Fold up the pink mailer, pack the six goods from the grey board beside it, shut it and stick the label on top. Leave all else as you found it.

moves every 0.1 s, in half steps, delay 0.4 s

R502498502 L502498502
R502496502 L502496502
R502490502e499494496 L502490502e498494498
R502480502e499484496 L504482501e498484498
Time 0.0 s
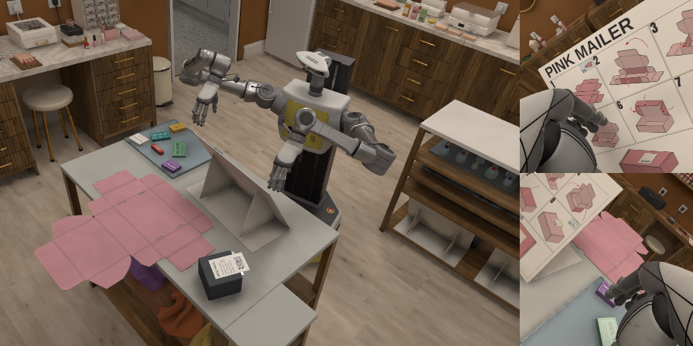C539 R468749648500600500451500413103t509490633i525612635m507613635r489613631e440742733 L542748552500600500549500587104t509510633i525388635m507387635r489387631e637734574

R504472501e499474496 L504472501e500476500
R504464501e499468496 L504466501e498470500
R502456500e499462494 L502458502e496462501
R502450500e500458492 L502450502e496456501
R502450502e500458492 L502448502e494458501
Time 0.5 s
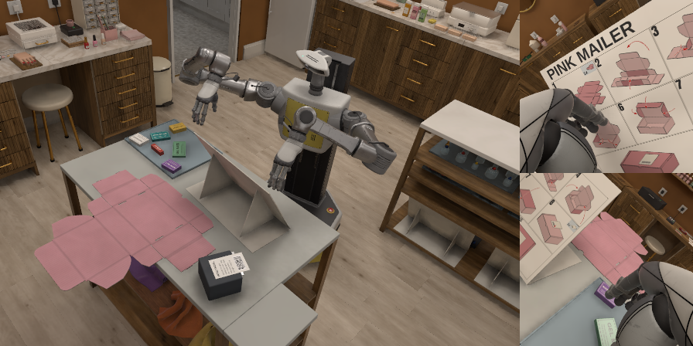C539 R468747648500600500451500413103t509490633i525612635m507613635r489613631e440741733 L542746552500600500549500587104t509510633i525388635m507387635r489387631e637732574

R502454502e499462494 L502454500e496462499
R502454502e499460494 L502456500e496460499
R502456502e499458496 L502456502e498458498
R502452502e499456496 L504452501e498456500
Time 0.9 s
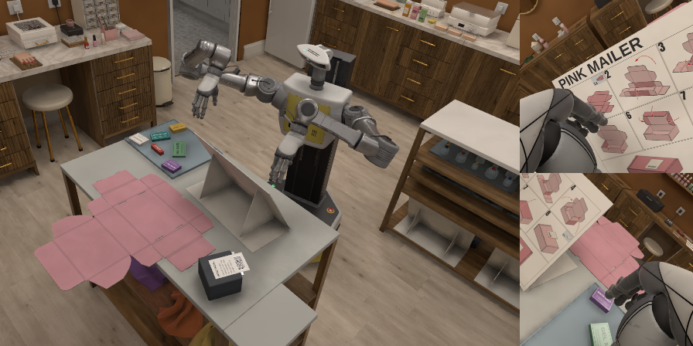C539 R468739648500600500451500413103t509490633i525612635m507613635r489613631e440732732 L542738552500600500549500587104t509510633i525388635m507387635r489387631e637724575

R502454502e499458496 L504454501e498458500
R504456501e499460496 L502456502e498460498
R504456501e499458496 L502456502e496460499
R502454502e499458496 L502456502e498458498
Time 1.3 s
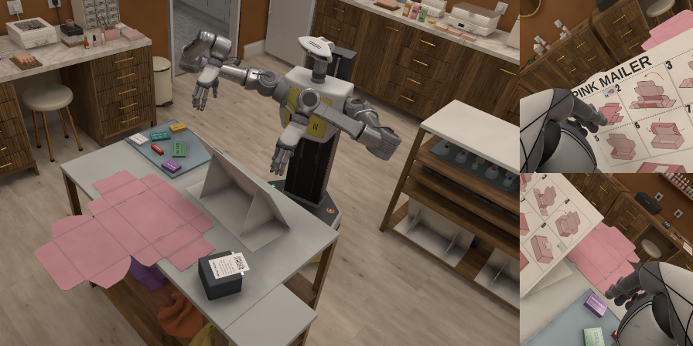C539 R468729648500600500451500413103t509490633i525612635m507613635r489613631e440723732 L542728552500600500549500587104t509510633i525388635m507387635r489387631e636715575

R502454502e499458496 L502454502e498458500
R502456502e499460496 L504456501e498460500
R502458502e499462496 L504458501e498462498
R502454502e499460496 L502456500e498460498
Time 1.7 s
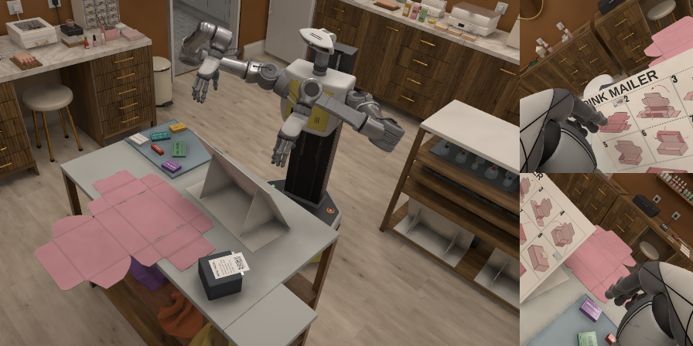C539 R468720648500600500451500413103t509490633i525612635m507613635r489613631e440714732 L542719552500600500549500587104t509510633i525388635m507387635r489387631e637705575

R504452501e499456494 L502452502e496456499
R504452501e499456494 L502452502e498456500
R504452501e499456494 L504452501e498458500
R502456502e499460496 L504456501e498460498
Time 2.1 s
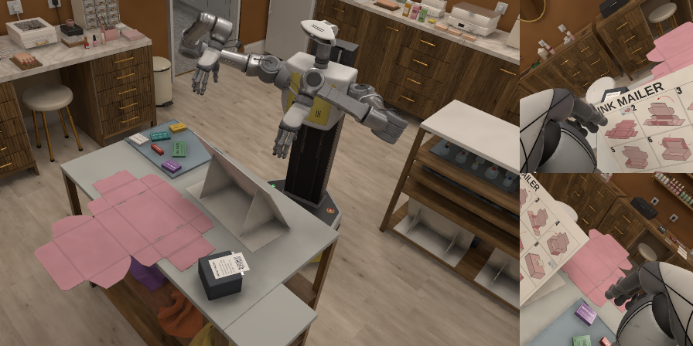C539 R468711648500600500451500413103t509490633i525612635m507613635r489613631e440705732 L542710552500600500549500587104t509510633i525388635m507387635r489387631e637696575

R502454502e499458496 L502454502e498458498
R502452502e499456496 L502452502e496456499
R502450502e499454496 L502452502e496456501
R504456501e499458496 L504456501e498460500
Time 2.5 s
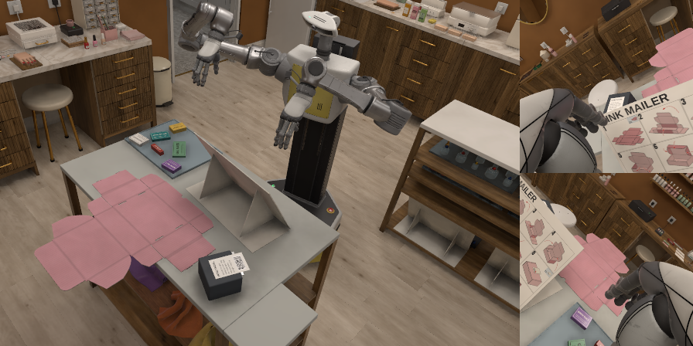C539 R468701648500600500451500413103t509490633i525612635m507613635r489613631e440695732 L542700552500600500549500587104t509510633i525388635m507387635r489387631e637687575

R504458501e499462494 L504458501e498462500
R504460501e499464494 L504460501e498462498
R502456502e499460494 L502456502e496460499
R502454502e499458496 L502454502e498458498
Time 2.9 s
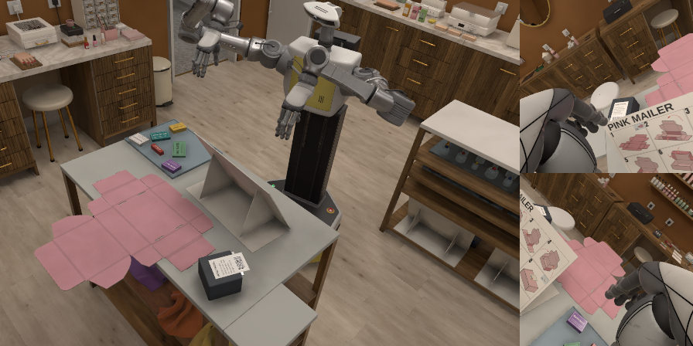C539 R468692648500600500451500413103t509490633i525612635m507613635r489613631e440686732 L542690552500600500549500587104t509510633i525388635m507387635r489387631e637677575

R502460502e500458500 L502460502e498460498
R504468501e500464500 L504468501e500466498
R504476501e500476498 L504478501e500478498
R504486499e499490494 L504486501
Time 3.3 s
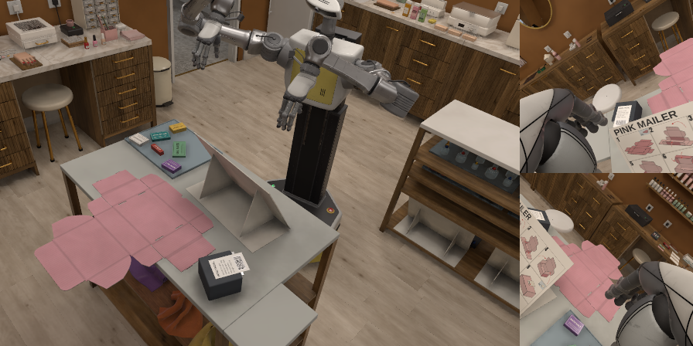C539 R468683648500600500451500413103t509490633i525612635m507613635r489613631e440677732 L542682552500600500549500587104t509510633i525388635m507387635r489387631e637668575

R502494500
R502496502
hold
hold
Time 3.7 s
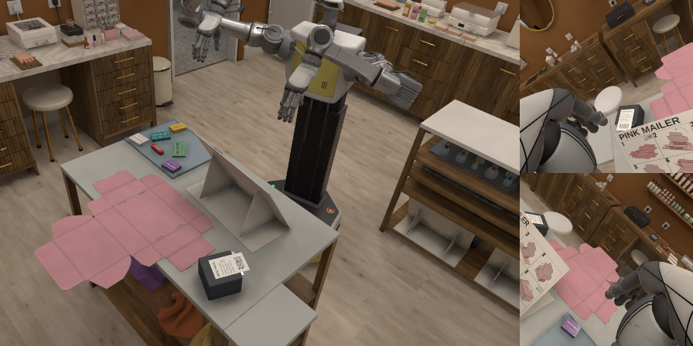C539 R468676648500600500451500413103t509490633i525612635m507613635r489613631e440669733 L542675552500600500549500587104t509510633i525388635m507387635r489387631e637661574

hold
B501500499
B507499494
B517498487
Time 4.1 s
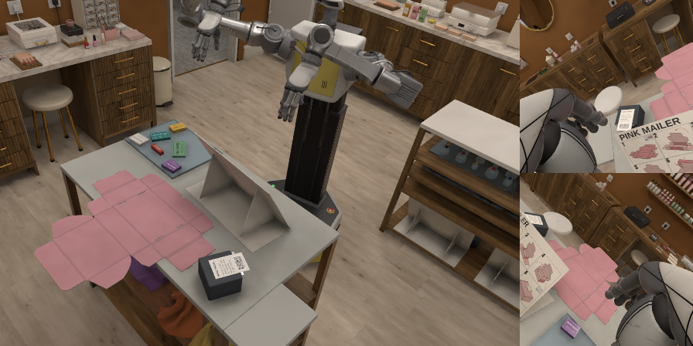C539 R468676648500600500451500413103t509490633i525612635m507613635r489613631e440669733 L542675552500600500549500587104t509510633i525388635m507387635r489387631e637660574

B527496480
B535495474
B541494468
B546493464
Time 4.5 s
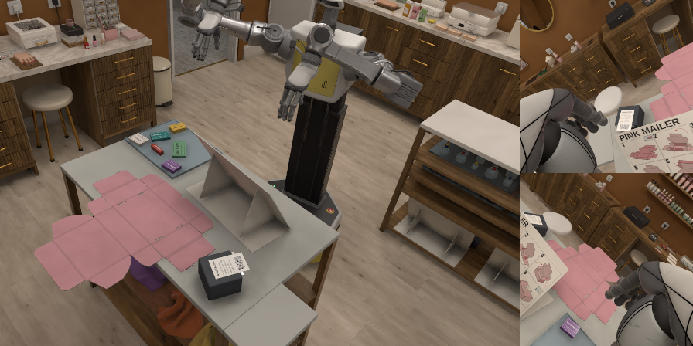C539 R467676649500600500451500413103t509490633i525612635m507613635r489613631e439669733 L541674552500600500549500587104t509510633i525388635m507387635r489387631e635660573

B549492462
B549492462
B547493464
B543494467
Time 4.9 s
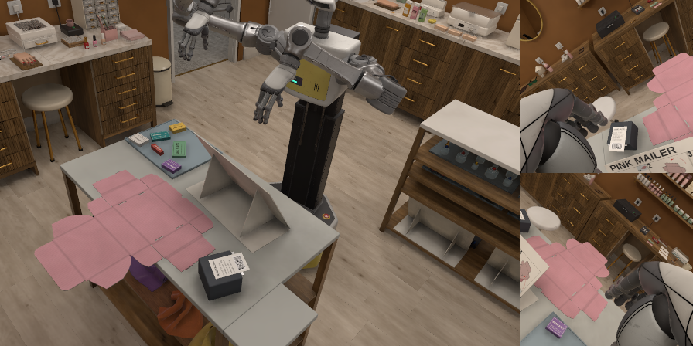C539 R453676646500600500444500417103t509490633i525612635m507613635r489613631e432669733 L520675544500600500556500583104t509510633i525388635m507387635r489387631e616661560

B537494471
B530495477
B521497485
B510499492
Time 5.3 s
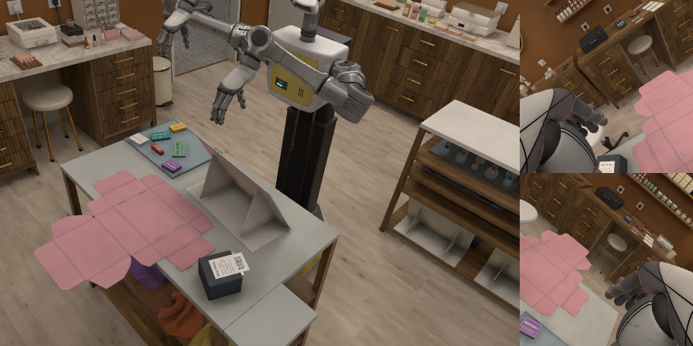C539 R433676647500600500436500424103t509490633i525612635m507613635r489613631e422669736 L488675538500600500564500576104t509510633i525388635m507387635r489387631e586660543

hold
hold
hold
L498502498
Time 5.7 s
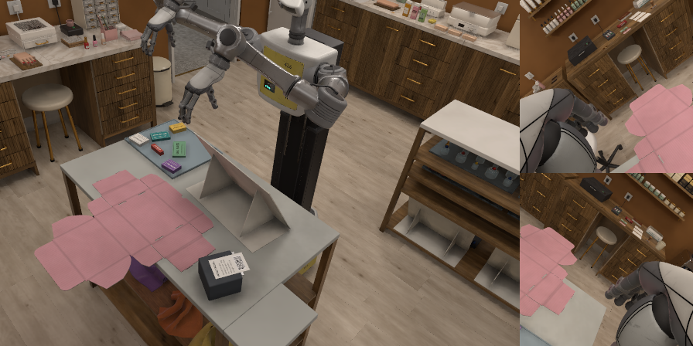C539 R420676648500600500430500428103t509490633i525612635m507613635r489613631e416669738 L468675536501600500570500572104t509510633i525388635m507387635r489387631e566660534

hold
hold
hold
hold
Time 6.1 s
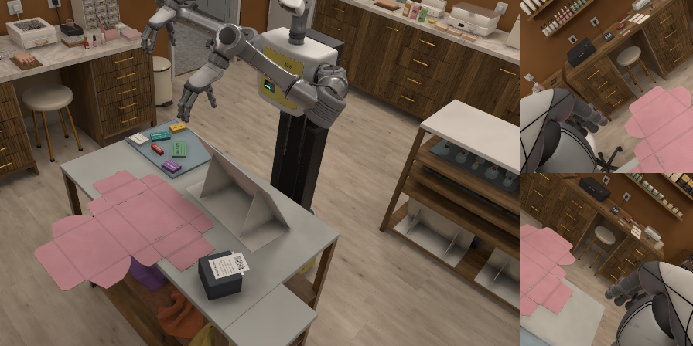C539 R421675649500600500430500428103t509490633i525612635m507613635r489613631e416669738 L468674536500600500570500572104t509510633i525388635m507387635r489387631e565660533

L528532504502502500500t500498501i500502501m500502500r500502500
L544568505503506497500t501494501i500506501m500506500r500506500
L554584505503506495500t501491500i500509500m500509500r500509500
R503498497 L557582506503506497500t502490500i500508499m500510500r500510500
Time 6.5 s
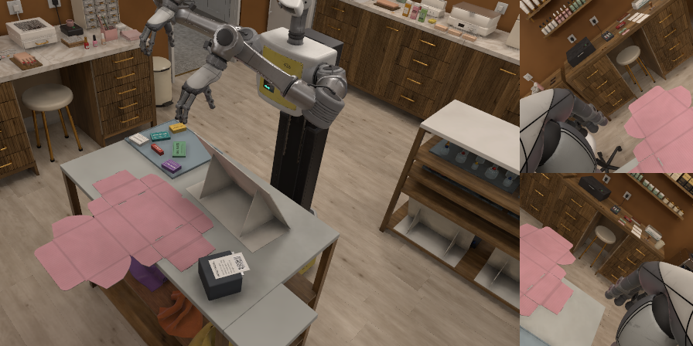C539 R420676648500600500430500428103t509490633i525612635m507613635r489613631e416669738 L467675536500600500570500572104t509510633i525388635m507387635r489387631e565660533

L555582509505506497500t502491500m500510500r500510500
L553580509507506494500t502491500i500505499m500511500r500510500
L547578510512506487500t502490500i500507500m500511500r500511500
L539574512517504482500t502489500i500510500m500511500r500511500
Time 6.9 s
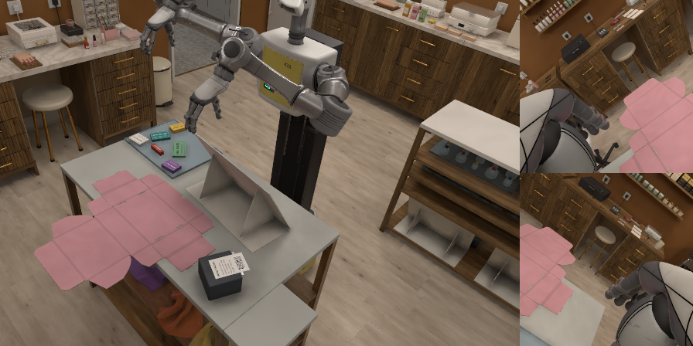C539 R420676648500600500430500428103t509490633i525612635m507613635r489613631e416669737 L474686537502600501572498569093t510503634i525395637m506393635r489393631e573667530

L529560512522502477500t502489500i500510500m500510500r500511500e502510500
L521548512523500475500t502490500i500510500m500510500r500510500e488502501
L517542511523500473500t501492500i500510500m500505500r500505500e478506501
L515538511521500475500t500498500i500505500m500504500r500504500e471514500
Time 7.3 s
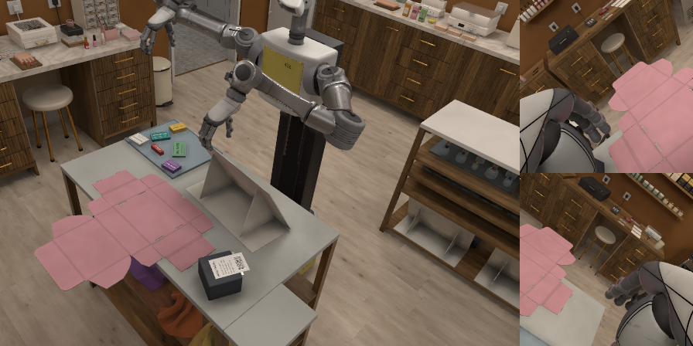C539 R421676648500600500430500428103t509490633i525612635m507613635r489613631e416669738 L485703539507600506575491566069t512491634i525404635m506407635r489407631e584676528

L510522508513500485500t500498500i500505500e480512500
R504498501 L505506505t500494499i500504499m500503499e488506501
Lt500501500i500501500m500501500e498500500
Lt500498500i500501500m500501500
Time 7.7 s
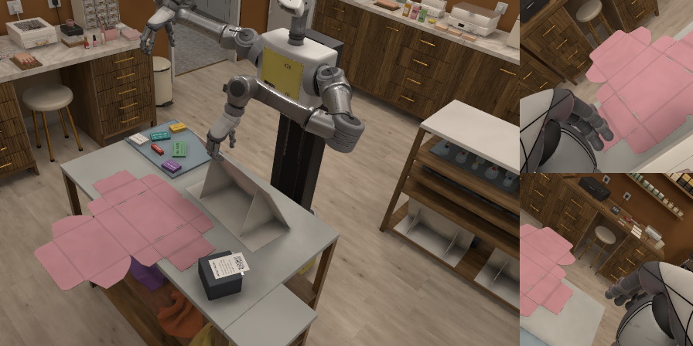C539 R420676648500600500430500428103t509490633i525612635m507613635r489613631e415669737 L490715542524595521571468562044t514479634i525417635m506420635r489419631e583678528

Lt500502501i500500501m500500501
hold
Lt500501500
hold
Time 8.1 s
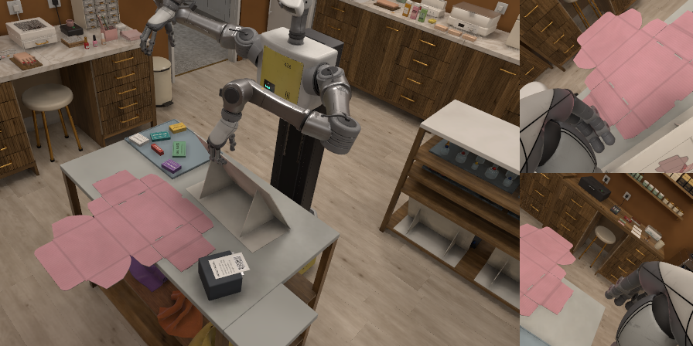C539 R421676648500600500430500428103t509490633i525612635m507613635r489613631e416669737 L492718543530591527569459560036t514475634i525422635m506422635r489421631e581679528

hold
hold
L504498499
hold
L504498501
L504498501
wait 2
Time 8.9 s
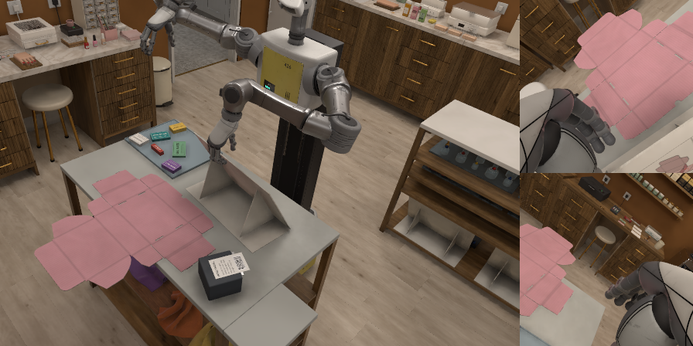C539 R421676648500600500430500428103t509490633i525612635m507613635r489613631e415669737 L492718543530591527569460560038t514477634i525422636m506422636r489421631e581679528

L505516505t500497500i500505499m500504499r500504500
L510532508t501496500i500506499m500506499r500505500
L512542510t501496500i500505500r500505500
L512542510t501496500i500504500m500504500r500505500
L510540510i500504500m500504500r500505500
L510538510t501497500i500504500m500504500r500505500
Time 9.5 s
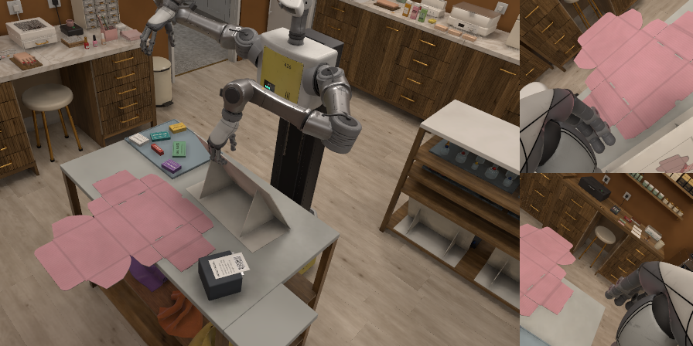C539 R420676648500600500430500428103t509490633i525612635m507613635r489613631e415669737 L492719543530591527569460560036t514476634i525423636m506423636r489422631e582679528

L508524507t501496500i500504500m500504500r500505500
Li500504500m500504500r500505500
Lt501496500i500504500m500504500r500505500
Lt501496500i500504500m500504500r500505500
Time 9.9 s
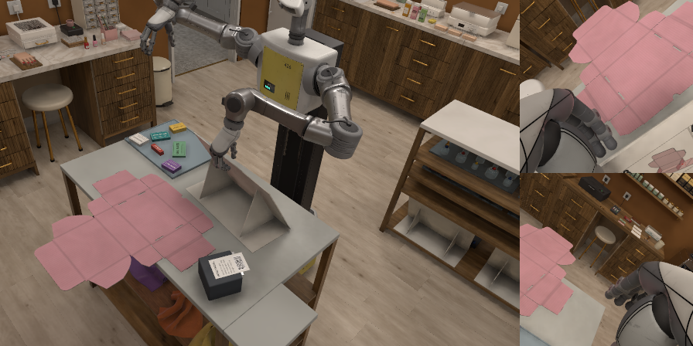C539 R421676648500600500430500428103t509490633i525612635m507613635r489613631e415669737 L494728545530591527569459560025t515471634i525430635m506430635r489429631e584684527

Li500504500m500504500r500505500
Lt501497500i500505500m500504500r500505500
Lt501497500i500505500m500504500r500505500
Lt501496500i500505500m500504500r500504500
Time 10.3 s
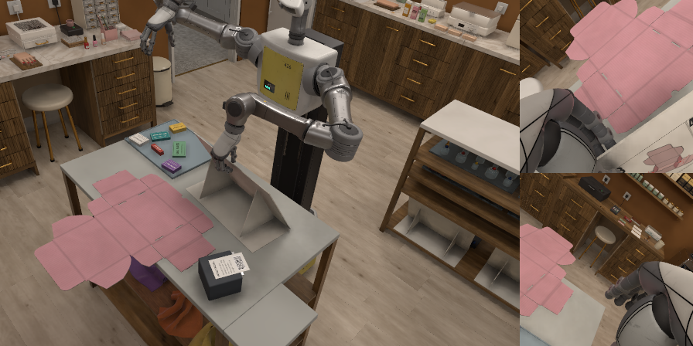C539 R421676648500600500430500428103t509490633i525612635m507613635r489613631e415669737 L495731546530591527569459560016t516467634i525435635m506435635r489436631e585686527

Li500505500m500504500
Lt500498500i500501500m501500500r500503500
Lt501490497i499505498m500501499
Lt502480492i498510495m500504497
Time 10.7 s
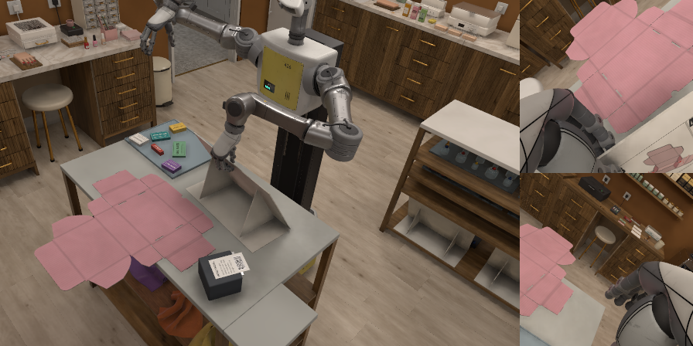C539 R421676648500600500430500428103t509490633i525612635m507613635r489613631e415669737 L495731546530591527569460560006t516463634i525441635m506440635r489442632e585686527

L504498499t503473488i497513493m499506496r500505498
L515498484t502475489m499505498r500506497
L530496469t502475490i497514494m499506498r500507497
L539496461t502476490m500506498
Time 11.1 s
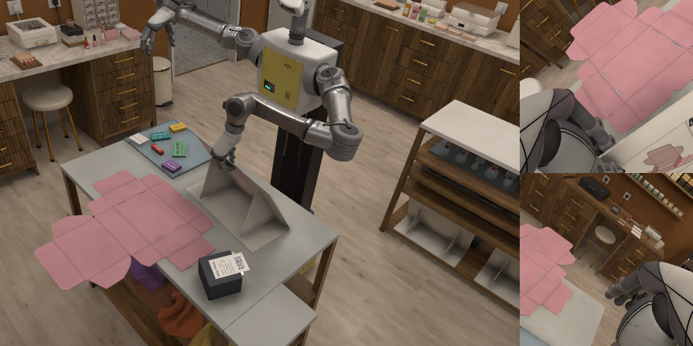C539 R421676648500600500430500428103t509490633i525612635m507613635r489613631e415669737 L495731546530591527569460560000t517461634i524445635m507443634r489445632e585686527

L537496461t502476490i498515493
L524498476t502476489i498516492
Lt502476489
Lt502476490i496515493
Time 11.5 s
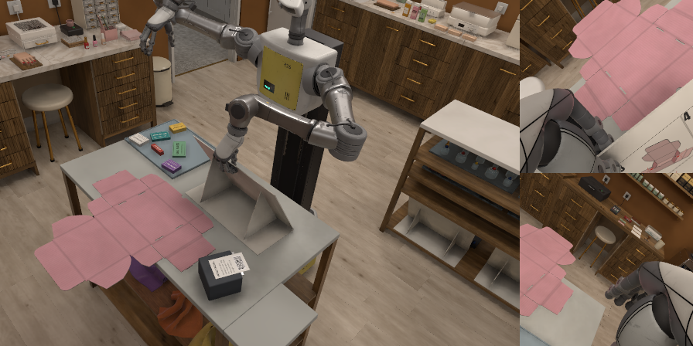C539 R420676648500600500430500428103t509490633i525612635m507613635r489613631e415669737 L498731542530591527569460560000t517458633i523444635m506445634r489446632e588685527

L500496502t502475489r500504498
Lt502475489
Lt502475489
Lt502475489
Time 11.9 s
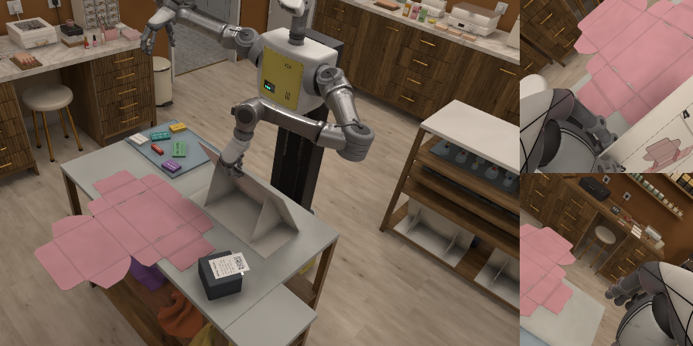C539 R421676648500600500430500428103t509490633i525612635m507613635r489613631e416669737 L502731537530591527569459560000t517459634i529446635m506446634r489447631e593685527

L502494502t502475489
Lt502475490i495515493
Lt502475490
Lt502475489
Lt502475489
L514498489t502474489i492515493
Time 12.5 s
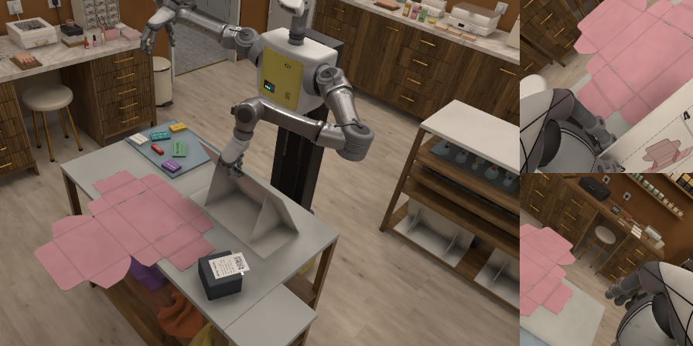C539 R421676648500600500430500428103t509490633i525612635m507613635r489613631e415669737 L502731537530591527569459560000t517459633i527445635m506445634r488447632e593685527

L538498469t502474489i492515492
L558498455t502474489i492516492
L565498449t502475489
L565498449t502475489i498516492
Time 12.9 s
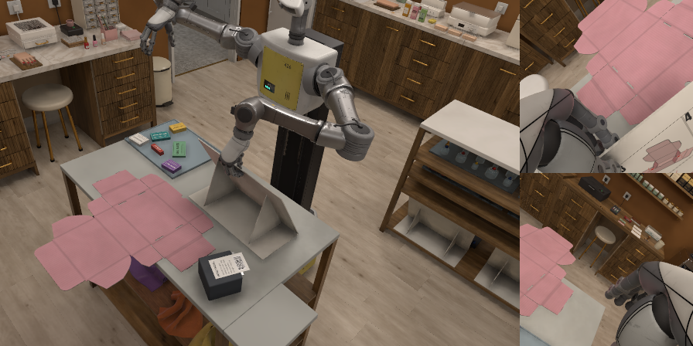C539 R421676648500600500430500428103t509490633i525612635m507613635r489613631e415669737 L502731537530591527569460560000t517459634i529446635m506446634r488447631e593685527

L563498450t502476489i502515493
L561498450t502476490m500505497
L561498450t501477490i501517493
L561498452t501476490i493518491
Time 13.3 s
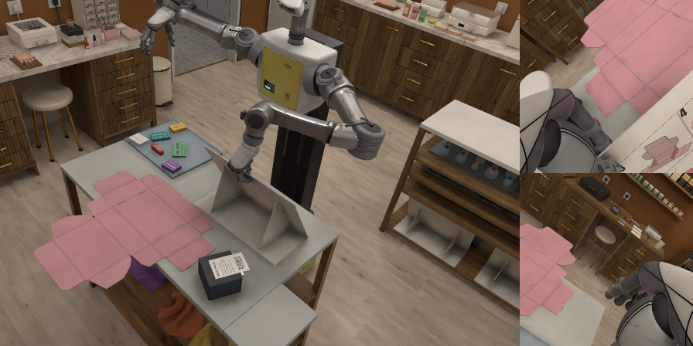C539 R421676648500600500430500428103t509490633i525612635m507613635r489613631e416669737 L512731529530592527569460560000t517458633i520445635m506445634r488447631e604683529

L561498450t502475489
L561498450t502475489i492517491
L561498450t502476489i497517492e536484515
L560498454t501476489e534482515
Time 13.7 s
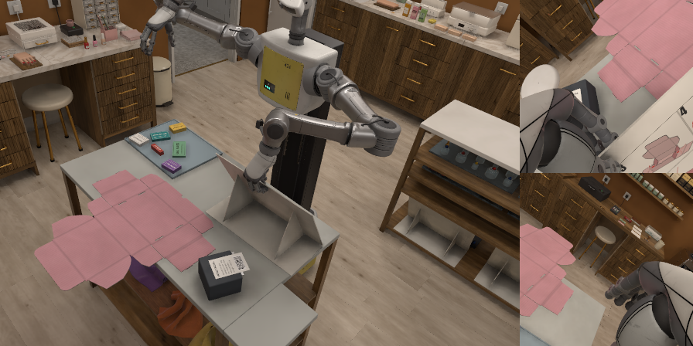C539 R421676648500600500430500428103t509490633i525612635m507613635r489613631e415669737 L524731518530591527569460560000t517459634i530445635m507446634r488447631e616681531

L556498457t501476490i500517492
L547500463t501477490r500502499
L538500469t501477490i503516493r500501500
L526498480t500477491
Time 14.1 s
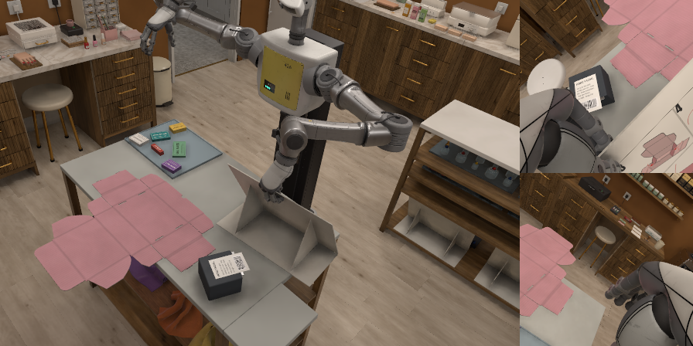C539 R421676648500600500430500428103t509490633i525612635m507613635r489613631e415669737 L537731507530591527569459560000t517458633i522444635m507446634r488448631e625678535

L513498493t500477490i503517492
Lt499477490
Lt499477490
Lt499477490
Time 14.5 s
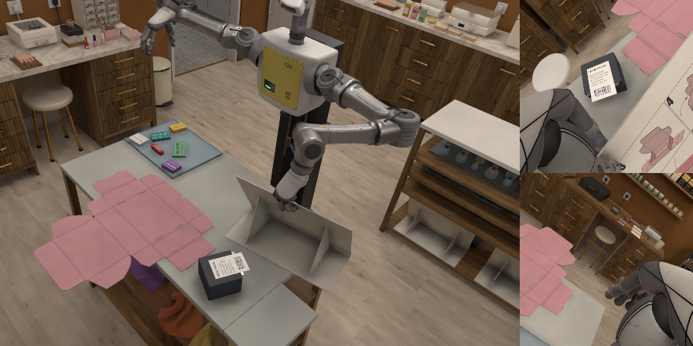C539 R421676648500600500430500428103t509490633i525612635m507613635r489613631e416669738 L547731499530591527569460560000t517458633i518444635m506446634r488450630e630675537

Lt499488496i498510496m500502499
L500500502500502500500t500499500i499500500m499500500
Lt500501500i499499500m500499500r500499500
L502500502m500499500
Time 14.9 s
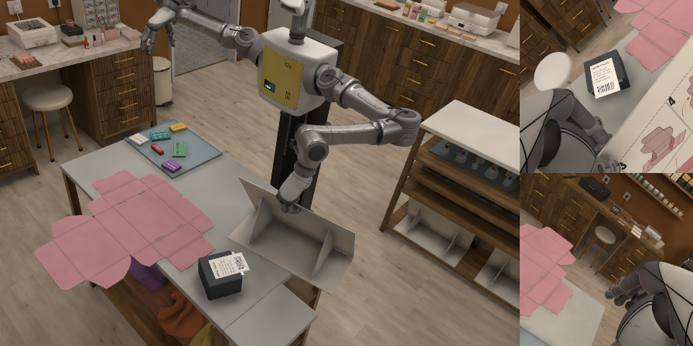C539 R421676648500600500430500428103t509490633i525612635m507613635r489613631e415669737 L548731498530591527569460560000t517458633i524443635m507446633r488449631e631675538

Li500499500m501499500r500498500
L502498502t500500499m500498500r500498500
Lt499504499i500495499m500495500r500494500
Lt498509500i500490500m500489501r500488500
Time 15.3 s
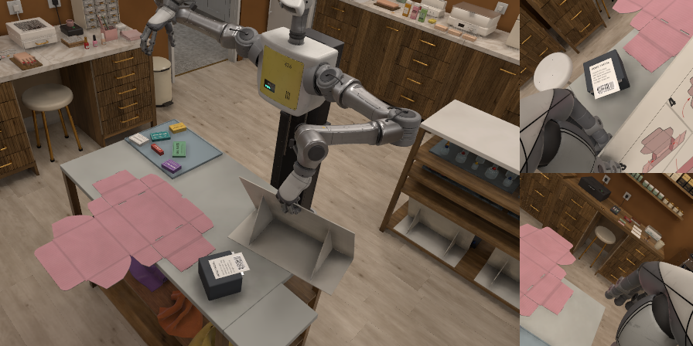C539 R421676648500600500430500428103t509490633i525612635m507613635r489613631e415669737 L548731498531591527569459560001t517460634i523441636m507445634r488449631e631675538

Lt498512501i501488500m500486501r500484501
Lt498512501i501488500m500486501r500483501
Li501492500m500490501r500487500
Lt500503500
Lr500497500
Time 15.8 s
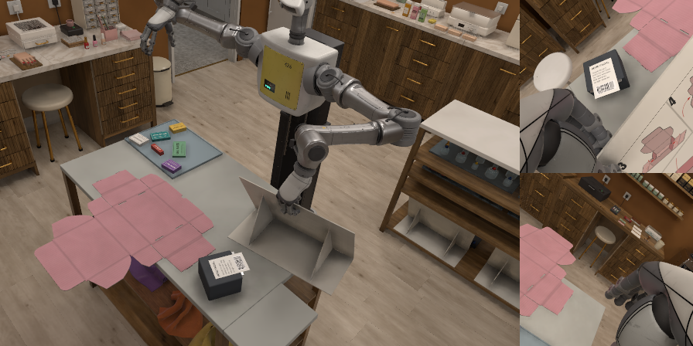C539 R421676648500600500430500428103t509490633i525612635m507613635r489613631e415669737 L548731498531591527569459560011t516465633i524436635m507439634r488442630e631675538

hold
hold
hold
hold
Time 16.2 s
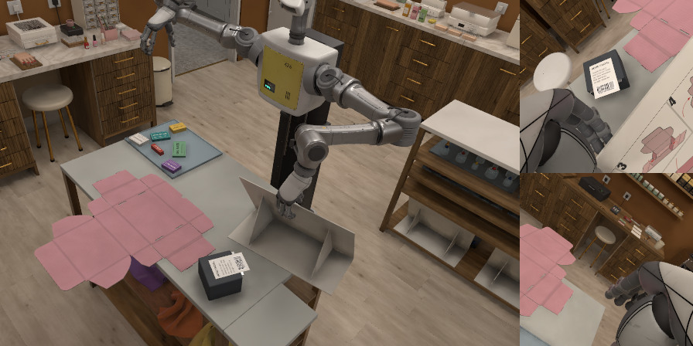C539 R421676648500600500430500428103t509490633i525612635m507613635r489613631e415669737 L548731498531591527569459560035t514476634i525424635m507424635r488424631e631675538

hold
L497486497
L491462486
L483444477
L473436479498500502500
L457444499497502505500
L437458530493504508500
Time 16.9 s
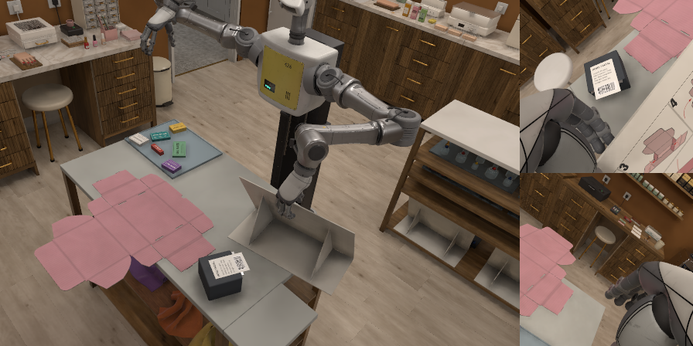C539 R421676648500600500430500428103t509490633i525612635m507613635r489613631e416669737 L548730497530591527569459560036t514476634i525424636m507424635r488423631e631675538

L424472555490504510500
L416480565490504510500
L416482567490504512500e460506486
L416484565492504512500e454504485
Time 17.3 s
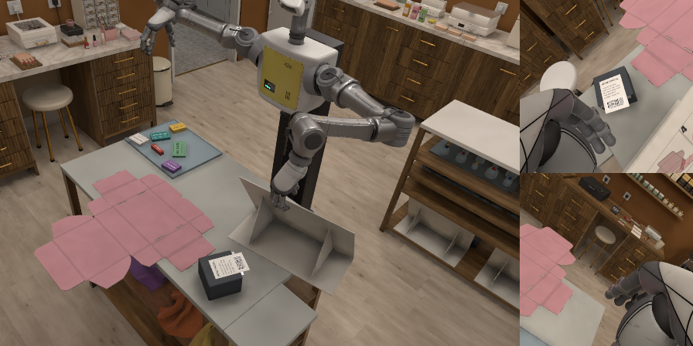C539 R421676648500600500430500428103t509490633i525612635m507613635r489613631e415669737 L540718494528592525571462560036t514476634i525424636m507424635r488423631e624674535

L416484565492504512500
L416484565490504512500
L416484567491504514500
L418488567493504514500
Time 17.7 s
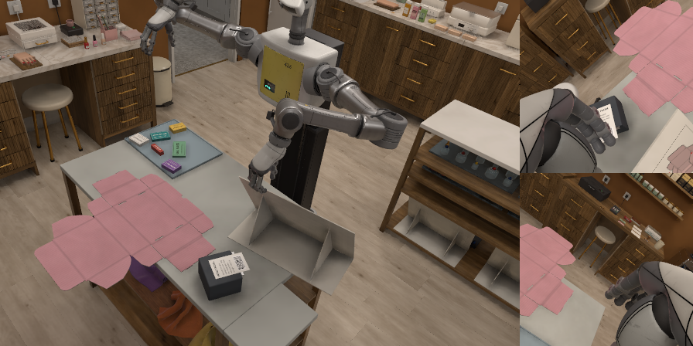C539 R421676648500600500430500428103t509490633i525612635m507613635r489613631e416669737 L522714507522596517575472560036t514476634i525424636m507424635r488423631e618675532

L418496567493506514500
L420510566495506513500
L424524564497506515500
L429540560498506517500
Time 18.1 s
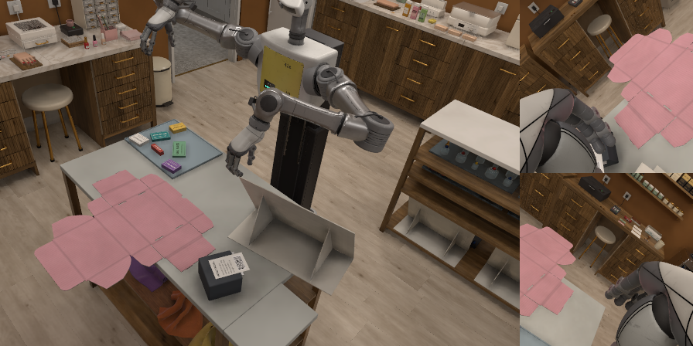C539 R421676648500600500430500428103t509490633i525612635m507613635r489613631e415669737 L504711520514599511579483559036t514476634i525424636m507424635r488423631e606677529

L437556559499508516500
L442568555502508518500e460560503
L445572551504508518500
L447574550504508518500
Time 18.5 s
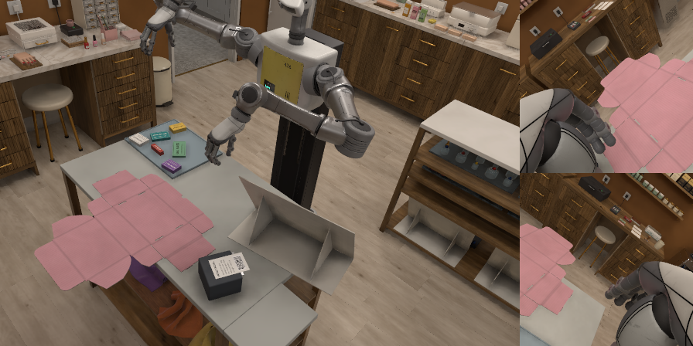C539 R420676648500600500430500428103t509490633i525612635m507613635r489613631e415669737 L486714534504600507582493556036t514476634i525424636m507424635r488423631e593682527

L447576550504506518500
L447576550504506518500
L447576548502508518500
L447576548501508516500
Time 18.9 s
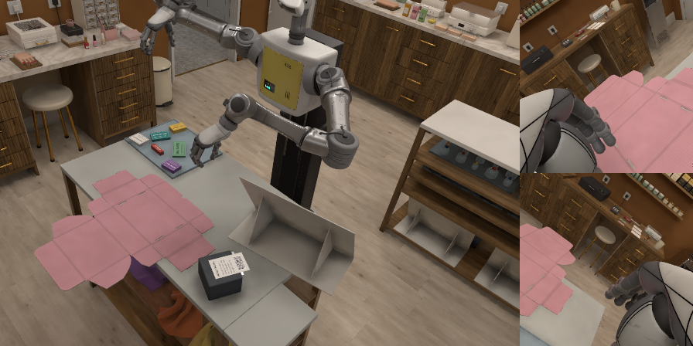C539 R421676648500600500430500428103t509490633i525612635m507613635r489613631e416669737 L473728545493599508586502552036t514476634i525424636m507424635r488423631e584694528

L459560539503506514500
L482532520
hold
hold
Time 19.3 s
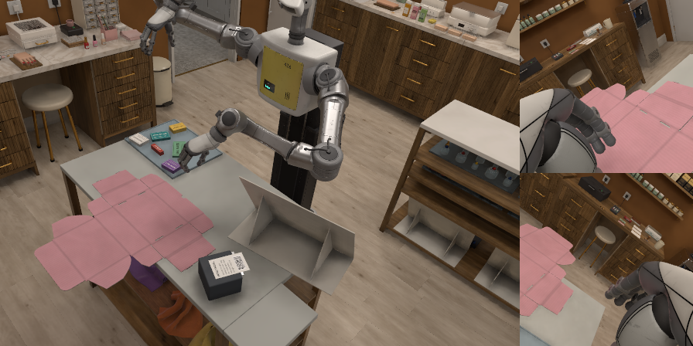C539 R420676648500600500430500428103t509490633i525612635m507613635r489613631e416669737 L460744556482598511588511547036t514476634i525424636m507423635r488423631e576711531

hold
hold
L502498498
L502500498
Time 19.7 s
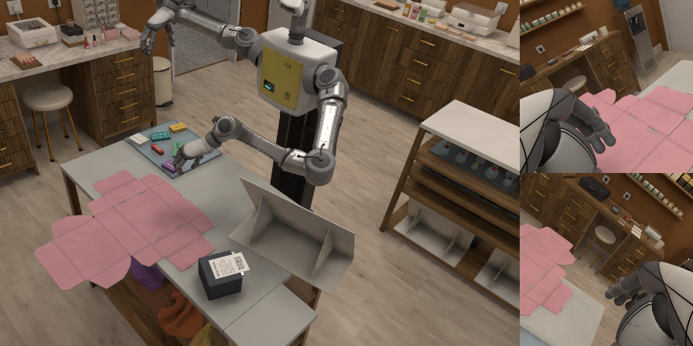C539 R420676648500600500430500428103t509490633i525612635m507613635r489613631e416669737 L456750560478597512588514545036t514476634i525424636m507423635r488423631e573720535

L502500498
hold
hold
hold
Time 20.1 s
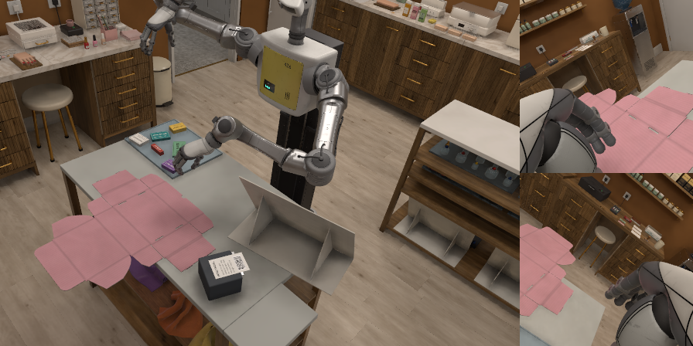C539 R420676648500600500430500428103t509490633i525612635m507613635r489613631e416669737 L456750560478597512588514546036t514476634i525424636m507423635r488423631e573720535

R504502501 L504502501
R504514501e497518495 L504514501e498512498
R504528499e497534495 L502528500e498526498
R502532500e496538493 L502532500e498532498
R502520500e499526494 L502520500e498522500
hold
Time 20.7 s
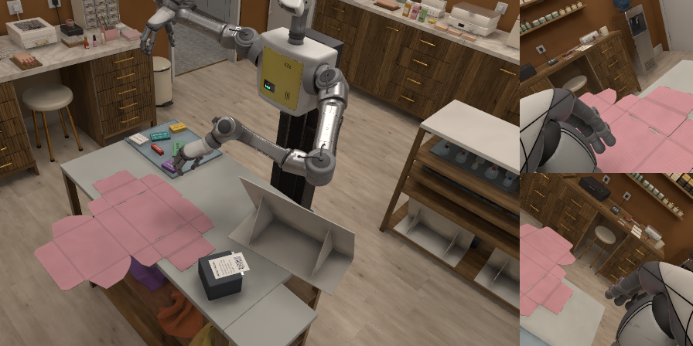C539 R420676648500600500430500428103t509490633i525612635m507613635r489613631e416669738 L456751560478597512588514546036t514476634i525424636m507423635r488423631e573720535

hold
hold
hold
hold
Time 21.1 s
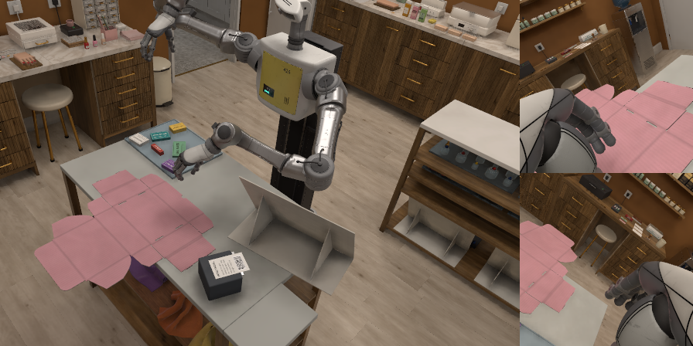C539 R420682648500600500430500428103t509490633i525612635m507613635r489613631e415675737 L456757559478597512588514545036t514476634i525424636m507424635r488423631e573725535

Le495518507
Le493558524
Le487590544
Le481598555
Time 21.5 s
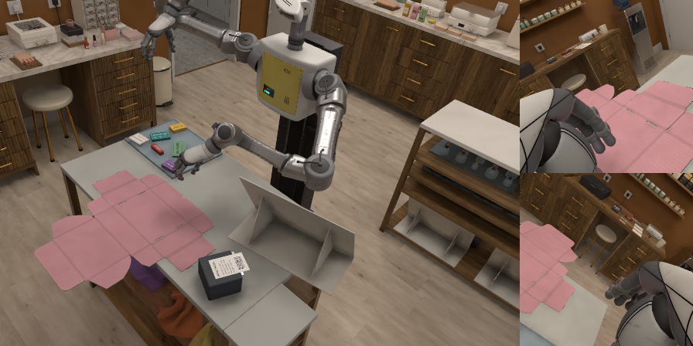C539 R421682648500600500430500428103t509490633i525612635m507613635r489613631e415675737 L456756560478597512588514546036t514476634i525424636m507424635r488423631e573725535

Le475596565
Le469594572
Le462588580
Le455580585
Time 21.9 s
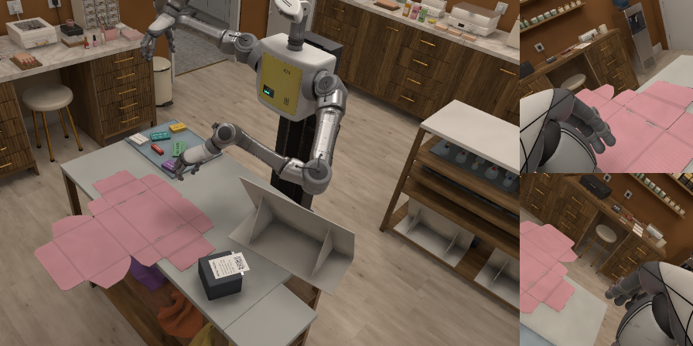C539 R421682648500600500430500428103t509490633i525612635m507613635r489613631e415675737 L456756560478597513588514545036t514476634i525424636m507424635r488423631e572735539

Le450570593
Le454552582
hold
hold
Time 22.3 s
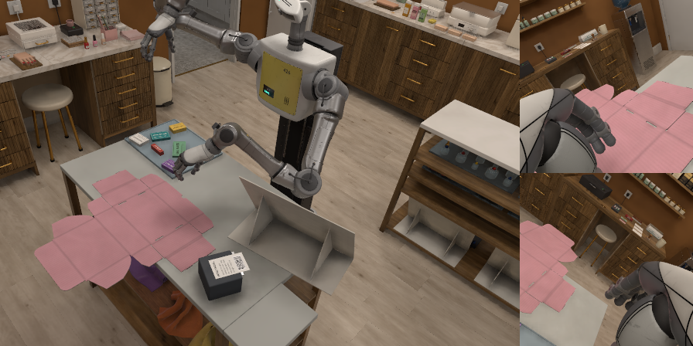C539 R420682648500600500430500428103t509490633i525612635m507613635r489613631e415675737 L456756560478597513588514545036t514476634i525424636m507423635r488423631e566755554

hold
hold
Lt499504501i499494501m499505497r500502499
Lt497515502i497482502m498519484r500515492
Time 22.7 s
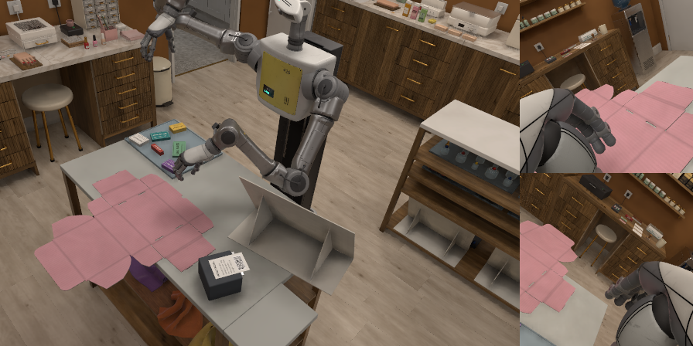C539 R420682648500600500430500428103t509490633i525612635m507613635r489613631e415675737 L456757560478597513588514546036t514476634i525424636m507424635r488423631e559766569

Lt496526501i496475501m499526466r500528474
Lt496527498i495473497m501520458r500529454
Lt497519497i494482497m501509465r503515454
Lm501503485r501504471
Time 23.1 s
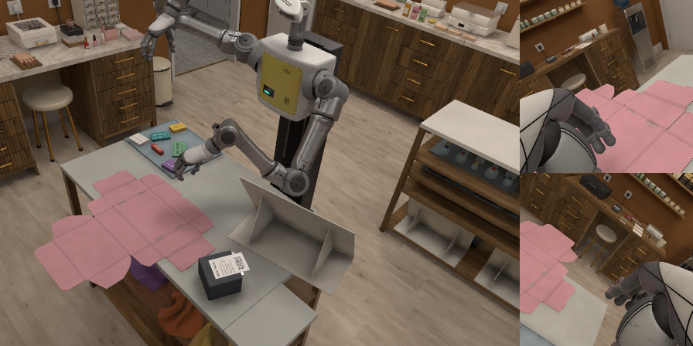C539 R421682648500600500430500428103t509490633i525612635m507613635r489613631e415675737 L456757559478597512588514546037t514477634i525422636m507425635r488423631e559766569

Lm500501493r500501491
Lm500500497r500500496
hold
Lm500500499
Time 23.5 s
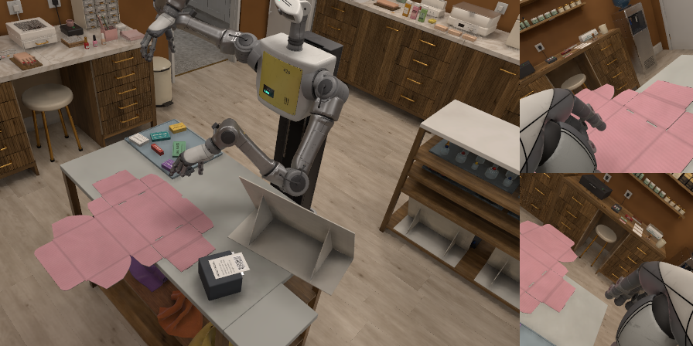C539 R420682648500600500430500428103t509490633i525612635m507613635r489613631e415675737 L456756560478597512588514546069t509506634i518390635m506452588r490457584e559766569

hold
hold
hold
hold
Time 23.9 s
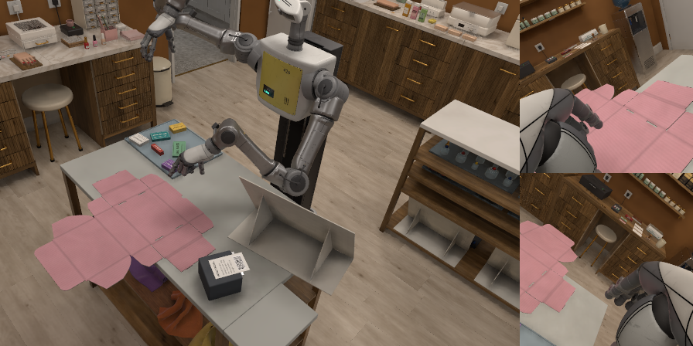C539 R420682648500600500430500428103t509490633i525612635m507613635r489613631e415675737 L456756560478597512588514546073t509510633i516388634m506453581r489456572e559766569

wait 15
R507500496500500498500
R514506487496498491500e496508491
R525512472494494481500e494512489
R537518461489492470500e492518483
R548520449487492460500e489522478
R561520440483494448500e488530472
R571516431482496436500e487536466
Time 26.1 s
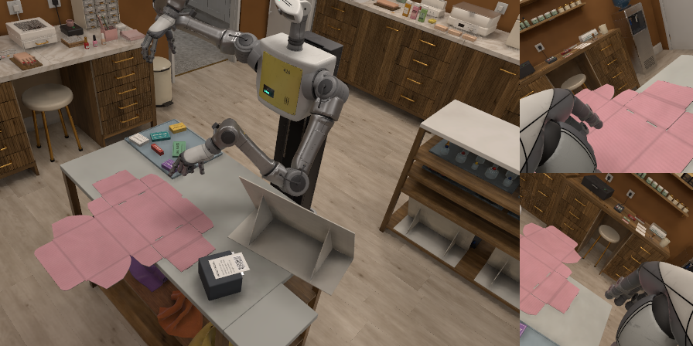C539 R422683646505600498431502428103t509490633i525612635m507613635r489613631e415676736 L456756560478597512588514546073t509510633i516388634m506453581r489456571e559766569

R578508424481500422500e486546462
R578494416483504410500e485552460
R569480411484510397500e487560458
R549466404490520386500e489564451
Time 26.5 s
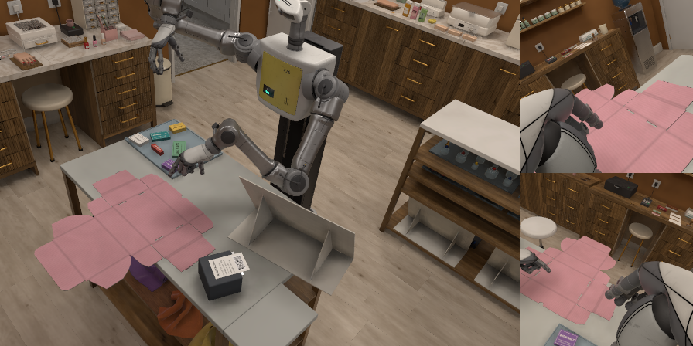C539 R434687635536593490438516423103t509490633i525612635m506613635r489613631e413680732 L456756559478597512588514546073t509510633i516388634m506453581r489456571e559766569

R520460395497528374500e494572452
R483464385506536366500e498578451
R440482374516544357500e503584448
R399520362527550351500e509592447
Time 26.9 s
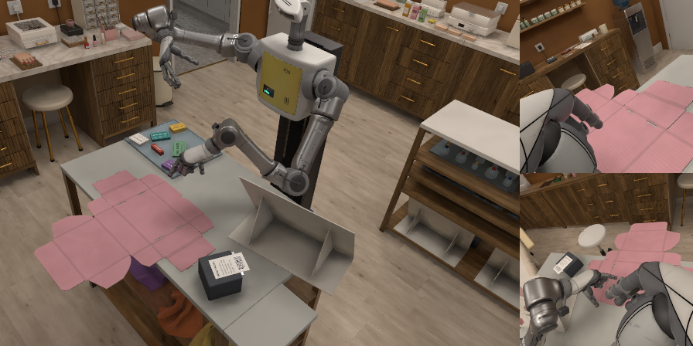C539 R451684616585549479455544422103t509490633i525612635m506613635r489613631e410689724 L456756559478597512588514546073t509510633i516388634m506453581r489456571e559766569

R370558354535554349500e514588440
R359582350536554355500e517578427
R365604347538554363500e522566411
R382634352545552368500e527558400
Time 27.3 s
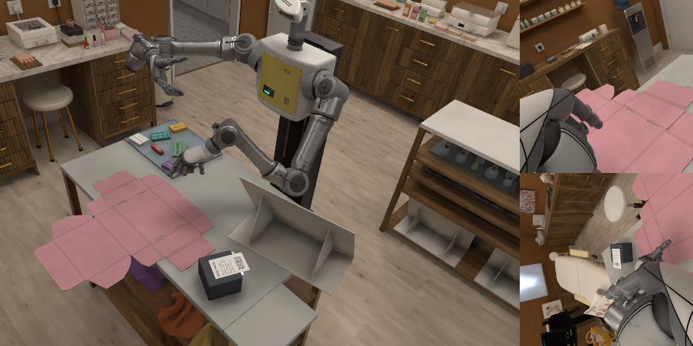C539 R443674590581463454497575434103t509490633i525612635m506613635r489613631e409704713 L456756559478597512588514546073t509510633i516388634m506453581r489456571e559766569

R406640369548546363500e531544399
R430610394543536349500
R461580412535528341500
R495566421530522338500
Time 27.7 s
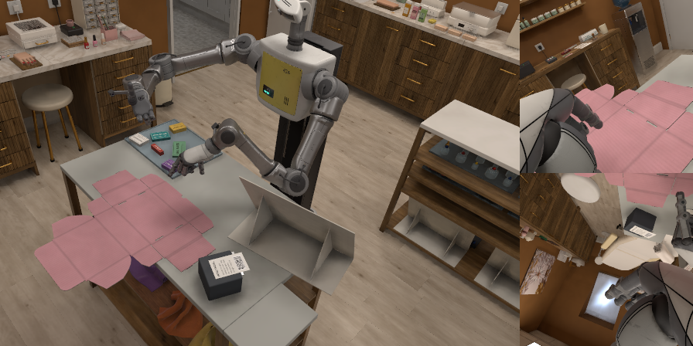C539 R411691557500436424552565445103t509490633i525612635m506613635r489613631e413719698 L456756560478597512588514546073t509510633i516388634m506453581r489456571e559766569

R535568427529518338500
R571566431532514344500e536488412
R603560439533508352500e534480421
R626544448536506361500e536480423
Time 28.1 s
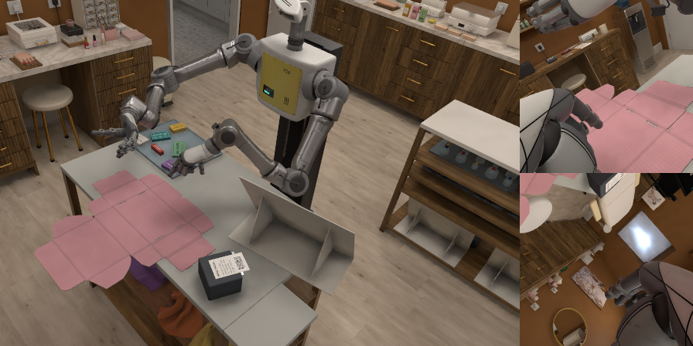C539 R395716535441498420580503441103t509490633i525612635m506613635r489613631e419725678 L456756559478597512588514546073t509510633i516388634m506453581r489456571e559766569

R633540461542504374500e540482428
R590552489550506411500e532480442
R517574523556508463500e523486462
R458584550553508501500e514494479
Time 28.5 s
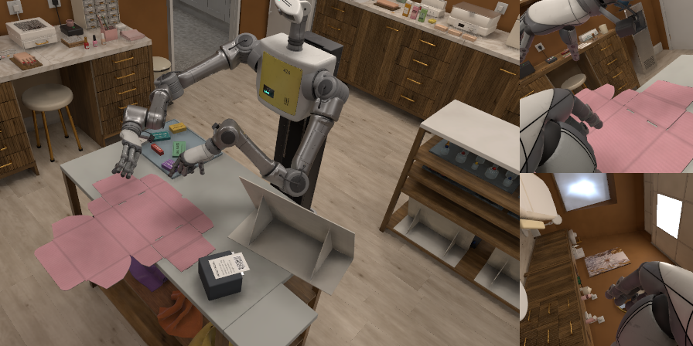C539 R412733521475569432541444428103t509490633i525612635m506613635r489613631e426723661 L456757559478597512588514546073t509510633i516388634m506453581r489456571e559766569

R437578561548506514500e511496485
R441566560542506515500e510496488
R453550555536506513500e506494489
R463538549531504512500e508494488
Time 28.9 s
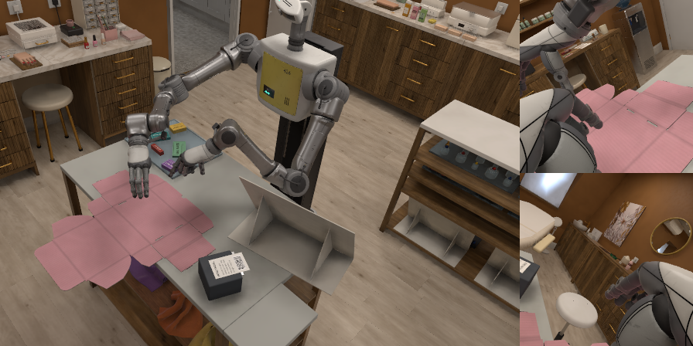C539 R425748521512592462509461408103t509490633i525612635m506613635r489613631e432721650 L456756559478597512588514546073t509510633i516388634m506453581r489456571e559766569

R472526539524502509500e509494486
R480518529518502506500e510496490
R491508516
R498500509
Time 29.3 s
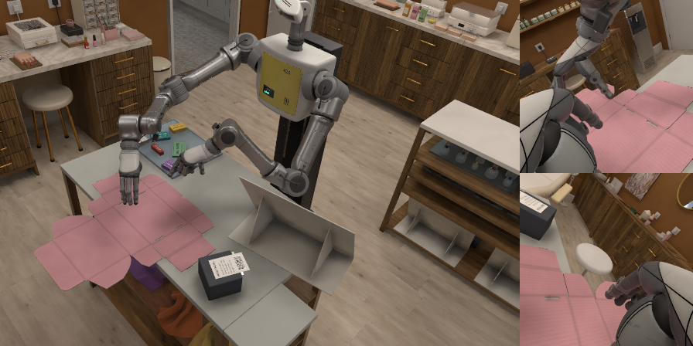C539 R414762534504599489507489401103t509490633i525612635m506613635r489613631e433721649 L456756559478597512588514546073t509510633i516388634m506453581r489456571e559766569

hold
hold
R502498502
hold
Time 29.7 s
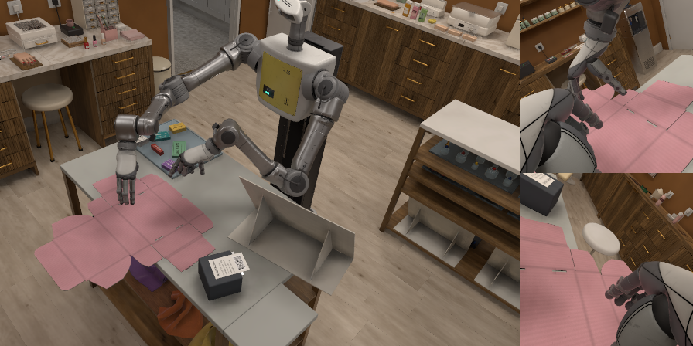C539 R410766540500600500506500400103t509490633i525612635m506613635r489613631e433721648 L456756559478597512588514546073t509510633i516388634m506453581r489456571e559766569

hold
R505496503
hold
R503496503
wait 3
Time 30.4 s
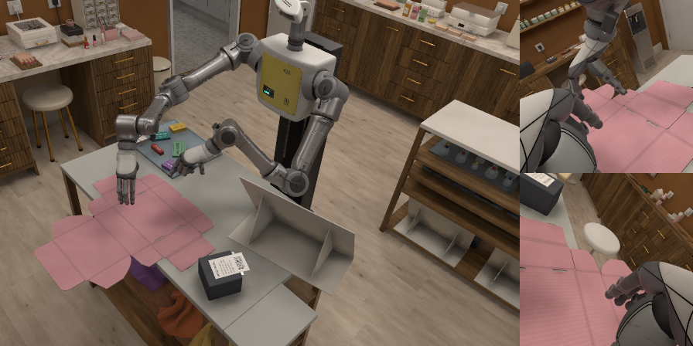C539 R410765540500600500506500400103t509490633i525612635m506613635r489613631e433721649 L456757559478597512588514546073t509510633i516388634m506453581r489456571e559766569

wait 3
R503534503t500502501i500498501m500498500r500498500 L505532503t501496501i500507502
R503572503t501505501i500495501m500494500r500494500 L507564505498500498500t501493501i500511502
R503592503t501506500i500492500m500491500r500491500 L507582505t501491501i500512501
R502586502t501505500i500493499m500495500r500495500 L503580503t502490500i500511500
R502566502t501504500i500499499m500495500r500495500 L502580502t502491500i500509497
R503546503t501503500i500501499 L502574502t502491497i500510493
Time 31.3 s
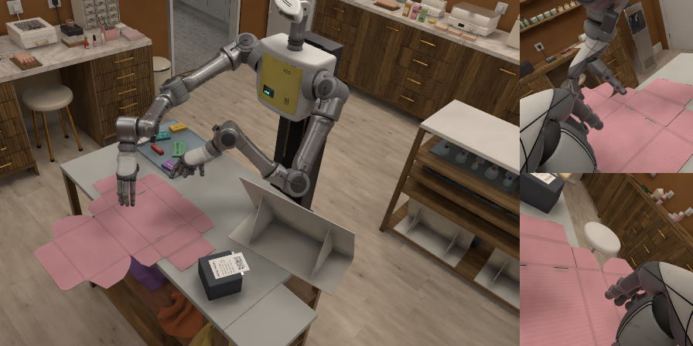C539 R410770540500600500506500400103t509491633i525610636m506611635r489612631e433722649 L457761560478597512588514545069t509507634i516392635m506453581r489456571e560767569

R503530503t500503500i500499500m500499500r500498500 L502546502t502491494i500509490
R503524503t500510501i500493500m500498500 Lt502491491i500509491
R501514504t500502500i500499500m500499500 Lt502491491i500509495
R501512506502500500500t500499500m500500501 Lt502491494i500504498
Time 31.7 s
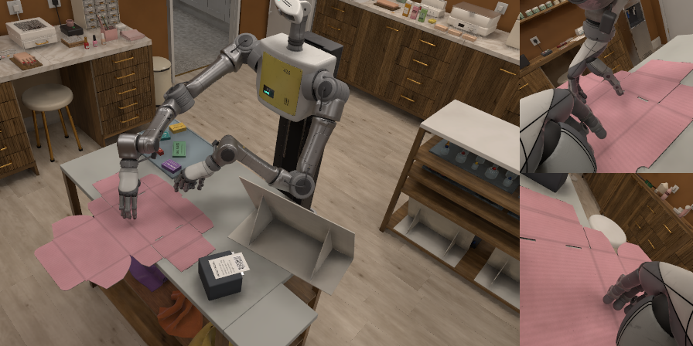C539 R410787540500600500506500400089t510498634i525603636m506603635r489603631e438729646 L457778560479597512588514545048t511495634i516408634m506453581r489456571e567773575

Ri500503500m500500501 Lt502492497i501503500
Lt499500503i500503499m500500499
Lt499495502i501511497m500500497r500500498
Lt500503499i500501500m501500500r499500500
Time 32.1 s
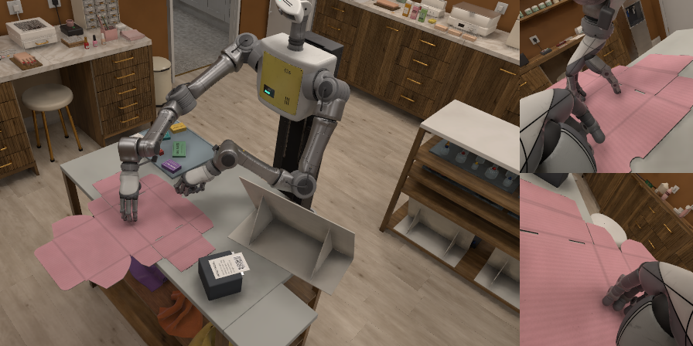C539 R410789540500600499506499400083t511501634i525600636m507602635r489602631e440730645 L457782560478597511588514545029t514482624i517420624m506453581r489456571e569775577

Lt500500497m500500501r500500501
Lt500501498r500500501
L500500500t501496499
Rm500502502 Lt500492499i501508498m500500499r500500499
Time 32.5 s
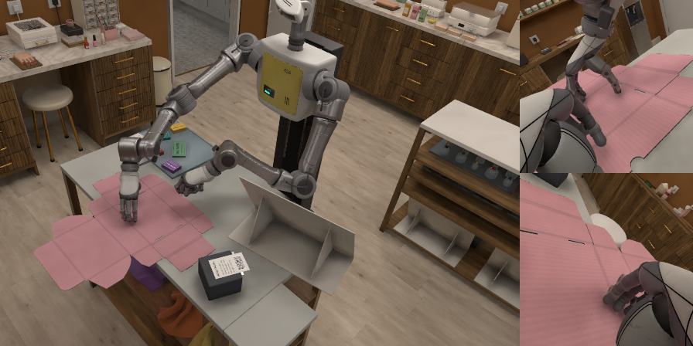C539 R410789539500600499506499400085t510500634i525602636m507601635r489602631e440730645 L457782560478597511588514545020t515477625i518427622m506453579r489456570e569775577

Lt500499500i500501500m501500500r500501500
Lt500500501i500498500m500500501r500500501
Rm499502501 Lt500502500m500500501r500500501
hold
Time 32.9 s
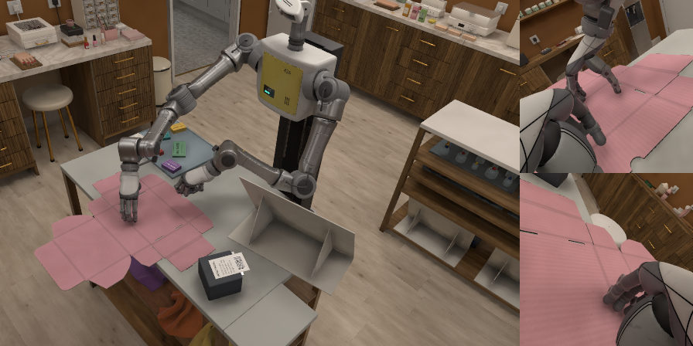C539 R410789539500600499506499400085t510500634i525602636m507601635r489602631e440730645 L457782560478597511588514545022t515476622i517423623m506453580r489456571e569775577

Rm499503501 Lr500500499
hold
hold
hold
L498500502
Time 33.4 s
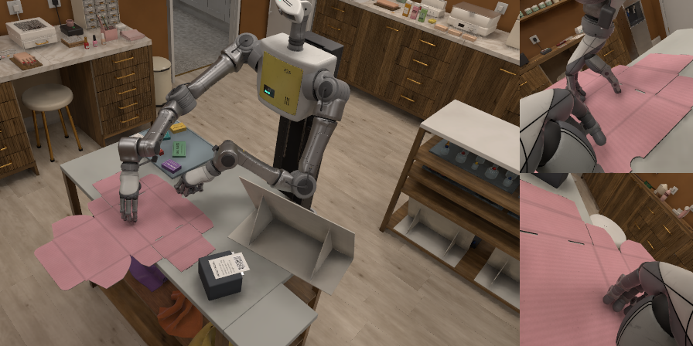C539 R410789539500600499506499400085t510500634i525602636m507601635r489602631e440730645 L457782560478597511588514545021t515475622i517423623m507453581r489457572e569775577

Rm500504501 L497500503
hold
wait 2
R501520504m499504501 L500524498
R501526504 L497548495500498500500
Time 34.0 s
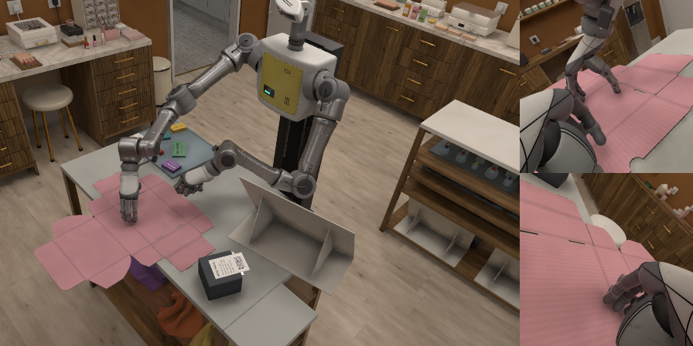C539 R410789540500600499506499400085t510500634i525602636m506601635r489602631e440730645 L457782560478597511588514545021t515475622i517423623m507453581r489457571e568775577

Rm499505501 L492550491
L488534490
R499526506m500506501 L490518490
Rt500501500m500507501 L492506491
L492500491
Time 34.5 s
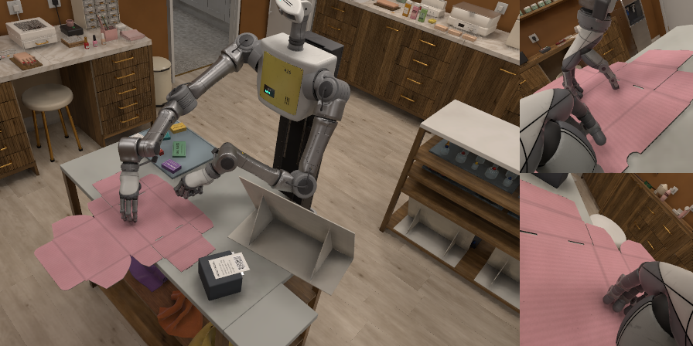C539 R410789539499600498506499400085t510499634i525602636m506600635r489602631e441730644 L457787560479597511588514546021t515475622i517423623m507453581r489457571e569776578

Rt500502500m499508502 L490500492
Rm499509502
hold
Rt500503501m499510502 Lt501497500
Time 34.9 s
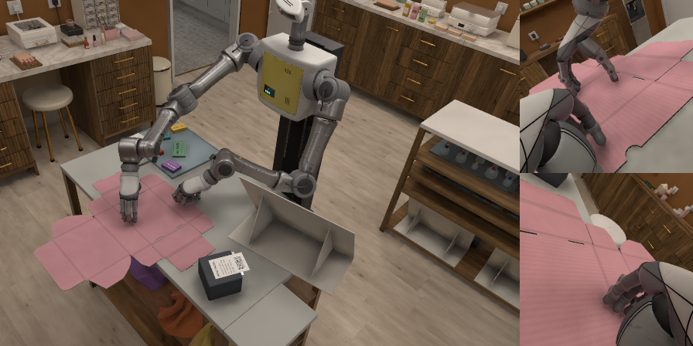C539 R410789539499600499506499400086t510498634i525602636m506600635r489602631e441729644 L455792558479597511588514546021t515475622i517423623m507453581r489457571e569776579

hold
L498502498500500502500t501496500
Rt501503500m499511501 L500504498495500513500
L502504498487502527500
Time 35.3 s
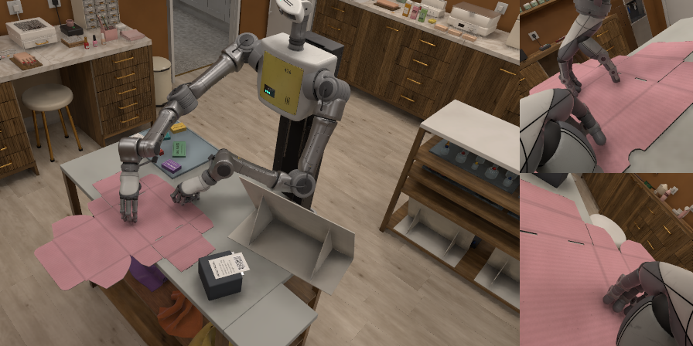C539 R410789539499600498506498400086t510499633i525602636m506600635r489602631e441729644 L454791557478597511588514546023t515477622i517423623m507453581r489457571e568776579

L504502499483502534500t501495500
Rm500510501 L504502499481500535500t501494500
Rm500508501 L504500501481500535500t501494500
Rt500502501m500507501 L504498501481500535500t501493500
L504492499481500537500
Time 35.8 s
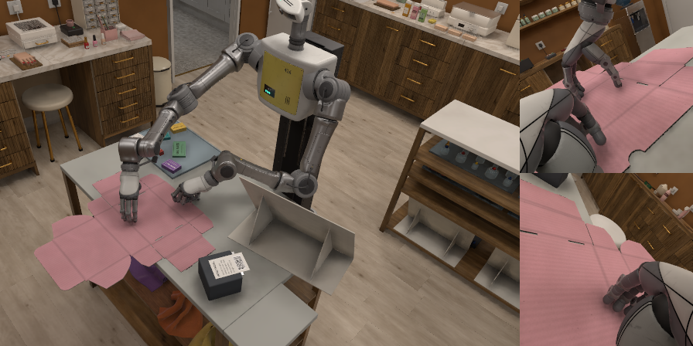C539 R410789539499600498506498400086t510499633i525602636m506602635r489602631e441729644 L454791557469595508586524545023t515478622i517423623m507453581r489457571e572778581

Rm500506501 L502488500481500537500t502492499
L501484496483500534500
L497482495484500530500t502491499
Rt500505500i500498500m501500500 L494478493487500527500t501495499
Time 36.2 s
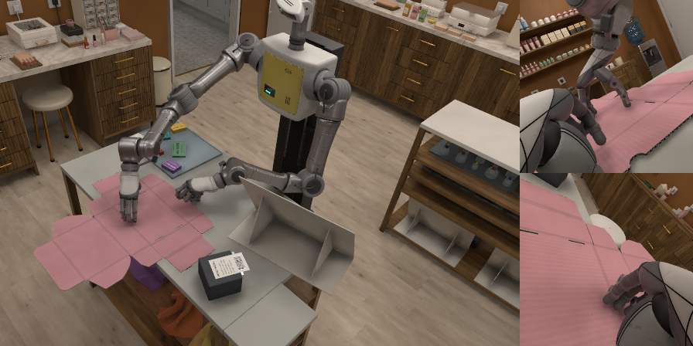C539 R410789539499600498506498400086t510500633i525602636m506604635r489602631e441729644 L454789557448585496577549540023t515478623i517423623m507453581r489457571e580784591

R500500500500500500500t500511501i500495501m501496501 L498500500500500500500t500503500
Rt501517501i500492501m501494501 Lt499505500
Rt500517500i500492500m500492500
Rt500512500m500495499
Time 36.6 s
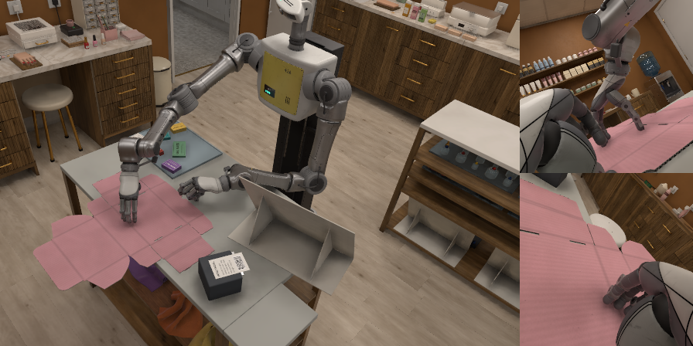C539 R410789539499600499506499400088t510500634i525602636m506606635r489602631e441729643 L454784556430570486564569533016t516471622i517423623m507453581r489457571e584787600

Rt499509500m500496500
Rt499506500m500498500 L500500500
Rt499505500 L500492502
Rt499505500 L503486503
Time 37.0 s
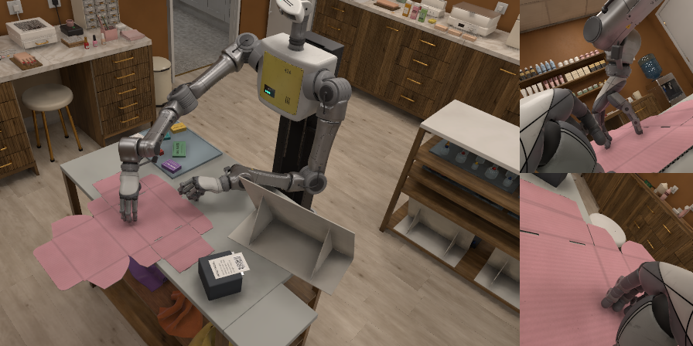C539 R410789539499600499506499400070t512510635i525594636m507600636r489602631e441729643 L455784556430570486564569533020t516474622i517423623m507453581r489457571e584787600

R498504502t499493499i500502500m500498500r500492500 L500500500
Rt498489499i500506500m500501500r500496500
Rt497483498i500509500m500505500r500502500
Rt498484498m500506500
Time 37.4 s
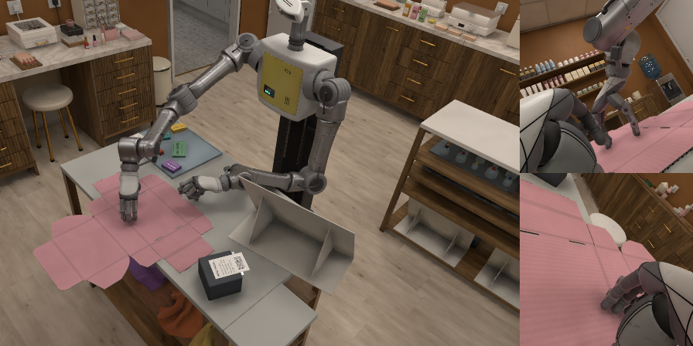C539 R410789539499600499506500400064t512514635i525592636m507597635r489602631e441729644 L454783556430570487564569533020t516475622i517423623m507453581r489457571e584787600

Rt498488498i500504499m500506500
Rt500500501m500506500
R502494502t501505501i500501500m500506501 L502496502
R502480502e505478493 L502482502e498482498
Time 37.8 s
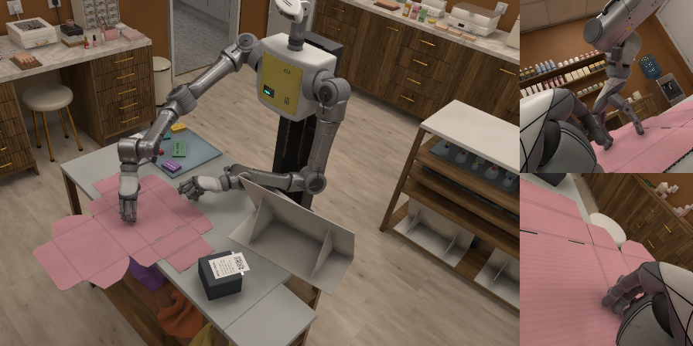C539 R409789539499600499506499400081t510501634i525599636m507597635r489600631e441729644 L454784556430570486564569533020t516475622i517423623m507453581r489457571e584787600

R502464502m500503500e506460490 L500464502e497464497
R505452503m500499500e506452490 L500454502e496454499
R505462505m500498500e508458490 L503464503e498460498
R503478505e506472490 L502480502e498476498
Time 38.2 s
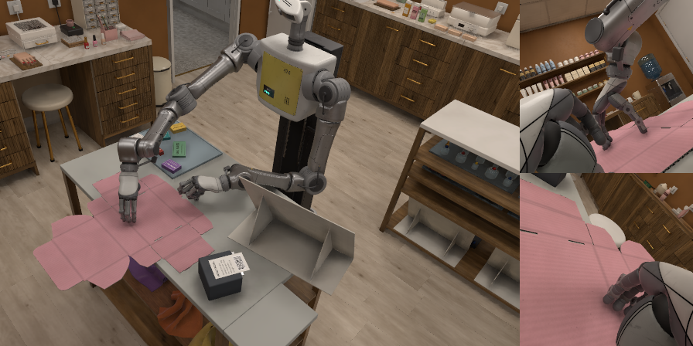C539 R409789539499600499506499400088t510499634i525602635m507603635r489602631e441730644 L454783556430571487564569534020t516475622i517423623m507453581r489457571e584787600

hold
Rm500499500
hold
hold
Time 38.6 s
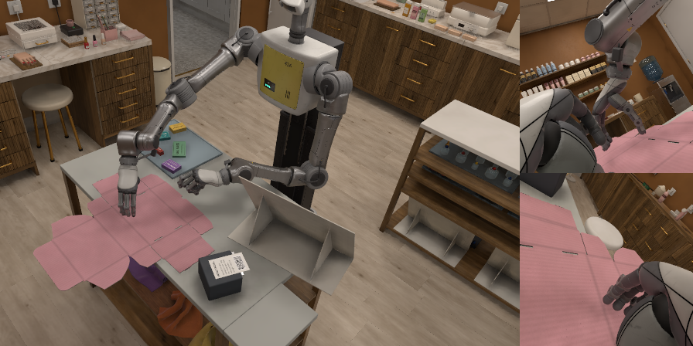C539 R409781539499600499506499400086t510500634i525602636m507603636r489602631e441722644 L454775556430571486564569533020t516475622i517423623m507453581r489457571e585780600

R502502502500516500500t500502500r500499500 L501500504508500488500
R500508502500532500500t501505501i500497500m500496500r500496500 L501504504513500475500
R500512500500538500500t501508501i500493500m500493500r500492500 L501506504516502468500
R500514500500538500500t502510500i500491500m500490500r500490500 L501506506518502468500
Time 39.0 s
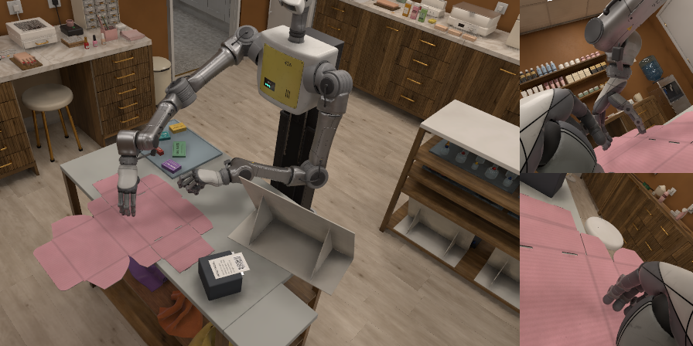C539 R409781539499600499506499400086t510500634i525602636m507602636r489602631e441721644 L454775556430571487564569534020t516475622i517423623m507453581r489457571e585779600

R502520500500528500500t501509500i500490500m500494500r500495500 L503506503518500468500
R502530502500516500500t500502500i500496500m500495500r500495500 L503506505516502468500
R503534503t500502500i500496500m500496500 L501508506516502468500
R503530503t500507500i500497500 L501510504516502468500
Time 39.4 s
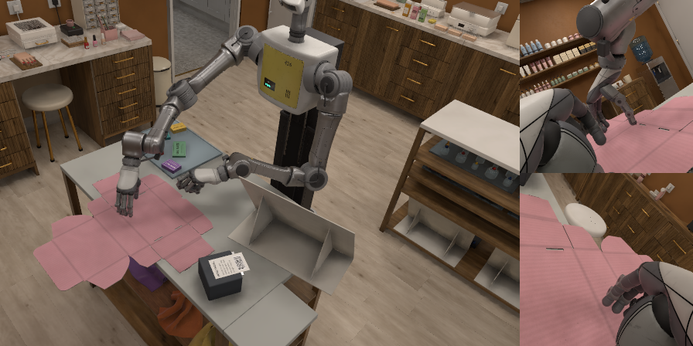C539 R409783538500600499484499401074t511506634i525597636m507597636r489596631e441724646 L455777557444582494575554539020t516475622i517423623m507453581r489457571e583777593

R501516504t500499500i500499500 L501518504516500470500
Rt500502500i500499500m500499500 L500528502513500475500
Rt500510499i500494499m500496499 L498522500507500484500
Rt501518498i500490499m500494499 L500508500
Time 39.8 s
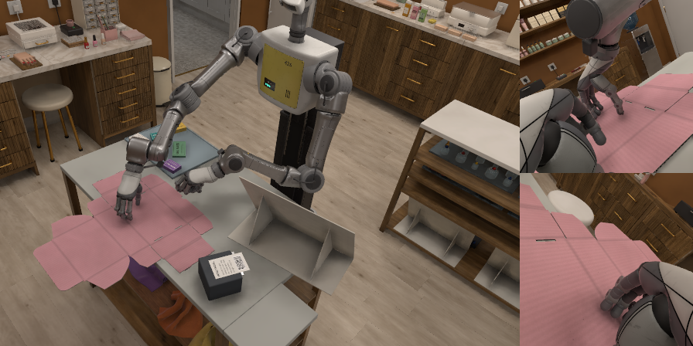C539 R409789538500600499474499403061t512512634i525589636m507589635r489590631e444728645 L456780558464593505585531543020t516475622i517423623m507453581r489457571e577772584

Rt501518498
R501512504500500500500t501514499i500496500m500499500
Rt500504500i500501501m500501501
Rt499498501i500503501m500502501
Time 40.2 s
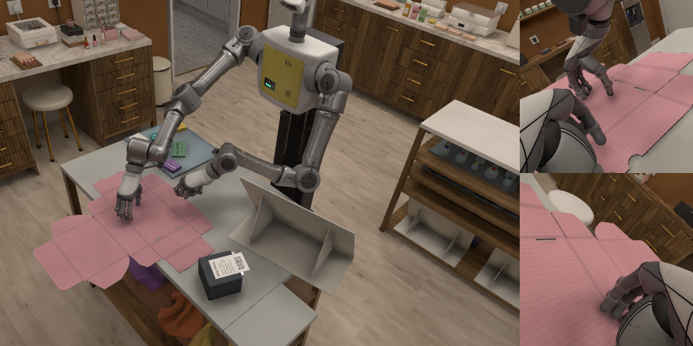C539 R409789538500600500474500403058t512512634i525586635m507587635r489589631e445728644 L457784559478597512588515545020t516475622i517423623m507453581r489457571e572768579

Rt499495500i500505500m500503500
Rt499494500i500506500m500503500 Le488506519
L498500500e477516544
Rt499493501i500506501 Le468520558
Rm500502501 Le473514547
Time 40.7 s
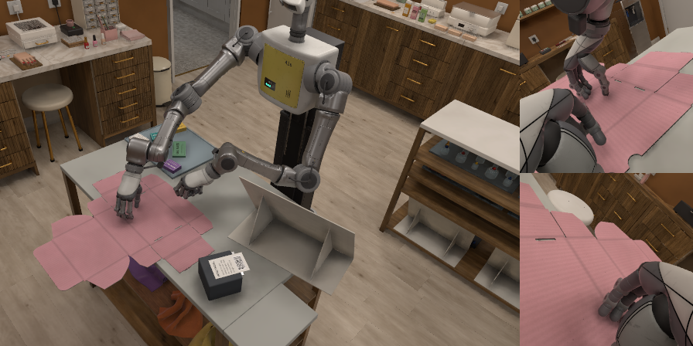C539 R409789538500600500474500403043t514523633i525580635m507584635r489589631e445727644 L457784559478597512588515545020t516475622i517423623m507453581r489457571e572768579

hold
Rt499493501
hold
hold
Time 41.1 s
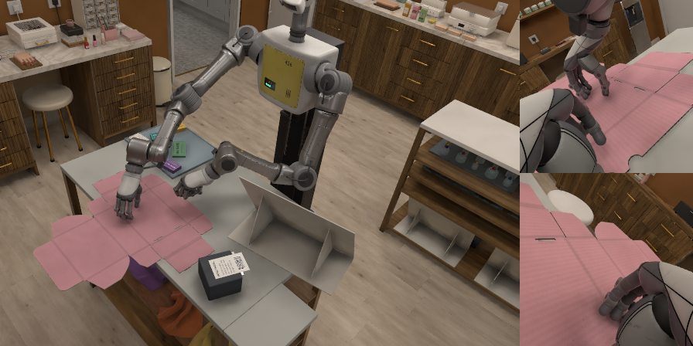C539 R409789538500600499474499403045t514522633i525582635m506586634r489589631e445727644 L456784559478597512588514545020t516475622i517423623m507453581r489457571e568771587

R503518505 L497522497502502500500e510494479
R503524505 L492542493e518488459
Rm500502500 L492540490e514486460
L489522488e504488471
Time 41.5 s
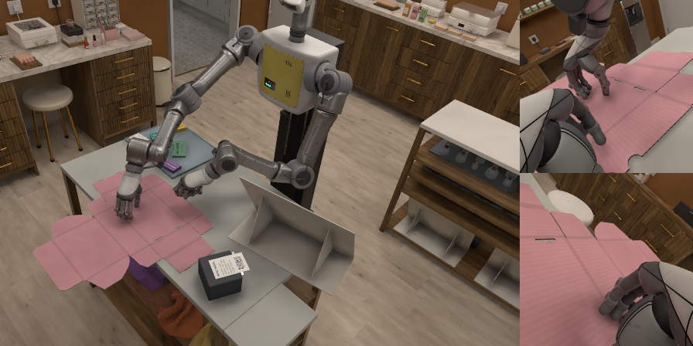C539 R409789538500600499474499403047t514521633i524583635m506586635r489589631e445727644 L456784559478597512588514545020t516475622i517423623m507453581r489457571e567772590

L489510488500500500500e496490480
L490504490
hold
L497500497
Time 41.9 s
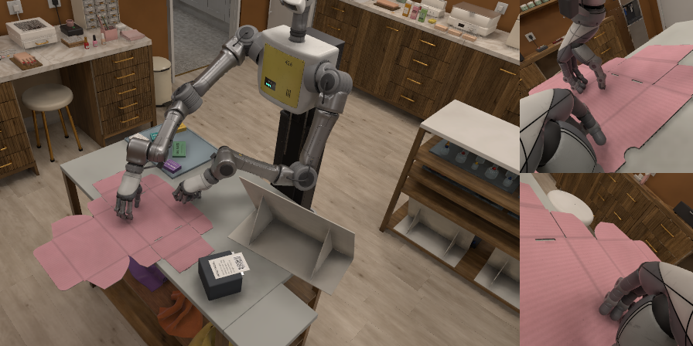C539 R409789538499600499474499403047t514521633i524583635m506586635r489589631e446727643 L455790558479597513589514544020t516475622i517423623m507453581r489457571e570770584

L499500496
Lt501497500
L499500496498500502500t501496500
L502502498493500514500
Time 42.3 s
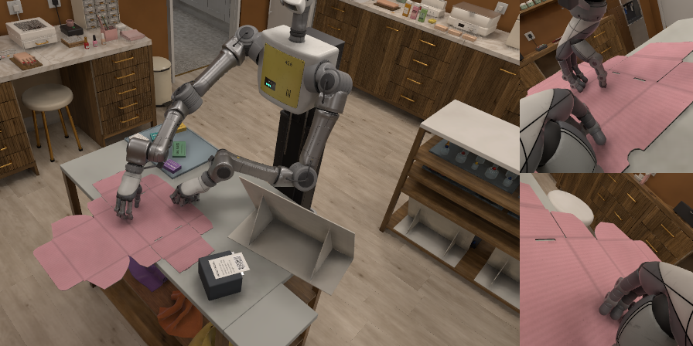C539 R409789537500600499474499403048t514520633i524583635m506587635r489589631e446727643 L454792556479597513589514544023t515478622i517423623m507453581r489457571e569769582

L505504497485500526500t501495499
L508502498482500532500t501494499
L506502499481500535500t501494500
L506498499481500537500t501494500
L506496499481500537500t501493500e541520538
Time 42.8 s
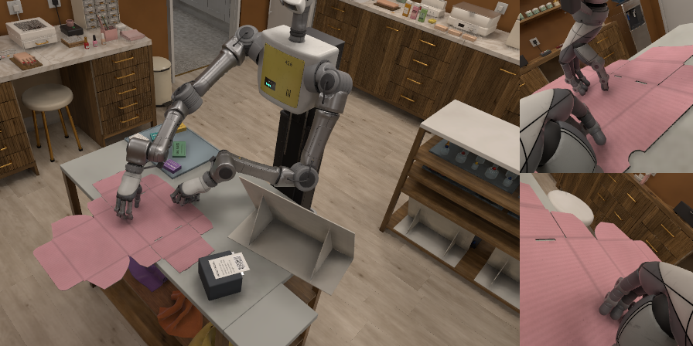C539 R409789538500600499474499403048t514521633i524583635m506587635r489589631e446727643 L454791556473596510587521544024t515478622i517423623m507453581r489457571e570770583

L506492499481500537500e537516531
L504488499481500537500e528514537
L502484498483502534500t502492499e515514540
L497482495484502532500e504510538
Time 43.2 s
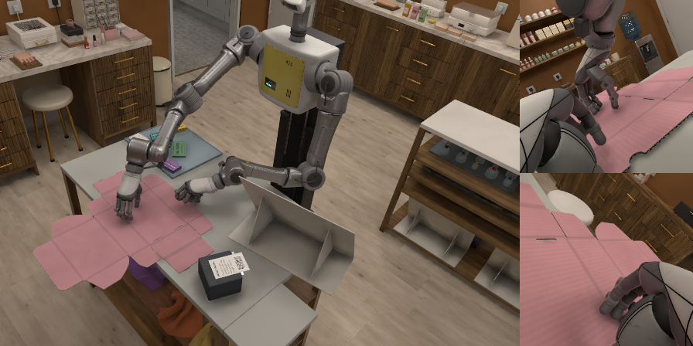C539 R409789538500600499474499403048t514521633i524584635m506588635r489589631e446727643 L454789556451587498579546540023t515477623i517423623m507453581r489457571e579775592

L494476491487500527500t502491498
L492470491489500525500
L487468488490500519500t502491498
L481466486493500514500
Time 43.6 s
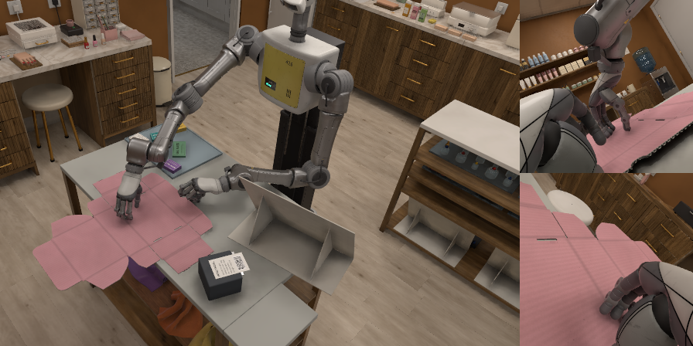C539 R409789537500600499474499403049t514521633i524584635m506588635r489589631e446727643 L455786556432573488566567533021t515476623i517423623m507453581r489457571e586778599

L475468481t502491499
L475474477
L472478473503500493500t501494500
L469482470506500482500
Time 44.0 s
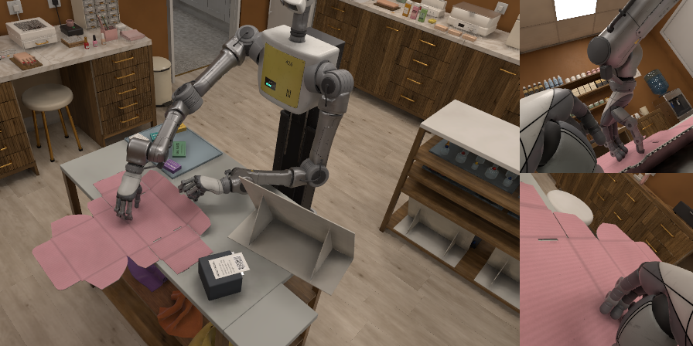C539 R409789537499600499474499403049t514521633i524585635m506588635r489589631e446727643 L454779554422561483556578528021t515475622i517423623m507453581r489457571e585779603

L469486462509496474500t501497500
L473492453507492468500t500499500
L478498445505488464500
L483508440501488465500t500501501
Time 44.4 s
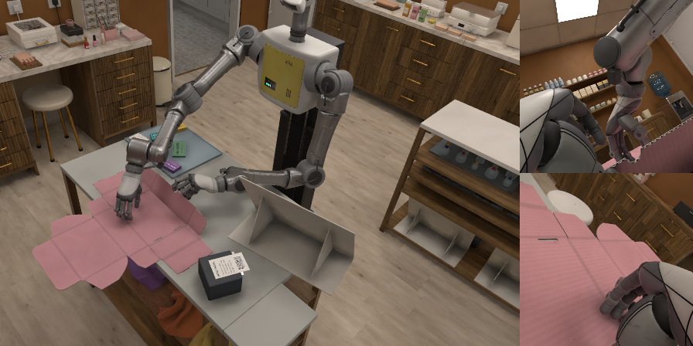C539 R409789537500600499474499404049t514521633i524585635m506588635r489589631e446727643 L448774549423562484557577529016t516471621i517423623m507453581r489457571e580778599

L487516439497488468500t500503501
L485520442495490475500t500503501
L479524449494492483500t500503501
L475528458496496491500
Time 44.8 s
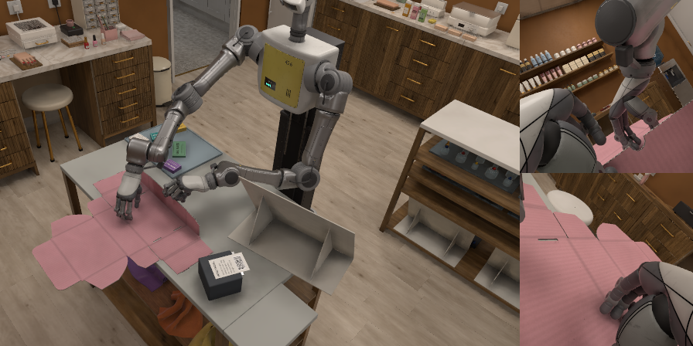C539 R409789537500600499474499403049t514521633i524585635m506588635r489589631e446727643 L444774539440579483571561536015t516470621i517423623m507453581r489457571e572772586

L483520477t500502501
L497506495
L523490522t500501502
L547478547
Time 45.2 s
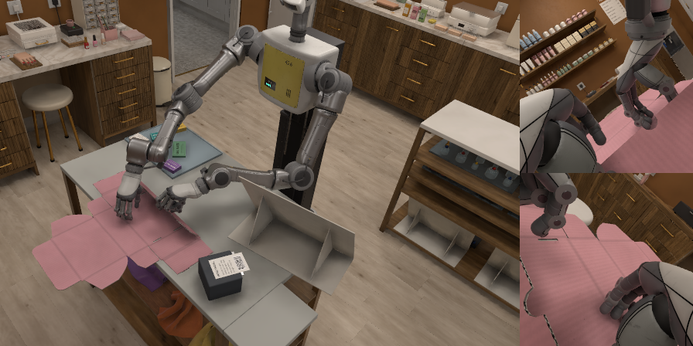C539 R409789537500600499474499403049t514521633i524585635m506588635r489589631e446727643 L441779528455586478577550539019t516474622i517423623m507453581r489457571e564766578

L563486564t500502501
L561504565e561534534
L540510543
Lt500500499
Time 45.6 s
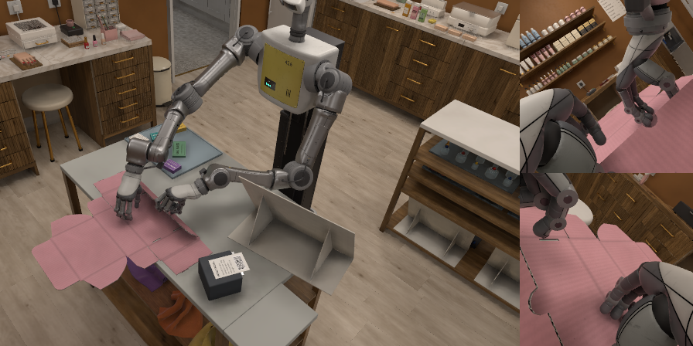C539 R409789537500600499474499404049t514521633i524585635m506588635r489589631e446727643 L443778529456587477577550539020t516475623i517423623m507453581r489457571e563765578

Lt500499499
hold
R502524510
Rt500501500i501494500m500492500r500486500 L503496503t500502500i500498501
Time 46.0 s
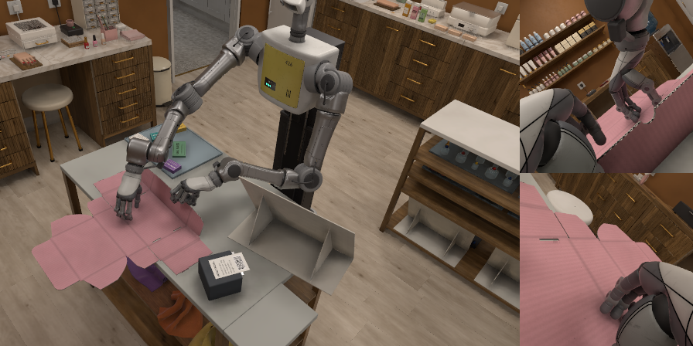C539 R409789537500600499474499404049t514521633i524585635m506588635r489589631e446727643 L453778539455586477577550539021t515476623i517423623m507453581r489457571e575772584

Rt500512499i500488499m500489500 L510482510t499506500i499495500
R502518510t502525495i500481497m500487498r500490500 L516462517t498509503i499492503
R504480509t503535490i499476495m500489497 L515442511t498511506i499490507
R503434505t503534490i499482496m500491498 L510432498t497512509i500491509
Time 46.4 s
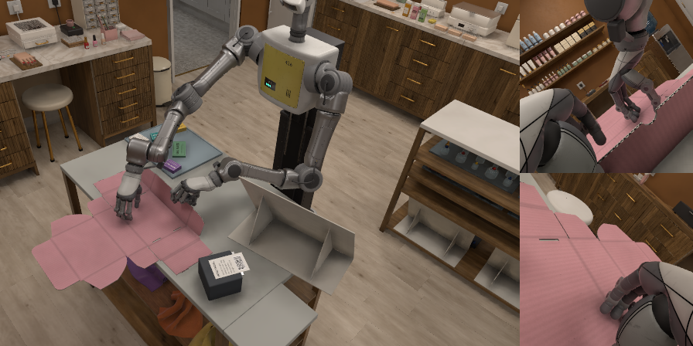C539 R409789537500600499474499404049t514521633i524585635m506588635r489589631e446727643 L453778539455587477577550539021t515475622i517423623m507453581r489457571e575772584

R502394502t500516494i499489498m500491499 L513426483t498509508i500490508
R508388510498502502500t495476508i502512504m500504503 L522430477t498510505i500492505
R527414529493512504500m500507503 L517456484t498509502i500490502
R540450544487520507500 L507484494i500492500
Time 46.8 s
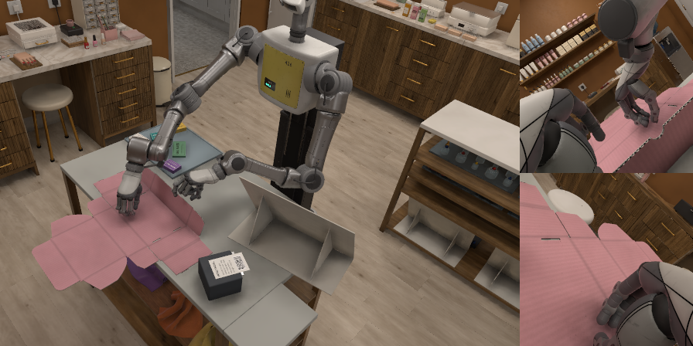C539 R409787538500600500474500404004t519548627i523564631m506572632r489576631e445728645 L456770541455587477577550539037t513486627i516412629m507453581r489457571e577771583

R528480535491514504500 Lt499505500
Re496504511
hold
R502500500500500500500 L502500500
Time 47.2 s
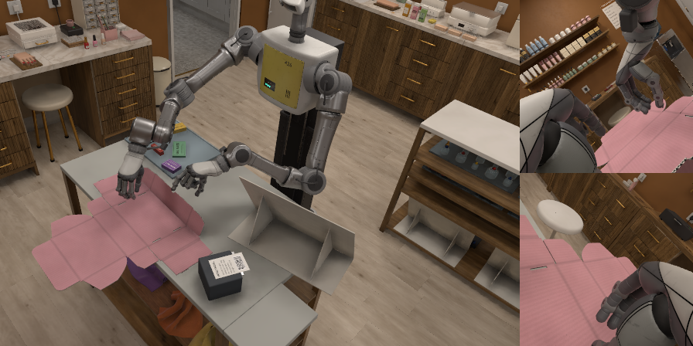C539 R412767541497600496468496405026t515531633i525573635m506574635r489576632e437726652 L459758537455587478577550539057t510499634i516399636m507453581r489457571e577767576

hold
hold
hold
R514498515497506503500 L500498502
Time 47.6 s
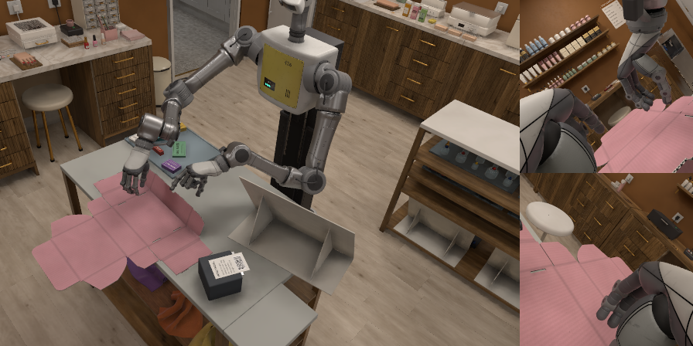C539 R414766544496600494464492407031t515527634i525574635m506575635r489576632e436730658 L458759537455587477577550539062t510503634i516396635m507453581r489457571e577767575

R524498527491514506500 L503498503
R532498536489516506500
R535498538489518506500
R543500546487522507500 L500498502
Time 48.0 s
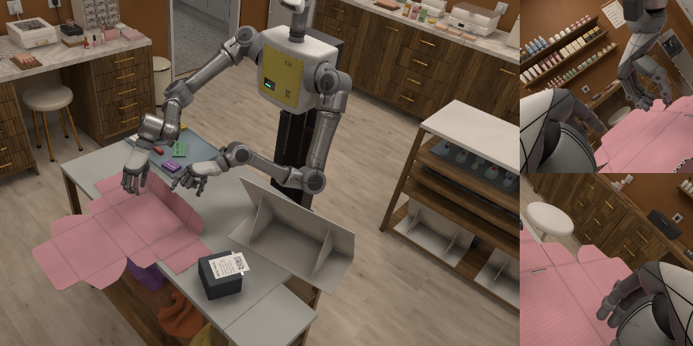C539 R415766544495600493464492407031t515527634i525574635m506575635r489576632e436731658 L458758537455587477577550539062t510503634i516396635m507453581r489457571e577767575

R553502554484528510500
R560502561482530512500
R562502560480530512500e545564539
R555510556482530510500e546556535
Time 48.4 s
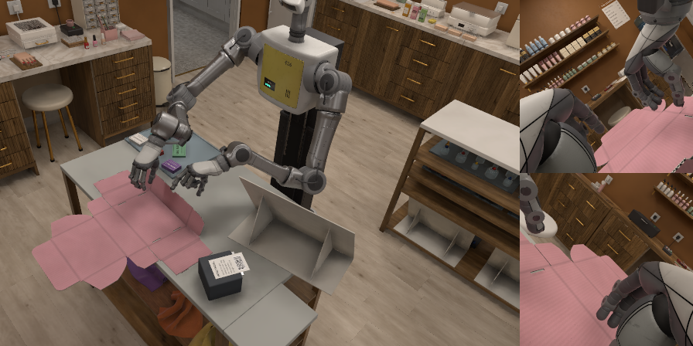C539 R421766551489598486453483413031t515527634i525574635m506575635r489576632e438739665 L459758538455587477577550539062t510503634i516396635m507453581r489457571e577767576

R543520546486526509500
R526516525491516506500
R510506510
hold
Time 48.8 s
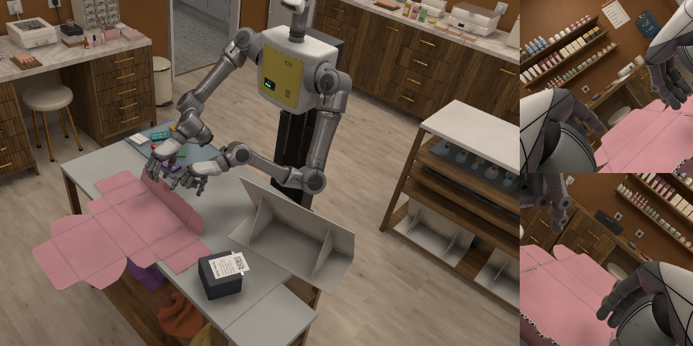C539 R432766563477594476438467429031t515527634i525574635m506575635r489576632e446754675 L459758538455587477577550539062t510503634i516396635m507453581r489457571e577767575

hold
hold
hold
L503496503
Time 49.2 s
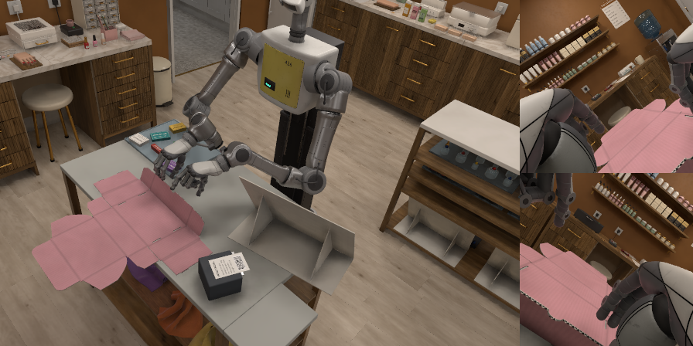C539 R436769567472592473433461437031t515527634i525574635m506575635r489576632e452760679 L458758537455587477577550539062t510503634i516396635m507453581r489457571e577767575

hold
L503498503
hold
hold
hold
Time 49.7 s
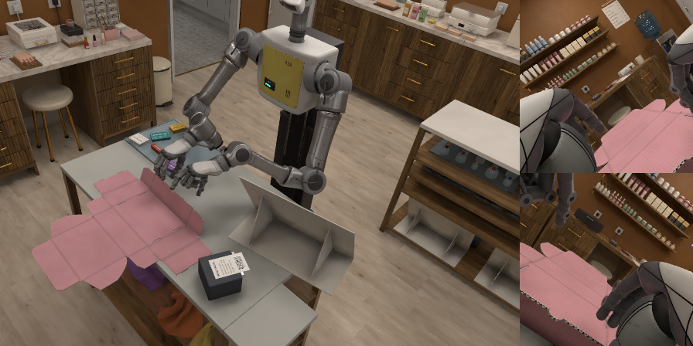C539 R437769567472592473433461437031t515527634i525574635m506575635r489576632e452760679 L459758538455587477577550539062t510503634i516396635m507453581r489457571e577767576

R497514497t500503500i500497500m500497500r500496500
R492528493t501505500i500496500m500495500r500494500
R490534492i500496500m500495500
R490530492t501503500i500496500m500495500r500494500
R490530494t500503500i500496500m500495500r500494500
R492530493498500502500i500496500m500495500r500494500
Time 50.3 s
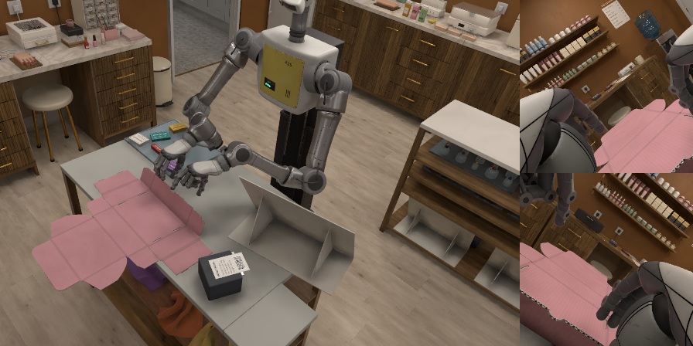C539 R436770566472592473433461437030t515528634i525574635m506574635r489575632e452760679 L459758538455587477577550539062t510503634i516396635m507453581r489457571e577767576

R495518497t500503500i500496500m500495500r500494500
R498506500t500503500i500496500m500495500r500494500
Rt501503500i500495500m500495500r500494500
Rt501503500i500495500m500495500r500494500
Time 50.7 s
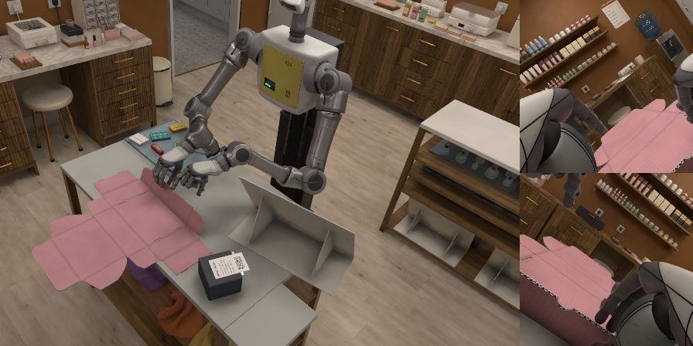C539 R434777564472592474433461437019t516533634i525568635m506567635r489567632e454761679 L459758538455587477577550539062t510503634i516396635m507453581r489457571e577767576

Rt501503500i500495500m500495500
Rt501503501i500495500m500496500
Rt501504501i500495500m500497500
Rt500504499i499498499m500498499r500498499
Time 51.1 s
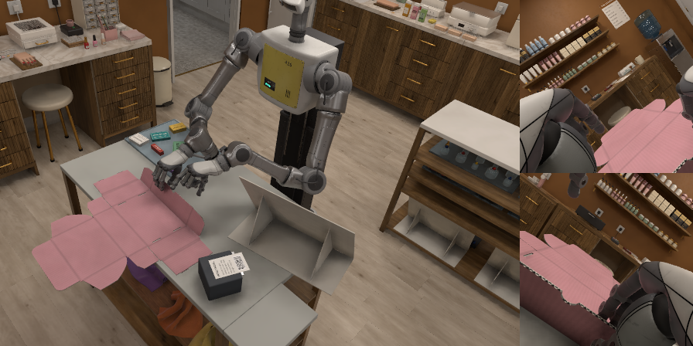C539 R433780564471592473433460437009t516536634i525563635m506561635r489559632e454762679 L459758538455587477577550539062t510503634i516396635m507453581r489457571e577767576

Rt501514494i498494496m500496497r500497498
Rt502524489i497489494m499493495r500495498
Rt503526488i497488494m499492495
Rt502525489i498488495m499492496r500496498 B500493500
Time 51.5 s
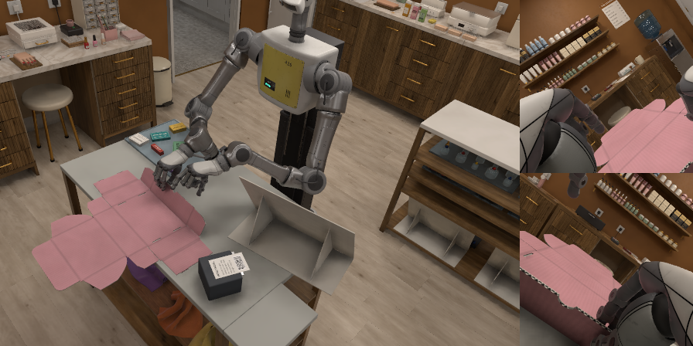C539 R433780564471592473433460437001t517539635i525557636m506556636r489556632e454762679 L459758538455587477577550539062t510503634i516396635m507453581r489457571e577767576

Rt502524489r500495498 B500482500
Rt502524489 B500469500
Rt502525489i497489495 B500458500
Rt502525489 L495496507 B500448500
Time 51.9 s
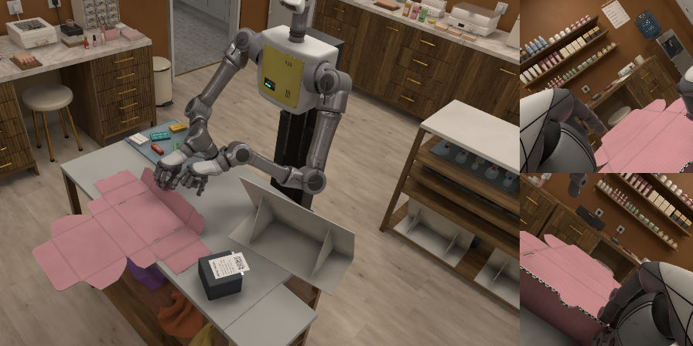C539 R433780564471592473433460437000t517541633i524555634m506555634r489555631e454762679 L459758538455587477577550539062t510503634i516396635m507453581r489457571e577767576

Rt502525489i497491496 B500441500
Rt502525489r500494497 B500436499
Rt501525489 B500434499
Rt501525489i499489495 B500435500
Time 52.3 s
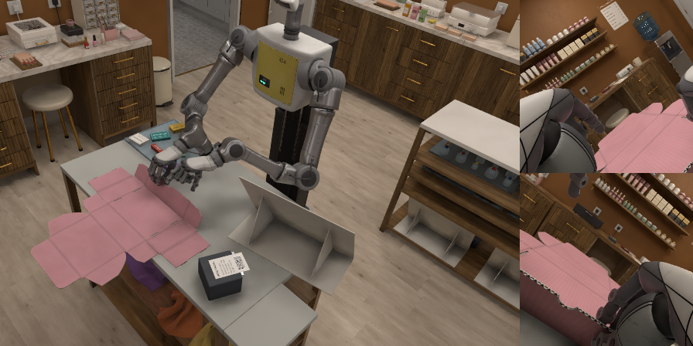C539 R425780572471592473433460437000t517541633i525554634m505555635r488555632e446762688 L451758546455587478577550539062t510503634i516396635m507453581r489457571e568767584

Rt501525489r501497499 B500439500
Rt501525489 B500446500
Rt501525489i497490495m501494497 B500454500
Rt501525489 B500465500
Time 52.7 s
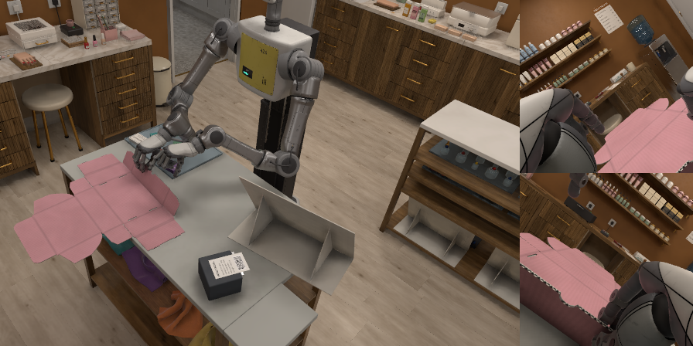C539 R406780590471592473433460437000t517541633i523555634m505555634r488554631e427762706 L432758564455587478577550539062t510503634i516396635m507453581r489457571e550767602

Rt501525489 B500478499
Rt500525490r500496498 B500490499
Rt500525490
Rt500525490
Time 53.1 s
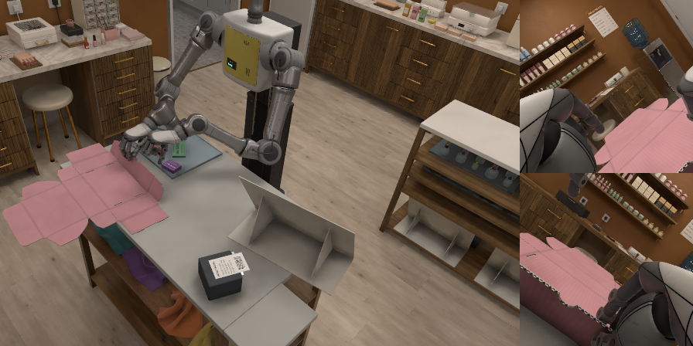C539 R389780607471592473433460437000t517541633i525555634m506555634r489554631e411762722 L415758581456587477578550539062t510503634i516396635m507453581r489457571e533767618

Rt500525489m499493497
Rt500525489
Rt500525489
Rt500525489
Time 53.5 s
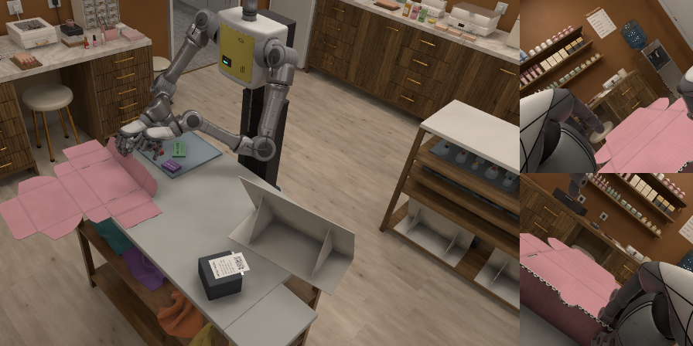C539 R385780611471592473433460437000t517541634i524555634m507555635r489554631e406762726 L410758585455587477578550539062t510503634i516396635m507453581r489457571e529767622

Rt500525489m499493496
Rt500525489
Rt500525489
Rt500525489
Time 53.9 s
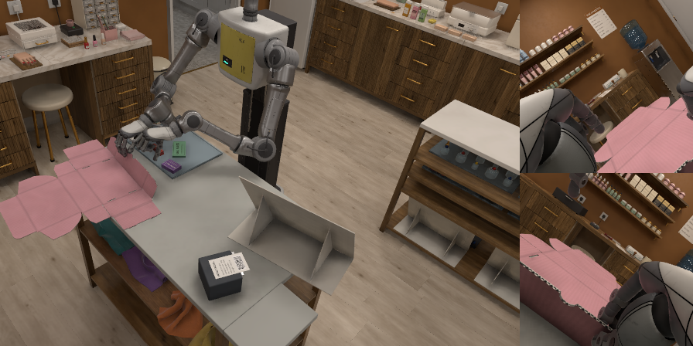C539 R385780611471592473433460437000t517541634i524555634m507555635r489554631e406762726 L410758585455587477578550539062t510503634i516396635m507453581r489457571e529767622

R511498512500498500500t499525489
R526498527500494500500t499525489i499490496
R537498539500492500500t499524489
R542498544500492500500t499524489r500498499
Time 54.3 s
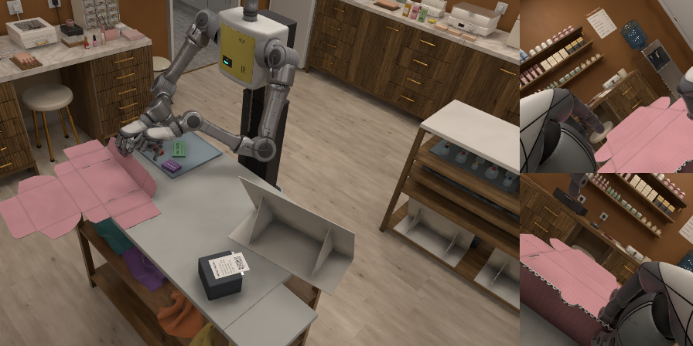C539 R385780611471592473433460437000t517541634i524555634m507555635r489554631e406762726 L411758585455587477578550539062t510503634i516396635m507453581r489457571e529767622

R542500544500492500500t499524489e502512538
R540500543500492500500t499524489e500510539
R540498543500492498500t499524489e502508538
R542498544500490498500t499524490i498488495
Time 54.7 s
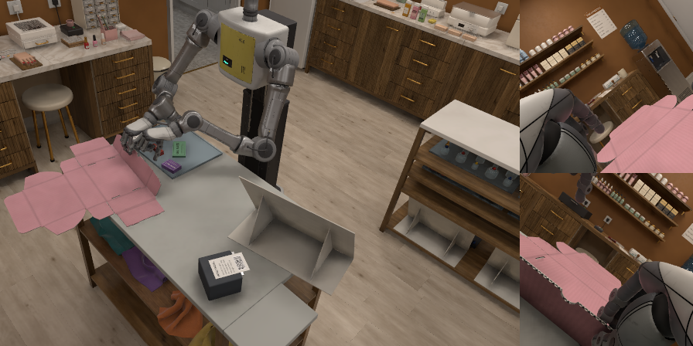C539 R391779616472592472436460434000t517542633i525556635m507555634r489553630e407764731 L411758585455587478578550539062t510503634i516396635m507453581r489457571e529767622

R532498534t499524490
R518500517t499524490
R505500503502498500500t499524489i497489495
Rt499524489
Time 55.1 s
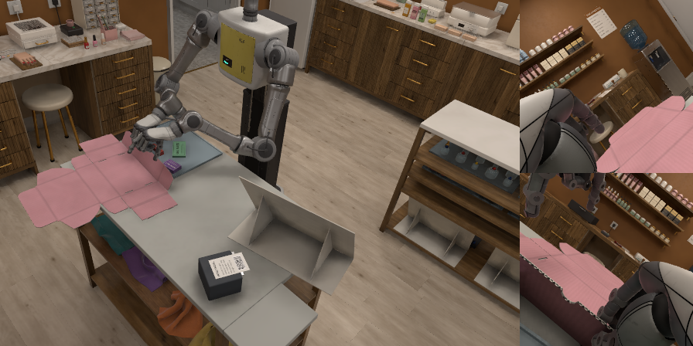C539 R399779625474592470440460431000t517542633i525556635m507555634r489553630e408767740 L411758585455587478578550539062t510503634i516396635m507453581r489457571e529767622

Rt499524489
Rt498524489
R503498503500496500500t498524489
R505498503500490500500t498524489
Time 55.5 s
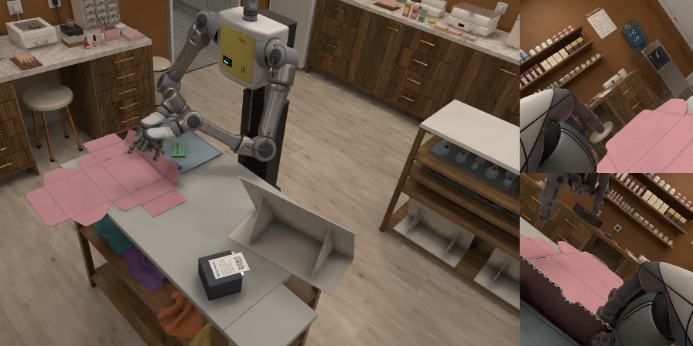C539 R402780628474592470442460429000t517541633i526556635m507554634r489553630e409768744 L411758585455587477578550539062t510503634i516396635m507453581r489457571e529767622

R506498501500488500500t498524489
Rt498524489r500499500
Rt498524490
Rt498524490i497488495
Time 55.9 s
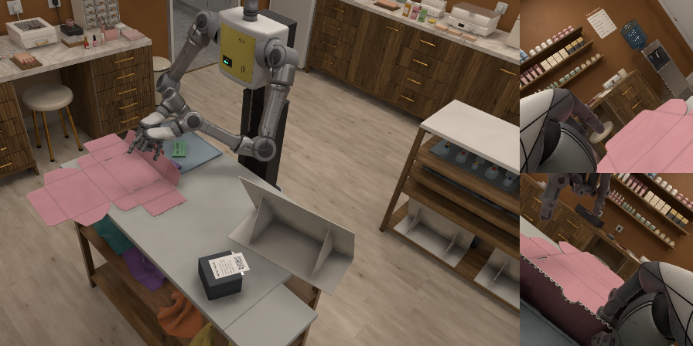C539 R402780628475592469443460428000t517542633i526556635m507554634r489553630e409767744 L411758585455587477578550539062t510503634i516396635m507453581r489457571e529767622

Rt498524490
Rt498524489
Rt498524489
R498500500t498524489
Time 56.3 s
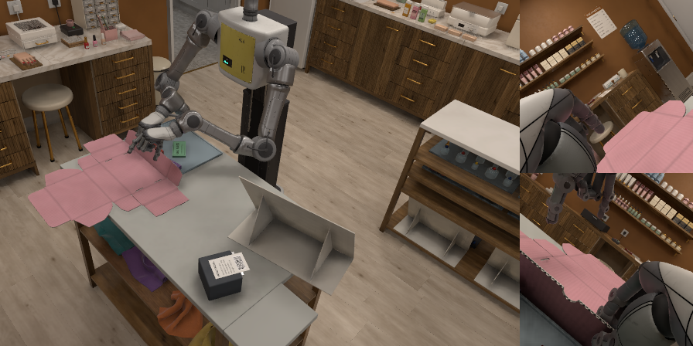C539 R403779628476592468446460426000t517542633i526557635m507554634r489552630e407767745 L411758585455587477578550539062t510503634i516396635m507453581r489457571e529767622

Rt498524489
Rt498524490
Rt498524490
Rt498524489
Rt498518493i498491496m499495498 L504498501500502502500
Rt499506498i499497499m500498499 L515500501505514505500
R502498502t500499500i500501500m501500500r500501500 L528500498510526510500
Rm500501500 L536500496513534514500
Ri500501500m500501500r500502500 L538500496514536515500
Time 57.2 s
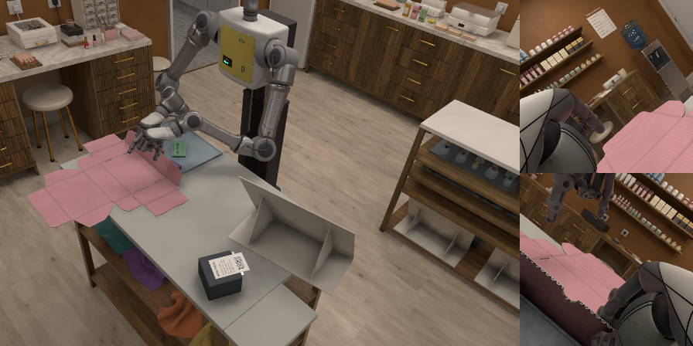C539 R403780628476592468446460426000t517542633i525557635m507554634r489552630e407767745 L411758585455587477578550539062t510503634i516396635m507453581r489457571e529767622

Rt500500499i500501500m500501500 L536500496514536515500
R503492503498502500500t500498500i500503500m500503500r500503500 L536500496513536514500
R516462515497514503500t499493500i500509500m500509500r500509500 L536500496513536514500
R527434523497524503500t498490500i500511500m500513500r500511500e527512465 L536500498513536514500e563386411
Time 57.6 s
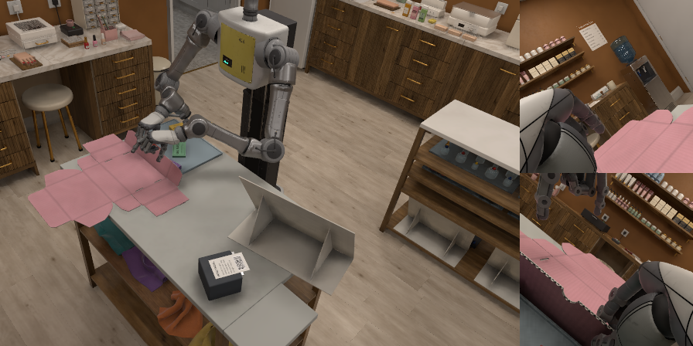C539 R403780628476592468446460426001t517539634i526558635m507555635r489553630e407767745 L415759585448585490580553529062t510503634i516396635m507453581r489457571e539764616

R517440511500512502500t498489500i500512500m500514500r500515501 L540500495507532515500e548394428
R496464493506492501500t498489500i500511500m500513500 L541500493503526514500e533436462
R480482484512476499500t498489501i499511501m500512501r500512501 L543498499495526515500e522492499
R473488479512468499500t498489501i499511501m500511501r500512500 L548496506486526519500e518534529
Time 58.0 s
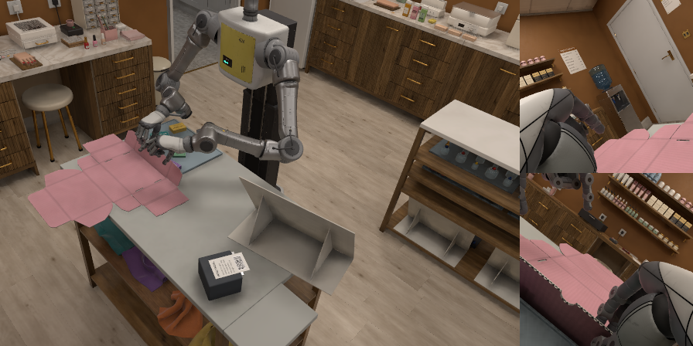C539 R404777629475591468444459428008t516537634i526562635m507560635r489558630e409768745 L421759585440579511580559513062t510503634i516396635m507453581r489457571e556750601

R470492476512466497500t498489500i500510500m500511500r500515500 L555496507478524521500
R472494473514466497500t498490500i500510500m500511500r500513500 L559498506474520522500
R472494473514464497500t498490500i500510500m500511500r500512500 L557502506472518522500
R471494471514464497500t498489500i500511500m499510500r500511500 L554502505472516520500
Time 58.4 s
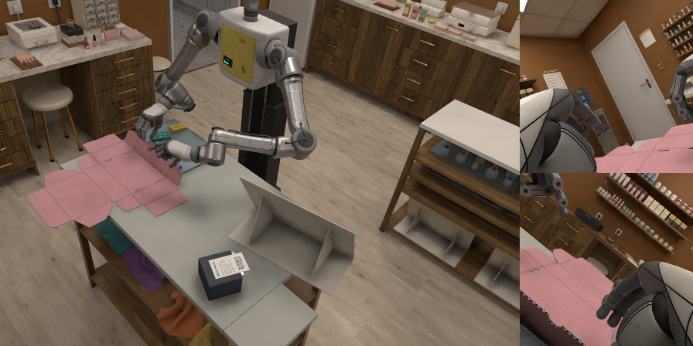C539 R404769628475592471445462425038t514522634i525577635m507577635r489574631e405765740 L430760584436573525575567498062t510503634i516396635m507453581r489457571e565737593

R469496472511464496500t498489499i500511499m499510500r500511500 L554502505472516520500
R470494474511464496500t499494499m500507500 L554502505472516520500
R470494474513464495500 L544502505477514517500
R472494473514466497500i500501500 L521500504
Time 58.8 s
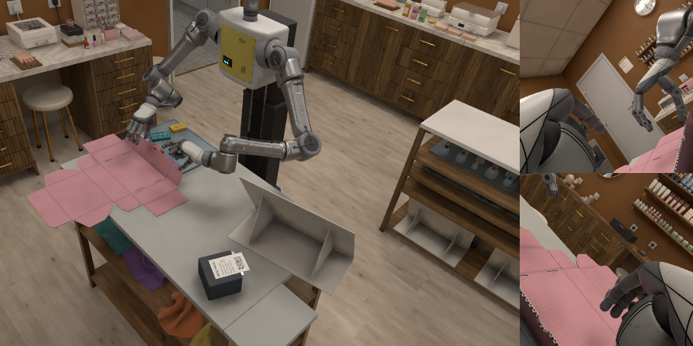C539 R399768623482595476466471411066t512509634i525591636m507592635r489591632e393755739 L441759585428566522561575475062t510503634i516396635m507453581r489457571e571746602

R471496471512466497500
R469496472511464496500
R470494474513464495500
R470494474514466497500
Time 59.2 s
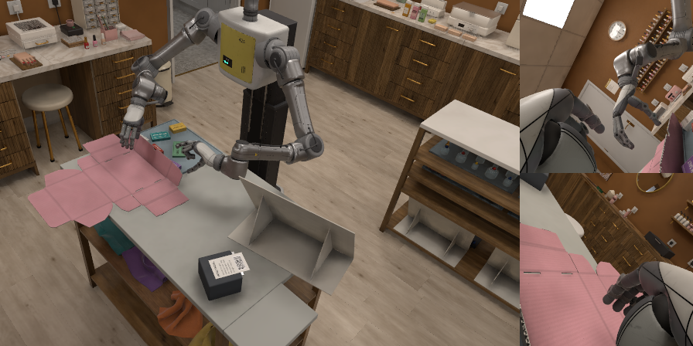C539 R393768617490598482490481402085t510500634i525602635m507602635r489602632e382741735 L452760585421559517547576455062t510503634i516396635m507453581r489457571e575752609

R471500471514466497500
R473508471511466496500
R478532476509472496500
R487568486506482499500
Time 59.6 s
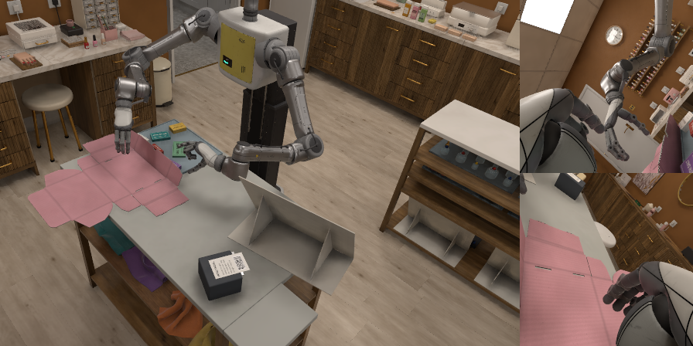C539 R387768611496599490515491402086t510500633i525602635m507602635r489602632e375727727 L452760585421559517546576454062t510503634i516396635m507453581r489457571e575752609

R495586497e525528472
R498580502
R499560504 L501496504
R501544504
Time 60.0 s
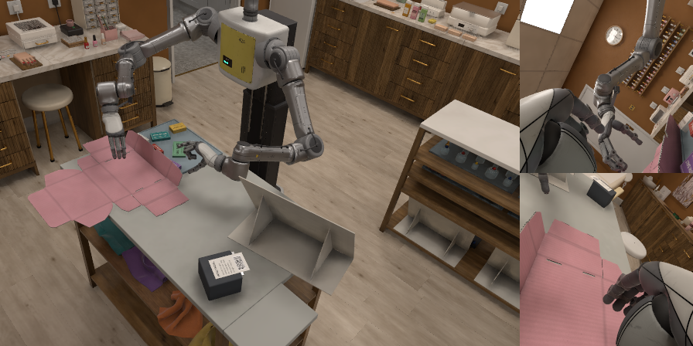C539 R381771605500600499538499407086t510500633i525602635m507602635r489602632e375718715 L452760585421559517546576454062t510503634i516396635m507453581r489457571e575752609

R501526504
R501514504
Rt500501500
hold
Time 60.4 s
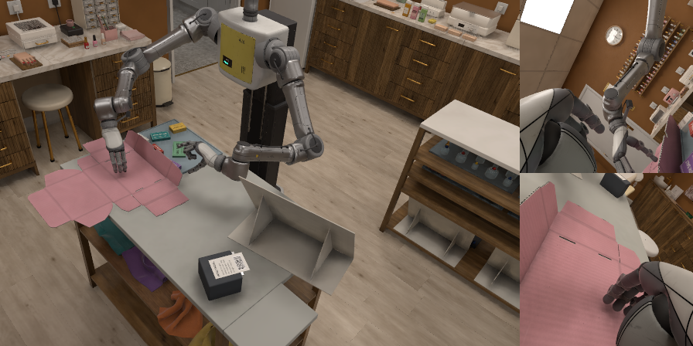C539 R381787604500600500541500409086t510500633i525602635m507602635r489602632e379724712 L452760585421559517546576454062t510503634i516396635m507453581r489457571e575752609

hold
Rt500502501m499502502
hold
Rm499503502 L496500501
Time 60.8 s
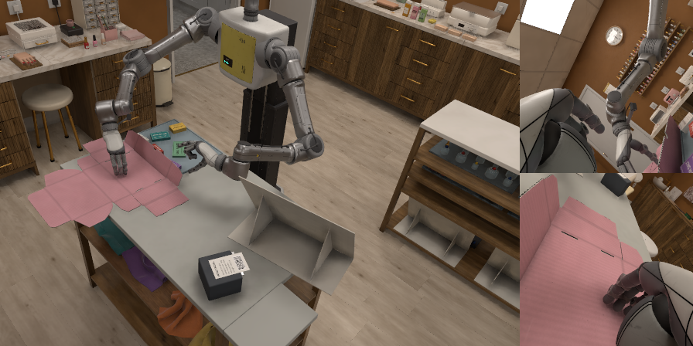C539 R381789604500600499541499409086t510499633i525602635m507601634r489602632e380725712 L452760585421559517546576454062t510503634i516396635m507453581r489457571e575752609

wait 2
R499514504504500499500t500502500m499504501
hold
Rt500502500m499505501 L498506502
R499518504 L491542506e486514509
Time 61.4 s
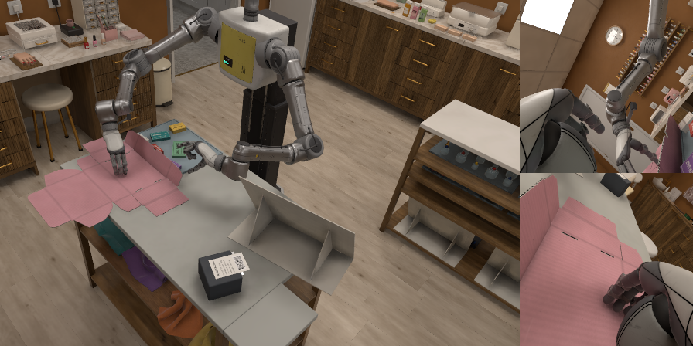C539 R381789604500600498541499409085t510499634i525602635m507600635r489602632e380725712 L452760585421559517546576453062t510503634i516396635m507453581r489457571e574752609

R499520504t500503500 L481576514e474528520
R499522504 L467568528e468532521
Rm499505502 L455538536e470524513
Rm499506502 L448510532498502498500e467510497
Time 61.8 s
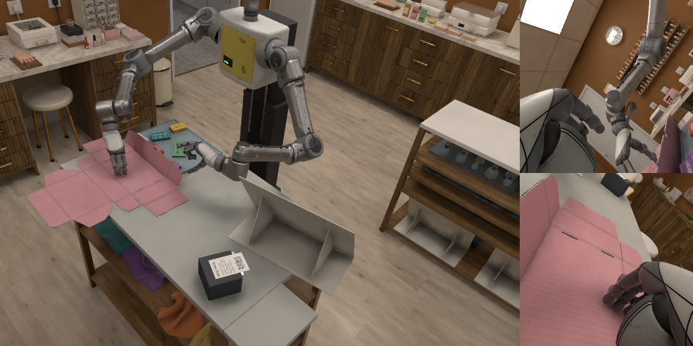C539 R381789604500600499541499409085t510500634i525602635m507601635r489602632e380725712 L452761585421559517546576453062t510503634i516396635m507453581r489457571e574752609

L445494518498506498500e457498483
Rm499506502 L439484493497514497500
Rt500503501 L433482476495520495500
Rm499507502 L428486481492526493500t500499500
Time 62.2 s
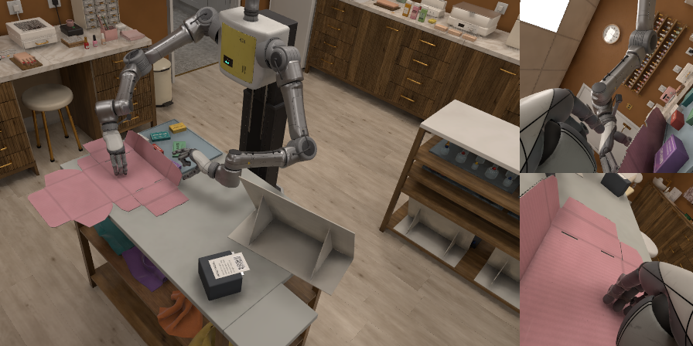C539 R381789604500600499541499409086t510499633i525602635m507601635r489602632e380725711 L445773591421558518546576453062t510503634i516396635m507453581r489457571e568758613

Rt501504501 L430492499492530491500
Rm498508502 L437498520492534491500t500498500
L448504536492536491500
L460510552492532491500
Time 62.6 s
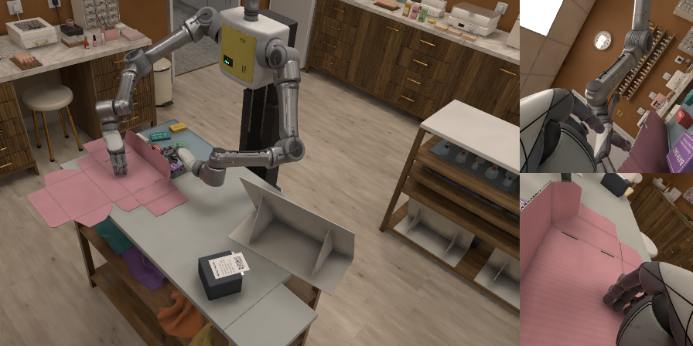C539 R381789604500600498541498409086t510499634i525602635m507600635r489602632e381725711 L432771590424561525541573446063t510504634i516396635m507453581r489457571e555756606

R499522504t501504501m498508501 L468518562492526491500e446486495
Rm498509501 L484528567495520495500
L495530562497514497500
L503522540
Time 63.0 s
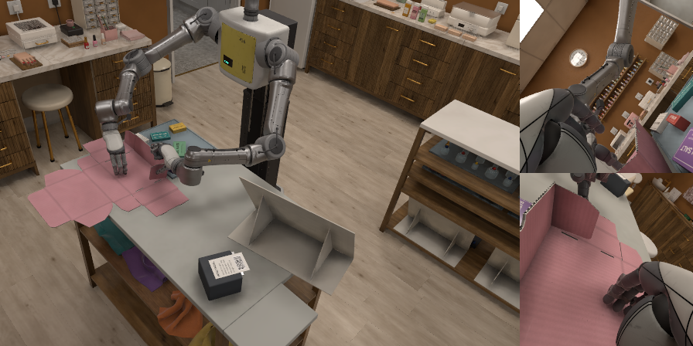C539 R381789604500600498541498409085t510500634i525602635m507601635r489602632e380725712 L420771595436566539530568433062t510503634i516396635m507453581r489457571e534749600

Rm498509501 L502504508
L500486471500496502500
L498472443502492502500t500499500
Rt501503500 L508470433505484503500
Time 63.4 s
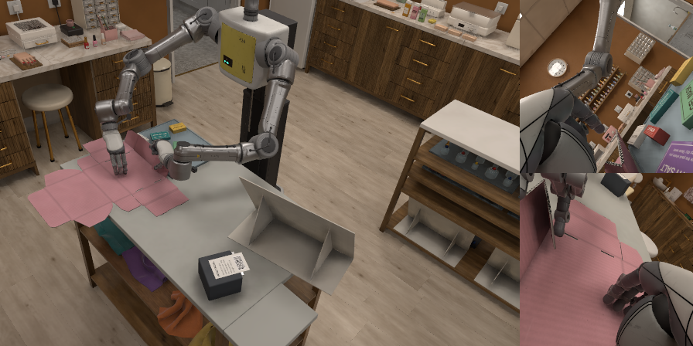C539 R381789604500600499541499409085t510501634i525602635m507601635r489602632e380725711 L418776609444570544524565428062t510503634i516396635m507453581r489457571e527749601

L521476436505476505500
L531486446508470507500t500501500
L534492458508472507500e560514505
Rt500503500 L522498477503482505500
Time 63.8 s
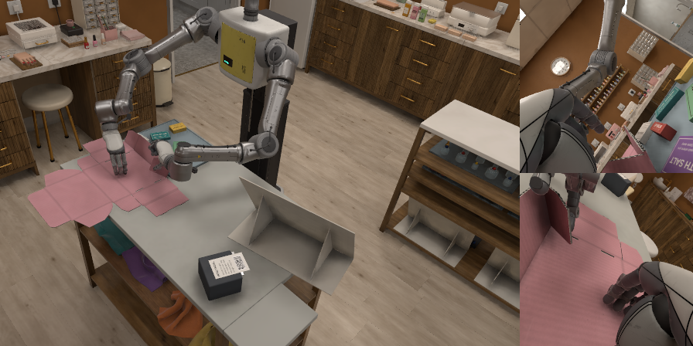C539 R381789604500600499541499409085t510501634i525602635m507602635r489602632e380725711 L418773602441569542526566429061t510502634i516396635m507453581r489457571e527748600

hold
hold
hold
Rt500502500m497509501
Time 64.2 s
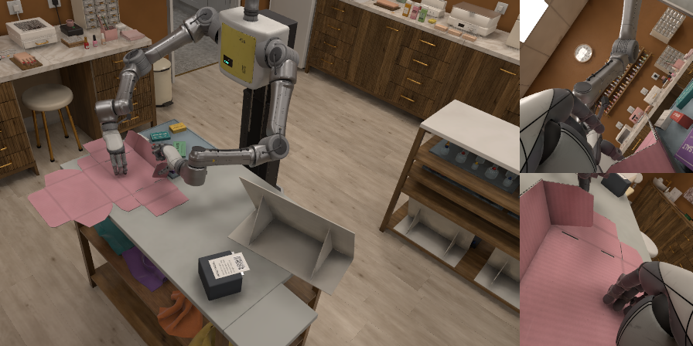C539 R381789604500600499541499409085t510501634i525602635m507602635r489602632e380725712 L424770591431565533536570438062t510503634i516396635m507453581r489457571e538750600

hold
L500502498
L498504498
Rt500503501m498509501 L498502498
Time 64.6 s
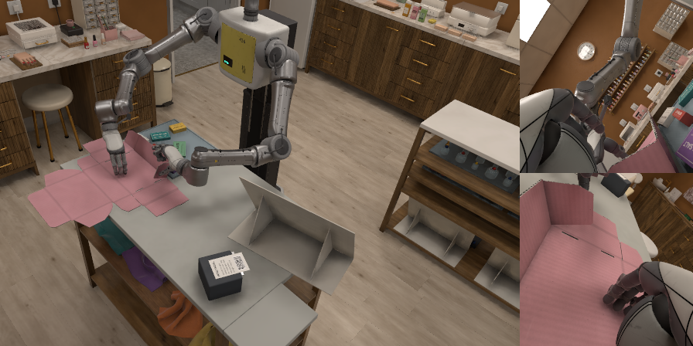C539 R381789604500600498541499409085t510500633i525602635m507602635r489602632e380725712 L424770591430564532536570438062t510503634i516396635m507453581r489457571e540750600

hold
hold
hold
L497460495502498498500t500496500i500504500
R501524504m499508501 L493426485499494494500t501493500i500508500
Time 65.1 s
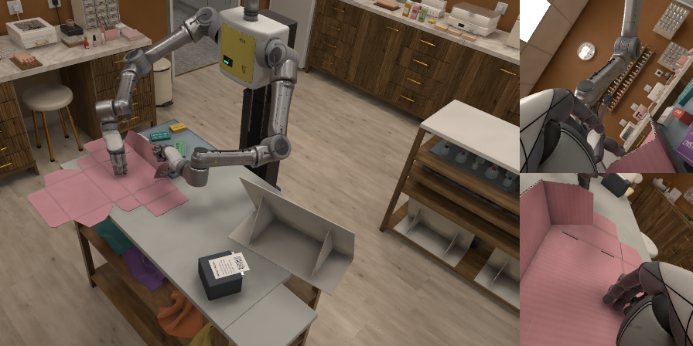C539 R381789604500600498541499409086t510500634i525602635m506602635r489602632e380725712 L424770590430564532536570438062t510503634i516396635m507453581r489457571e539750600

L485440467495486487500t501491500i500510499
L477482452493478479500t502490496i500510495
L473506442495474475500t502490493i500510492
L472514438493472475500t502490490i500510490e488462474
L474518438491472475500t502491492i500509493
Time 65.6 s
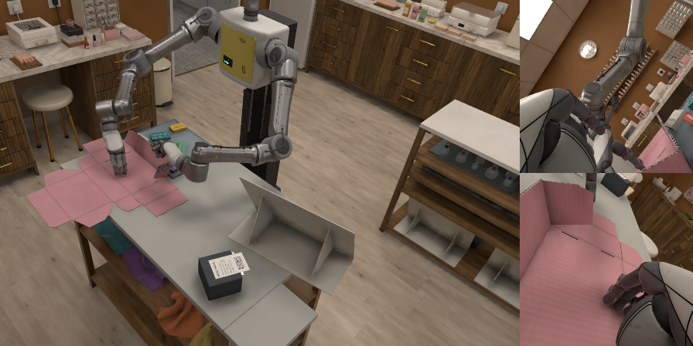C539 R381789604500600499541499409086t510500634i525602635m506603635r489602632e380725712 L423762589431566531539569439056t511499634i516400635m507453581r489457571e541747597

L474518438491472475500t502490496i500504497
L472518438491472475500t501493498i500503499
Rt500502500m499507501 L470518439491472475500t500499502
L472520438493472475500t499497502i502510497m500500497r500500498
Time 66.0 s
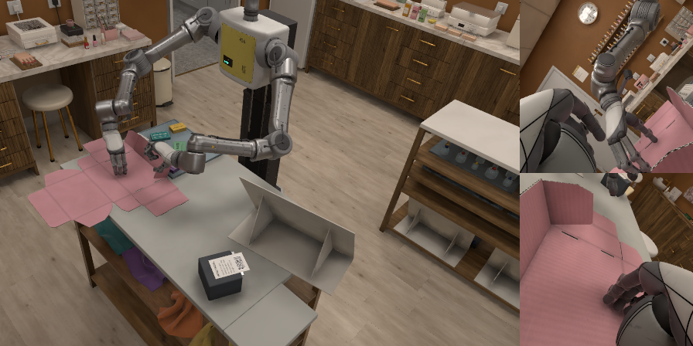C539 R381789604500600499541499409085t510500634i525602635m506603635r489602632e380725712 L419762577439578517559558444034t513485627i516415627m507453581r489457571e539740592

Rm500507502 L473520440493472475500t499505499i500502500m500500499r500500501
R499524504 L470520439490472473500t500501498i500500501m500500501r500500501
L470524439490474473500t500501498
L473536442491474475500t500497499i500501500m500500501
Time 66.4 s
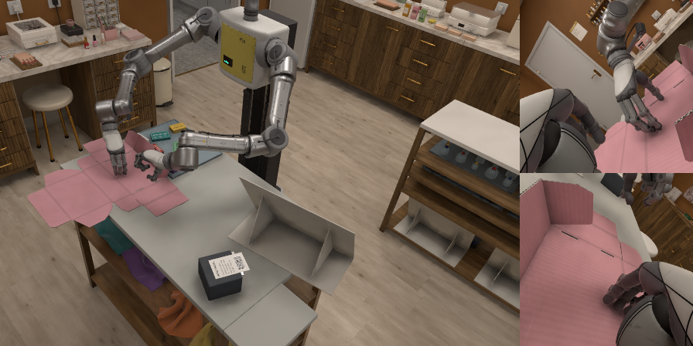C539 R381789604500600499541499409086t510500634i525602635m506603635r489602632e380725712 L413766563452588501578543455023t515477623i517421623m507453581r489457571e533732588

L476552448491476477500t501489498i502510497m500500498r500500498
L483570467493484485500t500499500i500499500m500500499r500499500
Rm499507501 L491582486t500500501i499497501r500500501
Rt500503501 L496576499m500500501r500500501
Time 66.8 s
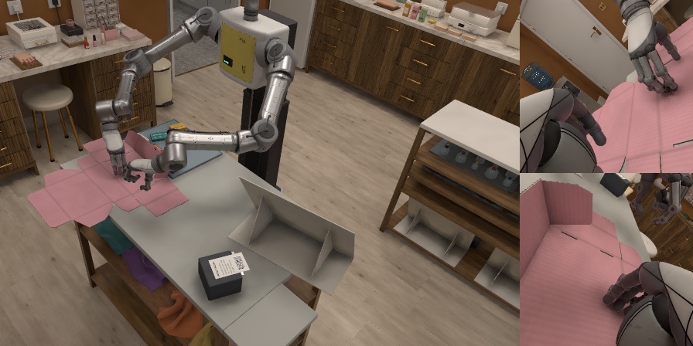C539 R380789604500600498541498409086t510500634i525602635m507602635r489602632e380725712 L408770550470595490592526469024t515479622i517424623m507453580r489457571e522726586

L495558507
L490534510i500499500
L488518513
L488506511
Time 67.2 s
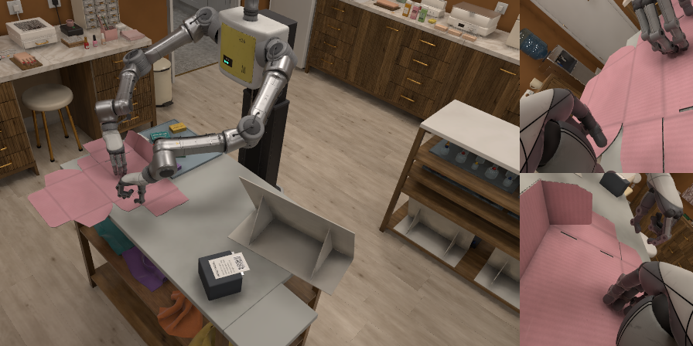C539 R380789604500600498541498409086t510500634i525602635m507602636r489602632e380725712 L405784542482597484597515479019t516474622i517425623m507453579r489456571e511726590

R501526504m499506501 L492504510
L494504510
L495504507
hold
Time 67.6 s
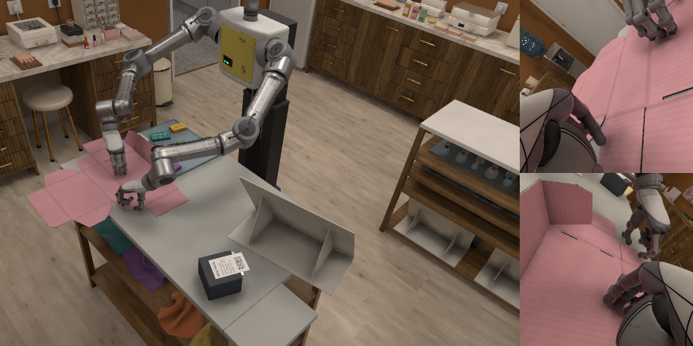C539 R380789604500600498541499409085t510500634i525602635m507602635r489602632e380725712 L404792544482597483597514479020t516475622i517423623m507453580r489456571e507729593

Lt501497499
L497506507502500502500t501496499
L499506506505500515500
L503506505508500529500
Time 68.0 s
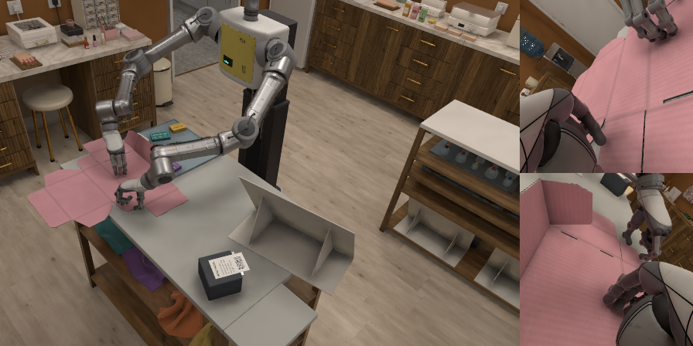C539 R381789604500600499541499409086t510500634i525602635m507602635r489602632e380725711 L403792545482597482597514479023t515477623i517423623m507453580r489456571e507729593

L505506505508498537500t501494500
L507504505508498539500t501494500
Rt501503500 L507502505510500539500t501493500
L505500505510500539500
L504492507510500539500
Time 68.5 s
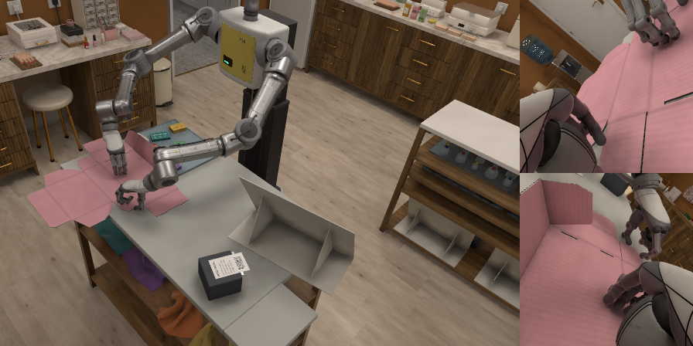C539 R381789604500600499541499409086t510500634i525602635m506602635r489602632e380725711 L403791545473595485595524479023t515478622i517423623m507453580r489456571e510732593

L502488508510500539500t501494500
Rt501504500 L497484507510500539500
L493482508508500535500
L490478510506500529500
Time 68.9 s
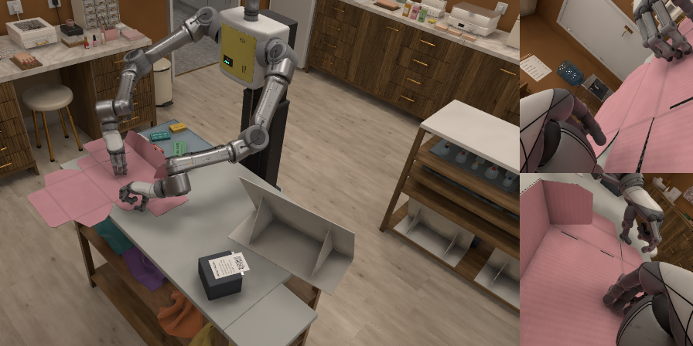C539 R381789604500600498541499409086t510500634i525602635m506602635r489602632e380725711 L404789544449585489585549482022t515476622i517423623m507453580r489456571e517739595

L487472515505500525500t501493499
L484470520506500519500e494510510
Rt501505501 L479472525505500515500t501493499e497508507
L475476528e498508509
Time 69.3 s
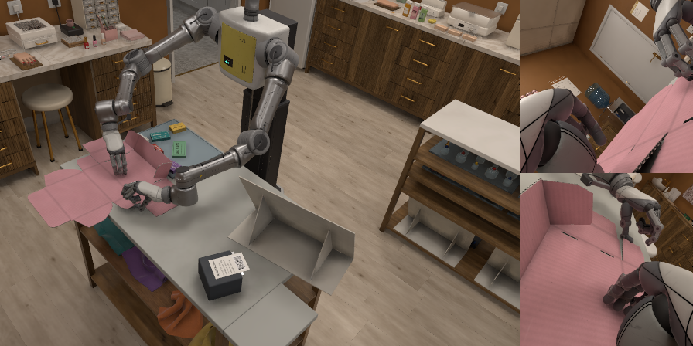C539 R381789604500600498541498409086t510499633i525602635m506603635r489602632e380725712 L404785545429570493570570485022t515476623i517423623m507453580r489456571e517745600

L474476524500500502500e499506504
L474480524498500492500t500499500e505496495
L469484527498500482500t500501500
L464488530498504474500t500502501
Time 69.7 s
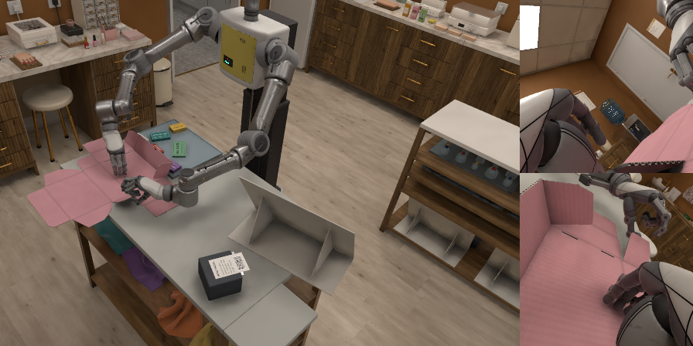C539 R380789604500600498541499409086t510500633i525602635m506603635r489602632e380725712 L402779547420560496560579487017t516472622i517423623m507453580r489456571e517747602

Rm500505502 L461496535501510467500t500502501
Rm500504502 L459506536507512464500t500502500
L457516536509512465500t500502500
L455526538510512469500t500502500
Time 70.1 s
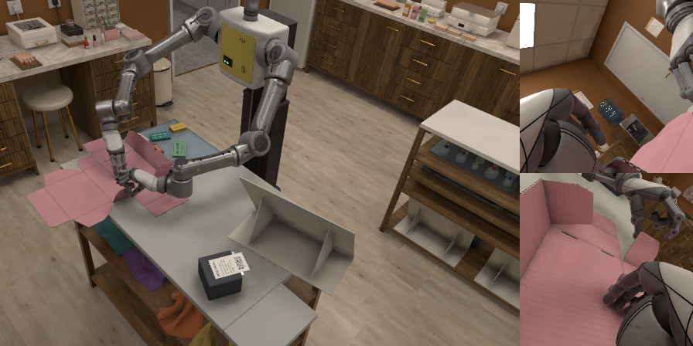C539 R380789604500600499541499409086t510500634i525602635m506603635r489602632e380725712 L396775553424564495564575487016t516471622i517423623m507453580r489456571e519746601

Rt501505501 L456536540511510475500
L459548539507506486500t500501500
Rm500504502 L466554534t500501500
L482538520
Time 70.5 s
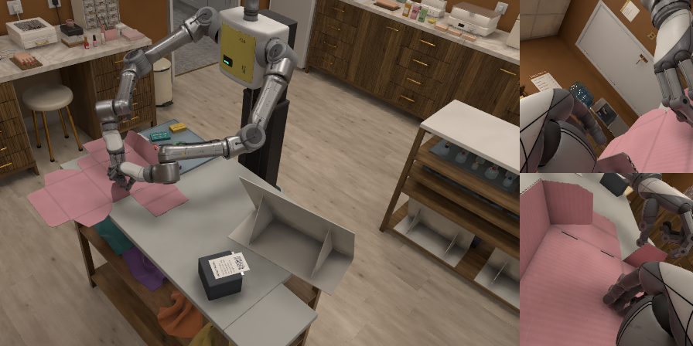C539 R380789604500600498541499409086t510500634i525602635m506603635r489602632e380725712 L388776560441581503579559484019t516474622i517423623m507453580r489456571e511736595

L497508505
L517472484t500501501
L532442467e543482460
Rm500503501 L548434449501500504500
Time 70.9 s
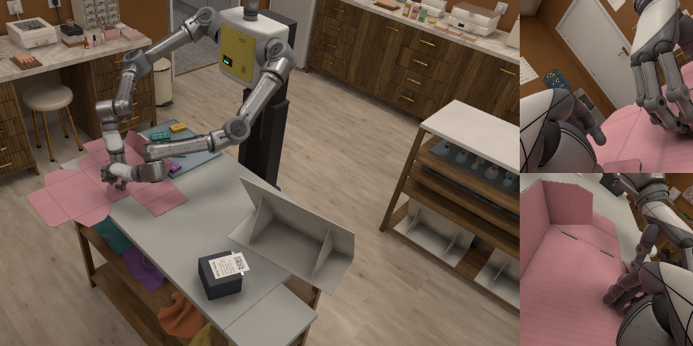C539 R380789604500600498540499409086t510500634i525602635m506603635r489602632e380725712 L380786568451586511585550482020t515475622i517423623m507453580r489456571e497733600

L557440443504500507500
L559442440502500502500
L554442445499500496500
L534462466499500494500
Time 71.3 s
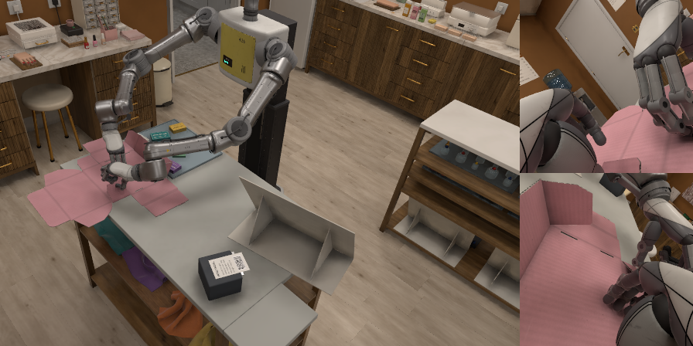C539 R380789604500600498540498409086t510500634i525602635m507603636r489602632e380725712 L383781566451587510585550482021t515475622i517423623m507453580r489456571e501732597

L512488487
hold
Rm500502502 L498500500
hold
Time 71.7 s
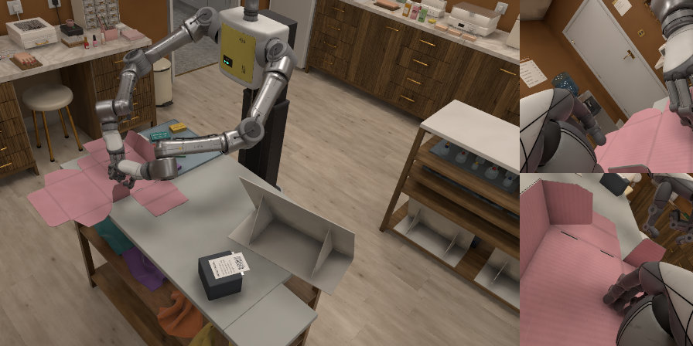C539 R380789604500600498540499409086t510500634i525602635m506603635r489602632e380725712 L394768554450586510584551482021t515475622i517423623m507453580r489456571e512727590

Rt501506501 L508502498500502498500
L542506495492506491500
L580510493483512485500
L602514490479514480500e584486474
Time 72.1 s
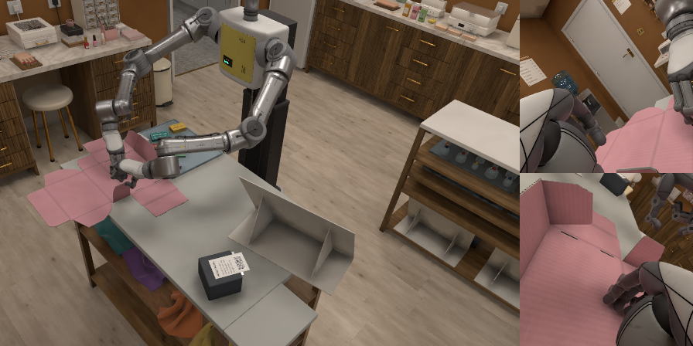C539 R380789604500600498540499409086t510500634i525602635m506603635r489602632e380725712 L396767553451587510585550482021t515475622i517423623m507453580r489456571e513726589

L606514489479514480500e583480476
L604516490479516480500e578480481
L603518492479516480500
Rm500502501 L596526491481514479500
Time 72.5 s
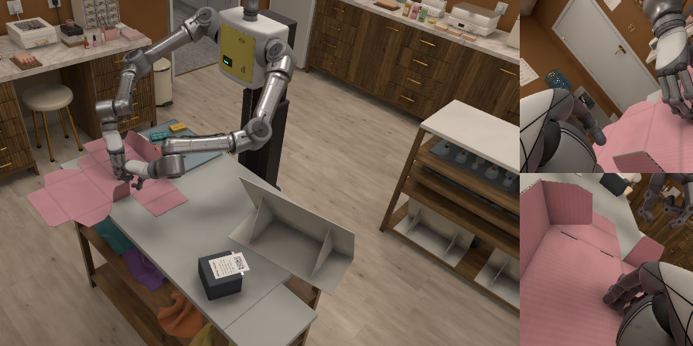C539 R380789604500600498540499409086t510500634i525602635m506602635r489602632e380725712 L405768551456590506587544476021t515475622i517423623m507453580r489456571e521726586

L586538492484512481500
L554560494489510488500
L524578499494506493500
Rt501507500 L503576503
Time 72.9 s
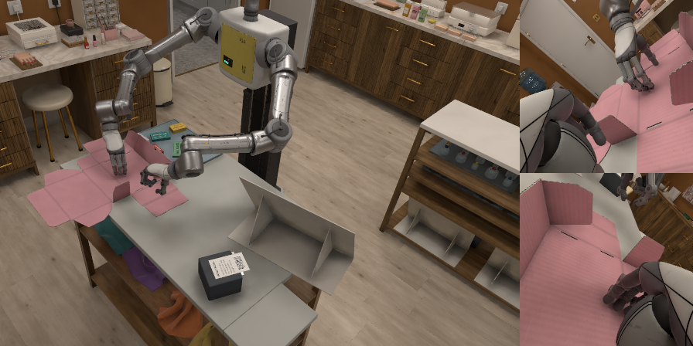C539 R380789604500600498540499409086t510500634i525602635m506602635r489602632e380725712 L427771549469595495588526461021t515475622i517423623m507453580r489456571e539722582

L491558508
Rm500502502 L488536511
L488520513
Rt501508501 L488508511
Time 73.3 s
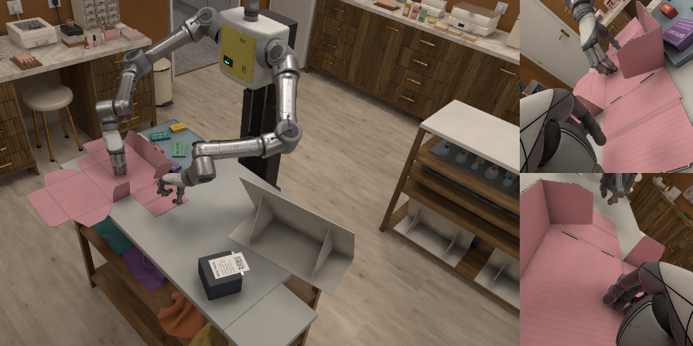C539 R380789604500600499540499409086t510500634i525602635m506602635r489602632e380725711 L441783547477597488587515453021t515475622i517423623m507453580r489456571e546724583

Rm500501502 L490502510
L493502508t500499500
hold
hold
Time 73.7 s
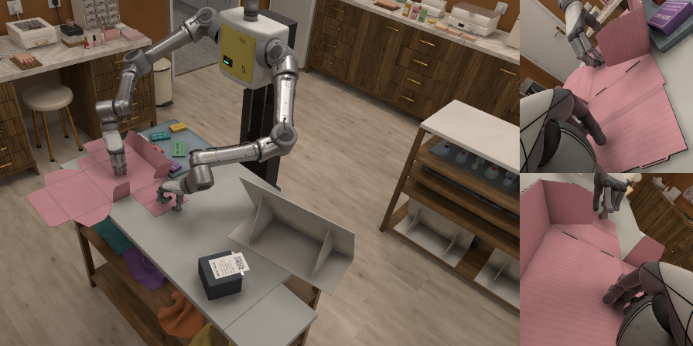C539 R380789604500600498540499409086t510500633i525602635m506603635r489602632e380725712 L439792549478597488587514453021t515476622i517423623m507453580r489456571e543729585

L500506502509500514500t501496500
Rt501508502 L502506502516500527500
Rt501509502 L504506501519500533500t501495500
L504504501520500535500t501495500
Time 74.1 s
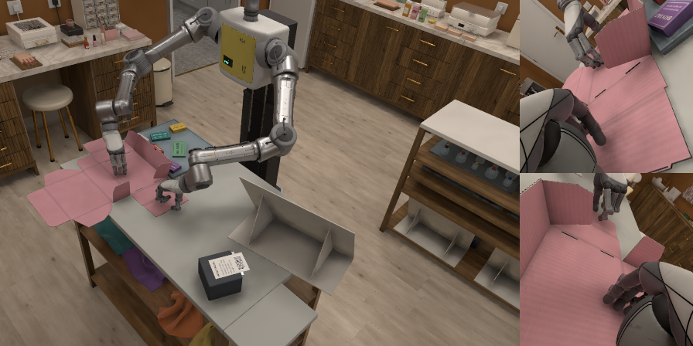C539 R380789604500600498541498409086t510499633i525602635m506602635r489602632e380725712 L438792550478597488587514453023t515478622i517423623m507453580r489456571e543729585

L504502501520500537500t501495500
Rt500504500i500499500m500500501 L504498501522500536500t501495501e492534522
Rt500506501i500496501m500498501 L502490502522500536500
Rt500510501i500494501m500496500 L502480502520498535500
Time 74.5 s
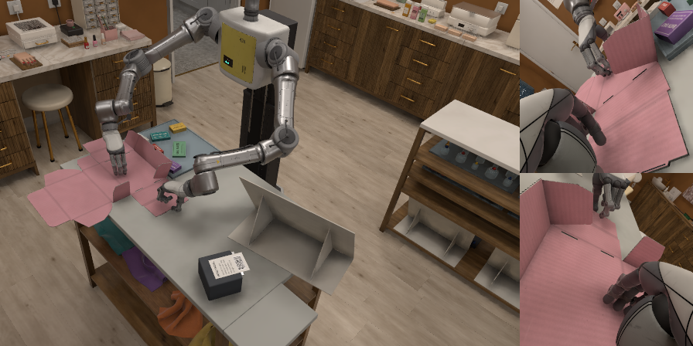C539 R380789604499600498541499409086t510500634i525602635m506602635r489602632e380725711 L438791550464593495584530455022t515477622i517423623m507453580r489456571e545733587

Rt500512501i500494501 L501474504517498531500
Rt500512501 L499470504514500526500t501495499
Rt500512501 L497472507511502520500
Rt500512501 L493476508507500513500
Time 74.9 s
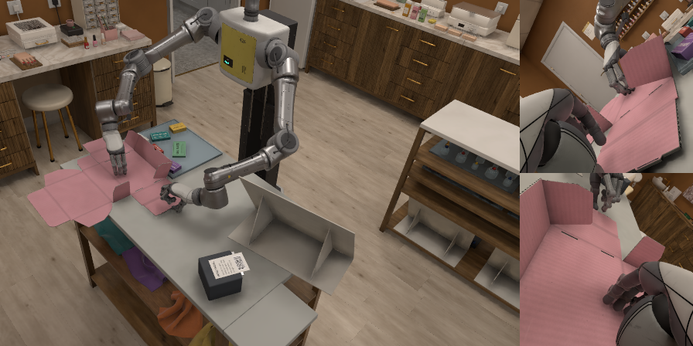C539 R381789603500600499541499409085t510499634i525601635m506602635r489602632e380725711 L439788549443582507573555461021t515476623i517423623m507453580r489456571e545739591

Rt500512501 L491482508
Rt500512501 L490488510503500503500
Rt500512501 L485498516
Rt500512501 L480504521502502500500
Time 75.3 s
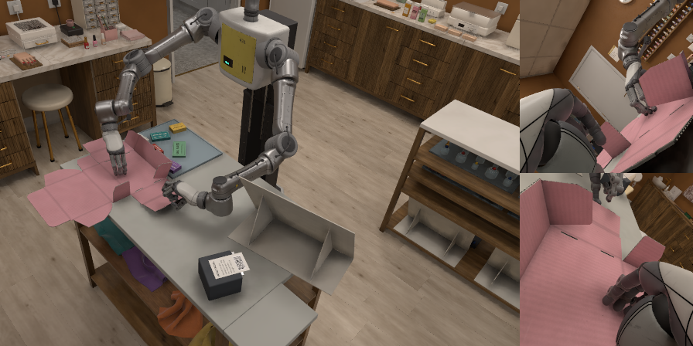C539 R381789603500600499541499409085t510499634i525600636m506601635r489602632e380725711 L440782550429569514562571467021t515475623i517423623m507453580r489456571e544743594

Rt500512501 L468492531502506491500
Rt500511501 L456474542504512483500e484472481
Rt500509500i500498500 L452448541508516478500e477454468
Rt500507500i500498500m500499500 L456430540507516476500t500499500e478444464
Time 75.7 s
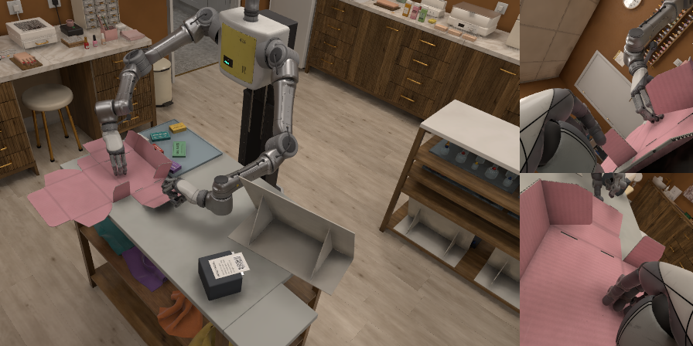C539 R381789603500600499541499409085t510499634i525600636m506601635r489602632e380725711 L439780551427567515560573468020t516475622i517423623m507453580r489456571e545744594

Rt500506500i500498500 L450428545505512476500
Rt500506501i500499500m500500501 L446434553502508479500t500500501
Rt500505501i500500501 L441448560496504482500t500500499
Rt500504500i500501500 L436462565495502487500t500499499
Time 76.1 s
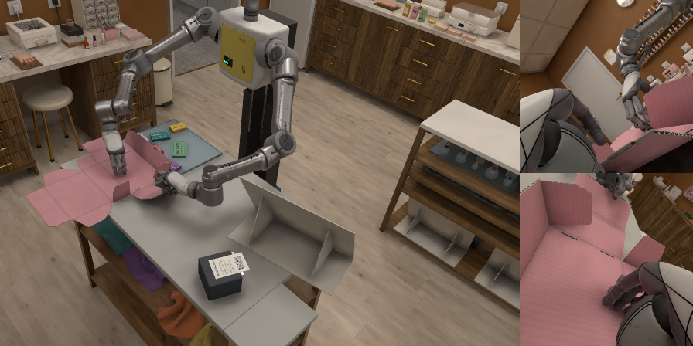C539 R380789604500600499541499409083t510500634i525599636m506601635r489602632e381725711 L431775558436573522565568466018t516473622i517423623m507453580r489456571e542739591

Rt500503500 L431476570496500491500e463480492
L429490571496500493500e456486497
Ri500502500m500501501 L431502570496500493500e451490500
Rt500502501 L433510568494500489500t501494499
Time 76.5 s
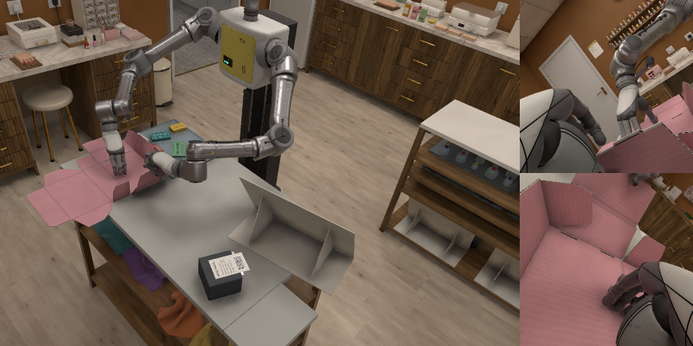C539 R380789604500600499541499409084t510500634i525599636m506601634r489602632e381725711 L421762569450582527573557462020t515475623i517423623m507453580r489456571e538729585

L441526560490500484500
L449540550487498476500t501494499
L459554539485498470500
L469558529484500473500
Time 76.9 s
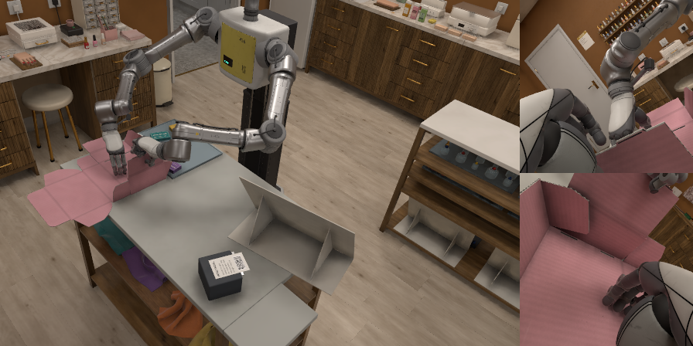C539 R380789604500600499541499409084t510499633i525599635m506600634r489602632e381725711 L408759583456586524576550459026t515480622i517423623m507452581r489456571e530725584

L483542516490500482500t500498501
L495514505497500495500t500500501
L503496497506500509500
L509474492513500522500t500502501
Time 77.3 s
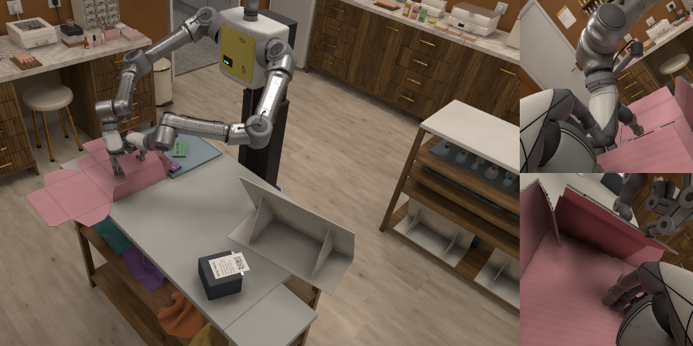C539 R380789604500600499541499409084t510500634i525599636m506601635r489602632e381725711 L398767593471594516583533456019t516473621i517423623m507453580r489456571e518721585

Rt500501500 L515456484515500530500t500503501i500499501
L521454481515500533500
L524460478517500533500t500503501e542532505
L525464474519500533500
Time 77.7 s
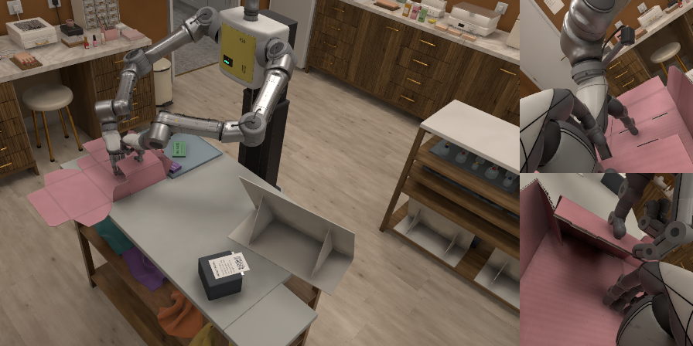C539 R380789604500600499541499409084t510500634i525600636m506601634r489602632e381725711 L396769595475596514584529455016t516471622i517424623m507453580r489456571e515721586

L535464462517500531500
L547468451516500527500
L559478440512500520500t500500499
L565488433507500513500
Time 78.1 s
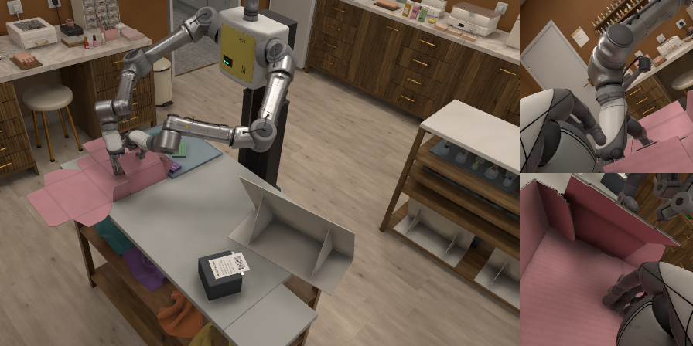C539 R380789604500600499541499409084t510500634i525599636m506601635r489602632e380725711 L399760592455586524575552459020t516474623i517423624m507453580r489456571e525726586

L570500426e532498497
L572510425e527490492
L572516425
L567518430500500498500
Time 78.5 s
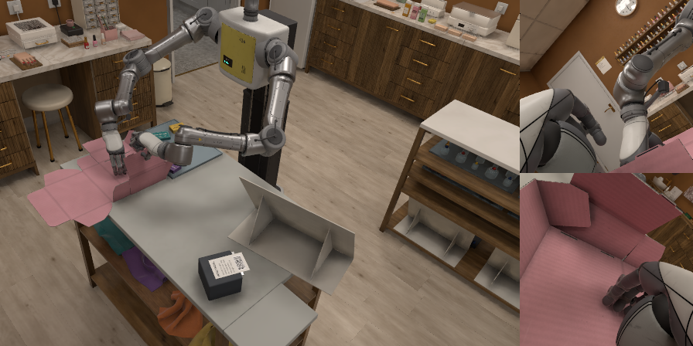C539 R380789604500600499541499409084t510500634i525599636m506601635r489602632e380725711 L408753583440573532564569466021t515476623i517423624m507453580r489456571e533733588

L541512454
hold
hold
hold
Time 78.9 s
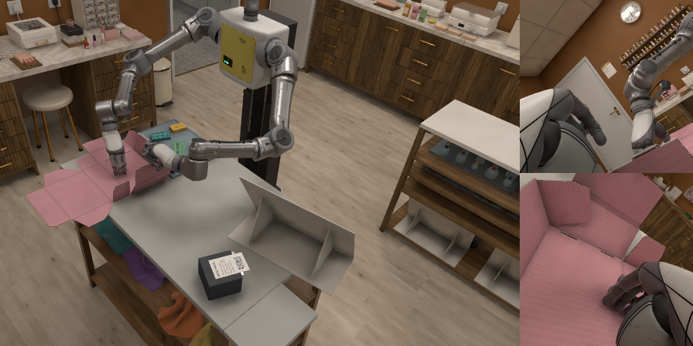C539 R380789604500600499541499409084t510500634i525599636m506601635r489602632e380725711 L422754568438571533562571466021t515476622i517423624m507453580r489456571e540733587

L500500500t500500501i500499501m500500501
Lt498506506i500491507m499499512r500501505
Lt496518512i502478512m498488535r499500526
Lt494528510i505471509m499457549r498471553
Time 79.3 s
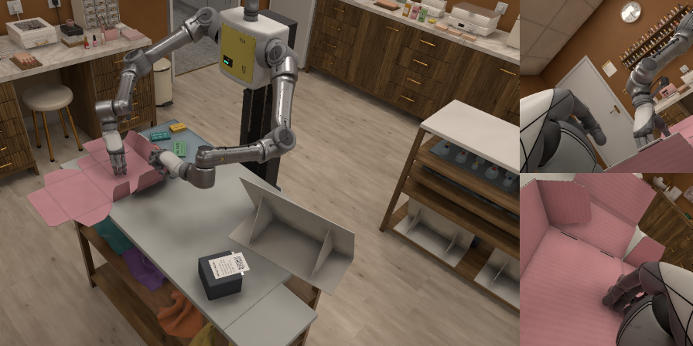C539 R380789604500600499541499409084t510500634i525599636m506600635r489602632e380725711 L428755562438571533563570466021t515476622i517423624m507453580r489456571e541732587

Lt496525504i506480503m500444539r498441552
Li506491499m502456516r501442529
Lt499507498i503496499m501477501r501465505
Lm501487500r501481498
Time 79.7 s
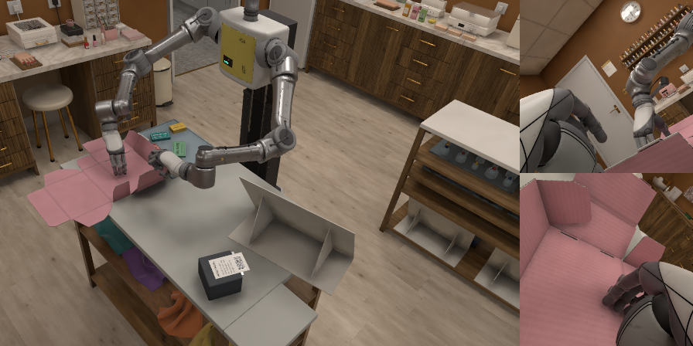C539 R380789604500600499541499409084t510500634i525599636m506600635r489602632e380725711 L428755562438571533563570466036t513483630i517411633m506452597r489459581e541732587

hold
hold
Rt500501500 L498458502500500498500t501494501i500503501m500507500r500506500
Rt500499500i500504500m500503501r500502500 L495418505499498496500t501491501i500507501m500511500r500510500e516460478
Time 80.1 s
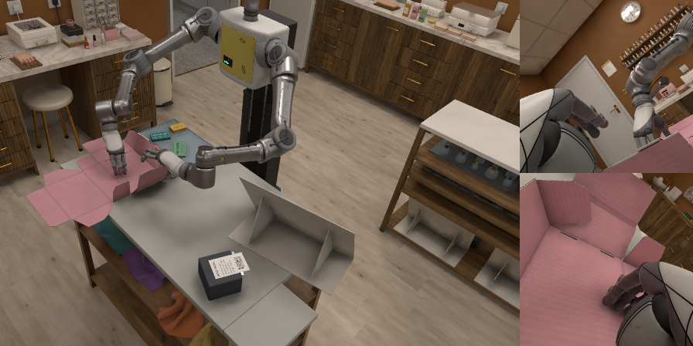C539 R380789604500600499541499409084t510500634i525599636m506600635r489602632e380725711 L428755562438571533563570466099t509508634i524391636m506395635r488397633e541732587

Rt500499500i500505500m500504501r500503500 L480420521497490486500t502489501i500509501m500511500r500512500
R502516508t500498500 L467452538497484476500t502489500i500509499m500509500r500511500
R501480506i500506500m501505501 L459480546496480472500t502490500i500509499m500509500r500511500
R501434506t499497500m501505501 L457496548494480471500t501497500i500509500m500505500r500505500
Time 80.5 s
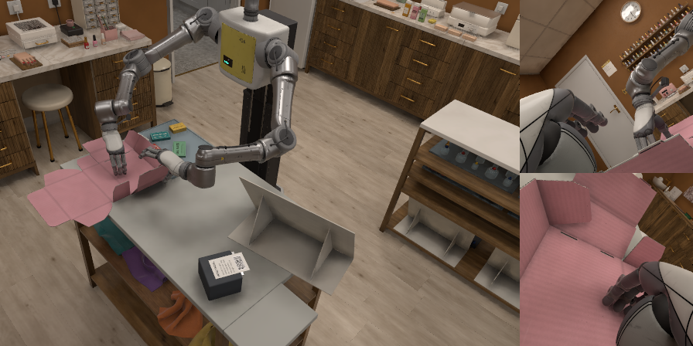C539 R380789603500600499541499409084t510499634i525599636m506600635r489602632e380725711 L428752562439572533563570466103t509508633i525388635m507389636r488389631e542731586

R501394504i500501500 L460502552492480471500t501497500i500504500m500505500r500504500
R503386512498498500500m500500499 L463500555492478473500t501497500i500505500m500504500e477436480
R503400532487498499500m500499500 L463502555492478473500t500491500m500502500
R502422555477498497500e463488584 L458506554492480471500t500500499i501500500m500501500
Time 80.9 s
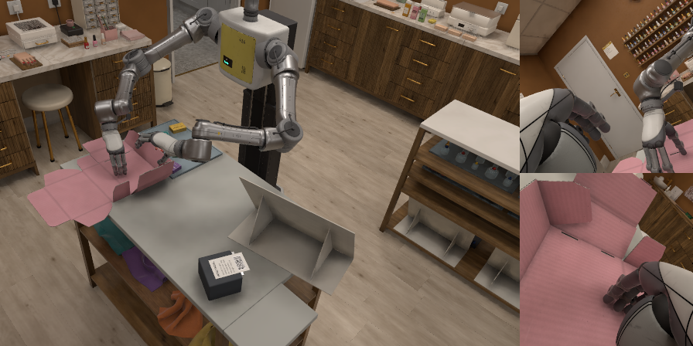C539 R380788604500600500541500409089t510498634i525604636m506604635r489605632e380724712 L422742568447581525576558472075t511494634i524402635m507403636r488405631e546720581

R500456576468496495500 L454508553492480471500t500501500i501500500
R500482584464494493500 L454508553492478471500
R500496586463494492500 L458510550492478471500i500501500
R502500585464494493500 L459516548492478471500
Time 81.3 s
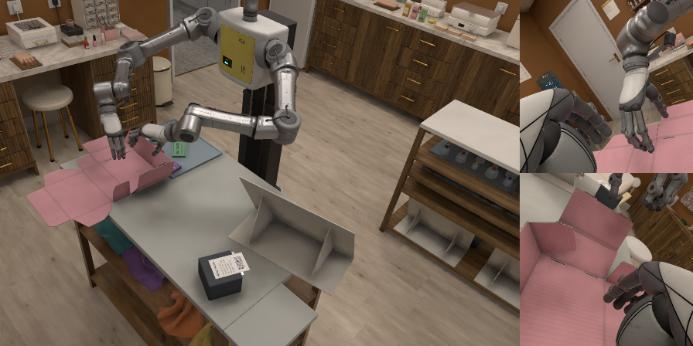C539 R381767606500600496542497409092t510497634i525605636m507605635r489605632e373716718 L415743577463592515590540482064t512489634i524409636m507408636r488408631e543707577

R504500583462496494500 L461536545494480473500
R504502583462496494500 L464558543495482475500
R502502584462494494500 L477582527494488483500
R504504583462494494500 L490598512
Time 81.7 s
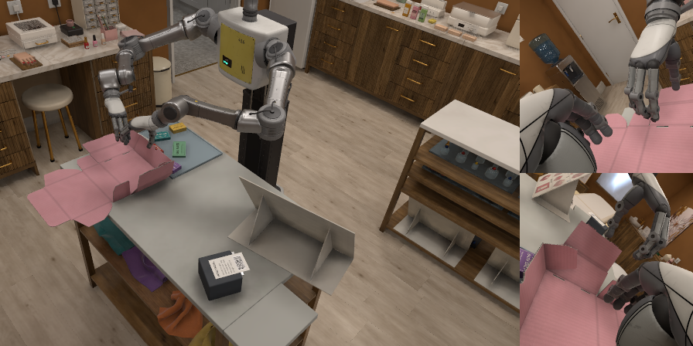C539 R381761621503596472544473414091t510497634i525605636m507605636r489605632e369721744 L406745587482598506598518495065t512490634i525409636m507409636r488409631e528705577

R505504581464494493500 L501606504e490554521
R505502579464494493500 L504606501500500500500e494554522
R503502579462494494500 L504600501
R502504575464496493500 L504590501
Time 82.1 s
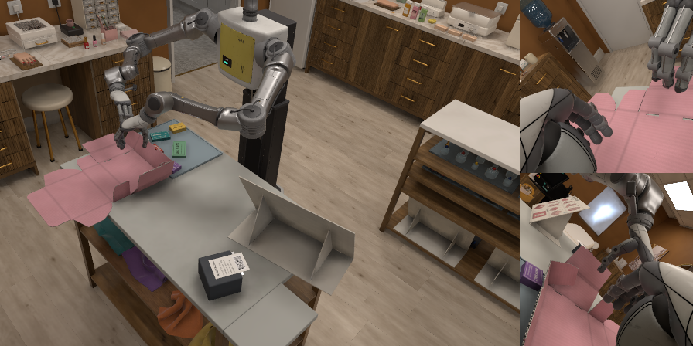C539 R381760638508584447546450427091t510497634i525605636m507605636r489605632e372727769 L399757595499600501600501507065t512490634i525409636m507409636r488409631e513709582

R502502549476498495500 L502566500
R502500518 L504546499
L504536499
L504534499
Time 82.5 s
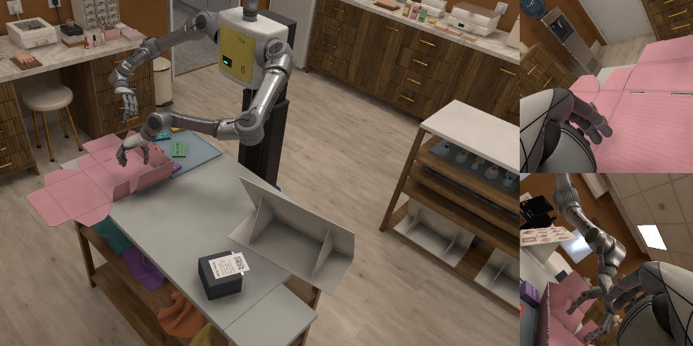C539 R382760654513567427546430445091t510497634i525605636m507605636r489605632e385740787 L399778595500600501600499507065t512490634i525409636m507409636r488409631e512720586

L504528501t500499500
hold
hold
L506528499t500498500i499499500m500498501
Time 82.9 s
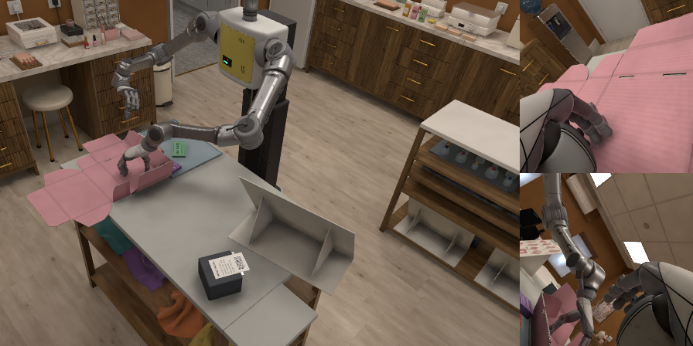C539 R382759660515558420545424453091t510497634i525605636m507605636r489605632e393747791 L399789596500600501600500507064t512490634i525410635m507410635r488409631e512726589

Lt500497500i499498500
Lm500497501
R501500496 Lt501496501
Li500497500m500496501
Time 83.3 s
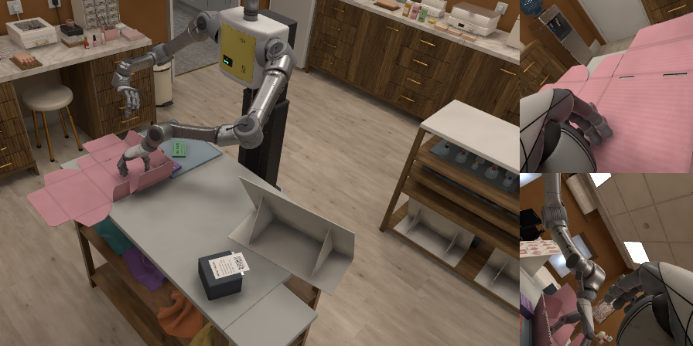C539 R382759660515558420545424453091t510497634i525605636m507605636r489605632e393747790 L399789596499600500600501507064t512491634i525410635m507411635r488409631e511726589

Lt501495501
hold
Li499497501m500496502
Lm500495502
Rm500499500
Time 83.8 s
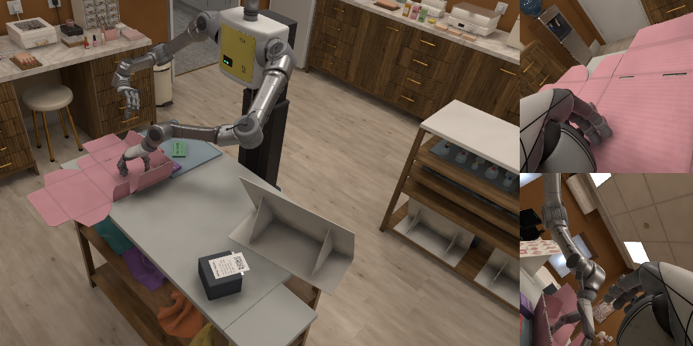C539 R382760660515558420545424453091t510497634i525605636m507605636r489605632e393748790 L399789596500600500600500507064t512491634i525410635m506410635r488409631e511726589

Rt500499500i498502500m499483497r499492500 Lt501495500i499496500
Rt500496500i495505500m498456480r498463491 Lt501495500
Rt499494500i493506499m499450460r499443466 Lm500495501
Rt499495499i494504499m501466451r501454448 Lt501494500m500494501
Rr501479454 Li500497500
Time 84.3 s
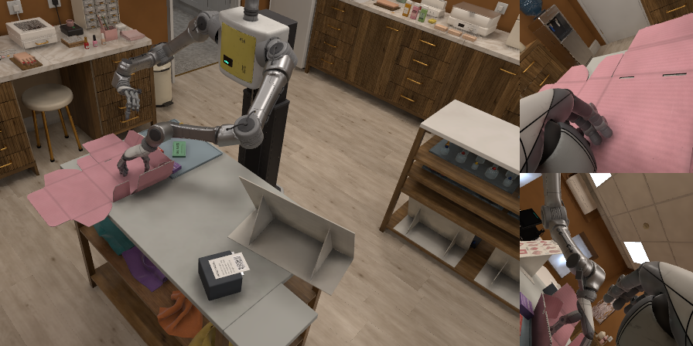C539 R382760660515558420545424453091t510497634i525605636m507604636r489605632e393748790 L399789596499600500600501507064t512490634i525410636m506410635r488409631e511726589

Rr501496476
Rt500499500r501500491
hold
hold
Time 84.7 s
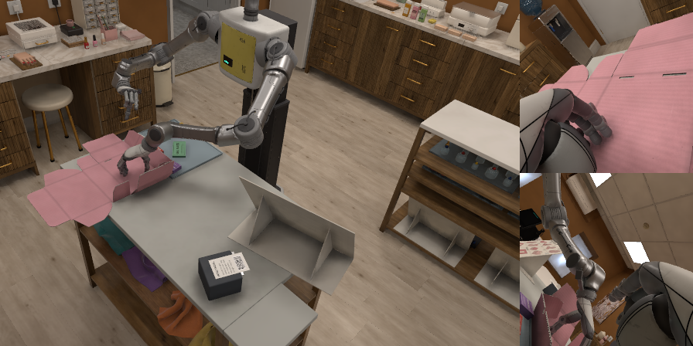C539 R382760660515558420545424453073t509491633i517612635m506549588r488544587e393748790 L399789596499600500600501507065t512490634i525409636m506410635r488409631e511726589

Lm500494502
Lt501494501
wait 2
Lt501493500m500493502
Lt500496500i500499500m500496501
Lt500494500i500503500m500500501
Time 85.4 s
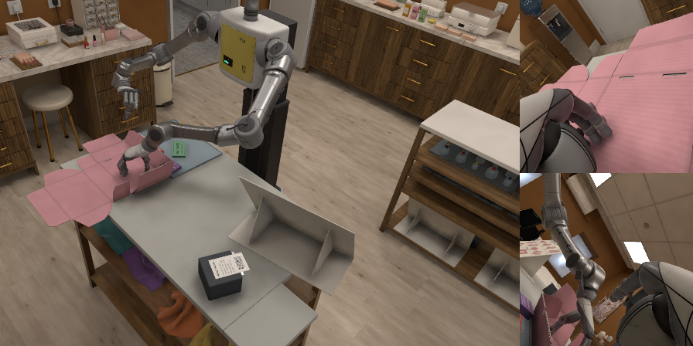C539 R382760660515558420545424453073t509490633i516612634m506547581r489544572e393748790 L399789596499600500600501507065t512490634i525409636m507409635r488409631e511726589

Lt500490499i500506500m500502500
Lt501489499m500502500
Lt501490500
Lt501491500i500503500m500500501
Lt500493500i500502500
Lt500494500m500499500
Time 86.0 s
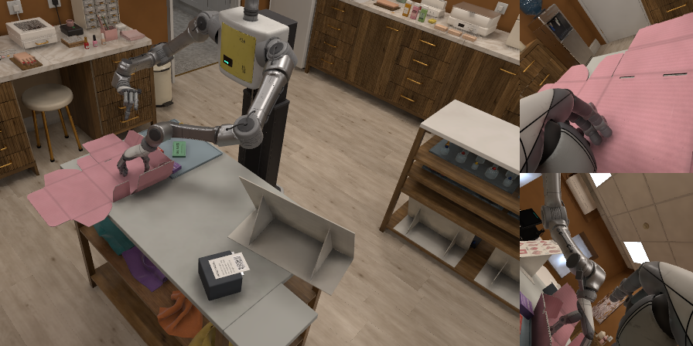C539 R382760660515558420545424453073t509490633i516612634m506547581r489544572e393748790 L398789596500600500600500507065t512491634i525409635m507411635r488409631e511726589

L508528500t500495500i500501500
Lt500496500
Li500501500
Lm500499501
Lt500497501
Li500501501
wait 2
Lt500495500i500501500
R502522491t501505501i500493501 Lt500493500i500502500m500500501
R506564482t501507501 Li500503500
R518576470 Lt500494500
R532552458t500503501i500496501m501500499e513528464 Lt500495500i500502500
R534518450500498502500t500512502i500487502m501500497r500500497e494508464 Lm500499500
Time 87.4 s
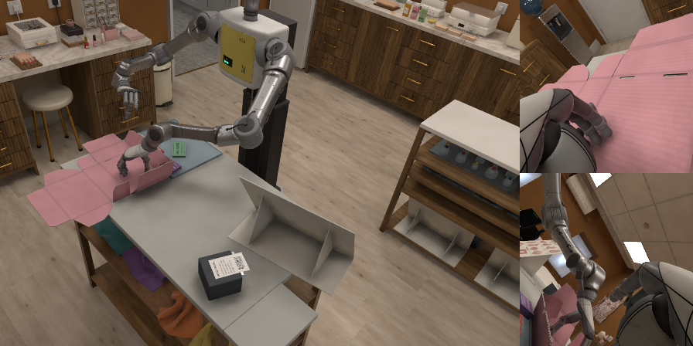C539 R382760660515558420545424453073t509490633i516612634m506547581r489544572e393748790 L399789596499600500600501507065t512491634i525409635m507411635r488409631e511726589

R524498448502496502500t500501500i500501500m500499500r500500499 Lt500496500i500501500
R504488444503490503500t499504500i500496500m500499500
R480482437505482505500t499512500i500488500m500500497r500500498 Lt500497500i500501500
R475484430506476507500t500521500i501478500m500500496r500500497
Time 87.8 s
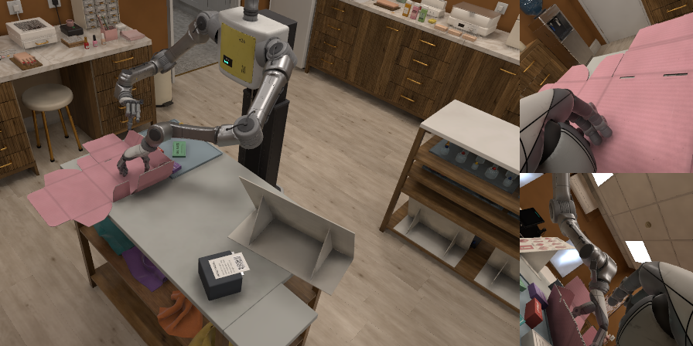C539 R386772654515558420545424453063t510497634i517604636m506547581r489544572e397755784 L398789596499600500600501507065t512491634i525410635m507411635r488409631e511726589

R486488427508472507500t499494498i500510498m500500502r500500502
R508494433508468509500t498485497 Lt500497501
R526500441510466508500t497482497
R543508452510466508500t499490498i500505500e483472412
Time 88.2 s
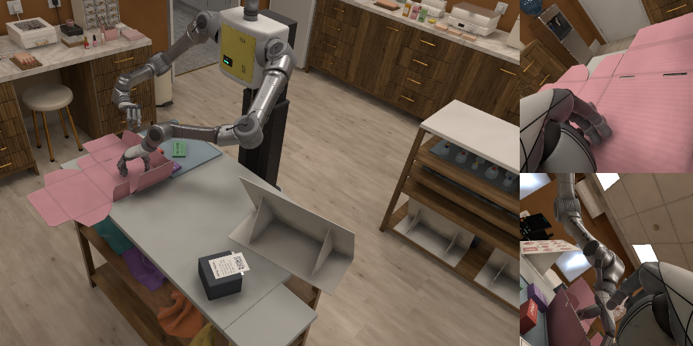C539 R387770642520560422550426456051t511503635i517594637m507547579r489544570e392754771 L399789596500600500600500507065t512491633i525409635m507410634r488409631e511726589

R557516461508470509500e492480426
R564526474506476507500e505496448 Lt500496500
R566534486505484503500t500502501e514512470 Lt500494500i500502501
R551532497502492502500t501504501e514514487 Lm500500501
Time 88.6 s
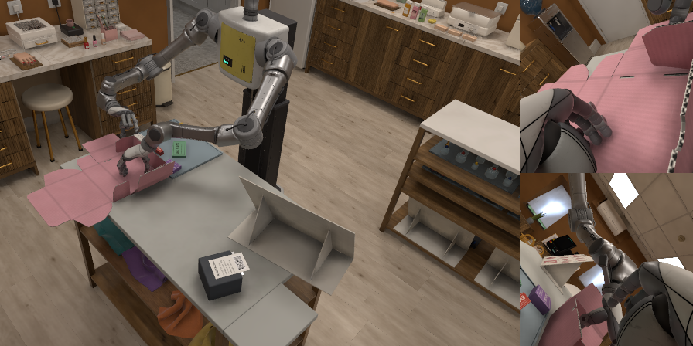C539 R388769629534565432563431465063t510495633i516603635m507547580r489544571e385748749 L398789596500600500600500507065t512491634i525409635m507411634r488409631e511726589

R527516500t501505502e509508494 Lt500495500
R490494500t501505501 Lt500496500i500502500
R457474501500506498500t501505501 Lm500499500
R438466507497514497500 Lt500497500i500501500
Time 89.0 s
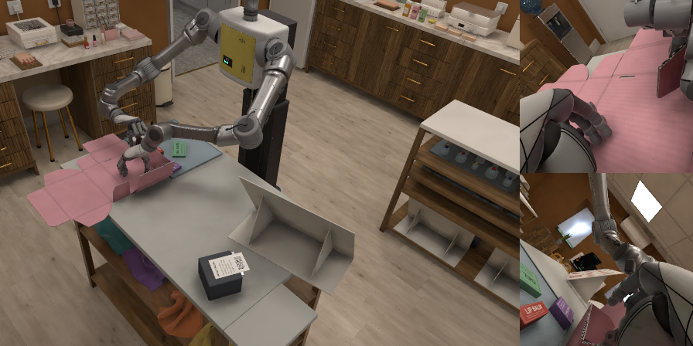C539 R401775624542570442571435474068t509491632i516604636m507547581r489544572e385747739 L399789596500600500600500507065t512491634i525409635m507410634r488409631e511726589

R436470518495520495500
R445478528494526493500 Lm500499501
R454488534494528493500 Lt500498501
R469494529495524495500t500499500e504512556
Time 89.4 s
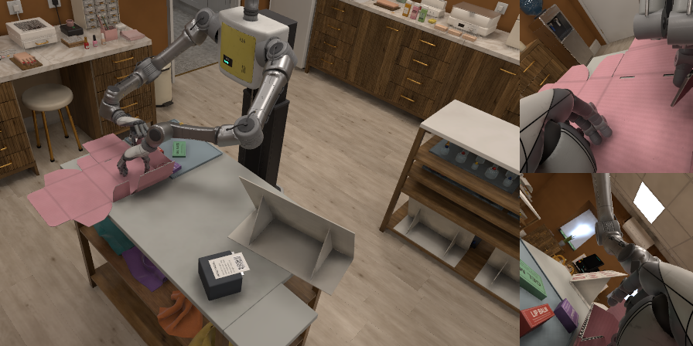C539 R400774624542569441571435474063t510497634i517604636m507547581r489544572e385747739 L399789595499600500600501507065t512491634i525409635m507410635r488409631e511726589

R486498513
Lt500498500
Lt500496500i500502500
Rt500501500 Lt500494500
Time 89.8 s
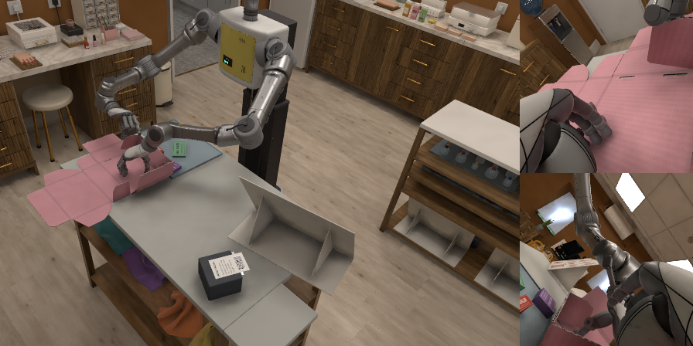C539 R388769629534566433563431464061t510498634i517604636m507547581r489544572e385748749 L399789595499600500600501507065t512491633i525409635m507410635r488409631e511726589

Lt500495500
R500494500t500502500i499499500 Lt500496500i500501500
R495460497502504500500t501504500i500496500 Lt500497500
R486428493506508501500t501507500i500492500
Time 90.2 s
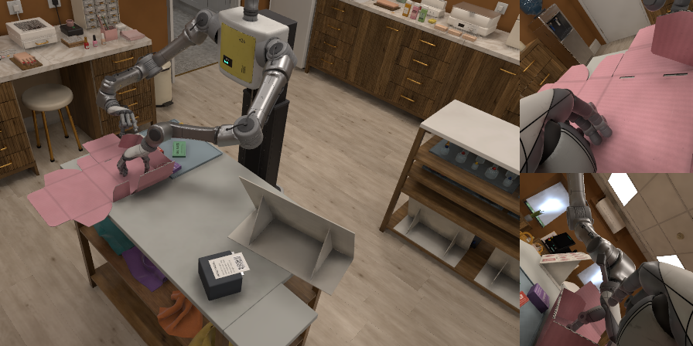C539 R386769631531564430561430462062t510497634i517604636m507547581r489544572e385748753 L398789596499600500600501507065t512491634i525409635m507410635r488409631e511726589

R468444484513514505500t502509498i500491498
R450484476520520506500t502510495i500490495e464450493
R441510472524524507500t502510492i500490492
R437516473526528507500t502510490i500491490 Lt500498501
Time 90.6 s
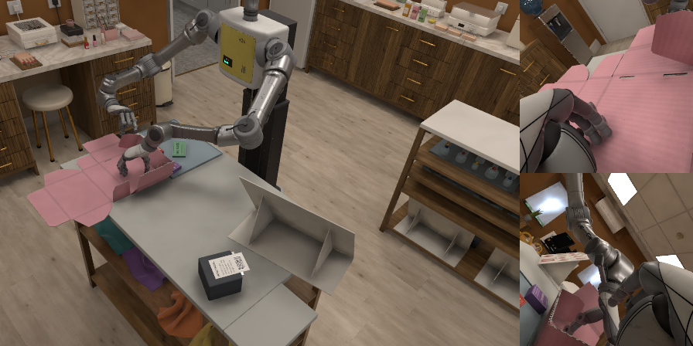C539 R386765631530565430560430461059t510499634i516603636m507547581r489544572e384747754 L398789596499600500600501507065t512491633i525409635m507410634r488409631e511726589

R437518473524528507500t502510493i500491493 Li500500501
R437520473524528509500t501508497i500497498
R439522472526528509500t500504502i501495500m500500498r500500499
R439522472526528509500t499494503i500498500m500500499r500500499 Lt500496500i500501500
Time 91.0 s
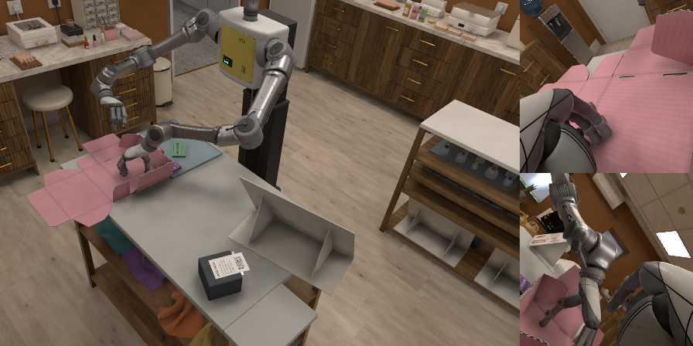C539 R376760627519574436556438445038t513513629i516588630m507547581r489544572e376737753 L399789596499600500600501507065t512491633i525409635m507410634r488409631e511727589

R439522472526528509500t499497499i500498499r500499500 Lt500495500i500502500
R436520471524526509500t500500497i500498499m500500501r500500501 Lt500494500
R436522471524526509500t501504498 Lt500495500
R438526470527528511500t501504500 Lt500496500i500501500
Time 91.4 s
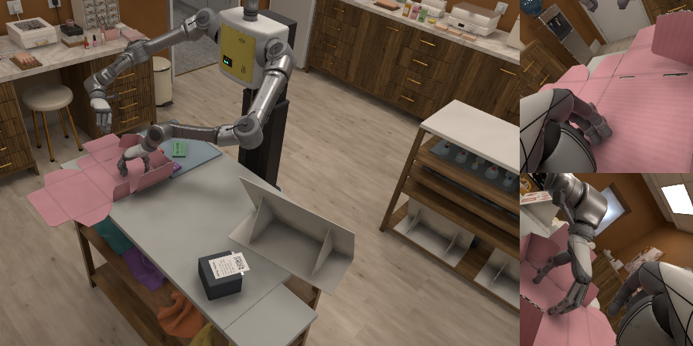C539 R362764622504586448546453425025t515523623i517580624m507547580r489544571e372728748 L399789596499600500600501507065t512491634i525409635m507410635r488409631e511726589

R441538472524526509500t500503499i500496499r500500499
R447552475523524509500t501512497i502487496m500500497r500500497 Lt500497500
R466572483516516507500t500502500i500501500m500501500r500500499
R486580491507508505500m500500501r500500501
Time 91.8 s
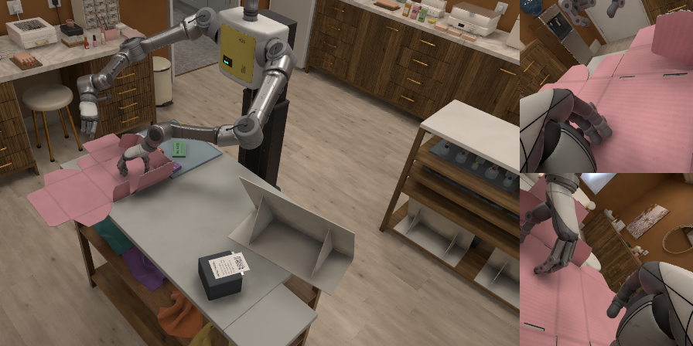C539 R348769617492593465532469410025t515520622i517577623m507547580r489543572e370722738 L399789596499600500600501507065t512491634i525409635m507410635r488409631e511726589

R499576496i499507502
R507558494
R512534489e514510479
R512518489
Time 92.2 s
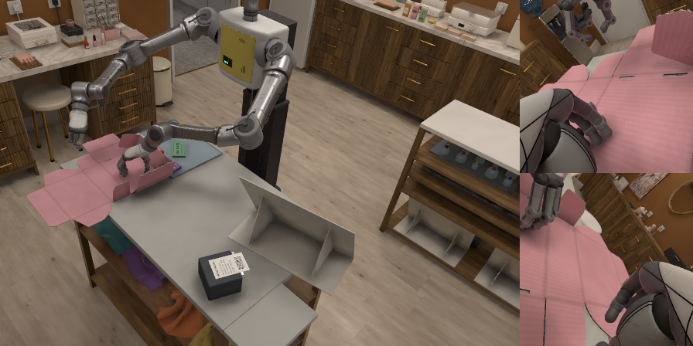C539 R337779612483597482519485403013t516529621i518570621m507547579r489544570e373721725 L399789596499600500600501507065t512491633i525409635m507410635r488409631e511727589

R510506490 Lt500498501i500500501
R510502492
R509500492
R507502494 Lt500498500
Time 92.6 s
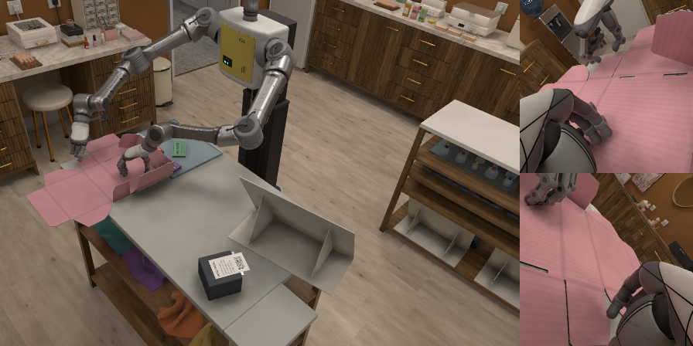C539 R338791611482597483518486403020t515525622i517576623m507547580r489543571e377726721 L399789596499600500600501507065t512491633i525409635m507410635r488409631e511727589

Rt501504499 Lt500495500i500501500
Rt501505499 Lt500494500i500502500
R506502499498500498500t501506499 Lt500495500i500501500m500499500
R506504501485500495500 Lt500496500
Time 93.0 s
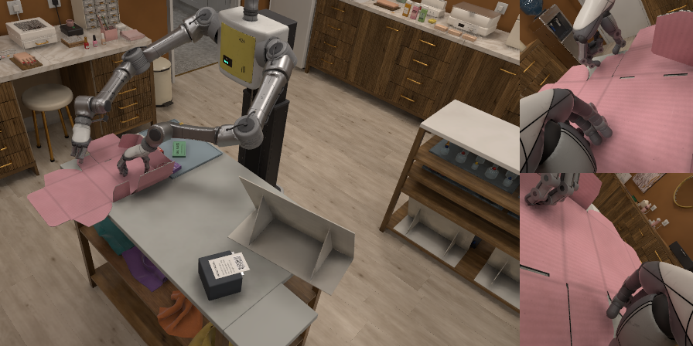C539 R339792610482597483518486403023t515522623i517576623m507547580r489543571e377726719 L398789596499600500600501507065t512491634i525410636m507411635r488409631e511726589

R505504503470500492500t501506499
R505502505463500492500t501507499 L506528501t500497500
R505502505461500492500t501508500 Li500501500
R505500505461500492500
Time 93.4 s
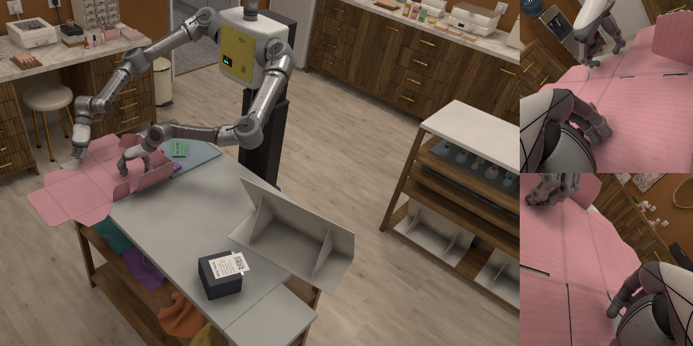C539 R339791610482597481518484403023t515522622i517576623m507547580r489543571e377726720 L399789595499600500600501507065t512491634i525409635m507410635r488409631e511726589

R505496505461502490500t501508500
R506490501461500490500
R508484500461500492500t501508499 Lt500497501
R507480496463500492500
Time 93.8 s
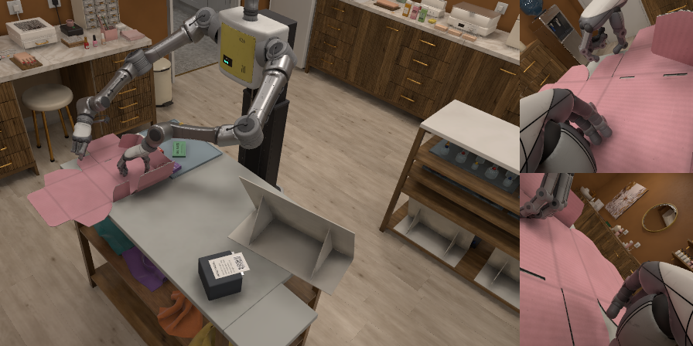C539 R339790611486589457517460410022t515523622i517576623m507547580r489543571e378732728 L399789596499600500600501507065t512491633i525409635m507410635r488409631e511727589

R509478492466500493500 Li500500501
R514476489470500494500t502509498
R514472491474500493500t501507499
R519472486480500494500 Lt500495500i501501500
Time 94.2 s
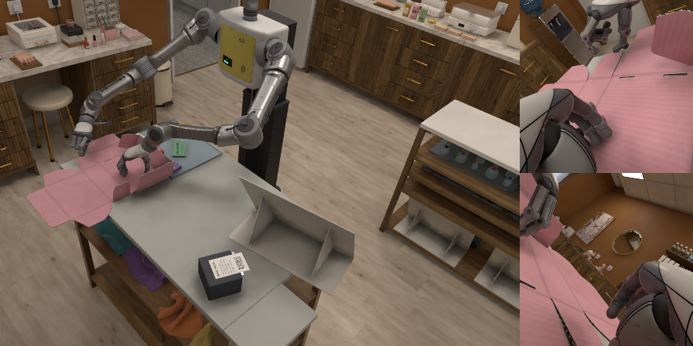C539 R339787611490576436514437424022t515523623i517576623m507547580r489543571e383742733 L398789595499600500600501508065t512492633i525410635m507411634r488409631e511726589

R522472481487500497500t501504500 Lt500494500
R524474476491500498500t500501500 Li500502500
R524474476498500498500t500499501e495494497 Li500502500
R525480472509500502500t500497501 Lt500496500i500502500
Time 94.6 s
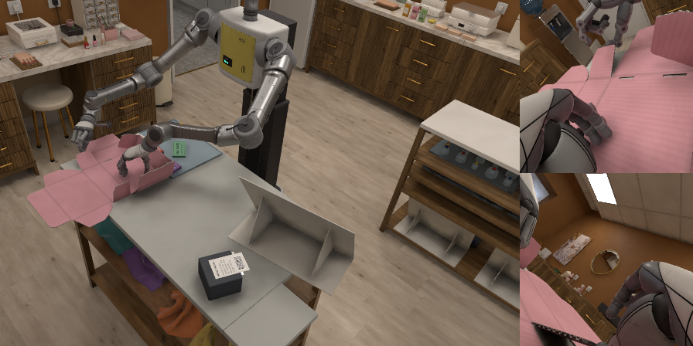C539 R340780610493562422512423437016t516529621i517576623m507547580r489543571e389749732 L398789595499600500600501508065t512491634i524410635m507410635r488409631e511726589

R526482468519498504500t500497501 Li500501500
R531488463527496500500t500497500
R534496460534492497500t500497500 Lt500497501
R536506459536488494500
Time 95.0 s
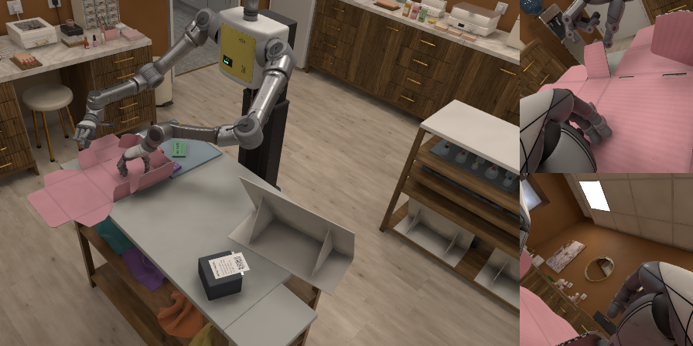C539 R345775605494560420511421440015t516530622i517576623m507547580r489543571e390750731 L399789595500600500600500508065t512491634i524409635m507410634r488409631e511726589

R534516458535488490500t500498500e478430435
R539526455530488487500 Lt500497500
R539534455524490489500 Lt500494500i500502501m500500501
R540548459515494493500 Lt501492500i500503501
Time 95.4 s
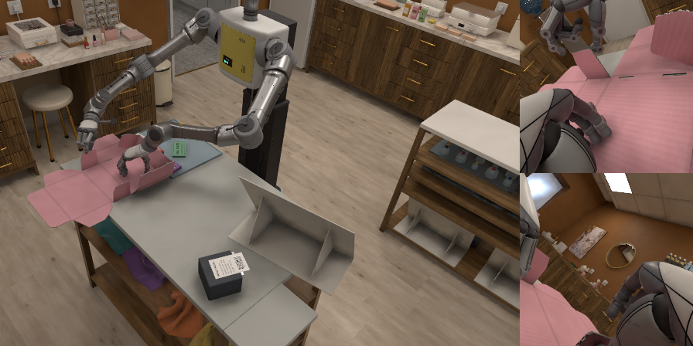C539 R351774598497575434514435425020t516526622i517576623m507547580r489543571e381739729 L399789595500600500600500508065t512491634i524409635m507410634r488409631e511726589

R534552466 Lt500493500
R521536481 Lt500494500i500502500
R503510497t500501500 Lt500495500
R483470516t500501501 Lt500496500i501501500
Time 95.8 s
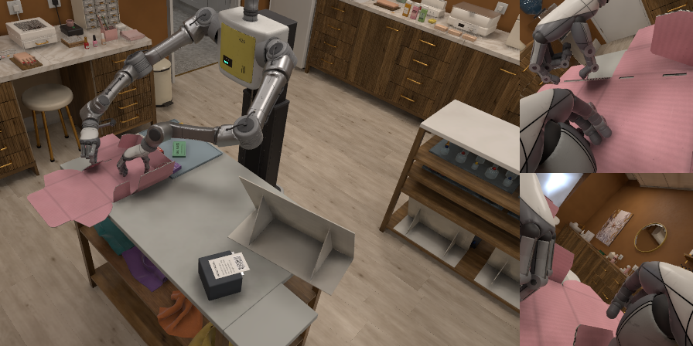C539 R359781589509586450515449415021t515524622i517576623m507547580r489543571e381729715 L398789595500600500600500507065t512491634i524410635m507410635r488409631e511726589

R468440533
R453432549496500499500e455474557 Lt500496500
R445440557493500497500e463482557
R441442560498500498500e466476550 Lt500497500
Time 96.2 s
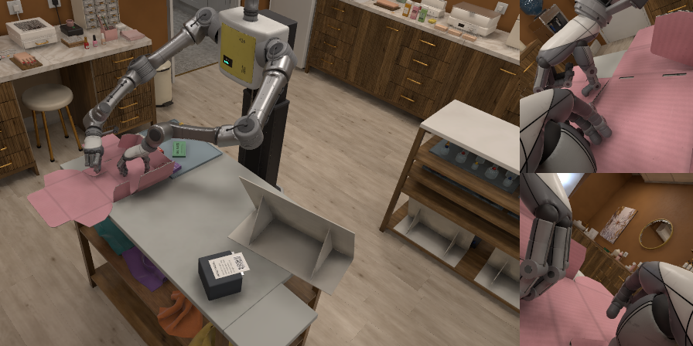C539 R362786586509587451515450415020t515525622i517576623m507547580r489543571e386731708 L399789595499600500600501507065t512491634i524409635m507410635r488409631e511726589

R446442555504498501500t500500499e466462540 Lm500499501
R466462534e480472521 Lt500497501
hold
hold
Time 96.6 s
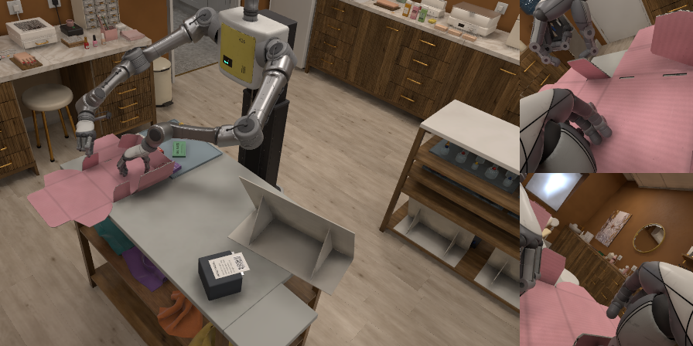C539 R352773597509585449515448416020t515525623i517576623m507547580r489543571e377726719 L399789595499600500600501508065t512491633i524409635m507410635r488409631e511727589

R502500498
Lt500496500
R502500500502500502500 Lt500495500i500501500
R501500496504494511500
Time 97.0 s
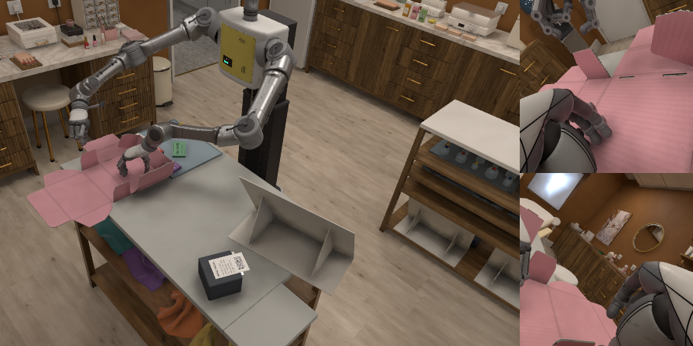C539 R346766603509586450516450415020t516525622i517576623m507547580r489543571e372721726 L398789595499600500600501508065t512491634i524409635m507410635r488409631e511727589

R503498493507486521500
R502498491508482527500 Lt500496500
R504498491510482528500
R504498491510484528500 Lt500497500
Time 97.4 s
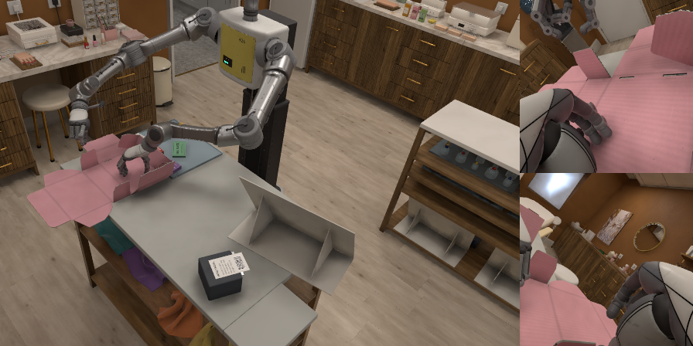C539 R347766603508587451517451415020t516525622i517576623m507547580r489543571e372721726 L399789595499600500600501508065t512491634i524409635m507410635r488409631e511727589

R502500491508484529500
R502498491508482529500 Li500500501
R503500493510482527500
R503498493510484527500
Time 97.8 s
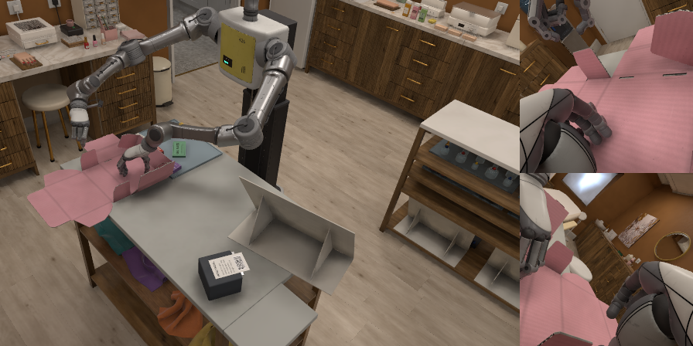C539 R346766601497590457536461415020t516525622i517576623m507547580r489543571e372718722 L398789595499600500600501508065t512491633i524409635m507410635r488409631e511727589

R505500493510484528500
R504500491508482529500
R502502491508482527500
R503514493509484525500
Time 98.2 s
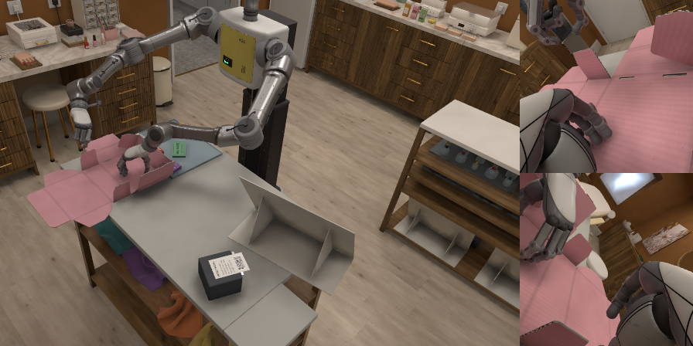C539 R346766600484591461553475419020t516525622i517576623m507547580r489543571e372714718 L399789595499600500600501508065t512491633i524409636m507410635r488409631e512727589

R503524495507488521500
R502520498505492513500
R500508500
hold
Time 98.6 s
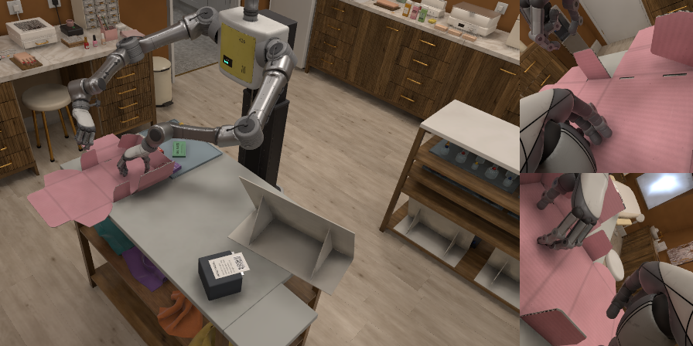C539 R346766599470588464567492426020t516525622i517576623m507547580r489543571e373711715 L399789595499600500600501507065t512491633i524409636m507410635r488409631e512727589

hold
hold
hold
R500502500
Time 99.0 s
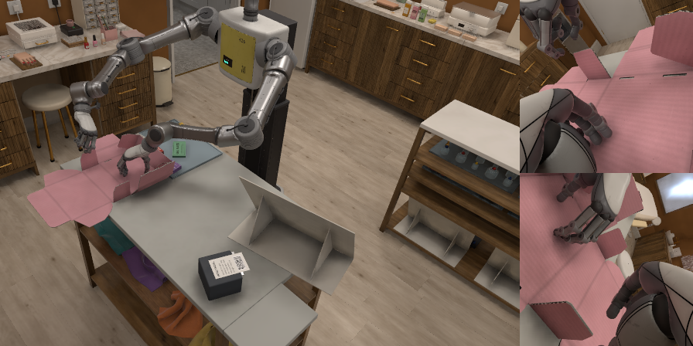C539 R346769598465587465571500429020t516525622i517576623m507547580r489543571e374711712 L399789595499600500600501507065t512491633i524409636m507410635r488409631e512727589

hold
R500502500
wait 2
R503520497t500503500i500497500e508506490
R505540497t501504500i501496500e513516485
R507550494t501504500i501496500e519524484
R503546495t501504500i501496500e519522484
R503528497t501504500i500496500e512512487
Rt501504500i500496500
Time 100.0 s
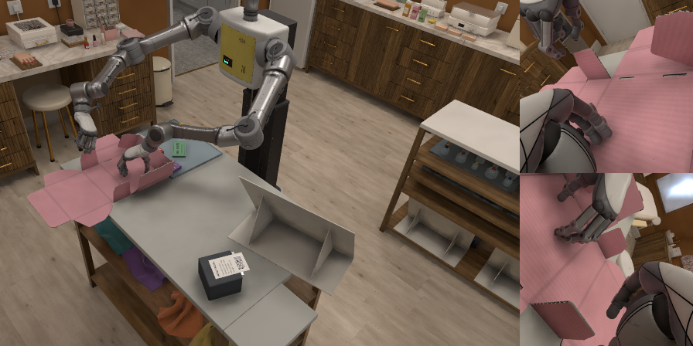C539 R346771598465587465571500429019t516526622i517576623m507547580r489543571e374712712 L399789595499600500600501507065t512491633i524409636m507410635r488409631e512727589

Rt501504500i500496500
R500500500t500504500i500496500
Rt500504500i500496500
Rt501504500i501496500
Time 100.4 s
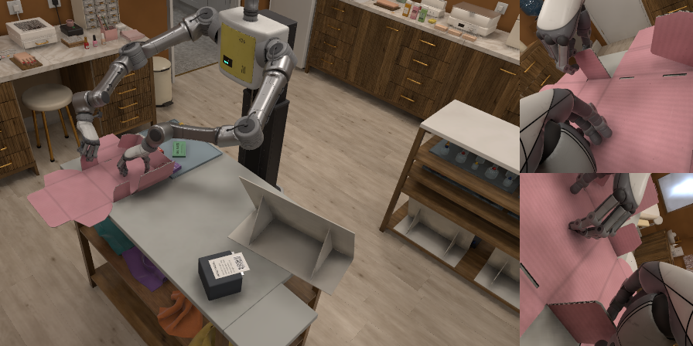C539 R347780597465587465571500429011t517531622i518570623m507547580r489543571e377716710 L399789595499600500600501507065t512491633i524409636m507410635r488409631e512727589

Rt501504500i501495500
Rt500504500i500495500
Rt501504500i500495500
Rt500504500i500495500
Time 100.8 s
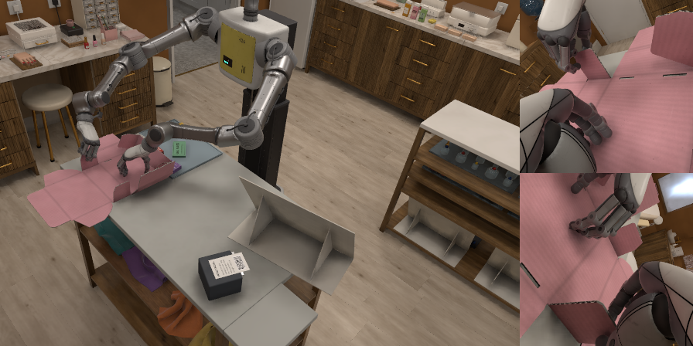C539 R347780597465587465571500429004t517536622i518566624m507547580r489543571e377716710 L399789595499600500600501507065t512491633i524409636m507410635r488409631e512727589

Rt501504501i501495500
Rt500503499i501497498
R502498502t501510495i502490493m500500497r500500497
R515490511t502516491i503484489
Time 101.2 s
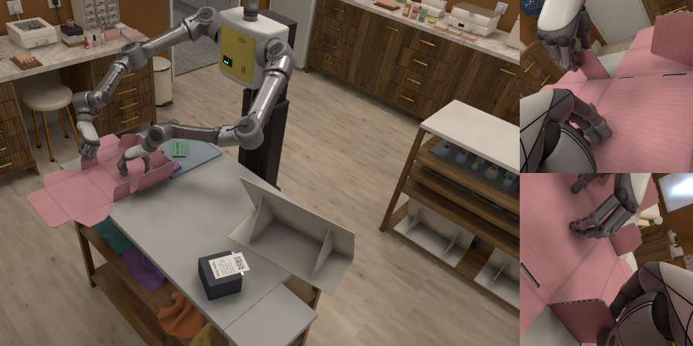C539 R347780597465587465571500429000t518541622i519560624m507547580r489543571e377716710 L399789595499600500600501507065t512491633i524409636m507410635r488409631e512727589

R527480523t502517492i504484490m500500496r500500497
R535478531t502517492i504483490m500500497r500500497
R541484536t502517492m500500497r500500497
R543492538t502518492m500500497r500500497
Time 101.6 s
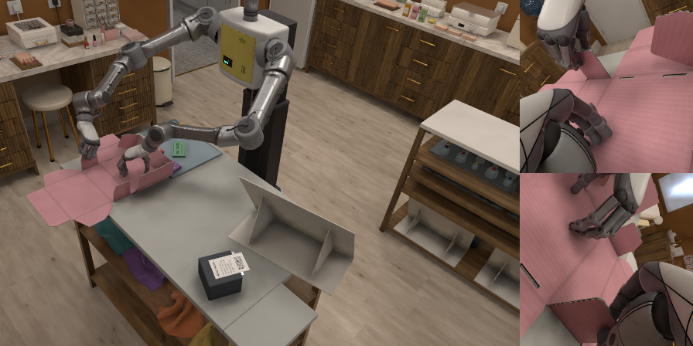C539 R348779598465587465570500429000t519543622i519557623m507547579r489544570e377716710 L399789595499600500600501507065t512491633i524410636m507410635r488409631e512727589

R543500540t502518492m500500497r500501497
R541508538t502518492m500500497r500501497
R541516536t502518492m500500497r500501497
R538524535t502518492m500500497
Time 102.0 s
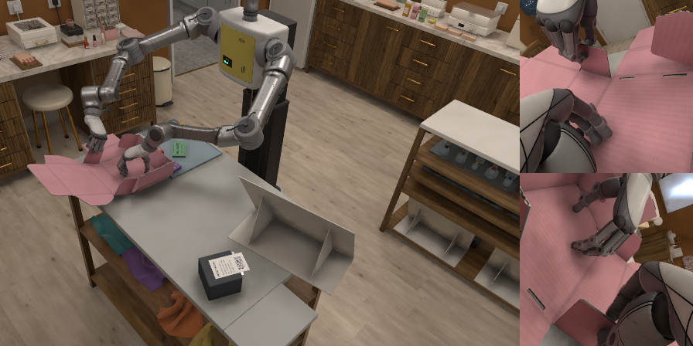C539 R354775604464586465570500429000t519543622i519557623m507547575r489544566e372715720 L398789595499600500600501507065t512492633i524410636m507410635r488409631e512727589

R533528532t502518492m500501497r500501498e500516529
R528530525t502518492e502516520
R522530518t502518491r500502499e504518511
R512520510t502518491m500501499e504512507
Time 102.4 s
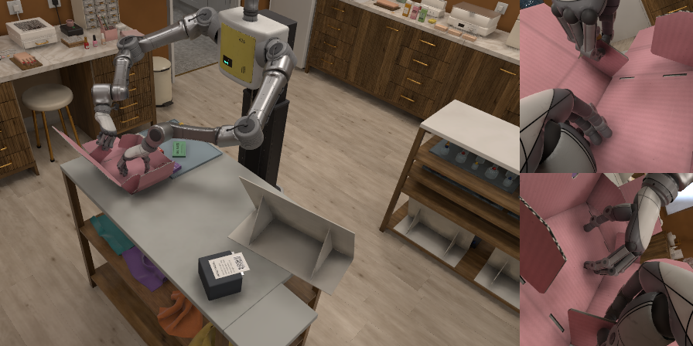C539 R362777611464586465570500429000t518543622i519557623m507547571r489545562e369717730 L399789595499600500600501507065t512491633i524410636m507410635r488409631e512727589

Rt502518491e502506502
R502506502t502518492
Rt502518492
Rt502518491
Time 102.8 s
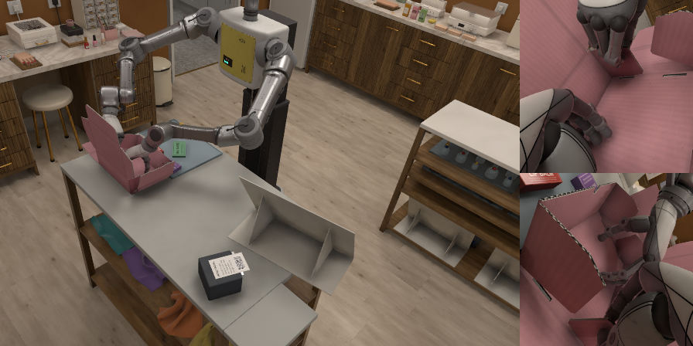C539 R367781616464586465570500429000t519543622i519557623m507548568r489547560e370720735 L399789595499600500600501507065t512491633i524410636m507410635r488409631e512727589

R502504500t502518491 L506520501t500494501i500502500m500502500r500507500
Rt502518491 L506482501t501483500i500508500m500505500
R502504500500500500500t502518492 L506436501t502470496i500516498m500510499
Rt502518492 L502394500t503463491i499522496m500513498r500503500e500440473
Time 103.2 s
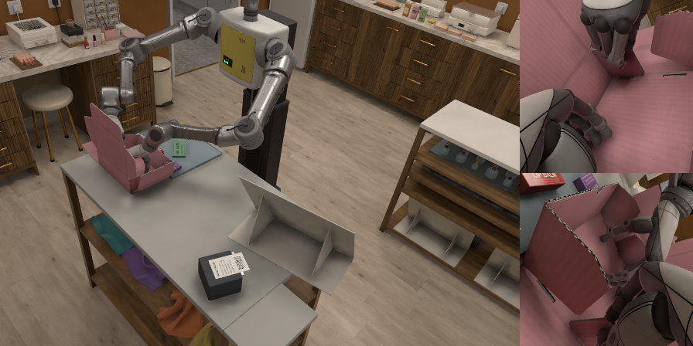C539 R367782616464586465570500429000t519543622i519557623m507549567r489547560e370721736 L399789595499600500600501507065t512491633i524410636m507410635r488409631e512727589

Rt502518492 L502382502t502470490i499520495m500515497r500506500e496430472
Rt502518492 L502380502t497514504i501496502m500498501r500503500
Rt502518491 L504384501t496521507i501492503m500497502r500504500
Rt502518491 L509386494501504504500t496518506i501494503m500500502r500505500
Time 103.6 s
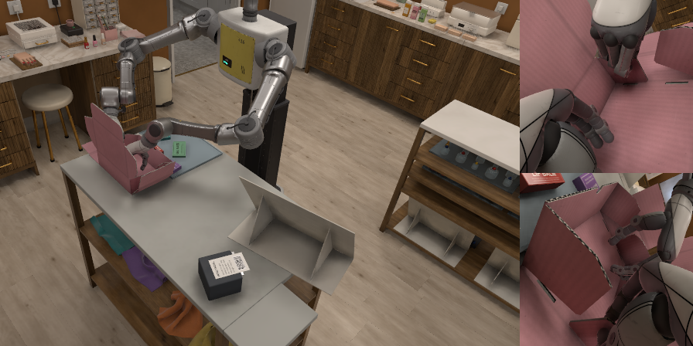C539 R367782616464587465570500429000t519543622i520557623m507549567r489547560e370721736 L399781595500600500600500507032t516468632i524422634m507418634r489415631e512724588

Rt502518491 L514402489501506506500t500495500i500503500m500502500r500506500
Rt502518491 L512442491t502479495i499511498m500505499
Rt502518491 Lt500502500i500499500m500502500
Rt502518491 Lt498510502i501496501
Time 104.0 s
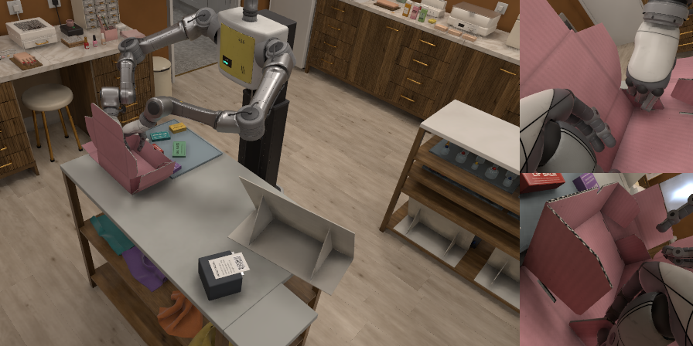C539 R367782616464586465570500429000t519543622i520557623m507549567r489547560e370721736 L399757595499600500600501507031t515471633i525425635m507421635r489421631e513710582

Rt502518491
R502498502t502518491
Rt502518491
Rt502518491
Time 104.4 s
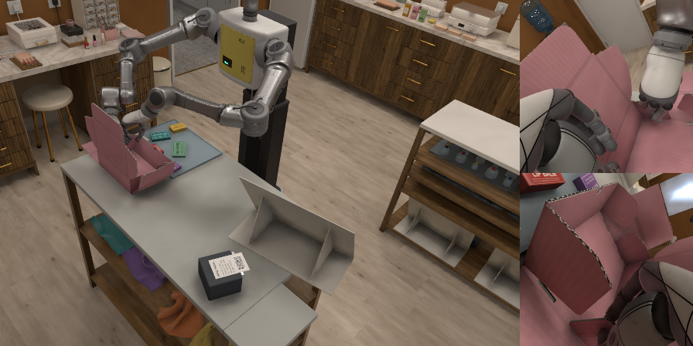C539 R367782616464586465570500429000t519543622i520557623m507549567r489547560e370721736 L401747593497600501600503505020t516464632i524429635m507426635r489426631e515704580

Rt502518491
Rt502518491 L502498502
Rt502518491 L504496501
Rt502518491 L506490501
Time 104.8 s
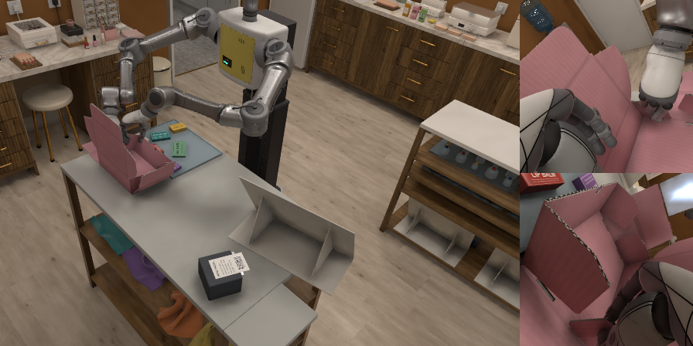C539 R367782616464587465570500429000t519543622i520557623m507549567r489547560e370721736 L401747593497600501600503505030t515472634i525426636m507426635r489426631e515704580

Rt502518491 L520484489502506508500
Rt502518491 L542484466504518518500
Rt502518491 L560490448507526525500
Rt502518491 L567496441510528527500
Rt502518491 L567502439508526527500
Rt502518491i504484490 L565504439508526527500
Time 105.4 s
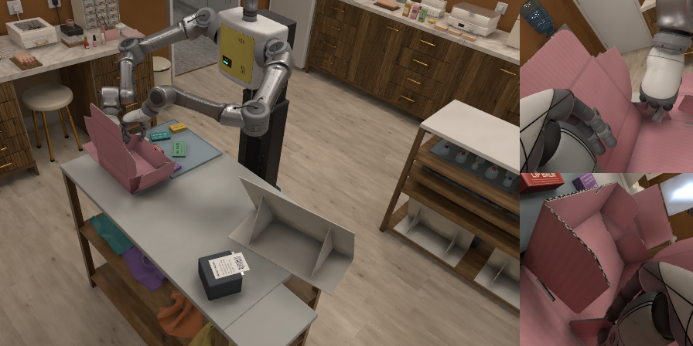C539 R367782616465587465570500429000t519543622i520557623m507549567r489547560e370721736 L402746593495600501600505503030t515472634i525426636m507426635r489426631e518703579

R500502502t502518491 L565504441508526529500
Rt502518492 L563502439510526528500
Rt502518492 L563502439510526527500
Rt502518491 L561504442510528527500
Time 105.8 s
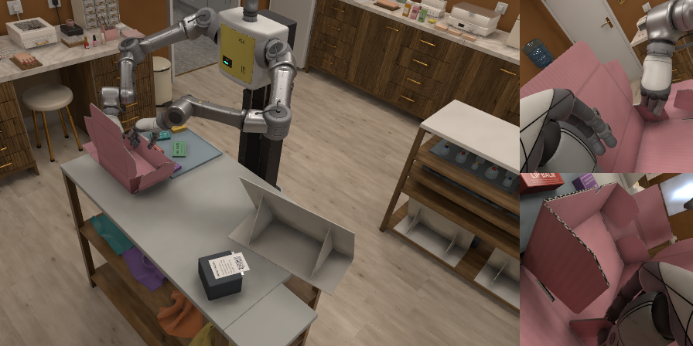C539 R367782616464587465570500429000t519543622i520557623m507549567r489547560e370721736 L414744581478597509596523485030t515472634i525426636m507426635r489426631e537703576

Rt502518491 L561506442508528527500
Rt502518491 L561510442508528527500
Rt502518492 L551532452507524525500
Rt502518492 L534568470508520519500e448540513
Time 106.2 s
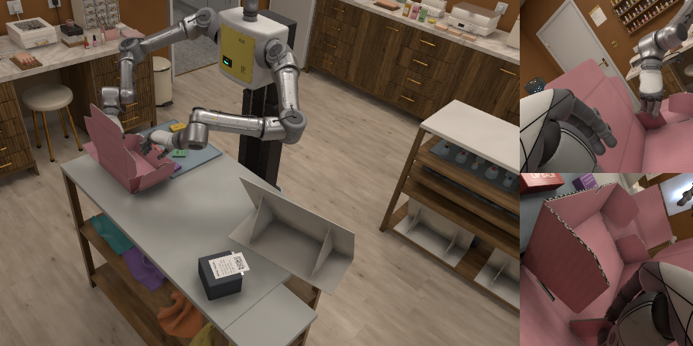C539 R367782616464587465570500429000t519543622i520557623m507549567r489547560e370721736 L427745569461590520585543470030t515472634i525426636m507426635r489426631e549709578

Rt502518491 L516596488504512511500e441540513
Rt502518491 L501608504503506503500
Rt502518491 L482600522505502505500
Rt502518492 L460576543509502512500
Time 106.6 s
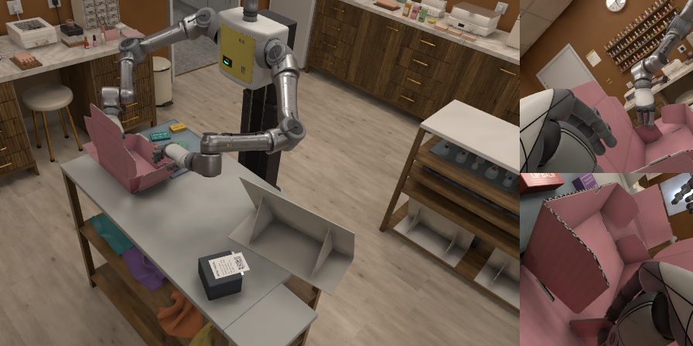C539 R367782616464587465570500429000t519543622i520557623m507549567r489547560e370721736 L438747557449580532568560458030t515472634i525426636m507426635r489426631e547719581

Rt502518492i503484491 L446540555511506514500
Rt502518491 L443500557508512510500
Rt502518491 L442478555506518509500e430492509
Rt502518491 L444482553506518509500e418486508
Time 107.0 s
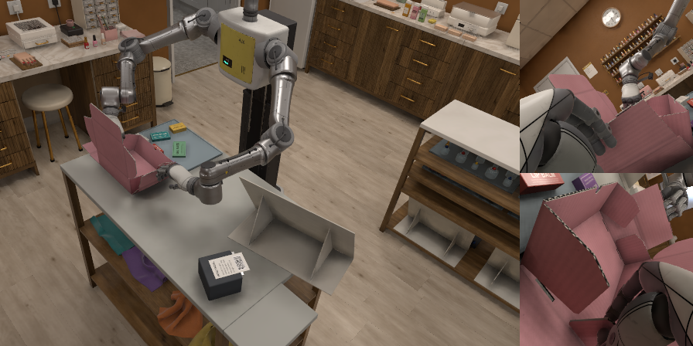C539 R367782616464587465570500429000t519543622i520557623m507549567r489547560e370721736 L439768557446575538561567457030t515472634i525426636m507426635r489426631e537729585

Rt502518491 L447492548503516505500e421486511
Rt502518491 L453502547497512497500e439490511
Rt502518492 L463506539489506488500i499499500
Rt502518491 L477508527479502480500
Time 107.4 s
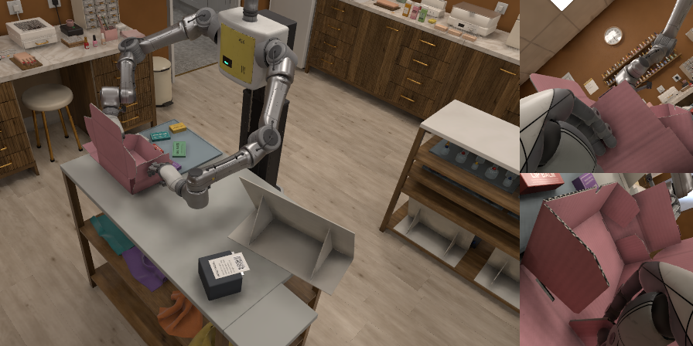C539 R367782616464587465570500429000t519544622i520557623m507549567r489547560e370721736 L427771568443566548551575457030t515472634i525426636m507426635r489426631e525733589

Rt502518491 L491506514479500480500
Rt502518491 Li500496501m500499501
Rt502519491 L499506504
Rt502519491 L499506504498500498500m500499502
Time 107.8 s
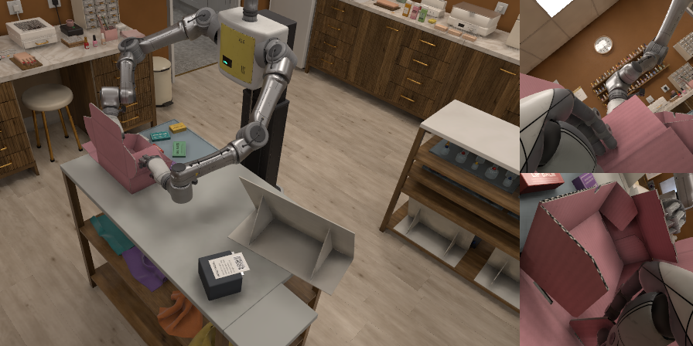C539 R367782616464587465570500429000t518543622i520557623m507549567r489547560e370721736 L417771577448568552548574452028t515472634i525429635m507427635r489426631e516732591

Rt502519491 Lm500498502
Rt502518491 Li501500500
Rt501510496i501491496 Li500501500
Rt500501500i500499500 Lm499497503
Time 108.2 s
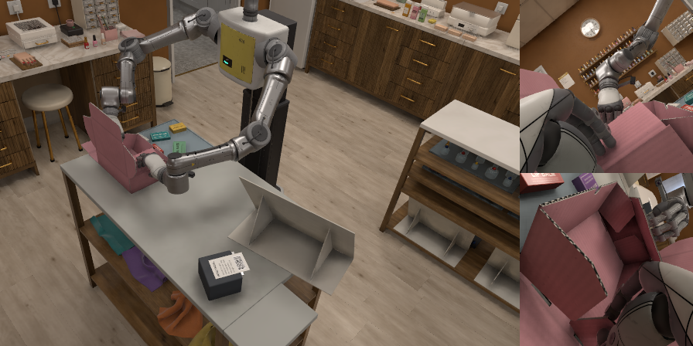C539 R367782616464587465570500429000t518543622i520557624m507549567r489547560e370721736 L416771578454576546553565446030t515473634i524426635m507427634r489426631e518730589

Rt500499500i500501500 Li500501500
Lm499496503
Rt500499499i500501499
Rt500499500
Rt499495500i500505500m500500501 Lm500500501
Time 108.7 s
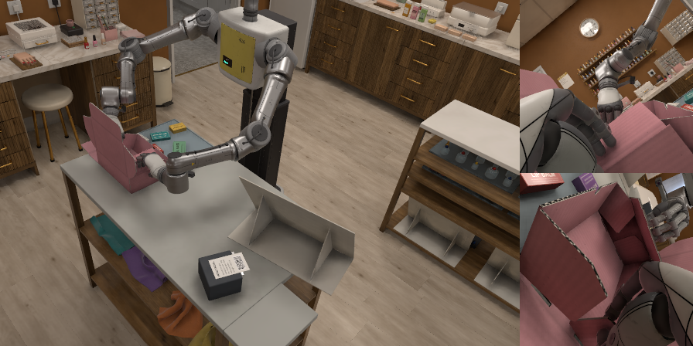C539 R367782616464587465570500429000t518543622i520558624m507549567r489547560e370721736 L416771578454576546553565445030t515473634i525425636m507427634r489426631e518730589

Rt499491500i499509500m500499506r500498505 Lm501501500
Rt498489500i498511500
Rt498489500i498511500m499500506r500499506 Lm501503499
Rt499492500i498509500m499500506r500499506 Lm500504499
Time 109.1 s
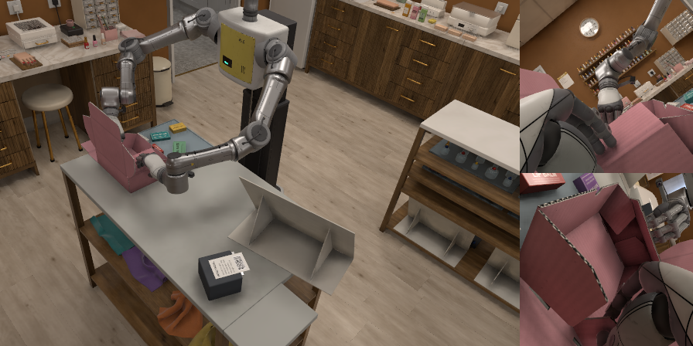C539 R367782616464587465570500429000t518541622i520559623m507549567r489547560e370721736 L416772578454576546553564445031t515473634i525426636m506424637r489426631e517730589

Ri499505500m500499506 Lm500505499
Rm500499504r500499503 Lm500505499
Rr500499502 L505504503
Rm500500501 Lm500506498
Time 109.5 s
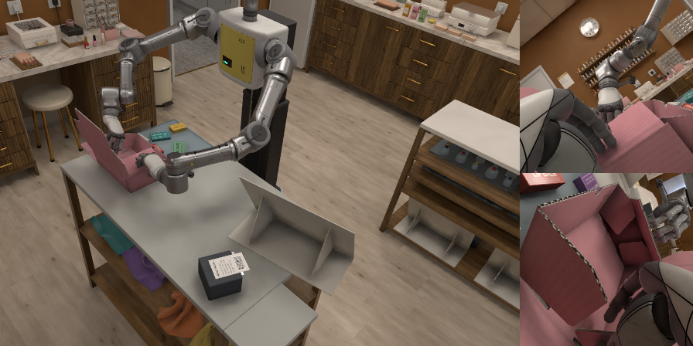C539 R367782616464587465570500429014t516529622i518571624m507548574r489545566e370721736 L415772578454576545553564445032t515473634i525426636m507423637r489426631e517730589

hold
Lm500506498
hold
Lm500506499
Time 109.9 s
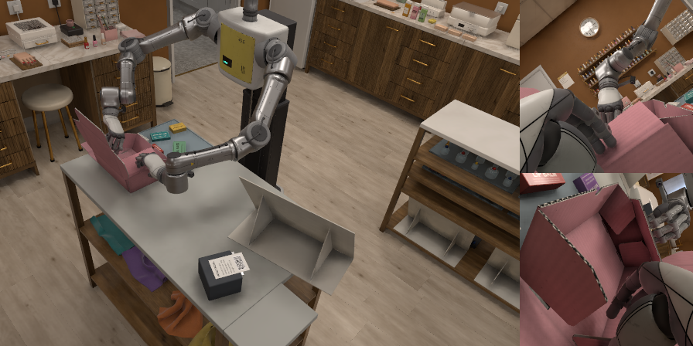C539 R367782616464587465570500429020t515525622i517576624m507547580r489544571e370721736 L415772579454576545553564445032t515473634i525426636m506424636r489426631e517730589

hold
hold
hold
R506494509502500498500
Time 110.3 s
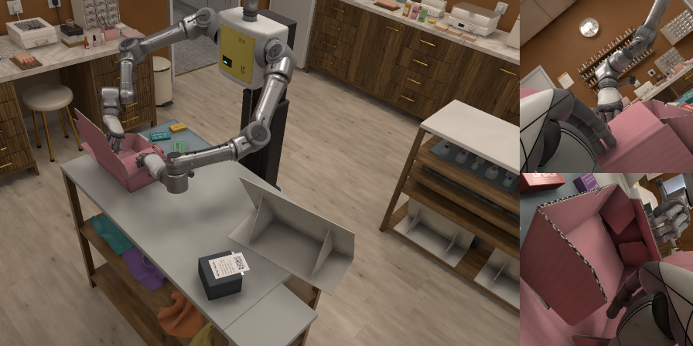C539 R367782616464587465570500429020t515525622i517576624m507547580r489543571e370721736 L416772579454576546553564445030t515473634i525426636m506426635r489426631e518730589

R517490523505500495500
R526486533507500492500
R528486537509500492500
R527486539509498492500
R526486537508498490500
R526486537510500490500
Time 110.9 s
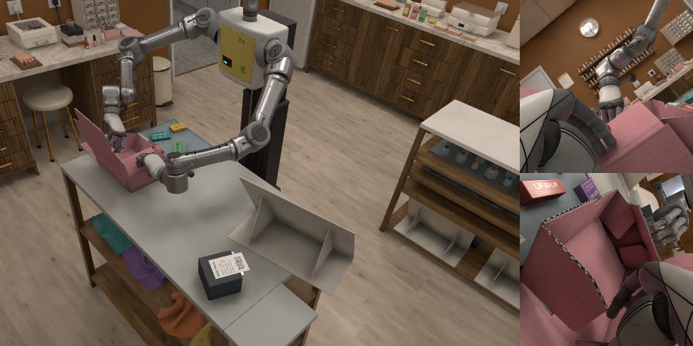C539 R369781619466588467570500429020t515525622i517576624m507547580r489543571e369720738 L416772579454576546553565445030t515473634i525426636m507426635r489426631e518730589

R528486537510500492500
R521488530507498494500
R512494516
R503498503502500498500
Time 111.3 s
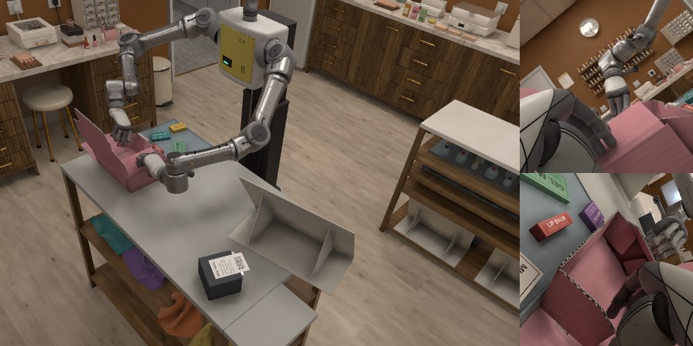C539 R375778627472592471571499430020t515525622i517576624m507547580r489543571e367718743 L416772579454576546553564445030t515473634i525426636m507426635r489426631e518730589

R502500500
hold
hold
hold
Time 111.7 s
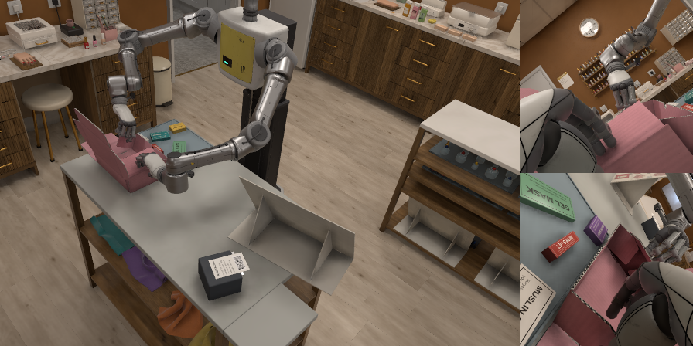C539 R379777632475594475571500430020t515525622i517576624m507547580r489543571e366715747 L416772579454576545553564445030t515473634i525426636m506426635r489426631e517730589

R502496502
Lm500504500
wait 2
R504498499t500503500i500497500
R503498497502500500500t501505500i501495500
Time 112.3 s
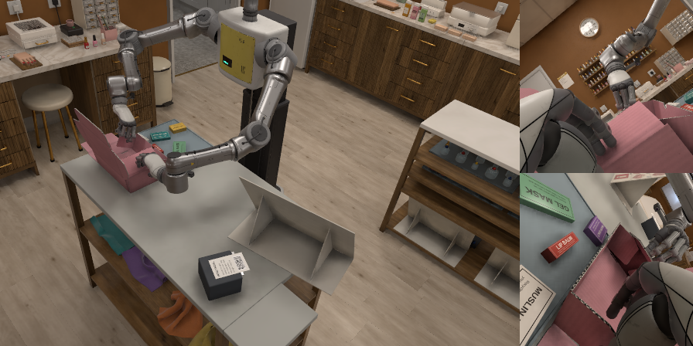C539 R379777632476594475571500430020t515525622i517576624m507547580r489543571e366715747 L416772579454576546553564445030t515473634i525426636m507426635r489426631e517730589

R503498497
Rt501504500i501495500
Rt501504500i500495500
Rt501504500i500495500 Lm500503499
Rt500504500i500495500
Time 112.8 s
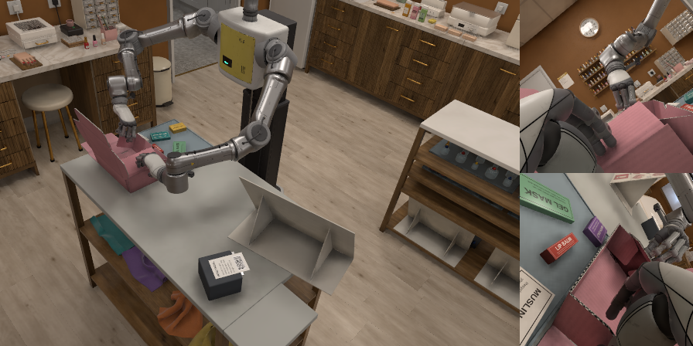C539 R379776632476594476571500430017t516527622i518574624m507547580r489543571e366715746 L416771579454576545553565445030t515473634i525426636m507427636r489426631e518730589

Rt501504500i501495500
Rt501504500i501495500
Rt501504500i501495500
Rt501504500i500495500
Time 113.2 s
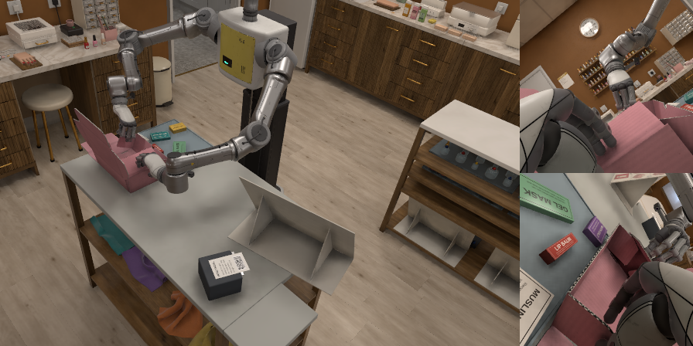C539 R379776631476594476571500430009t517532622i518568624m507547580r489543571e366715746 L416771579454576545553565445030t515473634i525426636m507426636r489426631e518730589

Rt501504500i500495500
Rt500504501i500495500
Rt501504501
Rt500502499i501497498 Lm499503499
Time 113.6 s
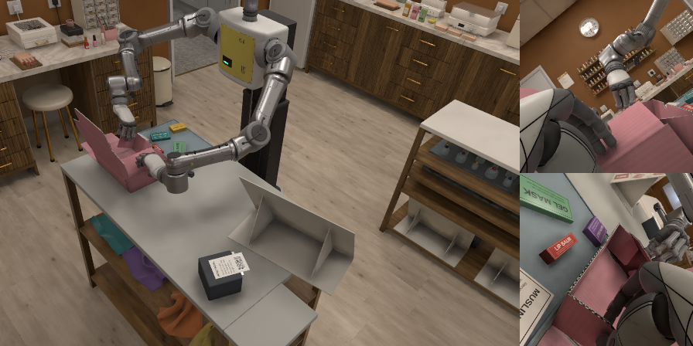C539 R379776631476594476571500430001t517537622i519562624m507547580r489543571e366715746 L416772579454576545553564445030t515473634i525426636m507426635r489426631e518730589

Rt501509496i502490494m500500497r500500497
R500500500t502516492i504484489
R496502493t502518492i504483489m500500496r500500497
R493506485t502518492i504483490m500500497r500500497
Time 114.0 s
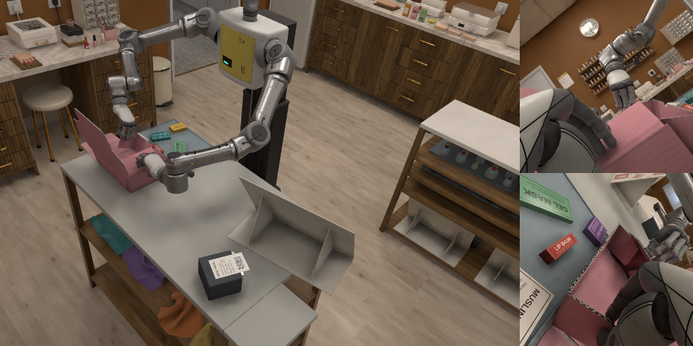C539 R379776631476594476571500430000t518541623i519557625m507547580r489543571e366715746 L416772579454576545553564445030t515473634i525426636m507426635r489426631e518730589

R488510484t502518492i504483490m500500497r500500497
R488512484t502518492m500500497r500500497 Li500501499m501503500
R486516485t502518492m500500497r500501497
R489516486t502518492m500500497r500501497
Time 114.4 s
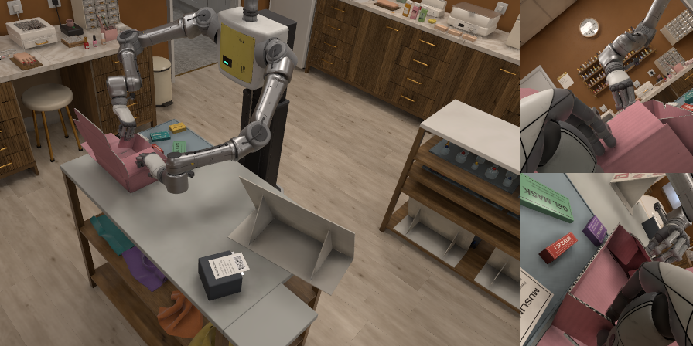C539 R379777631476594476571500430000t518542622i520556623m507547577r489543568e366715745 L416772579454576546553564445030t515473634i525426636m506426635r489426631e518730589

R494510493t502518492m500500497r500501497
Rt502519492m500500497 Li500500501m500503501
Rt502519492m500501497r500501498 Lm500502501
Rt502519492
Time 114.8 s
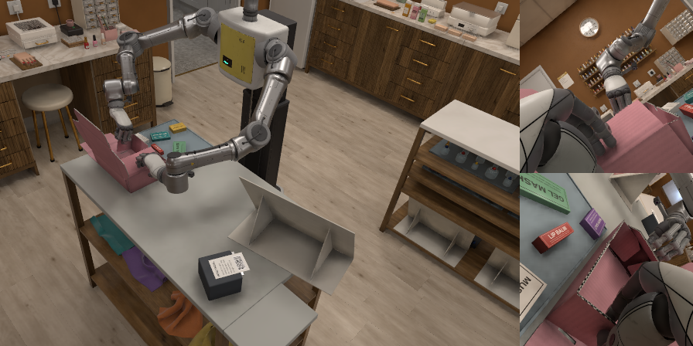C539 R376779627476594476571500430000t518542622i520555623m507547573r489544564e367716741 L416772579454576545553564445030t515473634i525427635m506427635r489426631e517730589

R498500500t502519492r500502499
R494504499t502519492
R488506501t502519492 Lm500501500
R490506500t502519492
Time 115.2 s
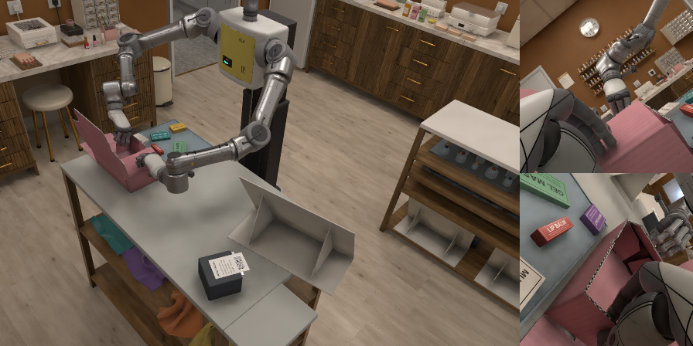C539 R375781626476594476571500430000t518542622i520555623m507548569r489545561e367717740 L416771579454576545553564445030t515473634i525426636m506427635r489426631e518730589

R494502501498500502500t502519491
Rt502518491
Rt502519491 Lm500500501
Rt502519491 L501506504499500496500
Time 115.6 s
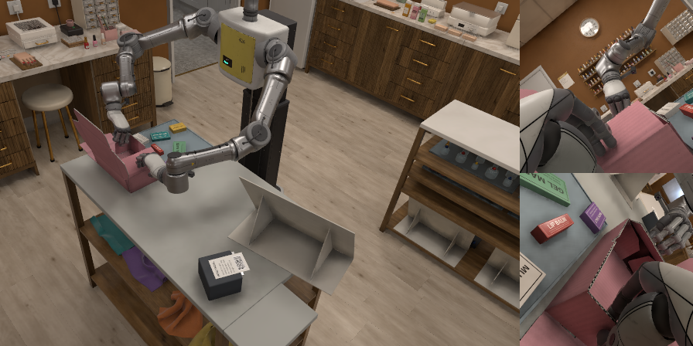C539 R374781626476594476571500430000t518542622i520555623m507548568r489547560e367717740 L416771579454576545553565445029t515473634i525427636m506427635r489426631e518730589

Rt502519491 L496508511491498488500
Rt502519491 L490510519481496479500
Rt502519491 L486514521476496476500
Rt502519491 L486518519478498474500m500498502e494476489
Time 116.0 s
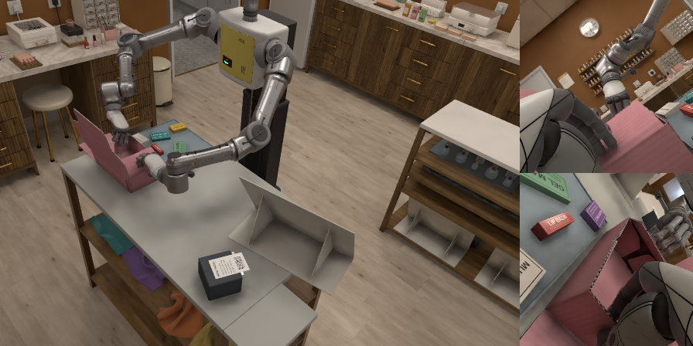C539 R373781626476594476571500430000t518542622i520555623m507548568r489547560e367717740 L416771578454576545553564445030t515473634i525427636m506427635r489426631e518730589

Rt502519491 L489524515478498474500m500497503e488474490
Rt502519491 L494530510478498476500m500497503e484478493
Rt502519491 L496534509478500476500
Rt502519491 L497530507479500480500
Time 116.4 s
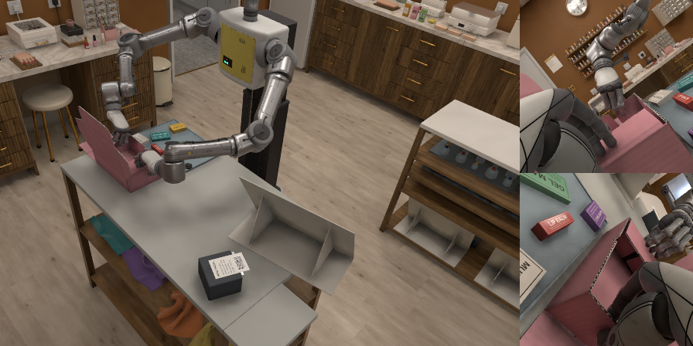C539 R373781626476594476571500430000t518542622i520555623m507548568r489547560e368717740 L414773581464586535562550440029t515473634i525427636m506429634r489426631e520728588

Rt502519491 L503536503
Rt502519491 L506542501500500500500i500502499m500502499
R502500500t502519491 L506532499
R502500500500500500500t502519491 Lm500502499
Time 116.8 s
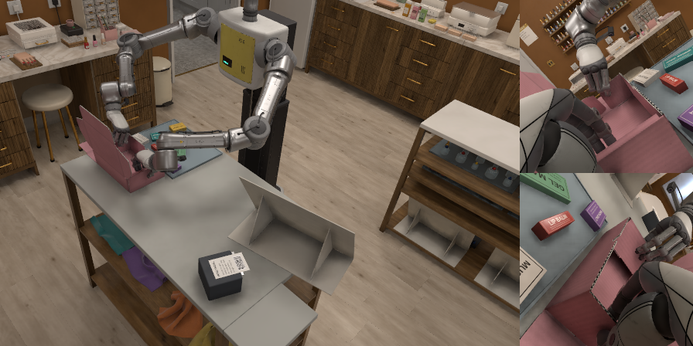C539 R373781626476594476571500430000t518542622i520556623m507548568r489547560e367717740 L412778582479595521569530434032t515473634i525425636m506424637r489426631e518723586

Rt502519491 Lm500502499
Rt502519491 Li499502500
Rt502519491 L504500501498498498500t500501500i499501500m500500499r500498500
Rt502519491 L502498502492498493500t499504500i499497500m500497499r500495500
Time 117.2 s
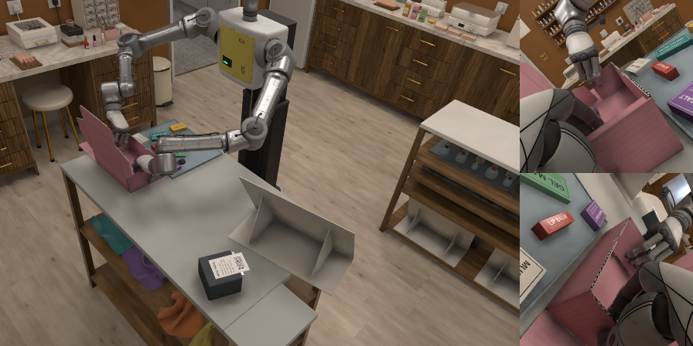C539 R373781626476594476571500430000t518542622i520555623m507548568r489547560e367717740 L412784582480596520569528433032t515473634i525425635m506425636r489426631e516725587

Rt502519491i503484490 L500498502487500486500i500496500m500496499
Rt502519491 L500498502482500483500
Rt502519491 L500498502482500483500i500499500m500498500
Rt502519491i503484490 L500496502490500490500
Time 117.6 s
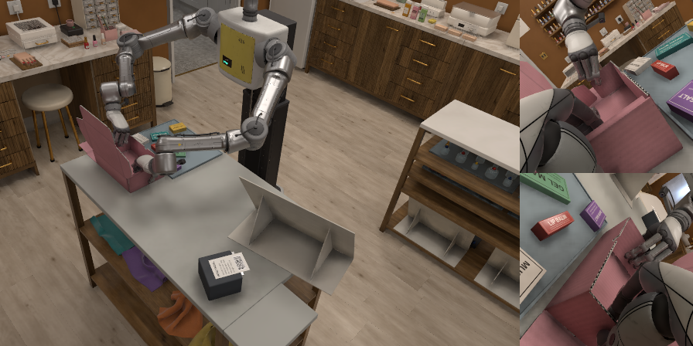C539 R373781626476594476571500430000t518542622i520555623m507548568r489547560e367717740 L413784582481596519570527433032t515473634i524425635m506424635r489424631e516725587

Rt502518491
Rt502519491 Li500501499m500501500
Rt502519491
Rt502519491 Lt501497500i501500500m500499501r500502500
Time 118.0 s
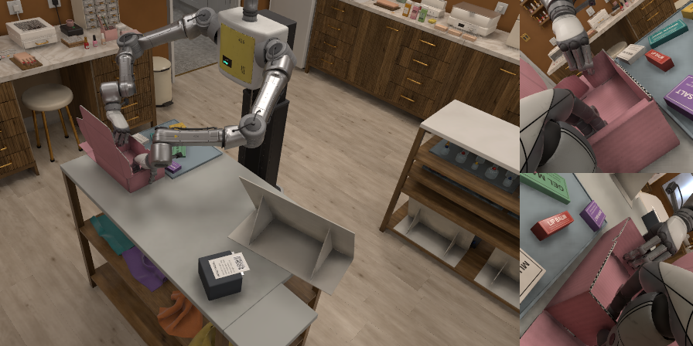C539 R373781626476594476571500430000t518542622i520556623m507548568r489547560e367717740 L413784582492599508572511431040t514477634i525420636m507420635r489421631e515721586

Rt502519491 Lt501494500i500499501r500505500
Rt502519491 Lr500505500
Rt502519491 L502500502500500498500t501495500r500500499
Rt502519491 L502500502497500497500t501495500r500499499
Rt502519491 L502500502492500491500r500499500
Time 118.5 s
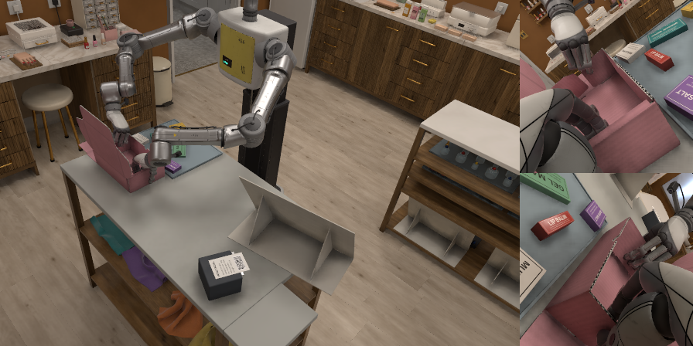C539 R373781626476594476571500430000t518542622i520556623m507548568r489547560e367717740 L413784582492599507572511431040t514475634i525419635m507419636r489421631e514721586

Rt502519491 L500500502484500485500t500501500i500502500m500501500
Rt502519491 L498502502484500485500t501489496i500510498m500506498r500502500
Rt502519491 L500502502487500488500t502475491i499517496m500509497r500504499
Rt502519491 L502500502495500495500t504467486i498520495m500511497r500505499
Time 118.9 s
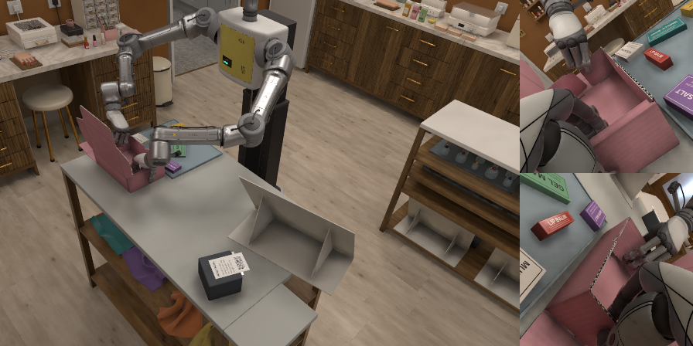C539 R373781626476594476571500430000t518542622i520556623m507548568r489547560e367717740 L413784582494600506572508431034t515469635i525418636m507418636r488421631e514721586

Rt502519491i503484491 L502496502500500502500t502472488r500504499
Rt502519491 L504496501506500507500t501478490i499516495m500506499r500504500
Rt502519491 L506494501508500510500t501478490i499517495m499507498r500503500
Rt502519490 L506494499511500512500t500478490r500503500e506506501
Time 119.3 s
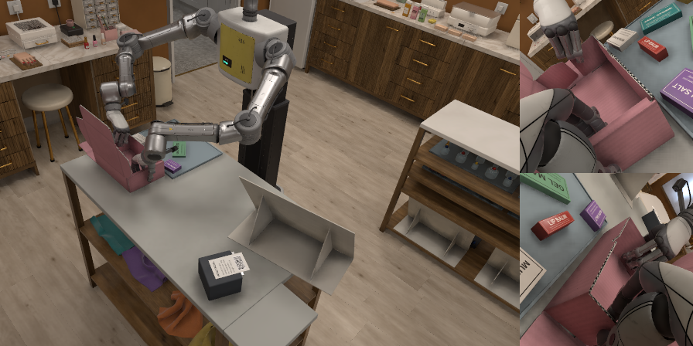C539 R373781626476594476571500430000t518542622i520555623m507548568r489547560e367717740 L413785581504600496572495431016t517459632i525427634m507426633r488424631e511718586

Rt502519490 L505494497513500514500t500477490i498518495m500508498r500504499
Rt502519490 L507492496516500515500t500478490i498518494
Rt502519491 L507492496516500515500t500478489i498519493m500509497
Rt502520491 L507490496516500515500t499480491i498517494r500502500
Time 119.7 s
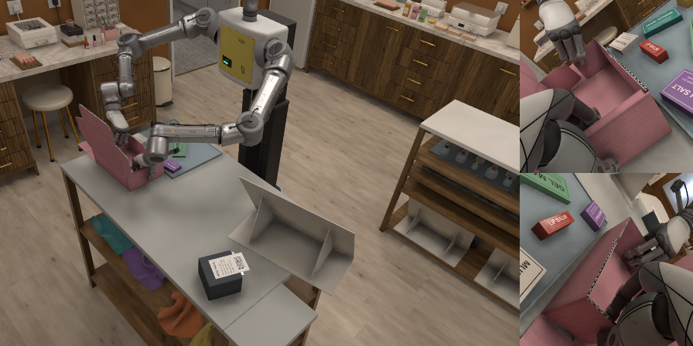C539 R373781626476594476571500430000t518542622i520555623m507548568r489547560e367717740 L414785581499600501572502431010t518455631i525429634m506428634r489428631e513719585

Rt502520491 L506492499513500514500t499480491m499507498
Rt503520490 L504494501508500509500t499480491r500503500
Rt503520490 L502496502t498480490i497518493m500508497r500504499
Rt503520490 L500496502t498480491
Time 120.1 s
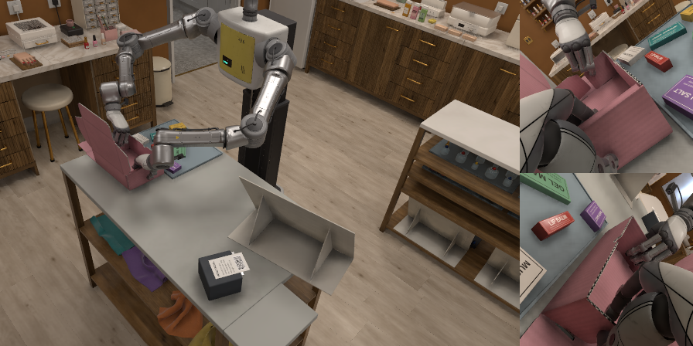C539 R373781626476594475571500430000t518542622i520555623m507548568r489547560e367717740 L414784581488599511571516432003t519452630i525432634m507431633r489430630e516721585

Rt503520490 Lt498480491r500504499
Rt503520490 Lt497480491
Rt503520490 Lt497480490
Rt502515493i502488493 Lt496483492i499514495
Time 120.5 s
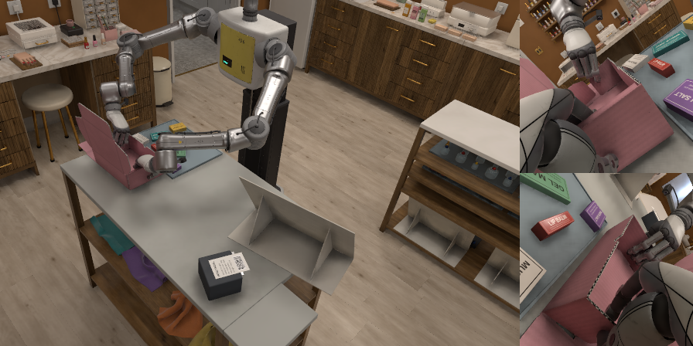C539 R373781626476594475571500430000t518542622i520555624m507548568r489547560e367717740 L415783580483597516570523432003t519452631i524432635m506432634r488430631e517723586

Rt501505498i501496498 L499498504492498493500t495490496i500510497m500505498
Rt500499500i501500500 L497502507484498485500t494495498i500507498m500504499r500503499
Ri500501500 L495504507482500481500t494497499i500505498m500503499r500502499
R500500502i500501500 L495506507482500481500t495497499m500501499
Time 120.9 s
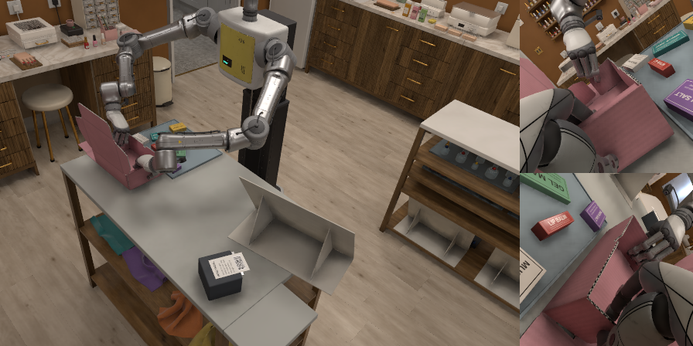C539 R373781626476594475571500430000t518542622i520555624m507548568r489547560e367717740 L414783580484597516570523432003t518452631i524432635m507432634r488431631e517723586

Rt500500499i500501500 L499502504487500488500t496497499i499504499m500501499r501500500
R502492502t500497500i500503500 Lt496496499i499502500r501499500
R502456502t499493500i499510500m500499503r500499503 L504498501t496497499i500502500r500499501
R504420499500502500500t498490500i498512500m500499507r500499505 Lt496497499
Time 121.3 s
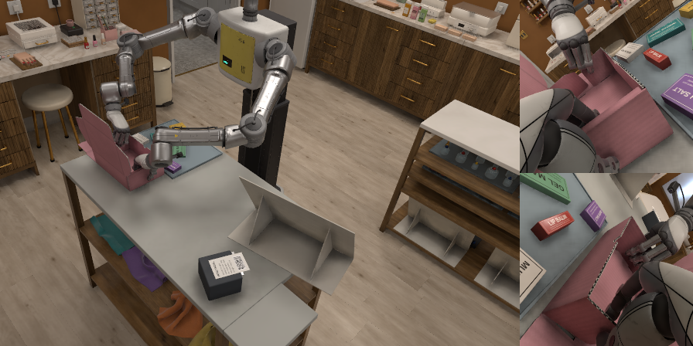C539 R373781626476594476571500430000t518540622i520557624m507548568r489547560e368717740 L414784581494600506572508431005t518455632i525433634m507432634r488432630e515720585

R519412492499510496500t498489500i498512500m500498508r500499506 Lt496497499
R533428483496518493500t498489500i498510500m500500507r500499506 Lt496498499r500501500
R545460474496524489500t499494500m500500505r500499505 Lt497498499i500502499
R552486468495530487500t500498500i499504500r500498504 Lt497498499
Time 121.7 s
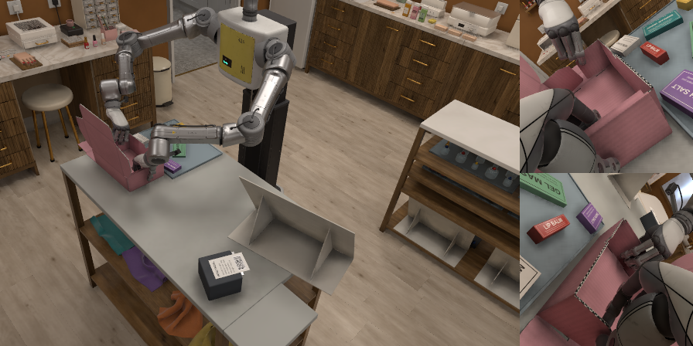C539 R373776626476594476571500430004t517535622i520564624m507548570r489546562e367715741 L414785581498600502572503431007t518455633i525433635m507432634r489431631e513719585

R556500467495532487500t500501500 Lt497497499i500501500
R558502467493532487500 Lt497497499m499500500
R558502467493532487500 Lt497497499
R556502467493532487500 Lt497497499
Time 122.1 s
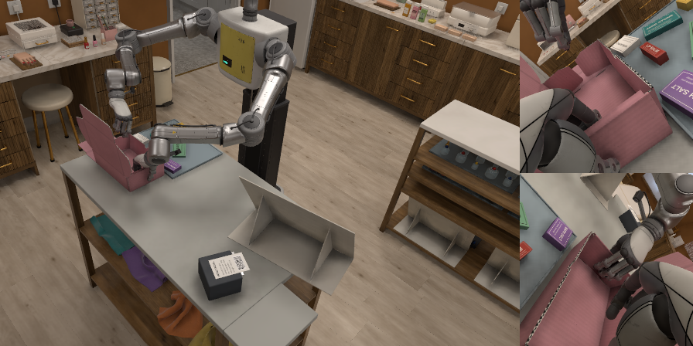C539 R380764622478595477560494420021t515524622i517576624m507547579r489545570e366712740 L414785581497600502572503431007t518456633i525433635m507432633r489432631e513719585

R556502467493532487500 Lt497497499
R556502467493532487500 Lt497497499
R559502469494532489500 Lt497497499m501500500
R559504469494534489500 Lt497497499
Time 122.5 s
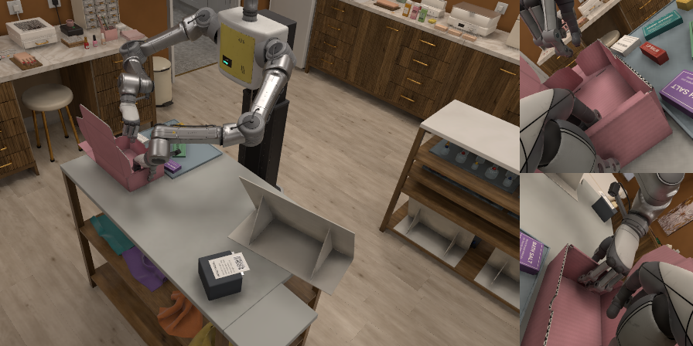C539 R392764614483596478539486409021t515525622i517577624m507547580r489543571e371724734 L414785581497600502572503431008t518456633i525432635m506432634r489432631e513719585

R556502467493534487500 Lt497497499
R556502467493532487500 Lt497498499
R557504469494532489500e561542452 Lt497498499
R555506470496532489500 Lt496498499m499500501
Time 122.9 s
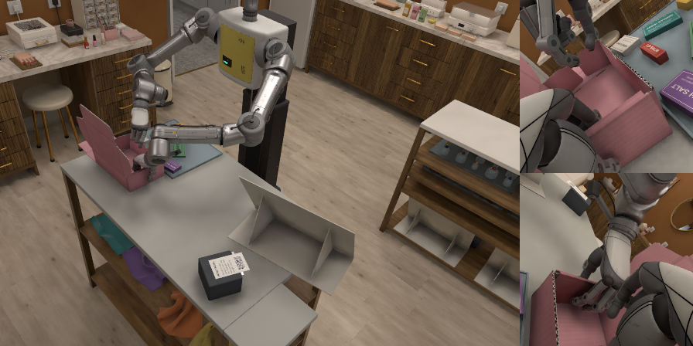C539 R404765607487597478514480403021t515525622i517577624m507547580r489543571e381737727 L414785581497600502572503431008t518456633i525432635m507432634r489432631e513719585

R551516473496528489500 Lt496497499
R544526476496524491500 Lt496497499
R528520488497516497500 Lt496497499
R510506498498506500500 Lt496497499
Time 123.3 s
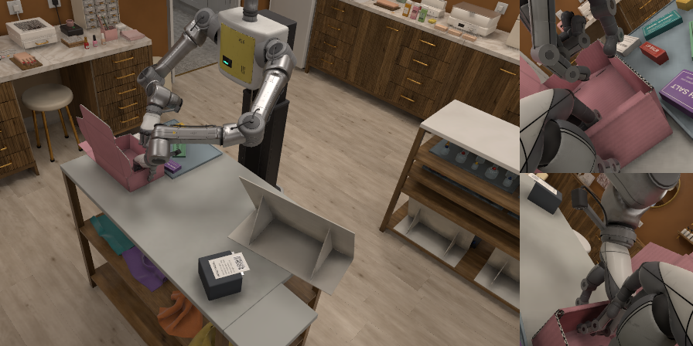C539 R415766600491597476488475404021t515525622i517577624m507547580r489543571e394748718 L414785581497600502572503431008t518456633i525432635m507432634r489432631e513719585

Lt496497499
Lt496497499
Lt496497499
Lt496497499
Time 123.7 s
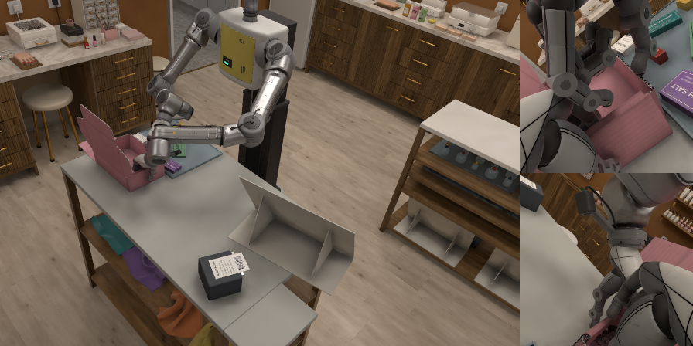C539 R423770595493597476473474407021t515525622i517577624m507547580r489543571e406754711 L414785581497600502572503431008t518456633i525432635m506431635r489432631e513719585

L501496504t496497499
L503496505t496497499
L503496505t496497499m500501500
Lt496497499e490494500
Lt496497499
Lt496497499
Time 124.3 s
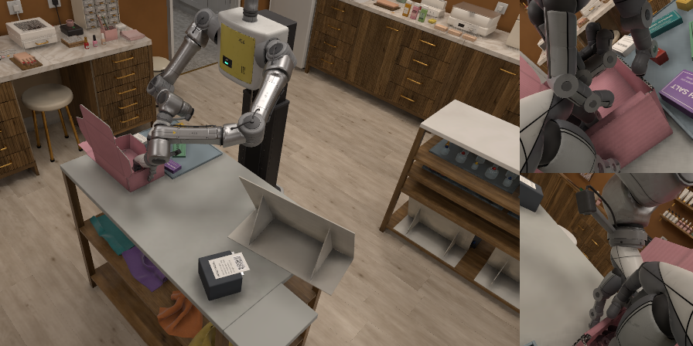C539 R423770596492597475473474407021t515525622i517577624m507547580r489543571e406755712 L414785581497600502572503431008t518456633i525432635m506431635r489432631e514719585

R499504506 Lt496497499
R499516513500498500500 Lt497497499
R497526515 Lt497496499
R498526511 Lt497496499
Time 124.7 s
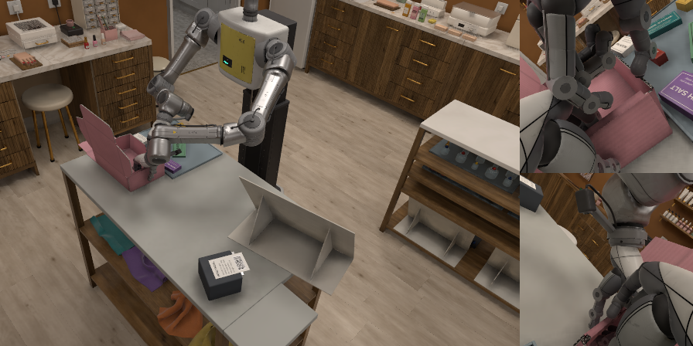C539 R423770596492597475473474407021t515525622i517577624m507547580r489543571e406754712 L414785581497600502572503431008t518456633i525432635m506432635r489432631e514718585

R497528507 Lt497496498i499503499m501501499
R498534502t499495503 Lt496496498
R498538500 Lt497496499m500501500
R498538498t498491505 Lt497495499
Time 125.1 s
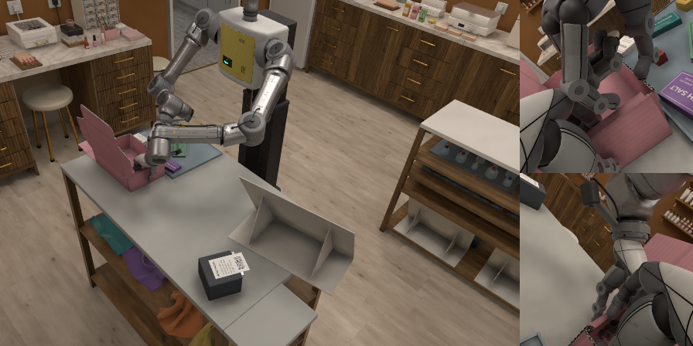C539 R423773597493597475474474407017t516528620i517577624m507547580r489543571e406756714 L414784581497600502572503431008t518456633i525432635m506432635r489432631e514718585

R497538497500500498500t498489505 Lt497495498
Rt497487506i500499500 Lt497494498i500501500
Rt497486506 Lt497494498
Rt497485507 Lt497494498
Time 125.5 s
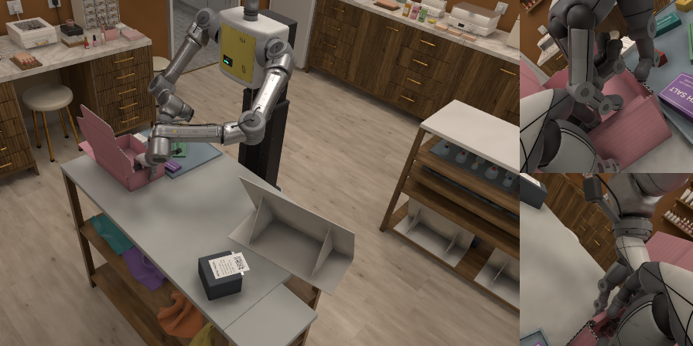C539 R423773598492597475475474407014t517532618i517577624m507547580r489543571e406756715 L415784582497600502572503431008t517457634i525433635m507433635r489432631e513718585

Rt497484507 Lt497495498
R498540498t496483507 Lt497496499
R496546499t496482507 Lt497497499i500501500
R496548499t496481507 Lt497497499
Rt496480507 Lt498497499
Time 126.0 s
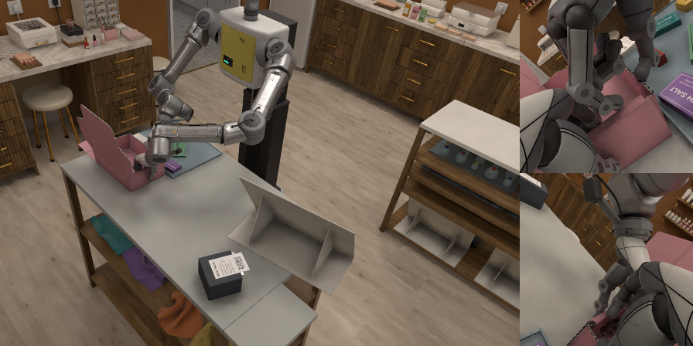C539 R423773598493597475475474407014t517531619i517576624m507547580r489543571e406756714 L415784582497600502572503431007t517457633i525433635m506433635r489432631e513718585

R496550499t496479507 Lt498497499
Rt496478507 Lt498497499
R498502498500500500500 Lt498497499
Lt498497499
R495508497t496481505 Lt498498499
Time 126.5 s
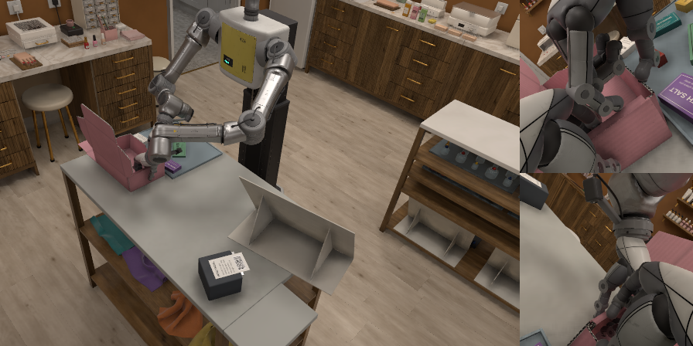C539 R423773598493597475475474407015t517530619i517576624m507547580r489543571e406756714 L415784582497600502572503431008t517457634i525433635m506433635r489432631e513718585

Rt498487503 Lt498498500i500501500
Rt498489503 Lt498499500
Rt498490503 Lt498499500
Rt498492503 Lt498498499
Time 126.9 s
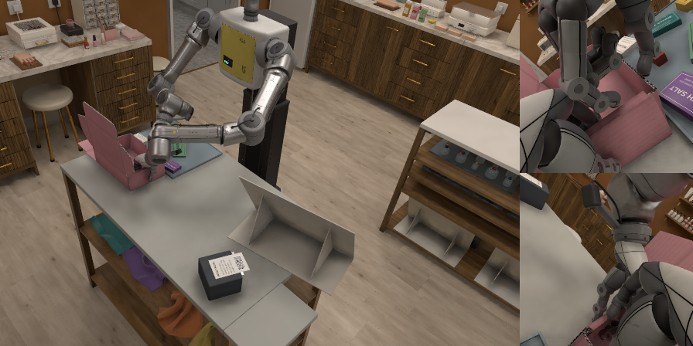C539 R423772597493597477475476406024t515521623i517576624m507547580r489543571e406755713 L414785581497600502572503431008t517456634i525433635m506432635r489432631e513718585

Rt499493503 Lt498498499
Rt499494503 Lt498498499
Rt499495502 Lt498498500
Rt499495502 Lt498498500
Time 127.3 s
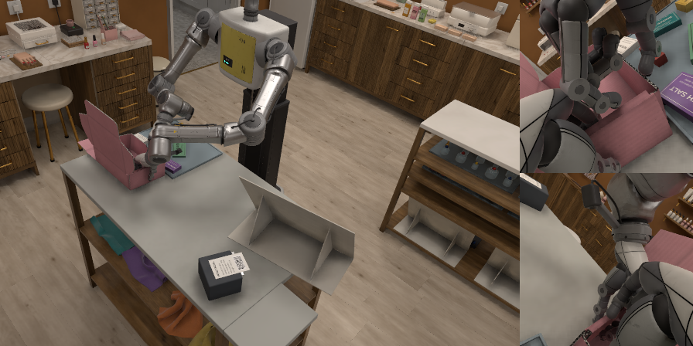C539 R423771597493597476475475406026t514519623i517576624m507547580r489543571e406755713 L415784581497600502572503431008t517456634i525432636m506432635r489432631e514718585

Rt499496502 Lt498498499
Rt499496502 Lt498497499m500502500
R503518512498502500500t499497503 Lt498497499
R507520521496502501500 Lt498497499i500502499
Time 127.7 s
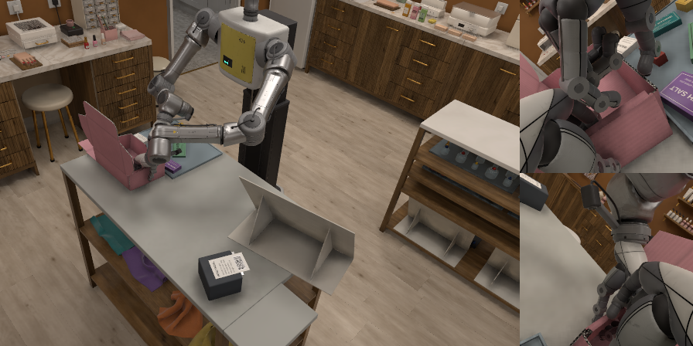C539 R423772597493597476475475406024t515521623i517576624m507547580r489543571e406755713 L414784581497600502572503431008t517457634i525432636m506432635r489432631e514718585

R506530519t499496502 Lt498497499
R502538510 Lt498497499
R498546502 Lt498498499i500501500
R498552498t498490505 Lt498498499
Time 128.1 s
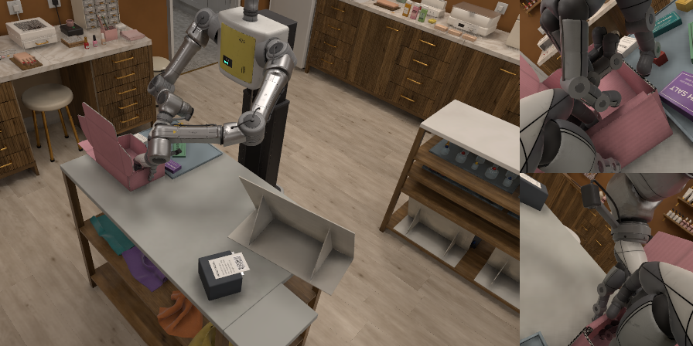C539 R423772598493597476475475407021t515524623i517576624m507547580r489543571e406756714 L414784581497600502572503431008t517457634i525432636m506433635r489432631e514718585

R497552497t498489506 Lt498497499
Rt497487506 Lt498496499
R497502495t497486507 Lt498496499
Rt497484507 Lt498496499
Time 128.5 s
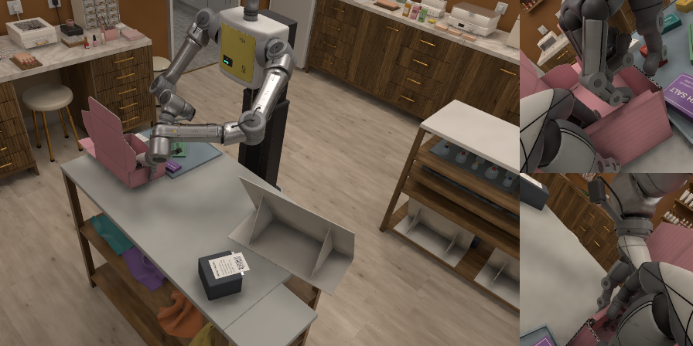C539 R424774601493596474475473407016t516529619i517576623m507547580r489543571e407758717 L415784582497600502572503431007t517457634i525433635m506433635r489432631e513718585

R497508497498500500500t497484506 Lt498496499
R501514506t497487505 Lt498497499
L503494503t498498499m500501499
R497514505t497485504i500502500 Lt498498499
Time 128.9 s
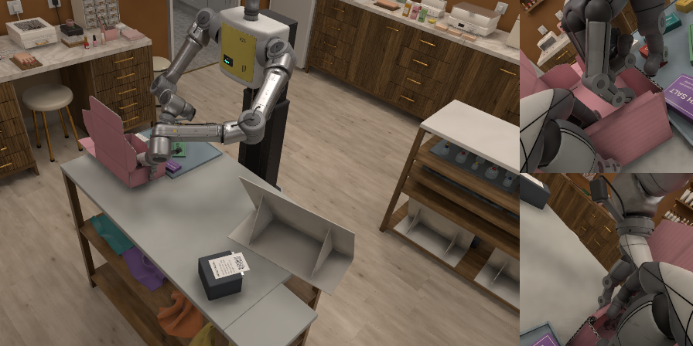C539 R424773601493597475475474407016t516529620i517576623m507547580r489543571e407758716 L415784582497600502572503431008t517457634i525433635m506433635r489432631e513718585

R495510507t497481502i500506500 Lt498498499
R496504511500502500500t496480501i499506500 Lt498498500
Rt497485500 Lt498498500
Rt501506498 Lt498497499
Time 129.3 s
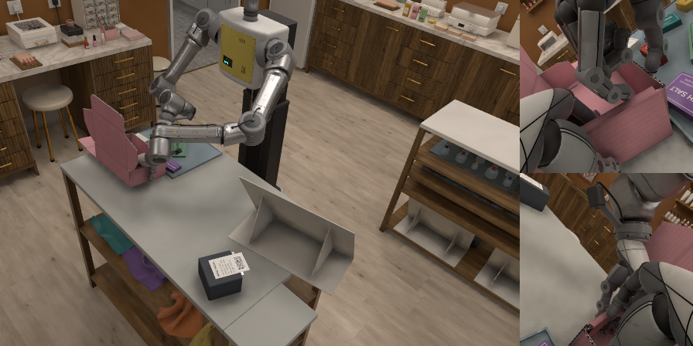C539 R425772600493596475475474407021t515524624i517576624m507547580r489543571e407758716 L415784581497600502572503431007t517456634i525433635m506433635r489432631e514718585

R503496503498500500500t502512498 Lt498496499
Rt502511498 Lt498496498
Rt501505498 Lt498496499
Lt498496499
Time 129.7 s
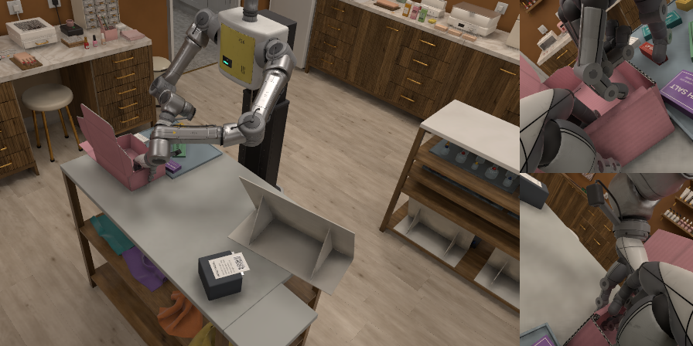C539 R424773601493597475474474407042t512506625i516582624m507547580r489543571e407759717 L414785581497600502572503431008t517457635i525433635m506433635r489432631e514718585

R500502502 Lt498496499
R500512502 Lt498496498
R501522504 Lt498496498
R501524504 Lt498495498
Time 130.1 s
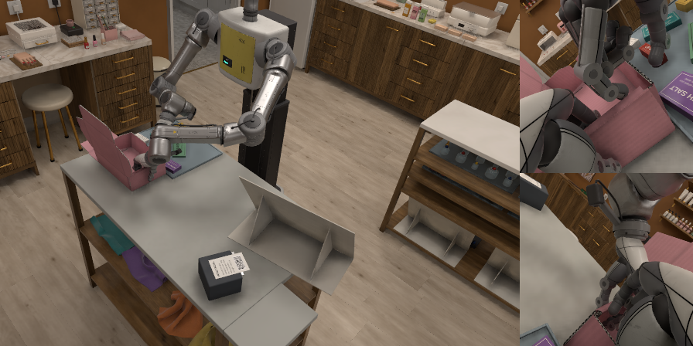C539 R424773601492596475474474407030t514518623i516582624m507547580r489543571e408759717 L415784581497600502572503431008t517457634i525433635m506433635r489432631e514718585

R500522502 Lt498495499
R500520502 Lt498495499
R500518502 Lt498495499
Lt499494498
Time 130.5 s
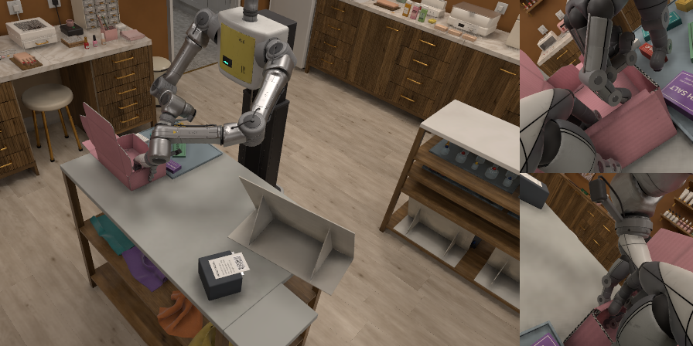C539 R424775601492596475474473407029t514519622i516582624m507547580r489543571e408759718 L415784581497600502572503431009t517458634i525433635m506433635r489432631e514718585

R502506502i500499500 Lt499493498
Lt499493498
Lt499493498
Ri500498500 Lt499493498
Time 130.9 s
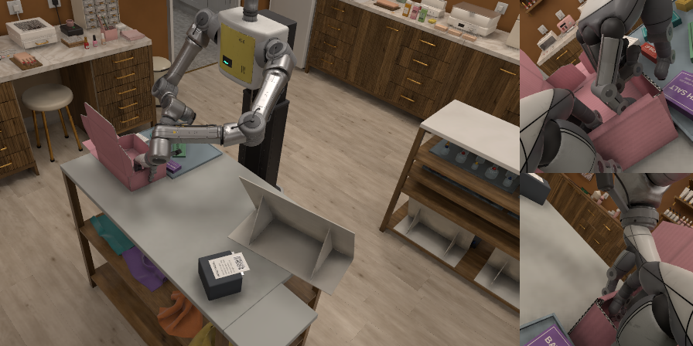C539 R424779601492596474474473407030t514519622i516583623m507547580r489543571e409761719 L415785581497600502572503431011t517460635i525433635m506433635r489432631e514718585

Lt499493498
R502498502 Lt499493498m500501500
R501484504 Lt499493498
R502468502 Lt499493498
R504454499i500499500e484478481 Lt499493498
R504454499i500501500 Lt499494498
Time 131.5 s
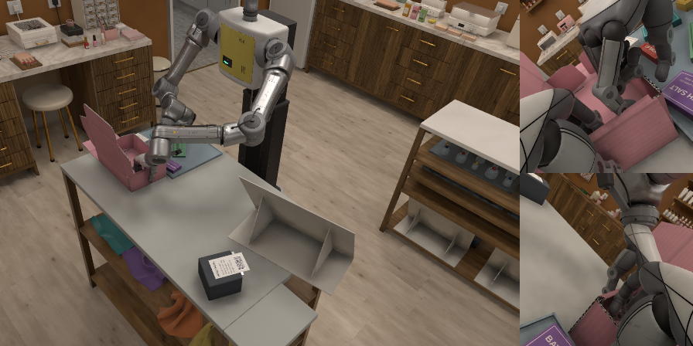C539 R424780601492596474473473408030t514519622i516583623m507547580r489543571e410761719 L415784581497600502572503431011t517460635i525433635m506433635r489432631e514718585

R502472502 Lt499495498
Lt498495498
R500498502 Lt498496499
Lt498496499
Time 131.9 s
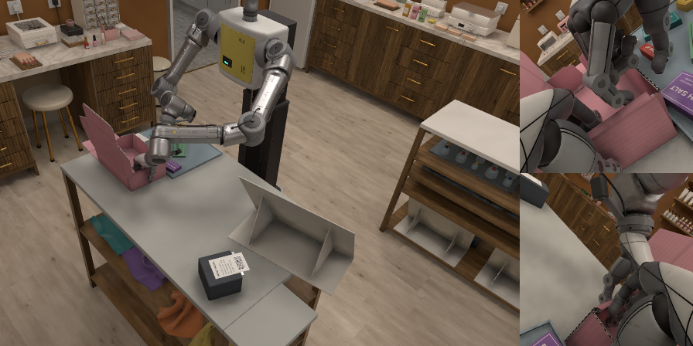C539 R425774601493596474474473407029t514519622i516581623m507547580r489543571e408759717 L414784581497600502572503431009t517458635i525433635m506433635r489432631e514718585

R500500500 Lt498496499
R503506495 Lt498496499
R507514492 Lt498496499
R505516495 Lt498496499
R502516500 Lt498496499
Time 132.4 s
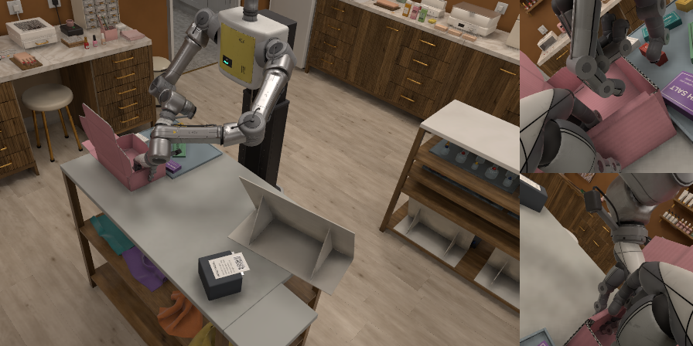C539 R425771601492596475474474407029t514519622i516582623m507547580r489543571e407758716 L414784581497600502572503431008t517457634i525433635m506433635r489432631e514718585

R500516502 Lt498496499
R499518504 Lt498496498m500502499
R501524504 Lt498496498
R500526502 Lt498496498
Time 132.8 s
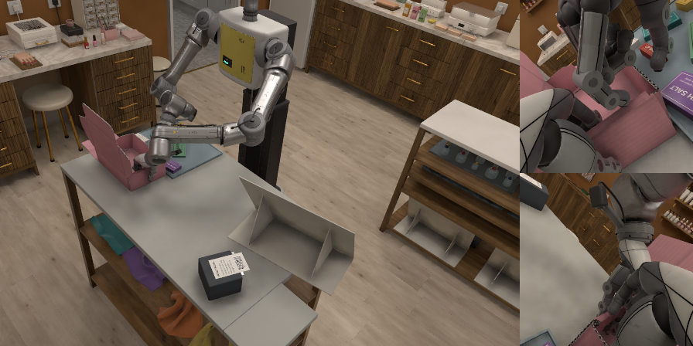C539 R425773599492596475474474407029t514519622i516582623m507547580r489543571e409758715 L414784581497600502572503431007t517457634i525433635m506433635r489432631e514718585

R500524502i500498502 Lt498496499
Ri500497503 Lt498496499
Ri500497504 Lt498495499
Lt498495498
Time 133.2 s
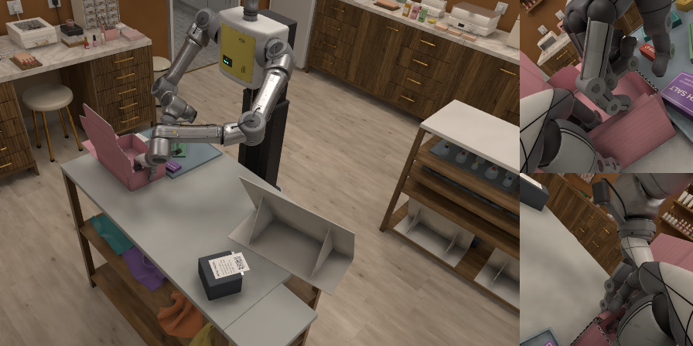C539 R425775599492596473474472408030t514519622i516584622m507547580r489543571e409759716 L415784581497600502572503431007t517457634i525433635m506433635r489432631e514718585

Ri500497504 Lt498495498m500501500
Ri500496504 Lt498496498
Lt498496499i499503500
Lt498496499
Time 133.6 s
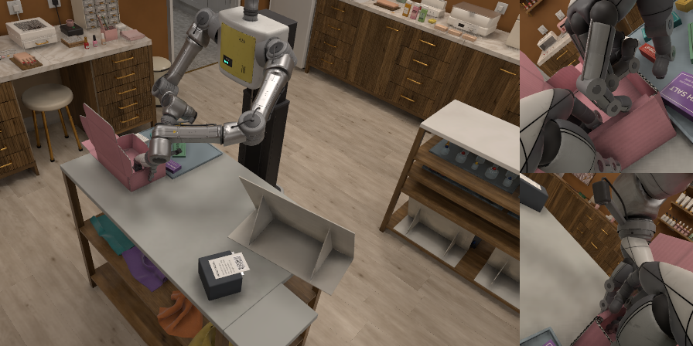C539 R425775599492596472474471408030t514519622i516584622m507547580r489543571e410760717 L415784581497600502572503431007t517457635i525433635m506433635r489432631e514718585

Lt498496499
R498526502 Lt498495499
R498530502i500496503 Lt498495498i500501499
R498532502 Lt498495498
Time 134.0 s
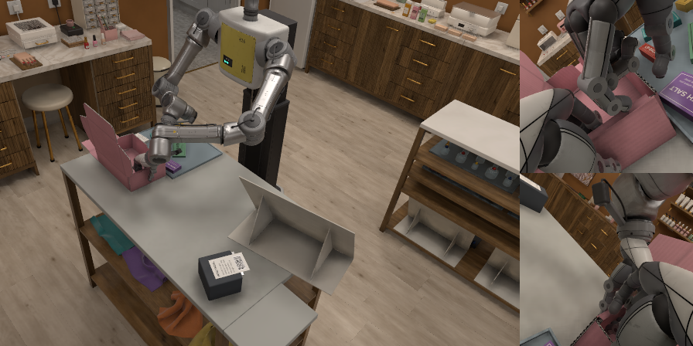C539 R426775599492595471474470408030t514519622i516583623m507547580r489543571e410760717 L415784581497600502572503431007t517457634i525434636m506433635r489432631e514718585

Lt498495499
Lt498496499
Lt498495499
Lt498495498i500501500
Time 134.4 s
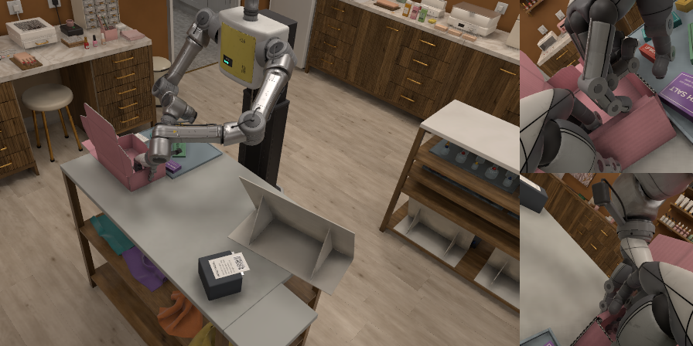C539 R425775599492595471474470408030t514519622i516583623m507547580r489543571e410760717 L415784581497600502572503431007t517457634i525434635m506433635r489432631e513718585

Rt500502500i500496502 Lt499497499
Rt501505500i501494501 Lt500499500i500501500
Lt500501500i500499500m500499500
R499530504 Lr500499500
Rt500502500 L500500500t500501500i500498500m500498500r500498500
Lt500501500m500498500
Rt499500500i500497501 Lt499504500i500496500m500496500r500496500
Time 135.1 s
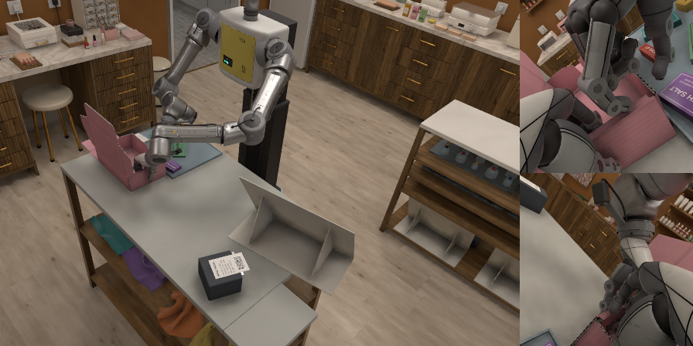C539 R425775599492595471474469408028t515521622i516583622m507547580r489543571e410760717 L415784581497600502572503431007t517458635i525434635m506433635r489432631e513718585

Rt500507499i501490500m500500499r500500498 Lt498510500i500493500m500493500r500493500
Rt501516496i503481497m500500497r500500497 Lt498513499i500490500m500491500r500490500
Rt502523493i504473494m500500496r500500497 Lt498514499i500489500m500489500r500489500
Rt501517494r500500497 Lt498512499i500489500m500489500r500489500
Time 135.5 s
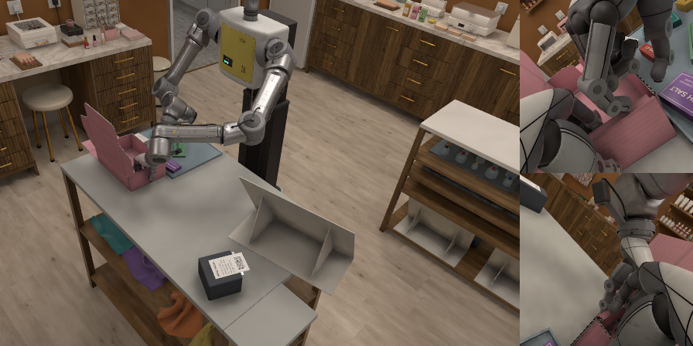C539 R425775599492595471474470408024t515524622i516583622m507547580r489543571e410760717 L415784581497600502572503431011t517459635i525432635m506432635r489430631e513718585

Rt497486503i500494504m499500504r500500503 Lt498511500i500489500m500489500r500489500
Rt496480505 Lt498511500i500489500m500489500r500489500
Ri499502507 Lt498510500i500490500m500491500r500491500
Rt499495501i499502508 Li500495500m500495500r500495500
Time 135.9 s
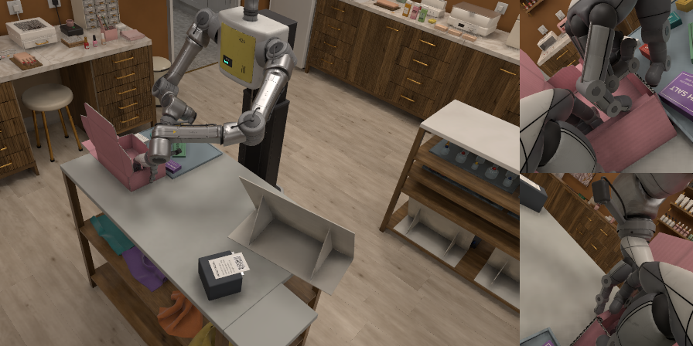C539 R425775598492595471474470408010t518537619i517582620m507547577r489543568e410760717 L414784581497600502572503431034t515472634i525422635m506421635r489419631e513718585

Rt501502500i499502508 Li500499500m500499500r500499500
Rt501503499 Li500502500m500502500r500502500
Ri498503507 Li500503500
Lm500503500r500503500
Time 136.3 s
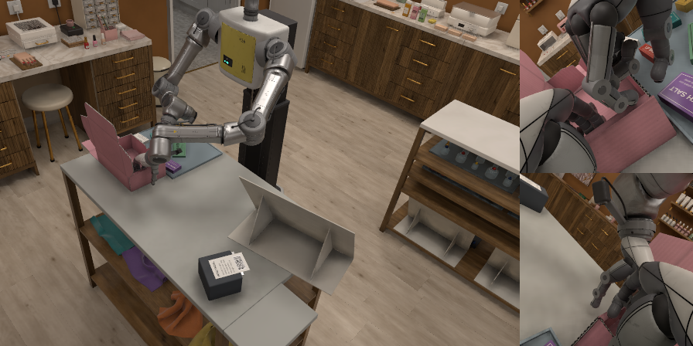C539 R426775599492596472474470408022t515523623i518575619m506547580r489543571e410760717 L415784581497600502572503431063t513486634i525407635m507407635r489405631e514718585

Ri498504507 Lr500503500
hold
hold
R494524501i499505506
R494484501
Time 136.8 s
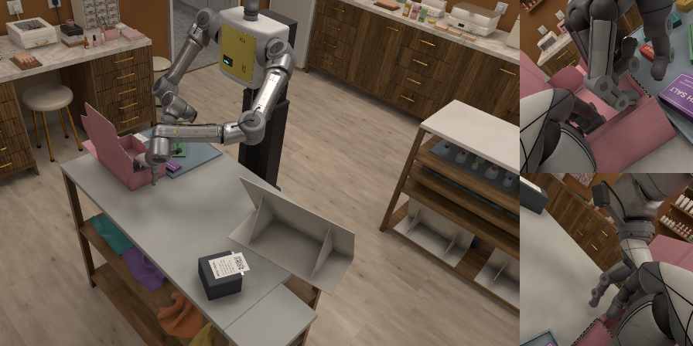C539 R426774599492595471474470408020t515525622i517575622m506547580r489543571e410760717 L415784581497600502572503431065t512489634i525408635m507408635r489407631e513718585

R489448504508500498500i498506505e473472479
R474428520504496499500i499503501
R458434544504490501500i501498496 L503482505
R438460563504486499500i501497495 L504440507
R423484570504484499500 L499406506500498500500
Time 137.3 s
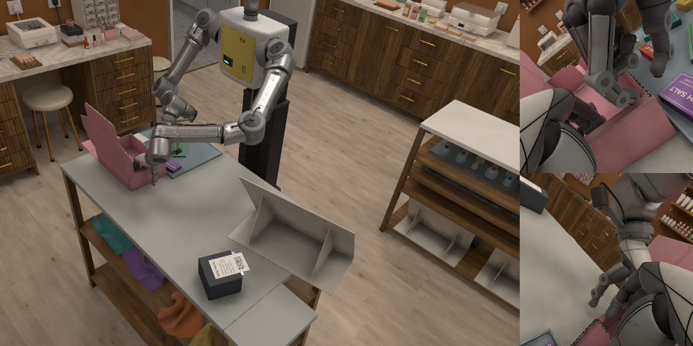C539 R426773600492596473474472408021t515525622i517577627m506547581r489543571e409759716 L415784581497600502572503431064t512489634i525409635m507409635r489408631e513718585

R417494571504484499500i500499499 L494402510500490500500
R415496572504482499500e431460589 L489422515500482500500
R417496571504482499500e434452590 L484456520500472498500
R418496573504482499500 L483484524500464498500
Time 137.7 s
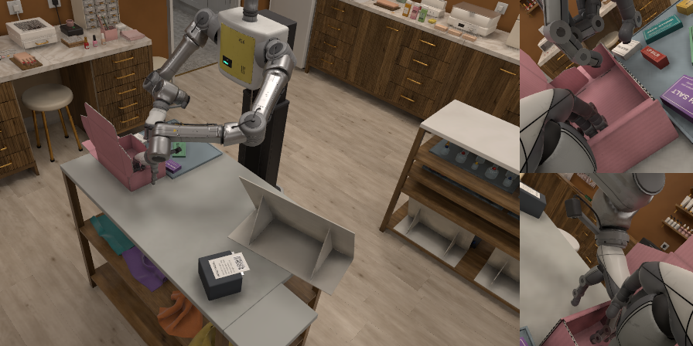C539 R417761606494597475480474406021t515525622i517578625m506547581r489543571e398753720 L415780581497600502572503431064t512489634i525409635m507409635r489408631e515716583

R417494571504484499500 L481498527500462500500
R417496569502482498500 L481500527500462500500e502502500
R416500567498482498500 L481502527500462500500
R414506564493480497500 L479500527500462500500
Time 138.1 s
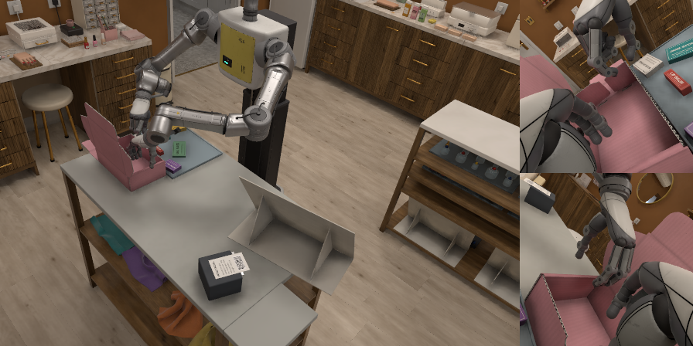C539 R400761621497597477492476403021t515525622i517577624m506547581r489543571e385746739 L412764583498600501580502440064t512489634i525409635m507409635r489408631e518709580

R410516558489478494500 L480500529500462500500
R409524552482476492500 L481502527500462500500
R409530544476476493500e492468539 L481506527500462500500
R412532537474478493500e505502513 L483516524498464500500
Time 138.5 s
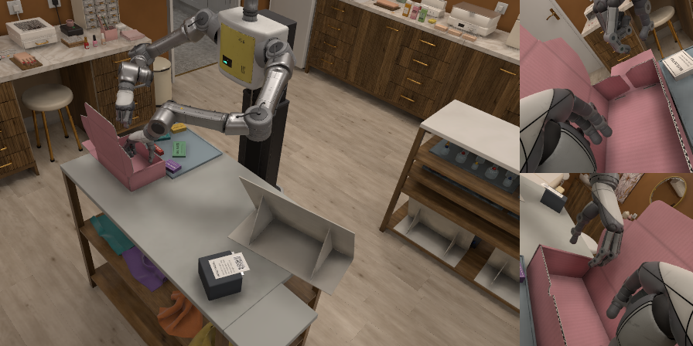C539 R382760635501597477504477403021t515525622i517577624m506547581r489543571e375734758 L408764588499600500594501465064t512489634i525409635m507409635r489408631e519709580

R415532535474478491500e516536488 L486546519498472500500
R417534534472476492500e519552463 L493578514500480498500
R419536532472476492500 L497594507500490500500
R428544528474478491500 L500590502
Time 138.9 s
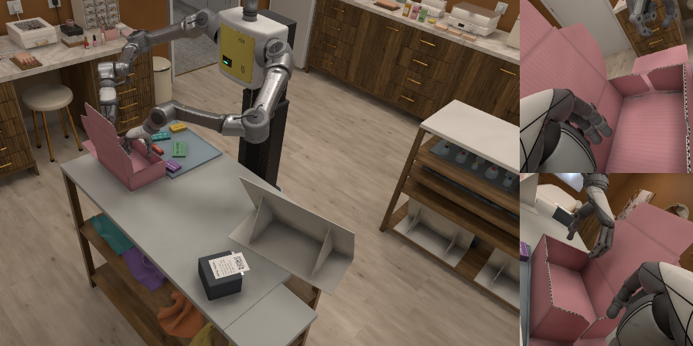C539 R363765646509594466519465408021t515525622i517577624m506547581r489543571e371724771 L403764594499600501600501492064t512489634i525409635m507409635r489408631e517713582

R455568518482484494500 L504568499
R481588508487490495500 L504546499
R500592500484494493500 L504534499
R511582496482498492500 L504532501
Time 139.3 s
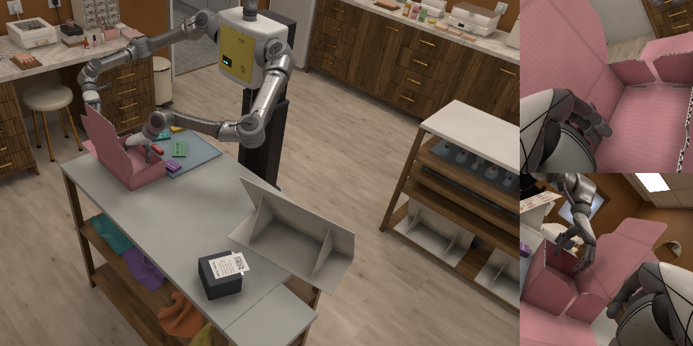C539 R345772653521584450531446422021t515525622i517577624m506547581r489543571e375732767 L401778597500600500600500508064t512489634i525409635m507409635r489408631e514724587

R515550495490498494500 L506524501
R511520496 L506524501
hold
Lm500499500
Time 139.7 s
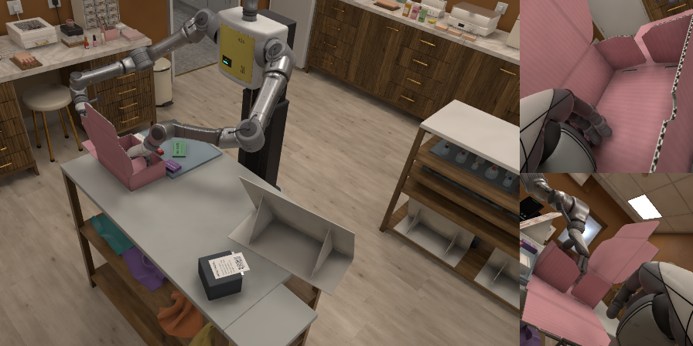C539 R338787655530574440533433434021t515525622i517577624m506547581r489543571e378739749 L400789597499600500600501508064t512490634i525409635m506409635r489408631e514730591

Lt500498501m500498501
hold
R503498497
hold
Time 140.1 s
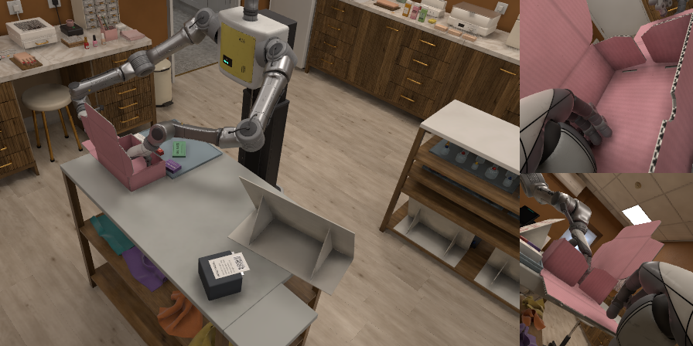C539 R340794655532570437532429437021t515525622i517577624m506547581r489543571e379738739 L400789597499600499600501508064t512490634i525409635m506410635r489408631e514730591

R503498497
Lt500498500
Lm500497501
Lt500497500
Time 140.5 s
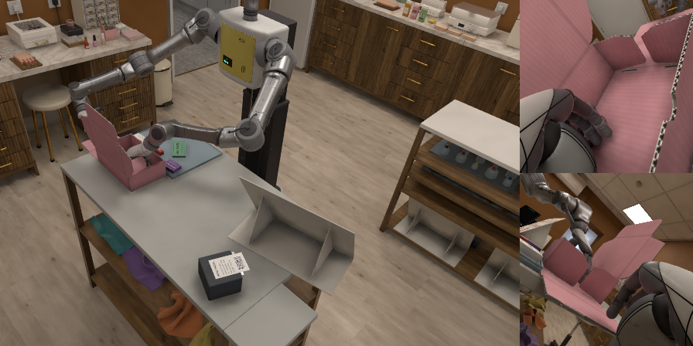C539 R340794654532571437532429437021t515525622i517577624m506547581r489543571e379738739 L400789597500600499600500508064t512490634i525409635m506410635r489408631e513730591

R514498487498500500500 Li501499500
R531496471496500499500
R539490463495500497500 Li501498500
R534478466
R524464476497506503500 Lm500497501
R515448486496512511500 Lt501497500
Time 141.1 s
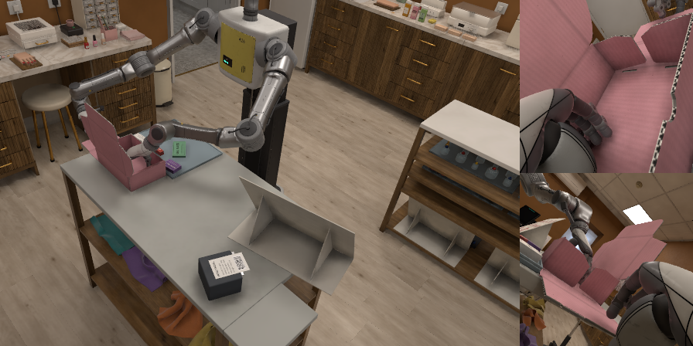C539 R342794652532570436532429438021t515525622i517577624m506547581r489543571e379739740 L400789597499600499600501508064t512490634i525409635m506410635r489408631e513730591

R514442491497514515500 Lm500496501
R517438486499514515500 Lt501496500
R527436476506506509500t500501500e486480538 Li500499501
R535428464516494501500
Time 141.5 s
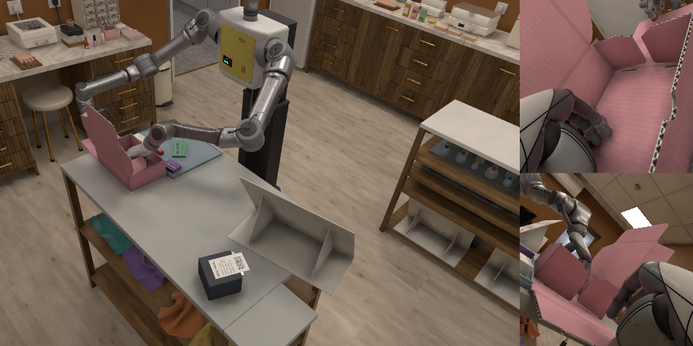C539 R347789646530569434531428438021t515524622i517577624m506547581r489543571e382744745 L400789597500600499600501508064t512490634i525409635m506410635r489408631e513730591

R541426454522486495500t500502500 Lm500496502
R548428447523488495500
R557438441520492500500t500503500 Lt501496501
R562448436517496504500
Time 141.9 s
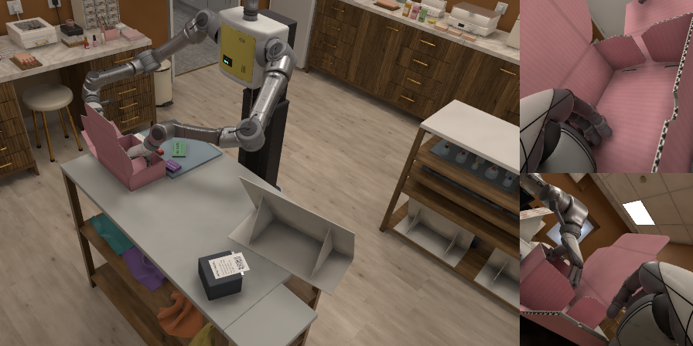C539 R351776643520574435533433434022t515523622i517577624m506547581r489543571e382745759 L400789597499600499600501508065t512490634i525409636m506409635r489408631e514730591

R565462433516500507500e479462460
R567476430514500507500e484464452
R564494435517500511500t501504499m501500499e490470443 Lm501496501
R558512438523500513500t501506499e494470434 Li500499499
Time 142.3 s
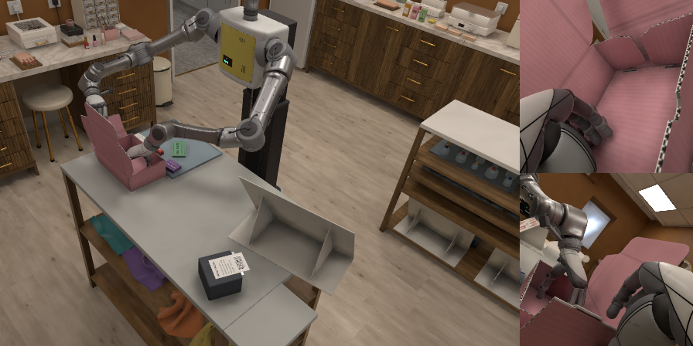C539 R362762632525582449537443427021t515524622i517577624m506547581r489543571e375734753 L400789597499600499600501508064t512490634i525409636m506409636r489408631e514731591

R552532446530502514500t501507499e500476426
R545546451532502516500e506480425
R534540466523500513500 Lt501495500
Li500501500
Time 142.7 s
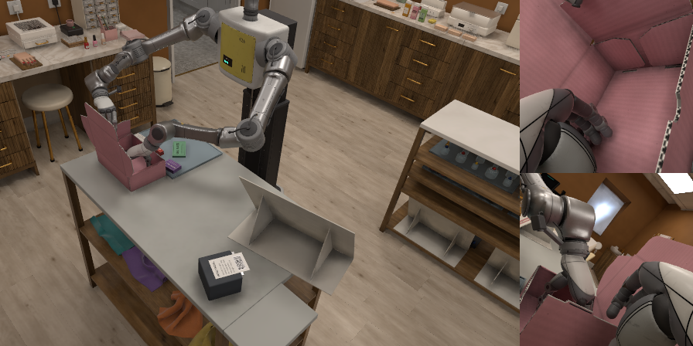C539 R375759619520590461541456420023t515523623i517577624m507547580r489543571e371726744 L400789597499600499600501508064t512490634i525409636m506409636r489408631e514730591

R497494505493500497500t500501500 Lm500497501
R485470517477500489500
R477458525468500484500t500499500
R471458529466500483500t500498500
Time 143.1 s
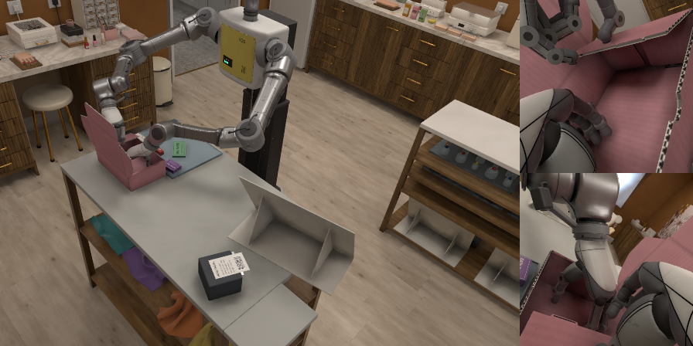C539 R383766611511597478544476414018t516528622i517577624m507547580r489543571e372722730 L400789597499600499600501508065t512489634i525408635m507409635r489408631e513731591

R470464531465500481500t500497501
R466470534465500481500
R456480544468500482500t500498500
R445490557472500486500t500499500
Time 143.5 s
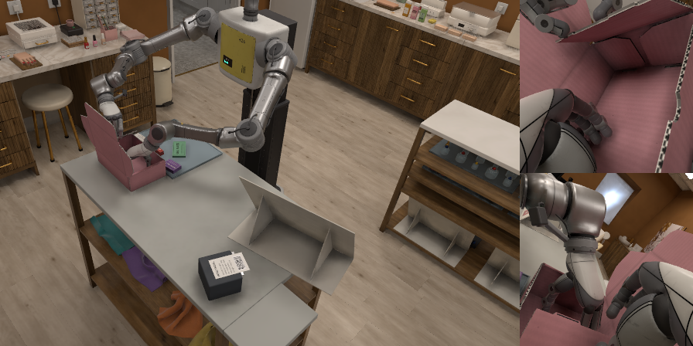C539 R380759614518591463542459419017t516528622i517577624m507547580r489543571e371724736 L400789597500600499600500508064t512489634i525409635m507408635r489408631e513731591

R434502565479500488500
R429514571488500492500e509516533 Li500500501m500498501
R426524573
R426530573
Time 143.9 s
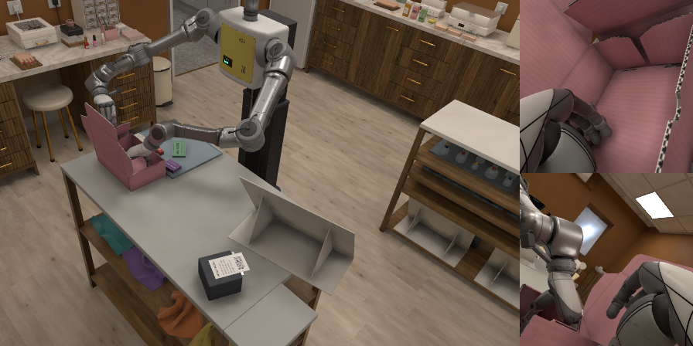C539 R372753621528577443535436431020t515525622i517577624m507547580r489543571e374732747 L400789597500600499600501508064t512489634i525409635m507408635r489408631e513730591

R444526555502500500500 Lm500498501
R473514526
R493504506
hold
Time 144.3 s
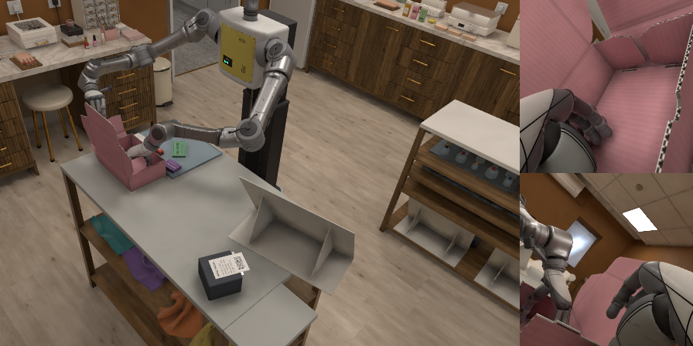C539 R358756636531571437532430436021t515525622i517577624m507547580r489543571e376737755 L400789597499600499600501508064t512489634i525409636m507408635r489408631e514730591

Li500499500
hold
Li500499499
R498502498
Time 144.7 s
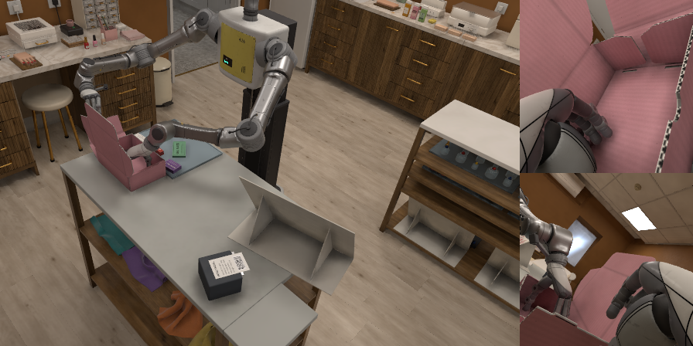C539 R353758642531572438532430436021t515525622i517577624m507547580r489543571e377737757 L400789597499600499600501508064t512490634i525410636m506409635r489408631e514731591

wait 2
R502500500
hold
Lt501494500
Rt499497504i500505505m499500506r500500502
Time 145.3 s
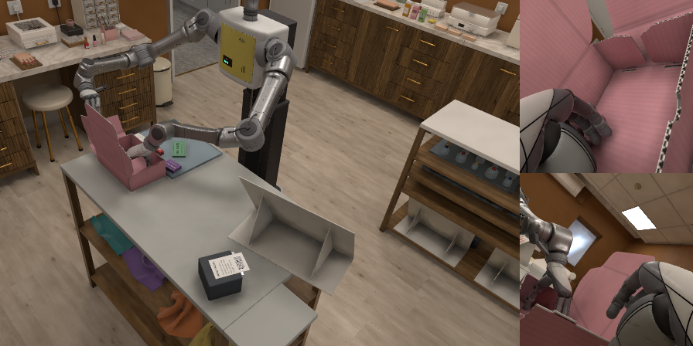C539 R352759642531572438532430436021t515525622i517577624m507547580r489543571e376737757 L400789597500600499600500508065t512490634i525409635m506409635r489408631e513730591

Rt497487510i502517511m498506525r499499517
Rt495475511i504528510m498531547r498515545
Rt495472506i505524505m501556545r498547555
Rm503552526r500562538
Ri504506500m500530506r501551512
Rt499496499i503504499m500516500r501525500
Rm499509500r501511499
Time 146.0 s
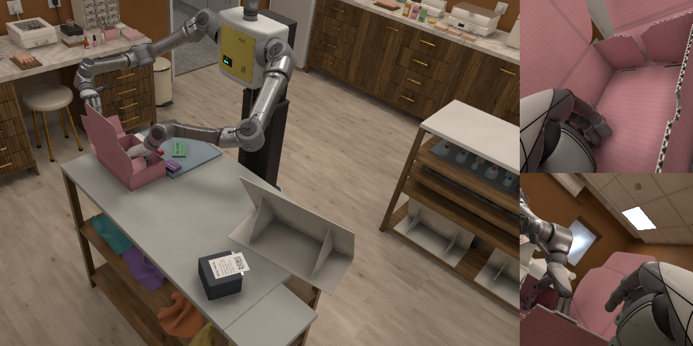C539 R352759642531572438532430436048t512511633i520598635m506553609r489543594e376737757 L400789597500600499600501508065t512490634i525409635m506409635r489408631e513730591

R495502507500498502500t500502500i500499500m500496500r500498499
R473514537505492503500t501506500i500497500m500488500r500492500
R449524568507484505500t501509501i500494500m500489500r500489500e484472491 Lt501494500m500499502
R436530583509480504500t502510500i501495499m500491500r500490500e479464480
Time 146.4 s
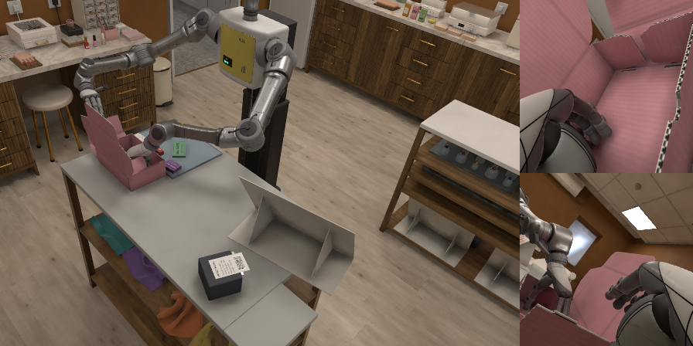C539 R352759642531572438532430436101t509492634i524611635m507608635r488609632e376737757 L400789597500600499600501508065t512490634i525409635m506409635r489408631e513730591

R441528576507482505500t502510500i500496498m500491500r500490500e480464474
R470520541507488503500t502510500i500495499m500490500r500490500
R495512507504496501500t502510500i500493500m500489500r500489500 Lt501493501
R510510492t502510500i500490500m500489500r500489500
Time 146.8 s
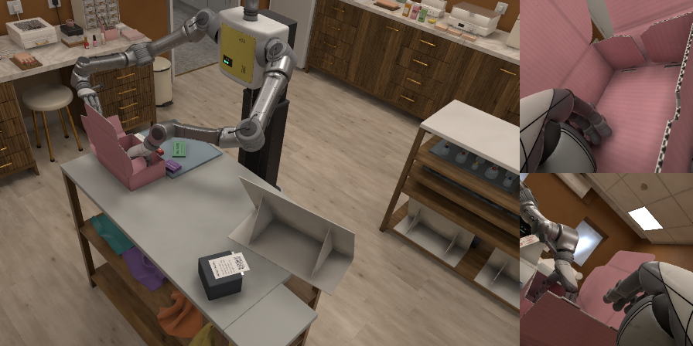C539 R347762649533574441537433436089t510497634i524605637m507601635r489603632e375734757 L400789597499600499600501508065t512489634i525409635m506408635r489408631e513730591

R510510490t502510500i500489500m500489500r500489500
R510510490t502510500i500489500m500490500r500490500 Lt501493500
R510508490t502509500i500490500m500495500r500495500
R510508490t501508500i500490500m500496500r500496500
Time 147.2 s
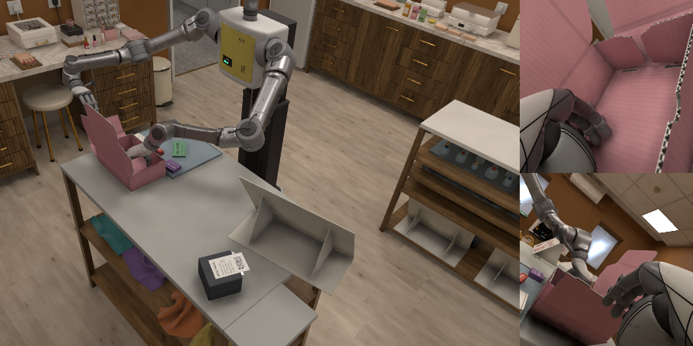C539 R340766659537576447544435437066t512510634i525597636m506589635r489589632e373730754 L400789597499600499600501508065t512490634i525409635m506409635r489408631e514731591

R510508490t500502500i500494500
R510510490t500503500i500494500r500498500 Lm501498501
R510510490t500504499i500497499m500498499
R510510490t501512497i500493498m500496498
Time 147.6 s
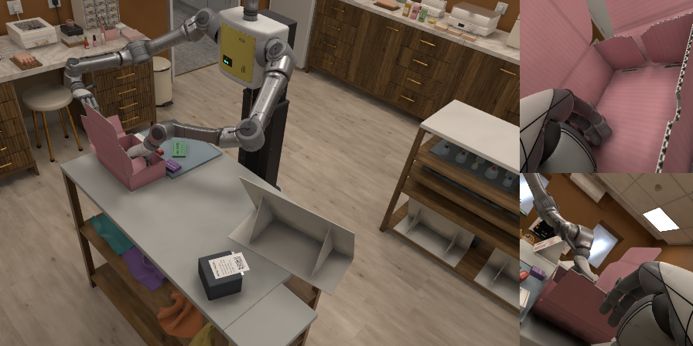C539 R341769658537577447544436437040t514523634i525583636m506576635r489577632e373732753 L400789597499600499600501508065t512490634i525409635m506409636r489408631e513730591

R510510490t500499500i500499500m501500500
R510510490t500503500i500497500m500499500
R510510490t499495502i500502501m500502501
R510510490
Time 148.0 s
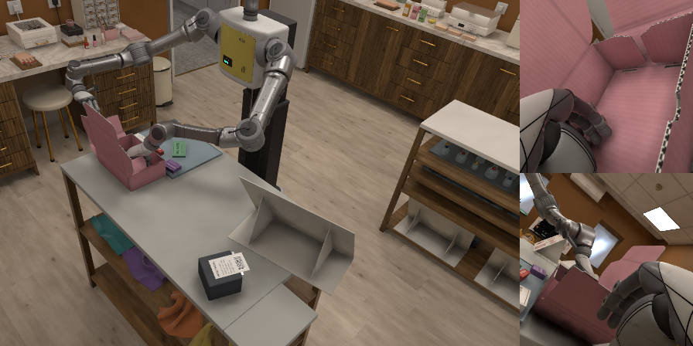C539 R343771656537577447544436437030t515528634i525574635m506574635r489575632e374733752 L400789597499600499600501508064t512489634i525409635m507409635r489408631e514730591

R512510489 Lt501493499
R512510489i500501500
R515510486498500498500t500499500
R532512469488498492500 Lt501492500
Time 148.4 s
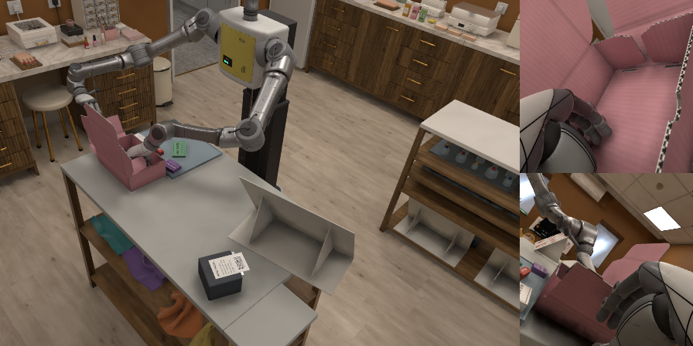C539 R345773654536577447544436437024t515531634i525571635m507572635r489575631e375734751 L400789597499600499600501508064t512489634i525409635m507409635r489408631e513730591

R550510448483496487500 Lm500499501
R555492441485492489500
R549474444490488494500e504496454 Lt501492501m500499502
R548472447493484495500e501488447 Li500500501
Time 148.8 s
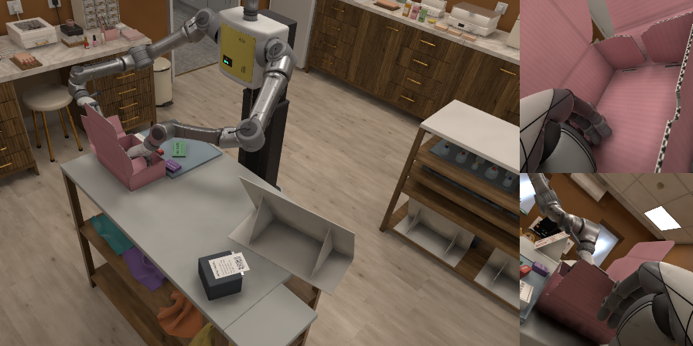C539 R348775651537576447543435437029t515528634i525573635m507573635r489575631e376736750 L400789597499600499600501508065t512490633i525409635m507409635r489408631e514731591

R546478447495484495500m500501500e504490442
R548488449495486495500e508494441
R544496449497488497500e512494442 Lt501492500
R538504459506492507500e508494463
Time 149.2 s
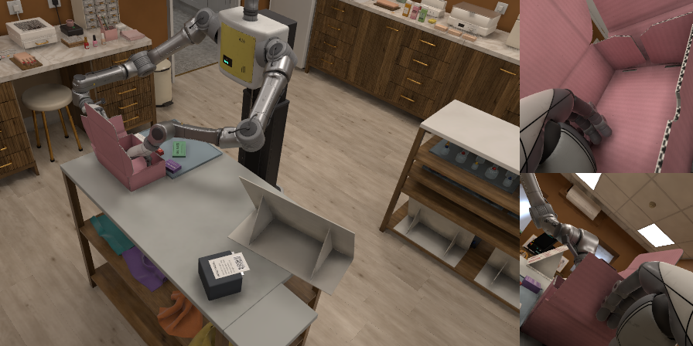C539 R358773640545568442542426447029t515528634i525573635m507573635r489575631e379740742 L400789597499600499600501508065t512490633i525409635m507409635r489408631e514730591

R529510471516498517500i500502501 Li500501499
R521508481524500524500
R512508489526500525500
R508506490526500527500 Lt501492500m500499501
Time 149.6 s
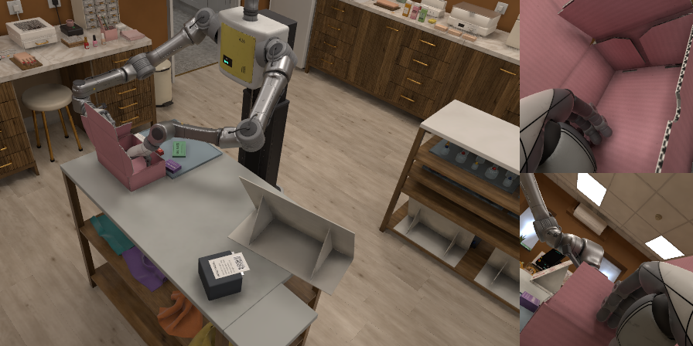C539 R368770630553564445544423454029t515528634i525572635m507574635r489575631e381738731 L400789597499600499600501508065t512490634i525409636m507409636r489408631e514731591

R508508490526500527500m500501502 Li500499501
R509510492526500527500i500499500m500501502
R507514494526500525500
R505524495525502523500e487474488
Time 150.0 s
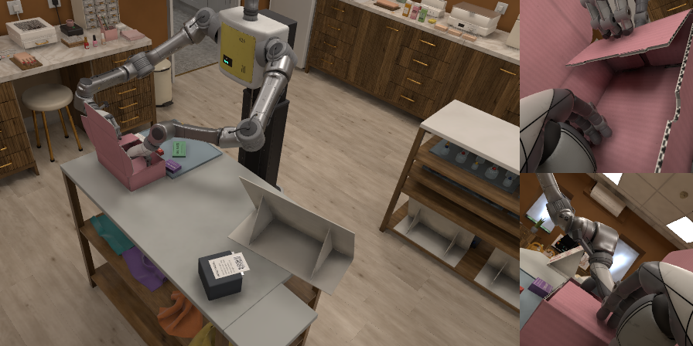C539 R372772626544578456555438445030t515527634i525574636m507573634r489575631e379736731 L400789597499600499600501508064t512489634i525410635m506409636r489408631e514730591

R505534495521500520500i500500499
R503544497
R502544498500500502500
R498530500 Li500501499
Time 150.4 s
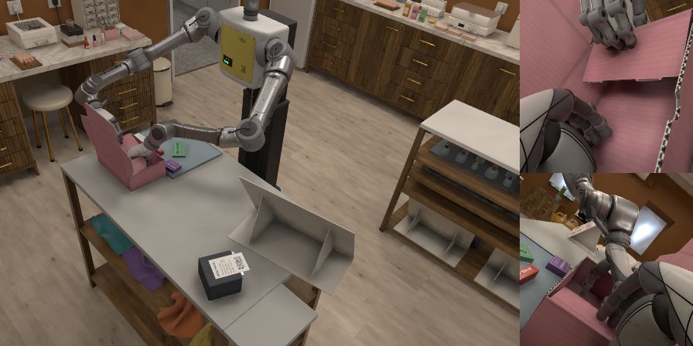C539 R372775625527592472565461435031t515527634i525574636m507575636r489575631e376731731 L400789597499600499600501508064t512489634i525409636m506408635r489408631e514730591

R498512500i500498500m500498499 Lm500500501
Rt500502499
Rm499497499
Ri500498500 Li500499501
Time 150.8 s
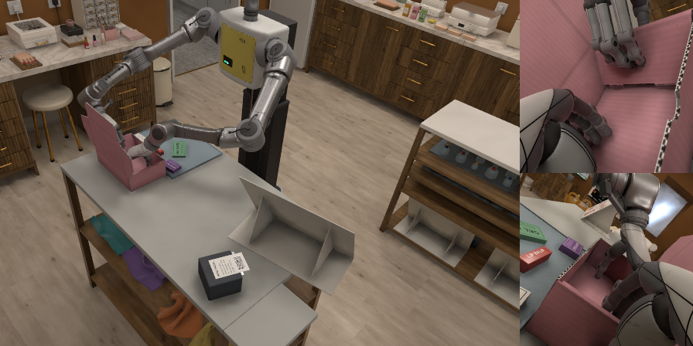C539 R373782625520596480568472432032t515527635i525575635m507576636r489575632e376730729 L400789597499600499600501508064t512489634i525409636m506408635r489408631e514731591

R500502500502500502500t500499500i500501500m500500499r500503500
R500502500508500509500t499496500i500503500m500503499r500505500
R502500498515500513500i500504500m500504499 Lm500501501
R502500498518500517500m500503500
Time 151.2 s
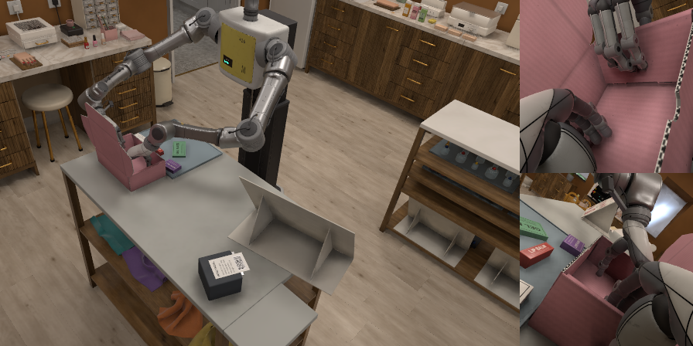C539 R373784625520596480568472432032t515527634i525575635m506575636r489575632e377731729 L400789597499600499600501508064t512489634i525410635m507408635r489408631e513731591

R502500498516500517500i500501500m500502500
hold
R500502498503500503500
R500502500m500499500 Li500500499m500501500
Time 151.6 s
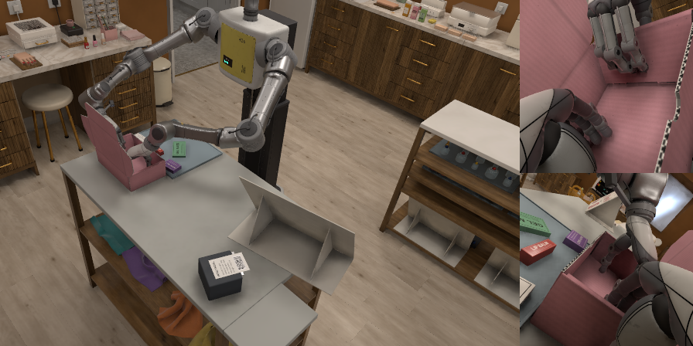C539 R373784625515598485569479431038t514524634i525578636m506578635r489579632e376730728 L400789597499600499600501508064t512489634i525409636m506408635r489408631e514731591

Ri500498499
Rt500502500i500499499m500501500r500497500
Rt501504500i500499500r500494500 Lt501493500
Ri500501500r500498500 Li500500501
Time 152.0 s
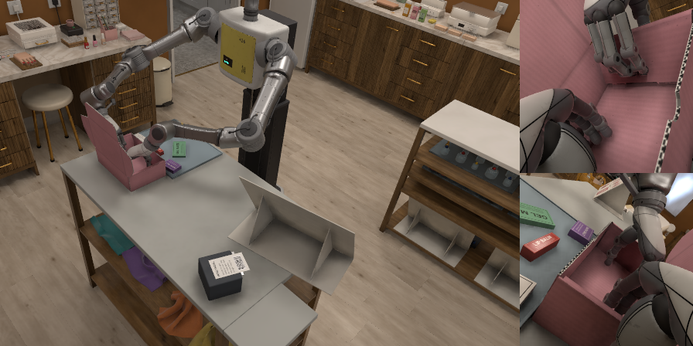C539 R373784625507599492570489430041t514523634i525580636m506580635r489580632e375727726 L400789597499600499600501508064t512489634i525409636m506408635r489408631e514731591

Rt501504500r500500499 Lm500502501
hold
Rt500503500 Lm500502501
Rt500503500i500501500r500500501
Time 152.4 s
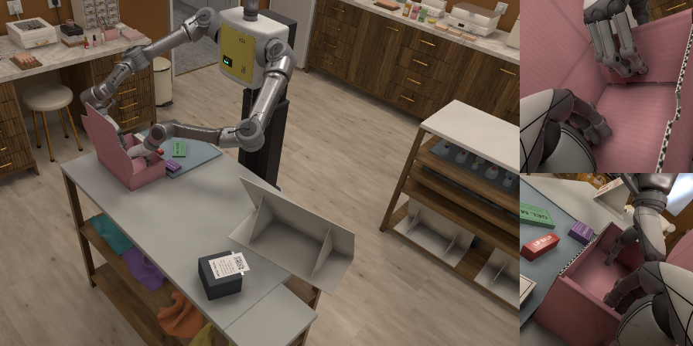C539 R373784625507599492570489430039t514526634i525580635m506581635r489578632e375727726 L400789597500600499600500508064t512489634i525409635m506408635r489408631e513730591

hold
Rt500499500i500499500r500499500
Rt501513496i499491499m500496499r500496499
Rt502526491i498484497m500492498r500494498 Li500499500
Rt503533487i498481496m500490498r500494499
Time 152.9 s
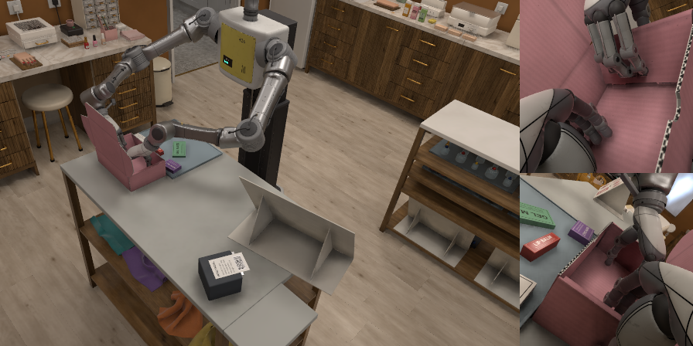C539 R373784625507599492570489430036t515530634i525582635m506582635r489580632e375727726 L400789597499600499600501508064t512489634i525409636m506409635r489408631e514731591

Rt503530487r500496499
Rt502530488i499487497m500494499r500497500
R509498494502500502500t502529488r500497500 Li500498500
R509498492510500508500t502530487i499485496m500494499
R509502492516500515500t502531487r500497499
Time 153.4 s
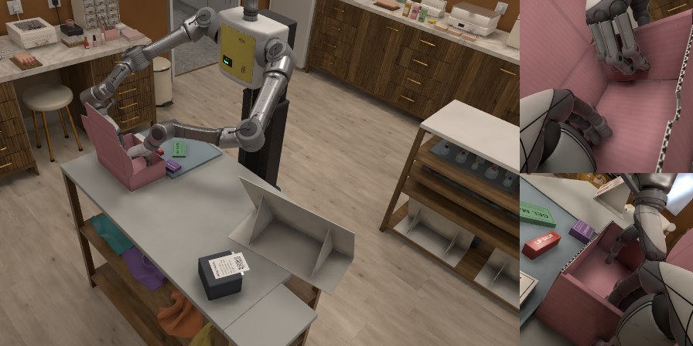C539 R372784625507599493570490429021t516536632i524573634m506574633r489574630e375727726 L400789597499600499600501508064t512490634i525410636m506409635r489408631e514731591

R509502494516500515500t502531486r500497499 Lt501491500i500497500
R507504494511500512500t502532486i499487496
R503504497t502533485r500498500
R502504500500500500500t502533485
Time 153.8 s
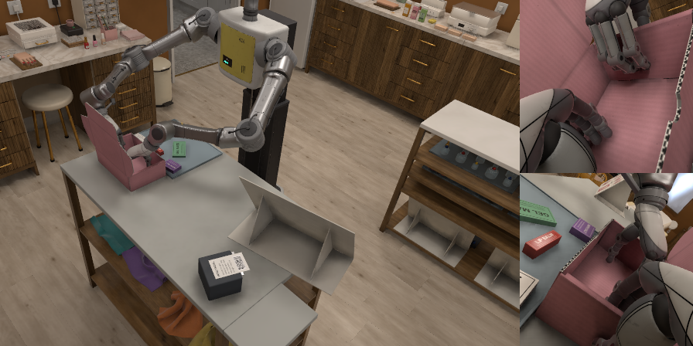C539 R372784625505600495570493429019t516537633i524572634m506573634r489573631e375726725 L400789597499600499600501508064t512490634i525410635m506409635r489408631e514731591

R500504502497500495500t502533485
R498502502492500491500t502533485 Li501499500
R499500504490500490500t502533485
R497498505489500488500t501532486r500497500
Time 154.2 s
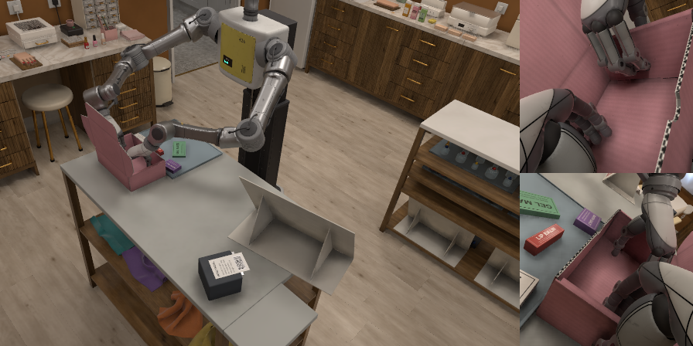C539 R372784625497600502570504429020t516535633i524571634m506572633r489571630e375724723 L400789597499600499600501508065t512489634i525408635m506409635r489408631e513730591

R497496503486500485500t501530486m500495498 Li500501500
R497494505484500483500t501532485i499484495m500491497r500495499
R499490504484500485500t501531486i499483495r500494498
R498488502487500486500t500530486e501502506
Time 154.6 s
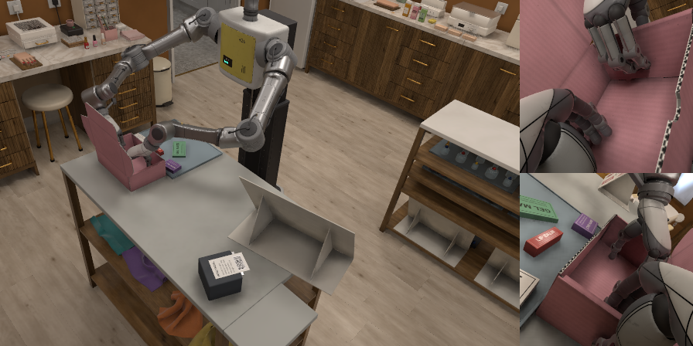C539 R372784626503600497570496429018t516537633i524572634m506572634r489572631e375726726 L400789597499600499600501508065t512490634i525408635m506409635r489408631e514731591

Rt500529487
Rt500530486m499492497
Rt500529487r500496499 Lt502490500
Rt499529487m500493498 Li499501500
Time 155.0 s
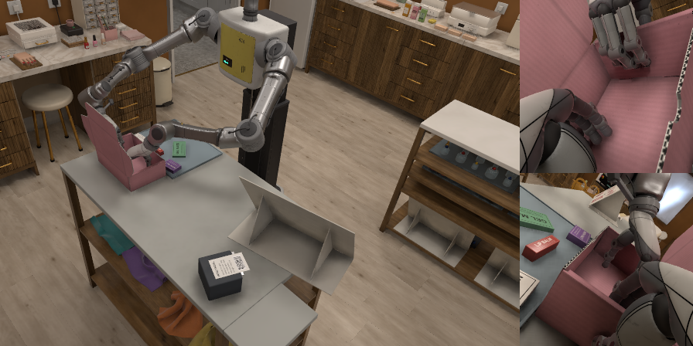C539 R371784626514598486569481430016t517539633i524572634m507572634r489572631e376729729 L400789597499600499600501508065t512490634i525408635m507409635r489408631e514730591

Rt499529487i499487496
Rt499530486i499487496m500493498r500496499 Lm500500501
Rt499530486i499487496
Rt499530486m499493497 Lt502489500
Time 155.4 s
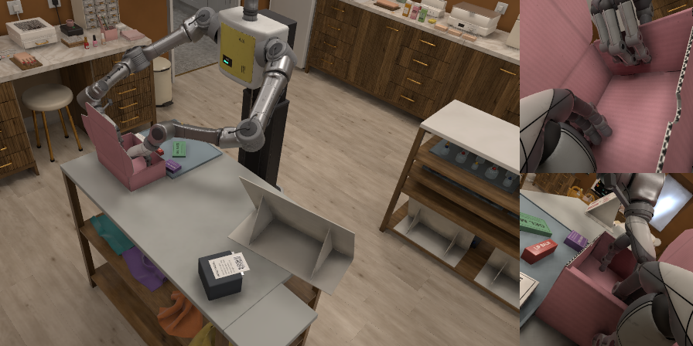C539 R371784627517597484568477431011t517541632i524568634m506569633r489569630e375729729 L400789597499600499600501508065t512490634i525408635m507409635r489408631e514730591

Rt499531485i498487496m500493497
Rt499531485m500493497r500497499
Rt498530485
Rt498531485
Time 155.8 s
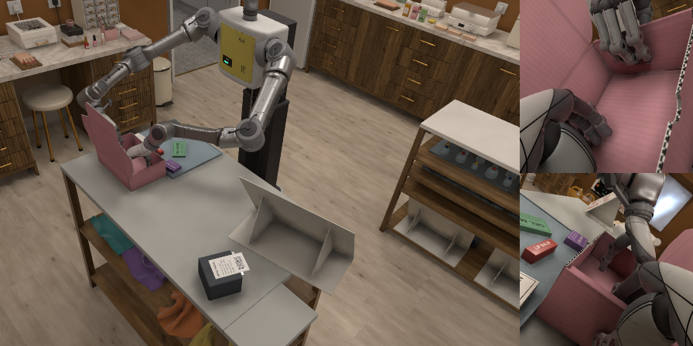C539 R371784627517597484568477431009t517542633i525566634m506567634r489568630e375729729 L400789597499600499600501508065t512490634i525408635m506409635r489408631e514730591

Rt498531485r500498500 L506526501t502488500i499502501
R507492494500500502500t498524490i499492497m500496498 Lm500499502
R510496492508500510500t499508497i500498499m500499499r500499500
R516500488518502519500t500499500i500501500m500501500r500501500
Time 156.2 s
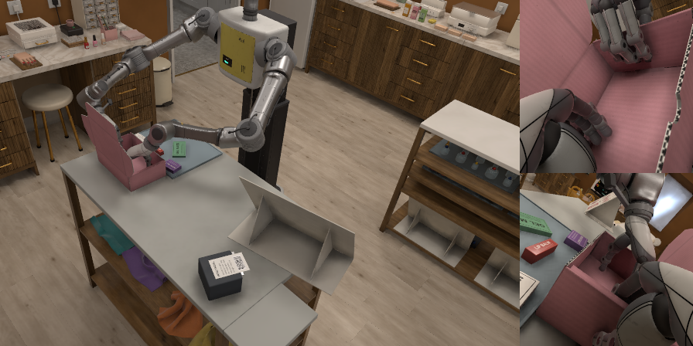C539 R371784627517597484568477431005t517543633i524564634m507565633r489566630e375729729 L400789597499600499600501508065t512490634i525408635m506409635r489408631e514730591

R514500491516502515500r500502500
Rt500502499i500502501m500502501r500503500 Lt502488499i499502499
Ri500502500m500502500 Li500501499m501499500
Rt501503498i500504500m500504500r500503500
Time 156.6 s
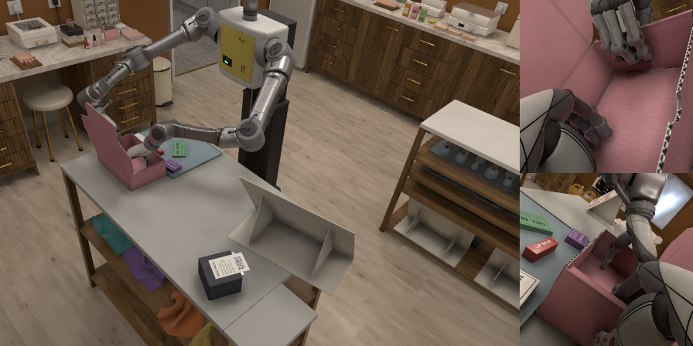C539 R371784627514598486569480430006t517542633i524563634m507564632r489565630e375728729 L400789597499600499600501508064t512490634i525409636m506410636r489408631e514730591

Rt500497498i500507500m500507501r500506500 Li501499500
Rt499493499i500507501m500507502r500506501 Li501499500m500500501
Rt499493500
Rt499496501i501501501m500501501r500500501 Lt502490500i501498500
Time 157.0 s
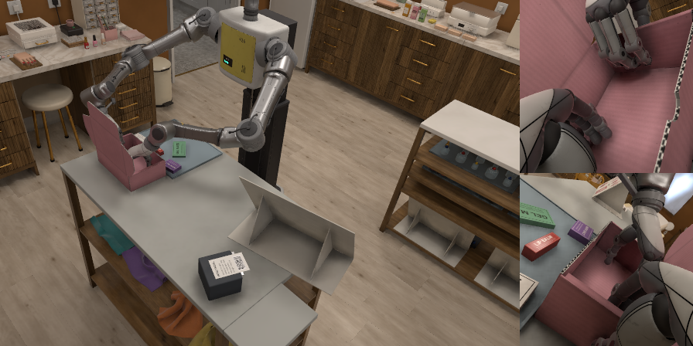C539 R372784626507599492569490429014t516536634i524565634m507566633r489568630e375726727 L400789597499600499600501508063t512489634i524411635m507409635r489408631e514730591

Ri501497501m500497501r500496500
R500502500t500499501
Ri500495500m500496500r500495500 Lm499501501
Ri500494500m500495500r500496500 Li500499501
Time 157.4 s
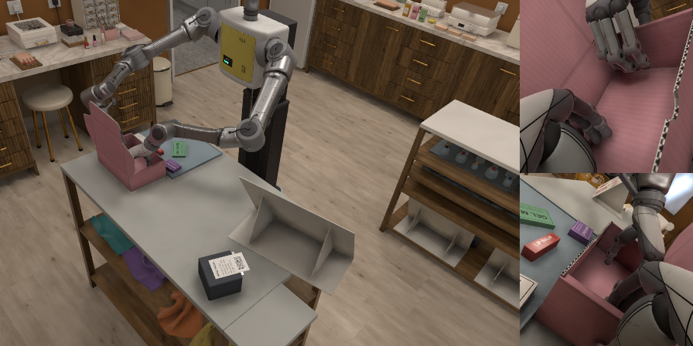C539 R372784626507599492569489429027t515530633i524573635m507574634r489574631e375727727 L401789597499600499600501508063t512488634i525410635m507408635r489408631e514730591

Ri500494500m500495500r500496500
Ri500494500m500495500r500496500 Lt502490501
Ri500494500m500495500r500496500 Lm500501501
Ri500494500m500495500r500496500
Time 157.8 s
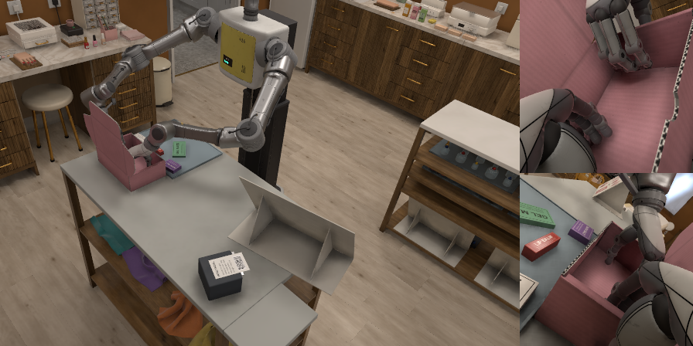C539 R372784626507599492569490429026t515527634i525569636m507571635r489570631e375727727 L401789597499600499600501508064t512489634i525409635m507408635r489408631e514730591

Ri500493500m500495500r500496500 Lt501491500i500498500
Rm500495500r500496500
Rm500495500r500495500
Rt501507499i499495498m500499499r500494500
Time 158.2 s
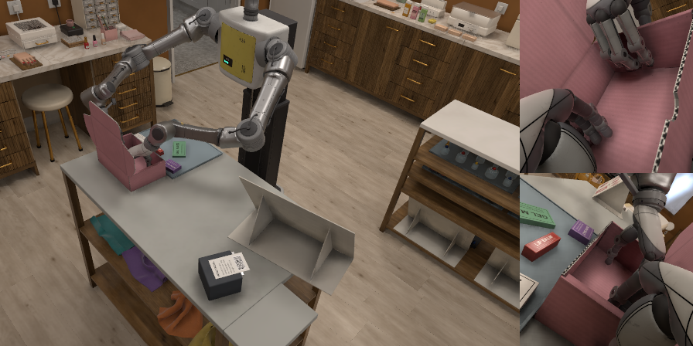C539 R372784626507599492569490429019t515527635i525562636m507564635r489564631e375727727 L401789597499600499600501508063t512488634i525409636m507408635r489408631e514730591

Rt502518496i497489496m500498498r500492500
Rt503529490i496483492m499495496 Lt501492500
Rt504534486i494479490m499492496r500494497 Lt501492499i500498499
Rt503533486r500492496
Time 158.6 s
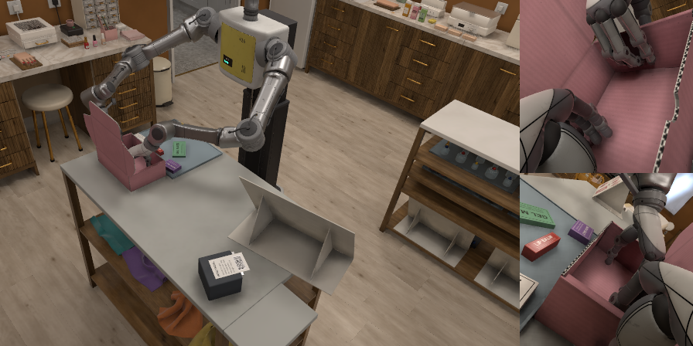C539 R372784626507599492569490429013t515527635i526557636m507558636r489559631e375727727 L400789597499600499600501508063t512489634i525410636m507408636r489408631e513730591

R498500502t504535485i490479489m500492497 Li499498500m499502501
R498500502t504534485i492477489 Lt501492500i499500500
R498500502t504533485 Li500501500
Rt504533485
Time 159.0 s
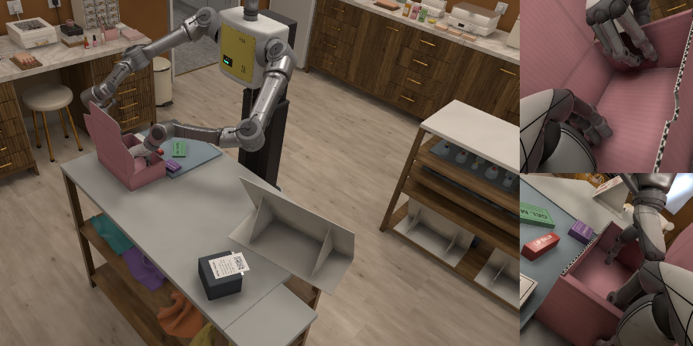C539 R372784625507599492569490429003t516534634i529553635m506555633r489555632e375727727 L400789597499600499600501508063t512489634i525409636m507409635r489408631e513730591

Rt503534485
Rt503534485 Li500501500
Rt503533485 Lm500501501
Rt503533485
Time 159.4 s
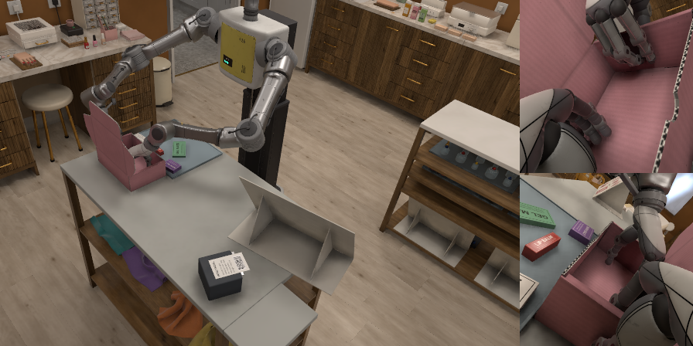C539 R373784626507599492570490429003t516535633i525554636m507555634r488555632e375727727 L400789597499600499600501508064t512489634i525408635m506409635r489408631e513730591

Rt503533485r501491496
Rt503533485
R497500503502500502500t502530487i495480490m499493496r501492496 L506518501
R497502503505500505500t501523492i496483493m499495498 L506480501
R497504503510500510500t500519494i497486494m500497498r500494497 L504436501
Rt500516495i498488495m500498499 L500398502t500502500m500501500
Rt499513497i498489496m500499500r500496498 L502390508t499506500m500499499e494442473
Rt499512496i496490496 L497406531499496504500t499507500e491462486
Rt499511497i497491496r500497499 L488430560498492511500e486494503
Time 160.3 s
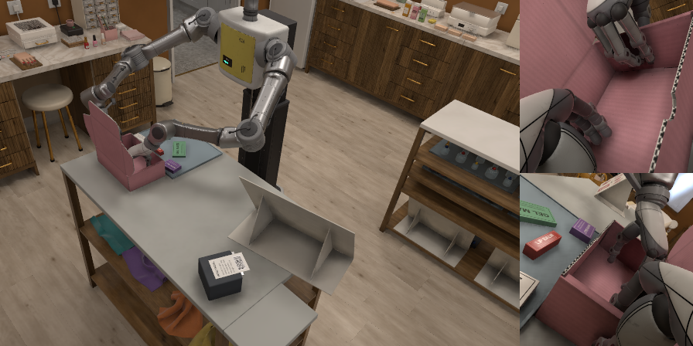C539 R372784626505600495570493429004t516535633i524554636m506555634r489554632e375726727 L401786597500600500600500508057t513483634i525409635m506409636r489408631e514730590

Rt499511497i498492497m501500500 L482464586497488515500
Rt499510498 L479490601496484519500
Rt499509498 L479502609496484521500
Rt499509498 L479506609496484521500
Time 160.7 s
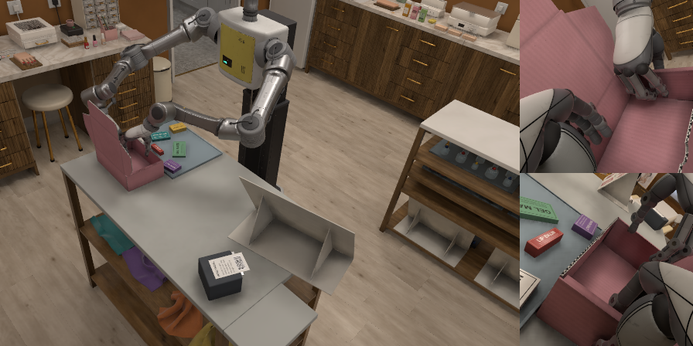C539 R372784626503600498570496429005t516533634i525554636m506555634r488554631e374725726 L400766601497600499599503510063t512488634i525409635m506409635r489408631e514721586

Rt499509498i498493497m499500500 L478518599496486517500
Rt499509498 L481528584497488515500
Rt499509498m500499500 L491522553e483536536
Rt499509498 L496512521498498502500e492510512
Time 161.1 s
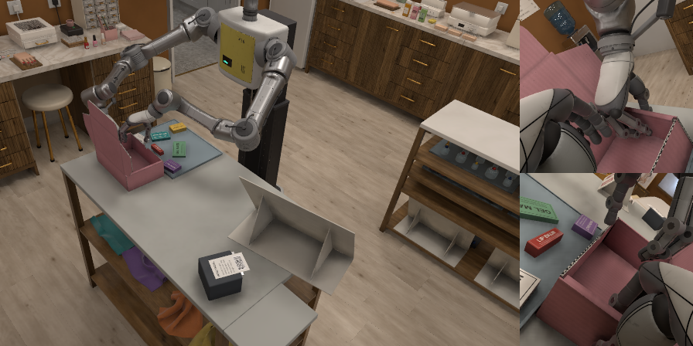C539 R372784626503600498570496429005t516533634i525554636m507555634r488554632e374725726 L395764621483598496596517521064t512489634i525409635m506409635r489408631e510731593

Rt499509498
Rt499509498i499494498
Rt499509497
Rt499510497
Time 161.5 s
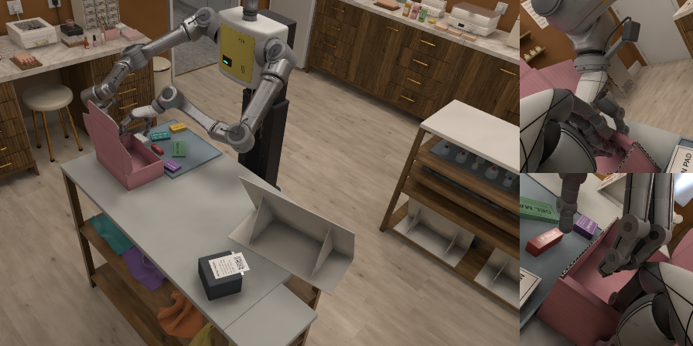C539 R371784626503600497570496429006t516532634i525553635m507555635r488554632e374725726 L391767635475597492593526528064t512489634i525409635m506409635r489408631e505743604

Rt499509498
Rt498509498 L502500498
Rt498510498
Rt499510498
Rt499510498
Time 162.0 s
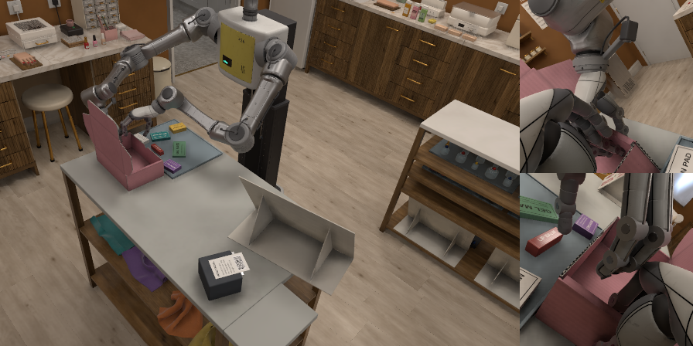C539 R371784626503600498570496429006t516532634i526553635m507555635r488553631e374725726 L391768635475597492593526528064t512489634i525409635m506409635r489408631e504743604

Rt498510498
Rt498510498 L500506502500502500500
Rt498510497 L495520503502504500500
Rt498510497 L493528504
Rt498509498 L496528501r500497500
Rt498509498 L500526500r500495500
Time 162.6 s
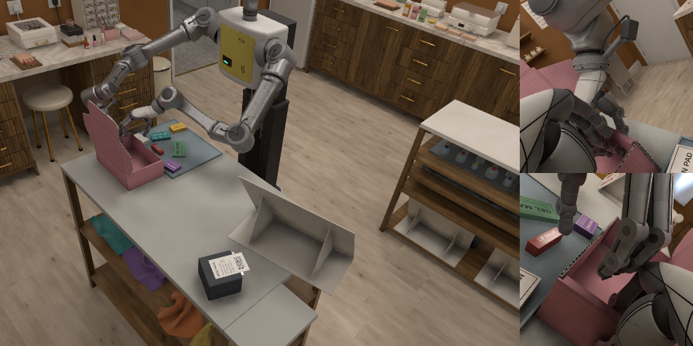C539 R371784626503600498570496429006t515532635i526553635m507555635r488553631e374725726 L391768635475597492593526527064t512489634i525409635m506409635r489409631e504743604

Rt498510498 L502526500
Rt498510498 L500530500i500501501r499494500
Rt498510497 L500528498r499494500
Rt498510497 L499526496501500494500i500503501
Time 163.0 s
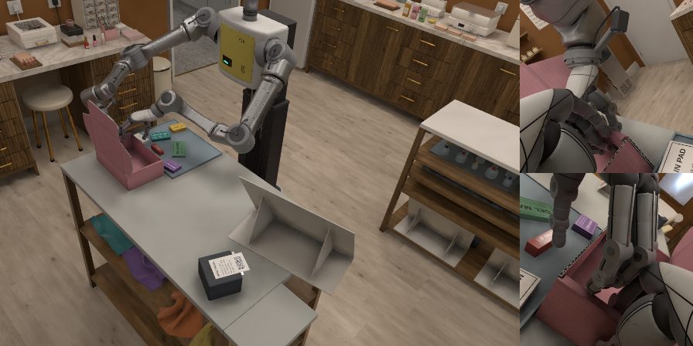C539 R371784626503600498570496428006t515532634i526553635m507555635r488553632e374725726 L390772635474596493593527526064t512489634i525409635m506409635r489412631e505745606

Rt498510497 Li500504501r500495500
Rt498510497 Li500505501r500495500
Rt498510497i498495498 Li499506501
Rt498510497 Lr500495500
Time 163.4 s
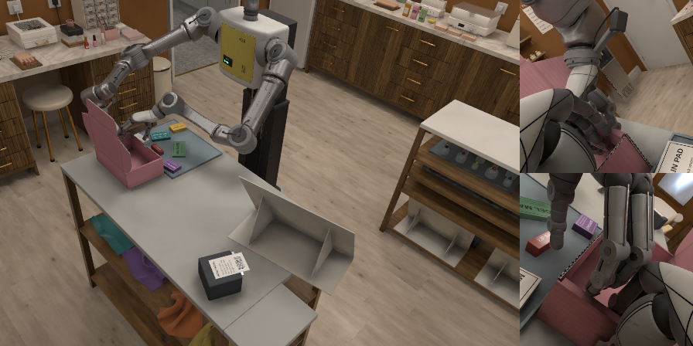C539 R371784626503600498570496428006t515532635i526553635m507555635r488553631e375725726 L390773636471596493592530526066t512489634i525406635m506409635r489409631e506747607

Rt498510497 L499512496i499507501
Rt498510498 L499494496i499507501
Rt498510498 L499476496i499508501r499495500e476470485
Rt498510498 L498460500r499494499
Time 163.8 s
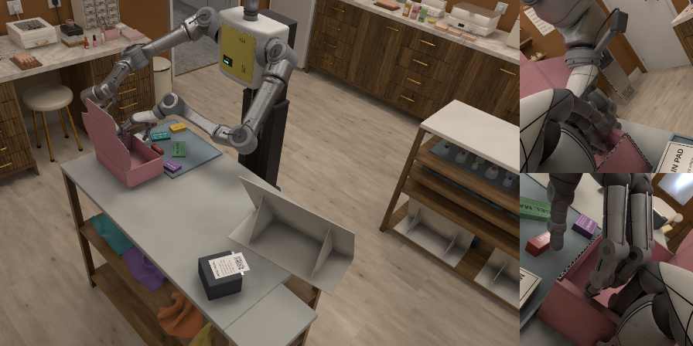C539 R371784626503600498570496428006t515532634i525553635m507555635r488553631e375725726 L390773636470595493592531525066t512489634i526406635m506409635r489409632e507747607

R501500494t498510498 L500448502i500499500
R495500478t498510498r501497499 L502446502i500496499r499493499
R490500463t498510498 L502458500i500496499r500497500
R485500458t498510497 L502480500r500503500
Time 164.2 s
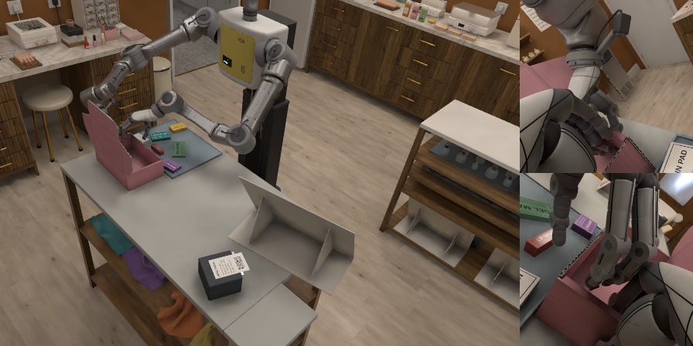C539 R371785626504600498570496428006t516532634i525554636m507555635r488554632e374725726 L390771635474596493593527526062t512489634i525413636m506409635r489410632e506745606

R489500468t498510497 Li500499500r500504501
Rt498509497 Lr500504500
R502500498t498509498
Rt498510498
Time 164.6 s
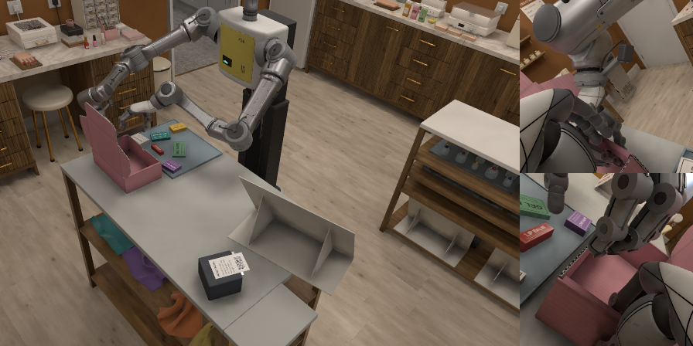C539 R369784621503600498570496429005t516532634i525554636m507555635r489554632e376724720 L390762635475596493593526526064t512489634i524410635m506409635r488404631e502740603

Rt498510498
Rt499505499i499497499r500498499
Rt500500499i500499500r500499500
Rt500499500i500501500m500501500r500501500
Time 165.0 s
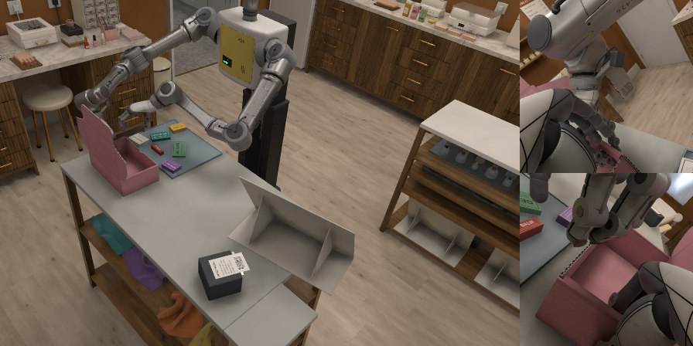C539 R368785618503600498570496429006t516532634i525554636m507555635r489554632e378723715 L390761635475597493593526526064t512489634i525409635m506409635r488408631e502740603

hold
Rt500499500i500502500m500502500r500502500
Ri501506501m500502500r500502500
Rt499496499i501509500m500506500r500505500
Rt499493499i501516499m500512500r500508499
Rt499491500i500521498m500514501r500512500
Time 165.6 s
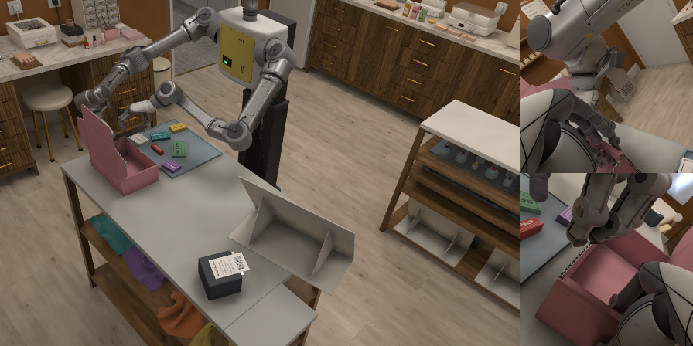C539 R368785617503600498570496429008t515530634i525553635m507556635r489554632e378723715 L390762635475597493593526526064t512489634i525409635m506409635r488409631e502740603

Rt499495501i499515500m500512501r500515500
Rt500499501i499507501r500510500
Rt500502500r500506500
Rt500503500i500499500
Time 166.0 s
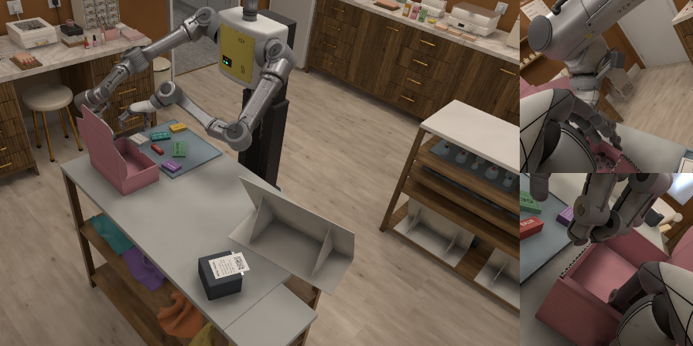C539 R368785618503600498570496429019t515526634i525561635m507563635r489560632e378723715 L390762635475597493593526526064t512489634i525409635m506409635r488409631e502740603

Rt500503500
Rt500503500r500501500
Rt500503500
hold
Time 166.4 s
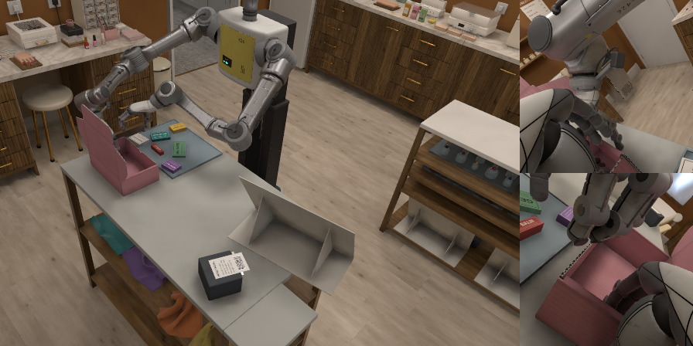C539 R368785618503600498570496429036t514522634i525575635m507575636r489574632e378723715 L390762635475597493593526526064t512489634i525409635m506409635r488409631e502740603

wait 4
R503496503
hold
hold
R502496502
hold
hold
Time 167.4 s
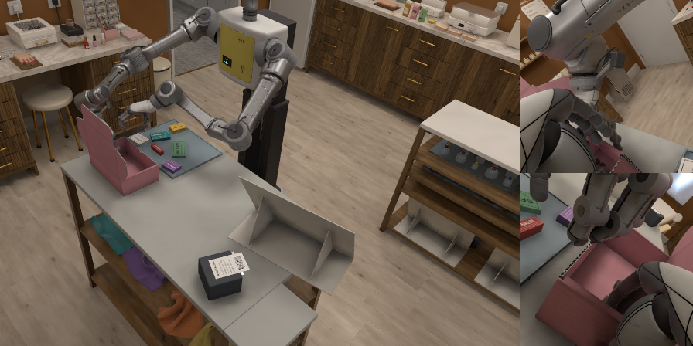C539 R368785618503600498570496429032t515526634i525575635m507575636r489576632e378723715 L390762635475597493593526526064t512489634i525409635m506409635r488409631e502740603

R504490501e502488491 L502490502e497488497
R504476501e502474491 L502478502e497474497
R502460502e504462491 L502462500e500462498
R502450502e504456491 L504450501e498456500
R502444502e502452491 L504444501e496452499
R502450502e502454491 L502450502e498454498
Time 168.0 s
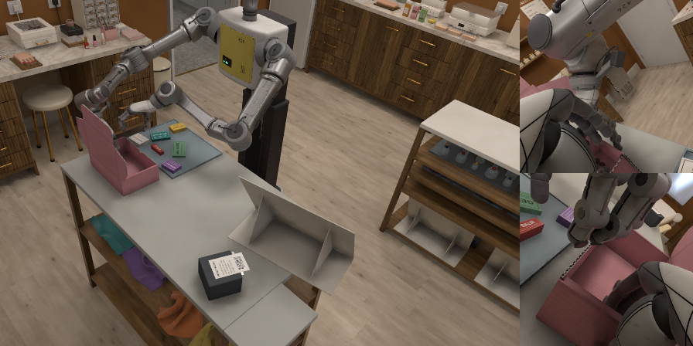C539 R368784618503600498570496429032t515526634i525575635m507575636r489576632e377722715 L390761635475597493593526526064t512489634i525409635m506409635r488409631e502739603

R502452502e502456491 L502452500e498454498
R502456502e504458491 L502456500e498458500
R502456502e504458491 L502456500e498458500
R504460501e506460489 L502460502e500460500
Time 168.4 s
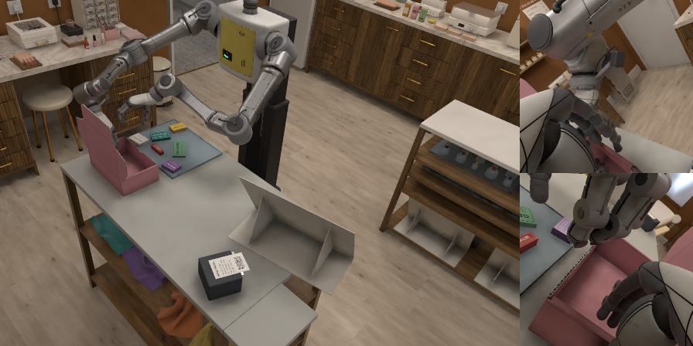C539 R368774618503600498570496429032t515526634i525575635m507575636r489576632e377713716 L390752635475597493593526526064t512489634i525409635m506409635r488409631e502730602

R504460501e506458489 L502460502e500458500
R504458501e504456489 L502458502e500458500
R502456502e504458491 L502458502e500458500
R502464502e508462488 L504466501e500462502
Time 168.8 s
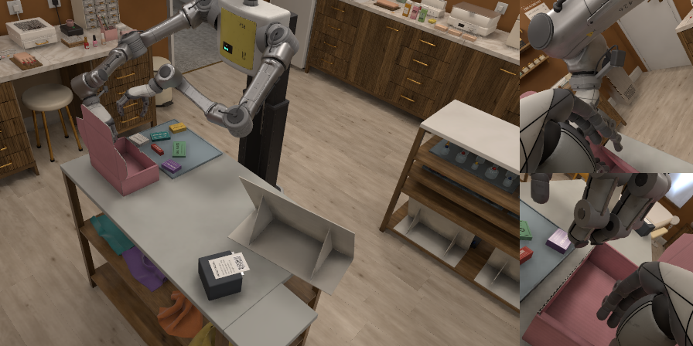C539 R368765618503600498570496429032t515526634i525575635m507575636r489576632e377704716 L390742635475597493593526526064t512489634i525409635m506409635r488409631e501721602

R502480502e508474488 L504480501e503474503
hold
L502500500
hold
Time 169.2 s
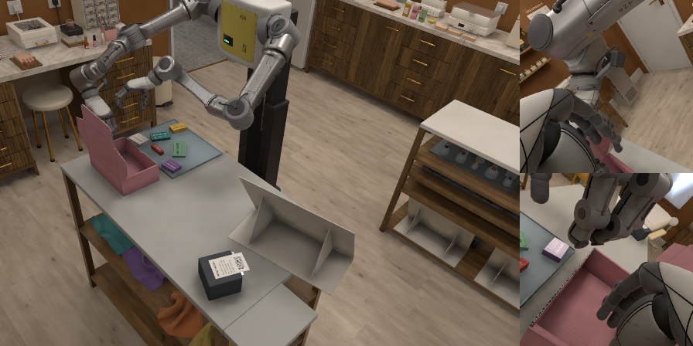C539 R368757618503600498570496429032t515526634i525575635m507575636r489576632e377696716 L390734635475597493593526526064t512489634i525409635m506409635r488409631e502713602

hold
R506494507 L507496496
R516488537500502502500t499497500i500503500m500504500r500503500 L533500472500494500500t499504500i500496500m500496500r500496500
R529484569500504502500t499493500i500507500m500507500r500507500 L560506444500490498500t499507500i500492500m500493500r500493500
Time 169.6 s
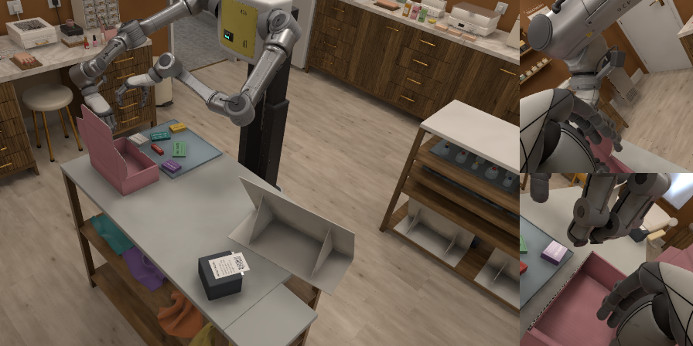C539 R368755618503600498570496429032t515526634i525575635m507575636r489576632e377692715 L390732635475597493593526526064t512489634i525409635m506409635r488409631e502710603

R550496579500510500500t498490500i500510500m500510500r500509500 L575508431502488498500t498510500i500490500m500490500r500490500
R567512572500514500500t498489499i500511500m500510499r500510500 L577510428502488498500t498510500i500490500m500490500r500489500e581498468
R575524562502516500500t498490499i500510500m500511499r500511500 L576512426500488498500t498510500i500491500m500489500r500490500e580494471
R576528557502518500500t498490500i500510500m500511500r500511500 L574510425500488498500t498510499i500490499m500489500r500490500e580492472
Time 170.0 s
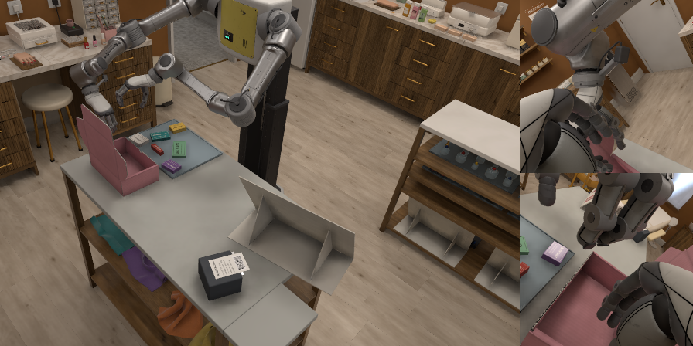C539 R369754620502600498570497428033t514526634i525575635m507576636r489576632e376693720 L392732632475597493593526527066t512490634i525408635m506408635r488408631e505710601

R576530559502518500500t499491500i500509500m500509500r500509500 L574510427502488498500e579490477
R576530559502518500500 L573510429502486498500r501496500e580488481
R574534560502518500500 L575510431500486498500e579486485
R570538557500518500500 L575510429500488498500i500499500r500499500e579484487
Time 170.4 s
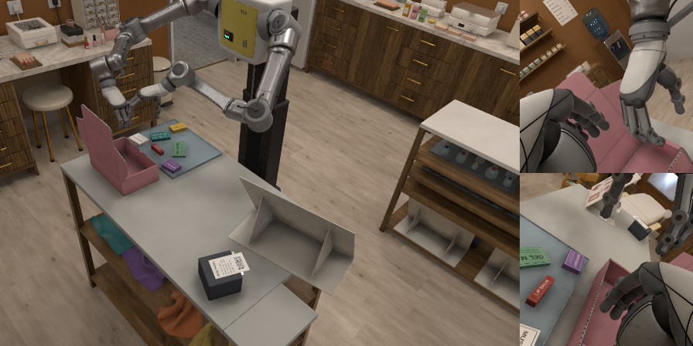C539 R381756635501600498563498422059t512513634i525589635m507589635r489589632e373698741 L408734617477597491590525535092t510503634i525395636m506395635r488394631e522711595

R567548553500516500500 L574510427500488498500e578482489
R566556549502514500500 L572510427500486498500e576478492
R562560548502514500500 L572510427500486498500
R554558543500514502500 L572510427502488498500
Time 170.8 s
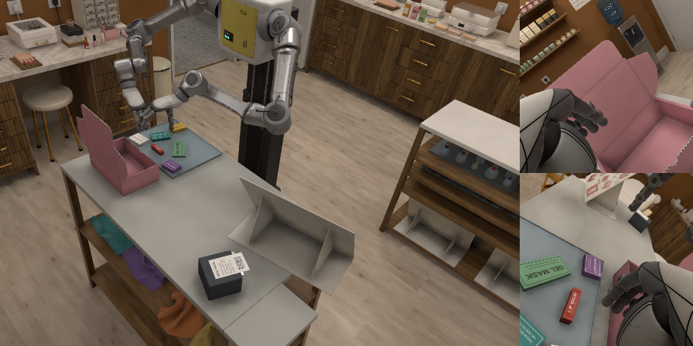C539 R396762648500600499551499414076t511505634i525597635m507597635r489598632e376706755 L423737602479597490587524544104t509510633i525388635m506387635r489387631e540708591

R535538529 L573510429502488498500
L575510429500488498500
R502500502 L572510427500486498500e562470503
L567510432500488500500e554468503
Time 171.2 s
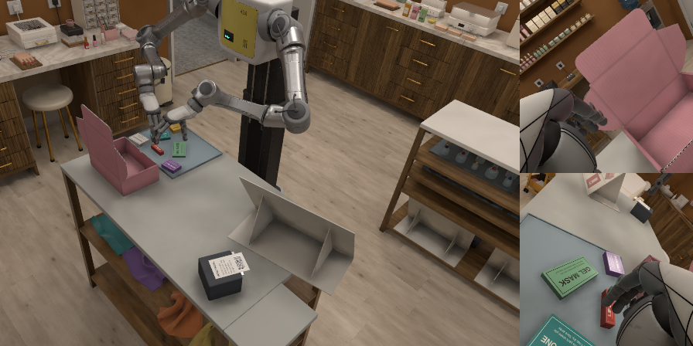C539 R409774658500600500541500409076t511505634i525597635m507598635r489598632e386718767 L439739586481597488582522552104t509510633i525387635m506387635r488387631e557704589

R500498502 L543504460500492500500
L518500488
L502498502
hold
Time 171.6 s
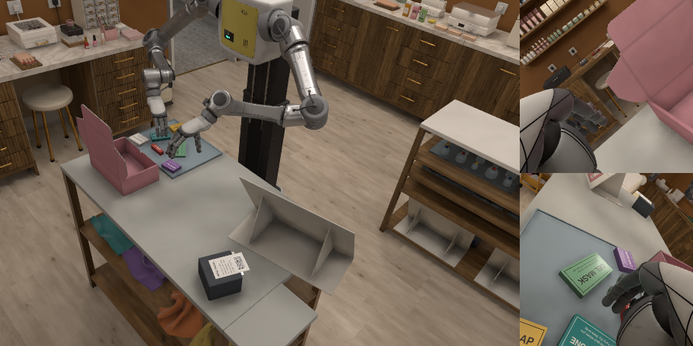C539 R414779662499600500538500407076t511505634i525597635m507598635r489598632e390722770 L454742570483598487578521559104t509510633i525387635m506387635r488387631e571698590

hold
hold
L501498504
L499498504
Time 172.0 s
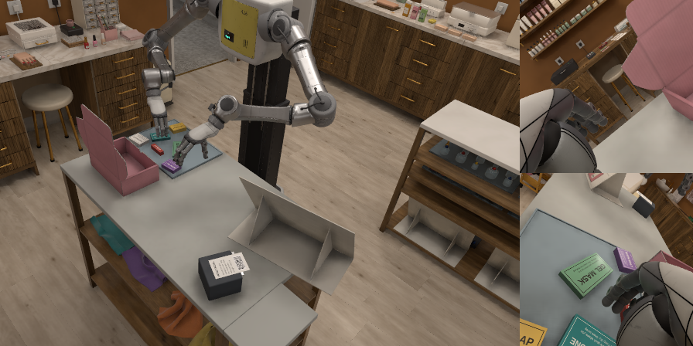C539 R414779662499600500538500408076t511505634i525597635m507598635r489598632e390722770 L460742565484598487576521562104t509510633i525387635m506387635r488387631e576695590

L499498504
hold
hold
R499516504t501504500i500496500m500496500r500497500
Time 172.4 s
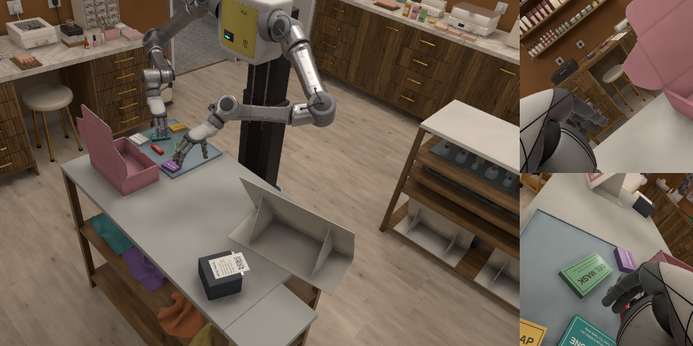C539 R414779662499600500538500408076t511505634i525597635m507598635r489598632e390722770 L459742565484598487576521562104t509510633i525387635m506387635r488387631e576695590

R497534507500498500500t501506500i500495500m500495500r500496500
R497540505i500495500m500495500r500496500
R498534502t501505500i500495500m500495500r500496500
R500522502t501504500i500495500m500495500r500496500
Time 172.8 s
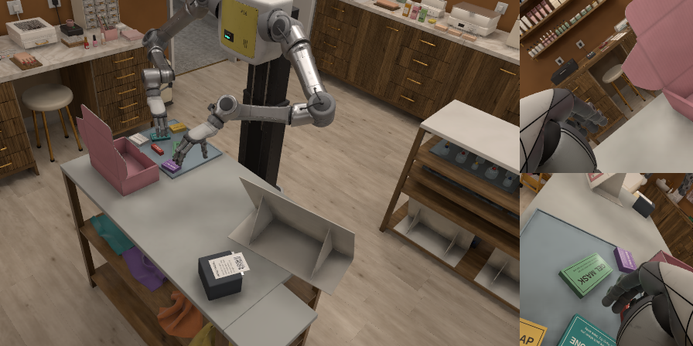C539 R414779662499600500538500408076t511505634i525597635m507597635r489598632e390722770 L459742565484598487576521562104t509510633i525387635m506387635r488387631e576695590

Rt501504500i500495500m500495500r500496500
Rt501504500i500495500m500495500r500495500
Rt501504500i500495500m500495500r500495500
Rt501504500i500495500m500495500r500495500
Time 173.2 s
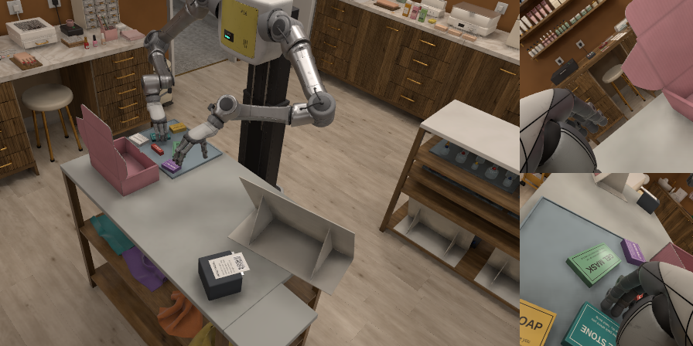C539 R413787662499600500539501408062t512512634i525590635m507590635r489592632e392724770 L459742565484598487576521562104t509510633i525387635m506387635r488387631e576695590

Rt500499500i500499500m499500500r500494500
Rt500507500i500497500m500499500r500494500
Rt501516498i499493499m500497499r500496500
Rt502522497i499490499m500495499r500497499
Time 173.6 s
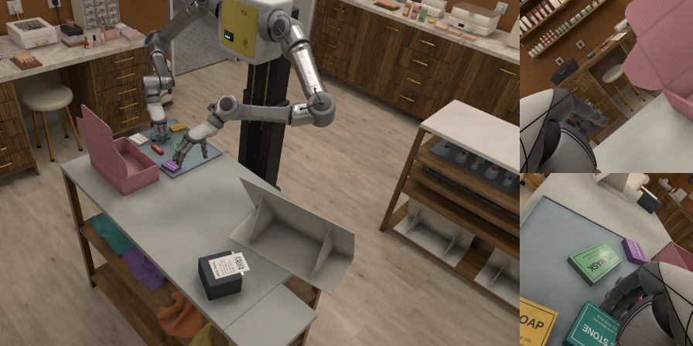C539 R413787662499600500539500408053t513515634i525585635m507585635r489586632e392724770 L459742565484598487576521562104t509510633i525387635m506387635r488387631e576695590

Rt501521496r500496499
R500494502t501521496i500488498m500493499
R500468502t501521496r500496499
R500438498500502498500t501521497i499488498
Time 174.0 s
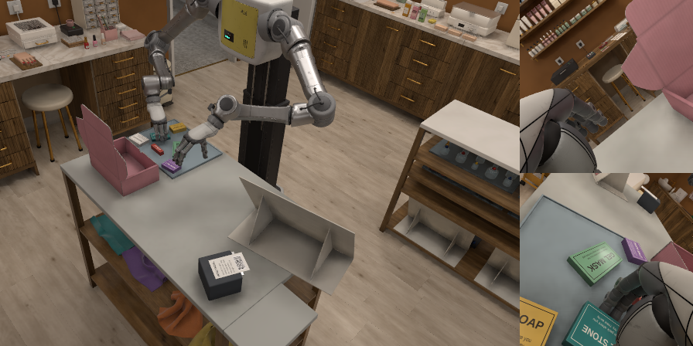C539 R413787662499600500539501408051t513517634i525583635m507584635r489583632e392724770 L459742565484598487576521562104t509510633i525387635m506387635r488387631e576695590

R498422480500508498500t501521496
R492426461500518500500t501521496r500497499
R489440439500528500500t501522496m499494499
R485456421500534500500t501521496
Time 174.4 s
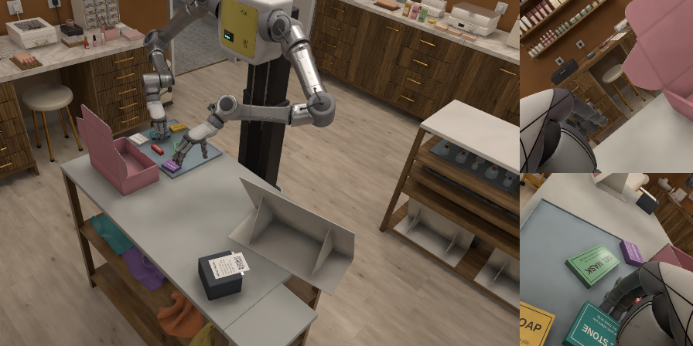C539 R413783662499600500539500408050t513517634i525583635m507583635r489583632e392723771 L459743565484598487576521562104t509510633i525387635m506387635r488387631e576695590

R486466415500538500500t501521496
R486470415498538502500t501521496m500494499
R486478417498538502500t501521496
R484484416498538502500t501521496
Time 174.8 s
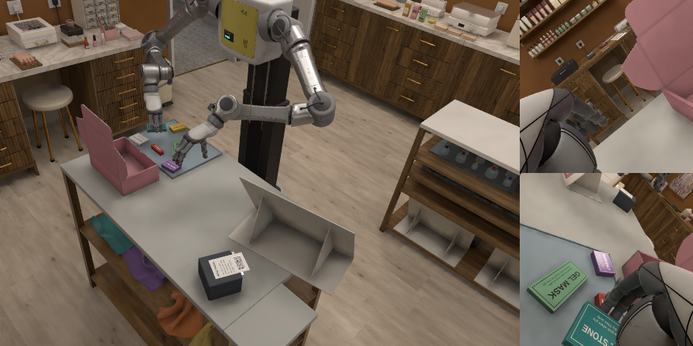C539 R411769652500600500524500403050t513517634i525583635m506583635r489583631e390723764 L459742565484598487576521562104t509510633i525387635m506387635r488387631e576695590

R484490416498538502500t501521496
R484494416498538500500t501521496r500498500
R484496416498538502500t501521496
R484496416498538502500t501521496
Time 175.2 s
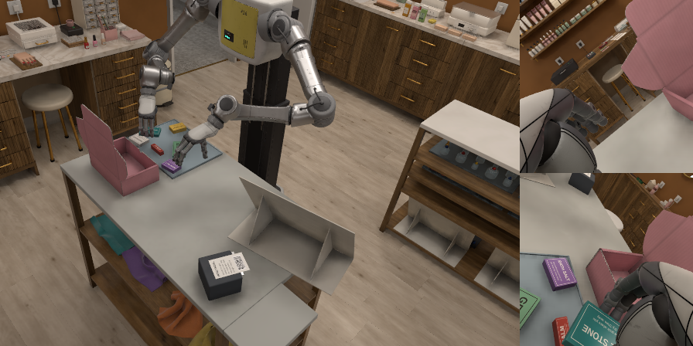C539 R408764634501600500497500400050t513517634i524583635m506583635r489583631e395728747 L459743565484598487576521562104t509510633i525387635m506387635r488387631e576695590

R486496417498538502500t501521496r500497500
R486496417498538502500t501521496e529474406
R484496416498538502500t501521496e518458404
R482496416498538502500t500521496e528454402
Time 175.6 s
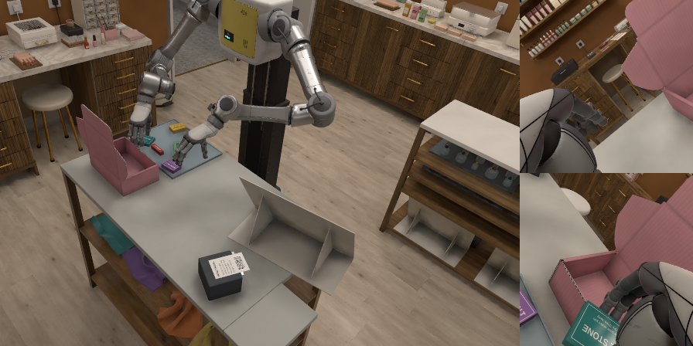C539 R404763616501600501469501405050t513517634i524583635m506583635r489584631e403730729 L459743565484598487576521562104t509510633i525387635m506387635r488387631e576695590

R482496416498538502500t500521496e544452399
R485496421498536502500t500521496e549450404
R492496453498524502500t500521496
R497496486t500521496
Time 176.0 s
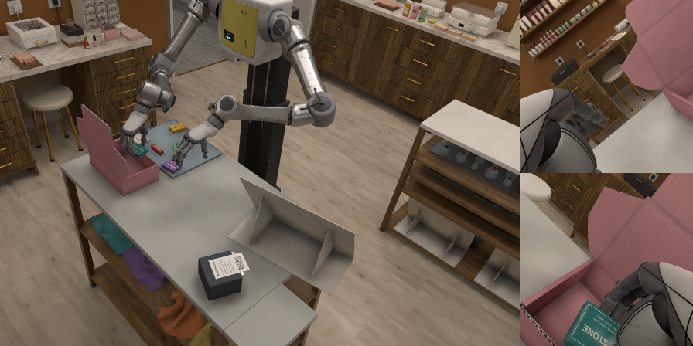C539 R400763597501600501444501417050t513517634i524583635m506583635r489583632e409725709 L459742565484598487576521562104t509510633i525387635m506387635r488387631e576695590

Rt500521496
Rt500521496
Rt500521496
Rt500521496
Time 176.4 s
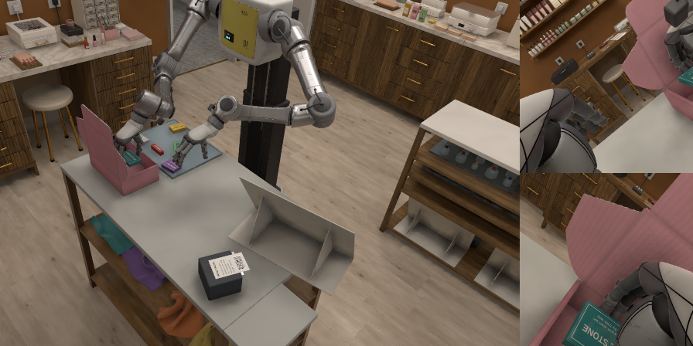C539 R398763584501600501428501430050t513517634i524583635m506583635r489583632e417716691 L459743564484598487576521562104t509510633i525387635m506387635r488387631e576695590

Rt500521496
R500498502t500521496
Rt500521496
R499498504t500521496
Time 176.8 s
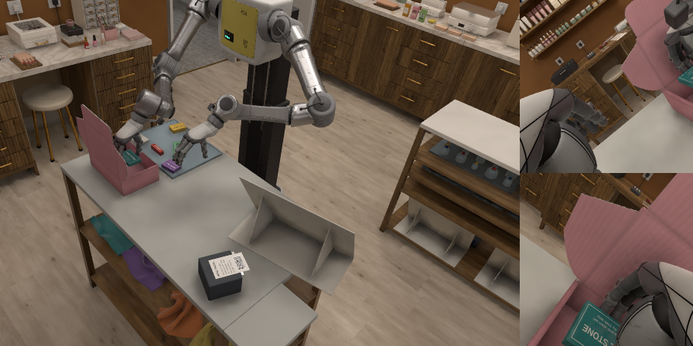C539 R398763584500600500428500430050t513517634i524583635m506583635r489583632e417716691 L459742565484598487576521562104t509510633i525387635m506387635r488387631e576695590

Rt500521496
Rt500521496
R501522504t500521496
R499564504t500521496
R499594504t499521496
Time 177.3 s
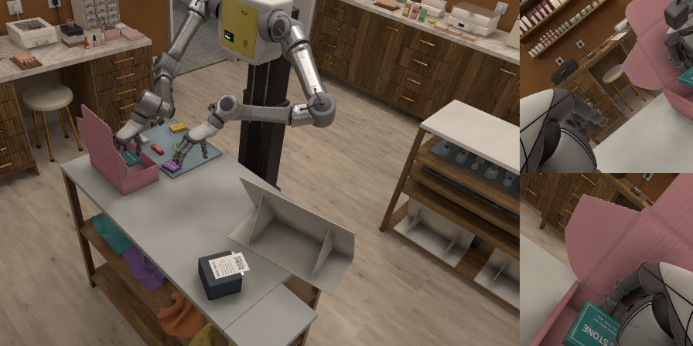C539 R398763584500600500428500430050t513517634i524583635m506583635r489583632e417716691 L459743565484598487576521562104t509510633i525387635m506387635r488387631e576695590

R503602503498500500500t499521496e518498488
R503586505t499521496e505486485
R497556507t499521496i500489498e499484486
R497526505t499521496e501488487
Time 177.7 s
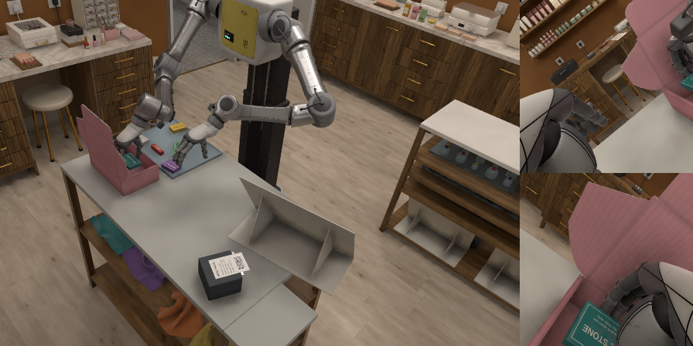C539 R397769584500600501428500430050t513517634i524583635m506583635r489583632e419717691 L459742565484598487576521562104t509510633i525387635m506387635r488387631e576695590

Rt499521496
Rt499521496
R501498504t499521496
Rt499521496
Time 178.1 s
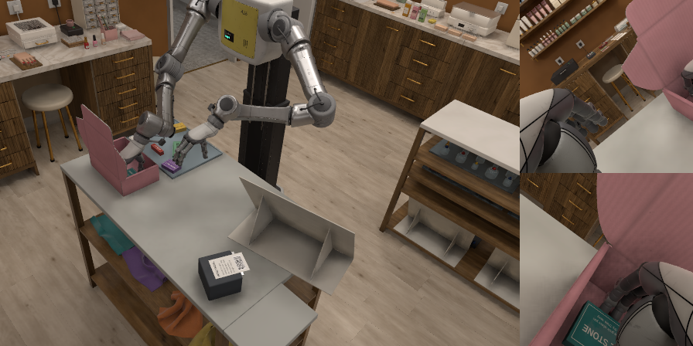C539 R397787584500600500428500430050t513517634i525583635m506583635r489583632e421716689 L459742565484598487576521562104t509510633i525387635m506387635r488387631e576695590

Rt499511498i500494499m500497499r500498500
Rt500499500i500499500m500499500r500499500
Ri500501500m500501500r500501500
hold
Rt500501500i500501500m500502500r500502500
Rt500499500i500501500r500502500
Rt499496500i500505500m500505500r500505500
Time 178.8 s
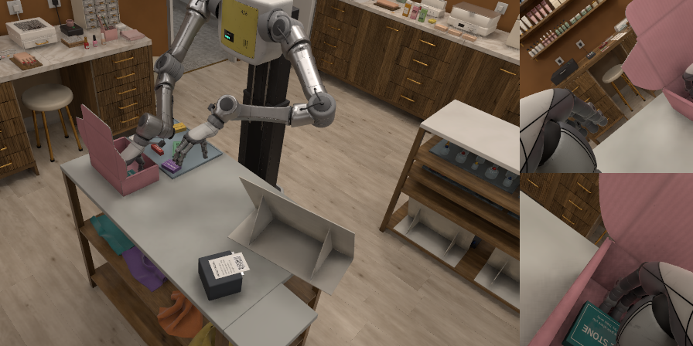C539 R397789584500600500428500430052t513515634i525583635m507584635r489583632e421716689 L459743565484598487576521562104t509510633i525387635m506387635r488387631e576695590

Rt499492500i500508500m500508500r500509500
Rt499493500i500509500m500508500r500509500
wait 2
Rm500501500
hold
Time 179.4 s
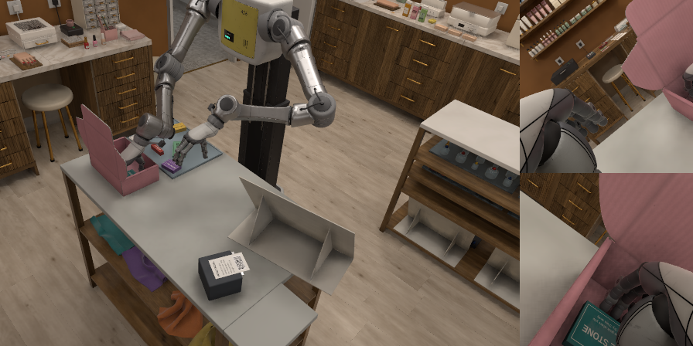C539 R397789584500600500428500430062t512511634i525589635m507590635r489590632e421716689 L459743565484598487576521562104t509510633i525387635m506387635r488387631e576695590

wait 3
R501472504
R501428504
R501396506
R504386507e457478507
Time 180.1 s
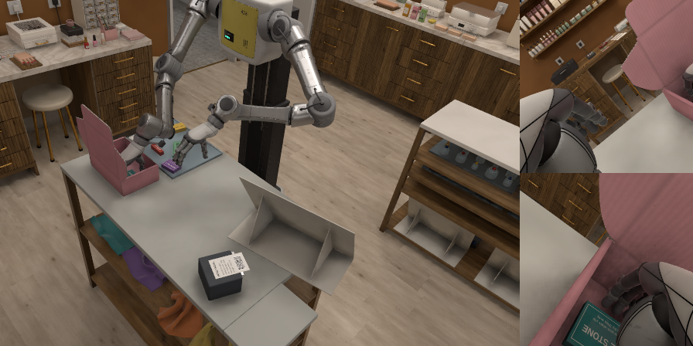C539 R397789584500600500428500430072t511506634i525595635m507595635r489596632e421716689 L459743565484598487576521562104t509510633i525387635m506387635r488387631e576695590

R527408519502496500500e466488512
R561444538502490500500e481512527
R587478553502488500500e498532537
R595496561502488500500e506538540
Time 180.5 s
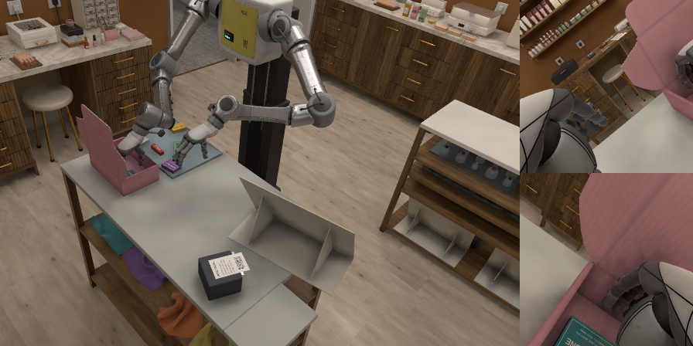C539 R397773585500600499428499430072t511506634i525595635m507595635r489596632e415715692 L459743565484598487576521562104t509510633i525387635m506387635r488387631e576695590

R595514561502488498500e514540538
R590534558502488498500e520540537
R583554552502488500500
R576570547502490500500
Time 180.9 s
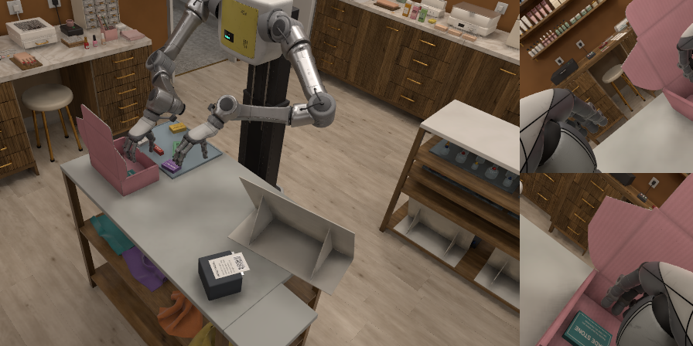C539 R411763592499600499433499426072t511506634i525595635m507595635r489596632e410718698 L459743565484598487576521562104t509510633i525387635m506387635r488387631e576695590

R555560535502492498500
R527530519
R508506507
R501500504500500500500
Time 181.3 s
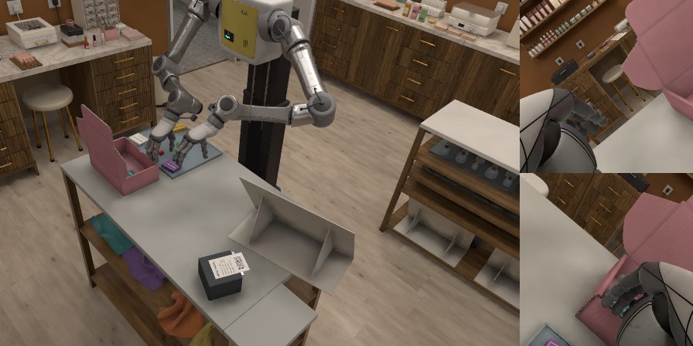C539 R429772603499600499439499421072t511506634i525595635m507595635r489596632e414727707 L459742565484598487576521562104t509510633i525387635m506387635r488387631e576695590

hold
R500498502
R502506502t501504500i500496500m500496500r500497500
R503524503t501505500i500495500m500495500r500496500
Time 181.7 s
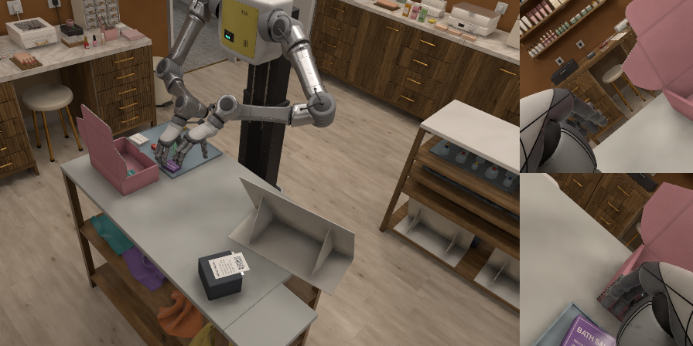C539 R434778607500600500441500419072t511506634i525595635m507595635r489596632e417731711 L459743565484598487576521562104t509510633i525387635m506387635r488387631e576695590

R503536503500498500500t501505500i500495500m500495500r500496500
R501536504t501505500i500495500m500495500r500496500
R499526504t501504500i500495500m500495500r500495500e502500500
R499512504t501504500i500495500m500495500r500495500
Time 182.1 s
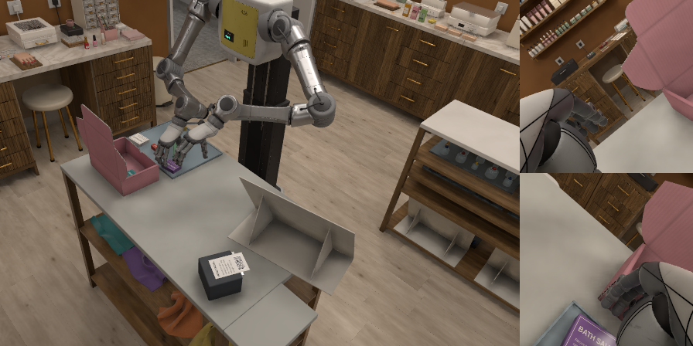C539 R434779607500600500441500419068t512508634i525593635m507593635r489594632e418731711 L459742565484598487576521562104t509510633i525387635m506387635r488387631e576695590

Rt501504500i500495500m500495500r500495500
Rt501504500i500495500m500495500r500495500
R500498502t501504500i500495500m500495500r500495500
Rt501504500i500495500m500495500r500494500
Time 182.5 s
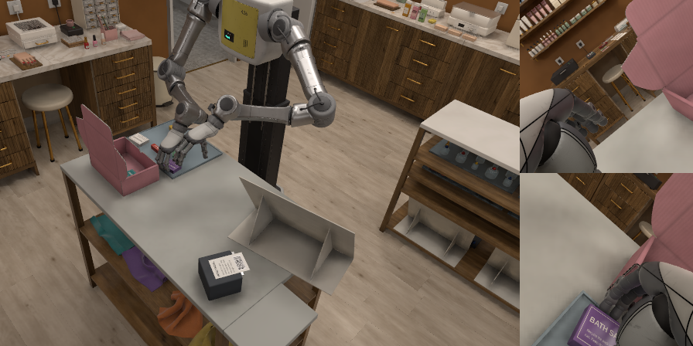C539 R434786607500600500442500419056t513514634i525586635m507586635r489588632e419732712 L459742565484598487576521562104t509510633i525387635m506387635r488387631e576695590

Rt500503500i499498500m500499500r500494500
Rt501511499i499495499m500498499
Rt501519497i499492498m500496498r500497499
Rt502521496i499490498m500495498r500496499
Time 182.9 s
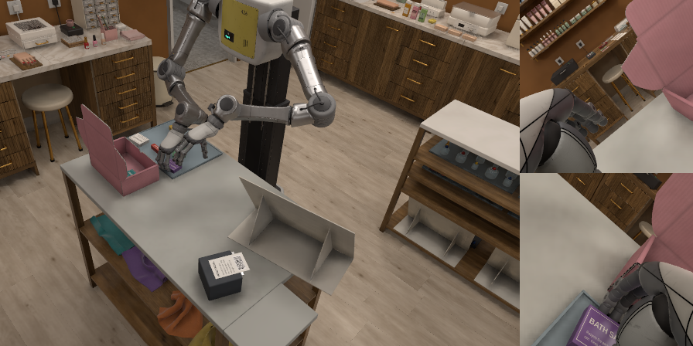C539 R434786607500600500442500419047t513517634i525581635m507581636r489582632e419732712 L459743565484598487576521562104t509510633i525387635m506387635r488387631e576695590

Rt502522496i499489498m500494499
R501482504t501521496
R501456504t501521496
R494434499t501521496
R484424493500502500500t501521496e477478480
R467426480500506500500t501521496e476470473
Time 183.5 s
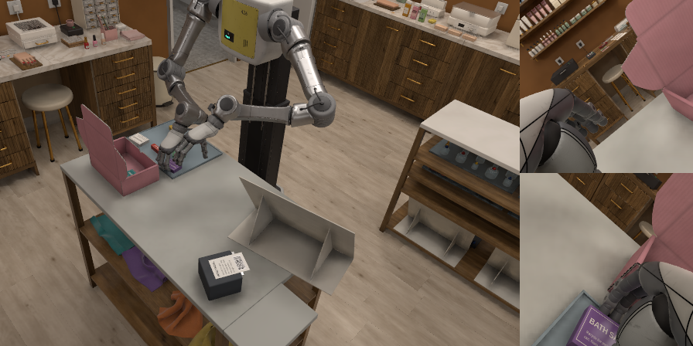C539 R434786607500600500442500419045t513519634i525580635m507580635r489580632e419732712 L459743565484598487576521562104t509510633i525387635m506387635r488387631e576695590

R446436469500508500500t501521496e476464466
R430450460500510500500t501521496e477462462
R423466455500510500500t501521496e481462461
R418478452500510500500t501521496e487460460
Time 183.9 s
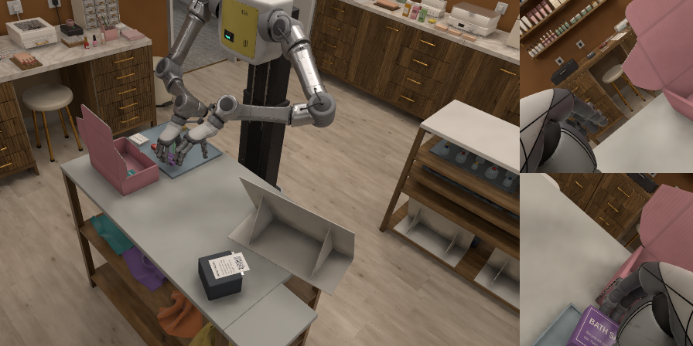C539 R433775606500600500441500419045t513519634i525580635m507580635r489580632e416730710 L459742565484598487576521562104t509510633i525387635m506387635r488387631e576695590

R416486451498512500500t501521496e491458459
R416492451498512500500t501521496
R416494453498512500500t501521496
R435494463498510502500t501521496
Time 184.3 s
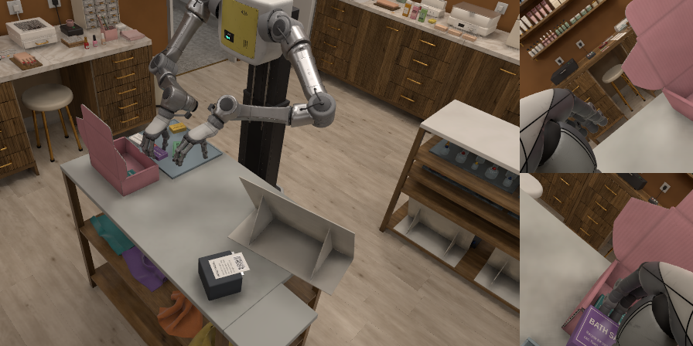C539 R420765598500600500436500423045t513519634i525580635m507580635r489580632e411723703 L459743565484598487576521562104t509510633i525387635m506387635r488387631e576696590

R466496485t501521496i500489498
Rt501521496
Rt501521496
Rt501521496
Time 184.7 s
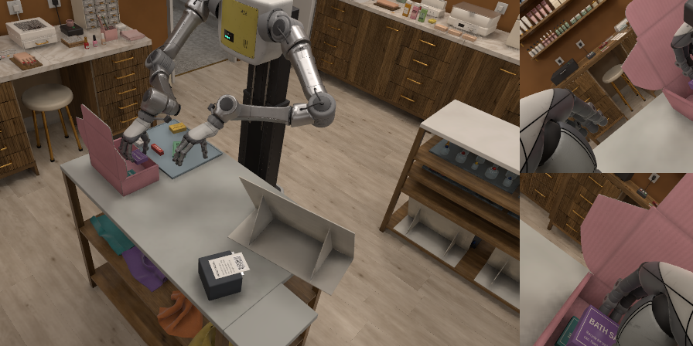C539 R402763587501600501430501429045t513519634i525580635m507580635r489580632e410714694 L459743565484598487576521562104t509510633i525387635m506387635r488387631e576695590

Rt500521496
R500504502t500521496
R500538502t500521496
R500572502t500522496
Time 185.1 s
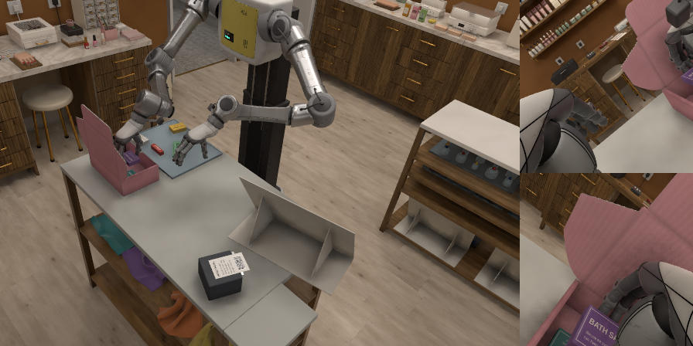C539 R397763585500600500428500430045t513519634i525579635m507580635r489580632e410712692 L459742565484598487576521562104t509510633i525387635m506387635r488387631e576695590

R501586504t500522496
R501578504t500522496
R501556504t500521495i499490498
R501532504t500521495
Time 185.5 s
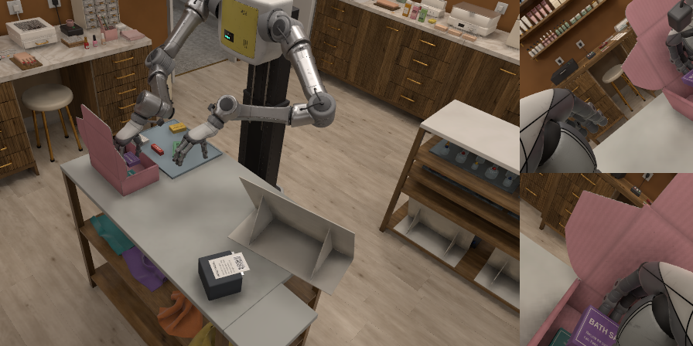C539 R397766584500600500428500430045t513519634i525579635m507580635r489580632e412713692 L459743565484598487576521562104t509510633i525387635m506387635r488387631e576695590

R501514504t500521496
Rt500521496
R501498504t500521496
Rt500521496e495494495
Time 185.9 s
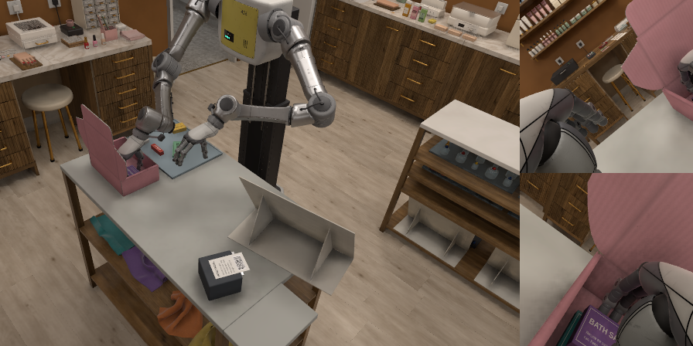C539 R398782584500600500428500430045t513519634i525580635m507580635r489580632e418716690 L459743565484598487576521562104t509510633i525387635m506387635r488387631e576695590

Rt500521496
Rt500521496
Rt500516498i499492499m500495499r500497499
Rt500505500i500497500m500498500r500499500
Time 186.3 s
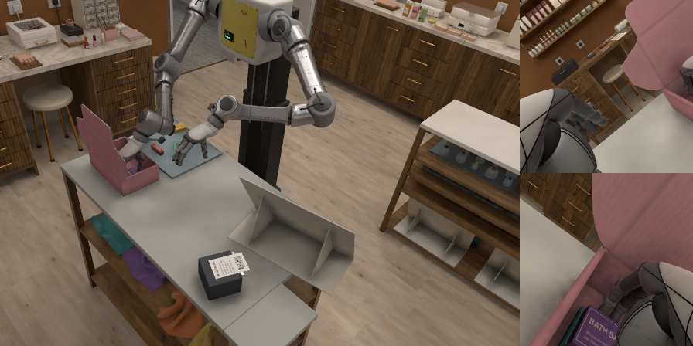C539 R397784584500600500428500430045t513519634i525580635m507580635r489580632e419716690 L459742565484598487576521562104t509510633i525387635m506387635r488387631e576695590

Rt500499500i500501500m500501500r500501500
hold
Ri500501500m500501500r500501500
Rt500500499i500501500m500501500r500501500
Rt500498500i500503500m500503500r500503500
Rt499494500i500507500m500507500r500508500
Rt499493500i500508500m500508500r500509500
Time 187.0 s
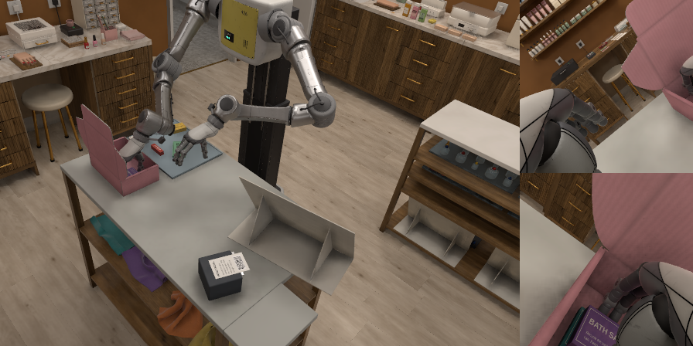C539 R397784584500600500428500430048t513517634i525581635m507582636r489581632e418716690 L459743565484598487576521562104t509510633i525387635m506387635r488387631e576695590

Rt499496500
Rt500499500
hold
hold
hold
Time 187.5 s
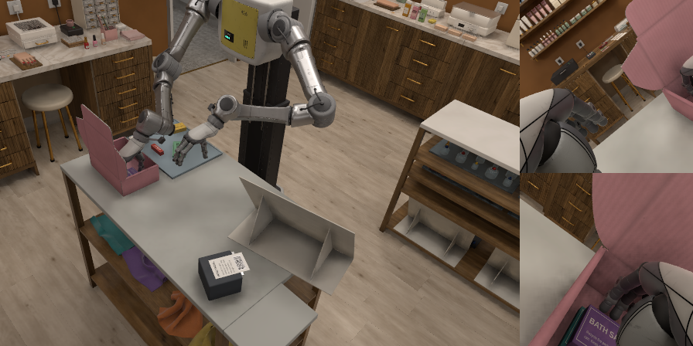C539 R397784584500600500428500430060t512512634i525588635m507588636r489589632e418716690 L459743565484598487576521562104t509510633i525387635m506387635r488387631e576695590

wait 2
R501490504
R501456504
R501418506
R503402512
R507408525
R518440553e464510541
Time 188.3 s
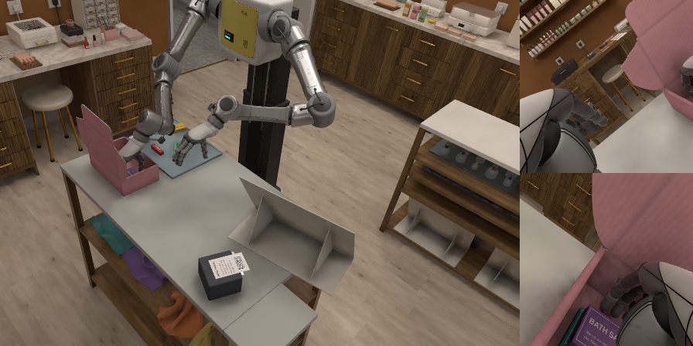C539 R398784584500600500428500430063t512511634i525590635m507591636r489591632e418716690 L459743565484598487576521562104t509510633i525387635m506387635r488387631e576695590

R528474582502498500500e467530564
R532496600e476542577
R534502601502498498500e484542579
R534508599e490540578
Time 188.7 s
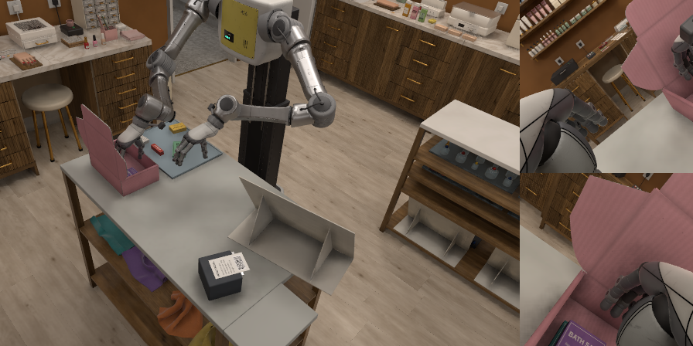C539 R398766586500600499428499430063t512511634i525590635m507591636r489591632e411715694 L459743565484598487576521562104t509510633i525387635m506387635r488387631e576695590

R533516597e494536575
R532532593
R531544587502498500500
R528556584
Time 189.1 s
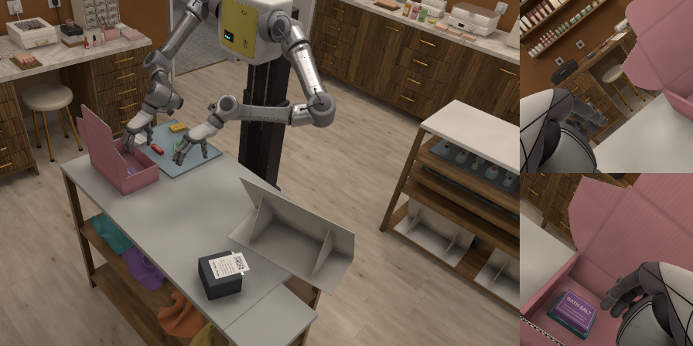C539 R404763605500600499429499430063t512511634i525590635m507591636r489591632e405723710 L459742565484598487576521562104t509510633i525387635m506387635r488387631e576695590

R524560575
R516540546
R506514519
hold
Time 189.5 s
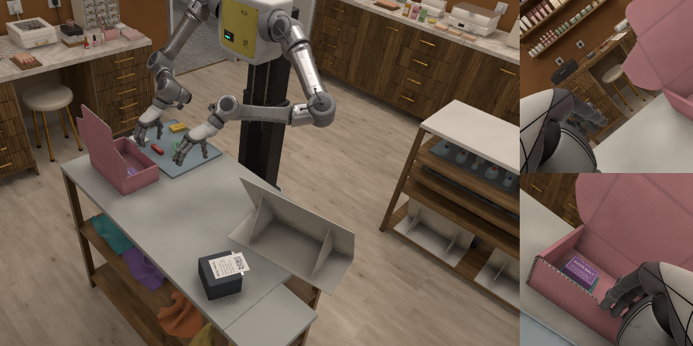C539 R411769623500600499430499429063t512511634i525590635m507591636r489591632e405731727 L459743565484598487576521562104t509510633i525387635m506387635r488387631e576695590

hold
R499518504500504500500t500503500i500498500m500498500r500499500e503500495
R499536506500510500500t501506500i500495500m500495500r500495500e512506497
R501542506m500495500
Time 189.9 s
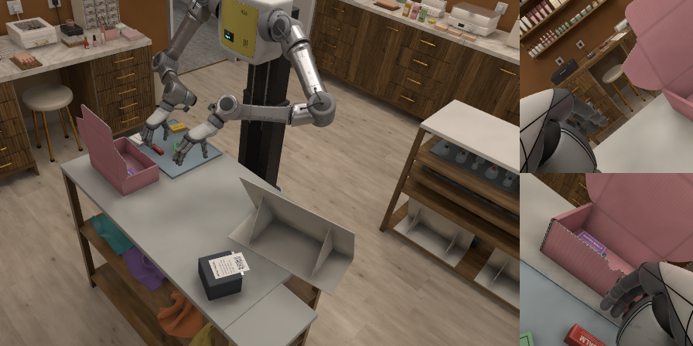C539 R415777633500600499430499429063t512511634i525590635m507591636r489591632e407735737 L459742565484598487576521562104t509510633i525387635m506387635r488387631e576695590

R501538506500504500500t501505500i500495500m500495500r500495499
R501522504t501504500i500495500m500495500r500495499
R500506502i500495500m500494500r500495500
Rt501503501i500495500m500495500r500495500
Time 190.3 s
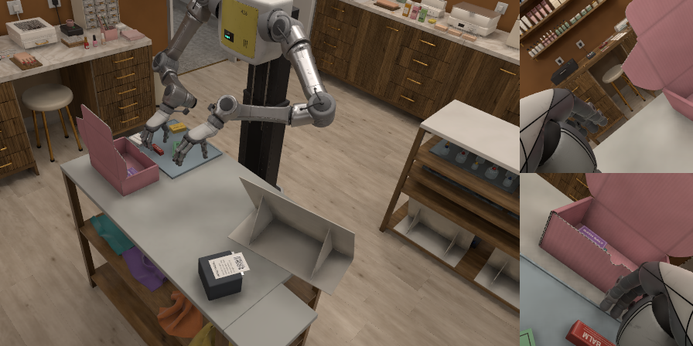C539 R414781634500600500427500431059t512513634i525588635m507588636r489590632e408736737 L459742565484598487576521562104t509510633i525387635m506387635r488387631e576695590

Rt500503501i500495500m500494500r500495500
Rt501504500i500495500m500494500r500495500
Rt501505500i500495500m500494500r500495500
Rt501505500i500495500m500494500r500495500
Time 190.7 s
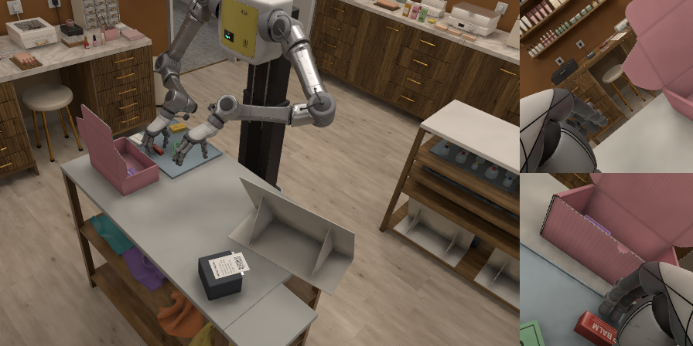C539 R415787634500600500426500432046t513519634i525582635m507581636r489583631e410737738 L459743565484598487576521562104t509510633i525387635m506387635r488387631e576695590

Rt501505500i500495500m500494500r500495500
Rt501505500i500495500m500494500r500495500
Rt501505500i500495500m500494500r500495500
Rt501505500i500495500m500494500r500495500
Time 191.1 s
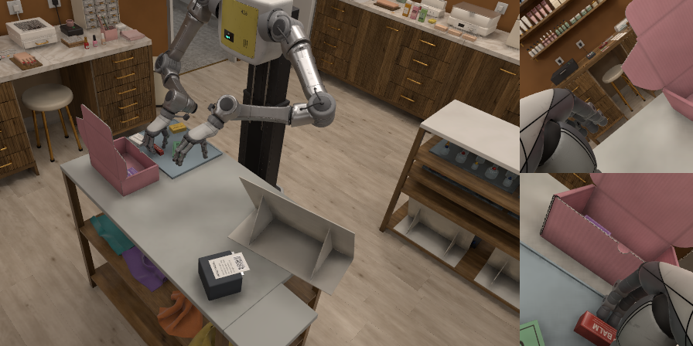C539 R415787634500600500426500432035t514523634i525575635m507574636r489576631e410737738 L459743565484598487576521562104t509510633i525387635m506387635r488387631e576695590

Rt501505500i500495500m500494500r500495500
Rt500500499i500494500m500499499r500495500
Ri500494500r500495500
Rt501506499i499498499m500496499r500494500
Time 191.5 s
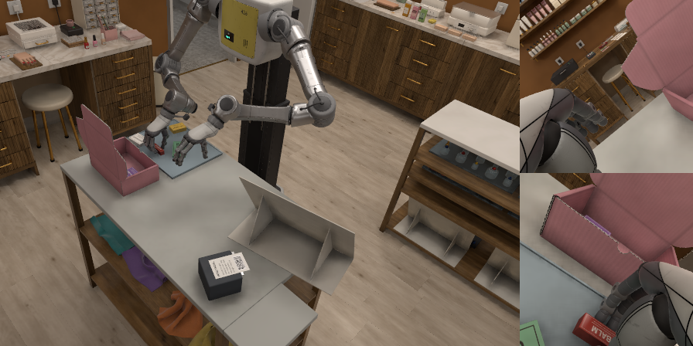C539 R415787634500600500426500432022t515530634i525569636m507566636r489570631e410737738 L459743565484598487576521562104t509510633i525387635m506387635r488387631e576695590

Rt502515497i499496498m499494499r500494500
Rt503523494i498493497m499493498r500498499
Rt503524493i498490496m499493497r500496499
R501494504t502522493r500496498
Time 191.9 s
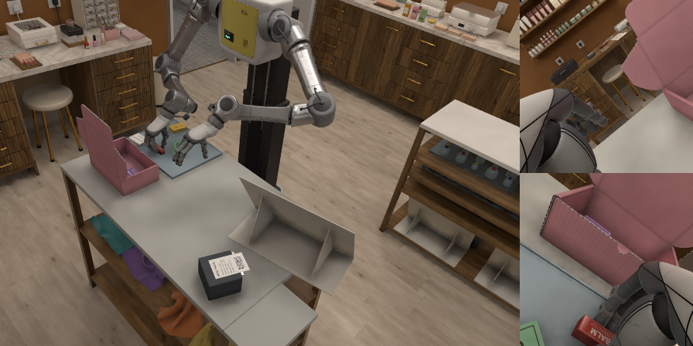C539 R415787634500600500426500432018t515529634i526563636m507564635r489564631e410737738 L459743565484598487576521562104t509510633i525387635m506387635r488387631e576695590

R498466502t502522493r500496499
R498436498t502522493m500492496
R494418481t502521493e476478466
R487420460t502521493
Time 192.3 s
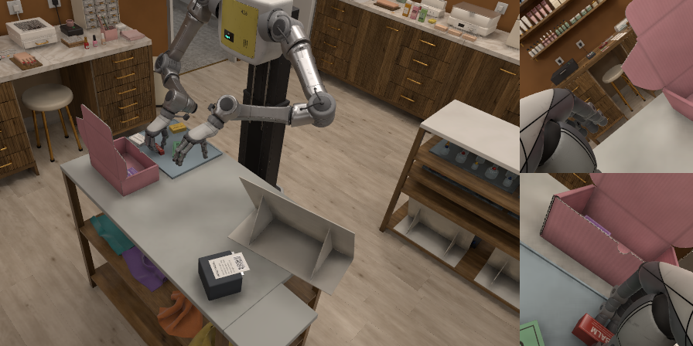C539 R415787634500600500426500432015t515532634i525563635m506563636r489562632e410737737 L459743565484598487576521562104t509510633i525387635m506387635r488387631e576695590

R475432434500498500500t502521493
R469448413t502521493r500496498
R466464401500498500500t501521494
R466478399500498500500t501521494e499452408
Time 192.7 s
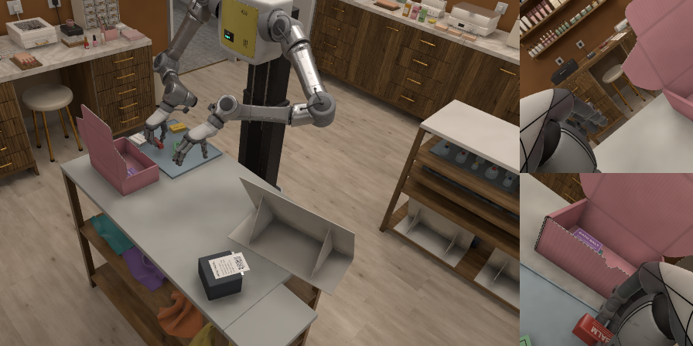C539 R414776632500600499426500432014t515532634i524563635m506562636r489561632e408735735 L459742565484598487576521562104t509510633i525387635m506387635r488387631e576695590

R465486397t501521494r500497499e503448409
R463490395498498500500t501522493m500493497e511446410
R463494395t501522493e521444407
R465494403496498501500t501522493e528444412
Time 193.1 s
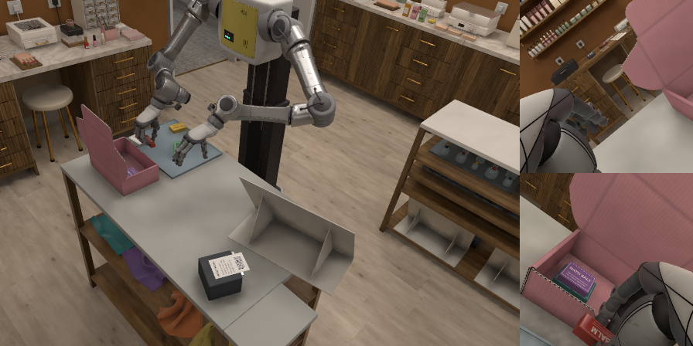C539 R408765615500600500427500432014t515532634i524563635m506562636r489561631e406728718 L459743565484598487576521562104t509510633i525387635m506387635r488387631e576695590

R479494441t501522493i499491497
R492494481t501522493
Rt501522494
Rt501521494
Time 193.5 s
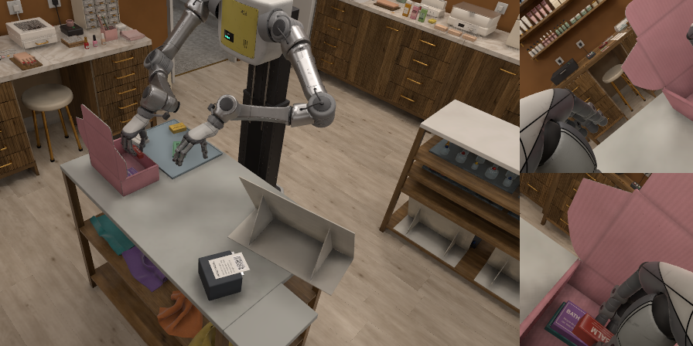C539 R400763592501600501428502431015t515532634i524563635m506562636r489561632e408716699 L459743565484598487576521562104t509510633i525387635m506387635r488387631e576695590

Rt501521493
Rt500521493
R500518502t500521493
R500550502t500521493
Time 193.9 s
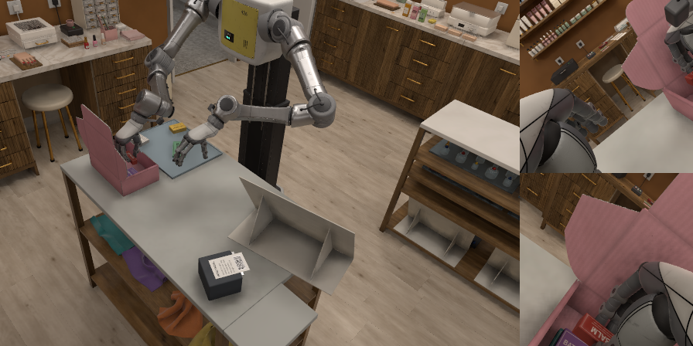C539 R398763584500600500428500430015t515532634i524563635m506562636r489561632e410712692 L459743565484598487576521562104t509510633i525387635m506387635r488387631e576695590

R501568504t500521493
R501564504t500521493
R501550504t500521493m500492496
R499532504t500521493
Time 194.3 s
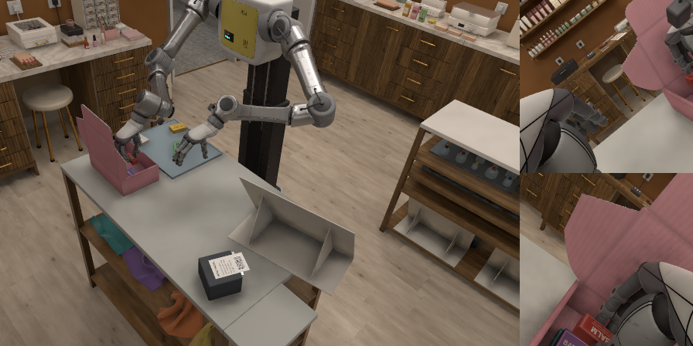C539 R397764584500600500429500430014t515532634i525564635m506562636r489561632e411712692 L459743565484598487576521562104t509510633i525387635m506387635r488387631e576695590

R499516504t500521494r500496498
Rt500521494
R501500504t500521494
Rt500521493r500497499
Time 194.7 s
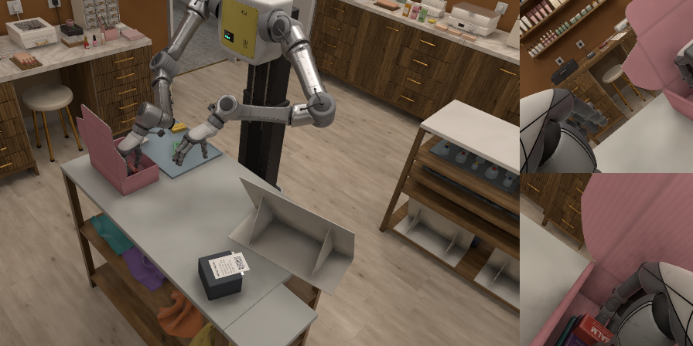C539 R398777584500600500429500430014t515532634i525564635m507562636r489561632e416715691 L459743565484598487576521562104t509510633i525387635m506387635r488387631e576695590

Rt500521493
Rt500511497i500495498m500496498r500499499
Rt500499500i500499500m500499500r500499500
Ri500501500m500501500r500501500
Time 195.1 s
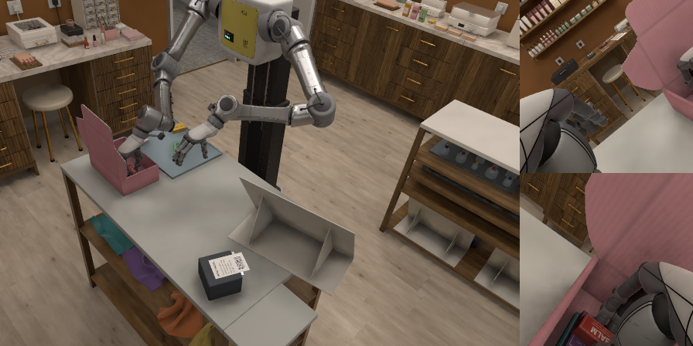C539 R397780584500600500429500430015t515532635i525563635m507562635r488561631e417716691 L459742565484598487576521562104t509510633i525387635m506387635r488387631e576695590

hold
Rt500500499i500501500m500501500r500501500
Rt500499500i500501500m500501500r500501500
Rt499496500i500506500m500505500r500505500
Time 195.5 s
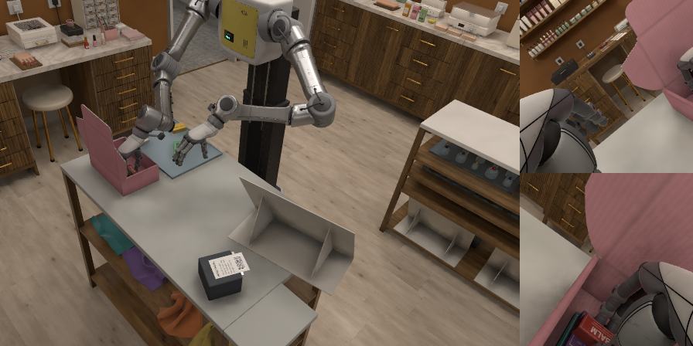C539 R397780584500600500428500430016t515531634i525564635m507563636r488562631e417716691 L459743565484598487576521562104t509510633i525387635m506387635r488387631e576695590

Rt499493500i500509500m500511500r500509500
Rt499492500i500511500m500513500r500510500
Rt499492500i500511500m500512500r500511500
Rt499492500i500511500m499511500r500512500
Rt499491500i500511500m499510500r500513500
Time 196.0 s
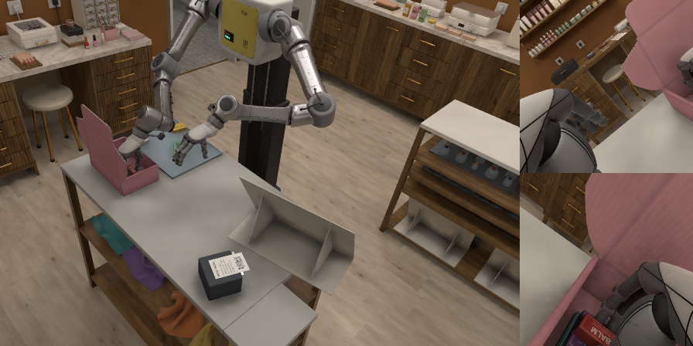C539 R397780584500600500428500430024t515527634i525569635m507567636r488566631e417716691 L459743565484598487576521562104t509510633i525387635m506387635r488387631e576695590

Rt498490500i500511500m500511500r500514500
Rt498489500i500511500m500511500r500513500
Rt498489500i500510500m500511500r500512500
Rt499493500i500507500
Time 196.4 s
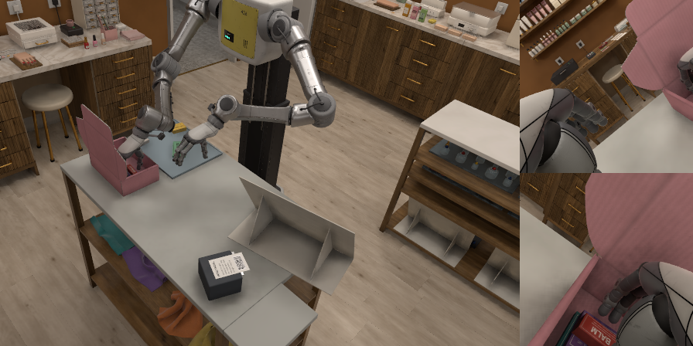C539 R397780584500600500428500430050t513517634i525583636m507583636r488581632e417716691 L459743565484598487576521562104t509510633i525387635m506387635r488387631e576695590

Rt500498500
hold
hold
hold
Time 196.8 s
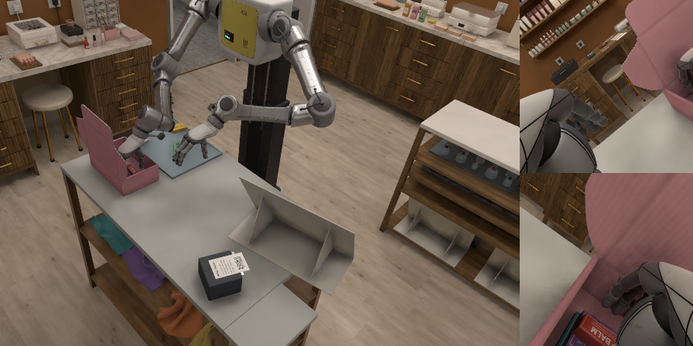C539 R397780584500600500428500430078t511503634i525597636m506597636r488597632e417716691 L459743565484598487576521562104t509510633i525387635m506387635r488387631e576695590

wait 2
R501474504
R501436504e475482499
R509416514500504500500
R522422534500510500500
R539448555502518500500
R551478573502524500500
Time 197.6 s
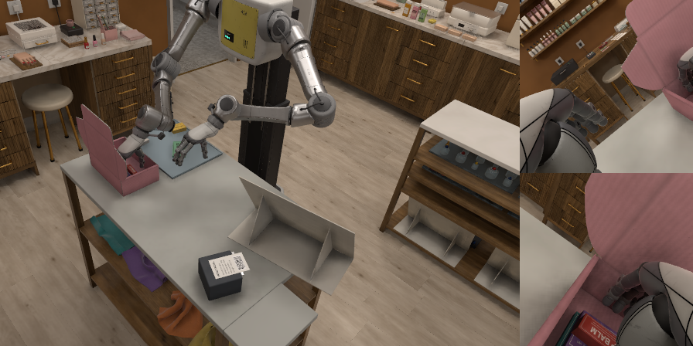C539 R398778584500600500428500430080t511503634i525599636m506599636r488599632e416716691 L459743565484598487576521562104t509510633i525387635m506387635r488387631e576695590

R559496581502528500500e518544537
R561502585502530500500e524544536
R561502585502528500500
R561504585504528499500
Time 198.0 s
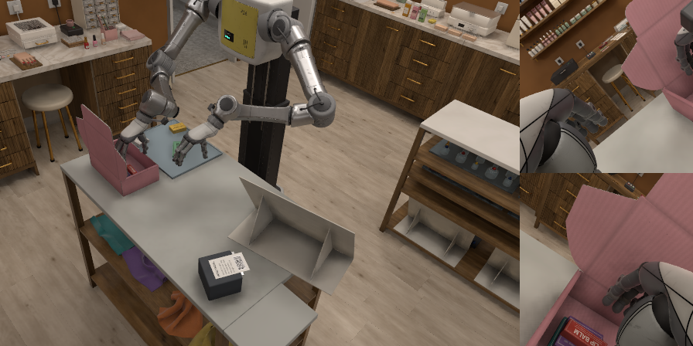C539 R402764590500600499424499435080t511503634i525599636m506599636r488599632e411717697 L459743565484598487576521562104t509510633i525387635m506387635r488387631e576695590

R559510585504528499500
R561520583504528499500e546540533
R558534580502528502500e546538535
R553546575502526502500e549536537
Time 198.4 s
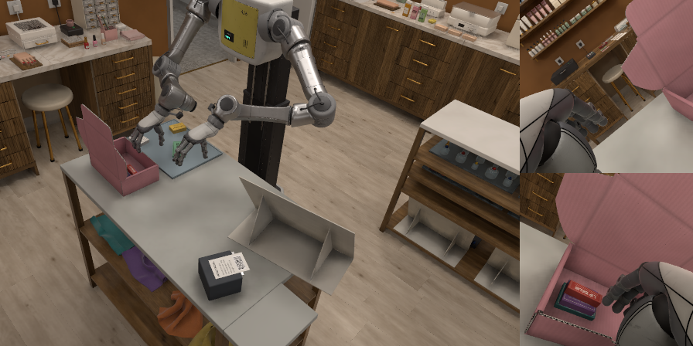C539 R414763607500600498412499452080t511503634i525599636m506599636r488599632e416727706 L459743565484598487576521562104t509510633i525387635m506387635r488387631e576695590

R553554573502524500500e552536540
R552560569502524500500e552534540
R538548553502518500500e539524530
R518524529
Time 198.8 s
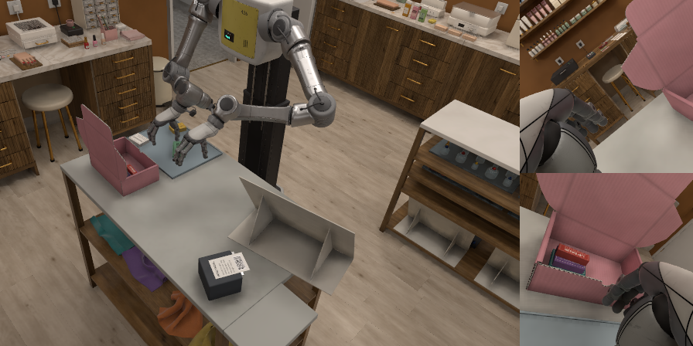C539 R427767624500600499404500471080t511503634i525599636m506599636r488599632e425737714 L459742565484598487576521562104t509510633i525387635m506387635r488387631e576695590

R504506509502502500500
hold
hold
R501514504500502500500i500497500m500497500r500497500
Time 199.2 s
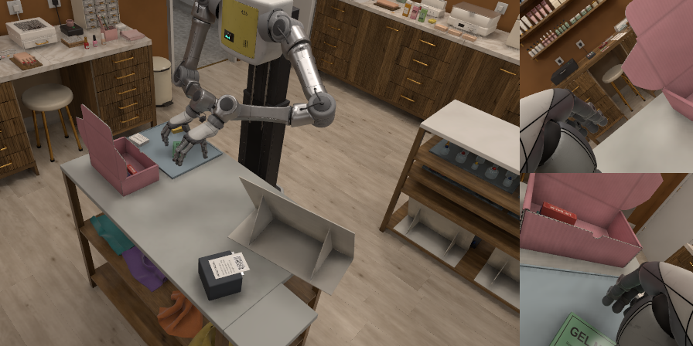C539 R437779637500600499401500487080t511503634i525599636m506599636r488599632e435744723 L459742565484598487576521562104t509510633i525387635m506387635r488387631e576695590

R501530506t500502500i500496500m500495500r500496500
R501538506i500496500r500496500
R499534504i500496500m500495500r500496500
R499520504t500502500i500496500m500495500r500495500
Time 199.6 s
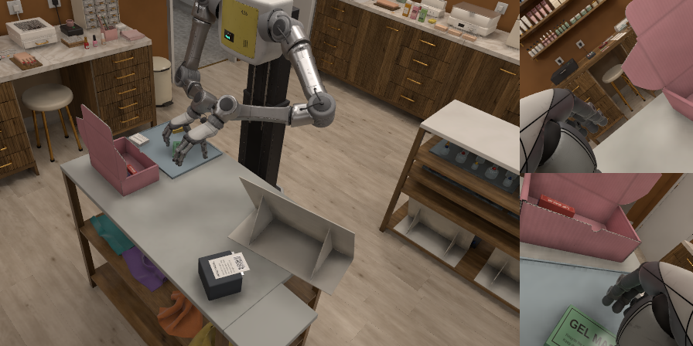C539 R437780638500600500401500488080t511503634i525599636m506599636r488599632e436744724 L459743565484598487576521562104t509510633i525387635m506387635r488387631e576695590

Ri500496500m500495500r500495500
Ri500496500m500495500r500495500
Rt500502500i500495500m500495500r500495500
Ri500495500m500495500r500495500
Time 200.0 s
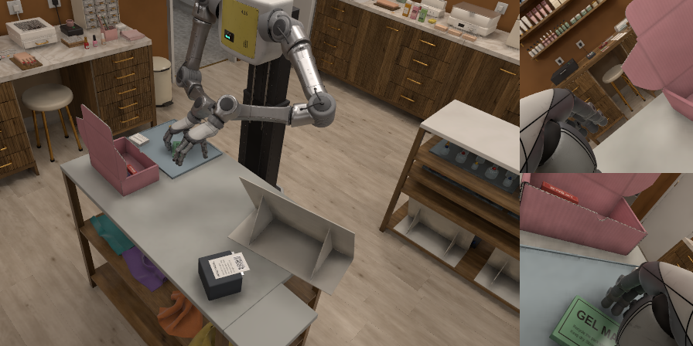C539 R437787638500600500401500489073t511504634i525594636m506594636r488595632e437745725 L459742565484598487576521562104t509510633i525387635m506387635r488387631e576695590

Ri500495500m500494500r500495500
Rt500502500i500495500m500494500r500495500
Ri500495500m500494500r500495500
Rt500502500i500495500m500494500r500494500
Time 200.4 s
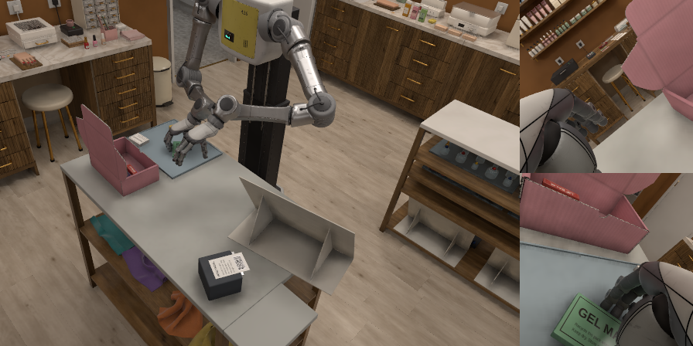C539 R437788638500600500401500489066t511506634i525589636m506588636r488588632e437745726 L459743565484598487576521562104t509510633i525387635m506387635r488387631e576695590

Rt501503500i500494500m500494500r500494500
Rt500498499i500494499m500494499r500494500
Rt500502500i500498500m500498499r500499499
R500494502t501513500i500496499m500498499r500498499
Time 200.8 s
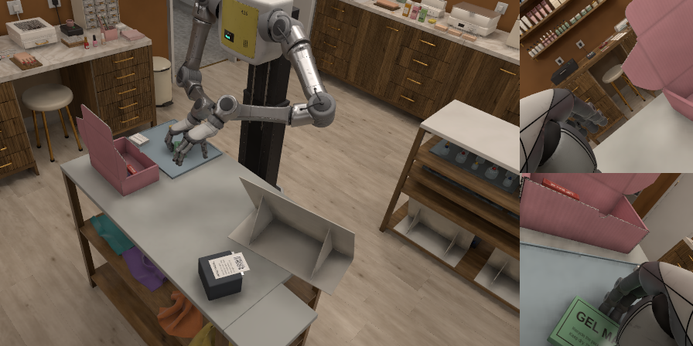C539 R437788638500600500401500489058t512508634i525582636m506582636r488582632e437745726 L459743565484598487576521562104t509510633i525387635m506387635r488387631e576695590

R500468502t502522499i499494499m500498499
R498440500t501523498i499491498m500495498e489492486
R487426495500496500500t502523497i499488497m500492498e477486478
R470428486500490500500t501522498i499487497e466482475
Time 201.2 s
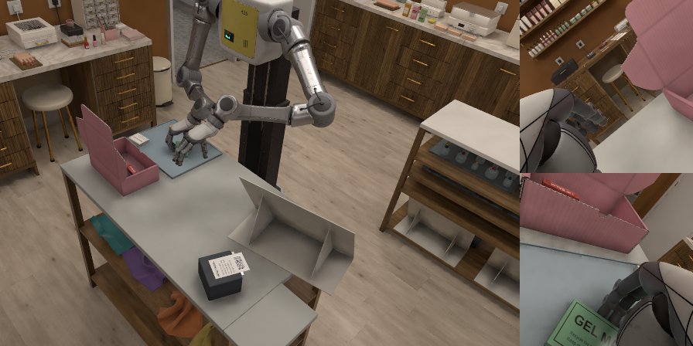C539 R437788638500600500401500488056t511505634i525577635m506577636r488577632e437745726 L459743565484598487576521562104t509510633i525387635m506387635r488387631e576695590

R449436470500484500500t501522498e451476472
R430448460500478500500t501522498i499488498e437468473
R420460454500474500500t501522498e431464476
R416468451500472500500t501522498e431462482
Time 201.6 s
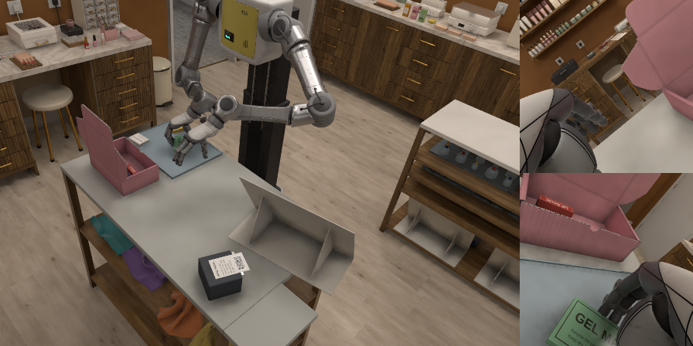C539 R436778638500600500401500487053t512509634i525578635m506578635r488578631e435744724 L459742565484598487576521562104t509510633i525387635m506387635r488387631e576695590

R416478451500472500500t501522498e433460484
R413486449498472500500t501522498e436458487
R413492449498470500500t501522498e439458491
R411494450498470500500t501522498e443458490
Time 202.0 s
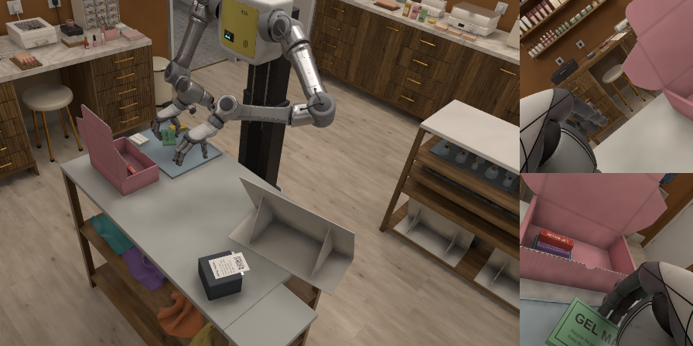C539 R423767630500600500404500473053t512509634i525578636m506578636r488578631e423738719 L459743565484598487576521562104t509510633i525387635m506387635r488387631e576695590

R411496450496472499500t501522498e448456487
R411496448496472499500t501522498
R411496450498472500500t501522498
R417496455498474500500t501522498
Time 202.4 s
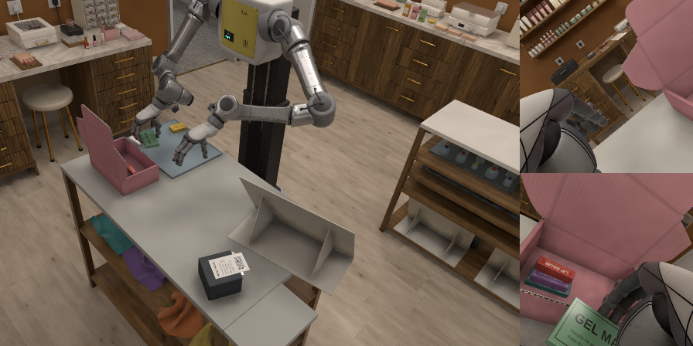C539 R405764618500600501412501453052t512509634i525578636m506578636r488578631e409729716 L459742565484598487576521562104t509510633i525387635m506387635r488387631e576695590

R447496473496482501500t501522498
R480496492t501522498
Rt501522498i499488497
Rt501522498
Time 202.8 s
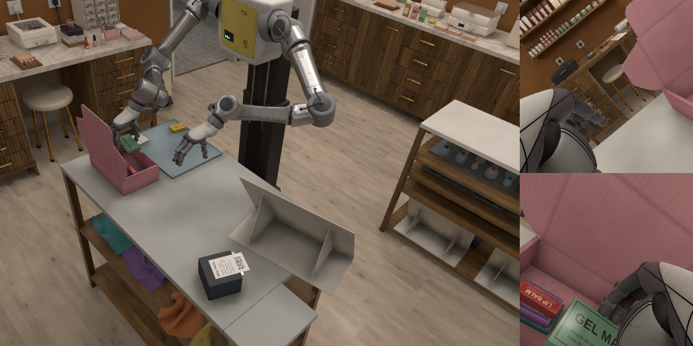C539 R386763607500600501423501436052t512509634i525578636m506578636r488578631e400719712 L459742565484598487576521562104t509510633i525387635m506387635r488387631e576695590

Rt501522498
Rt501522498
Rt501522498
R501500504t501522498
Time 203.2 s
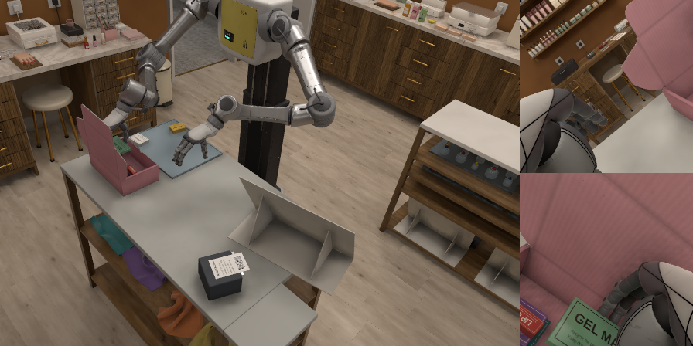C539 R379763603500600500429500430052t512509634i525578636m506578636r488578631e397716710 L459743565484598487576521562104t509510633i525387635m506387635r488387631e576695590

R501500504t501522498
Rt501522498
Rt501522498
Rt501522498
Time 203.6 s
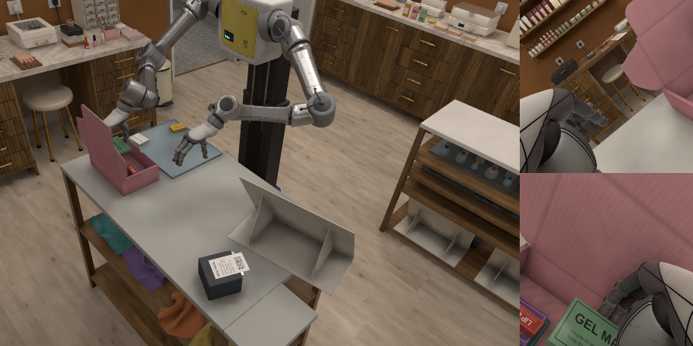C539 R379763603500600500428500430052t512509634i525577635m506578636r488578631e397716710 L459743565484598487576521562104t509510633i525387635m506387635r488387631e576695590

R500522502t501522498
R500564502t501522498e517512494
R501596504t501522498e527520492
R499604504t501522498
R501588504t501522498
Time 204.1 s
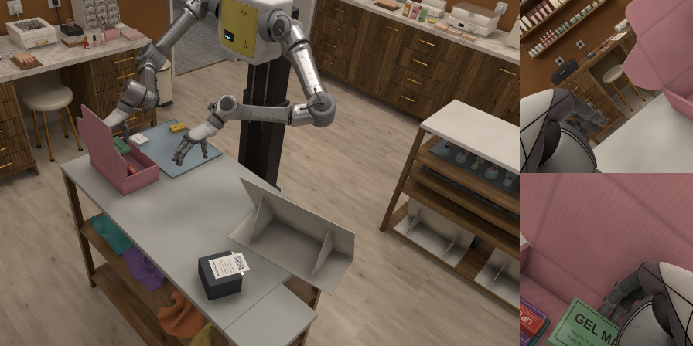C539 R380763603500600500428500430052t512509634i525577635m506578636r488578631e397716710 L459743565484598487576521562104t509510633i525387635m506387635r488387631e576695590

R501558504t501522498
R501528504t501522498
Rt501522498
Rt501522498
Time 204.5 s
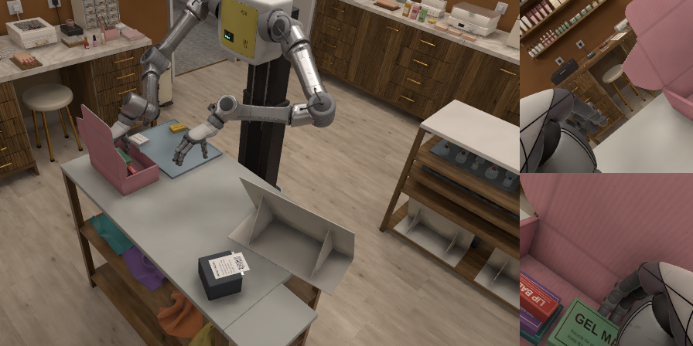C539 R379781603500600500428500430052t512509634i525577635m506578636r488578631e402720709 L459743565484598487576521562104t509510633i525387635m506387635r488387631e576695590

Rt501522498
Rt501522498
Rt500511500i499494499m500497499r500498500
Rt500501500i500500501m500500501r500500501
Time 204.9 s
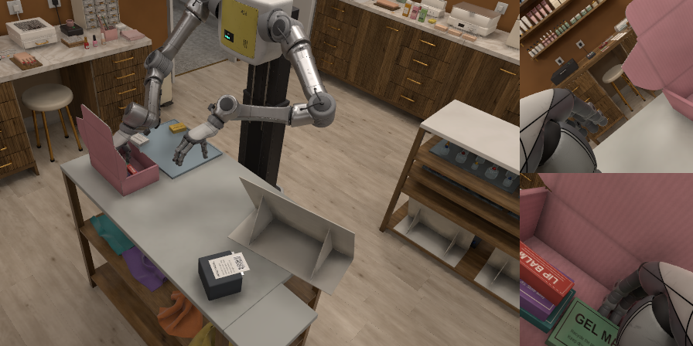C539 R379789603500600500428500430052t512509634i525577635m506578635r488578631e406722708 L459742565484598487576521562104t509510633i525387635m506387635r488387631e576695590

Rt500499500i500501500m500501500r500501500
hold
Ri500501500m500501500r500501499
Rt500499500i500501500m500502500r500502500
Rt499496500i500506500m500506500r500506500
Rt499494499i500514499m500514499r500512500
Rt499493500i500522499m500521499r500515500
Ri499521498m500521499r500513500
Rt500499500i500507500m500515499
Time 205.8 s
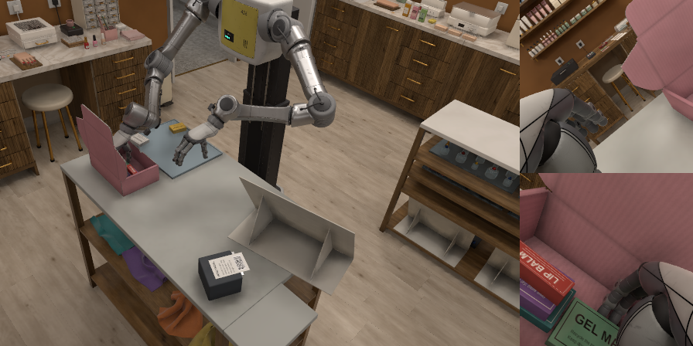C539 R380789603500600500428500430057t511506634i525579636m507579636r488580631e406722709 L459743565484598487576521562104t509510633i525387635m506387635r488387631e576695590

Rt500502500i500498501m500505500
Rt500503500i500495501m500495501
Rt500503500m500492501
hold
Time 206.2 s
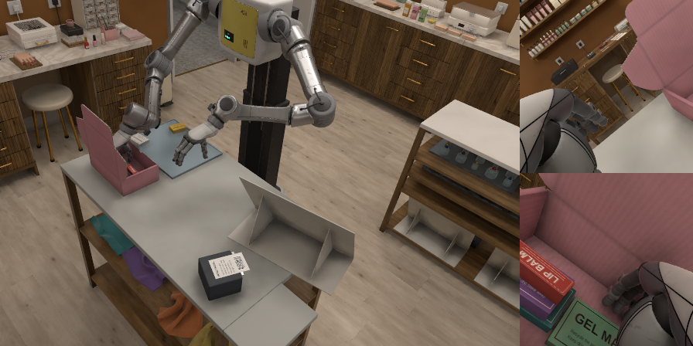C539 R379789603500600500428500430086t510498634i525601635m507600635r488596632e406722709 L459743565484598487576521562104t509510633i525387635m506387635r488387631e576695590

Rt500503500m500496500
Rm500497500
hold
hold
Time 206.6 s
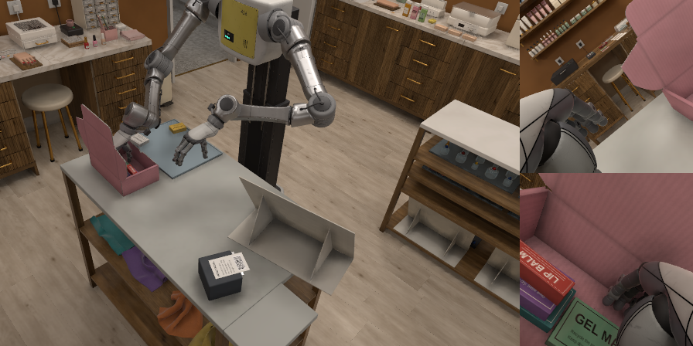C539 R380789603500600500428500430083t510501634i525599635m507602635r488598631e406722709 L459742565484598487576521562104t509510633i525387635m506387635r488387631e576695590

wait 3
R501476504
R501436504
R498404502m500501500e464474506
R499392504e462468502
R505406522502498498500e465478516
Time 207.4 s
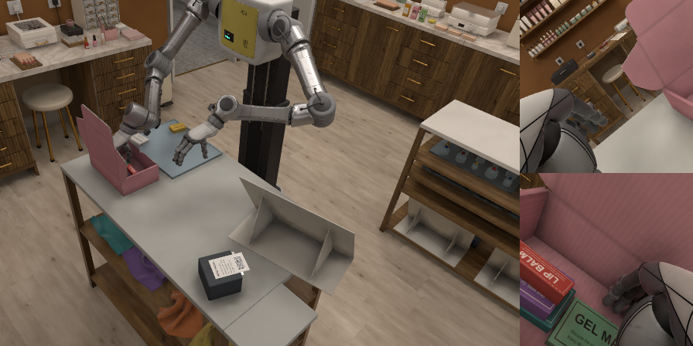C539 R379789603500600500428500430078t511504634i525599635m507598635r488598631e406722709 L459743565484598487576521562104t509510633i525387635m506387635r488387631e576695590

R514436554502494498500e467498546
R518466584502492500500e469514574
R522486600500492500500e476520589
R522500604500492500500e481520594
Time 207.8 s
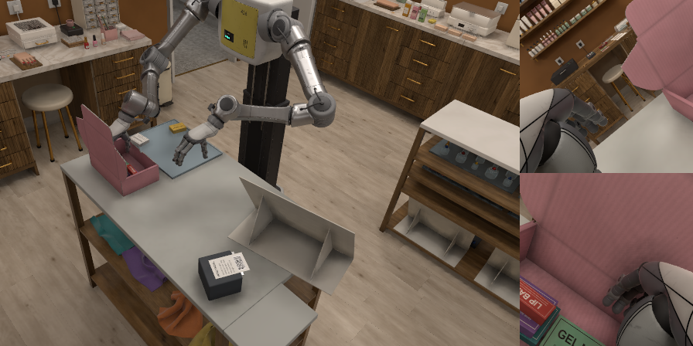C539 R379772603499600499428499430078t511504634i525599635m507598635r488599631e400719711 L459742565484598487576521562104t509510633i525387635m506387635r488387631e576695590

R522510604502490498500
R522524600503490497500
R521540596502492500500 L500498502
R521556588502492500500
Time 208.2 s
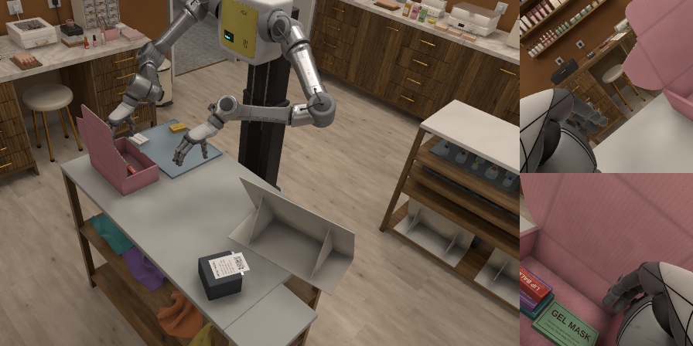C539 R383763618499600499432499427078t511504634i525599635m507598635r488599631e393721726 L459742565484598487576521562104t509510633i525387635m506387635r488387631e576695590

R520566582502492498500
R514562565
R505554542i497484503
Ri495471506
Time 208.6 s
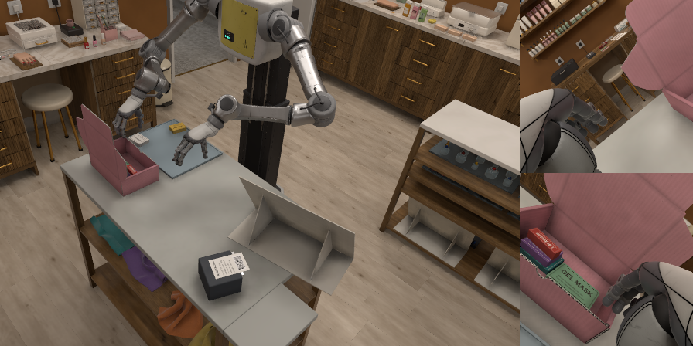C539 R388768638499600499437499423078t511504634i525599635m507598635r488599631e392725746 L459742565484598487576521562104t509510633i525387635m506387635r488387631e576695590

Ri493465507
Ri492460507
Ri492455506
R497522515i491451505e486490481
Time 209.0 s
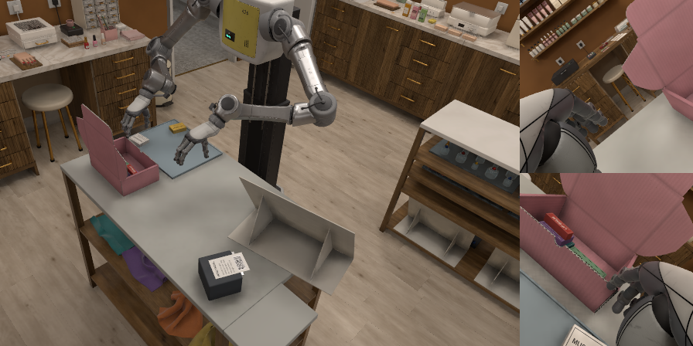C539 R391774649497600494441493420091t511504634i530624628m507598635r488599631e396728760 L460742565484598487576521562104t509510633i525387635m506387635r488387631e576695590

R497500515519504492500i491447504e477482478
R496486517i491454500
R502460508i500503501
R513472512i503524502
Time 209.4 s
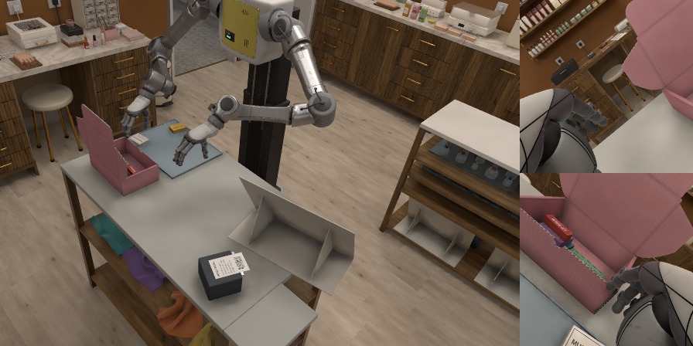C539 R391774648496600492441491420089t511504634i530621629m507598635r488599631e396729761 L460742565484598487576521562104t509510633i525387635m506387635r488387631e575696590

R515506511i504524501
R508536507i502513500
R498550498
R493542495i500502500
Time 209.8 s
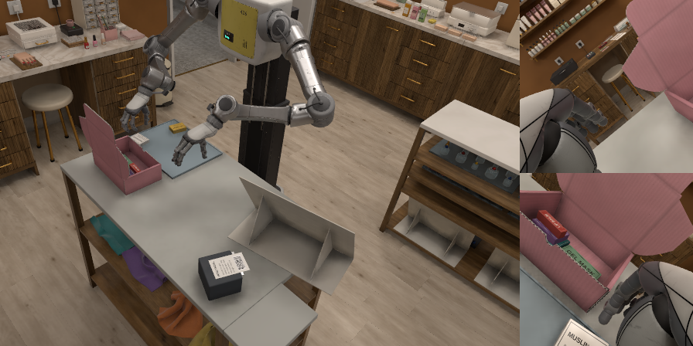C539 R391771651499600498440498420065t511504634i521573634m507598635r488599631e393726760 L458743565484598487576521562104t509510633i525387635m506387635r488387631e575695590

R496522499
hold
hold
hold
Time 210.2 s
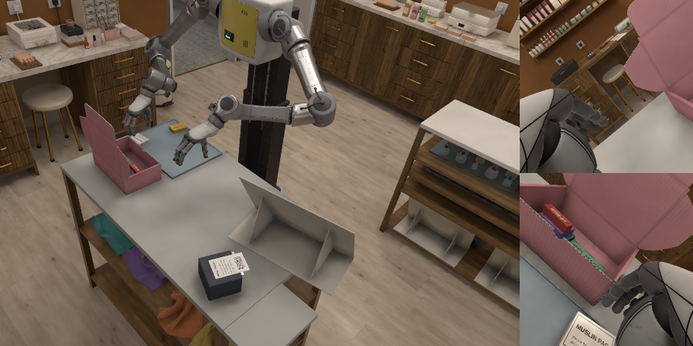C539 R392776652500600500440500420077t511504634i525597636m507598635r488599631e395728760 L460742565484598487576521562104t509510633i525387635m506387635r488387631e576695590

hold
hold
R498498500
R500496500
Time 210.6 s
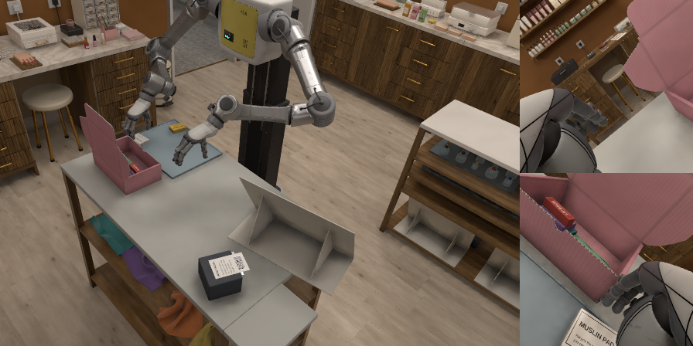C539 R392779651500600500440500420078t511504634i525598635m507598635r488599631e396729760 L459742565484598487576521562104t509510633i525387635m506387635r488387631e576695590

hold
hold
hold
R498516500t501504500i500497500m500496500r500497500
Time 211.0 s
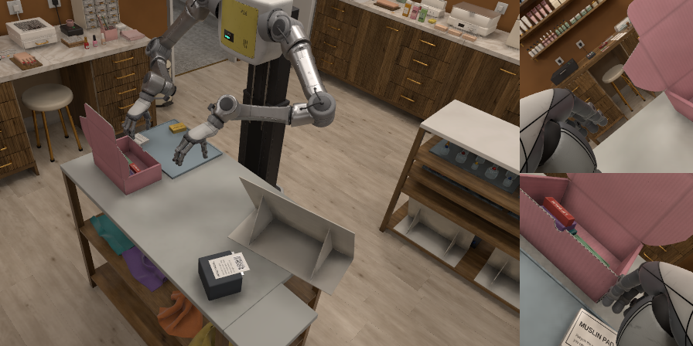C539 R392779651500600500440500420078t511504634i525598635m507598635r488599631e396729760 L459742565484598487576521562104t509510633i525387635m506387635r488387631e576695590

R493532497500498500500t501505500i500495500m500495500r500495500
R496540499t501505500i500495500m500495500
R498534500t501505500i500495500m500495500r500495500e505504497
R500520502t501505500i500495500m500495500r500495500
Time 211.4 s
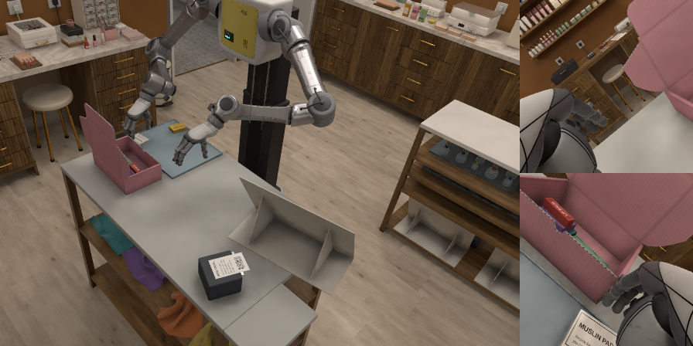C539 R392779651500600500440500420077t511504634i525598635m507598635r488599631e396729760 L459742565484598487576521562104t509510633i525387635m506387635r488387631e576695590

Rt501505500i500495500m500495500r500495500
Rt501505500i500495500m500495500r500495500
Rt501504500i500495500m500495500r500495500
Rt501504500i500495500m500495500r500495500
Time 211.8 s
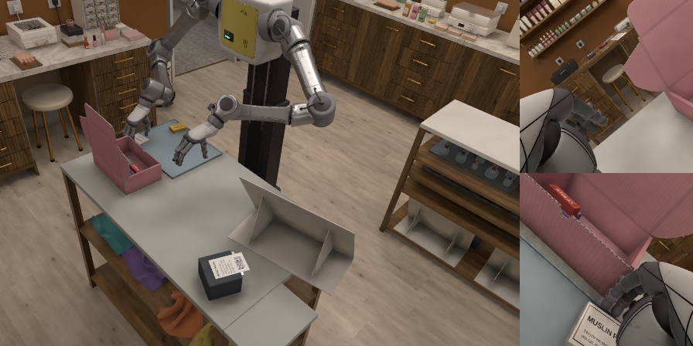C539 R391786650500600500440500420064t512511634i525591635m506591635r488592631e397730759 L459742565484598487576521562104t509510633i525387635m506387635r488387631e576695590

Rt500499500i500495500m500500501r500495500
Rt500507500i500497500m500499500r500495500
Rt501516498i500494499m500497499r500498500
Rt502523496i499491498m500495498r500498499
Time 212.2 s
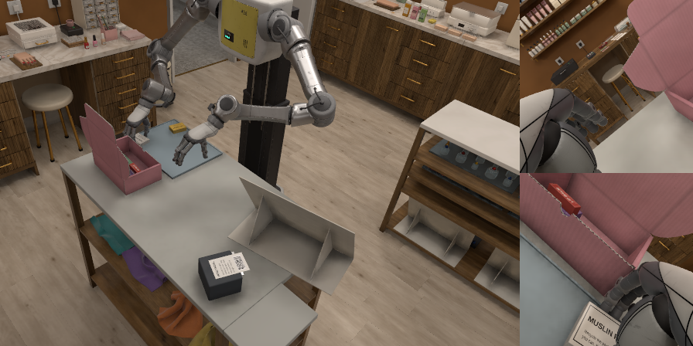C539 R391787650500600500440500420054t513515634i525585635m506585635r488586631e397730759 L459742565484598487576521562104t509510633i525387635m506387635r488387631e576695590

Rt501521497r500497499
R500494502t501521497i499488499m500493499
R501464504t501521497
R500430502t501520496i500488498
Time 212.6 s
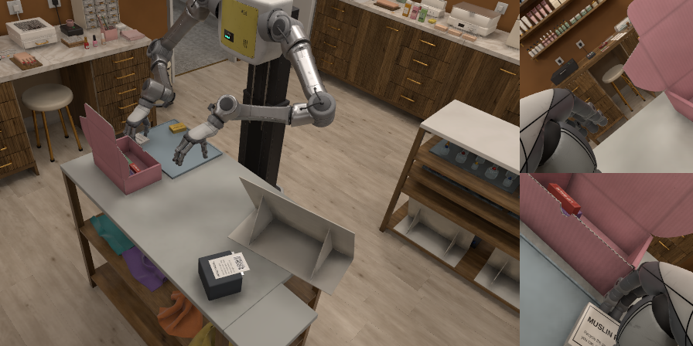C539 R391787650500600500440500420051t513516634i525584635m506584635r488584632e397730759 L459742565484598487576521562104t509510633i525387635m506387635r488387631e576695590

R500410500t501521496
R498414492t501521496e467472480
R493432459500504500500t501521496e474478446
R485454423500508500500t501521496
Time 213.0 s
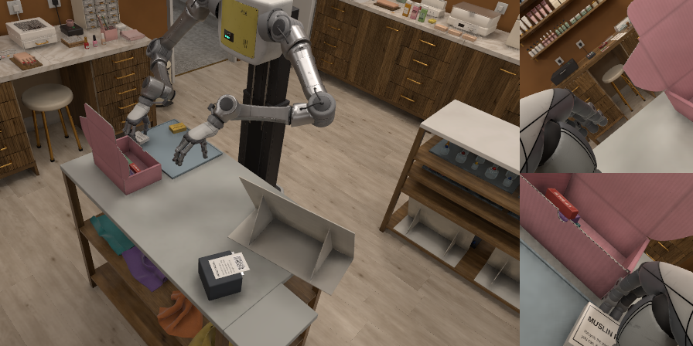C539 R391782651500600500440500420050t513517634i525583636m507584635r488584631e397729760 L459742565484598487576521562104t509510633i525387635m506387635r488387631e576695590

R482472399502510500500t501521496
R481484394502512500500t501521496
R481490394500512500500t501521496
R482492396498512500500t501521496e517478390
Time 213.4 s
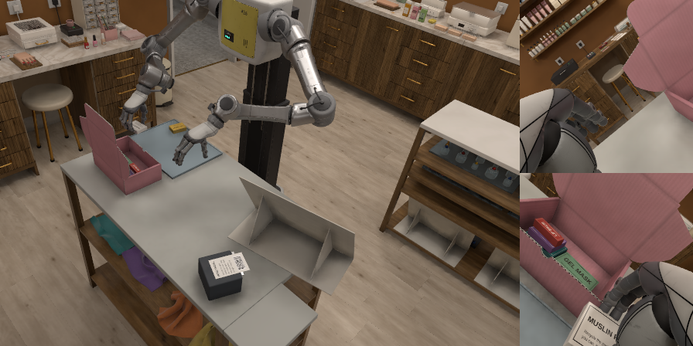C539 R390766645500600499439499421050t513517634i525583635m507584635r488584631e391725755 L459742565484598487576521562104t509510633i525387635m506387635r488387631e576695590

R482492396497512503500t501521496e521472389
R481494402497512503500t501521496e527470396
R489496439t501521496
R495496478t501521496
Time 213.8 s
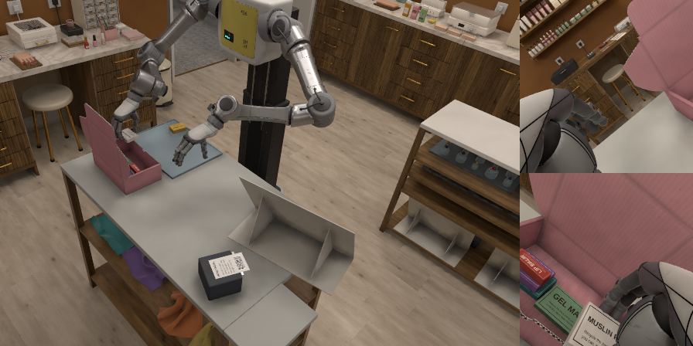C539 R385764622501600501432502426050t513517634i525583635m507584635r488584631e393723732 L459743565484598487576521562104t509510633i525387635m506387635r488387631e576695590

R498498502t501521496
R499498506498500500500t501521496
R501506504t501521496
R500540502t501521496
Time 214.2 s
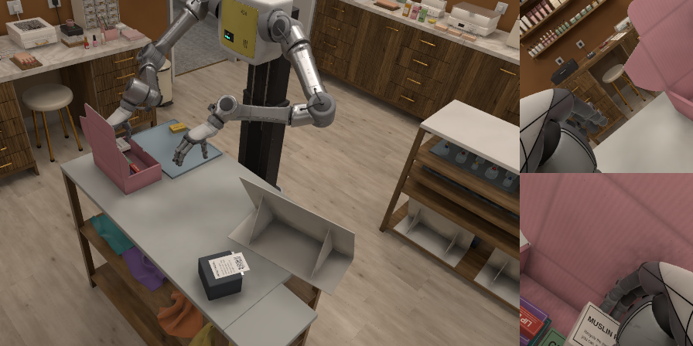C539 R382763605500600501428501431050t513517634i525583635m507584635r488584631e397717712 L459743564484598487576521562104t509510633i525387635m506387635r488387631e576695590

R500576502t501521496
R501590504t501521496
R501580504t501521496
R501558504t501521496
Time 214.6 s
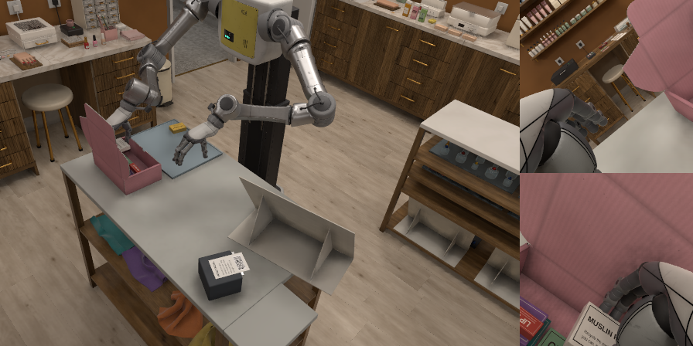C539 R382764605500600500428500431050t513517634i525583635m507584635r488584631e397717712 L459742565484598487576521562104t509510633i525387635m506387635r488387631e576695590

R499536504t501521496
R499516504t501521496
Rt501521496e497496495
Rt501521496
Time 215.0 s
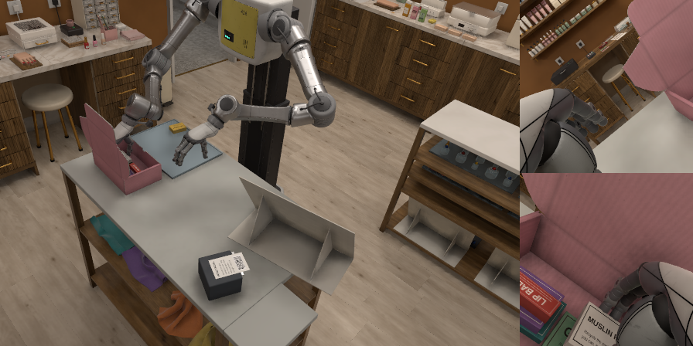C539 R382782605500600500428501431050t513517634i525583635m507584635r488584631e403722712 L459742565484598487576521562104t509510633i525387635m506387635r488387631e576695590

Rt501521496r501497500
Rt501516498i499492499m500495499r500498500
Rt500505500i500497500m500498500r500499500
Rt500499500i500501500m500501500r499500500
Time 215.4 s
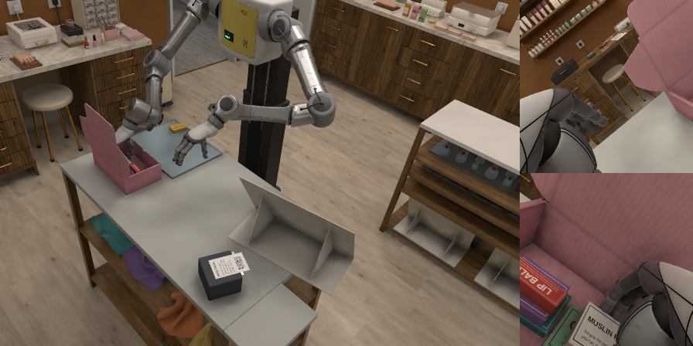C539 R382785605500600500428500431050t513517634i525583635m507584635r488584631e404723712 L459742565484598487576521562104t509510633i525387635m506387635r488387631e576695590

Rr500501500
Ri500501500m500501500r500501500
Rt500500499i500501500m500501500r500502500
Rt500498500i500503500m500503500r500503500
Rt499494500i500506500m500506500r500507500
Rt499492500i500508500m500508500r500508500
Rt499495500
hold
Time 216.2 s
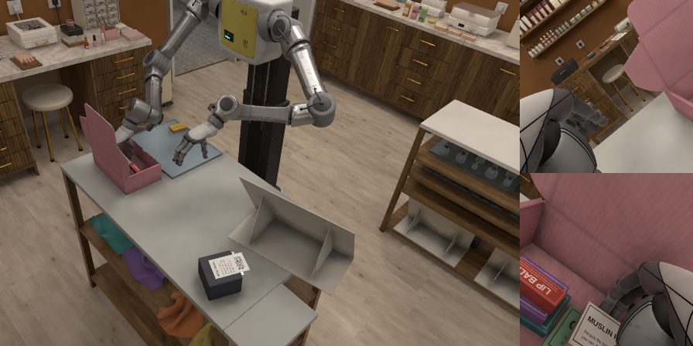C539 R382785605500600500428500431055t513514634i525586635m507586636r488586631e404723712 L459742565484598487576521562104t509510633i525387635m506387635r488387631e576695590

hold
hold
hold
hold
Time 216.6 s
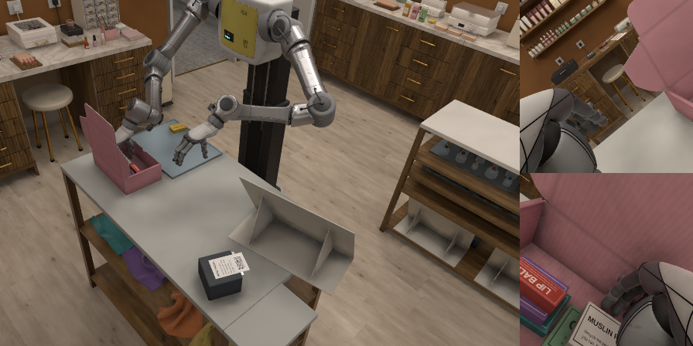C539 R382785605500600500428500431070t511507634i525594635m507594636r488594631e404723712 L459742565484598487576521562104t509510633i525387635m506387635r488387631e576695590

hold
R500490502
R500456502
R501416504
R504398511500496500500
R511406522502492500500e463476516
R525438542502480500500
R538472561502470500500
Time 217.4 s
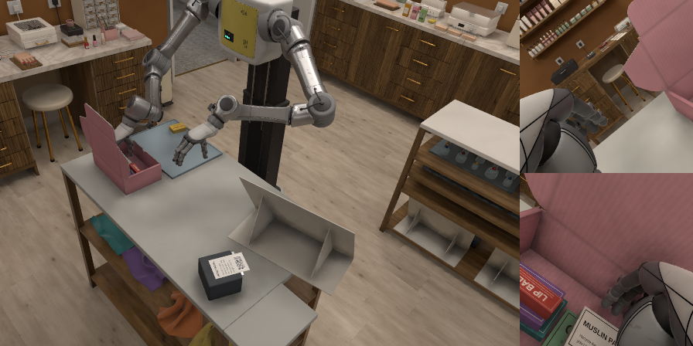C539 R382779605500600500428500431070t511507634i525594635m507594636r488594631e403722712 L459743565484598487576521562104t509510633i525387635m506387635r488387631e576695590

R545494574502464498500
R545500576500462498500
R545502574500462498500e471498576
R545502574502464498500e471492572
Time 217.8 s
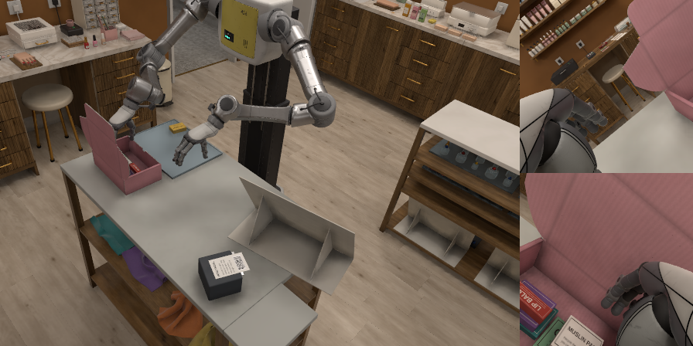C539 R386763611499600500435499424070t511507634i525594635m507594636r488594631e395719718 L459743565484598487576521562104t509510633i525387635m506387635r488387631e576695590

R545502574502464500500e474488569
R547502574502464500500
R547502574502462498500
R545502574502462498500
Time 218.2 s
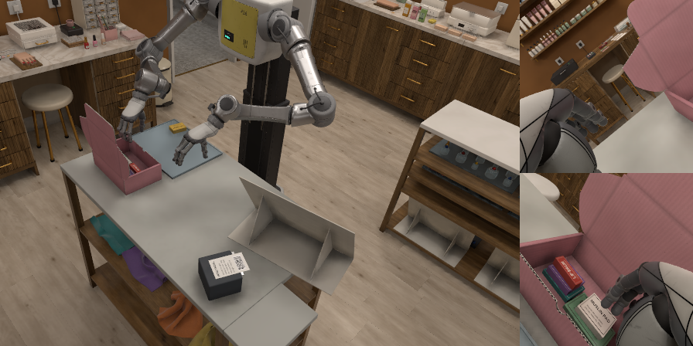C539 R395763626499600499457499410070t511507634i525594635m507594636r488594631e390721734 L459742565484598487576521562104t509510633i525387635m506387635r488387631e576695590

R545502576502464498500
R545504576502464498500
R547510574502462498500
R547516574502462498500
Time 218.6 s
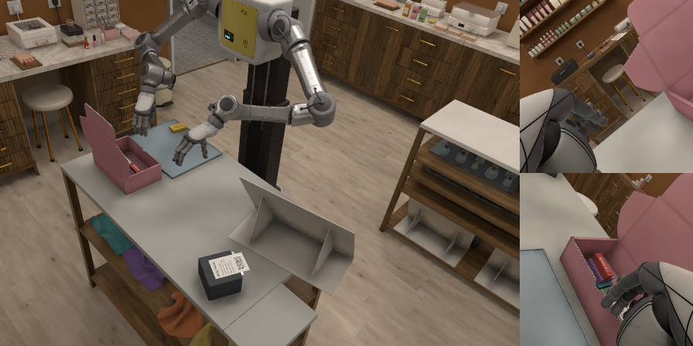C539 R405763640499600499482499402070t511507634i525594635m507594636r488594631e385718749 L459742565484598487576521562104t509510633i525387635m506387635r488387631e576695590

R547522574502464498500
R545526574500464498500
R545532574500462498500
R547538574502462498500e489474535
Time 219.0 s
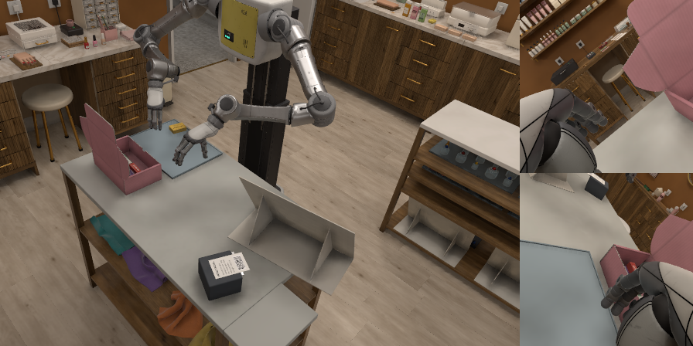C539 R414765655499600500509500400070t511507634i525594635m507594636r488594631e382714762 L459742565484598487576521562104t509510633i525387635m506387635r488387631e576695590

R547542574502464500500e489476527
R544540570502466500500
R528524545502478498500
R510508518
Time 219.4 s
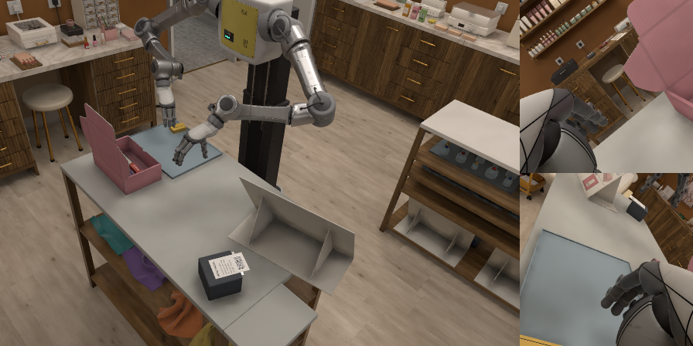C539 R424771670499600499535499406070t511507634i525594635m507594636r488594631e381710773 L459742565484598487576521562104t509510633i525387635m506387635r488387631e576695590

hold
R500500502500500500500
hold
hold
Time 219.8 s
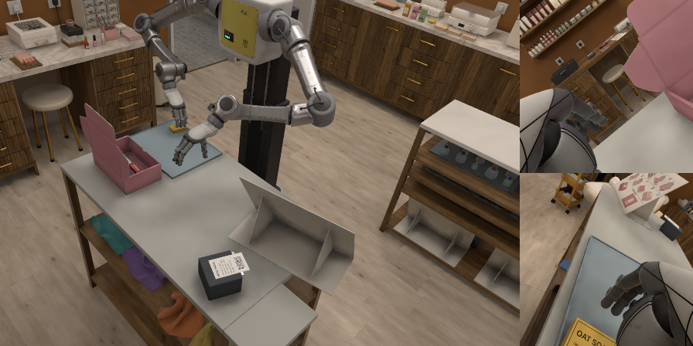C539 R431777681500600500552500415070t511507634i525594635m507594636r488594631e380706778 L459742565484598487576521562104t509510633i525387635m506387635r488387631e576695590

R498518502500496500500t500503500i500498500m500498500r500498500
R497536503500492500500t501506500i500495500m500495500r500495500
R498542502t501506500i500495500
R500538502t501505500i500495500m500495500r500495500
R503522503t501504500i500495500m500495500r500495500
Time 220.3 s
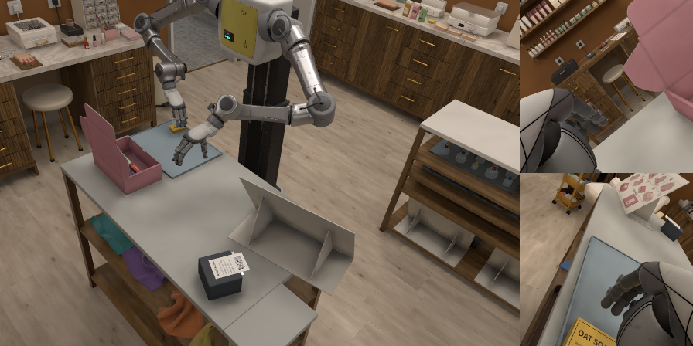C539 R431778681500600500552500415070t511507634i525594635m507594636r488594631e380706778 L459742565484598487576521562104t509510633i525387635m506387635r488387631e576695590

R503506503t501504500i500495500m500495500r500495500
Rt501504500i500495500m500495500r500495500
Rt501504500i500495500m500495500r500495500
Rt501504500i500495500m500494500r500495500
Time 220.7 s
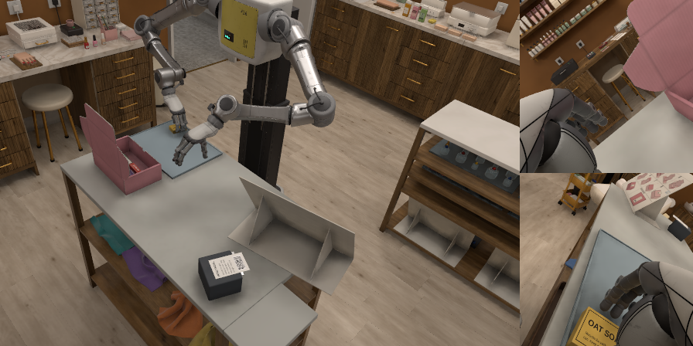C539 R430786681500600500556500417059t513513634i525589635m507589636r488589631e380708777 L459742565484598487576521562104t509510633i525387635m506387635r488387631e576695590

Rt501503500i500495500m500494500r500495500
Rt500501500i500499500m500499499r500494500
Rt500509499i499497499m500499499r500499500
Rt501517497i499493498m500497498r500498499
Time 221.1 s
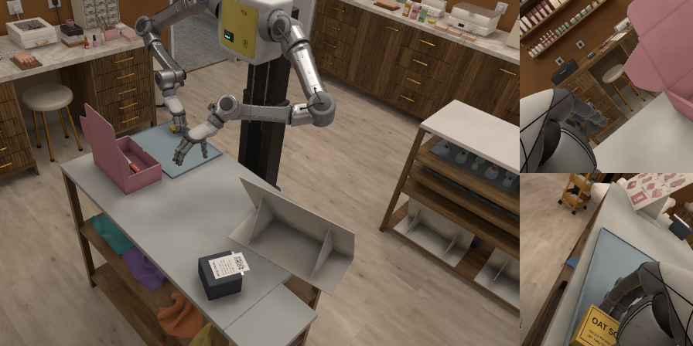C539 R430787681500600500555500417047t513518634i525582635m507582636r488582632e381709777 L459742565484598487576521562104t509510633i525387635m506387635r488387631e576695590

R500500502t502522496i499490498m500495499r500497499
R500494502t501520496
R500462502t501520496i499489498m499493499
R498430498t501520496
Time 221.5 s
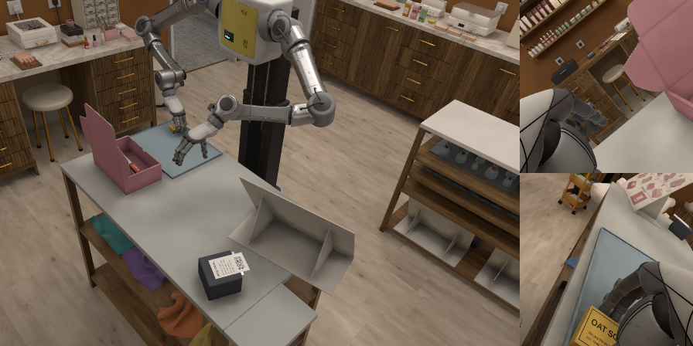C539 R430787681500600500555500417044t513519634i525580635m507580635r488580632e381709777 L459742565484598487576521562104t509510633i525387635m506387635r488387631e576695590

R488422480500510500500t501520496
R474432456500522500500t501520496
R463450441500532500500t501520496
R456462430500538500500t501520496
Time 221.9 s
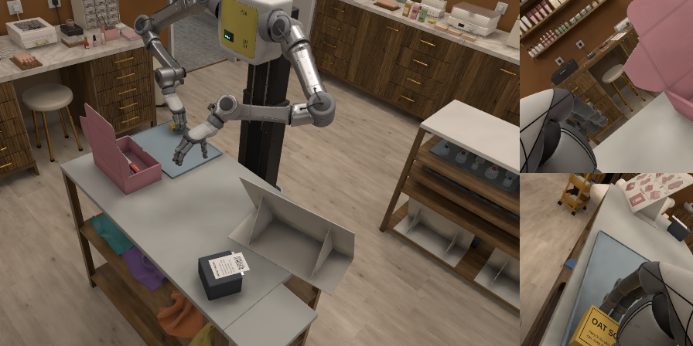C539 R430782681500600500555500417043t514520634i525579635m506580635r488580632e380707777 L459742565484598487576521562104t509510633i525387635m506387635r488387631e576695590

R456472428500540500500t501520496
R454476428500540502500t501520496
R454480428498538502500t501520496
R455484426498538502500t501520496
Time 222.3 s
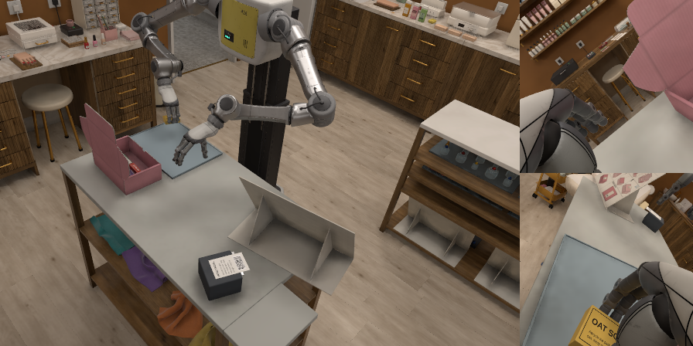C539 R424769672500600500540500408043t514520634i525579635m506579635r488579632e377704774 L459742565484598487576521562104t509510633i525387635m506387635r488387631e576695590

R455490426498540502500t500520496
R454494428498540502500t500520496
R454496428498540502500t500520496
R454496428498540502500t500521496m500494499e520520430
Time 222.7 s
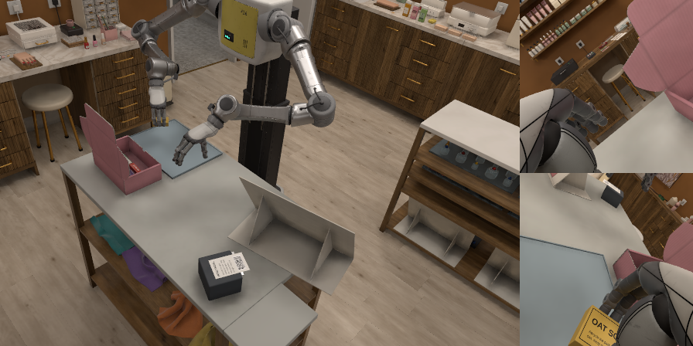C539 R414765656501600500513500401043t514520634i525579635m506579635r488579632e379710765 L459742565484598487576521562104t509510633i525387635m506387635r488387631e576695590

R454496428498540502500t500521496
R454498428498540502500t500520496
R456498428498538502500t500520496m500494498
R456498428500540502500t500520496
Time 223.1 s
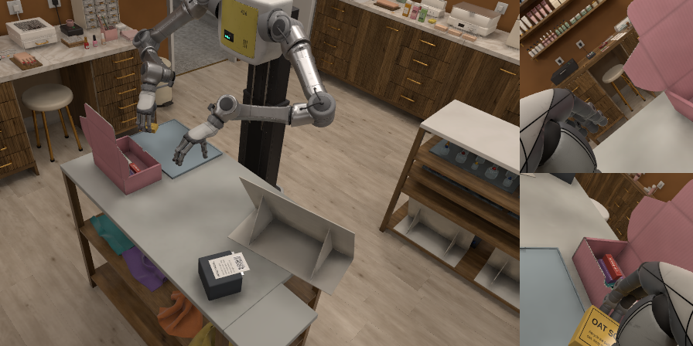C539 R404764640501600500484501401043t514520634i525579635m506579635r488579632e383716752 L459742565484598487576521562104t509510633i525387635m506387635r488387631e576695590

R453496426498540502500t500520495
R453496426498540502500t500521496e528492412
R454496428498538502500t500520496
R457496434498536502500t499520496
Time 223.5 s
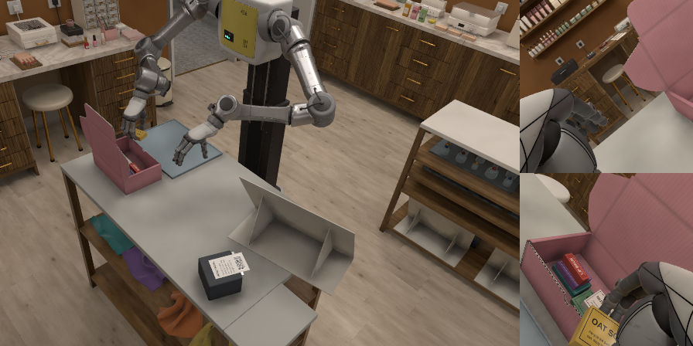C539 R394763625501600500456501410043t514520634i525579635m506579635r488579632e388719737 L459742565484598487576521562104t509510633i525387635m506387635r488387631e576695590

R473498459498524502500t499520496
Rt499520496
Rt499520496
Rt499520496
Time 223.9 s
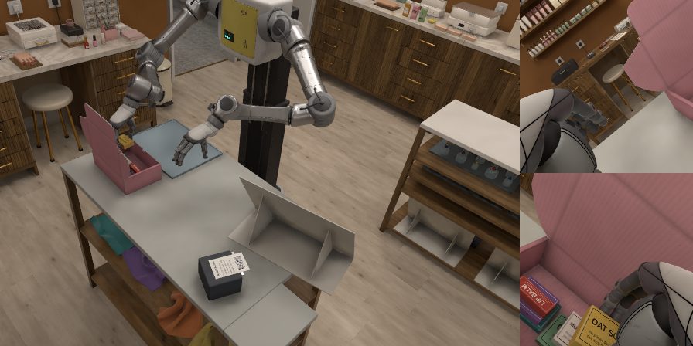C539 R384763609501600500433501426043t514520634i525579635m506579635r488579632e394718719 L459742565484598487576521562104t509510633i525387635m506387635r488387631e576695590

Rt499520496
Rt499520496
R500518502t499520496
R500550502t499520496
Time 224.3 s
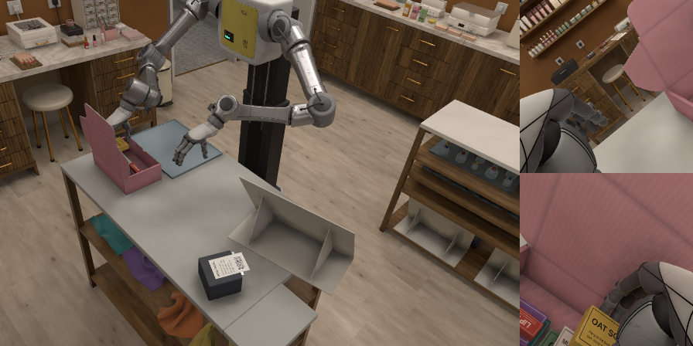C539 R382763605500600500427500431043t514520634i525579635m506579635r488579632e397717712 L459742565484598487576521562104t509510633i525387635m506387635r488387631e576695590

R501570504t499520496
R501570504t499520496
R501554504t499520496e515508493
R501536504t499520496
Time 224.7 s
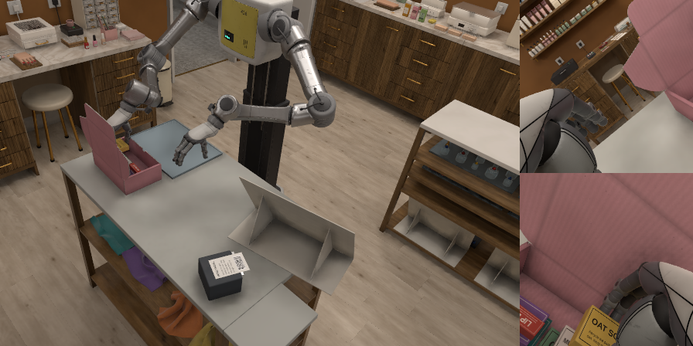C539 R382766605500600500428500431043t514520634i525579635m506579635r488579632e397718712 L459743565484598487576521562104t509510633i525387635m506387635r488387631e576695590

R499518504t498520496
Rt498520496
Rt498520496
Rt498520496
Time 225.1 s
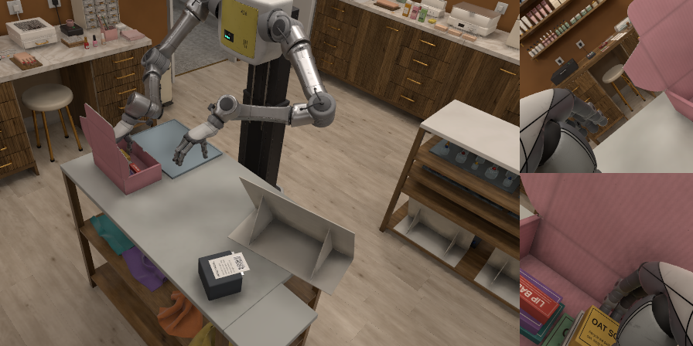C539 R382779605500600500428500431043t514520634i525579635m506579635r488579632e402721712 L459742565484598487576521562104t509510633i525387635m506387635r488387631e576695590

Rt498520496
Rt498520496
Rt498520496i500490499m500495499
Rt498520496
Rt498520496
Rt498520496i499490498
Rt498520496
Rt498520496
Rt498515497i500493499m500496499r500497499 L498496502500500502500
Rt499505500i500498500m500499500r500499500 L488486503506494511500
Rt500499500i500501500m500501500r500501500 L477476505513488522500
L471472506517486529500
Ri500501500m500501500r500501500 L470472504517486531500
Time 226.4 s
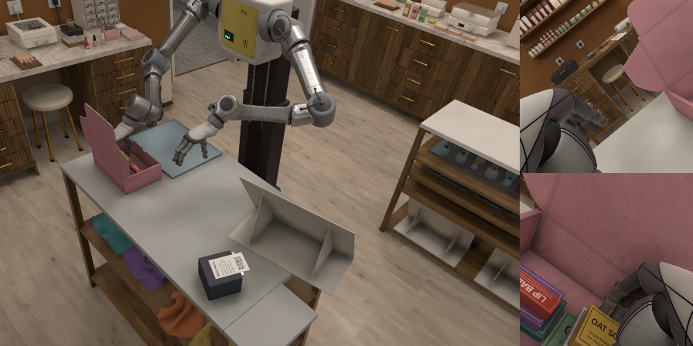C539 R382781605500600500428500431043t514520634i525579636m507579635r488579632e402722712 L459742565484598487576521562104t509510633i525387635m506387635r488387631e576695590

Rt500499500i500501500m500501500r500501500 L472474504517486529500
R501490504t500498500i500503500m500503500r500503500 L471472506517486529500
R499452504t499494500i500507500m500507500r500508500 L471472506517486529500
R499410506t499492500i500510500m500509500r500510500 L469472507517486531500
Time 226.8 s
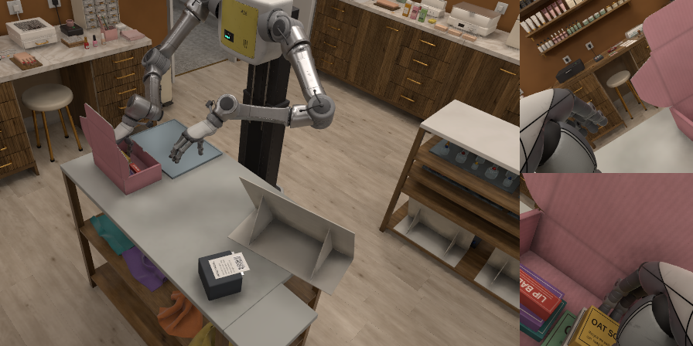C539 R382781605500600500428500431046t513518634i525580636m507581636r488580632e402722712 L455739565471596493568525569104t509510633i525387635m506387635r488387631e576699592

R499390516491504498500t498490500i500511500m500510500r500511500 L469474507517486529500
R501392533482510494500t498490500i500510500m500510500r500511500e468494540 L471474506517486529500e473550528
R502400547475514489500t498490500i500510500m500511500r500511500 L471474508515486530500e470550531
R502406555471514488500t498490500i500510500m500511500r500510500 L469474509515484532500e465554536
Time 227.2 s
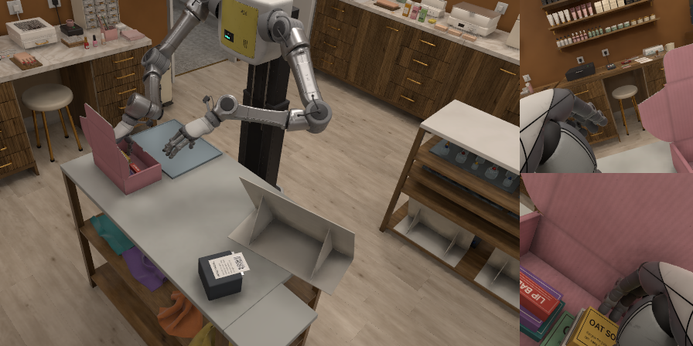C539 R382777605500600500428500431052t513515634i525584636m507584636r488584632e401721713 L448733566452588501555529579104t509510633i525387635m506387635r488387631e574708597

R501410559469516488500t498490500i500510500m500511500r500510500 L469474507517484531500e457556540
R501410559467516489500t499491499i499509500m500510500r500510500 L469474507517486529500
R499416553467516489500m500507500r501507499 L469476507517486529500
R496422548466516487500i500503499 L469476507517486529500
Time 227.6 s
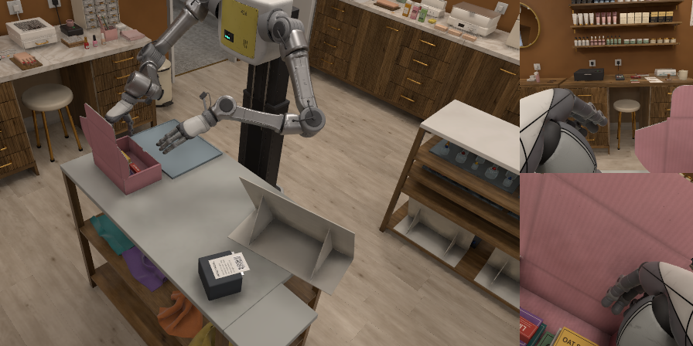C539 R382755610503599488423495436079t511503634i525598636m507598636r488599632e395720722 L441727567434575506540528587104t509510633i525387635m506387635r488387631e569718603

R492434539466518487500 L469476507517484529500
R488448531466518487500t500499500r500501500 L469476507517484529500
R485460524467516489500e523522532 L469476509517486531500
R481466516467516489500e526524527 L469476509517486531500
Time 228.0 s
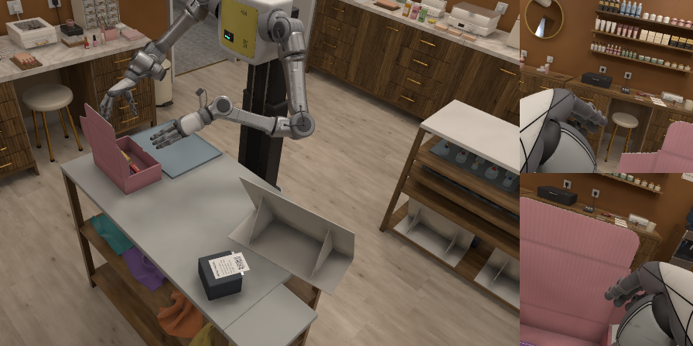C539 R382737621508593464416487447103t509491633i525610636m507611636r488612632e394725736 L433721568419558507525524594104t509510633i525387635m506387635r488387631e561729612

R478470511465518489500e535528519 L469476509517484529500
R477476509464518487500 L467476507517484529500
R477480507467516489500 L467476507517484529500e427518559
R478482505467516489500 L469478509515486530500e438510546
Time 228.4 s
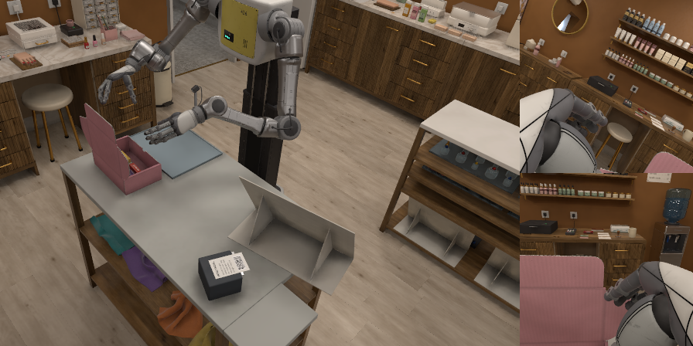C539 R380725627510581442409484462103t509489633i525609636m507612636r489613631e398730744 L426716569408539504511515598104t509510633i525387635m506387635r488387631e548739623

R478482503465518489500 L482484504510492518500
R480482502465518489500 L494494501504496507500
R480482502465518489500 L502496502
R480482502465518489500
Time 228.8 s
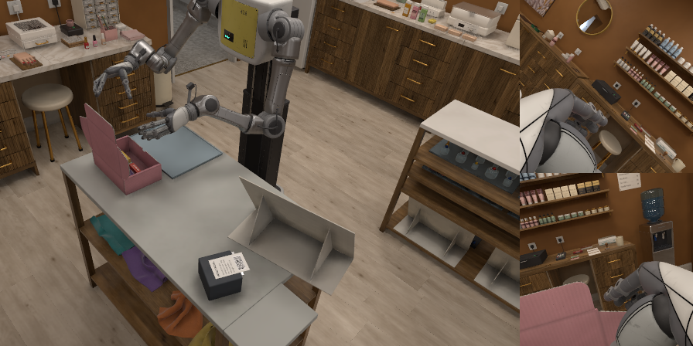C539 R375719628508563423404485477103t509490633i525609636m507612636r489614631e406736748 L419710570402518497498503600104t509510633i525387635m506387635r488387631e534745637

R478482501467518489500e554520474
R478482501467518489500e535512482
R478482501465518489500e523506485
R480484502467516489500e519506486
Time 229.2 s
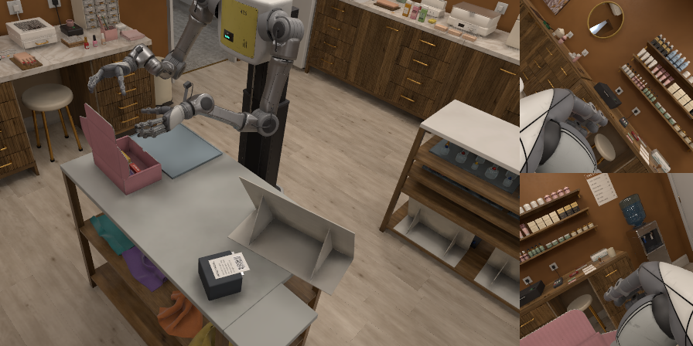C539 R370714627503542409401489492103t509490633i525609636m507612636r489614631e418743747 L416708570401510494494499600104t509510633i525387635m506387635r488387631e529746641

R488490503480510492500e512502487
R498494500491504498500e507500492
hold
hold
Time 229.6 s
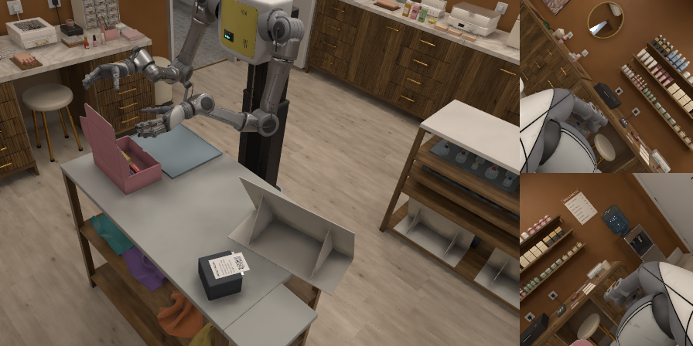C539 R364710627493519402400497507103t509490633i525609636m507612636r489614631e426745743 L416708570401510494494499600104t509510633i525387635m506387635r488387631e529746641

hold
hold
R502498502
hold
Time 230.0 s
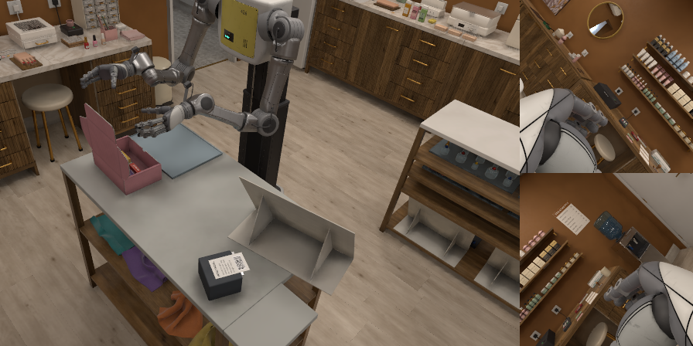C539 R362708627489510401401501511103t509490633i525609636m507612636r489614631e428746742 L416708570401510494494499600104t509510633i525387635m506387635r488387631e529745641

hold
R502500502 L502500502
R502508502e497512495 L502510502e499512494
R502522502e497526495 L502524502e499526494
R502536502e497538497 L500536500e497538497
R500546500e502542498 L500546500e497542503
R500554502e506544499 L500554502e497544507
R502548502e503542497 L503548503e499542504
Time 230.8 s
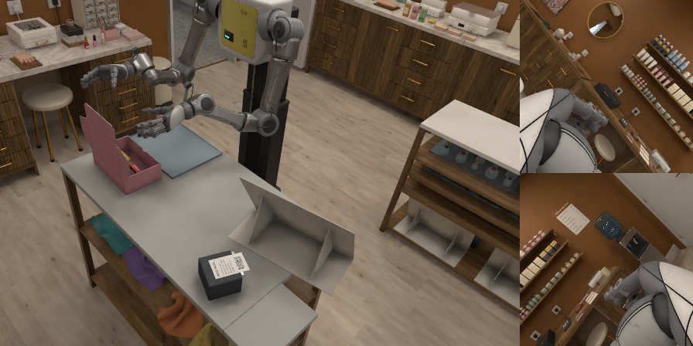C539 R362709627489510401401501511103t509490633i525609636m507612636r489614631e428747742 L416709570401510494494499600104t509510633i525387635m506387635r488387631e529746641

R502538502e499540496 L503538503e498540498
R502536502e497540495 L502536502e497540497
R502538502e497542497 L502538500e497540497
R502540502e497542497 L502540500e497542497
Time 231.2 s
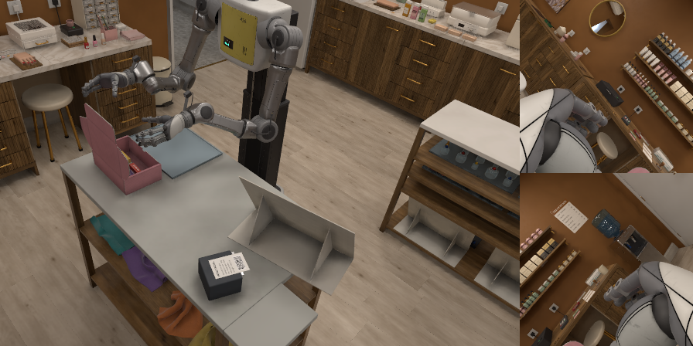C539 R362719627489510401401501511103t509490633i525609636m507612636r489614631e429755742 L416719570401510494494499600104t509510633i525387635m506387635r488387631e529755642

R500542502e497542497 L502542502e498542498
R500540502e497542497 L500540502e498542498
R502540502e497542497 L500540502e498542498
R502540502e497542497 L502540502e498542498
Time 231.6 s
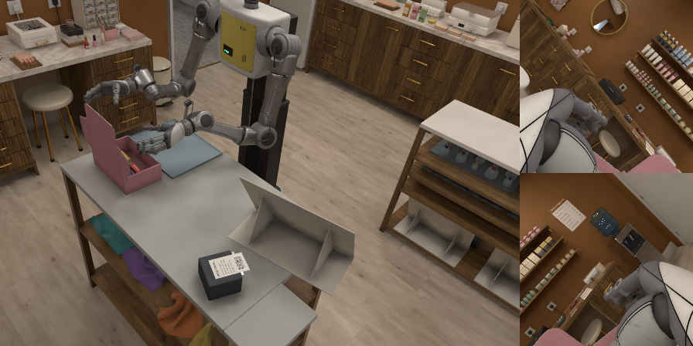C539 R362728627489510401401501511103t509490633i525609636m507612636r489614631e429764742 L416728570401510494494499600104t509510633i525387635m506387635r488387631e529764642

R500540502e498542498 L502540502e498542498
R500536502e495540497 L502536502e497540497
R502528502e491538496 L500528502e496538491
R502516502e491524496 L500516502e496524491
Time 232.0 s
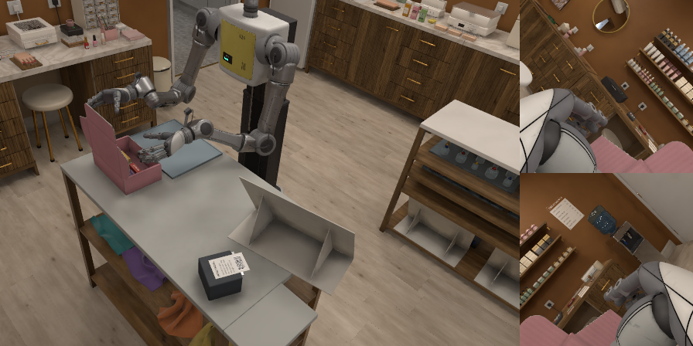C539 R362737627489510401401501511103t509490633i525609636m507612636r489614631e429774742 L416737570401510494494499600104t509510633i525387635m506387635r488387631e529773641

Le497508495
hold
hold
hold
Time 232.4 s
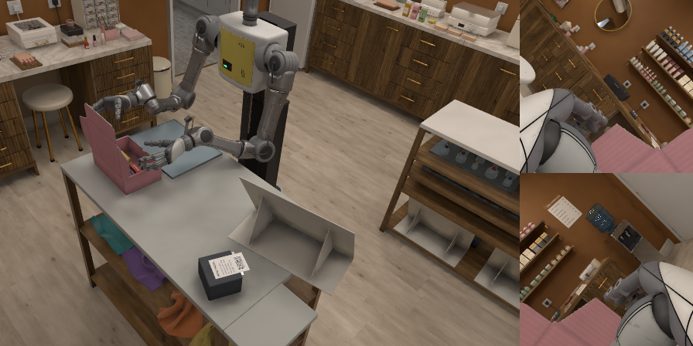C539 R362745627489510401401501511103t509490633i525609636m507612636r489614631e428782742 L416745570401510494494499600104t509510633i525387635m506387635r488387631e529782641

hold
R470500484500486500500 L483500471500516500500
R441500466500470500500 L465500442500532500500
R431502458500462500500 L459502431500536500500
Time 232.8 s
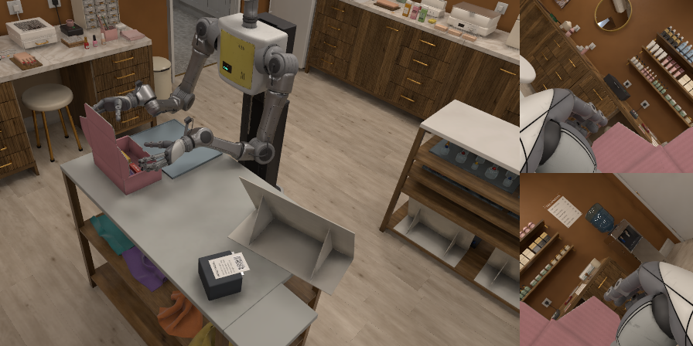C539 R363745627489510401401501511103t509490633i525609636m507612636r489614631e428783742 L416745570401510494494499600104t509510633i525387635m506387635r488387631e529783640

R442502459500462500500e374428525 L463502441500536500500
R460496466500464500500e384422521 L465496462500536500500
R477496468500464500500 L469494478500536500500
R487498466500464500500 L467498489500538500500
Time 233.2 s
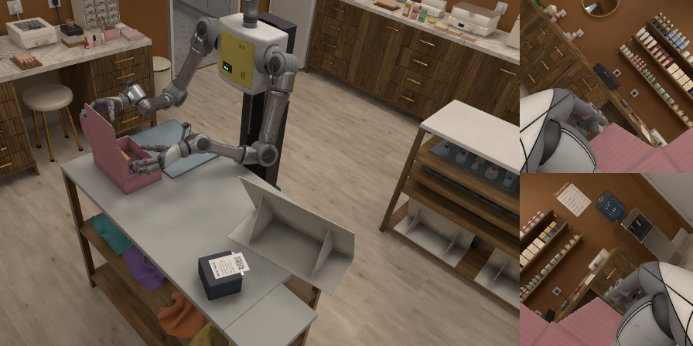C539 R355746622503510401400501497103t509490633i525609636m507612636r489613631e418780743 L411746563401510508508499600104t509510633i525387635m506387635r488387631e531778629

R492498463502464500500 L464500493502538500500
R496500464502462500500 L465502497502536498500
R499502467502462500500 L467502499500536498500
R506504470500464500500 L472504504500536498500
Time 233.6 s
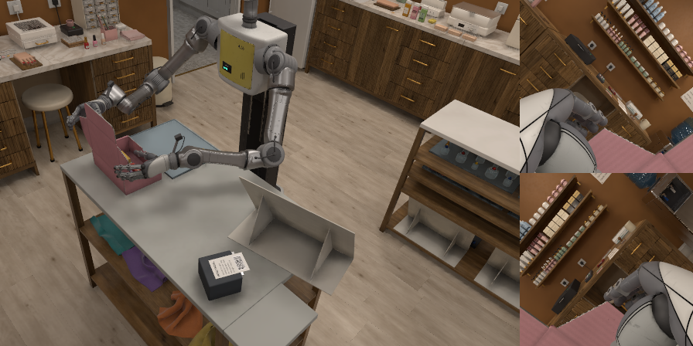C539 R349746613529509405404501471103t509490633i525609636m507612636r489613631e394765747 L402746558406509534534499594104t509510633i525387635m506387635r488387631e536762604

R510506469502466500500 L475504507500534498500
R520504467502472500500 L470502521500528498500
R530500467502480502500 L468500533498520498500
R543500482 L485500544498512498500
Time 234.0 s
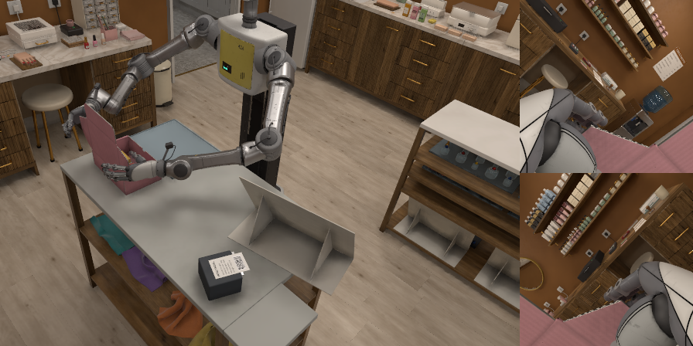C539 R350747605554509416416501446103t509490633i525609636m507612636r489613631e377744745 L394747559419507558558499581104t509510633i525387635m506387635r488387631e532734585

R550498504500496500500 L509498549
R555496519 L522498555
R559494516500500500500 L519496557500498500500
R554496503500510502500 L503496553500488500500
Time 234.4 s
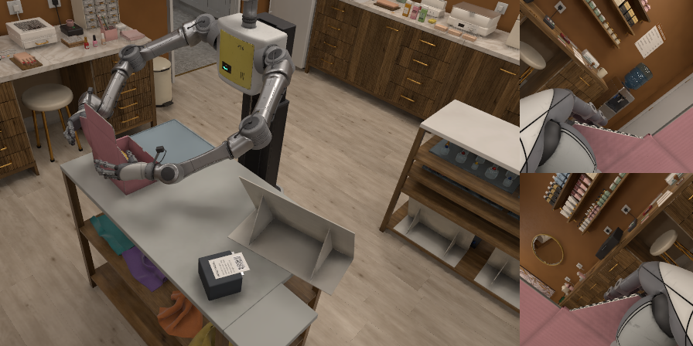C539 R355749599568509427427502432103t509490633i525609636m507612636r489613631e370729734 L388748564431508572572499569104t509510633i525387635m506387635r488387631e518719581

R539498492500522502500 L492498541500478500500
R522498487500530500500 L487498525500470500500
R509498486500536500500i500504499 L486498513500466500500
R503498485500538500500i500504499 L486498503500462500500
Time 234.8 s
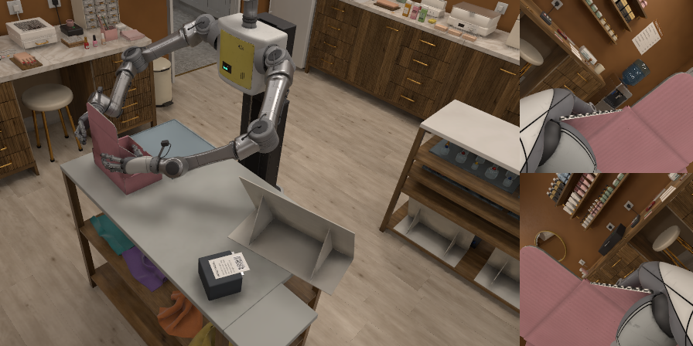C539 R365748602568509427427502432103t509490633i525609636m507612636r489613631e372733739 L392748574431508571572498570104t509510633i525387635m506387635r488387631e525722580

R499498486500538500500i500504499 L487498499498462500500
R499498486498538500500e609576438 L487500497500460500500i500501501
R497498486500538500500e606560434 L487500497500462500500
R498500492500526500500i500499500 L492502500500474500500i500502501
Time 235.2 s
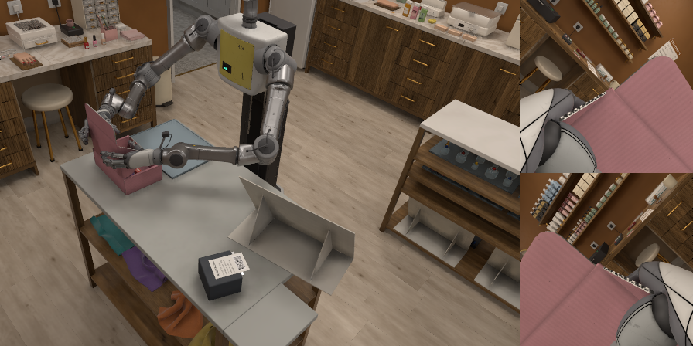C539 R368748599550510414414502450103t509490633i525611635m507612636r489613631e385754740 L389748577417509555555498583104t509510633i525387634m506387635r488387631e530747593

hold
hold
hold
Rt500501500 Li501500500
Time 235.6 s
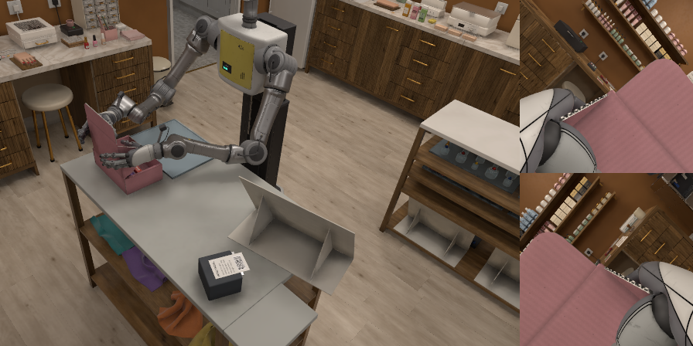C539 R366748596527510404404502473103t509490633i525614634m507612636r489613631e405770730 L386748575406510533533499594104t509510633i525388635m506387635r488387631e519768617

R500498502500498500500t500502501i500495501m500499500r500498500 L502500502500502500500t500498500m500502500r500502500
R498498519498484500500i500491501m500495500r500494500 L518498498500516502500m500505500r500506500
R494498538498470500500i500489501m500492500r500491500 L537498492500530502500i499500500m500509500r500509500
R489498552498464500500t500499500i500490500m500490500r500490500 L550498485500536500500m500510500r500510500
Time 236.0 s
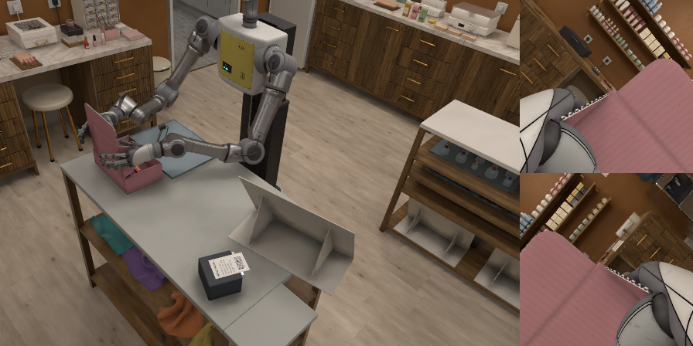C539 R366748595525510404403502475103t509490633i525613634m507612636r489613631e409771727 L386748575405510530530499595104t509510633i525388635m506387635r488387631e516771621

R482496557500462500500t500499500i500490500m500490500r500490500 L557498480500538500500m500510500r500510500
R468498562500462500500i500490500m500489500r500490500 L562500464500538500500m500510500r500510500
R451498566500464500500i500496500m500489500r500490500 L567500442500534500500m500511500r500510500e537292375
R431500568502470502500t500499500i500496500m500495500r500495500 L571498419500526498500t500494501i500502500m500499500r500498500e505320417
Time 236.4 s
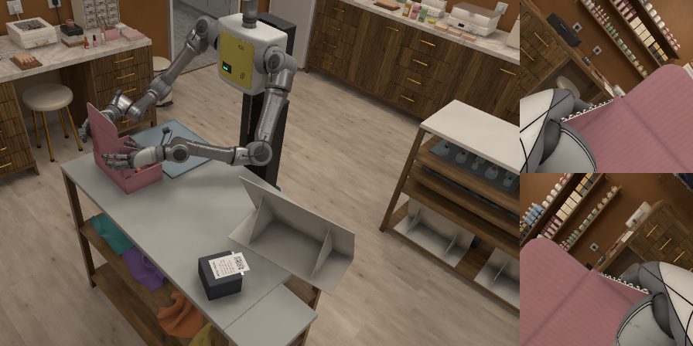C539 R365748600538509408408501462095t509492634i525602636m507606636r489605631e400767735 L390748575410509544544499590100t509508633i525388635m506395635r488395631e524765611

R419496569505476503500i500497500m500496500r500495500e428362518 L566496416497524495500t501478503i500511503m500501500r500495500e479366451
R414492557505486505500t500508502m500499499e455396500 L553492413494514493500t500497500i500501500m500503500r500503500e468412474
R416492539508496507500t500502501i500500499r499500500 L535490417494504493500t500500499i500502499r500505500
R432492515508500507500t501504500i500499500m500498500r500499500 L512492434494500493500t500502498i500503498m500504500r500505500
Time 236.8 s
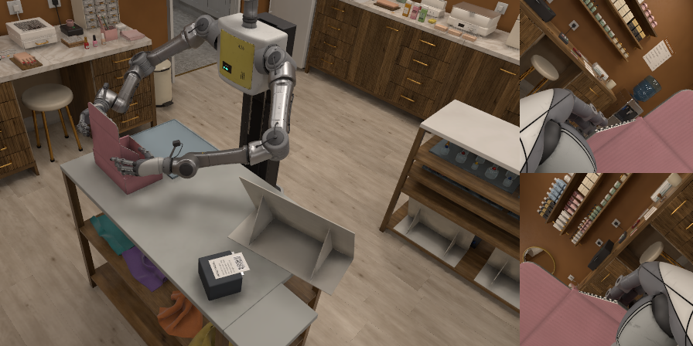C539 R359748613561508421421501439084t509491633i525592636m507592636r489592631e377745751 L402749567424508564565499576093t509508633i524389635m506408635r489407631e539733583

R454496496505498505500t501505499 L493496457495502495500t501494500i500506499r500504500
R472498484505498503500t501508499r500499500 L480498474495504495500t501491500i501507499
R480498482505498503500t501509500 L478498482t501495500i501509500
R484496481503498503500t502510500 L481496486495502497500t501496500i500510500
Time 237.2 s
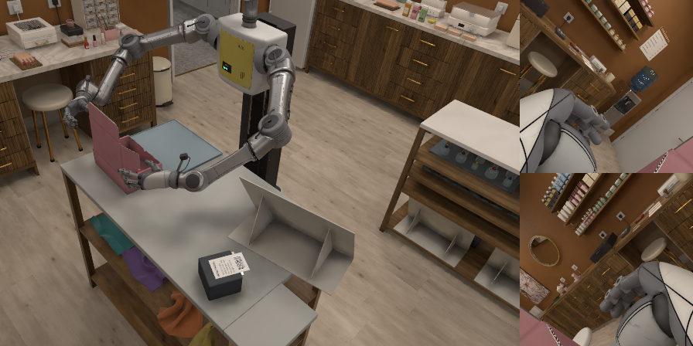C539 R342748622566513426426501433079t509494634i525589635m507590635r489590631e366723753 L412748549429513570570499571081t510500634i524395637m506410635r489408631e535713577

R486496481503498505500t501506500 L481498488495502497500t501496500i500505500
R486498481505498503500t501505500 L480496484497502497500t500499500i500501500
R486496481505496503500t500504500i500499500 L481498486497502497500t501484499i499508500m500505499
R489496488t501516499i500492499m500496499 L486496493t500498500i500503500m500501500
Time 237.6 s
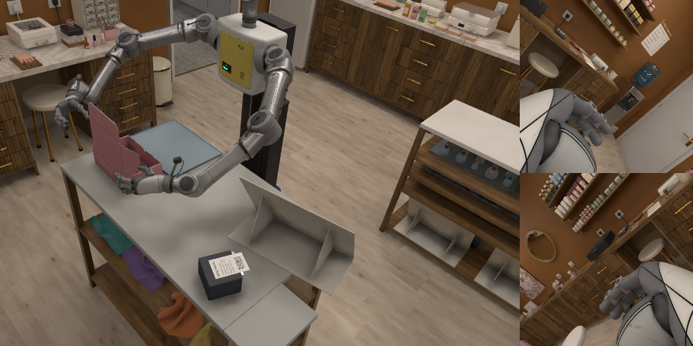C539 R335748619567517428427501432068t511504634i525588636m507588635r489589631e365717746 L408748543431517571572499570067t512492634i525405635m506411635r489411631e526711577

Rt500502500i500501500m500501500 Lm500499500
R502496502t500499500i500503500m500501500 Lt499505500
hold
hold
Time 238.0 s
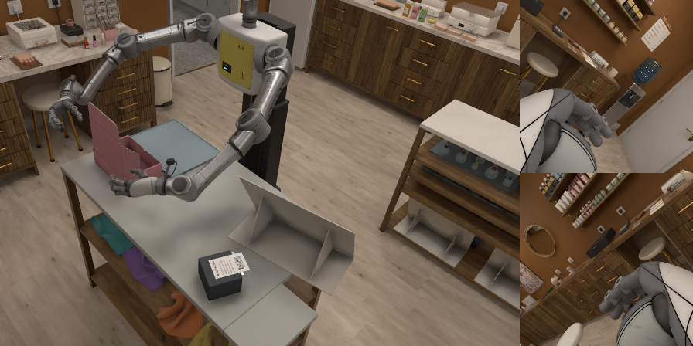C539 R332748615569520430429501430060t512511634i525587636m507588635r489589631e365715737 L403748540433520572573499568052t513482634i524413635m506414635r489411631e515712580

hold
R502500502
L505498505
hold
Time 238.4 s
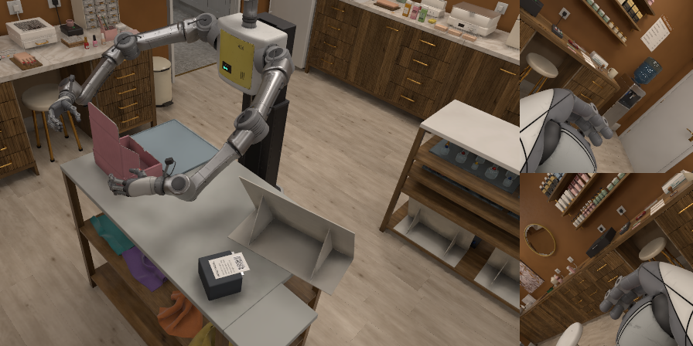C539 R332748615569521430429501430058t513514634i525588635m507588635r489589631e365715736 L403748540433520572573499568058t513486634i525412635m506412635r489411631e514713581

hold
hold
R531498493 L495498534498502500500
R560498485500498502500 L489496562
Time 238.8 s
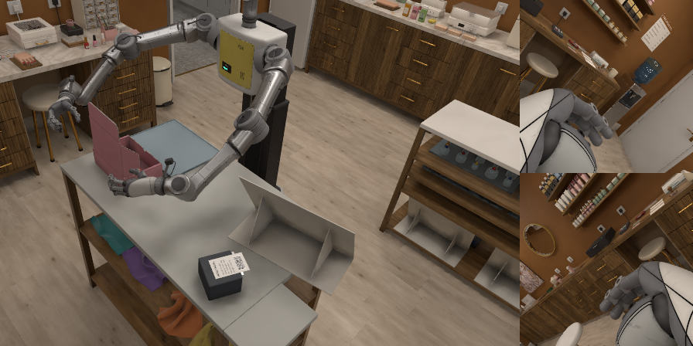C539 R331748614569521430429501430058t513514634i525588635m507588635r489589631e365715735 L403748540433520572573499568058t513486634i525412635m506412635r489411631e514713580

R571496497 L501494569500502500500
R564494513498498500500 L516494564500502500500
R560496514 L515496562
R557498506500498500500 L508498558
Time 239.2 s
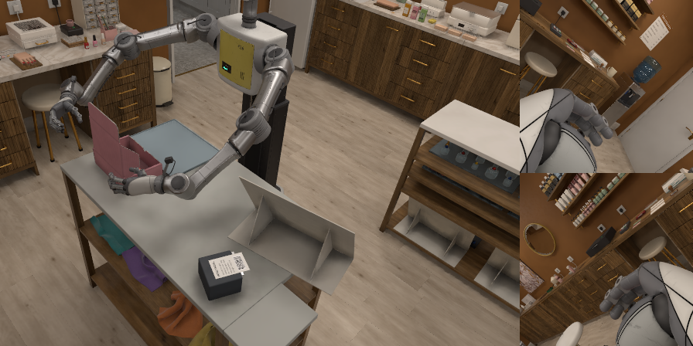C539 R335748613569521430429502430058t513514634i525588635m507588635r489589631e365715736 L402748544434521572574499568058t513486634i525412635m506411635r489411631e516712580

R537500502 L504498538
R516498501 Lt500501500
Rt500499501
hold
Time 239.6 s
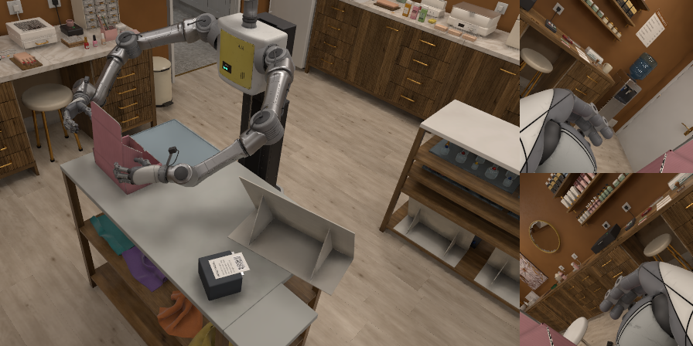C539 R348748614569521431429501429058t513514634i525588635m507588635r489589631e365717745 L403748557434521572574499567058t513486634i525412635m506411635r489411631e528710577

Lt500502500
Rt500499500 Lt500502501
R507498503498500500500 L503498505498500500500
R524500505491500508500 L509500523493500508500
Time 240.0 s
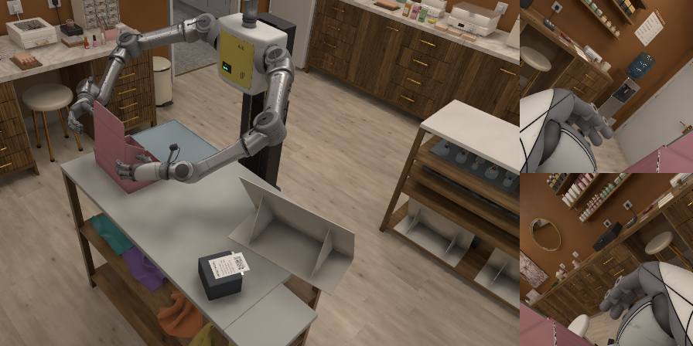C539 R351748614570521431430501429058t513514634i525588635m507588635r489589631e365718747 L404748560435521573574499567058t513486634i525412635m506411635r489411631e531710577

R542502507486498513500 L513502542486500513500
R551502501488500513500 L509502551488500513500
R549500491491500508500 L496500548492500510500
R533500491495500503500 L493502532
hold
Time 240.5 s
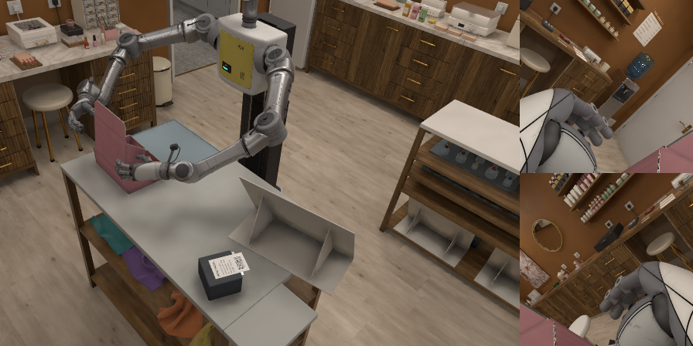C539 R353748614569521431430498429058t512513634i525588635m507588635r489589631e366721748 L404748561434521572574502567059t512487634i525412635m506411635r489411631e532712577

Lt500500499
hold
R506498501t500501500i500498500m500498500r500498500 L500496508i500502500m500501500r500502500
R527498492498500500500t501504500i500495500m500495500r500495500 L494498528498496502500t501496500i500505500m500505500r500505500
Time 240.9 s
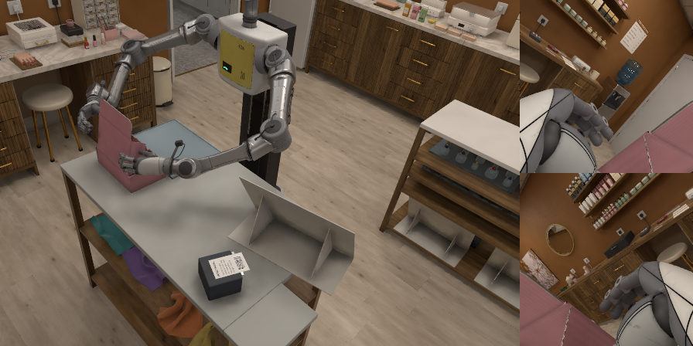C539 R362749614568521430431489429058t512513634i525588635m507588635r489589631e369729750 L404748570433522571574511566059t512487635i525412635m506411635r489411631e537719578

R548498484t501505500i500495500r500495500 L488498548t501495500i500505500r500505500
R541498481498500500500t501504500i500495500m500495500r500495500 L487498542500496502500i500505500m500505500r500505500
R521496485t501504500i500499500m499500500r500495500 L487496523t501496500i500505500m500505500r500505500
R511496485500502500500t500501500m499500500r500495500 L485498514500496500500t501496500i500499500m500505500r500505500
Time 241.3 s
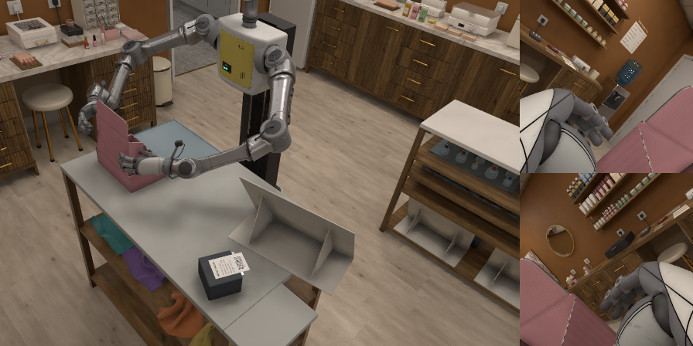C539 R362749613568521430431489429058t512513634i525588635m507588635r489589631e369729750 L404749570433521571574511566059t512487634i525412635m506412635r489412631e537719578

R511498483500504500500t500506499i500497499m500499499 L484498512t500501500m500505500r500505500
R511498485t500506499r500498500 L486498511t500501500i500501500m500499500r500504500
R510496488t500506499i500496500m500497500r500498500 L488496509500498502500t500494500i500506500m500501500
R504496491498502500500i500497500m500497500r500497500 L489496504t500493500
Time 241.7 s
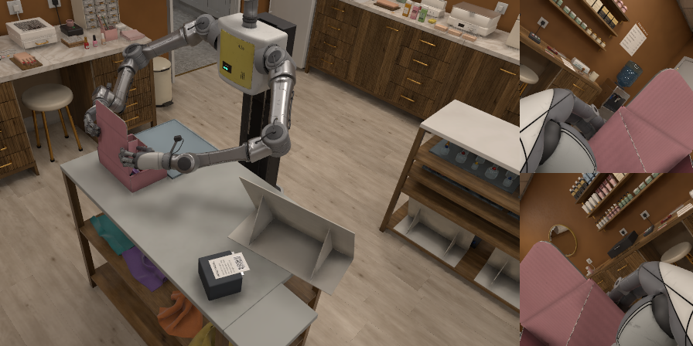C539 R368749610569521430431488429048t513518634i525583635m506582635r489582631e371734748 L401749577431521569572512568048t513482634i525418635m506418635r489418631e538726581

R501498494t500503500i500496500 L492498502500498500500t500493499i500505499
R499498494t500504500i500496500m500497500r500497500 L494496501t500493499i499505499m500503499r500501500
R499498496t500505500i500496500 L498496498t500493499i499505499r500501500
R497498497t500507499i500496500m500497500r500498500 L497496497t500493500i500505500m500503500r500501500
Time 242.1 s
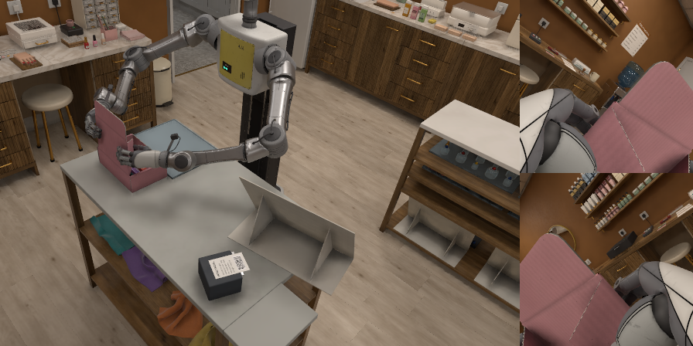C539 R370748607567521429430488430041t514523633i525581635m506581635r489578631e372736746 L398748578430521568571512569045t513481634i525419635m506420635r489423631e536728582

R497496497t500507499i500495499m500497500r500498500 L497498497t500493499i500506499m500502500r500502500
R497496497t500508499i499494499m500497500r500497500 L498498498t499492499i500507499m500503500
R497496497t500509499i499493499m500497500r500497500 L498498498t499491498i500508498m500504499r500502500
Rt500509498i499494499m500497499 L498496498t499491498m500504500r500502500
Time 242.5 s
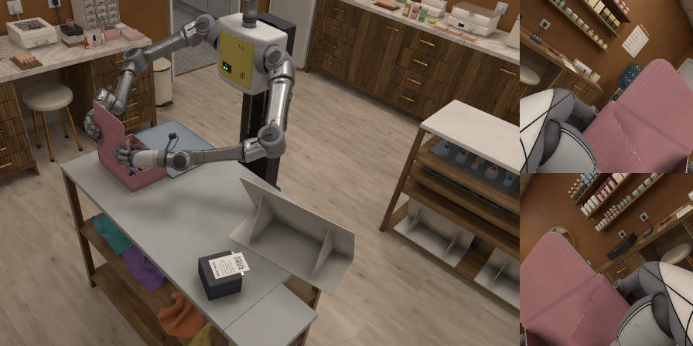C539 R370748605567520429429487430036t514525634i525577635m506577635r489575631e372736744 L396748578429521568571512570036t514476633i524423635m506423634r489424631e534729582

R498498500t499510498i500493499m500496500r500497500 L500496498t499491498i499508499m500504500
R500498500t499509498i500493499m500496500r500497500 Lt498491498i499508499m500503500r500502499
Rt499509498i500492499m500496500r500497500 Lt498491498i499508498m500503499r500502499
Rt498509497i499492498m500496499r500497500 Lt498491498i499508498m500504499
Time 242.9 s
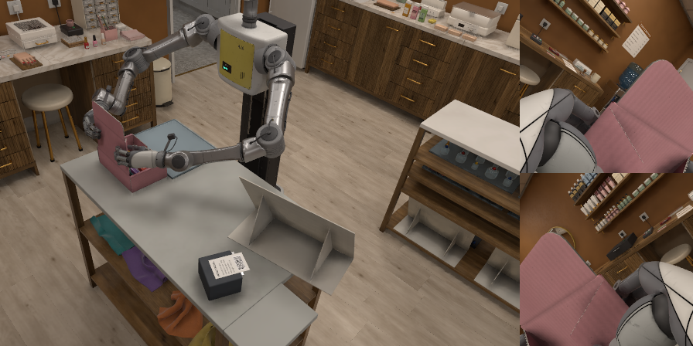C539 R369748604567520429429487430026t515531633i524573635m506574635r489571631e372735743 L395748577429521568571512570027t515471633i525427635m506427634r489426631e533728582

Rt498509497i499492498m500496499r500497500 L502498502t497492498i499508498
Rt498507498r500497500 Lt497493498m500503500
Rt497506499m500498500 Lt497493498i500507498m500502500
Rt497505499i500494499m500498500r500498500 Lt496493498i500506499m500502500
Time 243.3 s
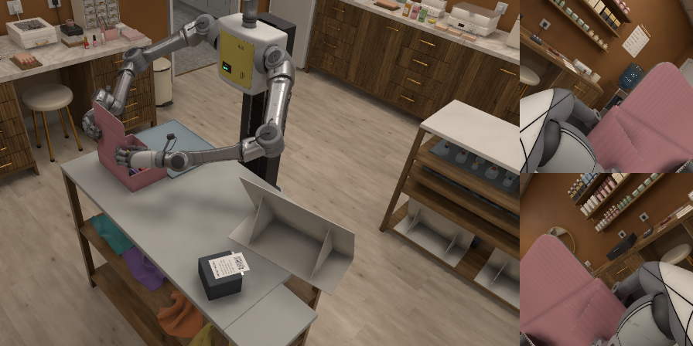C539 R368748604567520428429487430015t517537632i525568634m506569634r489568631e372735742 L395748577429521568571512570016t516464632i524432634m506431634r489429631e533728582

Rt496500500i500497499m500499500r500498500 Lt496494498m500502500
Rt496497501i500498500m500500501r500498500 Lt495494498i499506498m500502500
Rt496499501r500498500 Lt495494498i499506498m500502500
Rt496500500i500499500 Lt495493498i499506498m500502499
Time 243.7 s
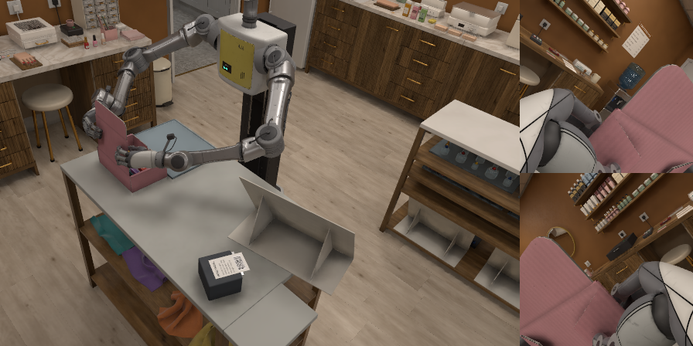C539 R368748604567520428429487430007t517542631i524564634m506565633r489564631e372735742 L395748577429521568571512570009t517461632i524436634m506435634r489429630e533728582

Rt496503499m500499500r500498500 Lt494493498
R500498500503500497500t498503499i500499500r500499500 L500498500503500497500t496496499i500504499m500501500
R494496493514500487500t499501500m500500499r500500499 L492496493512500487500t499499499i500501499
R490496490519500482500t500499500i500501500m500501500r500501500 L488496490517500482500t500501500i500499500m500499500
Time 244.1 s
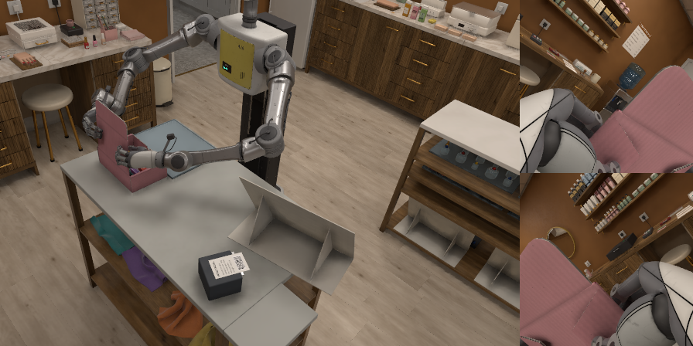C539 R368748604567520428429487430010t517538633i525564634m506564634r489562631e372735743 L395748577429521568570512570006t517459632i524438634m506437634r489429630e533728582

R492496493514502487500m500502500r500501500 L492496491512500487500r500499500
R497496503t500499500i500502500r500501500 L503496495t500501500i500499500m500498500r500498500
R492496520t500499500m500502500r500501500 L519496492i500499500m500498500r500498500
R481496535500498502500t499497500i500504500m500504500r500503499 L533496483500502500500t500503500i500496500m500496500r500496500
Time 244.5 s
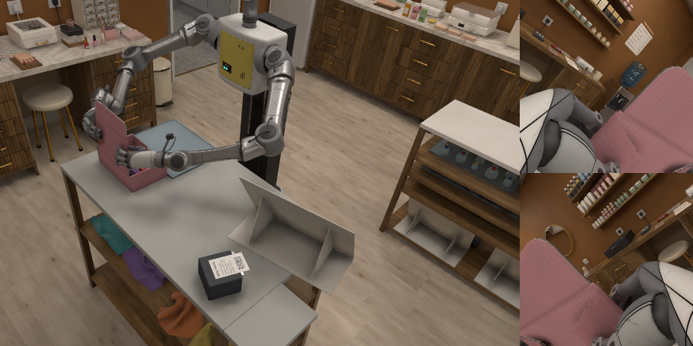C539 R368748603568520429429493430009t517538633i525564635m506564634r489562631e370732742 L394748576430521568571507570006t517460632i525438634m506437634r489429630e531724581

R468498550t499492500i500508500m500509500r500509499 L547498469t498509500i500490500m500490500r500492500
R461496557500500502500t498488500i500513500m500511501r500516499 L557500461498502500500t497516501i500484501m500488501r500489501
R460486562500504508500t498485500i500513500m500512501r500515499 L565502459493504504500t497519501i500485501m500487501r500489501
R469476554502510518500t499491500r500509500 L563504468486508509500t498510501i500492501
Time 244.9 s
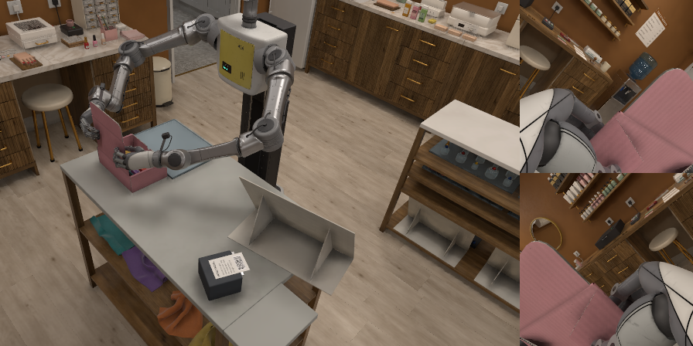C539 R366748603568520430428501430016t516535634i525566635m506567634r489566632e368726742 L395748574431521570571499570012t516463632i525435634m506435634r489428630e530718579

R489466535504516526500 L546508486478514513500t500503500i500498500r500498500
R505458515504520530500 L530510506473516516500r500501500
R512456508505520532500 L523510511471516518500t500499500r500502500
R514456507503520532500 L521510512471516518500r500503500
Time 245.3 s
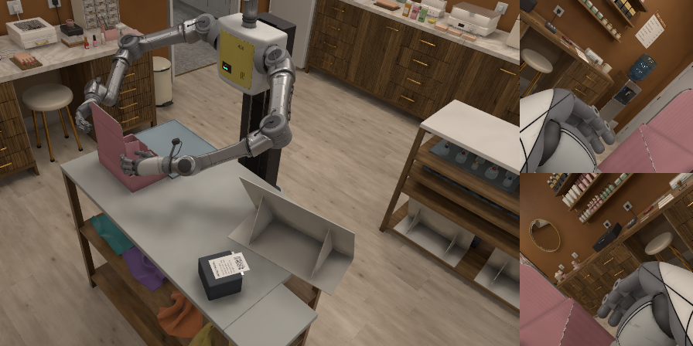C539 R358747614567523429428499431041t514522634i525580635m506579635r489581631e366721751 L406748566432522570572501569042t514479633i525419635m506422635r489416631e537713577

R514456507503520532500e511528502 L521510514471518518500r500502500
R514458507502520530500e505516497 L522510516471518517500
R513456505502520530500 L521510514471516517500
R515458505503522532500 L521510514471516518500
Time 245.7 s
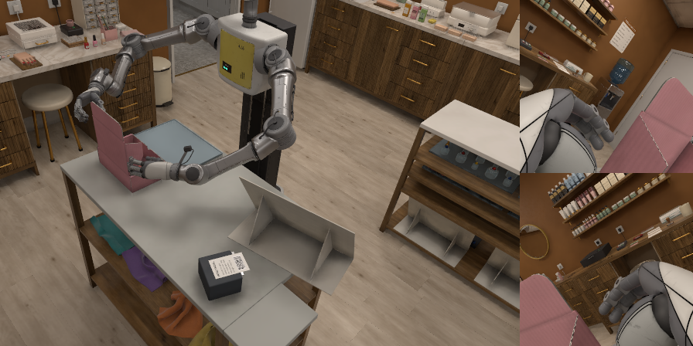C539 R356740619551538423421486441049t513518634i525583635m506583635r489584631e367725760 L413750565437528572578522559048t513482634i525417635m506418635r489415631e540715577

R515458503503522532500 L521510514471516518500
R516458501505520532500 L519512514471516517500
R517458494507518531500 L514514515471518517500
R521458485509518533500e489474451 L512516516471518518500
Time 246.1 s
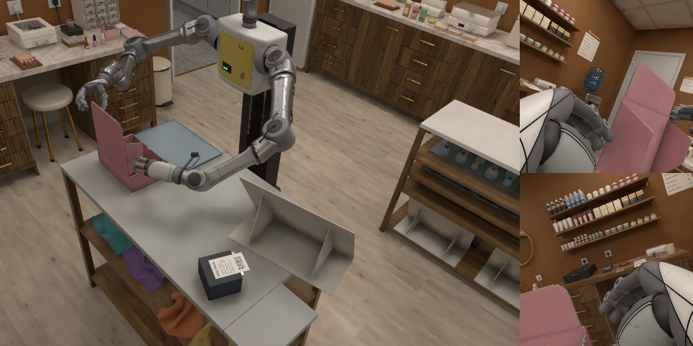C539 R357731620528549418418468453049t513518634i525583635m506583635r489584631e369729761 L418753568442536573580543543048t513482634i525417635m506418635r489416631e539718578

R523456473513516532500 L507518515471516518500
R525456456517514531500 L506520517471516517500
R533456434522512528500 L506522517471516517500
R535458417526510527500 L506522517471516517500
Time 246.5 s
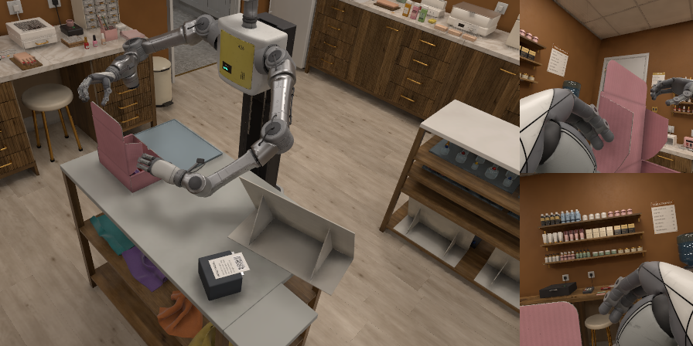C539 R359723620503556417421451464049t513518634i525583635m506583635r489584631e368729756 L422756570445544571577560522048t513482634i525417635m506418635r489416631e538721579

R539458406530508524500e511432369 L504522518471516517500
R540458403530506524500e522424366 L504520518471518517500
R540456403530506524500e535422368 L504520520471518517500
R539460404530506524500 L504520520471516517500
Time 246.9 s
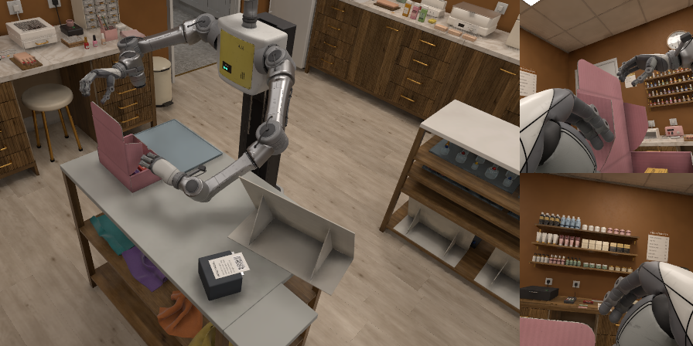C539 R363715611481564425429438465049t513518634i525583635m506583635r489584631e366721740 L423761573447552567569572499048t513482634i525417635m506418635r489416631e533724580

R535472408527506523500 L504522520471516517500
R531484426522504518500 L503524516475514516500
R518494461512502510500 L503528512482510510500
R504496491 L500530510491506504500
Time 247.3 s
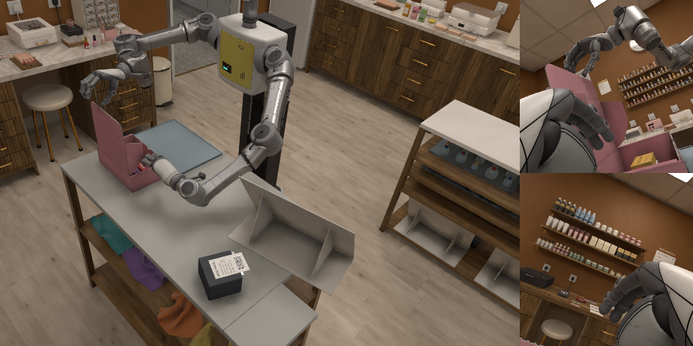C539 R370707591465573441439435455049t513518634i525583635m506583635r489584631e371706713 L424767576447559561558577475048t513482634i525417635m506418635r489416631e529726581

L500526508
L500520508
L503512503
L503506503
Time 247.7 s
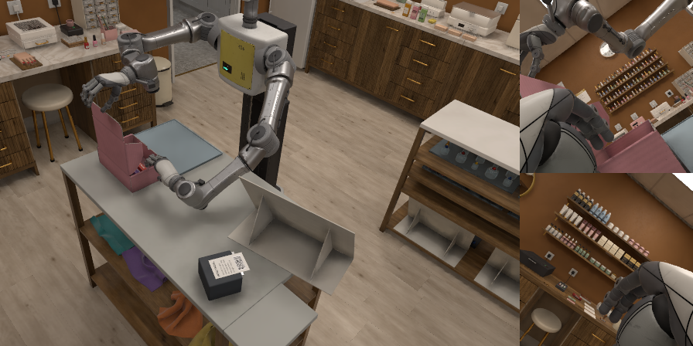C539 R376703576454577455445436446049t513518634i525583635m506583635r489584631e380697694 L424773578446564555546577456048t513482634i525417635m506418635r489416631e525728583

hold
Li500502500
Lm500504500
Lm500505500
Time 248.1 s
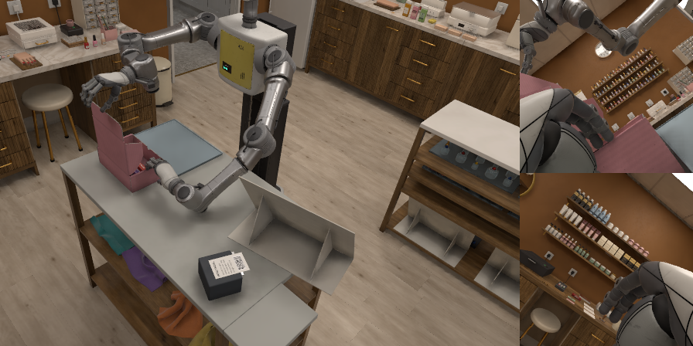C539 R376703576454576455445436446049t513518634i525583635m506583635r489584631e380697694 L424777579446564555545577455050t513482634i525416635m506415635r489416631e523731585

R497498505 Li500503500
Lm501506500
hold
R499498504 Lm500507500
hold
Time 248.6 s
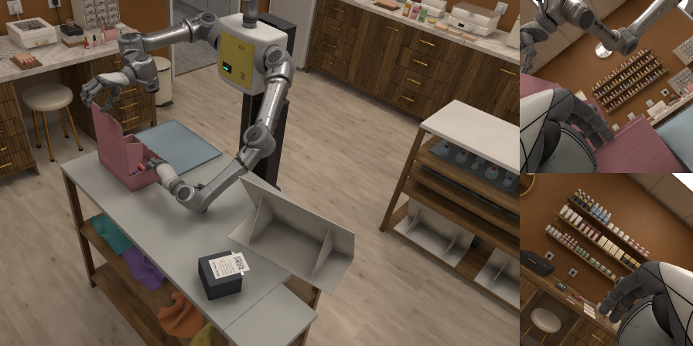C539 R376703576454576455445436446049t513518634i525583635m506583635r489584631e380697694 L424777578446564555545577455050t513482634i525416635m506414635r489416631e523731585

Li500502500m500507499
R498510502 Lm500507499
R496528499e503514497 Lm500508499
R503534503e502514500
R514522515
R522510526 L501504506498500498500m500508498
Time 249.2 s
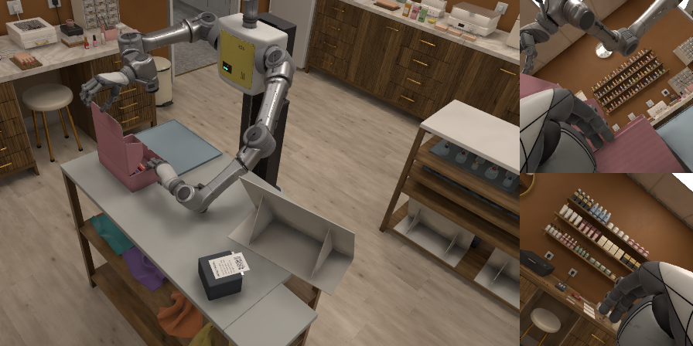C539 R375703576454576455445436446049t513518634i525583635m506583635r489584631e380697695 L424777578446564555545577455049t513482634i525417635m507415636r489416631e523731585

R525506529 Lm500509498
R527504529 Li500501500
R527504529498500502500
R527506531495500505500
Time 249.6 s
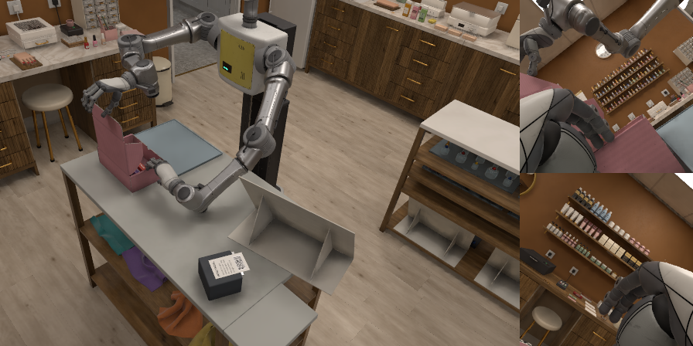C539 R376709577454576455445436446049t513518634i525583635m506583635r489584631e380700695 L424777578446563555545577455049t513482634i525418635m507415636r489416631e522731585

R529506531491500508500t500498501e496514509 Lm500509498
R527508531488500513500e496514509
R527510529485500517500t499497501 Li499500500
R524514526480502521500 Li500499500m500509498
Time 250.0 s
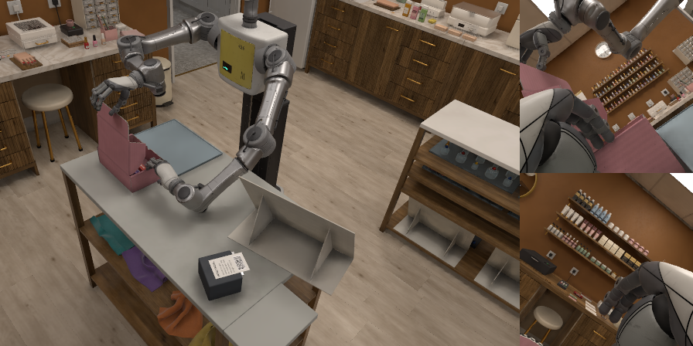C539 R382710583454576454446435447047t514520634i525583635m506583635r489584631e379702698 L424777578445564555544577454048t513482634i525418635m507416636r489416631e523731585

R522518524476502524500t499495500
R518520519475500526500t499494500 Lm500510498
R514522515475500526500t499492500e505530505
R508526510475500526500t498489500e507528503
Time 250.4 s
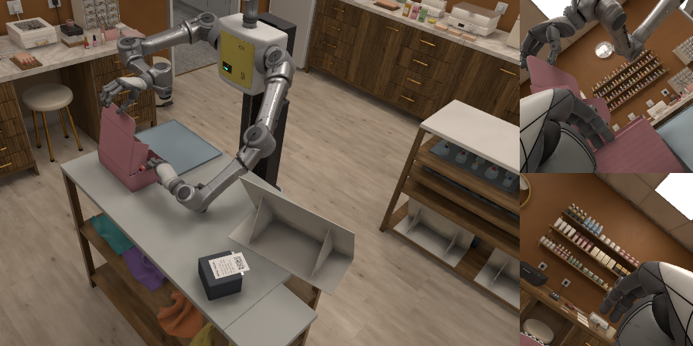C539 R388710588447567448452426452045t514522634i525583635m506583635r489584631e377706700 L424777578445564555544577455048t513482634i525418635m506416635r489416631e523731585

R506532507473500526500t498486501e508530500
R503538505473500526500t497483501
R503542503473500528500t497480501 L498508502m501508498
R505540505475500526500t497483500
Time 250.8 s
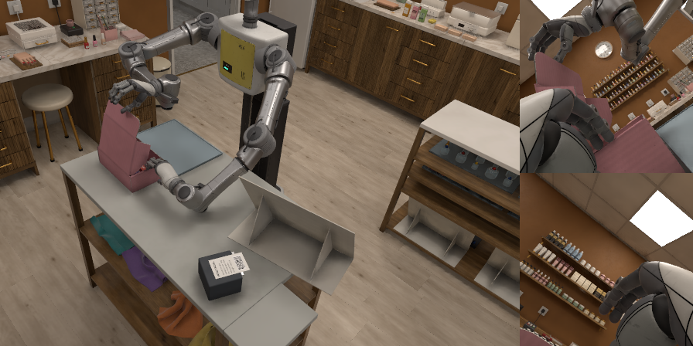C539 R392711593437547438466412467040t515526634i525583635m506583635r489584631e378712702 L424777579445564554545577454048t513482634i525417635m506417635r489416631e522731585

R506542509480500521500t498488499
R506542509483500518500e518526490
R503544505486500513500t499495500e518524490
R500532502491500508500t500498500 Lm499509499
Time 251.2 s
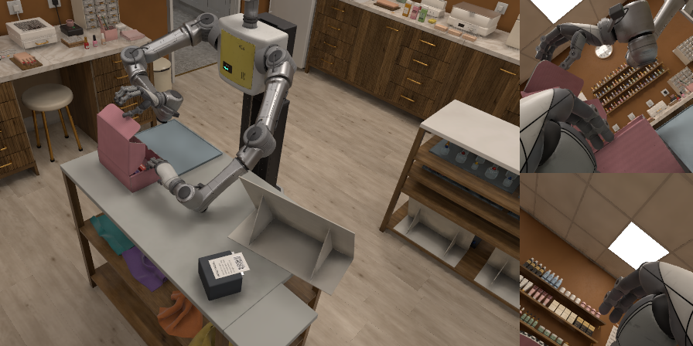C539 R394716594431523432483403484047t513519634i525583635m506583635r489584631e380718702 L424777579445564555544577454049t513482634i525417635m507417635r489416631e522731585

R498516500497500505500t500499500 Li500501500
R498504500t500499500 Lm499510499
Rt500499500
Rt500500501
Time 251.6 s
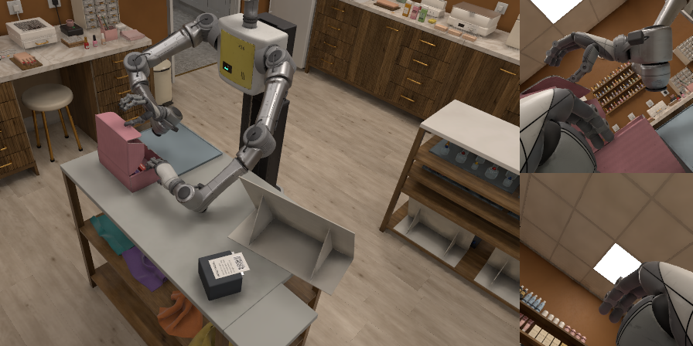C539 R395724596429506430496400496055t512511634i525583635m506583635r489584631e383724700 L424777579445564555544577454049t513482634i525417635m507417635r489416631e522731585

R496500499507500492500t500501500
R490498494517500482500
R488496490525500474500t500499500
R488496490527500472500t500498500e489484506 Lm499510498
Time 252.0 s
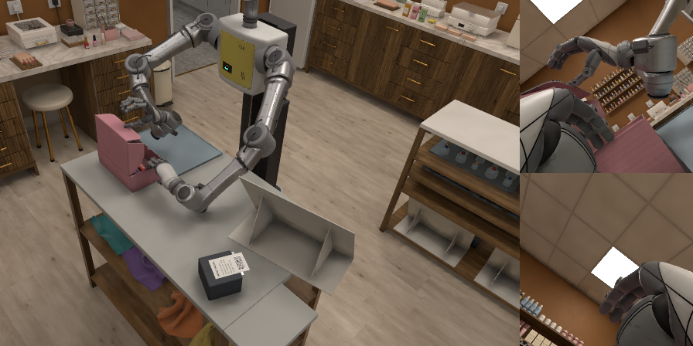C539 R395725596429503430498400497052t513515634i525583635m506583635r489584631e384725700 L424777579446564555544577454049t513482634i525417635m507417635r489416631e522731585

R488496490527500472500e489482504
R487496488527500474500e490480502 Li499501500
R487498488529500473500e492480500
R486498491529500471500t499495501
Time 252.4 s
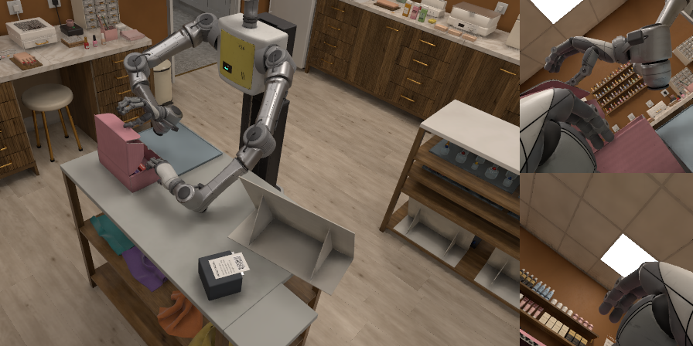C539 R394726594430519431487402487047t513519634i525583635m506583635r489584631e382724702 L424777579445563555544577454048t513482634i525417635m507417635r489416631e522731585

R488502490527500472500
R488502490527502472500
R488502490527500474500t499493501e498474490
R488502490527500474500t499493500 Li501500499
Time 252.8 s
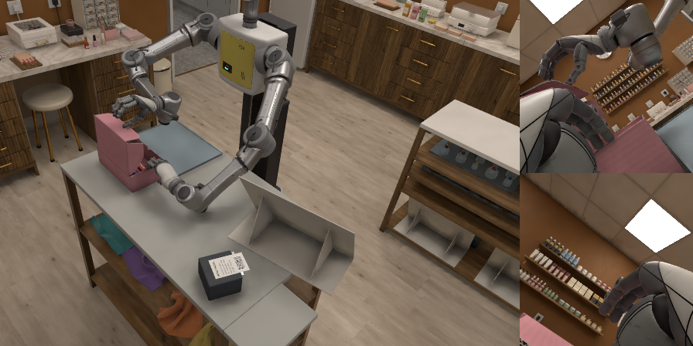C539 R391726592437546438467411467046t514521634i525583635m506583635r489584631e380720703 L424777579446563555544577454048t513482634i524417635m506417635r489416631e522731585

R488502490527500472500
R488504490527500472500 Li501500500m500510498
R488504492527500474500
R488504492527500474500e504470483
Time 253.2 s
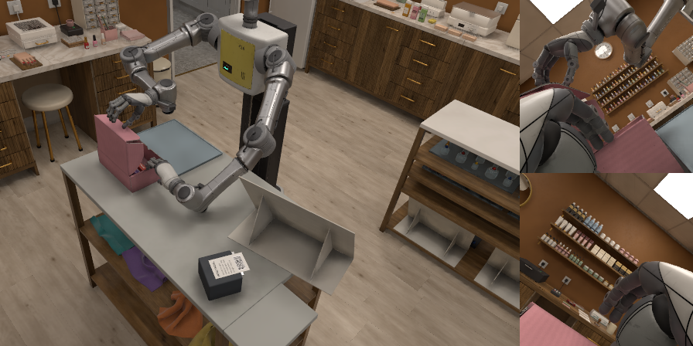C539 R390727590449570450450428451047t513520634i525583635m506583635r489584631e379716702 L424777579446563555544577454048t513482634i524417636m506417635r489416631e522731585

R488504492527500472500t500498500e506468480
R488506492527500472500t500499500e508472480
R489508494527500474500e511474477
R489508494527500474500t500501500 Li499500500
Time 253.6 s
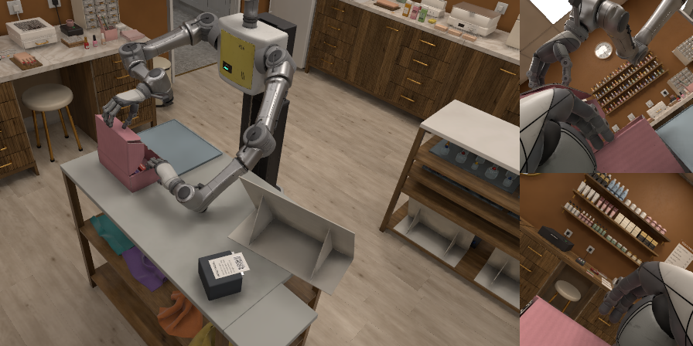C539 R388729588465587466438451439050t513516634i525583635m506583635r489584631e379711699 L424777579445563555544577454048t513482634i525417635m507417635r489416631e522731585

R490508494527500474500t500502500
R493510497527500474500
R506512509519500482500t500503500
R522518526505500493500t501503500
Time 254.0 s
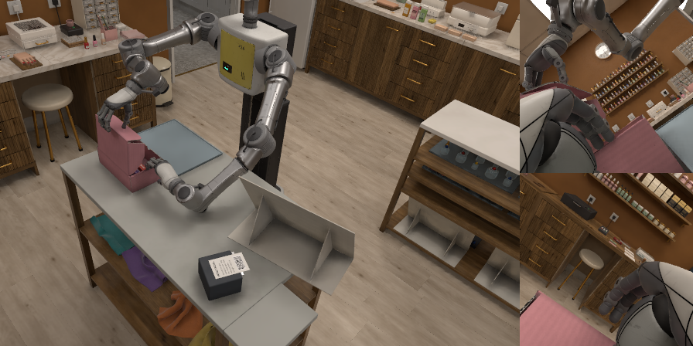C539 R387731587484598485430478432051t513515634i525583635m506583635r489584631e381704695 L424777579445563555544577454048t513482634i525417635m507417635r489416631e522731585

R535522539491502508500t501504500
R543530546480502521500
R545534548475500526500
R545540546473498528500t500502500e484548538
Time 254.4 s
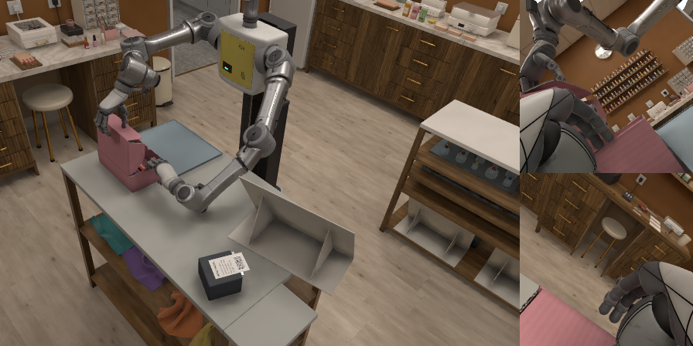C539 R387733587503600503429504430051t513516634i525583635m506583635r489584631e384700690 L424777579446563555544577454048t513482634i524417635m507417635r489416631e522731585

R542544542471500529500
R537546537471500529500
R534550534471500529500
R531556532471500529500
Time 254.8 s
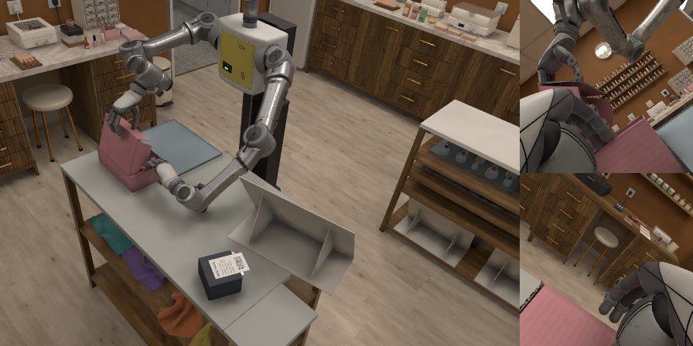C539 R395738595492599492429489431047t513519634i525583635m506583635r489584631e380708697 L424777579445563555544577454048t513482634i524417635m507417635r489416631e522731585

R529558529473498526500t500499501
R524556526474498524500e514550515
R519554522478500521500e515542511
R516552517481500518500e514538509
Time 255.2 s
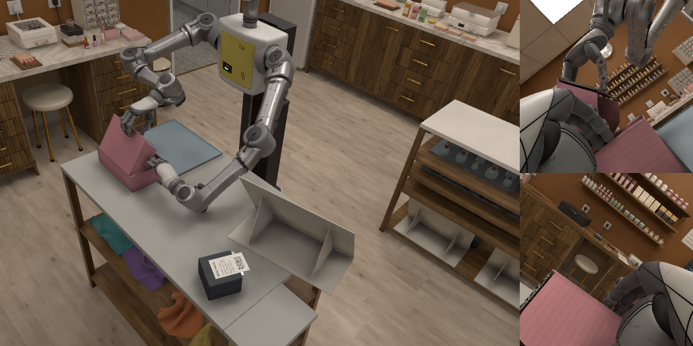C539 R402747602471592473434461436047t514520634i525583635m506583635r489584631e379719703 L424777579445563555544577454048t513482634i524417635m507417635r489416631e522731585

R518544517
R524532517500498498500
R526518517512498487500t500501499i500499501 L500486502
R528506514520500477500t500502499 L504452499e521462481
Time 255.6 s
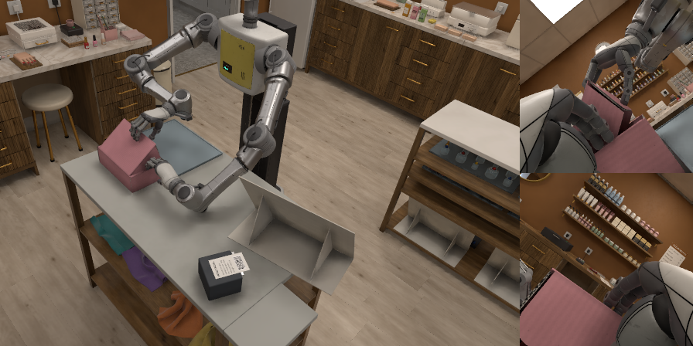C539 R406757607456579458443439445048t513518635i525583635m506583635r489584631e382730706 L424777579445564555544577454048t513482634i524417635m507417635r489416631e522731585

R523502513527500472500i500496500m501496499r500499500 L514428487497496495500m499506498
R517500511529500471500i500496500m501496499e497488495 L525422472494492493500m500494501
R508504509527500472500e495486495 L531428463492490493500m500491502
R503508505527500472500m500496499 L532432458492488491500
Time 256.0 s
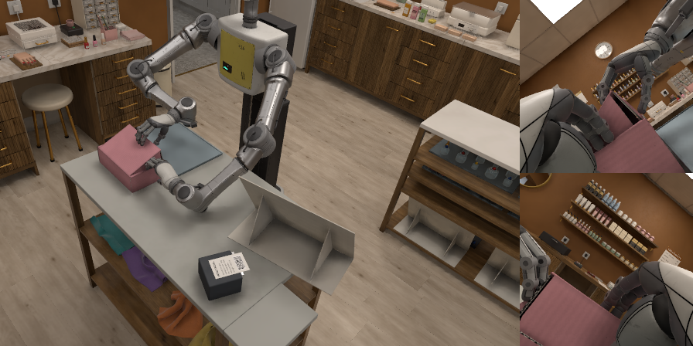C539 R410764610456579457444439445051t513518635i525586635m506587636r489584631e384735707 L424776579446564555544577454046t513482634i524417635m506421635r489416631e523731584

R501518504525500474500 L524450468
R501530504522500477500i500500499 L511474485498496498500
R501530504515500484500i500501499
R501516504 L499498504500500500500
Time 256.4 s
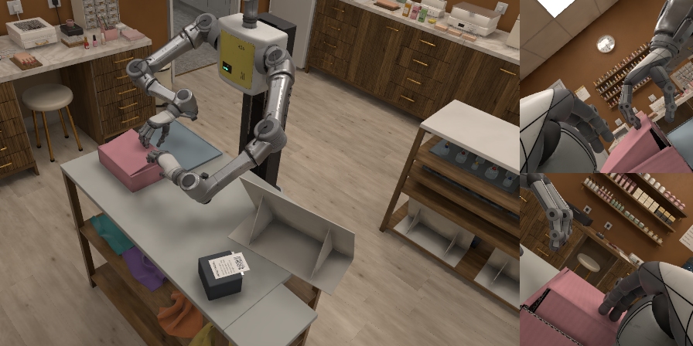C539 R414766612474593474433463435048t513519634i525582636m507584635r489584631e384734706 L428762573446568550550573454046t513482634i524417635m506421635r489416631e533718578

Rm499500500
Rm499500501
Ri500500501m499500501
hold
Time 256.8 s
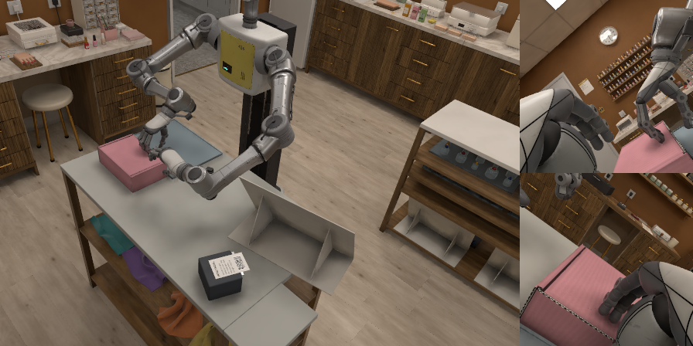C539 R415772613489599490429485431046t513519634i525582635m507581634r489584631e385734706 L431756568446571546554571454048t513482634i524417635m506418635r489416631e538713577

Rm500500501
Rm500501501 L497498503
hold
hold
hold
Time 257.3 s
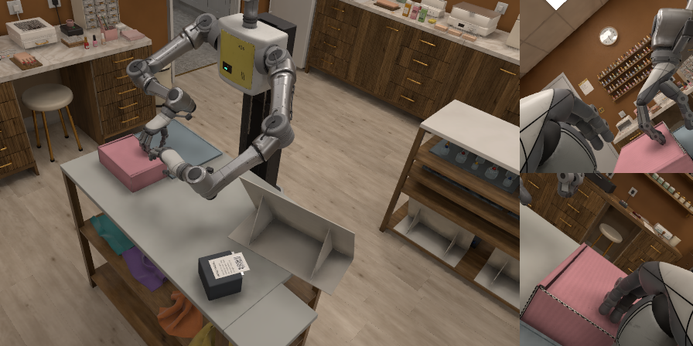C539 R416772613489599490429485431047t513519634i525583636m506582635r489584631e385734706 L431755568446571546554571454048t513482634i524417635m506418635r489416631e538713577

R503460497505498497500t500502500i500497499m500498500r500498500e495472485 L505458503500498500500t500498500i500502500m500502500r500502500
R510420488510496492500t500501500i500498500m500499500r500495500e495448466 L511420504502494500500t501494500i500505500m500505500r500506500
R525412472515490486500t501509499i500494499m500497499e505440448 L534418507503482503500t501491500i500508500r500509500
R538434459523486483500t502522496i499488498m500494499 L555442511505472505500t501496500i500504500m500505500r500505500
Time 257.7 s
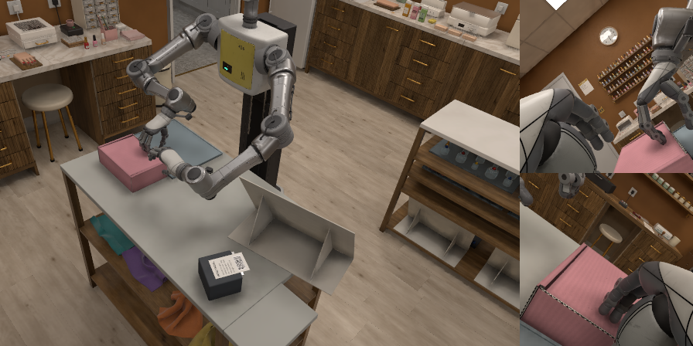C539 R416772613489599490429485431047t513519634i525583636m506582635r489584631e385734706 L431755568446571546554571454048t513482634i524417635m506418635r489416631e537713577

R543444452526486480500t500501500i500498500m500498500 L568462510508468507500t500497500i500504500m500505500r500505500
R542448450528486478500t499501500i500499500m500498500 L568472510510468506500t500498500i500504500m500505500
R538452451528486478500t498490502i501505501m500501501 L566478512508466507500t500497500
R539452453526484478500 L564478513508466509500t500498500i500501500m500501500
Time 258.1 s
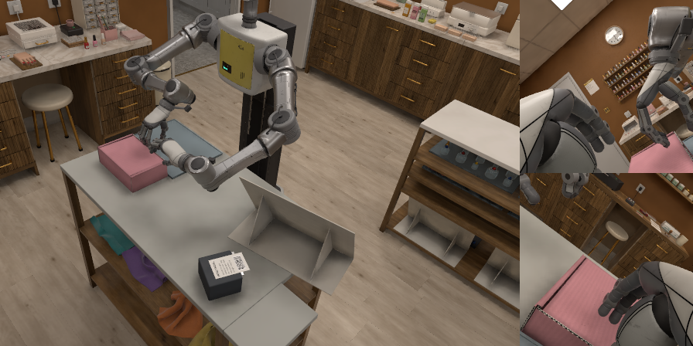C539 R418760610496600496431494428042t514522634i525580635m506580635r489579631e384726700 L433744568443570543556571458038t514476634i524422635m506422635r489422631e546706575

R541452454526484478500e550436438 L564478513508466509500t501488498i500506499m500504499
R540456457524486480500e549420442 L564478511508466507500t500499500i501500500m501500500
R525470472514492487500e533442462 L564476511508466507500t500495499i500503499m500502499
L562478513508466507500t499505501i500497500m500498500
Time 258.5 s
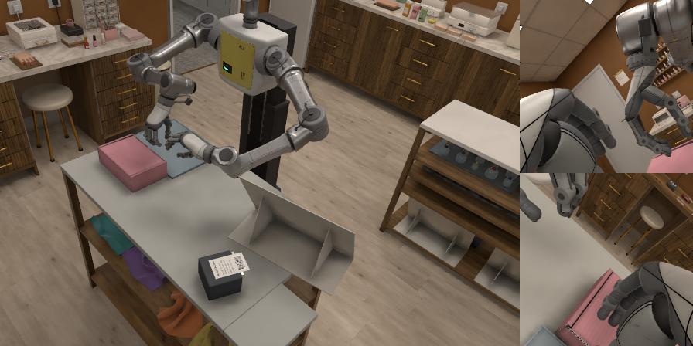C539 R428750600510598518440520423032t515528633i525576635m506577635r489579631e392716686 L447737569431566531561575476029t515473634i524428635m506428635r489427631e572703580

L561478516508466507500i500498501
R497498505 L559478518508466507500
L562478513508466507500
L561480509506468507500m500500501
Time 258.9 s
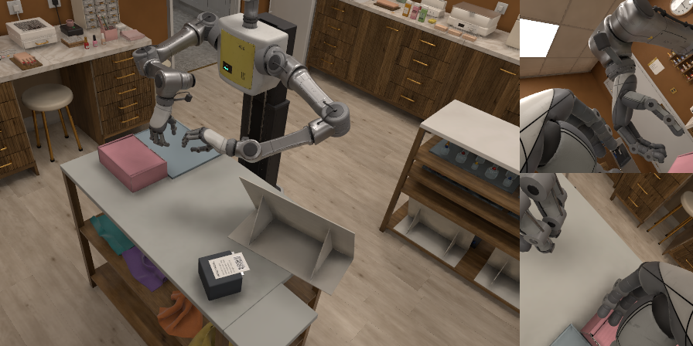C539 R436741591521591536452541423038t514524634i525578635m506578636r489579631e401702675 L460732570422561517561579496022t516468633i525430635m507429635r489427631e593703590

L542486503503478505500
hold
hold
hold
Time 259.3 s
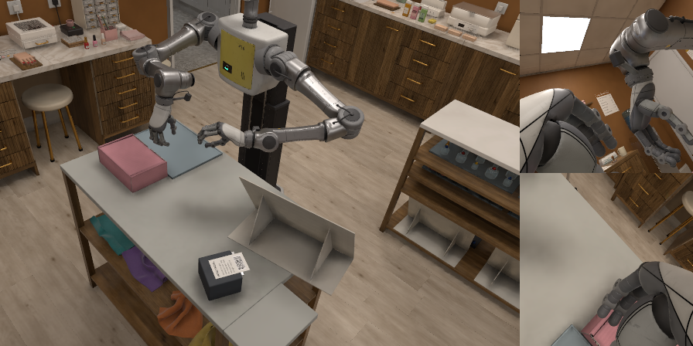C539 R435741591521591535452541422038t514524634i525578635m506578636r489579631e401702675 L473728572418557501557581516027t515471634i525428636m506428635r489427631e610717606

hold
hold
R503496505 L503496503
L501496504
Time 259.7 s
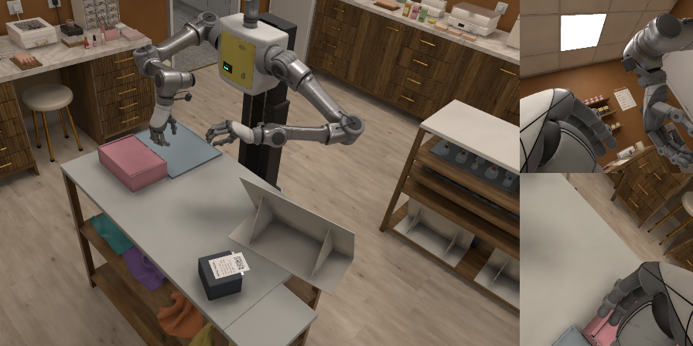C539 R436741591521591535452541422038t514524634i525578635m506578636r489579631e401702675 L478726572417556494553582522027t515471634i525428636m506428636r489427631e613729615

hold
hold
hold
R501496504 L501496504
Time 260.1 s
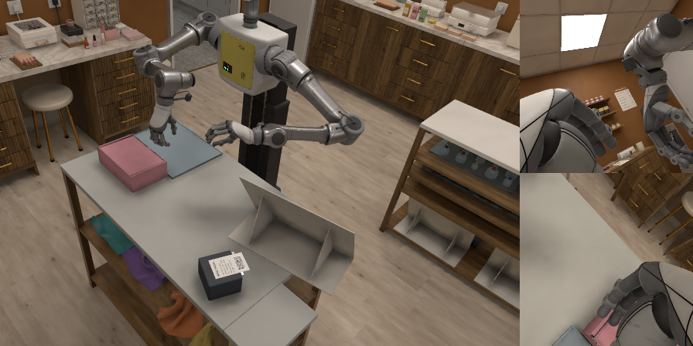C539 R436741591521591535452541422038t514524634i525578635m506578636r489579631e401702675 L478726572417555494553582522027t515471634i525428636m506428636r489427631e613729615

R501490504e505490497 L501490504e499490496
R501478504e505478497 L501476504e499476496
R501462504e505464497 L501462504e497462497
R501450504e505454497 L501450504e499454496
R501444504e505450495 L499444504e499452494
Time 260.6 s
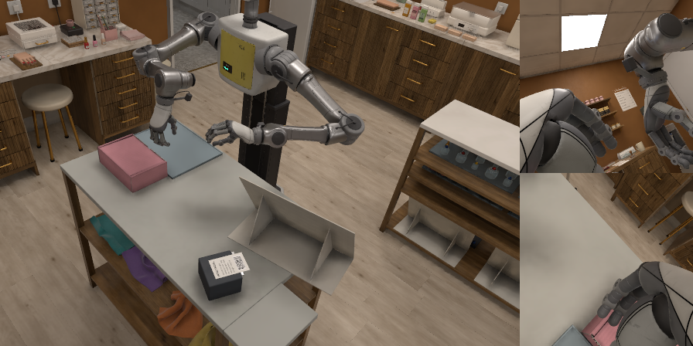C539 R436741591521591535452541422038t514524634i525578635m506578636r489579631e401702675 L478726572417555494553582522027t515471634i525428636m506428636r489427631e613729615

R499450504e505454497 L499450504e497454495
R498452502e505456497 L500454502e497452497
R498452502e505454497 L500454502e499452496
R501454504e505456497 L501454504e499454496
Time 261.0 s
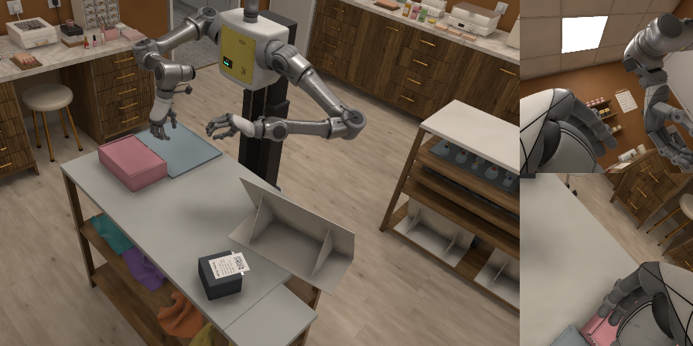C539 R436732591521591535452541422038t514524634i525578635m506578636r489579631e401695675 L478717572417555494553582522027t515471634i525428636m506428636r489427631e613722615

R501460504e503460497 L501458504e497456497
R501460504e505460497 L499458504e497456497
R499456504e505456497 L498454502e497454497
R499456504e503456497 L499456504e497454497
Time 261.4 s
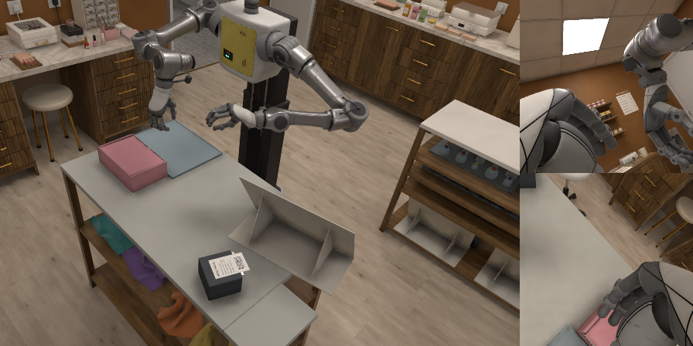C539 R436722591521591535452541422038t514524634i525578635m506578636r489579631e401685674 L478707572417555494553582522027t515471634i525428636m506428636r489427631e613713615

R501468504e503462497 L501466504e498458498
R501482504 L501484504e500474498
hold
hold
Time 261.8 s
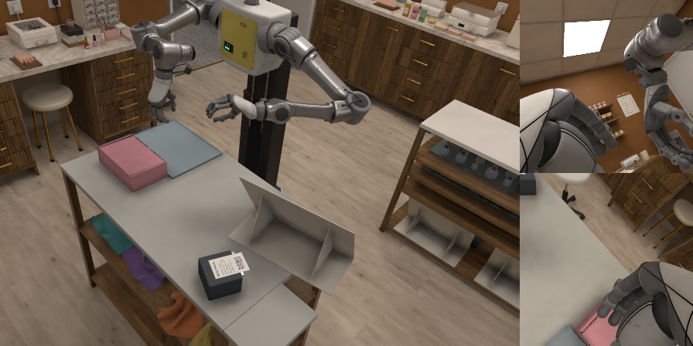C539 R436714591521591535452541422038t514524634i525578635m506578636r489579631e401676675 L478698572417555494553582522027t515471634i525428636m506428636r489427631e613704615

hold
hold
hold
B500502500
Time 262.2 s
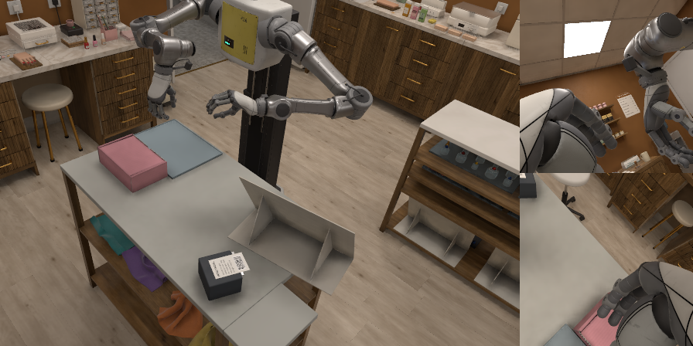C539 R436711591521591535452541422038t514524634i525578635m506578636r489579631e401671675 L478696572417555494553582522027t515471634i525428636m506428636r489427631e613699615

B500506500
B500511500
B500516500
B500522499
B500528499
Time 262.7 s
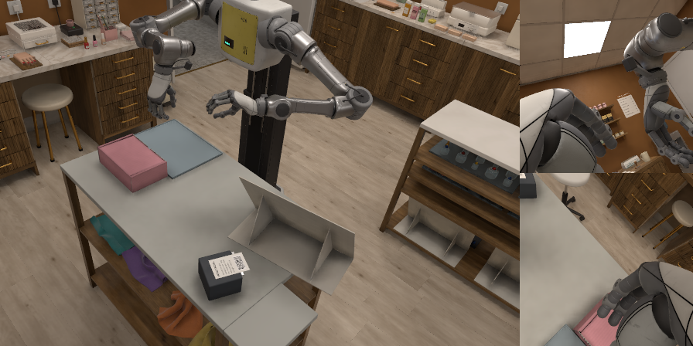C539 R436711591521591535452541422038t514524634i525578635m506578636r489579631e401671675 L478696572417555494553582522027t515471634i525428636m506428636r489427631e613699615

B500533500
B500537500
B500541500
B500545499
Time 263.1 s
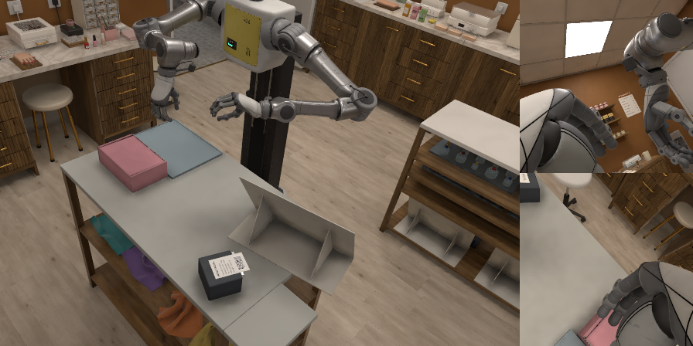C539 R440711587521591535452541422038t514524634i525578635m506578636r489579631e406671670 L483696567417555494553582522027t515471634i525428636m506428636r489427631e618698610

B500549499
B500553500
B501556500
B501558499
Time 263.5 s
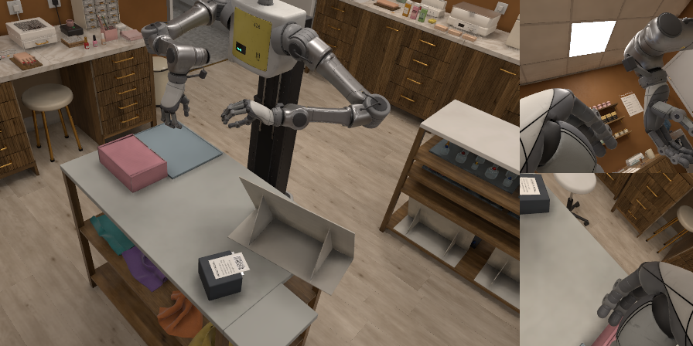C539 R451711576521591535452541422038t514524634i525578635m506578636r489579631e417671659 L494696557417555494553582522027t515471634i525428636m506428636r489427631e629698599

B500560499
B500562500
B500564500
B500564500
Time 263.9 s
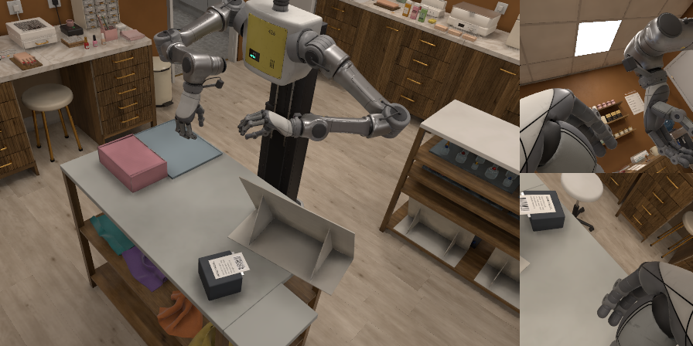C539 R467710561521591534452541422038t514524634i525578635m506578636r489579631e432671644 L509695541417555494553582522027t515471634i525428636m506428636r489427631e644698584

B500564499
B501564499
B500563499
B500562500
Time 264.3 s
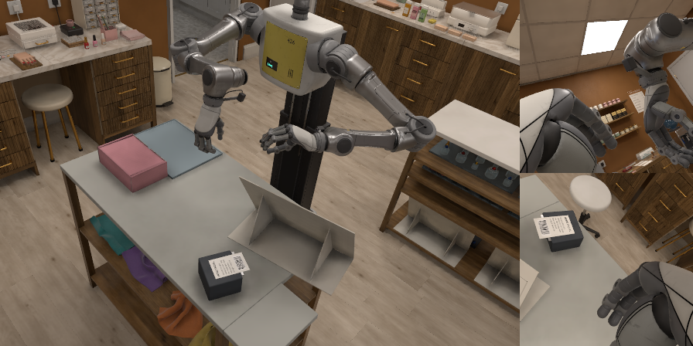C539 R485710543521591534452541422038t514524634i525578635m506578636r489579631e450671626 L527696523417555494553582522027t515471634i525428636m506428636r489427631e662698565

B500560500
B501558500
B500555499
B500553499
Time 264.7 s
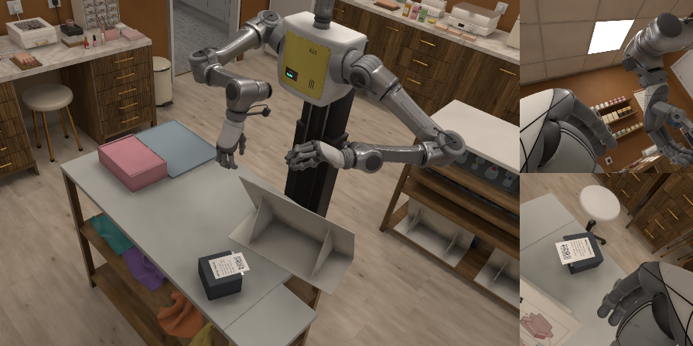C539 R504711524521591535451541423038t514524634i525578635m506578636r489579631e469671607 L546696504417555494553582522027t515471634i525428636m506428636r489427631e681699546

B500549499
B500545500
B500541500
B500536500
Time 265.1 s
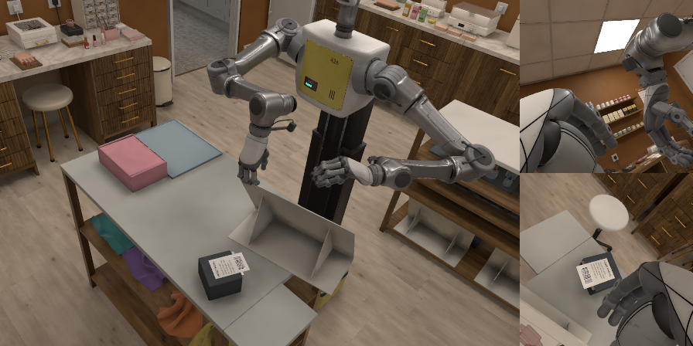C539 R521711506521591535451541423038t514524634i525578635m506578636r489579631e486671590 L564696486417555494553582522027t515471634i525428636m506428636r489427631e698699528

B500532500
B500527500
B500522499
B500516500
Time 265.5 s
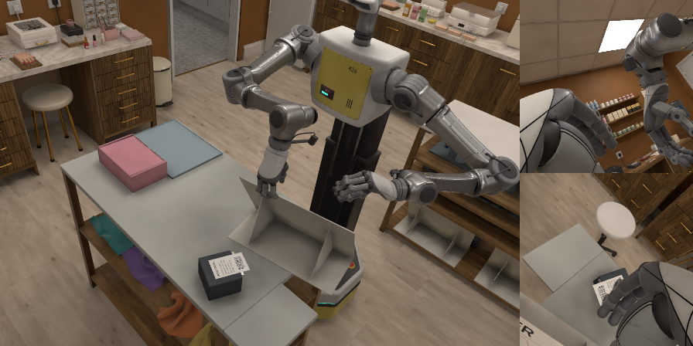C539 R535711493521591535451541423038t514524634i525578635m506578636r489579631e500671577 L577696473417555494553582522027t515471634i525428636m506428636r489427631e712699515

B500511500
hold
hold
hold
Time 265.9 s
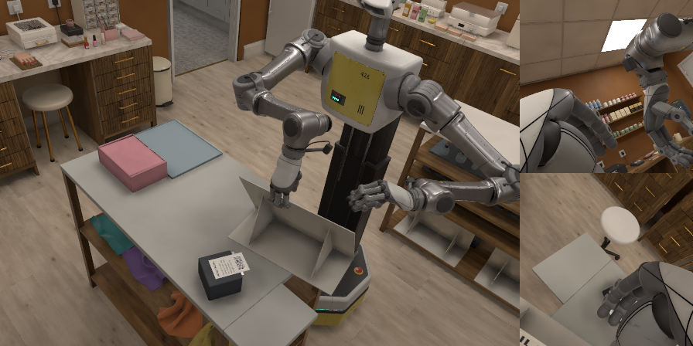C539 R543711484522591535451541423038t514524634i525578635m506578636r489579631e508671568 L585696464417555495553582522027t515471634i525428636m506428636r489427631e720699506

hold
L502498502
hold
hold
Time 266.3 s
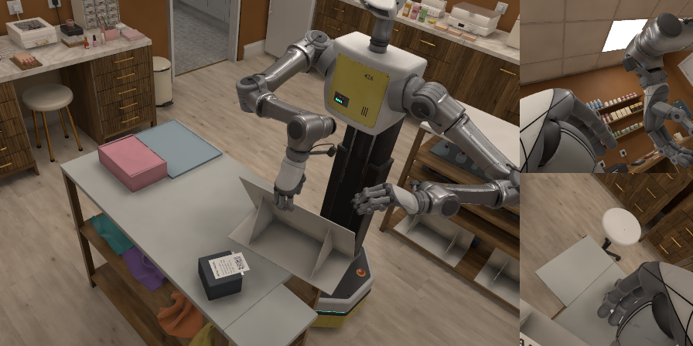C539 R545711482522591534451541423038t514524634i525578635m506578636r489579631e510671566 L587696462417555495553582522027t515471634i525428636m506428636r489427631e722699504

hold
hold
R506526527e483500514
R515552550e469516527
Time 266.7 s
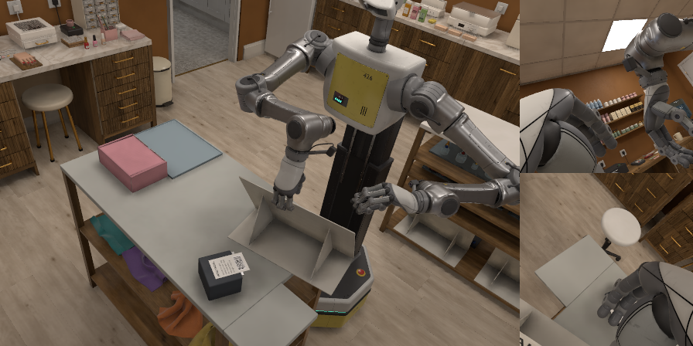C539 R545711482522591534451541423038t514524634i525578635m506578636r489579631e511671566 L587696462417555494553582522027t515471634i525428636m506428636r489427631e722698504

R514560554e473534528
R514554546e483540524
R513546534e493532514
R511538524
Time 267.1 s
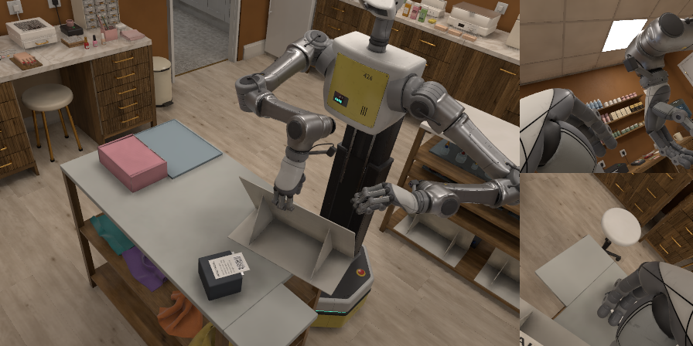C539 R545713484522591534451541423038t514524634i525578635m506578636r489579631e509671567 L587695462417555494553582522027t515471634i525428636m506428636r489427631e722698504

R511534520
R511532520
R505518513
R502506508
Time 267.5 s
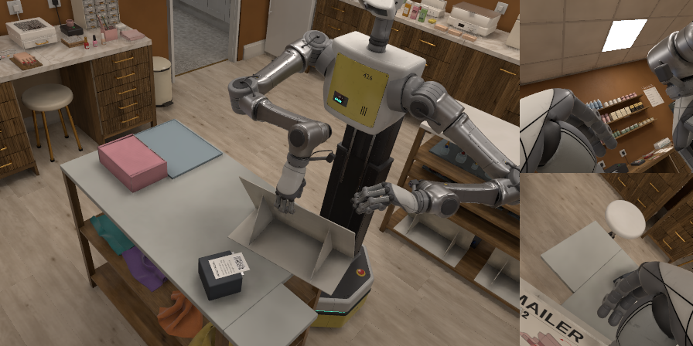C539 R548724493522592534451540423038t514524634i525578635m506578636r489579631e504678573 L587695463417555494553582522027t515471634i525428636m506428636r489427631e722698504

R501500504500498500500
hold
hold
hold
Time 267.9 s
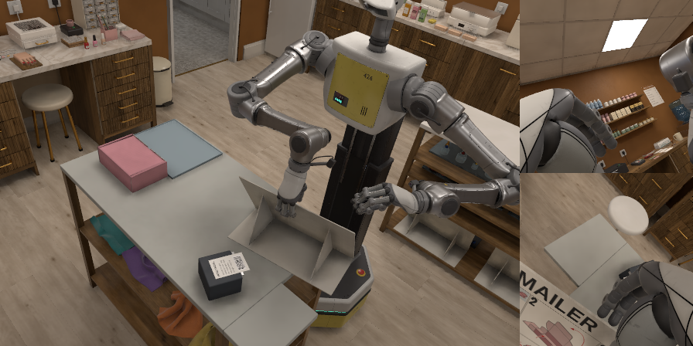C539 R550731496522591534451540423038t514524634i525578635m506578636r489579631e504683575 L587696463417555494553582522027t515471634i525428636m506428636r489427631e722698504

hold
hold
R498498502
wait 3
Rt501504500i500497500m500496500r500497500
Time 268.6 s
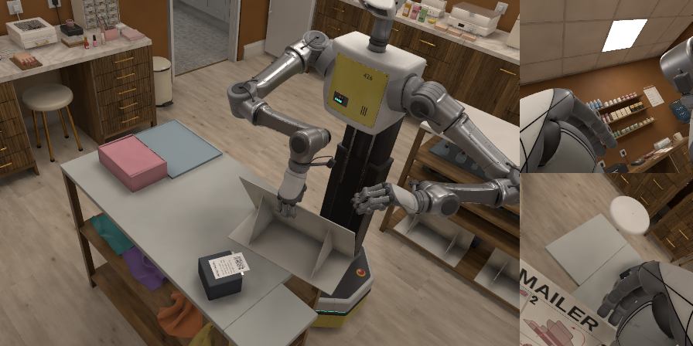C539 R550731496521591535452541422038t514524634i525578635m506578636r489579631e504683575 L587695463417555494553582522027t515471634i525428636m506428636r489427631e722699504

Rt501506500i500496500m500495500r500495500
Ri500496500m500494500r500495500
Rt501504500i500496500m500494500r500495500
Rt501504500i500496500m500494500r500495500
Ri500496500m500494500r500495500
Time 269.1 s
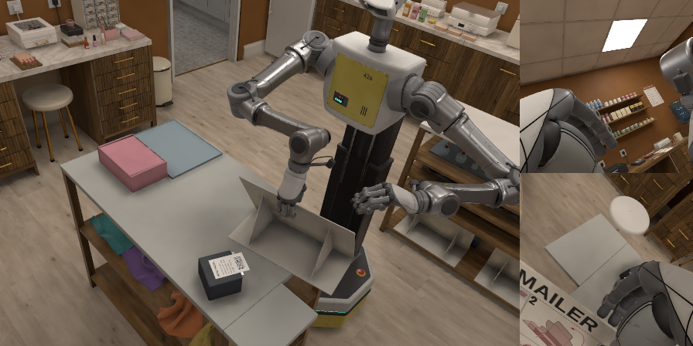C539 R550731496521591535452541422034t514526634i525576635m506576636r489577631e504683575 L587695463417555494553582522027t515471634i525428636m506428636r489427631e722699504

Rt501504500i500496500m500494500r500495500
Rt501504500i500496500m500494500r500495500
Rt501504500i500495500m500494499r500495500
Rt501504500i500495500m500494499r500495500
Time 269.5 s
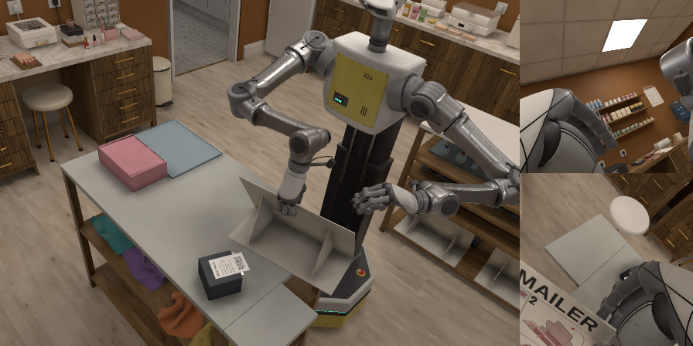C539 R550731496521591535452541422022t515531634i525571635m506568636r489570631e504683575 L587695463417555494553582522027t515471634i525428636m506428636r489427631e722699504

Rt501504500i500495500m500495500r500495500
Rt501504500i500495500m500496500r500495500
Rt501504500i500495500r500495500
Rt501504500i500495500m501500500r500495500
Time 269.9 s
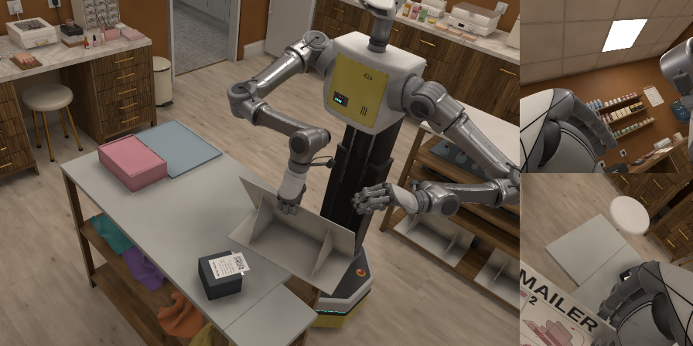C539 R550731496521591535452541422010t516536634i525565635m506560635r489564631e504683575 L587695463417555494553582522027t515471634i525428636m506428636r489427631e722699504

Rt500499500i500495500r500497500
Rt501510497i499496498m500496498r500497499
Rt502520492i497491495m499493496r500496498
Rt503528487i497488493m499492495r500495498
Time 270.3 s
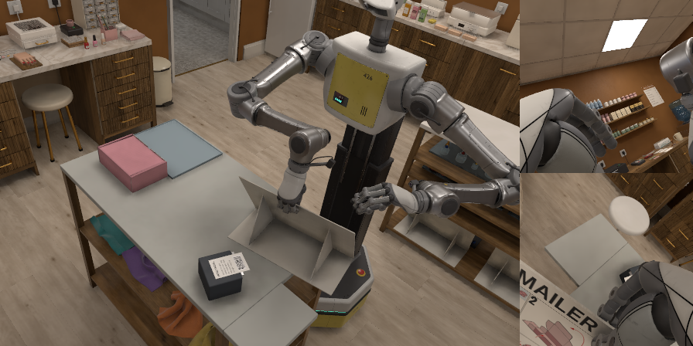C539 R550731496521591535452541422002t517540634i525559636m506557636r489557631e504683575 L587695463417555494553582522027t515471634i525428636m506428636r489427631e722699504

Rt503527488m499492496
Rt503526489
Rt502525489
Rt502525489i497488495
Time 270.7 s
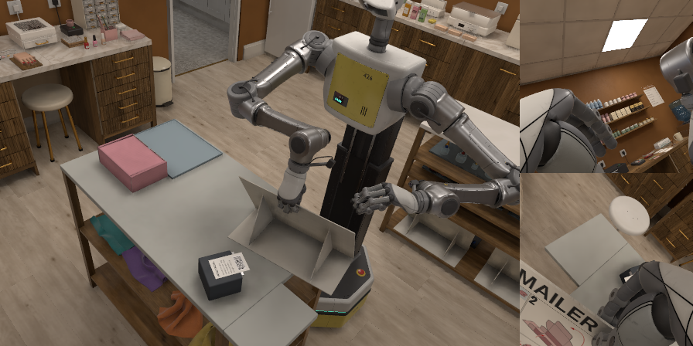C539 R550731496521591535452541422000t517542634i524556634m507556635r489556631e504683575 L587696463417555494553582522027t515471634i525428636m506428636r489427631e722699504

Rt502525489r500495498
Rt502525489
Rt502525489
Rt502525489
Rt502525489
Rt501525489r500494497
Rt501525489
Rt501525489
Rt501525489r501495498
Rt501525489
Rt501525489
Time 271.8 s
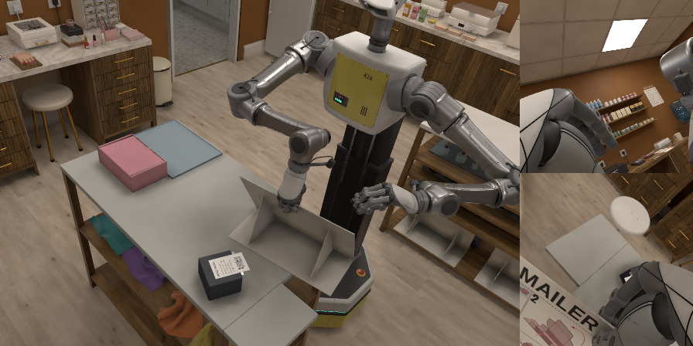C539 R550731496521591535452541422000t517542634i524556634m506556635r488556632e504683575 L587695463417555494553582522027t515471634i525428636m506428636r489427631e722699504

R488498513500502500500t500525489
R468496533t500525489
R451494549500502500500t500525489
R444494553t500525489
R446496553500502500500t500525489
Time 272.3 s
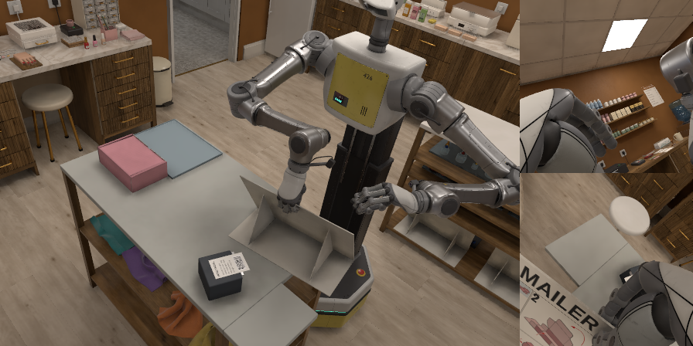C539 R550731496521591535452541422000t517543634i524556635m506556635r489556631e503683575 L587695463417555494553582522027t515471634i525428636m506428636r489427631e722699504

R447498550t500525489
R447498550t500525488e462494551
R447498550t499525488
R446498553502500500500t499525489
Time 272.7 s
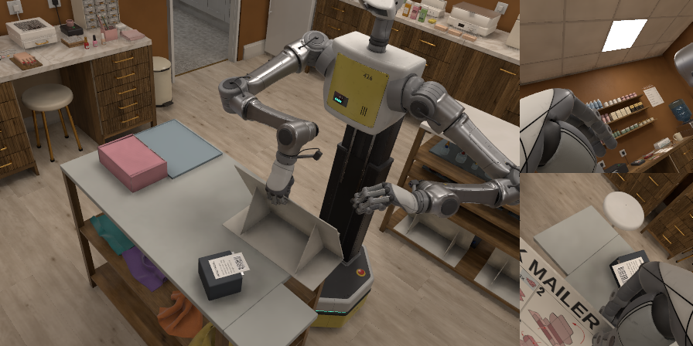C539 R540731505522592534451540423000t517543634i524557635m506555635r489554631e496684584 L587695463417555495553582521027t515471634i525428636m506428636r489427631e722699504

R446498553t499524489
R445496551500502500500t499524489
R445498551t499524489
R445498551t498524489
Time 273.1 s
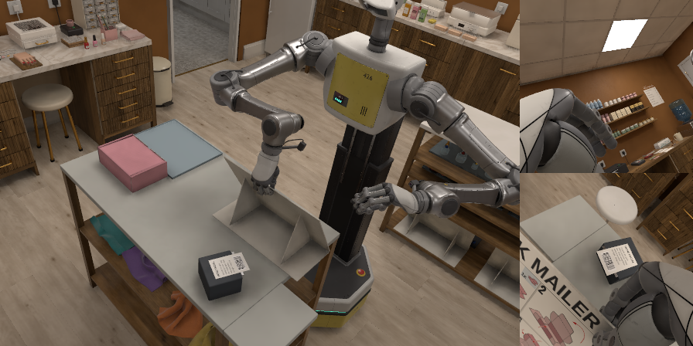C539 R529731516522592534451540423000t517543633i524558635m506555635r489554631e487684595 L587696462417555494553582522027t515471634i525428636m506428636r489427631e722698504

R448498552t498524489
R448498552t498524489
R446498553502500500500t498524489
R447498548502502500500t498524489
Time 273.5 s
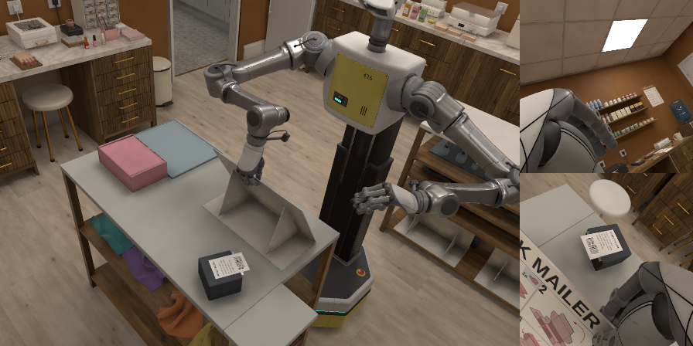C539 R518731526523592533450540423000t517543633i524558635m506555635r489553631e481684608 L587695463417555495553582522027t515471634i525428636m506428636r489427631e722698504

R454498543t498524489
R461500539t498524489
R467500536t497524489
R477500525t497524489
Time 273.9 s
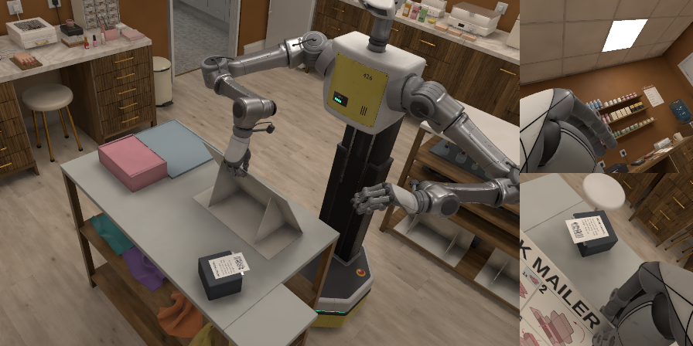C539 R506731536523591533449541424000t517543633i524558635m506555635r489553631e476683622 L587695463417555494553582522027t515471634i525428636m506428636r489427631e722698504

R489500515t497524489
Rt497524489
Rt497524489
Rt497524489
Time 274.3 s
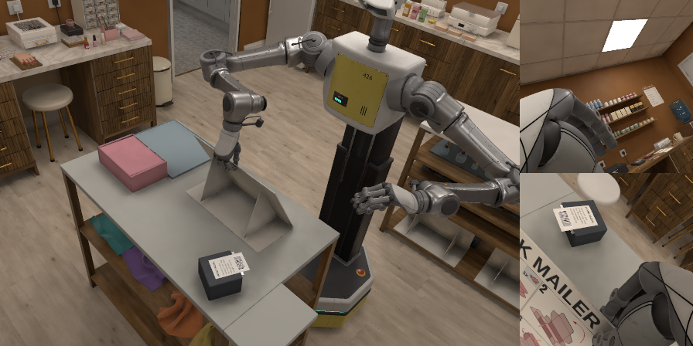C539 R498731544523591533449541424000t517543633i524558635m506555635r489553631e474681632 L587695463417555494553582522027t515471634i525428636m506428636r489427631e722698504

Rt498513495i499493497m500496498r500499499 L481510506500504500500
Rt500501500i500500501m500500501r500501500 L448534513500510500500
R498500502t500499500i500501500m500501500 L422550517500514500500
Rr500501500 L414556517500516500500
Rt500500499i500501499m500501499r500501500 L412554517500516500500
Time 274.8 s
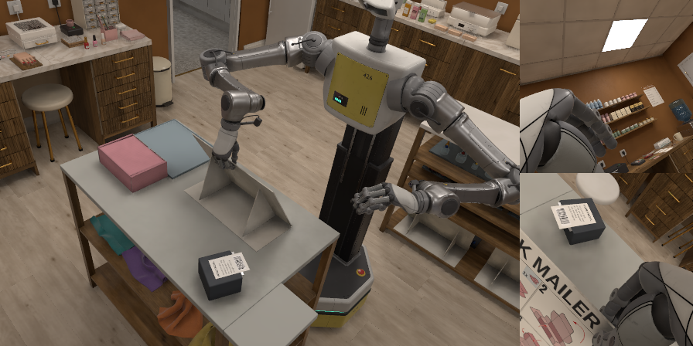C539 R498731545523591534449541424000t517543633i524557635m506555635r489553631e474681633 L587696463417555494553582522027t515471634i525428636m506428636r489427631e722698504

Rm500502500r500502500 L414554519500516498500
R496486499t500497499i500505500m500506500r500505500e497486497 L414556521498516498500
R486464491t499492500i500509500m500511500r500509500 L414556519498516500500
R480448482t498488501i501511501m500513501r500513500 L414554519500516500500
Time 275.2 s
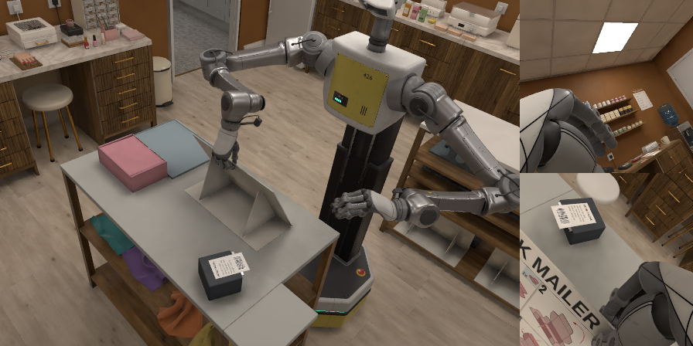C539 R498731544523591534449541424001t517540634i524559635m506556635r489554631e474681633 L573705465417555502555582517027t515471634i525428636m506428636r489427631e711702496

R477442478t498488501i501512501m500513501r500515501 L414554519500516498500
R476436476498498500500m500509500r500511501 L414556519500516498500
R475428471494494501500i500505500r500508501 L414556519500516500500
R479438468488488503500r500504500 L414556519500514500500
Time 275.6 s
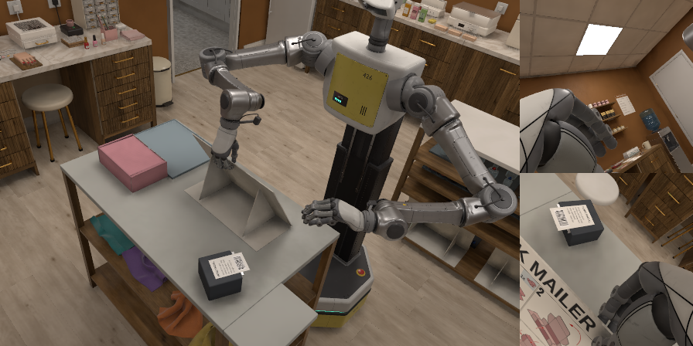C539 R496728543523591534449541424010t516537633i524564635m506563635r489560630e474678632 L554717469417555512556582510027t515471634i525428636m506428636r489427631e694704485

R489460468482480502500 L418558518500512498500
R496478472476476503500 L430566517498500498500
R498486474476474503500 L450572517498482500500
R501486475476474503500 L473574516500470500500
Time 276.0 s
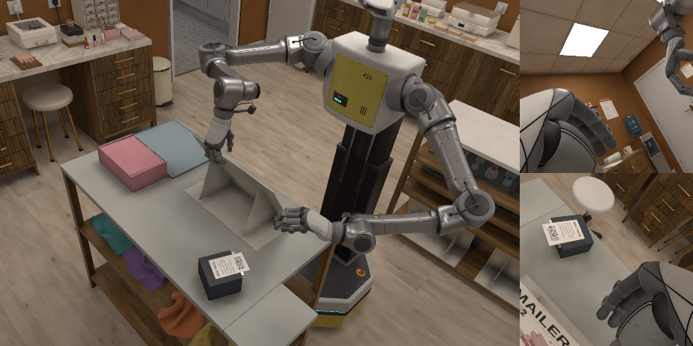C539 R491715537522592533450539423034t514525634i525576636m506576635r489575631e473671628 L536730473419555522557582503027t515471634i525428636m506428636r489427631e674703477

R501486475476476501500 L492568512500464500500
R500488473476476501500 L502562508500460500500
R498488472476474501500 L505562505500460500500
R498490480480480502500 L506550501500468498500
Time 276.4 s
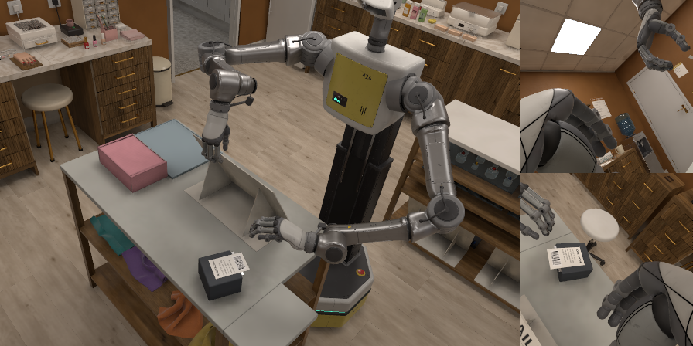C539 R488709530516596522464527411035t514525634i525577636m506576635r489577631e473671628 L521744476419555522557582503027t515471634i525428636m506428636r489427631e658713479

L506526499498482498500
R502498498 L506506499498492500500
R504498499500500500500
hold
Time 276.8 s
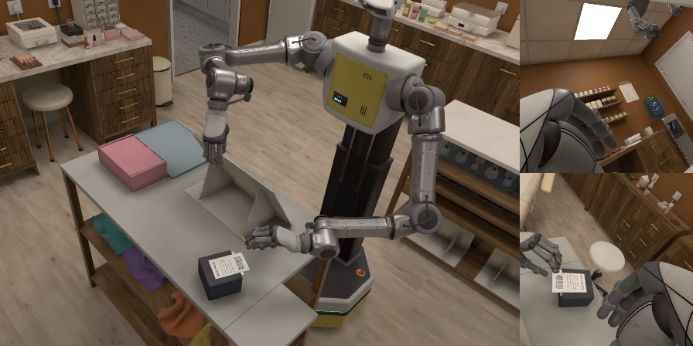C539 R488707523512599508481510402035t514525634i525577636m506576635r489577631e473674630 L519758477416555501554582518027t515471634i525428636m506428636r489427631e657741506

hold
hold
R502498502 L504498499
R504500501 L503498497
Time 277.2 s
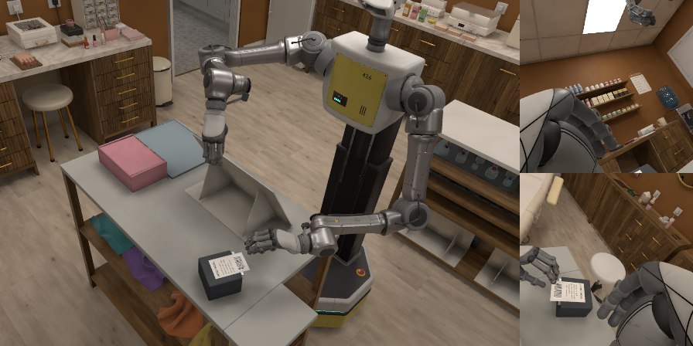C539 R488706522511599504485506401035t514525634i525577636m506576635r489577631e473675630 L519761477417555494553582521027t515471634i525428636m506428636r489427631e656747516

hold
hold
L502498502
L502500502
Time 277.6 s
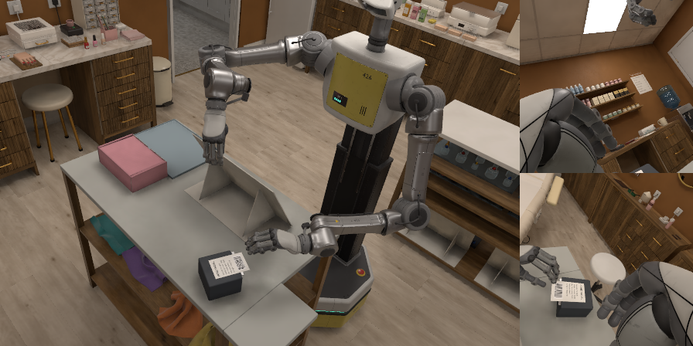C539 R488706522511599504485506401035t514525634i525577636m506576635r489577631e473675630 L520761477417555494553582521027t515471634i525428636m506428636r489427631e656747516

L504524501496500511500
L506552501492500522500
R502498500 L502564498491500524500
L490554492491500523500
L475532489492500518500
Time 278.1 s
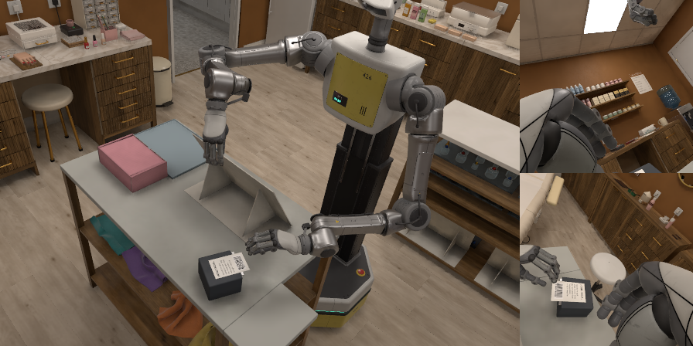C539 R488707522511599504485506401035t514525634i525577636m506576635r489577631e473675630 L520761476417555494553582521027t515471634i525428636m506428636r489427631e656747515

L464512487
L474500493498500502500
L491498498
L502498502
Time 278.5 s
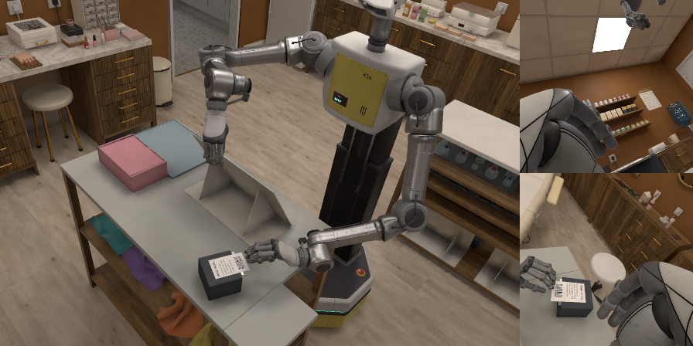C539 R488707522511599504485506401035t514525634i525577636m506576635r489577631e473675630 L519772475409541491539591516027t515471634i525428636m506428636r489427631e651744511

hold
Lt500499500i500503500m500502500r500502500
Lt501496501i500506500m500506500r500505500
Lt501495500i500506499r500505500
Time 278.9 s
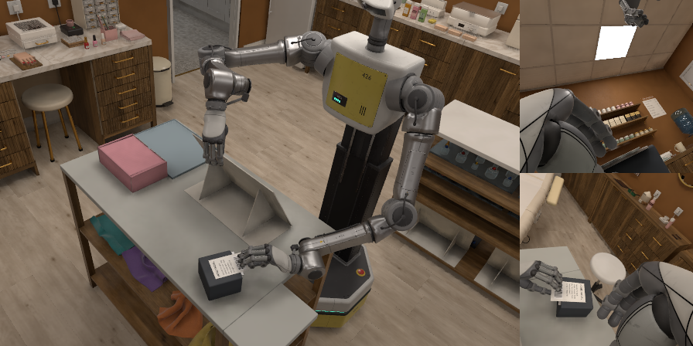C539 R488707522511599504485506401035t514525634i525577636m506576635r489577631e473675630 L514774473407537490535593514027t515471634i525428636m506428636r489427631e642743509

Lt501495500i500507500m500506500r500505500
Lt501494500i500505500m500506500r500505500
Li500505500m500506500r500505500
Lt501495500i500506500m500506500r500506500
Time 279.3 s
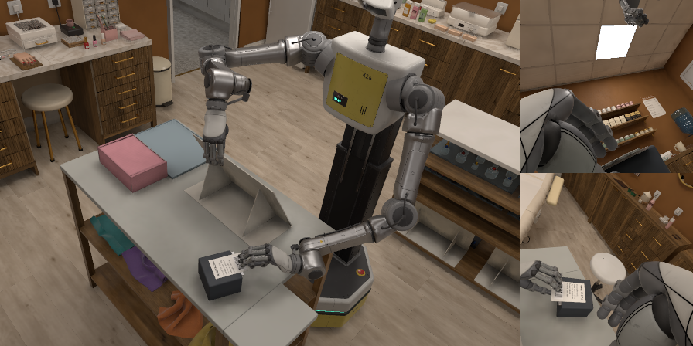C539 R488707522511599504485506401035t514525634i525577636m506576635r489577631e473675630 L514774473408537490535592514023t515470634i525431636m506430636r489430631e642743509

Lt501495500i500506500m500506500r500506500
Lt501495500i500506500m500505500r500506500
Lt501495500m500501499r500505500
Lt500496498i499503498m500503498r500502499
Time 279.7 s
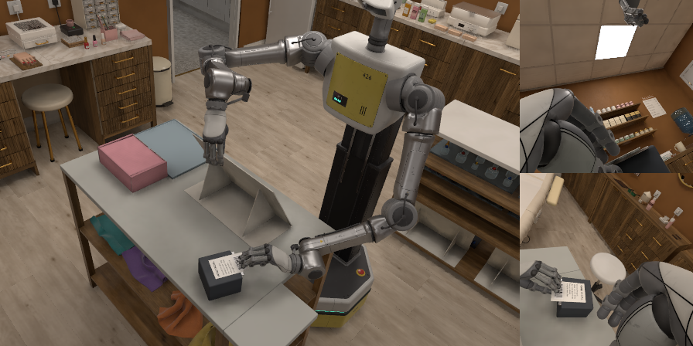C539 R488707522511599504485506401035t514525634i525577636m506576635r489577631e473675630 L514774473408537490535592514008t516463635i525438636m506438636r489436632e642743509

Lt501489496i498505497m500505497r500503499
Lt502483493i498509496m500507497r500504498
Lt502483493
Lt501484494
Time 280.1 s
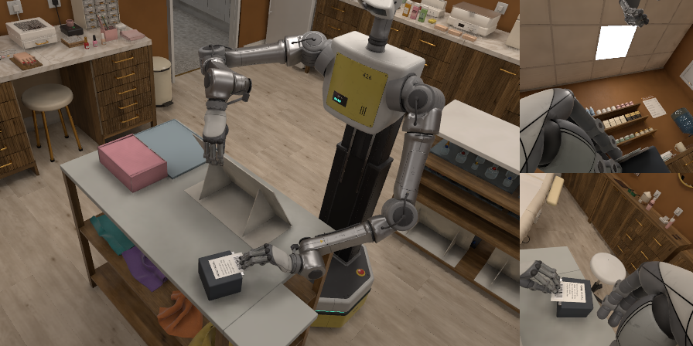C539 R488706522511599504485506401035t514525634i525577636m506576635r489577631e473675630 L514774473407537490535593514000t517459635i525444636m506442637r489442632e643743509

Lt501484494
Lt501484494
Lt501484494
L502500502500500500500t501484494
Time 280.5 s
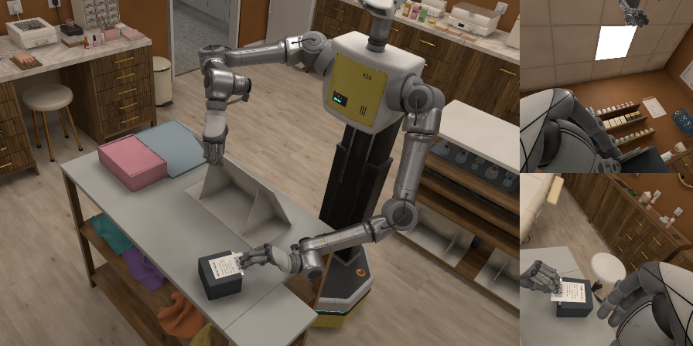C539 R488707522511599504485506401035t514525634i525577636m506576635r489577631e473675630 L514774473407537490535593514000t517457634i525445635m507443636r489443632e642743509

Lt501484494
Lt501484494
Lt501484494
Lt501484494
R502498500498498500500t500502500i500498500m500499500r500499500 L502498502t501484494r500504498
R502496491490490500500t501505500i500494500m500496500r500495500 L509490504t501484494
R502496481482480502500t501505500m500496500 L516478509502500498500t501484494
R503496477476474503500t501504500i500494500m500496500r500495500 L521462510505500495500t501485494
R507494476474472504500t501504500i500494500m500496500r500495500 L524444509506500490500t501485494r500501500
R507494474474472504500i500494500m500496500r500495500 L513424505505500487500t500486495
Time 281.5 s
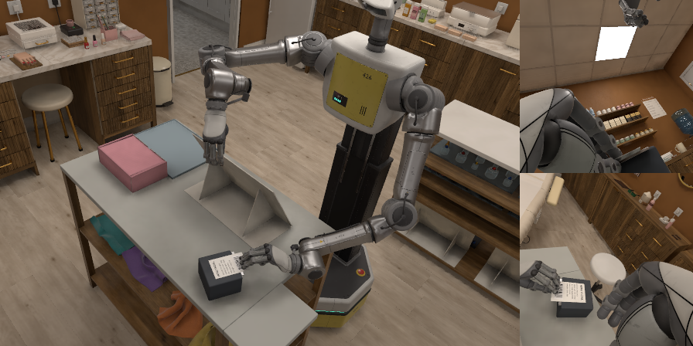C539 R488706522511599504486505401035t514525634i525576636m506576635r489577631e473675630 L514774473407536490535593514000t517457634i525445635m507443636r489443632e642743509

R502498473474472502500t501503500i500494500m500496500r500495500 L503412503506500482500t500487495
R498500472474474502500t501503500i500494500m500496500r500495500 L496402499508500482500t500486495r500501500
R498500474476474501500t501504500i500494499m500495500r500495500 L493398497506500482500t500486495
R500498473476472501500t501504500i500494499m500495500r500495500 L498396498505500487500t500486495
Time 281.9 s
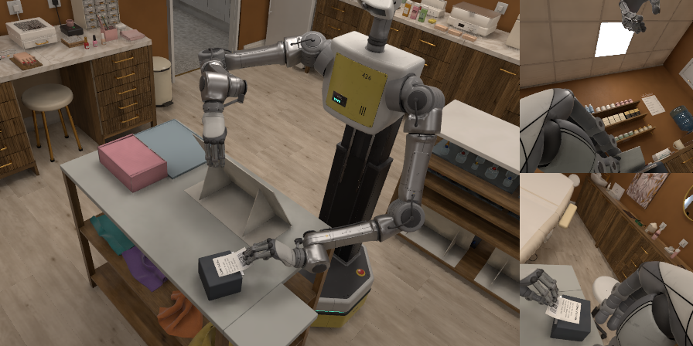C539 R488706516509599490503490401022t515531634i525568636m506571635r489570631e474679632 L517767474409540491539591516000t518456633i525445635m507443636r489446630e650744510

R503496475474474504500t501504500i500495500m500495500r500495500 L500396500503500493500t500486495r500501500
R503496485482484502500t501504500i500496500m500495500r500495500 L502398502502500498500t500486495e468500503
R503498495t501504500m500495500r500495500 L502398502t500486495
Rt501504500m500495500r500496500 L502398502t500486495r500501500
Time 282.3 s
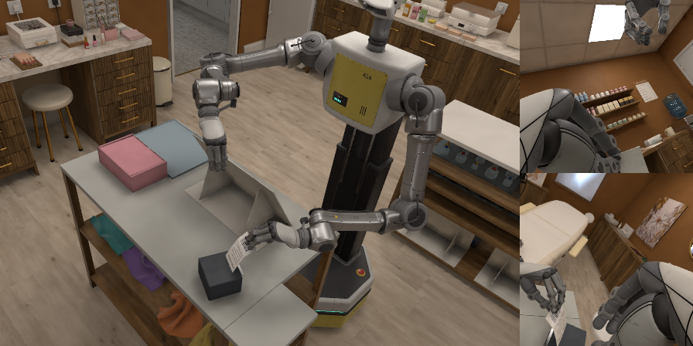C539 R488706509511596475523473407012t516535634i525560636m506565635r489564631e475684631 L516748474415553493550584521000t518456634i525445635m507443636r489446631e653747515

Rt501504500m500496500 L500398502t500486495
Rt501504500 L500398502t500486495
Rt501504500 L500402502t500487495r500501500
Rt501507498i499496499m500498499 L502434500t500487495
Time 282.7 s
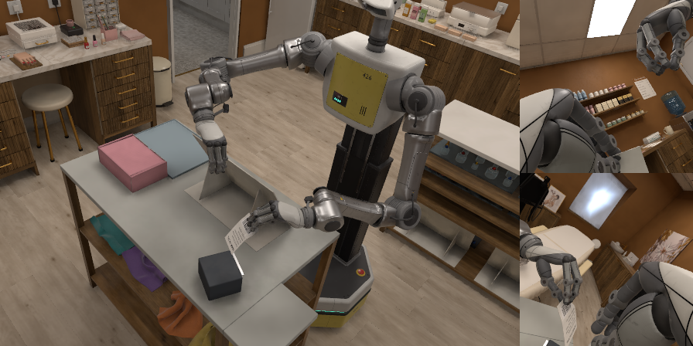C539 R488705505514593465535462414001t517540634i525555635m506559635r489558632e476687629 L516727474417556494554582522000t517456634i525445635m507443636r489447631e647747516

Rt502518492i497489495m500494497 L502474502t500487495
Rt501514495i498491497m500496498 Lt500487495r500501500
Rt500503499i499496499m500499500 L502498502t500487495
Rt500500499i500497499 Lt500487495
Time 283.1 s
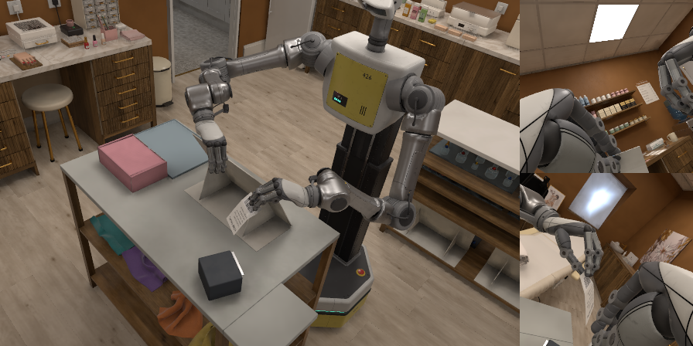C539 R488705505514593465534462414000t517544634i525556635m506555635r489555631e476687629 L516706474417556494553582522000t517456634i525445635m507443636r489448631e640744511

Rt500501499 Lt500487495r500501500 B500497500
Ri500498499 Lt500487495 B500492500
Lt500487495 B500486500
Lt500487495r500501499 B500479500
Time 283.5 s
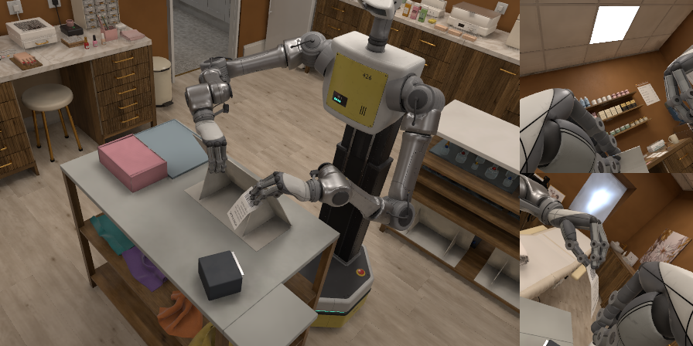C539 R488705505514593465534462414000t518546634i525555636m506553635r489555631e476687629 L516703474417556494553582522000t517456634i525445635m507443636r489449631e639743510

Lt500487495 B500473500
Lt500487495 B499467500
Lt500487495 B499461500
L501498504t500487495 B500456500
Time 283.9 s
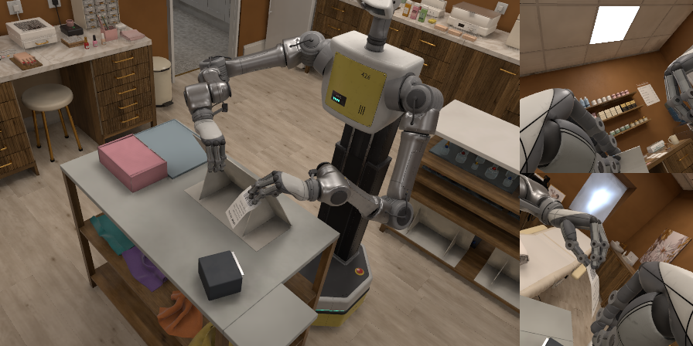C539 R486705507514593465535462414000t517544634i525555635m506553635r489555631e474687631 L515703476417555495553582522000t517456634i525445635m507443636r489450631e637743513

Rt500504500i499497499 Lt500487495 B500451500
Lt500487495 B499446500
Lt500487495 B499441500
Rt500503499 Lt500487495i498509496 B500438500
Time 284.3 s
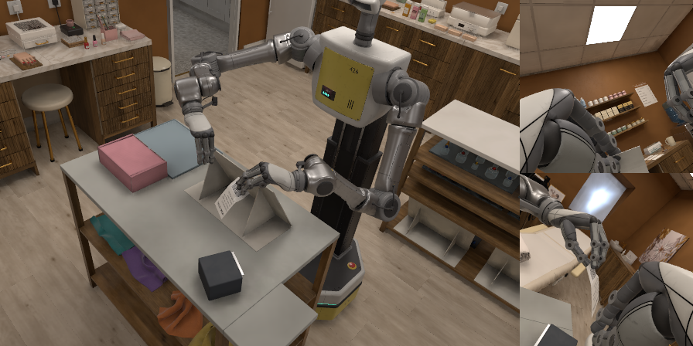C539 R477705517514593465534462414000t518544634i525555635m506553635r489555631e464687641 L505703486417555495553582522000t517456634i525445635m507443636r489451630e628743522

Rt500503499i499497499m500501500 Lt500487495 B500435500
Rt500503499m500501500 Lt500487495 B499432500
Rm500500499 Lt500487495 B499429500
Rm500499500 Lt500486495 B499427500
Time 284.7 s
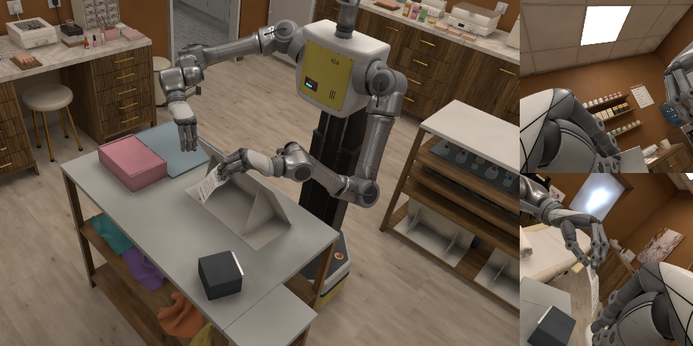C539 R461705533514593465535462414000t518545634i525555636m506553635r489555631e449687657 L489703502417555494553582522000t517456634i525445635m507443636r489451630e612743538

Lt500486495 B499426500
Lt500487495 B499426500
Lt500487495 B500426500
Lt500487495 B500426500
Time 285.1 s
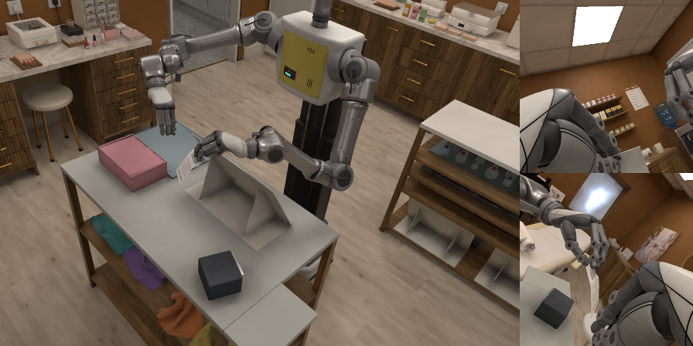C539 R441705553514593465534462414000t518545634i525555636m506554635r489555631e429687677 L469703522417556494553582522000t517456634i526445635m507443636r489451630e592743559

Lt500487495 B499427500
Lt500487495 B499429500
Lt500487495 B499431500
Ri500497499 Lt500487495 B499434500
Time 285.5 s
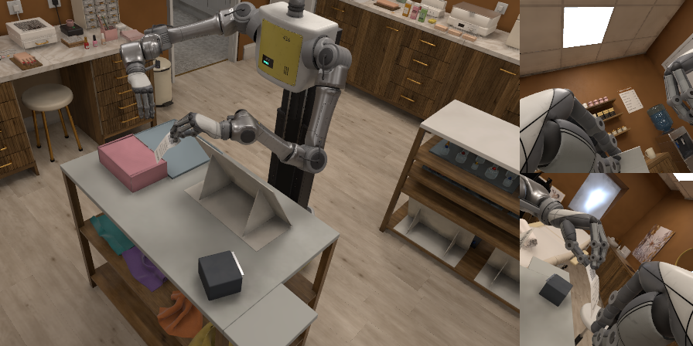C539 R419705576514593465534462414000t518545634i525555636m506554635r489555631e407687700 L447703545417556494553582522000t517456634i526445635m507443636r489451630e570743581

Lt500487495 B499437500
Lt500487495 B500440500
Ri499497499 Lt500487495 B500444500
Lt500487495 B500449500
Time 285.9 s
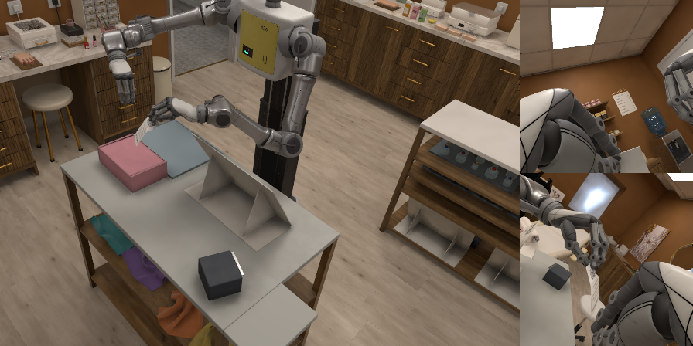C539 R398705597514593465534462414000t518545634i525555636m506554635r489555631e386687721 L426703566417556494553582522000t517456634i526445635m507443636r489451630e549743602

Lt500487495 B499455500
Lt500487495 B499460500
Lt500487495 B500465500
Lt500487495 B500471500
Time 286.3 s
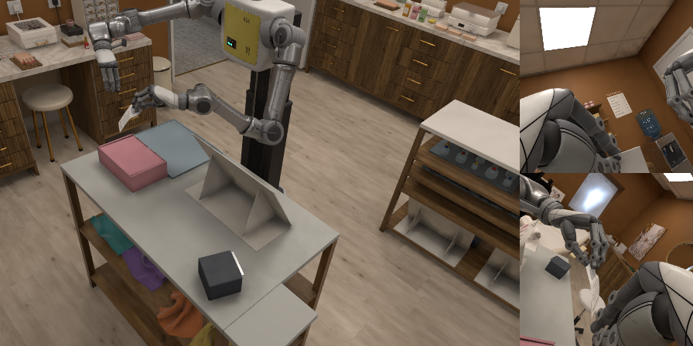C539 R380705616514592465534462414000t518545634i526555636m506554635r489555631e368687739 L408703585417556494553582522000t517456634i526445635m507443636r489451630e531743621

Lt500487495 B500477500
Lt500487495 B500484500
Lt500487495 B500490500
Lt499487495
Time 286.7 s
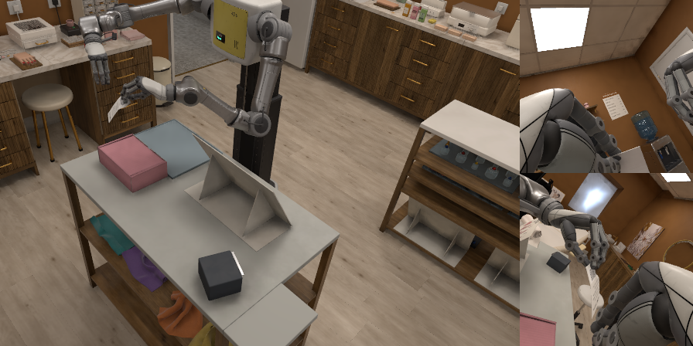C539 R368705628514592465535462414000t518545634i525555636m506554635r489555631e356687752 L396703597417556494553582522000t517456634i526445635m507443636r489451630e519743633

Lt499487495
Lt499487495
Lt499487495
Lt499487495
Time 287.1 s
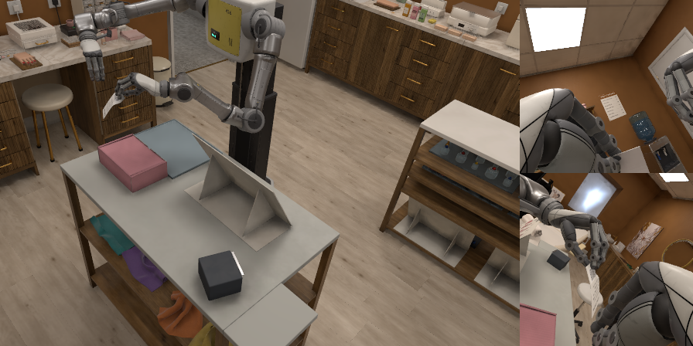C539 R362705633515592465534462414000t518545634i525555636m506554635r489555631e350687757 L390703602417556494553582522000t517456634i526445635m507443636r489451630e514743638

Lt499487495
Lt499487495
Lt499487495
Lt499487495
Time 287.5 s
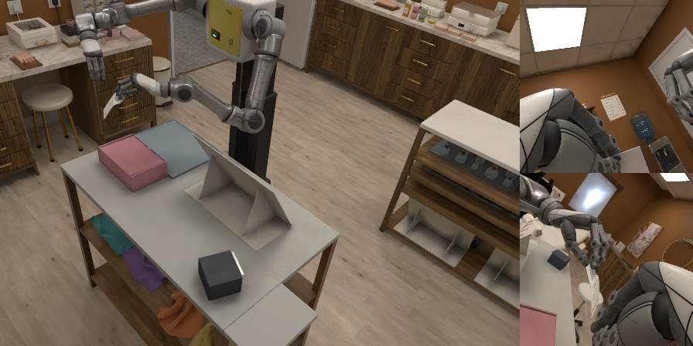C539 R363705633514593465535462414000t518545634i525555636m506554635r489555631e350687757 L391703602417556494553582522000t517456634i526445635m507443636r489451630e513743639

Lt499487495
Lt499487495
Lt499487495
Lt499487495
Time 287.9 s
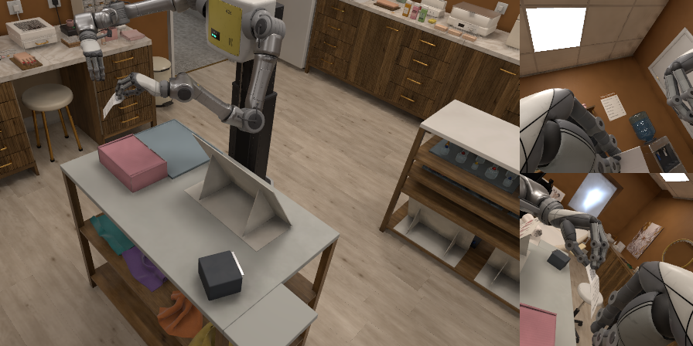C539 R362705633514593465534462414000t518545634i525555636m506554635r489555631e350687757 L391703602417556494553582522000t517456634i526445635m507443636r489451630e513743639

Lt499487495
Lt499487495
Lt499487495
Lt499487495
Lt499487495
Lt499487495
Lt499487495
Lt499487495
Lt499487495
Lt499487495
Lt499487495
Lt499487495
Lt499487495
Lt499487495
Lt499487495
Lt499487495
Lt499487495
Lt499487495
Lt499487495
Lt499487495
Lt499487495
Lt499487495
Lt499487495
Lt499487495
Lt499487495
Lt499487495
Lt499487495
Lt499487495
Lt499487495
Lt499487495
Lt499487495
Lt499487495
Lt499487495
Lt499487495
Lt499487495
Lt499487495
Lt499487495
Lt499487495
Lt499487495
Lt499487495
Lt499487495
Lt499487495
Lt499487495
Lt499487495
Lt499487495
Lt499487495
Lt499487495
Lt499487495
Lt499487495
Lt499487495
Lt499487495
Lt499487495
Lt499487495
Lt499487495
Lt499487495
Lt499487495
Lt499487495
Lt499487495
Lt499487495
Lt499487495
Lt499487495
Lt499487495
Lt499487495
Lt499487495
Lt499487495
Lt499487495
Lt499487495
Lt499487495
Lt499487495
Lt499487495
Lt499487495
Lt499487495
Lt499487495
Lt499487495
Lt499487495
Lt499487495
Lt499487495
Lt499487495
Lt499487495
Lt499487495m499506497
Lt499487495
Lt499487495
Lt499487495
R504500501 L502500502t499487495
R510530490 L503530503503492495500t499487495
R518570478 L501568506508482488500t499487495
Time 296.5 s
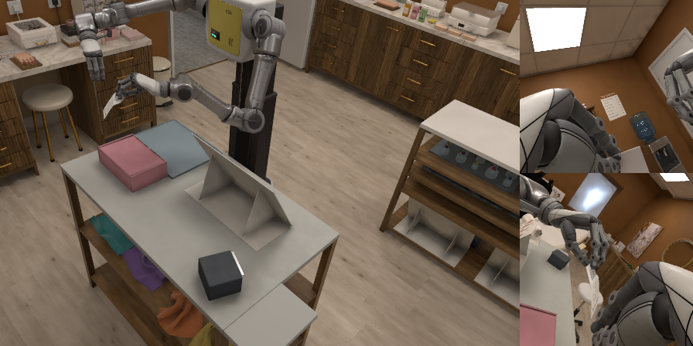C539 R362705633514593465534462414000t518545634i525555636m506554635r489555631e350687757 L391703602417556494553582522000t517456634i526445635m507444636r489451630e513743639

R522596471 L500590508511476483500t499487495e480536576
R522600469 L498596509511474483500t499487495e492526559
R526598468 L500596508511472483500t499487495e500520545
R526596468 L500594508511474483500t499487495e498516539
R526598468 L500594508510474481500t499487495e497512533
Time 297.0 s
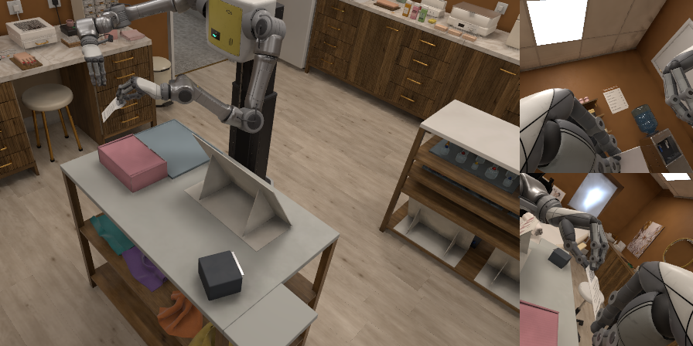C539 R364712631514593465535462414000t518545634i525555636m506554635r489555631e352691755 L391710602420559491555579527000t517456634i526445635m506444635r489451630e512747645

R524596468 L500592508509476484500t499487495e495508526
R518566478500502502500 L501564506506482489500t499487495e495504515
R509524492 L501524504t499487495
Lt499487495
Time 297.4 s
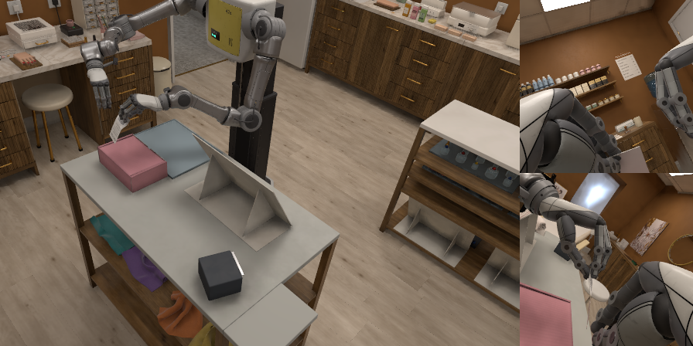C539 R368734624515593465535462414000t518545634i525555636m506554635r489555631e357702749 L391731603430570482557569544000t517456634i526445635m506444635r489451630e512752656

Lt499487495
Lt499487495
Lt499487495
R502498500 Lt499487495
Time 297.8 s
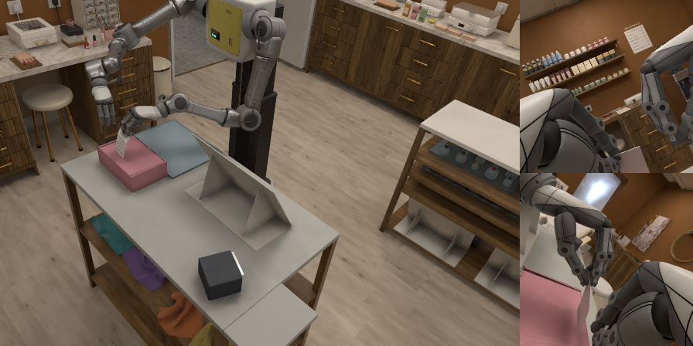C539 R371748619514593466534463414000t518545634i525555636m506554635r489555631e362708745 L391744604439576477557562555000t517456634i526445635m506444635r489451630e512753660

R502498498 L500498498t499487495
Lt499487495
Lt499487495
Lt499487495
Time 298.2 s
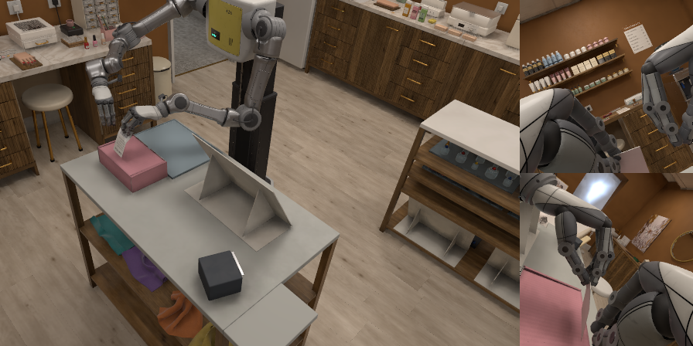C539 R371748619514593465534463414000t518545634i525555636m506554635r489555631e362708745 L391744604439576477557562554000t517456634i526445635m506444635r489451630e512753660

Lt498487495
Lt498487495
Lt498487495
Lt498487495
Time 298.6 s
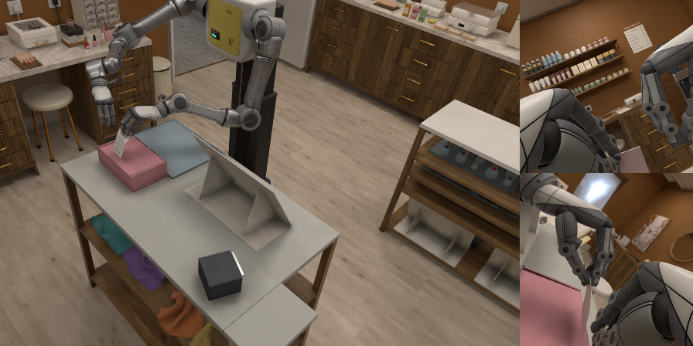C539 R371748619514593465534463414000t518545634i525555636m506554635r489555631e363708744 L390744604439576477557562554000t517456634i526445635m506444635r489451630e511753660

Lt498487495
Lt498487495
L502498502t498487495
Lt498487495
Lt498487495
Lt498487495
Lt498487495
Lt498487495
Lt498487495
Lt498487495
Lt498487495
Lt498487495
Lt498487495
Lt498487495
Lt498487495
Lt498488495i497509496
Lt498488495
Lt498487496m500505498
Lt498487496
Lt498487496
Lt498487495
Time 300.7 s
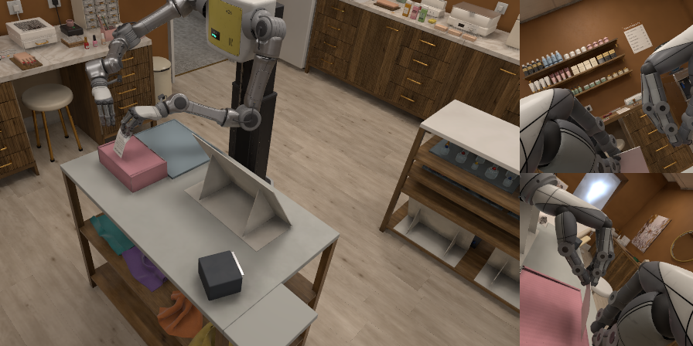C539 R371748619514593465534463414000t518545634i525555636m506554635r489555631e362708744 L390744604439576477557562554000t517457633i525446635m506444635r489451630e511753660

Lt498487495m499505497
Lt498487495
Lt498487495
Lt497487495
Lt497487495
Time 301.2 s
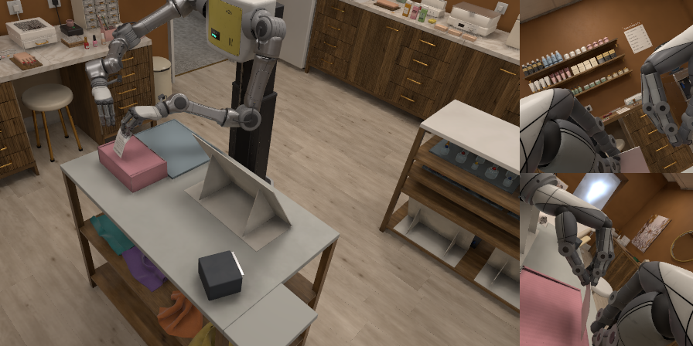C539 R371748619514593465534463414000t518545634i525555636m506554635r489555631e363708744 L390744604439576477557562554000t517457634i525445635m507444636r489451630e511753660

Lt497487495
Lt497487495
Lt497487495
L505514505t497487496e507500492
L508540509t497487496e522500489
L515550513t497487495e532502489
R502498502 L523544520502502500500t497487495e536502494
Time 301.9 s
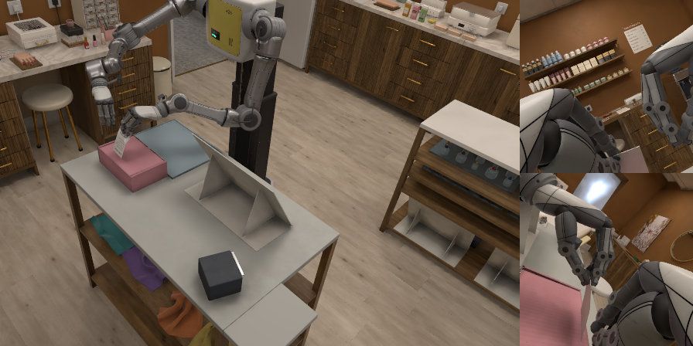C539 R371748619514593465534463414000t518545634i525555636m506554635r489555631e363708744 L390744604439576477557562554000t517457634i525445635m506444635r489451630e511753660

L524538526t497486495m500505498e535504501
L524536524500500500500t497486495e529506510
R506510490 L523538522t497486495
R514530470 L521540520t497486495
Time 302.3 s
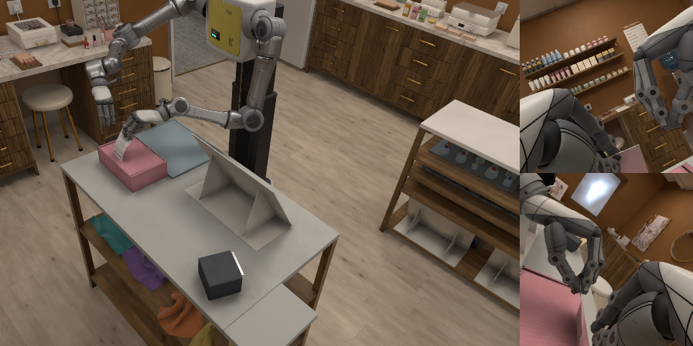C539 R371748619514593465534463414000t518545634i525555636m506554635r489555631e362708744 L392751605439576477557562554000t517457634i525445635m506444635r489451630e516753659

R521542455 L518542517t497486495
R522544450 L517544513t497486495i498509497
R527540453 L512532510t497486495
R531536456 Lt496487495
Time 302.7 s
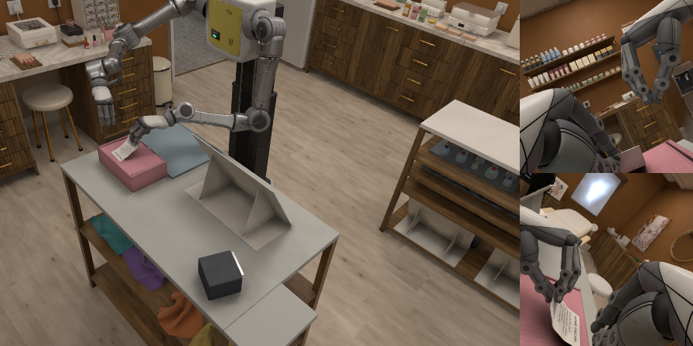C539 R371748618514593465534463414000t518545634i525555636m506554635r489555631e363708743 L397759610439576478557561555000t517457634i525446635m507444635r489451630e523755662

R536532457 L502506502t497486494i498508496
R538530459 Lt497485494m499504498
R531528471 Lt497484494i499507497
R516530488 Lt497484494m500503499r501504498
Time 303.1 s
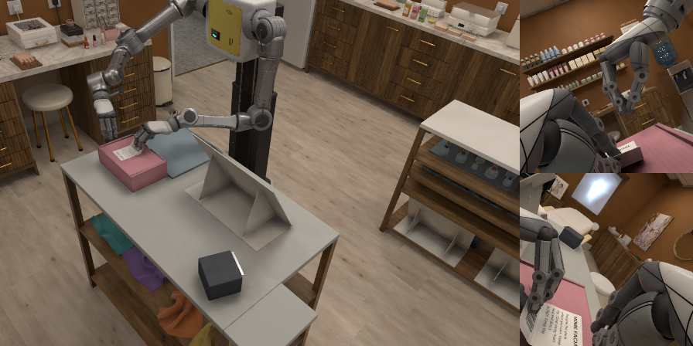C539 R376758608514593466534463414000t518545634i525555636m506554635r489555631e370711733 L400767613439576478557562554000t517457634i525446635m507444635r488448631e525757669

R504530499 Lt496485494
R503526503 Lt496485494i498506497
R503506503 Lt496485495
R503488505t501509496i498493497m500498498 Lt496485495
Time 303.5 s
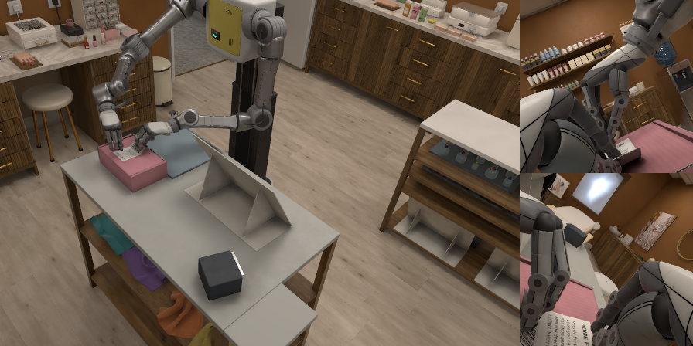C539 R383765600514593466534463414000t518545634i525555636m506554635r489555631e377713724 L400768613439576478557562554000t517458634i524446635m506445635r488447631e525757670

R510480510t502522490i496485493m500494496 Lt496485495
R518484517t503525489i496485493m500493496e487500517 Lt496485495
R524494524t503514494i498490496m500496499 Lt496485495m500503499r500505497
R524498526t501504498i500495498m499499500 Lt496485494
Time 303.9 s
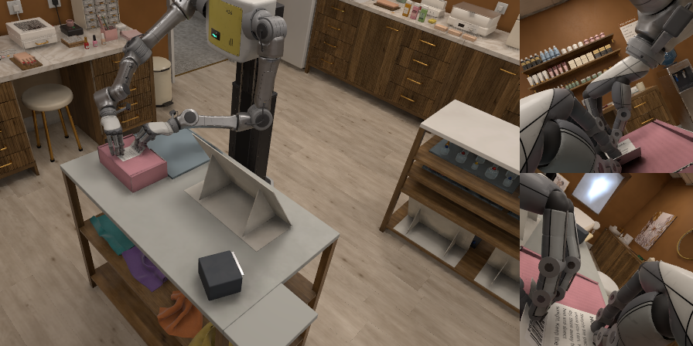C539 R383769599514593465534463414000t518546634i525556636m506554635r489555631e379715722 L400768613439576477557562554000t517458634i525446635m507445635r489447631e525757670

R518504519t500499499i500498499m499501500 Lt496485494
R512512510t500499499m500501500 Lt496485494
R505518505 Lt496485495i499506498
R503520503t500501500i500498500 Lt496485495
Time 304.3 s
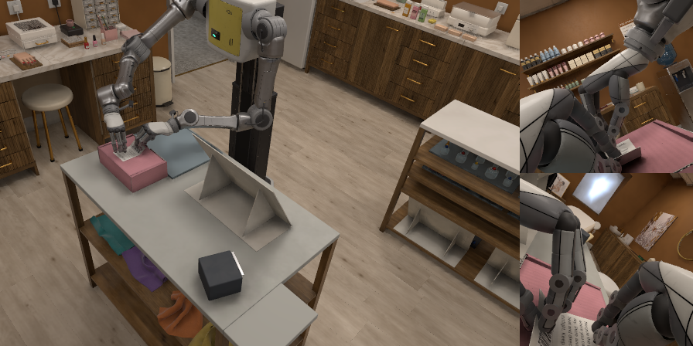C539 R386767602513593465534463414000t518548633i525556636m507553634r489555631e377715727 L400768613439576478557562554000t517458634i524446635m507445636r489447631e525757670

R503514503 Lt496485495
Rt503513495i498490496m500496498 Lt496485495
Rt505524488i496483492m499492496 Lt496485494
Rt506528484i495481490m499490495 Lt496485494
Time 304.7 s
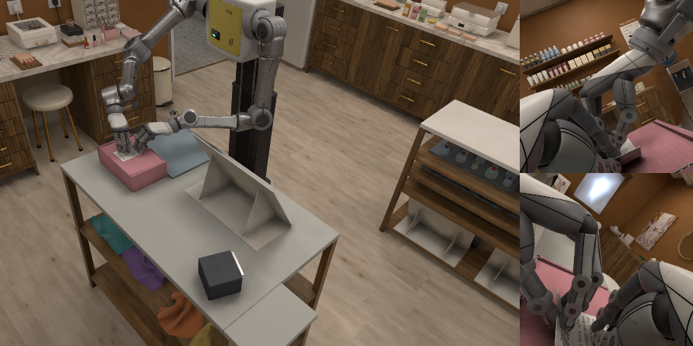C539 R388769604514593465534463414000t518545633i525556635m506553634r489555631e377718729 L400768613439576478557562554000t517458634i525446635m507444636r489447631e525757670

Lt496486495m499503499
Rt505524487m500493497 Lt498493498i499503499m500501499r500502499
Ri495478489 Lt500500501i500499500m501500500r500499500
Ri496476489 Lt500501500m500499500
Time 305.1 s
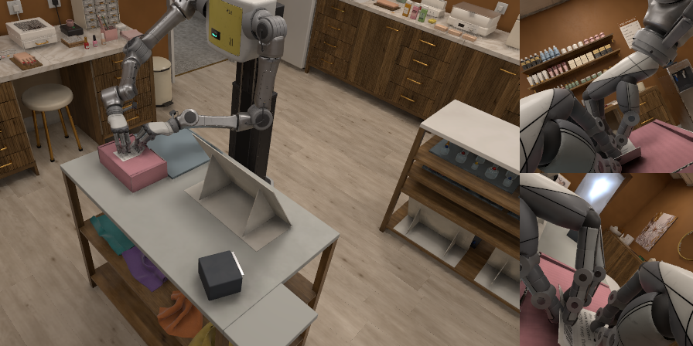C539 R388770605514593465534463414000t519550631i528555636m506553634r489555631e377718729 L400768613439576478557562554000t517458634i525446635m507444636r489447631e525757670

Li500499500m500499500r500499500
Lt500501499i500499500m500499500r500499500
Rt502524487 Lt500502500i500498500m500498500r500498500
Rt504520489i496479491m499496498 Lt499505500i500494500m500494500r500494500
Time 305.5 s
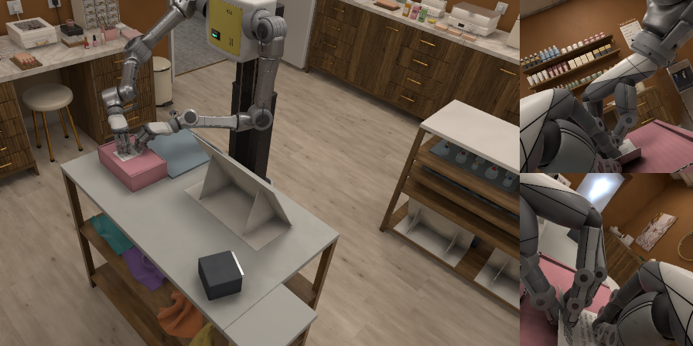C539 R388770604513593465534462414000t519553630i525559636m507550633r489555631e378718729 L400768613439576478557561554000t517459635i525445635m507444636r489446631e525757670

Rt502512494i497484494m499498500 Lt498510500i500490500m500490500r500491500
Rt501503497i500488496m499501501 Lt498510499i500491500r500490500
Rt499495500i502493498m500503502 Lt499509499
Rt499492501i499497499m500504502 Lm499499500
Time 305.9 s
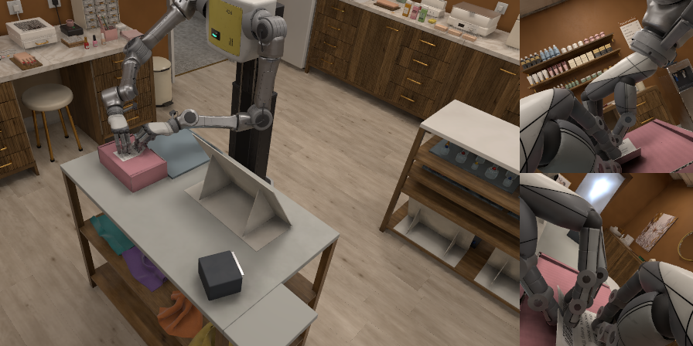C539 R388770604513593465534462414000t519553630i525559636m507550633r489555631e378718729 L400768613439576478557561555001t517460634i525444635m507442636r489444631e525757670

Lt499507501r500499501
Rt500502500i499493498m500501502
Rt503515494i497486494m500497500 Lt499506501
Rt506527487i495479490m500494498 Lt499506501
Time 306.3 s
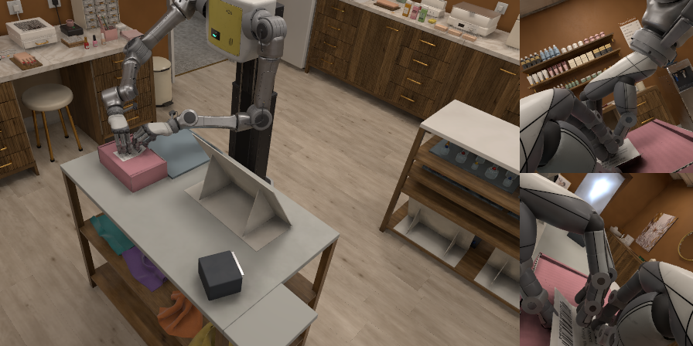C539 R388770604514593465534462414000t519551630i526558636m506550633r489555631e377718729 L399768613439576478557561555017t516466633i525434635m507433636r489433631e525757670

Ri494480490m500494497
hold
Ri496477489 Lt499505501
Rt505523487 Lt499504502
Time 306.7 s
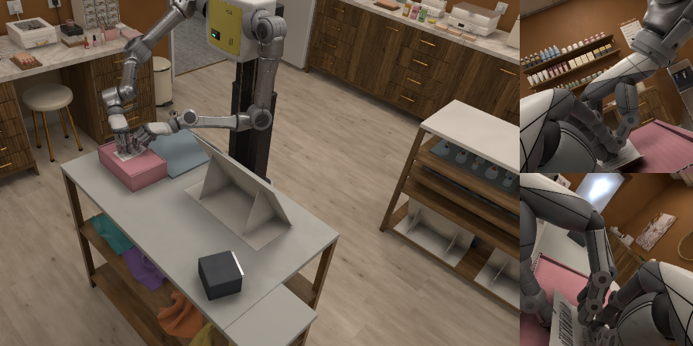C539 R388770605514593465534462414000t519550630i527556636m506551633r489555631e377718729 L399768613439576478557562555019t516468633i525433635m506433636r489432632e525757670

Ri495476489 L508498507
Rt502525487 L516494517t499503501
R503506503t504520489i496479490m499496498 L526492525
Rt502511494i497484494m499499500 L529488531
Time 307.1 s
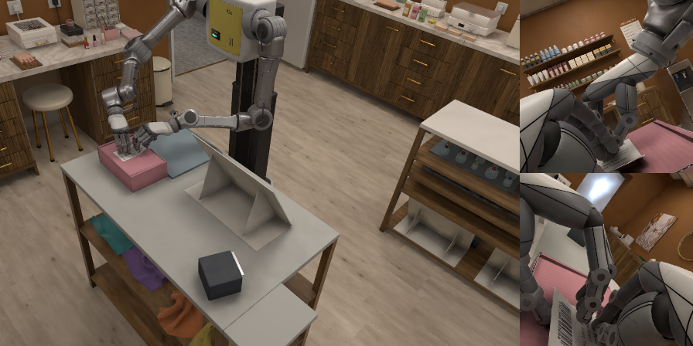C539 R388770604513593465534462414000t519553630i525559637m507550632r489555631e378718729 L400768613439576478557561555020t515470634i525433635m506433636r489432632e525757670

Rt501503497i498489496m499501501 L531486530t500497500
Rt499494501i499494499m500503503 L531486530t501495499
Rt499492502i499497500m501504503 L524490524t501495499
hold
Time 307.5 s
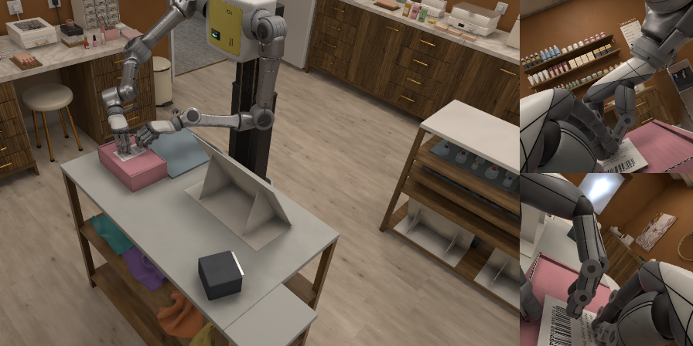C539 R388771604513593465534462414000t519554630i526559637m506550632r489555631e378718729 L403767616439576478557561555022t515472635i525433635m506433636r489432632e528757672

Rt500502499i498493497m500502501
Rt503515493i496485493m500498499
Rt506527486i495479490m500494497 L500498502
Ri494480490
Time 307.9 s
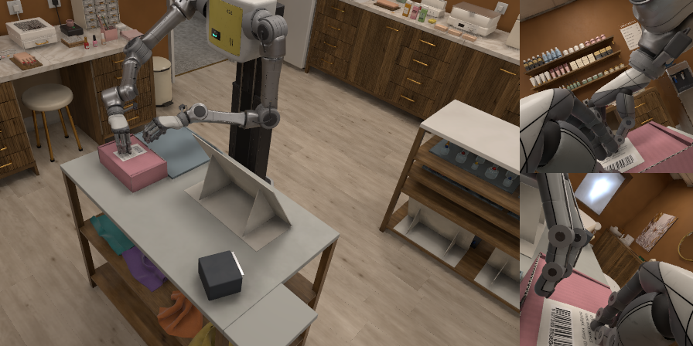C539 R388770605513593465534462414000t519549631i526558637m506550633r489555631e378718729 L409764622439576478557561555018t516468634i525433635m506433636r489432632e534758676

Rt505524487i495478489m499495498
L501498504
hold
Rt505523488i494477489
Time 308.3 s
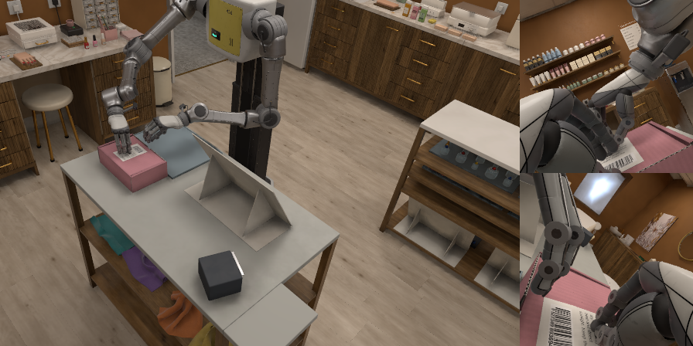C539 R388771604513593465534462414000t519552630i525557636m506550632r489555631e378718729 L409764622439576478557561555018t516467634i525433635m506433636r489432632e535758676

Rt502523488i494476489
Rt504518490i495479491m501497499
Rt502510494i496484493m501499500 L502492502t500502500i500497500m500497499r500497500e504498483
Rt500502498i499487496m501502502 L513464495500504498500t499506500i500493500m500494499r500493500e520490449
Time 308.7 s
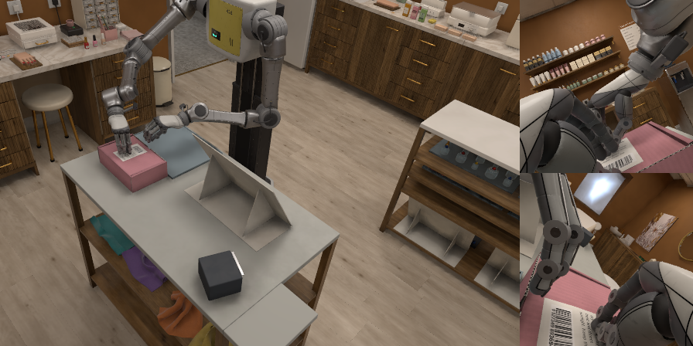C539 R389771604514593465534462414000t520554630i526559636m505549631r489555631e378718729 L409764622439576478557561555018t516467634i525433635m506433636r489432632e535758676

Rt499494501i502492498m500504503 L529440483497508495500t499509500i500490500m500491500r500490500e539476414
Rt498491502i499496499m500505503 L550446467496516491500t498510500i500489500m500489500r500490500
L567464451495522487500t498510500i500489500m500489500r500490500
Rt499494501 L573474441497524484500t498511500i500490500m500489500r500490500
R501504504t502508496i497490496m500501501 L573474441497524484500t498511500i500490500m500490500r500489500
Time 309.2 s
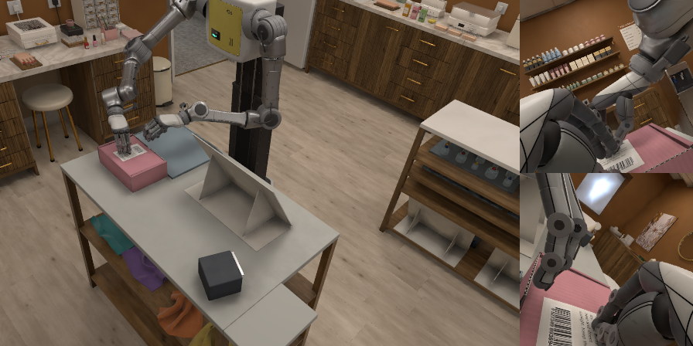C539 R388771604514593465534462414000t519553630i527559637m506549632r489555631e378718729 L410761622439576478558561554023t515469634i525430635m506430635r489429632e537757672

R501496504t504521490i495482492m500497499 L574474443495524485500
R501488506t505526487i495479490m500496498 L574474443495524485500
R504478507t505524488i494480490 L572474444495524485500
R506476511t505523488i494478490 L572474446495524485500
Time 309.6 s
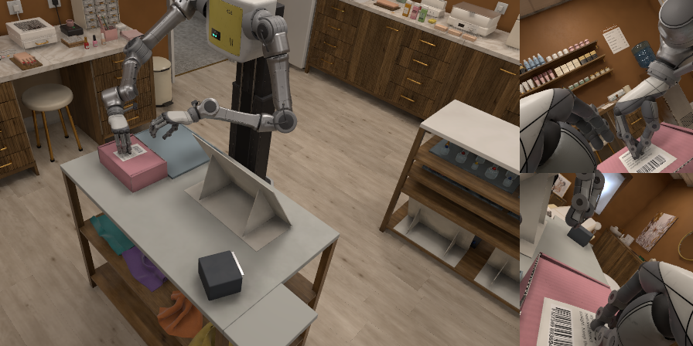C539 R388771604513593465534463414000t519549630i526558637m506549632r489555631e378718729 L423753613444581484570557543050t513482634i525416635m506416635r489416632e553745646

R520484524500498500500t505523488i496476489 L573476447496524482500
R532494534 L567476451497522484500
R524508527 L540482469
R511516512t504518490i494480491m499497499 L514492491499504496500
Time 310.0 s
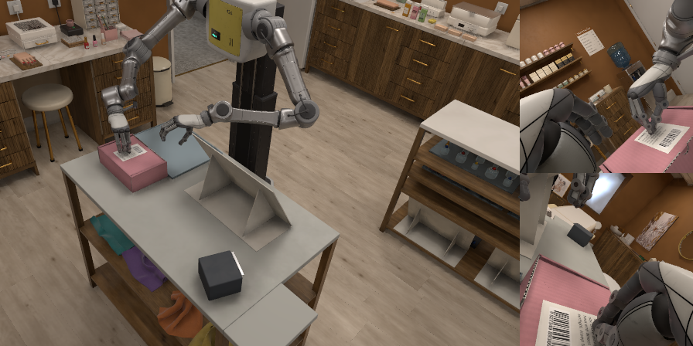C539 R389769605514593465534463414000t519553629i524559637m506548631r489555631e377718730 L438748600450586489582550528064t512489634i525409635m506409635r489408632e571719625

R503520505t502510495i495485494m499500501
R503512503t501502498i498488496m500502502 L498500502
R503490505t499494500i502492498m501504502
R508474510t498492501i500496499m501505502
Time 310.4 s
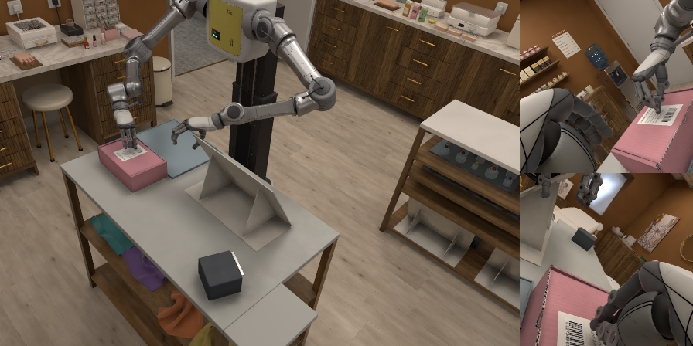C539 R393768609514593466535463414000t520555630i527558637m506549632r489555631e376721735 L451744591457590494589543514064t512489634i525409635m506409635r489408632e579691614

R521478522
R530492532t499495502
R522506526
R511514512
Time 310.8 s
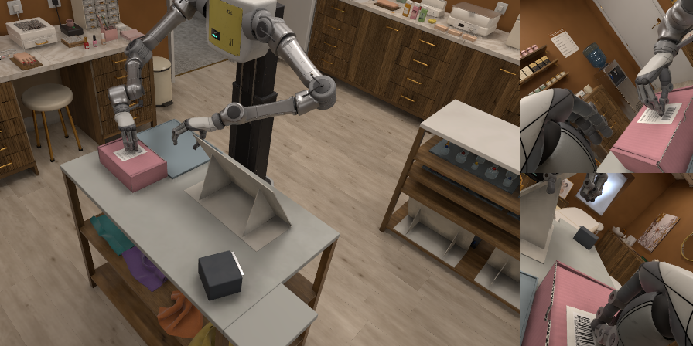C539 R394770610514593466535463414000t519551630i526558637m506549633r489555631e377722735 L451744590458591494590542514064t512489634i525409635m506409635r489408632e579690613

R505520505t499495501
R503514503m500504502
R501488504
R501468504m500504503
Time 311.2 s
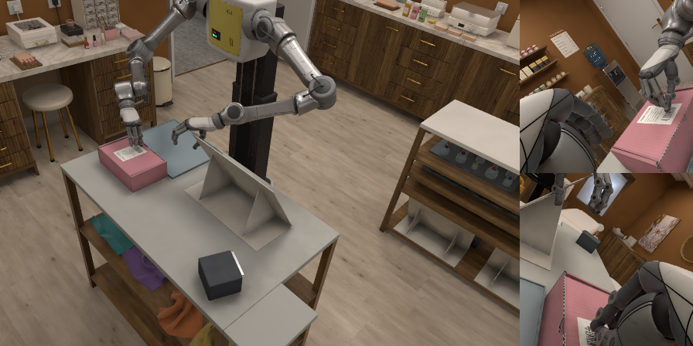C539 R398768614514593466535463414000t519549630i526558637m506550632r489555631e377725740 L451744591458591494590542514064t512489634i525409635m506409635r489408632e579690613

R499474504
Rt498488502i500501500m500503501
R500496502t498491502
Ri500501500m500501500
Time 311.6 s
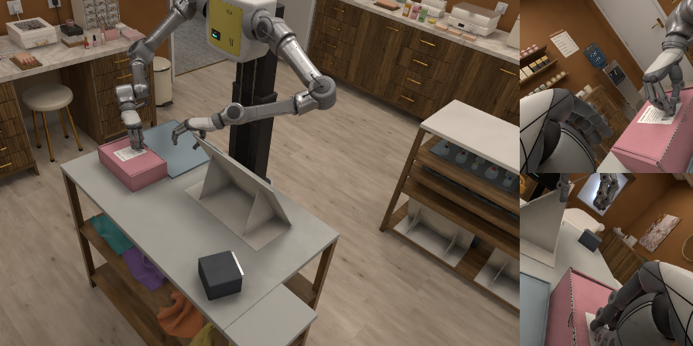C539 R399770615514593466535463414000t518548630i526557636m506551633r489555631e378726740 L451744590458591494590542514064t512489634i525409635m506409635r489408632e579690613

R499490506498502500500t500498501i500510501m500509500r500508500
R492460518498506500500t499496501i500514502m500512500
R483434534498514498500t499493501i499513500m500514500r500512500
R471440557498524498500t499491500i499510499m500512500r500509499
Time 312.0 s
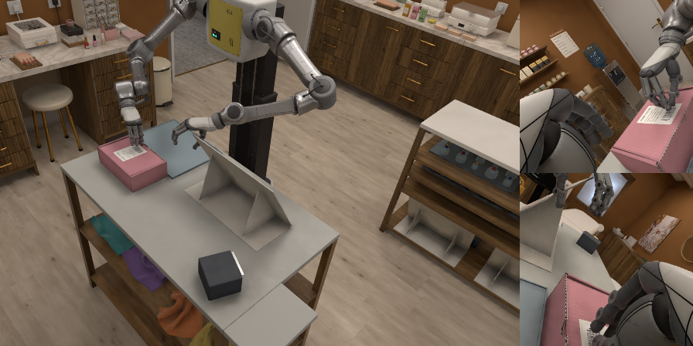C539 R399767615514593466535463414002t517537632i526557636m506555635r489555631e377725741 L451744590458591494590542514064t512489634i525409635m506409635r489408632e579690613

R461458576498532498500t498490500i499508498m500511500r500510500
R457466583498536498500t498490500i500509499m500510500r500511500
R457468583496536501500t498490500i500510499m500510500r500512501 L500498502
R459470583496536501500t498490501i500510500m500511500r500513500
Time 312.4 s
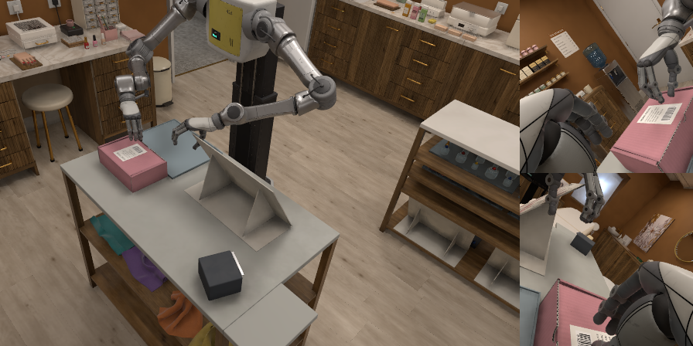C539 R397759618512592464531462413019t516533633i526570637m506567635r489564631e376726745 L451744590458591494590542514064t512489634i525409635m506409635r489408632e579690613

R457470583498536500500t498491501i500510500m500510500r500513500
R457470583498536498500
R461472576498532500500
R475482546498520500500
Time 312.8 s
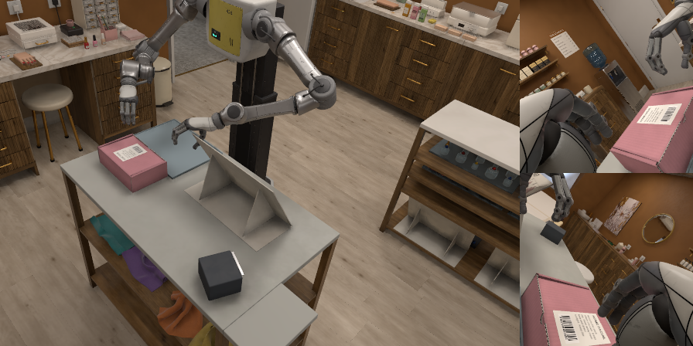C539 R388751634503592460508460409044t514520633i525581635m506581635r489578631e381735762 L451744591458591494590542514064t512489634i525409635m506409635r489408632e579690613

R492494518
hold
hold
R500500502
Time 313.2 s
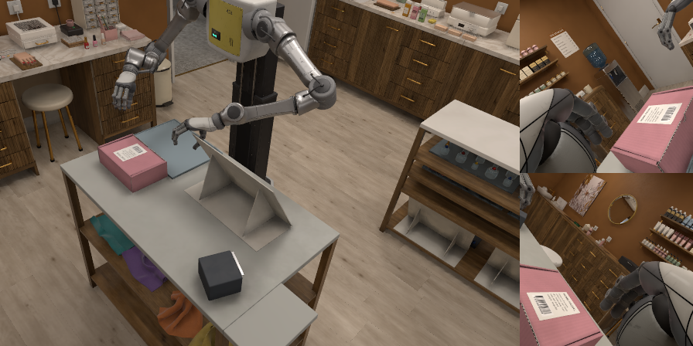C539 R379745650494591458485458411063t512511634i525591635m506590635r489591631e388742775 L451744590458591494590542514064t512489634i525409635m506409635r489408632e579690613

hold
R499498504
R499500506
hold
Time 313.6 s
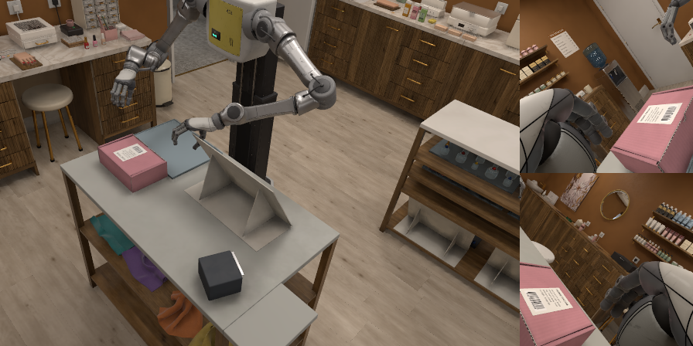C539 R378744652492590458483457411063t512511634i525591635m506591635r489591631e389742777 L451745590458591494590542514064t512489634i525409635m506409635r489408632e578690613

hold
hold
hold
hold
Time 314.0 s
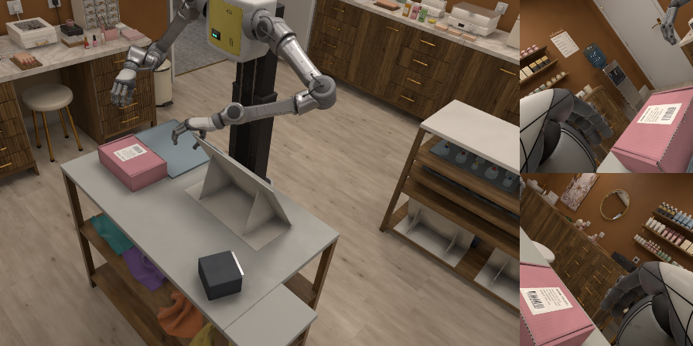C539 R378744652492590458483457411063t512511634i525591635m506591635r489591631e389742777 L451744590458591494590542514064t512489634i525409635m506409635r489408632e579690613

hold
hold
hold
hold
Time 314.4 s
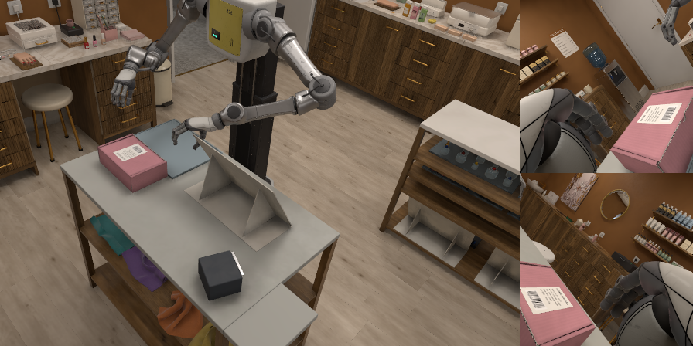C539 R378744652492590458483457411063t512511634i525591635m506591635r489591631e389742777 L451744590458591494590542514064t512489634i525409635m506409635r489408632e578690613

hold
hold
hold
hold
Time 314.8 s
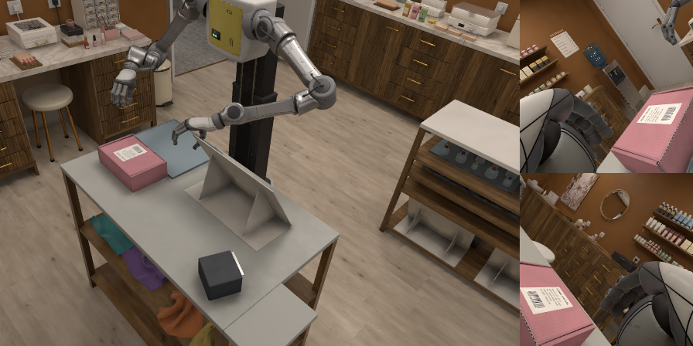C539 R378744652492590458483457411063t512511634i525591635m506591635r489591631e389742777 L451744590458591494590542514064t512489634i525409635m506409635r489408632e579690613

done
